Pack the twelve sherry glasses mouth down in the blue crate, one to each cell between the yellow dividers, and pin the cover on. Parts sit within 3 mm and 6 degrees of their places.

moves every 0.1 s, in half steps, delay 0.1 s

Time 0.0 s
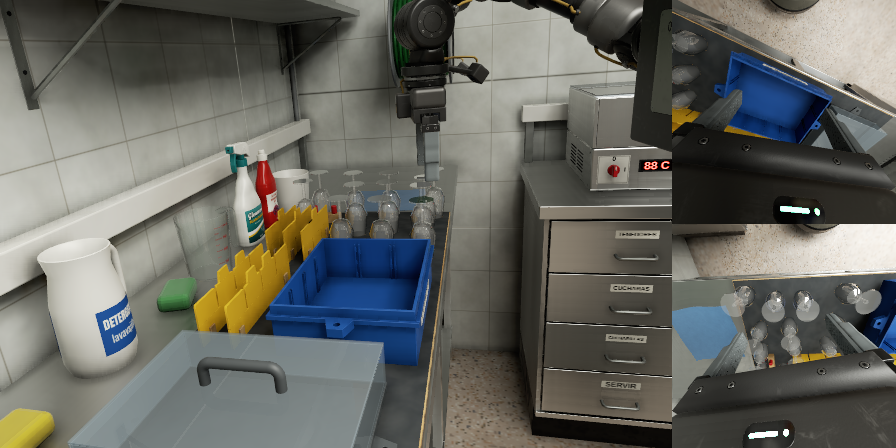C518 R554547553500600500494500400110e607460580 L535546444500600500494500400110e562470390

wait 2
R501498503
R502496508500502500500
R505492515501502503500
R509490520501504503500
R511488523501504503500e524490510
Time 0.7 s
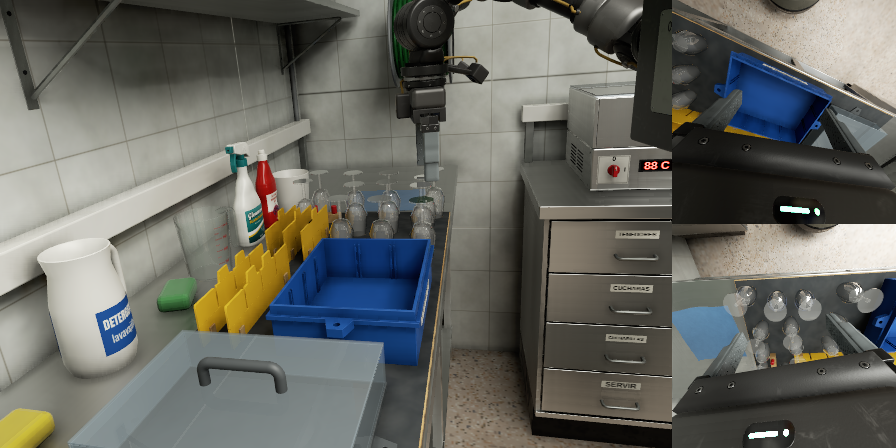C518 R555546555499600500493500400110e610460582 L535546444500600500494500400110e562470390

R512486526501506503500e529486511
R513484532500506504500e533488516
R517484537500506504500e538492519
R522484540500508504500e544492520
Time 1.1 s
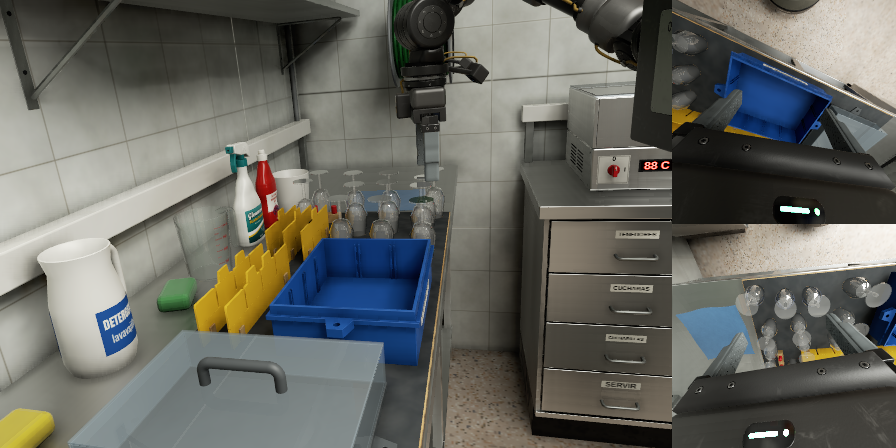C518 R558543561496600500488500401110e617458585 L535545444500600500494500400110e562470390

R524484541497508505500e547494522
R526482542497508505500e552496523
R531486541497510505500e554500524
R534488540494510506500e558502524
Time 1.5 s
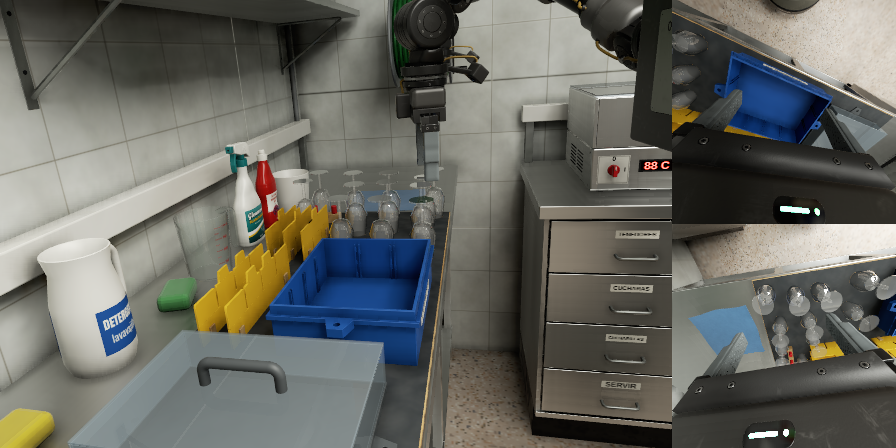C518 R563540570492600498482497402110e628457590 L535546444500600500494500400110e562470390

R535492538494508506500e561506526
R537496535491508506500e561514526
R538500530491508506500e563520527
R536506525489508507500e561526526
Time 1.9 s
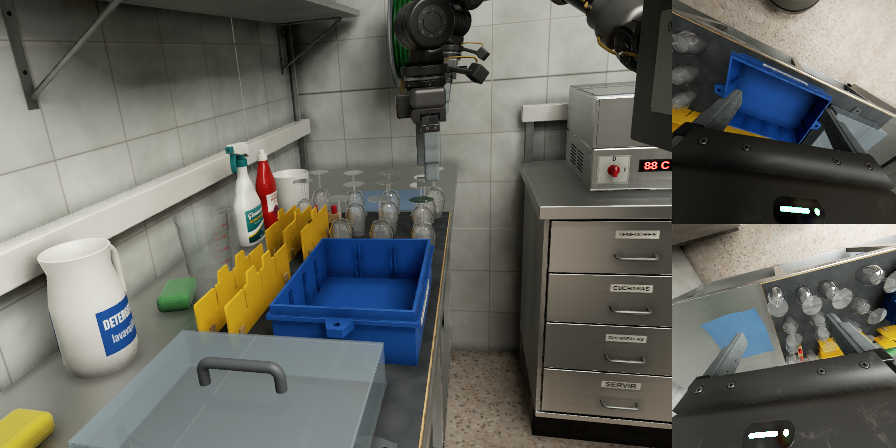C518 R571538578487599493476490403110e642460596 L535546444500600500494500400110e562470390

R536512518487506506500e560530525
R534516509486504508500e557540526
R529520502483502508500e552548525
R526524492481500507500e546554524
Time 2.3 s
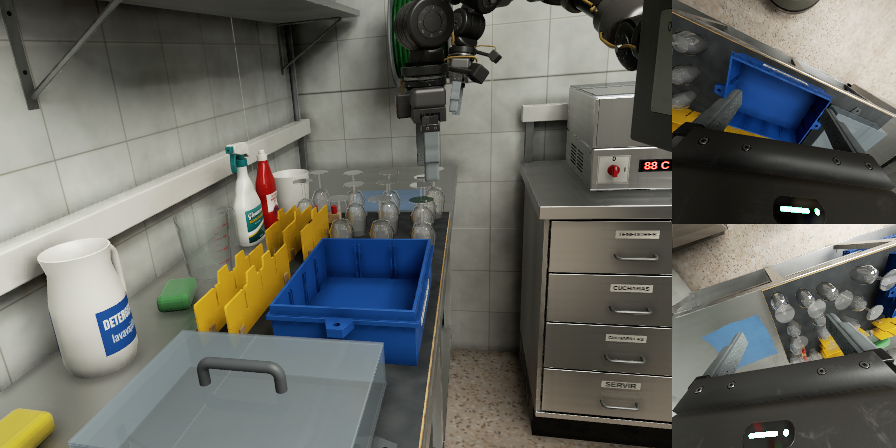C518 R578541582481597484473479406110e655469602 L535546444500600500494500400110e562470390

R520528482481498507500e538558521
R513530471480496509500e532566520
R506530459478492510500e524568517
R501530449478488510500e512570515
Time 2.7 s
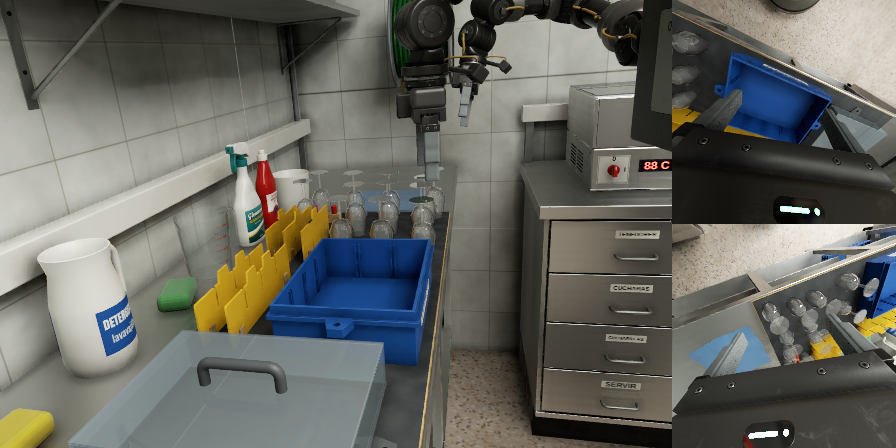C518 R582547577475592469477463410110e662483606 L535546444500600500494500400110e562470390

R495526440478486510500e502572513
R488522432479482511500e491570511
R485518422479480511500e479570508
R481512413481476512500
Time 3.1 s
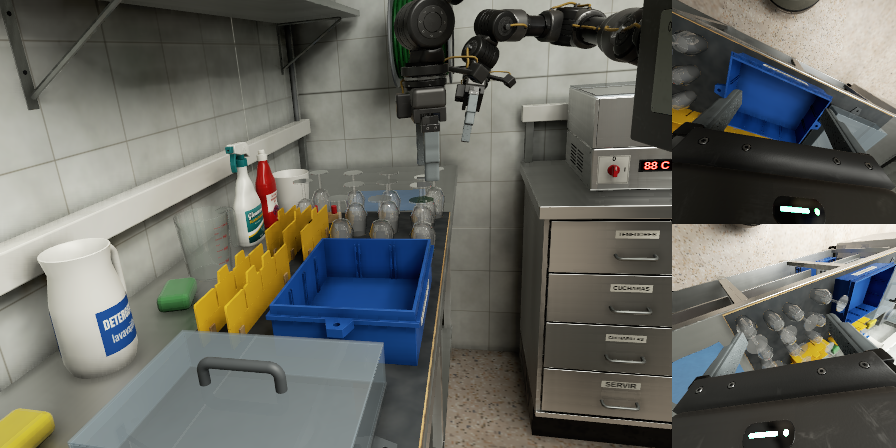C518 R581553564473583452491448415110e660498608 L535545444500600500494500400110e562470390

R480504407483472513500e458562500
R480498403483470513500e449552499
R480492399484468514500e439540495
R483486398489466514500e431534490
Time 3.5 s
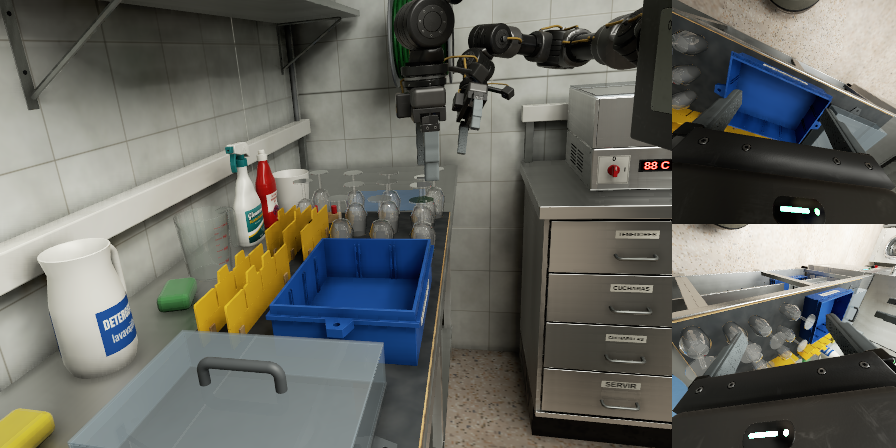C518 R576554543478573436514437423110e649510608 L535546444500600500494500400110e562470390

R488482401492466514500e426524487
R493478401494464513500e423508483
R498476405498462515500e423494480
R503474412502462515500e423486476
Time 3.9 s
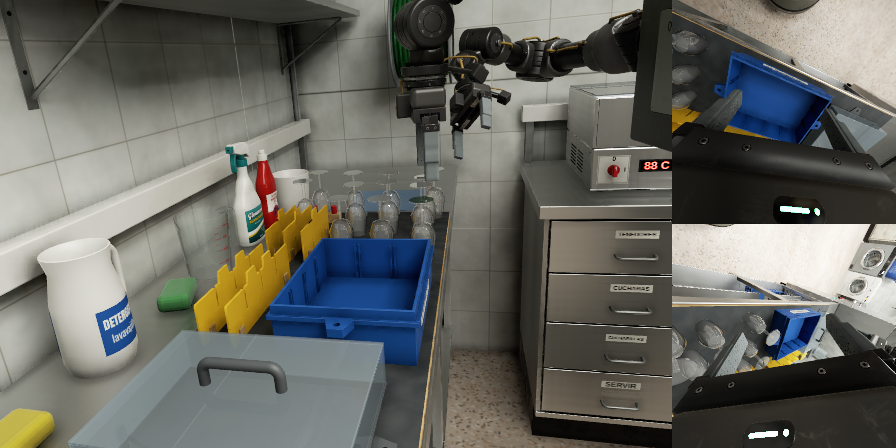C518 R574550522489568428539436434110e632512604 L535546444500600500494500400110e562470390

R508474418505462515500e421478472
R513476426508464514500e425468470
R517478435509464512500e429456470
R520482444512466512500e437446468
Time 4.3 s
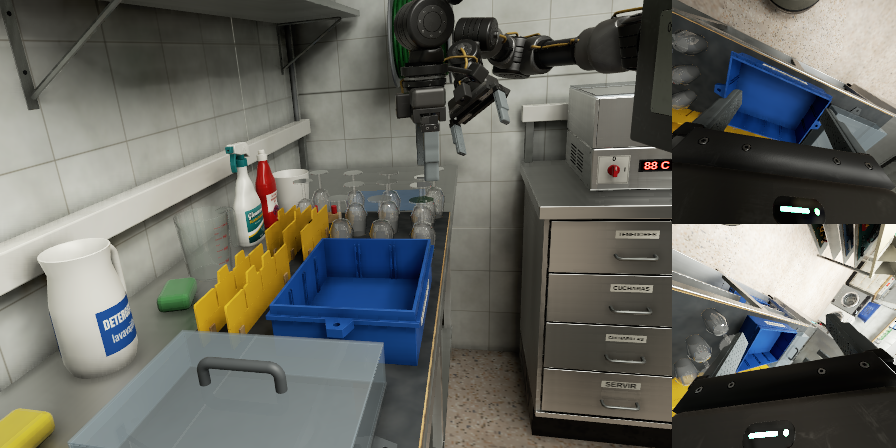C518 R576544505501571429563445446110e616506598 L535545444500600500494500400110e562470390

R519484453515466514500e441440466
R520486463518468513500e448434463
R522488471520472513500e456426461
R519490481520474513500e467422463
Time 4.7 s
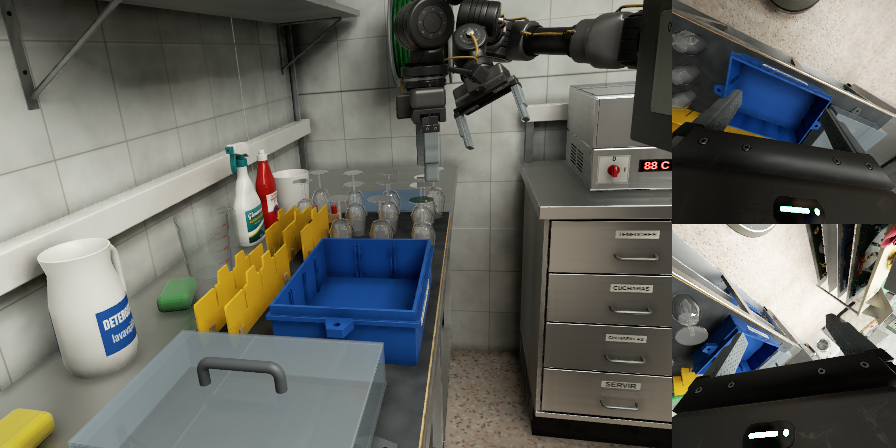C518 R580541496510579440580457457110e604491590 L535546444500600500494500400110e562470390

R518494490520476513500e476420459
R515494498523478512500e480422460
R514494504524480510500e486422461
R511494509524482510500e494422461
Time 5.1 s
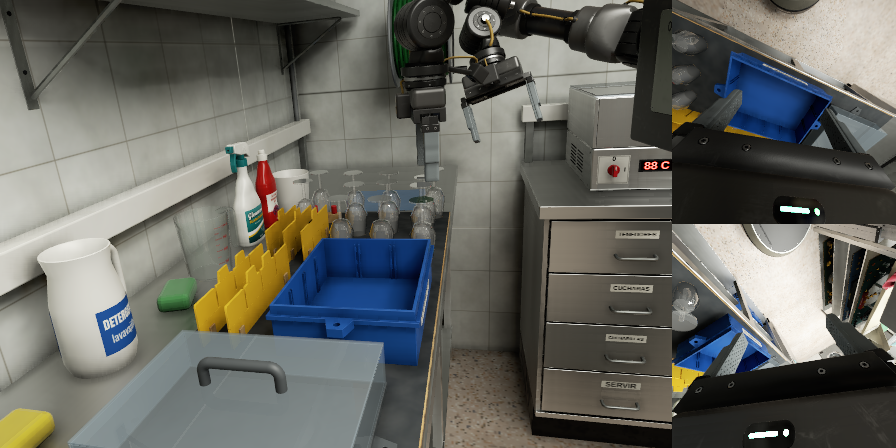C518 R584540494512589456590471466110e600474582 L535546444500600500494500400110e562470390

R508494514523486509500e502426463
R507494519523488509500e506430464
R506492520523490509500e509434463
R505492522521492508500e512438465
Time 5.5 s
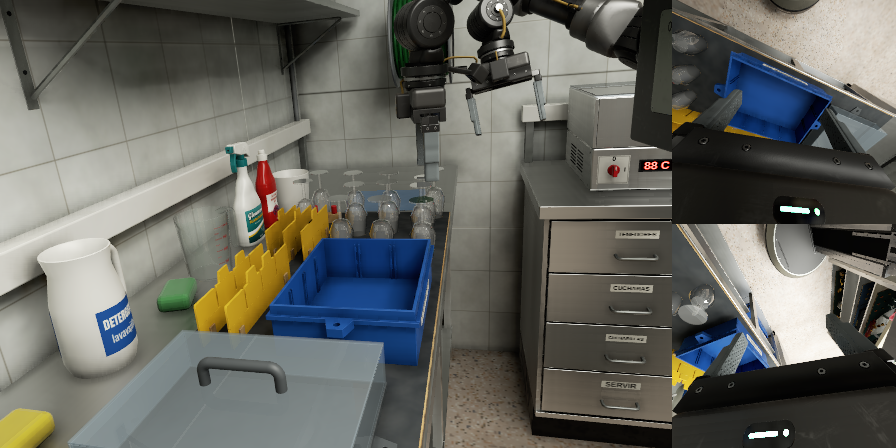C518 R585539497509596473595483472110e601459574 L535546444500600500494500400110e562470390

R502492523519494507500e516442467
R501490524519494507500e516448470
R501490524517494506500e517454473
R501490522516496505500e517458476
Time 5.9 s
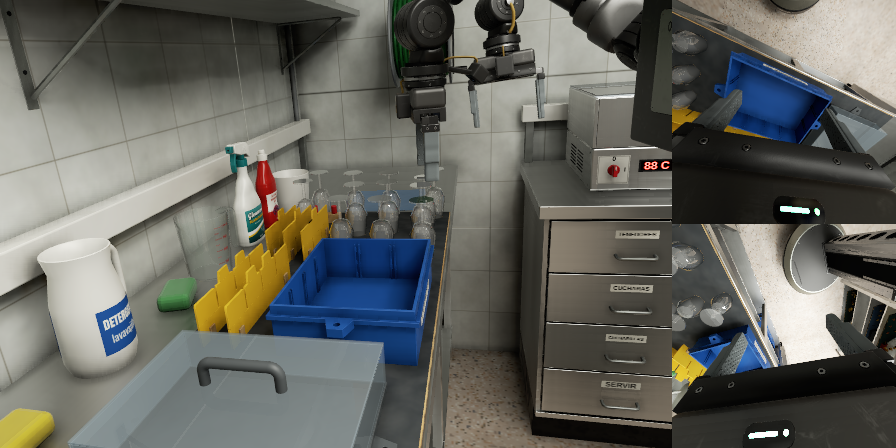C518 R586537502505599487597492475110e605448567 L535546444500600500494500400110e562470390

R502492520514498504500e516464477
R500492519511500505500e514470481
R499492516510500504500e514476485
R502494513508498503500e511480486
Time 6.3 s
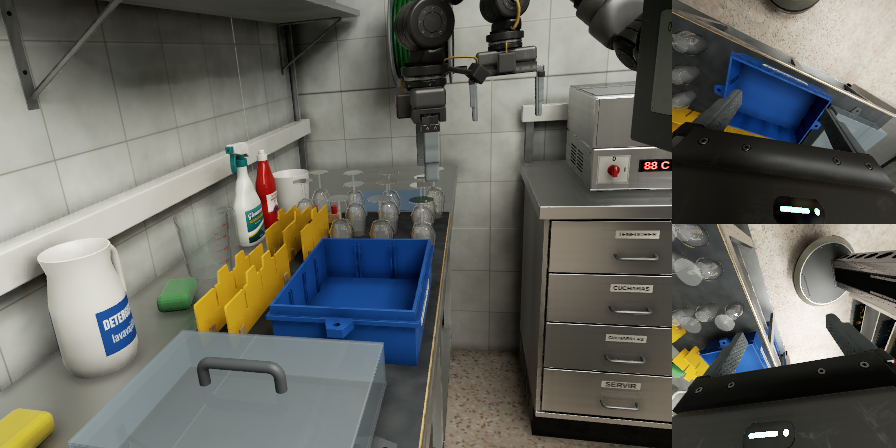C518 R586535507501600496597498476110e608441563 L535545444500600500494500400110e562470390

R502496508506498501500e509486489
R501496506503500502500e504492493
Re502496497
hold
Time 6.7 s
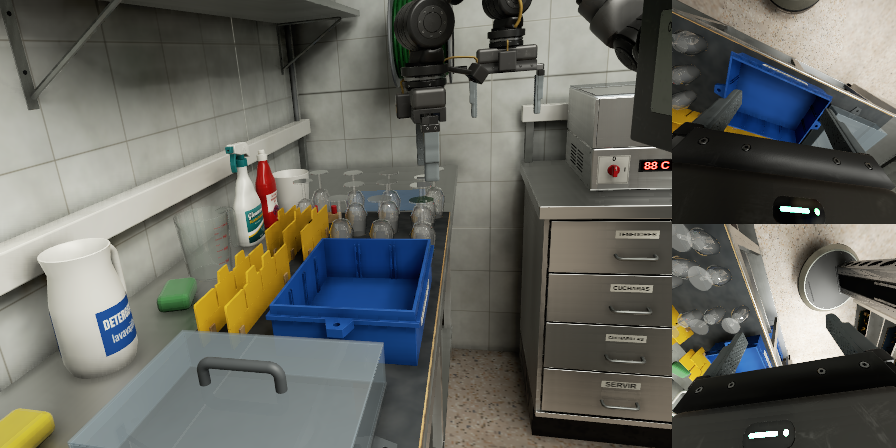C518 R586534508500600500597500476110e609439562 L535545444500600500494500400110e562470390

hold
hold
B500500504
B500500516
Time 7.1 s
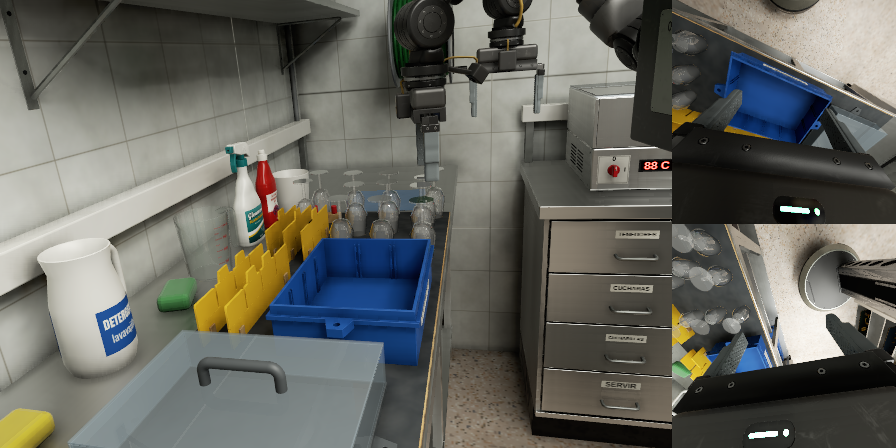C518 R586534508500600500597500477110e609439562 L535546444500600500494500400110e563470390

B500500532
R498500496 L500500493 B500500547
R497500493 B500500559
B500500566
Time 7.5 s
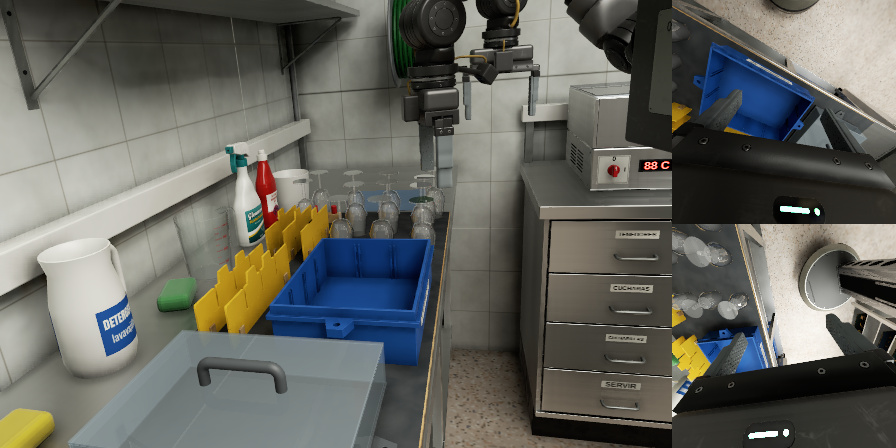C518 R578534496500600500599500490110e594439552 L537546426500600499507500400110e571470376

R500498496 B500500568
B500500566
B500500558
B500500547
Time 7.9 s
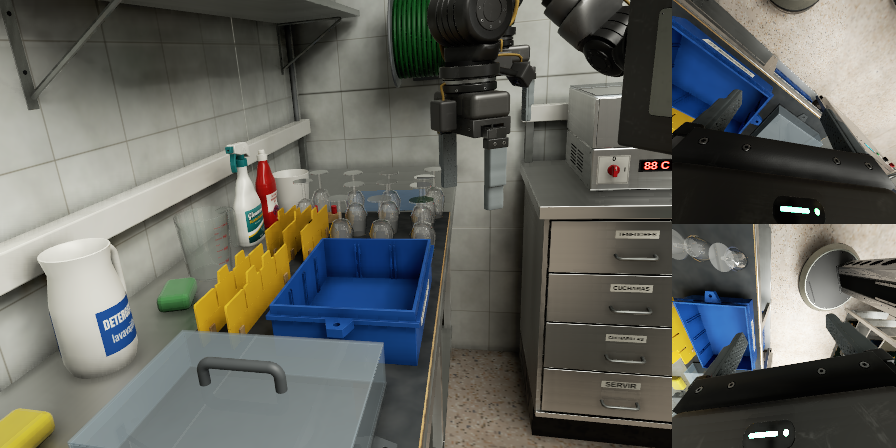C518 R571534476500600500600500509110e575439535 L544546399500600500527500404110e587470357

B500500533
B500500516
R501500506 L499500506 B504500502
B515500493
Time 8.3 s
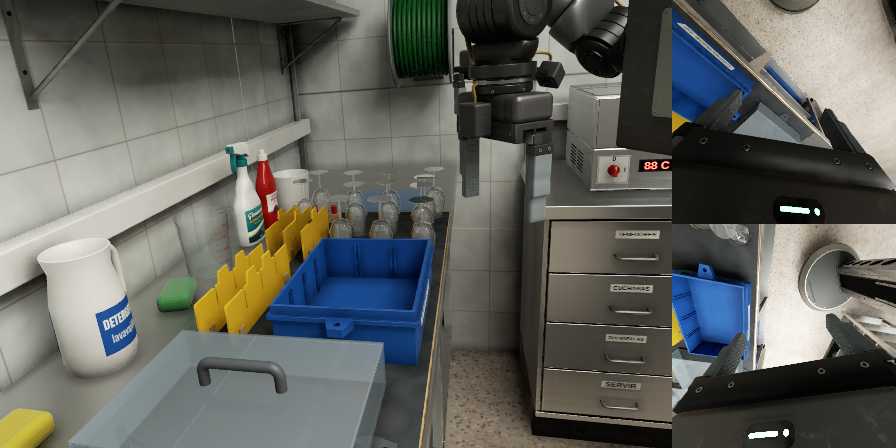C518 R569534470500600500599500515110e570439529 L547545391500600500532500405110e592470352

B528500488
R489504498 B540499483
B549499480
B556499478
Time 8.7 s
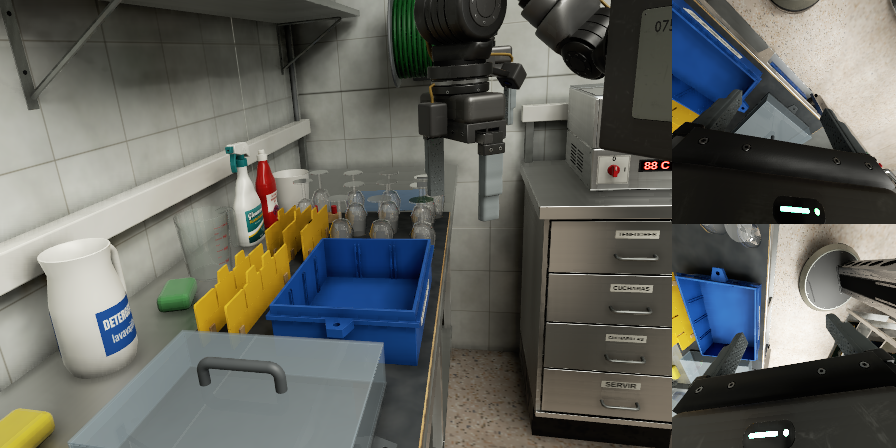C518 R555534470500600500599500511110e558439529 L529545393500600500528500404110e572470351

L497500501 B560499477
B560499475
B558499476
B553499478
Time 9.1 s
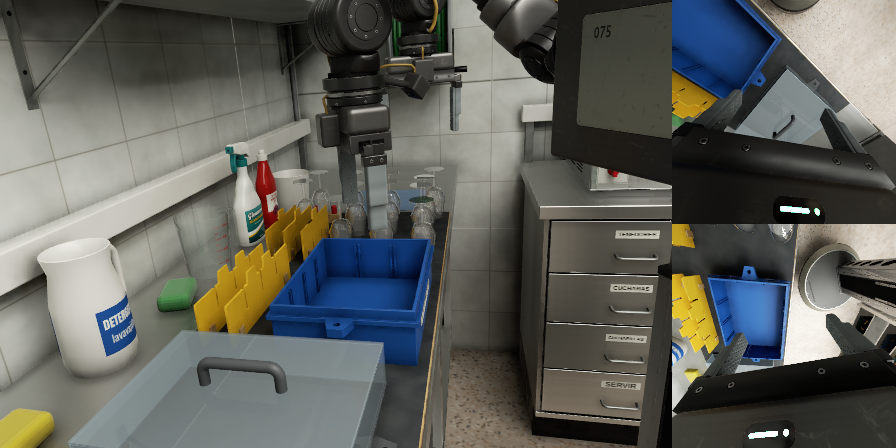C518 R532534471500600500600500504110e540439529 L500546396500600500521500402110e541470351

B545499482
B533499487
B521500493
L512494500
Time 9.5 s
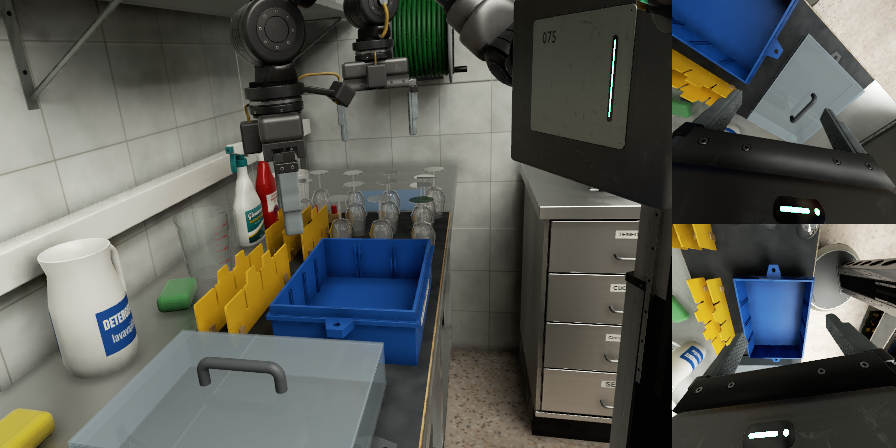C518 R517535473500600500600499499110e529439530 L482546399501600500517500401110e522470353

hold
hold
hold
hold
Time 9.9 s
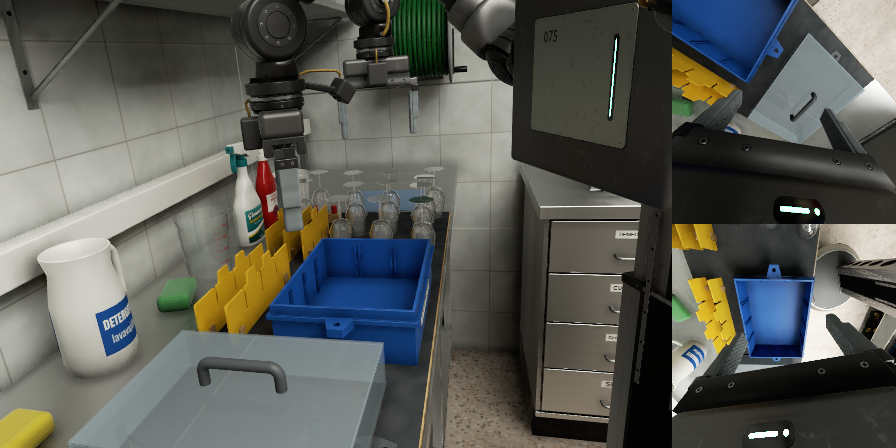C518 R519534473500600500600500499110e529439530 L484545398500600500517500401110e522470352

hold
hold
hold
hold
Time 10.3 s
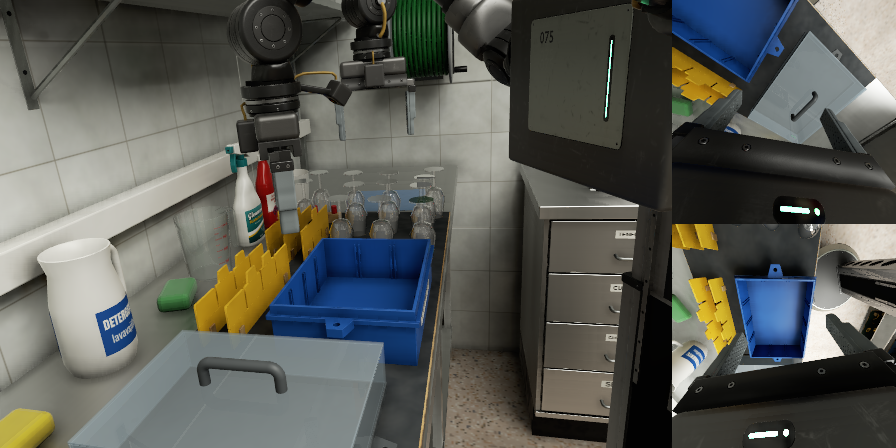C518 R518534473500600500600500499110e529439530 L484546398500600500517500401110e522470352

R501494498 L500494500
R498482499e502482501 L498482499e500482500
R499466502e502466501 L500466500e500464500
R502456501e502456501 L502454501e500456500
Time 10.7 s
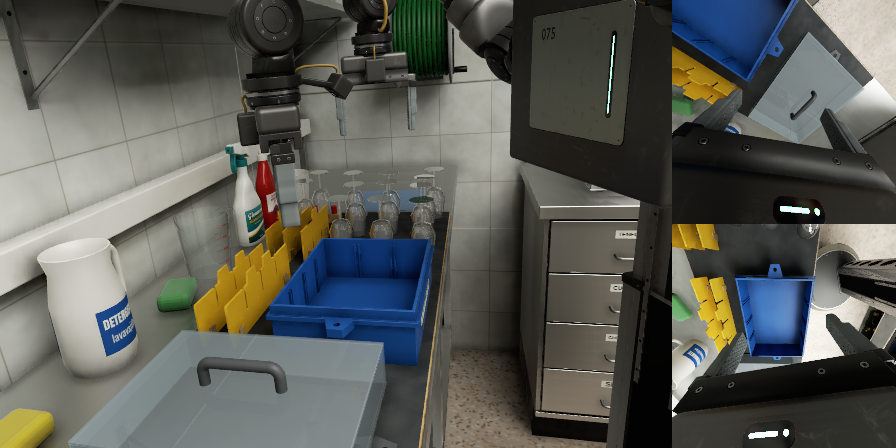C518 R518530473500600500600500499110e529436530 L483541398500600500517500401110e523466352

R503456499e500458500 L503456499e500458500
R503466499e494464499 L503468499e498466499
R500484500e494480499 L500484500
hold
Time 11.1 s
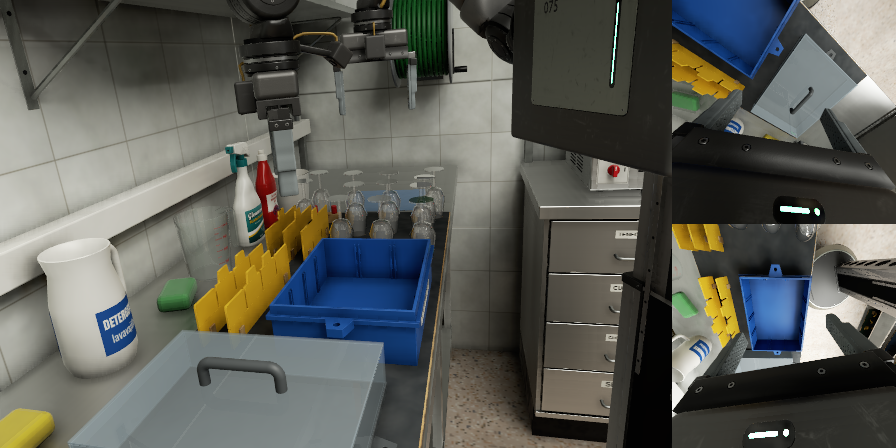C518 R519523473500600500600500499110e528428530 L484534399500600500517500401110e522459352

hold
hold
hold
R492508497500502500460 L508500491500504500460
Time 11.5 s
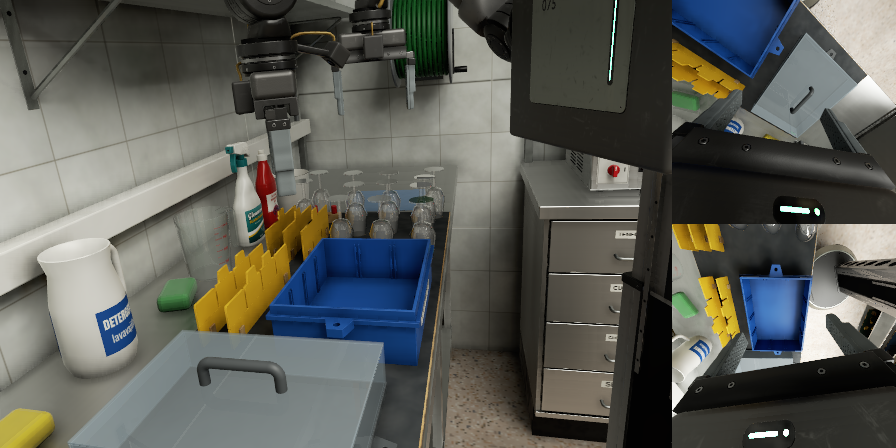C518 R518523473500600500600500499110e528428530 L484535399500600500517500401110e522459352

R480520495500504500460 L515504476500508500460e511488471
R457540490500506500460 L524510454500516500460e520478449
R438556485500508500460 L534514434500524500460e530470432
R426568483500508500460 L543518419501528498460e539466421
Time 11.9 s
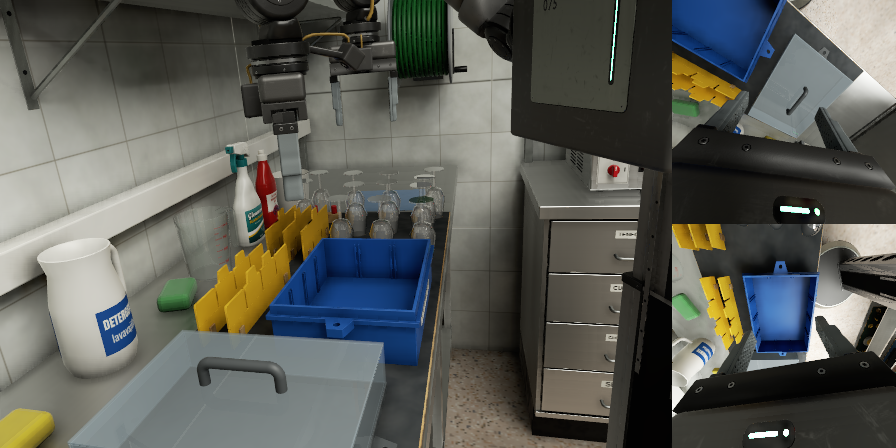C518 R510531471500600500600500495070e521434526 L489536390499600499505499400079e526455342

R422574482502508501460 L549518413501528498471e543476416
R419576483502510501473e440568468 L553518410500530500500e543492411
R419576483499510502500e442580476 L553518410500530500500e544502410
R418578485499510502500 L553518410500530500500e547506412
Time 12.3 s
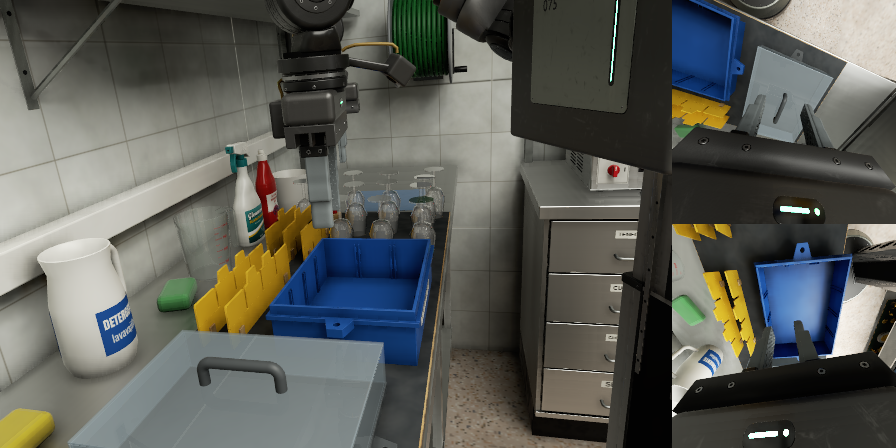C518 R493547467501600500599499488028e508448519 L500541370499600500483500401050e536452324

R418578485499510502500 L553518410501530498500e552510417
R419576483501510503500e459580468 L553518410501530498500e554512420
R419576483501510503500 L552520408498528499500e559512424
R422572485499510502500 L551518409498528499500
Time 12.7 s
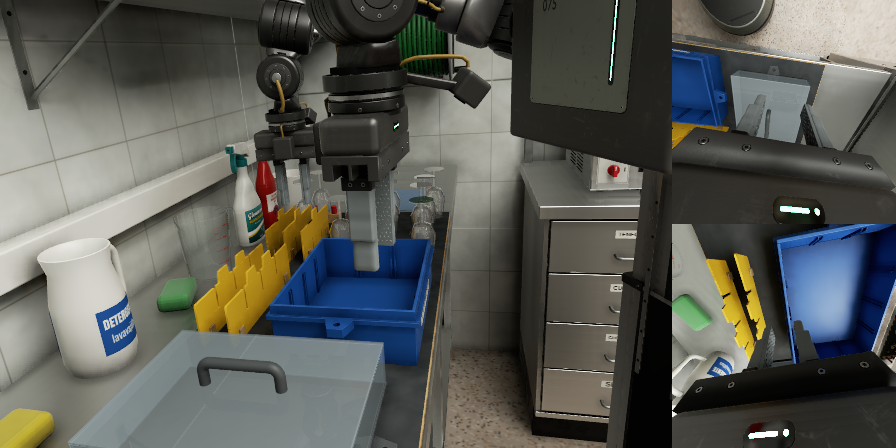C518 R475564464501600500598499481028e499464512 L511545351500600500462500408050e548455306

R427566485499508502500 L552518412500530500500
R439556488499508502500e480564464 L552518412500530500500
R452544489e485558474 L552518412498530499500
R468530492501504503500 L548516419498528499500
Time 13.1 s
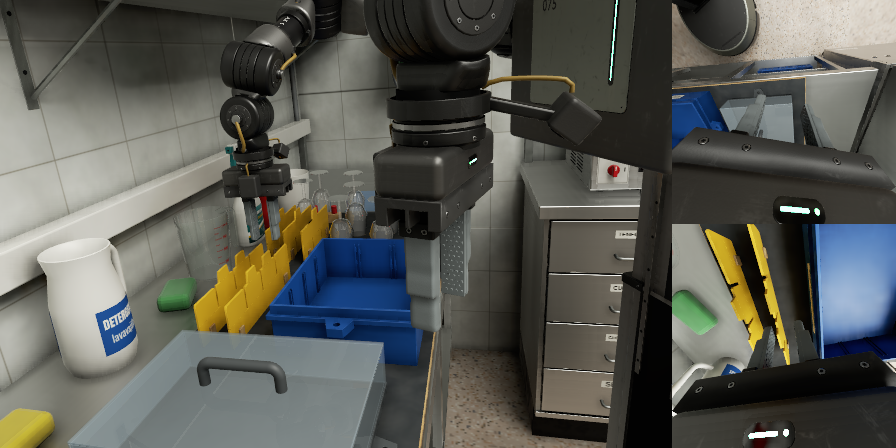C518 R462576461501600500597499476028e495477504 L522549331500600500442500419050e563460291

R480520495 L543516430500526500500
R491508499 L532512449500518500500
R497502501 L519506469498512499500
L508502486
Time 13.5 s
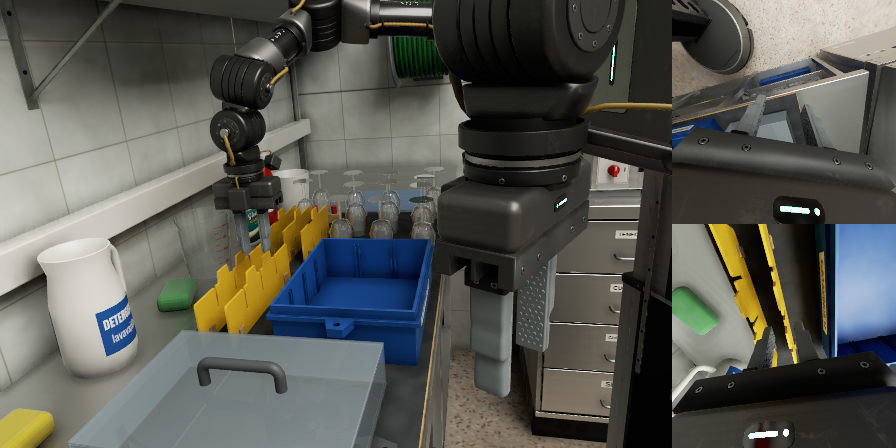C518 R459579460500600500597500475028e494480502 L529552320500600501431501428050e574465283

hold
hold
hold
hold
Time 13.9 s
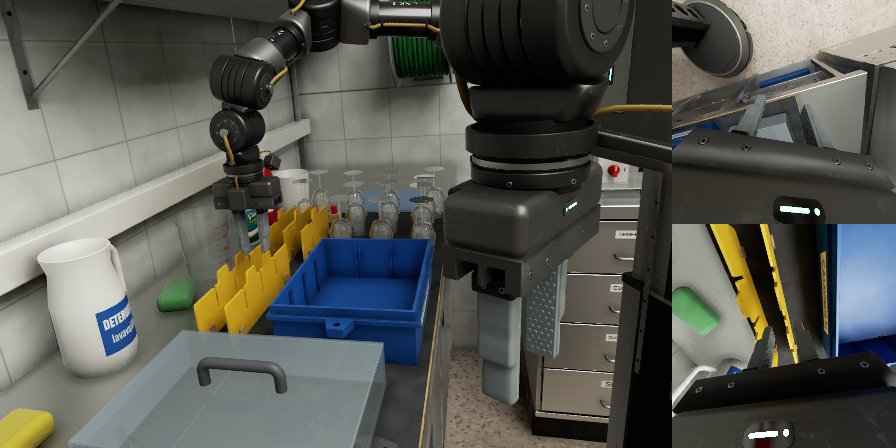C518 R459579461500600500597500475028e494480502 L529552319500600500430500428050e574465283

hold
hold
R502510501
R503524499
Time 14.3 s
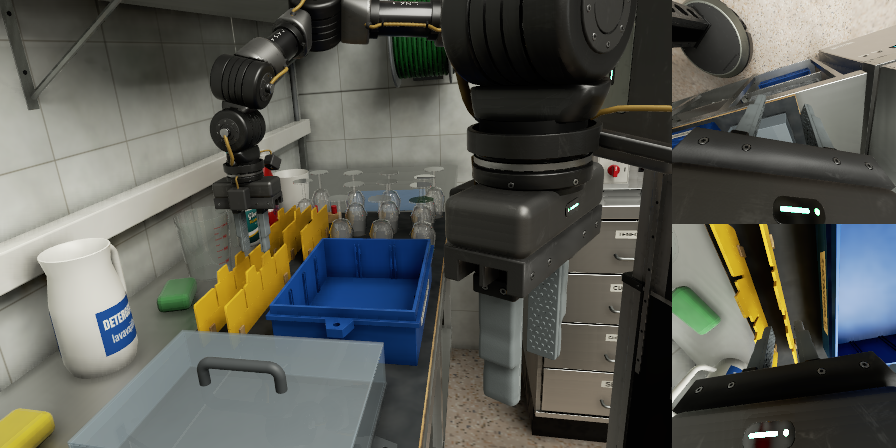C518 R459580460500600500597500475028e494481502 L529552319500600500430500428050e574465283

R502542501
R500554500
R500556500
R500548500
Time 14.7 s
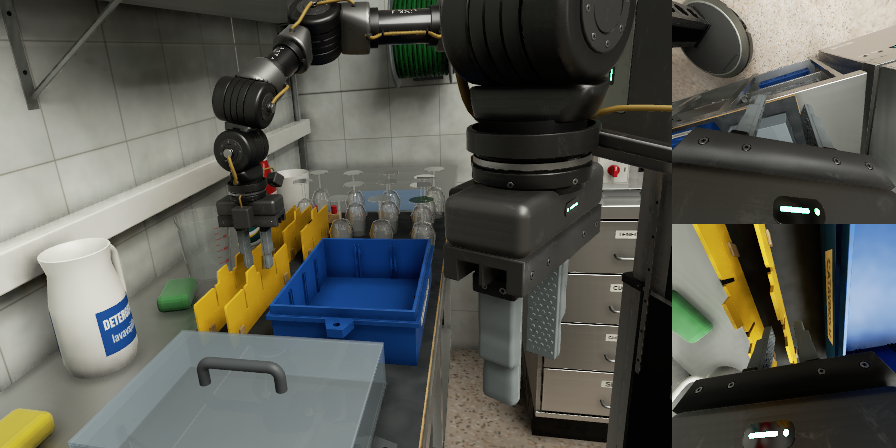C518 R459590460500600500597500475028e494488500 L529552319500600500430500428050e574465283

R500532500
R500518500500498500472
R500508500
R503504499
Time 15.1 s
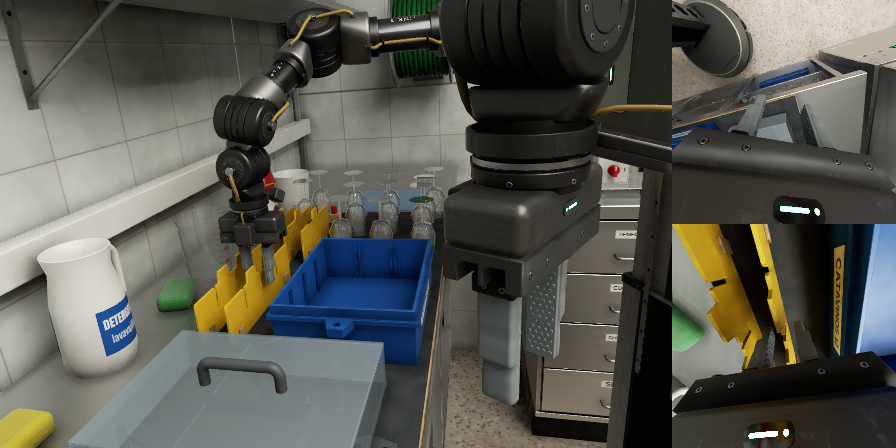C518 R459595460500600500597500476025e493492499 L529552319500600500430500428050e574465283

R500502500
hold
hold
hold
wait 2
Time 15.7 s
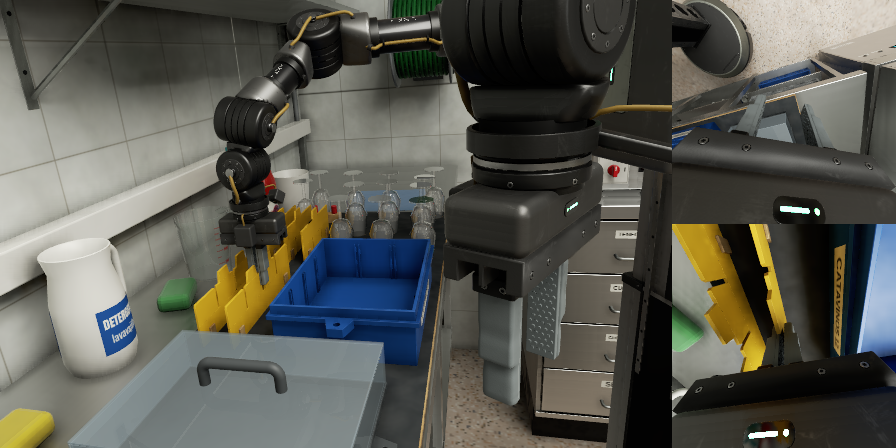C518 R459595460500600500597500476004e493492499 L529552319500600500430500428050e574465283

R502488501 L500498500500506500500
R502470501 L500498500500512500500
R503444499 L500498500500522500500e502494501
R508420498 L500500500502530501500
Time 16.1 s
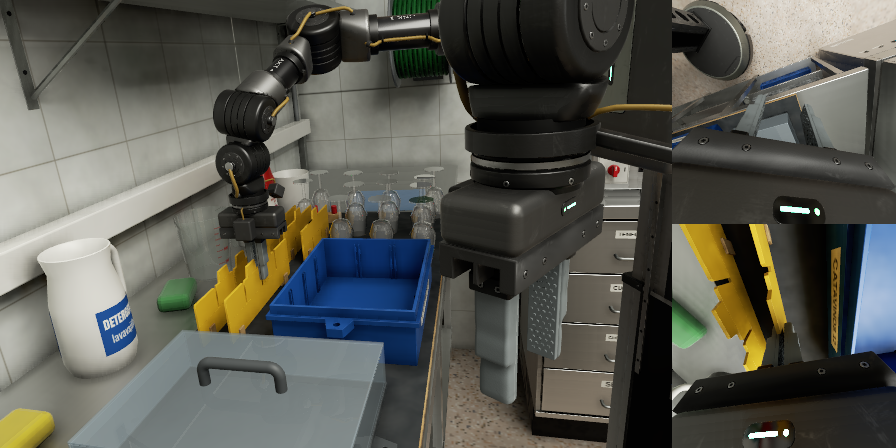C518 R459589460500600500597500476004e494488501 L529552319500600500424500435050e574464283

R523406493 L502500501500536500500
R541406490 L503500499499538502500
R565422486 L501500498499538502500
R583442480e511456523 L500500500500538500500
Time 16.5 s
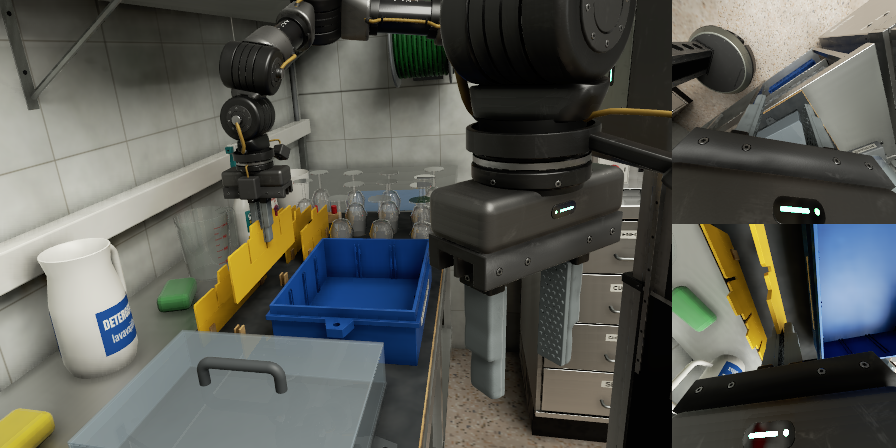C518 R468571458499600500597501476004e496475506 L529552319500600500409500458050e574464283

R597462476e509466512 L500498500500540500500
R603480474e505480503 L502500501500538500500
R606494474e501492491 L502500501500538500500
R607500472e498496485 L500500500500538500500
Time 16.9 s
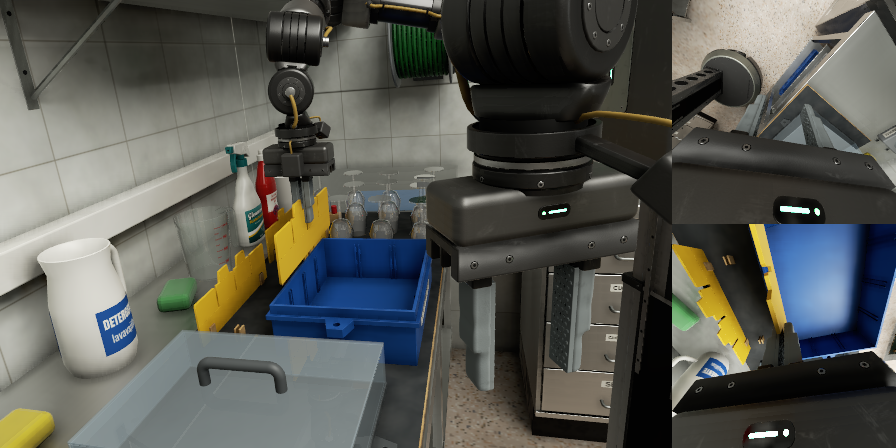C518 R489565453499600500597501476004e497470507 L529552319500600500401500486050e574464283

R603506474e496498476 L498500499500536500500
R595510476 L500500500500534500500
R578514480 L500498500500526500500
R561516486 L500500500500516500500
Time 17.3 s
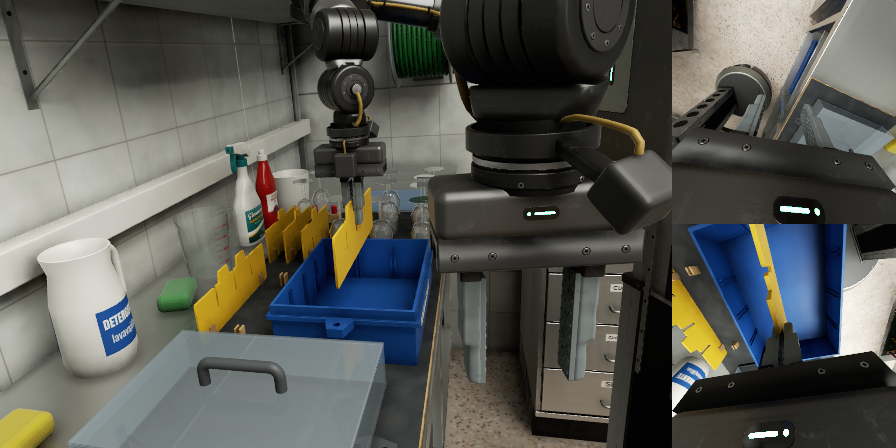C518 R509567448499600500597501476004e496471500 L529552319500600500401500511050e574464283

R536518492 L500500500500508500500
R519516495
R507510500
hold
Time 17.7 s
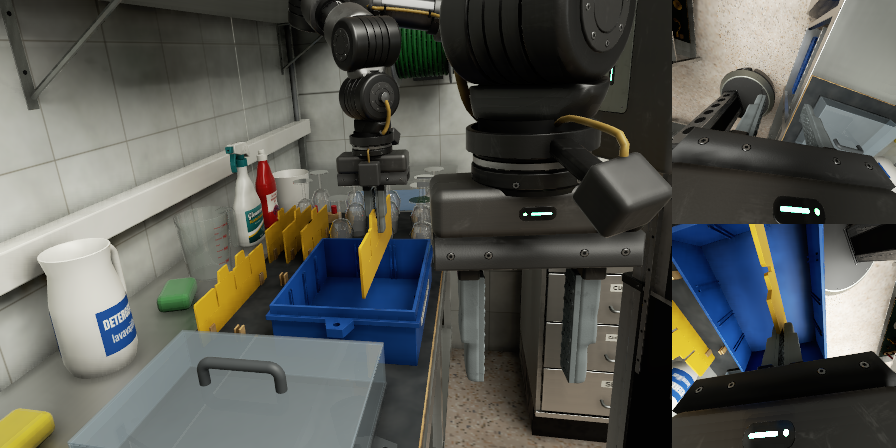C518 R514570446500600500597500476004e495474497 L529552319500600500401500515050e574464283

R500500500
hold
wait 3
R500506500
R500514500
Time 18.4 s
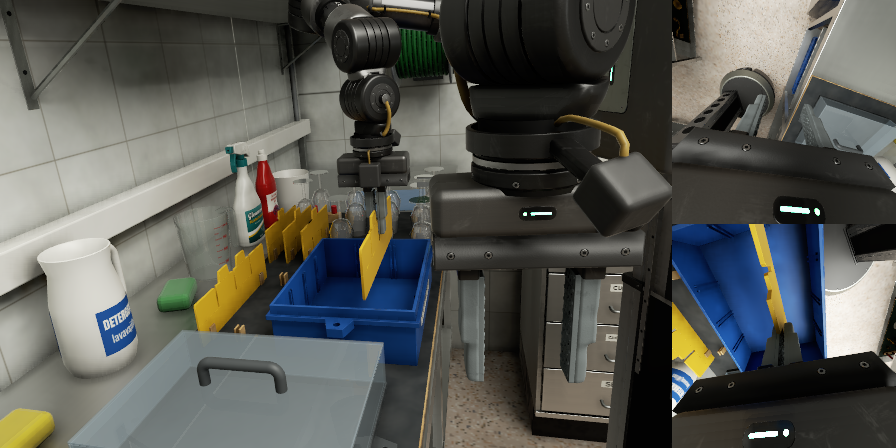C518 R514570446500600500597500476004e495474497 L529552319500600500401500515050e574464283

R500520500
R500522500
R500520500
R500516500
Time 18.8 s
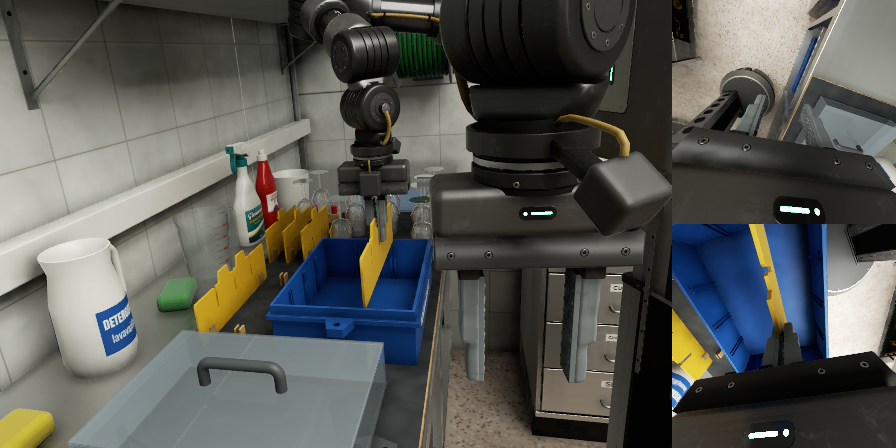C518 R514575446500600500597500476004e494478496 L529552319500600500401500515050e574464283

hold
R502502501
hold
hold
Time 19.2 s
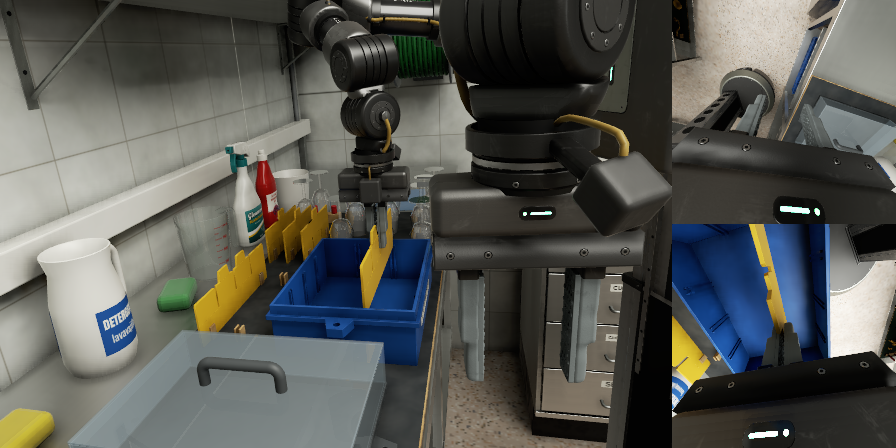C518 R514577446500600500597500476004e494479496 L529552319500600500401500515050e574464283

R500510500
R500524500
R500544500
R500558500e496548491
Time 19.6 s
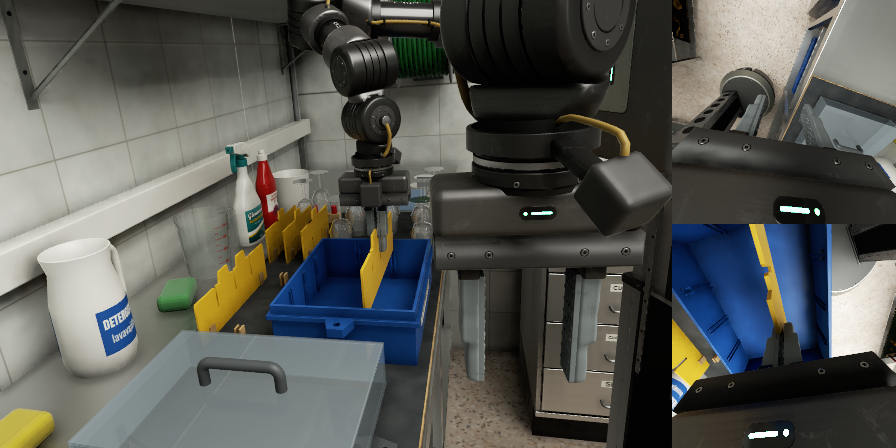C518 R514580446500600500597500476004e494484495 L529552319500600500401500515050e574464283

R500560500e497546493 Le502494501
R502552501e498540496
R502536501e498532499
R500522500e499520502
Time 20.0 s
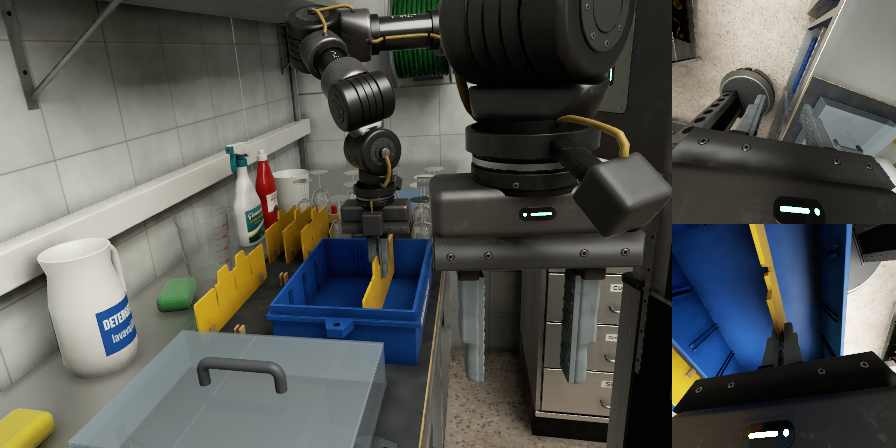C518 R514592446500600501597500476004e493493494 L529551319500600500401500515050e574463283

R500510500e500510500
hold
hold
hold
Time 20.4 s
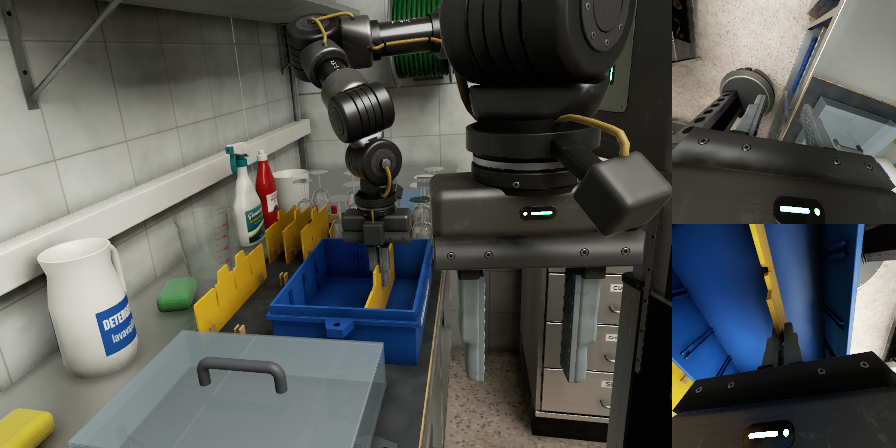C518 R514594446500600500597500476004e493494494 L529552319500600500401500515050e574463283

hold
hold
hold
R500500500500500500524
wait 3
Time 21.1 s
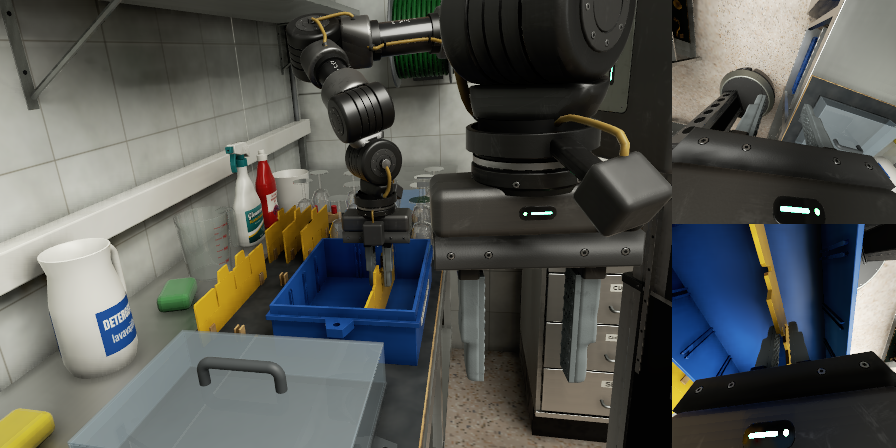C518 R514594446500600500597500476027e493494494 L529552319500600500401500515050e574463283

hold
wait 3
R500488500 L500500500500504500500
R500474500 L500500500500512500500
R500450500 L500500500500520500500
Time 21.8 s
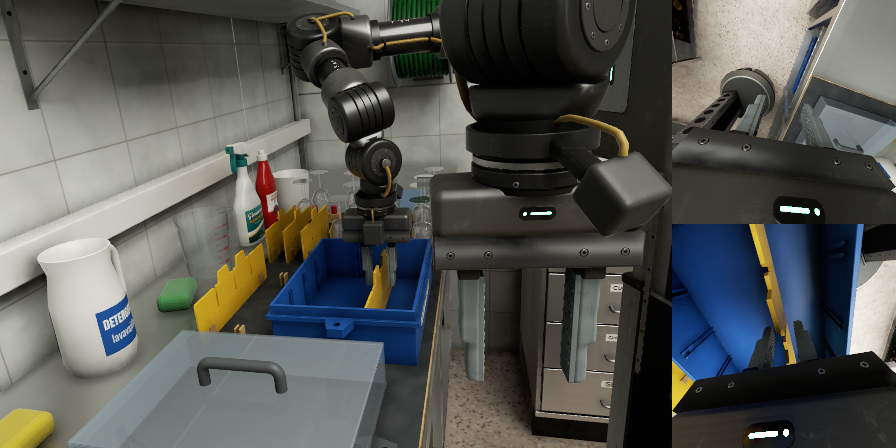C518 R514592446500600500597500476028e493492494 L529552319500600500401500517050e574463283

R496432502500502500500 L502500501500528500500
R477432507 L502498501500534500500
R455448512 L502498501500536500500
R426470520e505468541 L499500502500536500500
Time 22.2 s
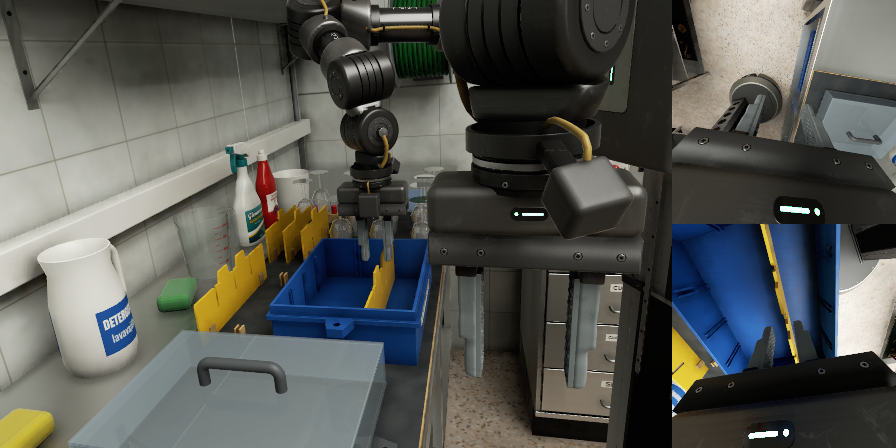C518 R511579447500600500597500475028e494481499 L529551319501600500407501538050e574463283

R404488526e505480541 L497500501500536500500
R396498527 L497500501500536500500
R394500526 L500500500500538500500
R397500526 L500500500501538503500e502494501
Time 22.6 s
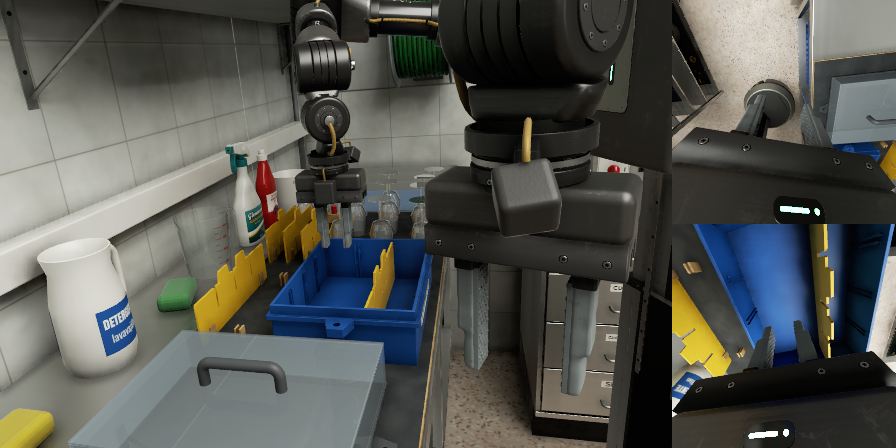C518 R490577452501600500597500475028e495479506 L529552319501600500421501562050e574463284

R397500526499500502500 L503500499502536501500
R397500526 L503500499500536500500
R396502527 L500500500500536500500
R403504524 L497500501500536500500
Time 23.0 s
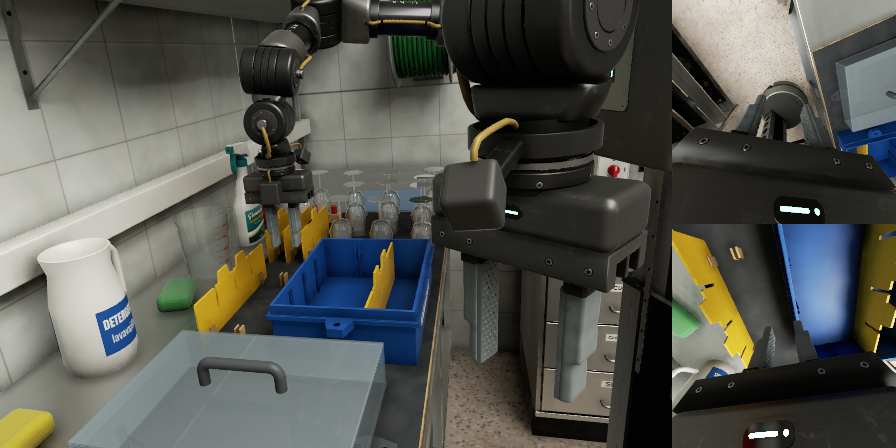C518 R468577458501600500597499475028e495480505 L529552319500600500441500581050e574463283

R411504523e496508465 L500500500500536500500
R426506518e496508460 L500500500500536500500
R442506514 L501498498500536500500
R463508507 L503498499500536500500
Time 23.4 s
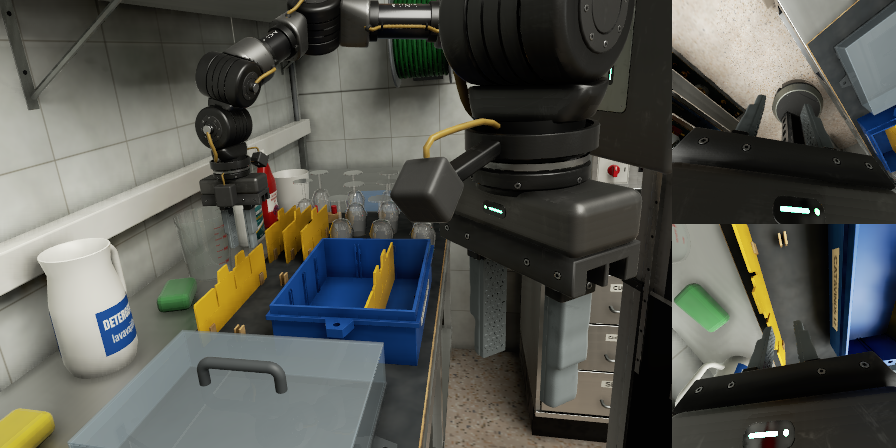C518 R450578463501600500597499475028e494483498 L529552319500600500465500594050e574463284

R478508505 L502500501500536500500
R489506503 L501500503500536500500
L499500502500536500500e502490501
L500500500500534500500
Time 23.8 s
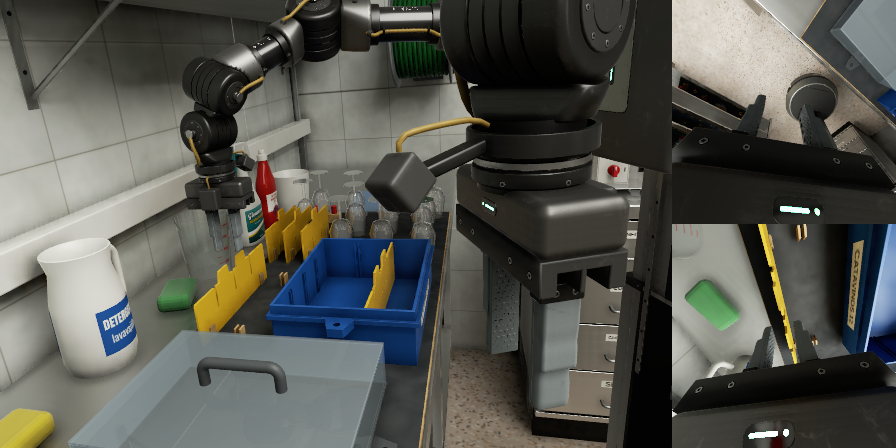C518 R446579464500600500597500475028e494485495 L529552319500600500492500600050e574462284

L500500500500532500500
L500498500500524500500
L500498500500514500500
L500500500500506500500
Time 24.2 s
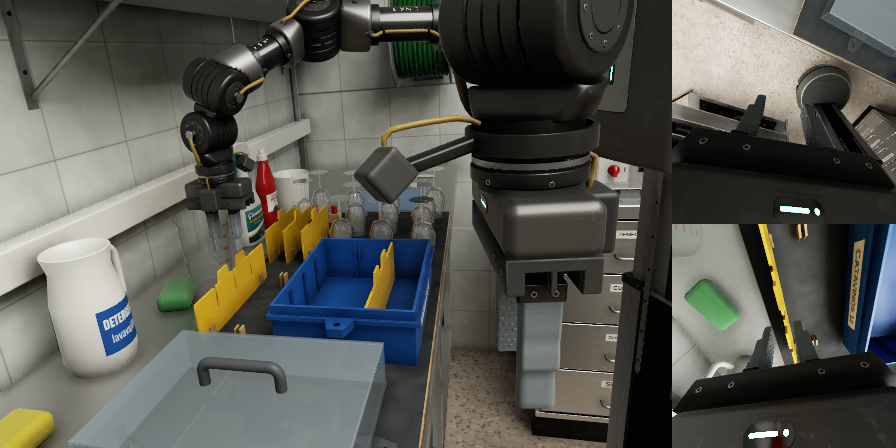C518 R446579464500600500597500475028e494485495 L529551319500600500513500599050e574462284

hold
hold
hold
R501510503
R501522503
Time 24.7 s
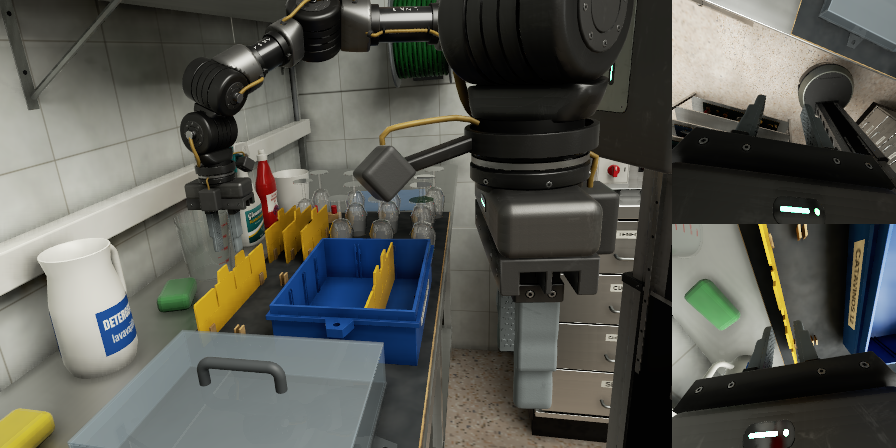C518 R446579464500600500597500475028e494485495 L529552319501600500515500599050e574462284

R499540502
R500554500
R500556500
R500548500
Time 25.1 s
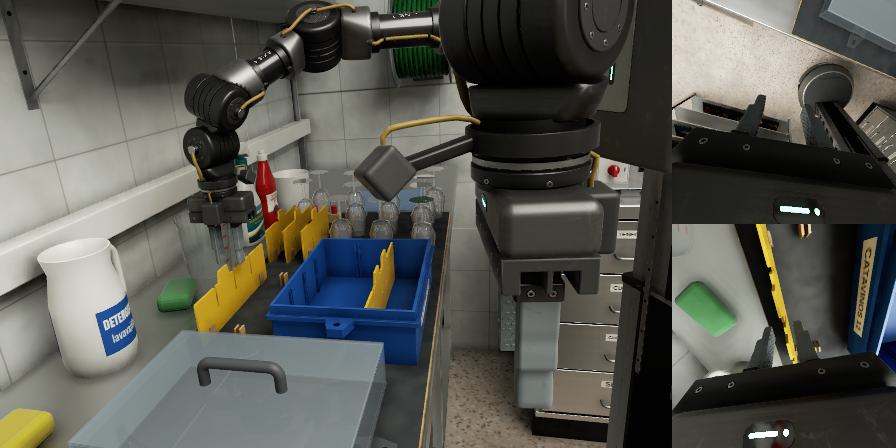C518 R446589464500600500597500475028e493493494 L529552319501600500514500599050e574462284

R500534500e500536496
R501518498500500500472
R500508500
R500504500
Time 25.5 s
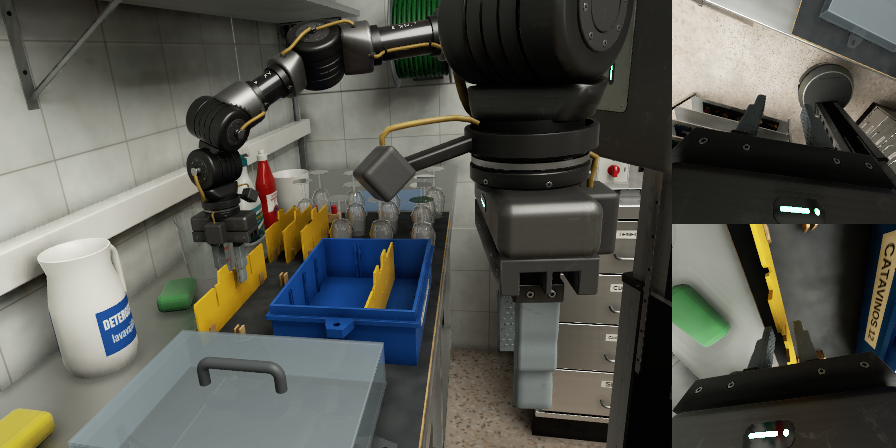C518 R446595464500600500597500475015e493498493 L529552319501600500514500599050e574462284

hold
hold
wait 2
R502488501
R502472501
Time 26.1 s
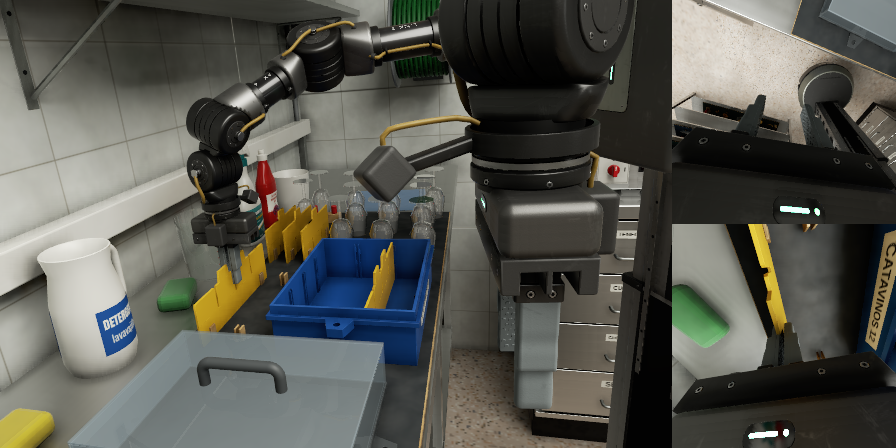C518 R446595464500600500597500475004e493497493 L529552319501600500514500599050e574462284

R503444499
R506420499
R517404496
R533402492
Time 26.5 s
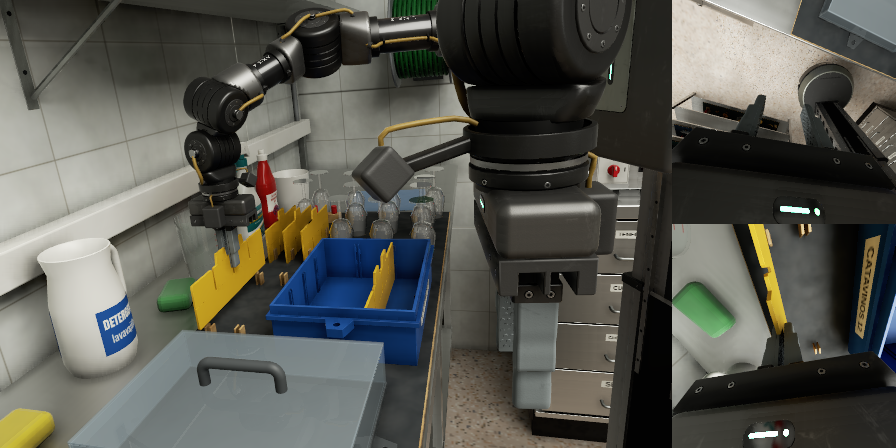C518 R447582464500600500597500475004e494486498 L529552319501600500514500599050e574462284

R555412487e511428540
R574430482
R591452479
R602474476
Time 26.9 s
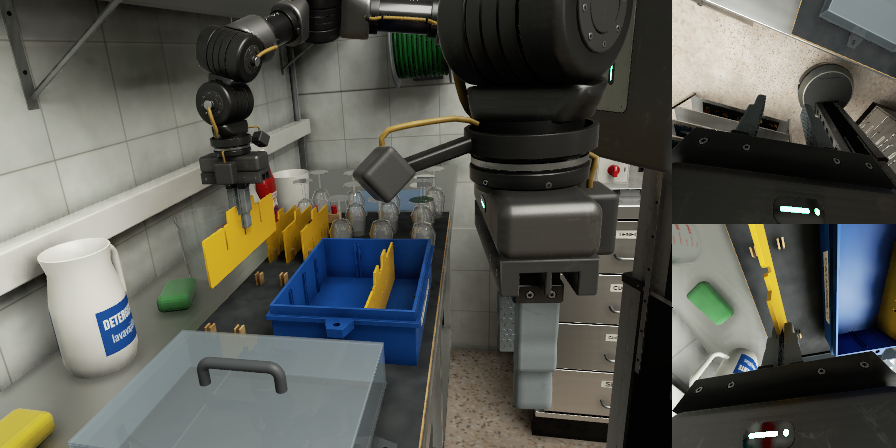C518 R459565460499600500597501475004e496474507 L529552319501600500514500599050e574462284

R605490475e508472517
R606500474e507472504
R601510473e502490497
R593516475
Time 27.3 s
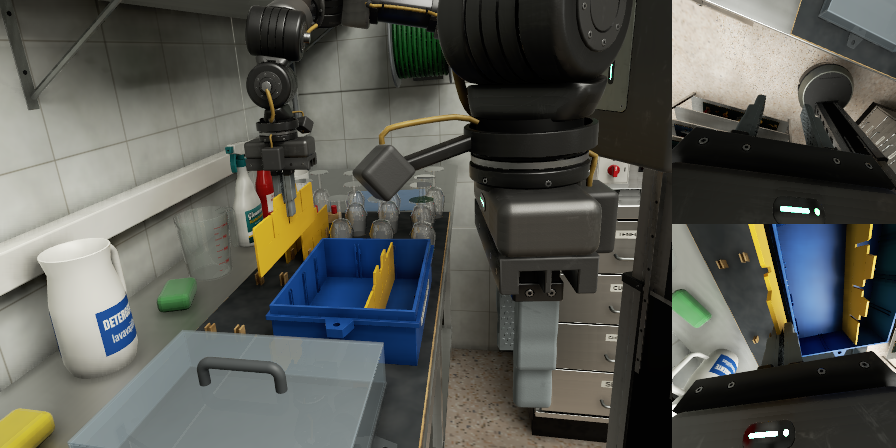C518 R481563455499600500597501475004e497470509 L529552319501600500514500599050e574462284

R574522482
R554528489
R530528493
R514522497
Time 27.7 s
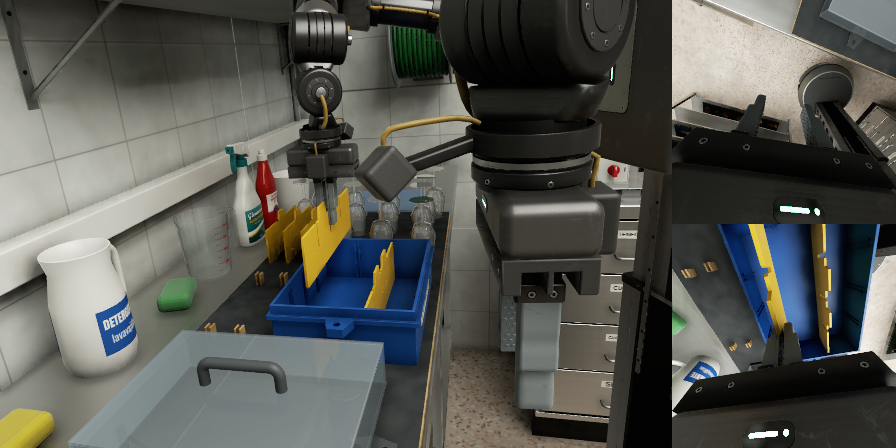C518 R496568451500600500597500475004e496474506 L529552319501600500514500599050e574462284

R506512499
hold
hold
hold
hold
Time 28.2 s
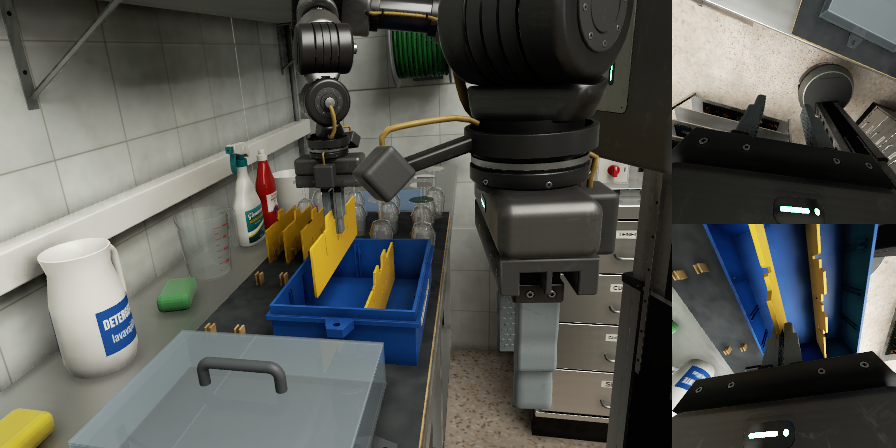C518 R497570451500600500597500475004e496475506 L529552319501600500514500599050e574462284

R500506500
R499514497500498500500
R501520498
R500522500
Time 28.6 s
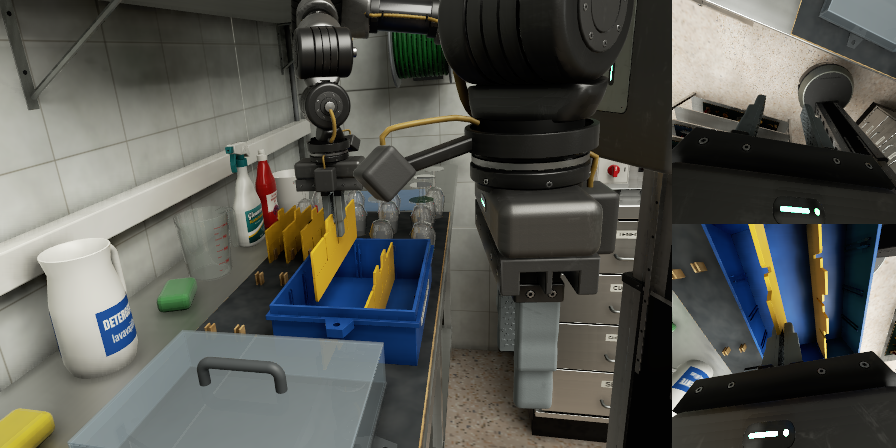C518 R497573451500600500597500476004e495477505 L529552319501600500514500599050e574462284

R499520502
R502516501
R502510501
hold
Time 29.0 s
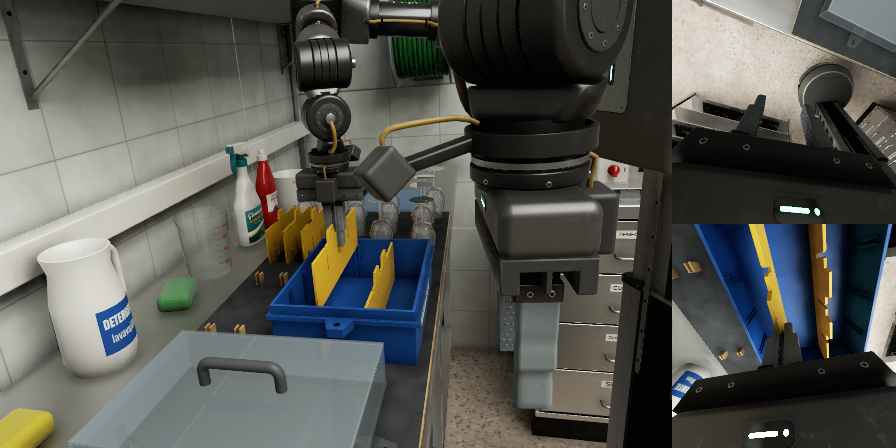C518 R497577451500600500597500476004e495480505 L529552319501600500514500599050e574462284

hold
hold
R500510500
R500524500
R500544500e496528491
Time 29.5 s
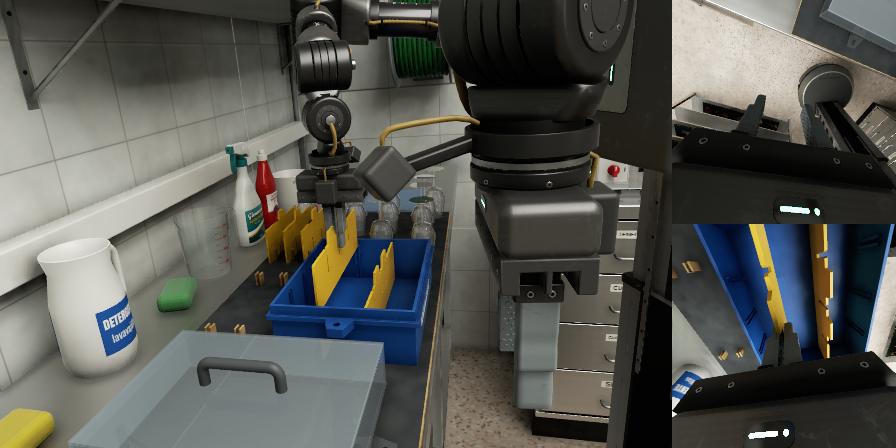C518 R497578451500600500597500476004e494482505 L529552319500600500514500599050e574462284

R500558500e496536488
R500558500
R500550500
R502538501
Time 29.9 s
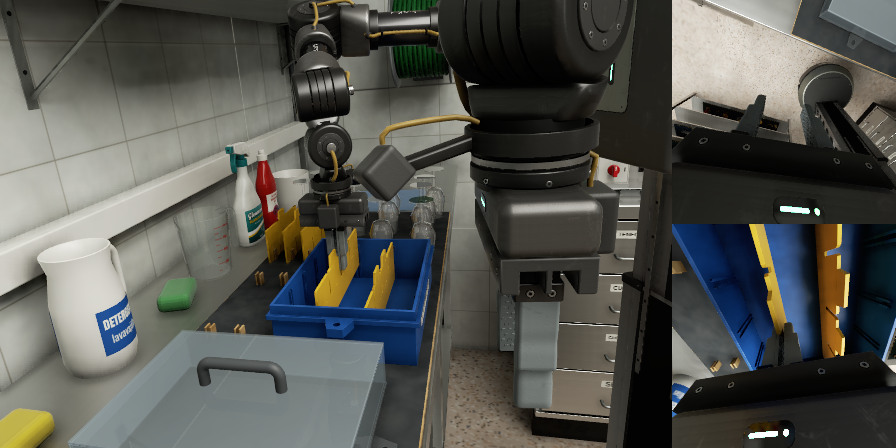C518 R496590451500600500597500476004e494490503 L529552319501600500514500599050e574462284

R502524501
hold
R500502500
hold
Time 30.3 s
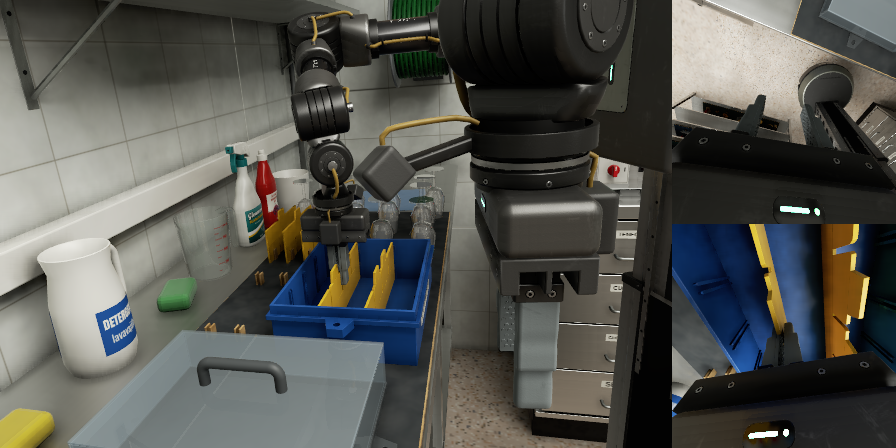C518 R497594451500600500597500476004e494493503 L529552319501600500514500599050e574462284

hold
R500502500500500500524
hold
hold
hold
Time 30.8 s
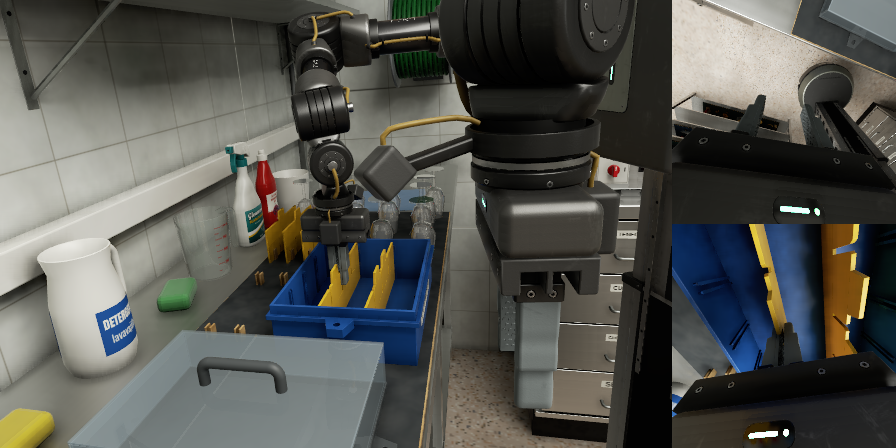C518 R497594451500600500597500476010e494493502 L529552319500600500514500599050e574462284

hold
hold
hold
hold
R500486500
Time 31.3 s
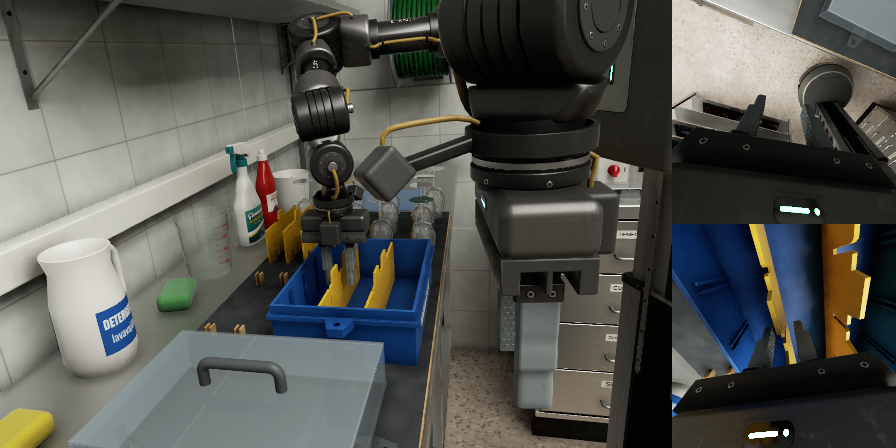C518 R497594451500600500597500476028e494493502 L529552319501600500514500599050e574462284

R500468500500500500491
R501442503
R499420509
R495414530e511432540
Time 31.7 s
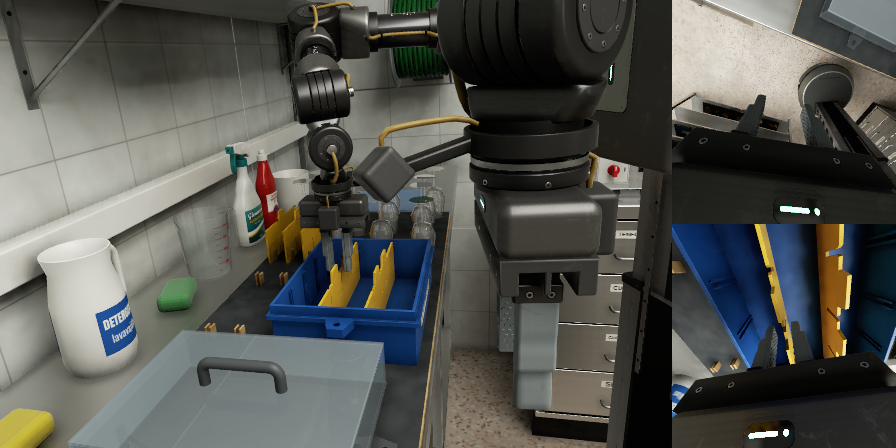C518 R496583452500600500597500476019e494485505 L529552319501600500514500599050e574462284

R491424556e518436563
R486452583e523460585
R481480603e528484599
R480496612e533496603
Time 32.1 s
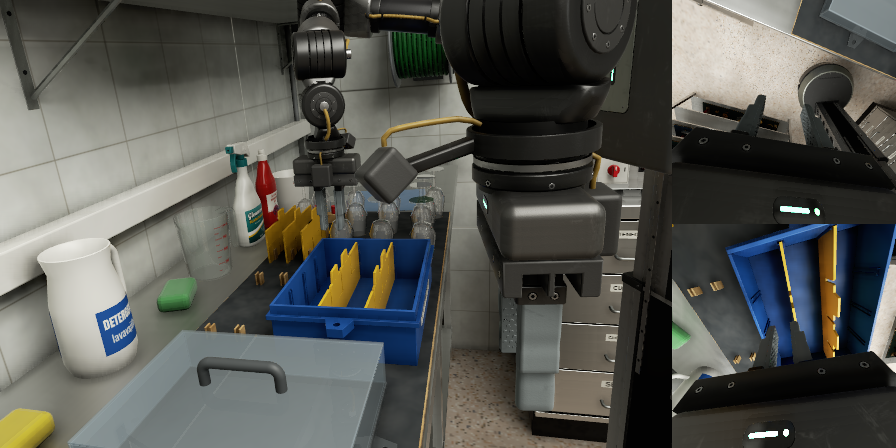C518 R494572468500600500597500476019e499476522 L529552319500600500514500599050e574462284

R480500612e538502601
R481500611e544500596
R482500609
R481498611
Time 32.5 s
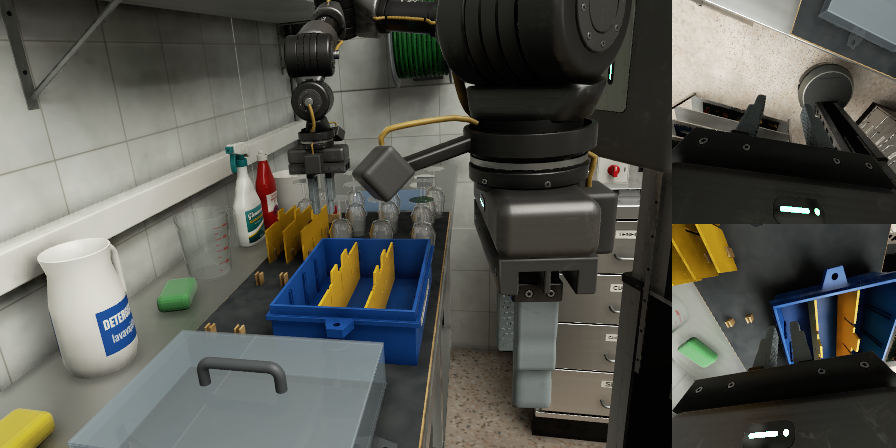C518 R489572492500600500597500476019e509476543 L529552319501600500514500599050e574462284

R481500611
R479500610
R479500610e550504559
R483500604e547500550
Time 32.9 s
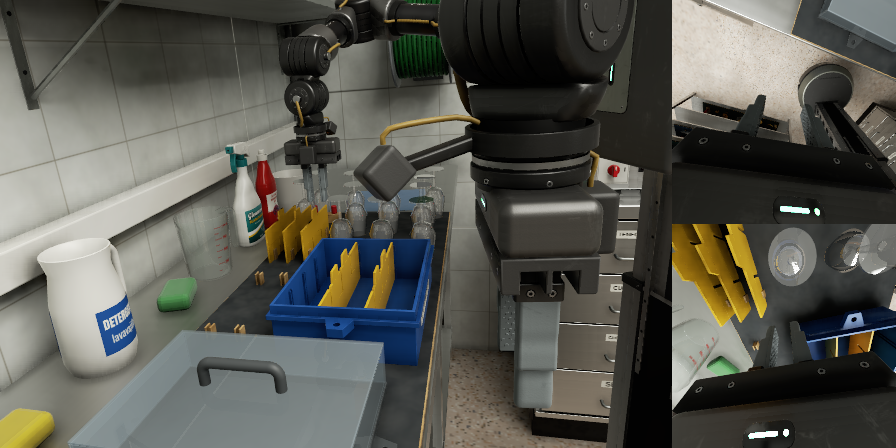C518 R485572516500600500597500476019e520478559 L529552319501600500514500599050e574462284

R483500595
R486500580
R489500564
R492500544
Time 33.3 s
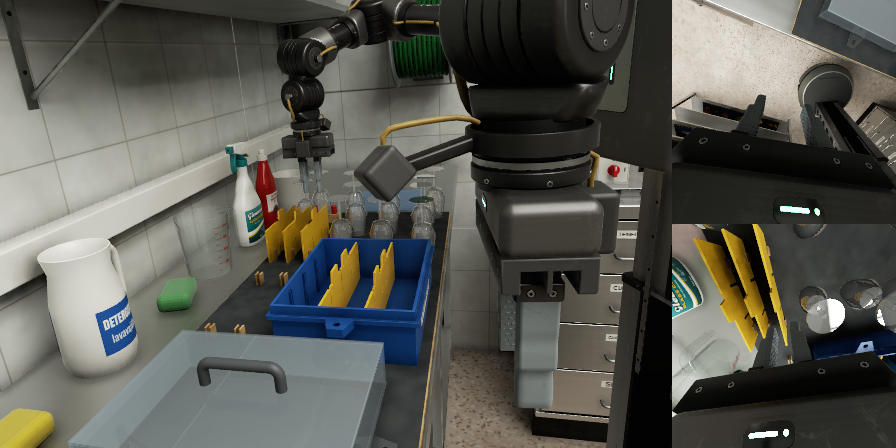C518 R482572534500600500597500476019e528479566 L529552319501600500514500599050e574462284

R495500527
R497498512
hold
hold
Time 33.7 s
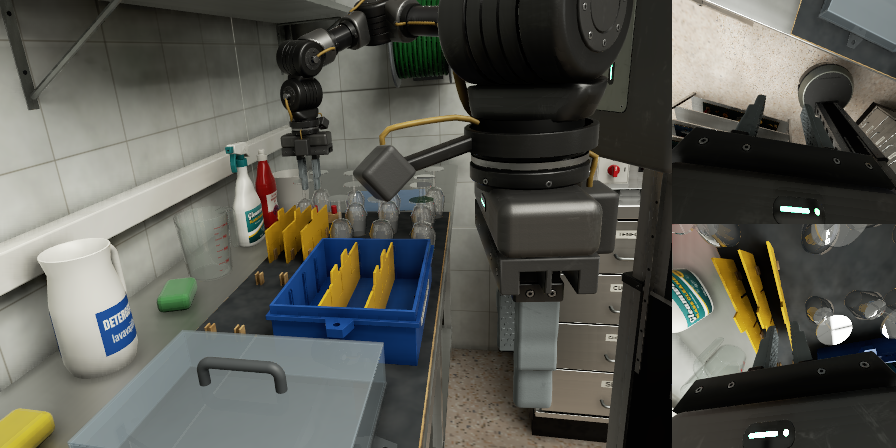C518 R481572537500600500597500476019e529480567 L529552319501600500514500599050e574462284

hold
hold
R500512500500502500500
R500528500
R500550500
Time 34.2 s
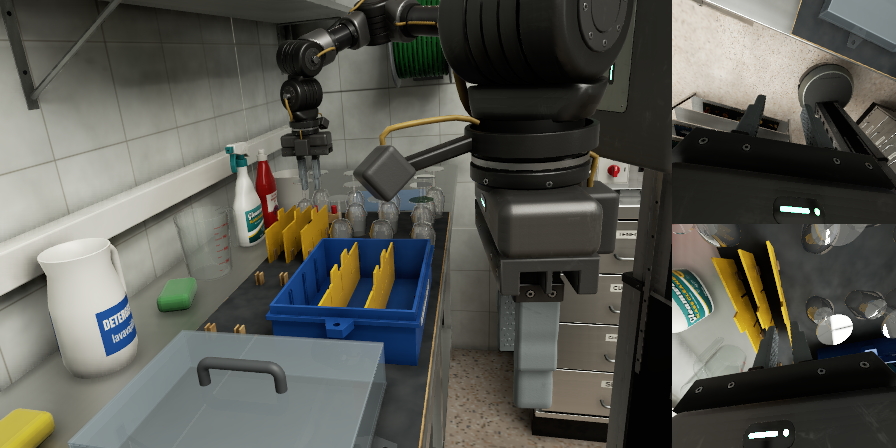C518 R482574537500600500597500475019e528481567 L529552319500600500514500599050e574462284

R500568500
R500568500e490542496
R500558500e492534497
R502540501
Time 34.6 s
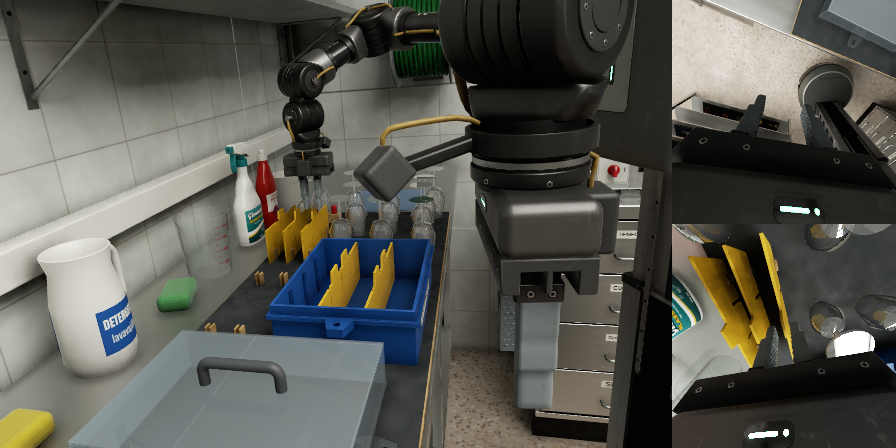C518 R481587537501600500597500475019e526488566 L529552319501600500514500599050e574462284

R500524500500500500481
R501512498
hold
hold
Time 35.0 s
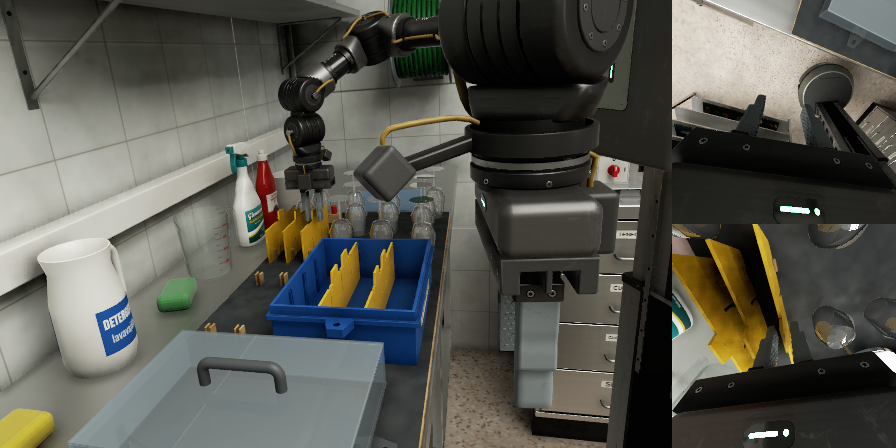C518 R481592537501600500597499475006e525490565 L529552319501600500514500599050e574462284

hold
hold
hold
R500488500
R501470498
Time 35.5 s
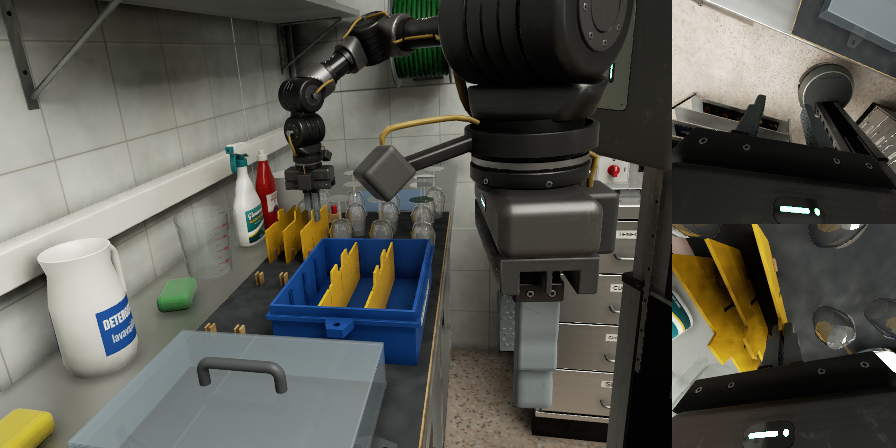C518 R481592537501600500597500475004e525490565 L529552319501600500514500599050e574462284

R502444497
R503420492
R504406479
R508402465500500500500
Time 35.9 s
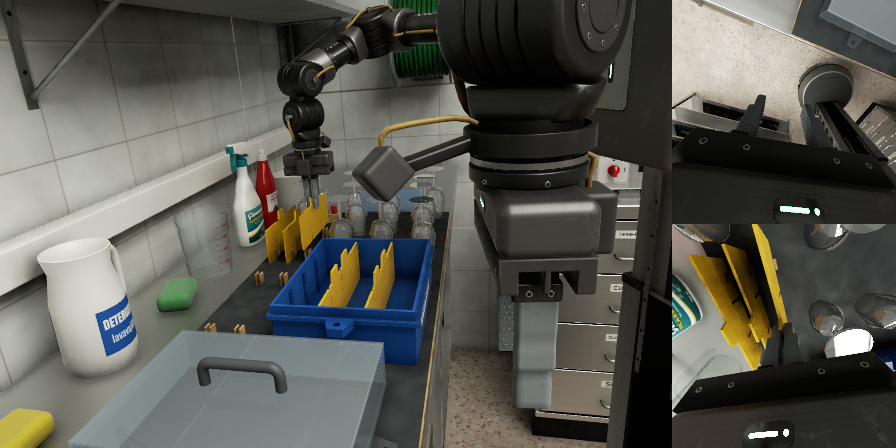C518 R482578536500600500597500475004e528483567 L529552319501600500514500599050e574462284

R510404450e495448485
R510414438e486436473
R513430430e482442468
R514448428500498500500e480448464
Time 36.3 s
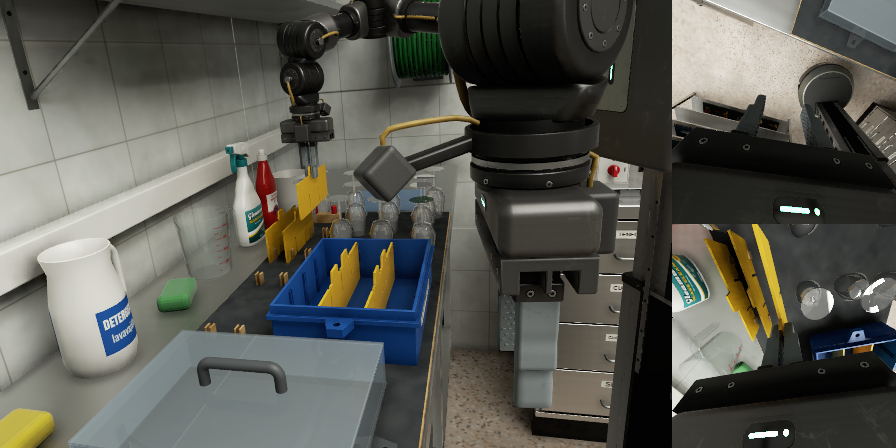C518 R484559525500600500597500475004e526472563 L529552319501600500514500599050e574462284

R512464432500492500500e478454463
R512474435498484499500e478462463
R513482437498474499500
R513484437500466500500
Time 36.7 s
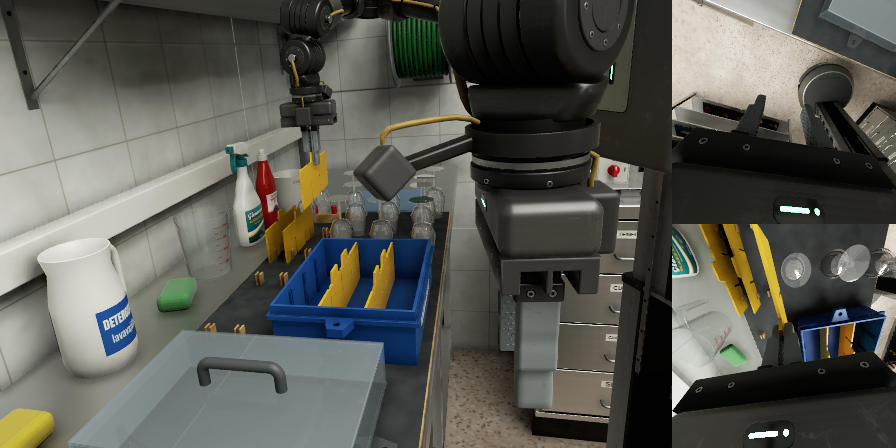C518 R487552510500600500599500483004e521463555 L529552319501600500514500599050e574462284

R512486435500464500500
R510490434500464500500
R510494434500462500500
R512496435498462499500
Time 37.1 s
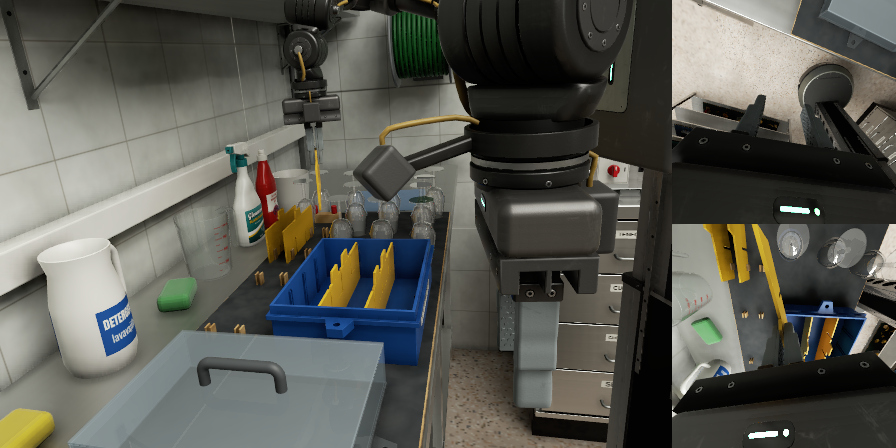C518 R489549496499600500599500510004e515460546 L529552319501600500514500599050e574462284

R514498436498464499500
R512498435500464500500e475482445
R512500435500462500500
R513500433500462500500
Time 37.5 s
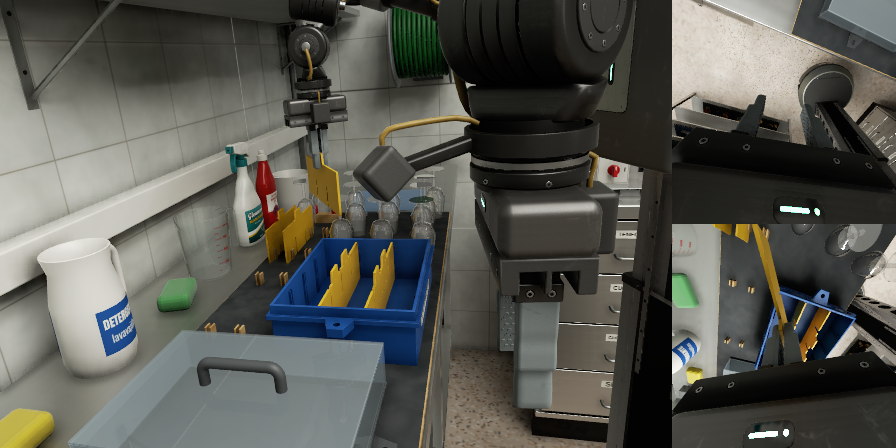C518 R491549482500600500593500537004e510457534 L529552319501600500514500599050e574462284

R513500433500464500500
R512502435500464500500
R512504435498462499500
R512504435498462499500
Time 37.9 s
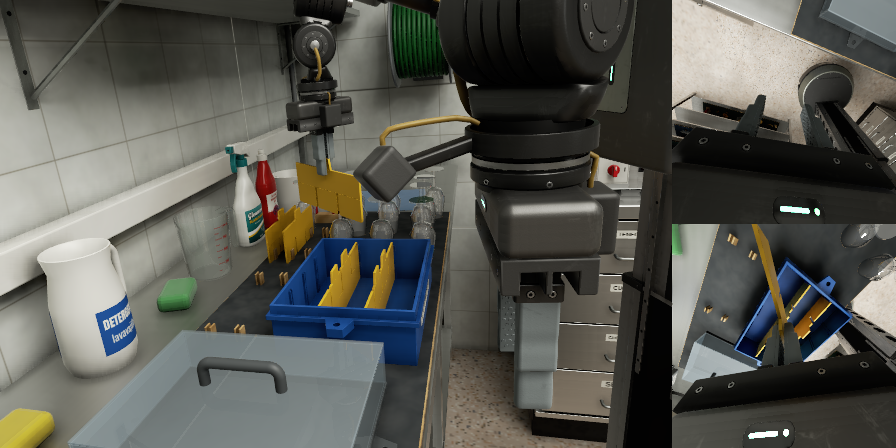C518 R494549468500600500579500562004e505456522 L529552319501600500514500599050e574462284

R512506435500464500500e484494434
R513508437500464500500e487494433
R511510436500464500500
R511512436499464502500
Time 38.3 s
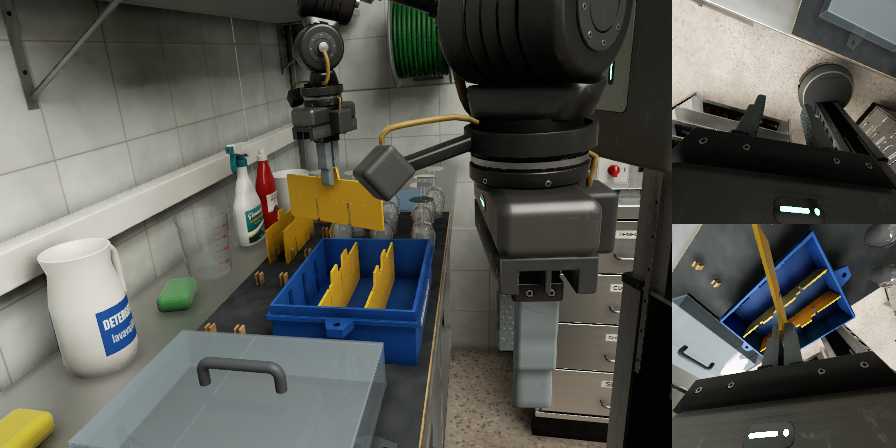C518 R497551454501600500558499581004e502456507 L529552319501600500514500599050e574462284

R512516439499464502500e487518440
R512520439500464500500
R511528444500468500500
R510534445498474499500
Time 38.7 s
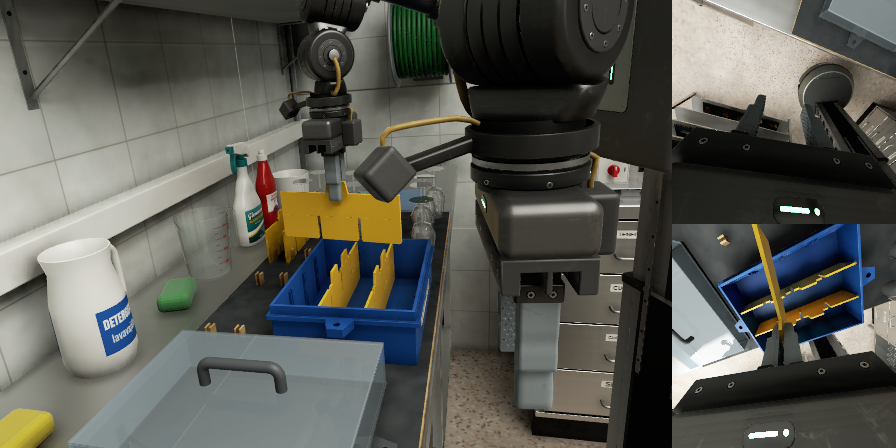C518 R499555440500600501535499594004e499460494 L529552319501600500514500599050e574462284

R508542456498484499500
R506544471
R504536486499498502500
R500524496
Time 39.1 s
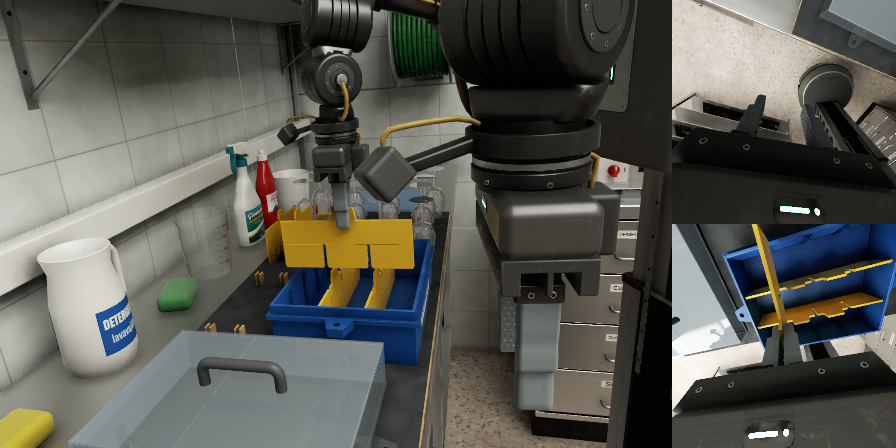C518 R501564432501600500525500597004e497467486 L529552319501600500514500599050e574462284

R500512500
hold
hold
hold
hold
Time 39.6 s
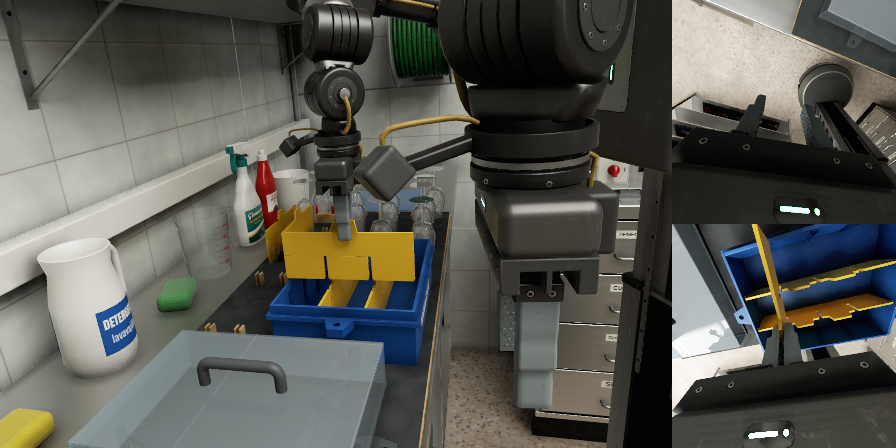C518 R501566431500600500525500597004e497468485 L529552319501600500514500599050e574462284

hold
R502500501
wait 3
R500506500
R503514499
R503520499
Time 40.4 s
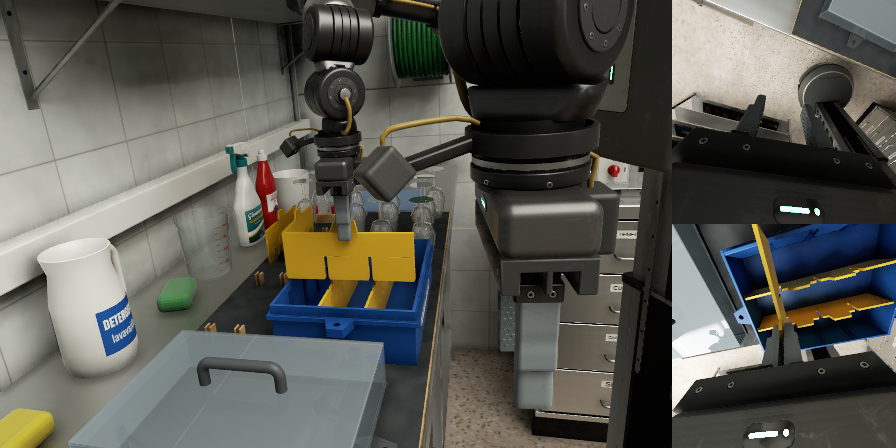C518 R501567431500600500525500597004e497469485 L529552319501600500514500599050e574462284

R500524500
R500522500
R500518500
hold
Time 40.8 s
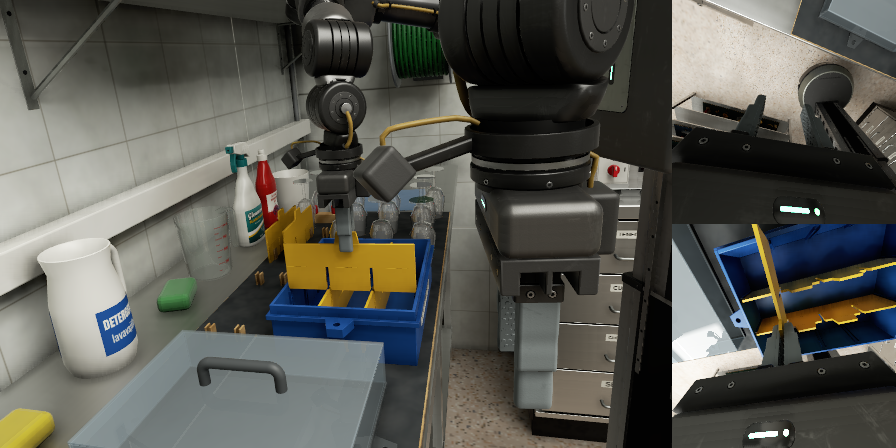C518 R501572431500600500525500597004e496473484 L529552319501600500514500599050e574462284

hold
hold
hold
R500510500
R500526500
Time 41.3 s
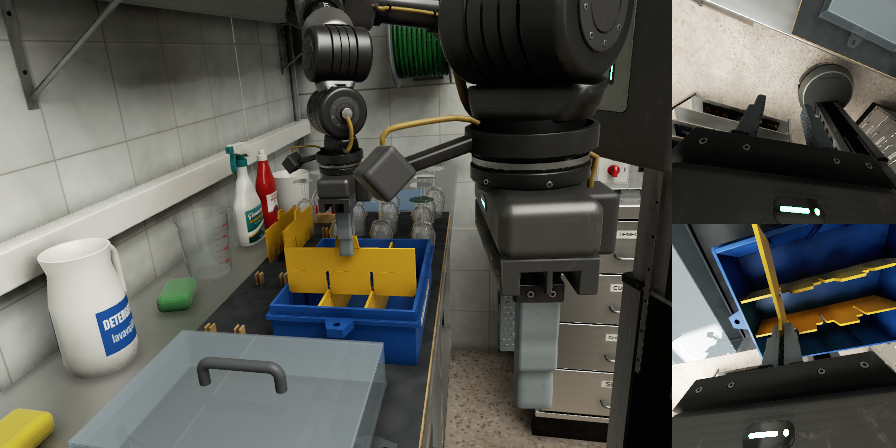C518 R501573431500600500525500597004e496474484 L529552319501600500514500599050e574462284

R502546501e495528492
R502558501
R500558500
R500552500
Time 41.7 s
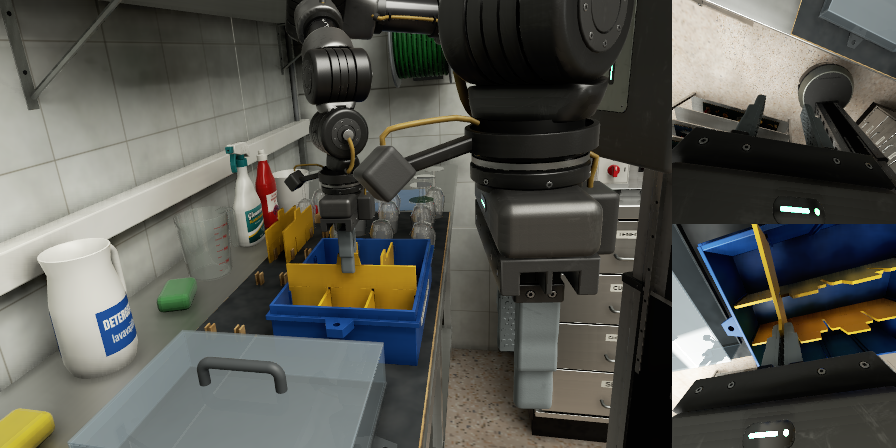C518 R501583431500600500525500597004e495482482 L529552319501600500514500599050e574462284

R499538502
R500522500
R502510501
hold
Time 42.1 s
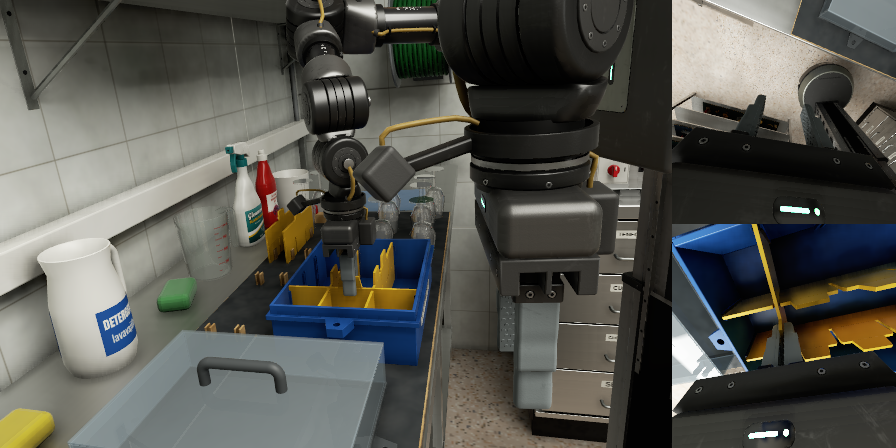C518 R501590431500600500525500597004e494486481 L529552319501600500514500599050e574462284

hold
hold
R500502500500502500514
hold
hold
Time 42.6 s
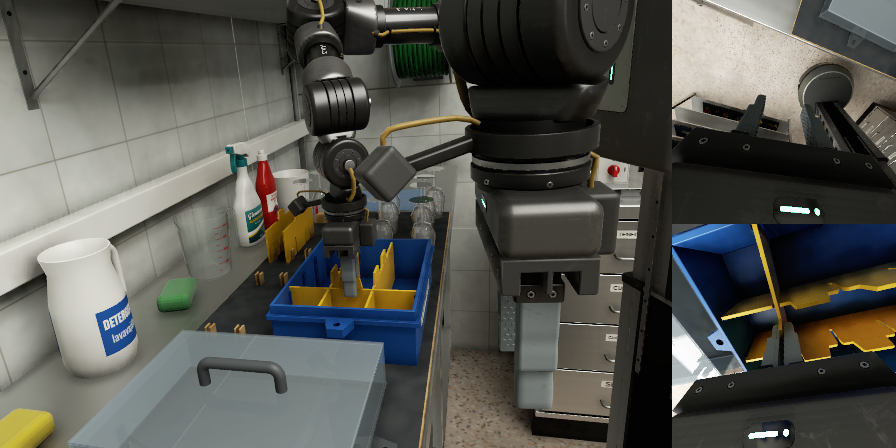C518 R501591431500600500525500597012e494487481 L529552319501600500514500599050e574462284

hold
hold
hold
R500486500
R500468500
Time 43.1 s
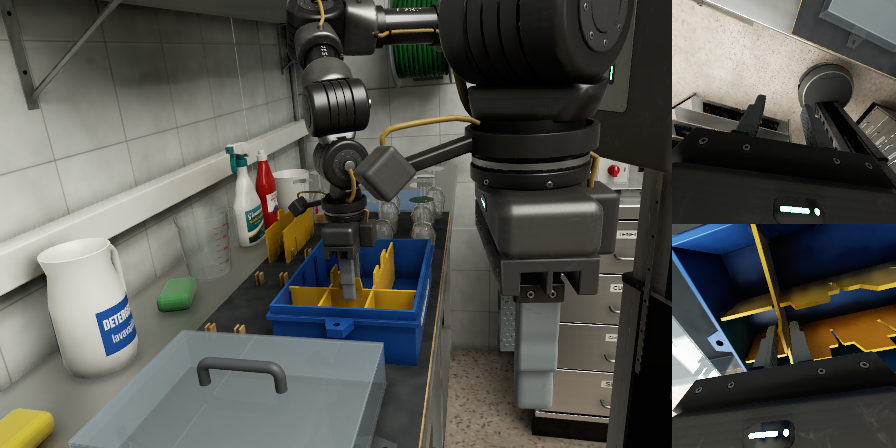C518 R501590431500600500526500597018e494486482 L529552319501600500514500599050e574462284

R499444502
R500428507
R493432526501506498500e505442534
R486446550501512498500
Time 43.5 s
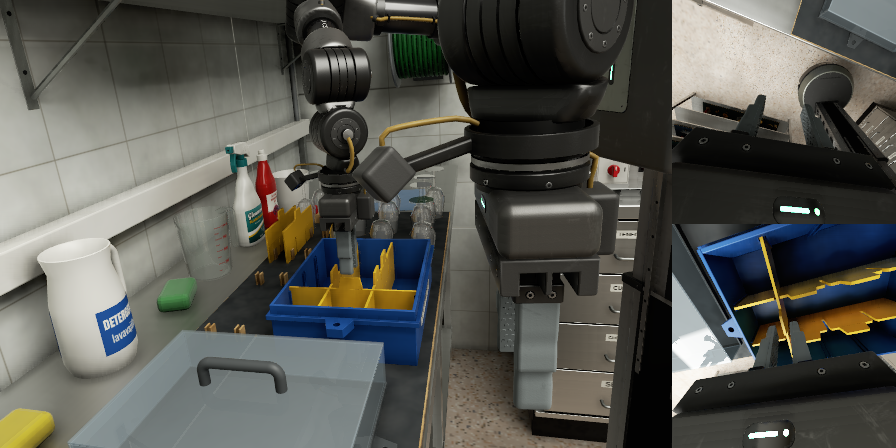C518 R500576433500600500527500596018e495476486 L529552319501600500514500599050e574462284

R479468572500522500500
R477484582500532500500
R476496589501538498500
R477498587500538500500
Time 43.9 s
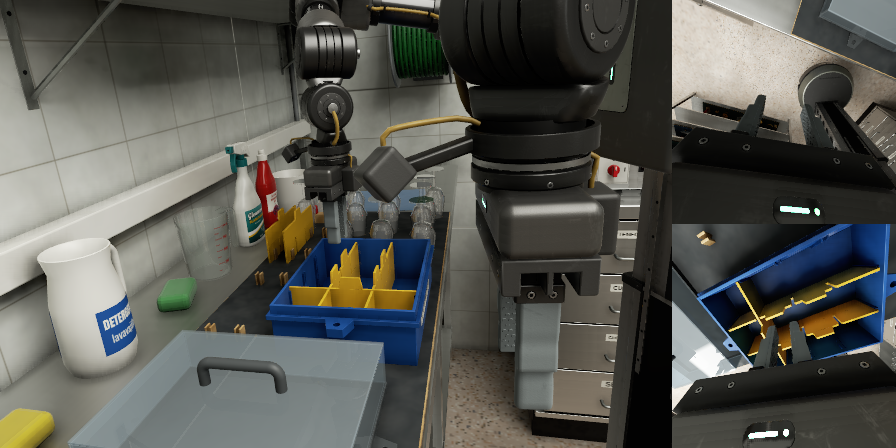C518 R496572450500600500547500588018e496472503 L529552319501600500514500599050e574462284

R477500587500538500500e513498581
R478500585500538500500
R477500587500538500500
R477500587500538500500
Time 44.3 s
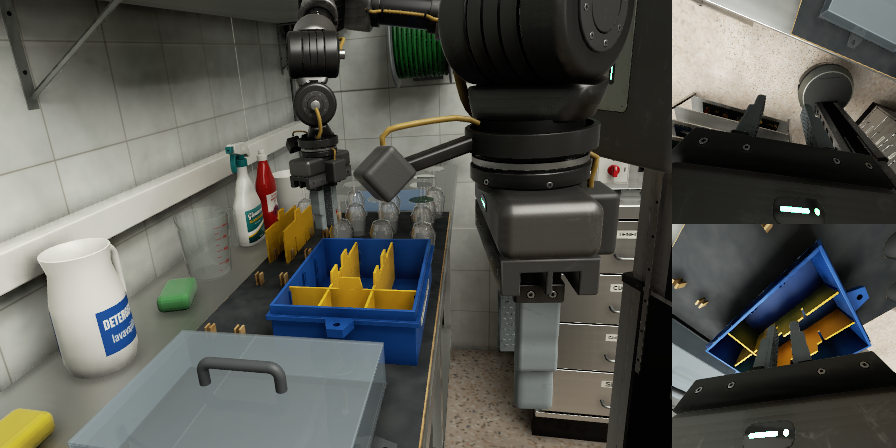C518 R491572469500600499570500571018e500473522 L529552319500600500514500599050e574462284

R475500586503538499500
R477500587503538499500
R475500586500538500500e532500567
R476500584500538500500
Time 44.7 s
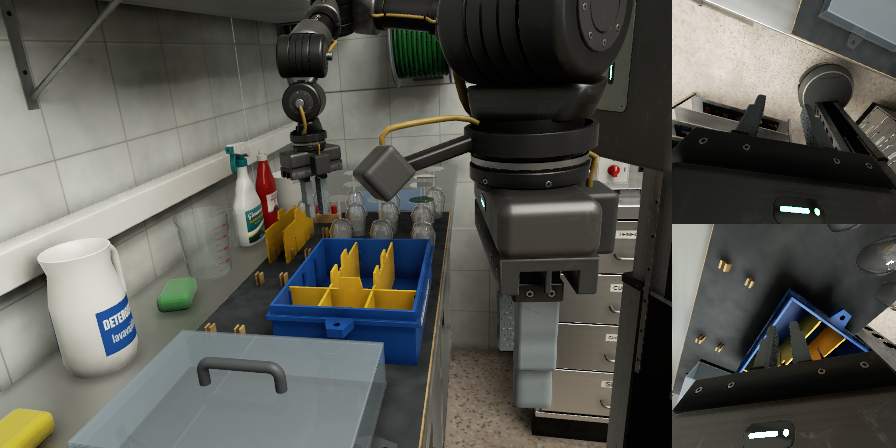C518 R486572487500600500588500548018e506474537 L529552319501600500514500599050e574462284

R478498585500538500500
R477500587500540500500
R477500587502540501500
R477500587502538501500
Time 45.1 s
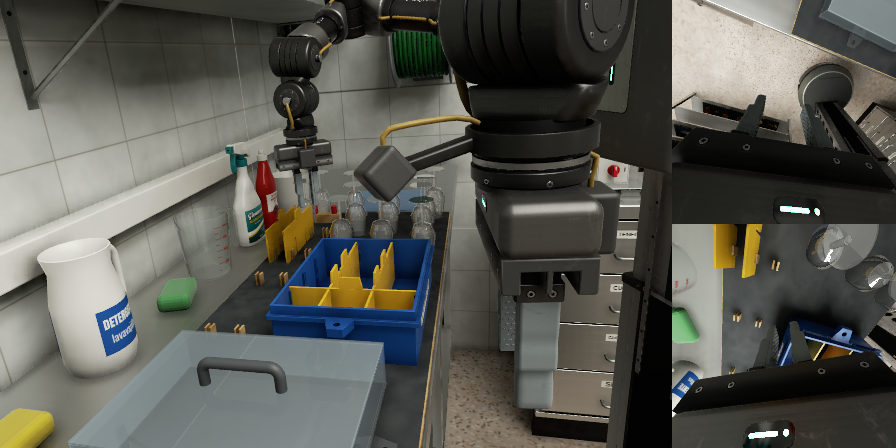C518 R481572506500600500598500521018e513476550 L529552319500600500514500599050e574462284

R475500586500538500500e531504541
R476500584500538500500e528500534
R476498584502538501500
R477500582502536501500
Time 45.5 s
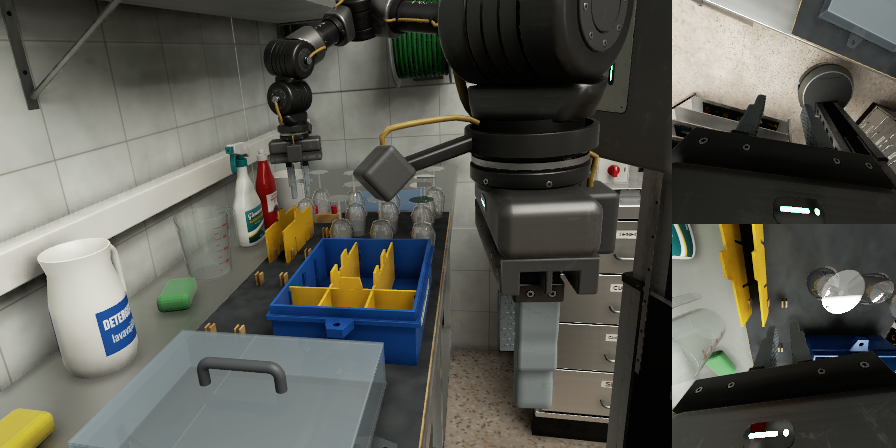C518 R475572524500600500600500492018e519477558 L529552319500600500514500599050e574462284

R482500576500530500500
R483500562500522500500
R487500544
R492500528502504501500
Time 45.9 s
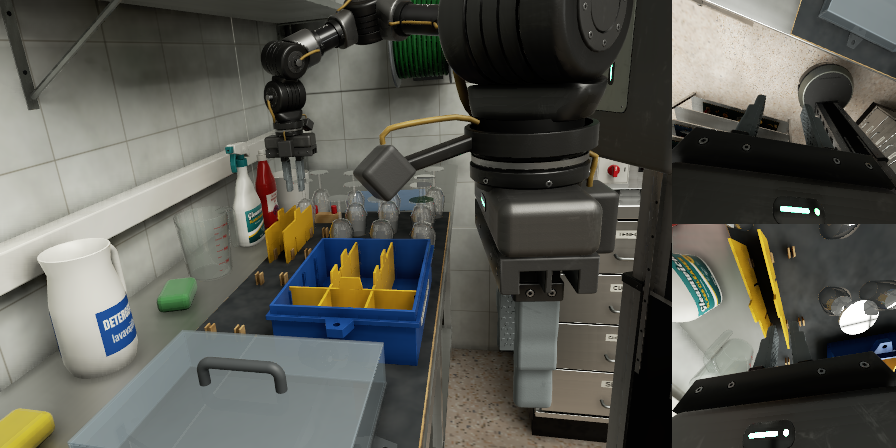C518 R472572538500600499597500476018e523478562 L529552319501600500514500599050e574462284

R497500512
hold
hold
hold
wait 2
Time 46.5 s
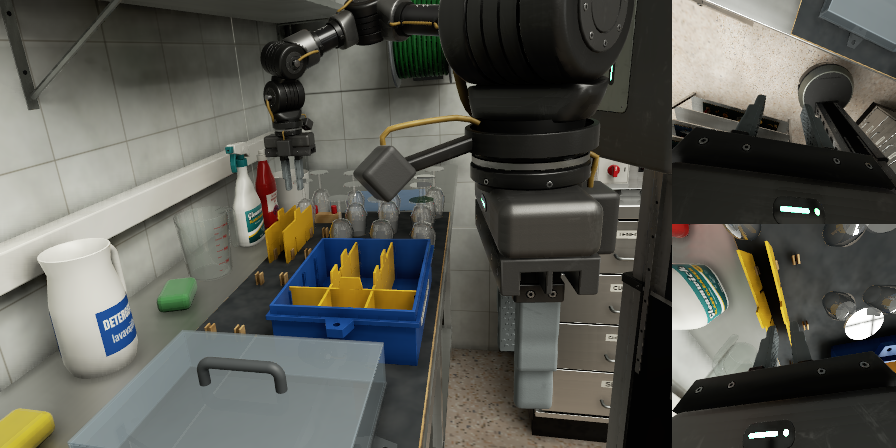C518 R471572540500600500597500475018e523479562 L529552319501600500514500599050e574462284

hold
R500512500
R499526502
R499550502e490534496
R500566500e489544495
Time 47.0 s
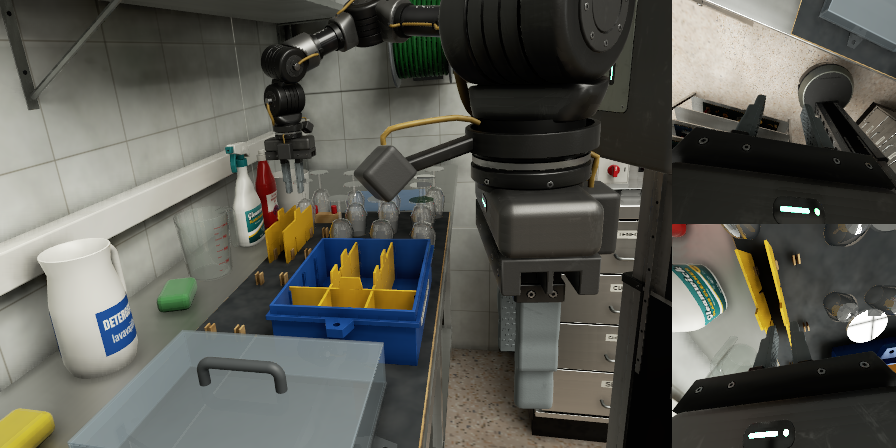C518 R471576540500600500597500475018e522482562 L529552319500600500514500599050e574462284

R500568500
R500558500
R500540500
R501522498500500500482
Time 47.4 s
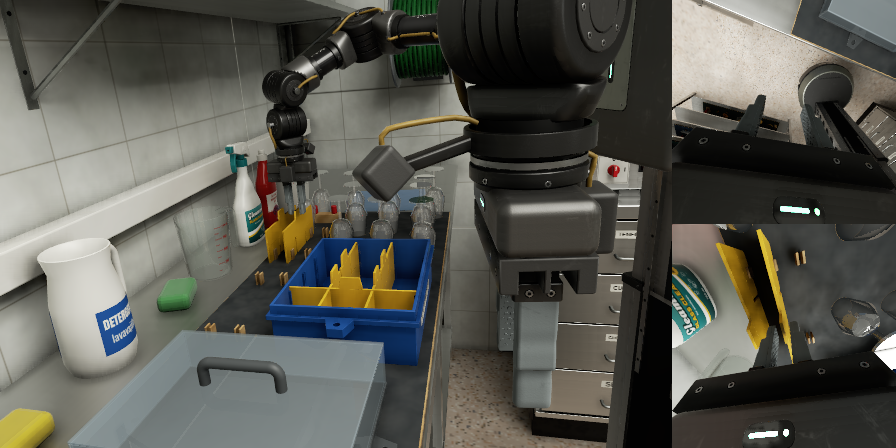C518 R471590540500600500597500475018e520489560 L529552319501600500514500599050e574462284

R501510498
R500504500
hold
hold
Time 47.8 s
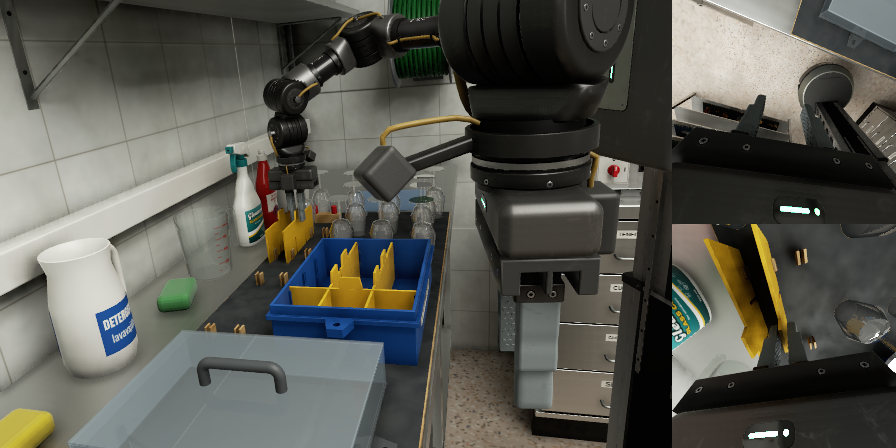C518 R471592540500600500597500475004e519490560 L529552319501600500514500599050e574462284

hold
hold
R500488500
R500470500
R501444498
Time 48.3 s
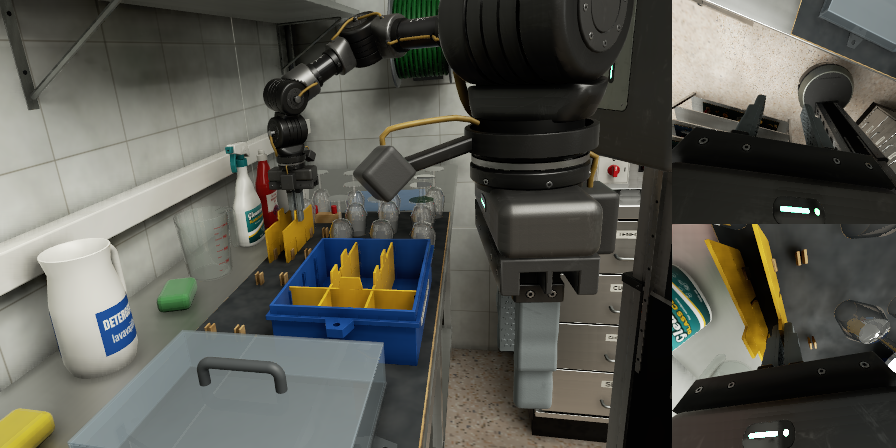C518 R471590540500600500597500475004e520489560 L529552319501600500514500599050e574462284

R504422493
R508406479
R515402465
R522410445
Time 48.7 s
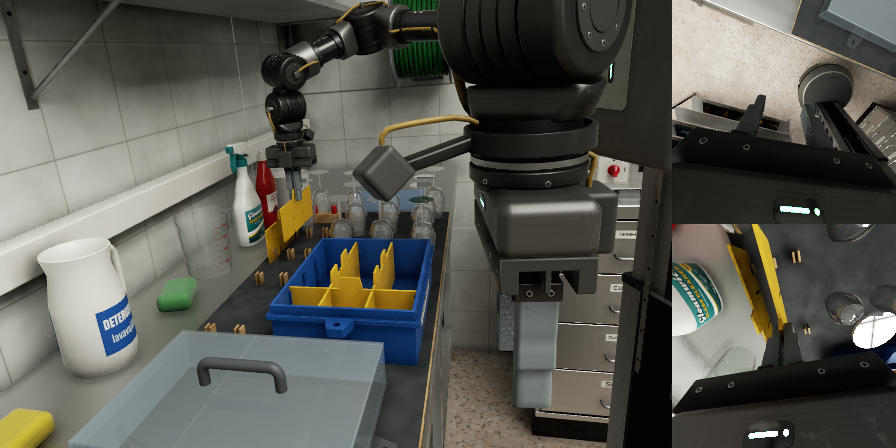C518 R472573537500600500597500475004e523480563 L529552319501600500514500599050e574462284

R526424431e498446485
R526444427e492450479
R526462431499498497500e489468479
R524476438498490499500e488480481
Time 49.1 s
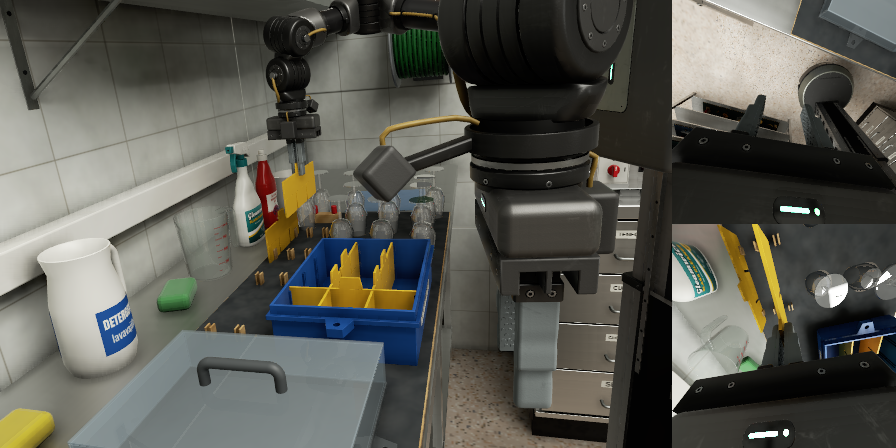C518 R477558523500600500597500475004e522471559 L529552319501600500514500599050e574462284

R521484447500484500500e488476478
R520486449500476500500e486470473
R520490449500468500500e486474473
R521492447500464500500
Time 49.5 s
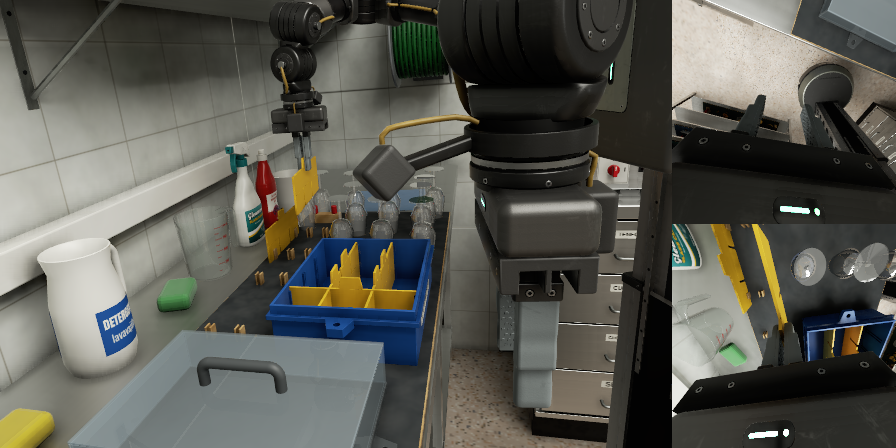C518 R482555511500600500599500489004e519466554 L529552319501600500514500599050e574462284

R519494446498462499500
R520496449499462497500
R520498449500462500500
R520498449500464500500
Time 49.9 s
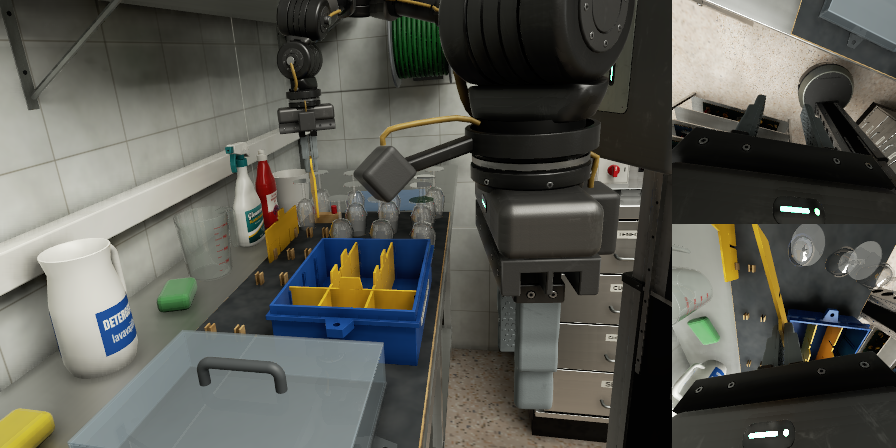C518 R486554500500600500598500518004e515464548 L529552319501600500514500599050e574462284

R521498447500464500500
R519498446500462500500e479486461
R519500446498462499500e480486460
R520502449498464499500
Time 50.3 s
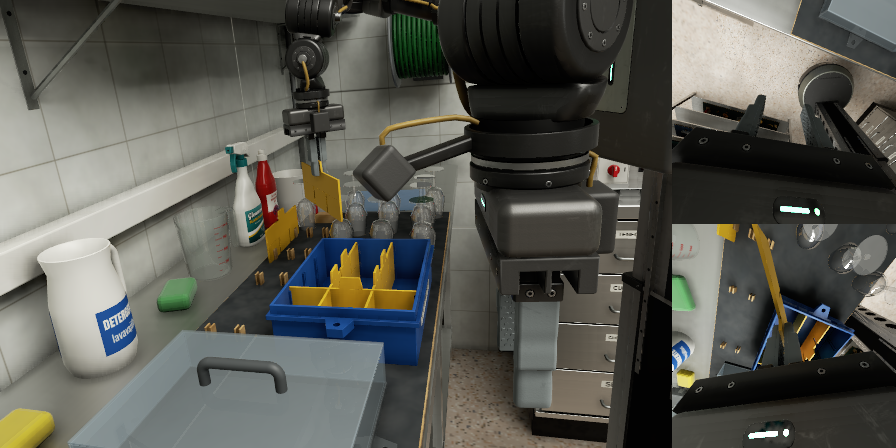C518 R490553489500600500590500544004e511461540 L529551319501600500514500599050e574462284

R520502449500464500500
R520502449500464500500
R520502449500462500500
R520504449500462500500
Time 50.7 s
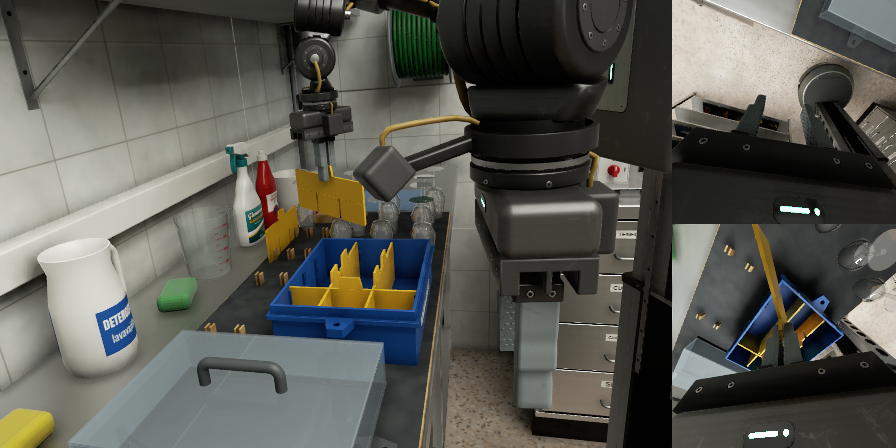C518 R495554477500600500574500567004e507460530 L529552319501600500514500599050e574462284

R521504447498464499500
R521506447498464499500
R520508449500464500500e485494448
R520510449500462500500
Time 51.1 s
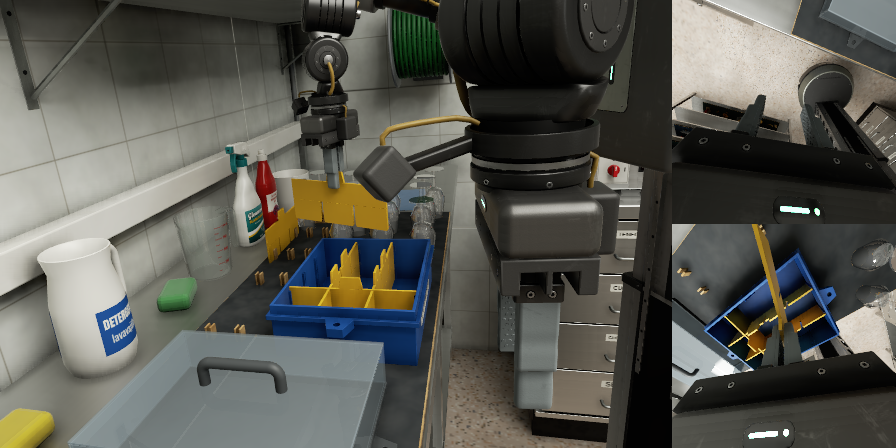C518 R499555466500600500553500585004e503460520 L529552319501600500514500599050e574462284

R520512449500464500500
R519516451500468500500
R518520452500474500500e483524452
R515528460499484502500e484530457
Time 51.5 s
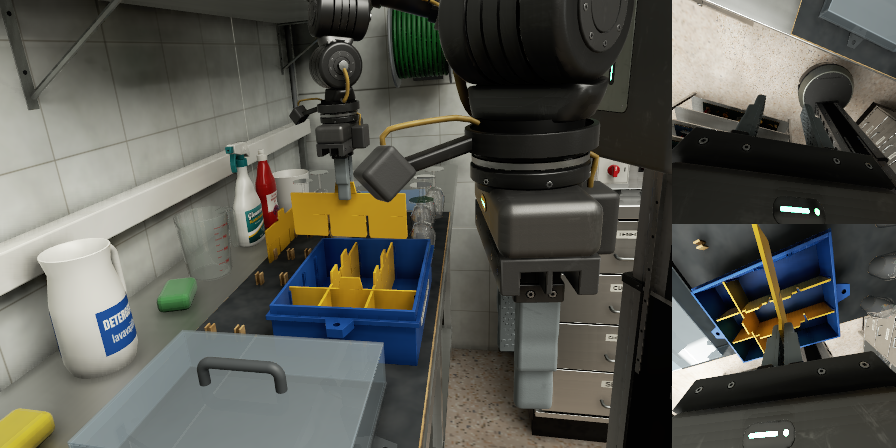C518 R503559455500600501530499596004e499463508 L529552319500600500514500599050e574462284

R513534468e486528461
R508530479498498499500
R504522490
R501512498
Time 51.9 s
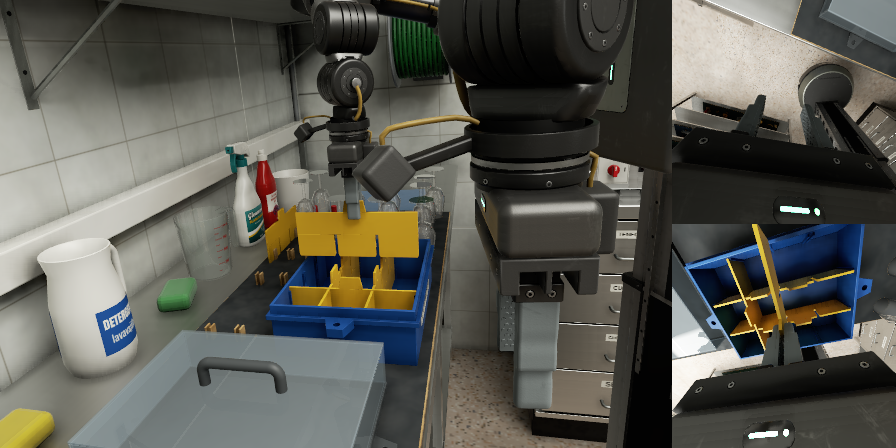C518 R505565449500600500525500597004e497468502 L529552319501600500514500599050e574462284

hold
hold
hold
hold
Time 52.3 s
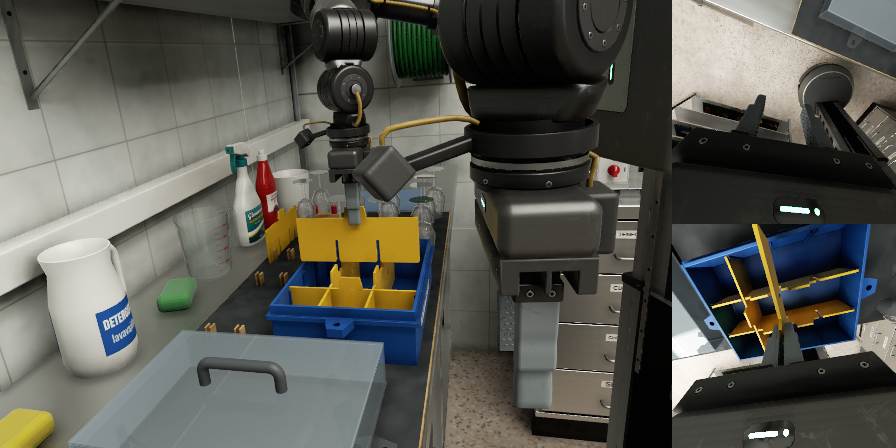C518 R505566449500600500525500597004e497468502 L529552319501600500514500599050e574462284

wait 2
R502506501
R502514501
R500522500
R500524500
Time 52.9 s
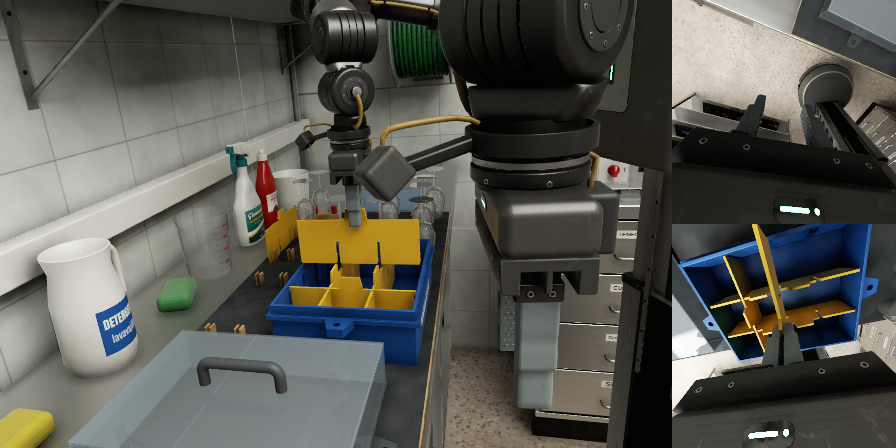C518 R505568449500600500525500597004e496471502 L529552319501600500514500599050e574462284

R500522500
R500518500
hold
hold
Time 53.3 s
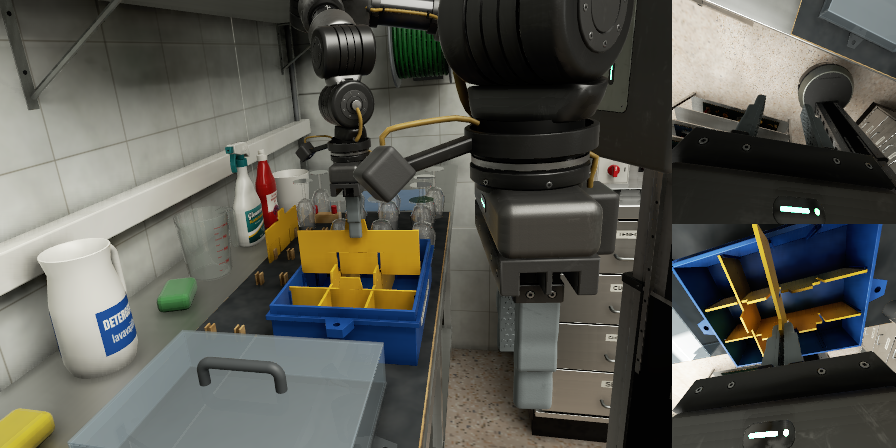C518 R505573449501600500525500597004e495474501 L529552319501600500514500599050e574462284

R500500500502500501500
hold
hold
R500510500
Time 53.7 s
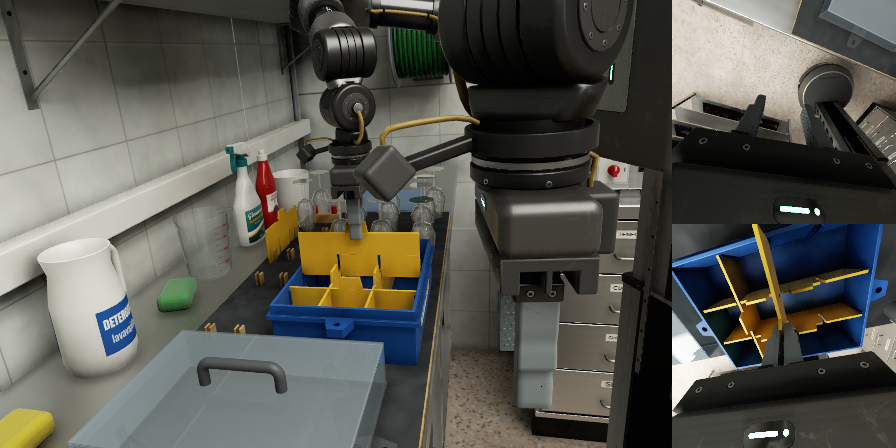C518 R505573449500600501525499597004e495474500 L529552319501600500514500599050e574462284

R502524501
R499544502
R499558502
R500560500e493542493
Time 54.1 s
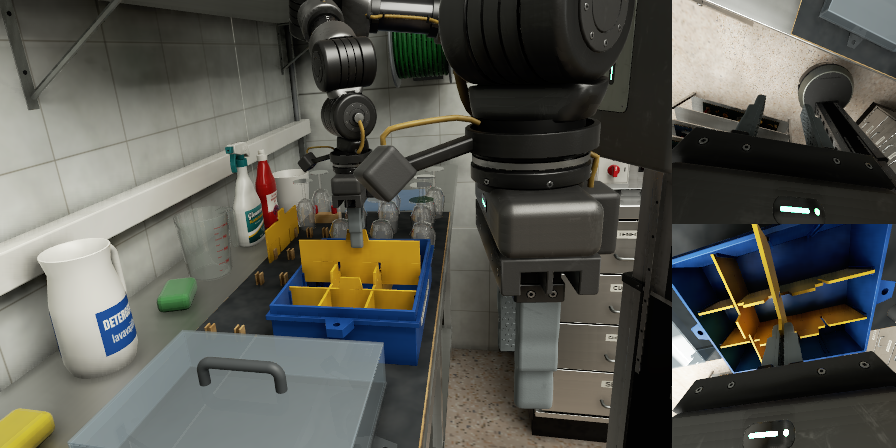C518 R505580449500600501525499597004e494481499 L529552319500600500514500599050e574462284

R500552500e495536492
R500536500e497526493
R502524501
R500510500
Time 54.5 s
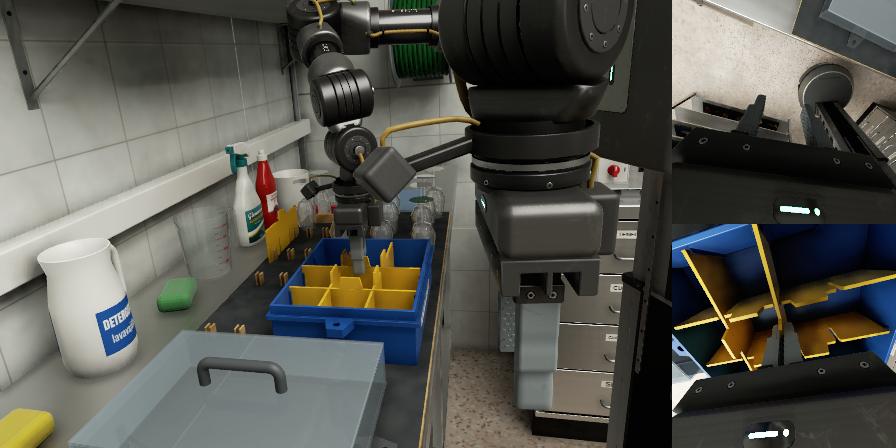C518 R505590449500600501525499597004e493487498 L529552319500600500514500599050e574462284

hold
hold
R499502502500500500514
hold
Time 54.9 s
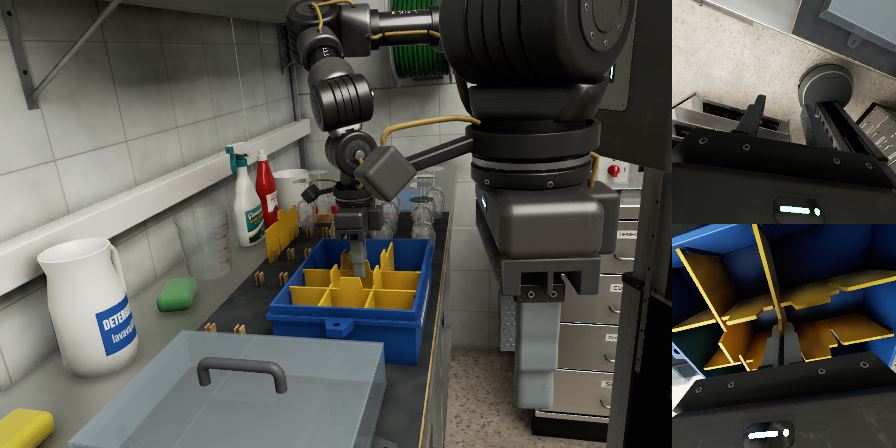C518 R505590449500600501525499597004e493487498 L529552319501600500514500599050e574462284

hold
hold
hold
hold
R503486499
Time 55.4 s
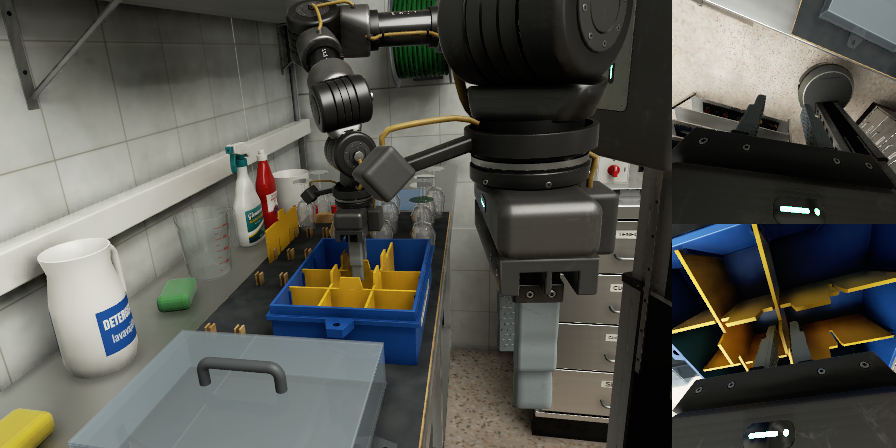C518 R505591449500600501525499597018e493488498 L529552319501600500514500599050e574462284

R503470499
R500446500
R498430503
R492434516500506500500
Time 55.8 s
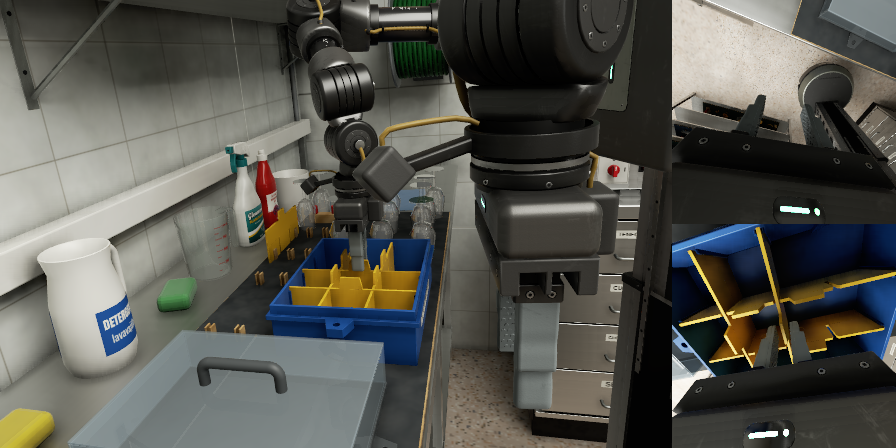C518 R505582449500600501525500597018e494480500 L529552319501600500514500599050e574462284

R484448533500512500500
R478466550498522499500
R472480560498530499500e515482563
R470492564500534500500
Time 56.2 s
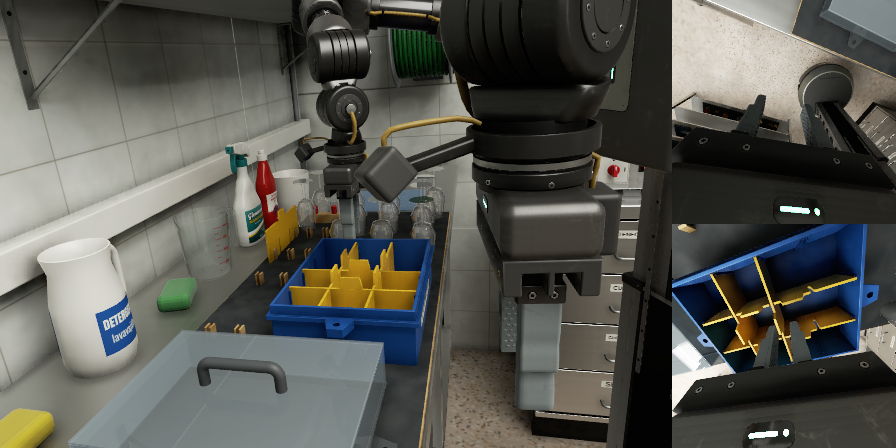C518 R502572457500600500536500593018e497473512 L529552319501600500514500599050e574462284

R471498562500536500500
R471498562501538498500
R471500562501538498500
R470500564502538501500
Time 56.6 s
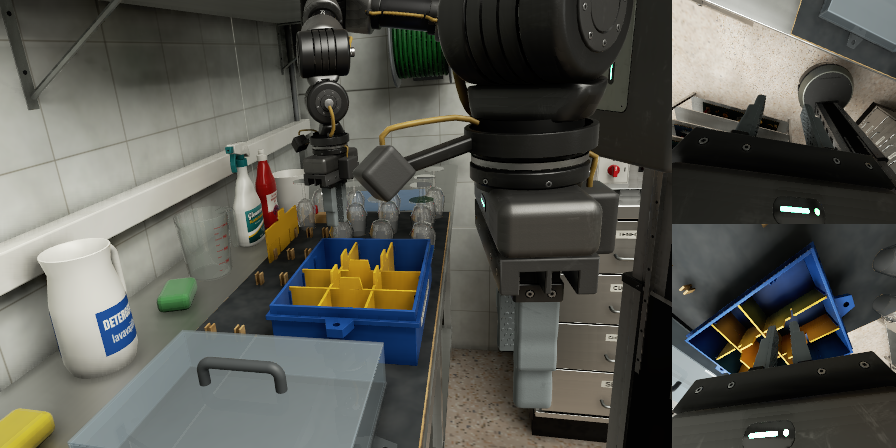C518 R495572470501600500560500580018e500474525 L529552319500600500514500599050e574462284

R470500564502538501500
R469500561500536500500e522500549
R471500562500536500500e523500547
R471500562500538500500e523504547
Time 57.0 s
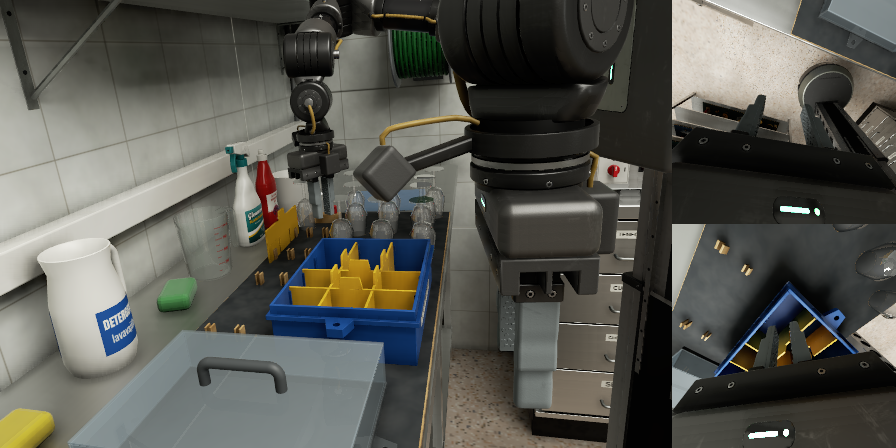C518 R489572484501600500580500560018e505474537 L529552319501600500514500599050e574462284

R471500562500538500500e524502545
R471500562502536501500
R471500562502536501500
R471500562500538500500
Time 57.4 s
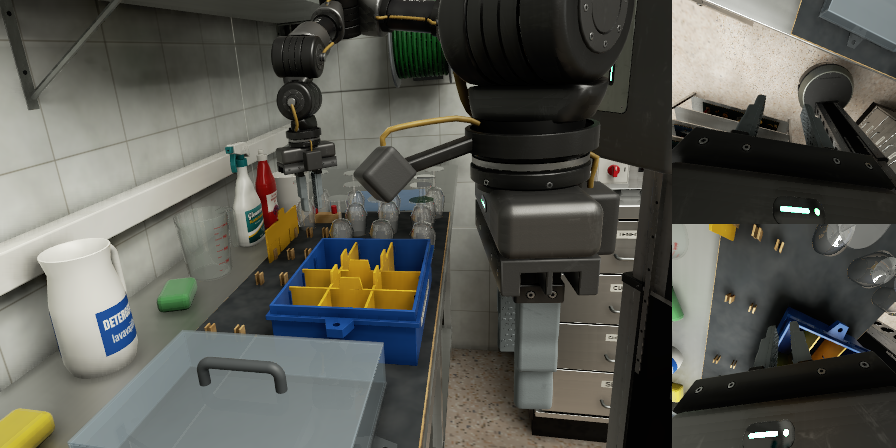C518 R482572497500600500594500535018e510475545 L529552319500600500514500599050e574462284

R471500562500538500500
R470500564502538501500
R471500562502536501500
R469500561500536500500
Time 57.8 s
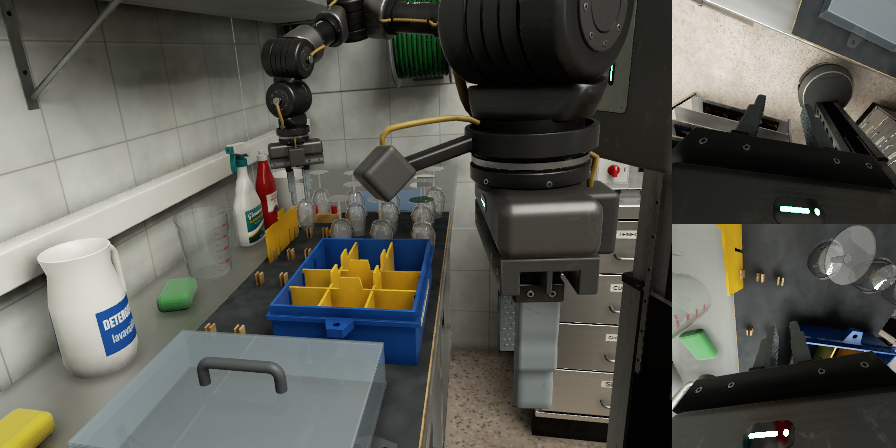C518 R476572511500600500600499507018e514478552 L529552319500600500514500599050e574462284

R469498561500536500500
R471498562500534500500e510500514
R471500562502528501500
R470500564502518501500
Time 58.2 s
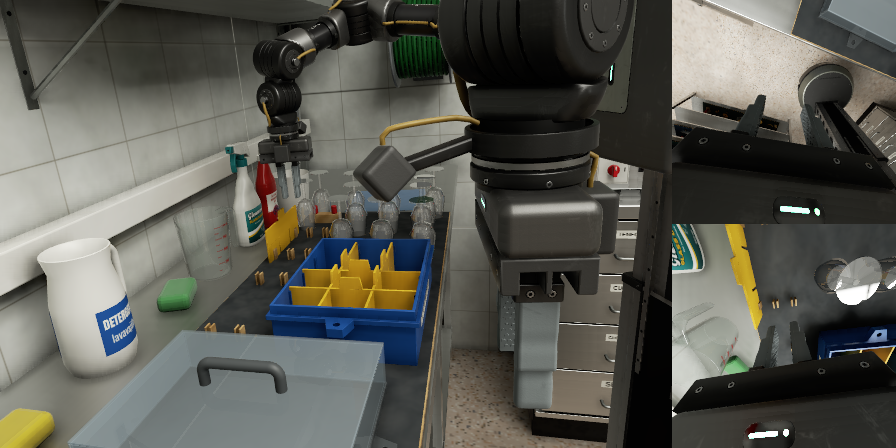C518 R469572525501600500598499481018e516478555 L529552319501600500514500599050e574462284

R470500564
R469500561499504502500
R474500554
R482500541502500501500
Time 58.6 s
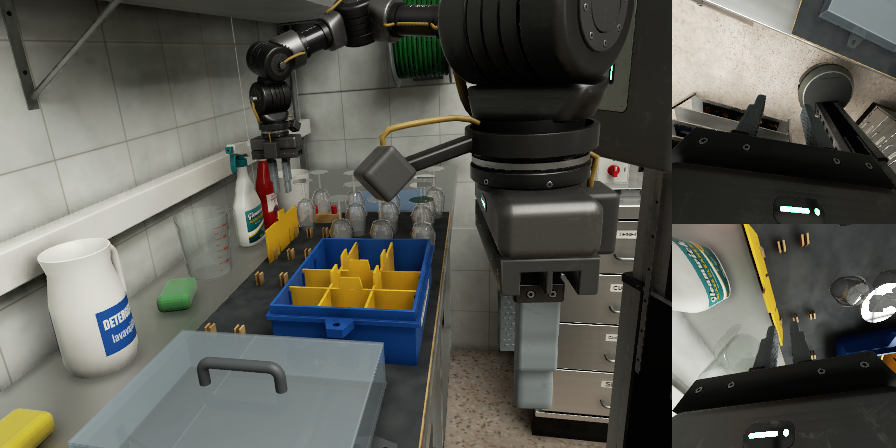C518 R463572538500600499597499475018e517480556 L529552319501600500514500599050e574462284

R490500524
R495500511
hold
hold
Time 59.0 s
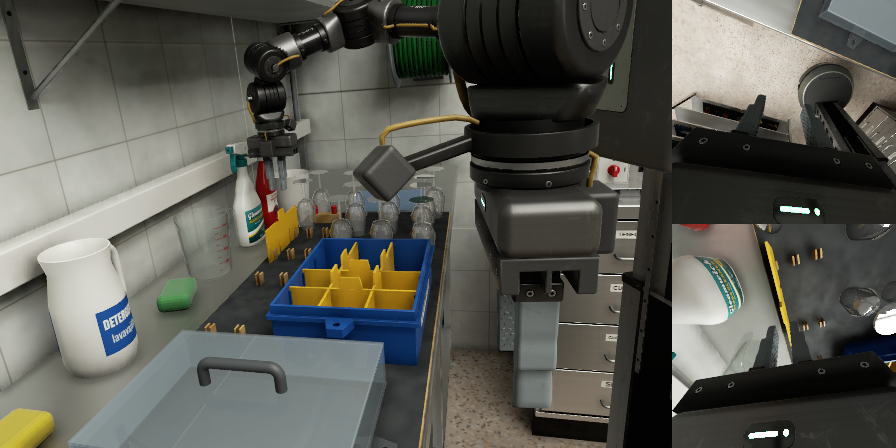C518 R461572543500600500597500475018e516480555 L529552319501600500514500599050e574462284

hold
hold
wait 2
R500512500
R497528501
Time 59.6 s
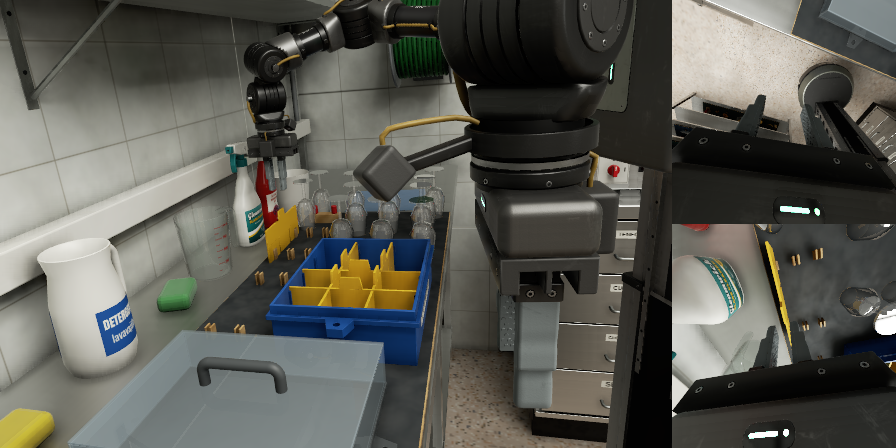C518 R461572543500600500597500475018e516481555 L529552319501600500514500599050e574462284

R497550501
R500566500
R500568500
R500558500
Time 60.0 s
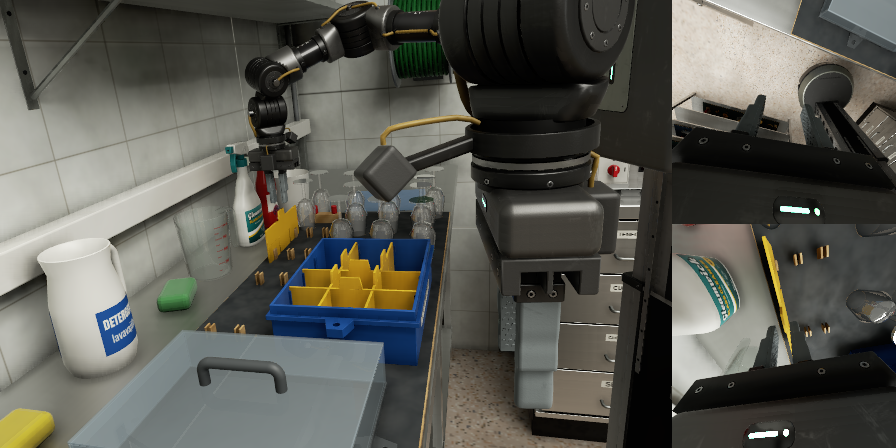C518 R461584543500600500597500475018e514488554 L529552319501600500514500599050e574462284

R501540498
R501524498500500500482
R500510500
R502504501
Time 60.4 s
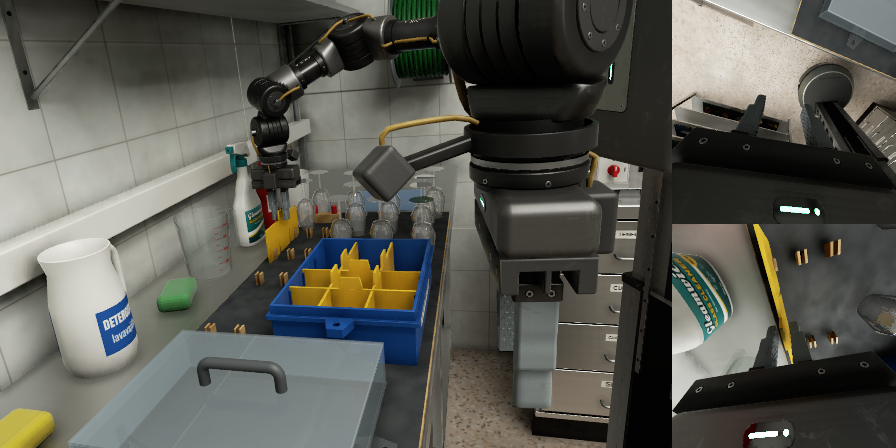C518 R461592543501600500597499475008e513492552 L529552319500600500514500599050e574462284

hold
hold
hold
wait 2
R500488500
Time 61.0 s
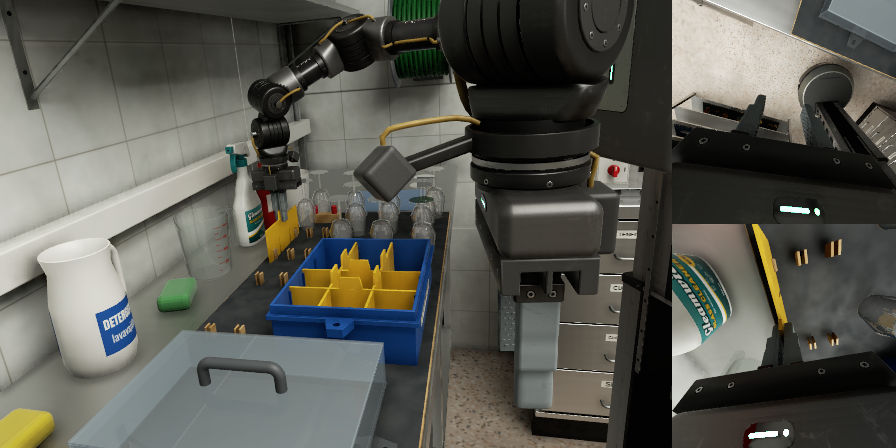C518 R461592543500600500597500475004e513492553 L529552319501600500514500599050e574462284

R500470500
R501440498
R504414493
R513400480
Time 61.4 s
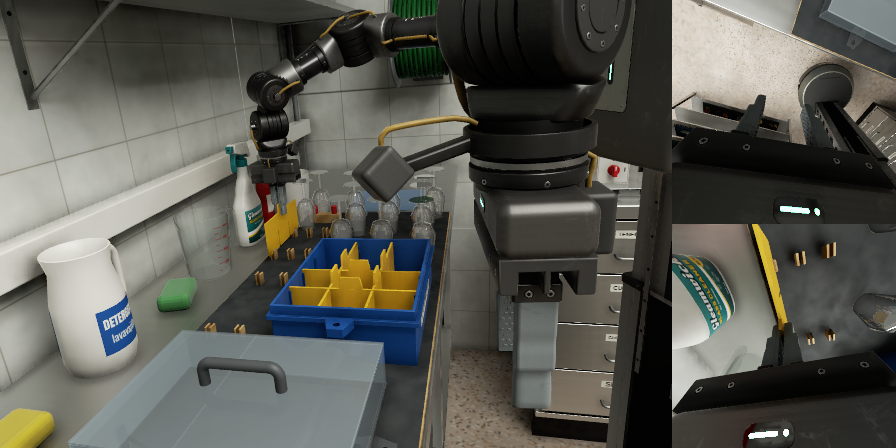C518 R461583543500600500597500475004e515485555 L529552319501600500514500599050e574462284

R524400465
R534410448
R543424435e516450505
R547444428e511452497
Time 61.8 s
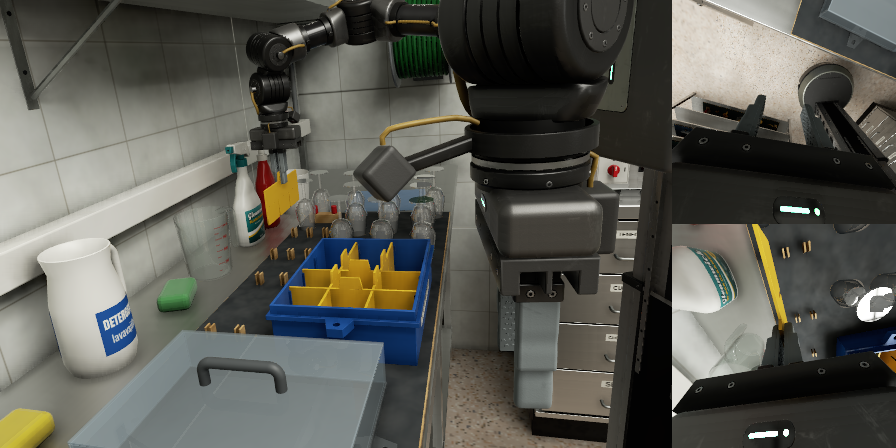C518 R466563534500600500597500475004e520475558 L529552319501600500514500599050e574462284

R547462428e504466493
R540476440498496499500e501480494
R532486452498490499500e500480493
R528494459499482497500e495476485
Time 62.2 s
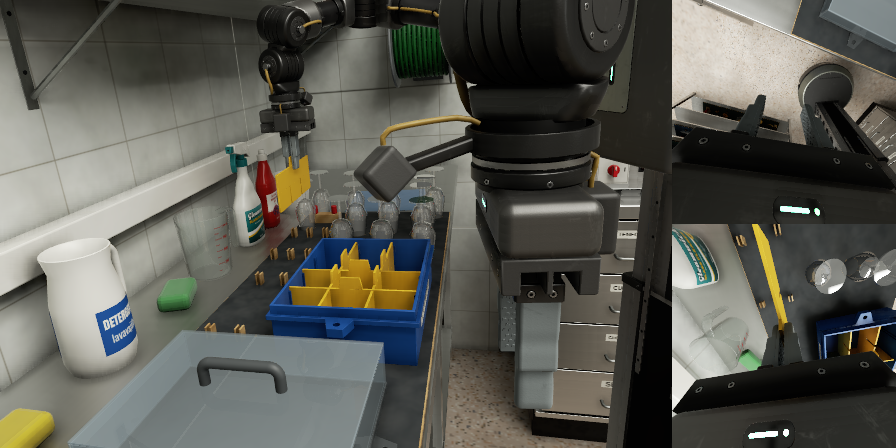C518 R475555520500600500597500477004e521469557 L529552319501600500514500599050e574462284

R526494457500472500500e495478485
R526494457500466500500
R528496459500462500500
R528498459498462499500
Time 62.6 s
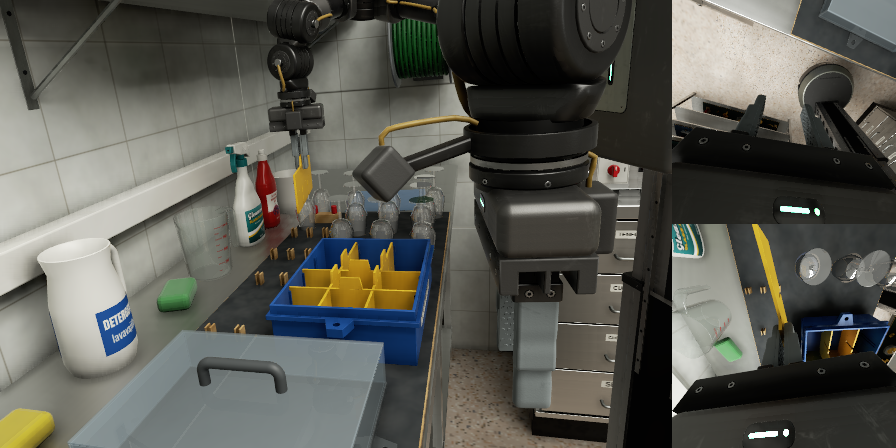C518 R481554511500600500600500499004e519465554 L529552319501600500514500599050e574462284

R528498459498462499500
R527500460500462500500
R525500459500462500500
R526500457501462498500
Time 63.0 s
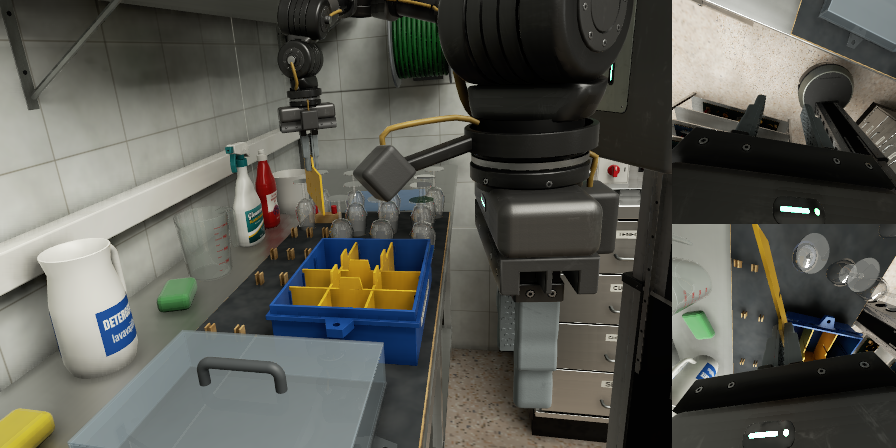C518 R487554502500600500596500527004e517464550 L529552319501600500514500599050e574462284

R528500459501462498500e485486474
R528500459500462500500e487486475
R526500457498462499500e487490475
R527504460498462499500
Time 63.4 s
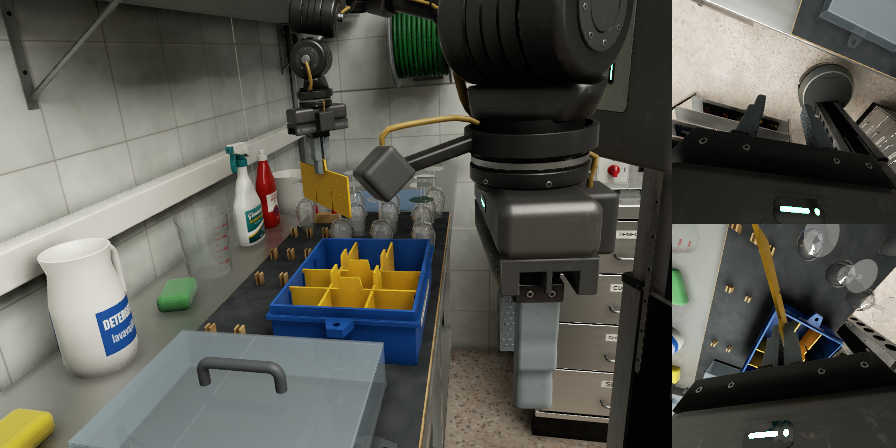C518 R492554493500600501584500554004e514462544 L529552319501600500514500599050e574462284

R527504460500462500500
R525504459500462500500
R526504457500462500500
R528506459500462500500
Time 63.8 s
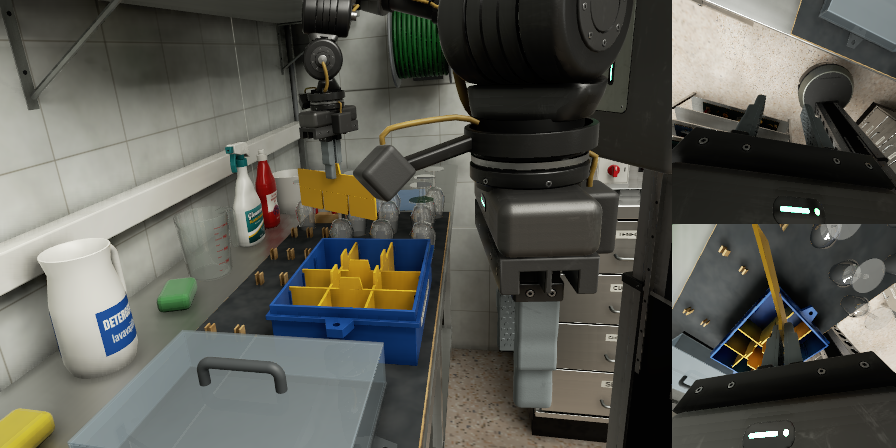C518 R498555484500600500566500575004e510461537 L529552319501600500514500599050e574462284

R527508460498462499500
R527510460498462499500
R524512461500464500500
R525516464500468500500
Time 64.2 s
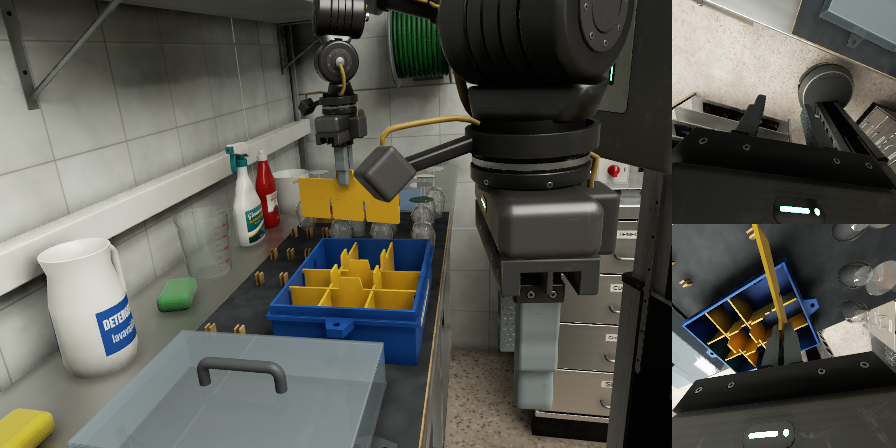C518 R504557475500600500541500591004e506462529 L529552319501600500514500599050e574462284

R523520463500474500500
R521526466500482500500
R520532472
R512530484498498499500
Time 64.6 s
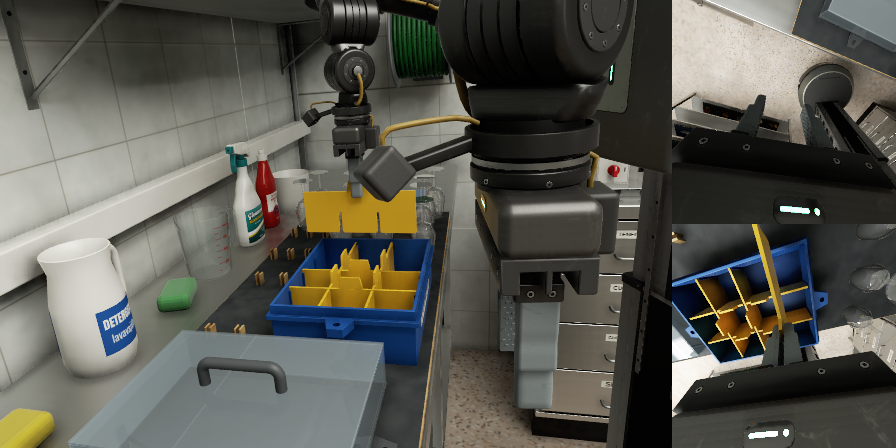C518 R509562468500600501525499597004e501465520 L529552319501600500514500599050e574462284

R504522493
R501512498
hold
hold
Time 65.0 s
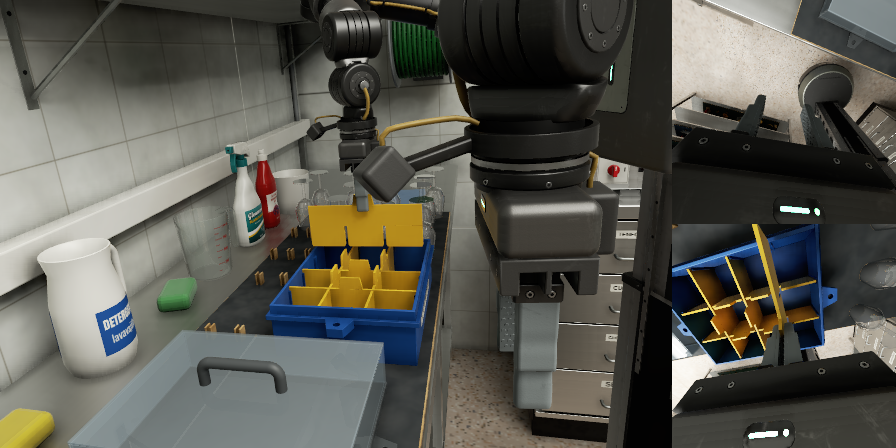C518 R509566466501600500525500597004e500468519 L529552319501600500514500599050e574462284

hold
hold
hold
R501508503
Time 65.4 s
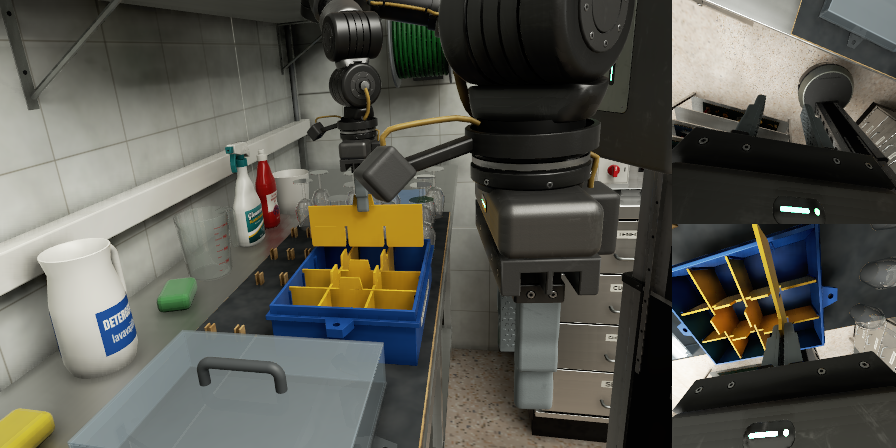C518 R510566466501600500525500597004e500468519 L529552319501600500514500599050e574462284

R502516501
R500522500
R500522500502498501500
R500520500
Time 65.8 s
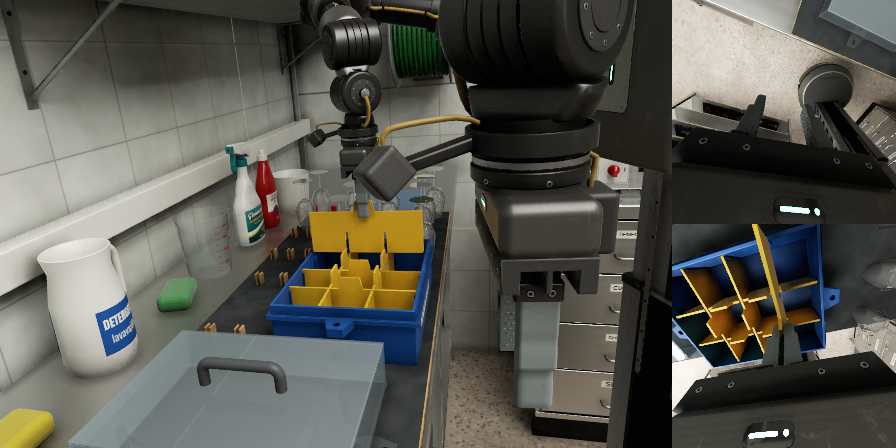C518 R510570466500600500525499597004e499472518 L529552319501600500514500599050e574462284

R500518500499500502500
R500510500
hold
hold
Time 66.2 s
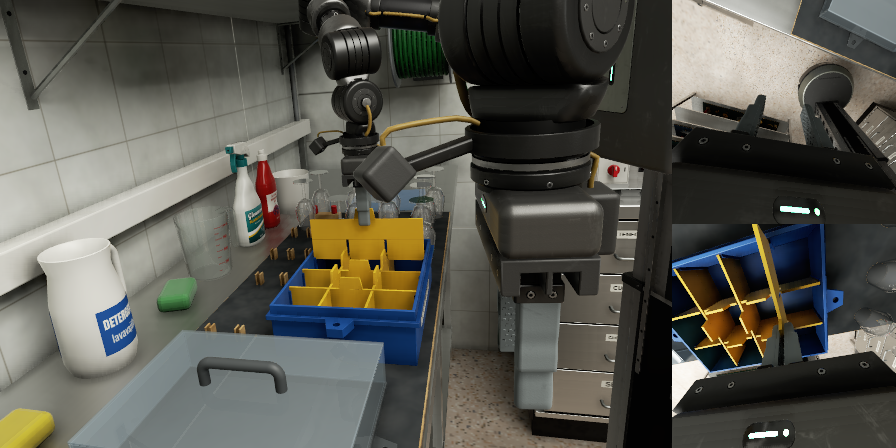C518 R510573466500600500525500597004e498474518 L529552319501600500514500599050e574462284

R500500500
R500502500
R500510500
R500524500
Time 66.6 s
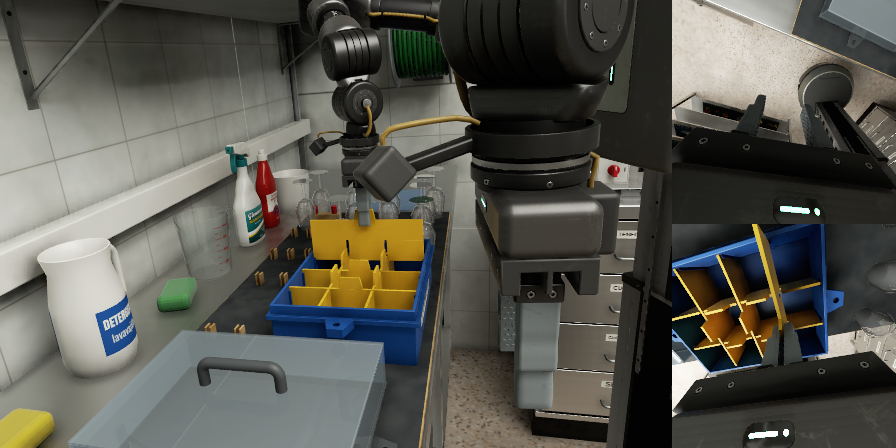C518 R510574466500600500525500597004e498475518 L529552319500600500514500599050e574462284

R500544500
R500558500
R499560502
R499552502
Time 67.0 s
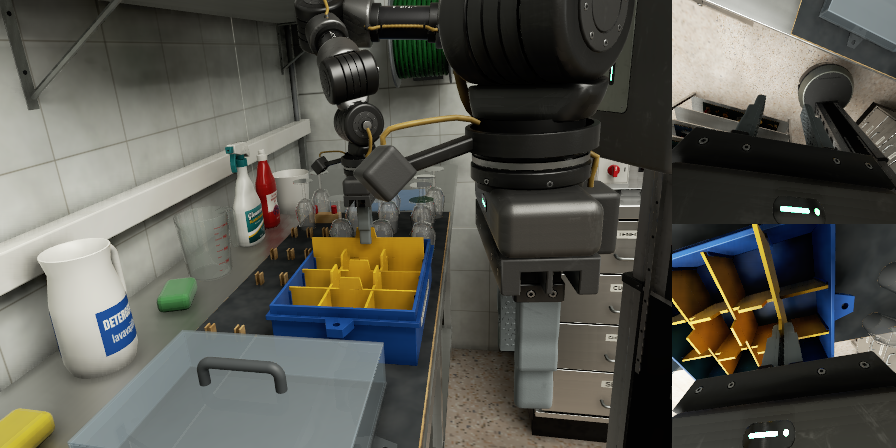C518 R510585466500600500525500597004e496484517 L529552319501600500514500599050e574462284

R500538500
R500522500
R500510500
hold
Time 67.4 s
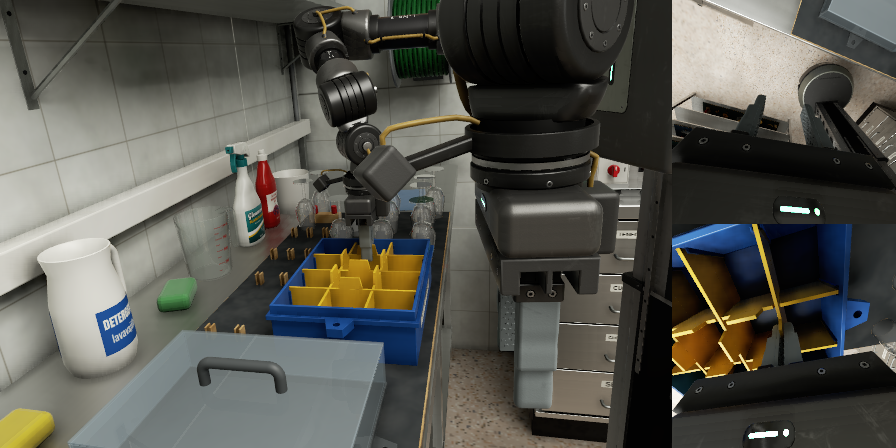C518 R510590466500600500525500597004e496489516 L529552319500600500514500599050e574462284

hold
R500500500
hold
hold
hold
R500500500500500500514
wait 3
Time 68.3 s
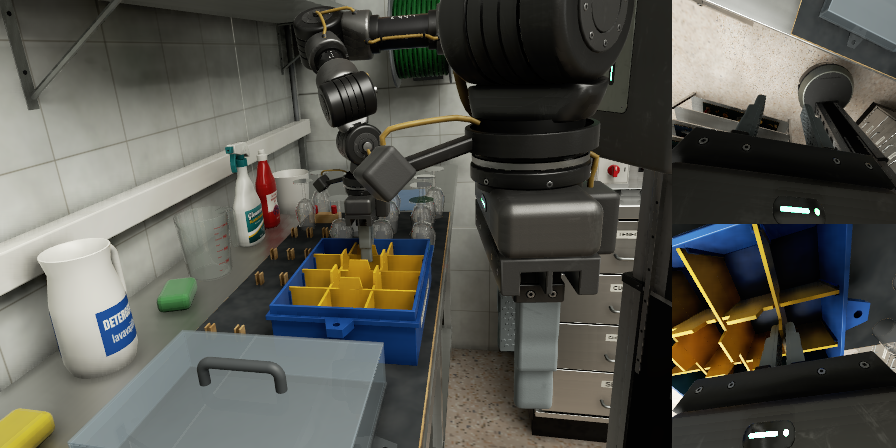C518 R510590466500600500525500597018e496489516 L529552319501600500514500599050e574462284

hold
hold
hold
hold
R500490500
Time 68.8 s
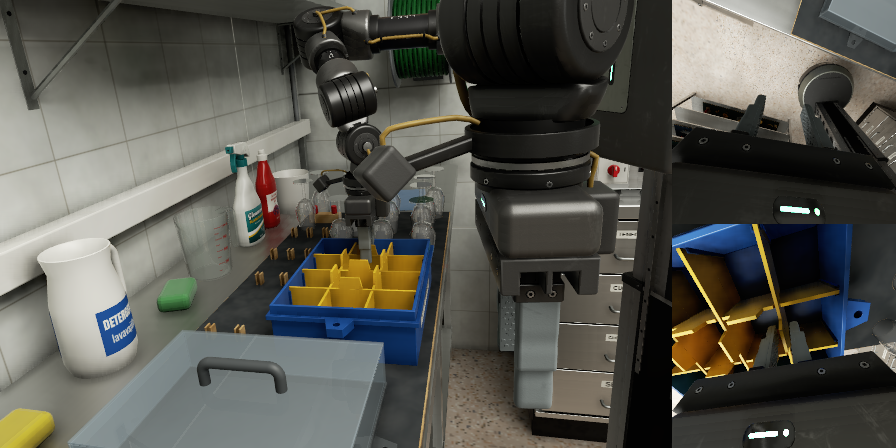C518 R510590466500600500525500597018e496489516 L529552319501600500514500599050e574462284

R501474503500500500540
R500448504500500500540
R498428511500500500540
R492424535500500500540
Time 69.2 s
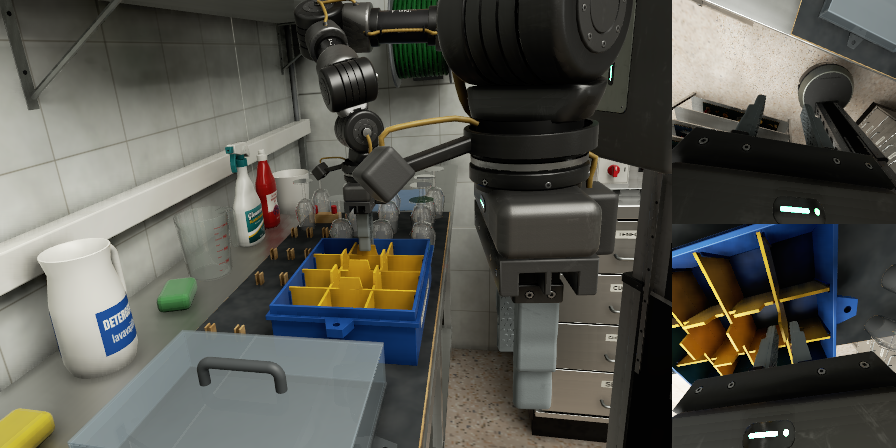C518 R509580467499600500525500597018e497481519 L529552319501600500514500599050e574462284

R489434564501500498540
R484456587501500498540e543464595
R480480601500500500540e551484604
R477494606500500500540e557500606
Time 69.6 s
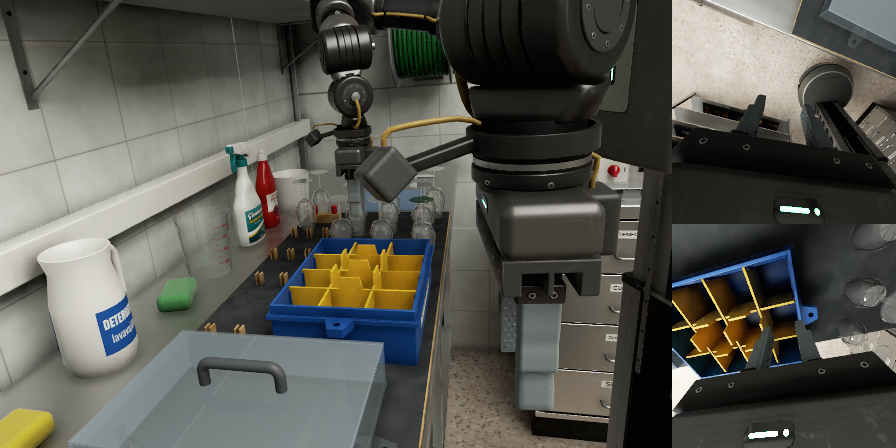C518 R506570484500600500524500597046e506473538 L529552319501600500514500599050e574462284

R478498604e561508599
R479500602e563510588
R479500602
R481500596
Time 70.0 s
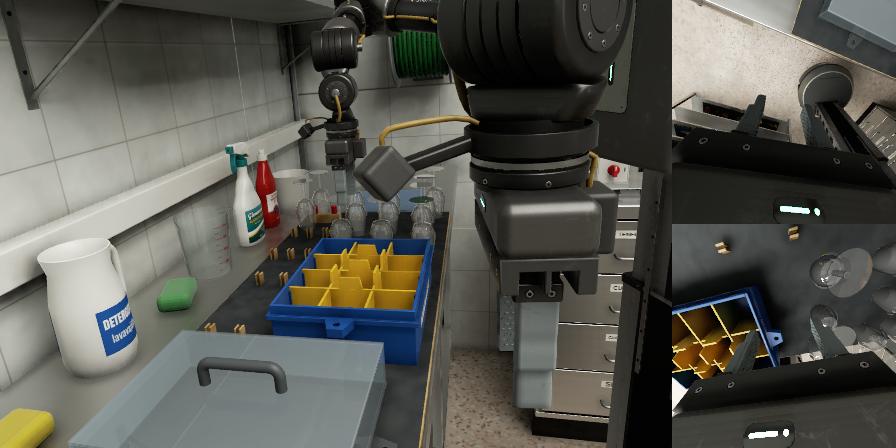C518 R501570507500600500524500597071e520476559 L529552319501600500514500599050e574462284

R481500587
R484500575
R488500558
R493500538
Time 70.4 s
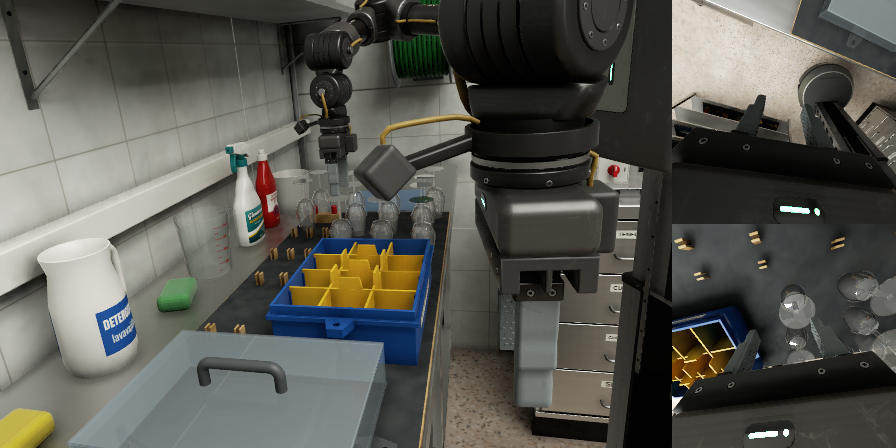C518 R498570523500600500524500597071e531479569 L529551319501600500514500599050e574462284

R495500523
R498500511
hold
hold
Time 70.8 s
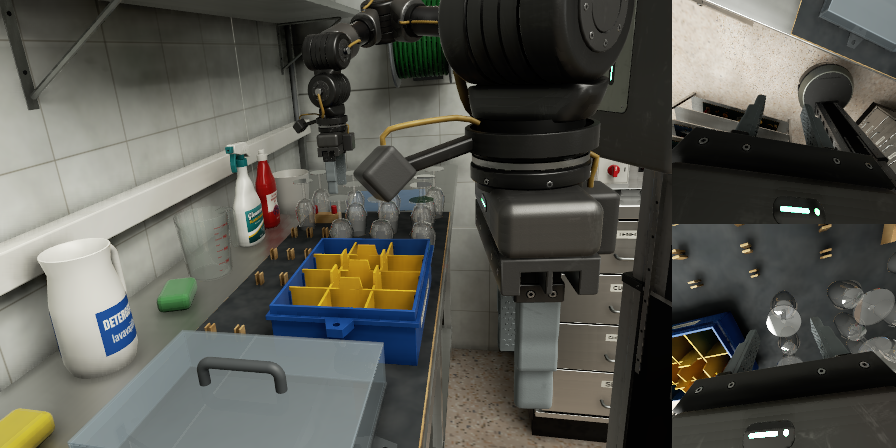C518 R497570526500600500525500597071e533480570 L529552319501600500514500599050e574462284

hold
R500498500
hold
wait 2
R500512500
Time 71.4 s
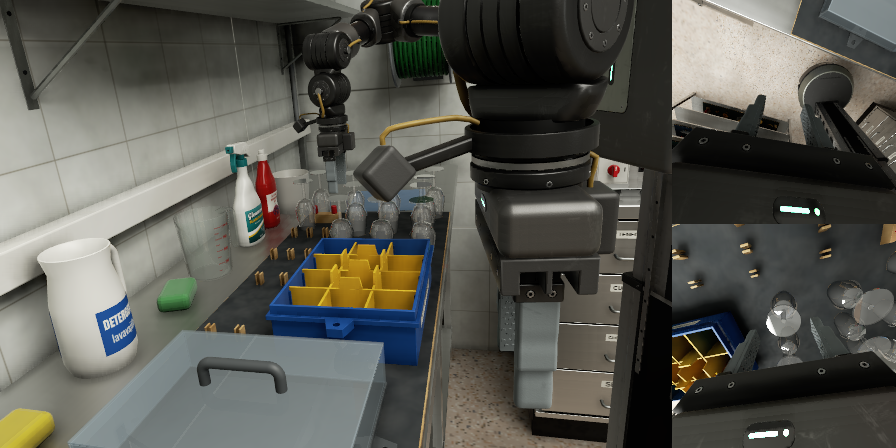C518 R497570526500600500525500597071e533480570 L529552319501600500514500599050e574462284

R498526499
R498540499e488510493
R500548500
R500538500
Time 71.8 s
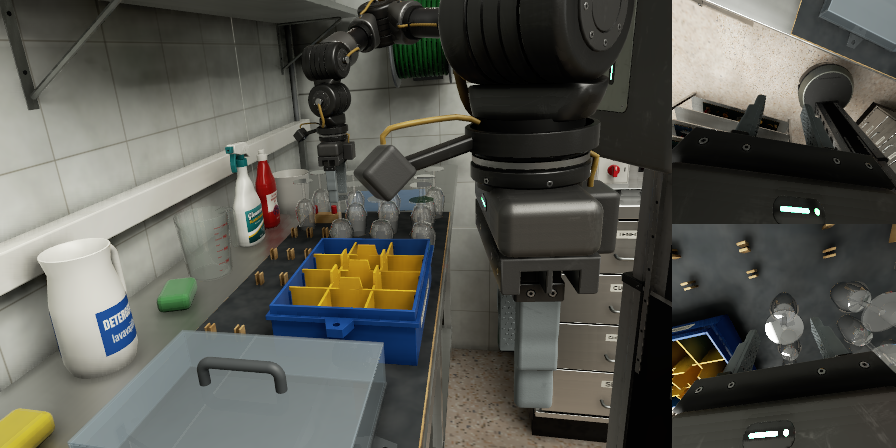C518 R497578526500600500525500597071e530482569 L529552319500600500514500599050e574462284

R502524501
R500510500
hold
hold
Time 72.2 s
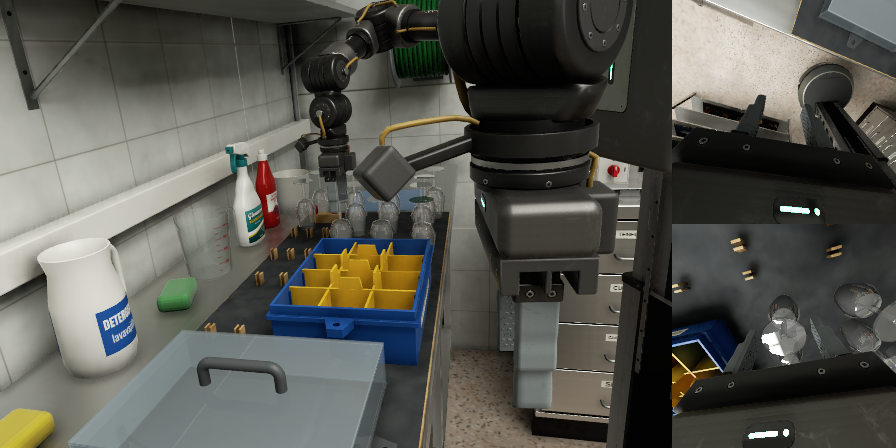C518 R497581526500600500525500597071e530484569 L529552319501600500514500599050e574462284

R500500500500500500476
hold
hold
hold
hold
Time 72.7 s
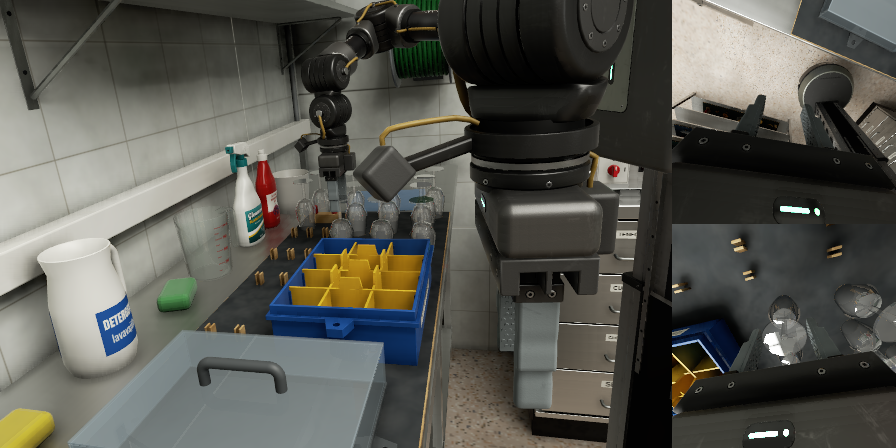C518 R497581526500600500525500597053e530484569 L529552319501600500514500599050e574462284

hold
R500500500500500500492
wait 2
R500488500
R501470498
R499442490500496500500
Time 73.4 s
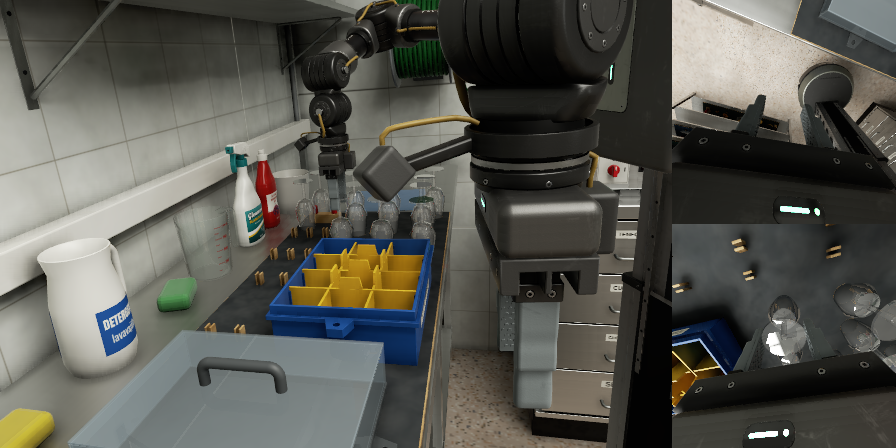C518 R497578526500600500525500597053e530483569 L529552319501600500514500599050e574462284

R499422478500492500500
R494412456500488500500
R489416434501484498500
R486432416501482498500e452440440
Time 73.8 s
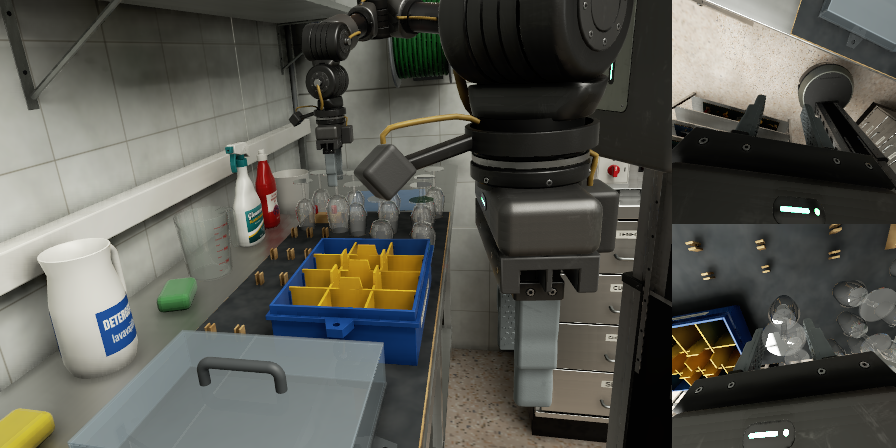C518 R496561518500600500516500599053e528474565 L529551320500600500514500599050e574462284

R483450402500480500500e447436425
R483464398500480500500e444448419
R484472393498480499500e445462414
R483482391498480499500e445474407
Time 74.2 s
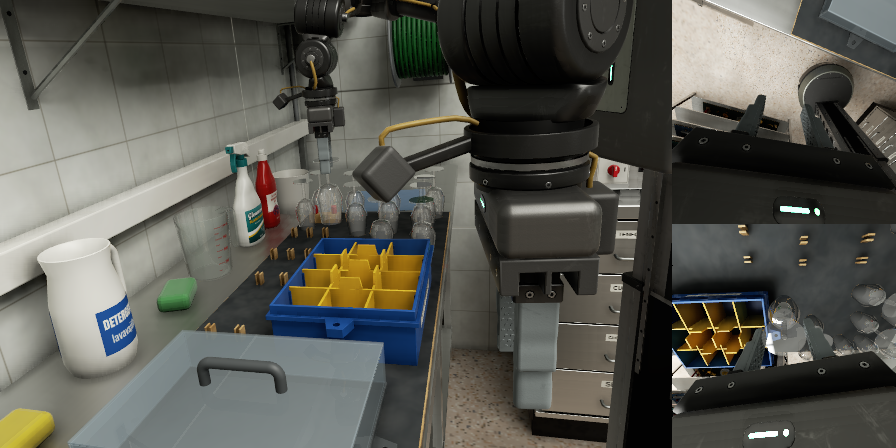C518 R492552496500600500501500600053e516462548 L529552319500600500514500599050e574462284

R483492391500482500500e448482405
R483496391500482500500e452488402
R483498391500480500500e459492402
R483498391497480501500e466494399
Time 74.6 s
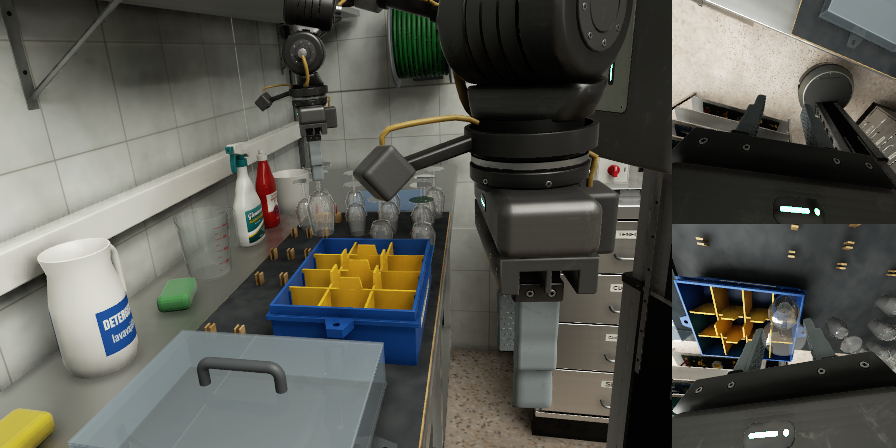C518 R488551472500600501487499599053e505459526 L529552319501600500514500599050e574462284

R483498391499480502500
R483498391499482502500
R485500392500482500500
R482500395500480500500
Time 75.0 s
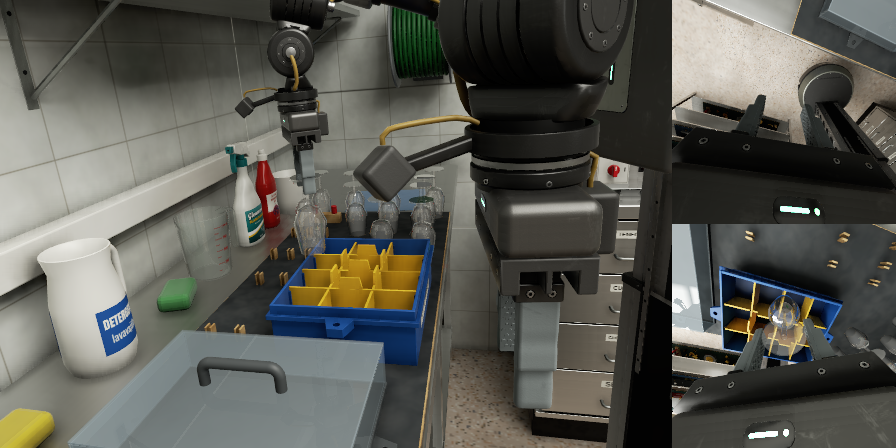C518 R485551448500600501473499596053e500459503 L529552319501600500514500599050e574462284

R483500405499482502500
R487498419499486502500
R491498438499490502500
R495498459498494499500
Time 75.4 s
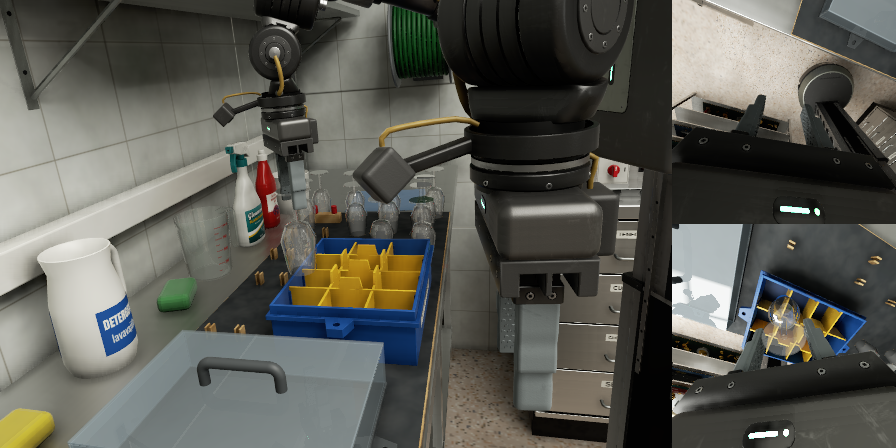C518 R482551430500600501462499593053e499461485 L529552319501600500514500599050e574462284

R496500476
R497500489
R499500497499500502500
R500498500
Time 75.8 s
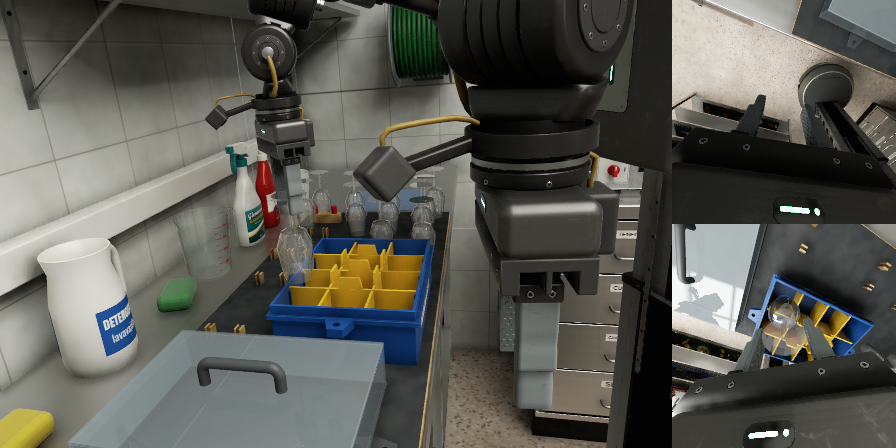C518 R481551427500600500461500592053e500461482 L529552319501600500514500599050e574462284

hold
hold
hold
hold
R501510503
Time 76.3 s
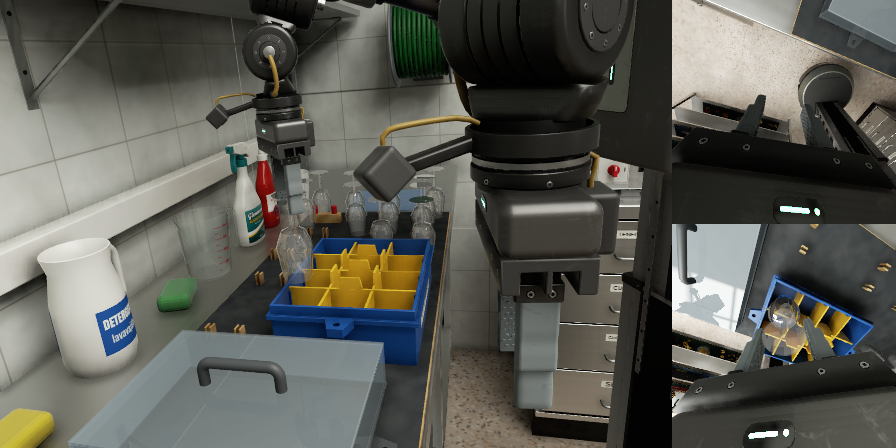C518 R481551427500600500461500592053e500461482 L529552319501600500514500599050e574462284

R501524503e498508496
R502544501
R500562500
R500578500
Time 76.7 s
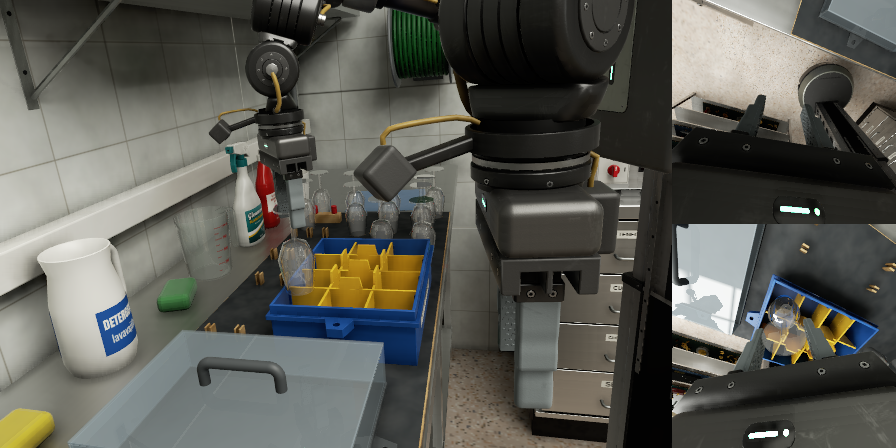C518 R481560427500600500461500592053e498466481 L529552319500600500514500599050e574462284

R500582500
R500574500
R502556501
R502538501500500500500
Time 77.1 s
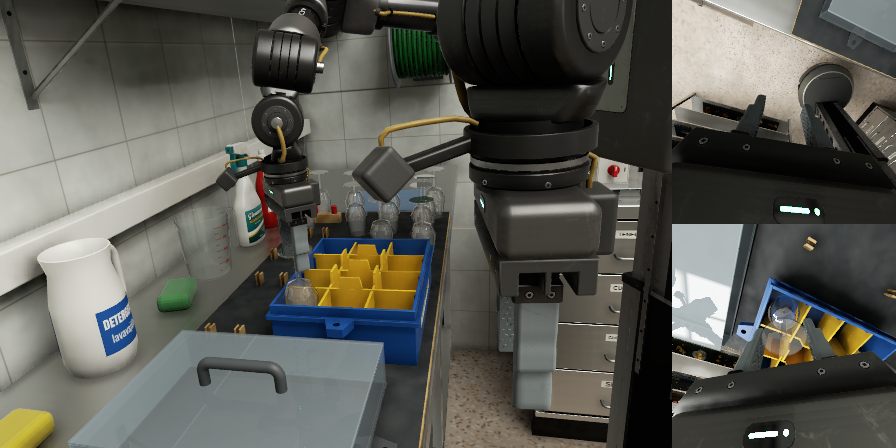C518 R481576427500600500462500592053e496478479 L529552319501600500514500599050e574462284

R502522501
R500512500
R500508500500500500516
hold
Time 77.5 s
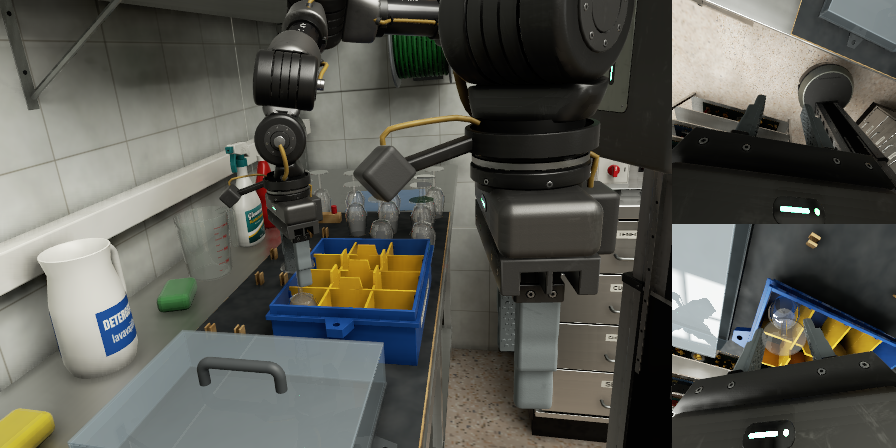C518 R481580427500600500462500592053e495480479 L529552319501600500514500599050e574462284

hold
hold
hold
hold
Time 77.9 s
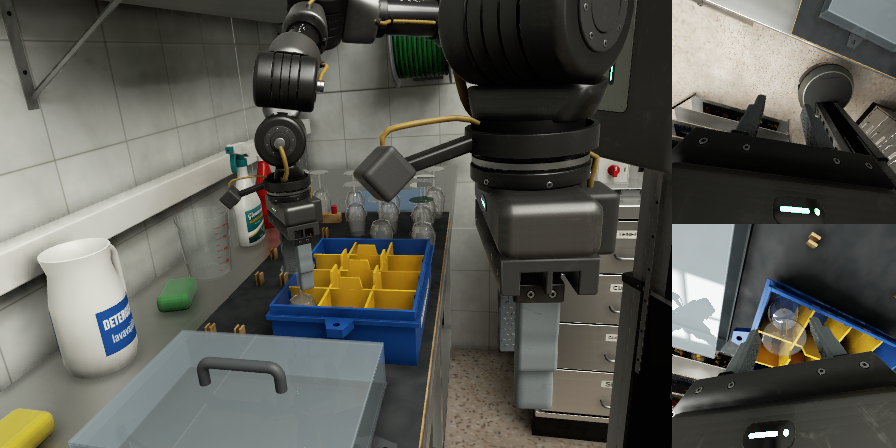C518 R481580427500600500462500592069e495480479 L529552319501600500514500599050e574462284

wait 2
R500486500
R499470502500500500503
R501452503
R501442510
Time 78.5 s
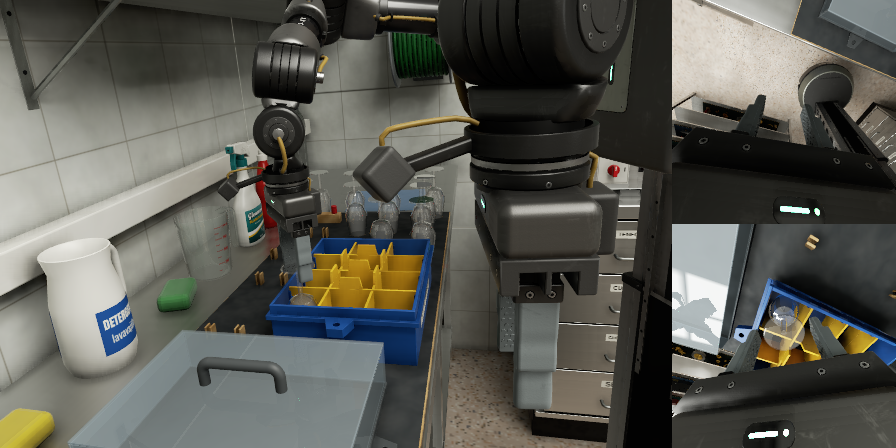C518 R481574427500600500462500592072e496476480 L529552319501600500514500599050e574462284

R498446537500498500500
R497462569500496500500e502460565
R495478596500494500500
R494488609500492500500
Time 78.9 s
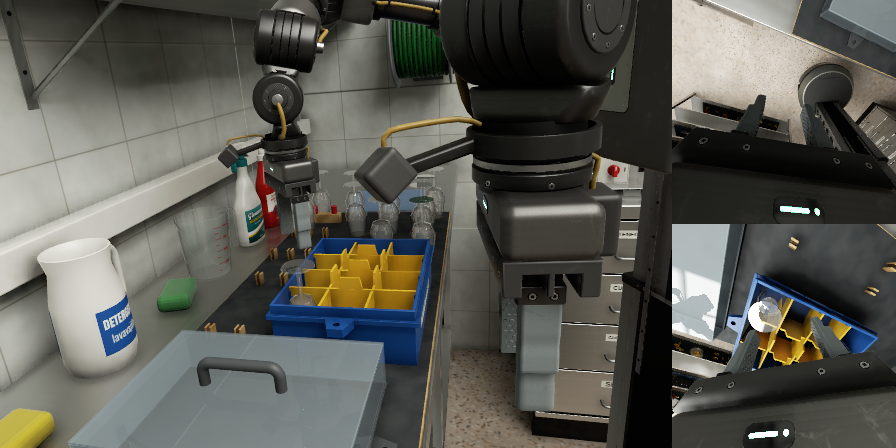C518 R480565440500600500459500591072e496468493 L529552319501600500514500599050e574462284

R493496613501492498500
R493500613501492498500
R494500612500492500500
R494500612500492500500e525492593
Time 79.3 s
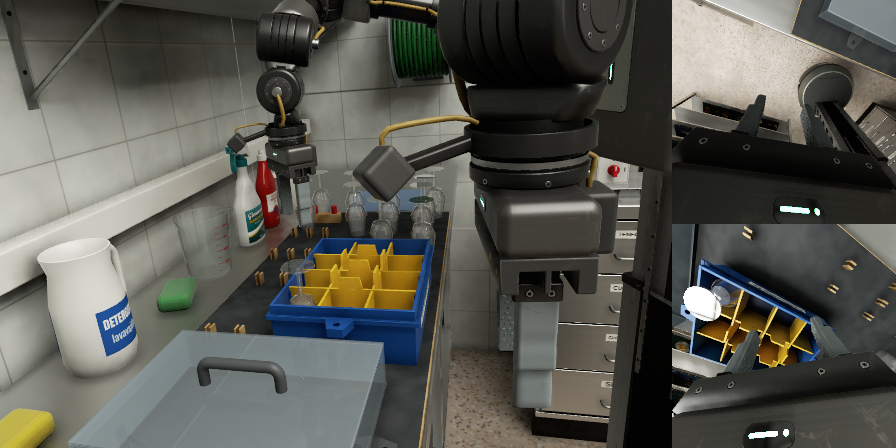C518 R479565465500600500453500588072e499467515 L529552319501600500514500599050e574462284

R494500612500492500500
R494500612500490500500
R494500612500490500500e535518592
R493500613501492498500e539522590
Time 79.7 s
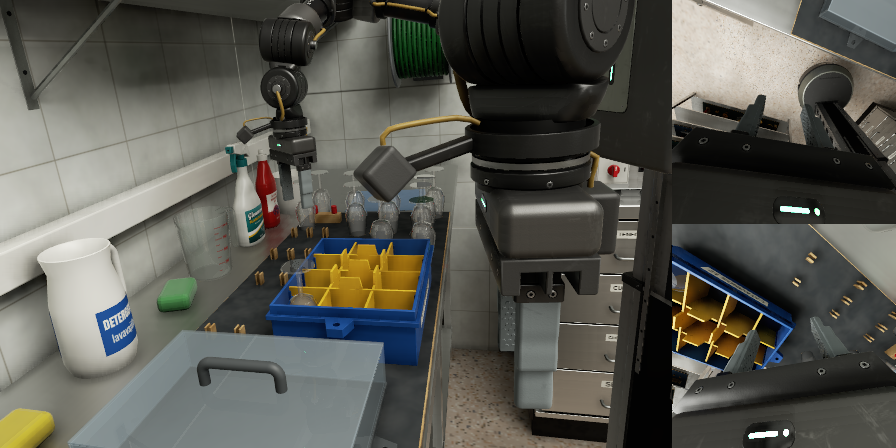C518 R478565489500600499447500585072e506468536 L529552319500600500514500599050e574462284

R493500613503492499500e542514580
R494500612502492501500e544508570
R494500612500492500500e548504567
R494500612500492500500e547510562
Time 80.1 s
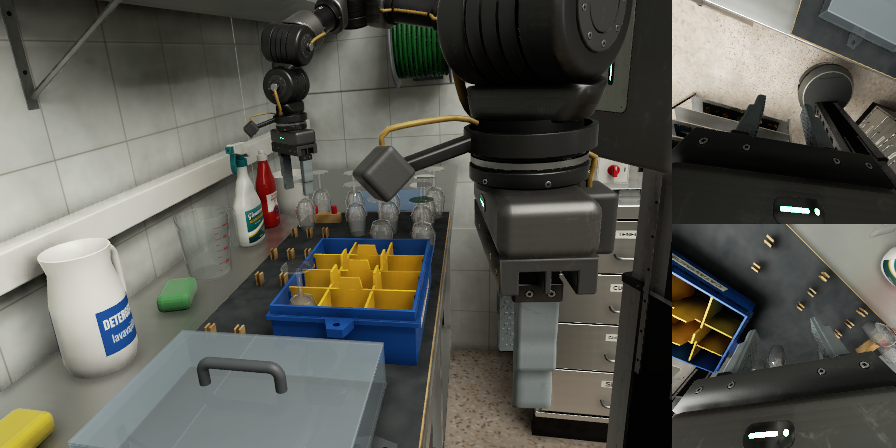C518 R476565513500600500442500582072e516470552 L529552319501600500514500599050e574462284

R494500612500492500500e544522558
R493502613502492501500e543524552
R493502613502490501500
R494502612502490501500
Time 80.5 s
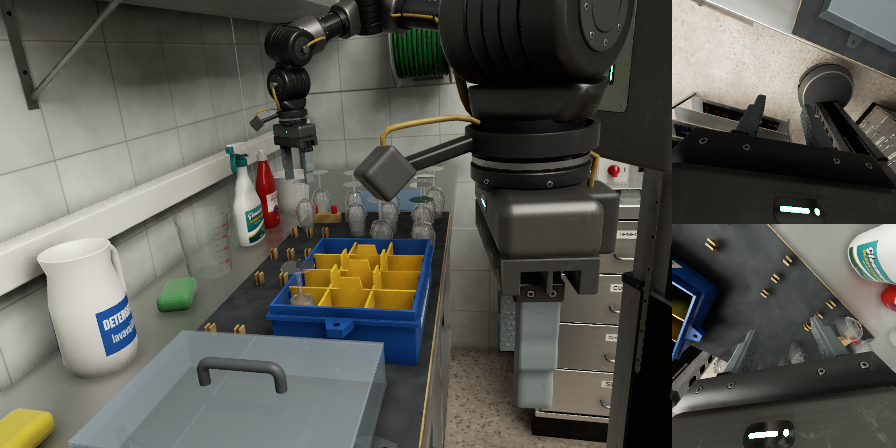C518 R475565538500600500437500577072e526474564 L529552319501600500514500599050e574462284

R494504612500492500500
R493504611501494498500
R493506606503494499500
R494508597502496501500 L500500500
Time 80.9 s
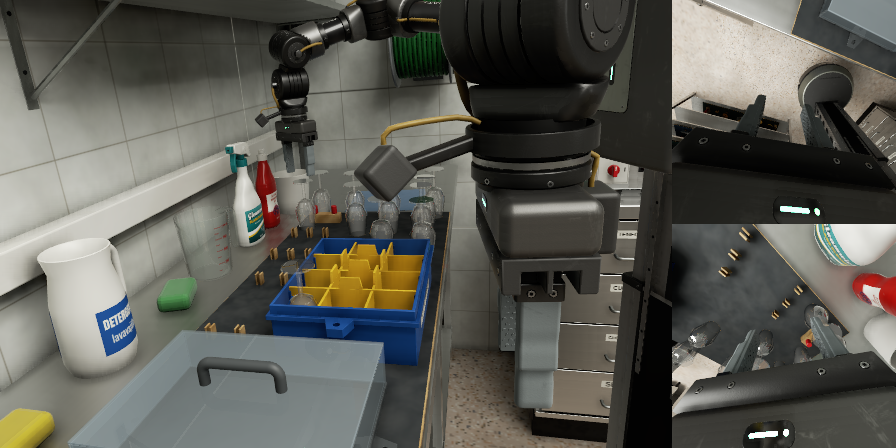C518 R474566562501600500433501574072e531477568 L529552319500600500514500599050e574462284

R495510584
R495512565
R497512543e496516500
R497512524e499518502
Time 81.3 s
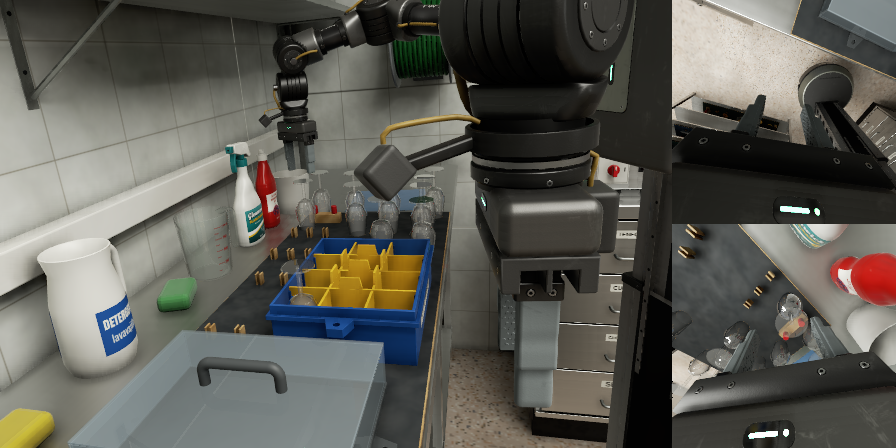C518 R473569576500600500432500574072e531480569 L529552319500600500514500599050e574462284

hold
R499502502
hold
hold
hold
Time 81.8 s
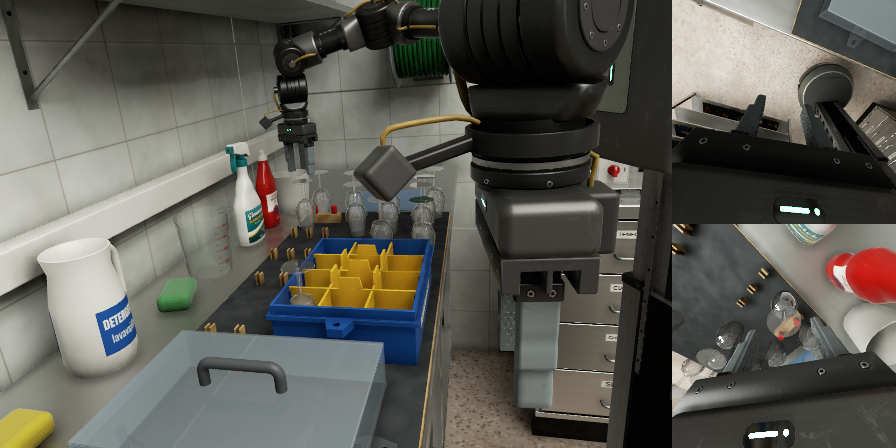C518 R473570578500600500432500574072e530481569 L529552319500600500514500599050e574462284

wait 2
R501512498
R501526498
R502540501e496526500
R500546500e498532503
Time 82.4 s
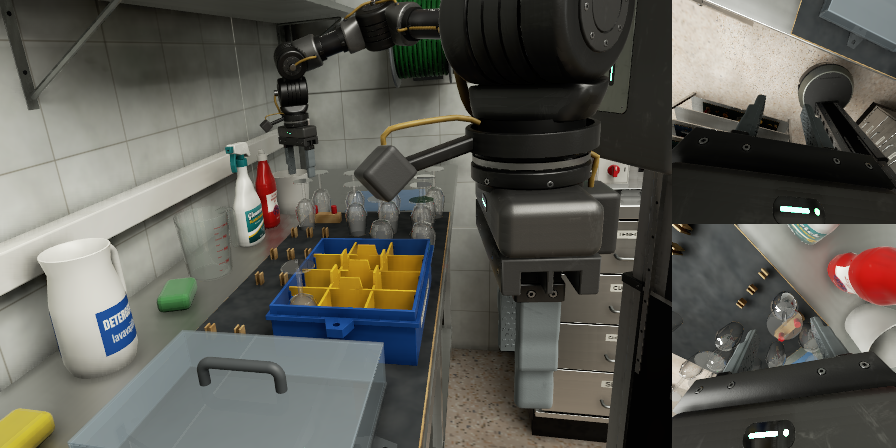C518 R473574577500600500432500574072e530484569 L529552319500600500514500599050e574462284

R500538500
R500524500
R500510500
hold
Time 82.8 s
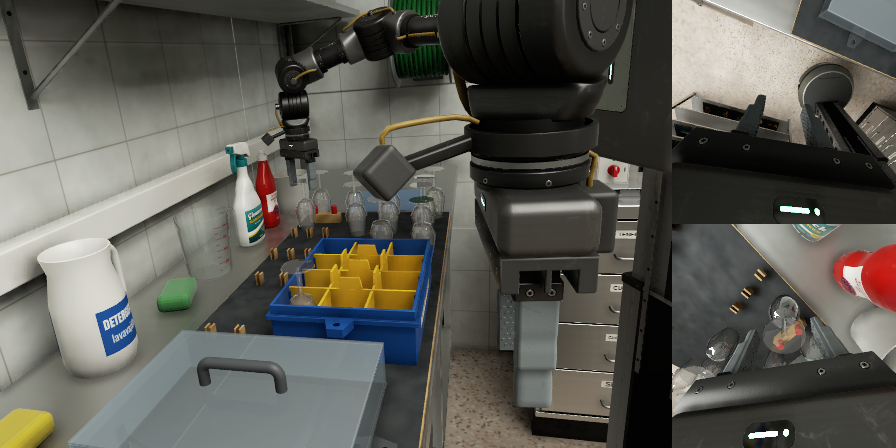C518 R473581578500600500432500574072e529488568 L529552319501600500514500599050e574462284

hold
R500500500500500500475
R500502500
hold
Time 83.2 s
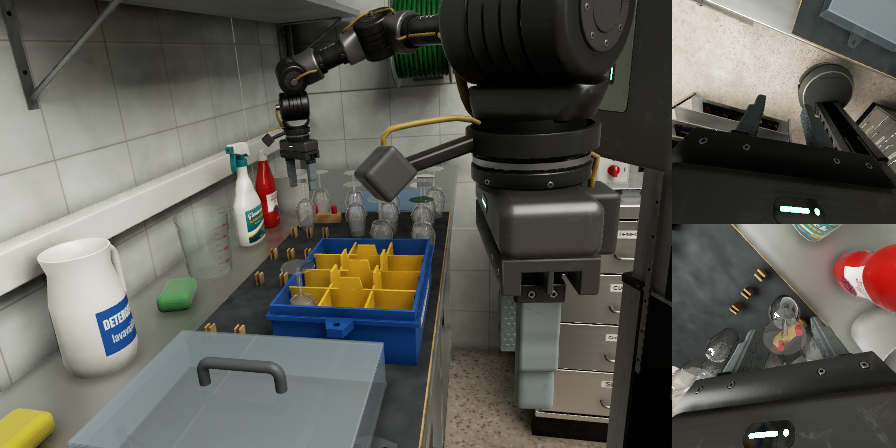C518 R473581577500600500432500574071e529488568 L529552319501600500514500599050e574462284

hold
hold
hold
R502500501500500500492
hold
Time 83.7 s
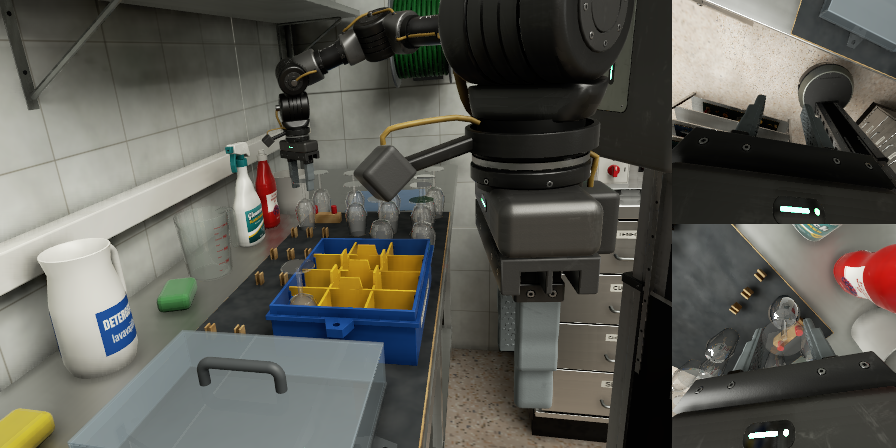C518 R473581577500600500432500574053e529488568 L529552319501600500514500599050e574462284

hold
hold
R500488500
R501472498
R502446489
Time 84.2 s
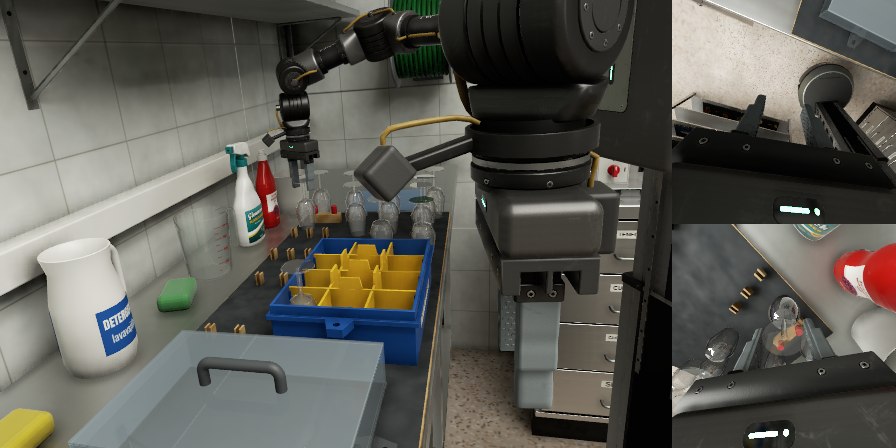C518 R473579578500600500432500574053e530487569 L529552319501600500514500599050e574462284

R506424478
R512416458
R517422438
R522436422500502500500e519466507
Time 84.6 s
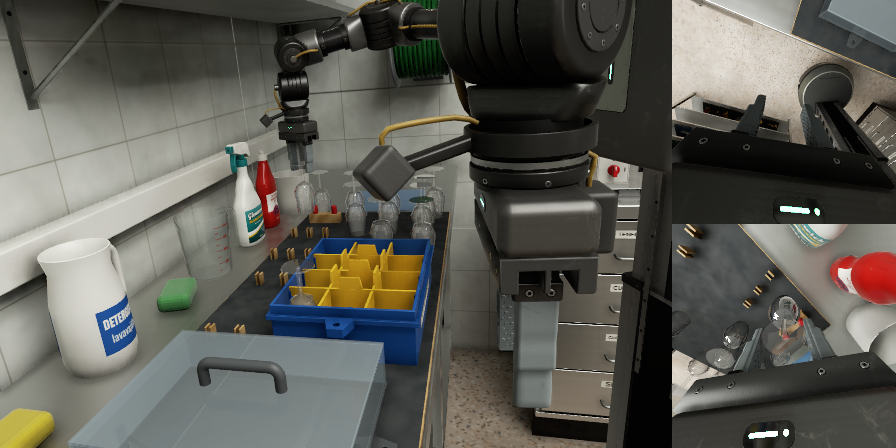C518 R475564571500600500432500574053e534480571 L529552319501600500514500599050e574462284

R525450410e513462501
R528464402e503468495
R528472397e493474489
R529476396e487470483
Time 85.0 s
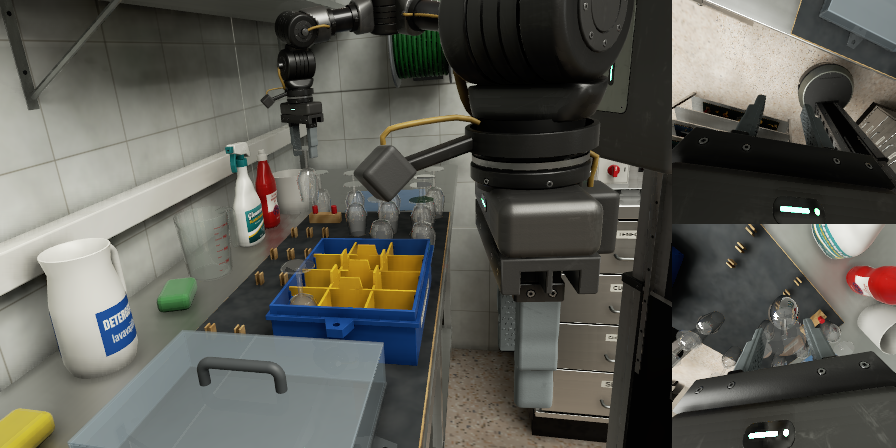C518 R480554551499600501433499574053e536473571 L529552319501600500514500599050e574462284

R528476397498502499500e483466478
R528466402e481464474
R527456404e482450468
R527464404e476450459
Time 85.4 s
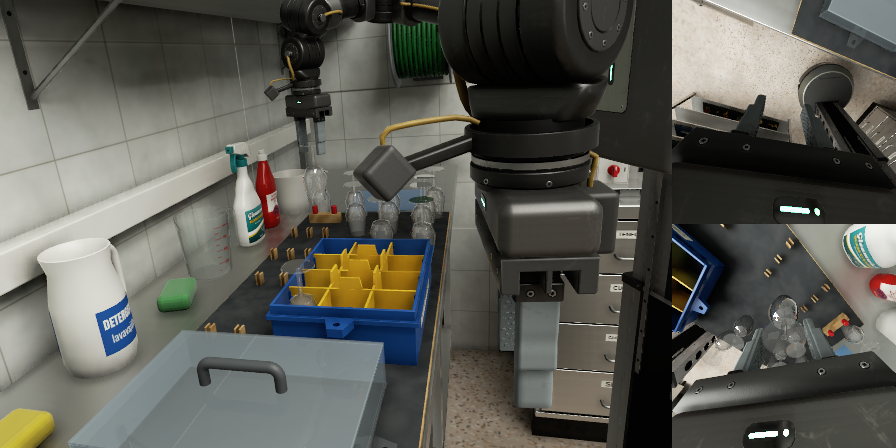C518 R486548530499600500434499575053e532464566 L529552319501600500514500599050e574462284

R528480397499502497500e466462453
R530494394e459474449
R528500393498502499500e458476446
R527500395
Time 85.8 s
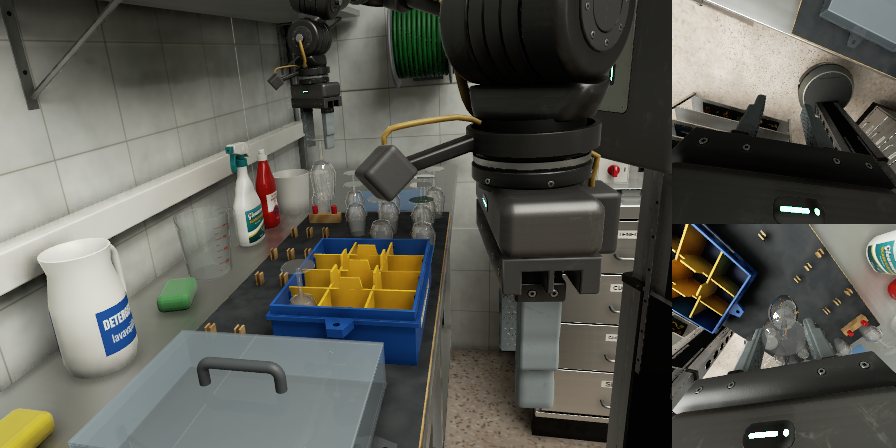C518 R492544509500600501434499575053e524457555 L529552319501600500514500599050e574462284

R531500392
R531500392
R531502392498502499500e455478413
R530500391
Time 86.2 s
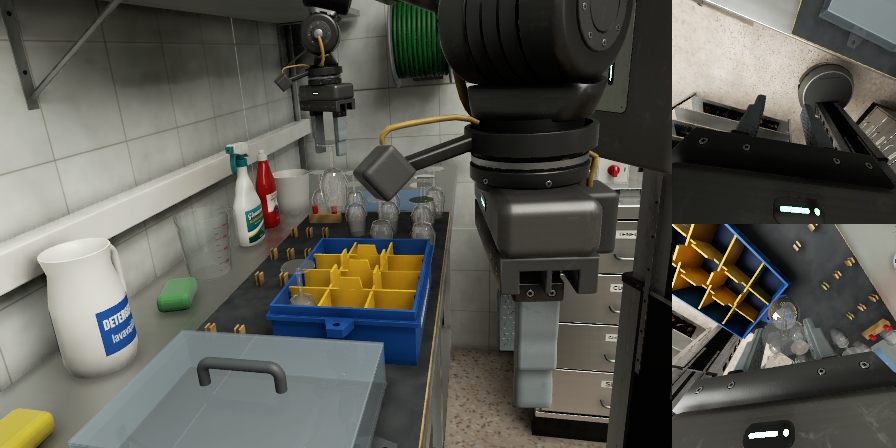C518 R498544486500600500435499576053e514453538 L529552319501600500514500599050e574462284

R528500393
R530500394
R531500397500502500500
R529500396e480486396
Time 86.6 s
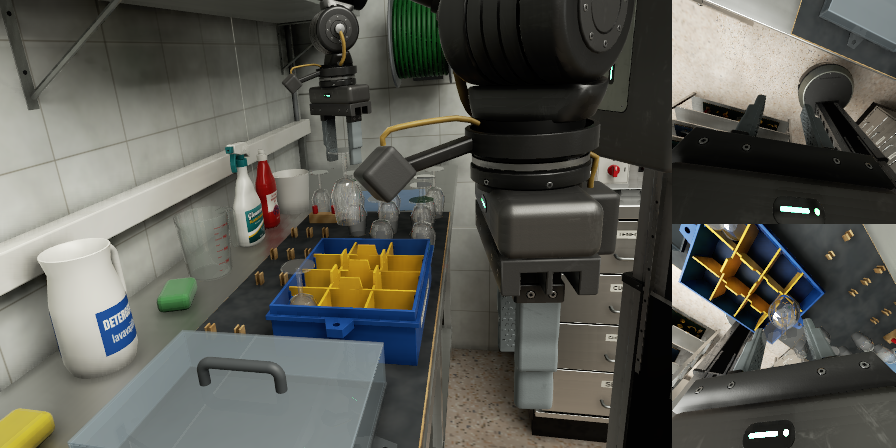C518 R504544463500600500436500577053e506450517 L529552319501600500514500599050e574462284

R529500396e487488391
R529498396e491494396
R528500397e495500398
R527500404498502499500e503498403
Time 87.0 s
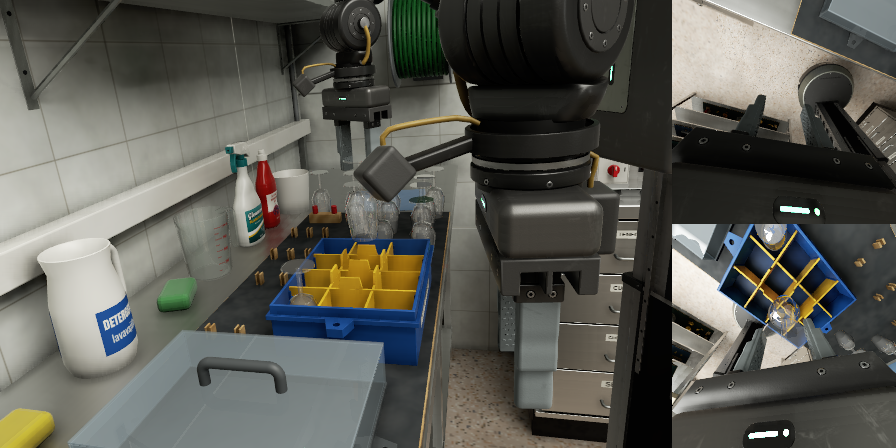C518 R510544441500600501436499577053e504448493 L529552319501600500514500599050e574462284

R524498411e507500413
R522498427
R519500443
R511500462
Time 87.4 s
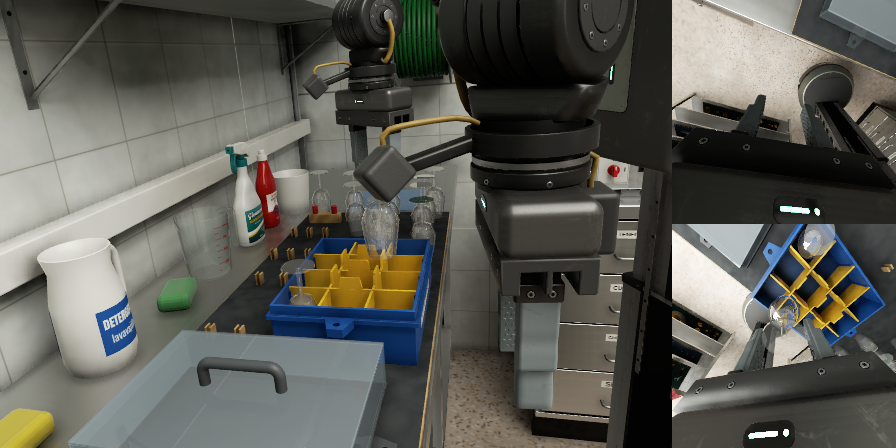C518 R515544423500600500437500578053e506449477 L529552319501600500514500599050e574462284

R505498477500502500500
R502498489
R501500498
hold
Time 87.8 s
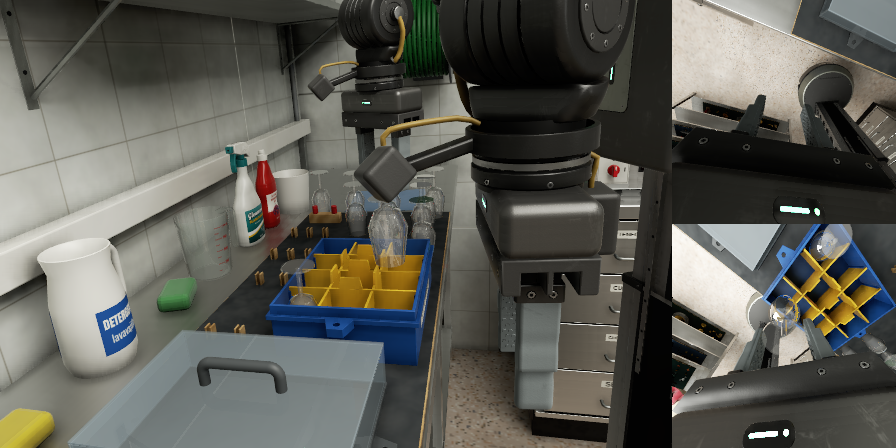C518 R516544418500600500438500578053e506449474 L529552319501600500514500599050e574462284

hold
hold
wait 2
R500512500
R500528500
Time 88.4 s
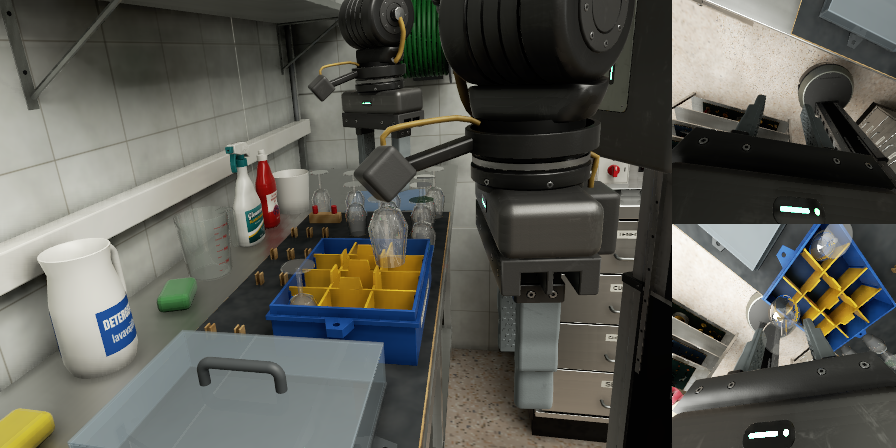C518 R516544418500600500438500578053e506450474 L529552319501600500514500599050e574462284

R500556500
R500578500
R500592500
R500594500e483568478
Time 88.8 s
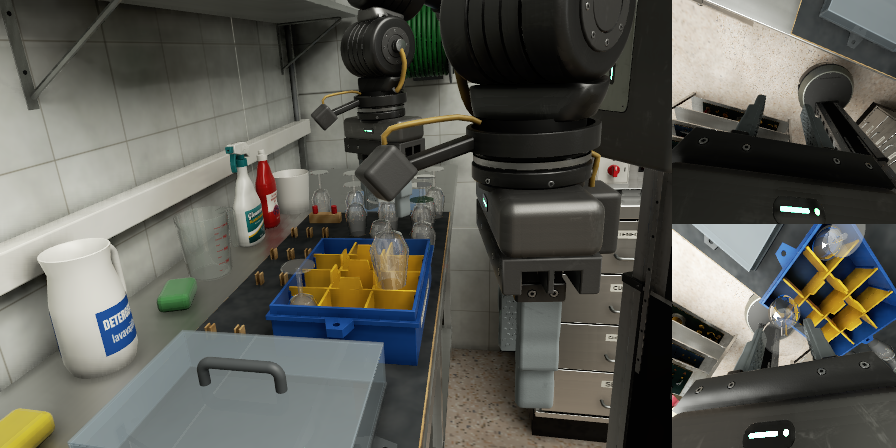C518 R516558418500600500438500578053e502461470 L529552319500600500514500599050e574462284

R500590500e487564480
R500576500
R501554503
R501532503
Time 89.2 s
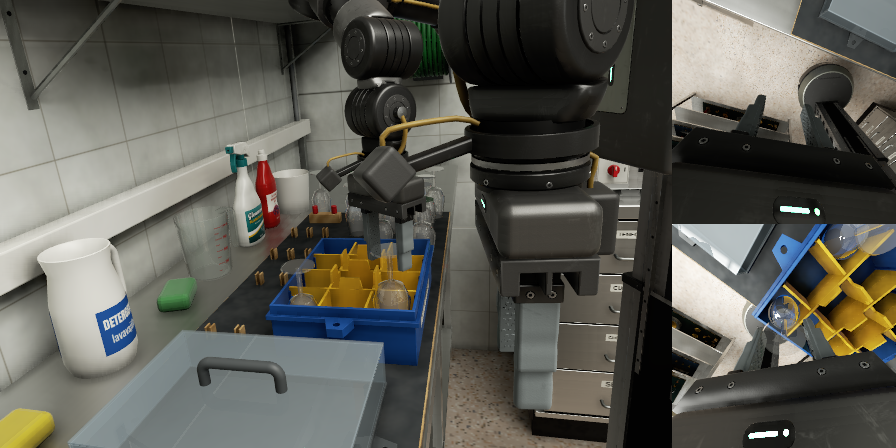C518 R516576418500600500438500578053e500474467 L529552319500600500514500599050e574462284

R502518501
R502510501500500500516
R500504500
hold
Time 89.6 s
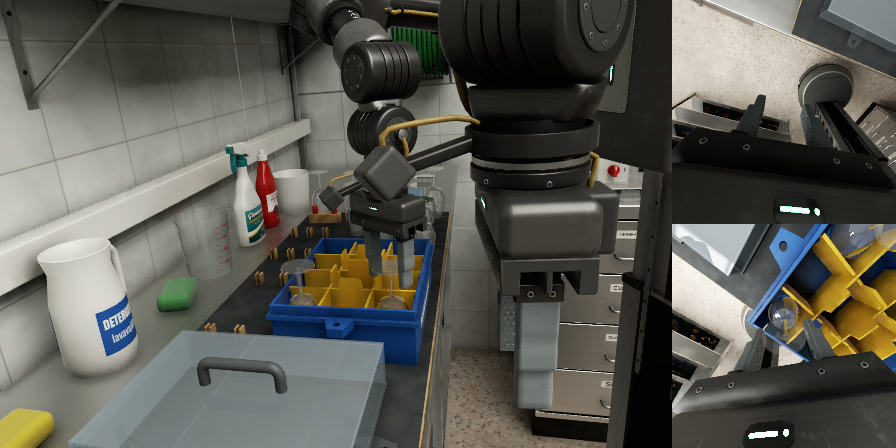C518 R516580418500600500438500578056e499476466 L529552319501600500514500599050e574462284

hold
hold
hold
R502488501
R502474501
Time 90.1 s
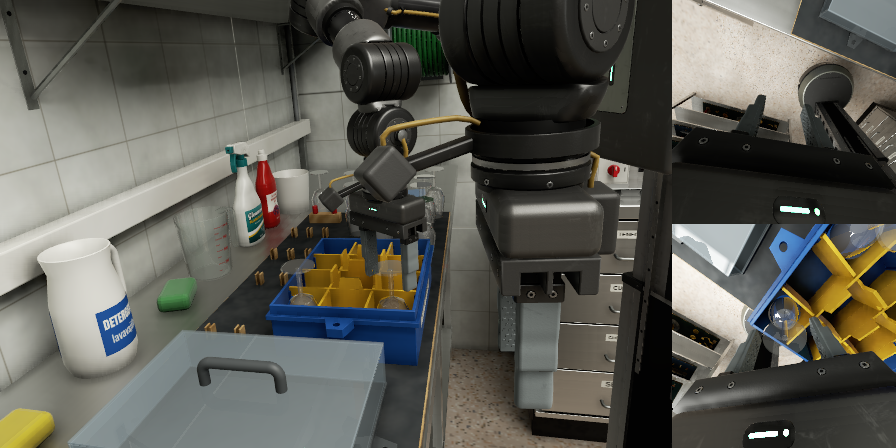C518 R516580418500600500438500578069e499476466 L529552319501600500514500599050e574462284

R500456500
R500444500
R500450500
R500466500
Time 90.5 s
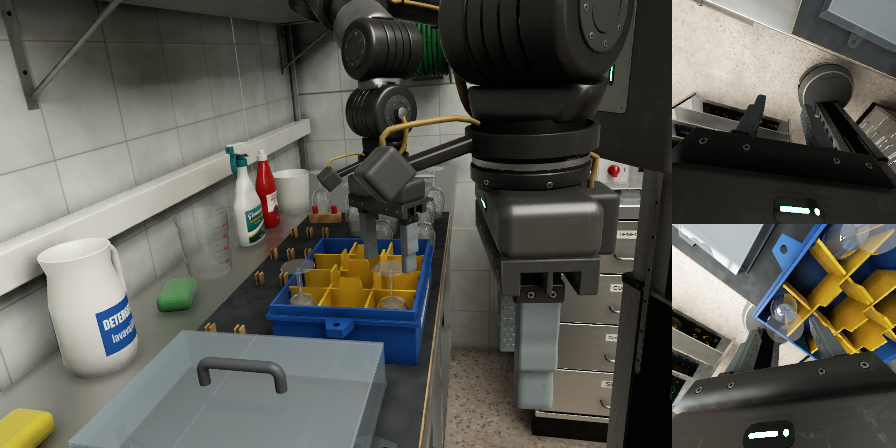C518 R516570418500600500438500578069e500468468 L529552319501600500514500599050e574462284

R502484501
hold
R500500500
hold
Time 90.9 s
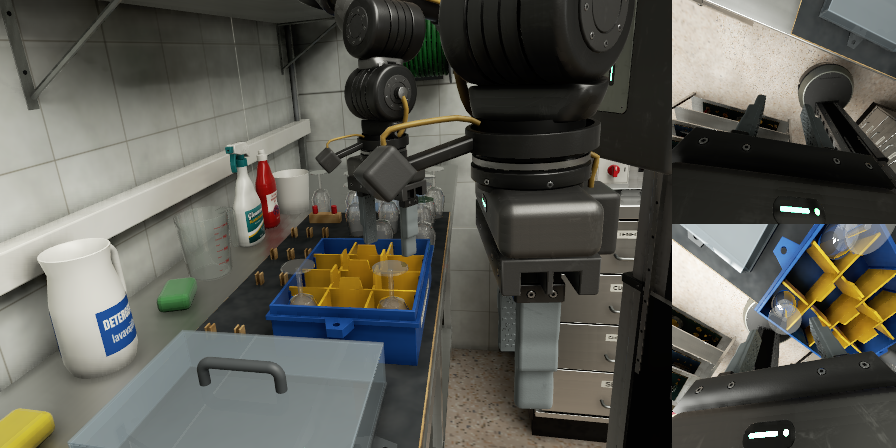C518 R516567418500600500438500578069e501466469 L529552319501600500514500599050e574462284

B500500499
B500500492
B500500479
R498500503 B500500463
L497498505500502500500 B500500450
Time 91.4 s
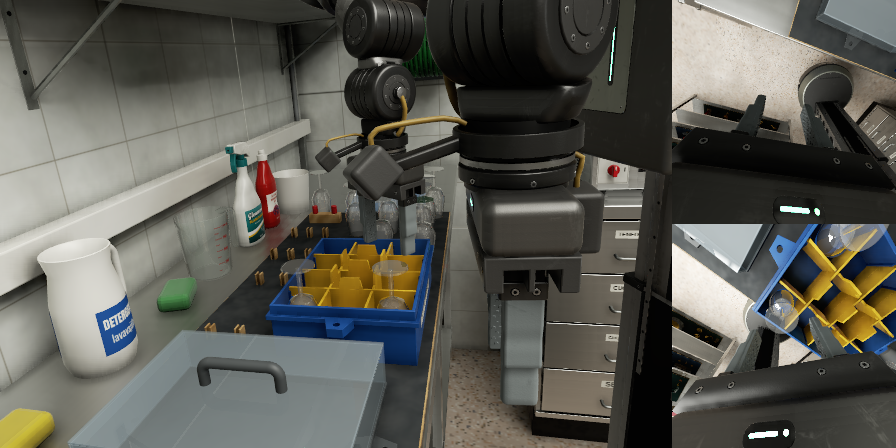C518 R516567422500600501441500581069e503466476 L525552322500600500519500598050e565462287

L496498507 B500500440
R500500504 B500500433
B500500430
L502500501 B500500429
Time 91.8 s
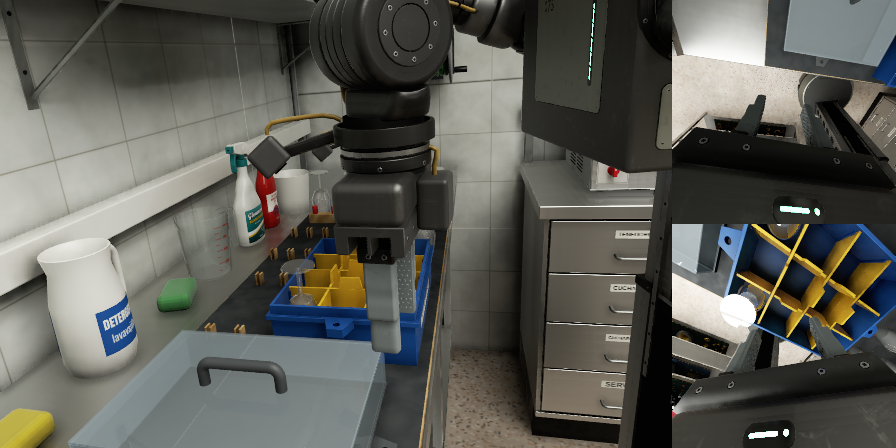C518 R515567442500600500457500590069e514466497 L505552342500600500537500593050e538462300

B500500432
R502500501 B500500440
B501500450
B501500462
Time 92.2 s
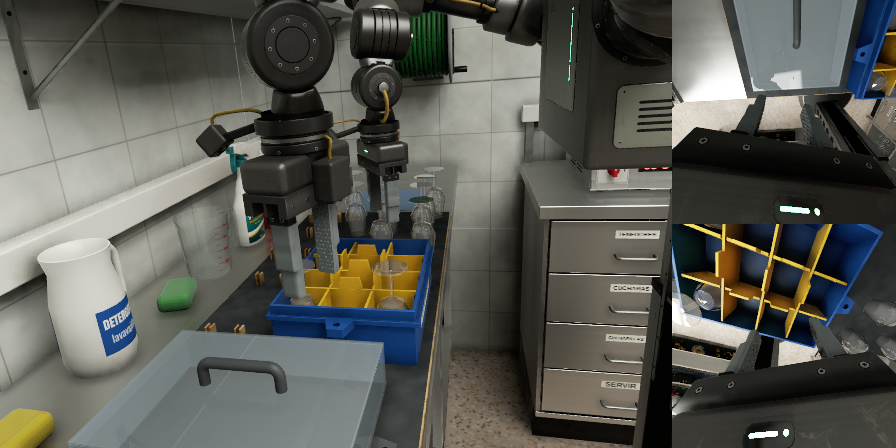C518 R519567462500600500475500597069e527466515 L490552366500600500555500584050e514462317

R500498496 B500500477
L501500494 B500500491
hold
R500500496
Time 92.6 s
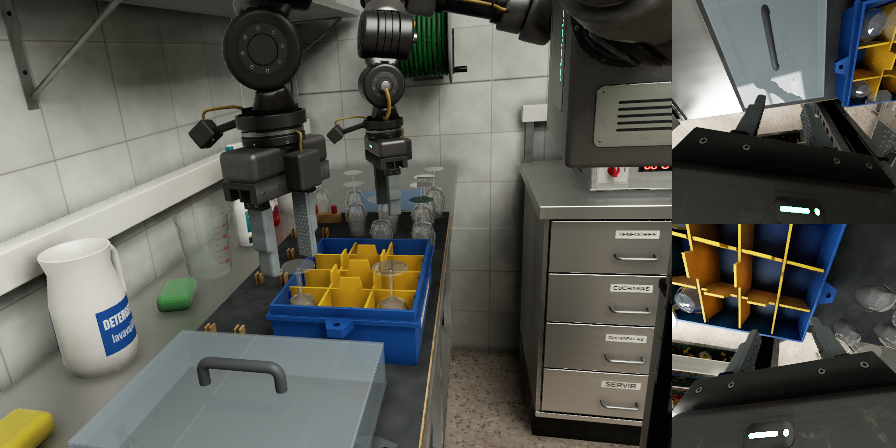C518 R521567467500600500481500598069e531466519 L486552374500600500560500580050e509462321

hold
hold
hold
hold
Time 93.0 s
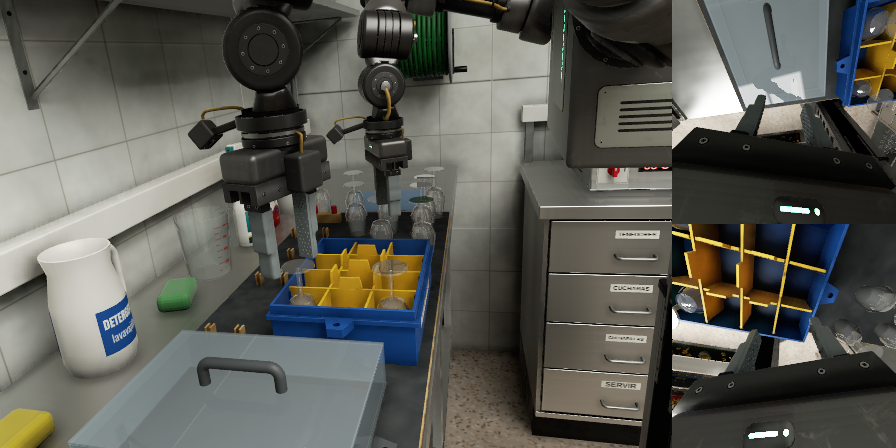C518 R520567467500600500481500598069e531466519 L486552373500600500560500580050e509462321

hold
R502500501500500500503
R507500511
R514502527
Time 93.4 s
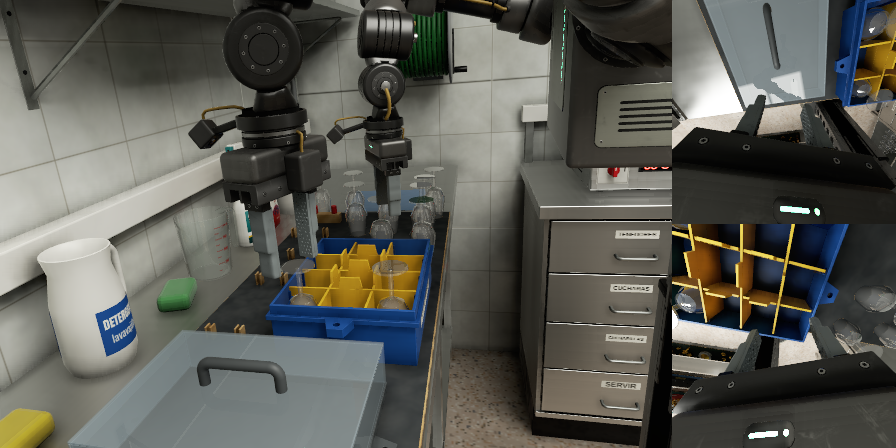C518 R521567467500600500481500598069e531466520 L486552373500600500559500580050e509462321

R526504554
R539506578
R548508593
R551508600e538498591
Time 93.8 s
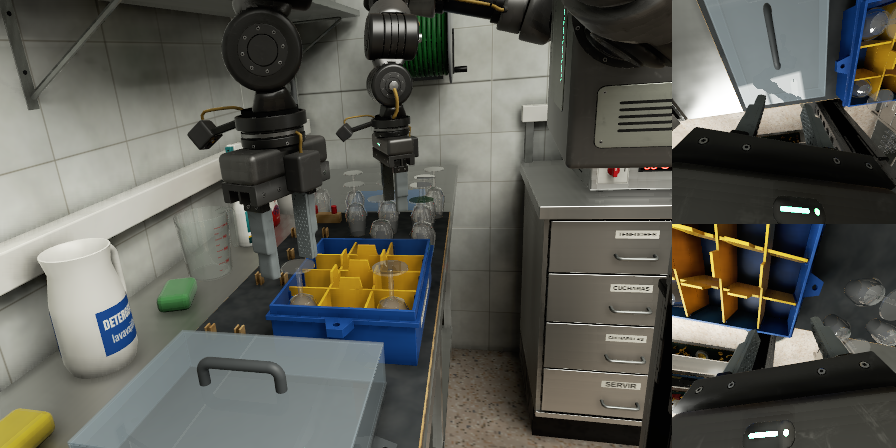C518 R527568479500600500481500598072e535467534 L486552373500600500559500580050e509462321

R551506597e543496586
R547506588
R539506574
R531504559
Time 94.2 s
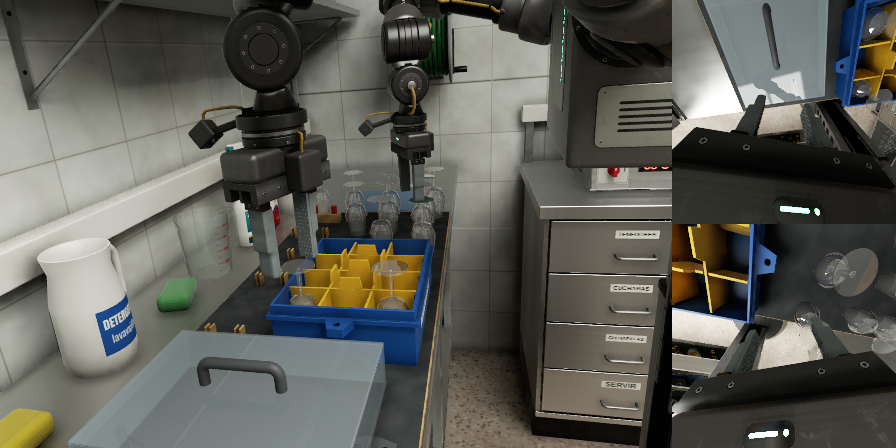C518 R538569499500600500481500598072e545467552 L486552373500600500559500580050e509462321

R521504541
R513502525
R507500511
hold
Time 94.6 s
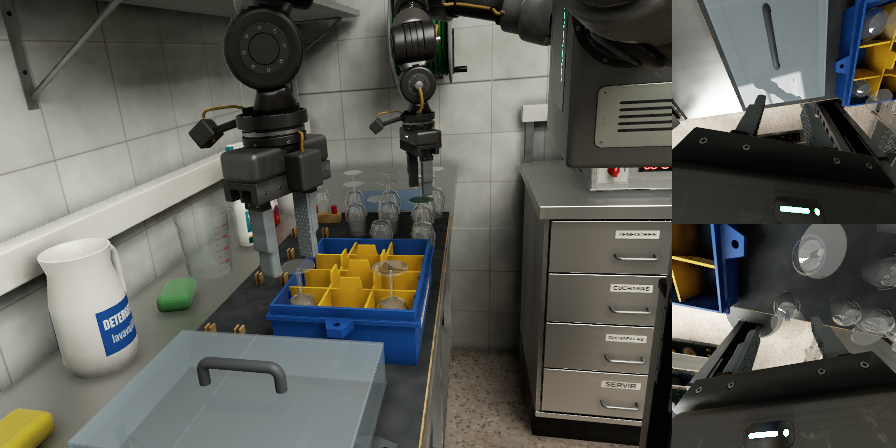C518 R542570507500600500481500598072e549468558 L486552373500600500559500580050e509462321

hold
hold
hold
hold
hold
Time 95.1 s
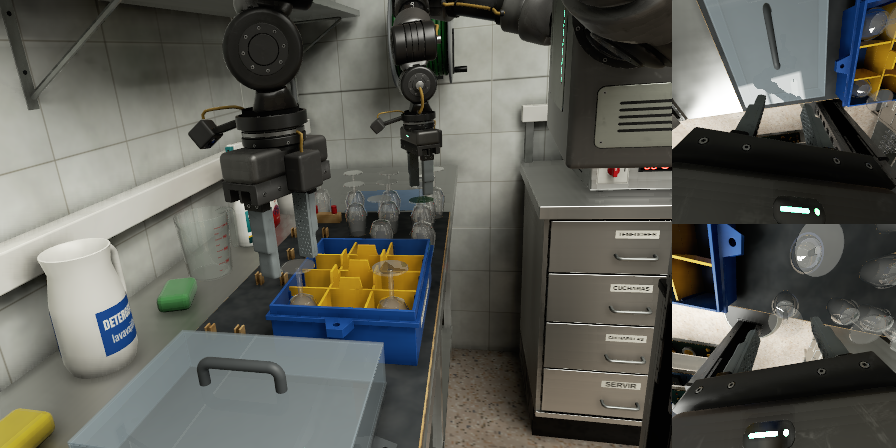C518 R542570508500600500481500598072e549468558 L486552373500600500560500580050e509462321

R501512503
R501526506
R501540506
R501546503
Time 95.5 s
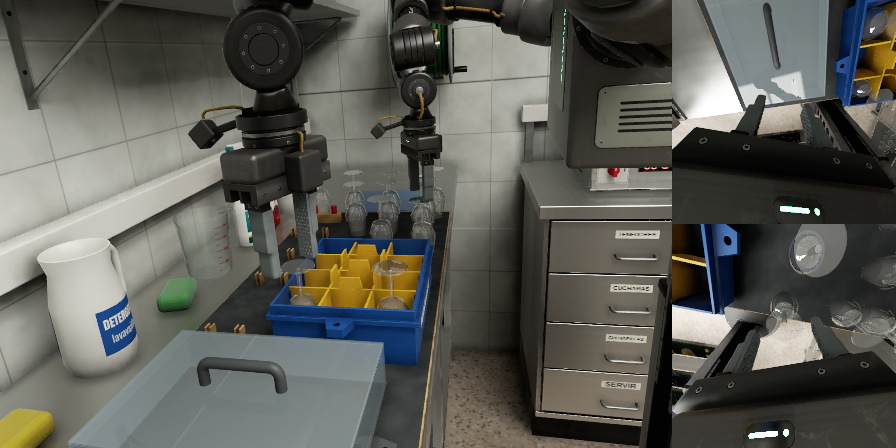C518 R542575508500600500481500598072e548473559 L486552373500600500560500580050e509462321

R500538500
R500526500
hold
hold
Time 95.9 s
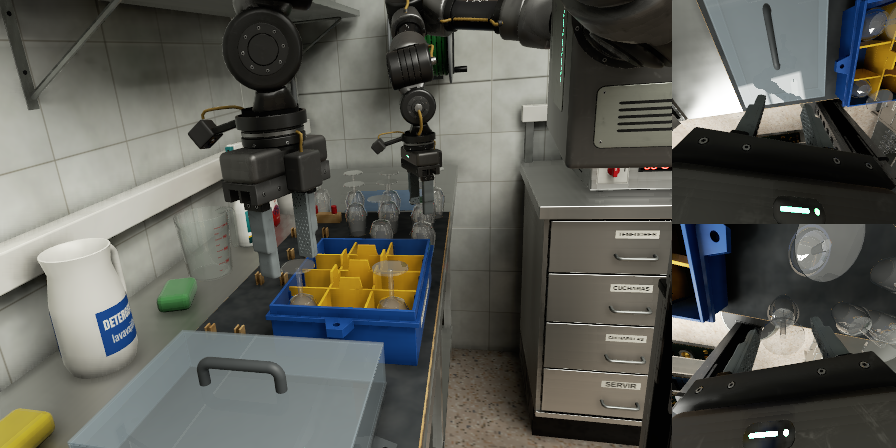C518 R542581508501600500481500598072e547478559 L486552373500600500560500580050e509462321

hold
R500500500500500500475
R500502500
hold
hold
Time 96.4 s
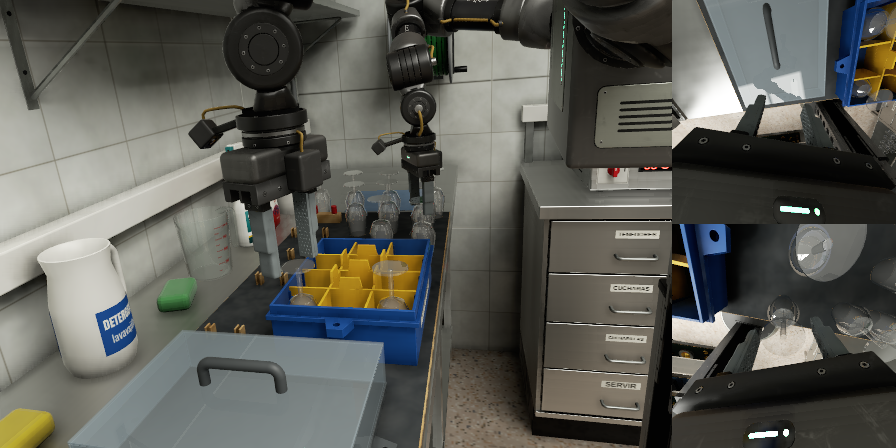C518 R542581508500600500481500598064e547479559 L486552373500600500559500580050e509462321

hold
hold
hold
R500500500500500500492
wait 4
R500488500e500482496
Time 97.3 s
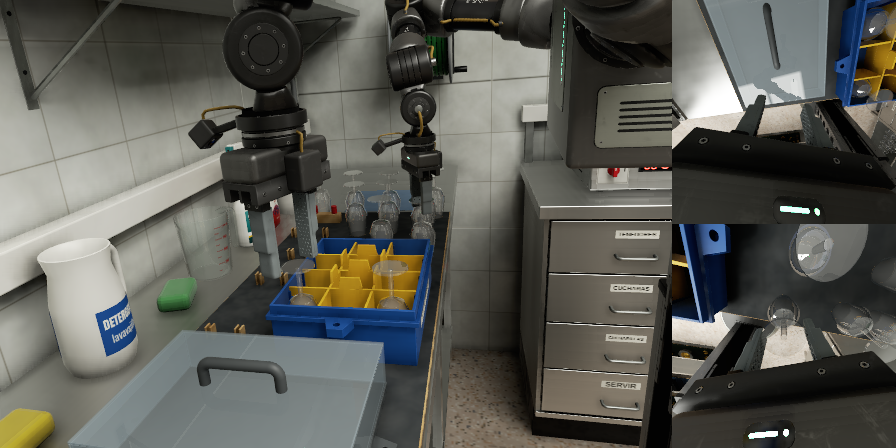C518 R542581508500600500481500598052e547479559 L486552373500600500560500580050e509462321

R500470500
R499444494
R496420491500498500500
R491406480500494500500
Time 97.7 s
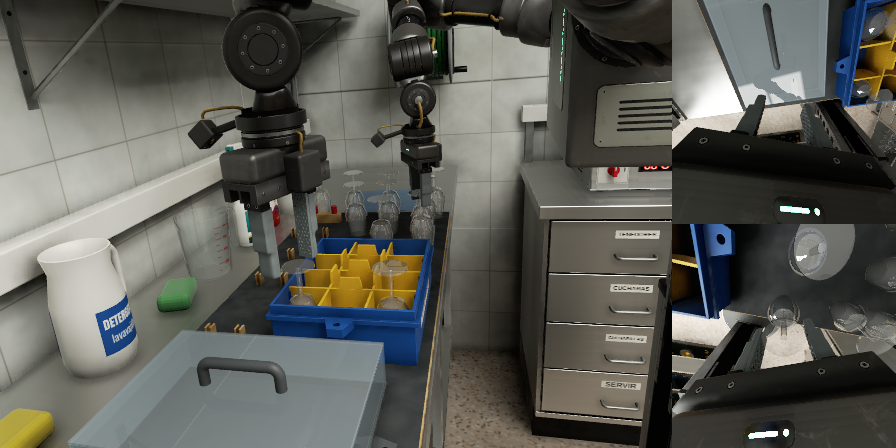C518 R542573508500600500481500598052e549468558 L486552373500600500559500580050e509462321

R482404468500492500500
R471412452500494500500e503420453
R463424437500494500500
R457440424500492500500
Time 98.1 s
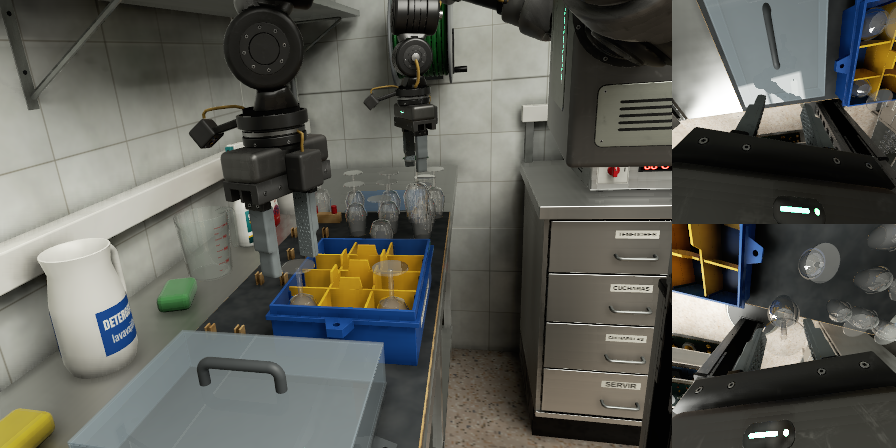C518 R537553500500600500476500597052e550452549 L486551373500600500560500580050e509462321

R452454414500492500500
R448472409500494500500
R446484405500494500500
R447494406500492500500e466498406
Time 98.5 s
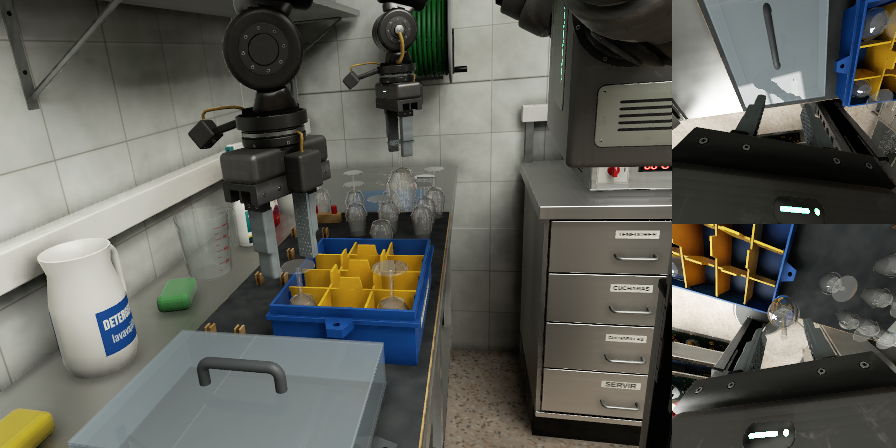C518 R526545481501600500471500596052e542448531 L486552373500600500559500580050e509462321

R446498405499492502500e471502407
R446498405499494502500e473508406
R447498406499494502500e479510405
R450500413499492502500
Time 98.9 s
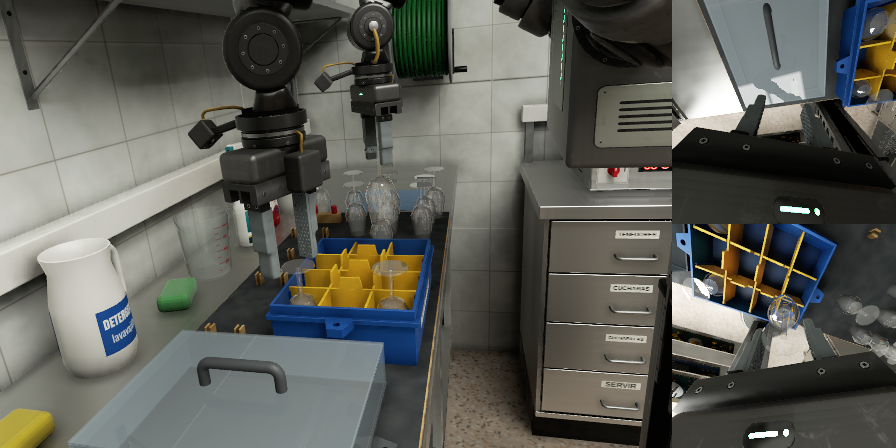C518 R515544461501600500466500594052e536449510 L486552373500600500560500580050e509462321

R455500421499492502500
R462500432
R470500446499496502500
R479498466
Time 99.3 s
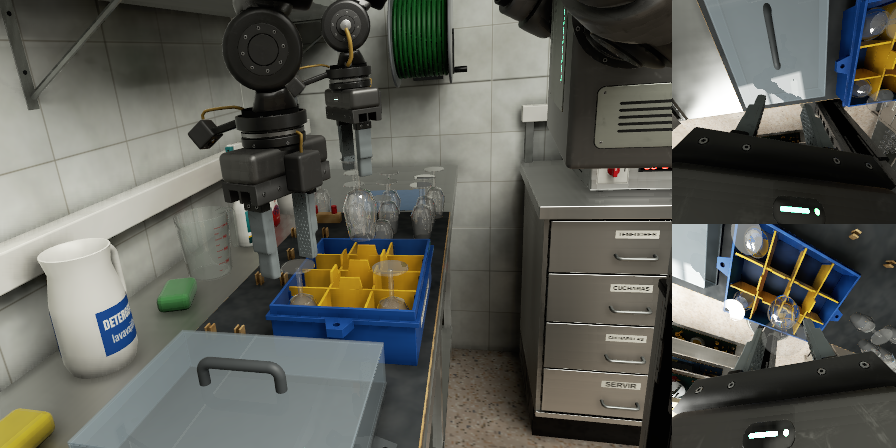C518 R505544444501600500462500592052e535452494 L486552373500600500560500580050e509462321

R487498480
hold
hold
R502500501
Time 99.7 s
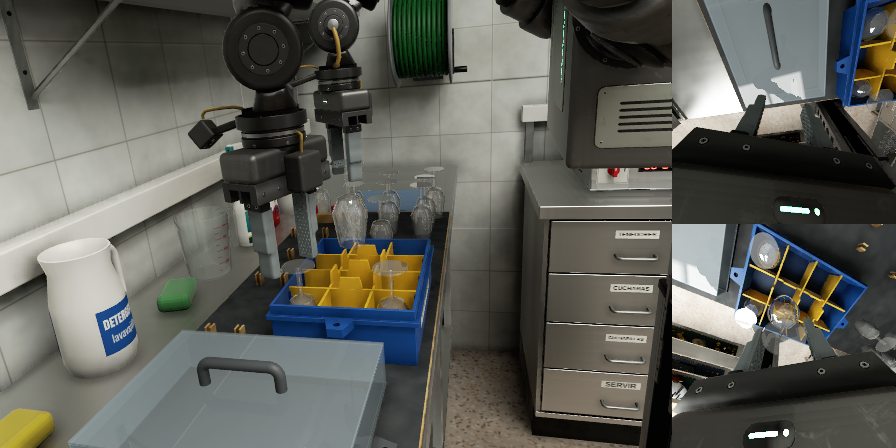C518 R503544440500600500461500592052e535452490 L486552373500600500560500580050e509462321

hold
hold
R500512500
R500530500
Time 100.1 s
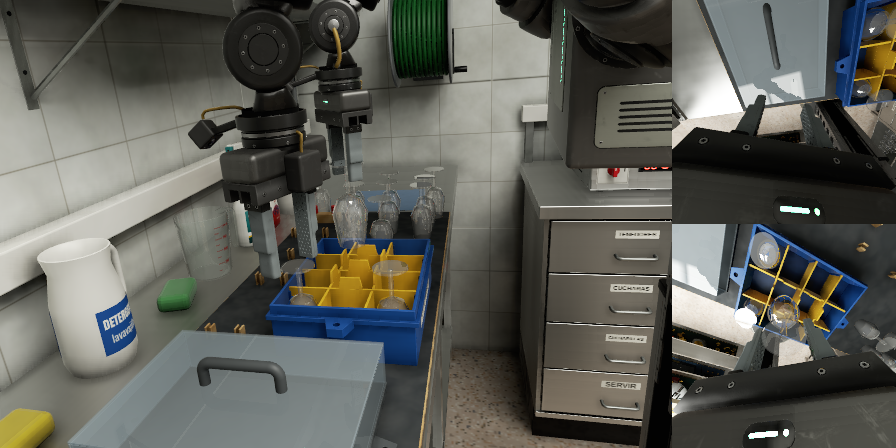C518 R503545440500600500461500592052e534453490 L486552373500600500559500580050e509462321

R500556500
R500578500
R500592500
R500596500
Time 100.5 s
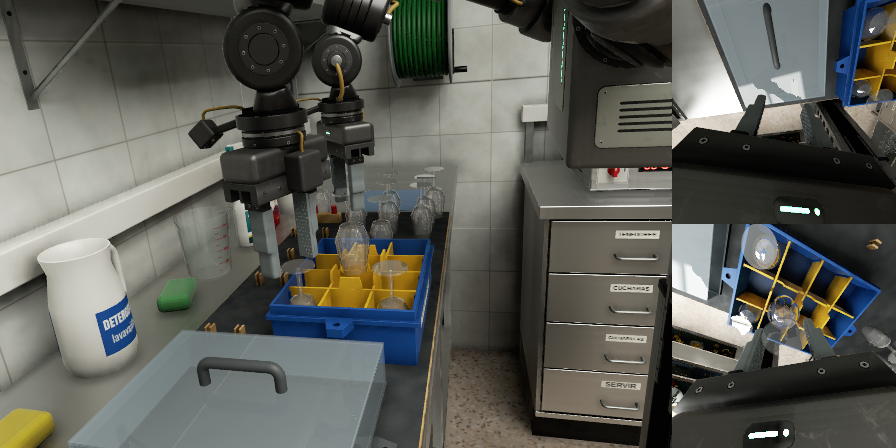C518 R503561440500600500461500592052e530464489 L486552373500600500559500580050e509462321

R500588500
R502578501e484568495
R502554501e488556500
R502534501e492542505
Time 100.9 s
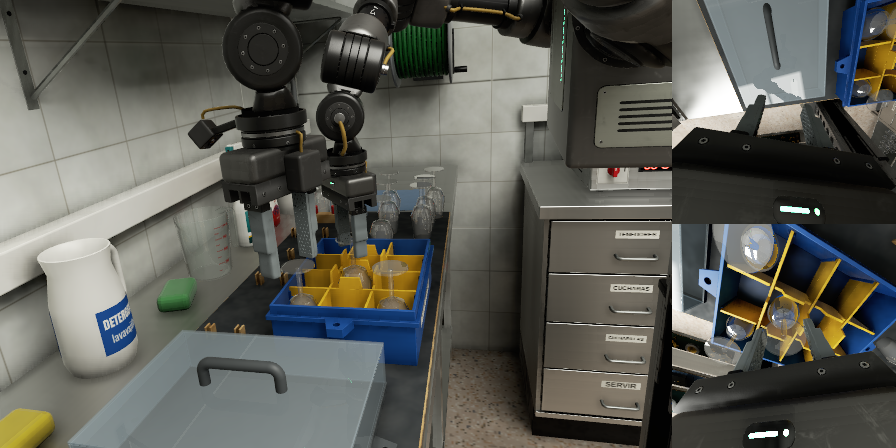C518 R503578440500600500461500592052e527478488 L486552373500600500559500580050e509462321

R500518500e496526502
R502510501500500500516e497520505
hold
hold
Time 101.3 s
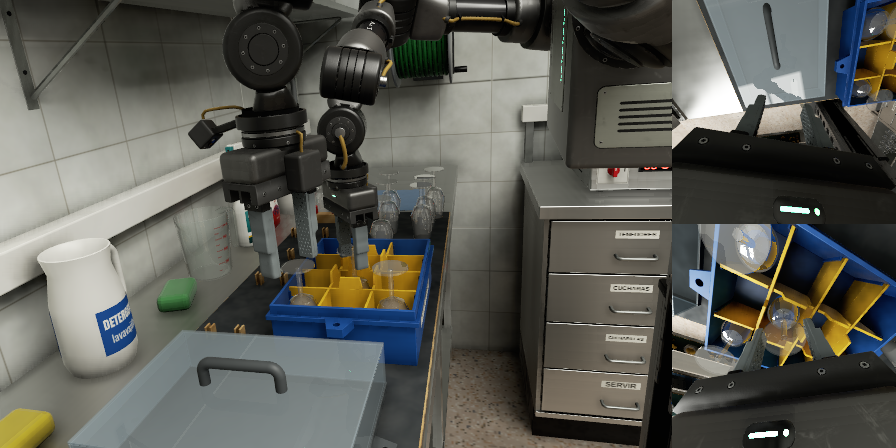C518 R503580440500600500461500592066e526482489 L486552373500600500559500580050e509462321

R499500502
hold
hold
hold
R500486500
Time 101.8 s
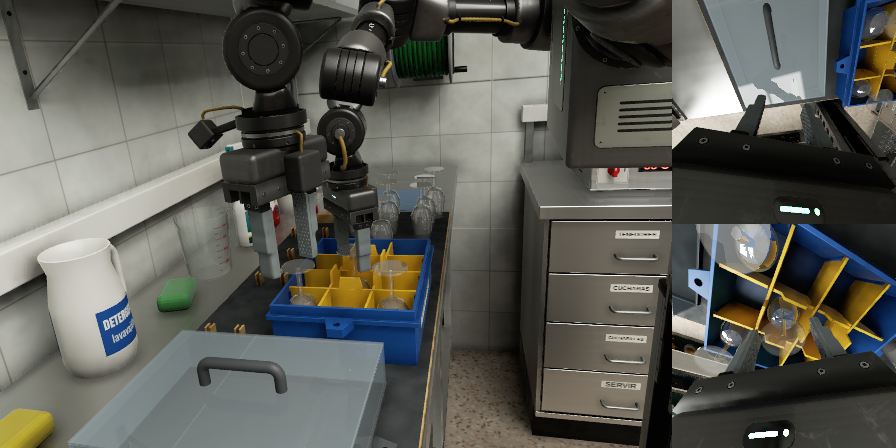C518 R503580440500600500461500592068e526482489 L486552373500600500559500580050e509462321

R500472500500500500504
R502452501
R505440508
R515444533
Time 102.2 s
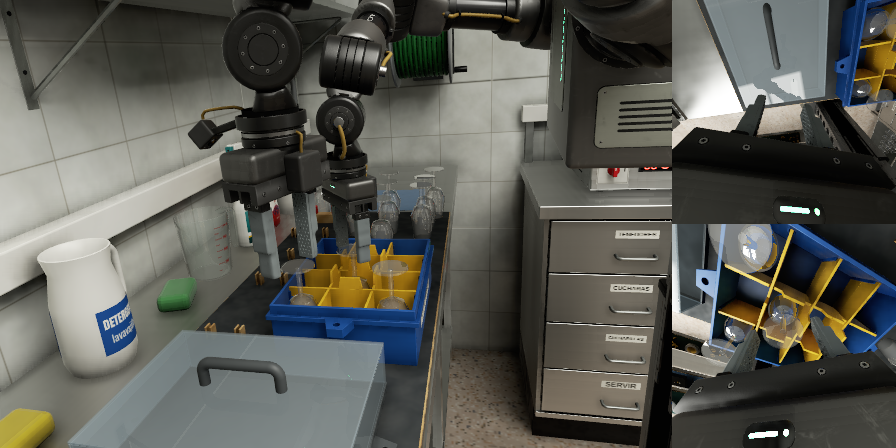C518 R503573440500600500461500592072e527476491 L486552373500600500560500580050e509462321

R527458559
R537476584
R542490599
R544498605
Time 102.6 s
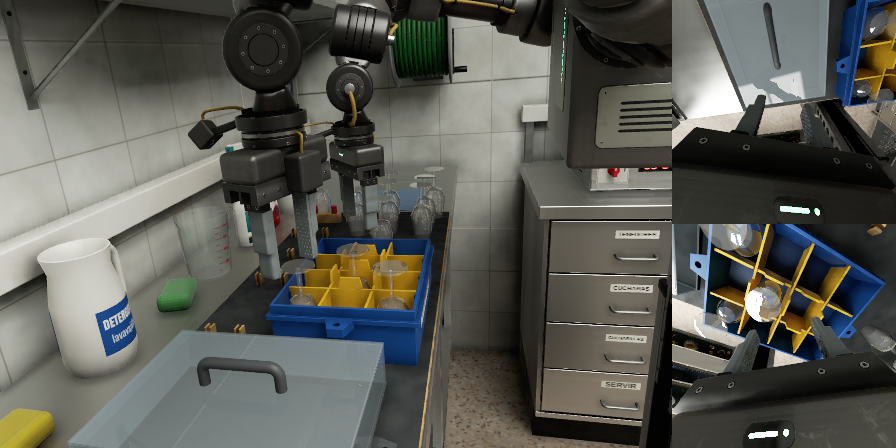C518 R509565454500600500461500592072e528470510 L486552373500600500559500580050e509462321

R543500602e520486597
R544500600
R547500599
R546500601
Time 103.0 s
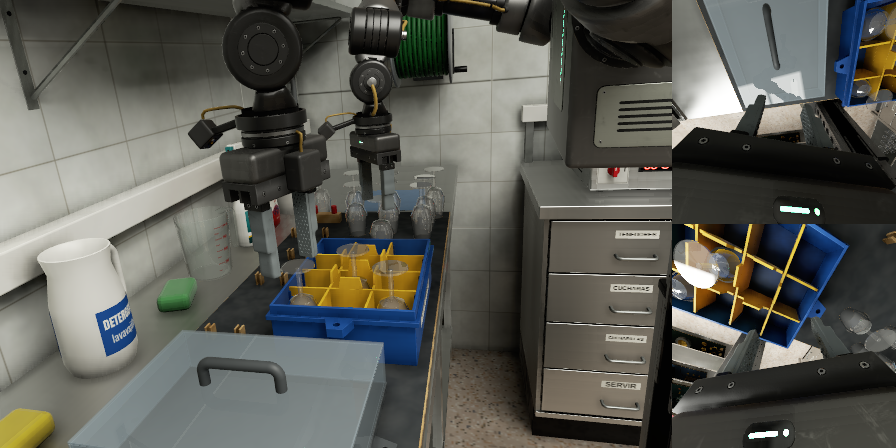C518 R519565476500600500461500592072e534468531 L486552373500600500560500580050e509462321

R545500603
R543500602
R544500600e555494586
R544500600
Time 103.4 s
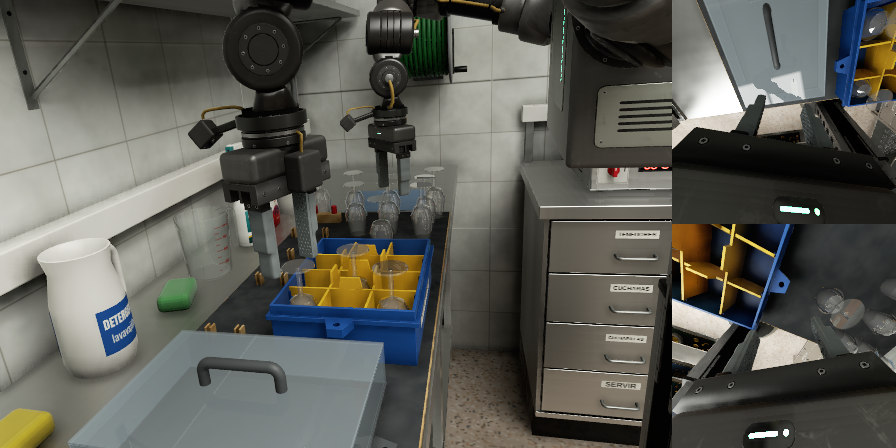C518 R528565498500600499461500592072e545467552 L486552373500600500560500580050e509462321

R544500600
R546502601
R545504603
R542506596e585504571
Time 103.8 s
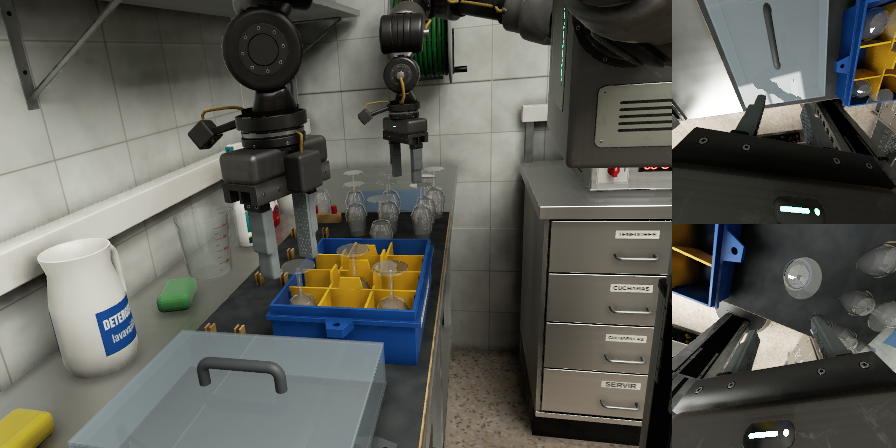C518 R538565520500600500461500592072e562468572 L486552373500600500559500580050e509462321

R538508587
R531512571
R523514554
R516516536
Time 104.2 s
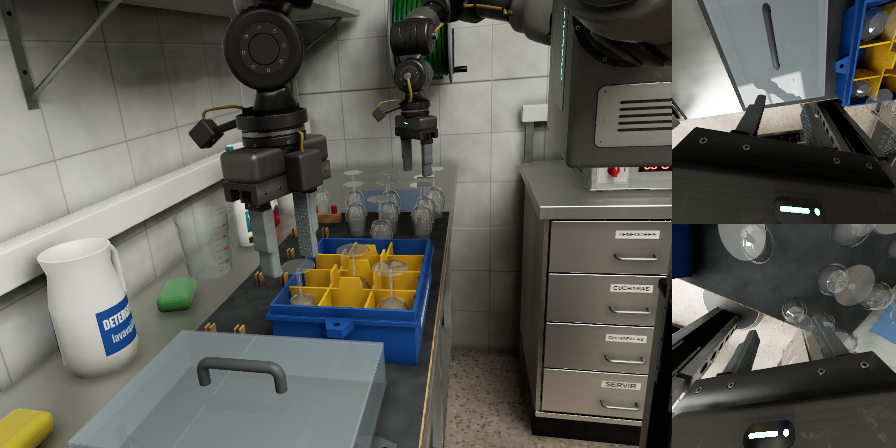C518 R546568537500600499461501592072e577471583 L486551373500600500559500580050e509462321

R507516519
R503510507
hold
hold
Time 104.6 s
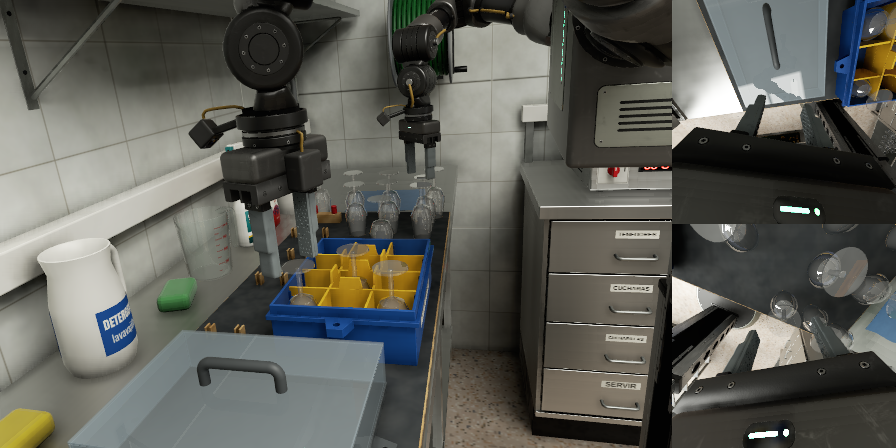C518 R547570541500600500461500592072e579473584 L486552373500600500559500580050e509462321

hold
hold
hold
hold
R500512500
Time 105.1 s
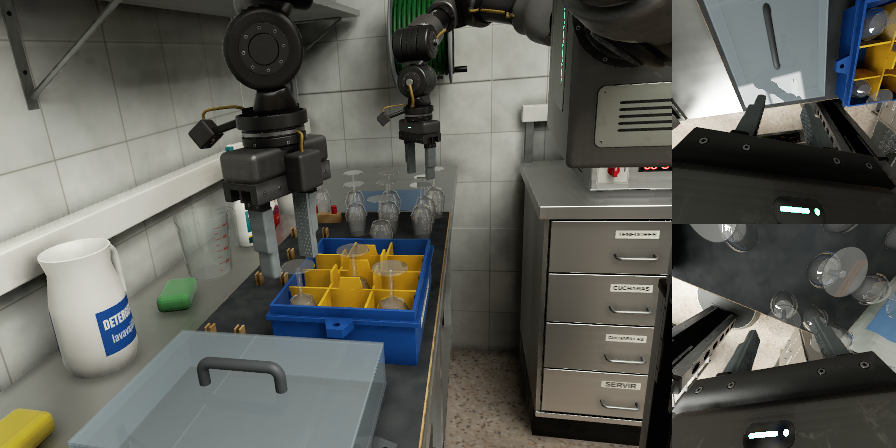C518 R547570541500600500461500592072e579473584 L486552373500600500560500580050e509462321

R500526500
R502540501
R500546500
R500540500
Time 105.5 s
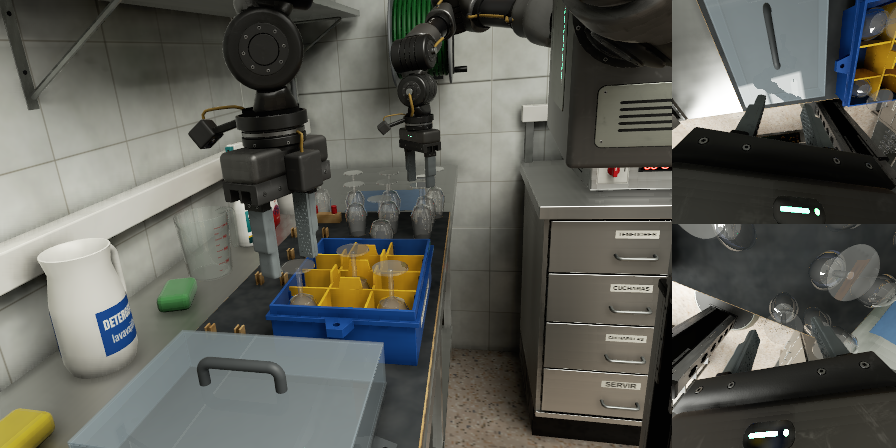C518 R547578541500600500461500592072e577479584 L486552373500600500560500580050e509462321

R500524500
R501510498
hold
hold
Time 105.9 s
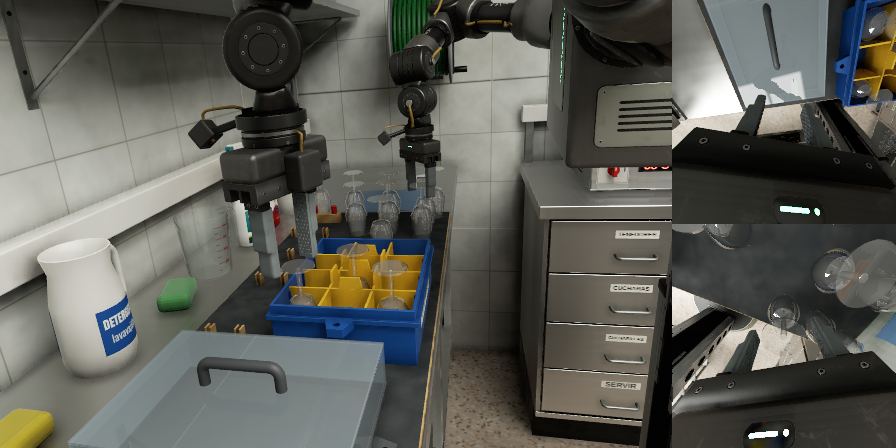C518 R547581541500600500461500592072e576481584 L486552373500600500560500580050e509462321

R500500500500500500474
hold
hold
hold
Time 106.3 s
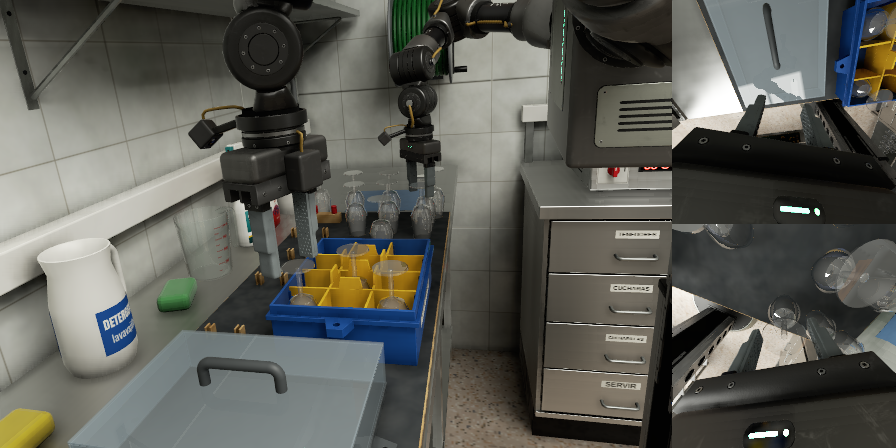C518 R547581541500600500461500592053e576481584 L486552373500600500559500580050e509462321

hold
hold
R500500500500500500492
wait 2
R500488500
R500470500e506474499
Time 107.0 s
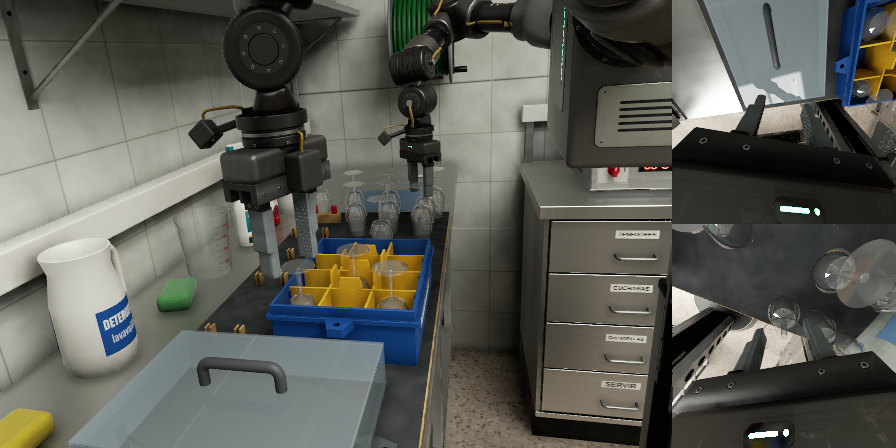C518 R547581541500600500461500592053e577481584 L486552373500600500559500580050e509462321

R499442494e508452495
R498418485500498500500
R494404468
R488404450500496500500
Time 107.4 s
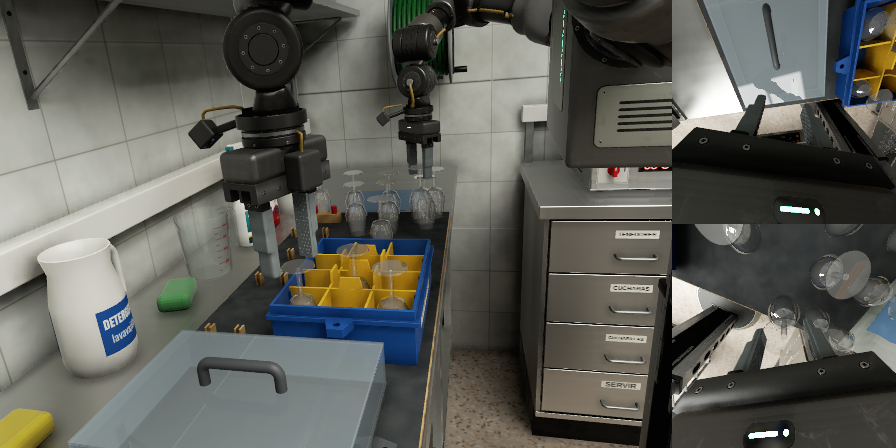C518 R546565537500600500460500592053e578469582 L486552373500600500560500580050e509462321

R483416433
R478430418501496498500e448432440
R475446407e436440428
R473458399500496500500e433452421
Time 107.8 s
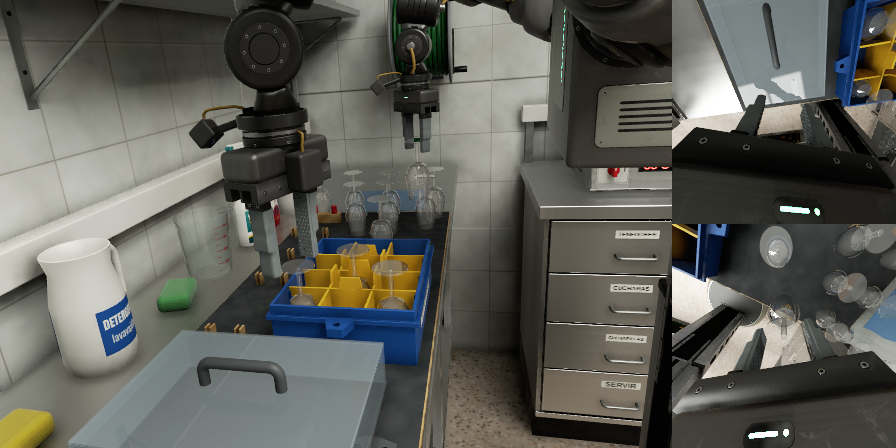C518 R542549521500600501458500591053e568455570 L486552373500600500559500580050e509462321

R475470395e431464417
R475480395500496500500e433472411
R475488393e433482407
R473494392497496501500e440488404
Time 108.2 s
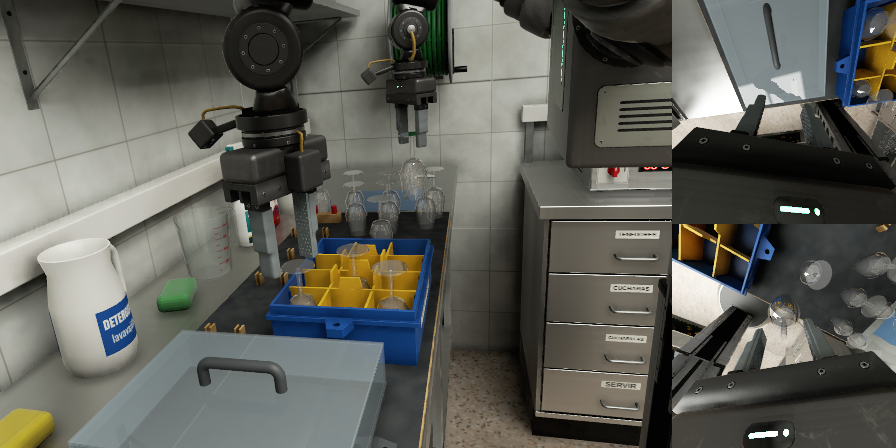C518 R536544498500600501455499589053e553448550 L486552373500600500559500580050e509462321

R471498391497496501500
R473498392
R475498393500498500500
R475500393500496500500
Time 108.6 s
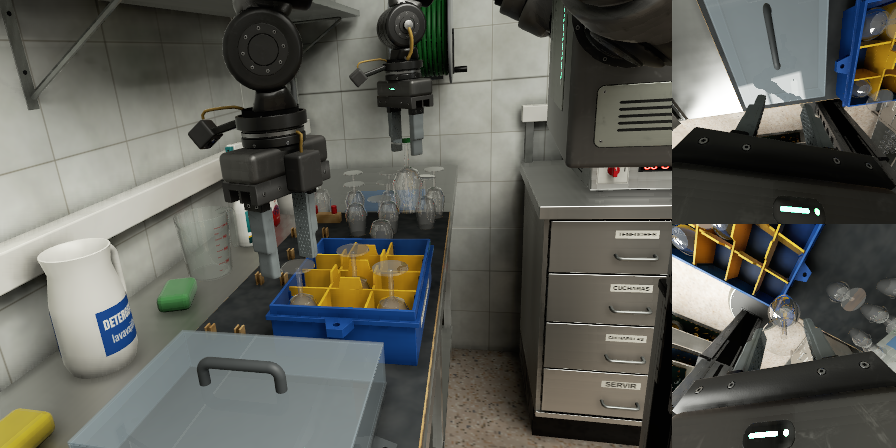C518 R530544474501600501453500588053e541448529 L486552373500600500560500580050e509462321

R473500392499496502500
R474500394499496502500e480502396
R475498400
R476498405499496502500
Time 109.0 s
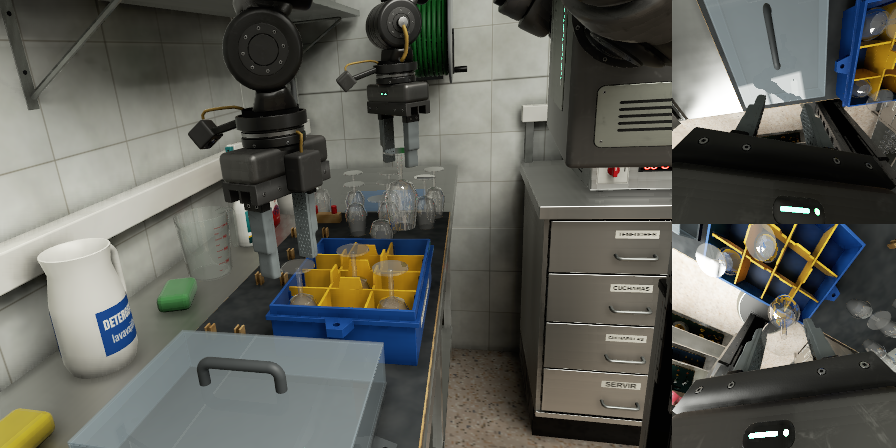C518 R524544451501600501451500587053e536449506 L486552373500600500560500580050e509462321

R481498420
R484500438
R490500459500498500500
R494500475
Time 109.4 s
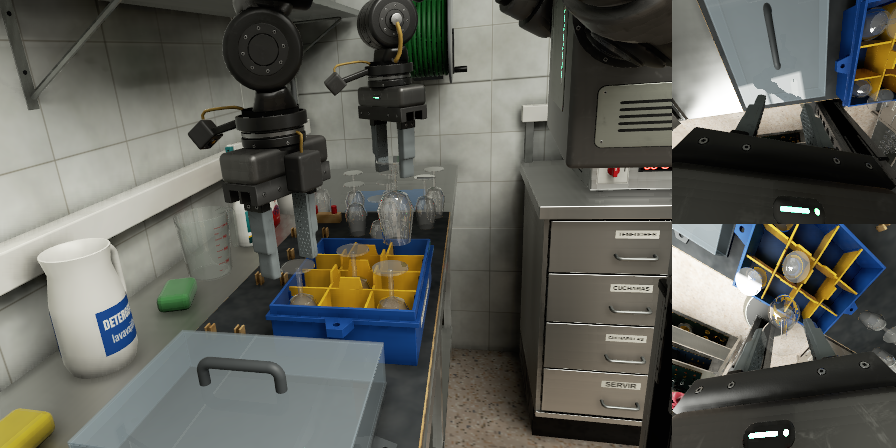C518 R521544437500600501449500586053e535451492 L486552373500600500559500580050e509462321

R496498491
R498498499
hold
hold
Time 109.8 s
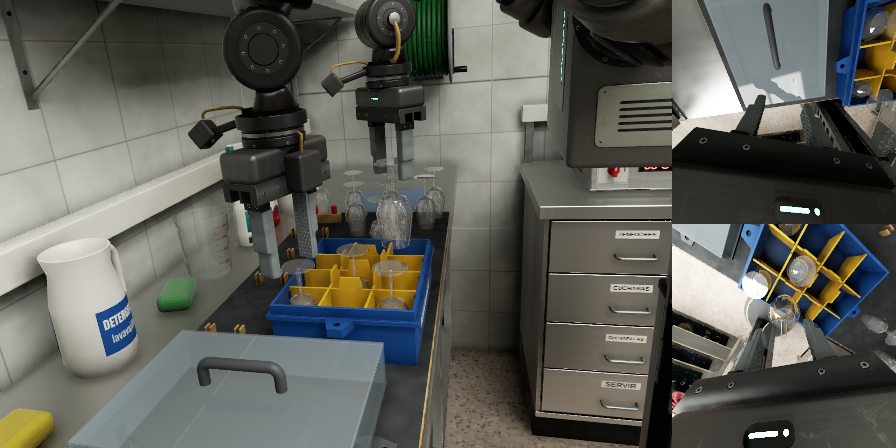C518 R520544436500600501449500586053e535451491 L486552373500600500560500580050e509462321

hold
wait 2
R502512501
R502530501
R500556500
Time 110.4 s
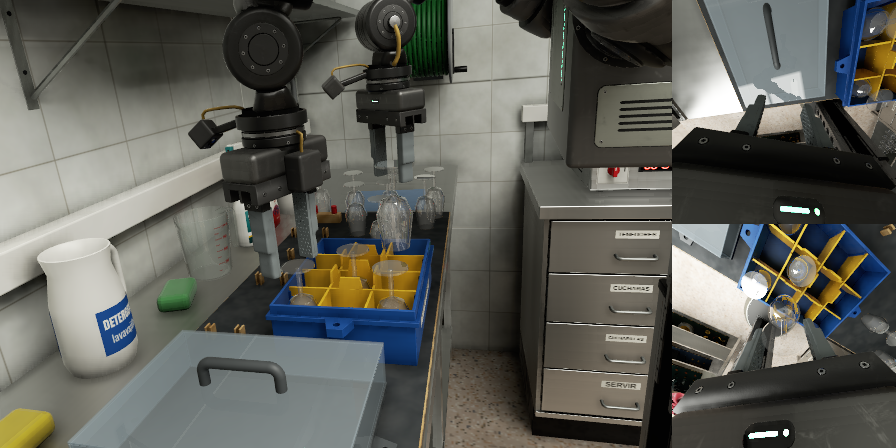C518 R521547436500600501449500586053e534453491 L486552373500600500559500580050e509462321

R501578498
R501592498
R500596500
R502588501
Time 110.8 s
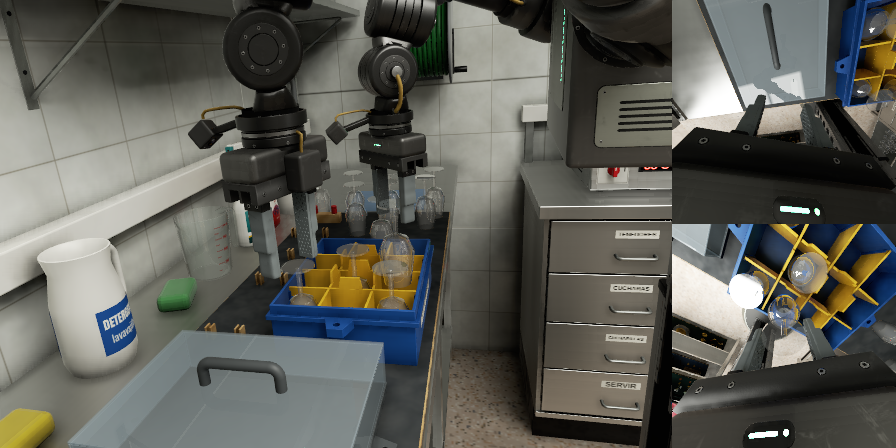C518 R520566435501600501449500586053e530467488 L486552373500600500559500580050e509462321

R502574501499500502500
R502554501
R502534501
R500518500e495524504
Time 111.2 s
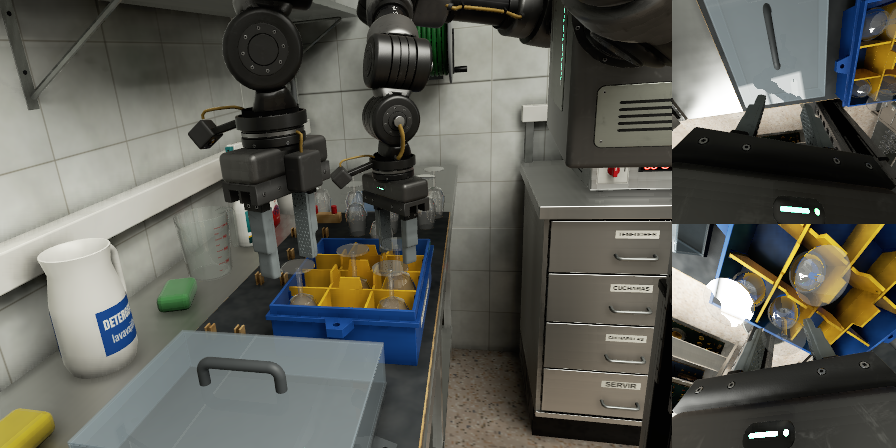C518 R521579436500600500449500586053e528476487 L486552373500600500559500580050e509462321

R500510500500500500515e495524509
hold
hold
hold
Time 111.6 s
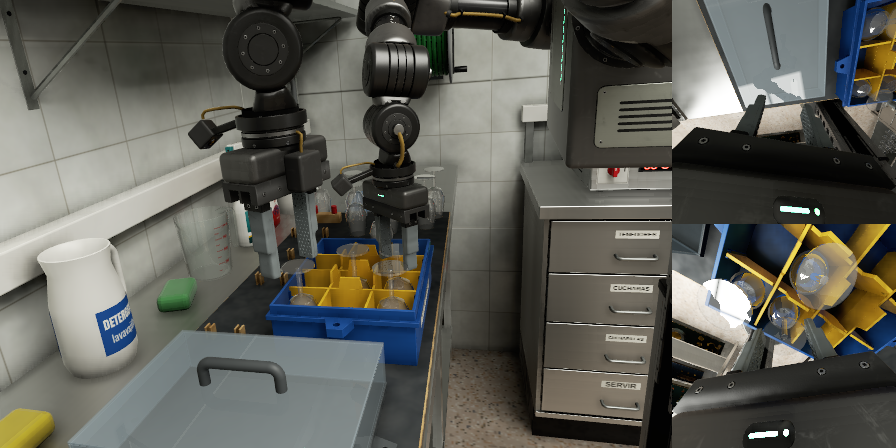C518 R521580436500600500449500586068e527479488 L486552373500600500559500580050e509462321

hold
hold
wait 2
R500486500
R500470500500500500504
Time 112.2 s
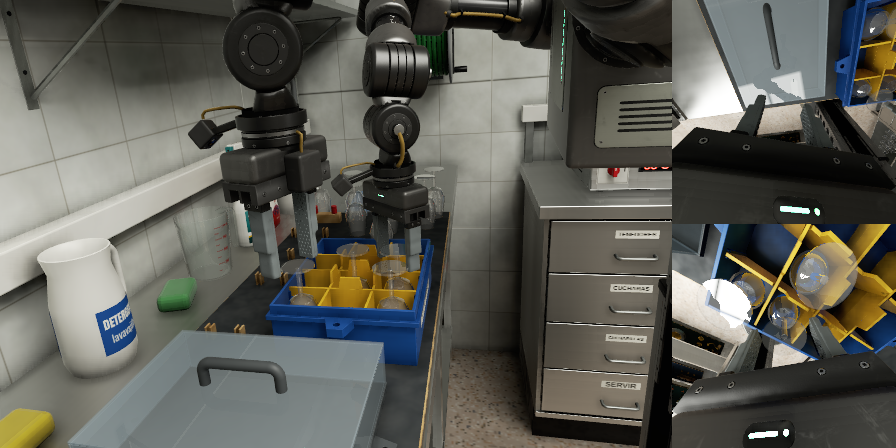C518 R521580436500600500449500586068e527478488 L486552373500600500559500580050e509462321

R501452503
R501442510
R497448536
R493462564
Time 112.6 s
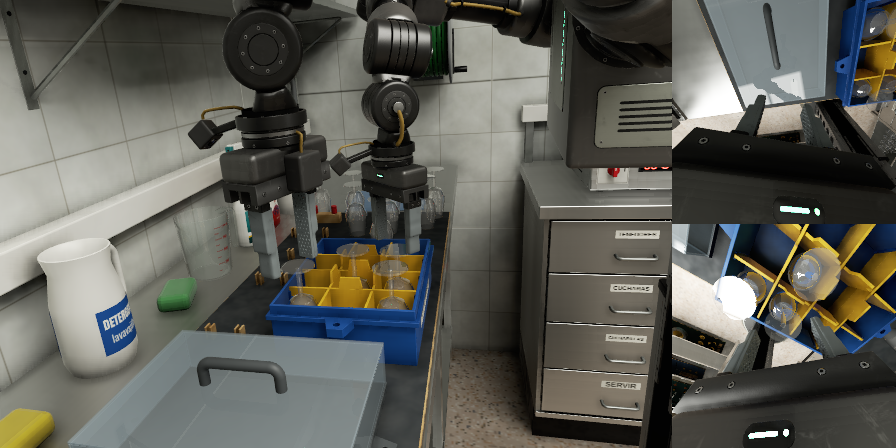C518 R521569437500600500449500586072e528470492 L486552373500600500560500580050e509462321

R488478591
R488490608
R487496612
R488498610e517488595
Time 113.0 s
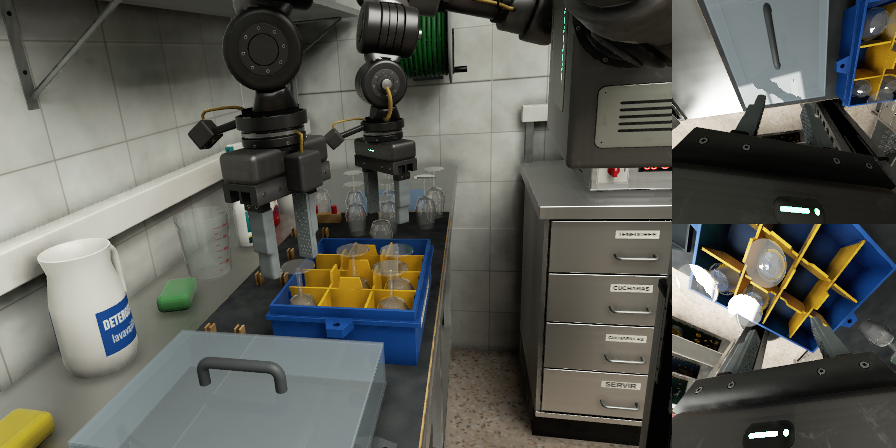C518 R518565457500600500449500586072e530467513 L486552373500600500559500580050e509462321

R489500609e522488594
R490500607e526492591
R488500610e531494590
R487500609
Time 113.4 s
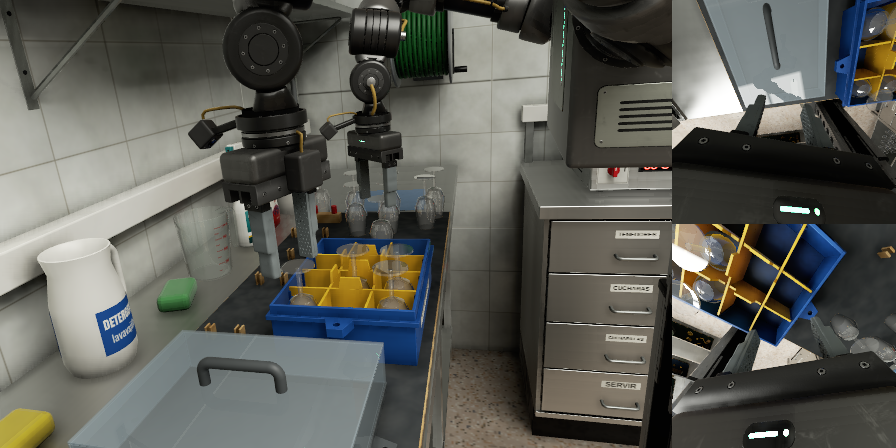C518 R516565480500600500449500586072e535465533 L486552373500600500559500580050e509462321

R487500612
R489498609
R489500609
R488500610
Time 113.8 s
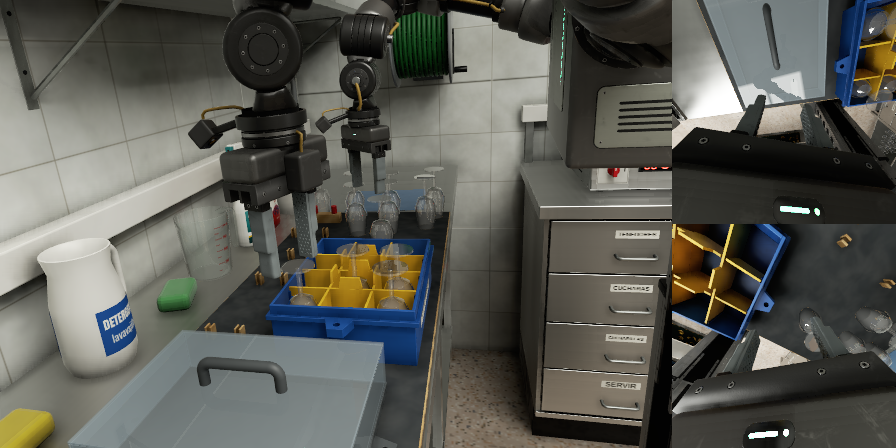C518 R513565504500600500449500586072e544465550 L486552373500600500560500580050e509462321

R487500609e542496557
R487500609
R488500608e542512554
R489504609e538526552
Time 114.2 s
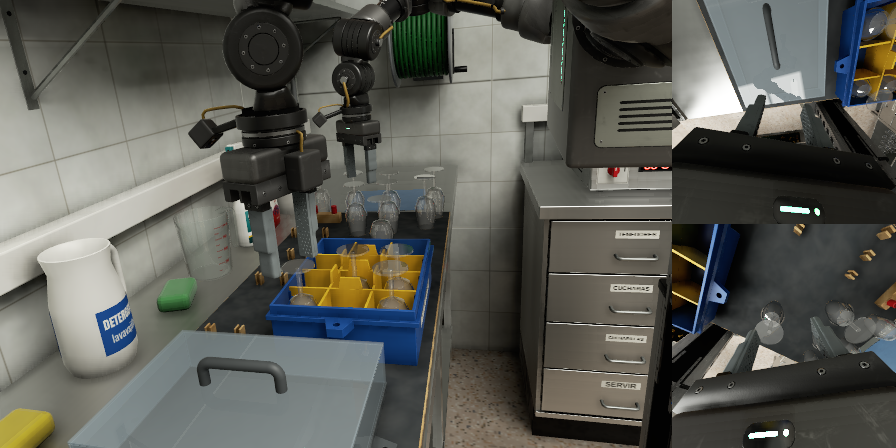C518 R510565528500600500449500586072e554466563 L486552373500600500560500580050e509462321

R490506604
R491508595e528522534
R491512579e522532530
R494516560e513526520
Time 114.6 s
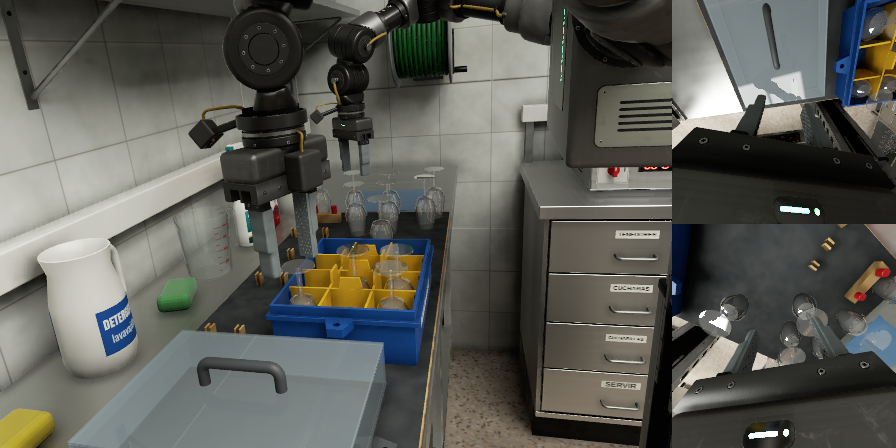C518 R508567550500600500449500586072e560472571 L486552373500600500559500580050e509462321

R496516537
R497514520
R499508509
hold
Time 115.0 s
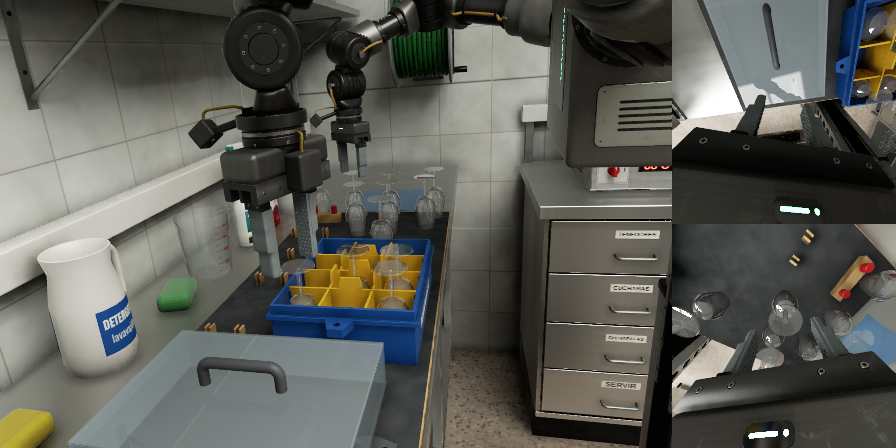C518 R507570557500600500449500586072e561474572 L486552373500600500559500580050e509462321

R500500500
hold
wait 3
R501512498
R501526498
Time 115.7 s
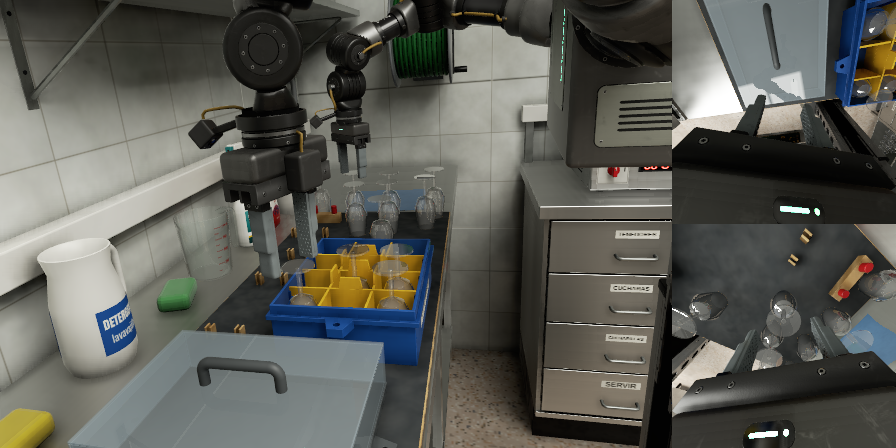C518 R507570557500600500449500586072e560475572 L486552373500600500560500580050e509462321

R500542500
R499546502
R502538501
R500524500
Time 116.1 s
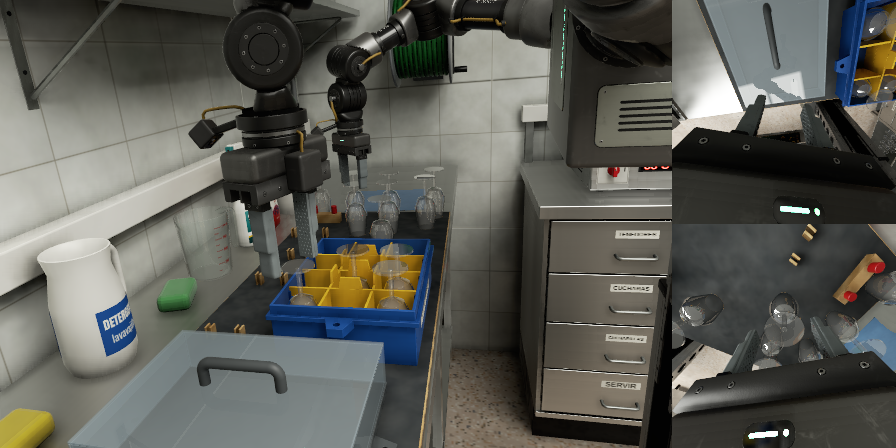C518 R507579557500600500449500586072e559480572 L486552373500600500560500580050e509462321

R500510500
R501502498
hold
R500500500500500500475
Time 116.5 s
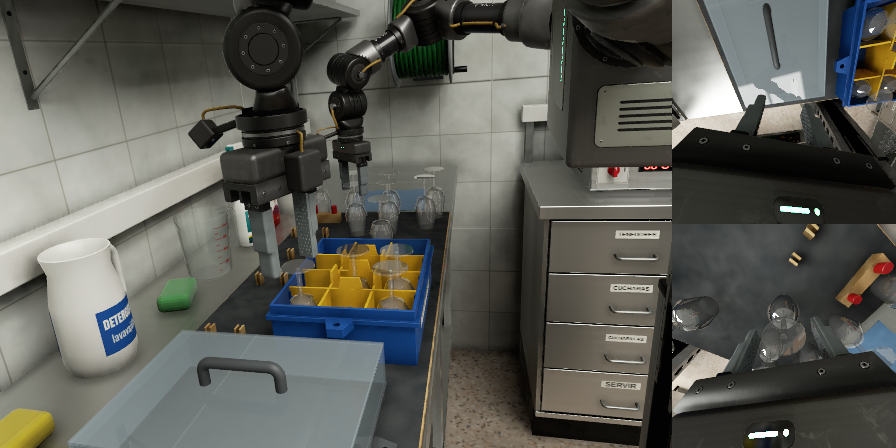C518 R507581557500600500449500586072e558481572 L486552373500600500559500580050e509462321

R500502500
R500502500
hold
hold
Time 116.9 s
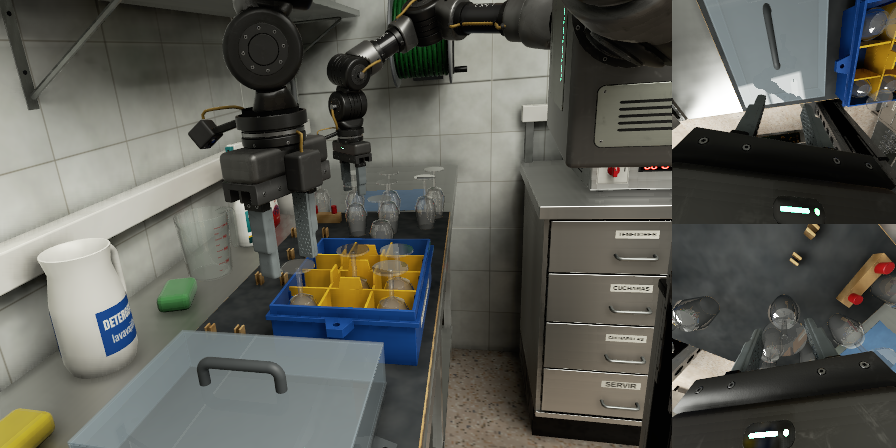C518 R507581557500600500449500586053e558481572 L486552373500600500559500580050e509462321

hold
R500500500500500500492
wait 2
R500486500
R501468498
R500440493
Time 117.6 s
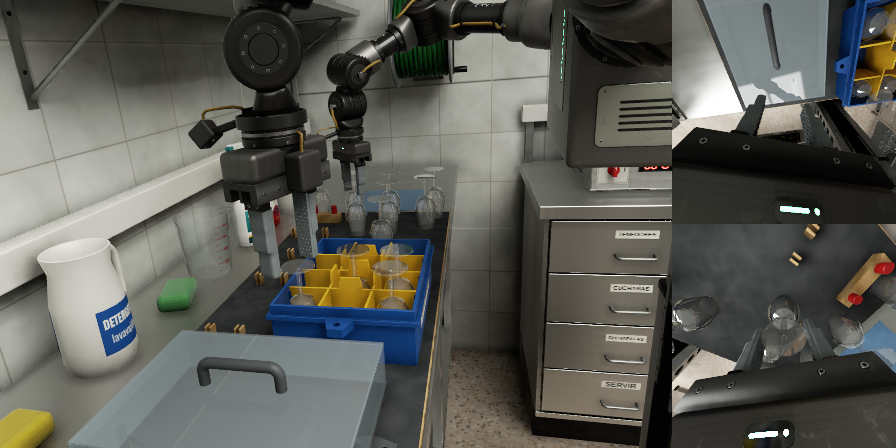C518 R507580557500600500449500586053e559480572 L486552373500600500560500580050e509462321

R498416487
R496402472
R493404454e498436477
R488414432
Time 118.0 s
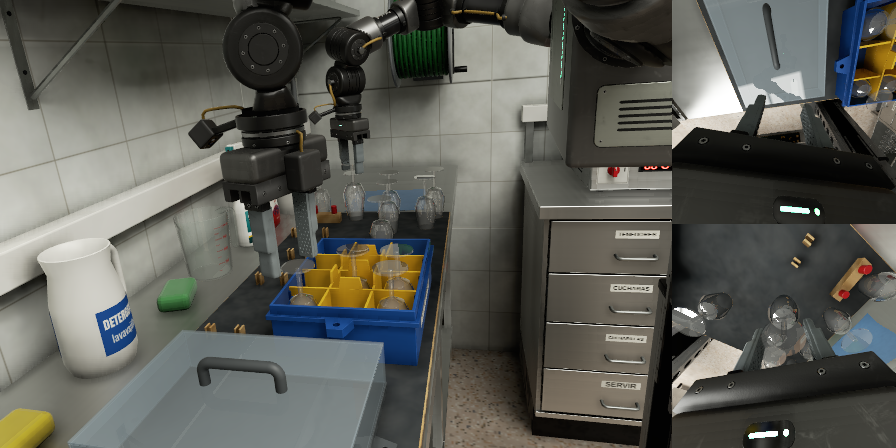C518 R507562553500600500449500586053e560468570 L486552373500600500559500580050e509462321

R484428415
R482444404
R482458400e464468445
R481472394e461464434
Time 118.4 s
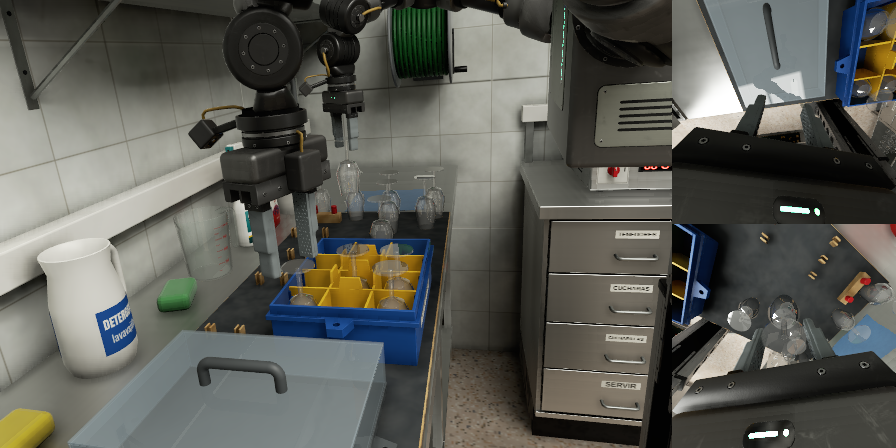C518 R503548534500600501449499586053e554459560 L486552373500600500559500580050e509462321

R481482390e460470428
R481490390e457486429
R479494389e457496429
R481498390e457500424
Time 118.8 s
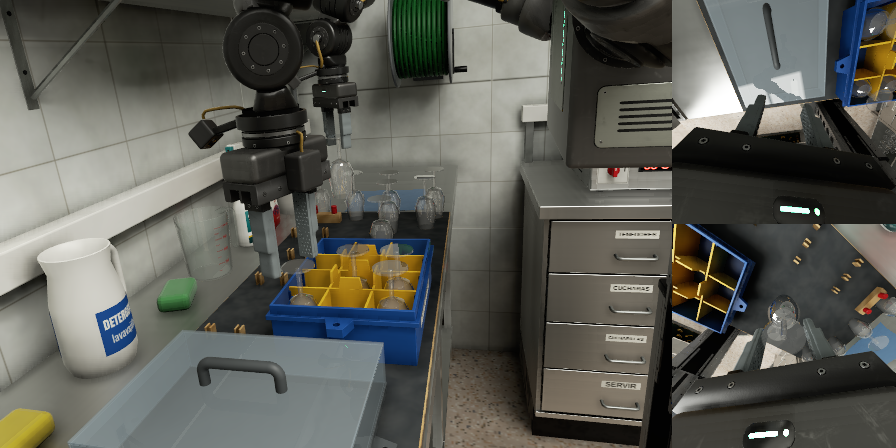C518 R499544511500600501449500586053e544455543 L486552373500600500560500580050e509462321

R481500390e460504421
R481500390e463506416
R481500390e468506412
R482500395e474506413
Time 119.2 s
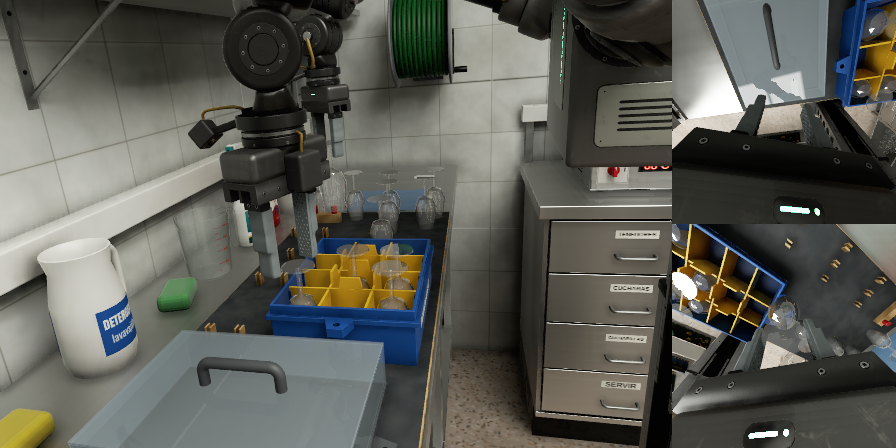C518 R495544487501600501449500586053e536456525 L486552373500600500560500580050e509462321

R483500402e479508416
R485498418e486506428
R488498436e492504441
R494500456
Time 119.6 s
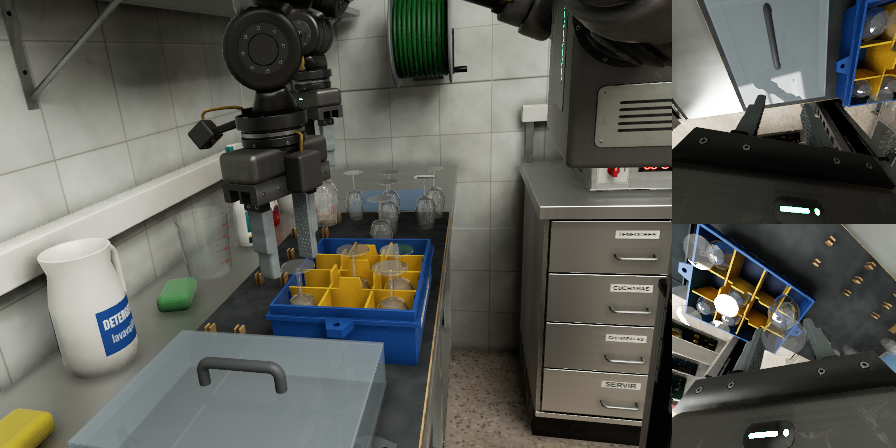C518 R491544467500600501449500586053e532458508 L486552373500600500559500580050e509462321

R497500475
R498498487
hold
hold
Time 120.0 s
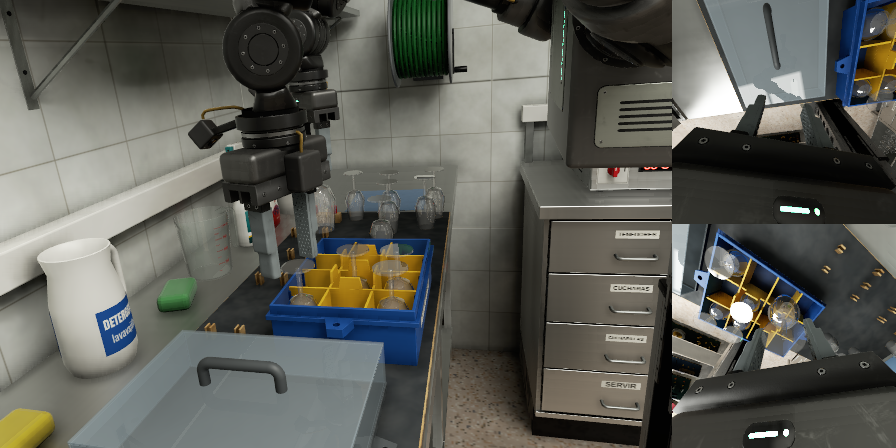C518 R490544462500600501449500586053e532458504 L486552373500600500560500580050e509462321

hold
hold
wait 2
R502512501
R501530503
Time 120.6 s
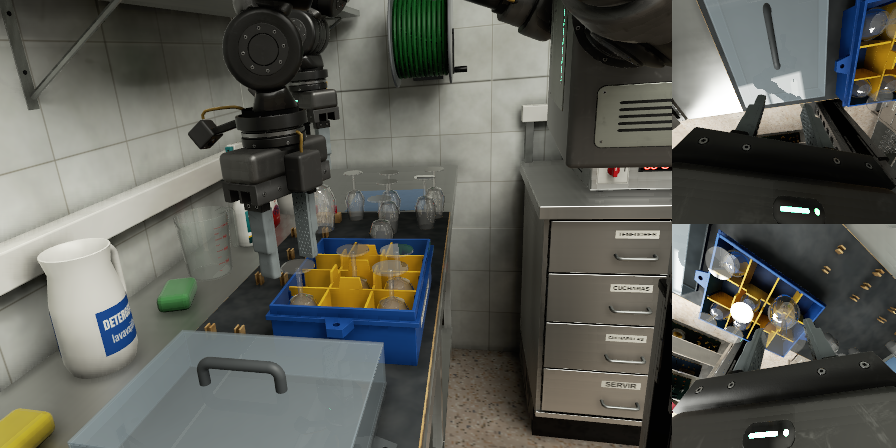C518 R490545462500600500449500586053e532459505 L486552373500600500559500580050e509462321

R499558502
R499578502
R500592500
R500596500
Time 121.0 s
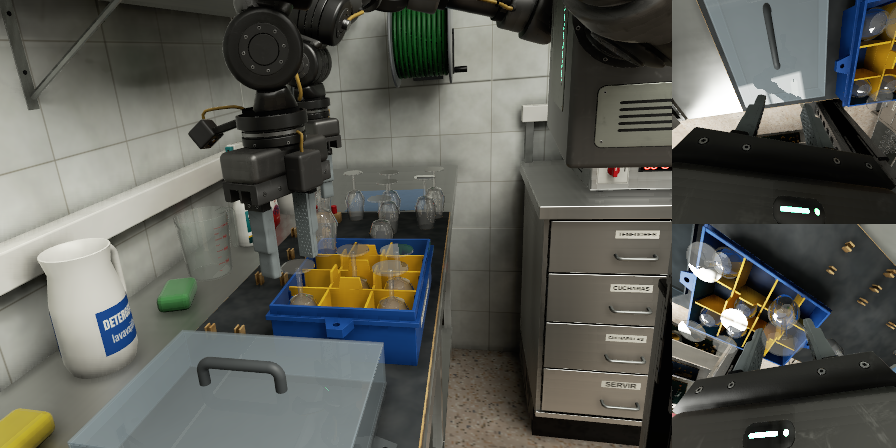C518 R490561462501600500449500586053e528469505 L486552373500600500559500580050e509462321

R502590501499500502500
R503576499
R503554499
R500532500
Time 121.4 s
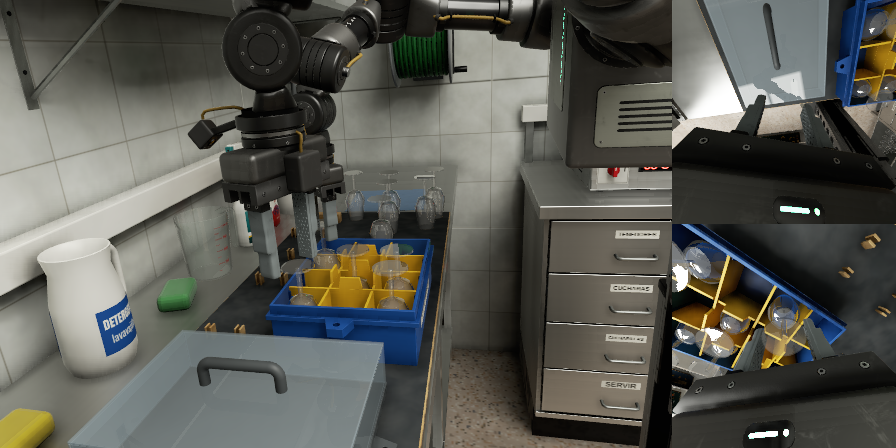C518 R490578462500600500449500586053e526481504 L486552373500600500559500580050e509462321

R500518500
R500510500500500500515
R500504500
hold
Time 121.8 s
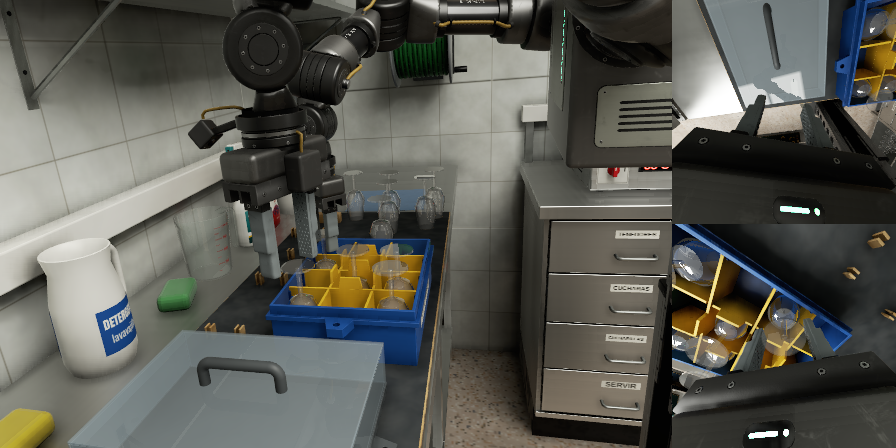C518 R490580462500600500449500586067e526483504 L486552373500600500559500580050e509462321

hold
hold
hold
R502486501
R502468501500500500504
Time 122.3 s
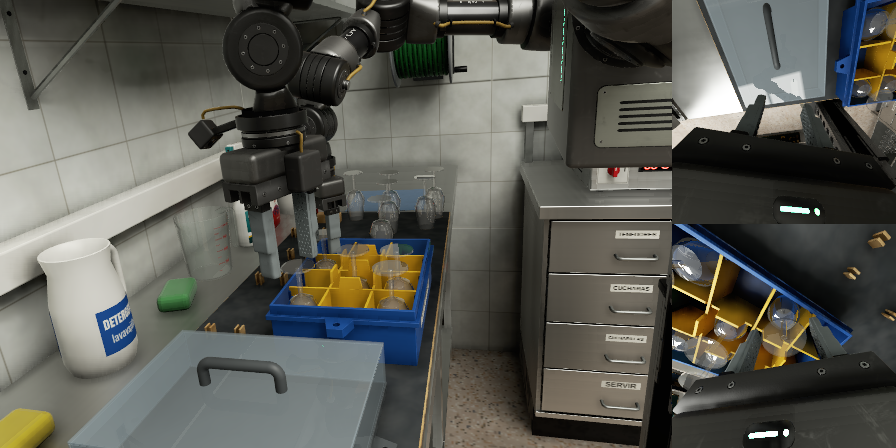C518 R490580462500600500449500586068e526482504 L486552373500600500559500580050e509462321

R501450503
R505438510
R516444536
R527460566
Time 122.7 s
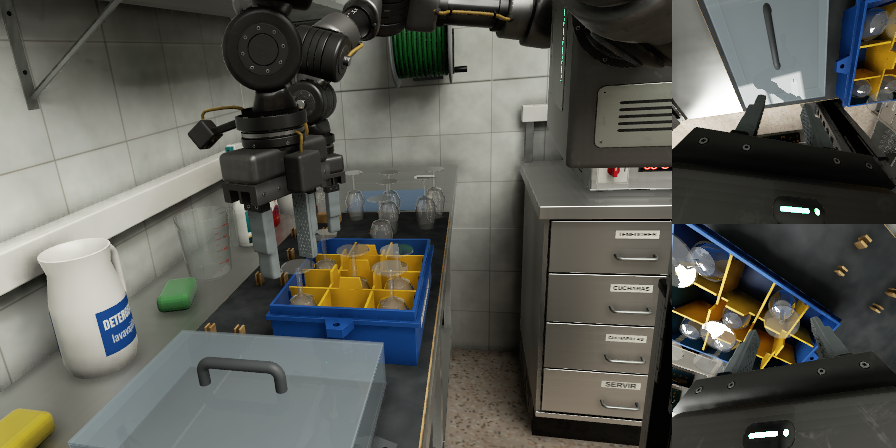C518 R491568465500600500449500586072e527474509 L486552373500600500560500580050e509462321

R536478590e521468591
R539490604
R543498606
R544500605
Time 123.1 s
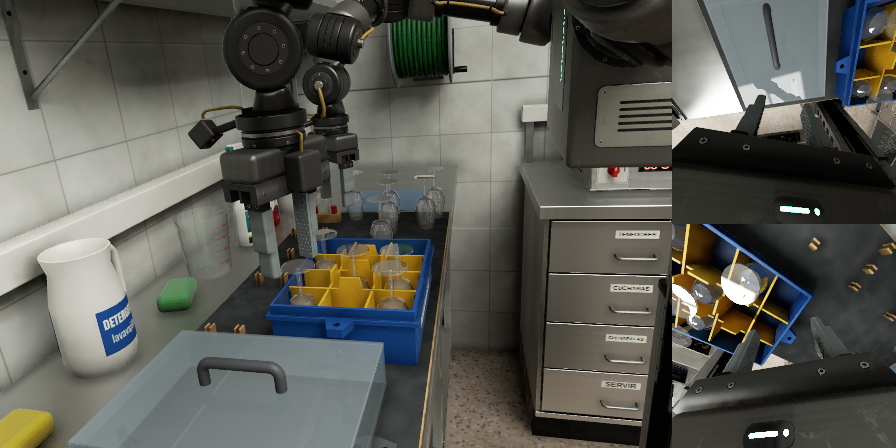C518 R500565486499600500449500586072e533469530 L486552373500600500560500580050e509462321

R544500605
R543500606
R544500605
R544500605e559490583
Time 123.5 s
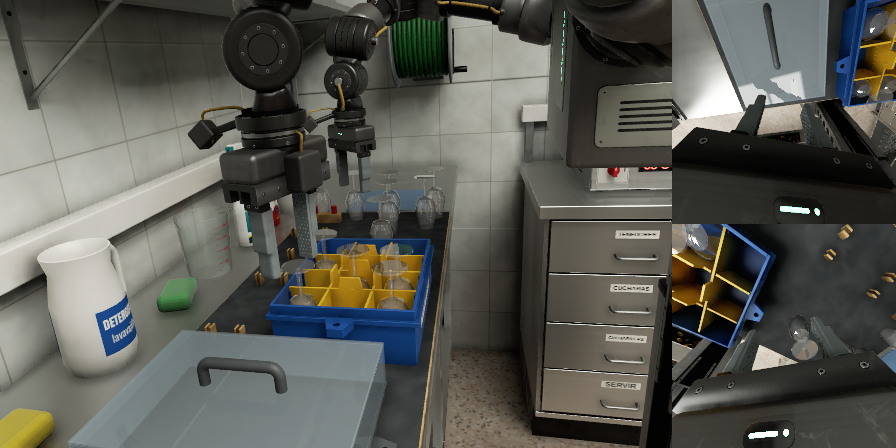C518 R509565508499600500449500586072e544468551 L486552373500600500559500580050e509462321

R543500606e561490576
R541500605
R542500603
R544502605
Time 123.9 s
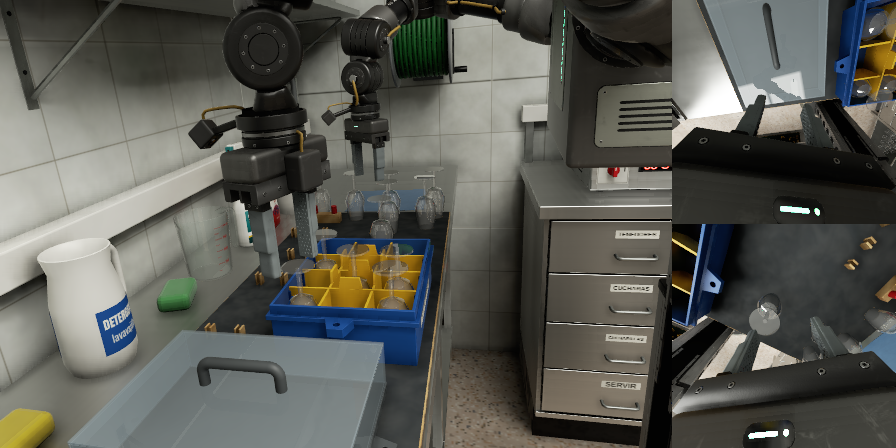C518 R518565531500600500449500586072e558467568 L486552373500600500559500580050e509462321

R540504600
R538508591
R533514577
R523516559e541526532
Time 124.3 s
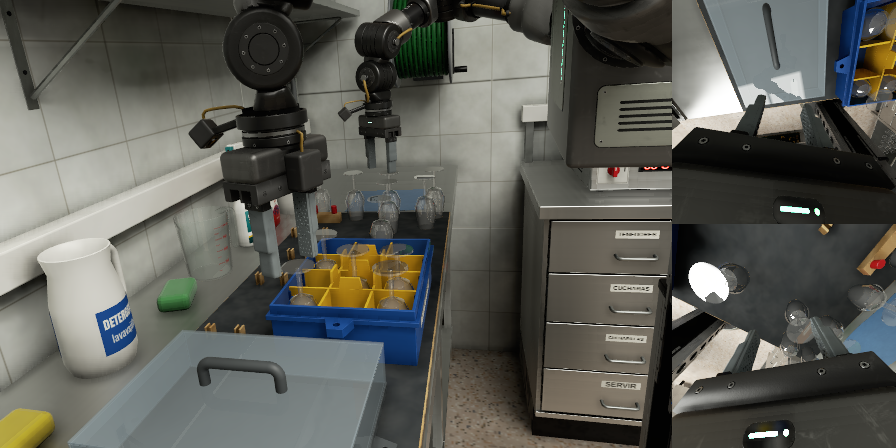C518 R526567551500600500449500586072e572470579 L486551373500600500560500580050e509462321

R515516537
R507516519
R503510507
hold
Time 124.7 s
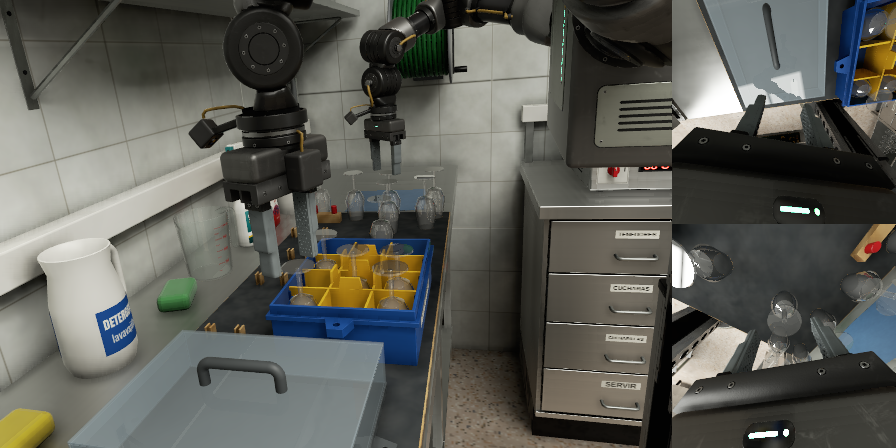C518 R528570556500600500449500586072e576473582 L486552373500600500559500580050e509462321

hold
hold
hold
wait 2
R498512499
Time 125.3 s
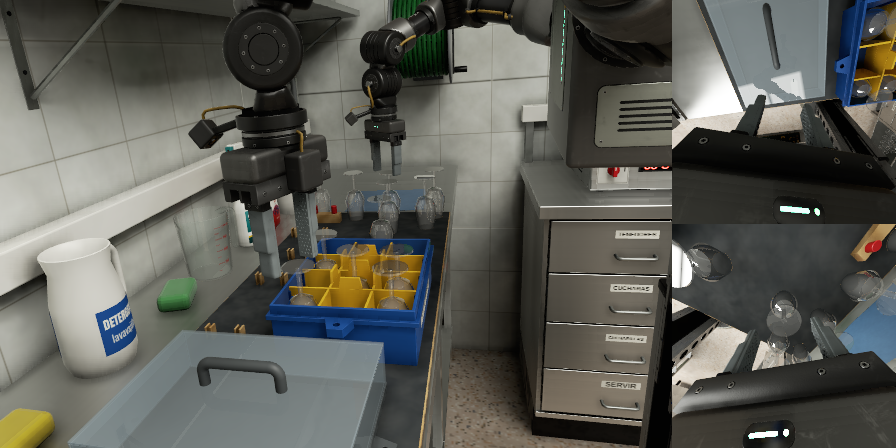C518 R528570556500600500449500586072e576473582 L486552373500600500560500580050e509462321

R497526501
R499540502
R502546501
R500538500
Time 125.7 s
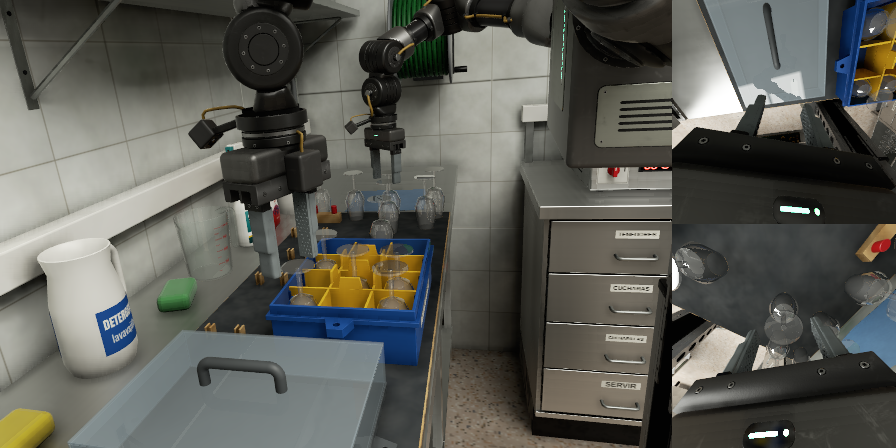C518 R528578556500600500449500586072e574478582 L486552373500600500560500580050e509462321

R500524500
R501510498
hold
R500500500
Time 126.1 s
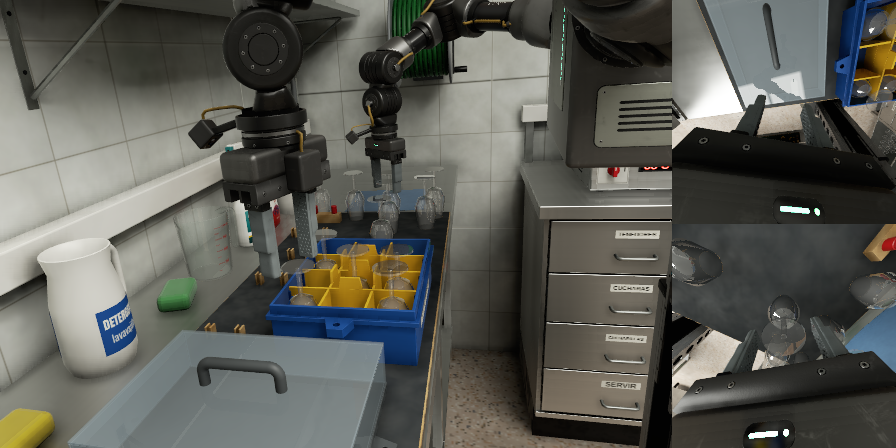C518 R528581556500600500449500586072e573480582 L486552373500600500560500580050e509462321

R499500502500500500475
hold
R500502500
hold
hold
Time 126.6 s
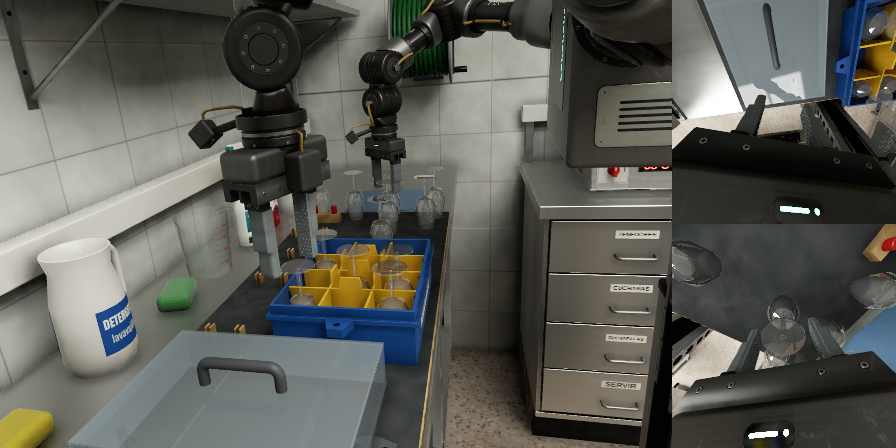C518 R528581556500600500449500586053e573480582 L486552373500600500559500580050e509462321

hold
hold
R500498500500500500492
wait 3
R501486498
R501470498
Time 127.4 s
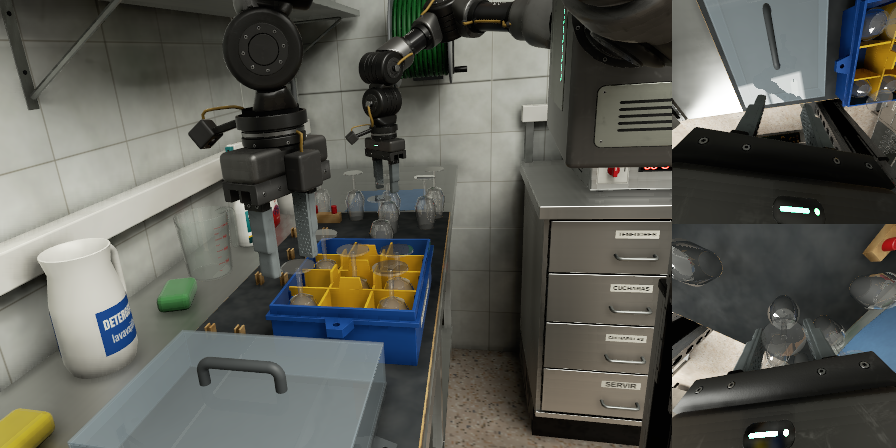C518 R528581556500600500449500586053e573480582 L486552373500600500559500580050e509462321

R500444496
R499420490
R496404479e506438487
R493400465
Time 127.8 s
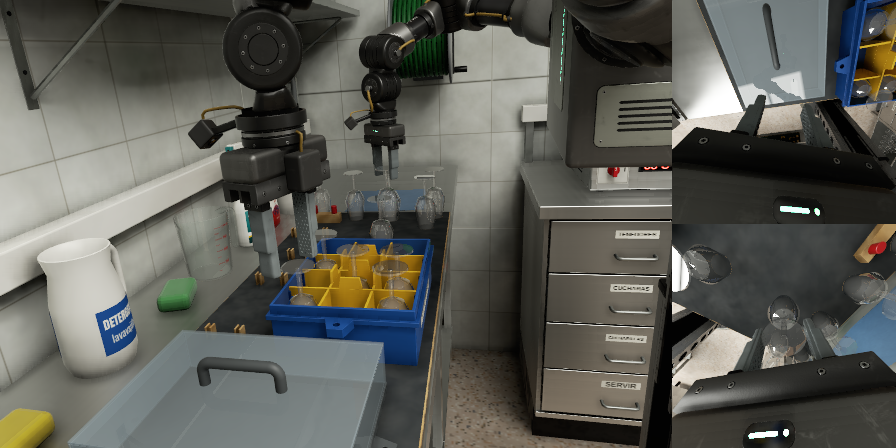C518 R528568555500600500449500586053e576470581 L486552373500600500560500580050e509462321

R490404447
R485414432
R482430418
R481444406e456446445
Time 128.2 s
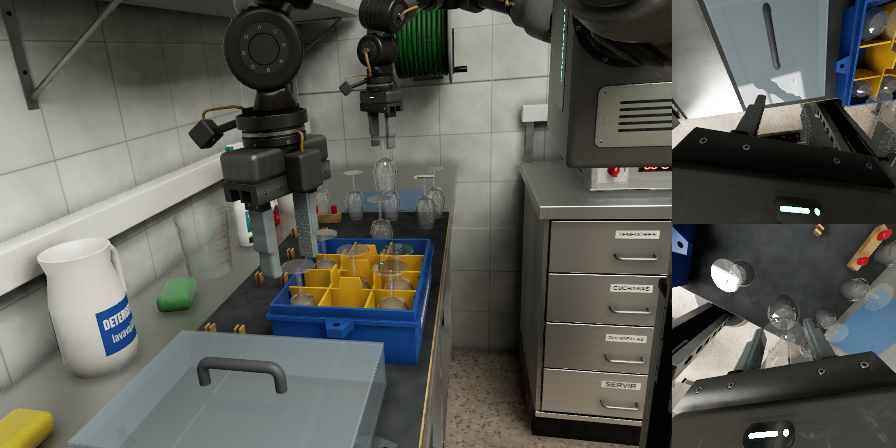C518 R525548543500600500449500586053e571459575 L486552373500600500559500580050e509462321

R479458400e452440433
R479470398e449454431
R479482393e445476433
R477490392e443486429
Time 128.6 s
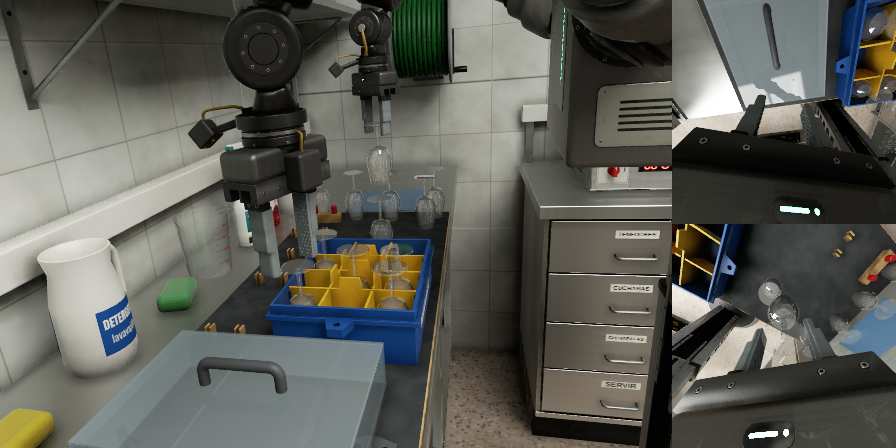C518 R521540521500600500449500586053e560449560 L486552373500600500559500580050e509462321

R478494395e443492425
R477498392e443494420
R477500392
R478500390
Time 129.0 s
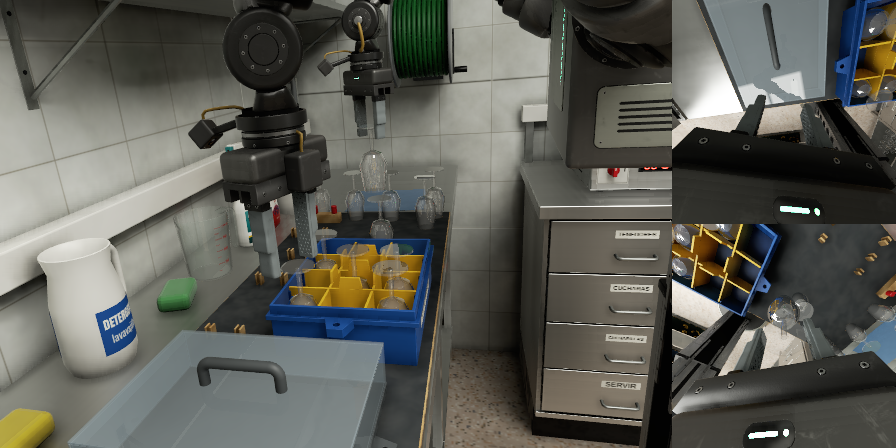C518 R516539498500600500449500586053e548448542 L486552373500600500560500580050e509462321

R480502391
R478504395
R479506400
R481508409
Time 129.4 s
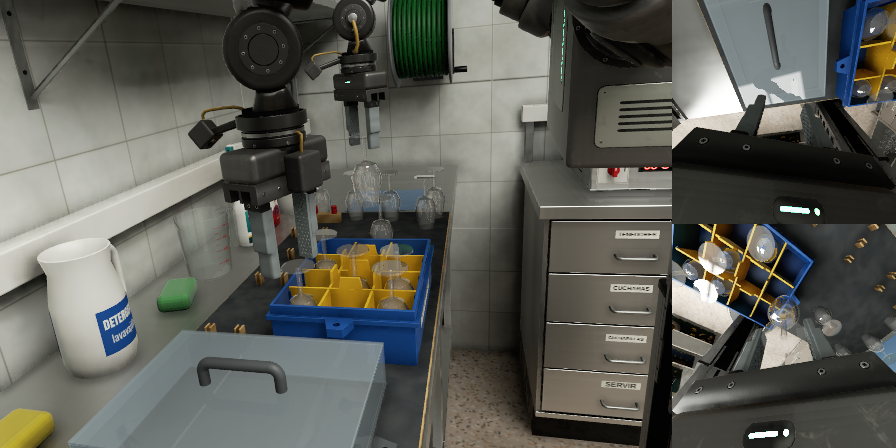C518 R511540475500600500449500586053e539450523 L486552373500600500559500580050e509462321

R485510422e481506427
R488514439
R493514463
R497512482
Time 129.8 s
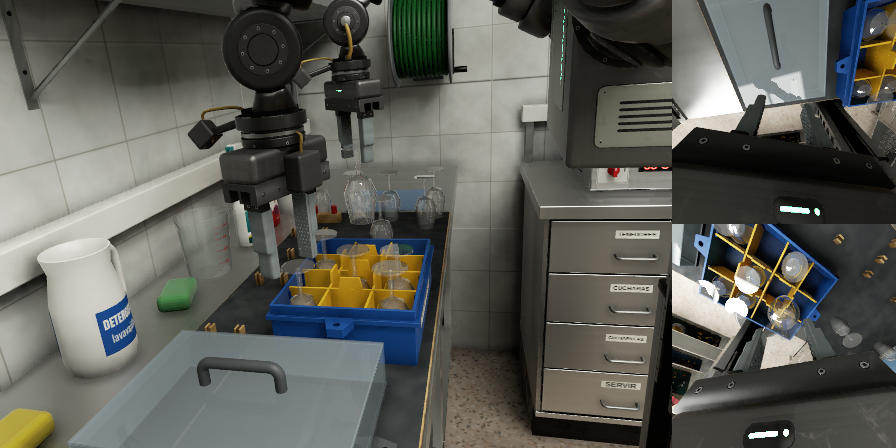C518 R508543459500600500449500586053e535452510 L486552373500600500560500580050e509462321

R499506494
R500502500
hold
hold
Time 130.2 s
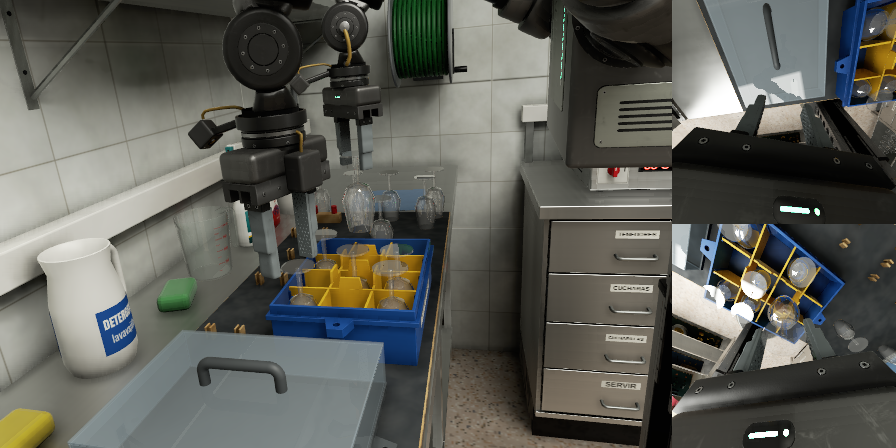C518 R507544457500600500449500586053e534453509 L486552373500600500560500580050e509462321

hold
hold
hold
hold
hold
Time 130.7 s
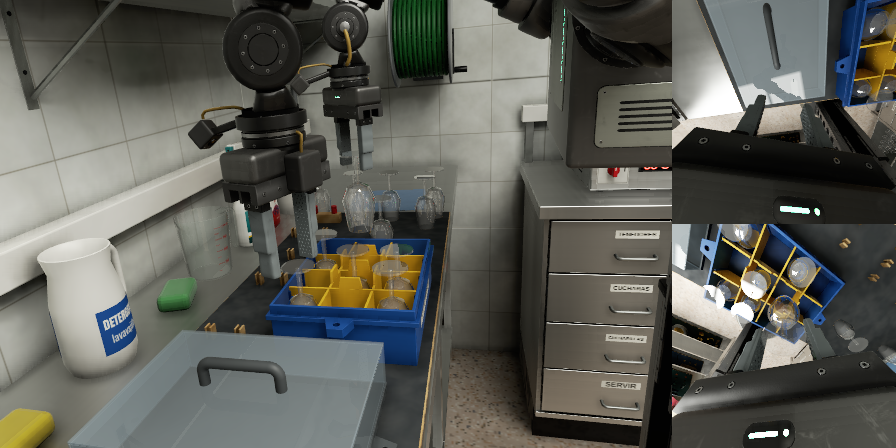C518 R507544457500600500449500586053e534453509 L486552373500600500559500580050e509462321

R502512501
R502530501
R500556500
R500578500
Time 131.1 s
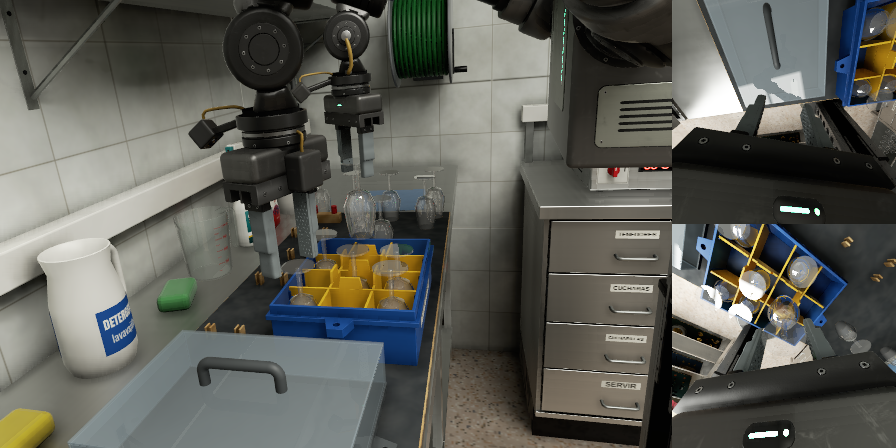C518 R507551458500600500449500586053e532457509 L486552373500600500559500580050e509462321

R500594500
R500596500
R502588501
R503576499
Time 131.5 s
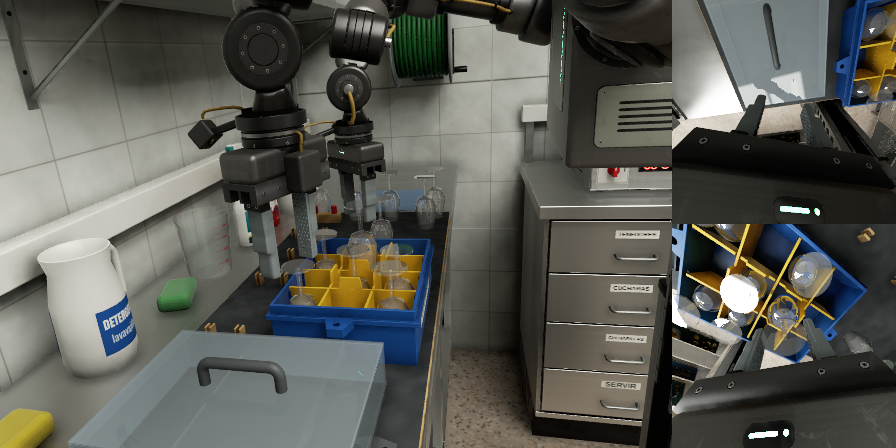C518 R507571457500600500449500586053e528472507 L486552373500600500559500580050e509462321

R502556501
R500534500
R500518500
R500510500500498500515
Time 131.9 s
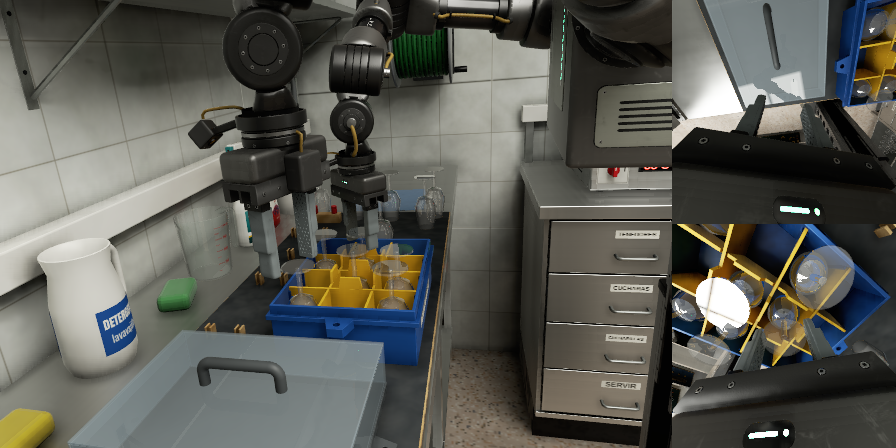C518 R507580457500600500449500586053e526479506 L486552373500600500559500580050e509462321

hold
R502502501500500500500
R502500501
hold
hold
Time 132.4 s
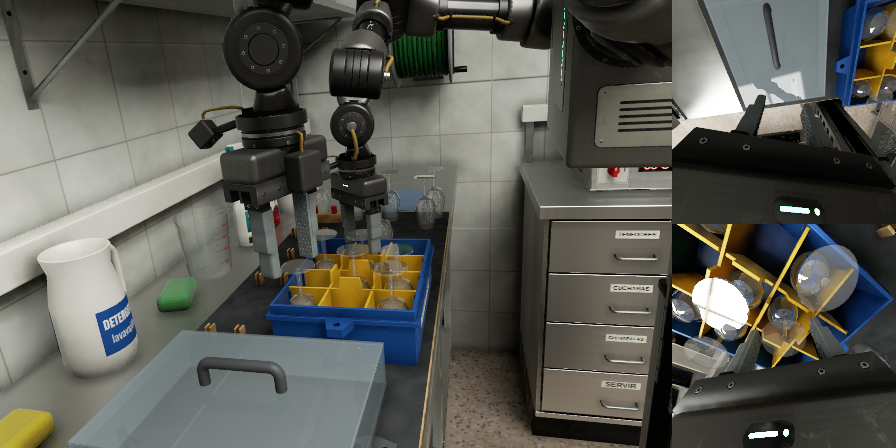C518 R507580457500600500449500586068e526479506 L486552373500600500559500580050e509462321

R500486500
R500470500500500500504
R501452503e509458505
R505438508
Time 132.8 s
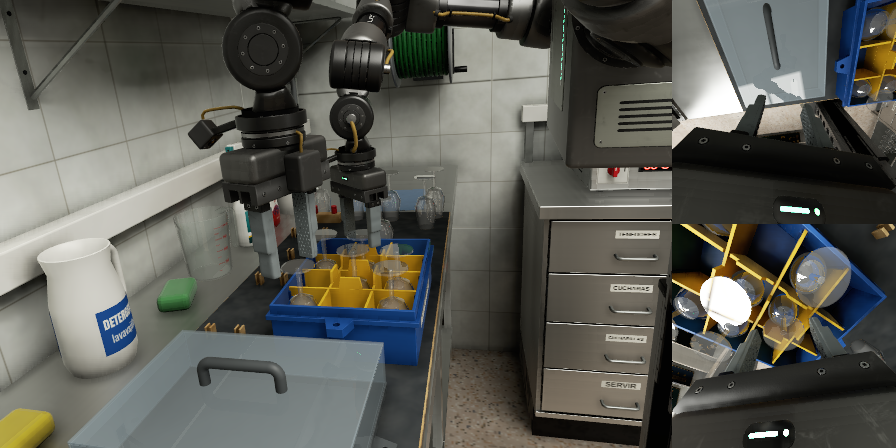C518 R507575458500600500449500586072e527474507 L486552373500600500559500580050e509462321

R517444534
R528460562
R536478586
R541490601
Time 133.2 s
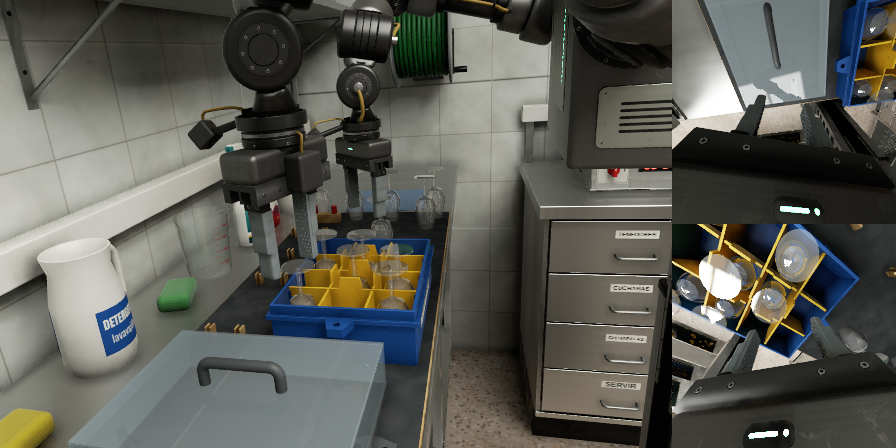C518 R513565469500600500449500586072e531466520 L486552373500600500559500580050e509462321

R545498606
R545500603e538488594
R546500601e544488593
R546500601e549494592
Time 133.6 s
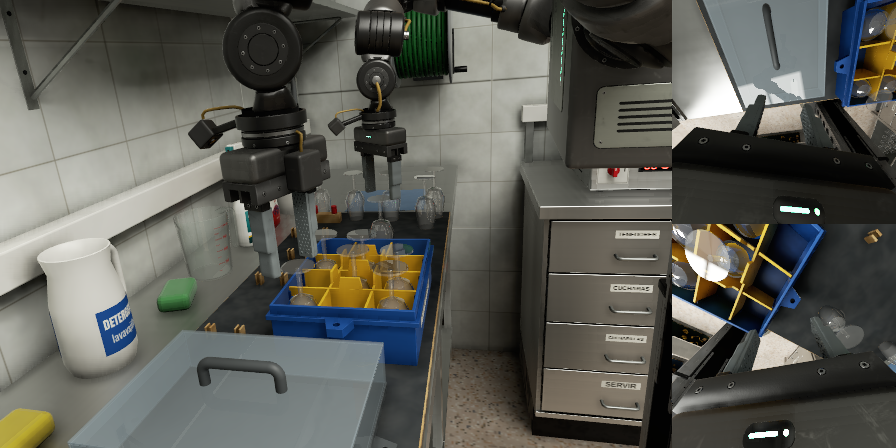C518 R522565492500600500449500586072e539464541 L486552373500600500560500580050e509462321

R546500601e557496594
R545500603e564498591
R545500603e570500588
R545500603e578504586
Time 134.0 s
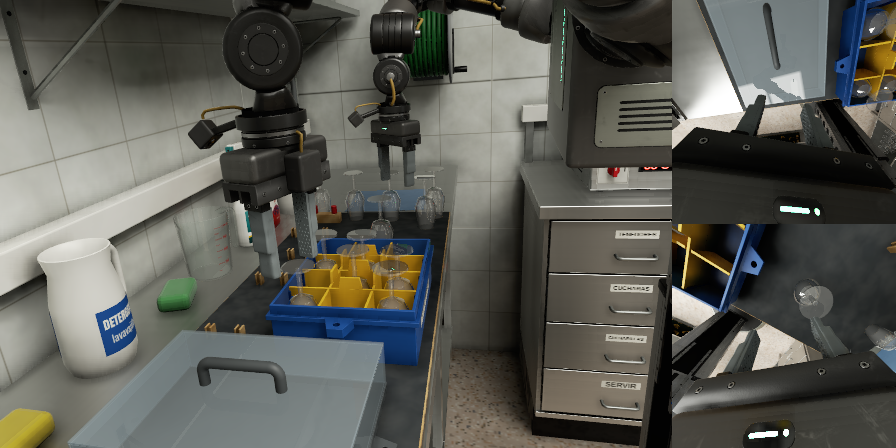C518 R532565513500600500449500586072e553463561 L486552373500600500560500580050e509462321

R546500601e585506583
R546500601
R546500601e600528581
R545502603
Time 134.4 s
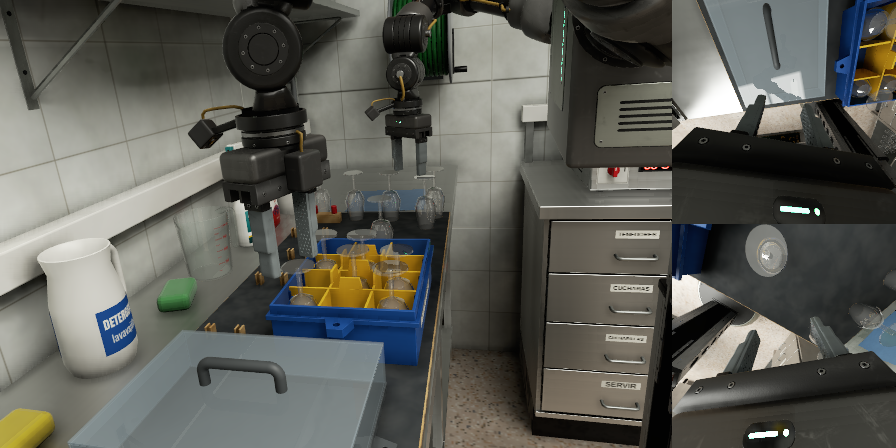C518 R542565535500600500448500586072e574467579 L486552373500600500559500580050e509462321

R542506596
R539510590
R532512574
R526514556
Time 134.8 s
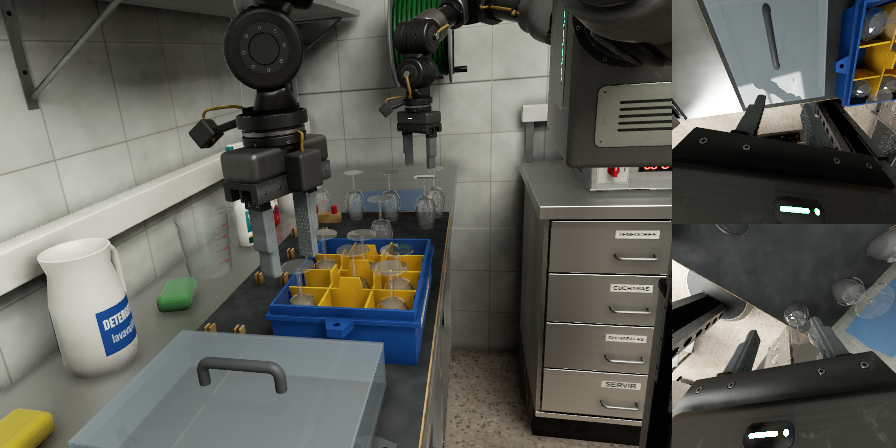C518 R550567555500600500448500586072e593473589 L486551373500600500560500580050e509462321

R516516536
R507516519
R503510507
hold
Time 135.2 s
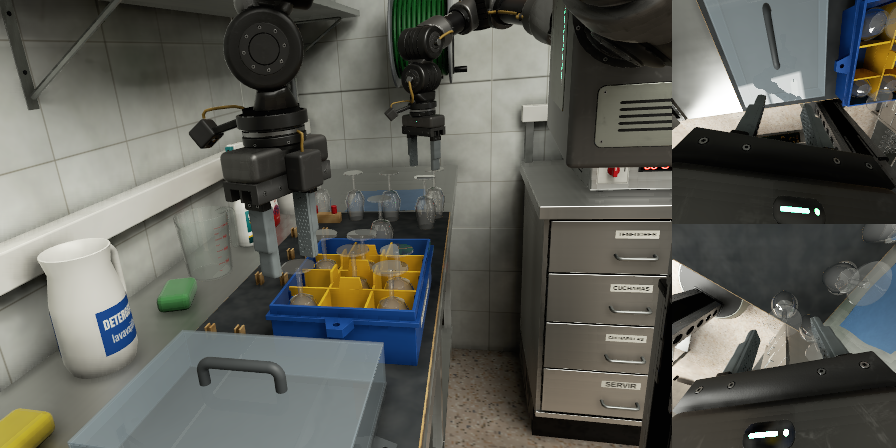C518 R553570560500600500448500586072e598476591 L486552373500600500559500580050e509462321

hold
hold
hold
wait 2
R498512499
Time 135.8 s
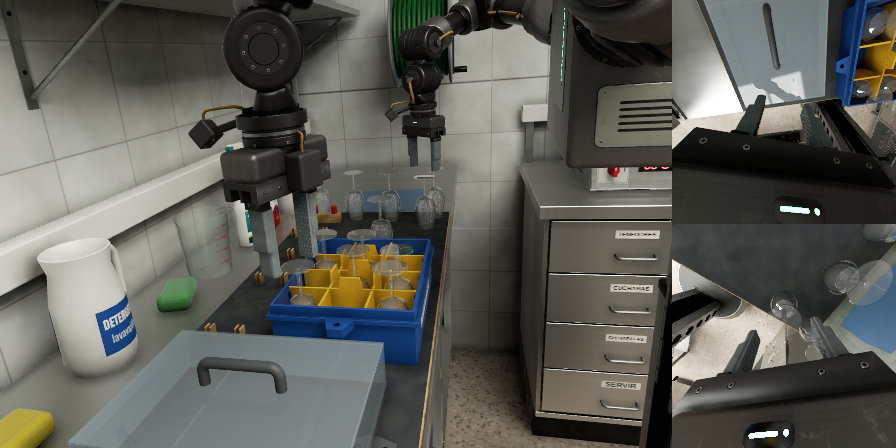C518 R553570560500600500449500586072e598476591 L486552373500600500560500580050e509462321

R498526499
R500540500
R500546500e494534506
R500538500
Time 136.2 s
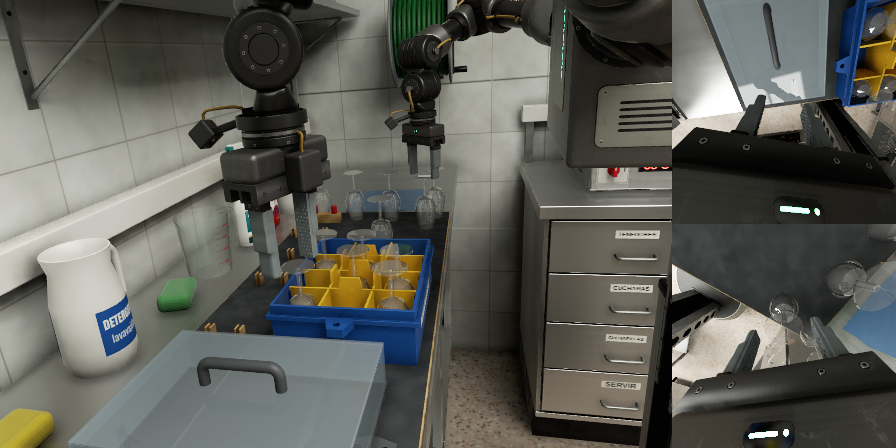C518 R552578560500600500449500586072e595481592 L486552373500600500560500580050e509462321

R501524503
R502512501
R501502498
hold
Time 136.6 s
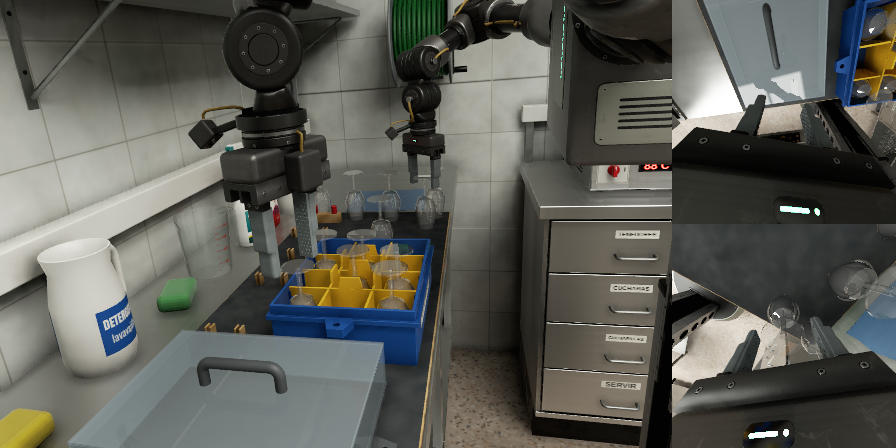C518 R552581560500600500449500586072e595483592 L486552373500600500559500580050e509462321

R500500500500500500475
hold
R500502500
hold
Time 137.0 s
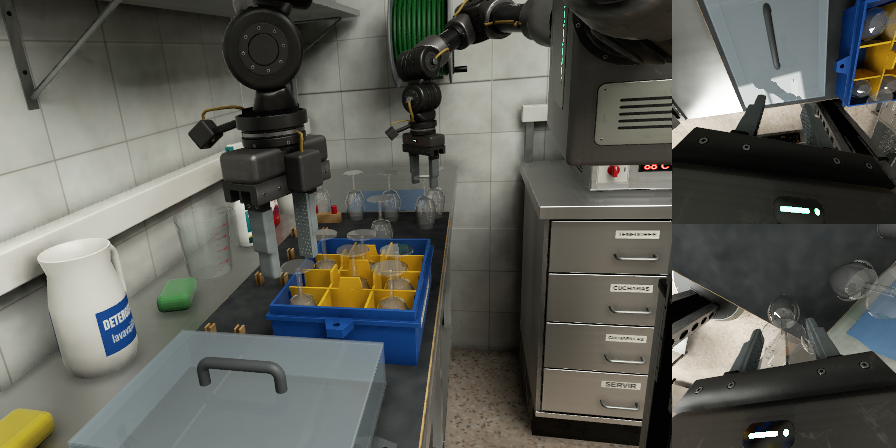C518 R552581560500600500449500586053e595483592 L486552373500600500560500580050e509462321

hold
hold
R500500500500500500492
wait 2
R500486500
R499470497
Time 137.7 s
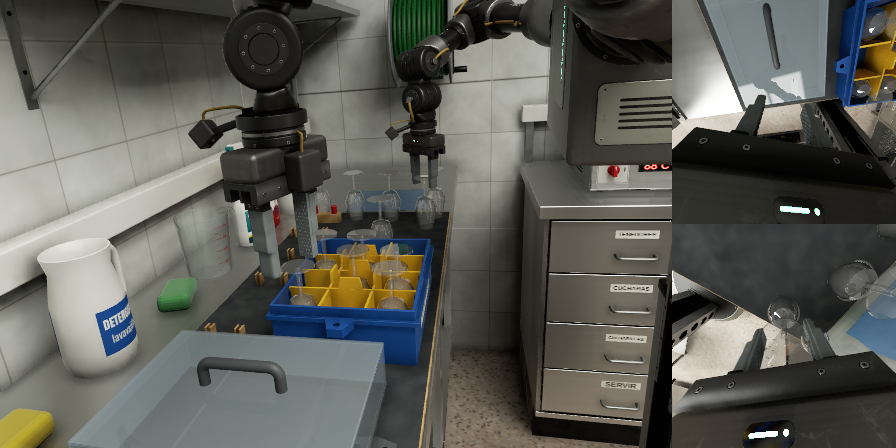C518 R552580560500600500449500586053e595483592 L486552373500600500559500580050e509462321

R498442492
R498416485
R494404468
R487406449e476436478
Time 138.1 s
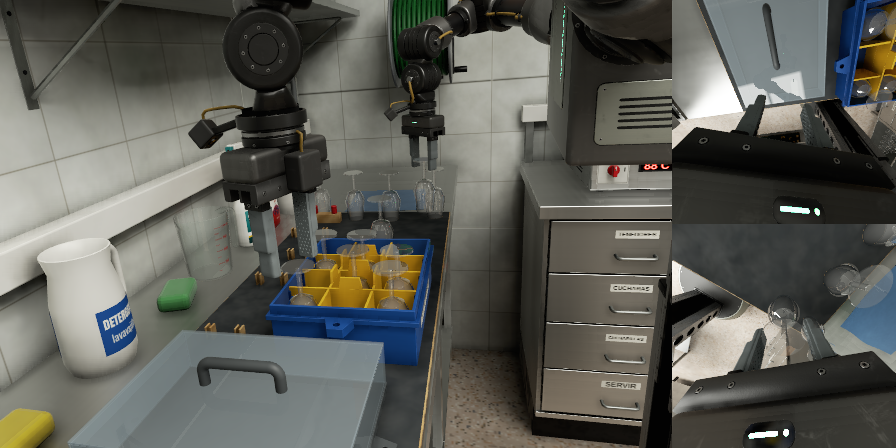C518 R552564556500600500449500586053e596475591 L486551373500600500560500580050e509462321

R479416431
R477430415e444428461
R474446404e431424448
R474458397e423432438
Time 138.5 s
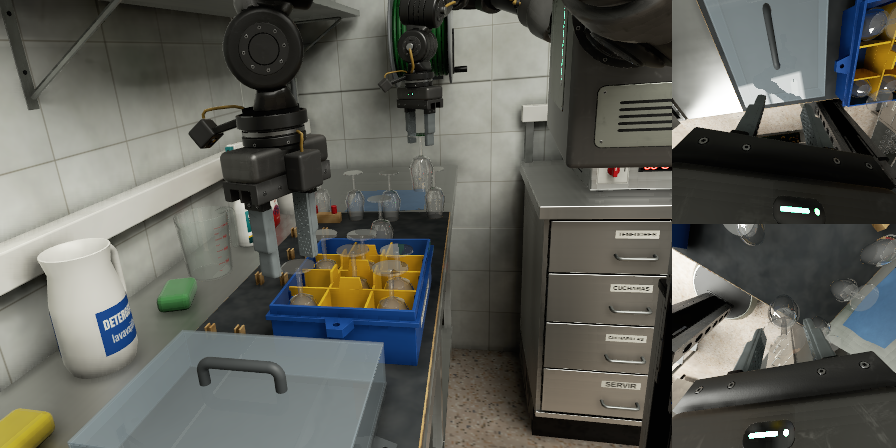C518 R547549539500600501449499586053e585459582 L486552373500600500560500580050e509462321

R475470393e417450432
R474478390e414462426
R472488389e413470420
R470494389e416478415
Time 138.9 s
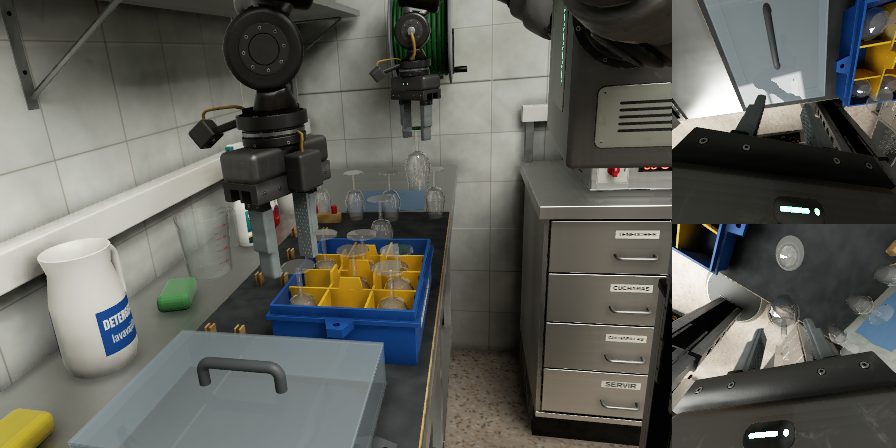C518 R541544516500600501449499586053e566450566 L486552373500600500560500580050e509462321

R470498389e421484411
R472500389e424496413
R474498390e429504409
R474498390e438502406
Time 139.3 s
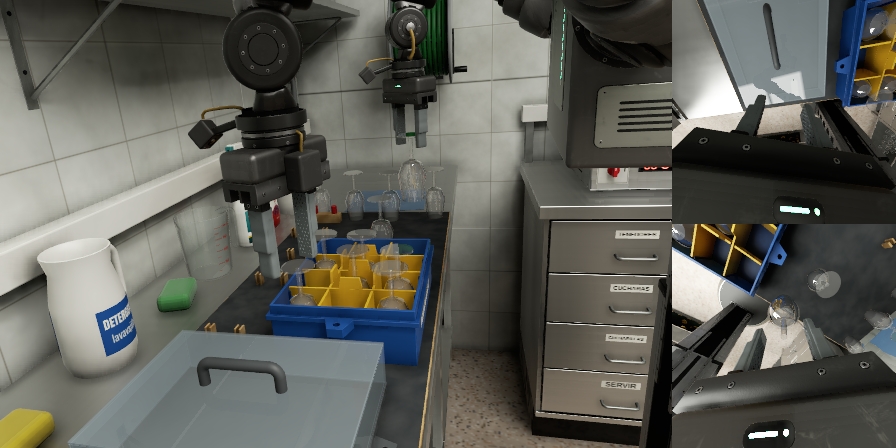C518 R535544492500600501449500586053e549449546 L486552373500600500560500580050e509462321

R473500392e448500402
R473500392e456500400
R474500394e464502402
R476500403e471504409
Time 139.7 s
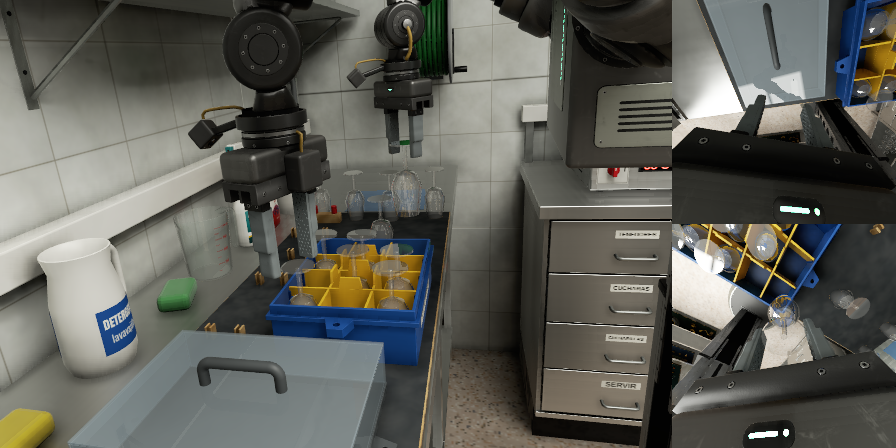C518 R529544469501600501449500586053e539449524 L486552373500600500560500580050e509462321

R479498419e481504425
R485498437e487502440
R491500457
R494500475
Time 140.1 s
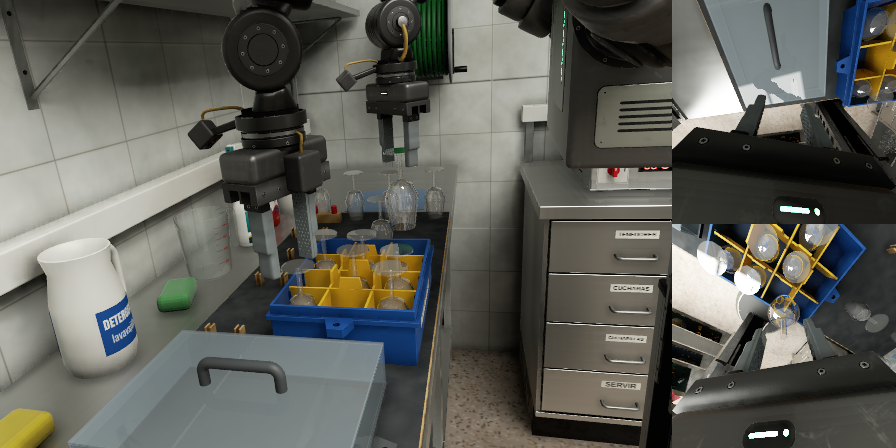C518 R525544454500600501449500586053e536450510 L486552373500600500560500580050e509462321

R497500489
hold
hold
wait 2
R500498500
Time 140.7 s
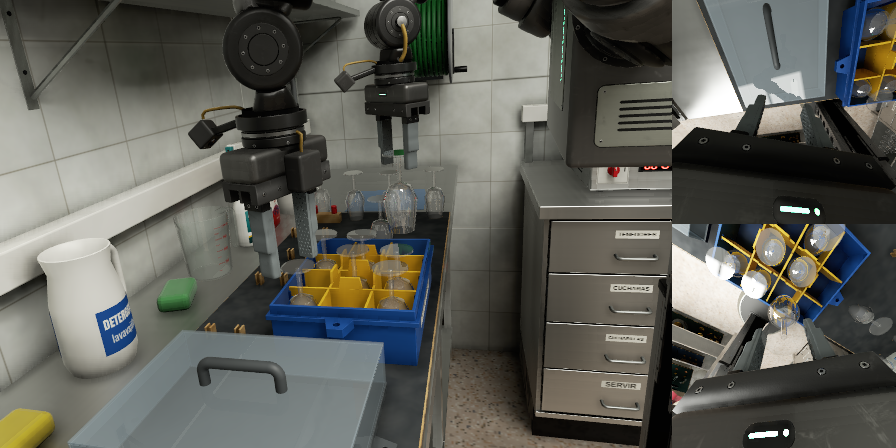C518 R525544453500600500449500586053e536450509 L486552373500600500559500580050e509462321

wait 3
R502512501
R502530501
R502556501
R500576500
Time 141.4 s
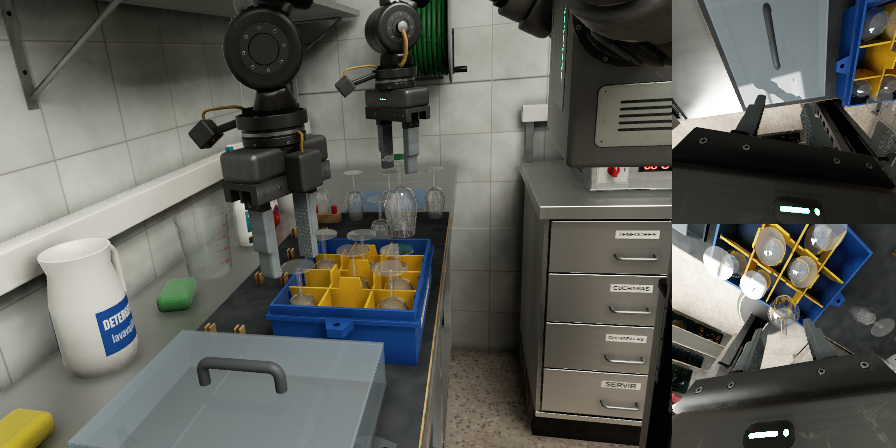C518 R525549453500600500449500586053e533455508 L486552373500600500559500580050e509462321

R500592500
R500596500
R502588501
R502576501e486556489
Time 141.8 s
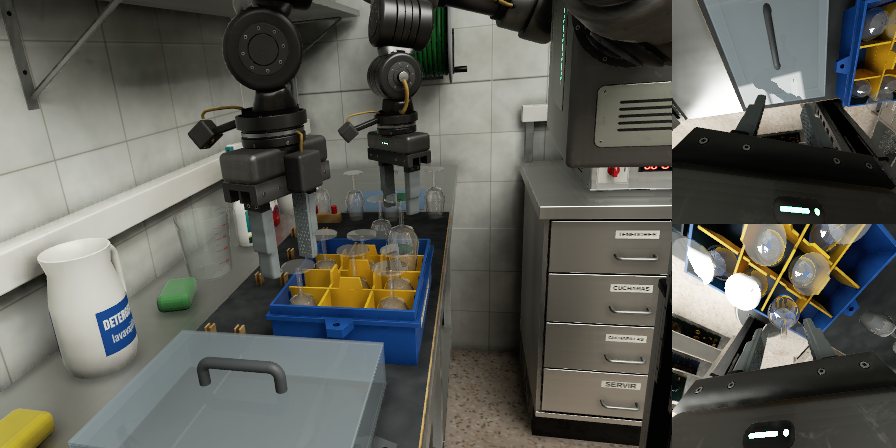C518 R525568453501600500449500586053e528470505 L486552373500600500559500580050e509462321

R502554501e491540492
R501532498e495522497
R500516500
R502510501500500500515
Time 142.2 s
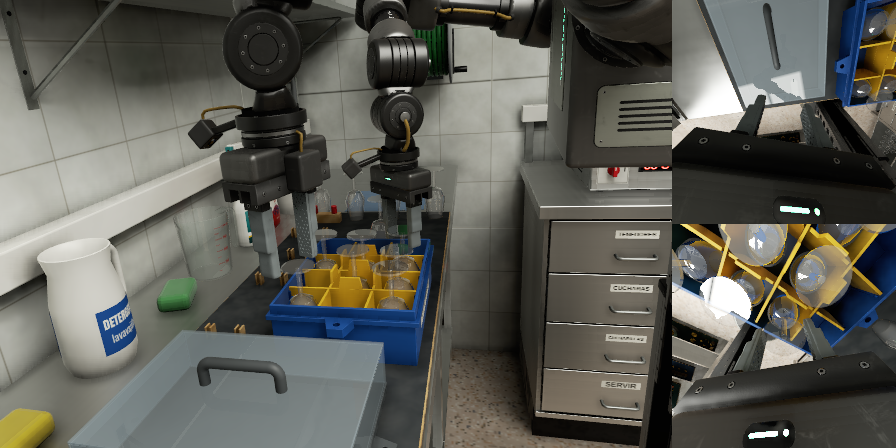C518 R525579453500600500449500586053e527476504 L486552373500600500559500580050e509462321

R502504501
hold
hold
hold
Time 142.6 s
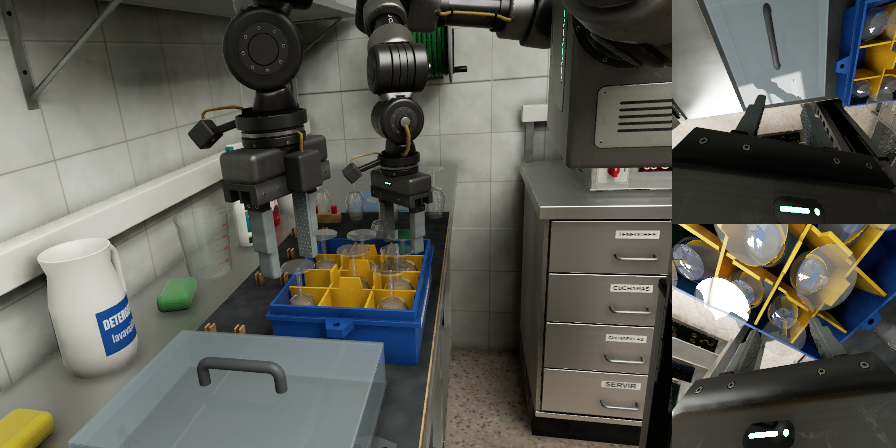C518 R525580453500600500449500586068e527477504 L486552373500600500559500580050e509462321

hold
R500488500
R500474500500500500504
R500456500
R500448504
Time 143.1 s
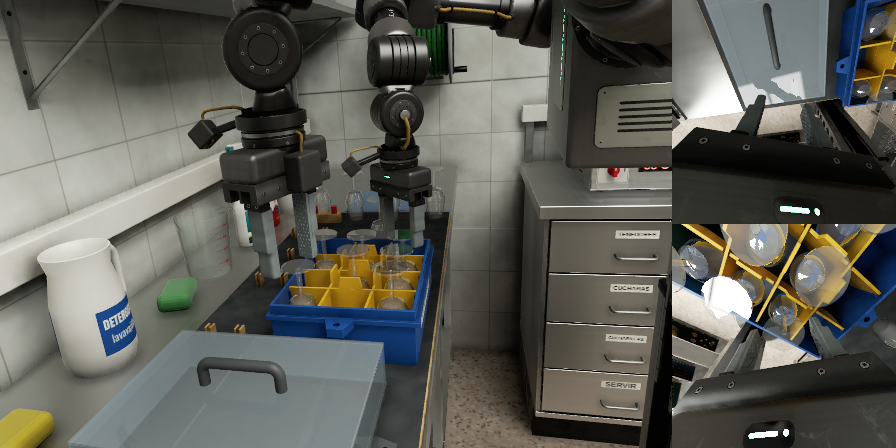C518 R525575453500600500449500586072e527473505 L486552373500600500560500580050e509462321

R503456525
R504470547
R505484576
R505496599e520486590
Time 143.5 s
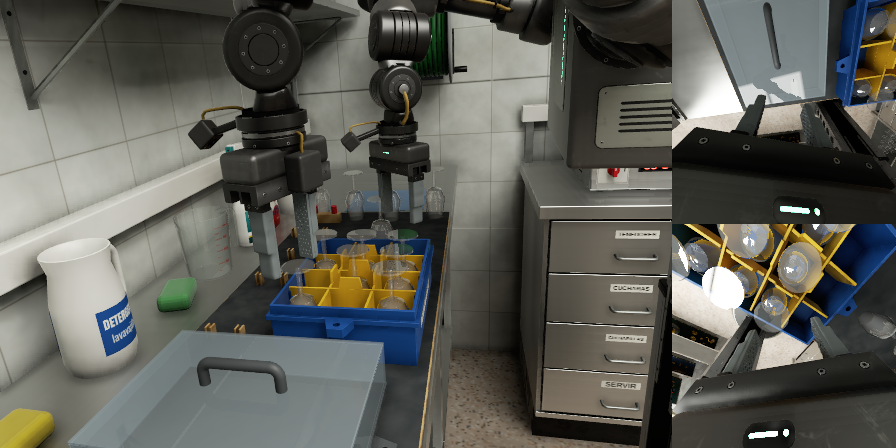C518 R526567463500600500449500586072e530467515 L486552373500600500559500580050e509462321

R505500609e526490598
R506500607e531492602
R506500607e537492596
R505500606
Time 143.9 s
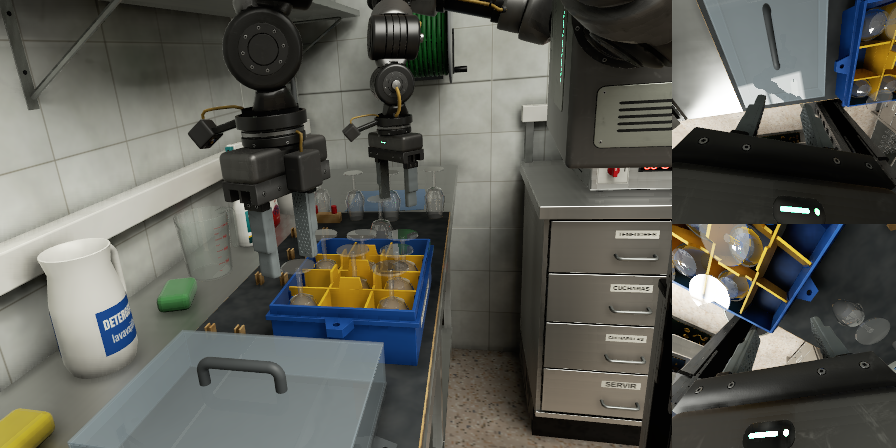C518 R527568486500600500449500586072e537465537 L486552373500600500560500580050e509462321

R506498605
R506500607
R505500609
R506500607
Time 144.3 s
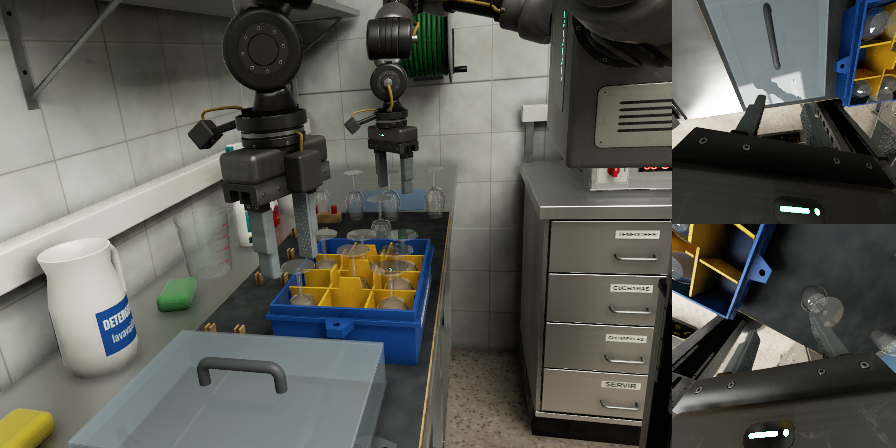C518 R528567509500600500449500586072e548465557 L486552373500600500559500580050e509462321

R506500607e565500573
R506500605
R506498605e572520570
R505500606e572526566
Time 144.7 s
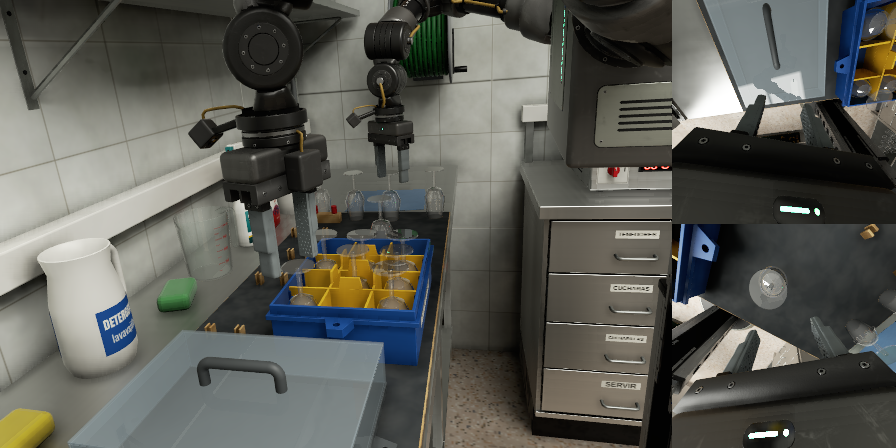C518 R529567532500600500449500586072e564467572 L486552373500600500559500580050e509462321

R505500609e568516554
R506500607e564508544
R506502605e560518540
R506502605e556524535
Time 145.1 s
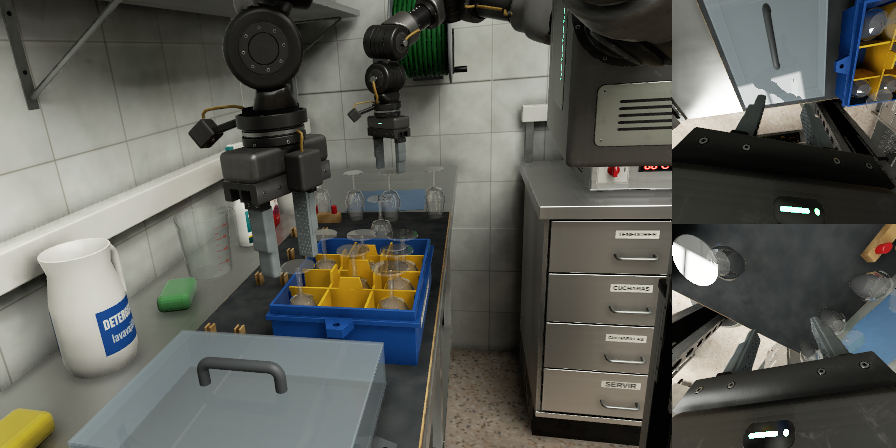C518 R530568556500600500449500586072e578471583 L486552373500600500560500580050e509462321

R505502602
R503504594
R503506575
R504506559
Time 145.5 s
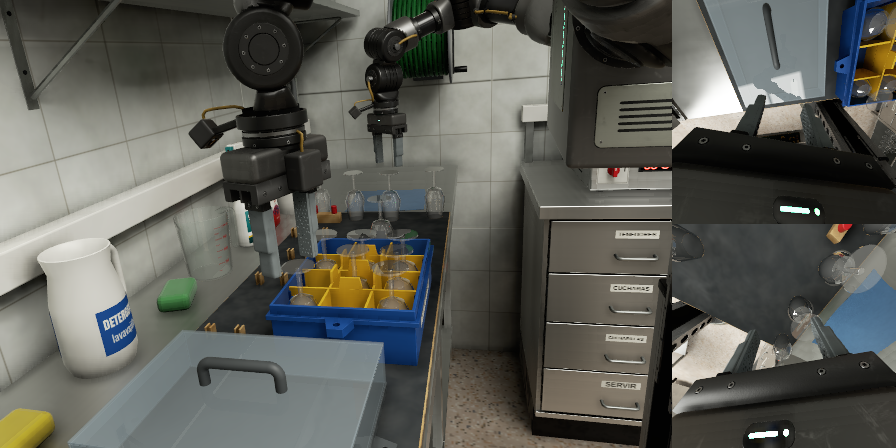C518 R532569576500600500449501586072e586474587 L486552373500600500559500580050e509462321

R502506539
R501508524
hold
hold
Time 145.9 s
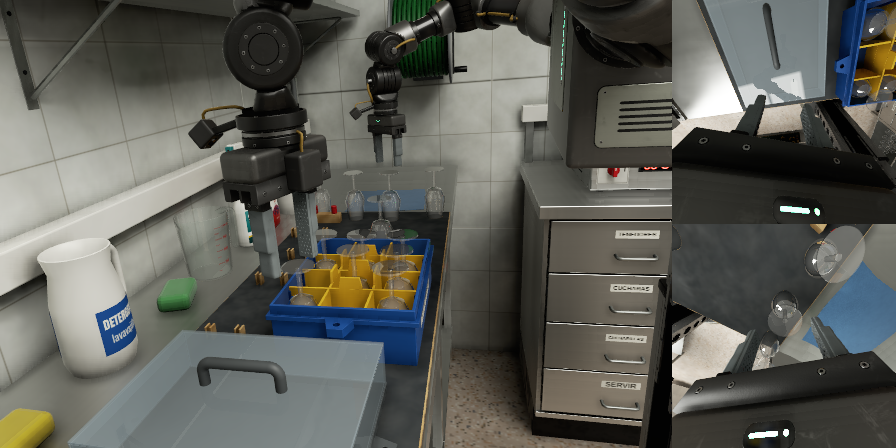C518 R532570582500600500449500586072e587476588 L486552373500600500559500580050e509462321

hold
hold
R500500500
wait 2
R500512500
R500526500
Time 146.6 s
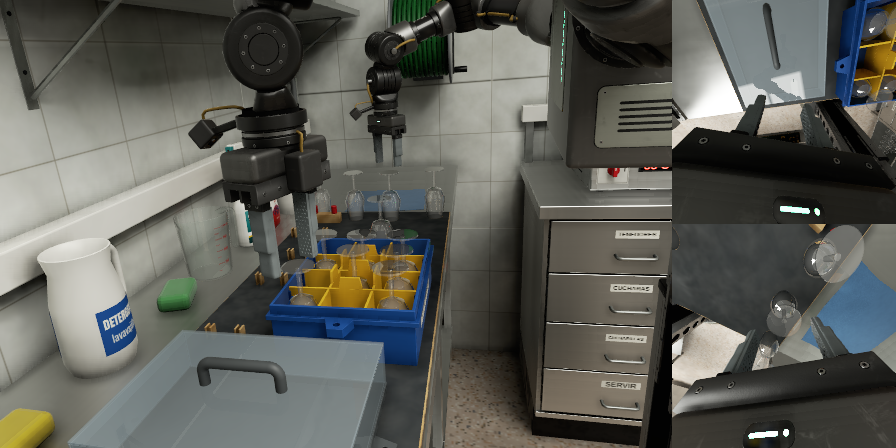C518 R532570582500600500449500586072e587476588 L486552373500600500560500580050e509462321

R500540500
R500548500e495538504
R500538500
R501524503
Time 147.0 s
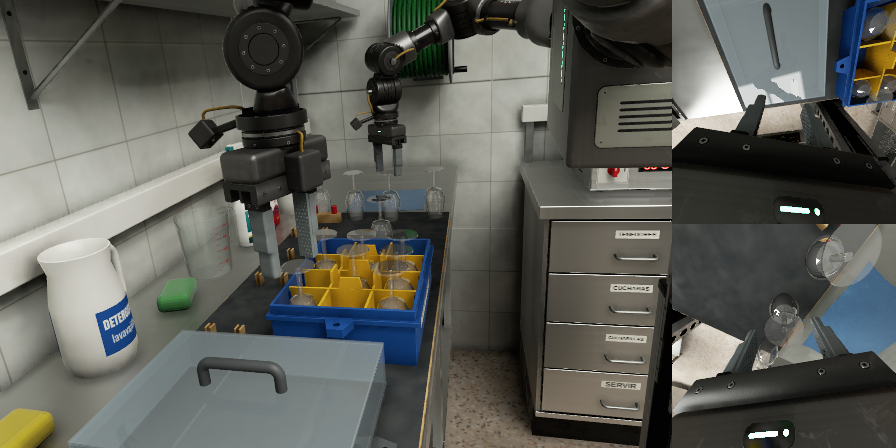C518 R532579582501600500449500586072e585482588 L486552373500600500559500580050e509462321

R500510500499500502500
hold
hold
R498498499500500500475
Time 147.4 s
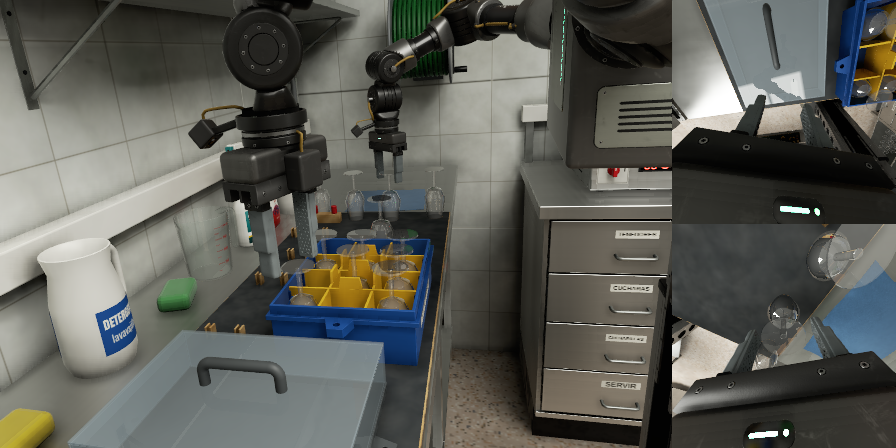C518 R532581582500600500449500586072e586483588 L486552373500600500559500580050e509462321

R498500499
R500502500
hold
hold
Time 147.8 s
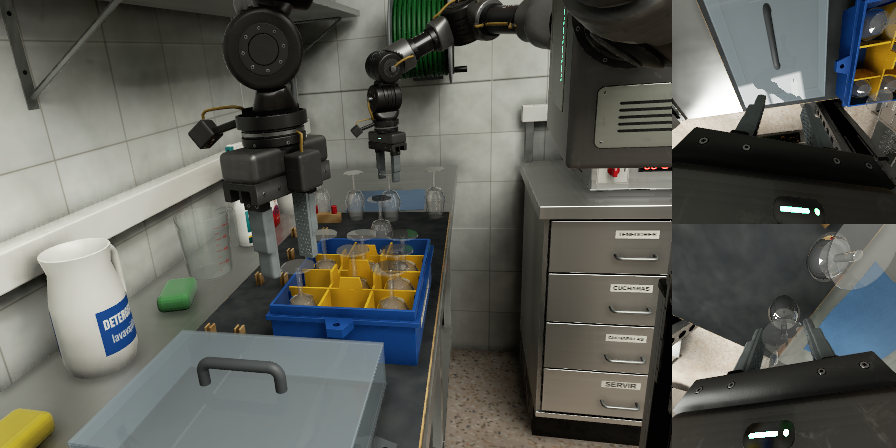C518 R532581582500600500449500586053e585483588 L486552373500600500559500580050e509462321

hold
R500502500500500500492
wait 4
R500488500
R500470500
R499440494
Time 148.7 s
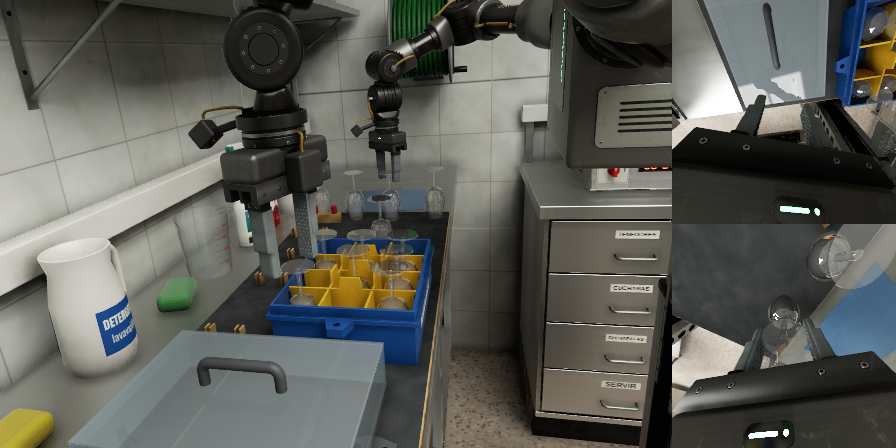C518 R532579582500600500449500586052e586482589 L486552373500600500560500580050e509462321

R497414486
R492400471
R485402456e489444484
R477410439e473430472
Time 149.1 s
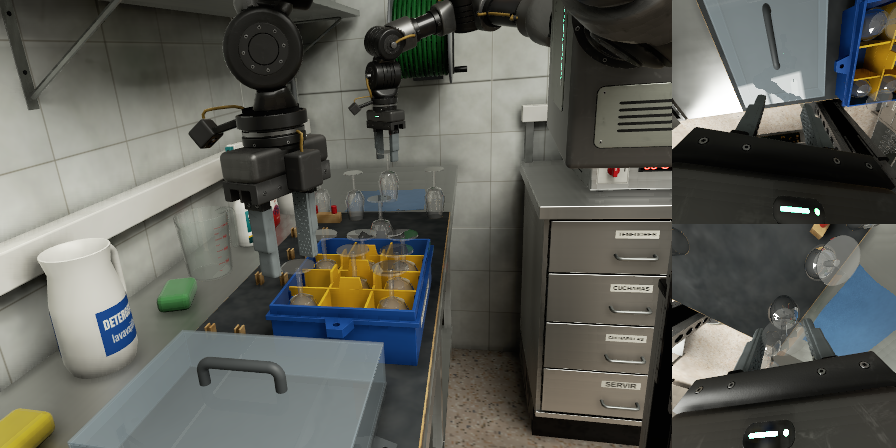C518 R530561578499600500449500586052e587472587 L486551373500600500559500580050e509462321

R470422423e463434465
R467438409e456446461
R464452402e450446452
R463466400e443454448
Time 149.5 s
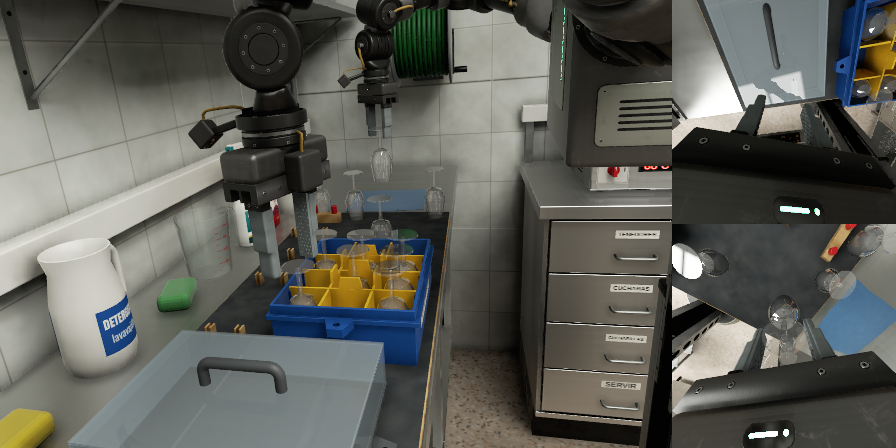C518 R524546560500600500449500586052e578459578 L486552373500600500559500580050e509462321

R464476395e440470449
R463484392e437482447
R462492394e434488443
R462496394e433492437
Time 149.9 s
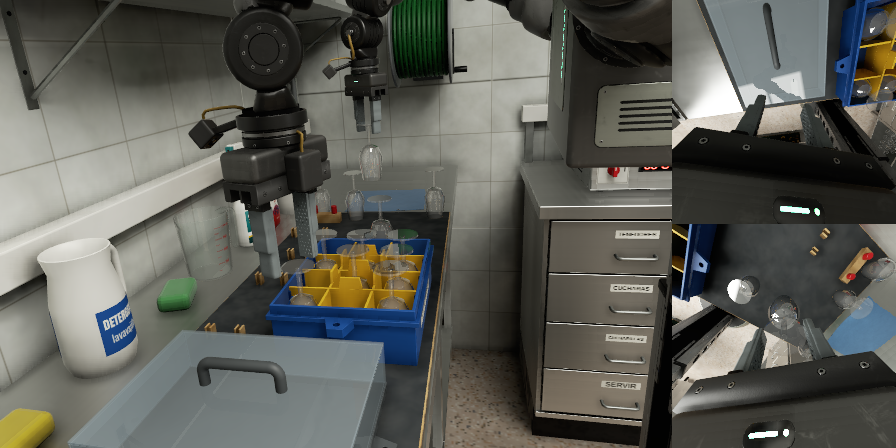C518 R516541538500600500449500586052e564454567 L486552373500600500560500580050e509462321

R462498394e434496431
R461500391e435500427
R463500392e440498423
R462500394
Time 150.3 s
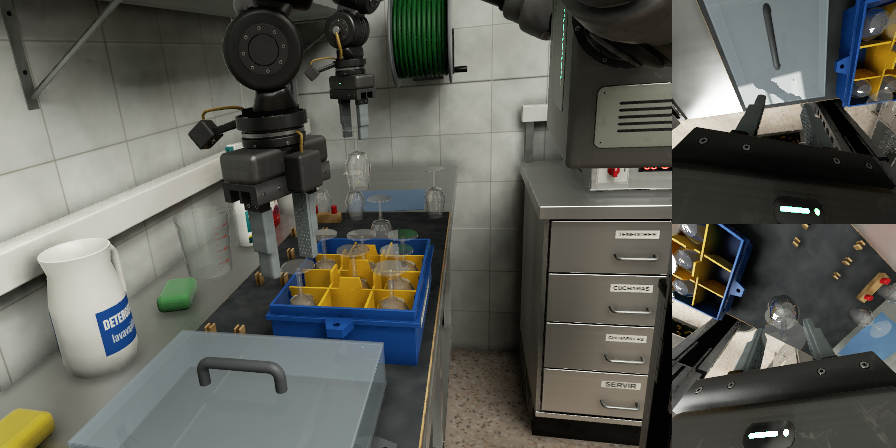C518 R507541515500600500449500586052e550453551 L486552373500600500560500580050e509462321

R460500393
R464502398
R467504405
R471506421
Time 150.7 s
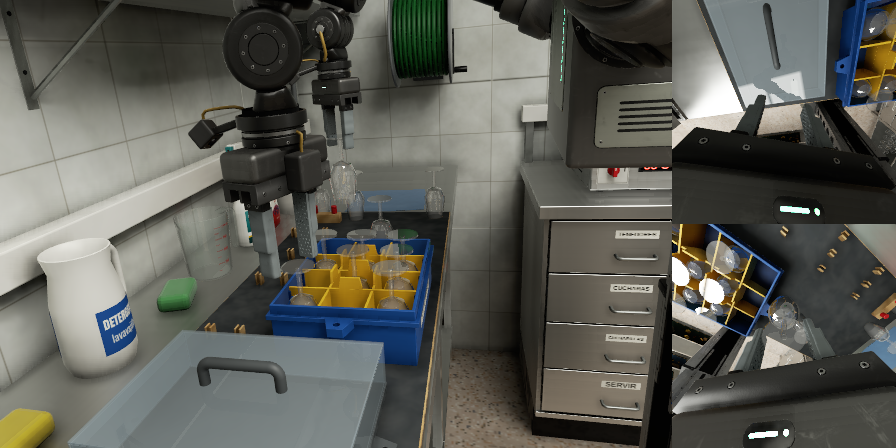C518 R499542492500600500449500586052e539454532 L486552373500600500560500580050e509462321

R478506437
R486506458
R491506476
R496504491
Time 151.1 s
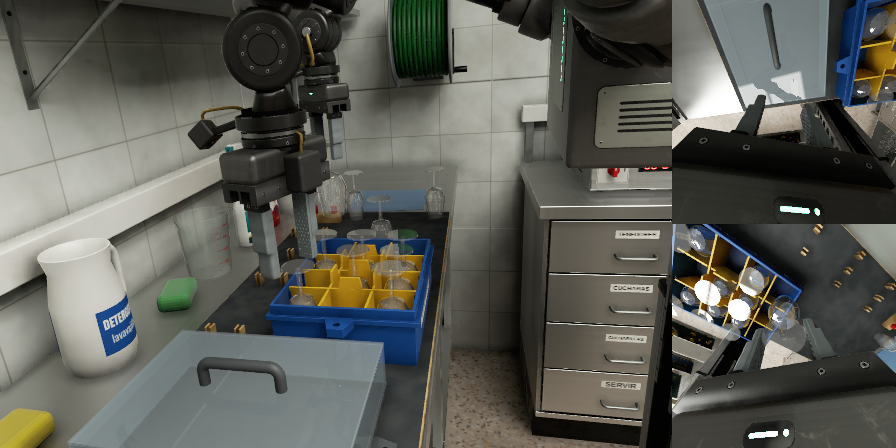C518 R495543480500600500449500586052e535456523 L486552373500600500560500580050e509462321

hold
hold
hold
hold
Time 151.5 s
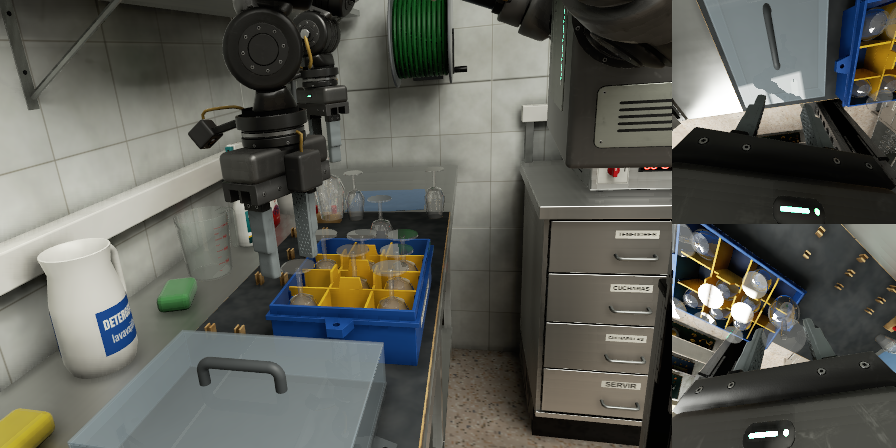C518 R494544479500600500449500586052e535457523 L486552373500600500559500580050e509462321

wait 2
R500512500
R500530500
R500556500
R500578500
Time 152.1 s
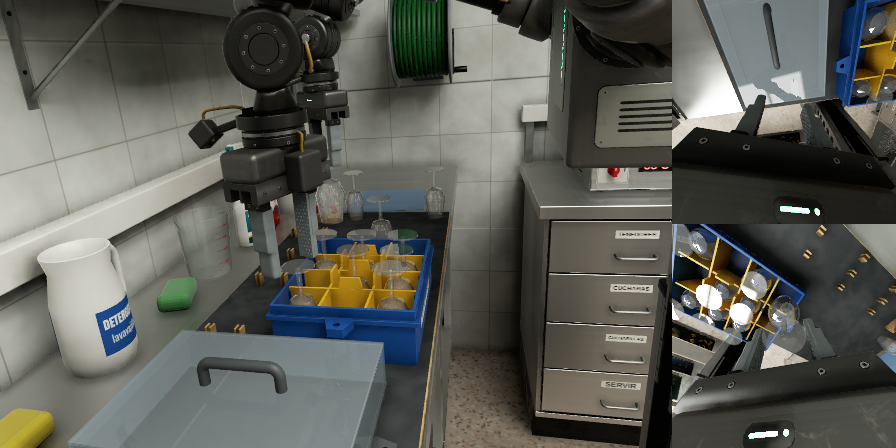C518 R494548479500600500449500586052e533461523 L486552373500600500559500580050e509462321

R500592500
R500596500e482560496
R502588501
R502576501500500500500
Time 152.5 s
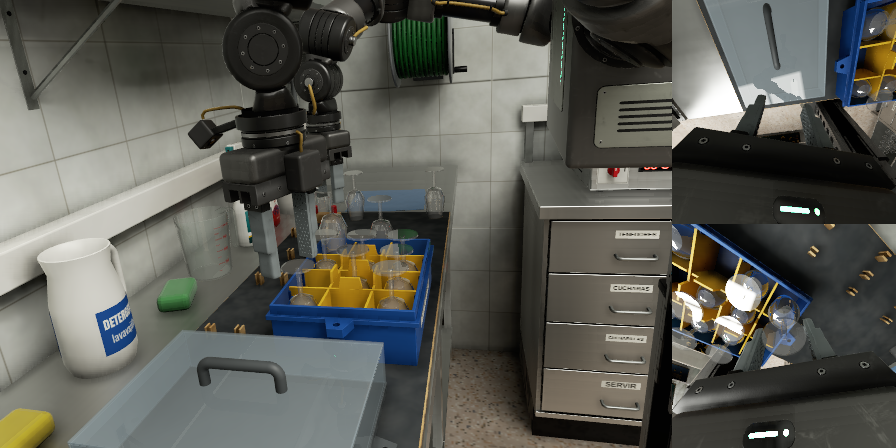C518 R494568479500600500449500586052e529474522 L486552373500600500560500580050e509462321

R502554501
R502534501
R500518500
R501510498500500500516
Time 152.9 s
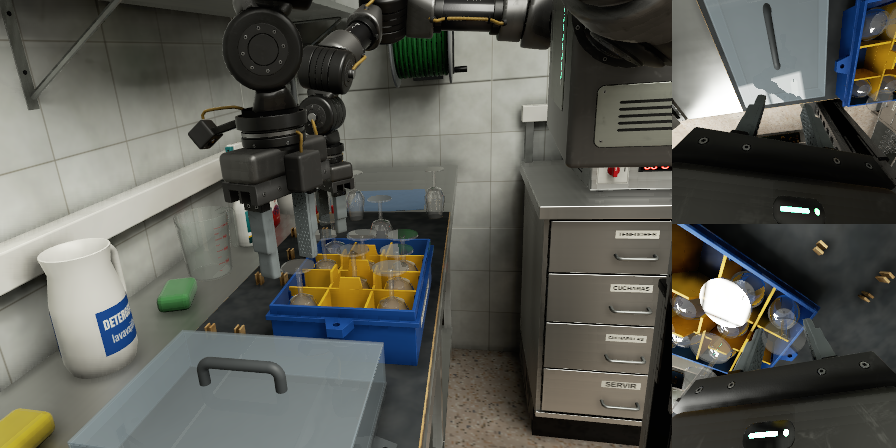C518 R494579479500600500449500586052e528481521 L486552373500600500559500580050e509462321

hold
hold
hold
hold
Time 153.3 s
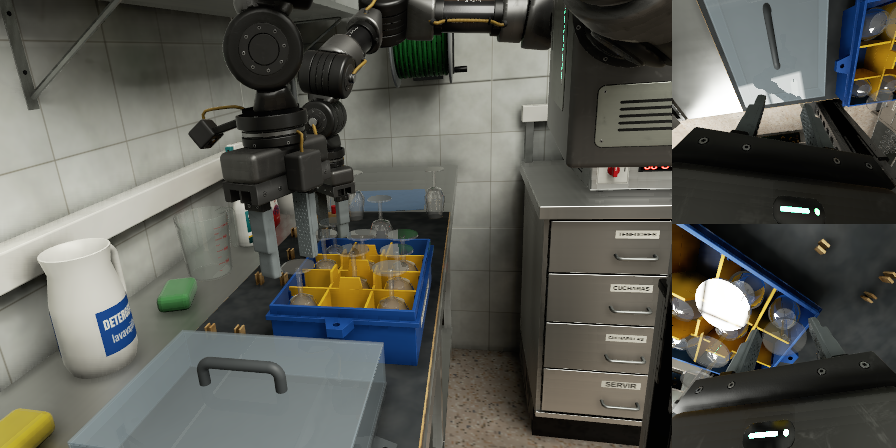C518 R494580479500600500449500586068e528481521 L486552373500600500559500580050e509462321

hold
R501486503
R501470503500500500504
R501450503
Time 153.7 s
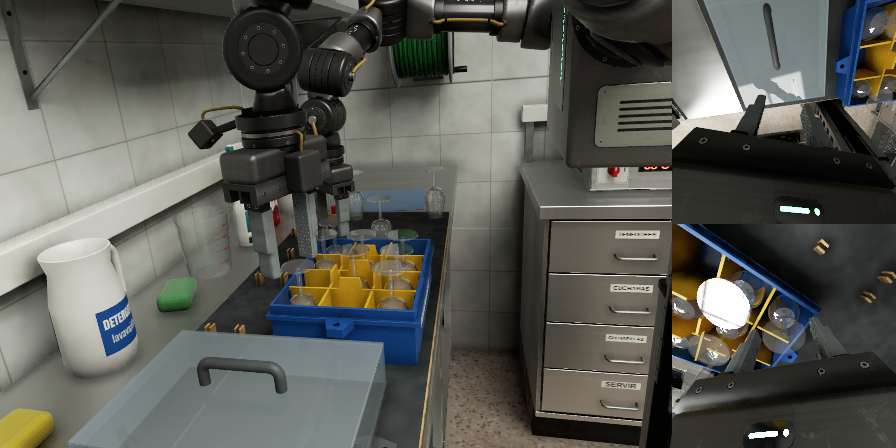C518 R494577479500600500449500586068e528479522 L486552373500600500560500580050e509462321

R502440508
R506446536
R508462566
R510478593
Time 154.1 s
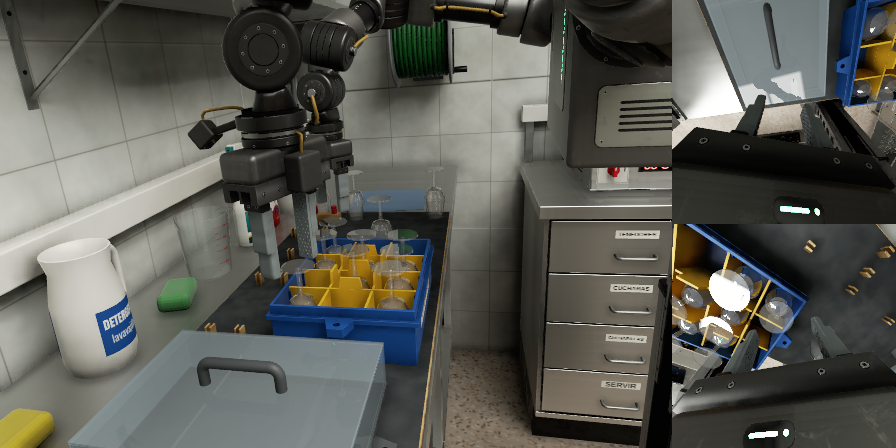C518 R495566486500600500449500586072e532471529 L486552373500600500559500580050e509462321

R513492609
R514498614e539486578
R514500610
R514498607
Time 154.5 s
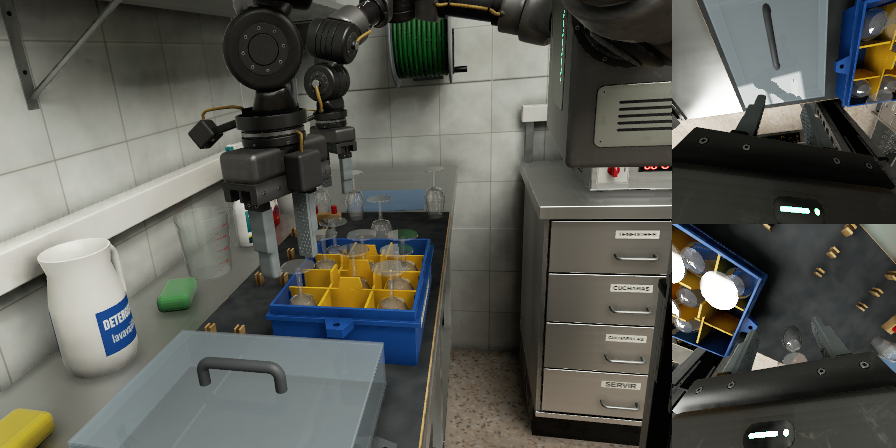C518 R498565510500600500449500586072e540468546 L486552373500600500560500580050e509462321

R513498609
R513500609
R513500612
R513500612
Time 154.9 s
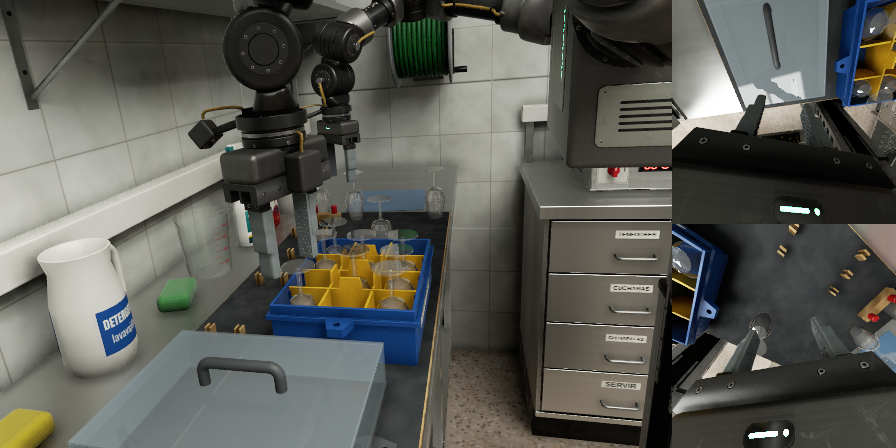C518 R501565534500600500449500586072e550468560 L486552373500600500559500580050e509462321

R513500609e545514553
R514500610
R513500612
R512500611
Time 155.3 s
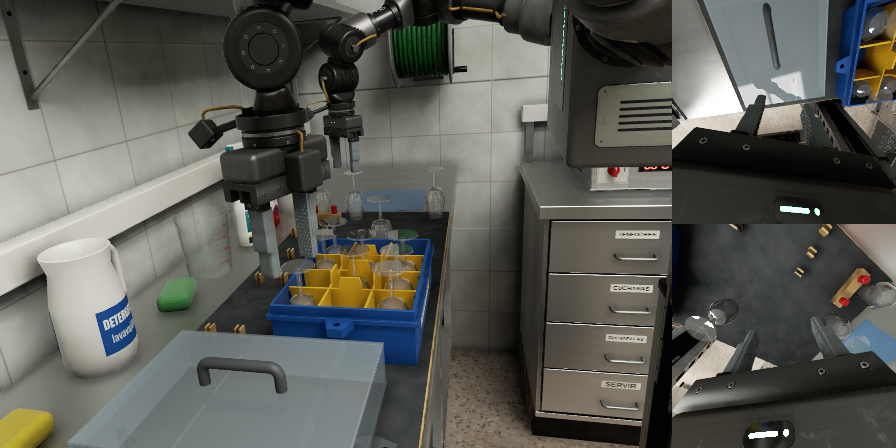C518 R504565558500600500449500586072e559471570 L486552373500600500559500580050e509462321

R513502609e530520531
R513506604
R513510597
R509512581
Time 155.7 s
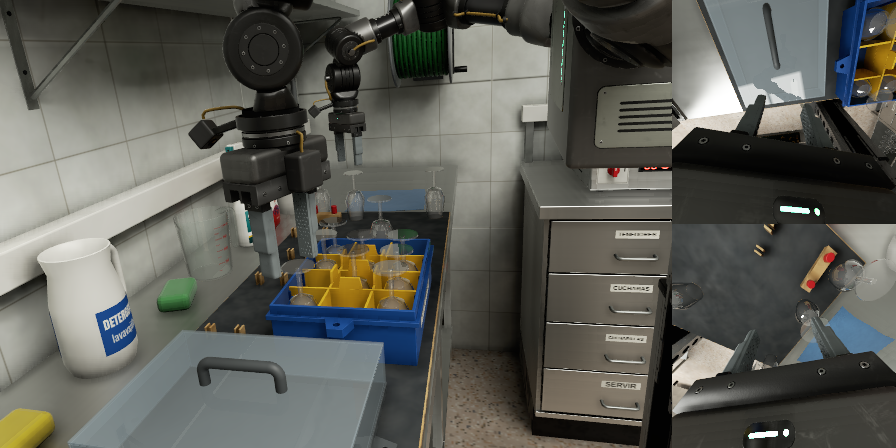C518 R507566581500600500449501586072e564474575 L486552373500600500559500580050e509462321

R507514561e504528509
R503516537
R502516520
R500510507
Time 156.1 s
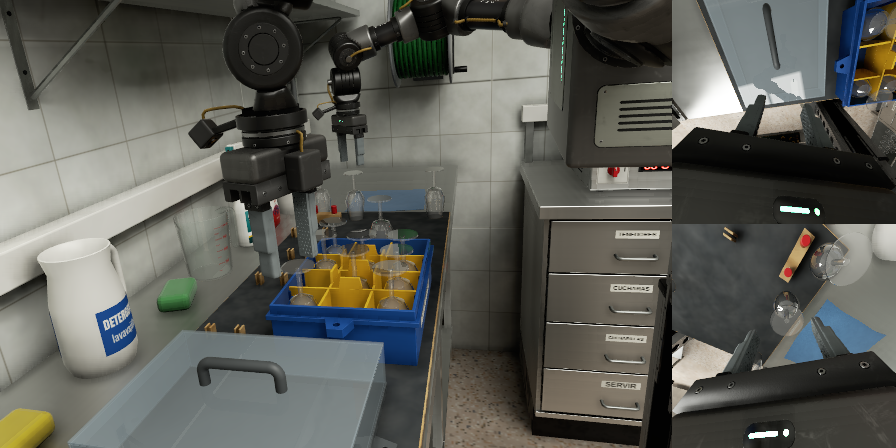C518 R508570590501600500449501586072e564479576 L486552373500600500560500580050e509462321

hold
hold
hold
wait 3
R502512501
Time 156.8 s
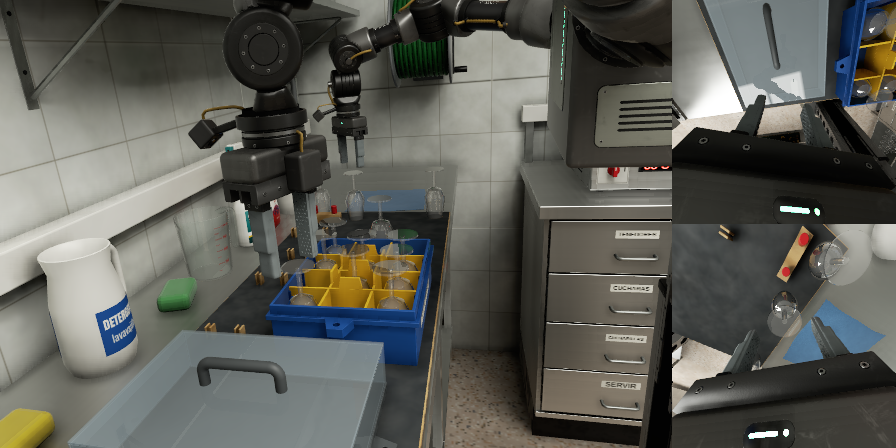C518 R507570590500600500449500586072e564479576 L486552373500600500559500580050e509462321

R502526501
R502540501
R500548500
R500540500e500532504
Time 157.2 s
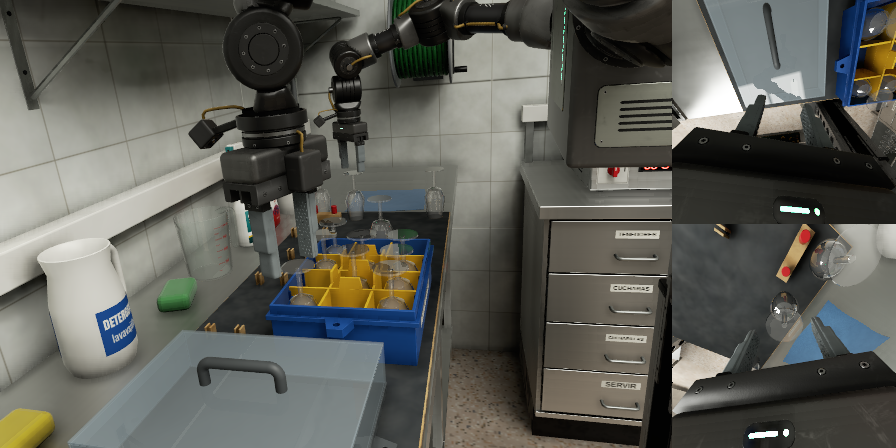C518 R508576590500600500449500586072e563484576 L486552373500600500560500580050e509462321

R500524500e499524502
R502510501e502514504
Re500502500
hold
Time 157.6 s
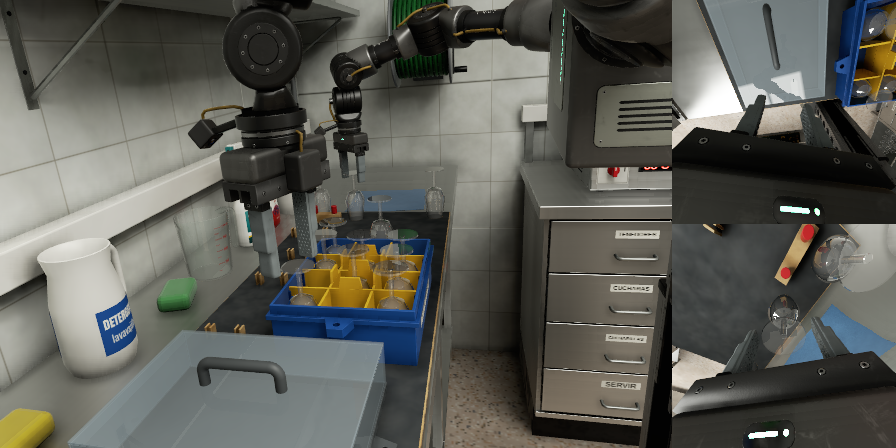C518 R508581591500600500449500586072e563488576 L486552373500600500559500580050e509462321

R498498499500500500474
R500502500
R500502500
hold
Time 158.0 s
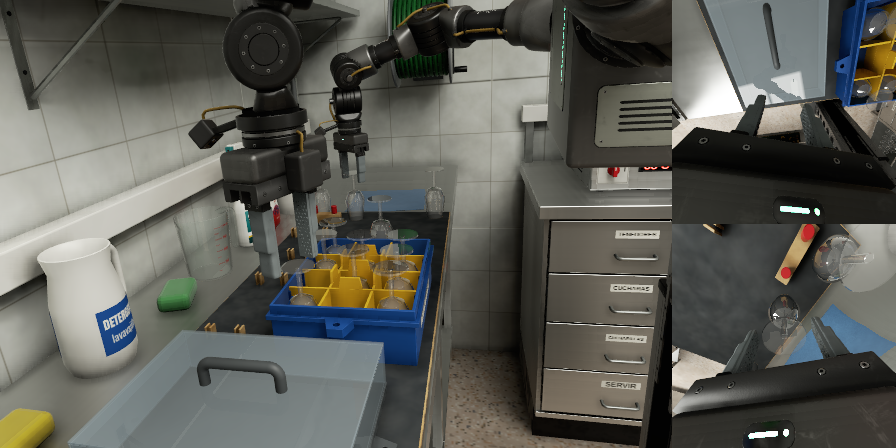C518 R508581590501600500449500586072e562488576 L486552373500600500559500580050e509462321

hold
hold
hold
hold
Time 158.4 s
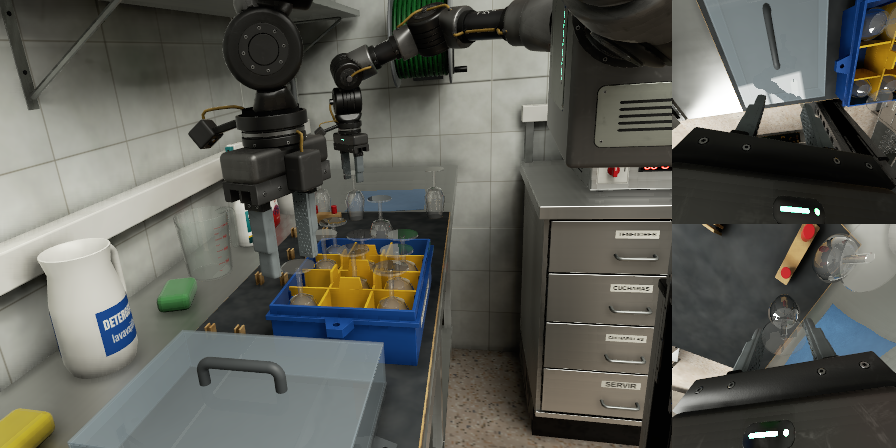C518 R508581590501600500449500586053e562488576 L486552373500600500560500580050e509462321

hold
R500500500500500500492
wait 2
R500488500
R500470500
R500442496
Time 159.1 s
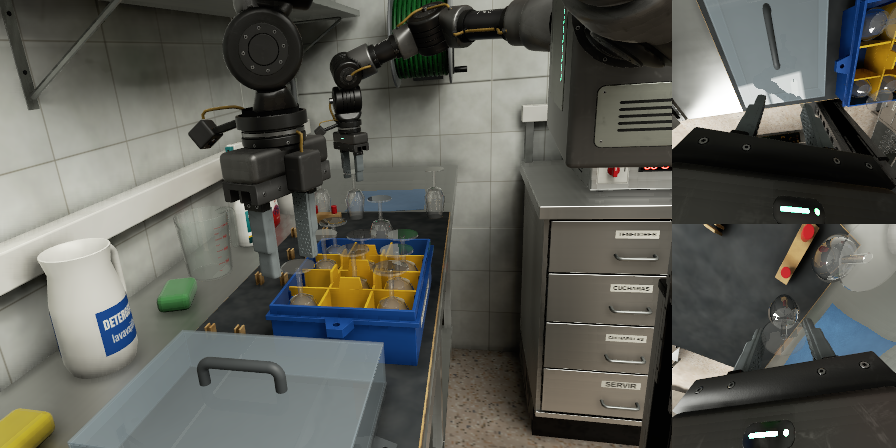C518 R508579591501600500449500586053e563486576 L486552373500600500560500580050e509462321

R501418487
R503406472
R502404454
R501412437e516436493
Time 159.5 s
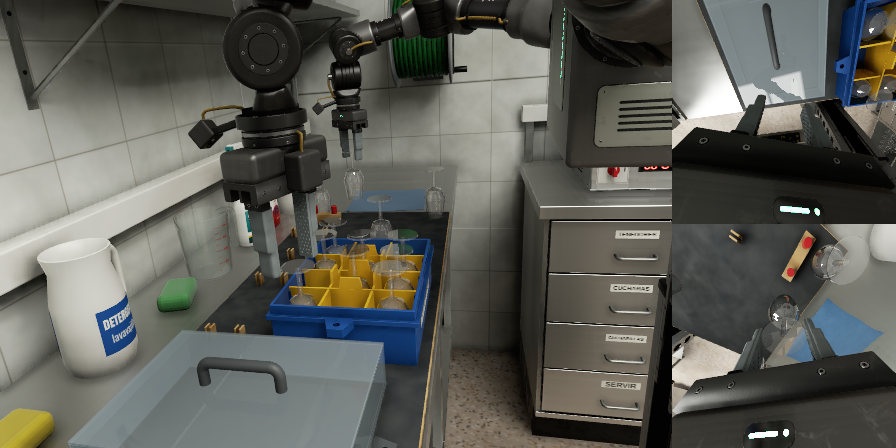C518 R508560585500600500449500586053e566474577 L486552373500600500559500580050e509462321

R502422424e511430486
R504436411e506438483
R504450402e500452481
R506464395e494454475
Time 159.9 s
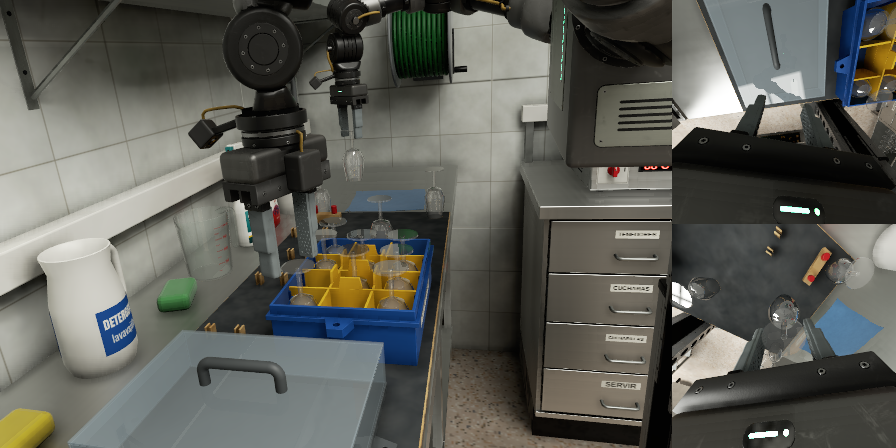C518 R509546567500600500449500586053e568462573 L486552373500600500559500580050e509462321

R505474393e487462471
R505482390e480476471
R503488389e474484470
R503494389
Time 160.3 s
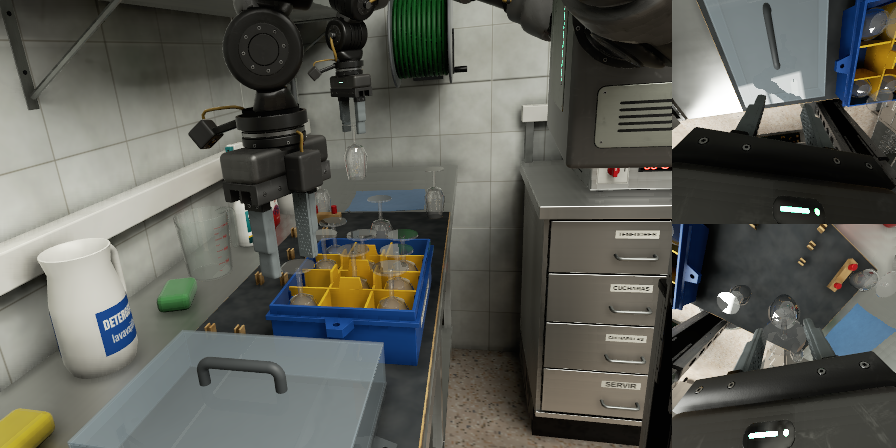C518 R510542543500600500449500586053e563455567 L486552373500600500559500580050e509462321

R505498390
R505500390
R505500390
R505500390
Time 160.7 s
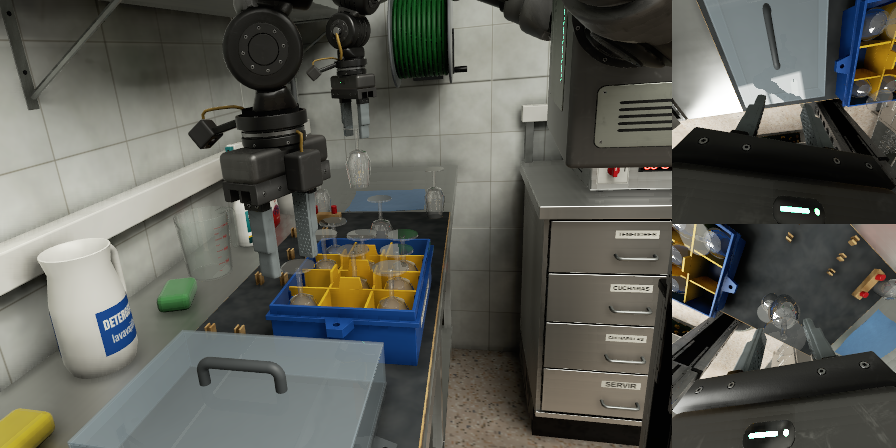C518 R510542520500600500449500586053e555454558 L486552373500600500560500580050e509462321

R505500390e456492438
R505500390e457492433
R505502390e457496429
R505504397e460500428
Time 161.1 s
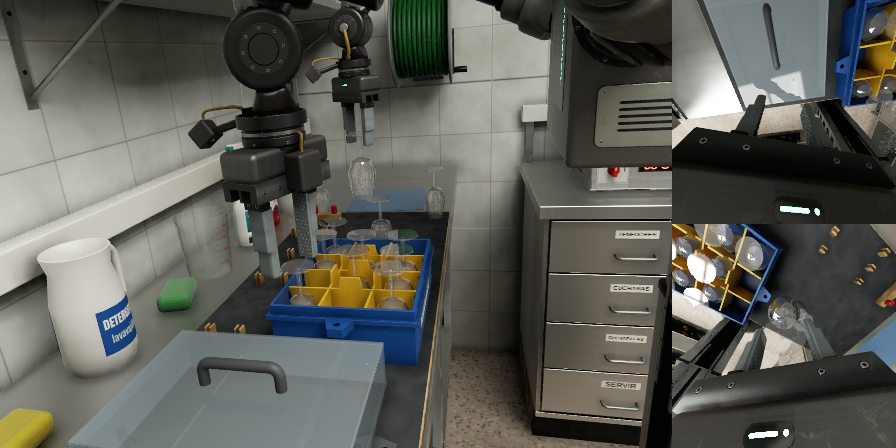C518 R511542496501600500449500586053e545453543 L486552373500600500560500580050e509462321

R505504404
R503504422
R503504438
R502506459
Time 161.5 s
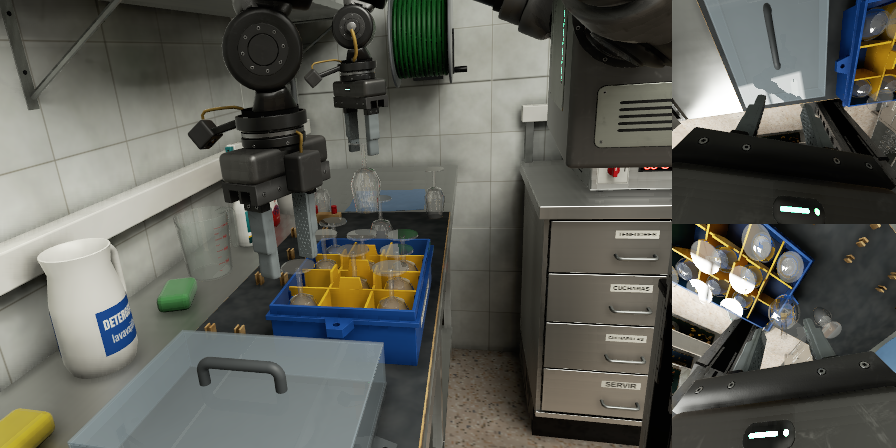C518 R512543478501600500449500586053e539454530 L486552373500600500560500580050e509462321

R501506475
R500504488
hold
hold
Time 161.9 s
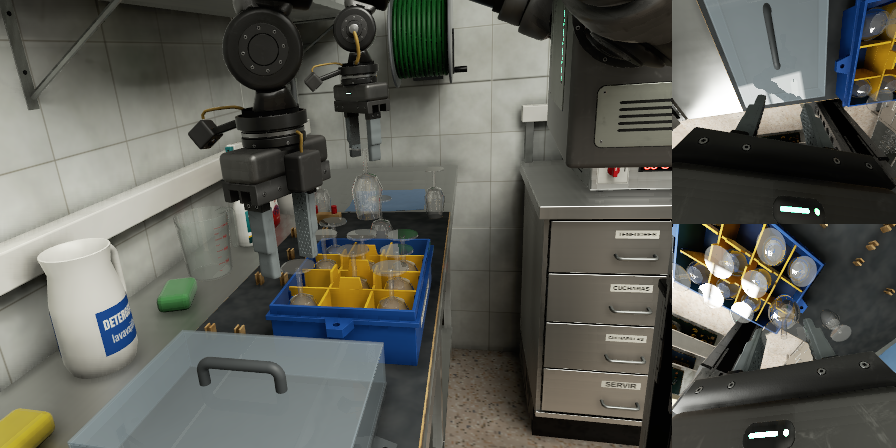C518 R512544475501600500449500586053e537455527 L486552373500600500560500580050e509462321

hold
hold
R500512500
R500530500
R500556500
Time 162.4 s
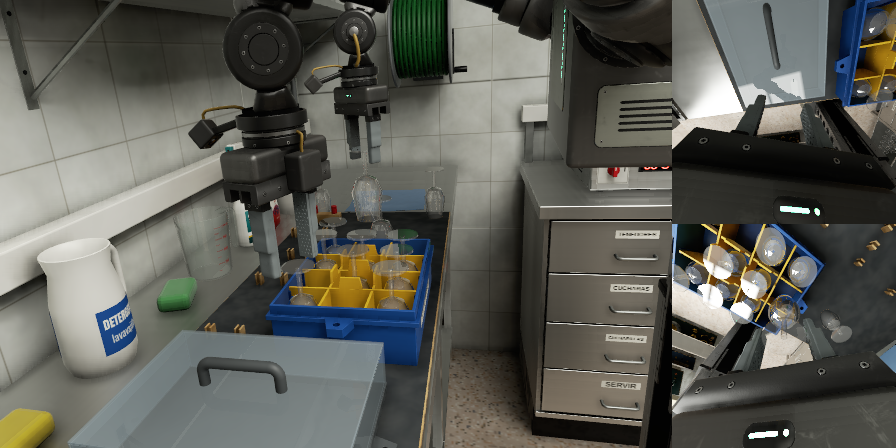C518 R512547475501600500449500586053e536457527 L486552373500600500559500580050e509462321

R500578500
R501592503
R502596501e479562492
R502590501e482562491
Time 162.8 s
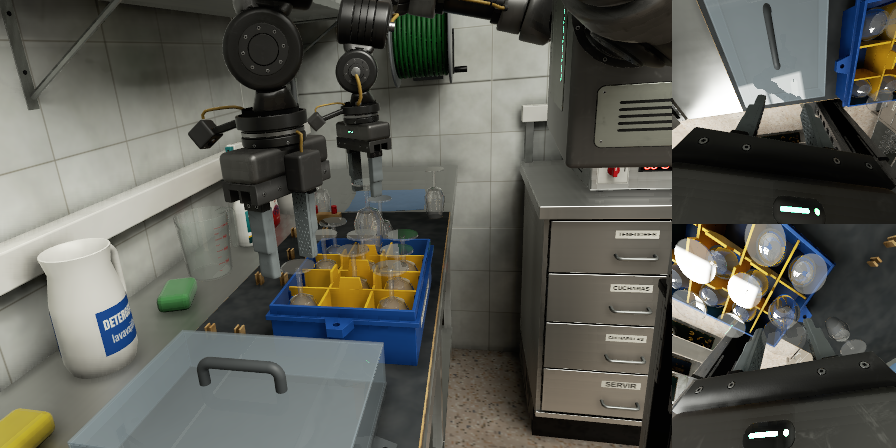C518 R512566475501600500449500586053e531470526 L486552373500600500559500580050e509462321

R501576498e486558496
R501554498e491542499
R502532501e496524500
R502518501e498512496
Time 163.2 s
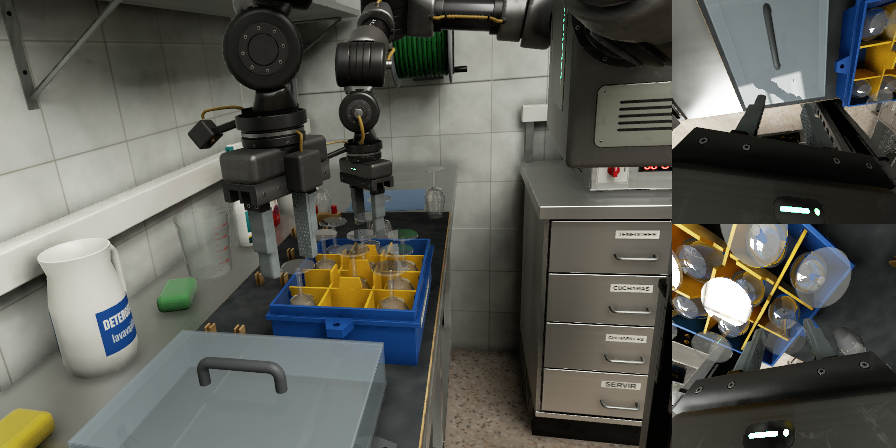C518 R512579475501600500449500586053e529480525 L486552373500600500559500580050e509462321

R500510500499500502515
R500504500
hold
hold
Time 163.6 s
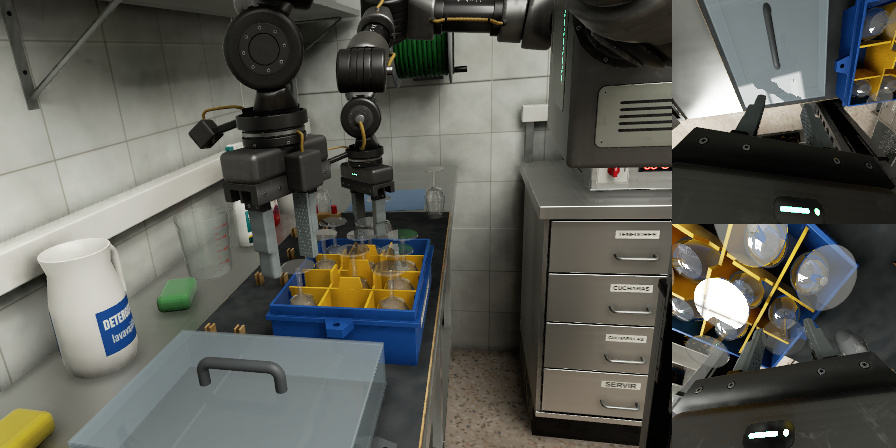C518 R512580475500600499449500586067e529480526 L486552373500600500560500580050e509462321

hold
hold
hold
hold
R500486500
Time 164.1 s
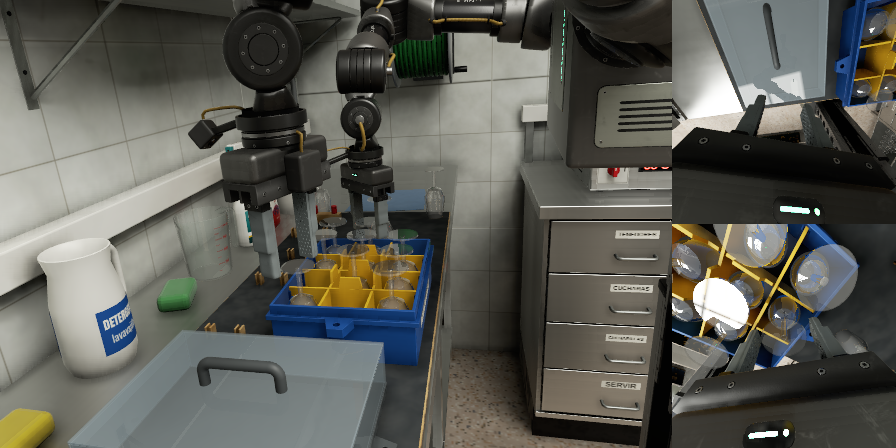C518 R512580475500600499449500586068e529481526 L486552373500600500559500580050e509462321

R500472500500500500504
R500456500
R502446504
R512454522
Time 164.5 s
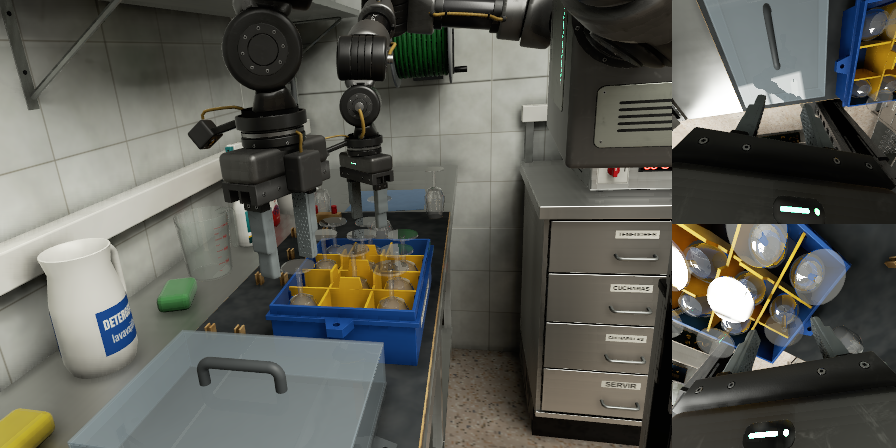C518 R512572475500600499449500586072e531474527 L486552373500600500560500580050e509462321

R520470543
R532484569
R541494589
R545500598
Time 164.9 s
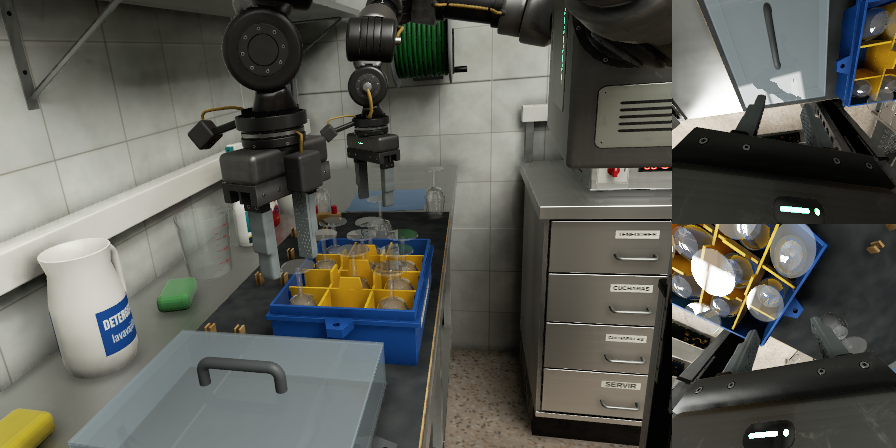C518 R518567489500600499449500586072e537471541 L486552373500600500559500580050e509462321

R547500599e552490584
R549500596
R547500595
R545500594
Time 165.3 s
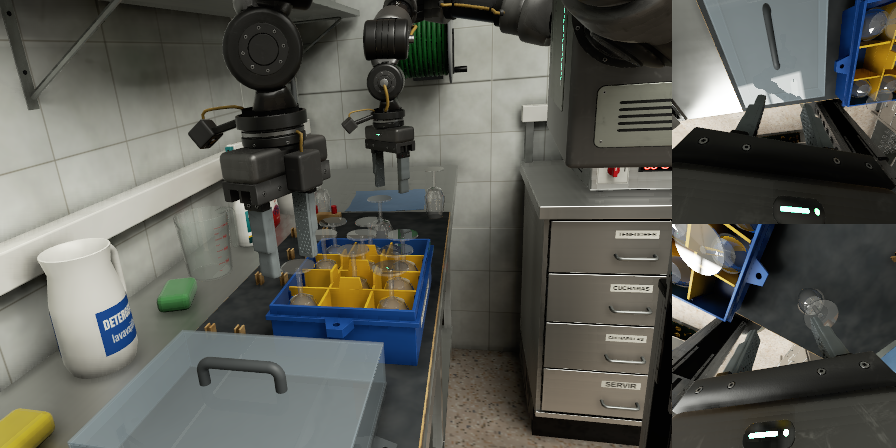C518 R529567510500600499449500586072e550470560 L486552373500600500559500580050e509462321

R546500597
R547500599
R546500597e587502568
R548500598e593504562
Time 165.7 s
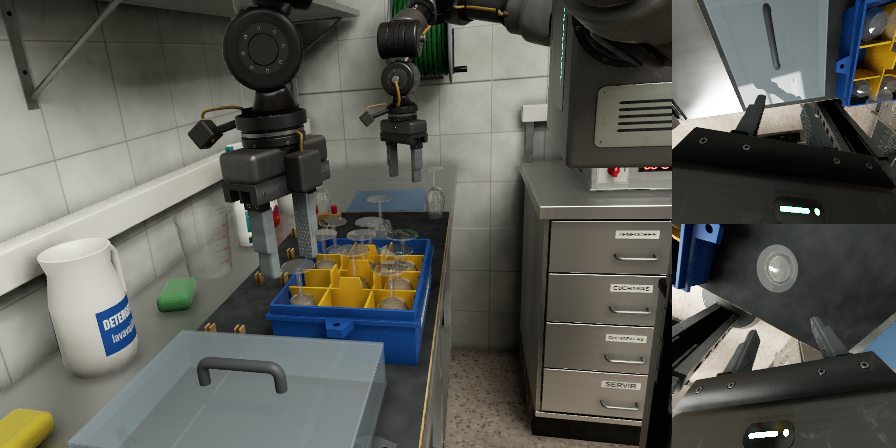C518 R538568531500600499449501586072e568471577 L486552373500600500559500580050e509462321

R546498597e598510558
R546500597e597512548
R546500597
R546500597
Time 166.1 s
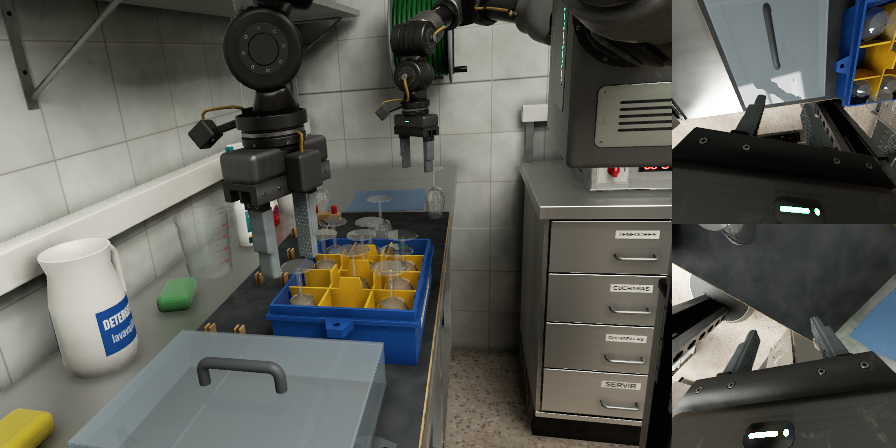C518 R548567552500600499449501586072e590473589 L486552373500600500559500580050e509462321

R547502595
R543504590
R538504582503502499500
R532504569
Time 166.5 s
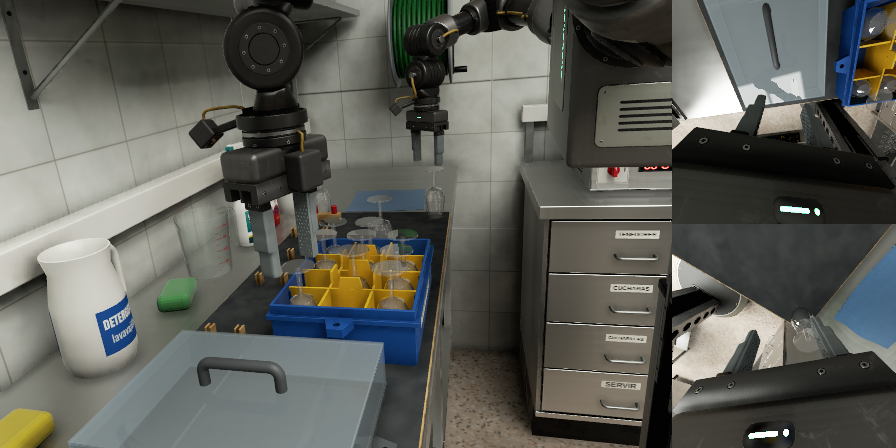C518 R558568571500600499449501586072e610479594 L486551373500600500559500580050e509462321

R526506554
R516508536
R510508522
hold
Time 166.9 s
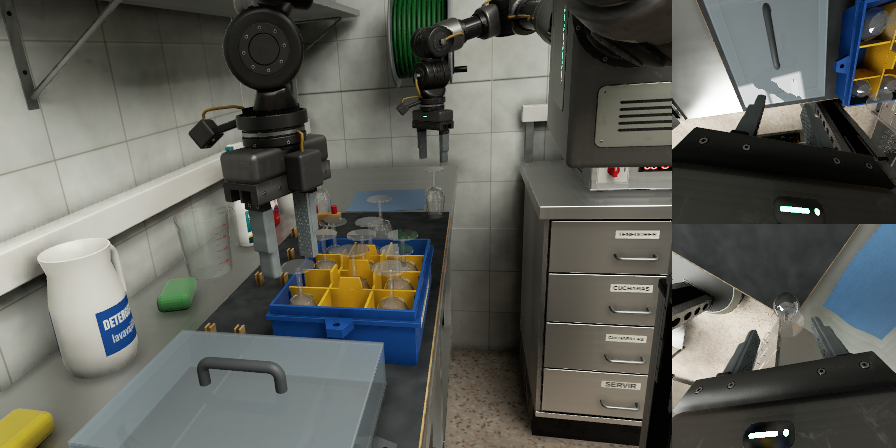C518 R562570580500600500449500586072e617482595 L486552373500600500559500580050e509462321

R502502501
R500500500e498492499
hold
hold
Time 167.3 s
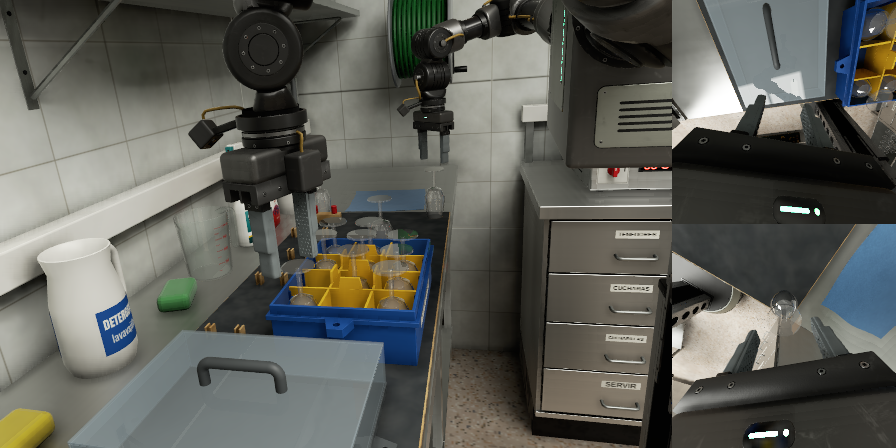C518 R562570580500600500449500586072e617481595 L486552373500600500559500580050e509462321

hold
R500512500
R500526500
R500540500
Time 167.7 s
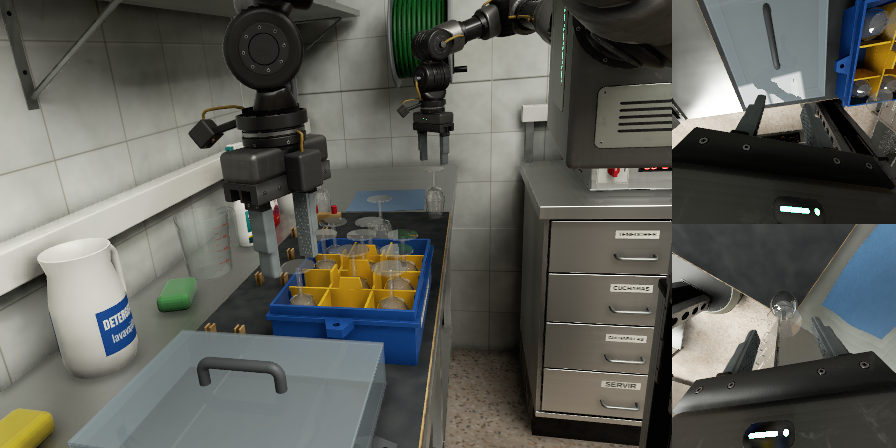C518 R562573580500600500449500586072e617482595 L486552373500600500560500580050e509462321

R498546499
R500538500
R500524500e501518503
R500510500
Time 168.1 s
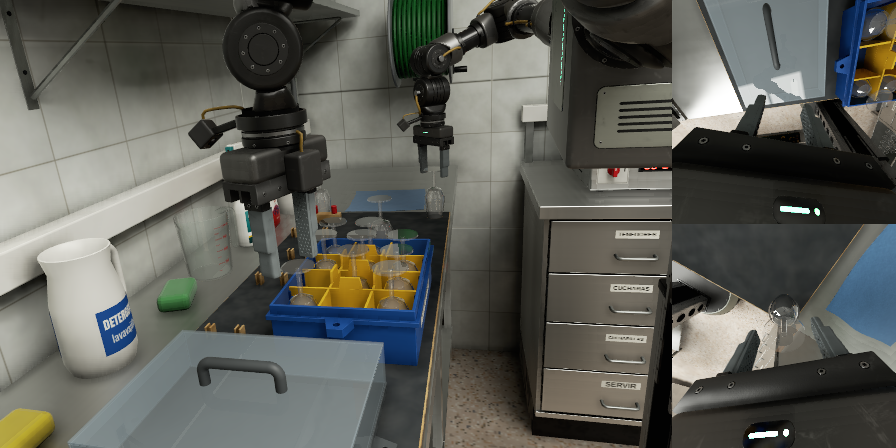C518 R562581580500600500449500586072e615485595 L486552373500600500560500580050e509462321

hold
R500500500
R500500500500500500475
hold
R500502500
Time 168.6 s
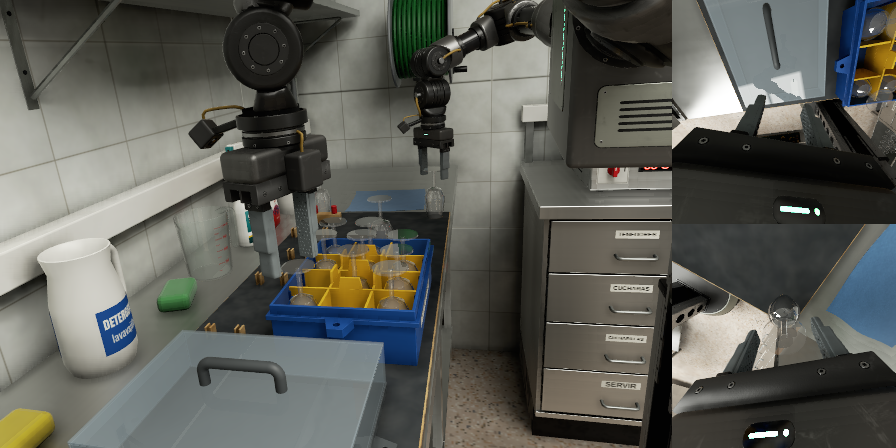C518 R562581580500600500449500586072e615486595 L486552373500600500559500580050e509462321

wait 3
R500500500500500500492
hold
hold
R500488500
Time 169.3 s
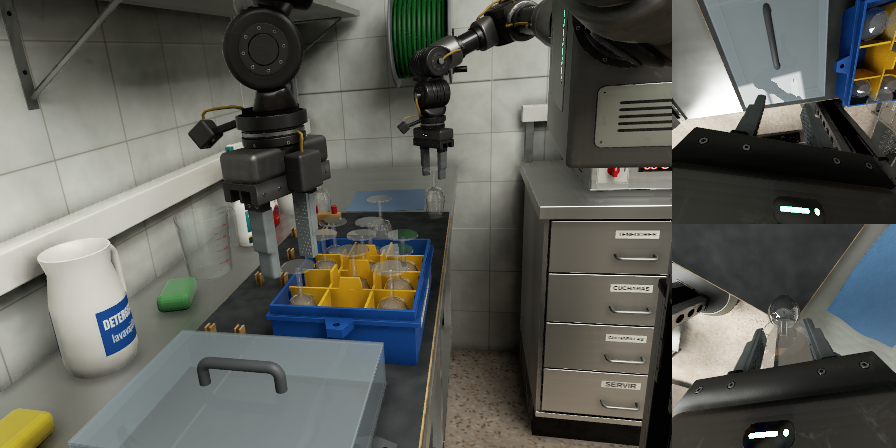C518 R562581580500600500449500586053e615486595 L486552373500600500559500580050e509462321

R501472498
R499446494
R497422486
R492410471
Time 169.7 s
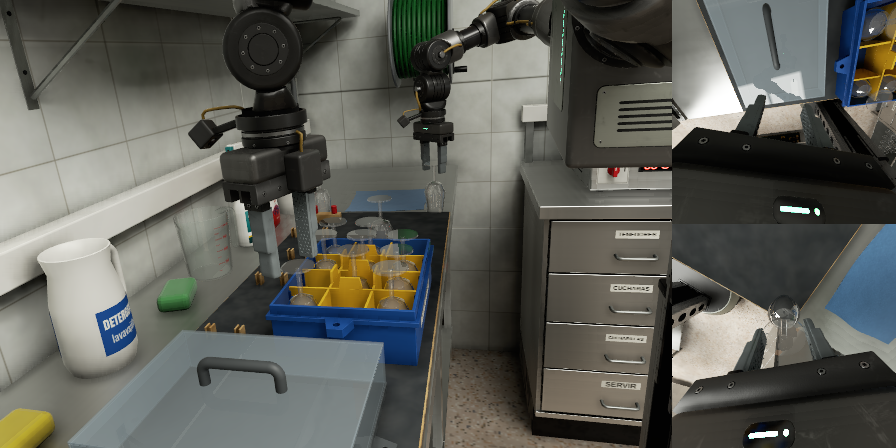C518 R562573580500600500449500586053e617483595 L486552373500600500560500580050e509462321

R488408455e484452492
R482416437e468438487
R475428423498498499500e453426481
R472444412e440424475
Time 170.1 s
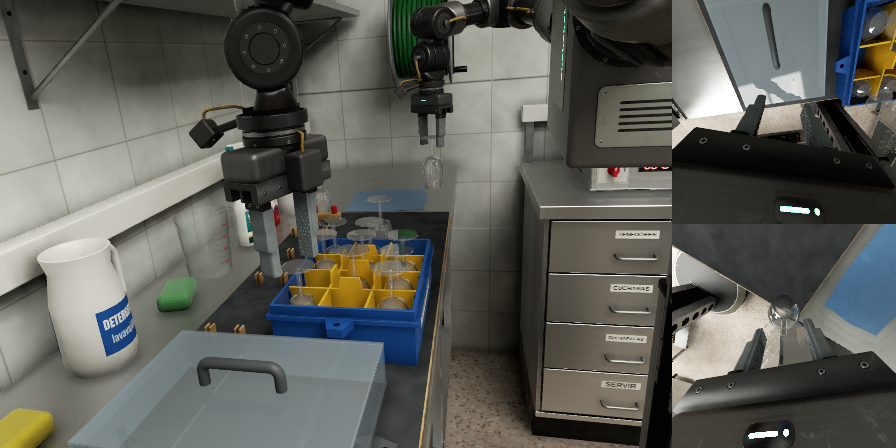C518 R559555569500600500449499586053e611471592 L486552373500600500559500580050e509462321

R472456405e432432470
R472468401500500500500
R471476398
R470484397
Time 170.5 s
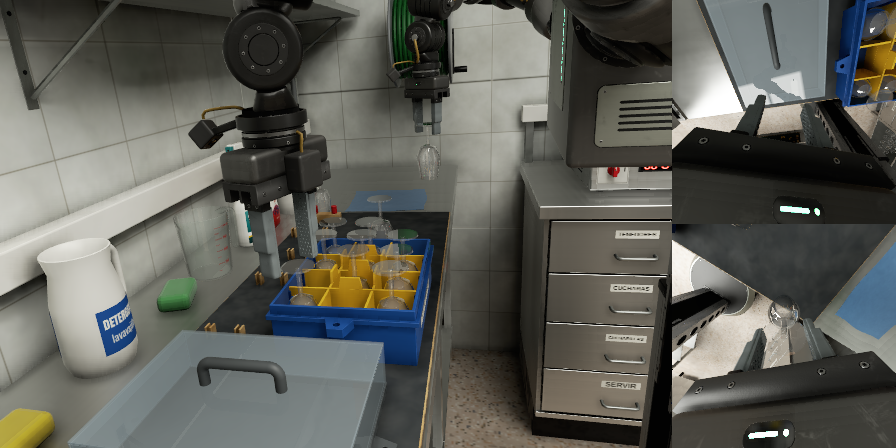C518 R553546549500600501449499586053e595458585 L486552373500600500559500580050e509462321

R469490394e407460445
R467494393e403462436
R468496391e405470429
R470500392e408476424
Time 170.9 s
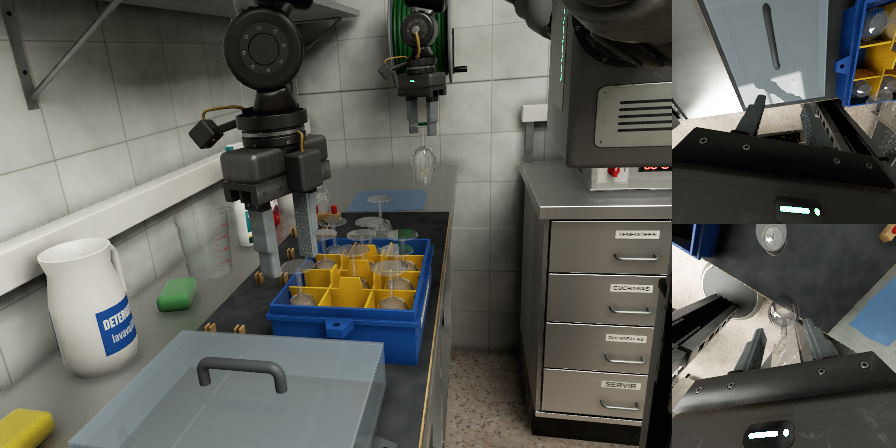C518 R546544527500600501449499586053e574450572 L486551373500600500560500580050e509462321

R471500395e411490424
R468498396
R469500394
R471502395
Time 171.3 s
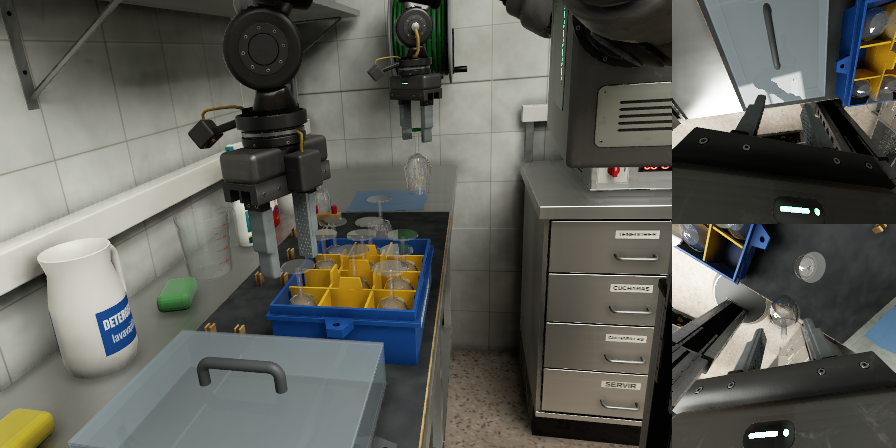C518 R539544504500600500449500586053e556448554 L486552373500600500559500580050e509462321

R471500395
R471498402e450494410
R475498412e461494415
R480500426
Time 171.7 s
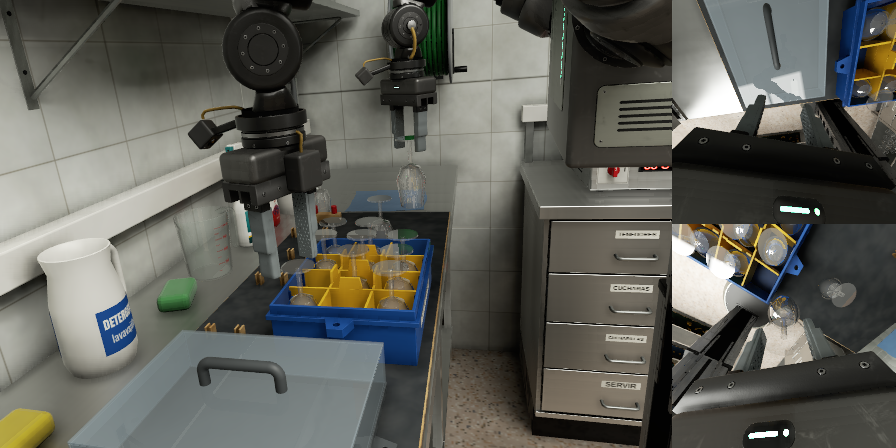C518 R533544482500600500449500586053e544447534 L486552373500600500560500580050e509462321

R485500441
R488498462
R493498477
hold
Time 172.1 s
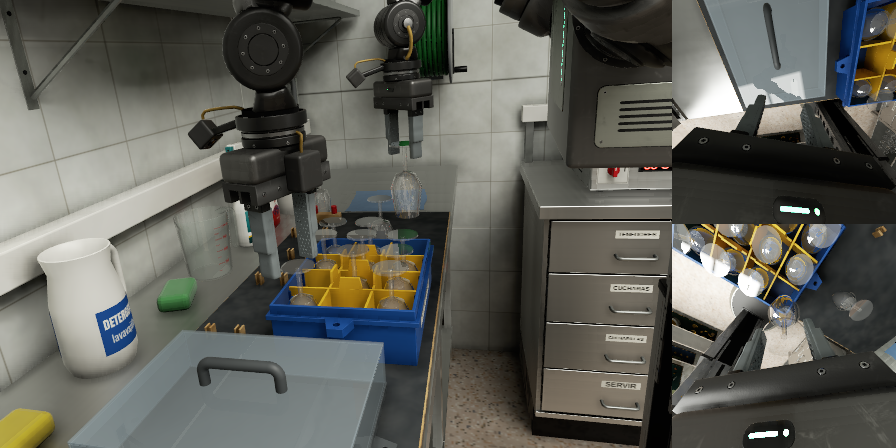C518 R529544471500600500449500586053e540448525 L486552373500600500560500580050e509462321

R501500498
hold
hold
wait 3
R502512501
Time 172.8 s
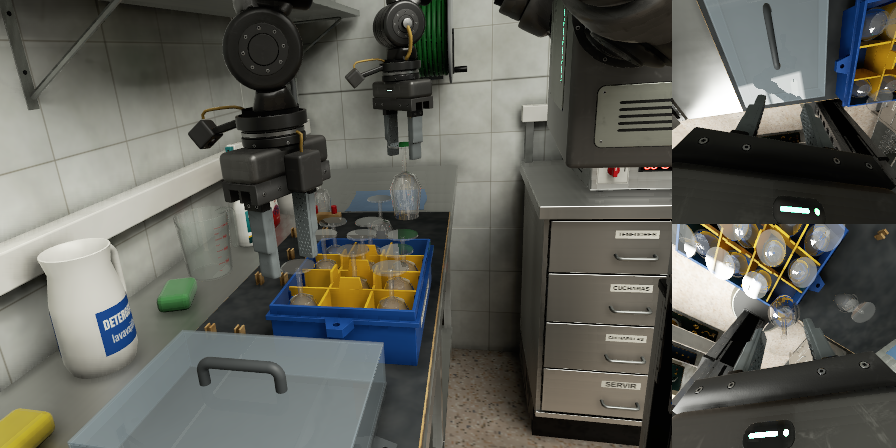C518 R529544470500600500449500586053e540448525 L486552373500600500559500580050e509462321

R502530501
R502556501
R500578500
R499590502e469566486
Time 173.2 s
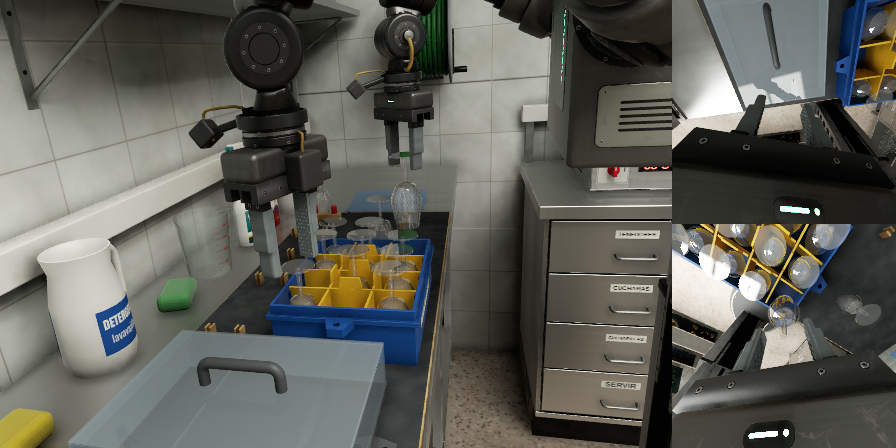C518 R530553470500600500449500586053e535457524 L486552373500600500559500580050e509462321

R499596502e471572487
R500588500e474572489
R503576499e480564490
R502554501
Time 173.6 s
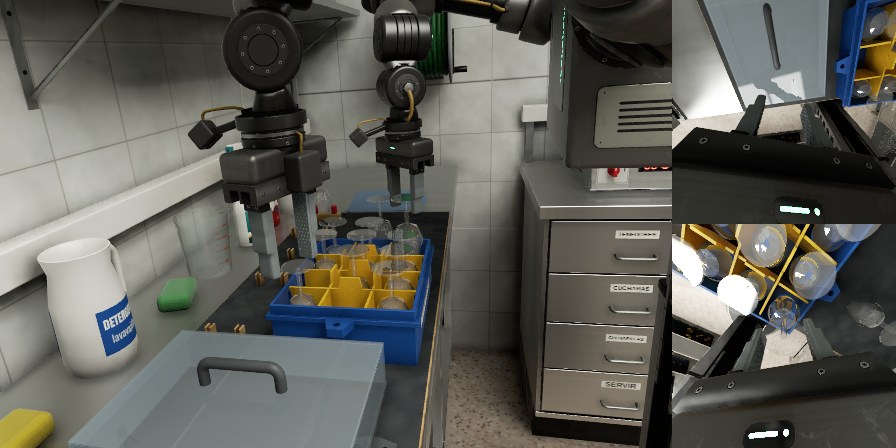C518 R529573470500600500449500586053e530472521 L486552373500600500559500580050e509462321

R502532501
R500518500
R500510500500500500516
R500504500
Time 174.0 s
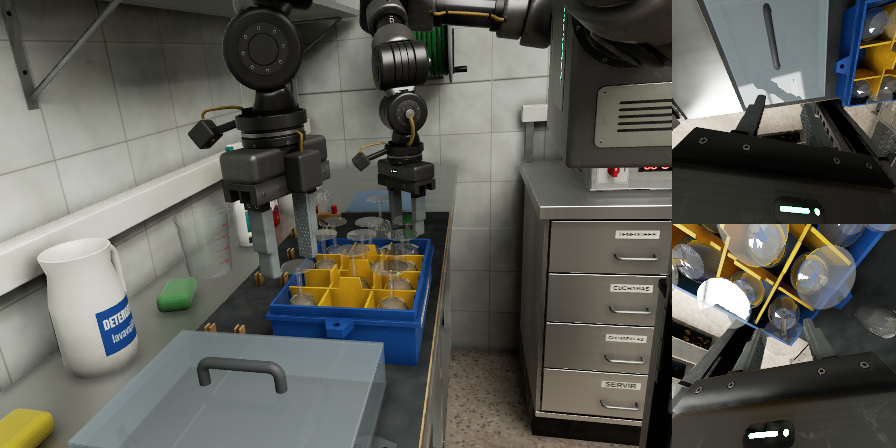C518 R529580470500600500449500586053e529476521 L486552373500600500559500580050e509462321

hold
hold
hold
hold
R502488501
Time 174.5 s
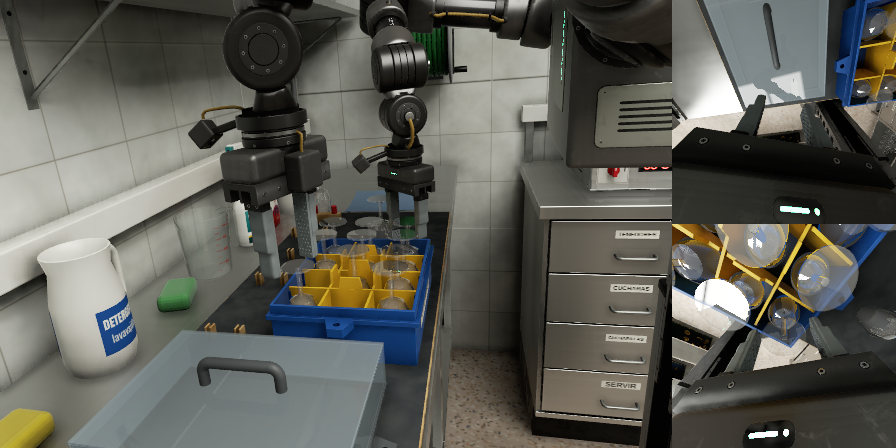C518 R529580470500600500449500586069e529476521 L486552373500600500560500580050e509462321

R502474501
R500454500
R500442500
R502450501
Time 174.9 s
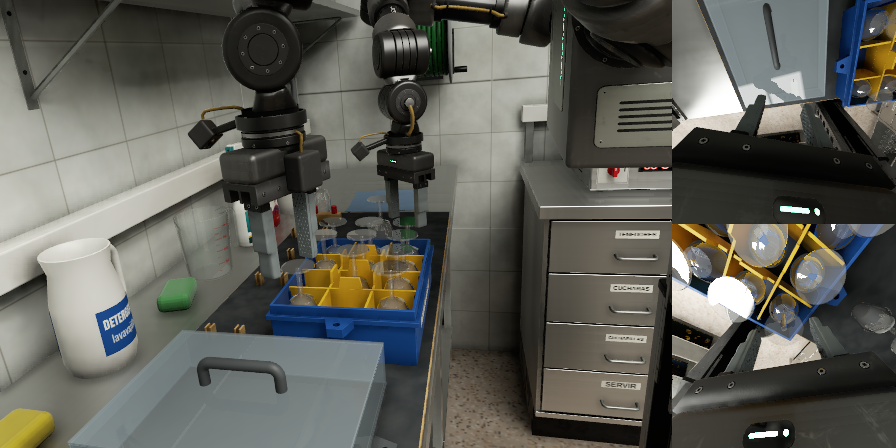C518 R529571471500600500449500586069e531469522 L486552373500600500560500580050e509462321

R503466499
R500484500
hold
hold
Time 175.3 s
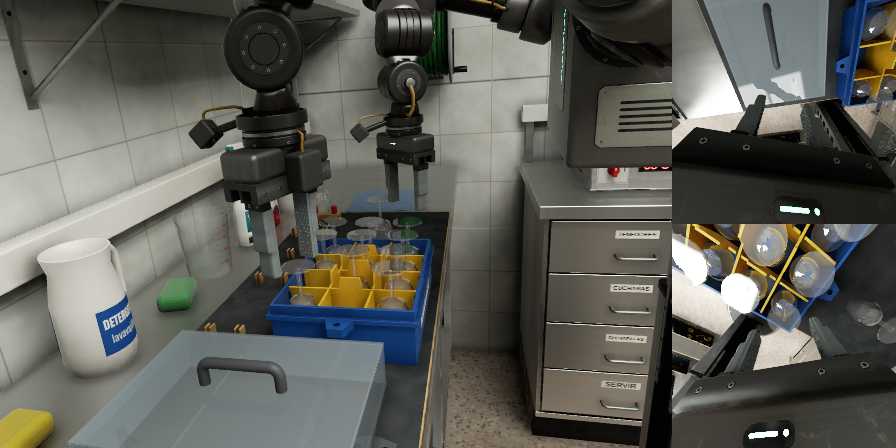C518 R529567470500600500449500586069e532466523 L486552373500600500559500580050e509462321

hold
B500500501
B500500509
B500500524
B500500540
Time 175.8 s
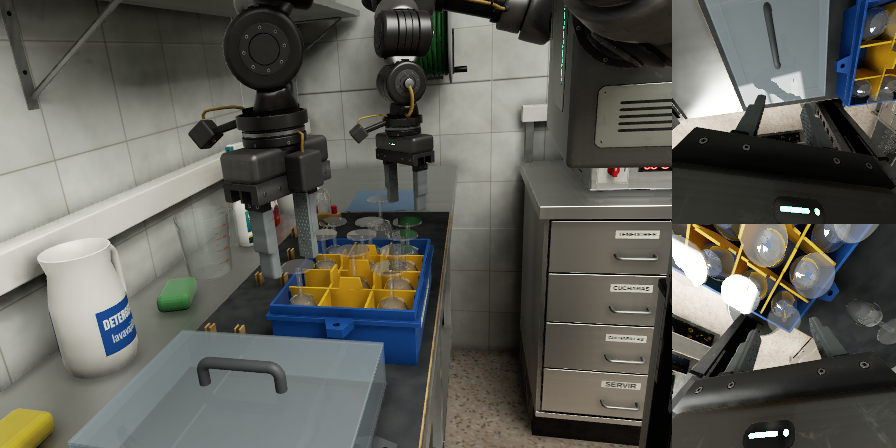C518 R529567469500600500447500585069e529466520 L487551371500600500558500581050e513462318

R500498496 L501500494 B500500554
R500498493 L503500492 B500500563
L503500495 B500500567
B500500566
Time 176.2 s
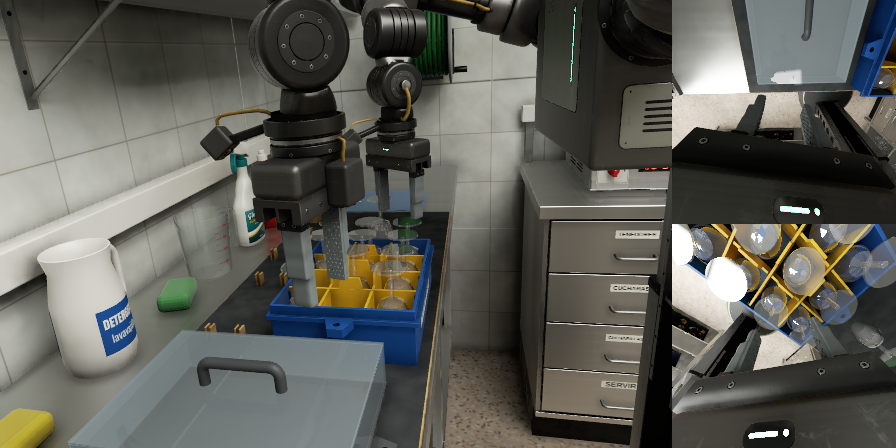C518 R524567453500600500434500575069e515466503 L499552349501600500543500590050e536462300

B500500560
B500500550
B500500536
R500500504 L498500503 B500500520
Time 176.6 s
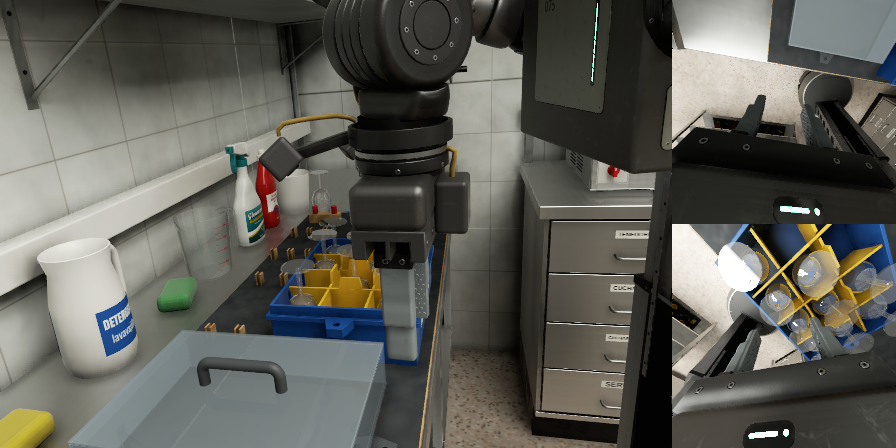C518 R522567437500600500422500563069e505466486 L515552331500600500528500596050e557462290

hold
L497498505
R500500504
hold
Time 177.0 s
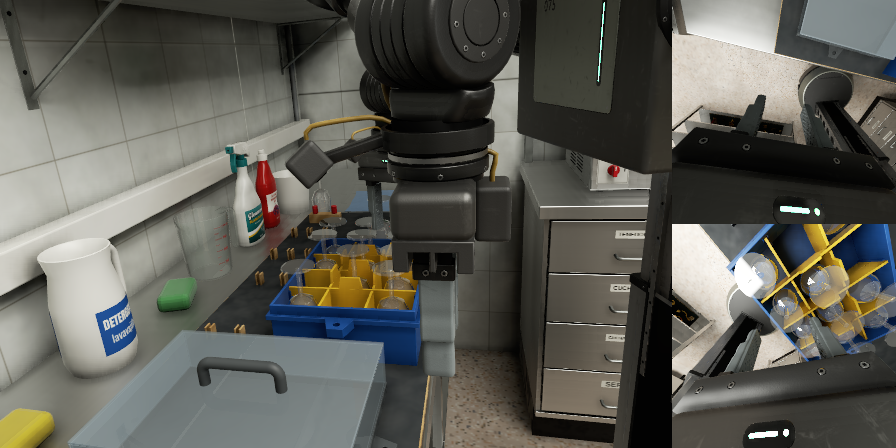C518 R522567436500600500421500561069e505466485 L517551329500600500526500597050e559462289

hold
hold
R500500514500502500503
R499502532500504500500
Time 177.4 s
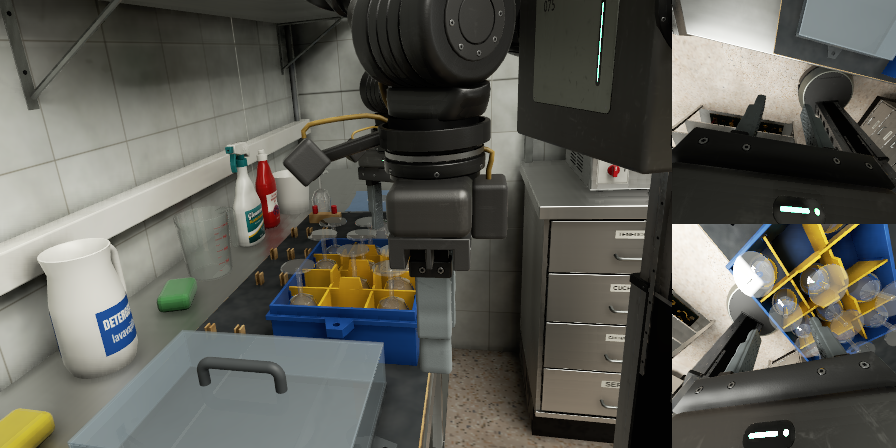C518 R522567436500600500421500561069e505466486 L517552329500600500526500597050e558462289

R498502560500508500500
R499504586500512500500
R500504603500512500500
R500504610500512500500e507498610
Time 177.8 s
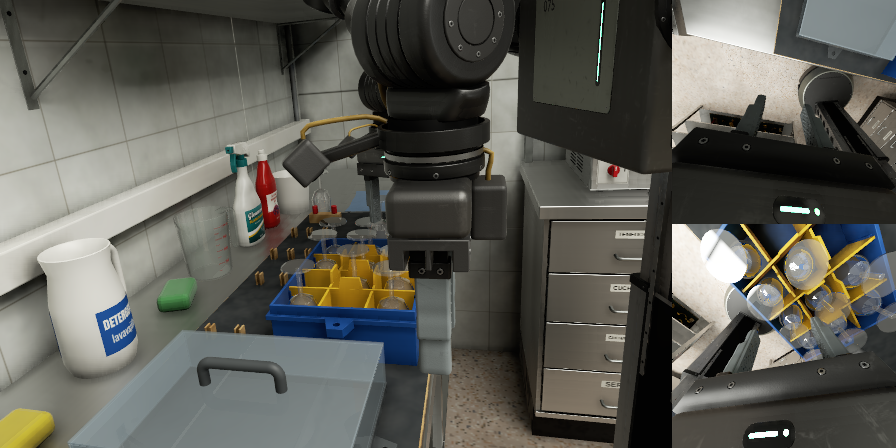C518 R522567450500600500425500566072e504466503 L517552329500600500526500597050e558462289

R499504612500514500500e516496615
R498504614500514500500
R498504614500514500500
R498504614503514499500
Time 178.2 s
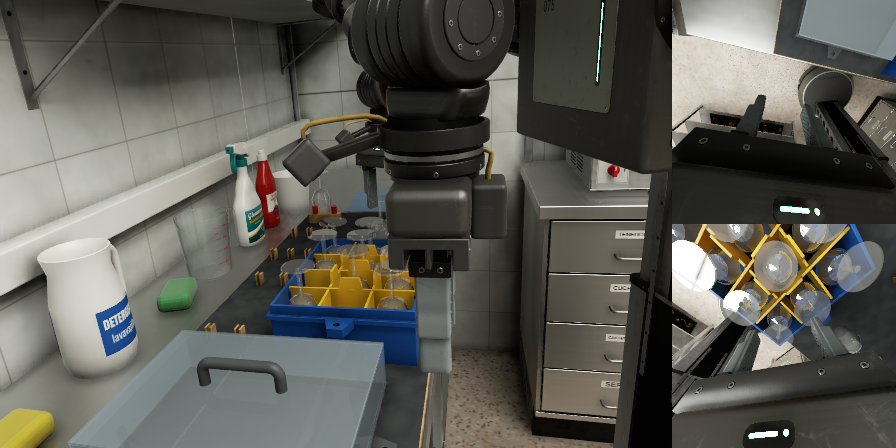C518 R521568474500600499432500573072e509467529 L517552329500600500526500597050e559462289

R498504614503514499500
R499504612500514500500e567510616
R499504608500514500500
R500504599500512500500
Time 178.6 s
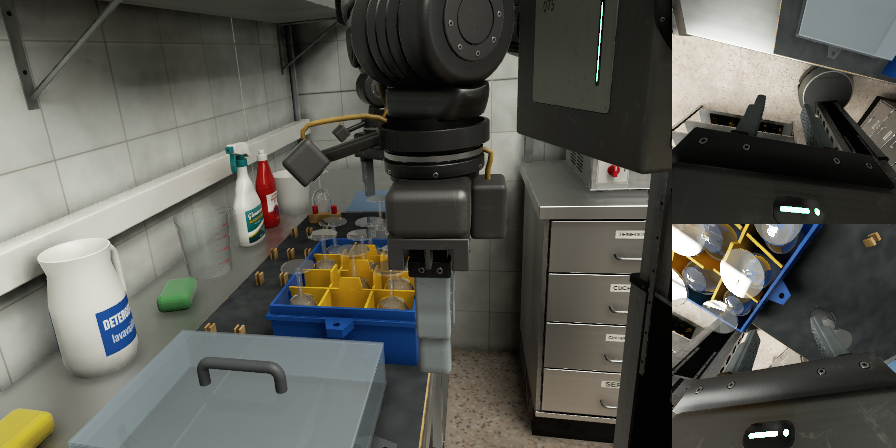C518 R521569499500600499440500580072e523470555 L517552329500600500526500597050e559462289

R500504584500510500500
R499502566502508501500
R499500544
R498500527503502499500
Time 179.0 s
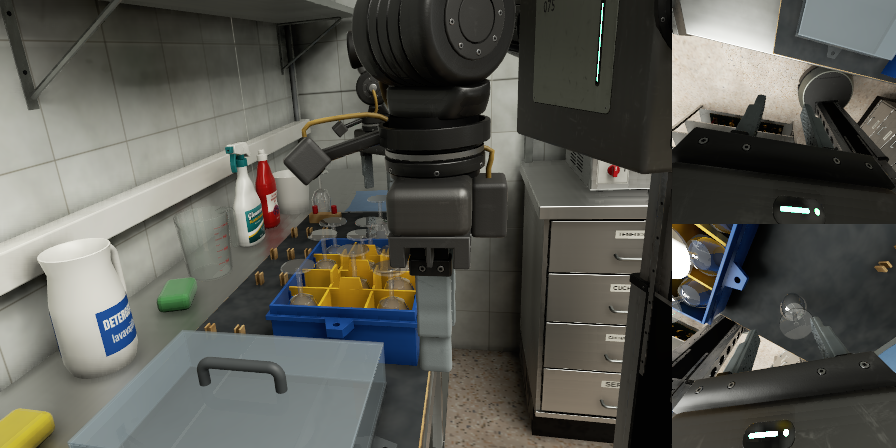C518 R521570516500600499446500584072e536474569 L517551330500600500526500597050e559462289

R500500512
hold
R500500500
hold
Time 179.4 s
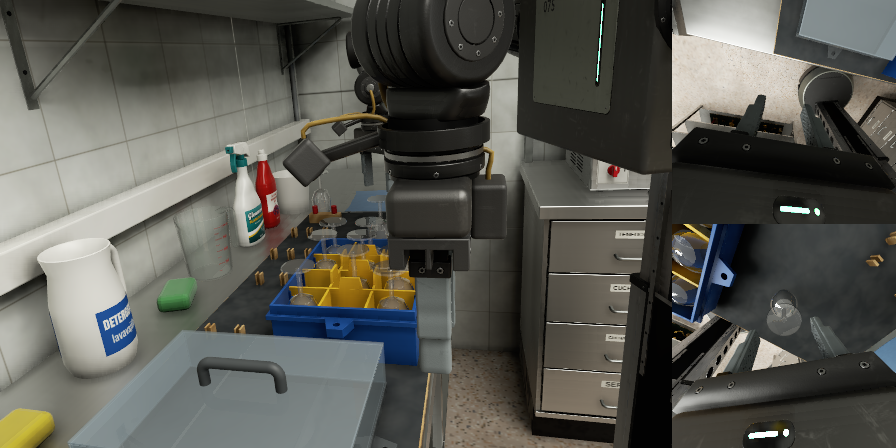C518 R521570518500600500446500584072e537474570 L517551329500600500526500597050e559462289

hold
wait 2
R498512499
R497526498
R497540501e490538501
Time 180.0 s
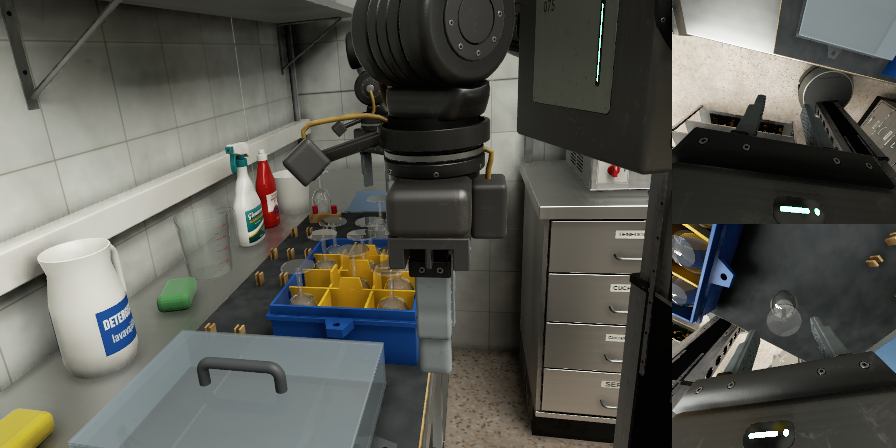C518 R521572518500600500446500584072e536476569 L517551329500600500526500597050e558462289

R499546502
R502540501
R500526500
hold
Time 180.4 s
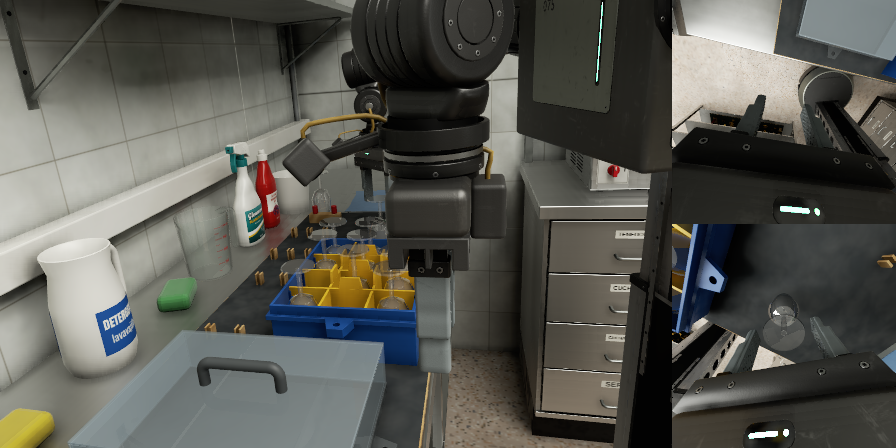C518 R520580518500600500446500584072e534482569 L517551329500600500526500597050e558462289

hold
R501500498499500502475
hold
hold
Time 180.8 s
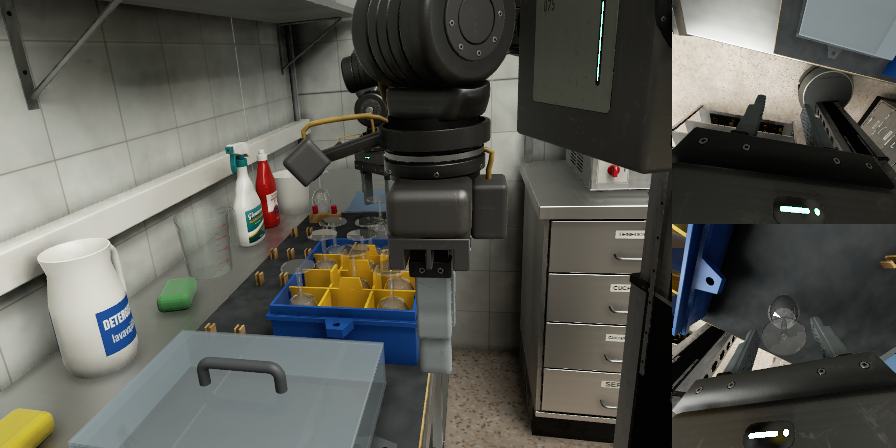C518 R520581518500600500446500584071e534483569 L517552329500600500526500597050e558462289

hold
R500500500
hold
R500500500500500500492
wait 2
R500488500
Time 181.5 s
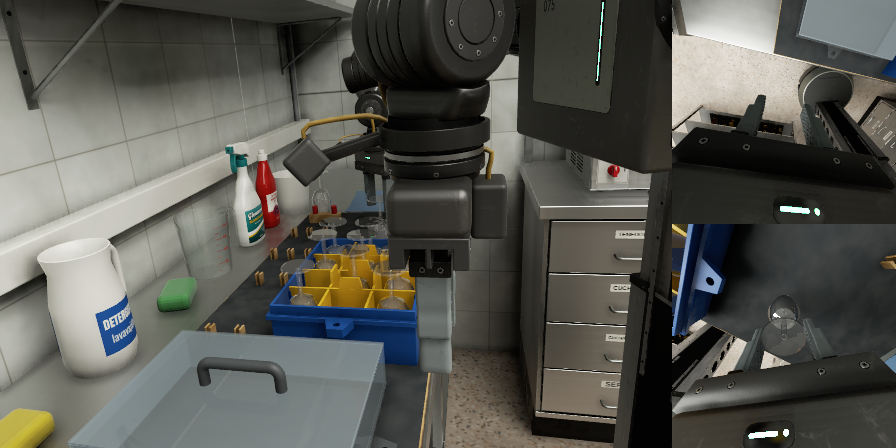C518 R520581518500600500446500584052e534483570 L517551329500600500526500597050e558462289

R500470500
R499442497
R500418493
R496402479e506434487
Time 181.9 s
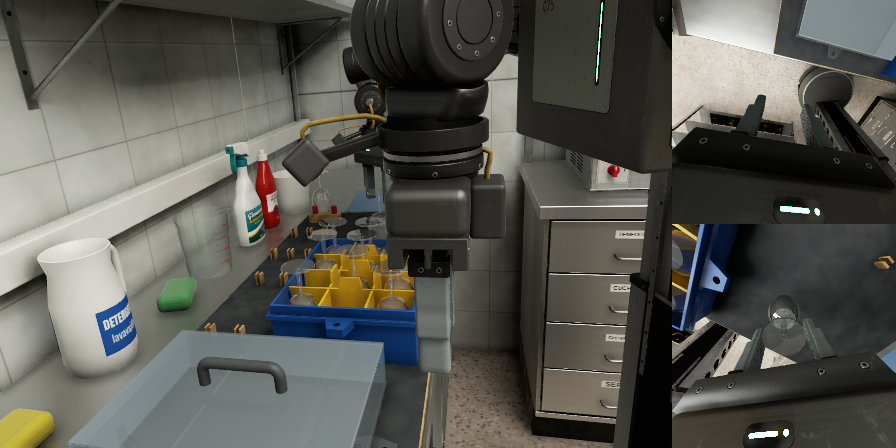C518 R520572518499600500446500584052e537476570 L517551329500600500526500597050e558462289

R494398468501502498500e499424478
R489402453e489426465
R486410439e479426450
R483424424e468428433
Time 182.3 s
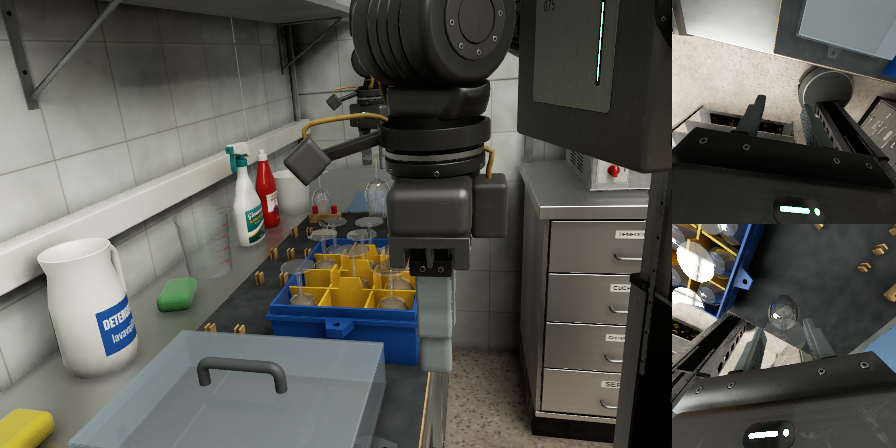C518 R518551510500600500447500585052e535460563 L517551329500600500526500597050e558462289

R479436412e462438425
R478450402e457448414
R477464396e455460409
R476478394e454470403
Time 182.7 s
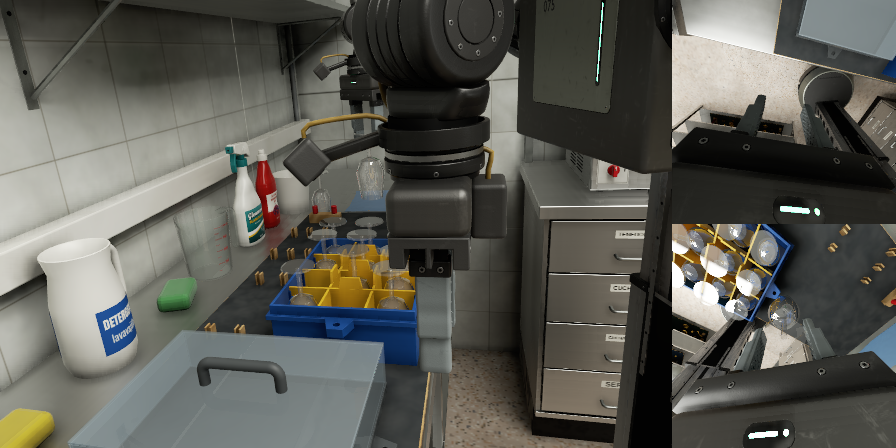C518 R514539491500600500447500585052e526449544 L517551329500600500526500597050e558462289

R476488394498502499500e456480400
R475494393e459488399
R475498393e463494397
R476500394499500502500e470498397
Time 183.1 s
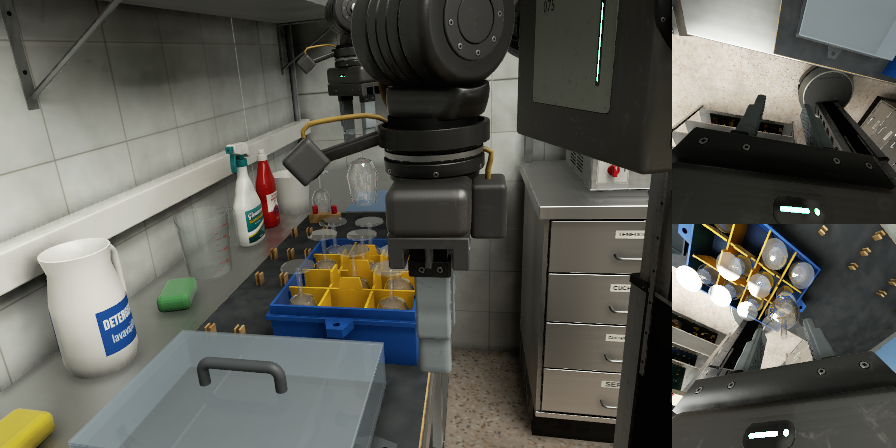C518 R509536467501600500448501585052e517446522 L517551329500600500526500597050e558462289

R476502394e474504397
R476504394499502502500e480508396
R476506394e487508396
R478510399
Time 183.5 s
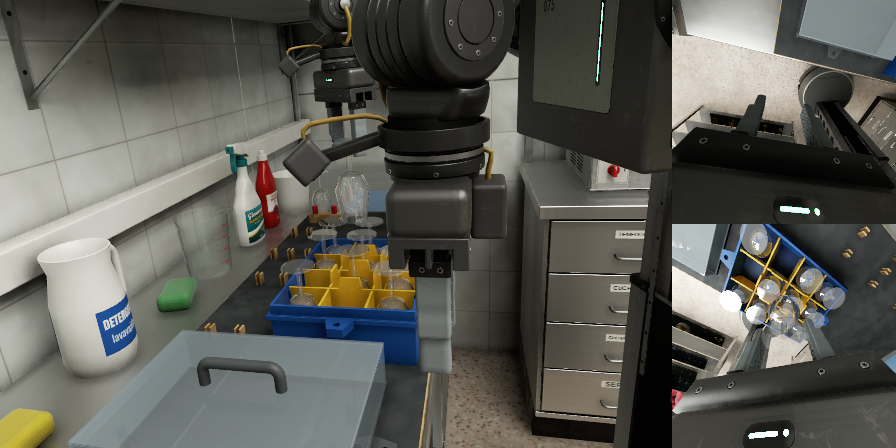C518 R503537444501600500449500586052e512447499 L517551329500600500526500597050e558462289

R478514406
R482518426
R487522445
R491522469
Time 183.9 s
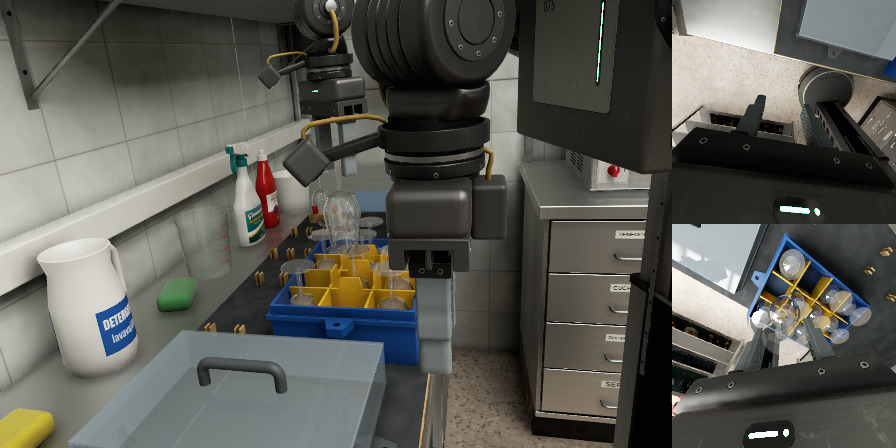C518 R499541425501600500449500586052e511451482 L517552329500600500526500597050e558462289

R494518487
R498510496
hold
hold
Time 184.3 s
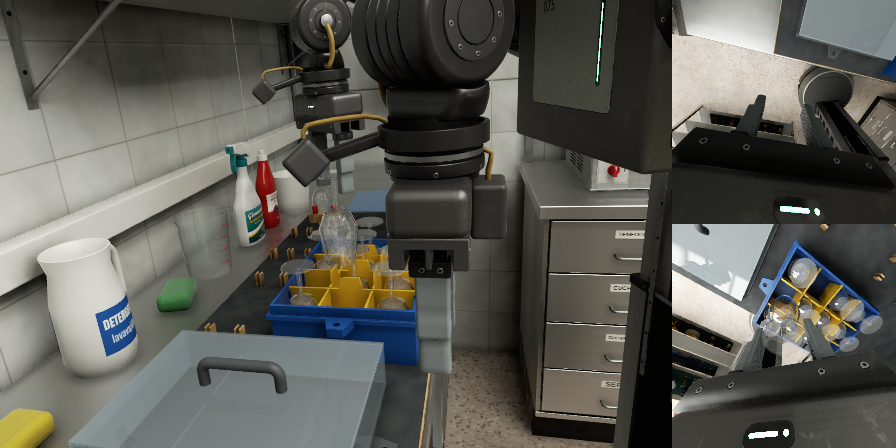C518 R498544422500600500449500586052e511453480 L517551329500600500526500597050e558462289

hold
hold
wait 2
R501512503
R501528503
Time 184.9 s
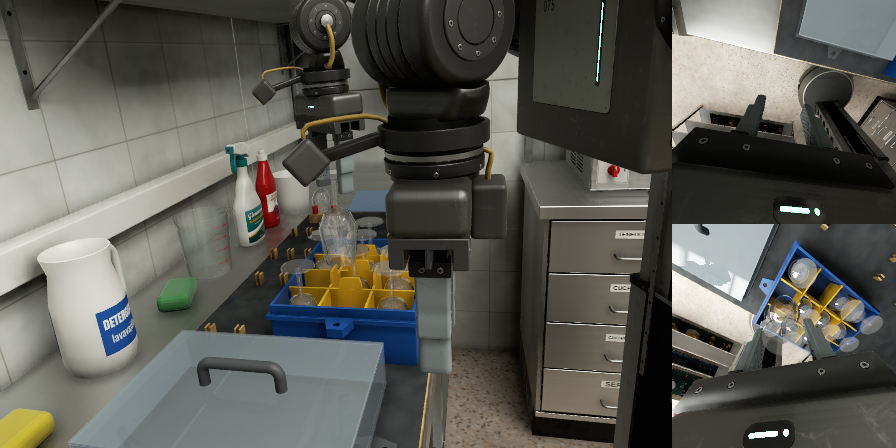C518 R498545422500600500449500586052e510454480 L517551329500600500526500597050e558462289

R502556501
R502578501
R500592500
R500596500e483562485
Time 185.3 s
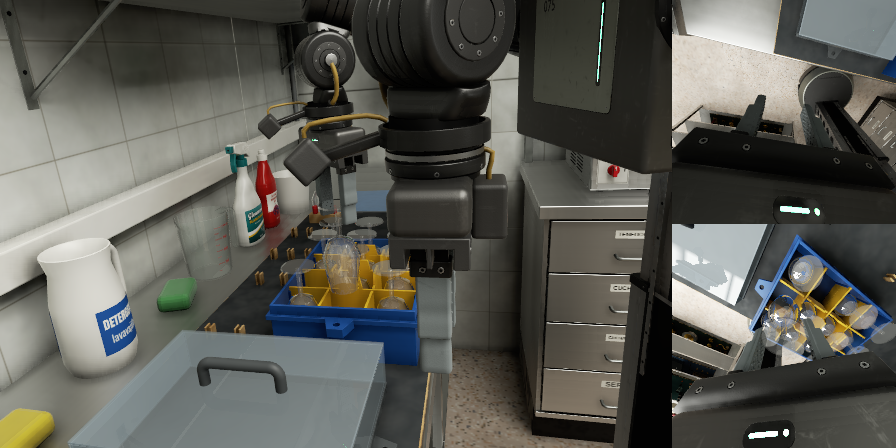C518 R498560423500600500449500586052e506465478 L517551329500600500526500597050e558462289

R502590501
R502576501
R500554500
R502534501
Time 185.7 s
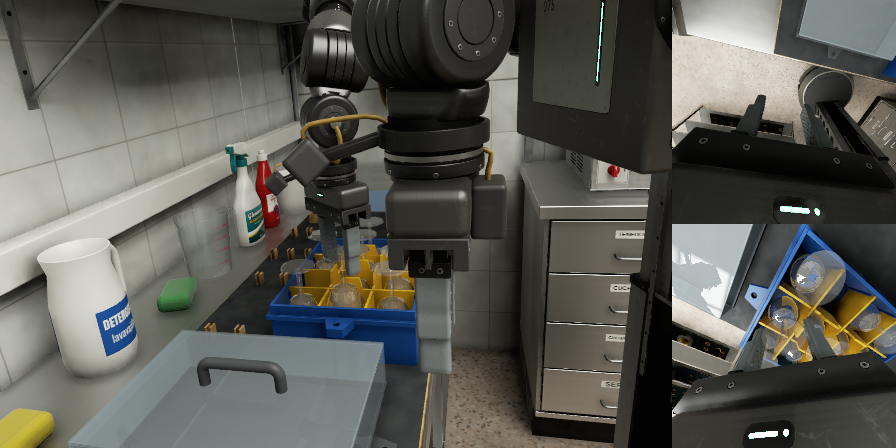C518 R498577423500600500449500586052e504476475 L517552329500600500526500597050e558462289

R500518500
R500510500500502500516
hold
R502500501500500500500
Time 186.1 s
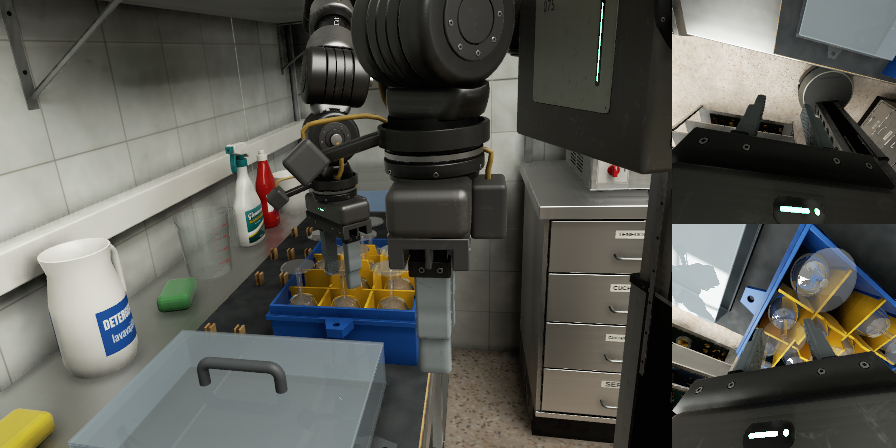C518 R498580422500600500449500586052e504478475 L517551329500600500526500597050e558462289

hold
hold
hold
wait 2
R500486500
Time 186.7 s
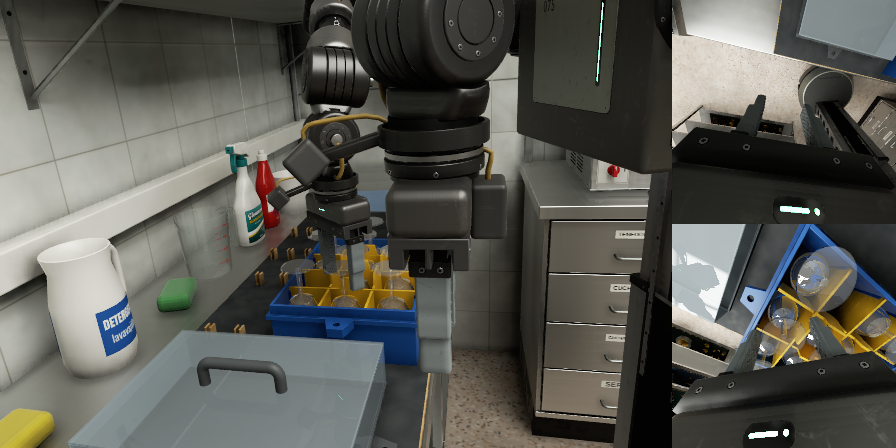C518 R498580423500600500449500586068e504478475 L517551329500600500526500597050e558462289

R500472500500500500504
R501456503
R500444507
R497450531
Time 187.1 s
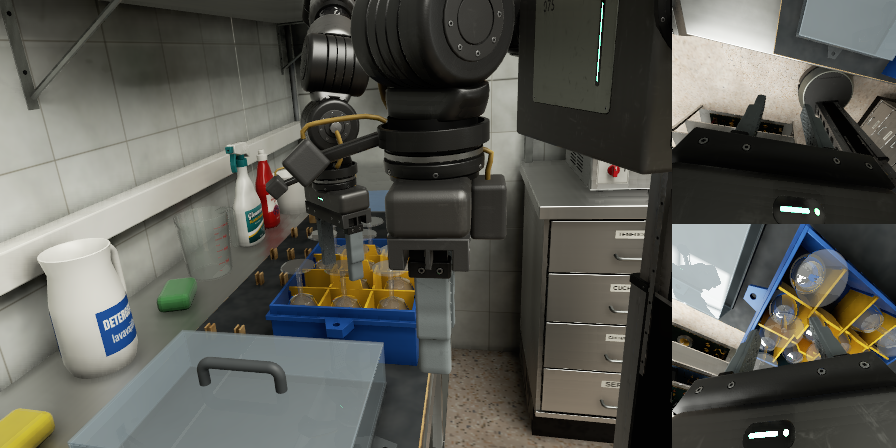C518 R498573423500600500449500586072e505472477 L517552329500600500526500597050e558462289

R496462559
R493476587e497470581
R490486604e499474593
R491494610
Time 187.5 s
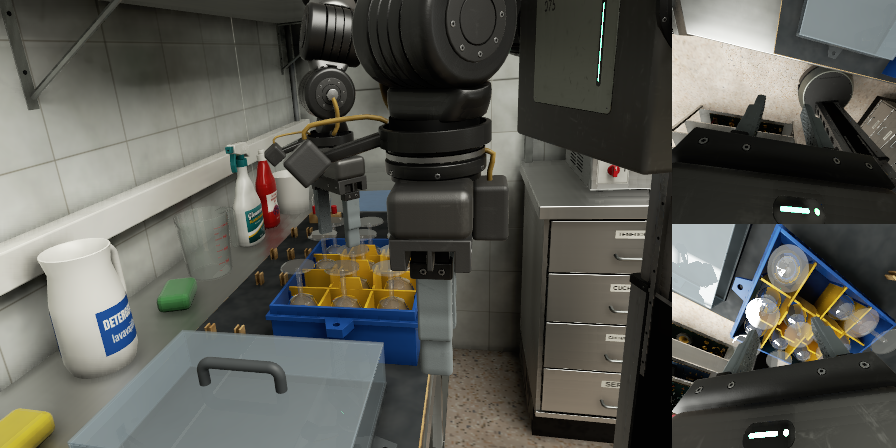C518 R497566437500600500449500586072e504465494 L517552329500600500526500597050e559462289

R492496608
R491498610
R490500607
R491502610
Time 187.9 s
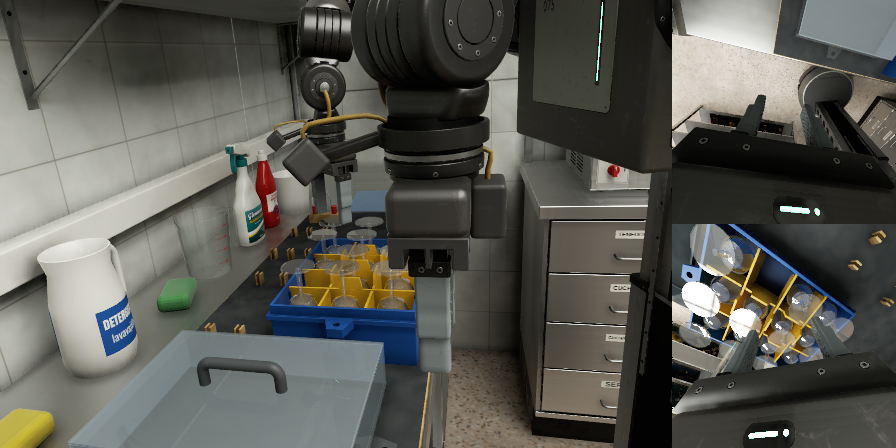C518 R495565460500600499449500586072e506465516 L517552329500600500526500597050e558462289

R491500610e528494592
R491500610e534492589
R491498610
R492498608e541512593
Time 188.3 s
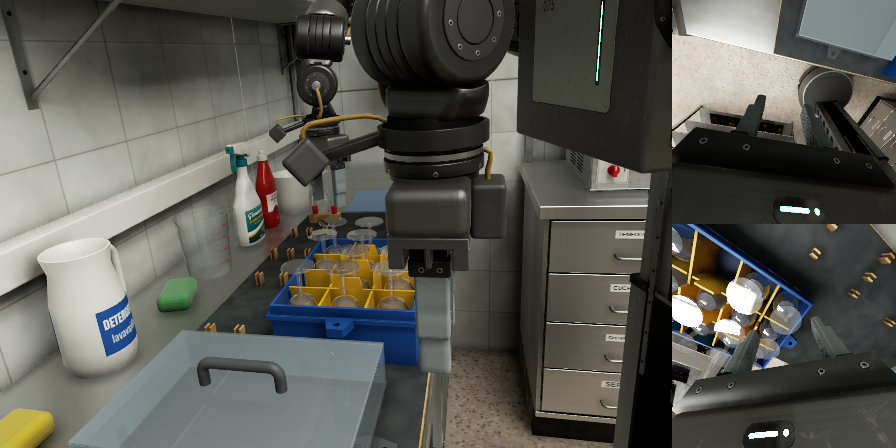C518 R493565484500600499449501586072e513464536 L517552329500600500526500597050e559462289

R490500607e542524592
R491502610
R491500610
R490500607
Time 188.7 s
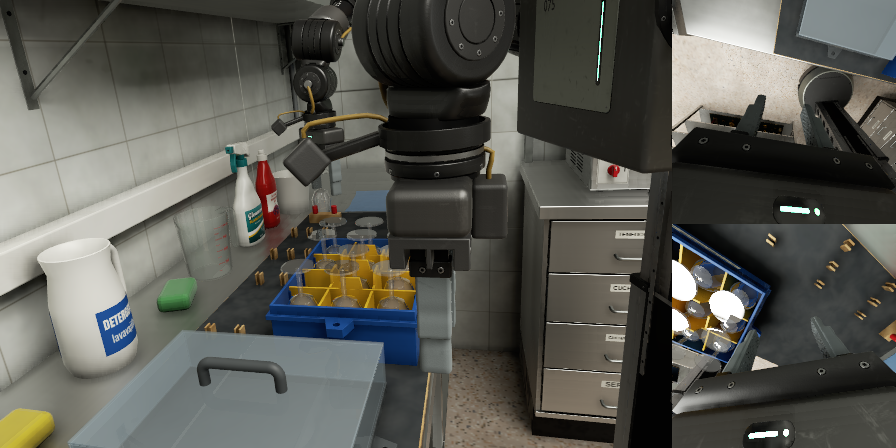C518 R491565508500600499449501586072e524468555 L517551329500600500526500597050e558462289

R490500607e551528567
R492498608e550526559
R491500610e548514548
R490502611
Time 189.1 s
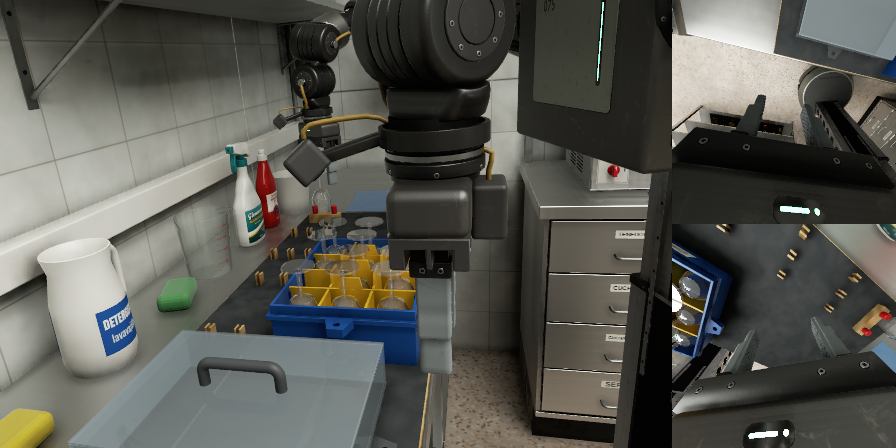C518 R489565531500600499449501586072e534472567 L517552329500600500526500597050e559462289

R489502609
R492502608
R491500610
R489502609
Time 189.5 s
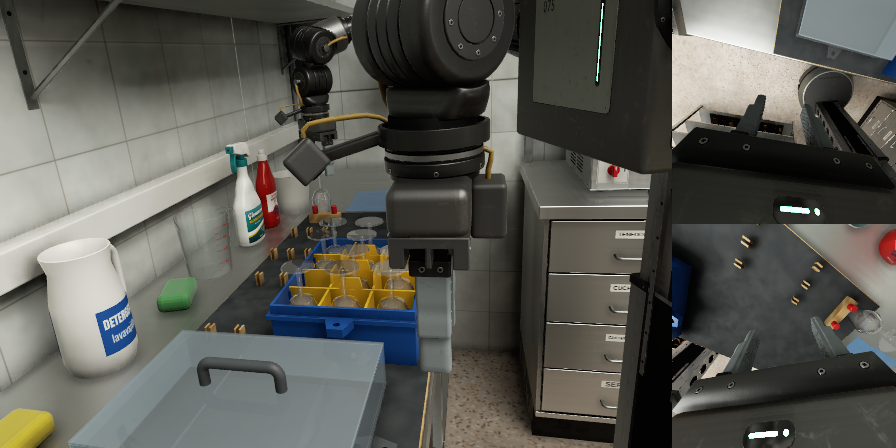C518 R487565555500600499449501586072e542475574 L517551329500600500526500597050e559462289

R489502609
R489504609
R490506607
R490508600
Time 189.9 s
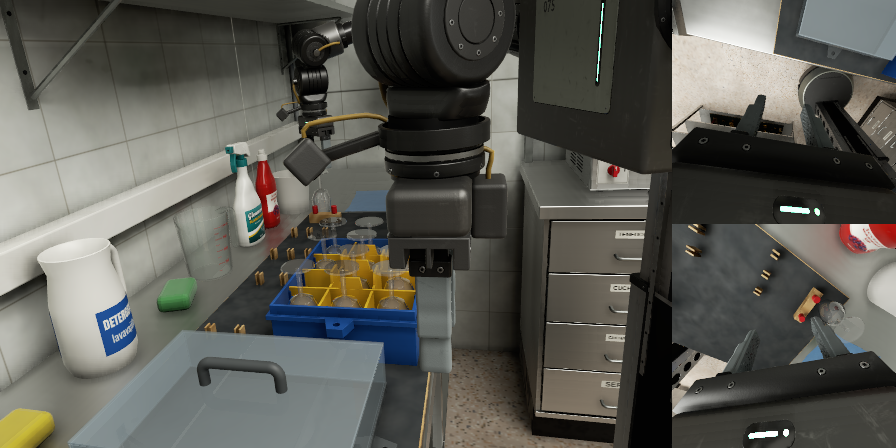C518 R485566578500600499449501586072e543478575 L517551329500600500526500597050e559462289

R490508592e475522487
R491510579e472530485
R493512561e469526481
R495512539
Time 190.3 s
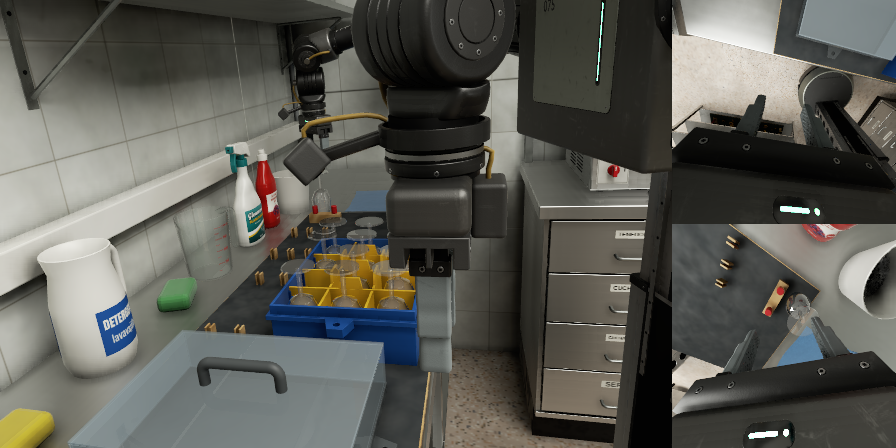C518 R484568597500600499449501586072e537483572 L517551329500600500526500597050e558462289

R495510523
hold
hold
R500500500
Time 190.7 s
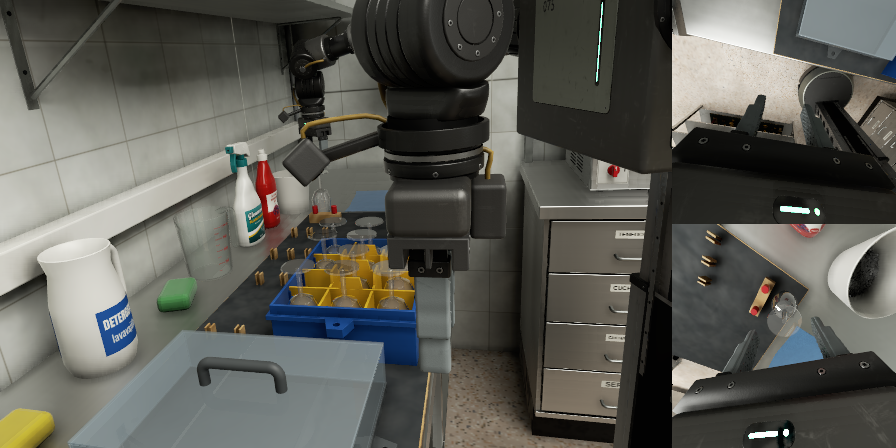C518 R483570601500600500449500586072e534485570 L517551329500600500526500597050e558462289

hold
hold
R500500500
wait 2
R500512500
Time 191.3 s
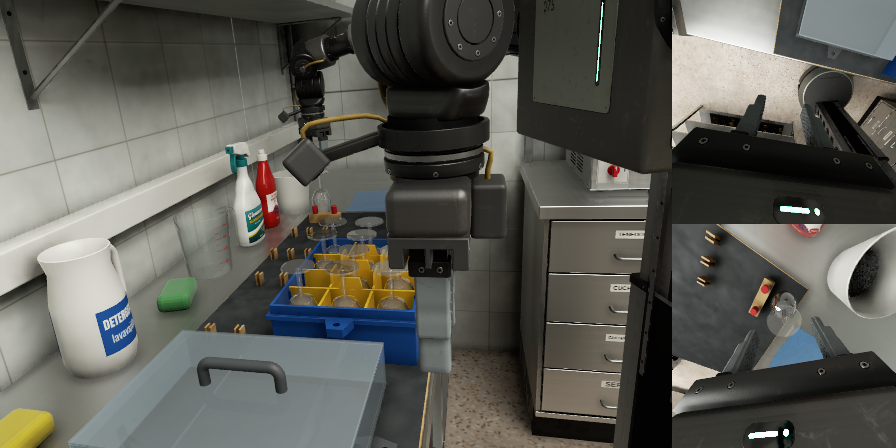C518 R483570602500600500449500586072e534485570 L517551329500600500526500597050e558462289

R500526500
R500540500e496532500
R502548501
R502540501
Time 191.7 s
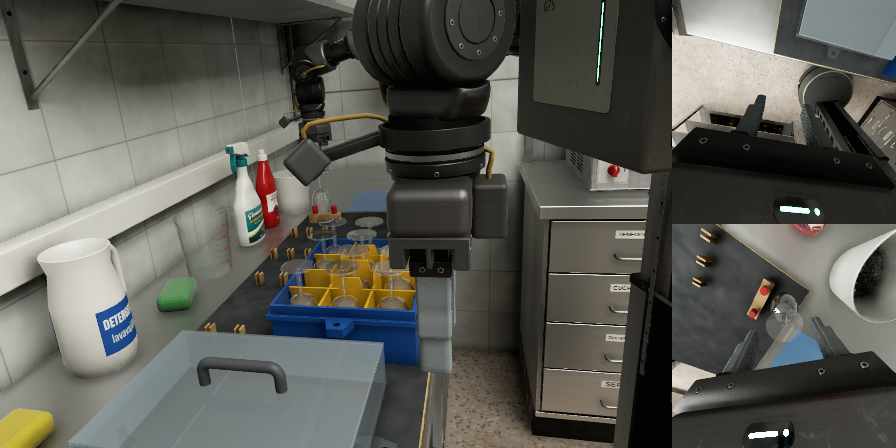C518 R483576601500600500449500586072e533490570 L517551329500600500526500597050e558462289

R500524500500500500474
R500510500
R500504500
hold
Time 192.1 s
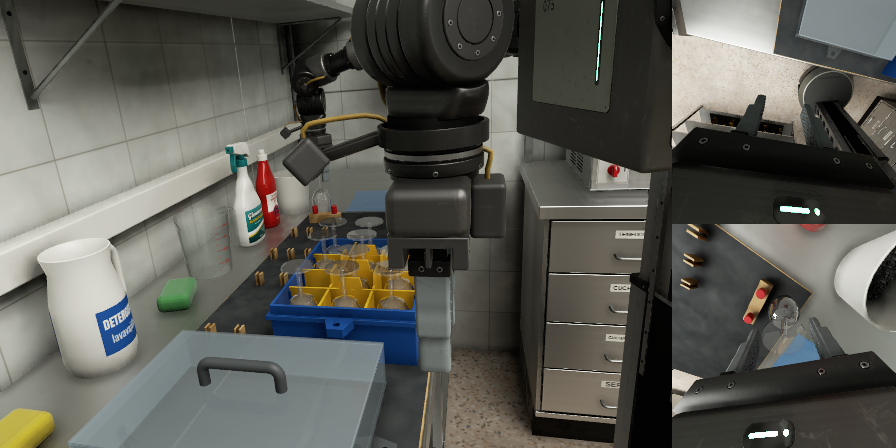C518 R483581602500600500449500586053e533493569 L517551329500600500526500597050e558462289

hold
hold
R500500500499500502492
hold
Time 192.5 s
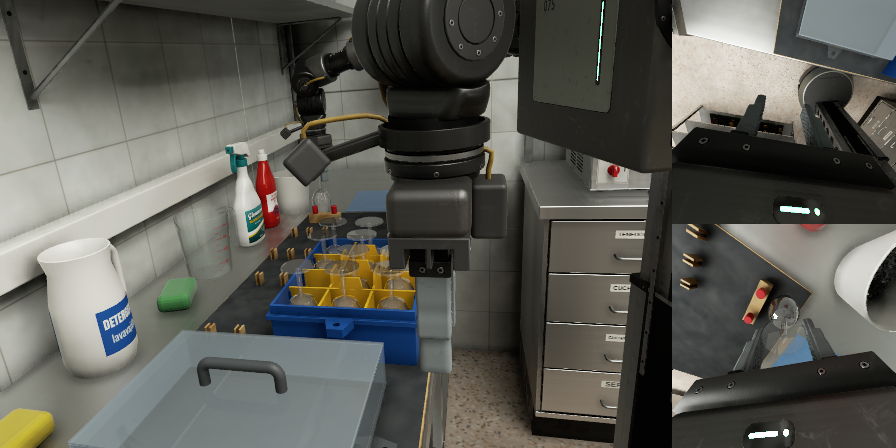C518 R483581602500600500449500586053e533493569 L517551329500600500526500597050e558462289

R500500500500500500500
hold
hold
R500486500
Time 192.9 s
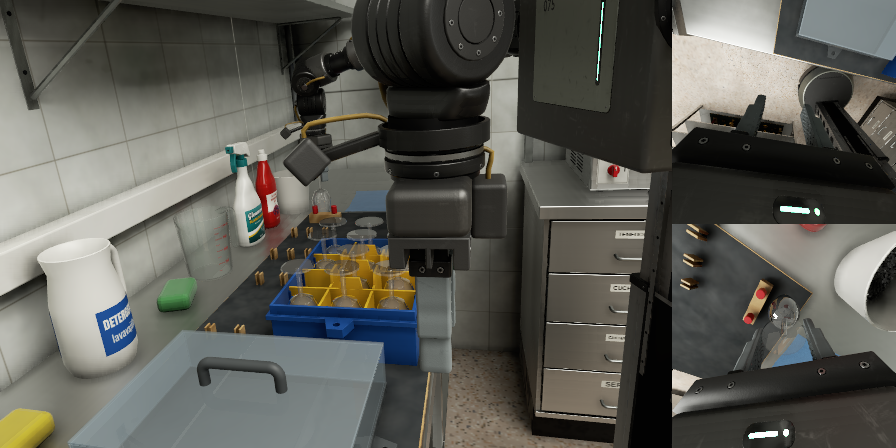C518 R483581602500600500449500586052e533493569 L517551329500600500526500597050e558462289

R500468500
R502440497
R502416489
R502408463
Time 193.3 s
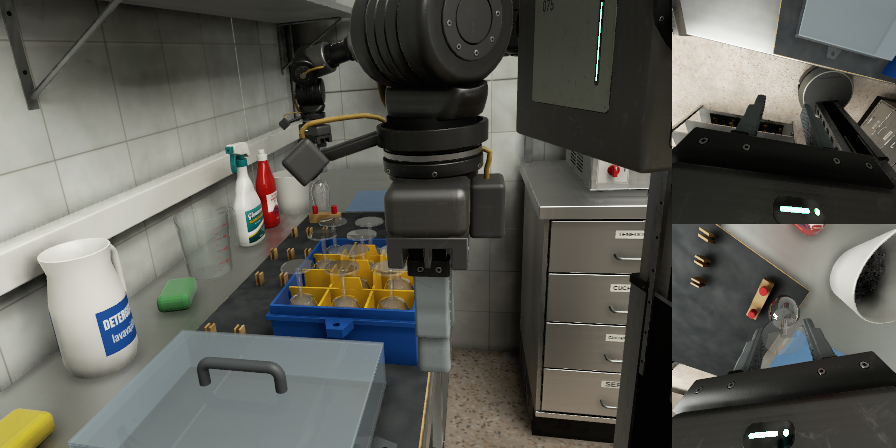C518 R483570601500600500449500586052e535485571 L517551330500600500526500597050e558462289

R502416436
R503436412
R502454398e526468511
R502470391e515468502
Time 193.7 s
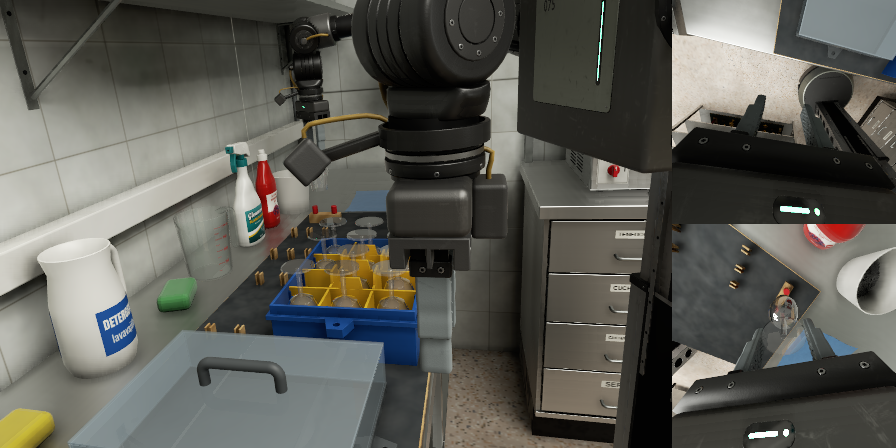C518 R484555584500600501449499586052e542476574 L517551329500600500526500597050e558462289

R502480386e503470495
R502488383e495476490
R502492383e484478483
R503498384e477478476
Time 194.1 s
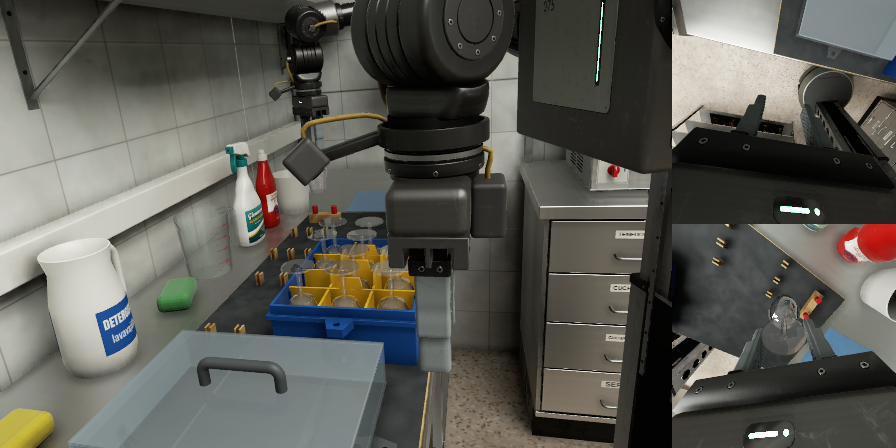C518 R484552560500600501449500586052e542470572 L517551329500600500526500597050e558462289

R503498382e472482473
R502494383e466484467
R503486384e463478461
R502470391e466462453
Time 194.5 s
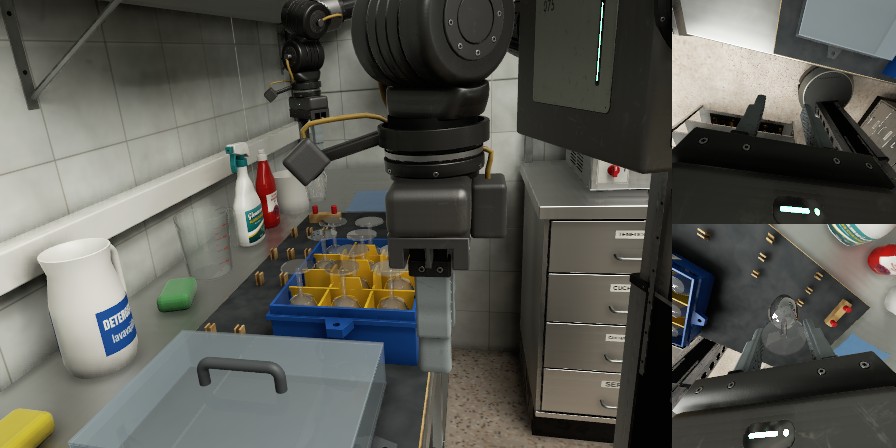C518 R484551535500600500449500586052e535466565 L517551329500600500526500597050e558462289

R501458400e470452449
R503460408e472458450
R503470412
R502482405
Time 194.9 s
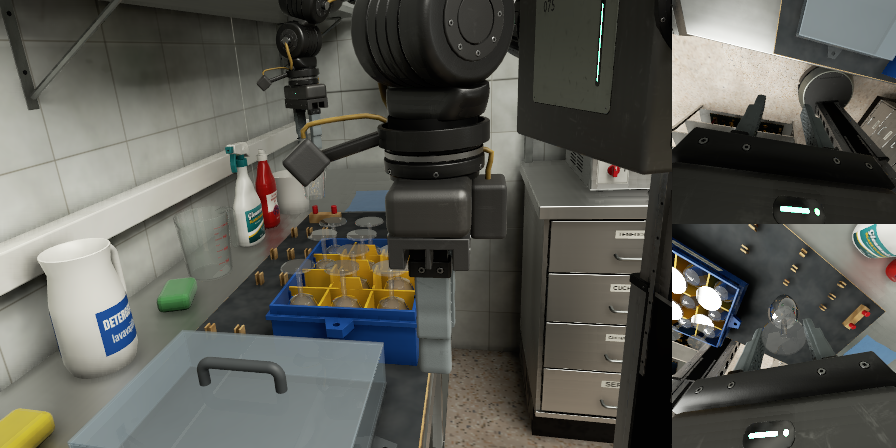C518 R485543515500600500449500586052e528457555 L517551329500600500526500597050e558462289

R501490395
R502496386
R502498386
R503500384e460488416
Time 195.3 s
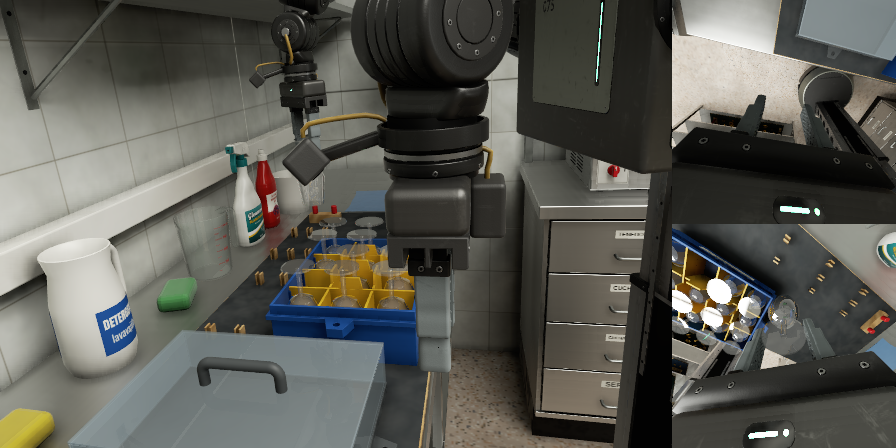C518 R485542492500600500449500586052e519455540 L517551329500600500526500597050e558462289

R502500386
R504500387
R503502389
R501502392
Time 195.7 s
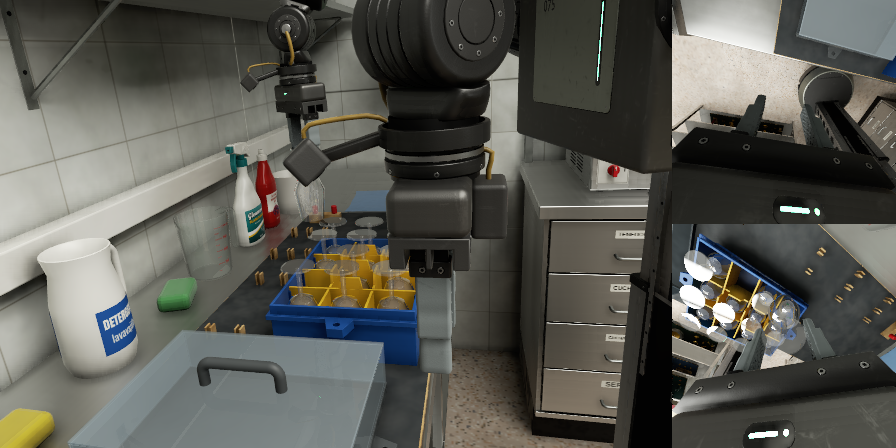C518 R485542467500600500449500586052e511454520 L517551329500600500526500597050e558462289

R503504401
R503504415
R502504433
R502506454e497500456
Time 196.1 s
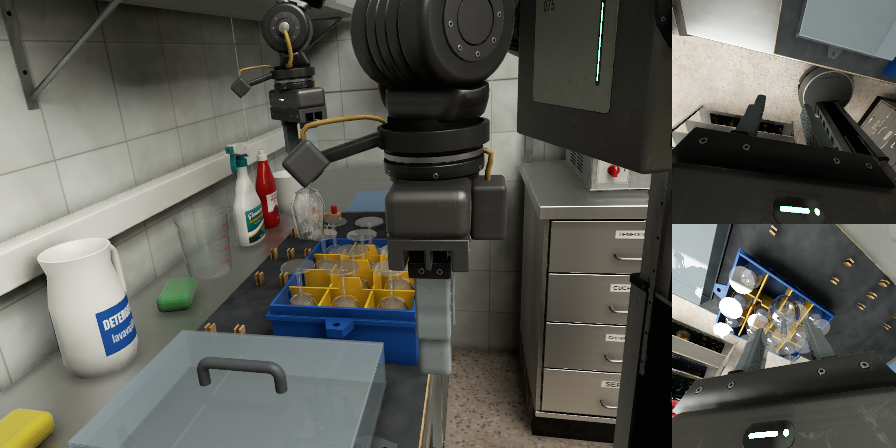C518 R486543448500600500449500586052e508456503 L517552329500600500526500597050e558462289

R501506475
R500502488
hold
hold
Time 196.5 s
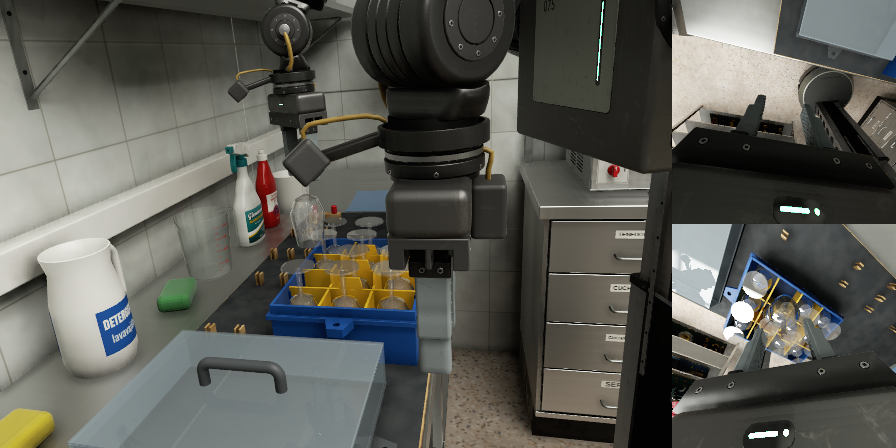C518 R486544444500600500449500586052e508456499 L517551329500600500526500597050e558462289

hold
hold
R501512503
R501530503
R499556502
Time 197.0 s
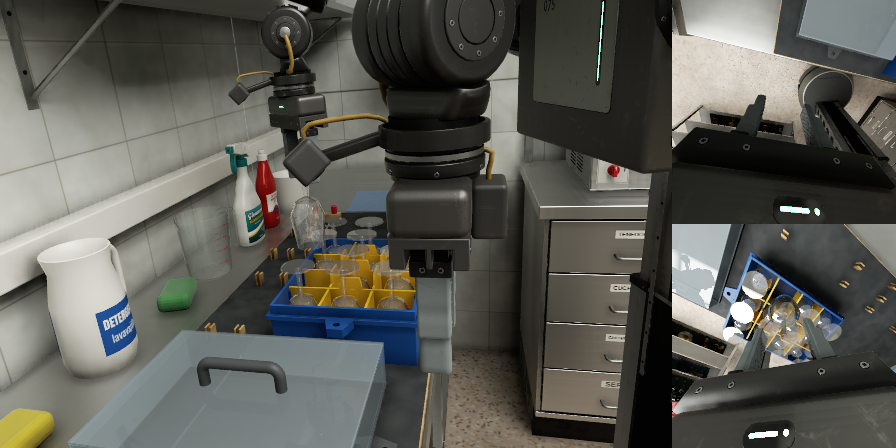C518 R486547444500600500449500586052e507458499 L517551329500600500526500597050e558462289

R500578500
R500592500
R500596500
R502590501
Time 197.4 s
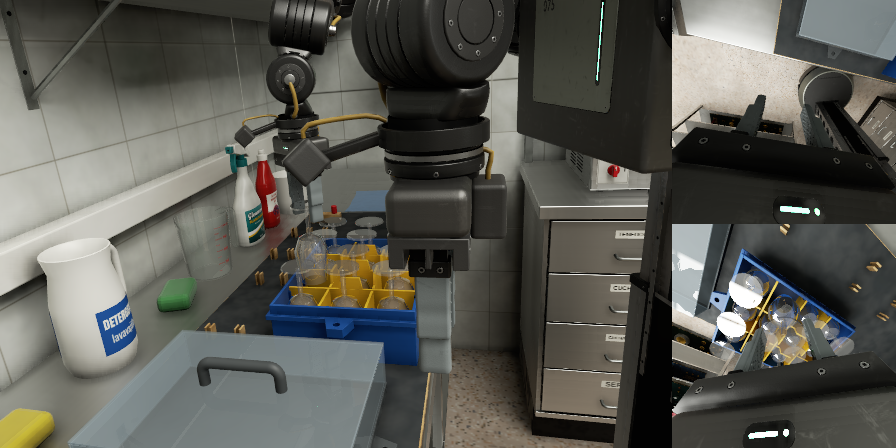C518 R485566444500600500449500586052e503471498 L517552329500600500526500597050e558462289

R502578501
R499554502
R500534500
R502518501
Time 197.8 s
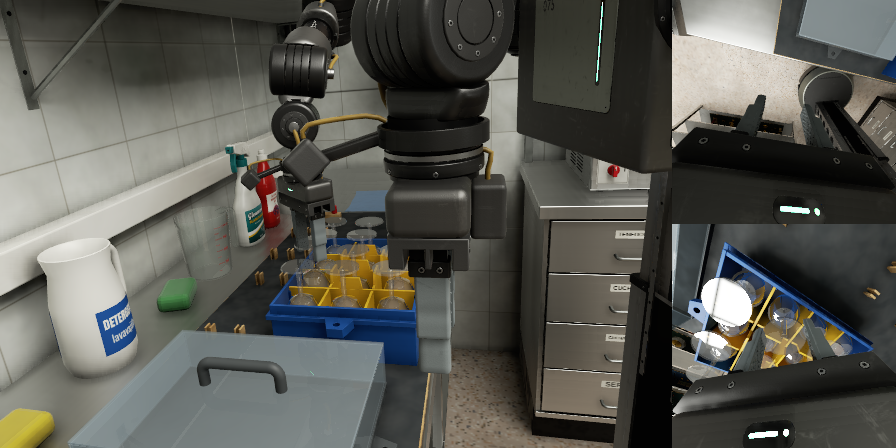C518 R485579445500600500449500586052e501480496 L517551329500600500526500597050e558462289

R502510501500500500516
hold
hold
R500500500
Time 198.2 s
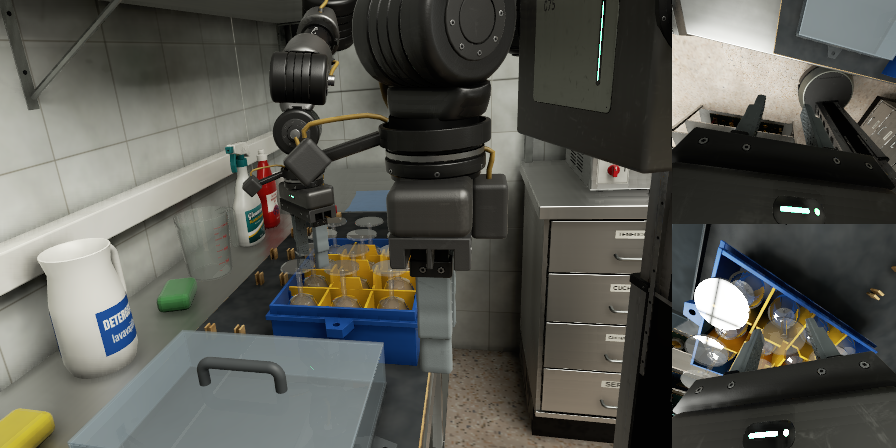C518 R486580445500600500449500586068e501481496 L517551329500600500526500597050e558462289

hold
hold
hold
hold
R500488500 L489502510
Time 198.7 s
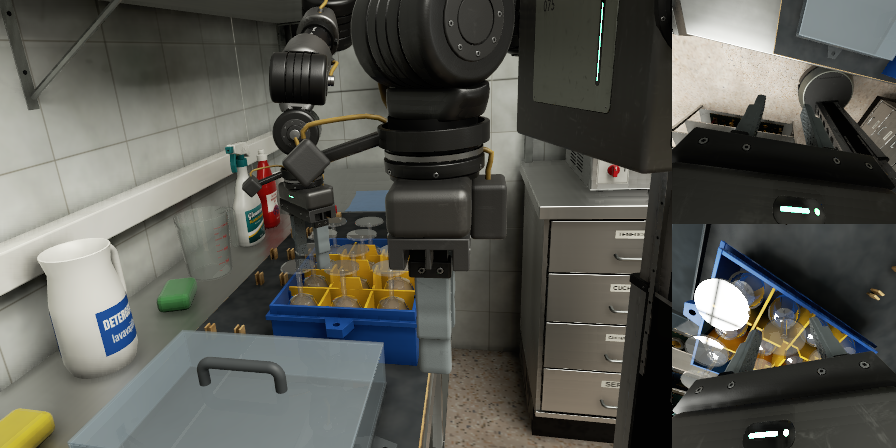C518 R486580445500600500449500586068e501481496 L517551329500600500526500597050e558462289

R500474500e504474498 L477508521
R501450503 L457514539
R500428507 L440520555
R501418529 L428524566
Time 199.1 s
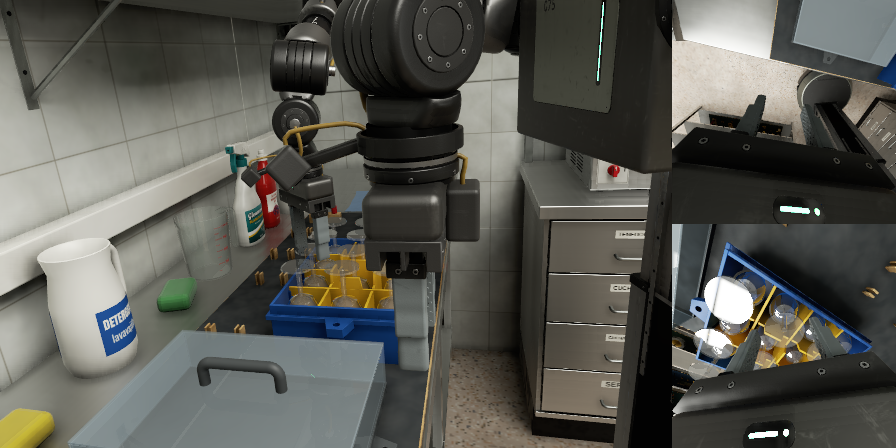C518 R486572445500600500449500586068e502473498 L511554335501600500526500597050e548462297

R505418553 L422528574
R509436576 L420526575
R513456590 L419526574
R513476600 L419526574e430518586
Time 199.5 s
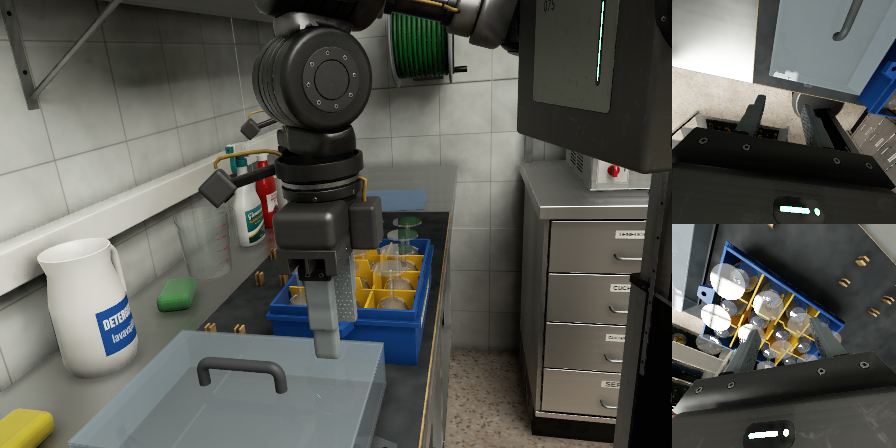C518 R487557457500600499449500586068e506463514 L494560350501600500526500597050e530465313

R513486604 L419528574e437516590
R513494604 L422526569
R514498603e537494589 L428524564
R514500603e540496584 L441520553
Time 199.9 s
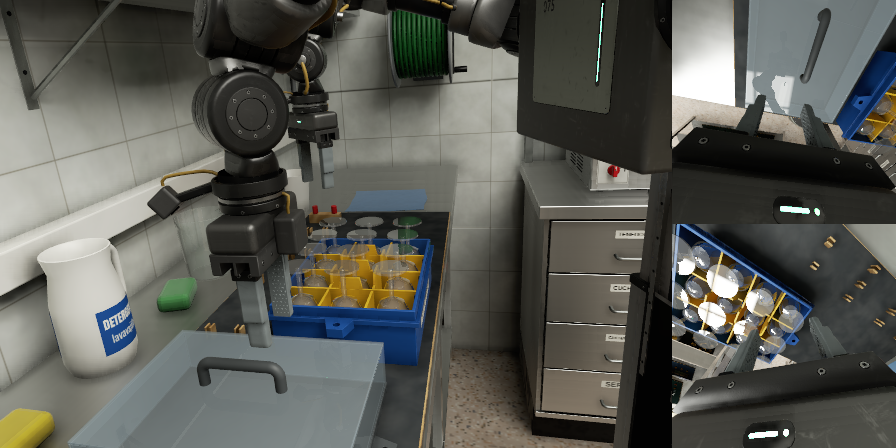C518 R490554479500600499449501586068e513462534 L477566366501600500526500597050e518470332

R514500603e545502587 L453516542
R514500603e549506584 L466510528
R516500604 L480506518
R515498606 L490502508
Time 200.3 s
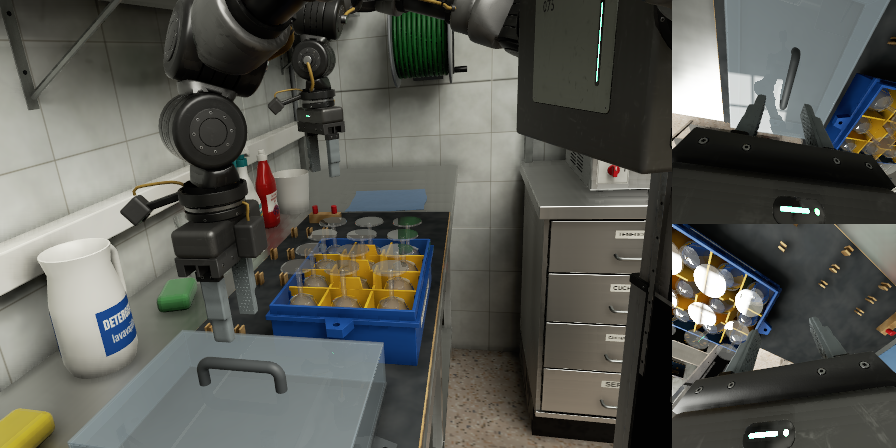C518 R493554502500600499449501586068e524463553 L468569374501600500526500597050e513473342

R514498603
R514498603
R513500600
R512500594e555510548
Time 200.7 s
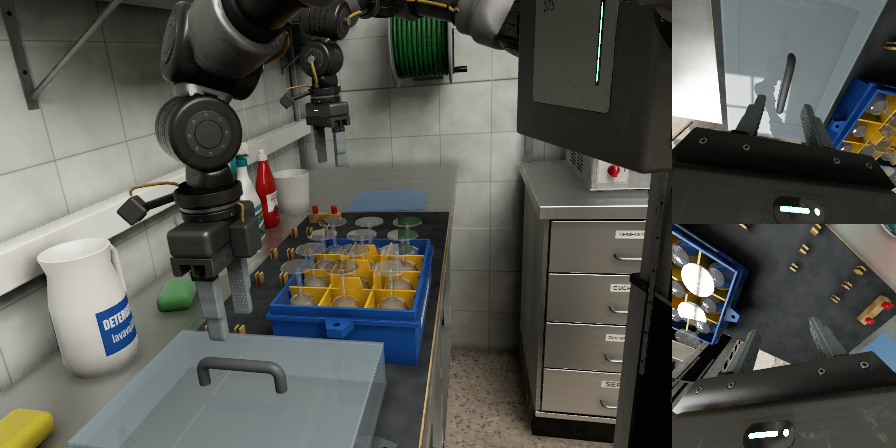C518 R496554524500600499449501586068e537467568 L467569375500600500526500597050e513473343

R511500582
R508500559
R504500535
R502500515 L499500497
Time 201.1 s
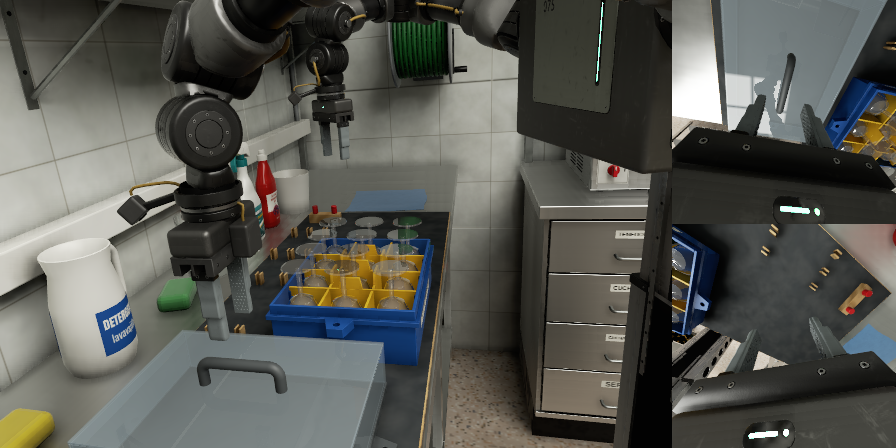C518 R498554540500600499449501586068e545469574 L467569375500600500526500597050e513473343

hold
hold
hold
L502512501500498500500
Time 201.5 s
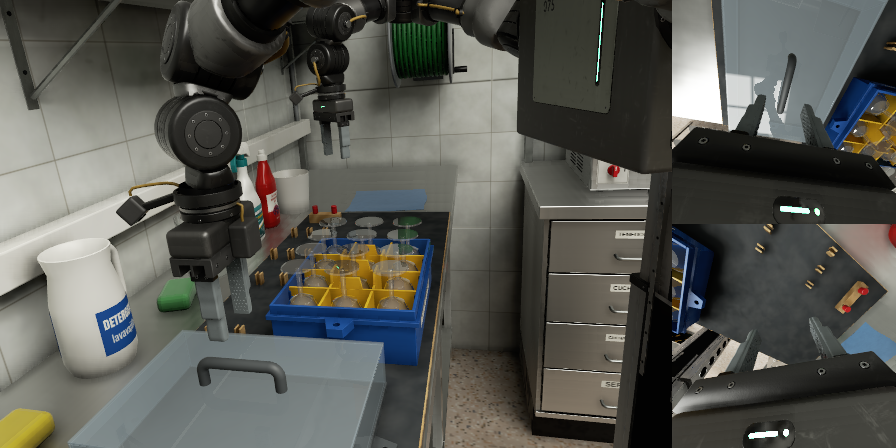C518 R498554541500600500449500586068e546469575 L467569375500600500526500597050e513473343

L501526503
L500548500
L498564499
L500566500
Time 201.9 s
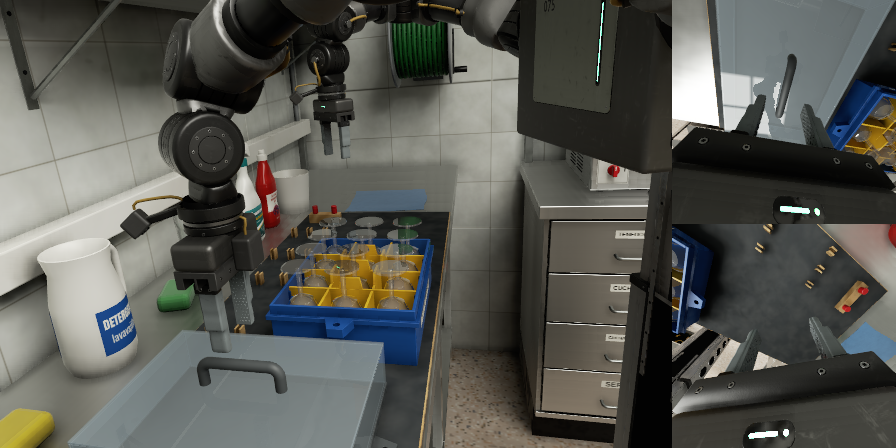C518 R498554541500600500449500586068e546469575 L467576375501600500525500597050e512480344

L500556500
L502538501
L502522501
L500510500
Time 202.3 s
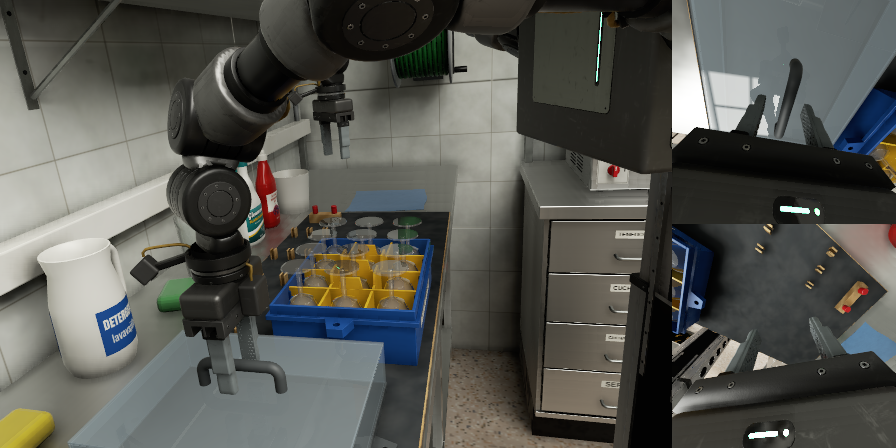C518 R498554541500600500449500586068e546469575 L467587375501600500525500597050e511486345

hold
hold
L500500500500500500460
L500500500500500500460
L500500500500500500460
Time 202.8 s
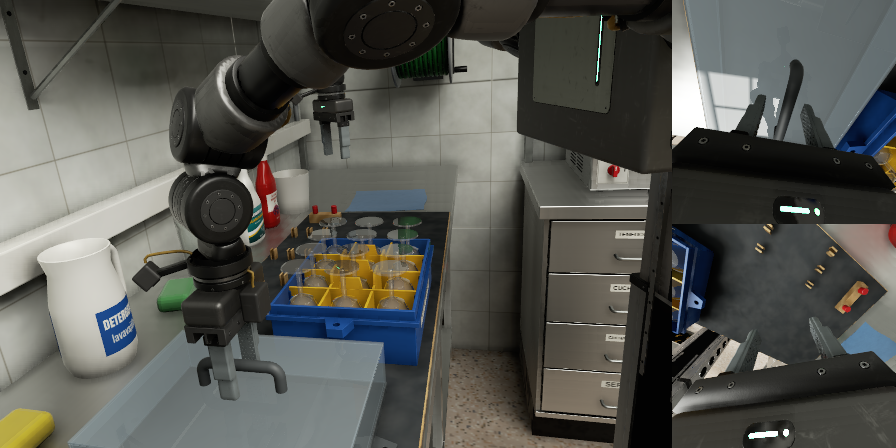C518 R498554541500600500449500586068e546469575 L467588375500600500525500597048e511487345

L500500500500500500460
hold
L501500498
hold
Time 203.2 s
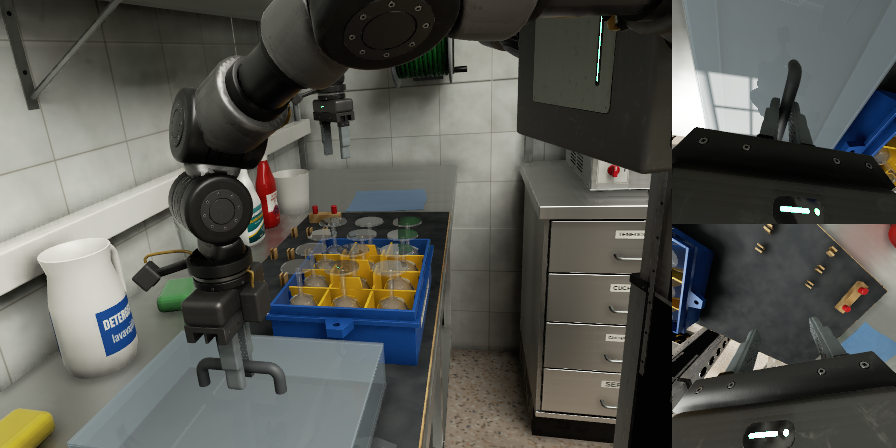C518 R498554541500600500449500586068e546469575 L467588375501600500525500597014e511487345

hold
R496506510500504500466 L501488498
R491516523500512500500 L501470498
R483530543500522500500 L501440503
R478544562502530501500 L504412509
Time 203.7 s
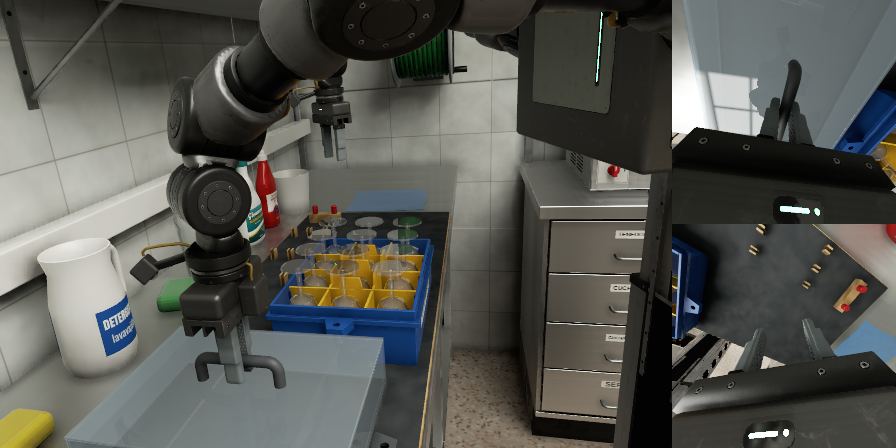C518 R496558546501600500457501590037e546471575 L467582375501600500525500597014e512483344

R476552572502536501500 L509394520
R474554576499538502500 L515390528
R473554575499538502500 L521398539
R470556575502538501500 L526406549
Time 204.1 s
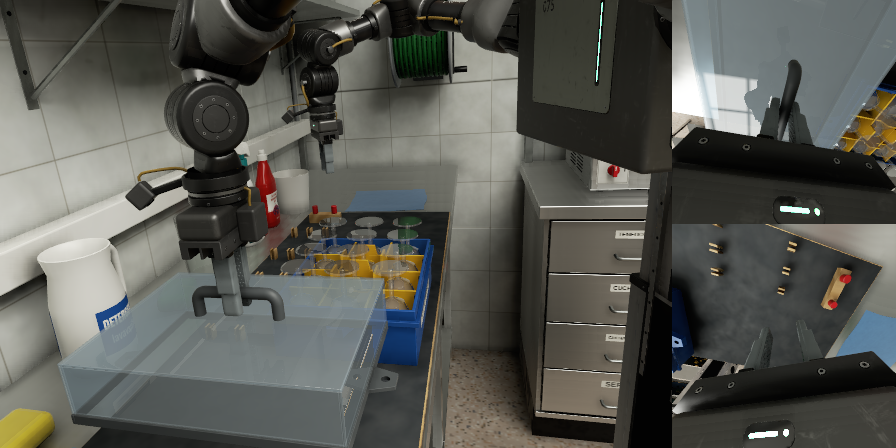C518 R490569562501600499483501599034e545478576 L470561381500600500525500597014e514468344

R469556573502538501500 L528426553
R469554573502538501500e477550491 L528446553500502500500
R471554574501536503500 L524464548500508500500
R473552570501534503500 L523472542500514500500
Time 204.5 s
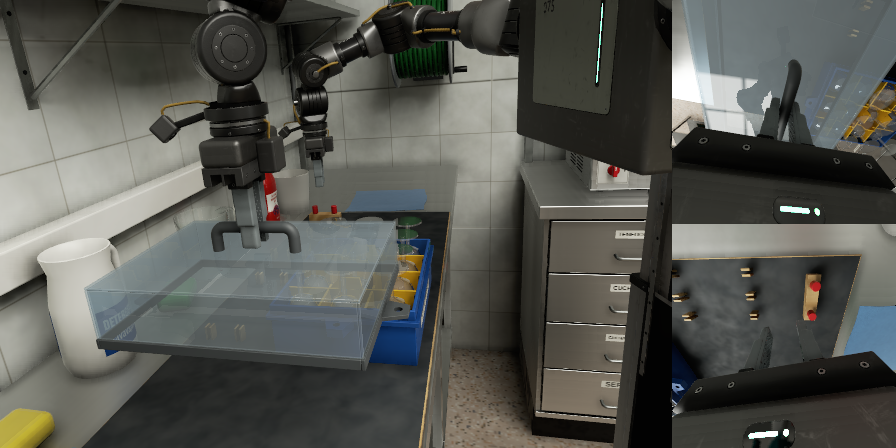C518 R484581577501600500511500599034e539487574 L475549391500600500527500596014e516461348

R474544561502526501500 L521478541500524500500
R479536548502516501500e469542474 L522482540500532500500
R486524531501508503500 L522486540502536501500
R493516519 L523488542502534501500
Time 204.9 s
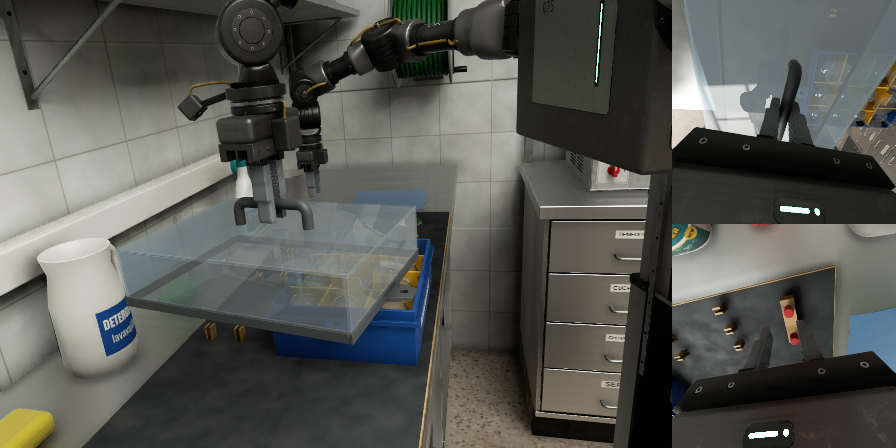C518 R479590588500600500524500597034e533495569 L480545400500600500548500588014e516457353

R498506511 L523490542500534500500
L523492542500536500500
L523494542500536500500
L525494544500536500500
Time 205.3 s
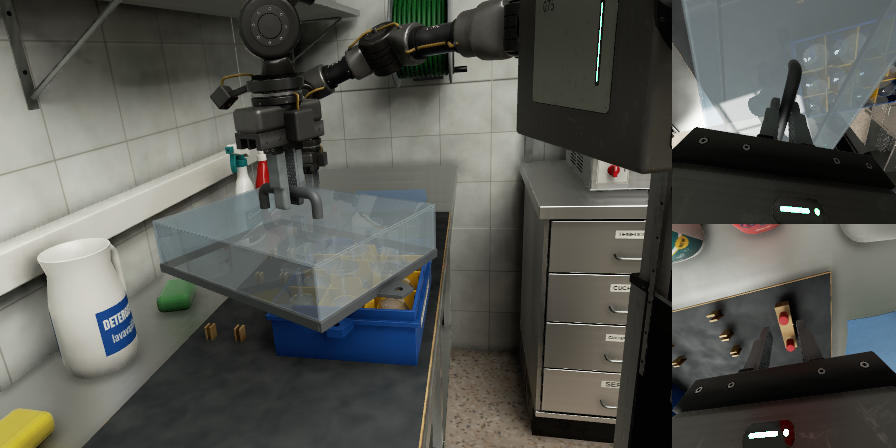C518 R479590590500600500524500597034e532496568 L485544410500600500570500572014e516455360

L524496541500536500500
L524496541500536500500
L523496542500536500500
L523496542500536500500
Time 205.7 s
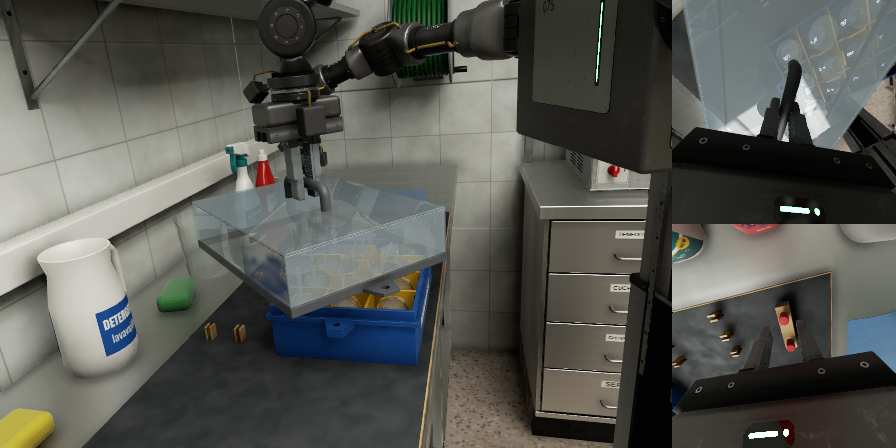C518 R479590590500600500524500597034e532496568 L490544419500600500587500549014e517453367

L523496542500536500500
L523496542502536501500
L525496544502536501500
L524498541500536500500
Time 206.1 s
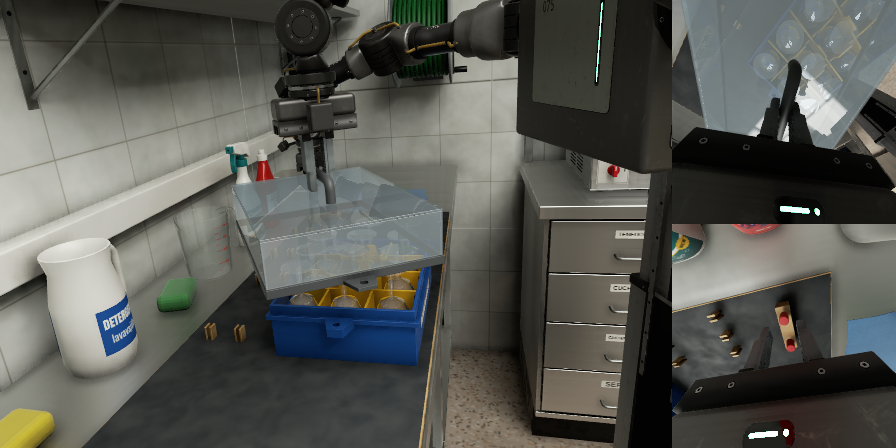C518 R479590590500600500524500597034e532496568 L495544428500600500597500523014e518452374

L524500541500536500500
L523502542500536500500
L523504542500536500500
L521506541500534500500
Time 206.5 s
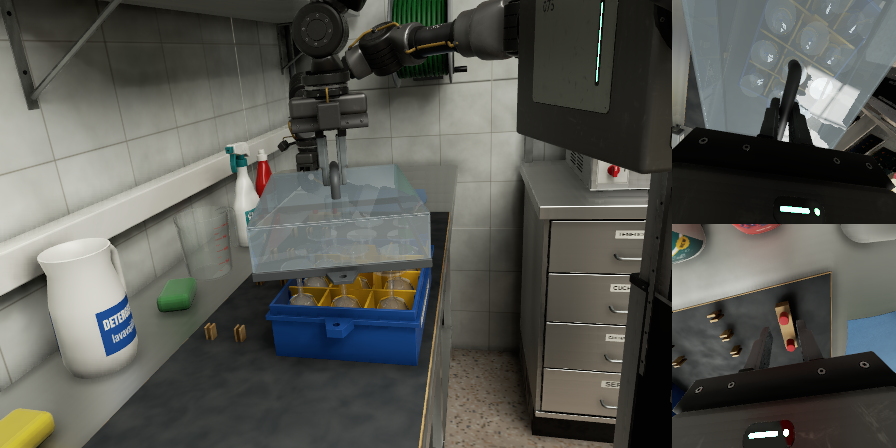C518 R479590590500600500524500597034e532496568 L499546437500600500600500495014e519452383

L522510540500530500500
L522516537500524500500e507504537
L518526535500516500500e504512535
L516536531e497524531
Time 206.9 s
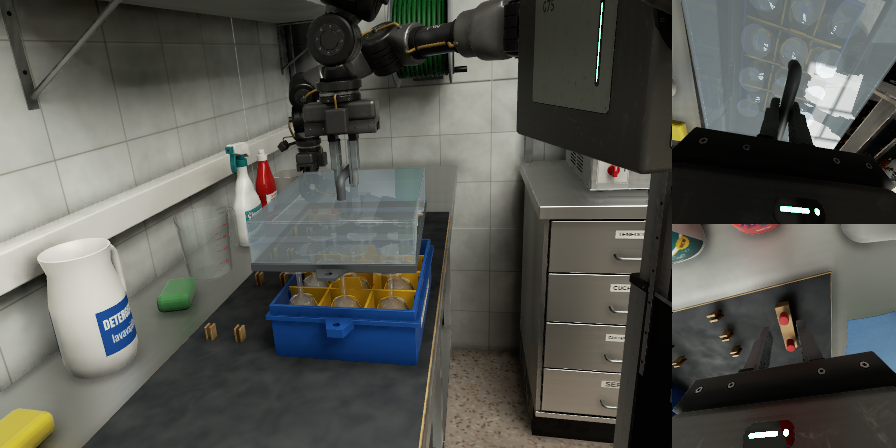C518 R479590590500600500524500597034e532496568 L504550446500600499597500477014e520453391

L512546519e491534523
L507550507e489536514
L502538501e491526506
L501522498e495516504
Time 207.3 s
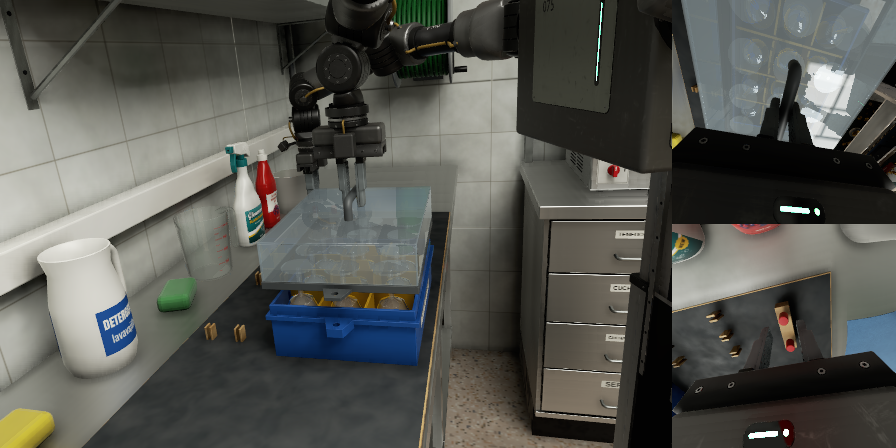C518 R479591590500600500524500597034e532496568 L505560449500600499597500476014e518461395

R501498498 L501508498e497508501
L503500499
hold
L503496499500502500500
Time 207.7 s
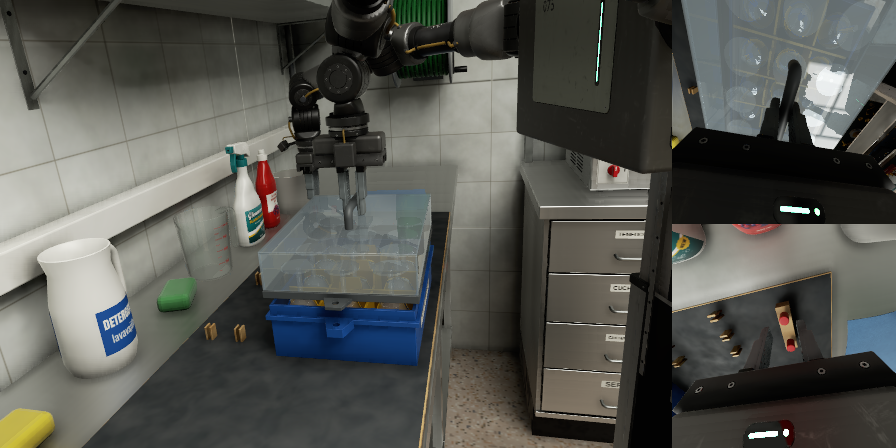C518 R479590590500600500524500597034e532496568 L505562448500600499597500476014e518462395

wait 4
L501496498
hold
R501498498
hold
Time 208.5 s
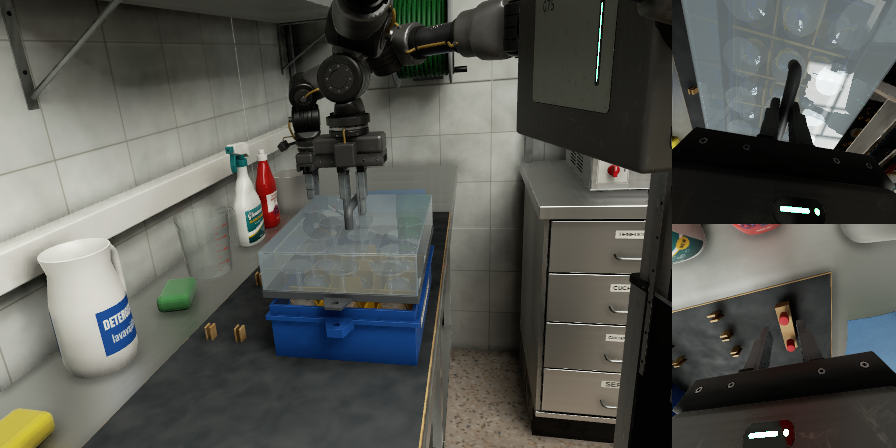C518 R479590590500600500524500597034e532496568 L505562448500600499597500476014e518462395

hold
L500504500
L500516500
L500524500
L501526498
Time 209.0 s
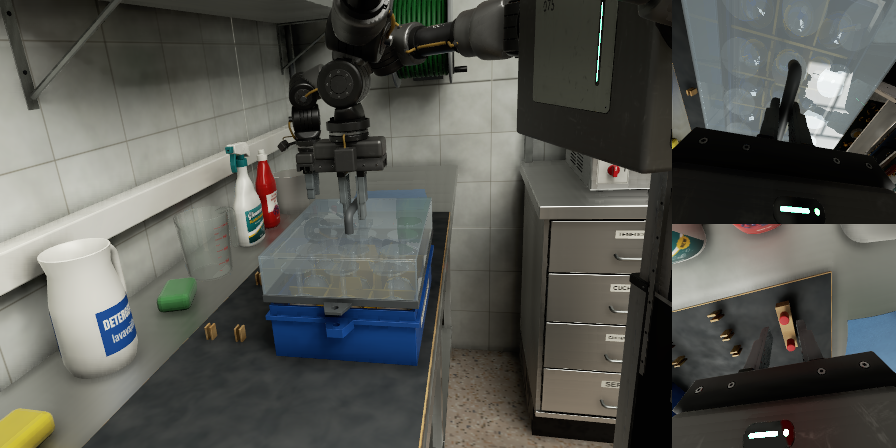C518 R479590590500600500524500597034e532496568 L505565449500600499597500476014e517464396

L501522498
L503516499
L503506499
hold
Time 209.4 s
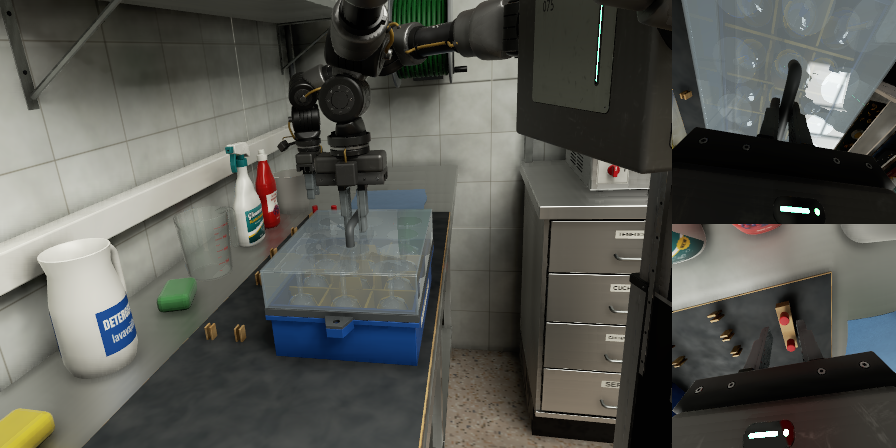C518 R479590590500600500524500597034e532496568 L505569448500600499597500475014e516467396

hold
L500496500
hold
hold
hold
L501500498500500500527
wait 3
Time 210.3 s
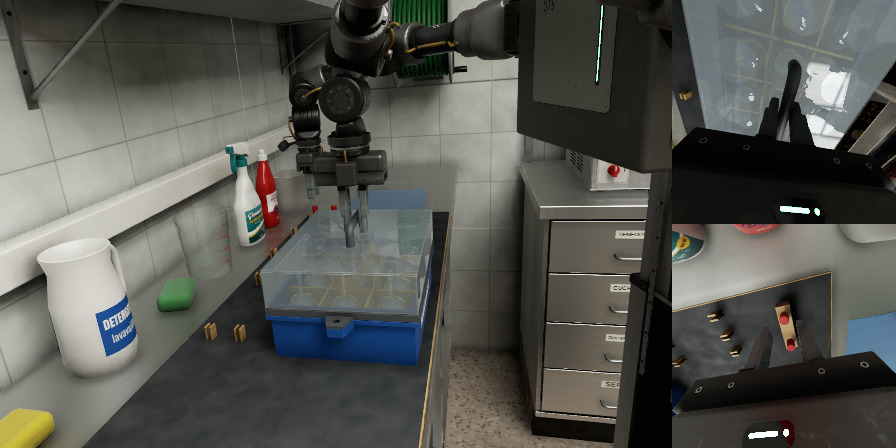C518 R479590590499600500524500597034e532496568 L505569448500600499597500475030e516467396

hold
hold
hold
hold
R501490498500510500500 L501488498502500501539
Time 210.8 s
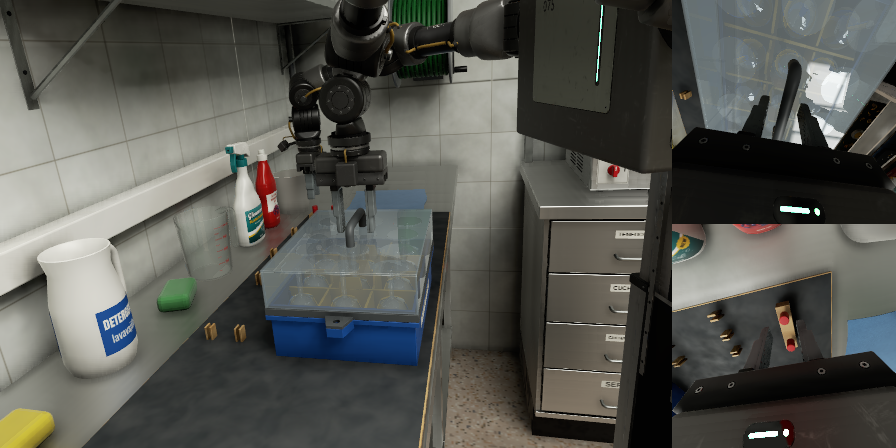C518 R479590590500600500524500597034e532496568 L505569448500600499597500476041e516467396

R501484498500516500500 L500472493
R500496500500512500500 L495452474
R501510498501506498500 L493440451
R501510498 L488442424
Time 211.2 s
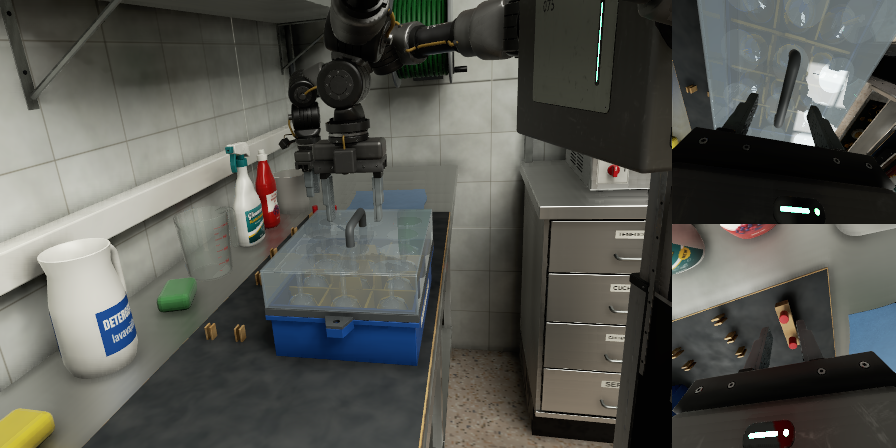C518 R479590590500600500533500595034e532496568 L504560443499600500597501476080e517460389

R499502497500500500500 L483454405
L482468395
L483478391
R500500500 L482486392
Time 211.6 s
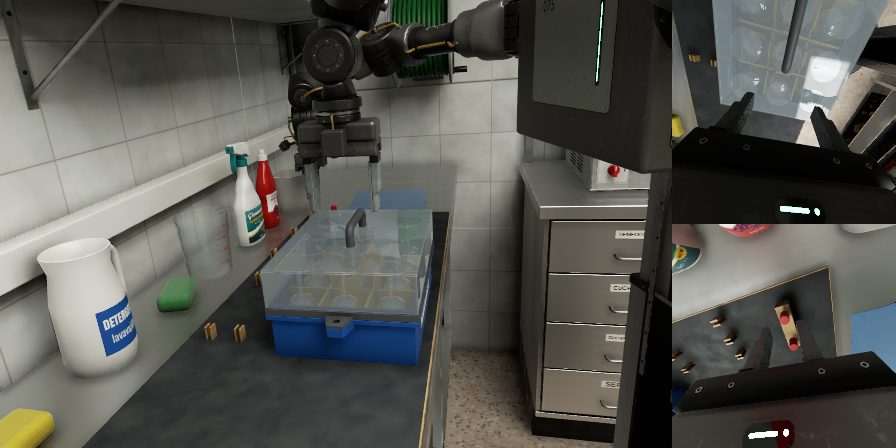C518 R479590589500600500533500595034e532497568 L501553422499600500597501475080e517453369

L480490391
L482494392e517488412
L481498390e519490416
L481500390e522494415
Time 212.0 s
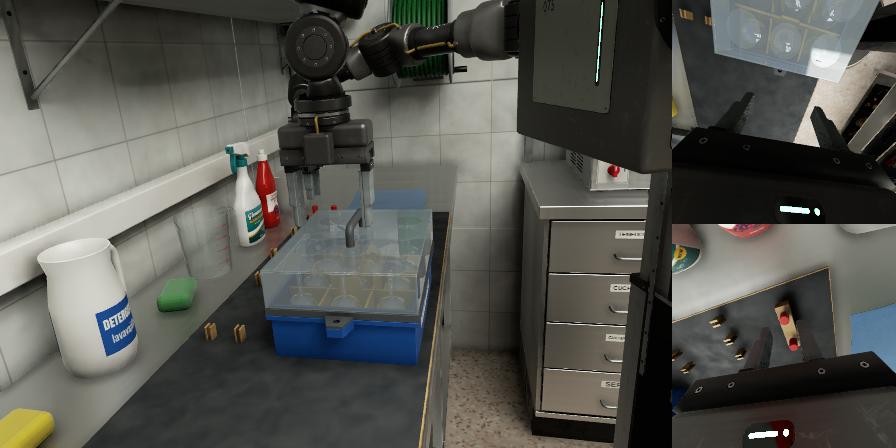C518 R479590590500600500533500595034e532497568 L496551398499600500597501475080e520451349

L481500390e524500419
L481500390e525512414
L481498390e526522413
L481500390e528530414
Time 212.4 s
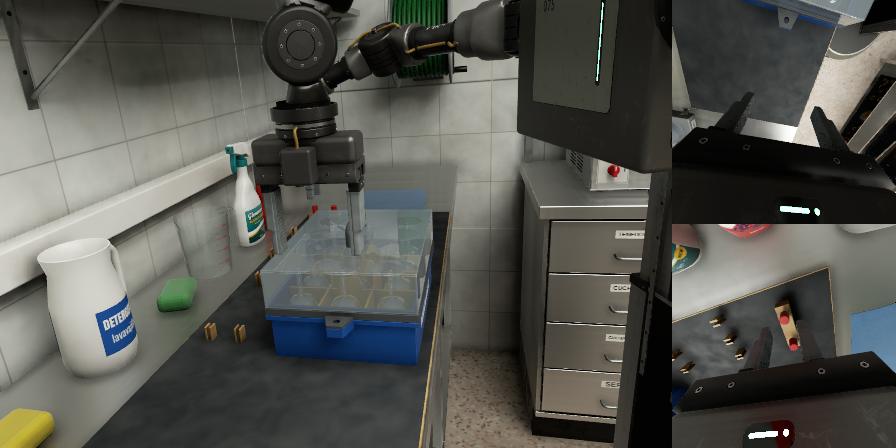C518 R479590590500600500533500595034e532497568 L492551374500600500597500475080e525453330

L483502391e529530422
L483500398
L485500411
L488498436
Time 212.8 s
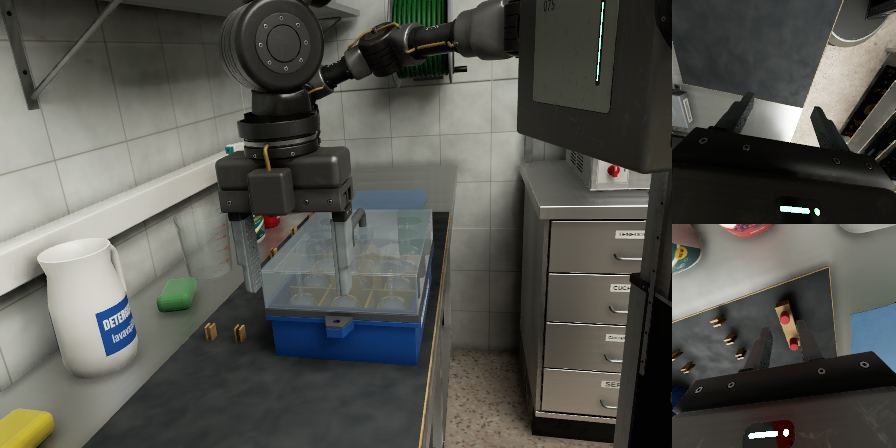C518 R479590589500600500533500595034e532497568 L488551352500600500597500475080e532457315

L494500461
L497500482
hold
hold
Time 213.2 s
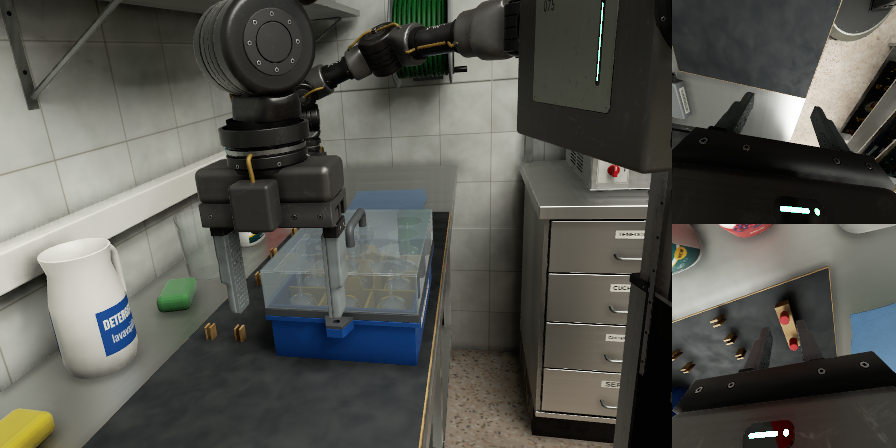C518 R479590589500600500533500595034e532497568 L487551347500600500597500476080e534458313

hold
hold
hold
L499500502
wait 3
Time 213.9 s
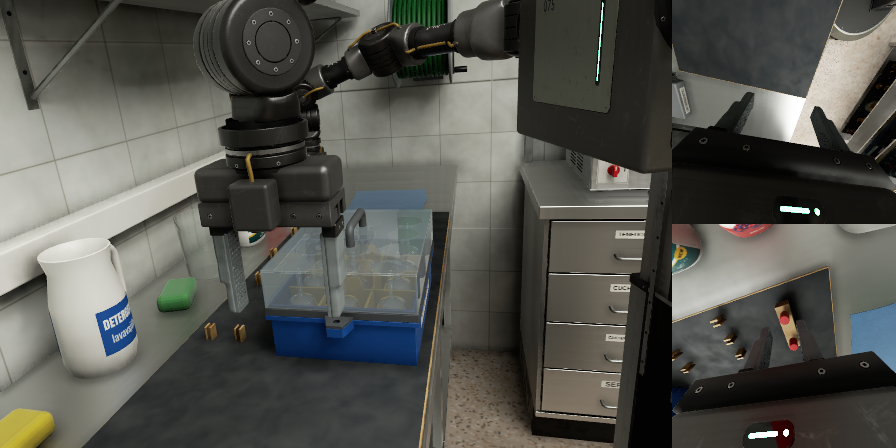C518 R479590589500600500533500595034e532497568 L487551347500600500597500476080e533458313

R500510500
R502524501
R500540500
R500548500
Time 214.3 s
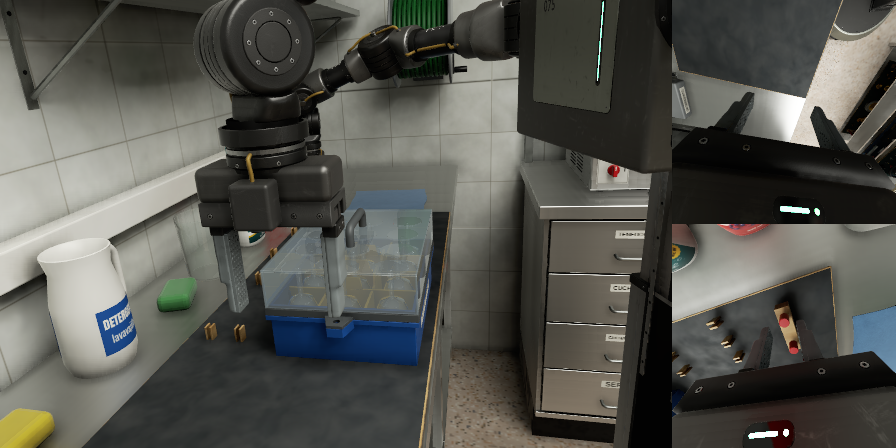C518 R479595590500600500533500595034e531500567 L487551347500600500597500476080e533458313

R500538500
R500522500500500500465
R500510500
R500504500
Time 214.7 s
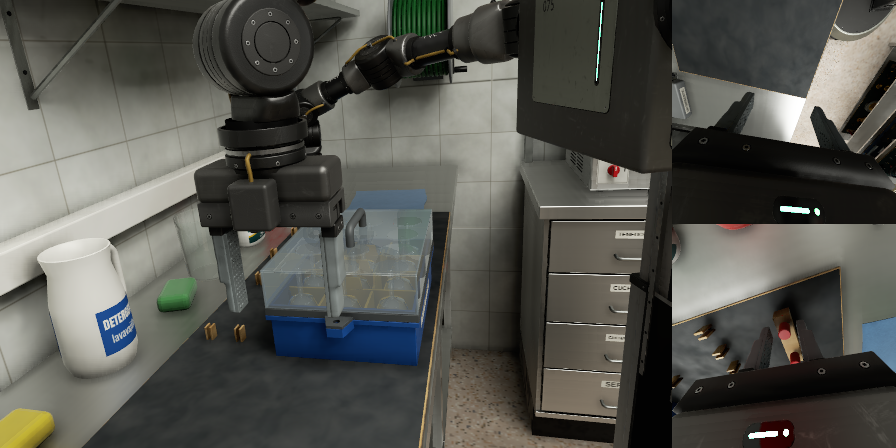C518 R479601590500600500533500595021e529504565 L487551347500600500597500476080e533458313

hold
hold
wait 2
R500488500
R500472500
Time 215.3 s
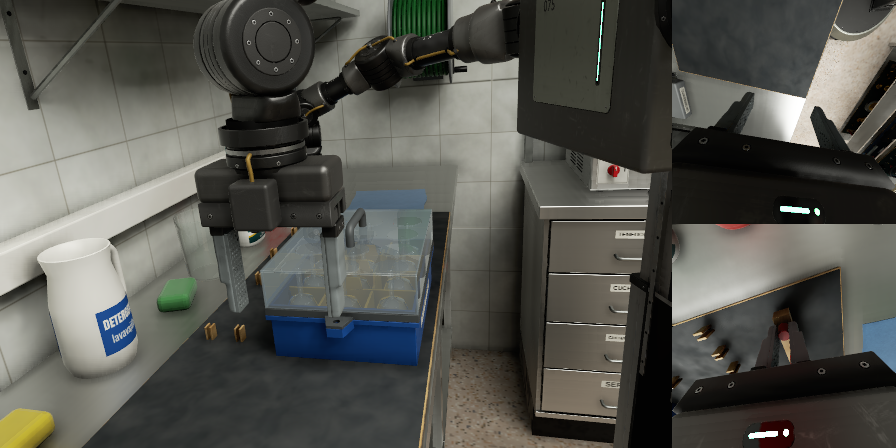C518 R479601590500600500533500595015e529504565 L487551347500600500597500476080e533458313

R502446497
R505426491
R510424476500504500500
R517436461500508500500
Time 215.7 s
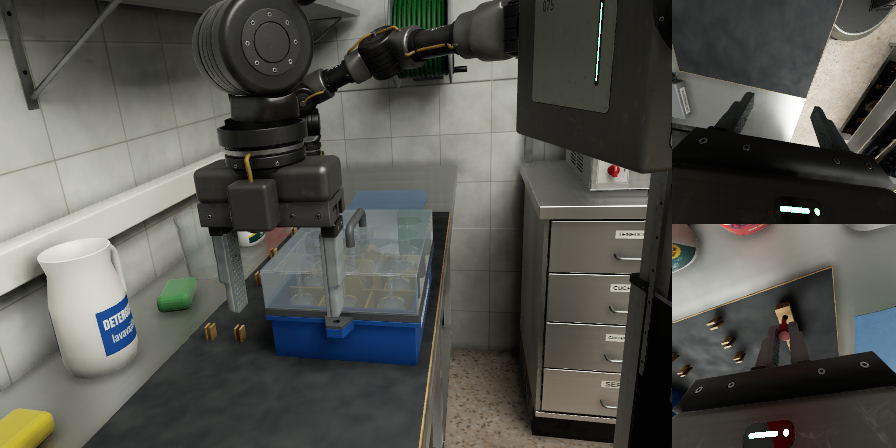C518 R479589588500600500533500594015e534494570 L487551347500600500597500476080e533458313

R521450447500516500500
R524464438498526499500
R526474431498532499500
R525478429498536499500e520482513
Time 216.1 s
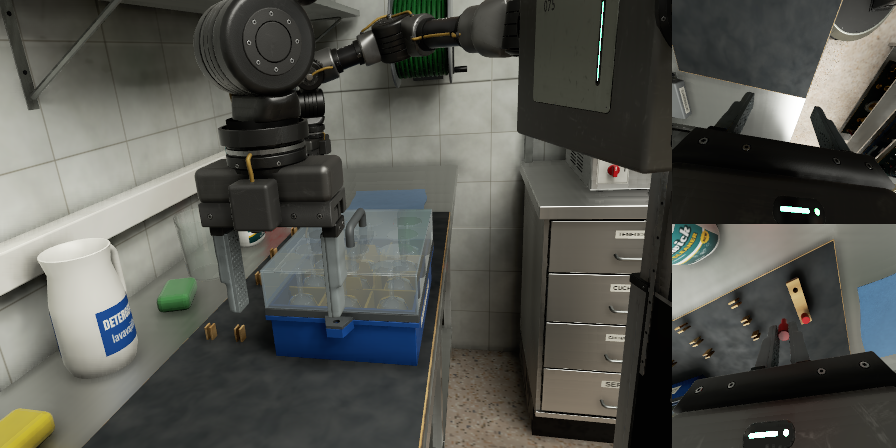C518 R484579577499600500547500589015e542490576 L487551347500600500597500476080e533458313

R528484428499536497500e512480507
R529488426499536497500e507490504
R527492425498538499500e505494503
R528496428498538499500e498484496
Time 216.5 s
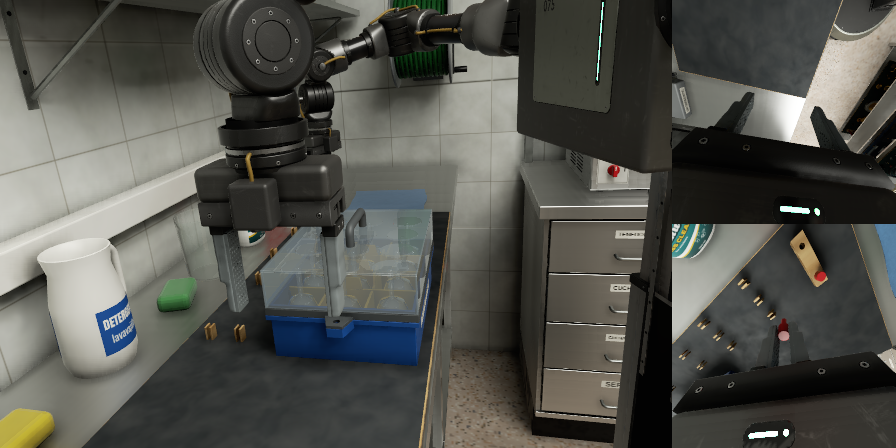C518 R490575561500600501568500573015e544487577 L487551347500600500597500476080e533458313

R526496427498538499500
R527496425500536500500
R527498425500536500500
R529500426498536499500
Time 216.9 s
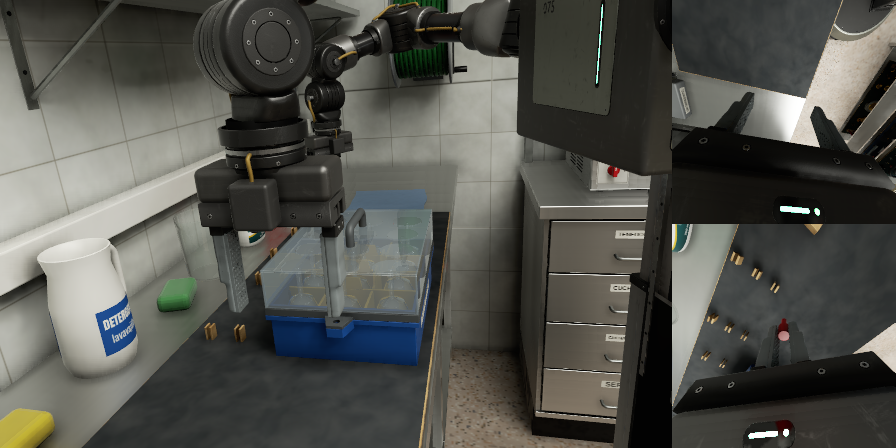C518 R495575545499600501586500551015e542485576 L487551347500600500597500476080e533458313

R528500428498538499500e477484484
R529500426498538499500e471480478
R526500427498536499500e467488473
R528502428498536499500
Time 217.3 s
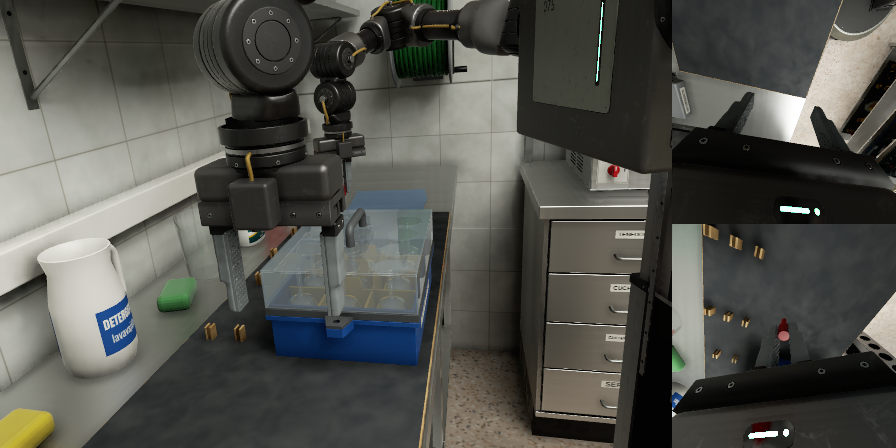C518 R501575529500600500597500526015e537483571 L487551347500600500597500476080e533458313

R527500425500538500500
R527500425500538500500
R528502428498538499500
R528502428498536499500
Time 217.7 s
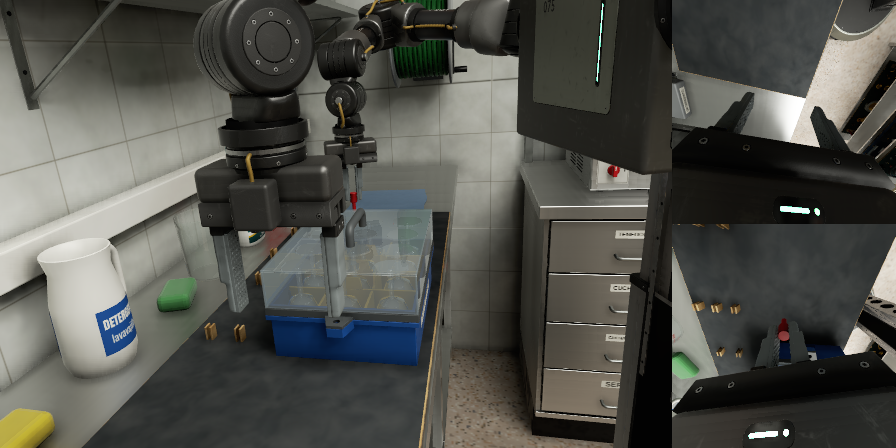C518 R507575513499600500600501498015e528483564 L487551347500600500597500476080e533458313

R528502428501530498500
R526504427500526500500e449492438
R524506435500516500500e456496442
R521506443498508499500
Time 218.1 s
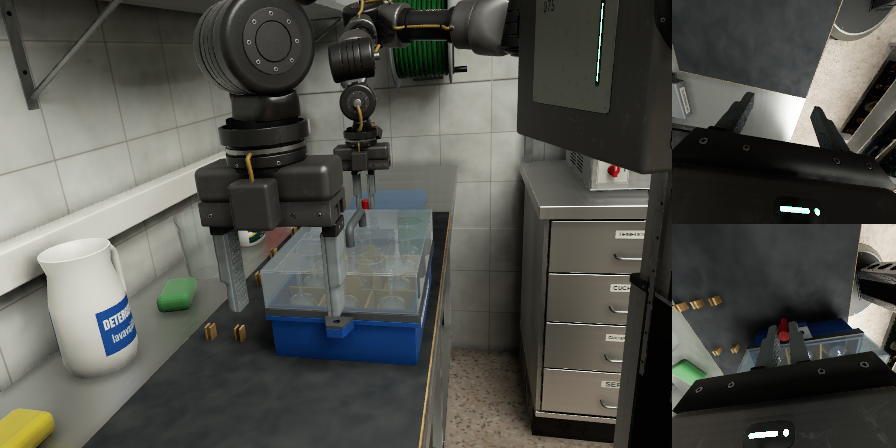C518 R513576498499600500597501477015e517482551 L487551347500600500597500476080e533458313

R515506460
R509506477
R505506491
hold
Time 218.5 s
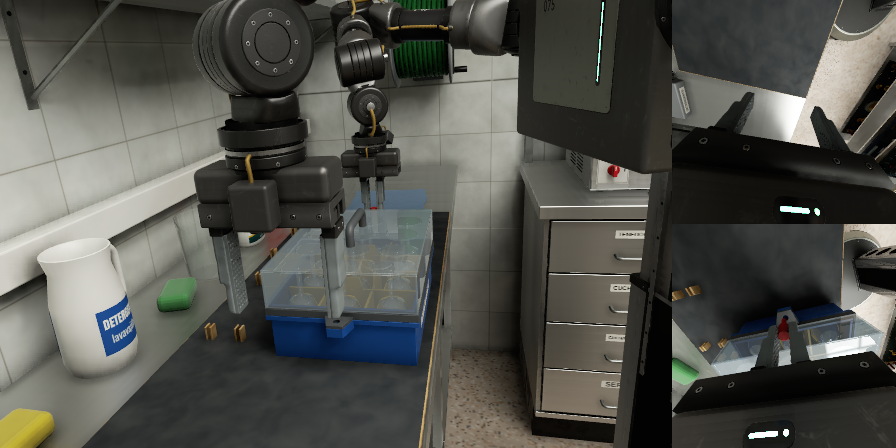C518 R516577490500600500597500475015e514484546 L487551347500600500597500476080e533458313

R500500500
hold
hold
hold
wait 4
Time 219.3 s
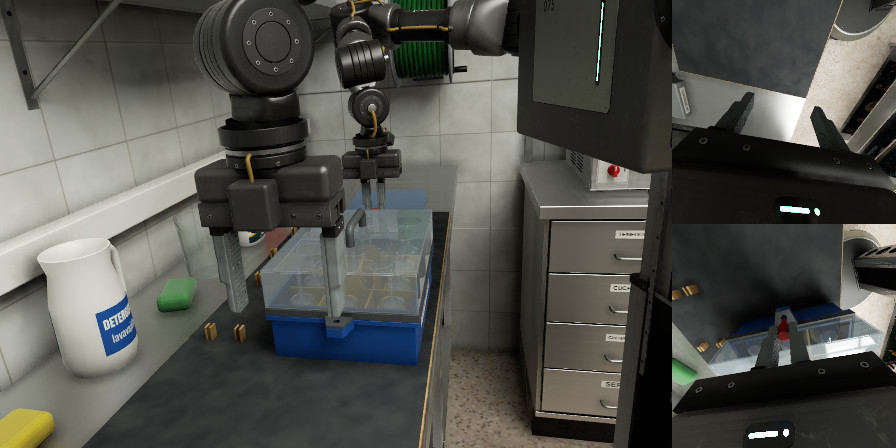C518 R516577490500600500597500475015e514484546 L487551347500600500597500476080e533458313

R499500502
hold
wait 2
R499506497
R499514494
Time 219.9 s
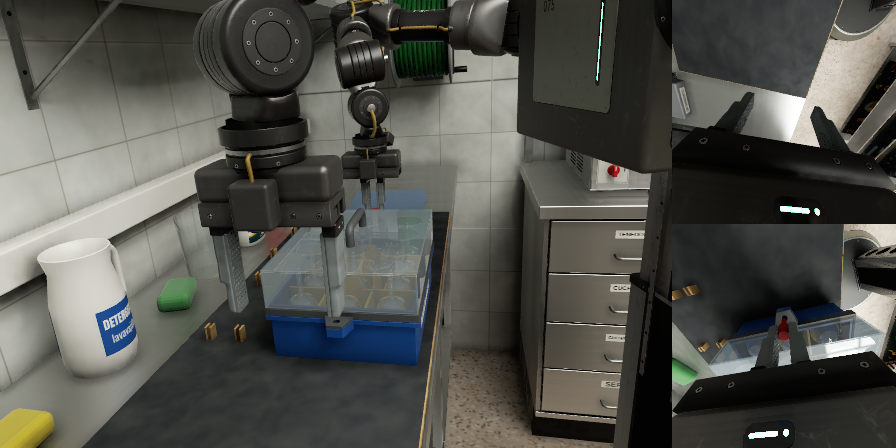C518 R516578490500600500597500475015e514484546 L487551347500600500597500476080e533458313

R499520494502500501500
R499524497
R500522500
R500518500
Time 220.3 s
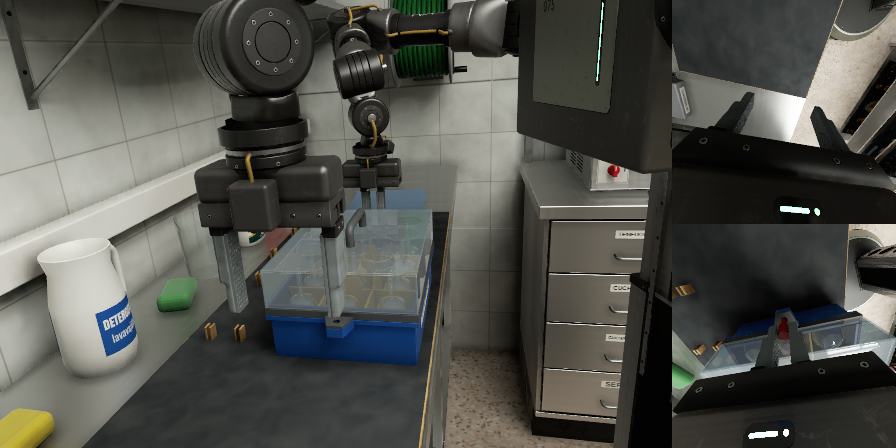C518 R515583490500600500597500475015e512488544 L487551347500600500597500476080e533458313

R500510500
hold
hold
R500508500
R502516501
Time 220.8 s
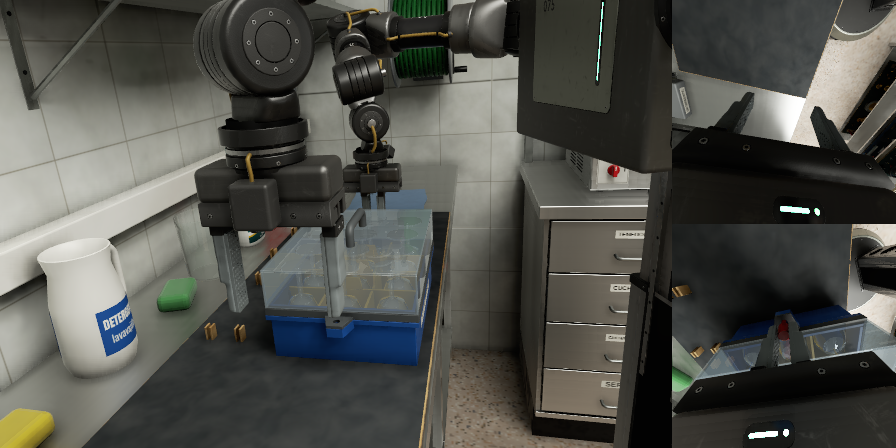C518 R515584489500600500597500475015e512490544 L487551347500600500597500476080e533458313

R502520501
R500518500
R500512500
hold
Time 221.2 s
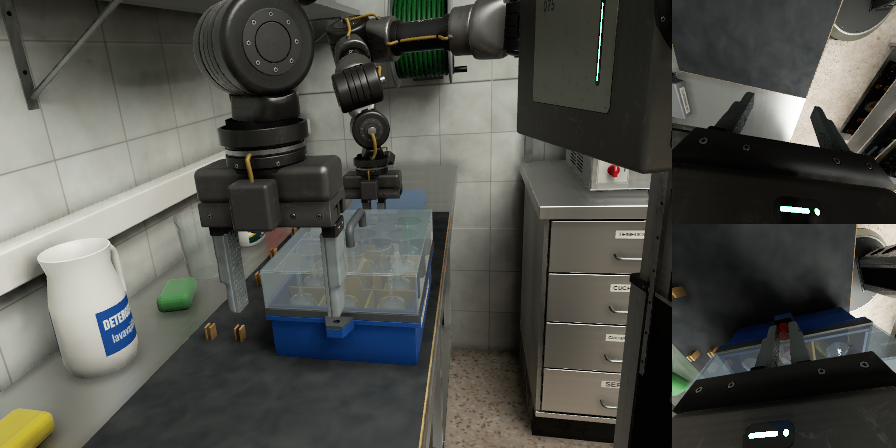C518 R515588490500600500597500475015e512493544 L487551347500600500597500476080e533458313

hold
hold
R500500500
hold
hold
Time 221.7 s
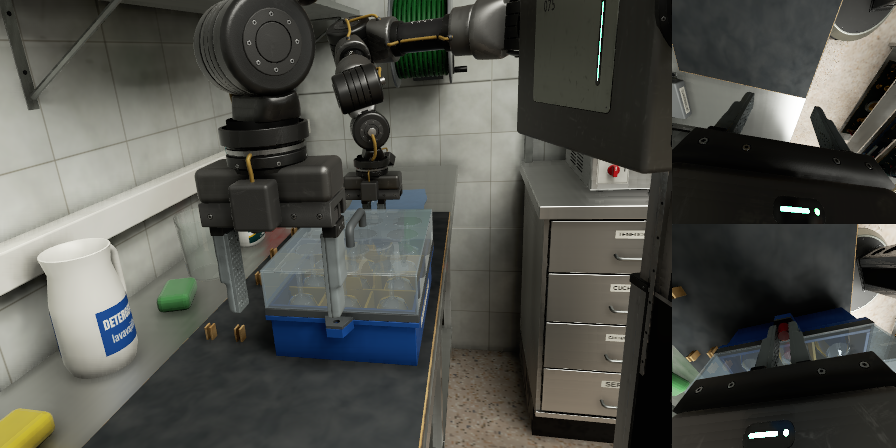C518 R515588490500600500597500475015e512493544 L487551347500600500597500476080e533458313

hold
R500500500500500500516
hold
hold
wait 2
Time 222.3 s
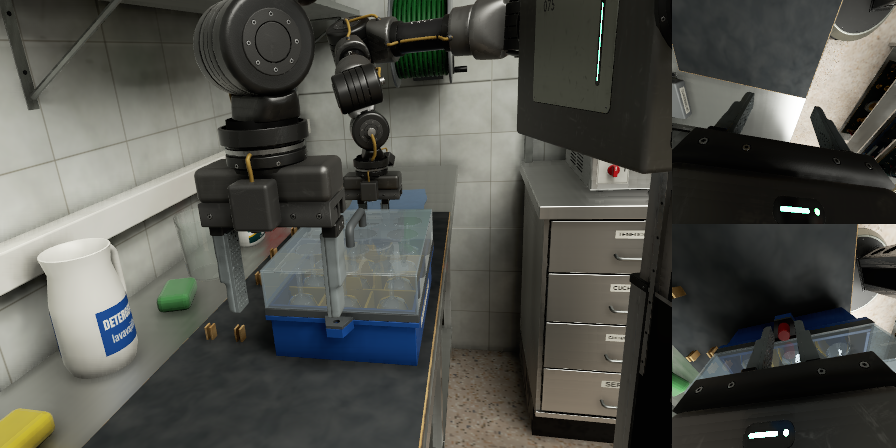C518 R515588490500600500597500475031e512493544 L487551347500600500597500476080e533458313

hold
R500488500
R500472500
R501442498
R503420499500500500503e507416500
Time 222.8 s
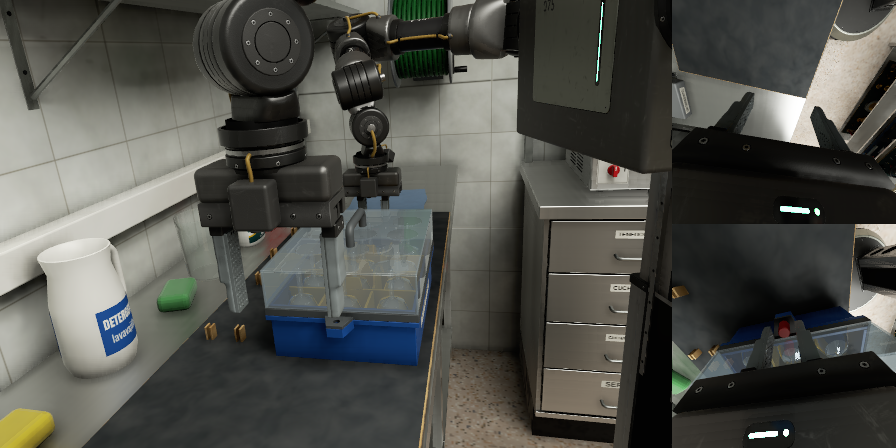C518 R515584490500600500597500475031e513488544 L487551347500600500597500476080e533458313

R501418503e513408498
R499428509500498500500
R493452531501492498500
R485478562501486498500
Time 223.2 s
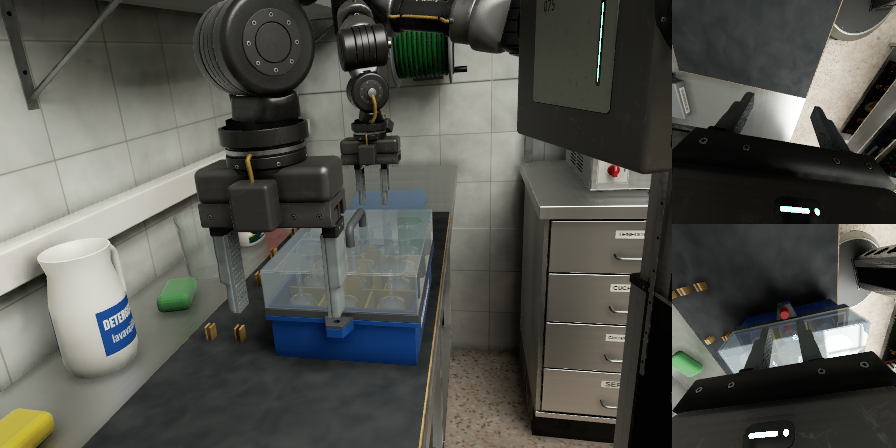C518 R515567491499600500597501477034e517473548 L487551347500600500597500476080e533458313

R478494590498480499500
R475500605498474499500
R477500610500472500500e572512577
R475500609502472501500e569510566
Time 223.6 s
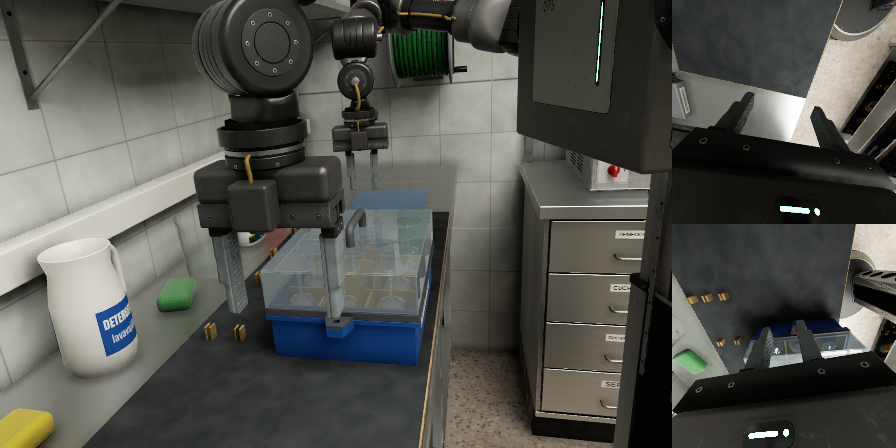C518 R510566510501600499600499493034e531475566 L487551348500600500597500476080e533458313

R473500608502472501500e568512558
R472500610502472501500e565516552
R472500610502472501500e556514542 L500500500
R472500610502472501500e547510531
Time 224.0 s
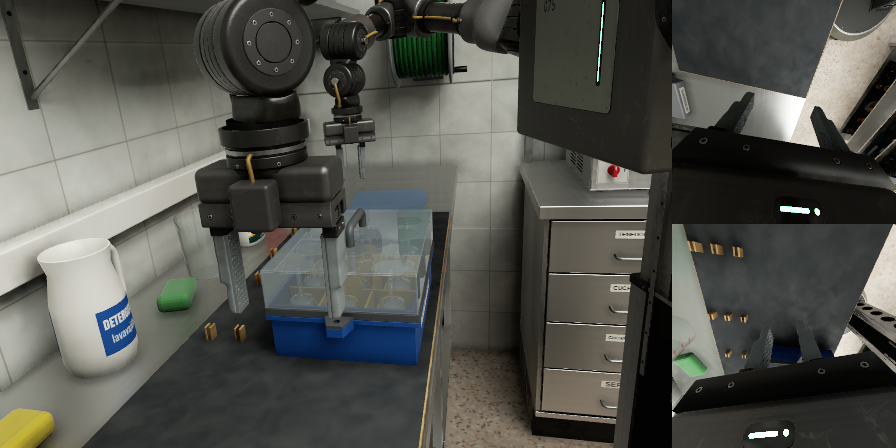C518 R505566534500600500599500513034e545478577 L487551347500600500597500476080e533458313

R474500611502472501500e541508525
R474500611502472501500
R473504608502472501500
R472510607502472501500
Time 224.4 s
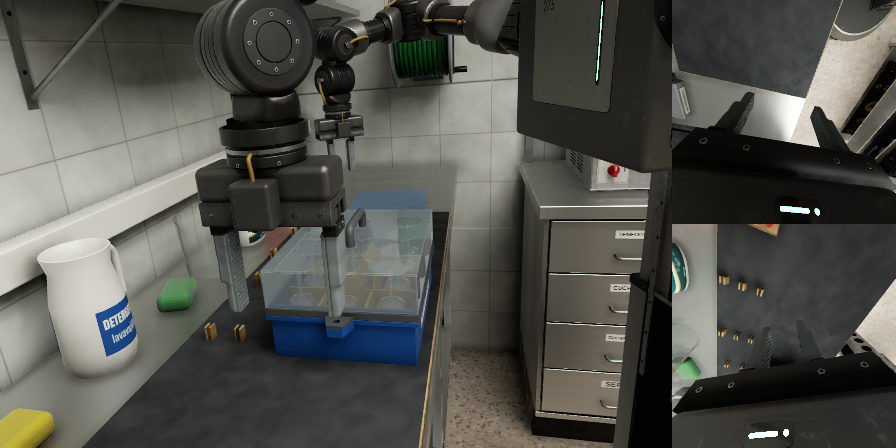C518 R499566558500600499594500534034e553481581 L487551347500600500597500476080e533458313

R471526604502472501500
R472544598502470501500
R479564579502472501500
R483574558503474502500
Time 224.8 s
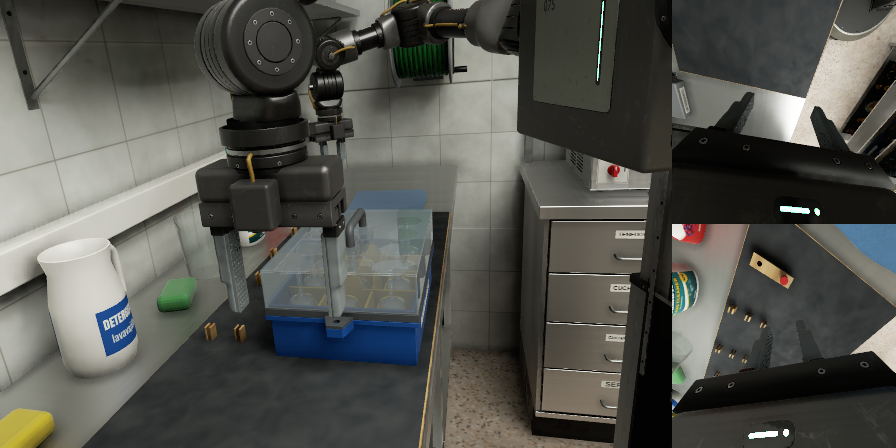C518 R494573579501600499585500553034e550485581 L487551347500600500597500476080e533458313

R489572533503478502500
R493562515502484501500e484540495
R497546505502490501500
R499530502
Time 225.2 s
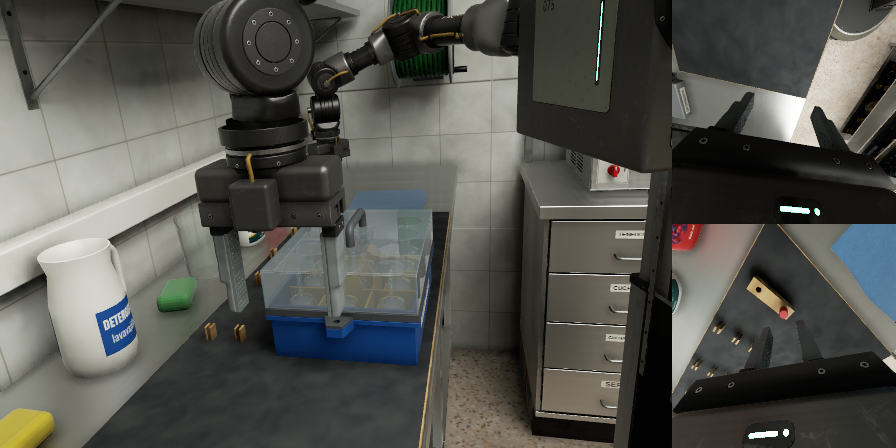C518 R493588586501600500576500564034e547492579 L487551347500600500597500476080e533458313

R498514499
hold
hold
hold
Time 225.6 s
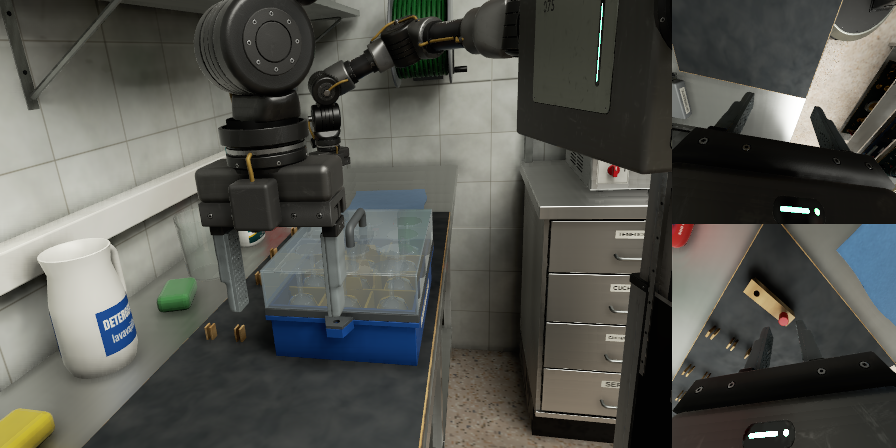C518 R492591586500600500576500565034e546493579 L487551347500600500597500476080e533458313

hold
hold
R501510498
R501524498
R500540500
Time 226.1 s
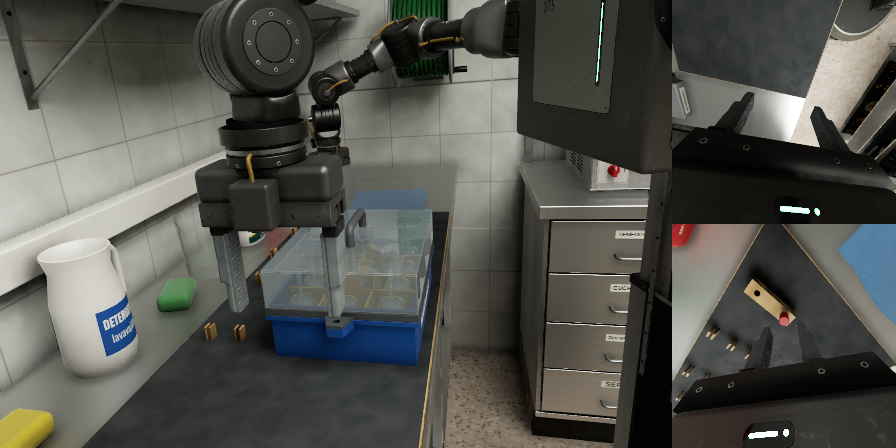C518 R492592586500600500576500565034e546494578 L487551347500600500597500476080e533458313

R498546499
R500538500
R500522500500500500466
R501510498
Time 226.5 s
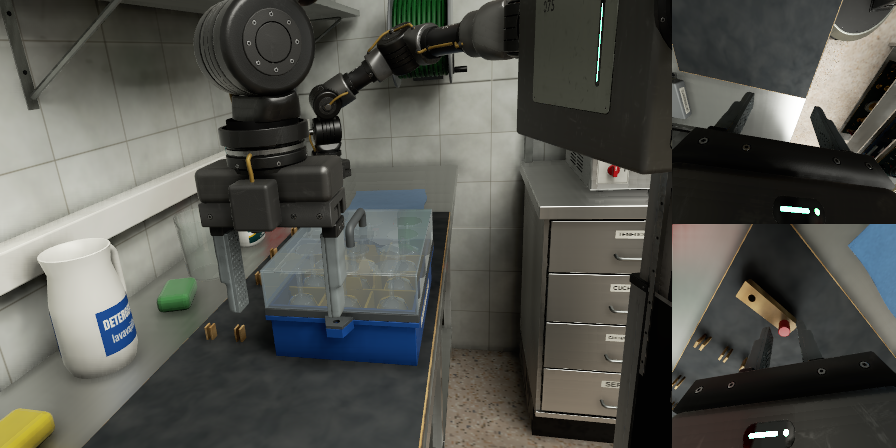C518 R492601586500600500576500565034e544498577 L487551347500600500597500476080e533458313

R500504500
hold
R500500500
hold
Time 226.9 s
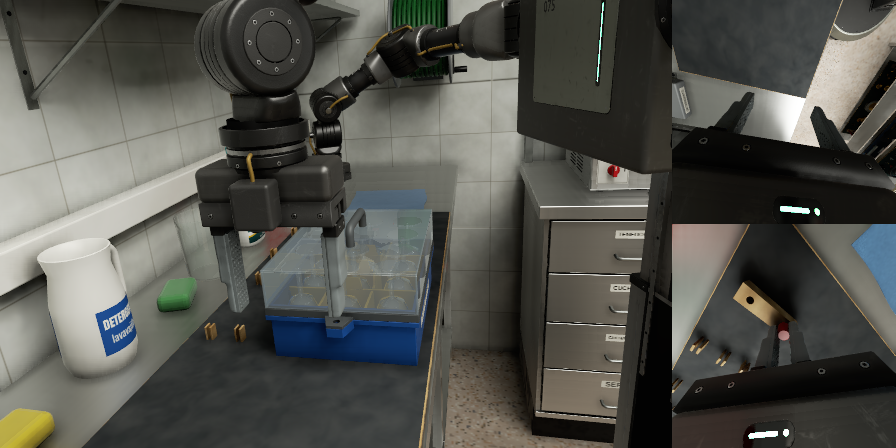C518 R492601586500600500576500565015e543498577 L487551347500600500597500476080e533458313

hold
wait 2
R500486500
R500468500
R501440498
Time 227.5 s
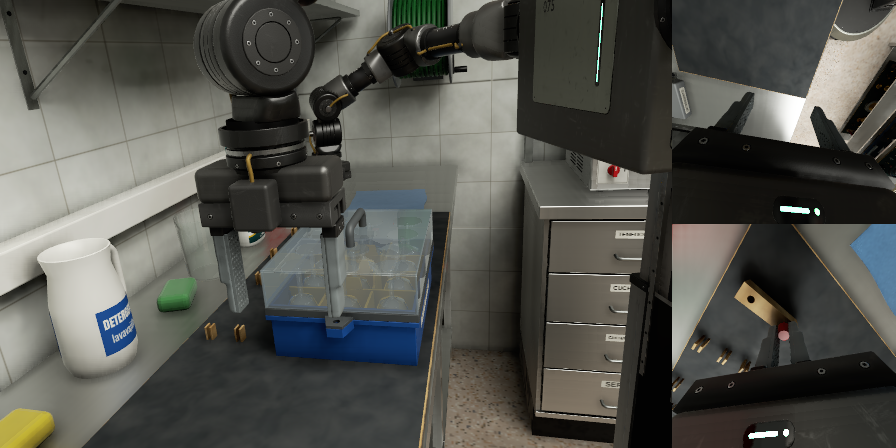C518 R492598586500600500576500565015e544497577 L487551347500600500597500476080e533458313

R500416496499498502500
R501400484500490500500
R501396468499482497500
R502404447499474497500e512450503
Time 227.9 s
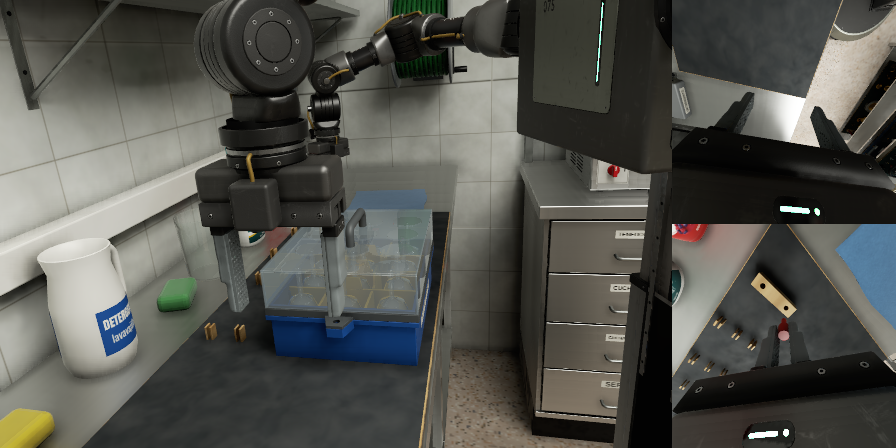C518 R492578583499600500571500570015e549488580 L487551347500600500597500476080e533458313

R501416430498468499500e507454500
R501428414501464498500e499458494
R502442402501462498500e485460486
R504460394499462497500e475466480
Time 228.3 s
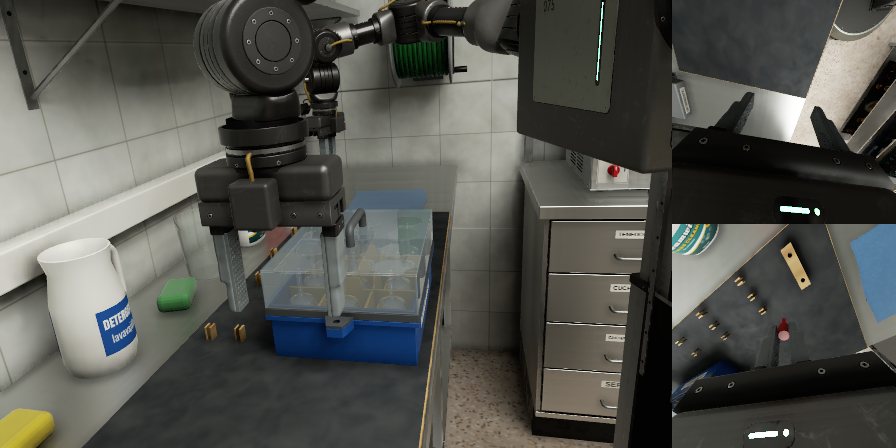C518 R492563565499600501551500586015e549479579 L487551347500600500597500476080e533458313

R503470389498462499500e471462475
R501480388498464499500e463462468
R502486386498464499500e457470464
R503494384498462499500e449478457
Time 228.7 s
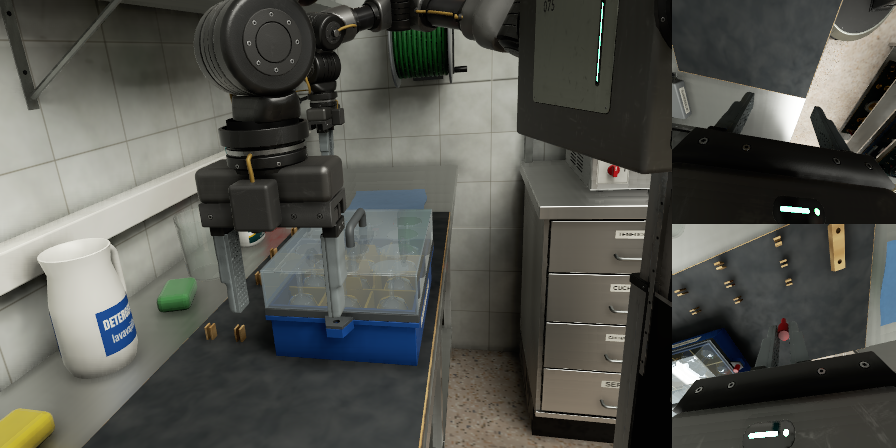C518 R493558542499600500526500597015e542472573 L487551347500600500597500476080e533458313

R503498384498462499500
R503500384498462499500
R503500384498462499500
R502500383498462499500
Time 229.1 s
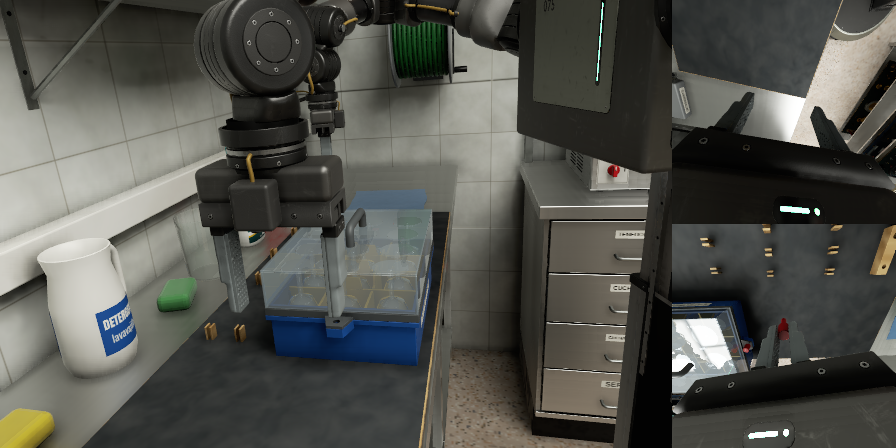C518 R493557517500600500498500600015e529468561 L487551347500600500597500476080e533458313

R502500386500464500500e441482424
R502500386500464500500e442484415
R502500386498464499500e447484411
R502500386498464499500e451490408
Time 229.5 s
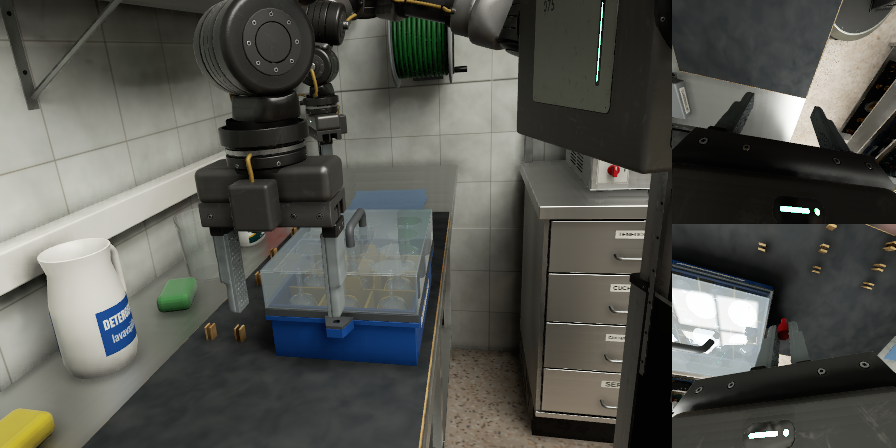C518 R493557492500600500470500596015e517465543 L487551347500600500597500476080e533458313

R503500389500464500500e456494407
R502500386500462500500e459496402
R502500386498462499500e467496402
R502500386497464501500e473496399
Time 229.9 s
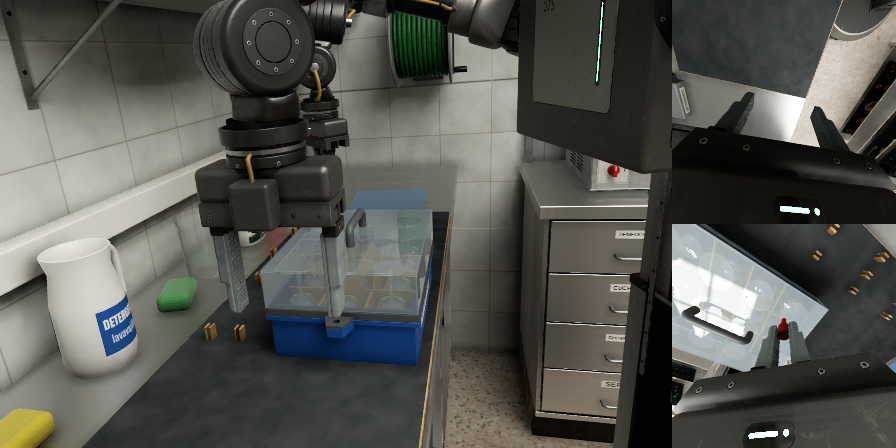C518 R494557468501600500445500584015e508463522 L487551347500600500597500476080e533458313

R502498386499464502500
R503498389500464500500
R503500389500464500500
R501500388499462502500
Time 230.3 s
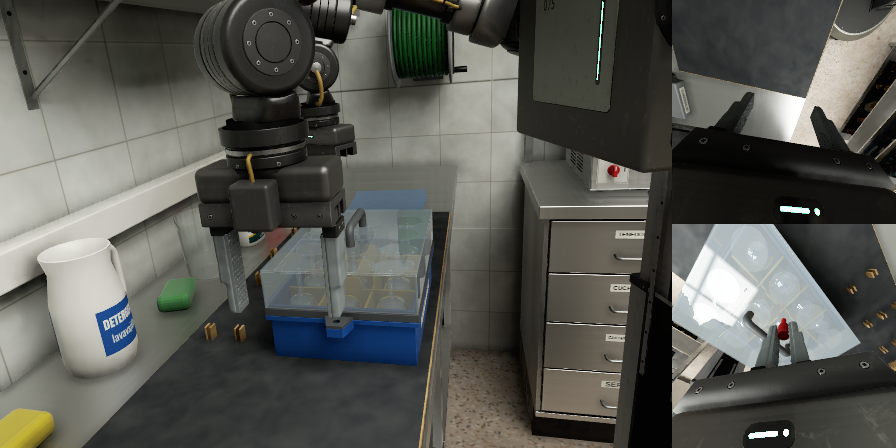C518 R494557443501600500425500566015e505463498 L487551347500600500597500476080e533458313

R501500388499462502500
R504500387500464500500
R503502389500464500500
R501512400497466501500
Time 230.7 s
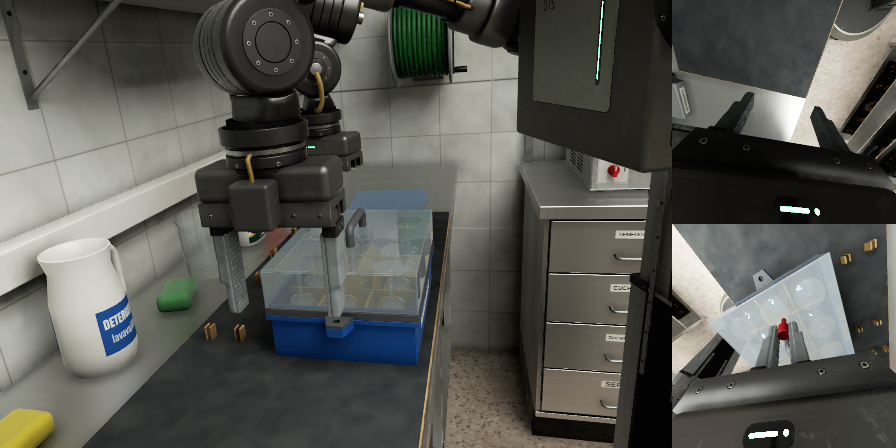C518 R494558419501600501409500542015e507464474 L487551347500600500597500476080e533458313

R501526418497468501500
R502546452499478502500
R500562481499486502500
R498566499
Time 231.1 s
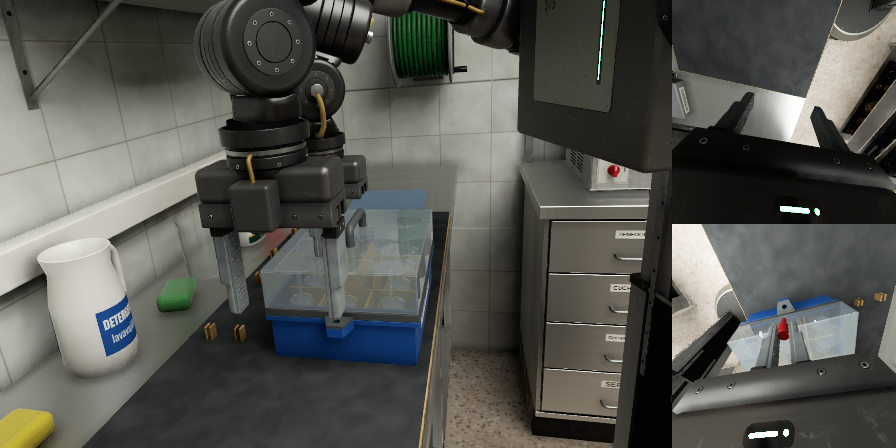C518 R495567407500600500403500526015e509471462 L487551347500600500597500476080e533458313

R498560503
R501544503500500500500
R502528501
R501514498
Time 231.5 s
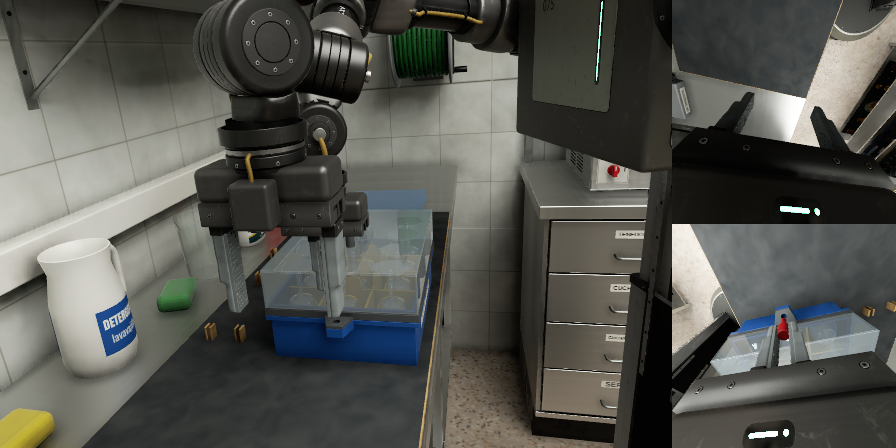C518 R495577407500600500403500525015e509479460 L487551347500600500597500476080e533458313

R500504500
hold
hold
hold
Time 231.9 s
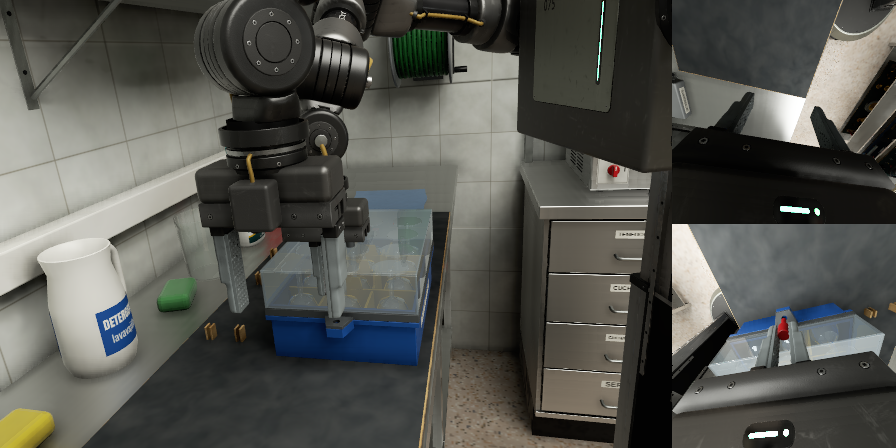C518 R495577407500600500403500525015e508479460 L487551347500600500597500476080e533458313

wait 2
R502506504
R503514507
R501520506
R501522503
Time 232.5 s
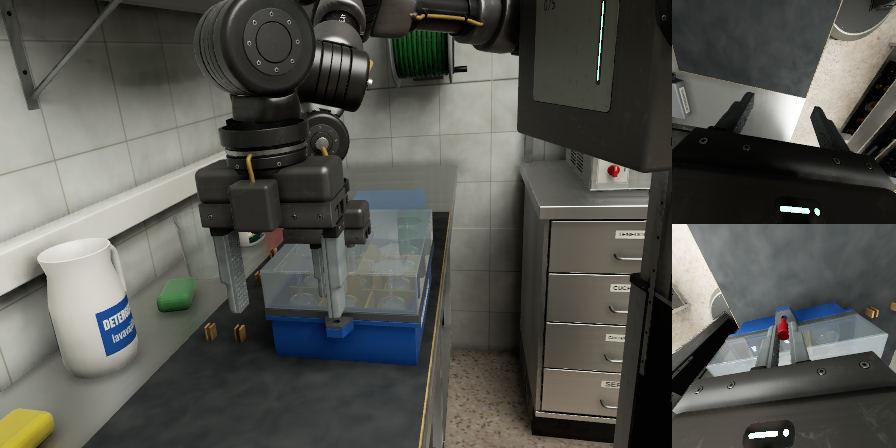C518 R495579408500600500403500525015e508481461 L487551347500600500597500476080e533458313

R500522500
R500518500
hold
hold
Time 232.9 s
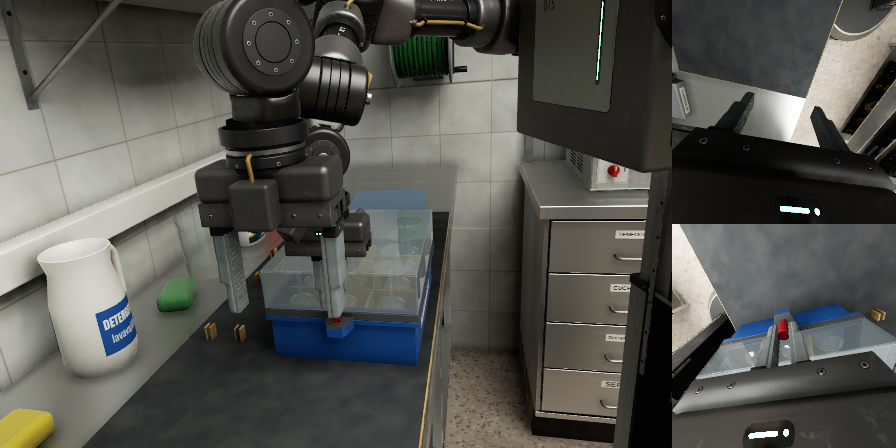C518 R495584408500600500403500525015e508484460 L487551347500600500597500476080e533458313

hold
R500508500
R500518500
R500520500
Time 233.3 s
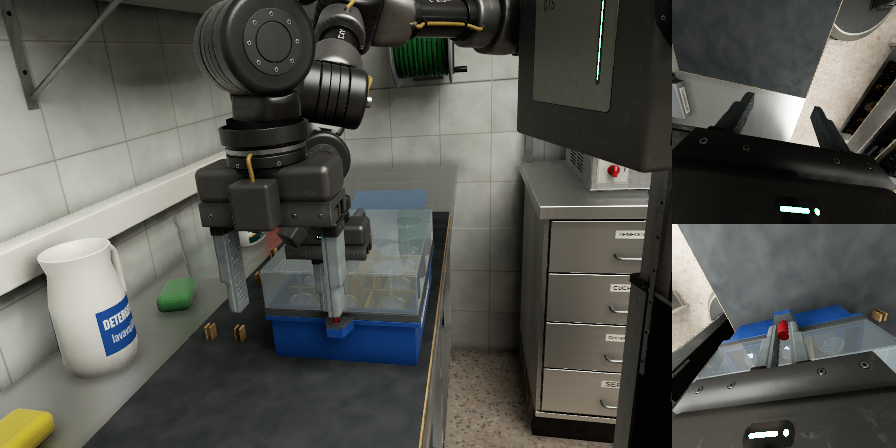C518 R495586408500600500403500525015e508485460 L487551347500600500597500476080e533458313

R500518500
R502512501
hold
hold
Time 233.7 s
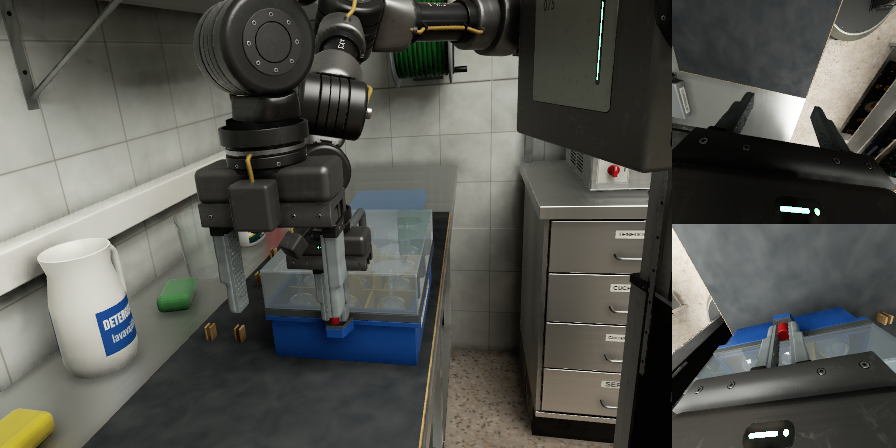C518 R495588408500600500403500525015e508487460 L487551347500600500597500476080e533458313

R500500500500500500516
hold
hold
hold
R502500501
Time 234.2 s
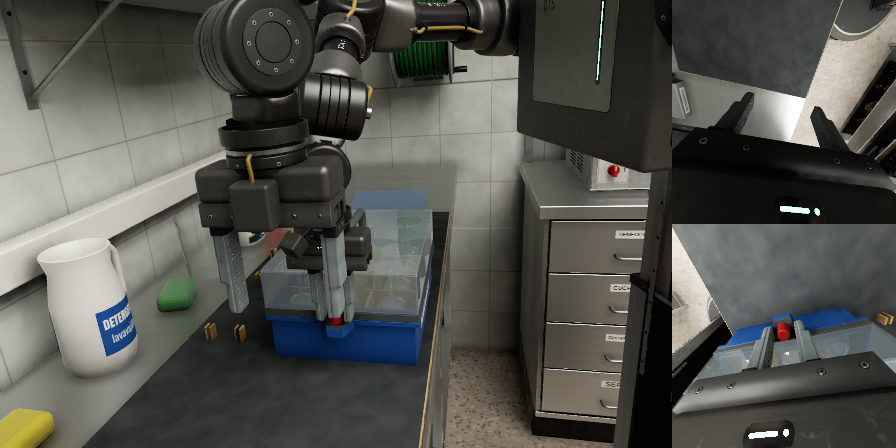C518 R495588408500600500403500525031e508487460 L487551347500600500597500476080e533458313

hold
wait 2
R500488500
R500474500
R500450500
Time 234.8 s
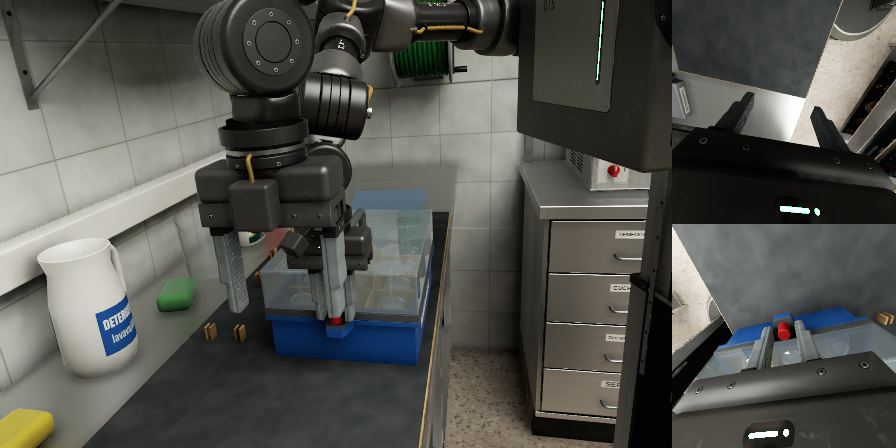C518 R495586408500600500403500525031e508485460 L487551347500600500597500476080e533458313

R502428501500500500540
R502408501500500500540
R506400499500500500540
R508398498501500498540
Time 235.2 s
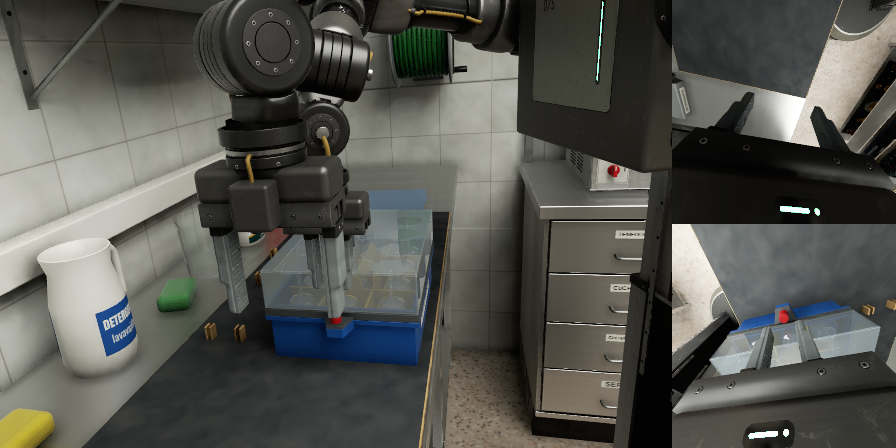C518 R495570408500600500403500525046e509472463 L487551347500600500597500476080e533458313

R511400497501500498527
R514414497
R522434495
R536460492
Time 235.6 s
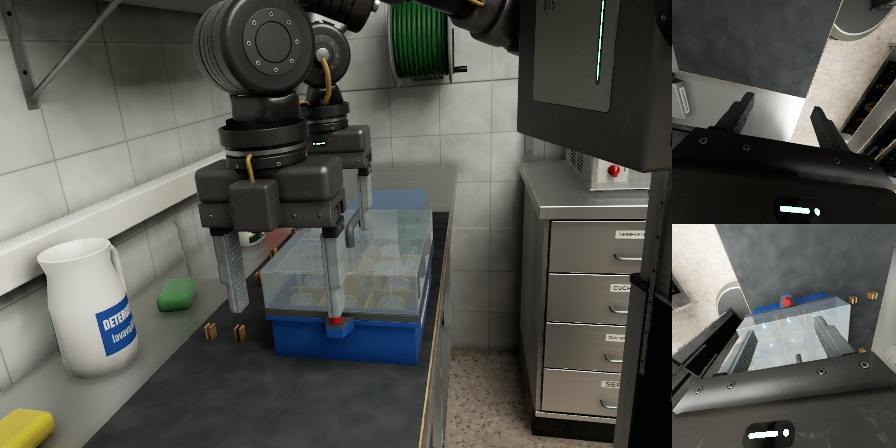C518 R498550407500600500403500525080e512459465 L487551347500600500597500476080e533458313

R544484490
R550498488
R550500488
R537500490
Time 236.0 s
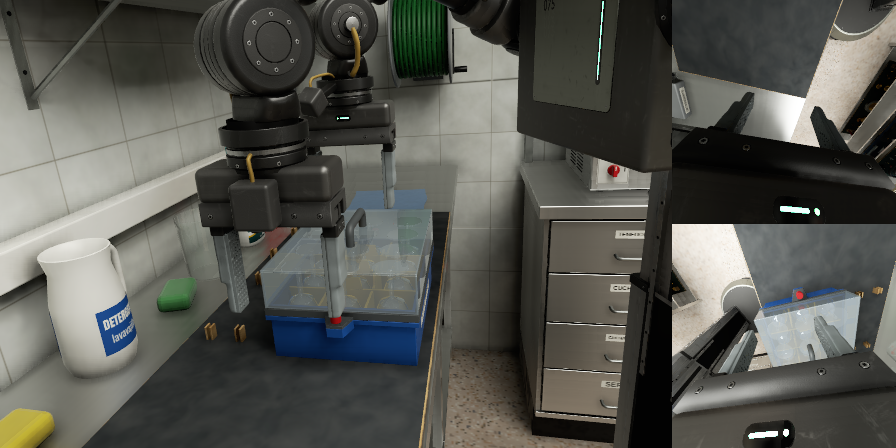C518 R507547405500600500403500525080e513458463 L487551347500600500597500476080e533458313

R525500494
hold
hold
hold
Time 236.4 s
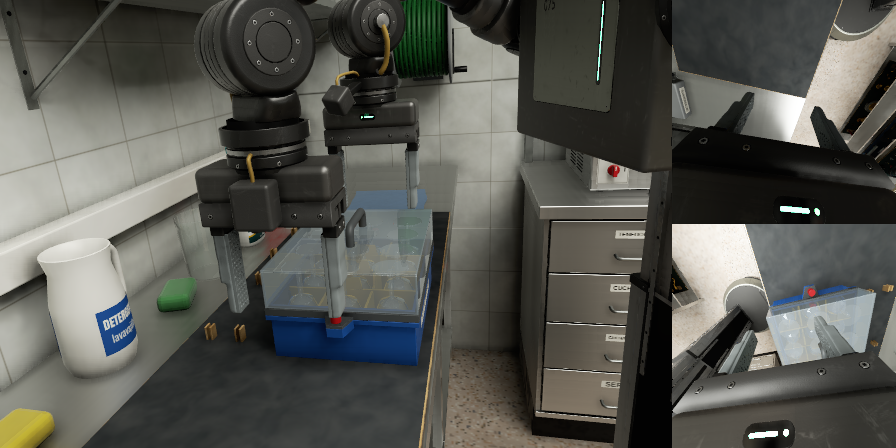C518 R512547404500600500403500525080e514458462 L487551347500600500597500476080e533458313

hold
hold
hold
hold
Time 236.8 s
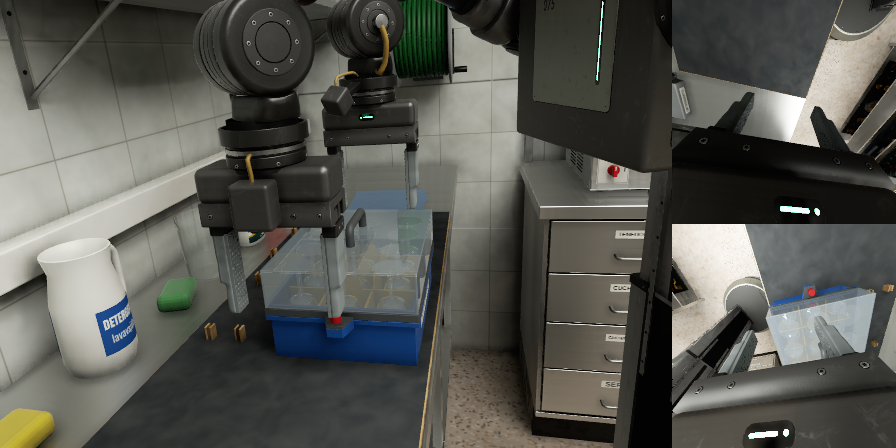C518 R512547404500600500403500525080e514458462 L487551347500600500597500476080e533458313

hold
hold
hold
hold
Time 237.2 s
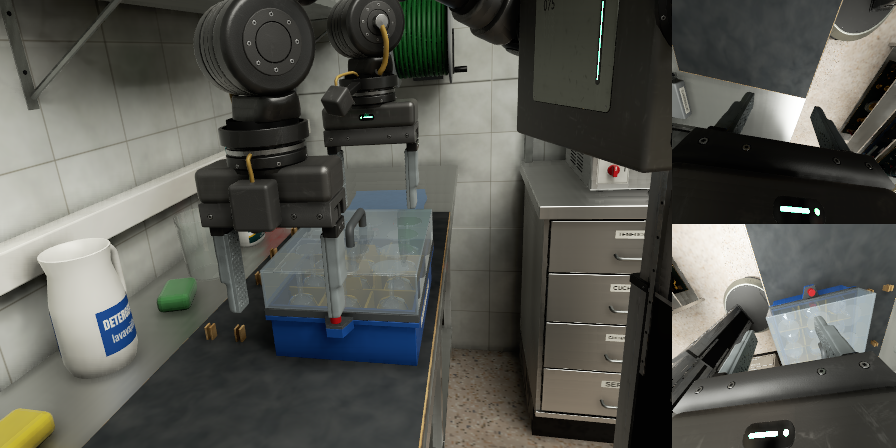C518 R512547404500600500403500525080e514458462 L487551347500600500597500476080e533458313

hold
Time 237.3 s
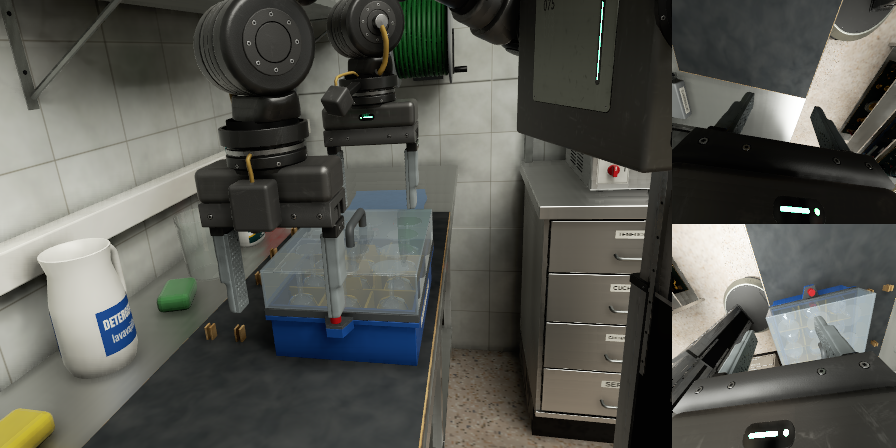C518 R512547404500600500403500525080e514458462 L487551347500600500597500476080e533458313

hold
hold
hold
hold
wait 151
done
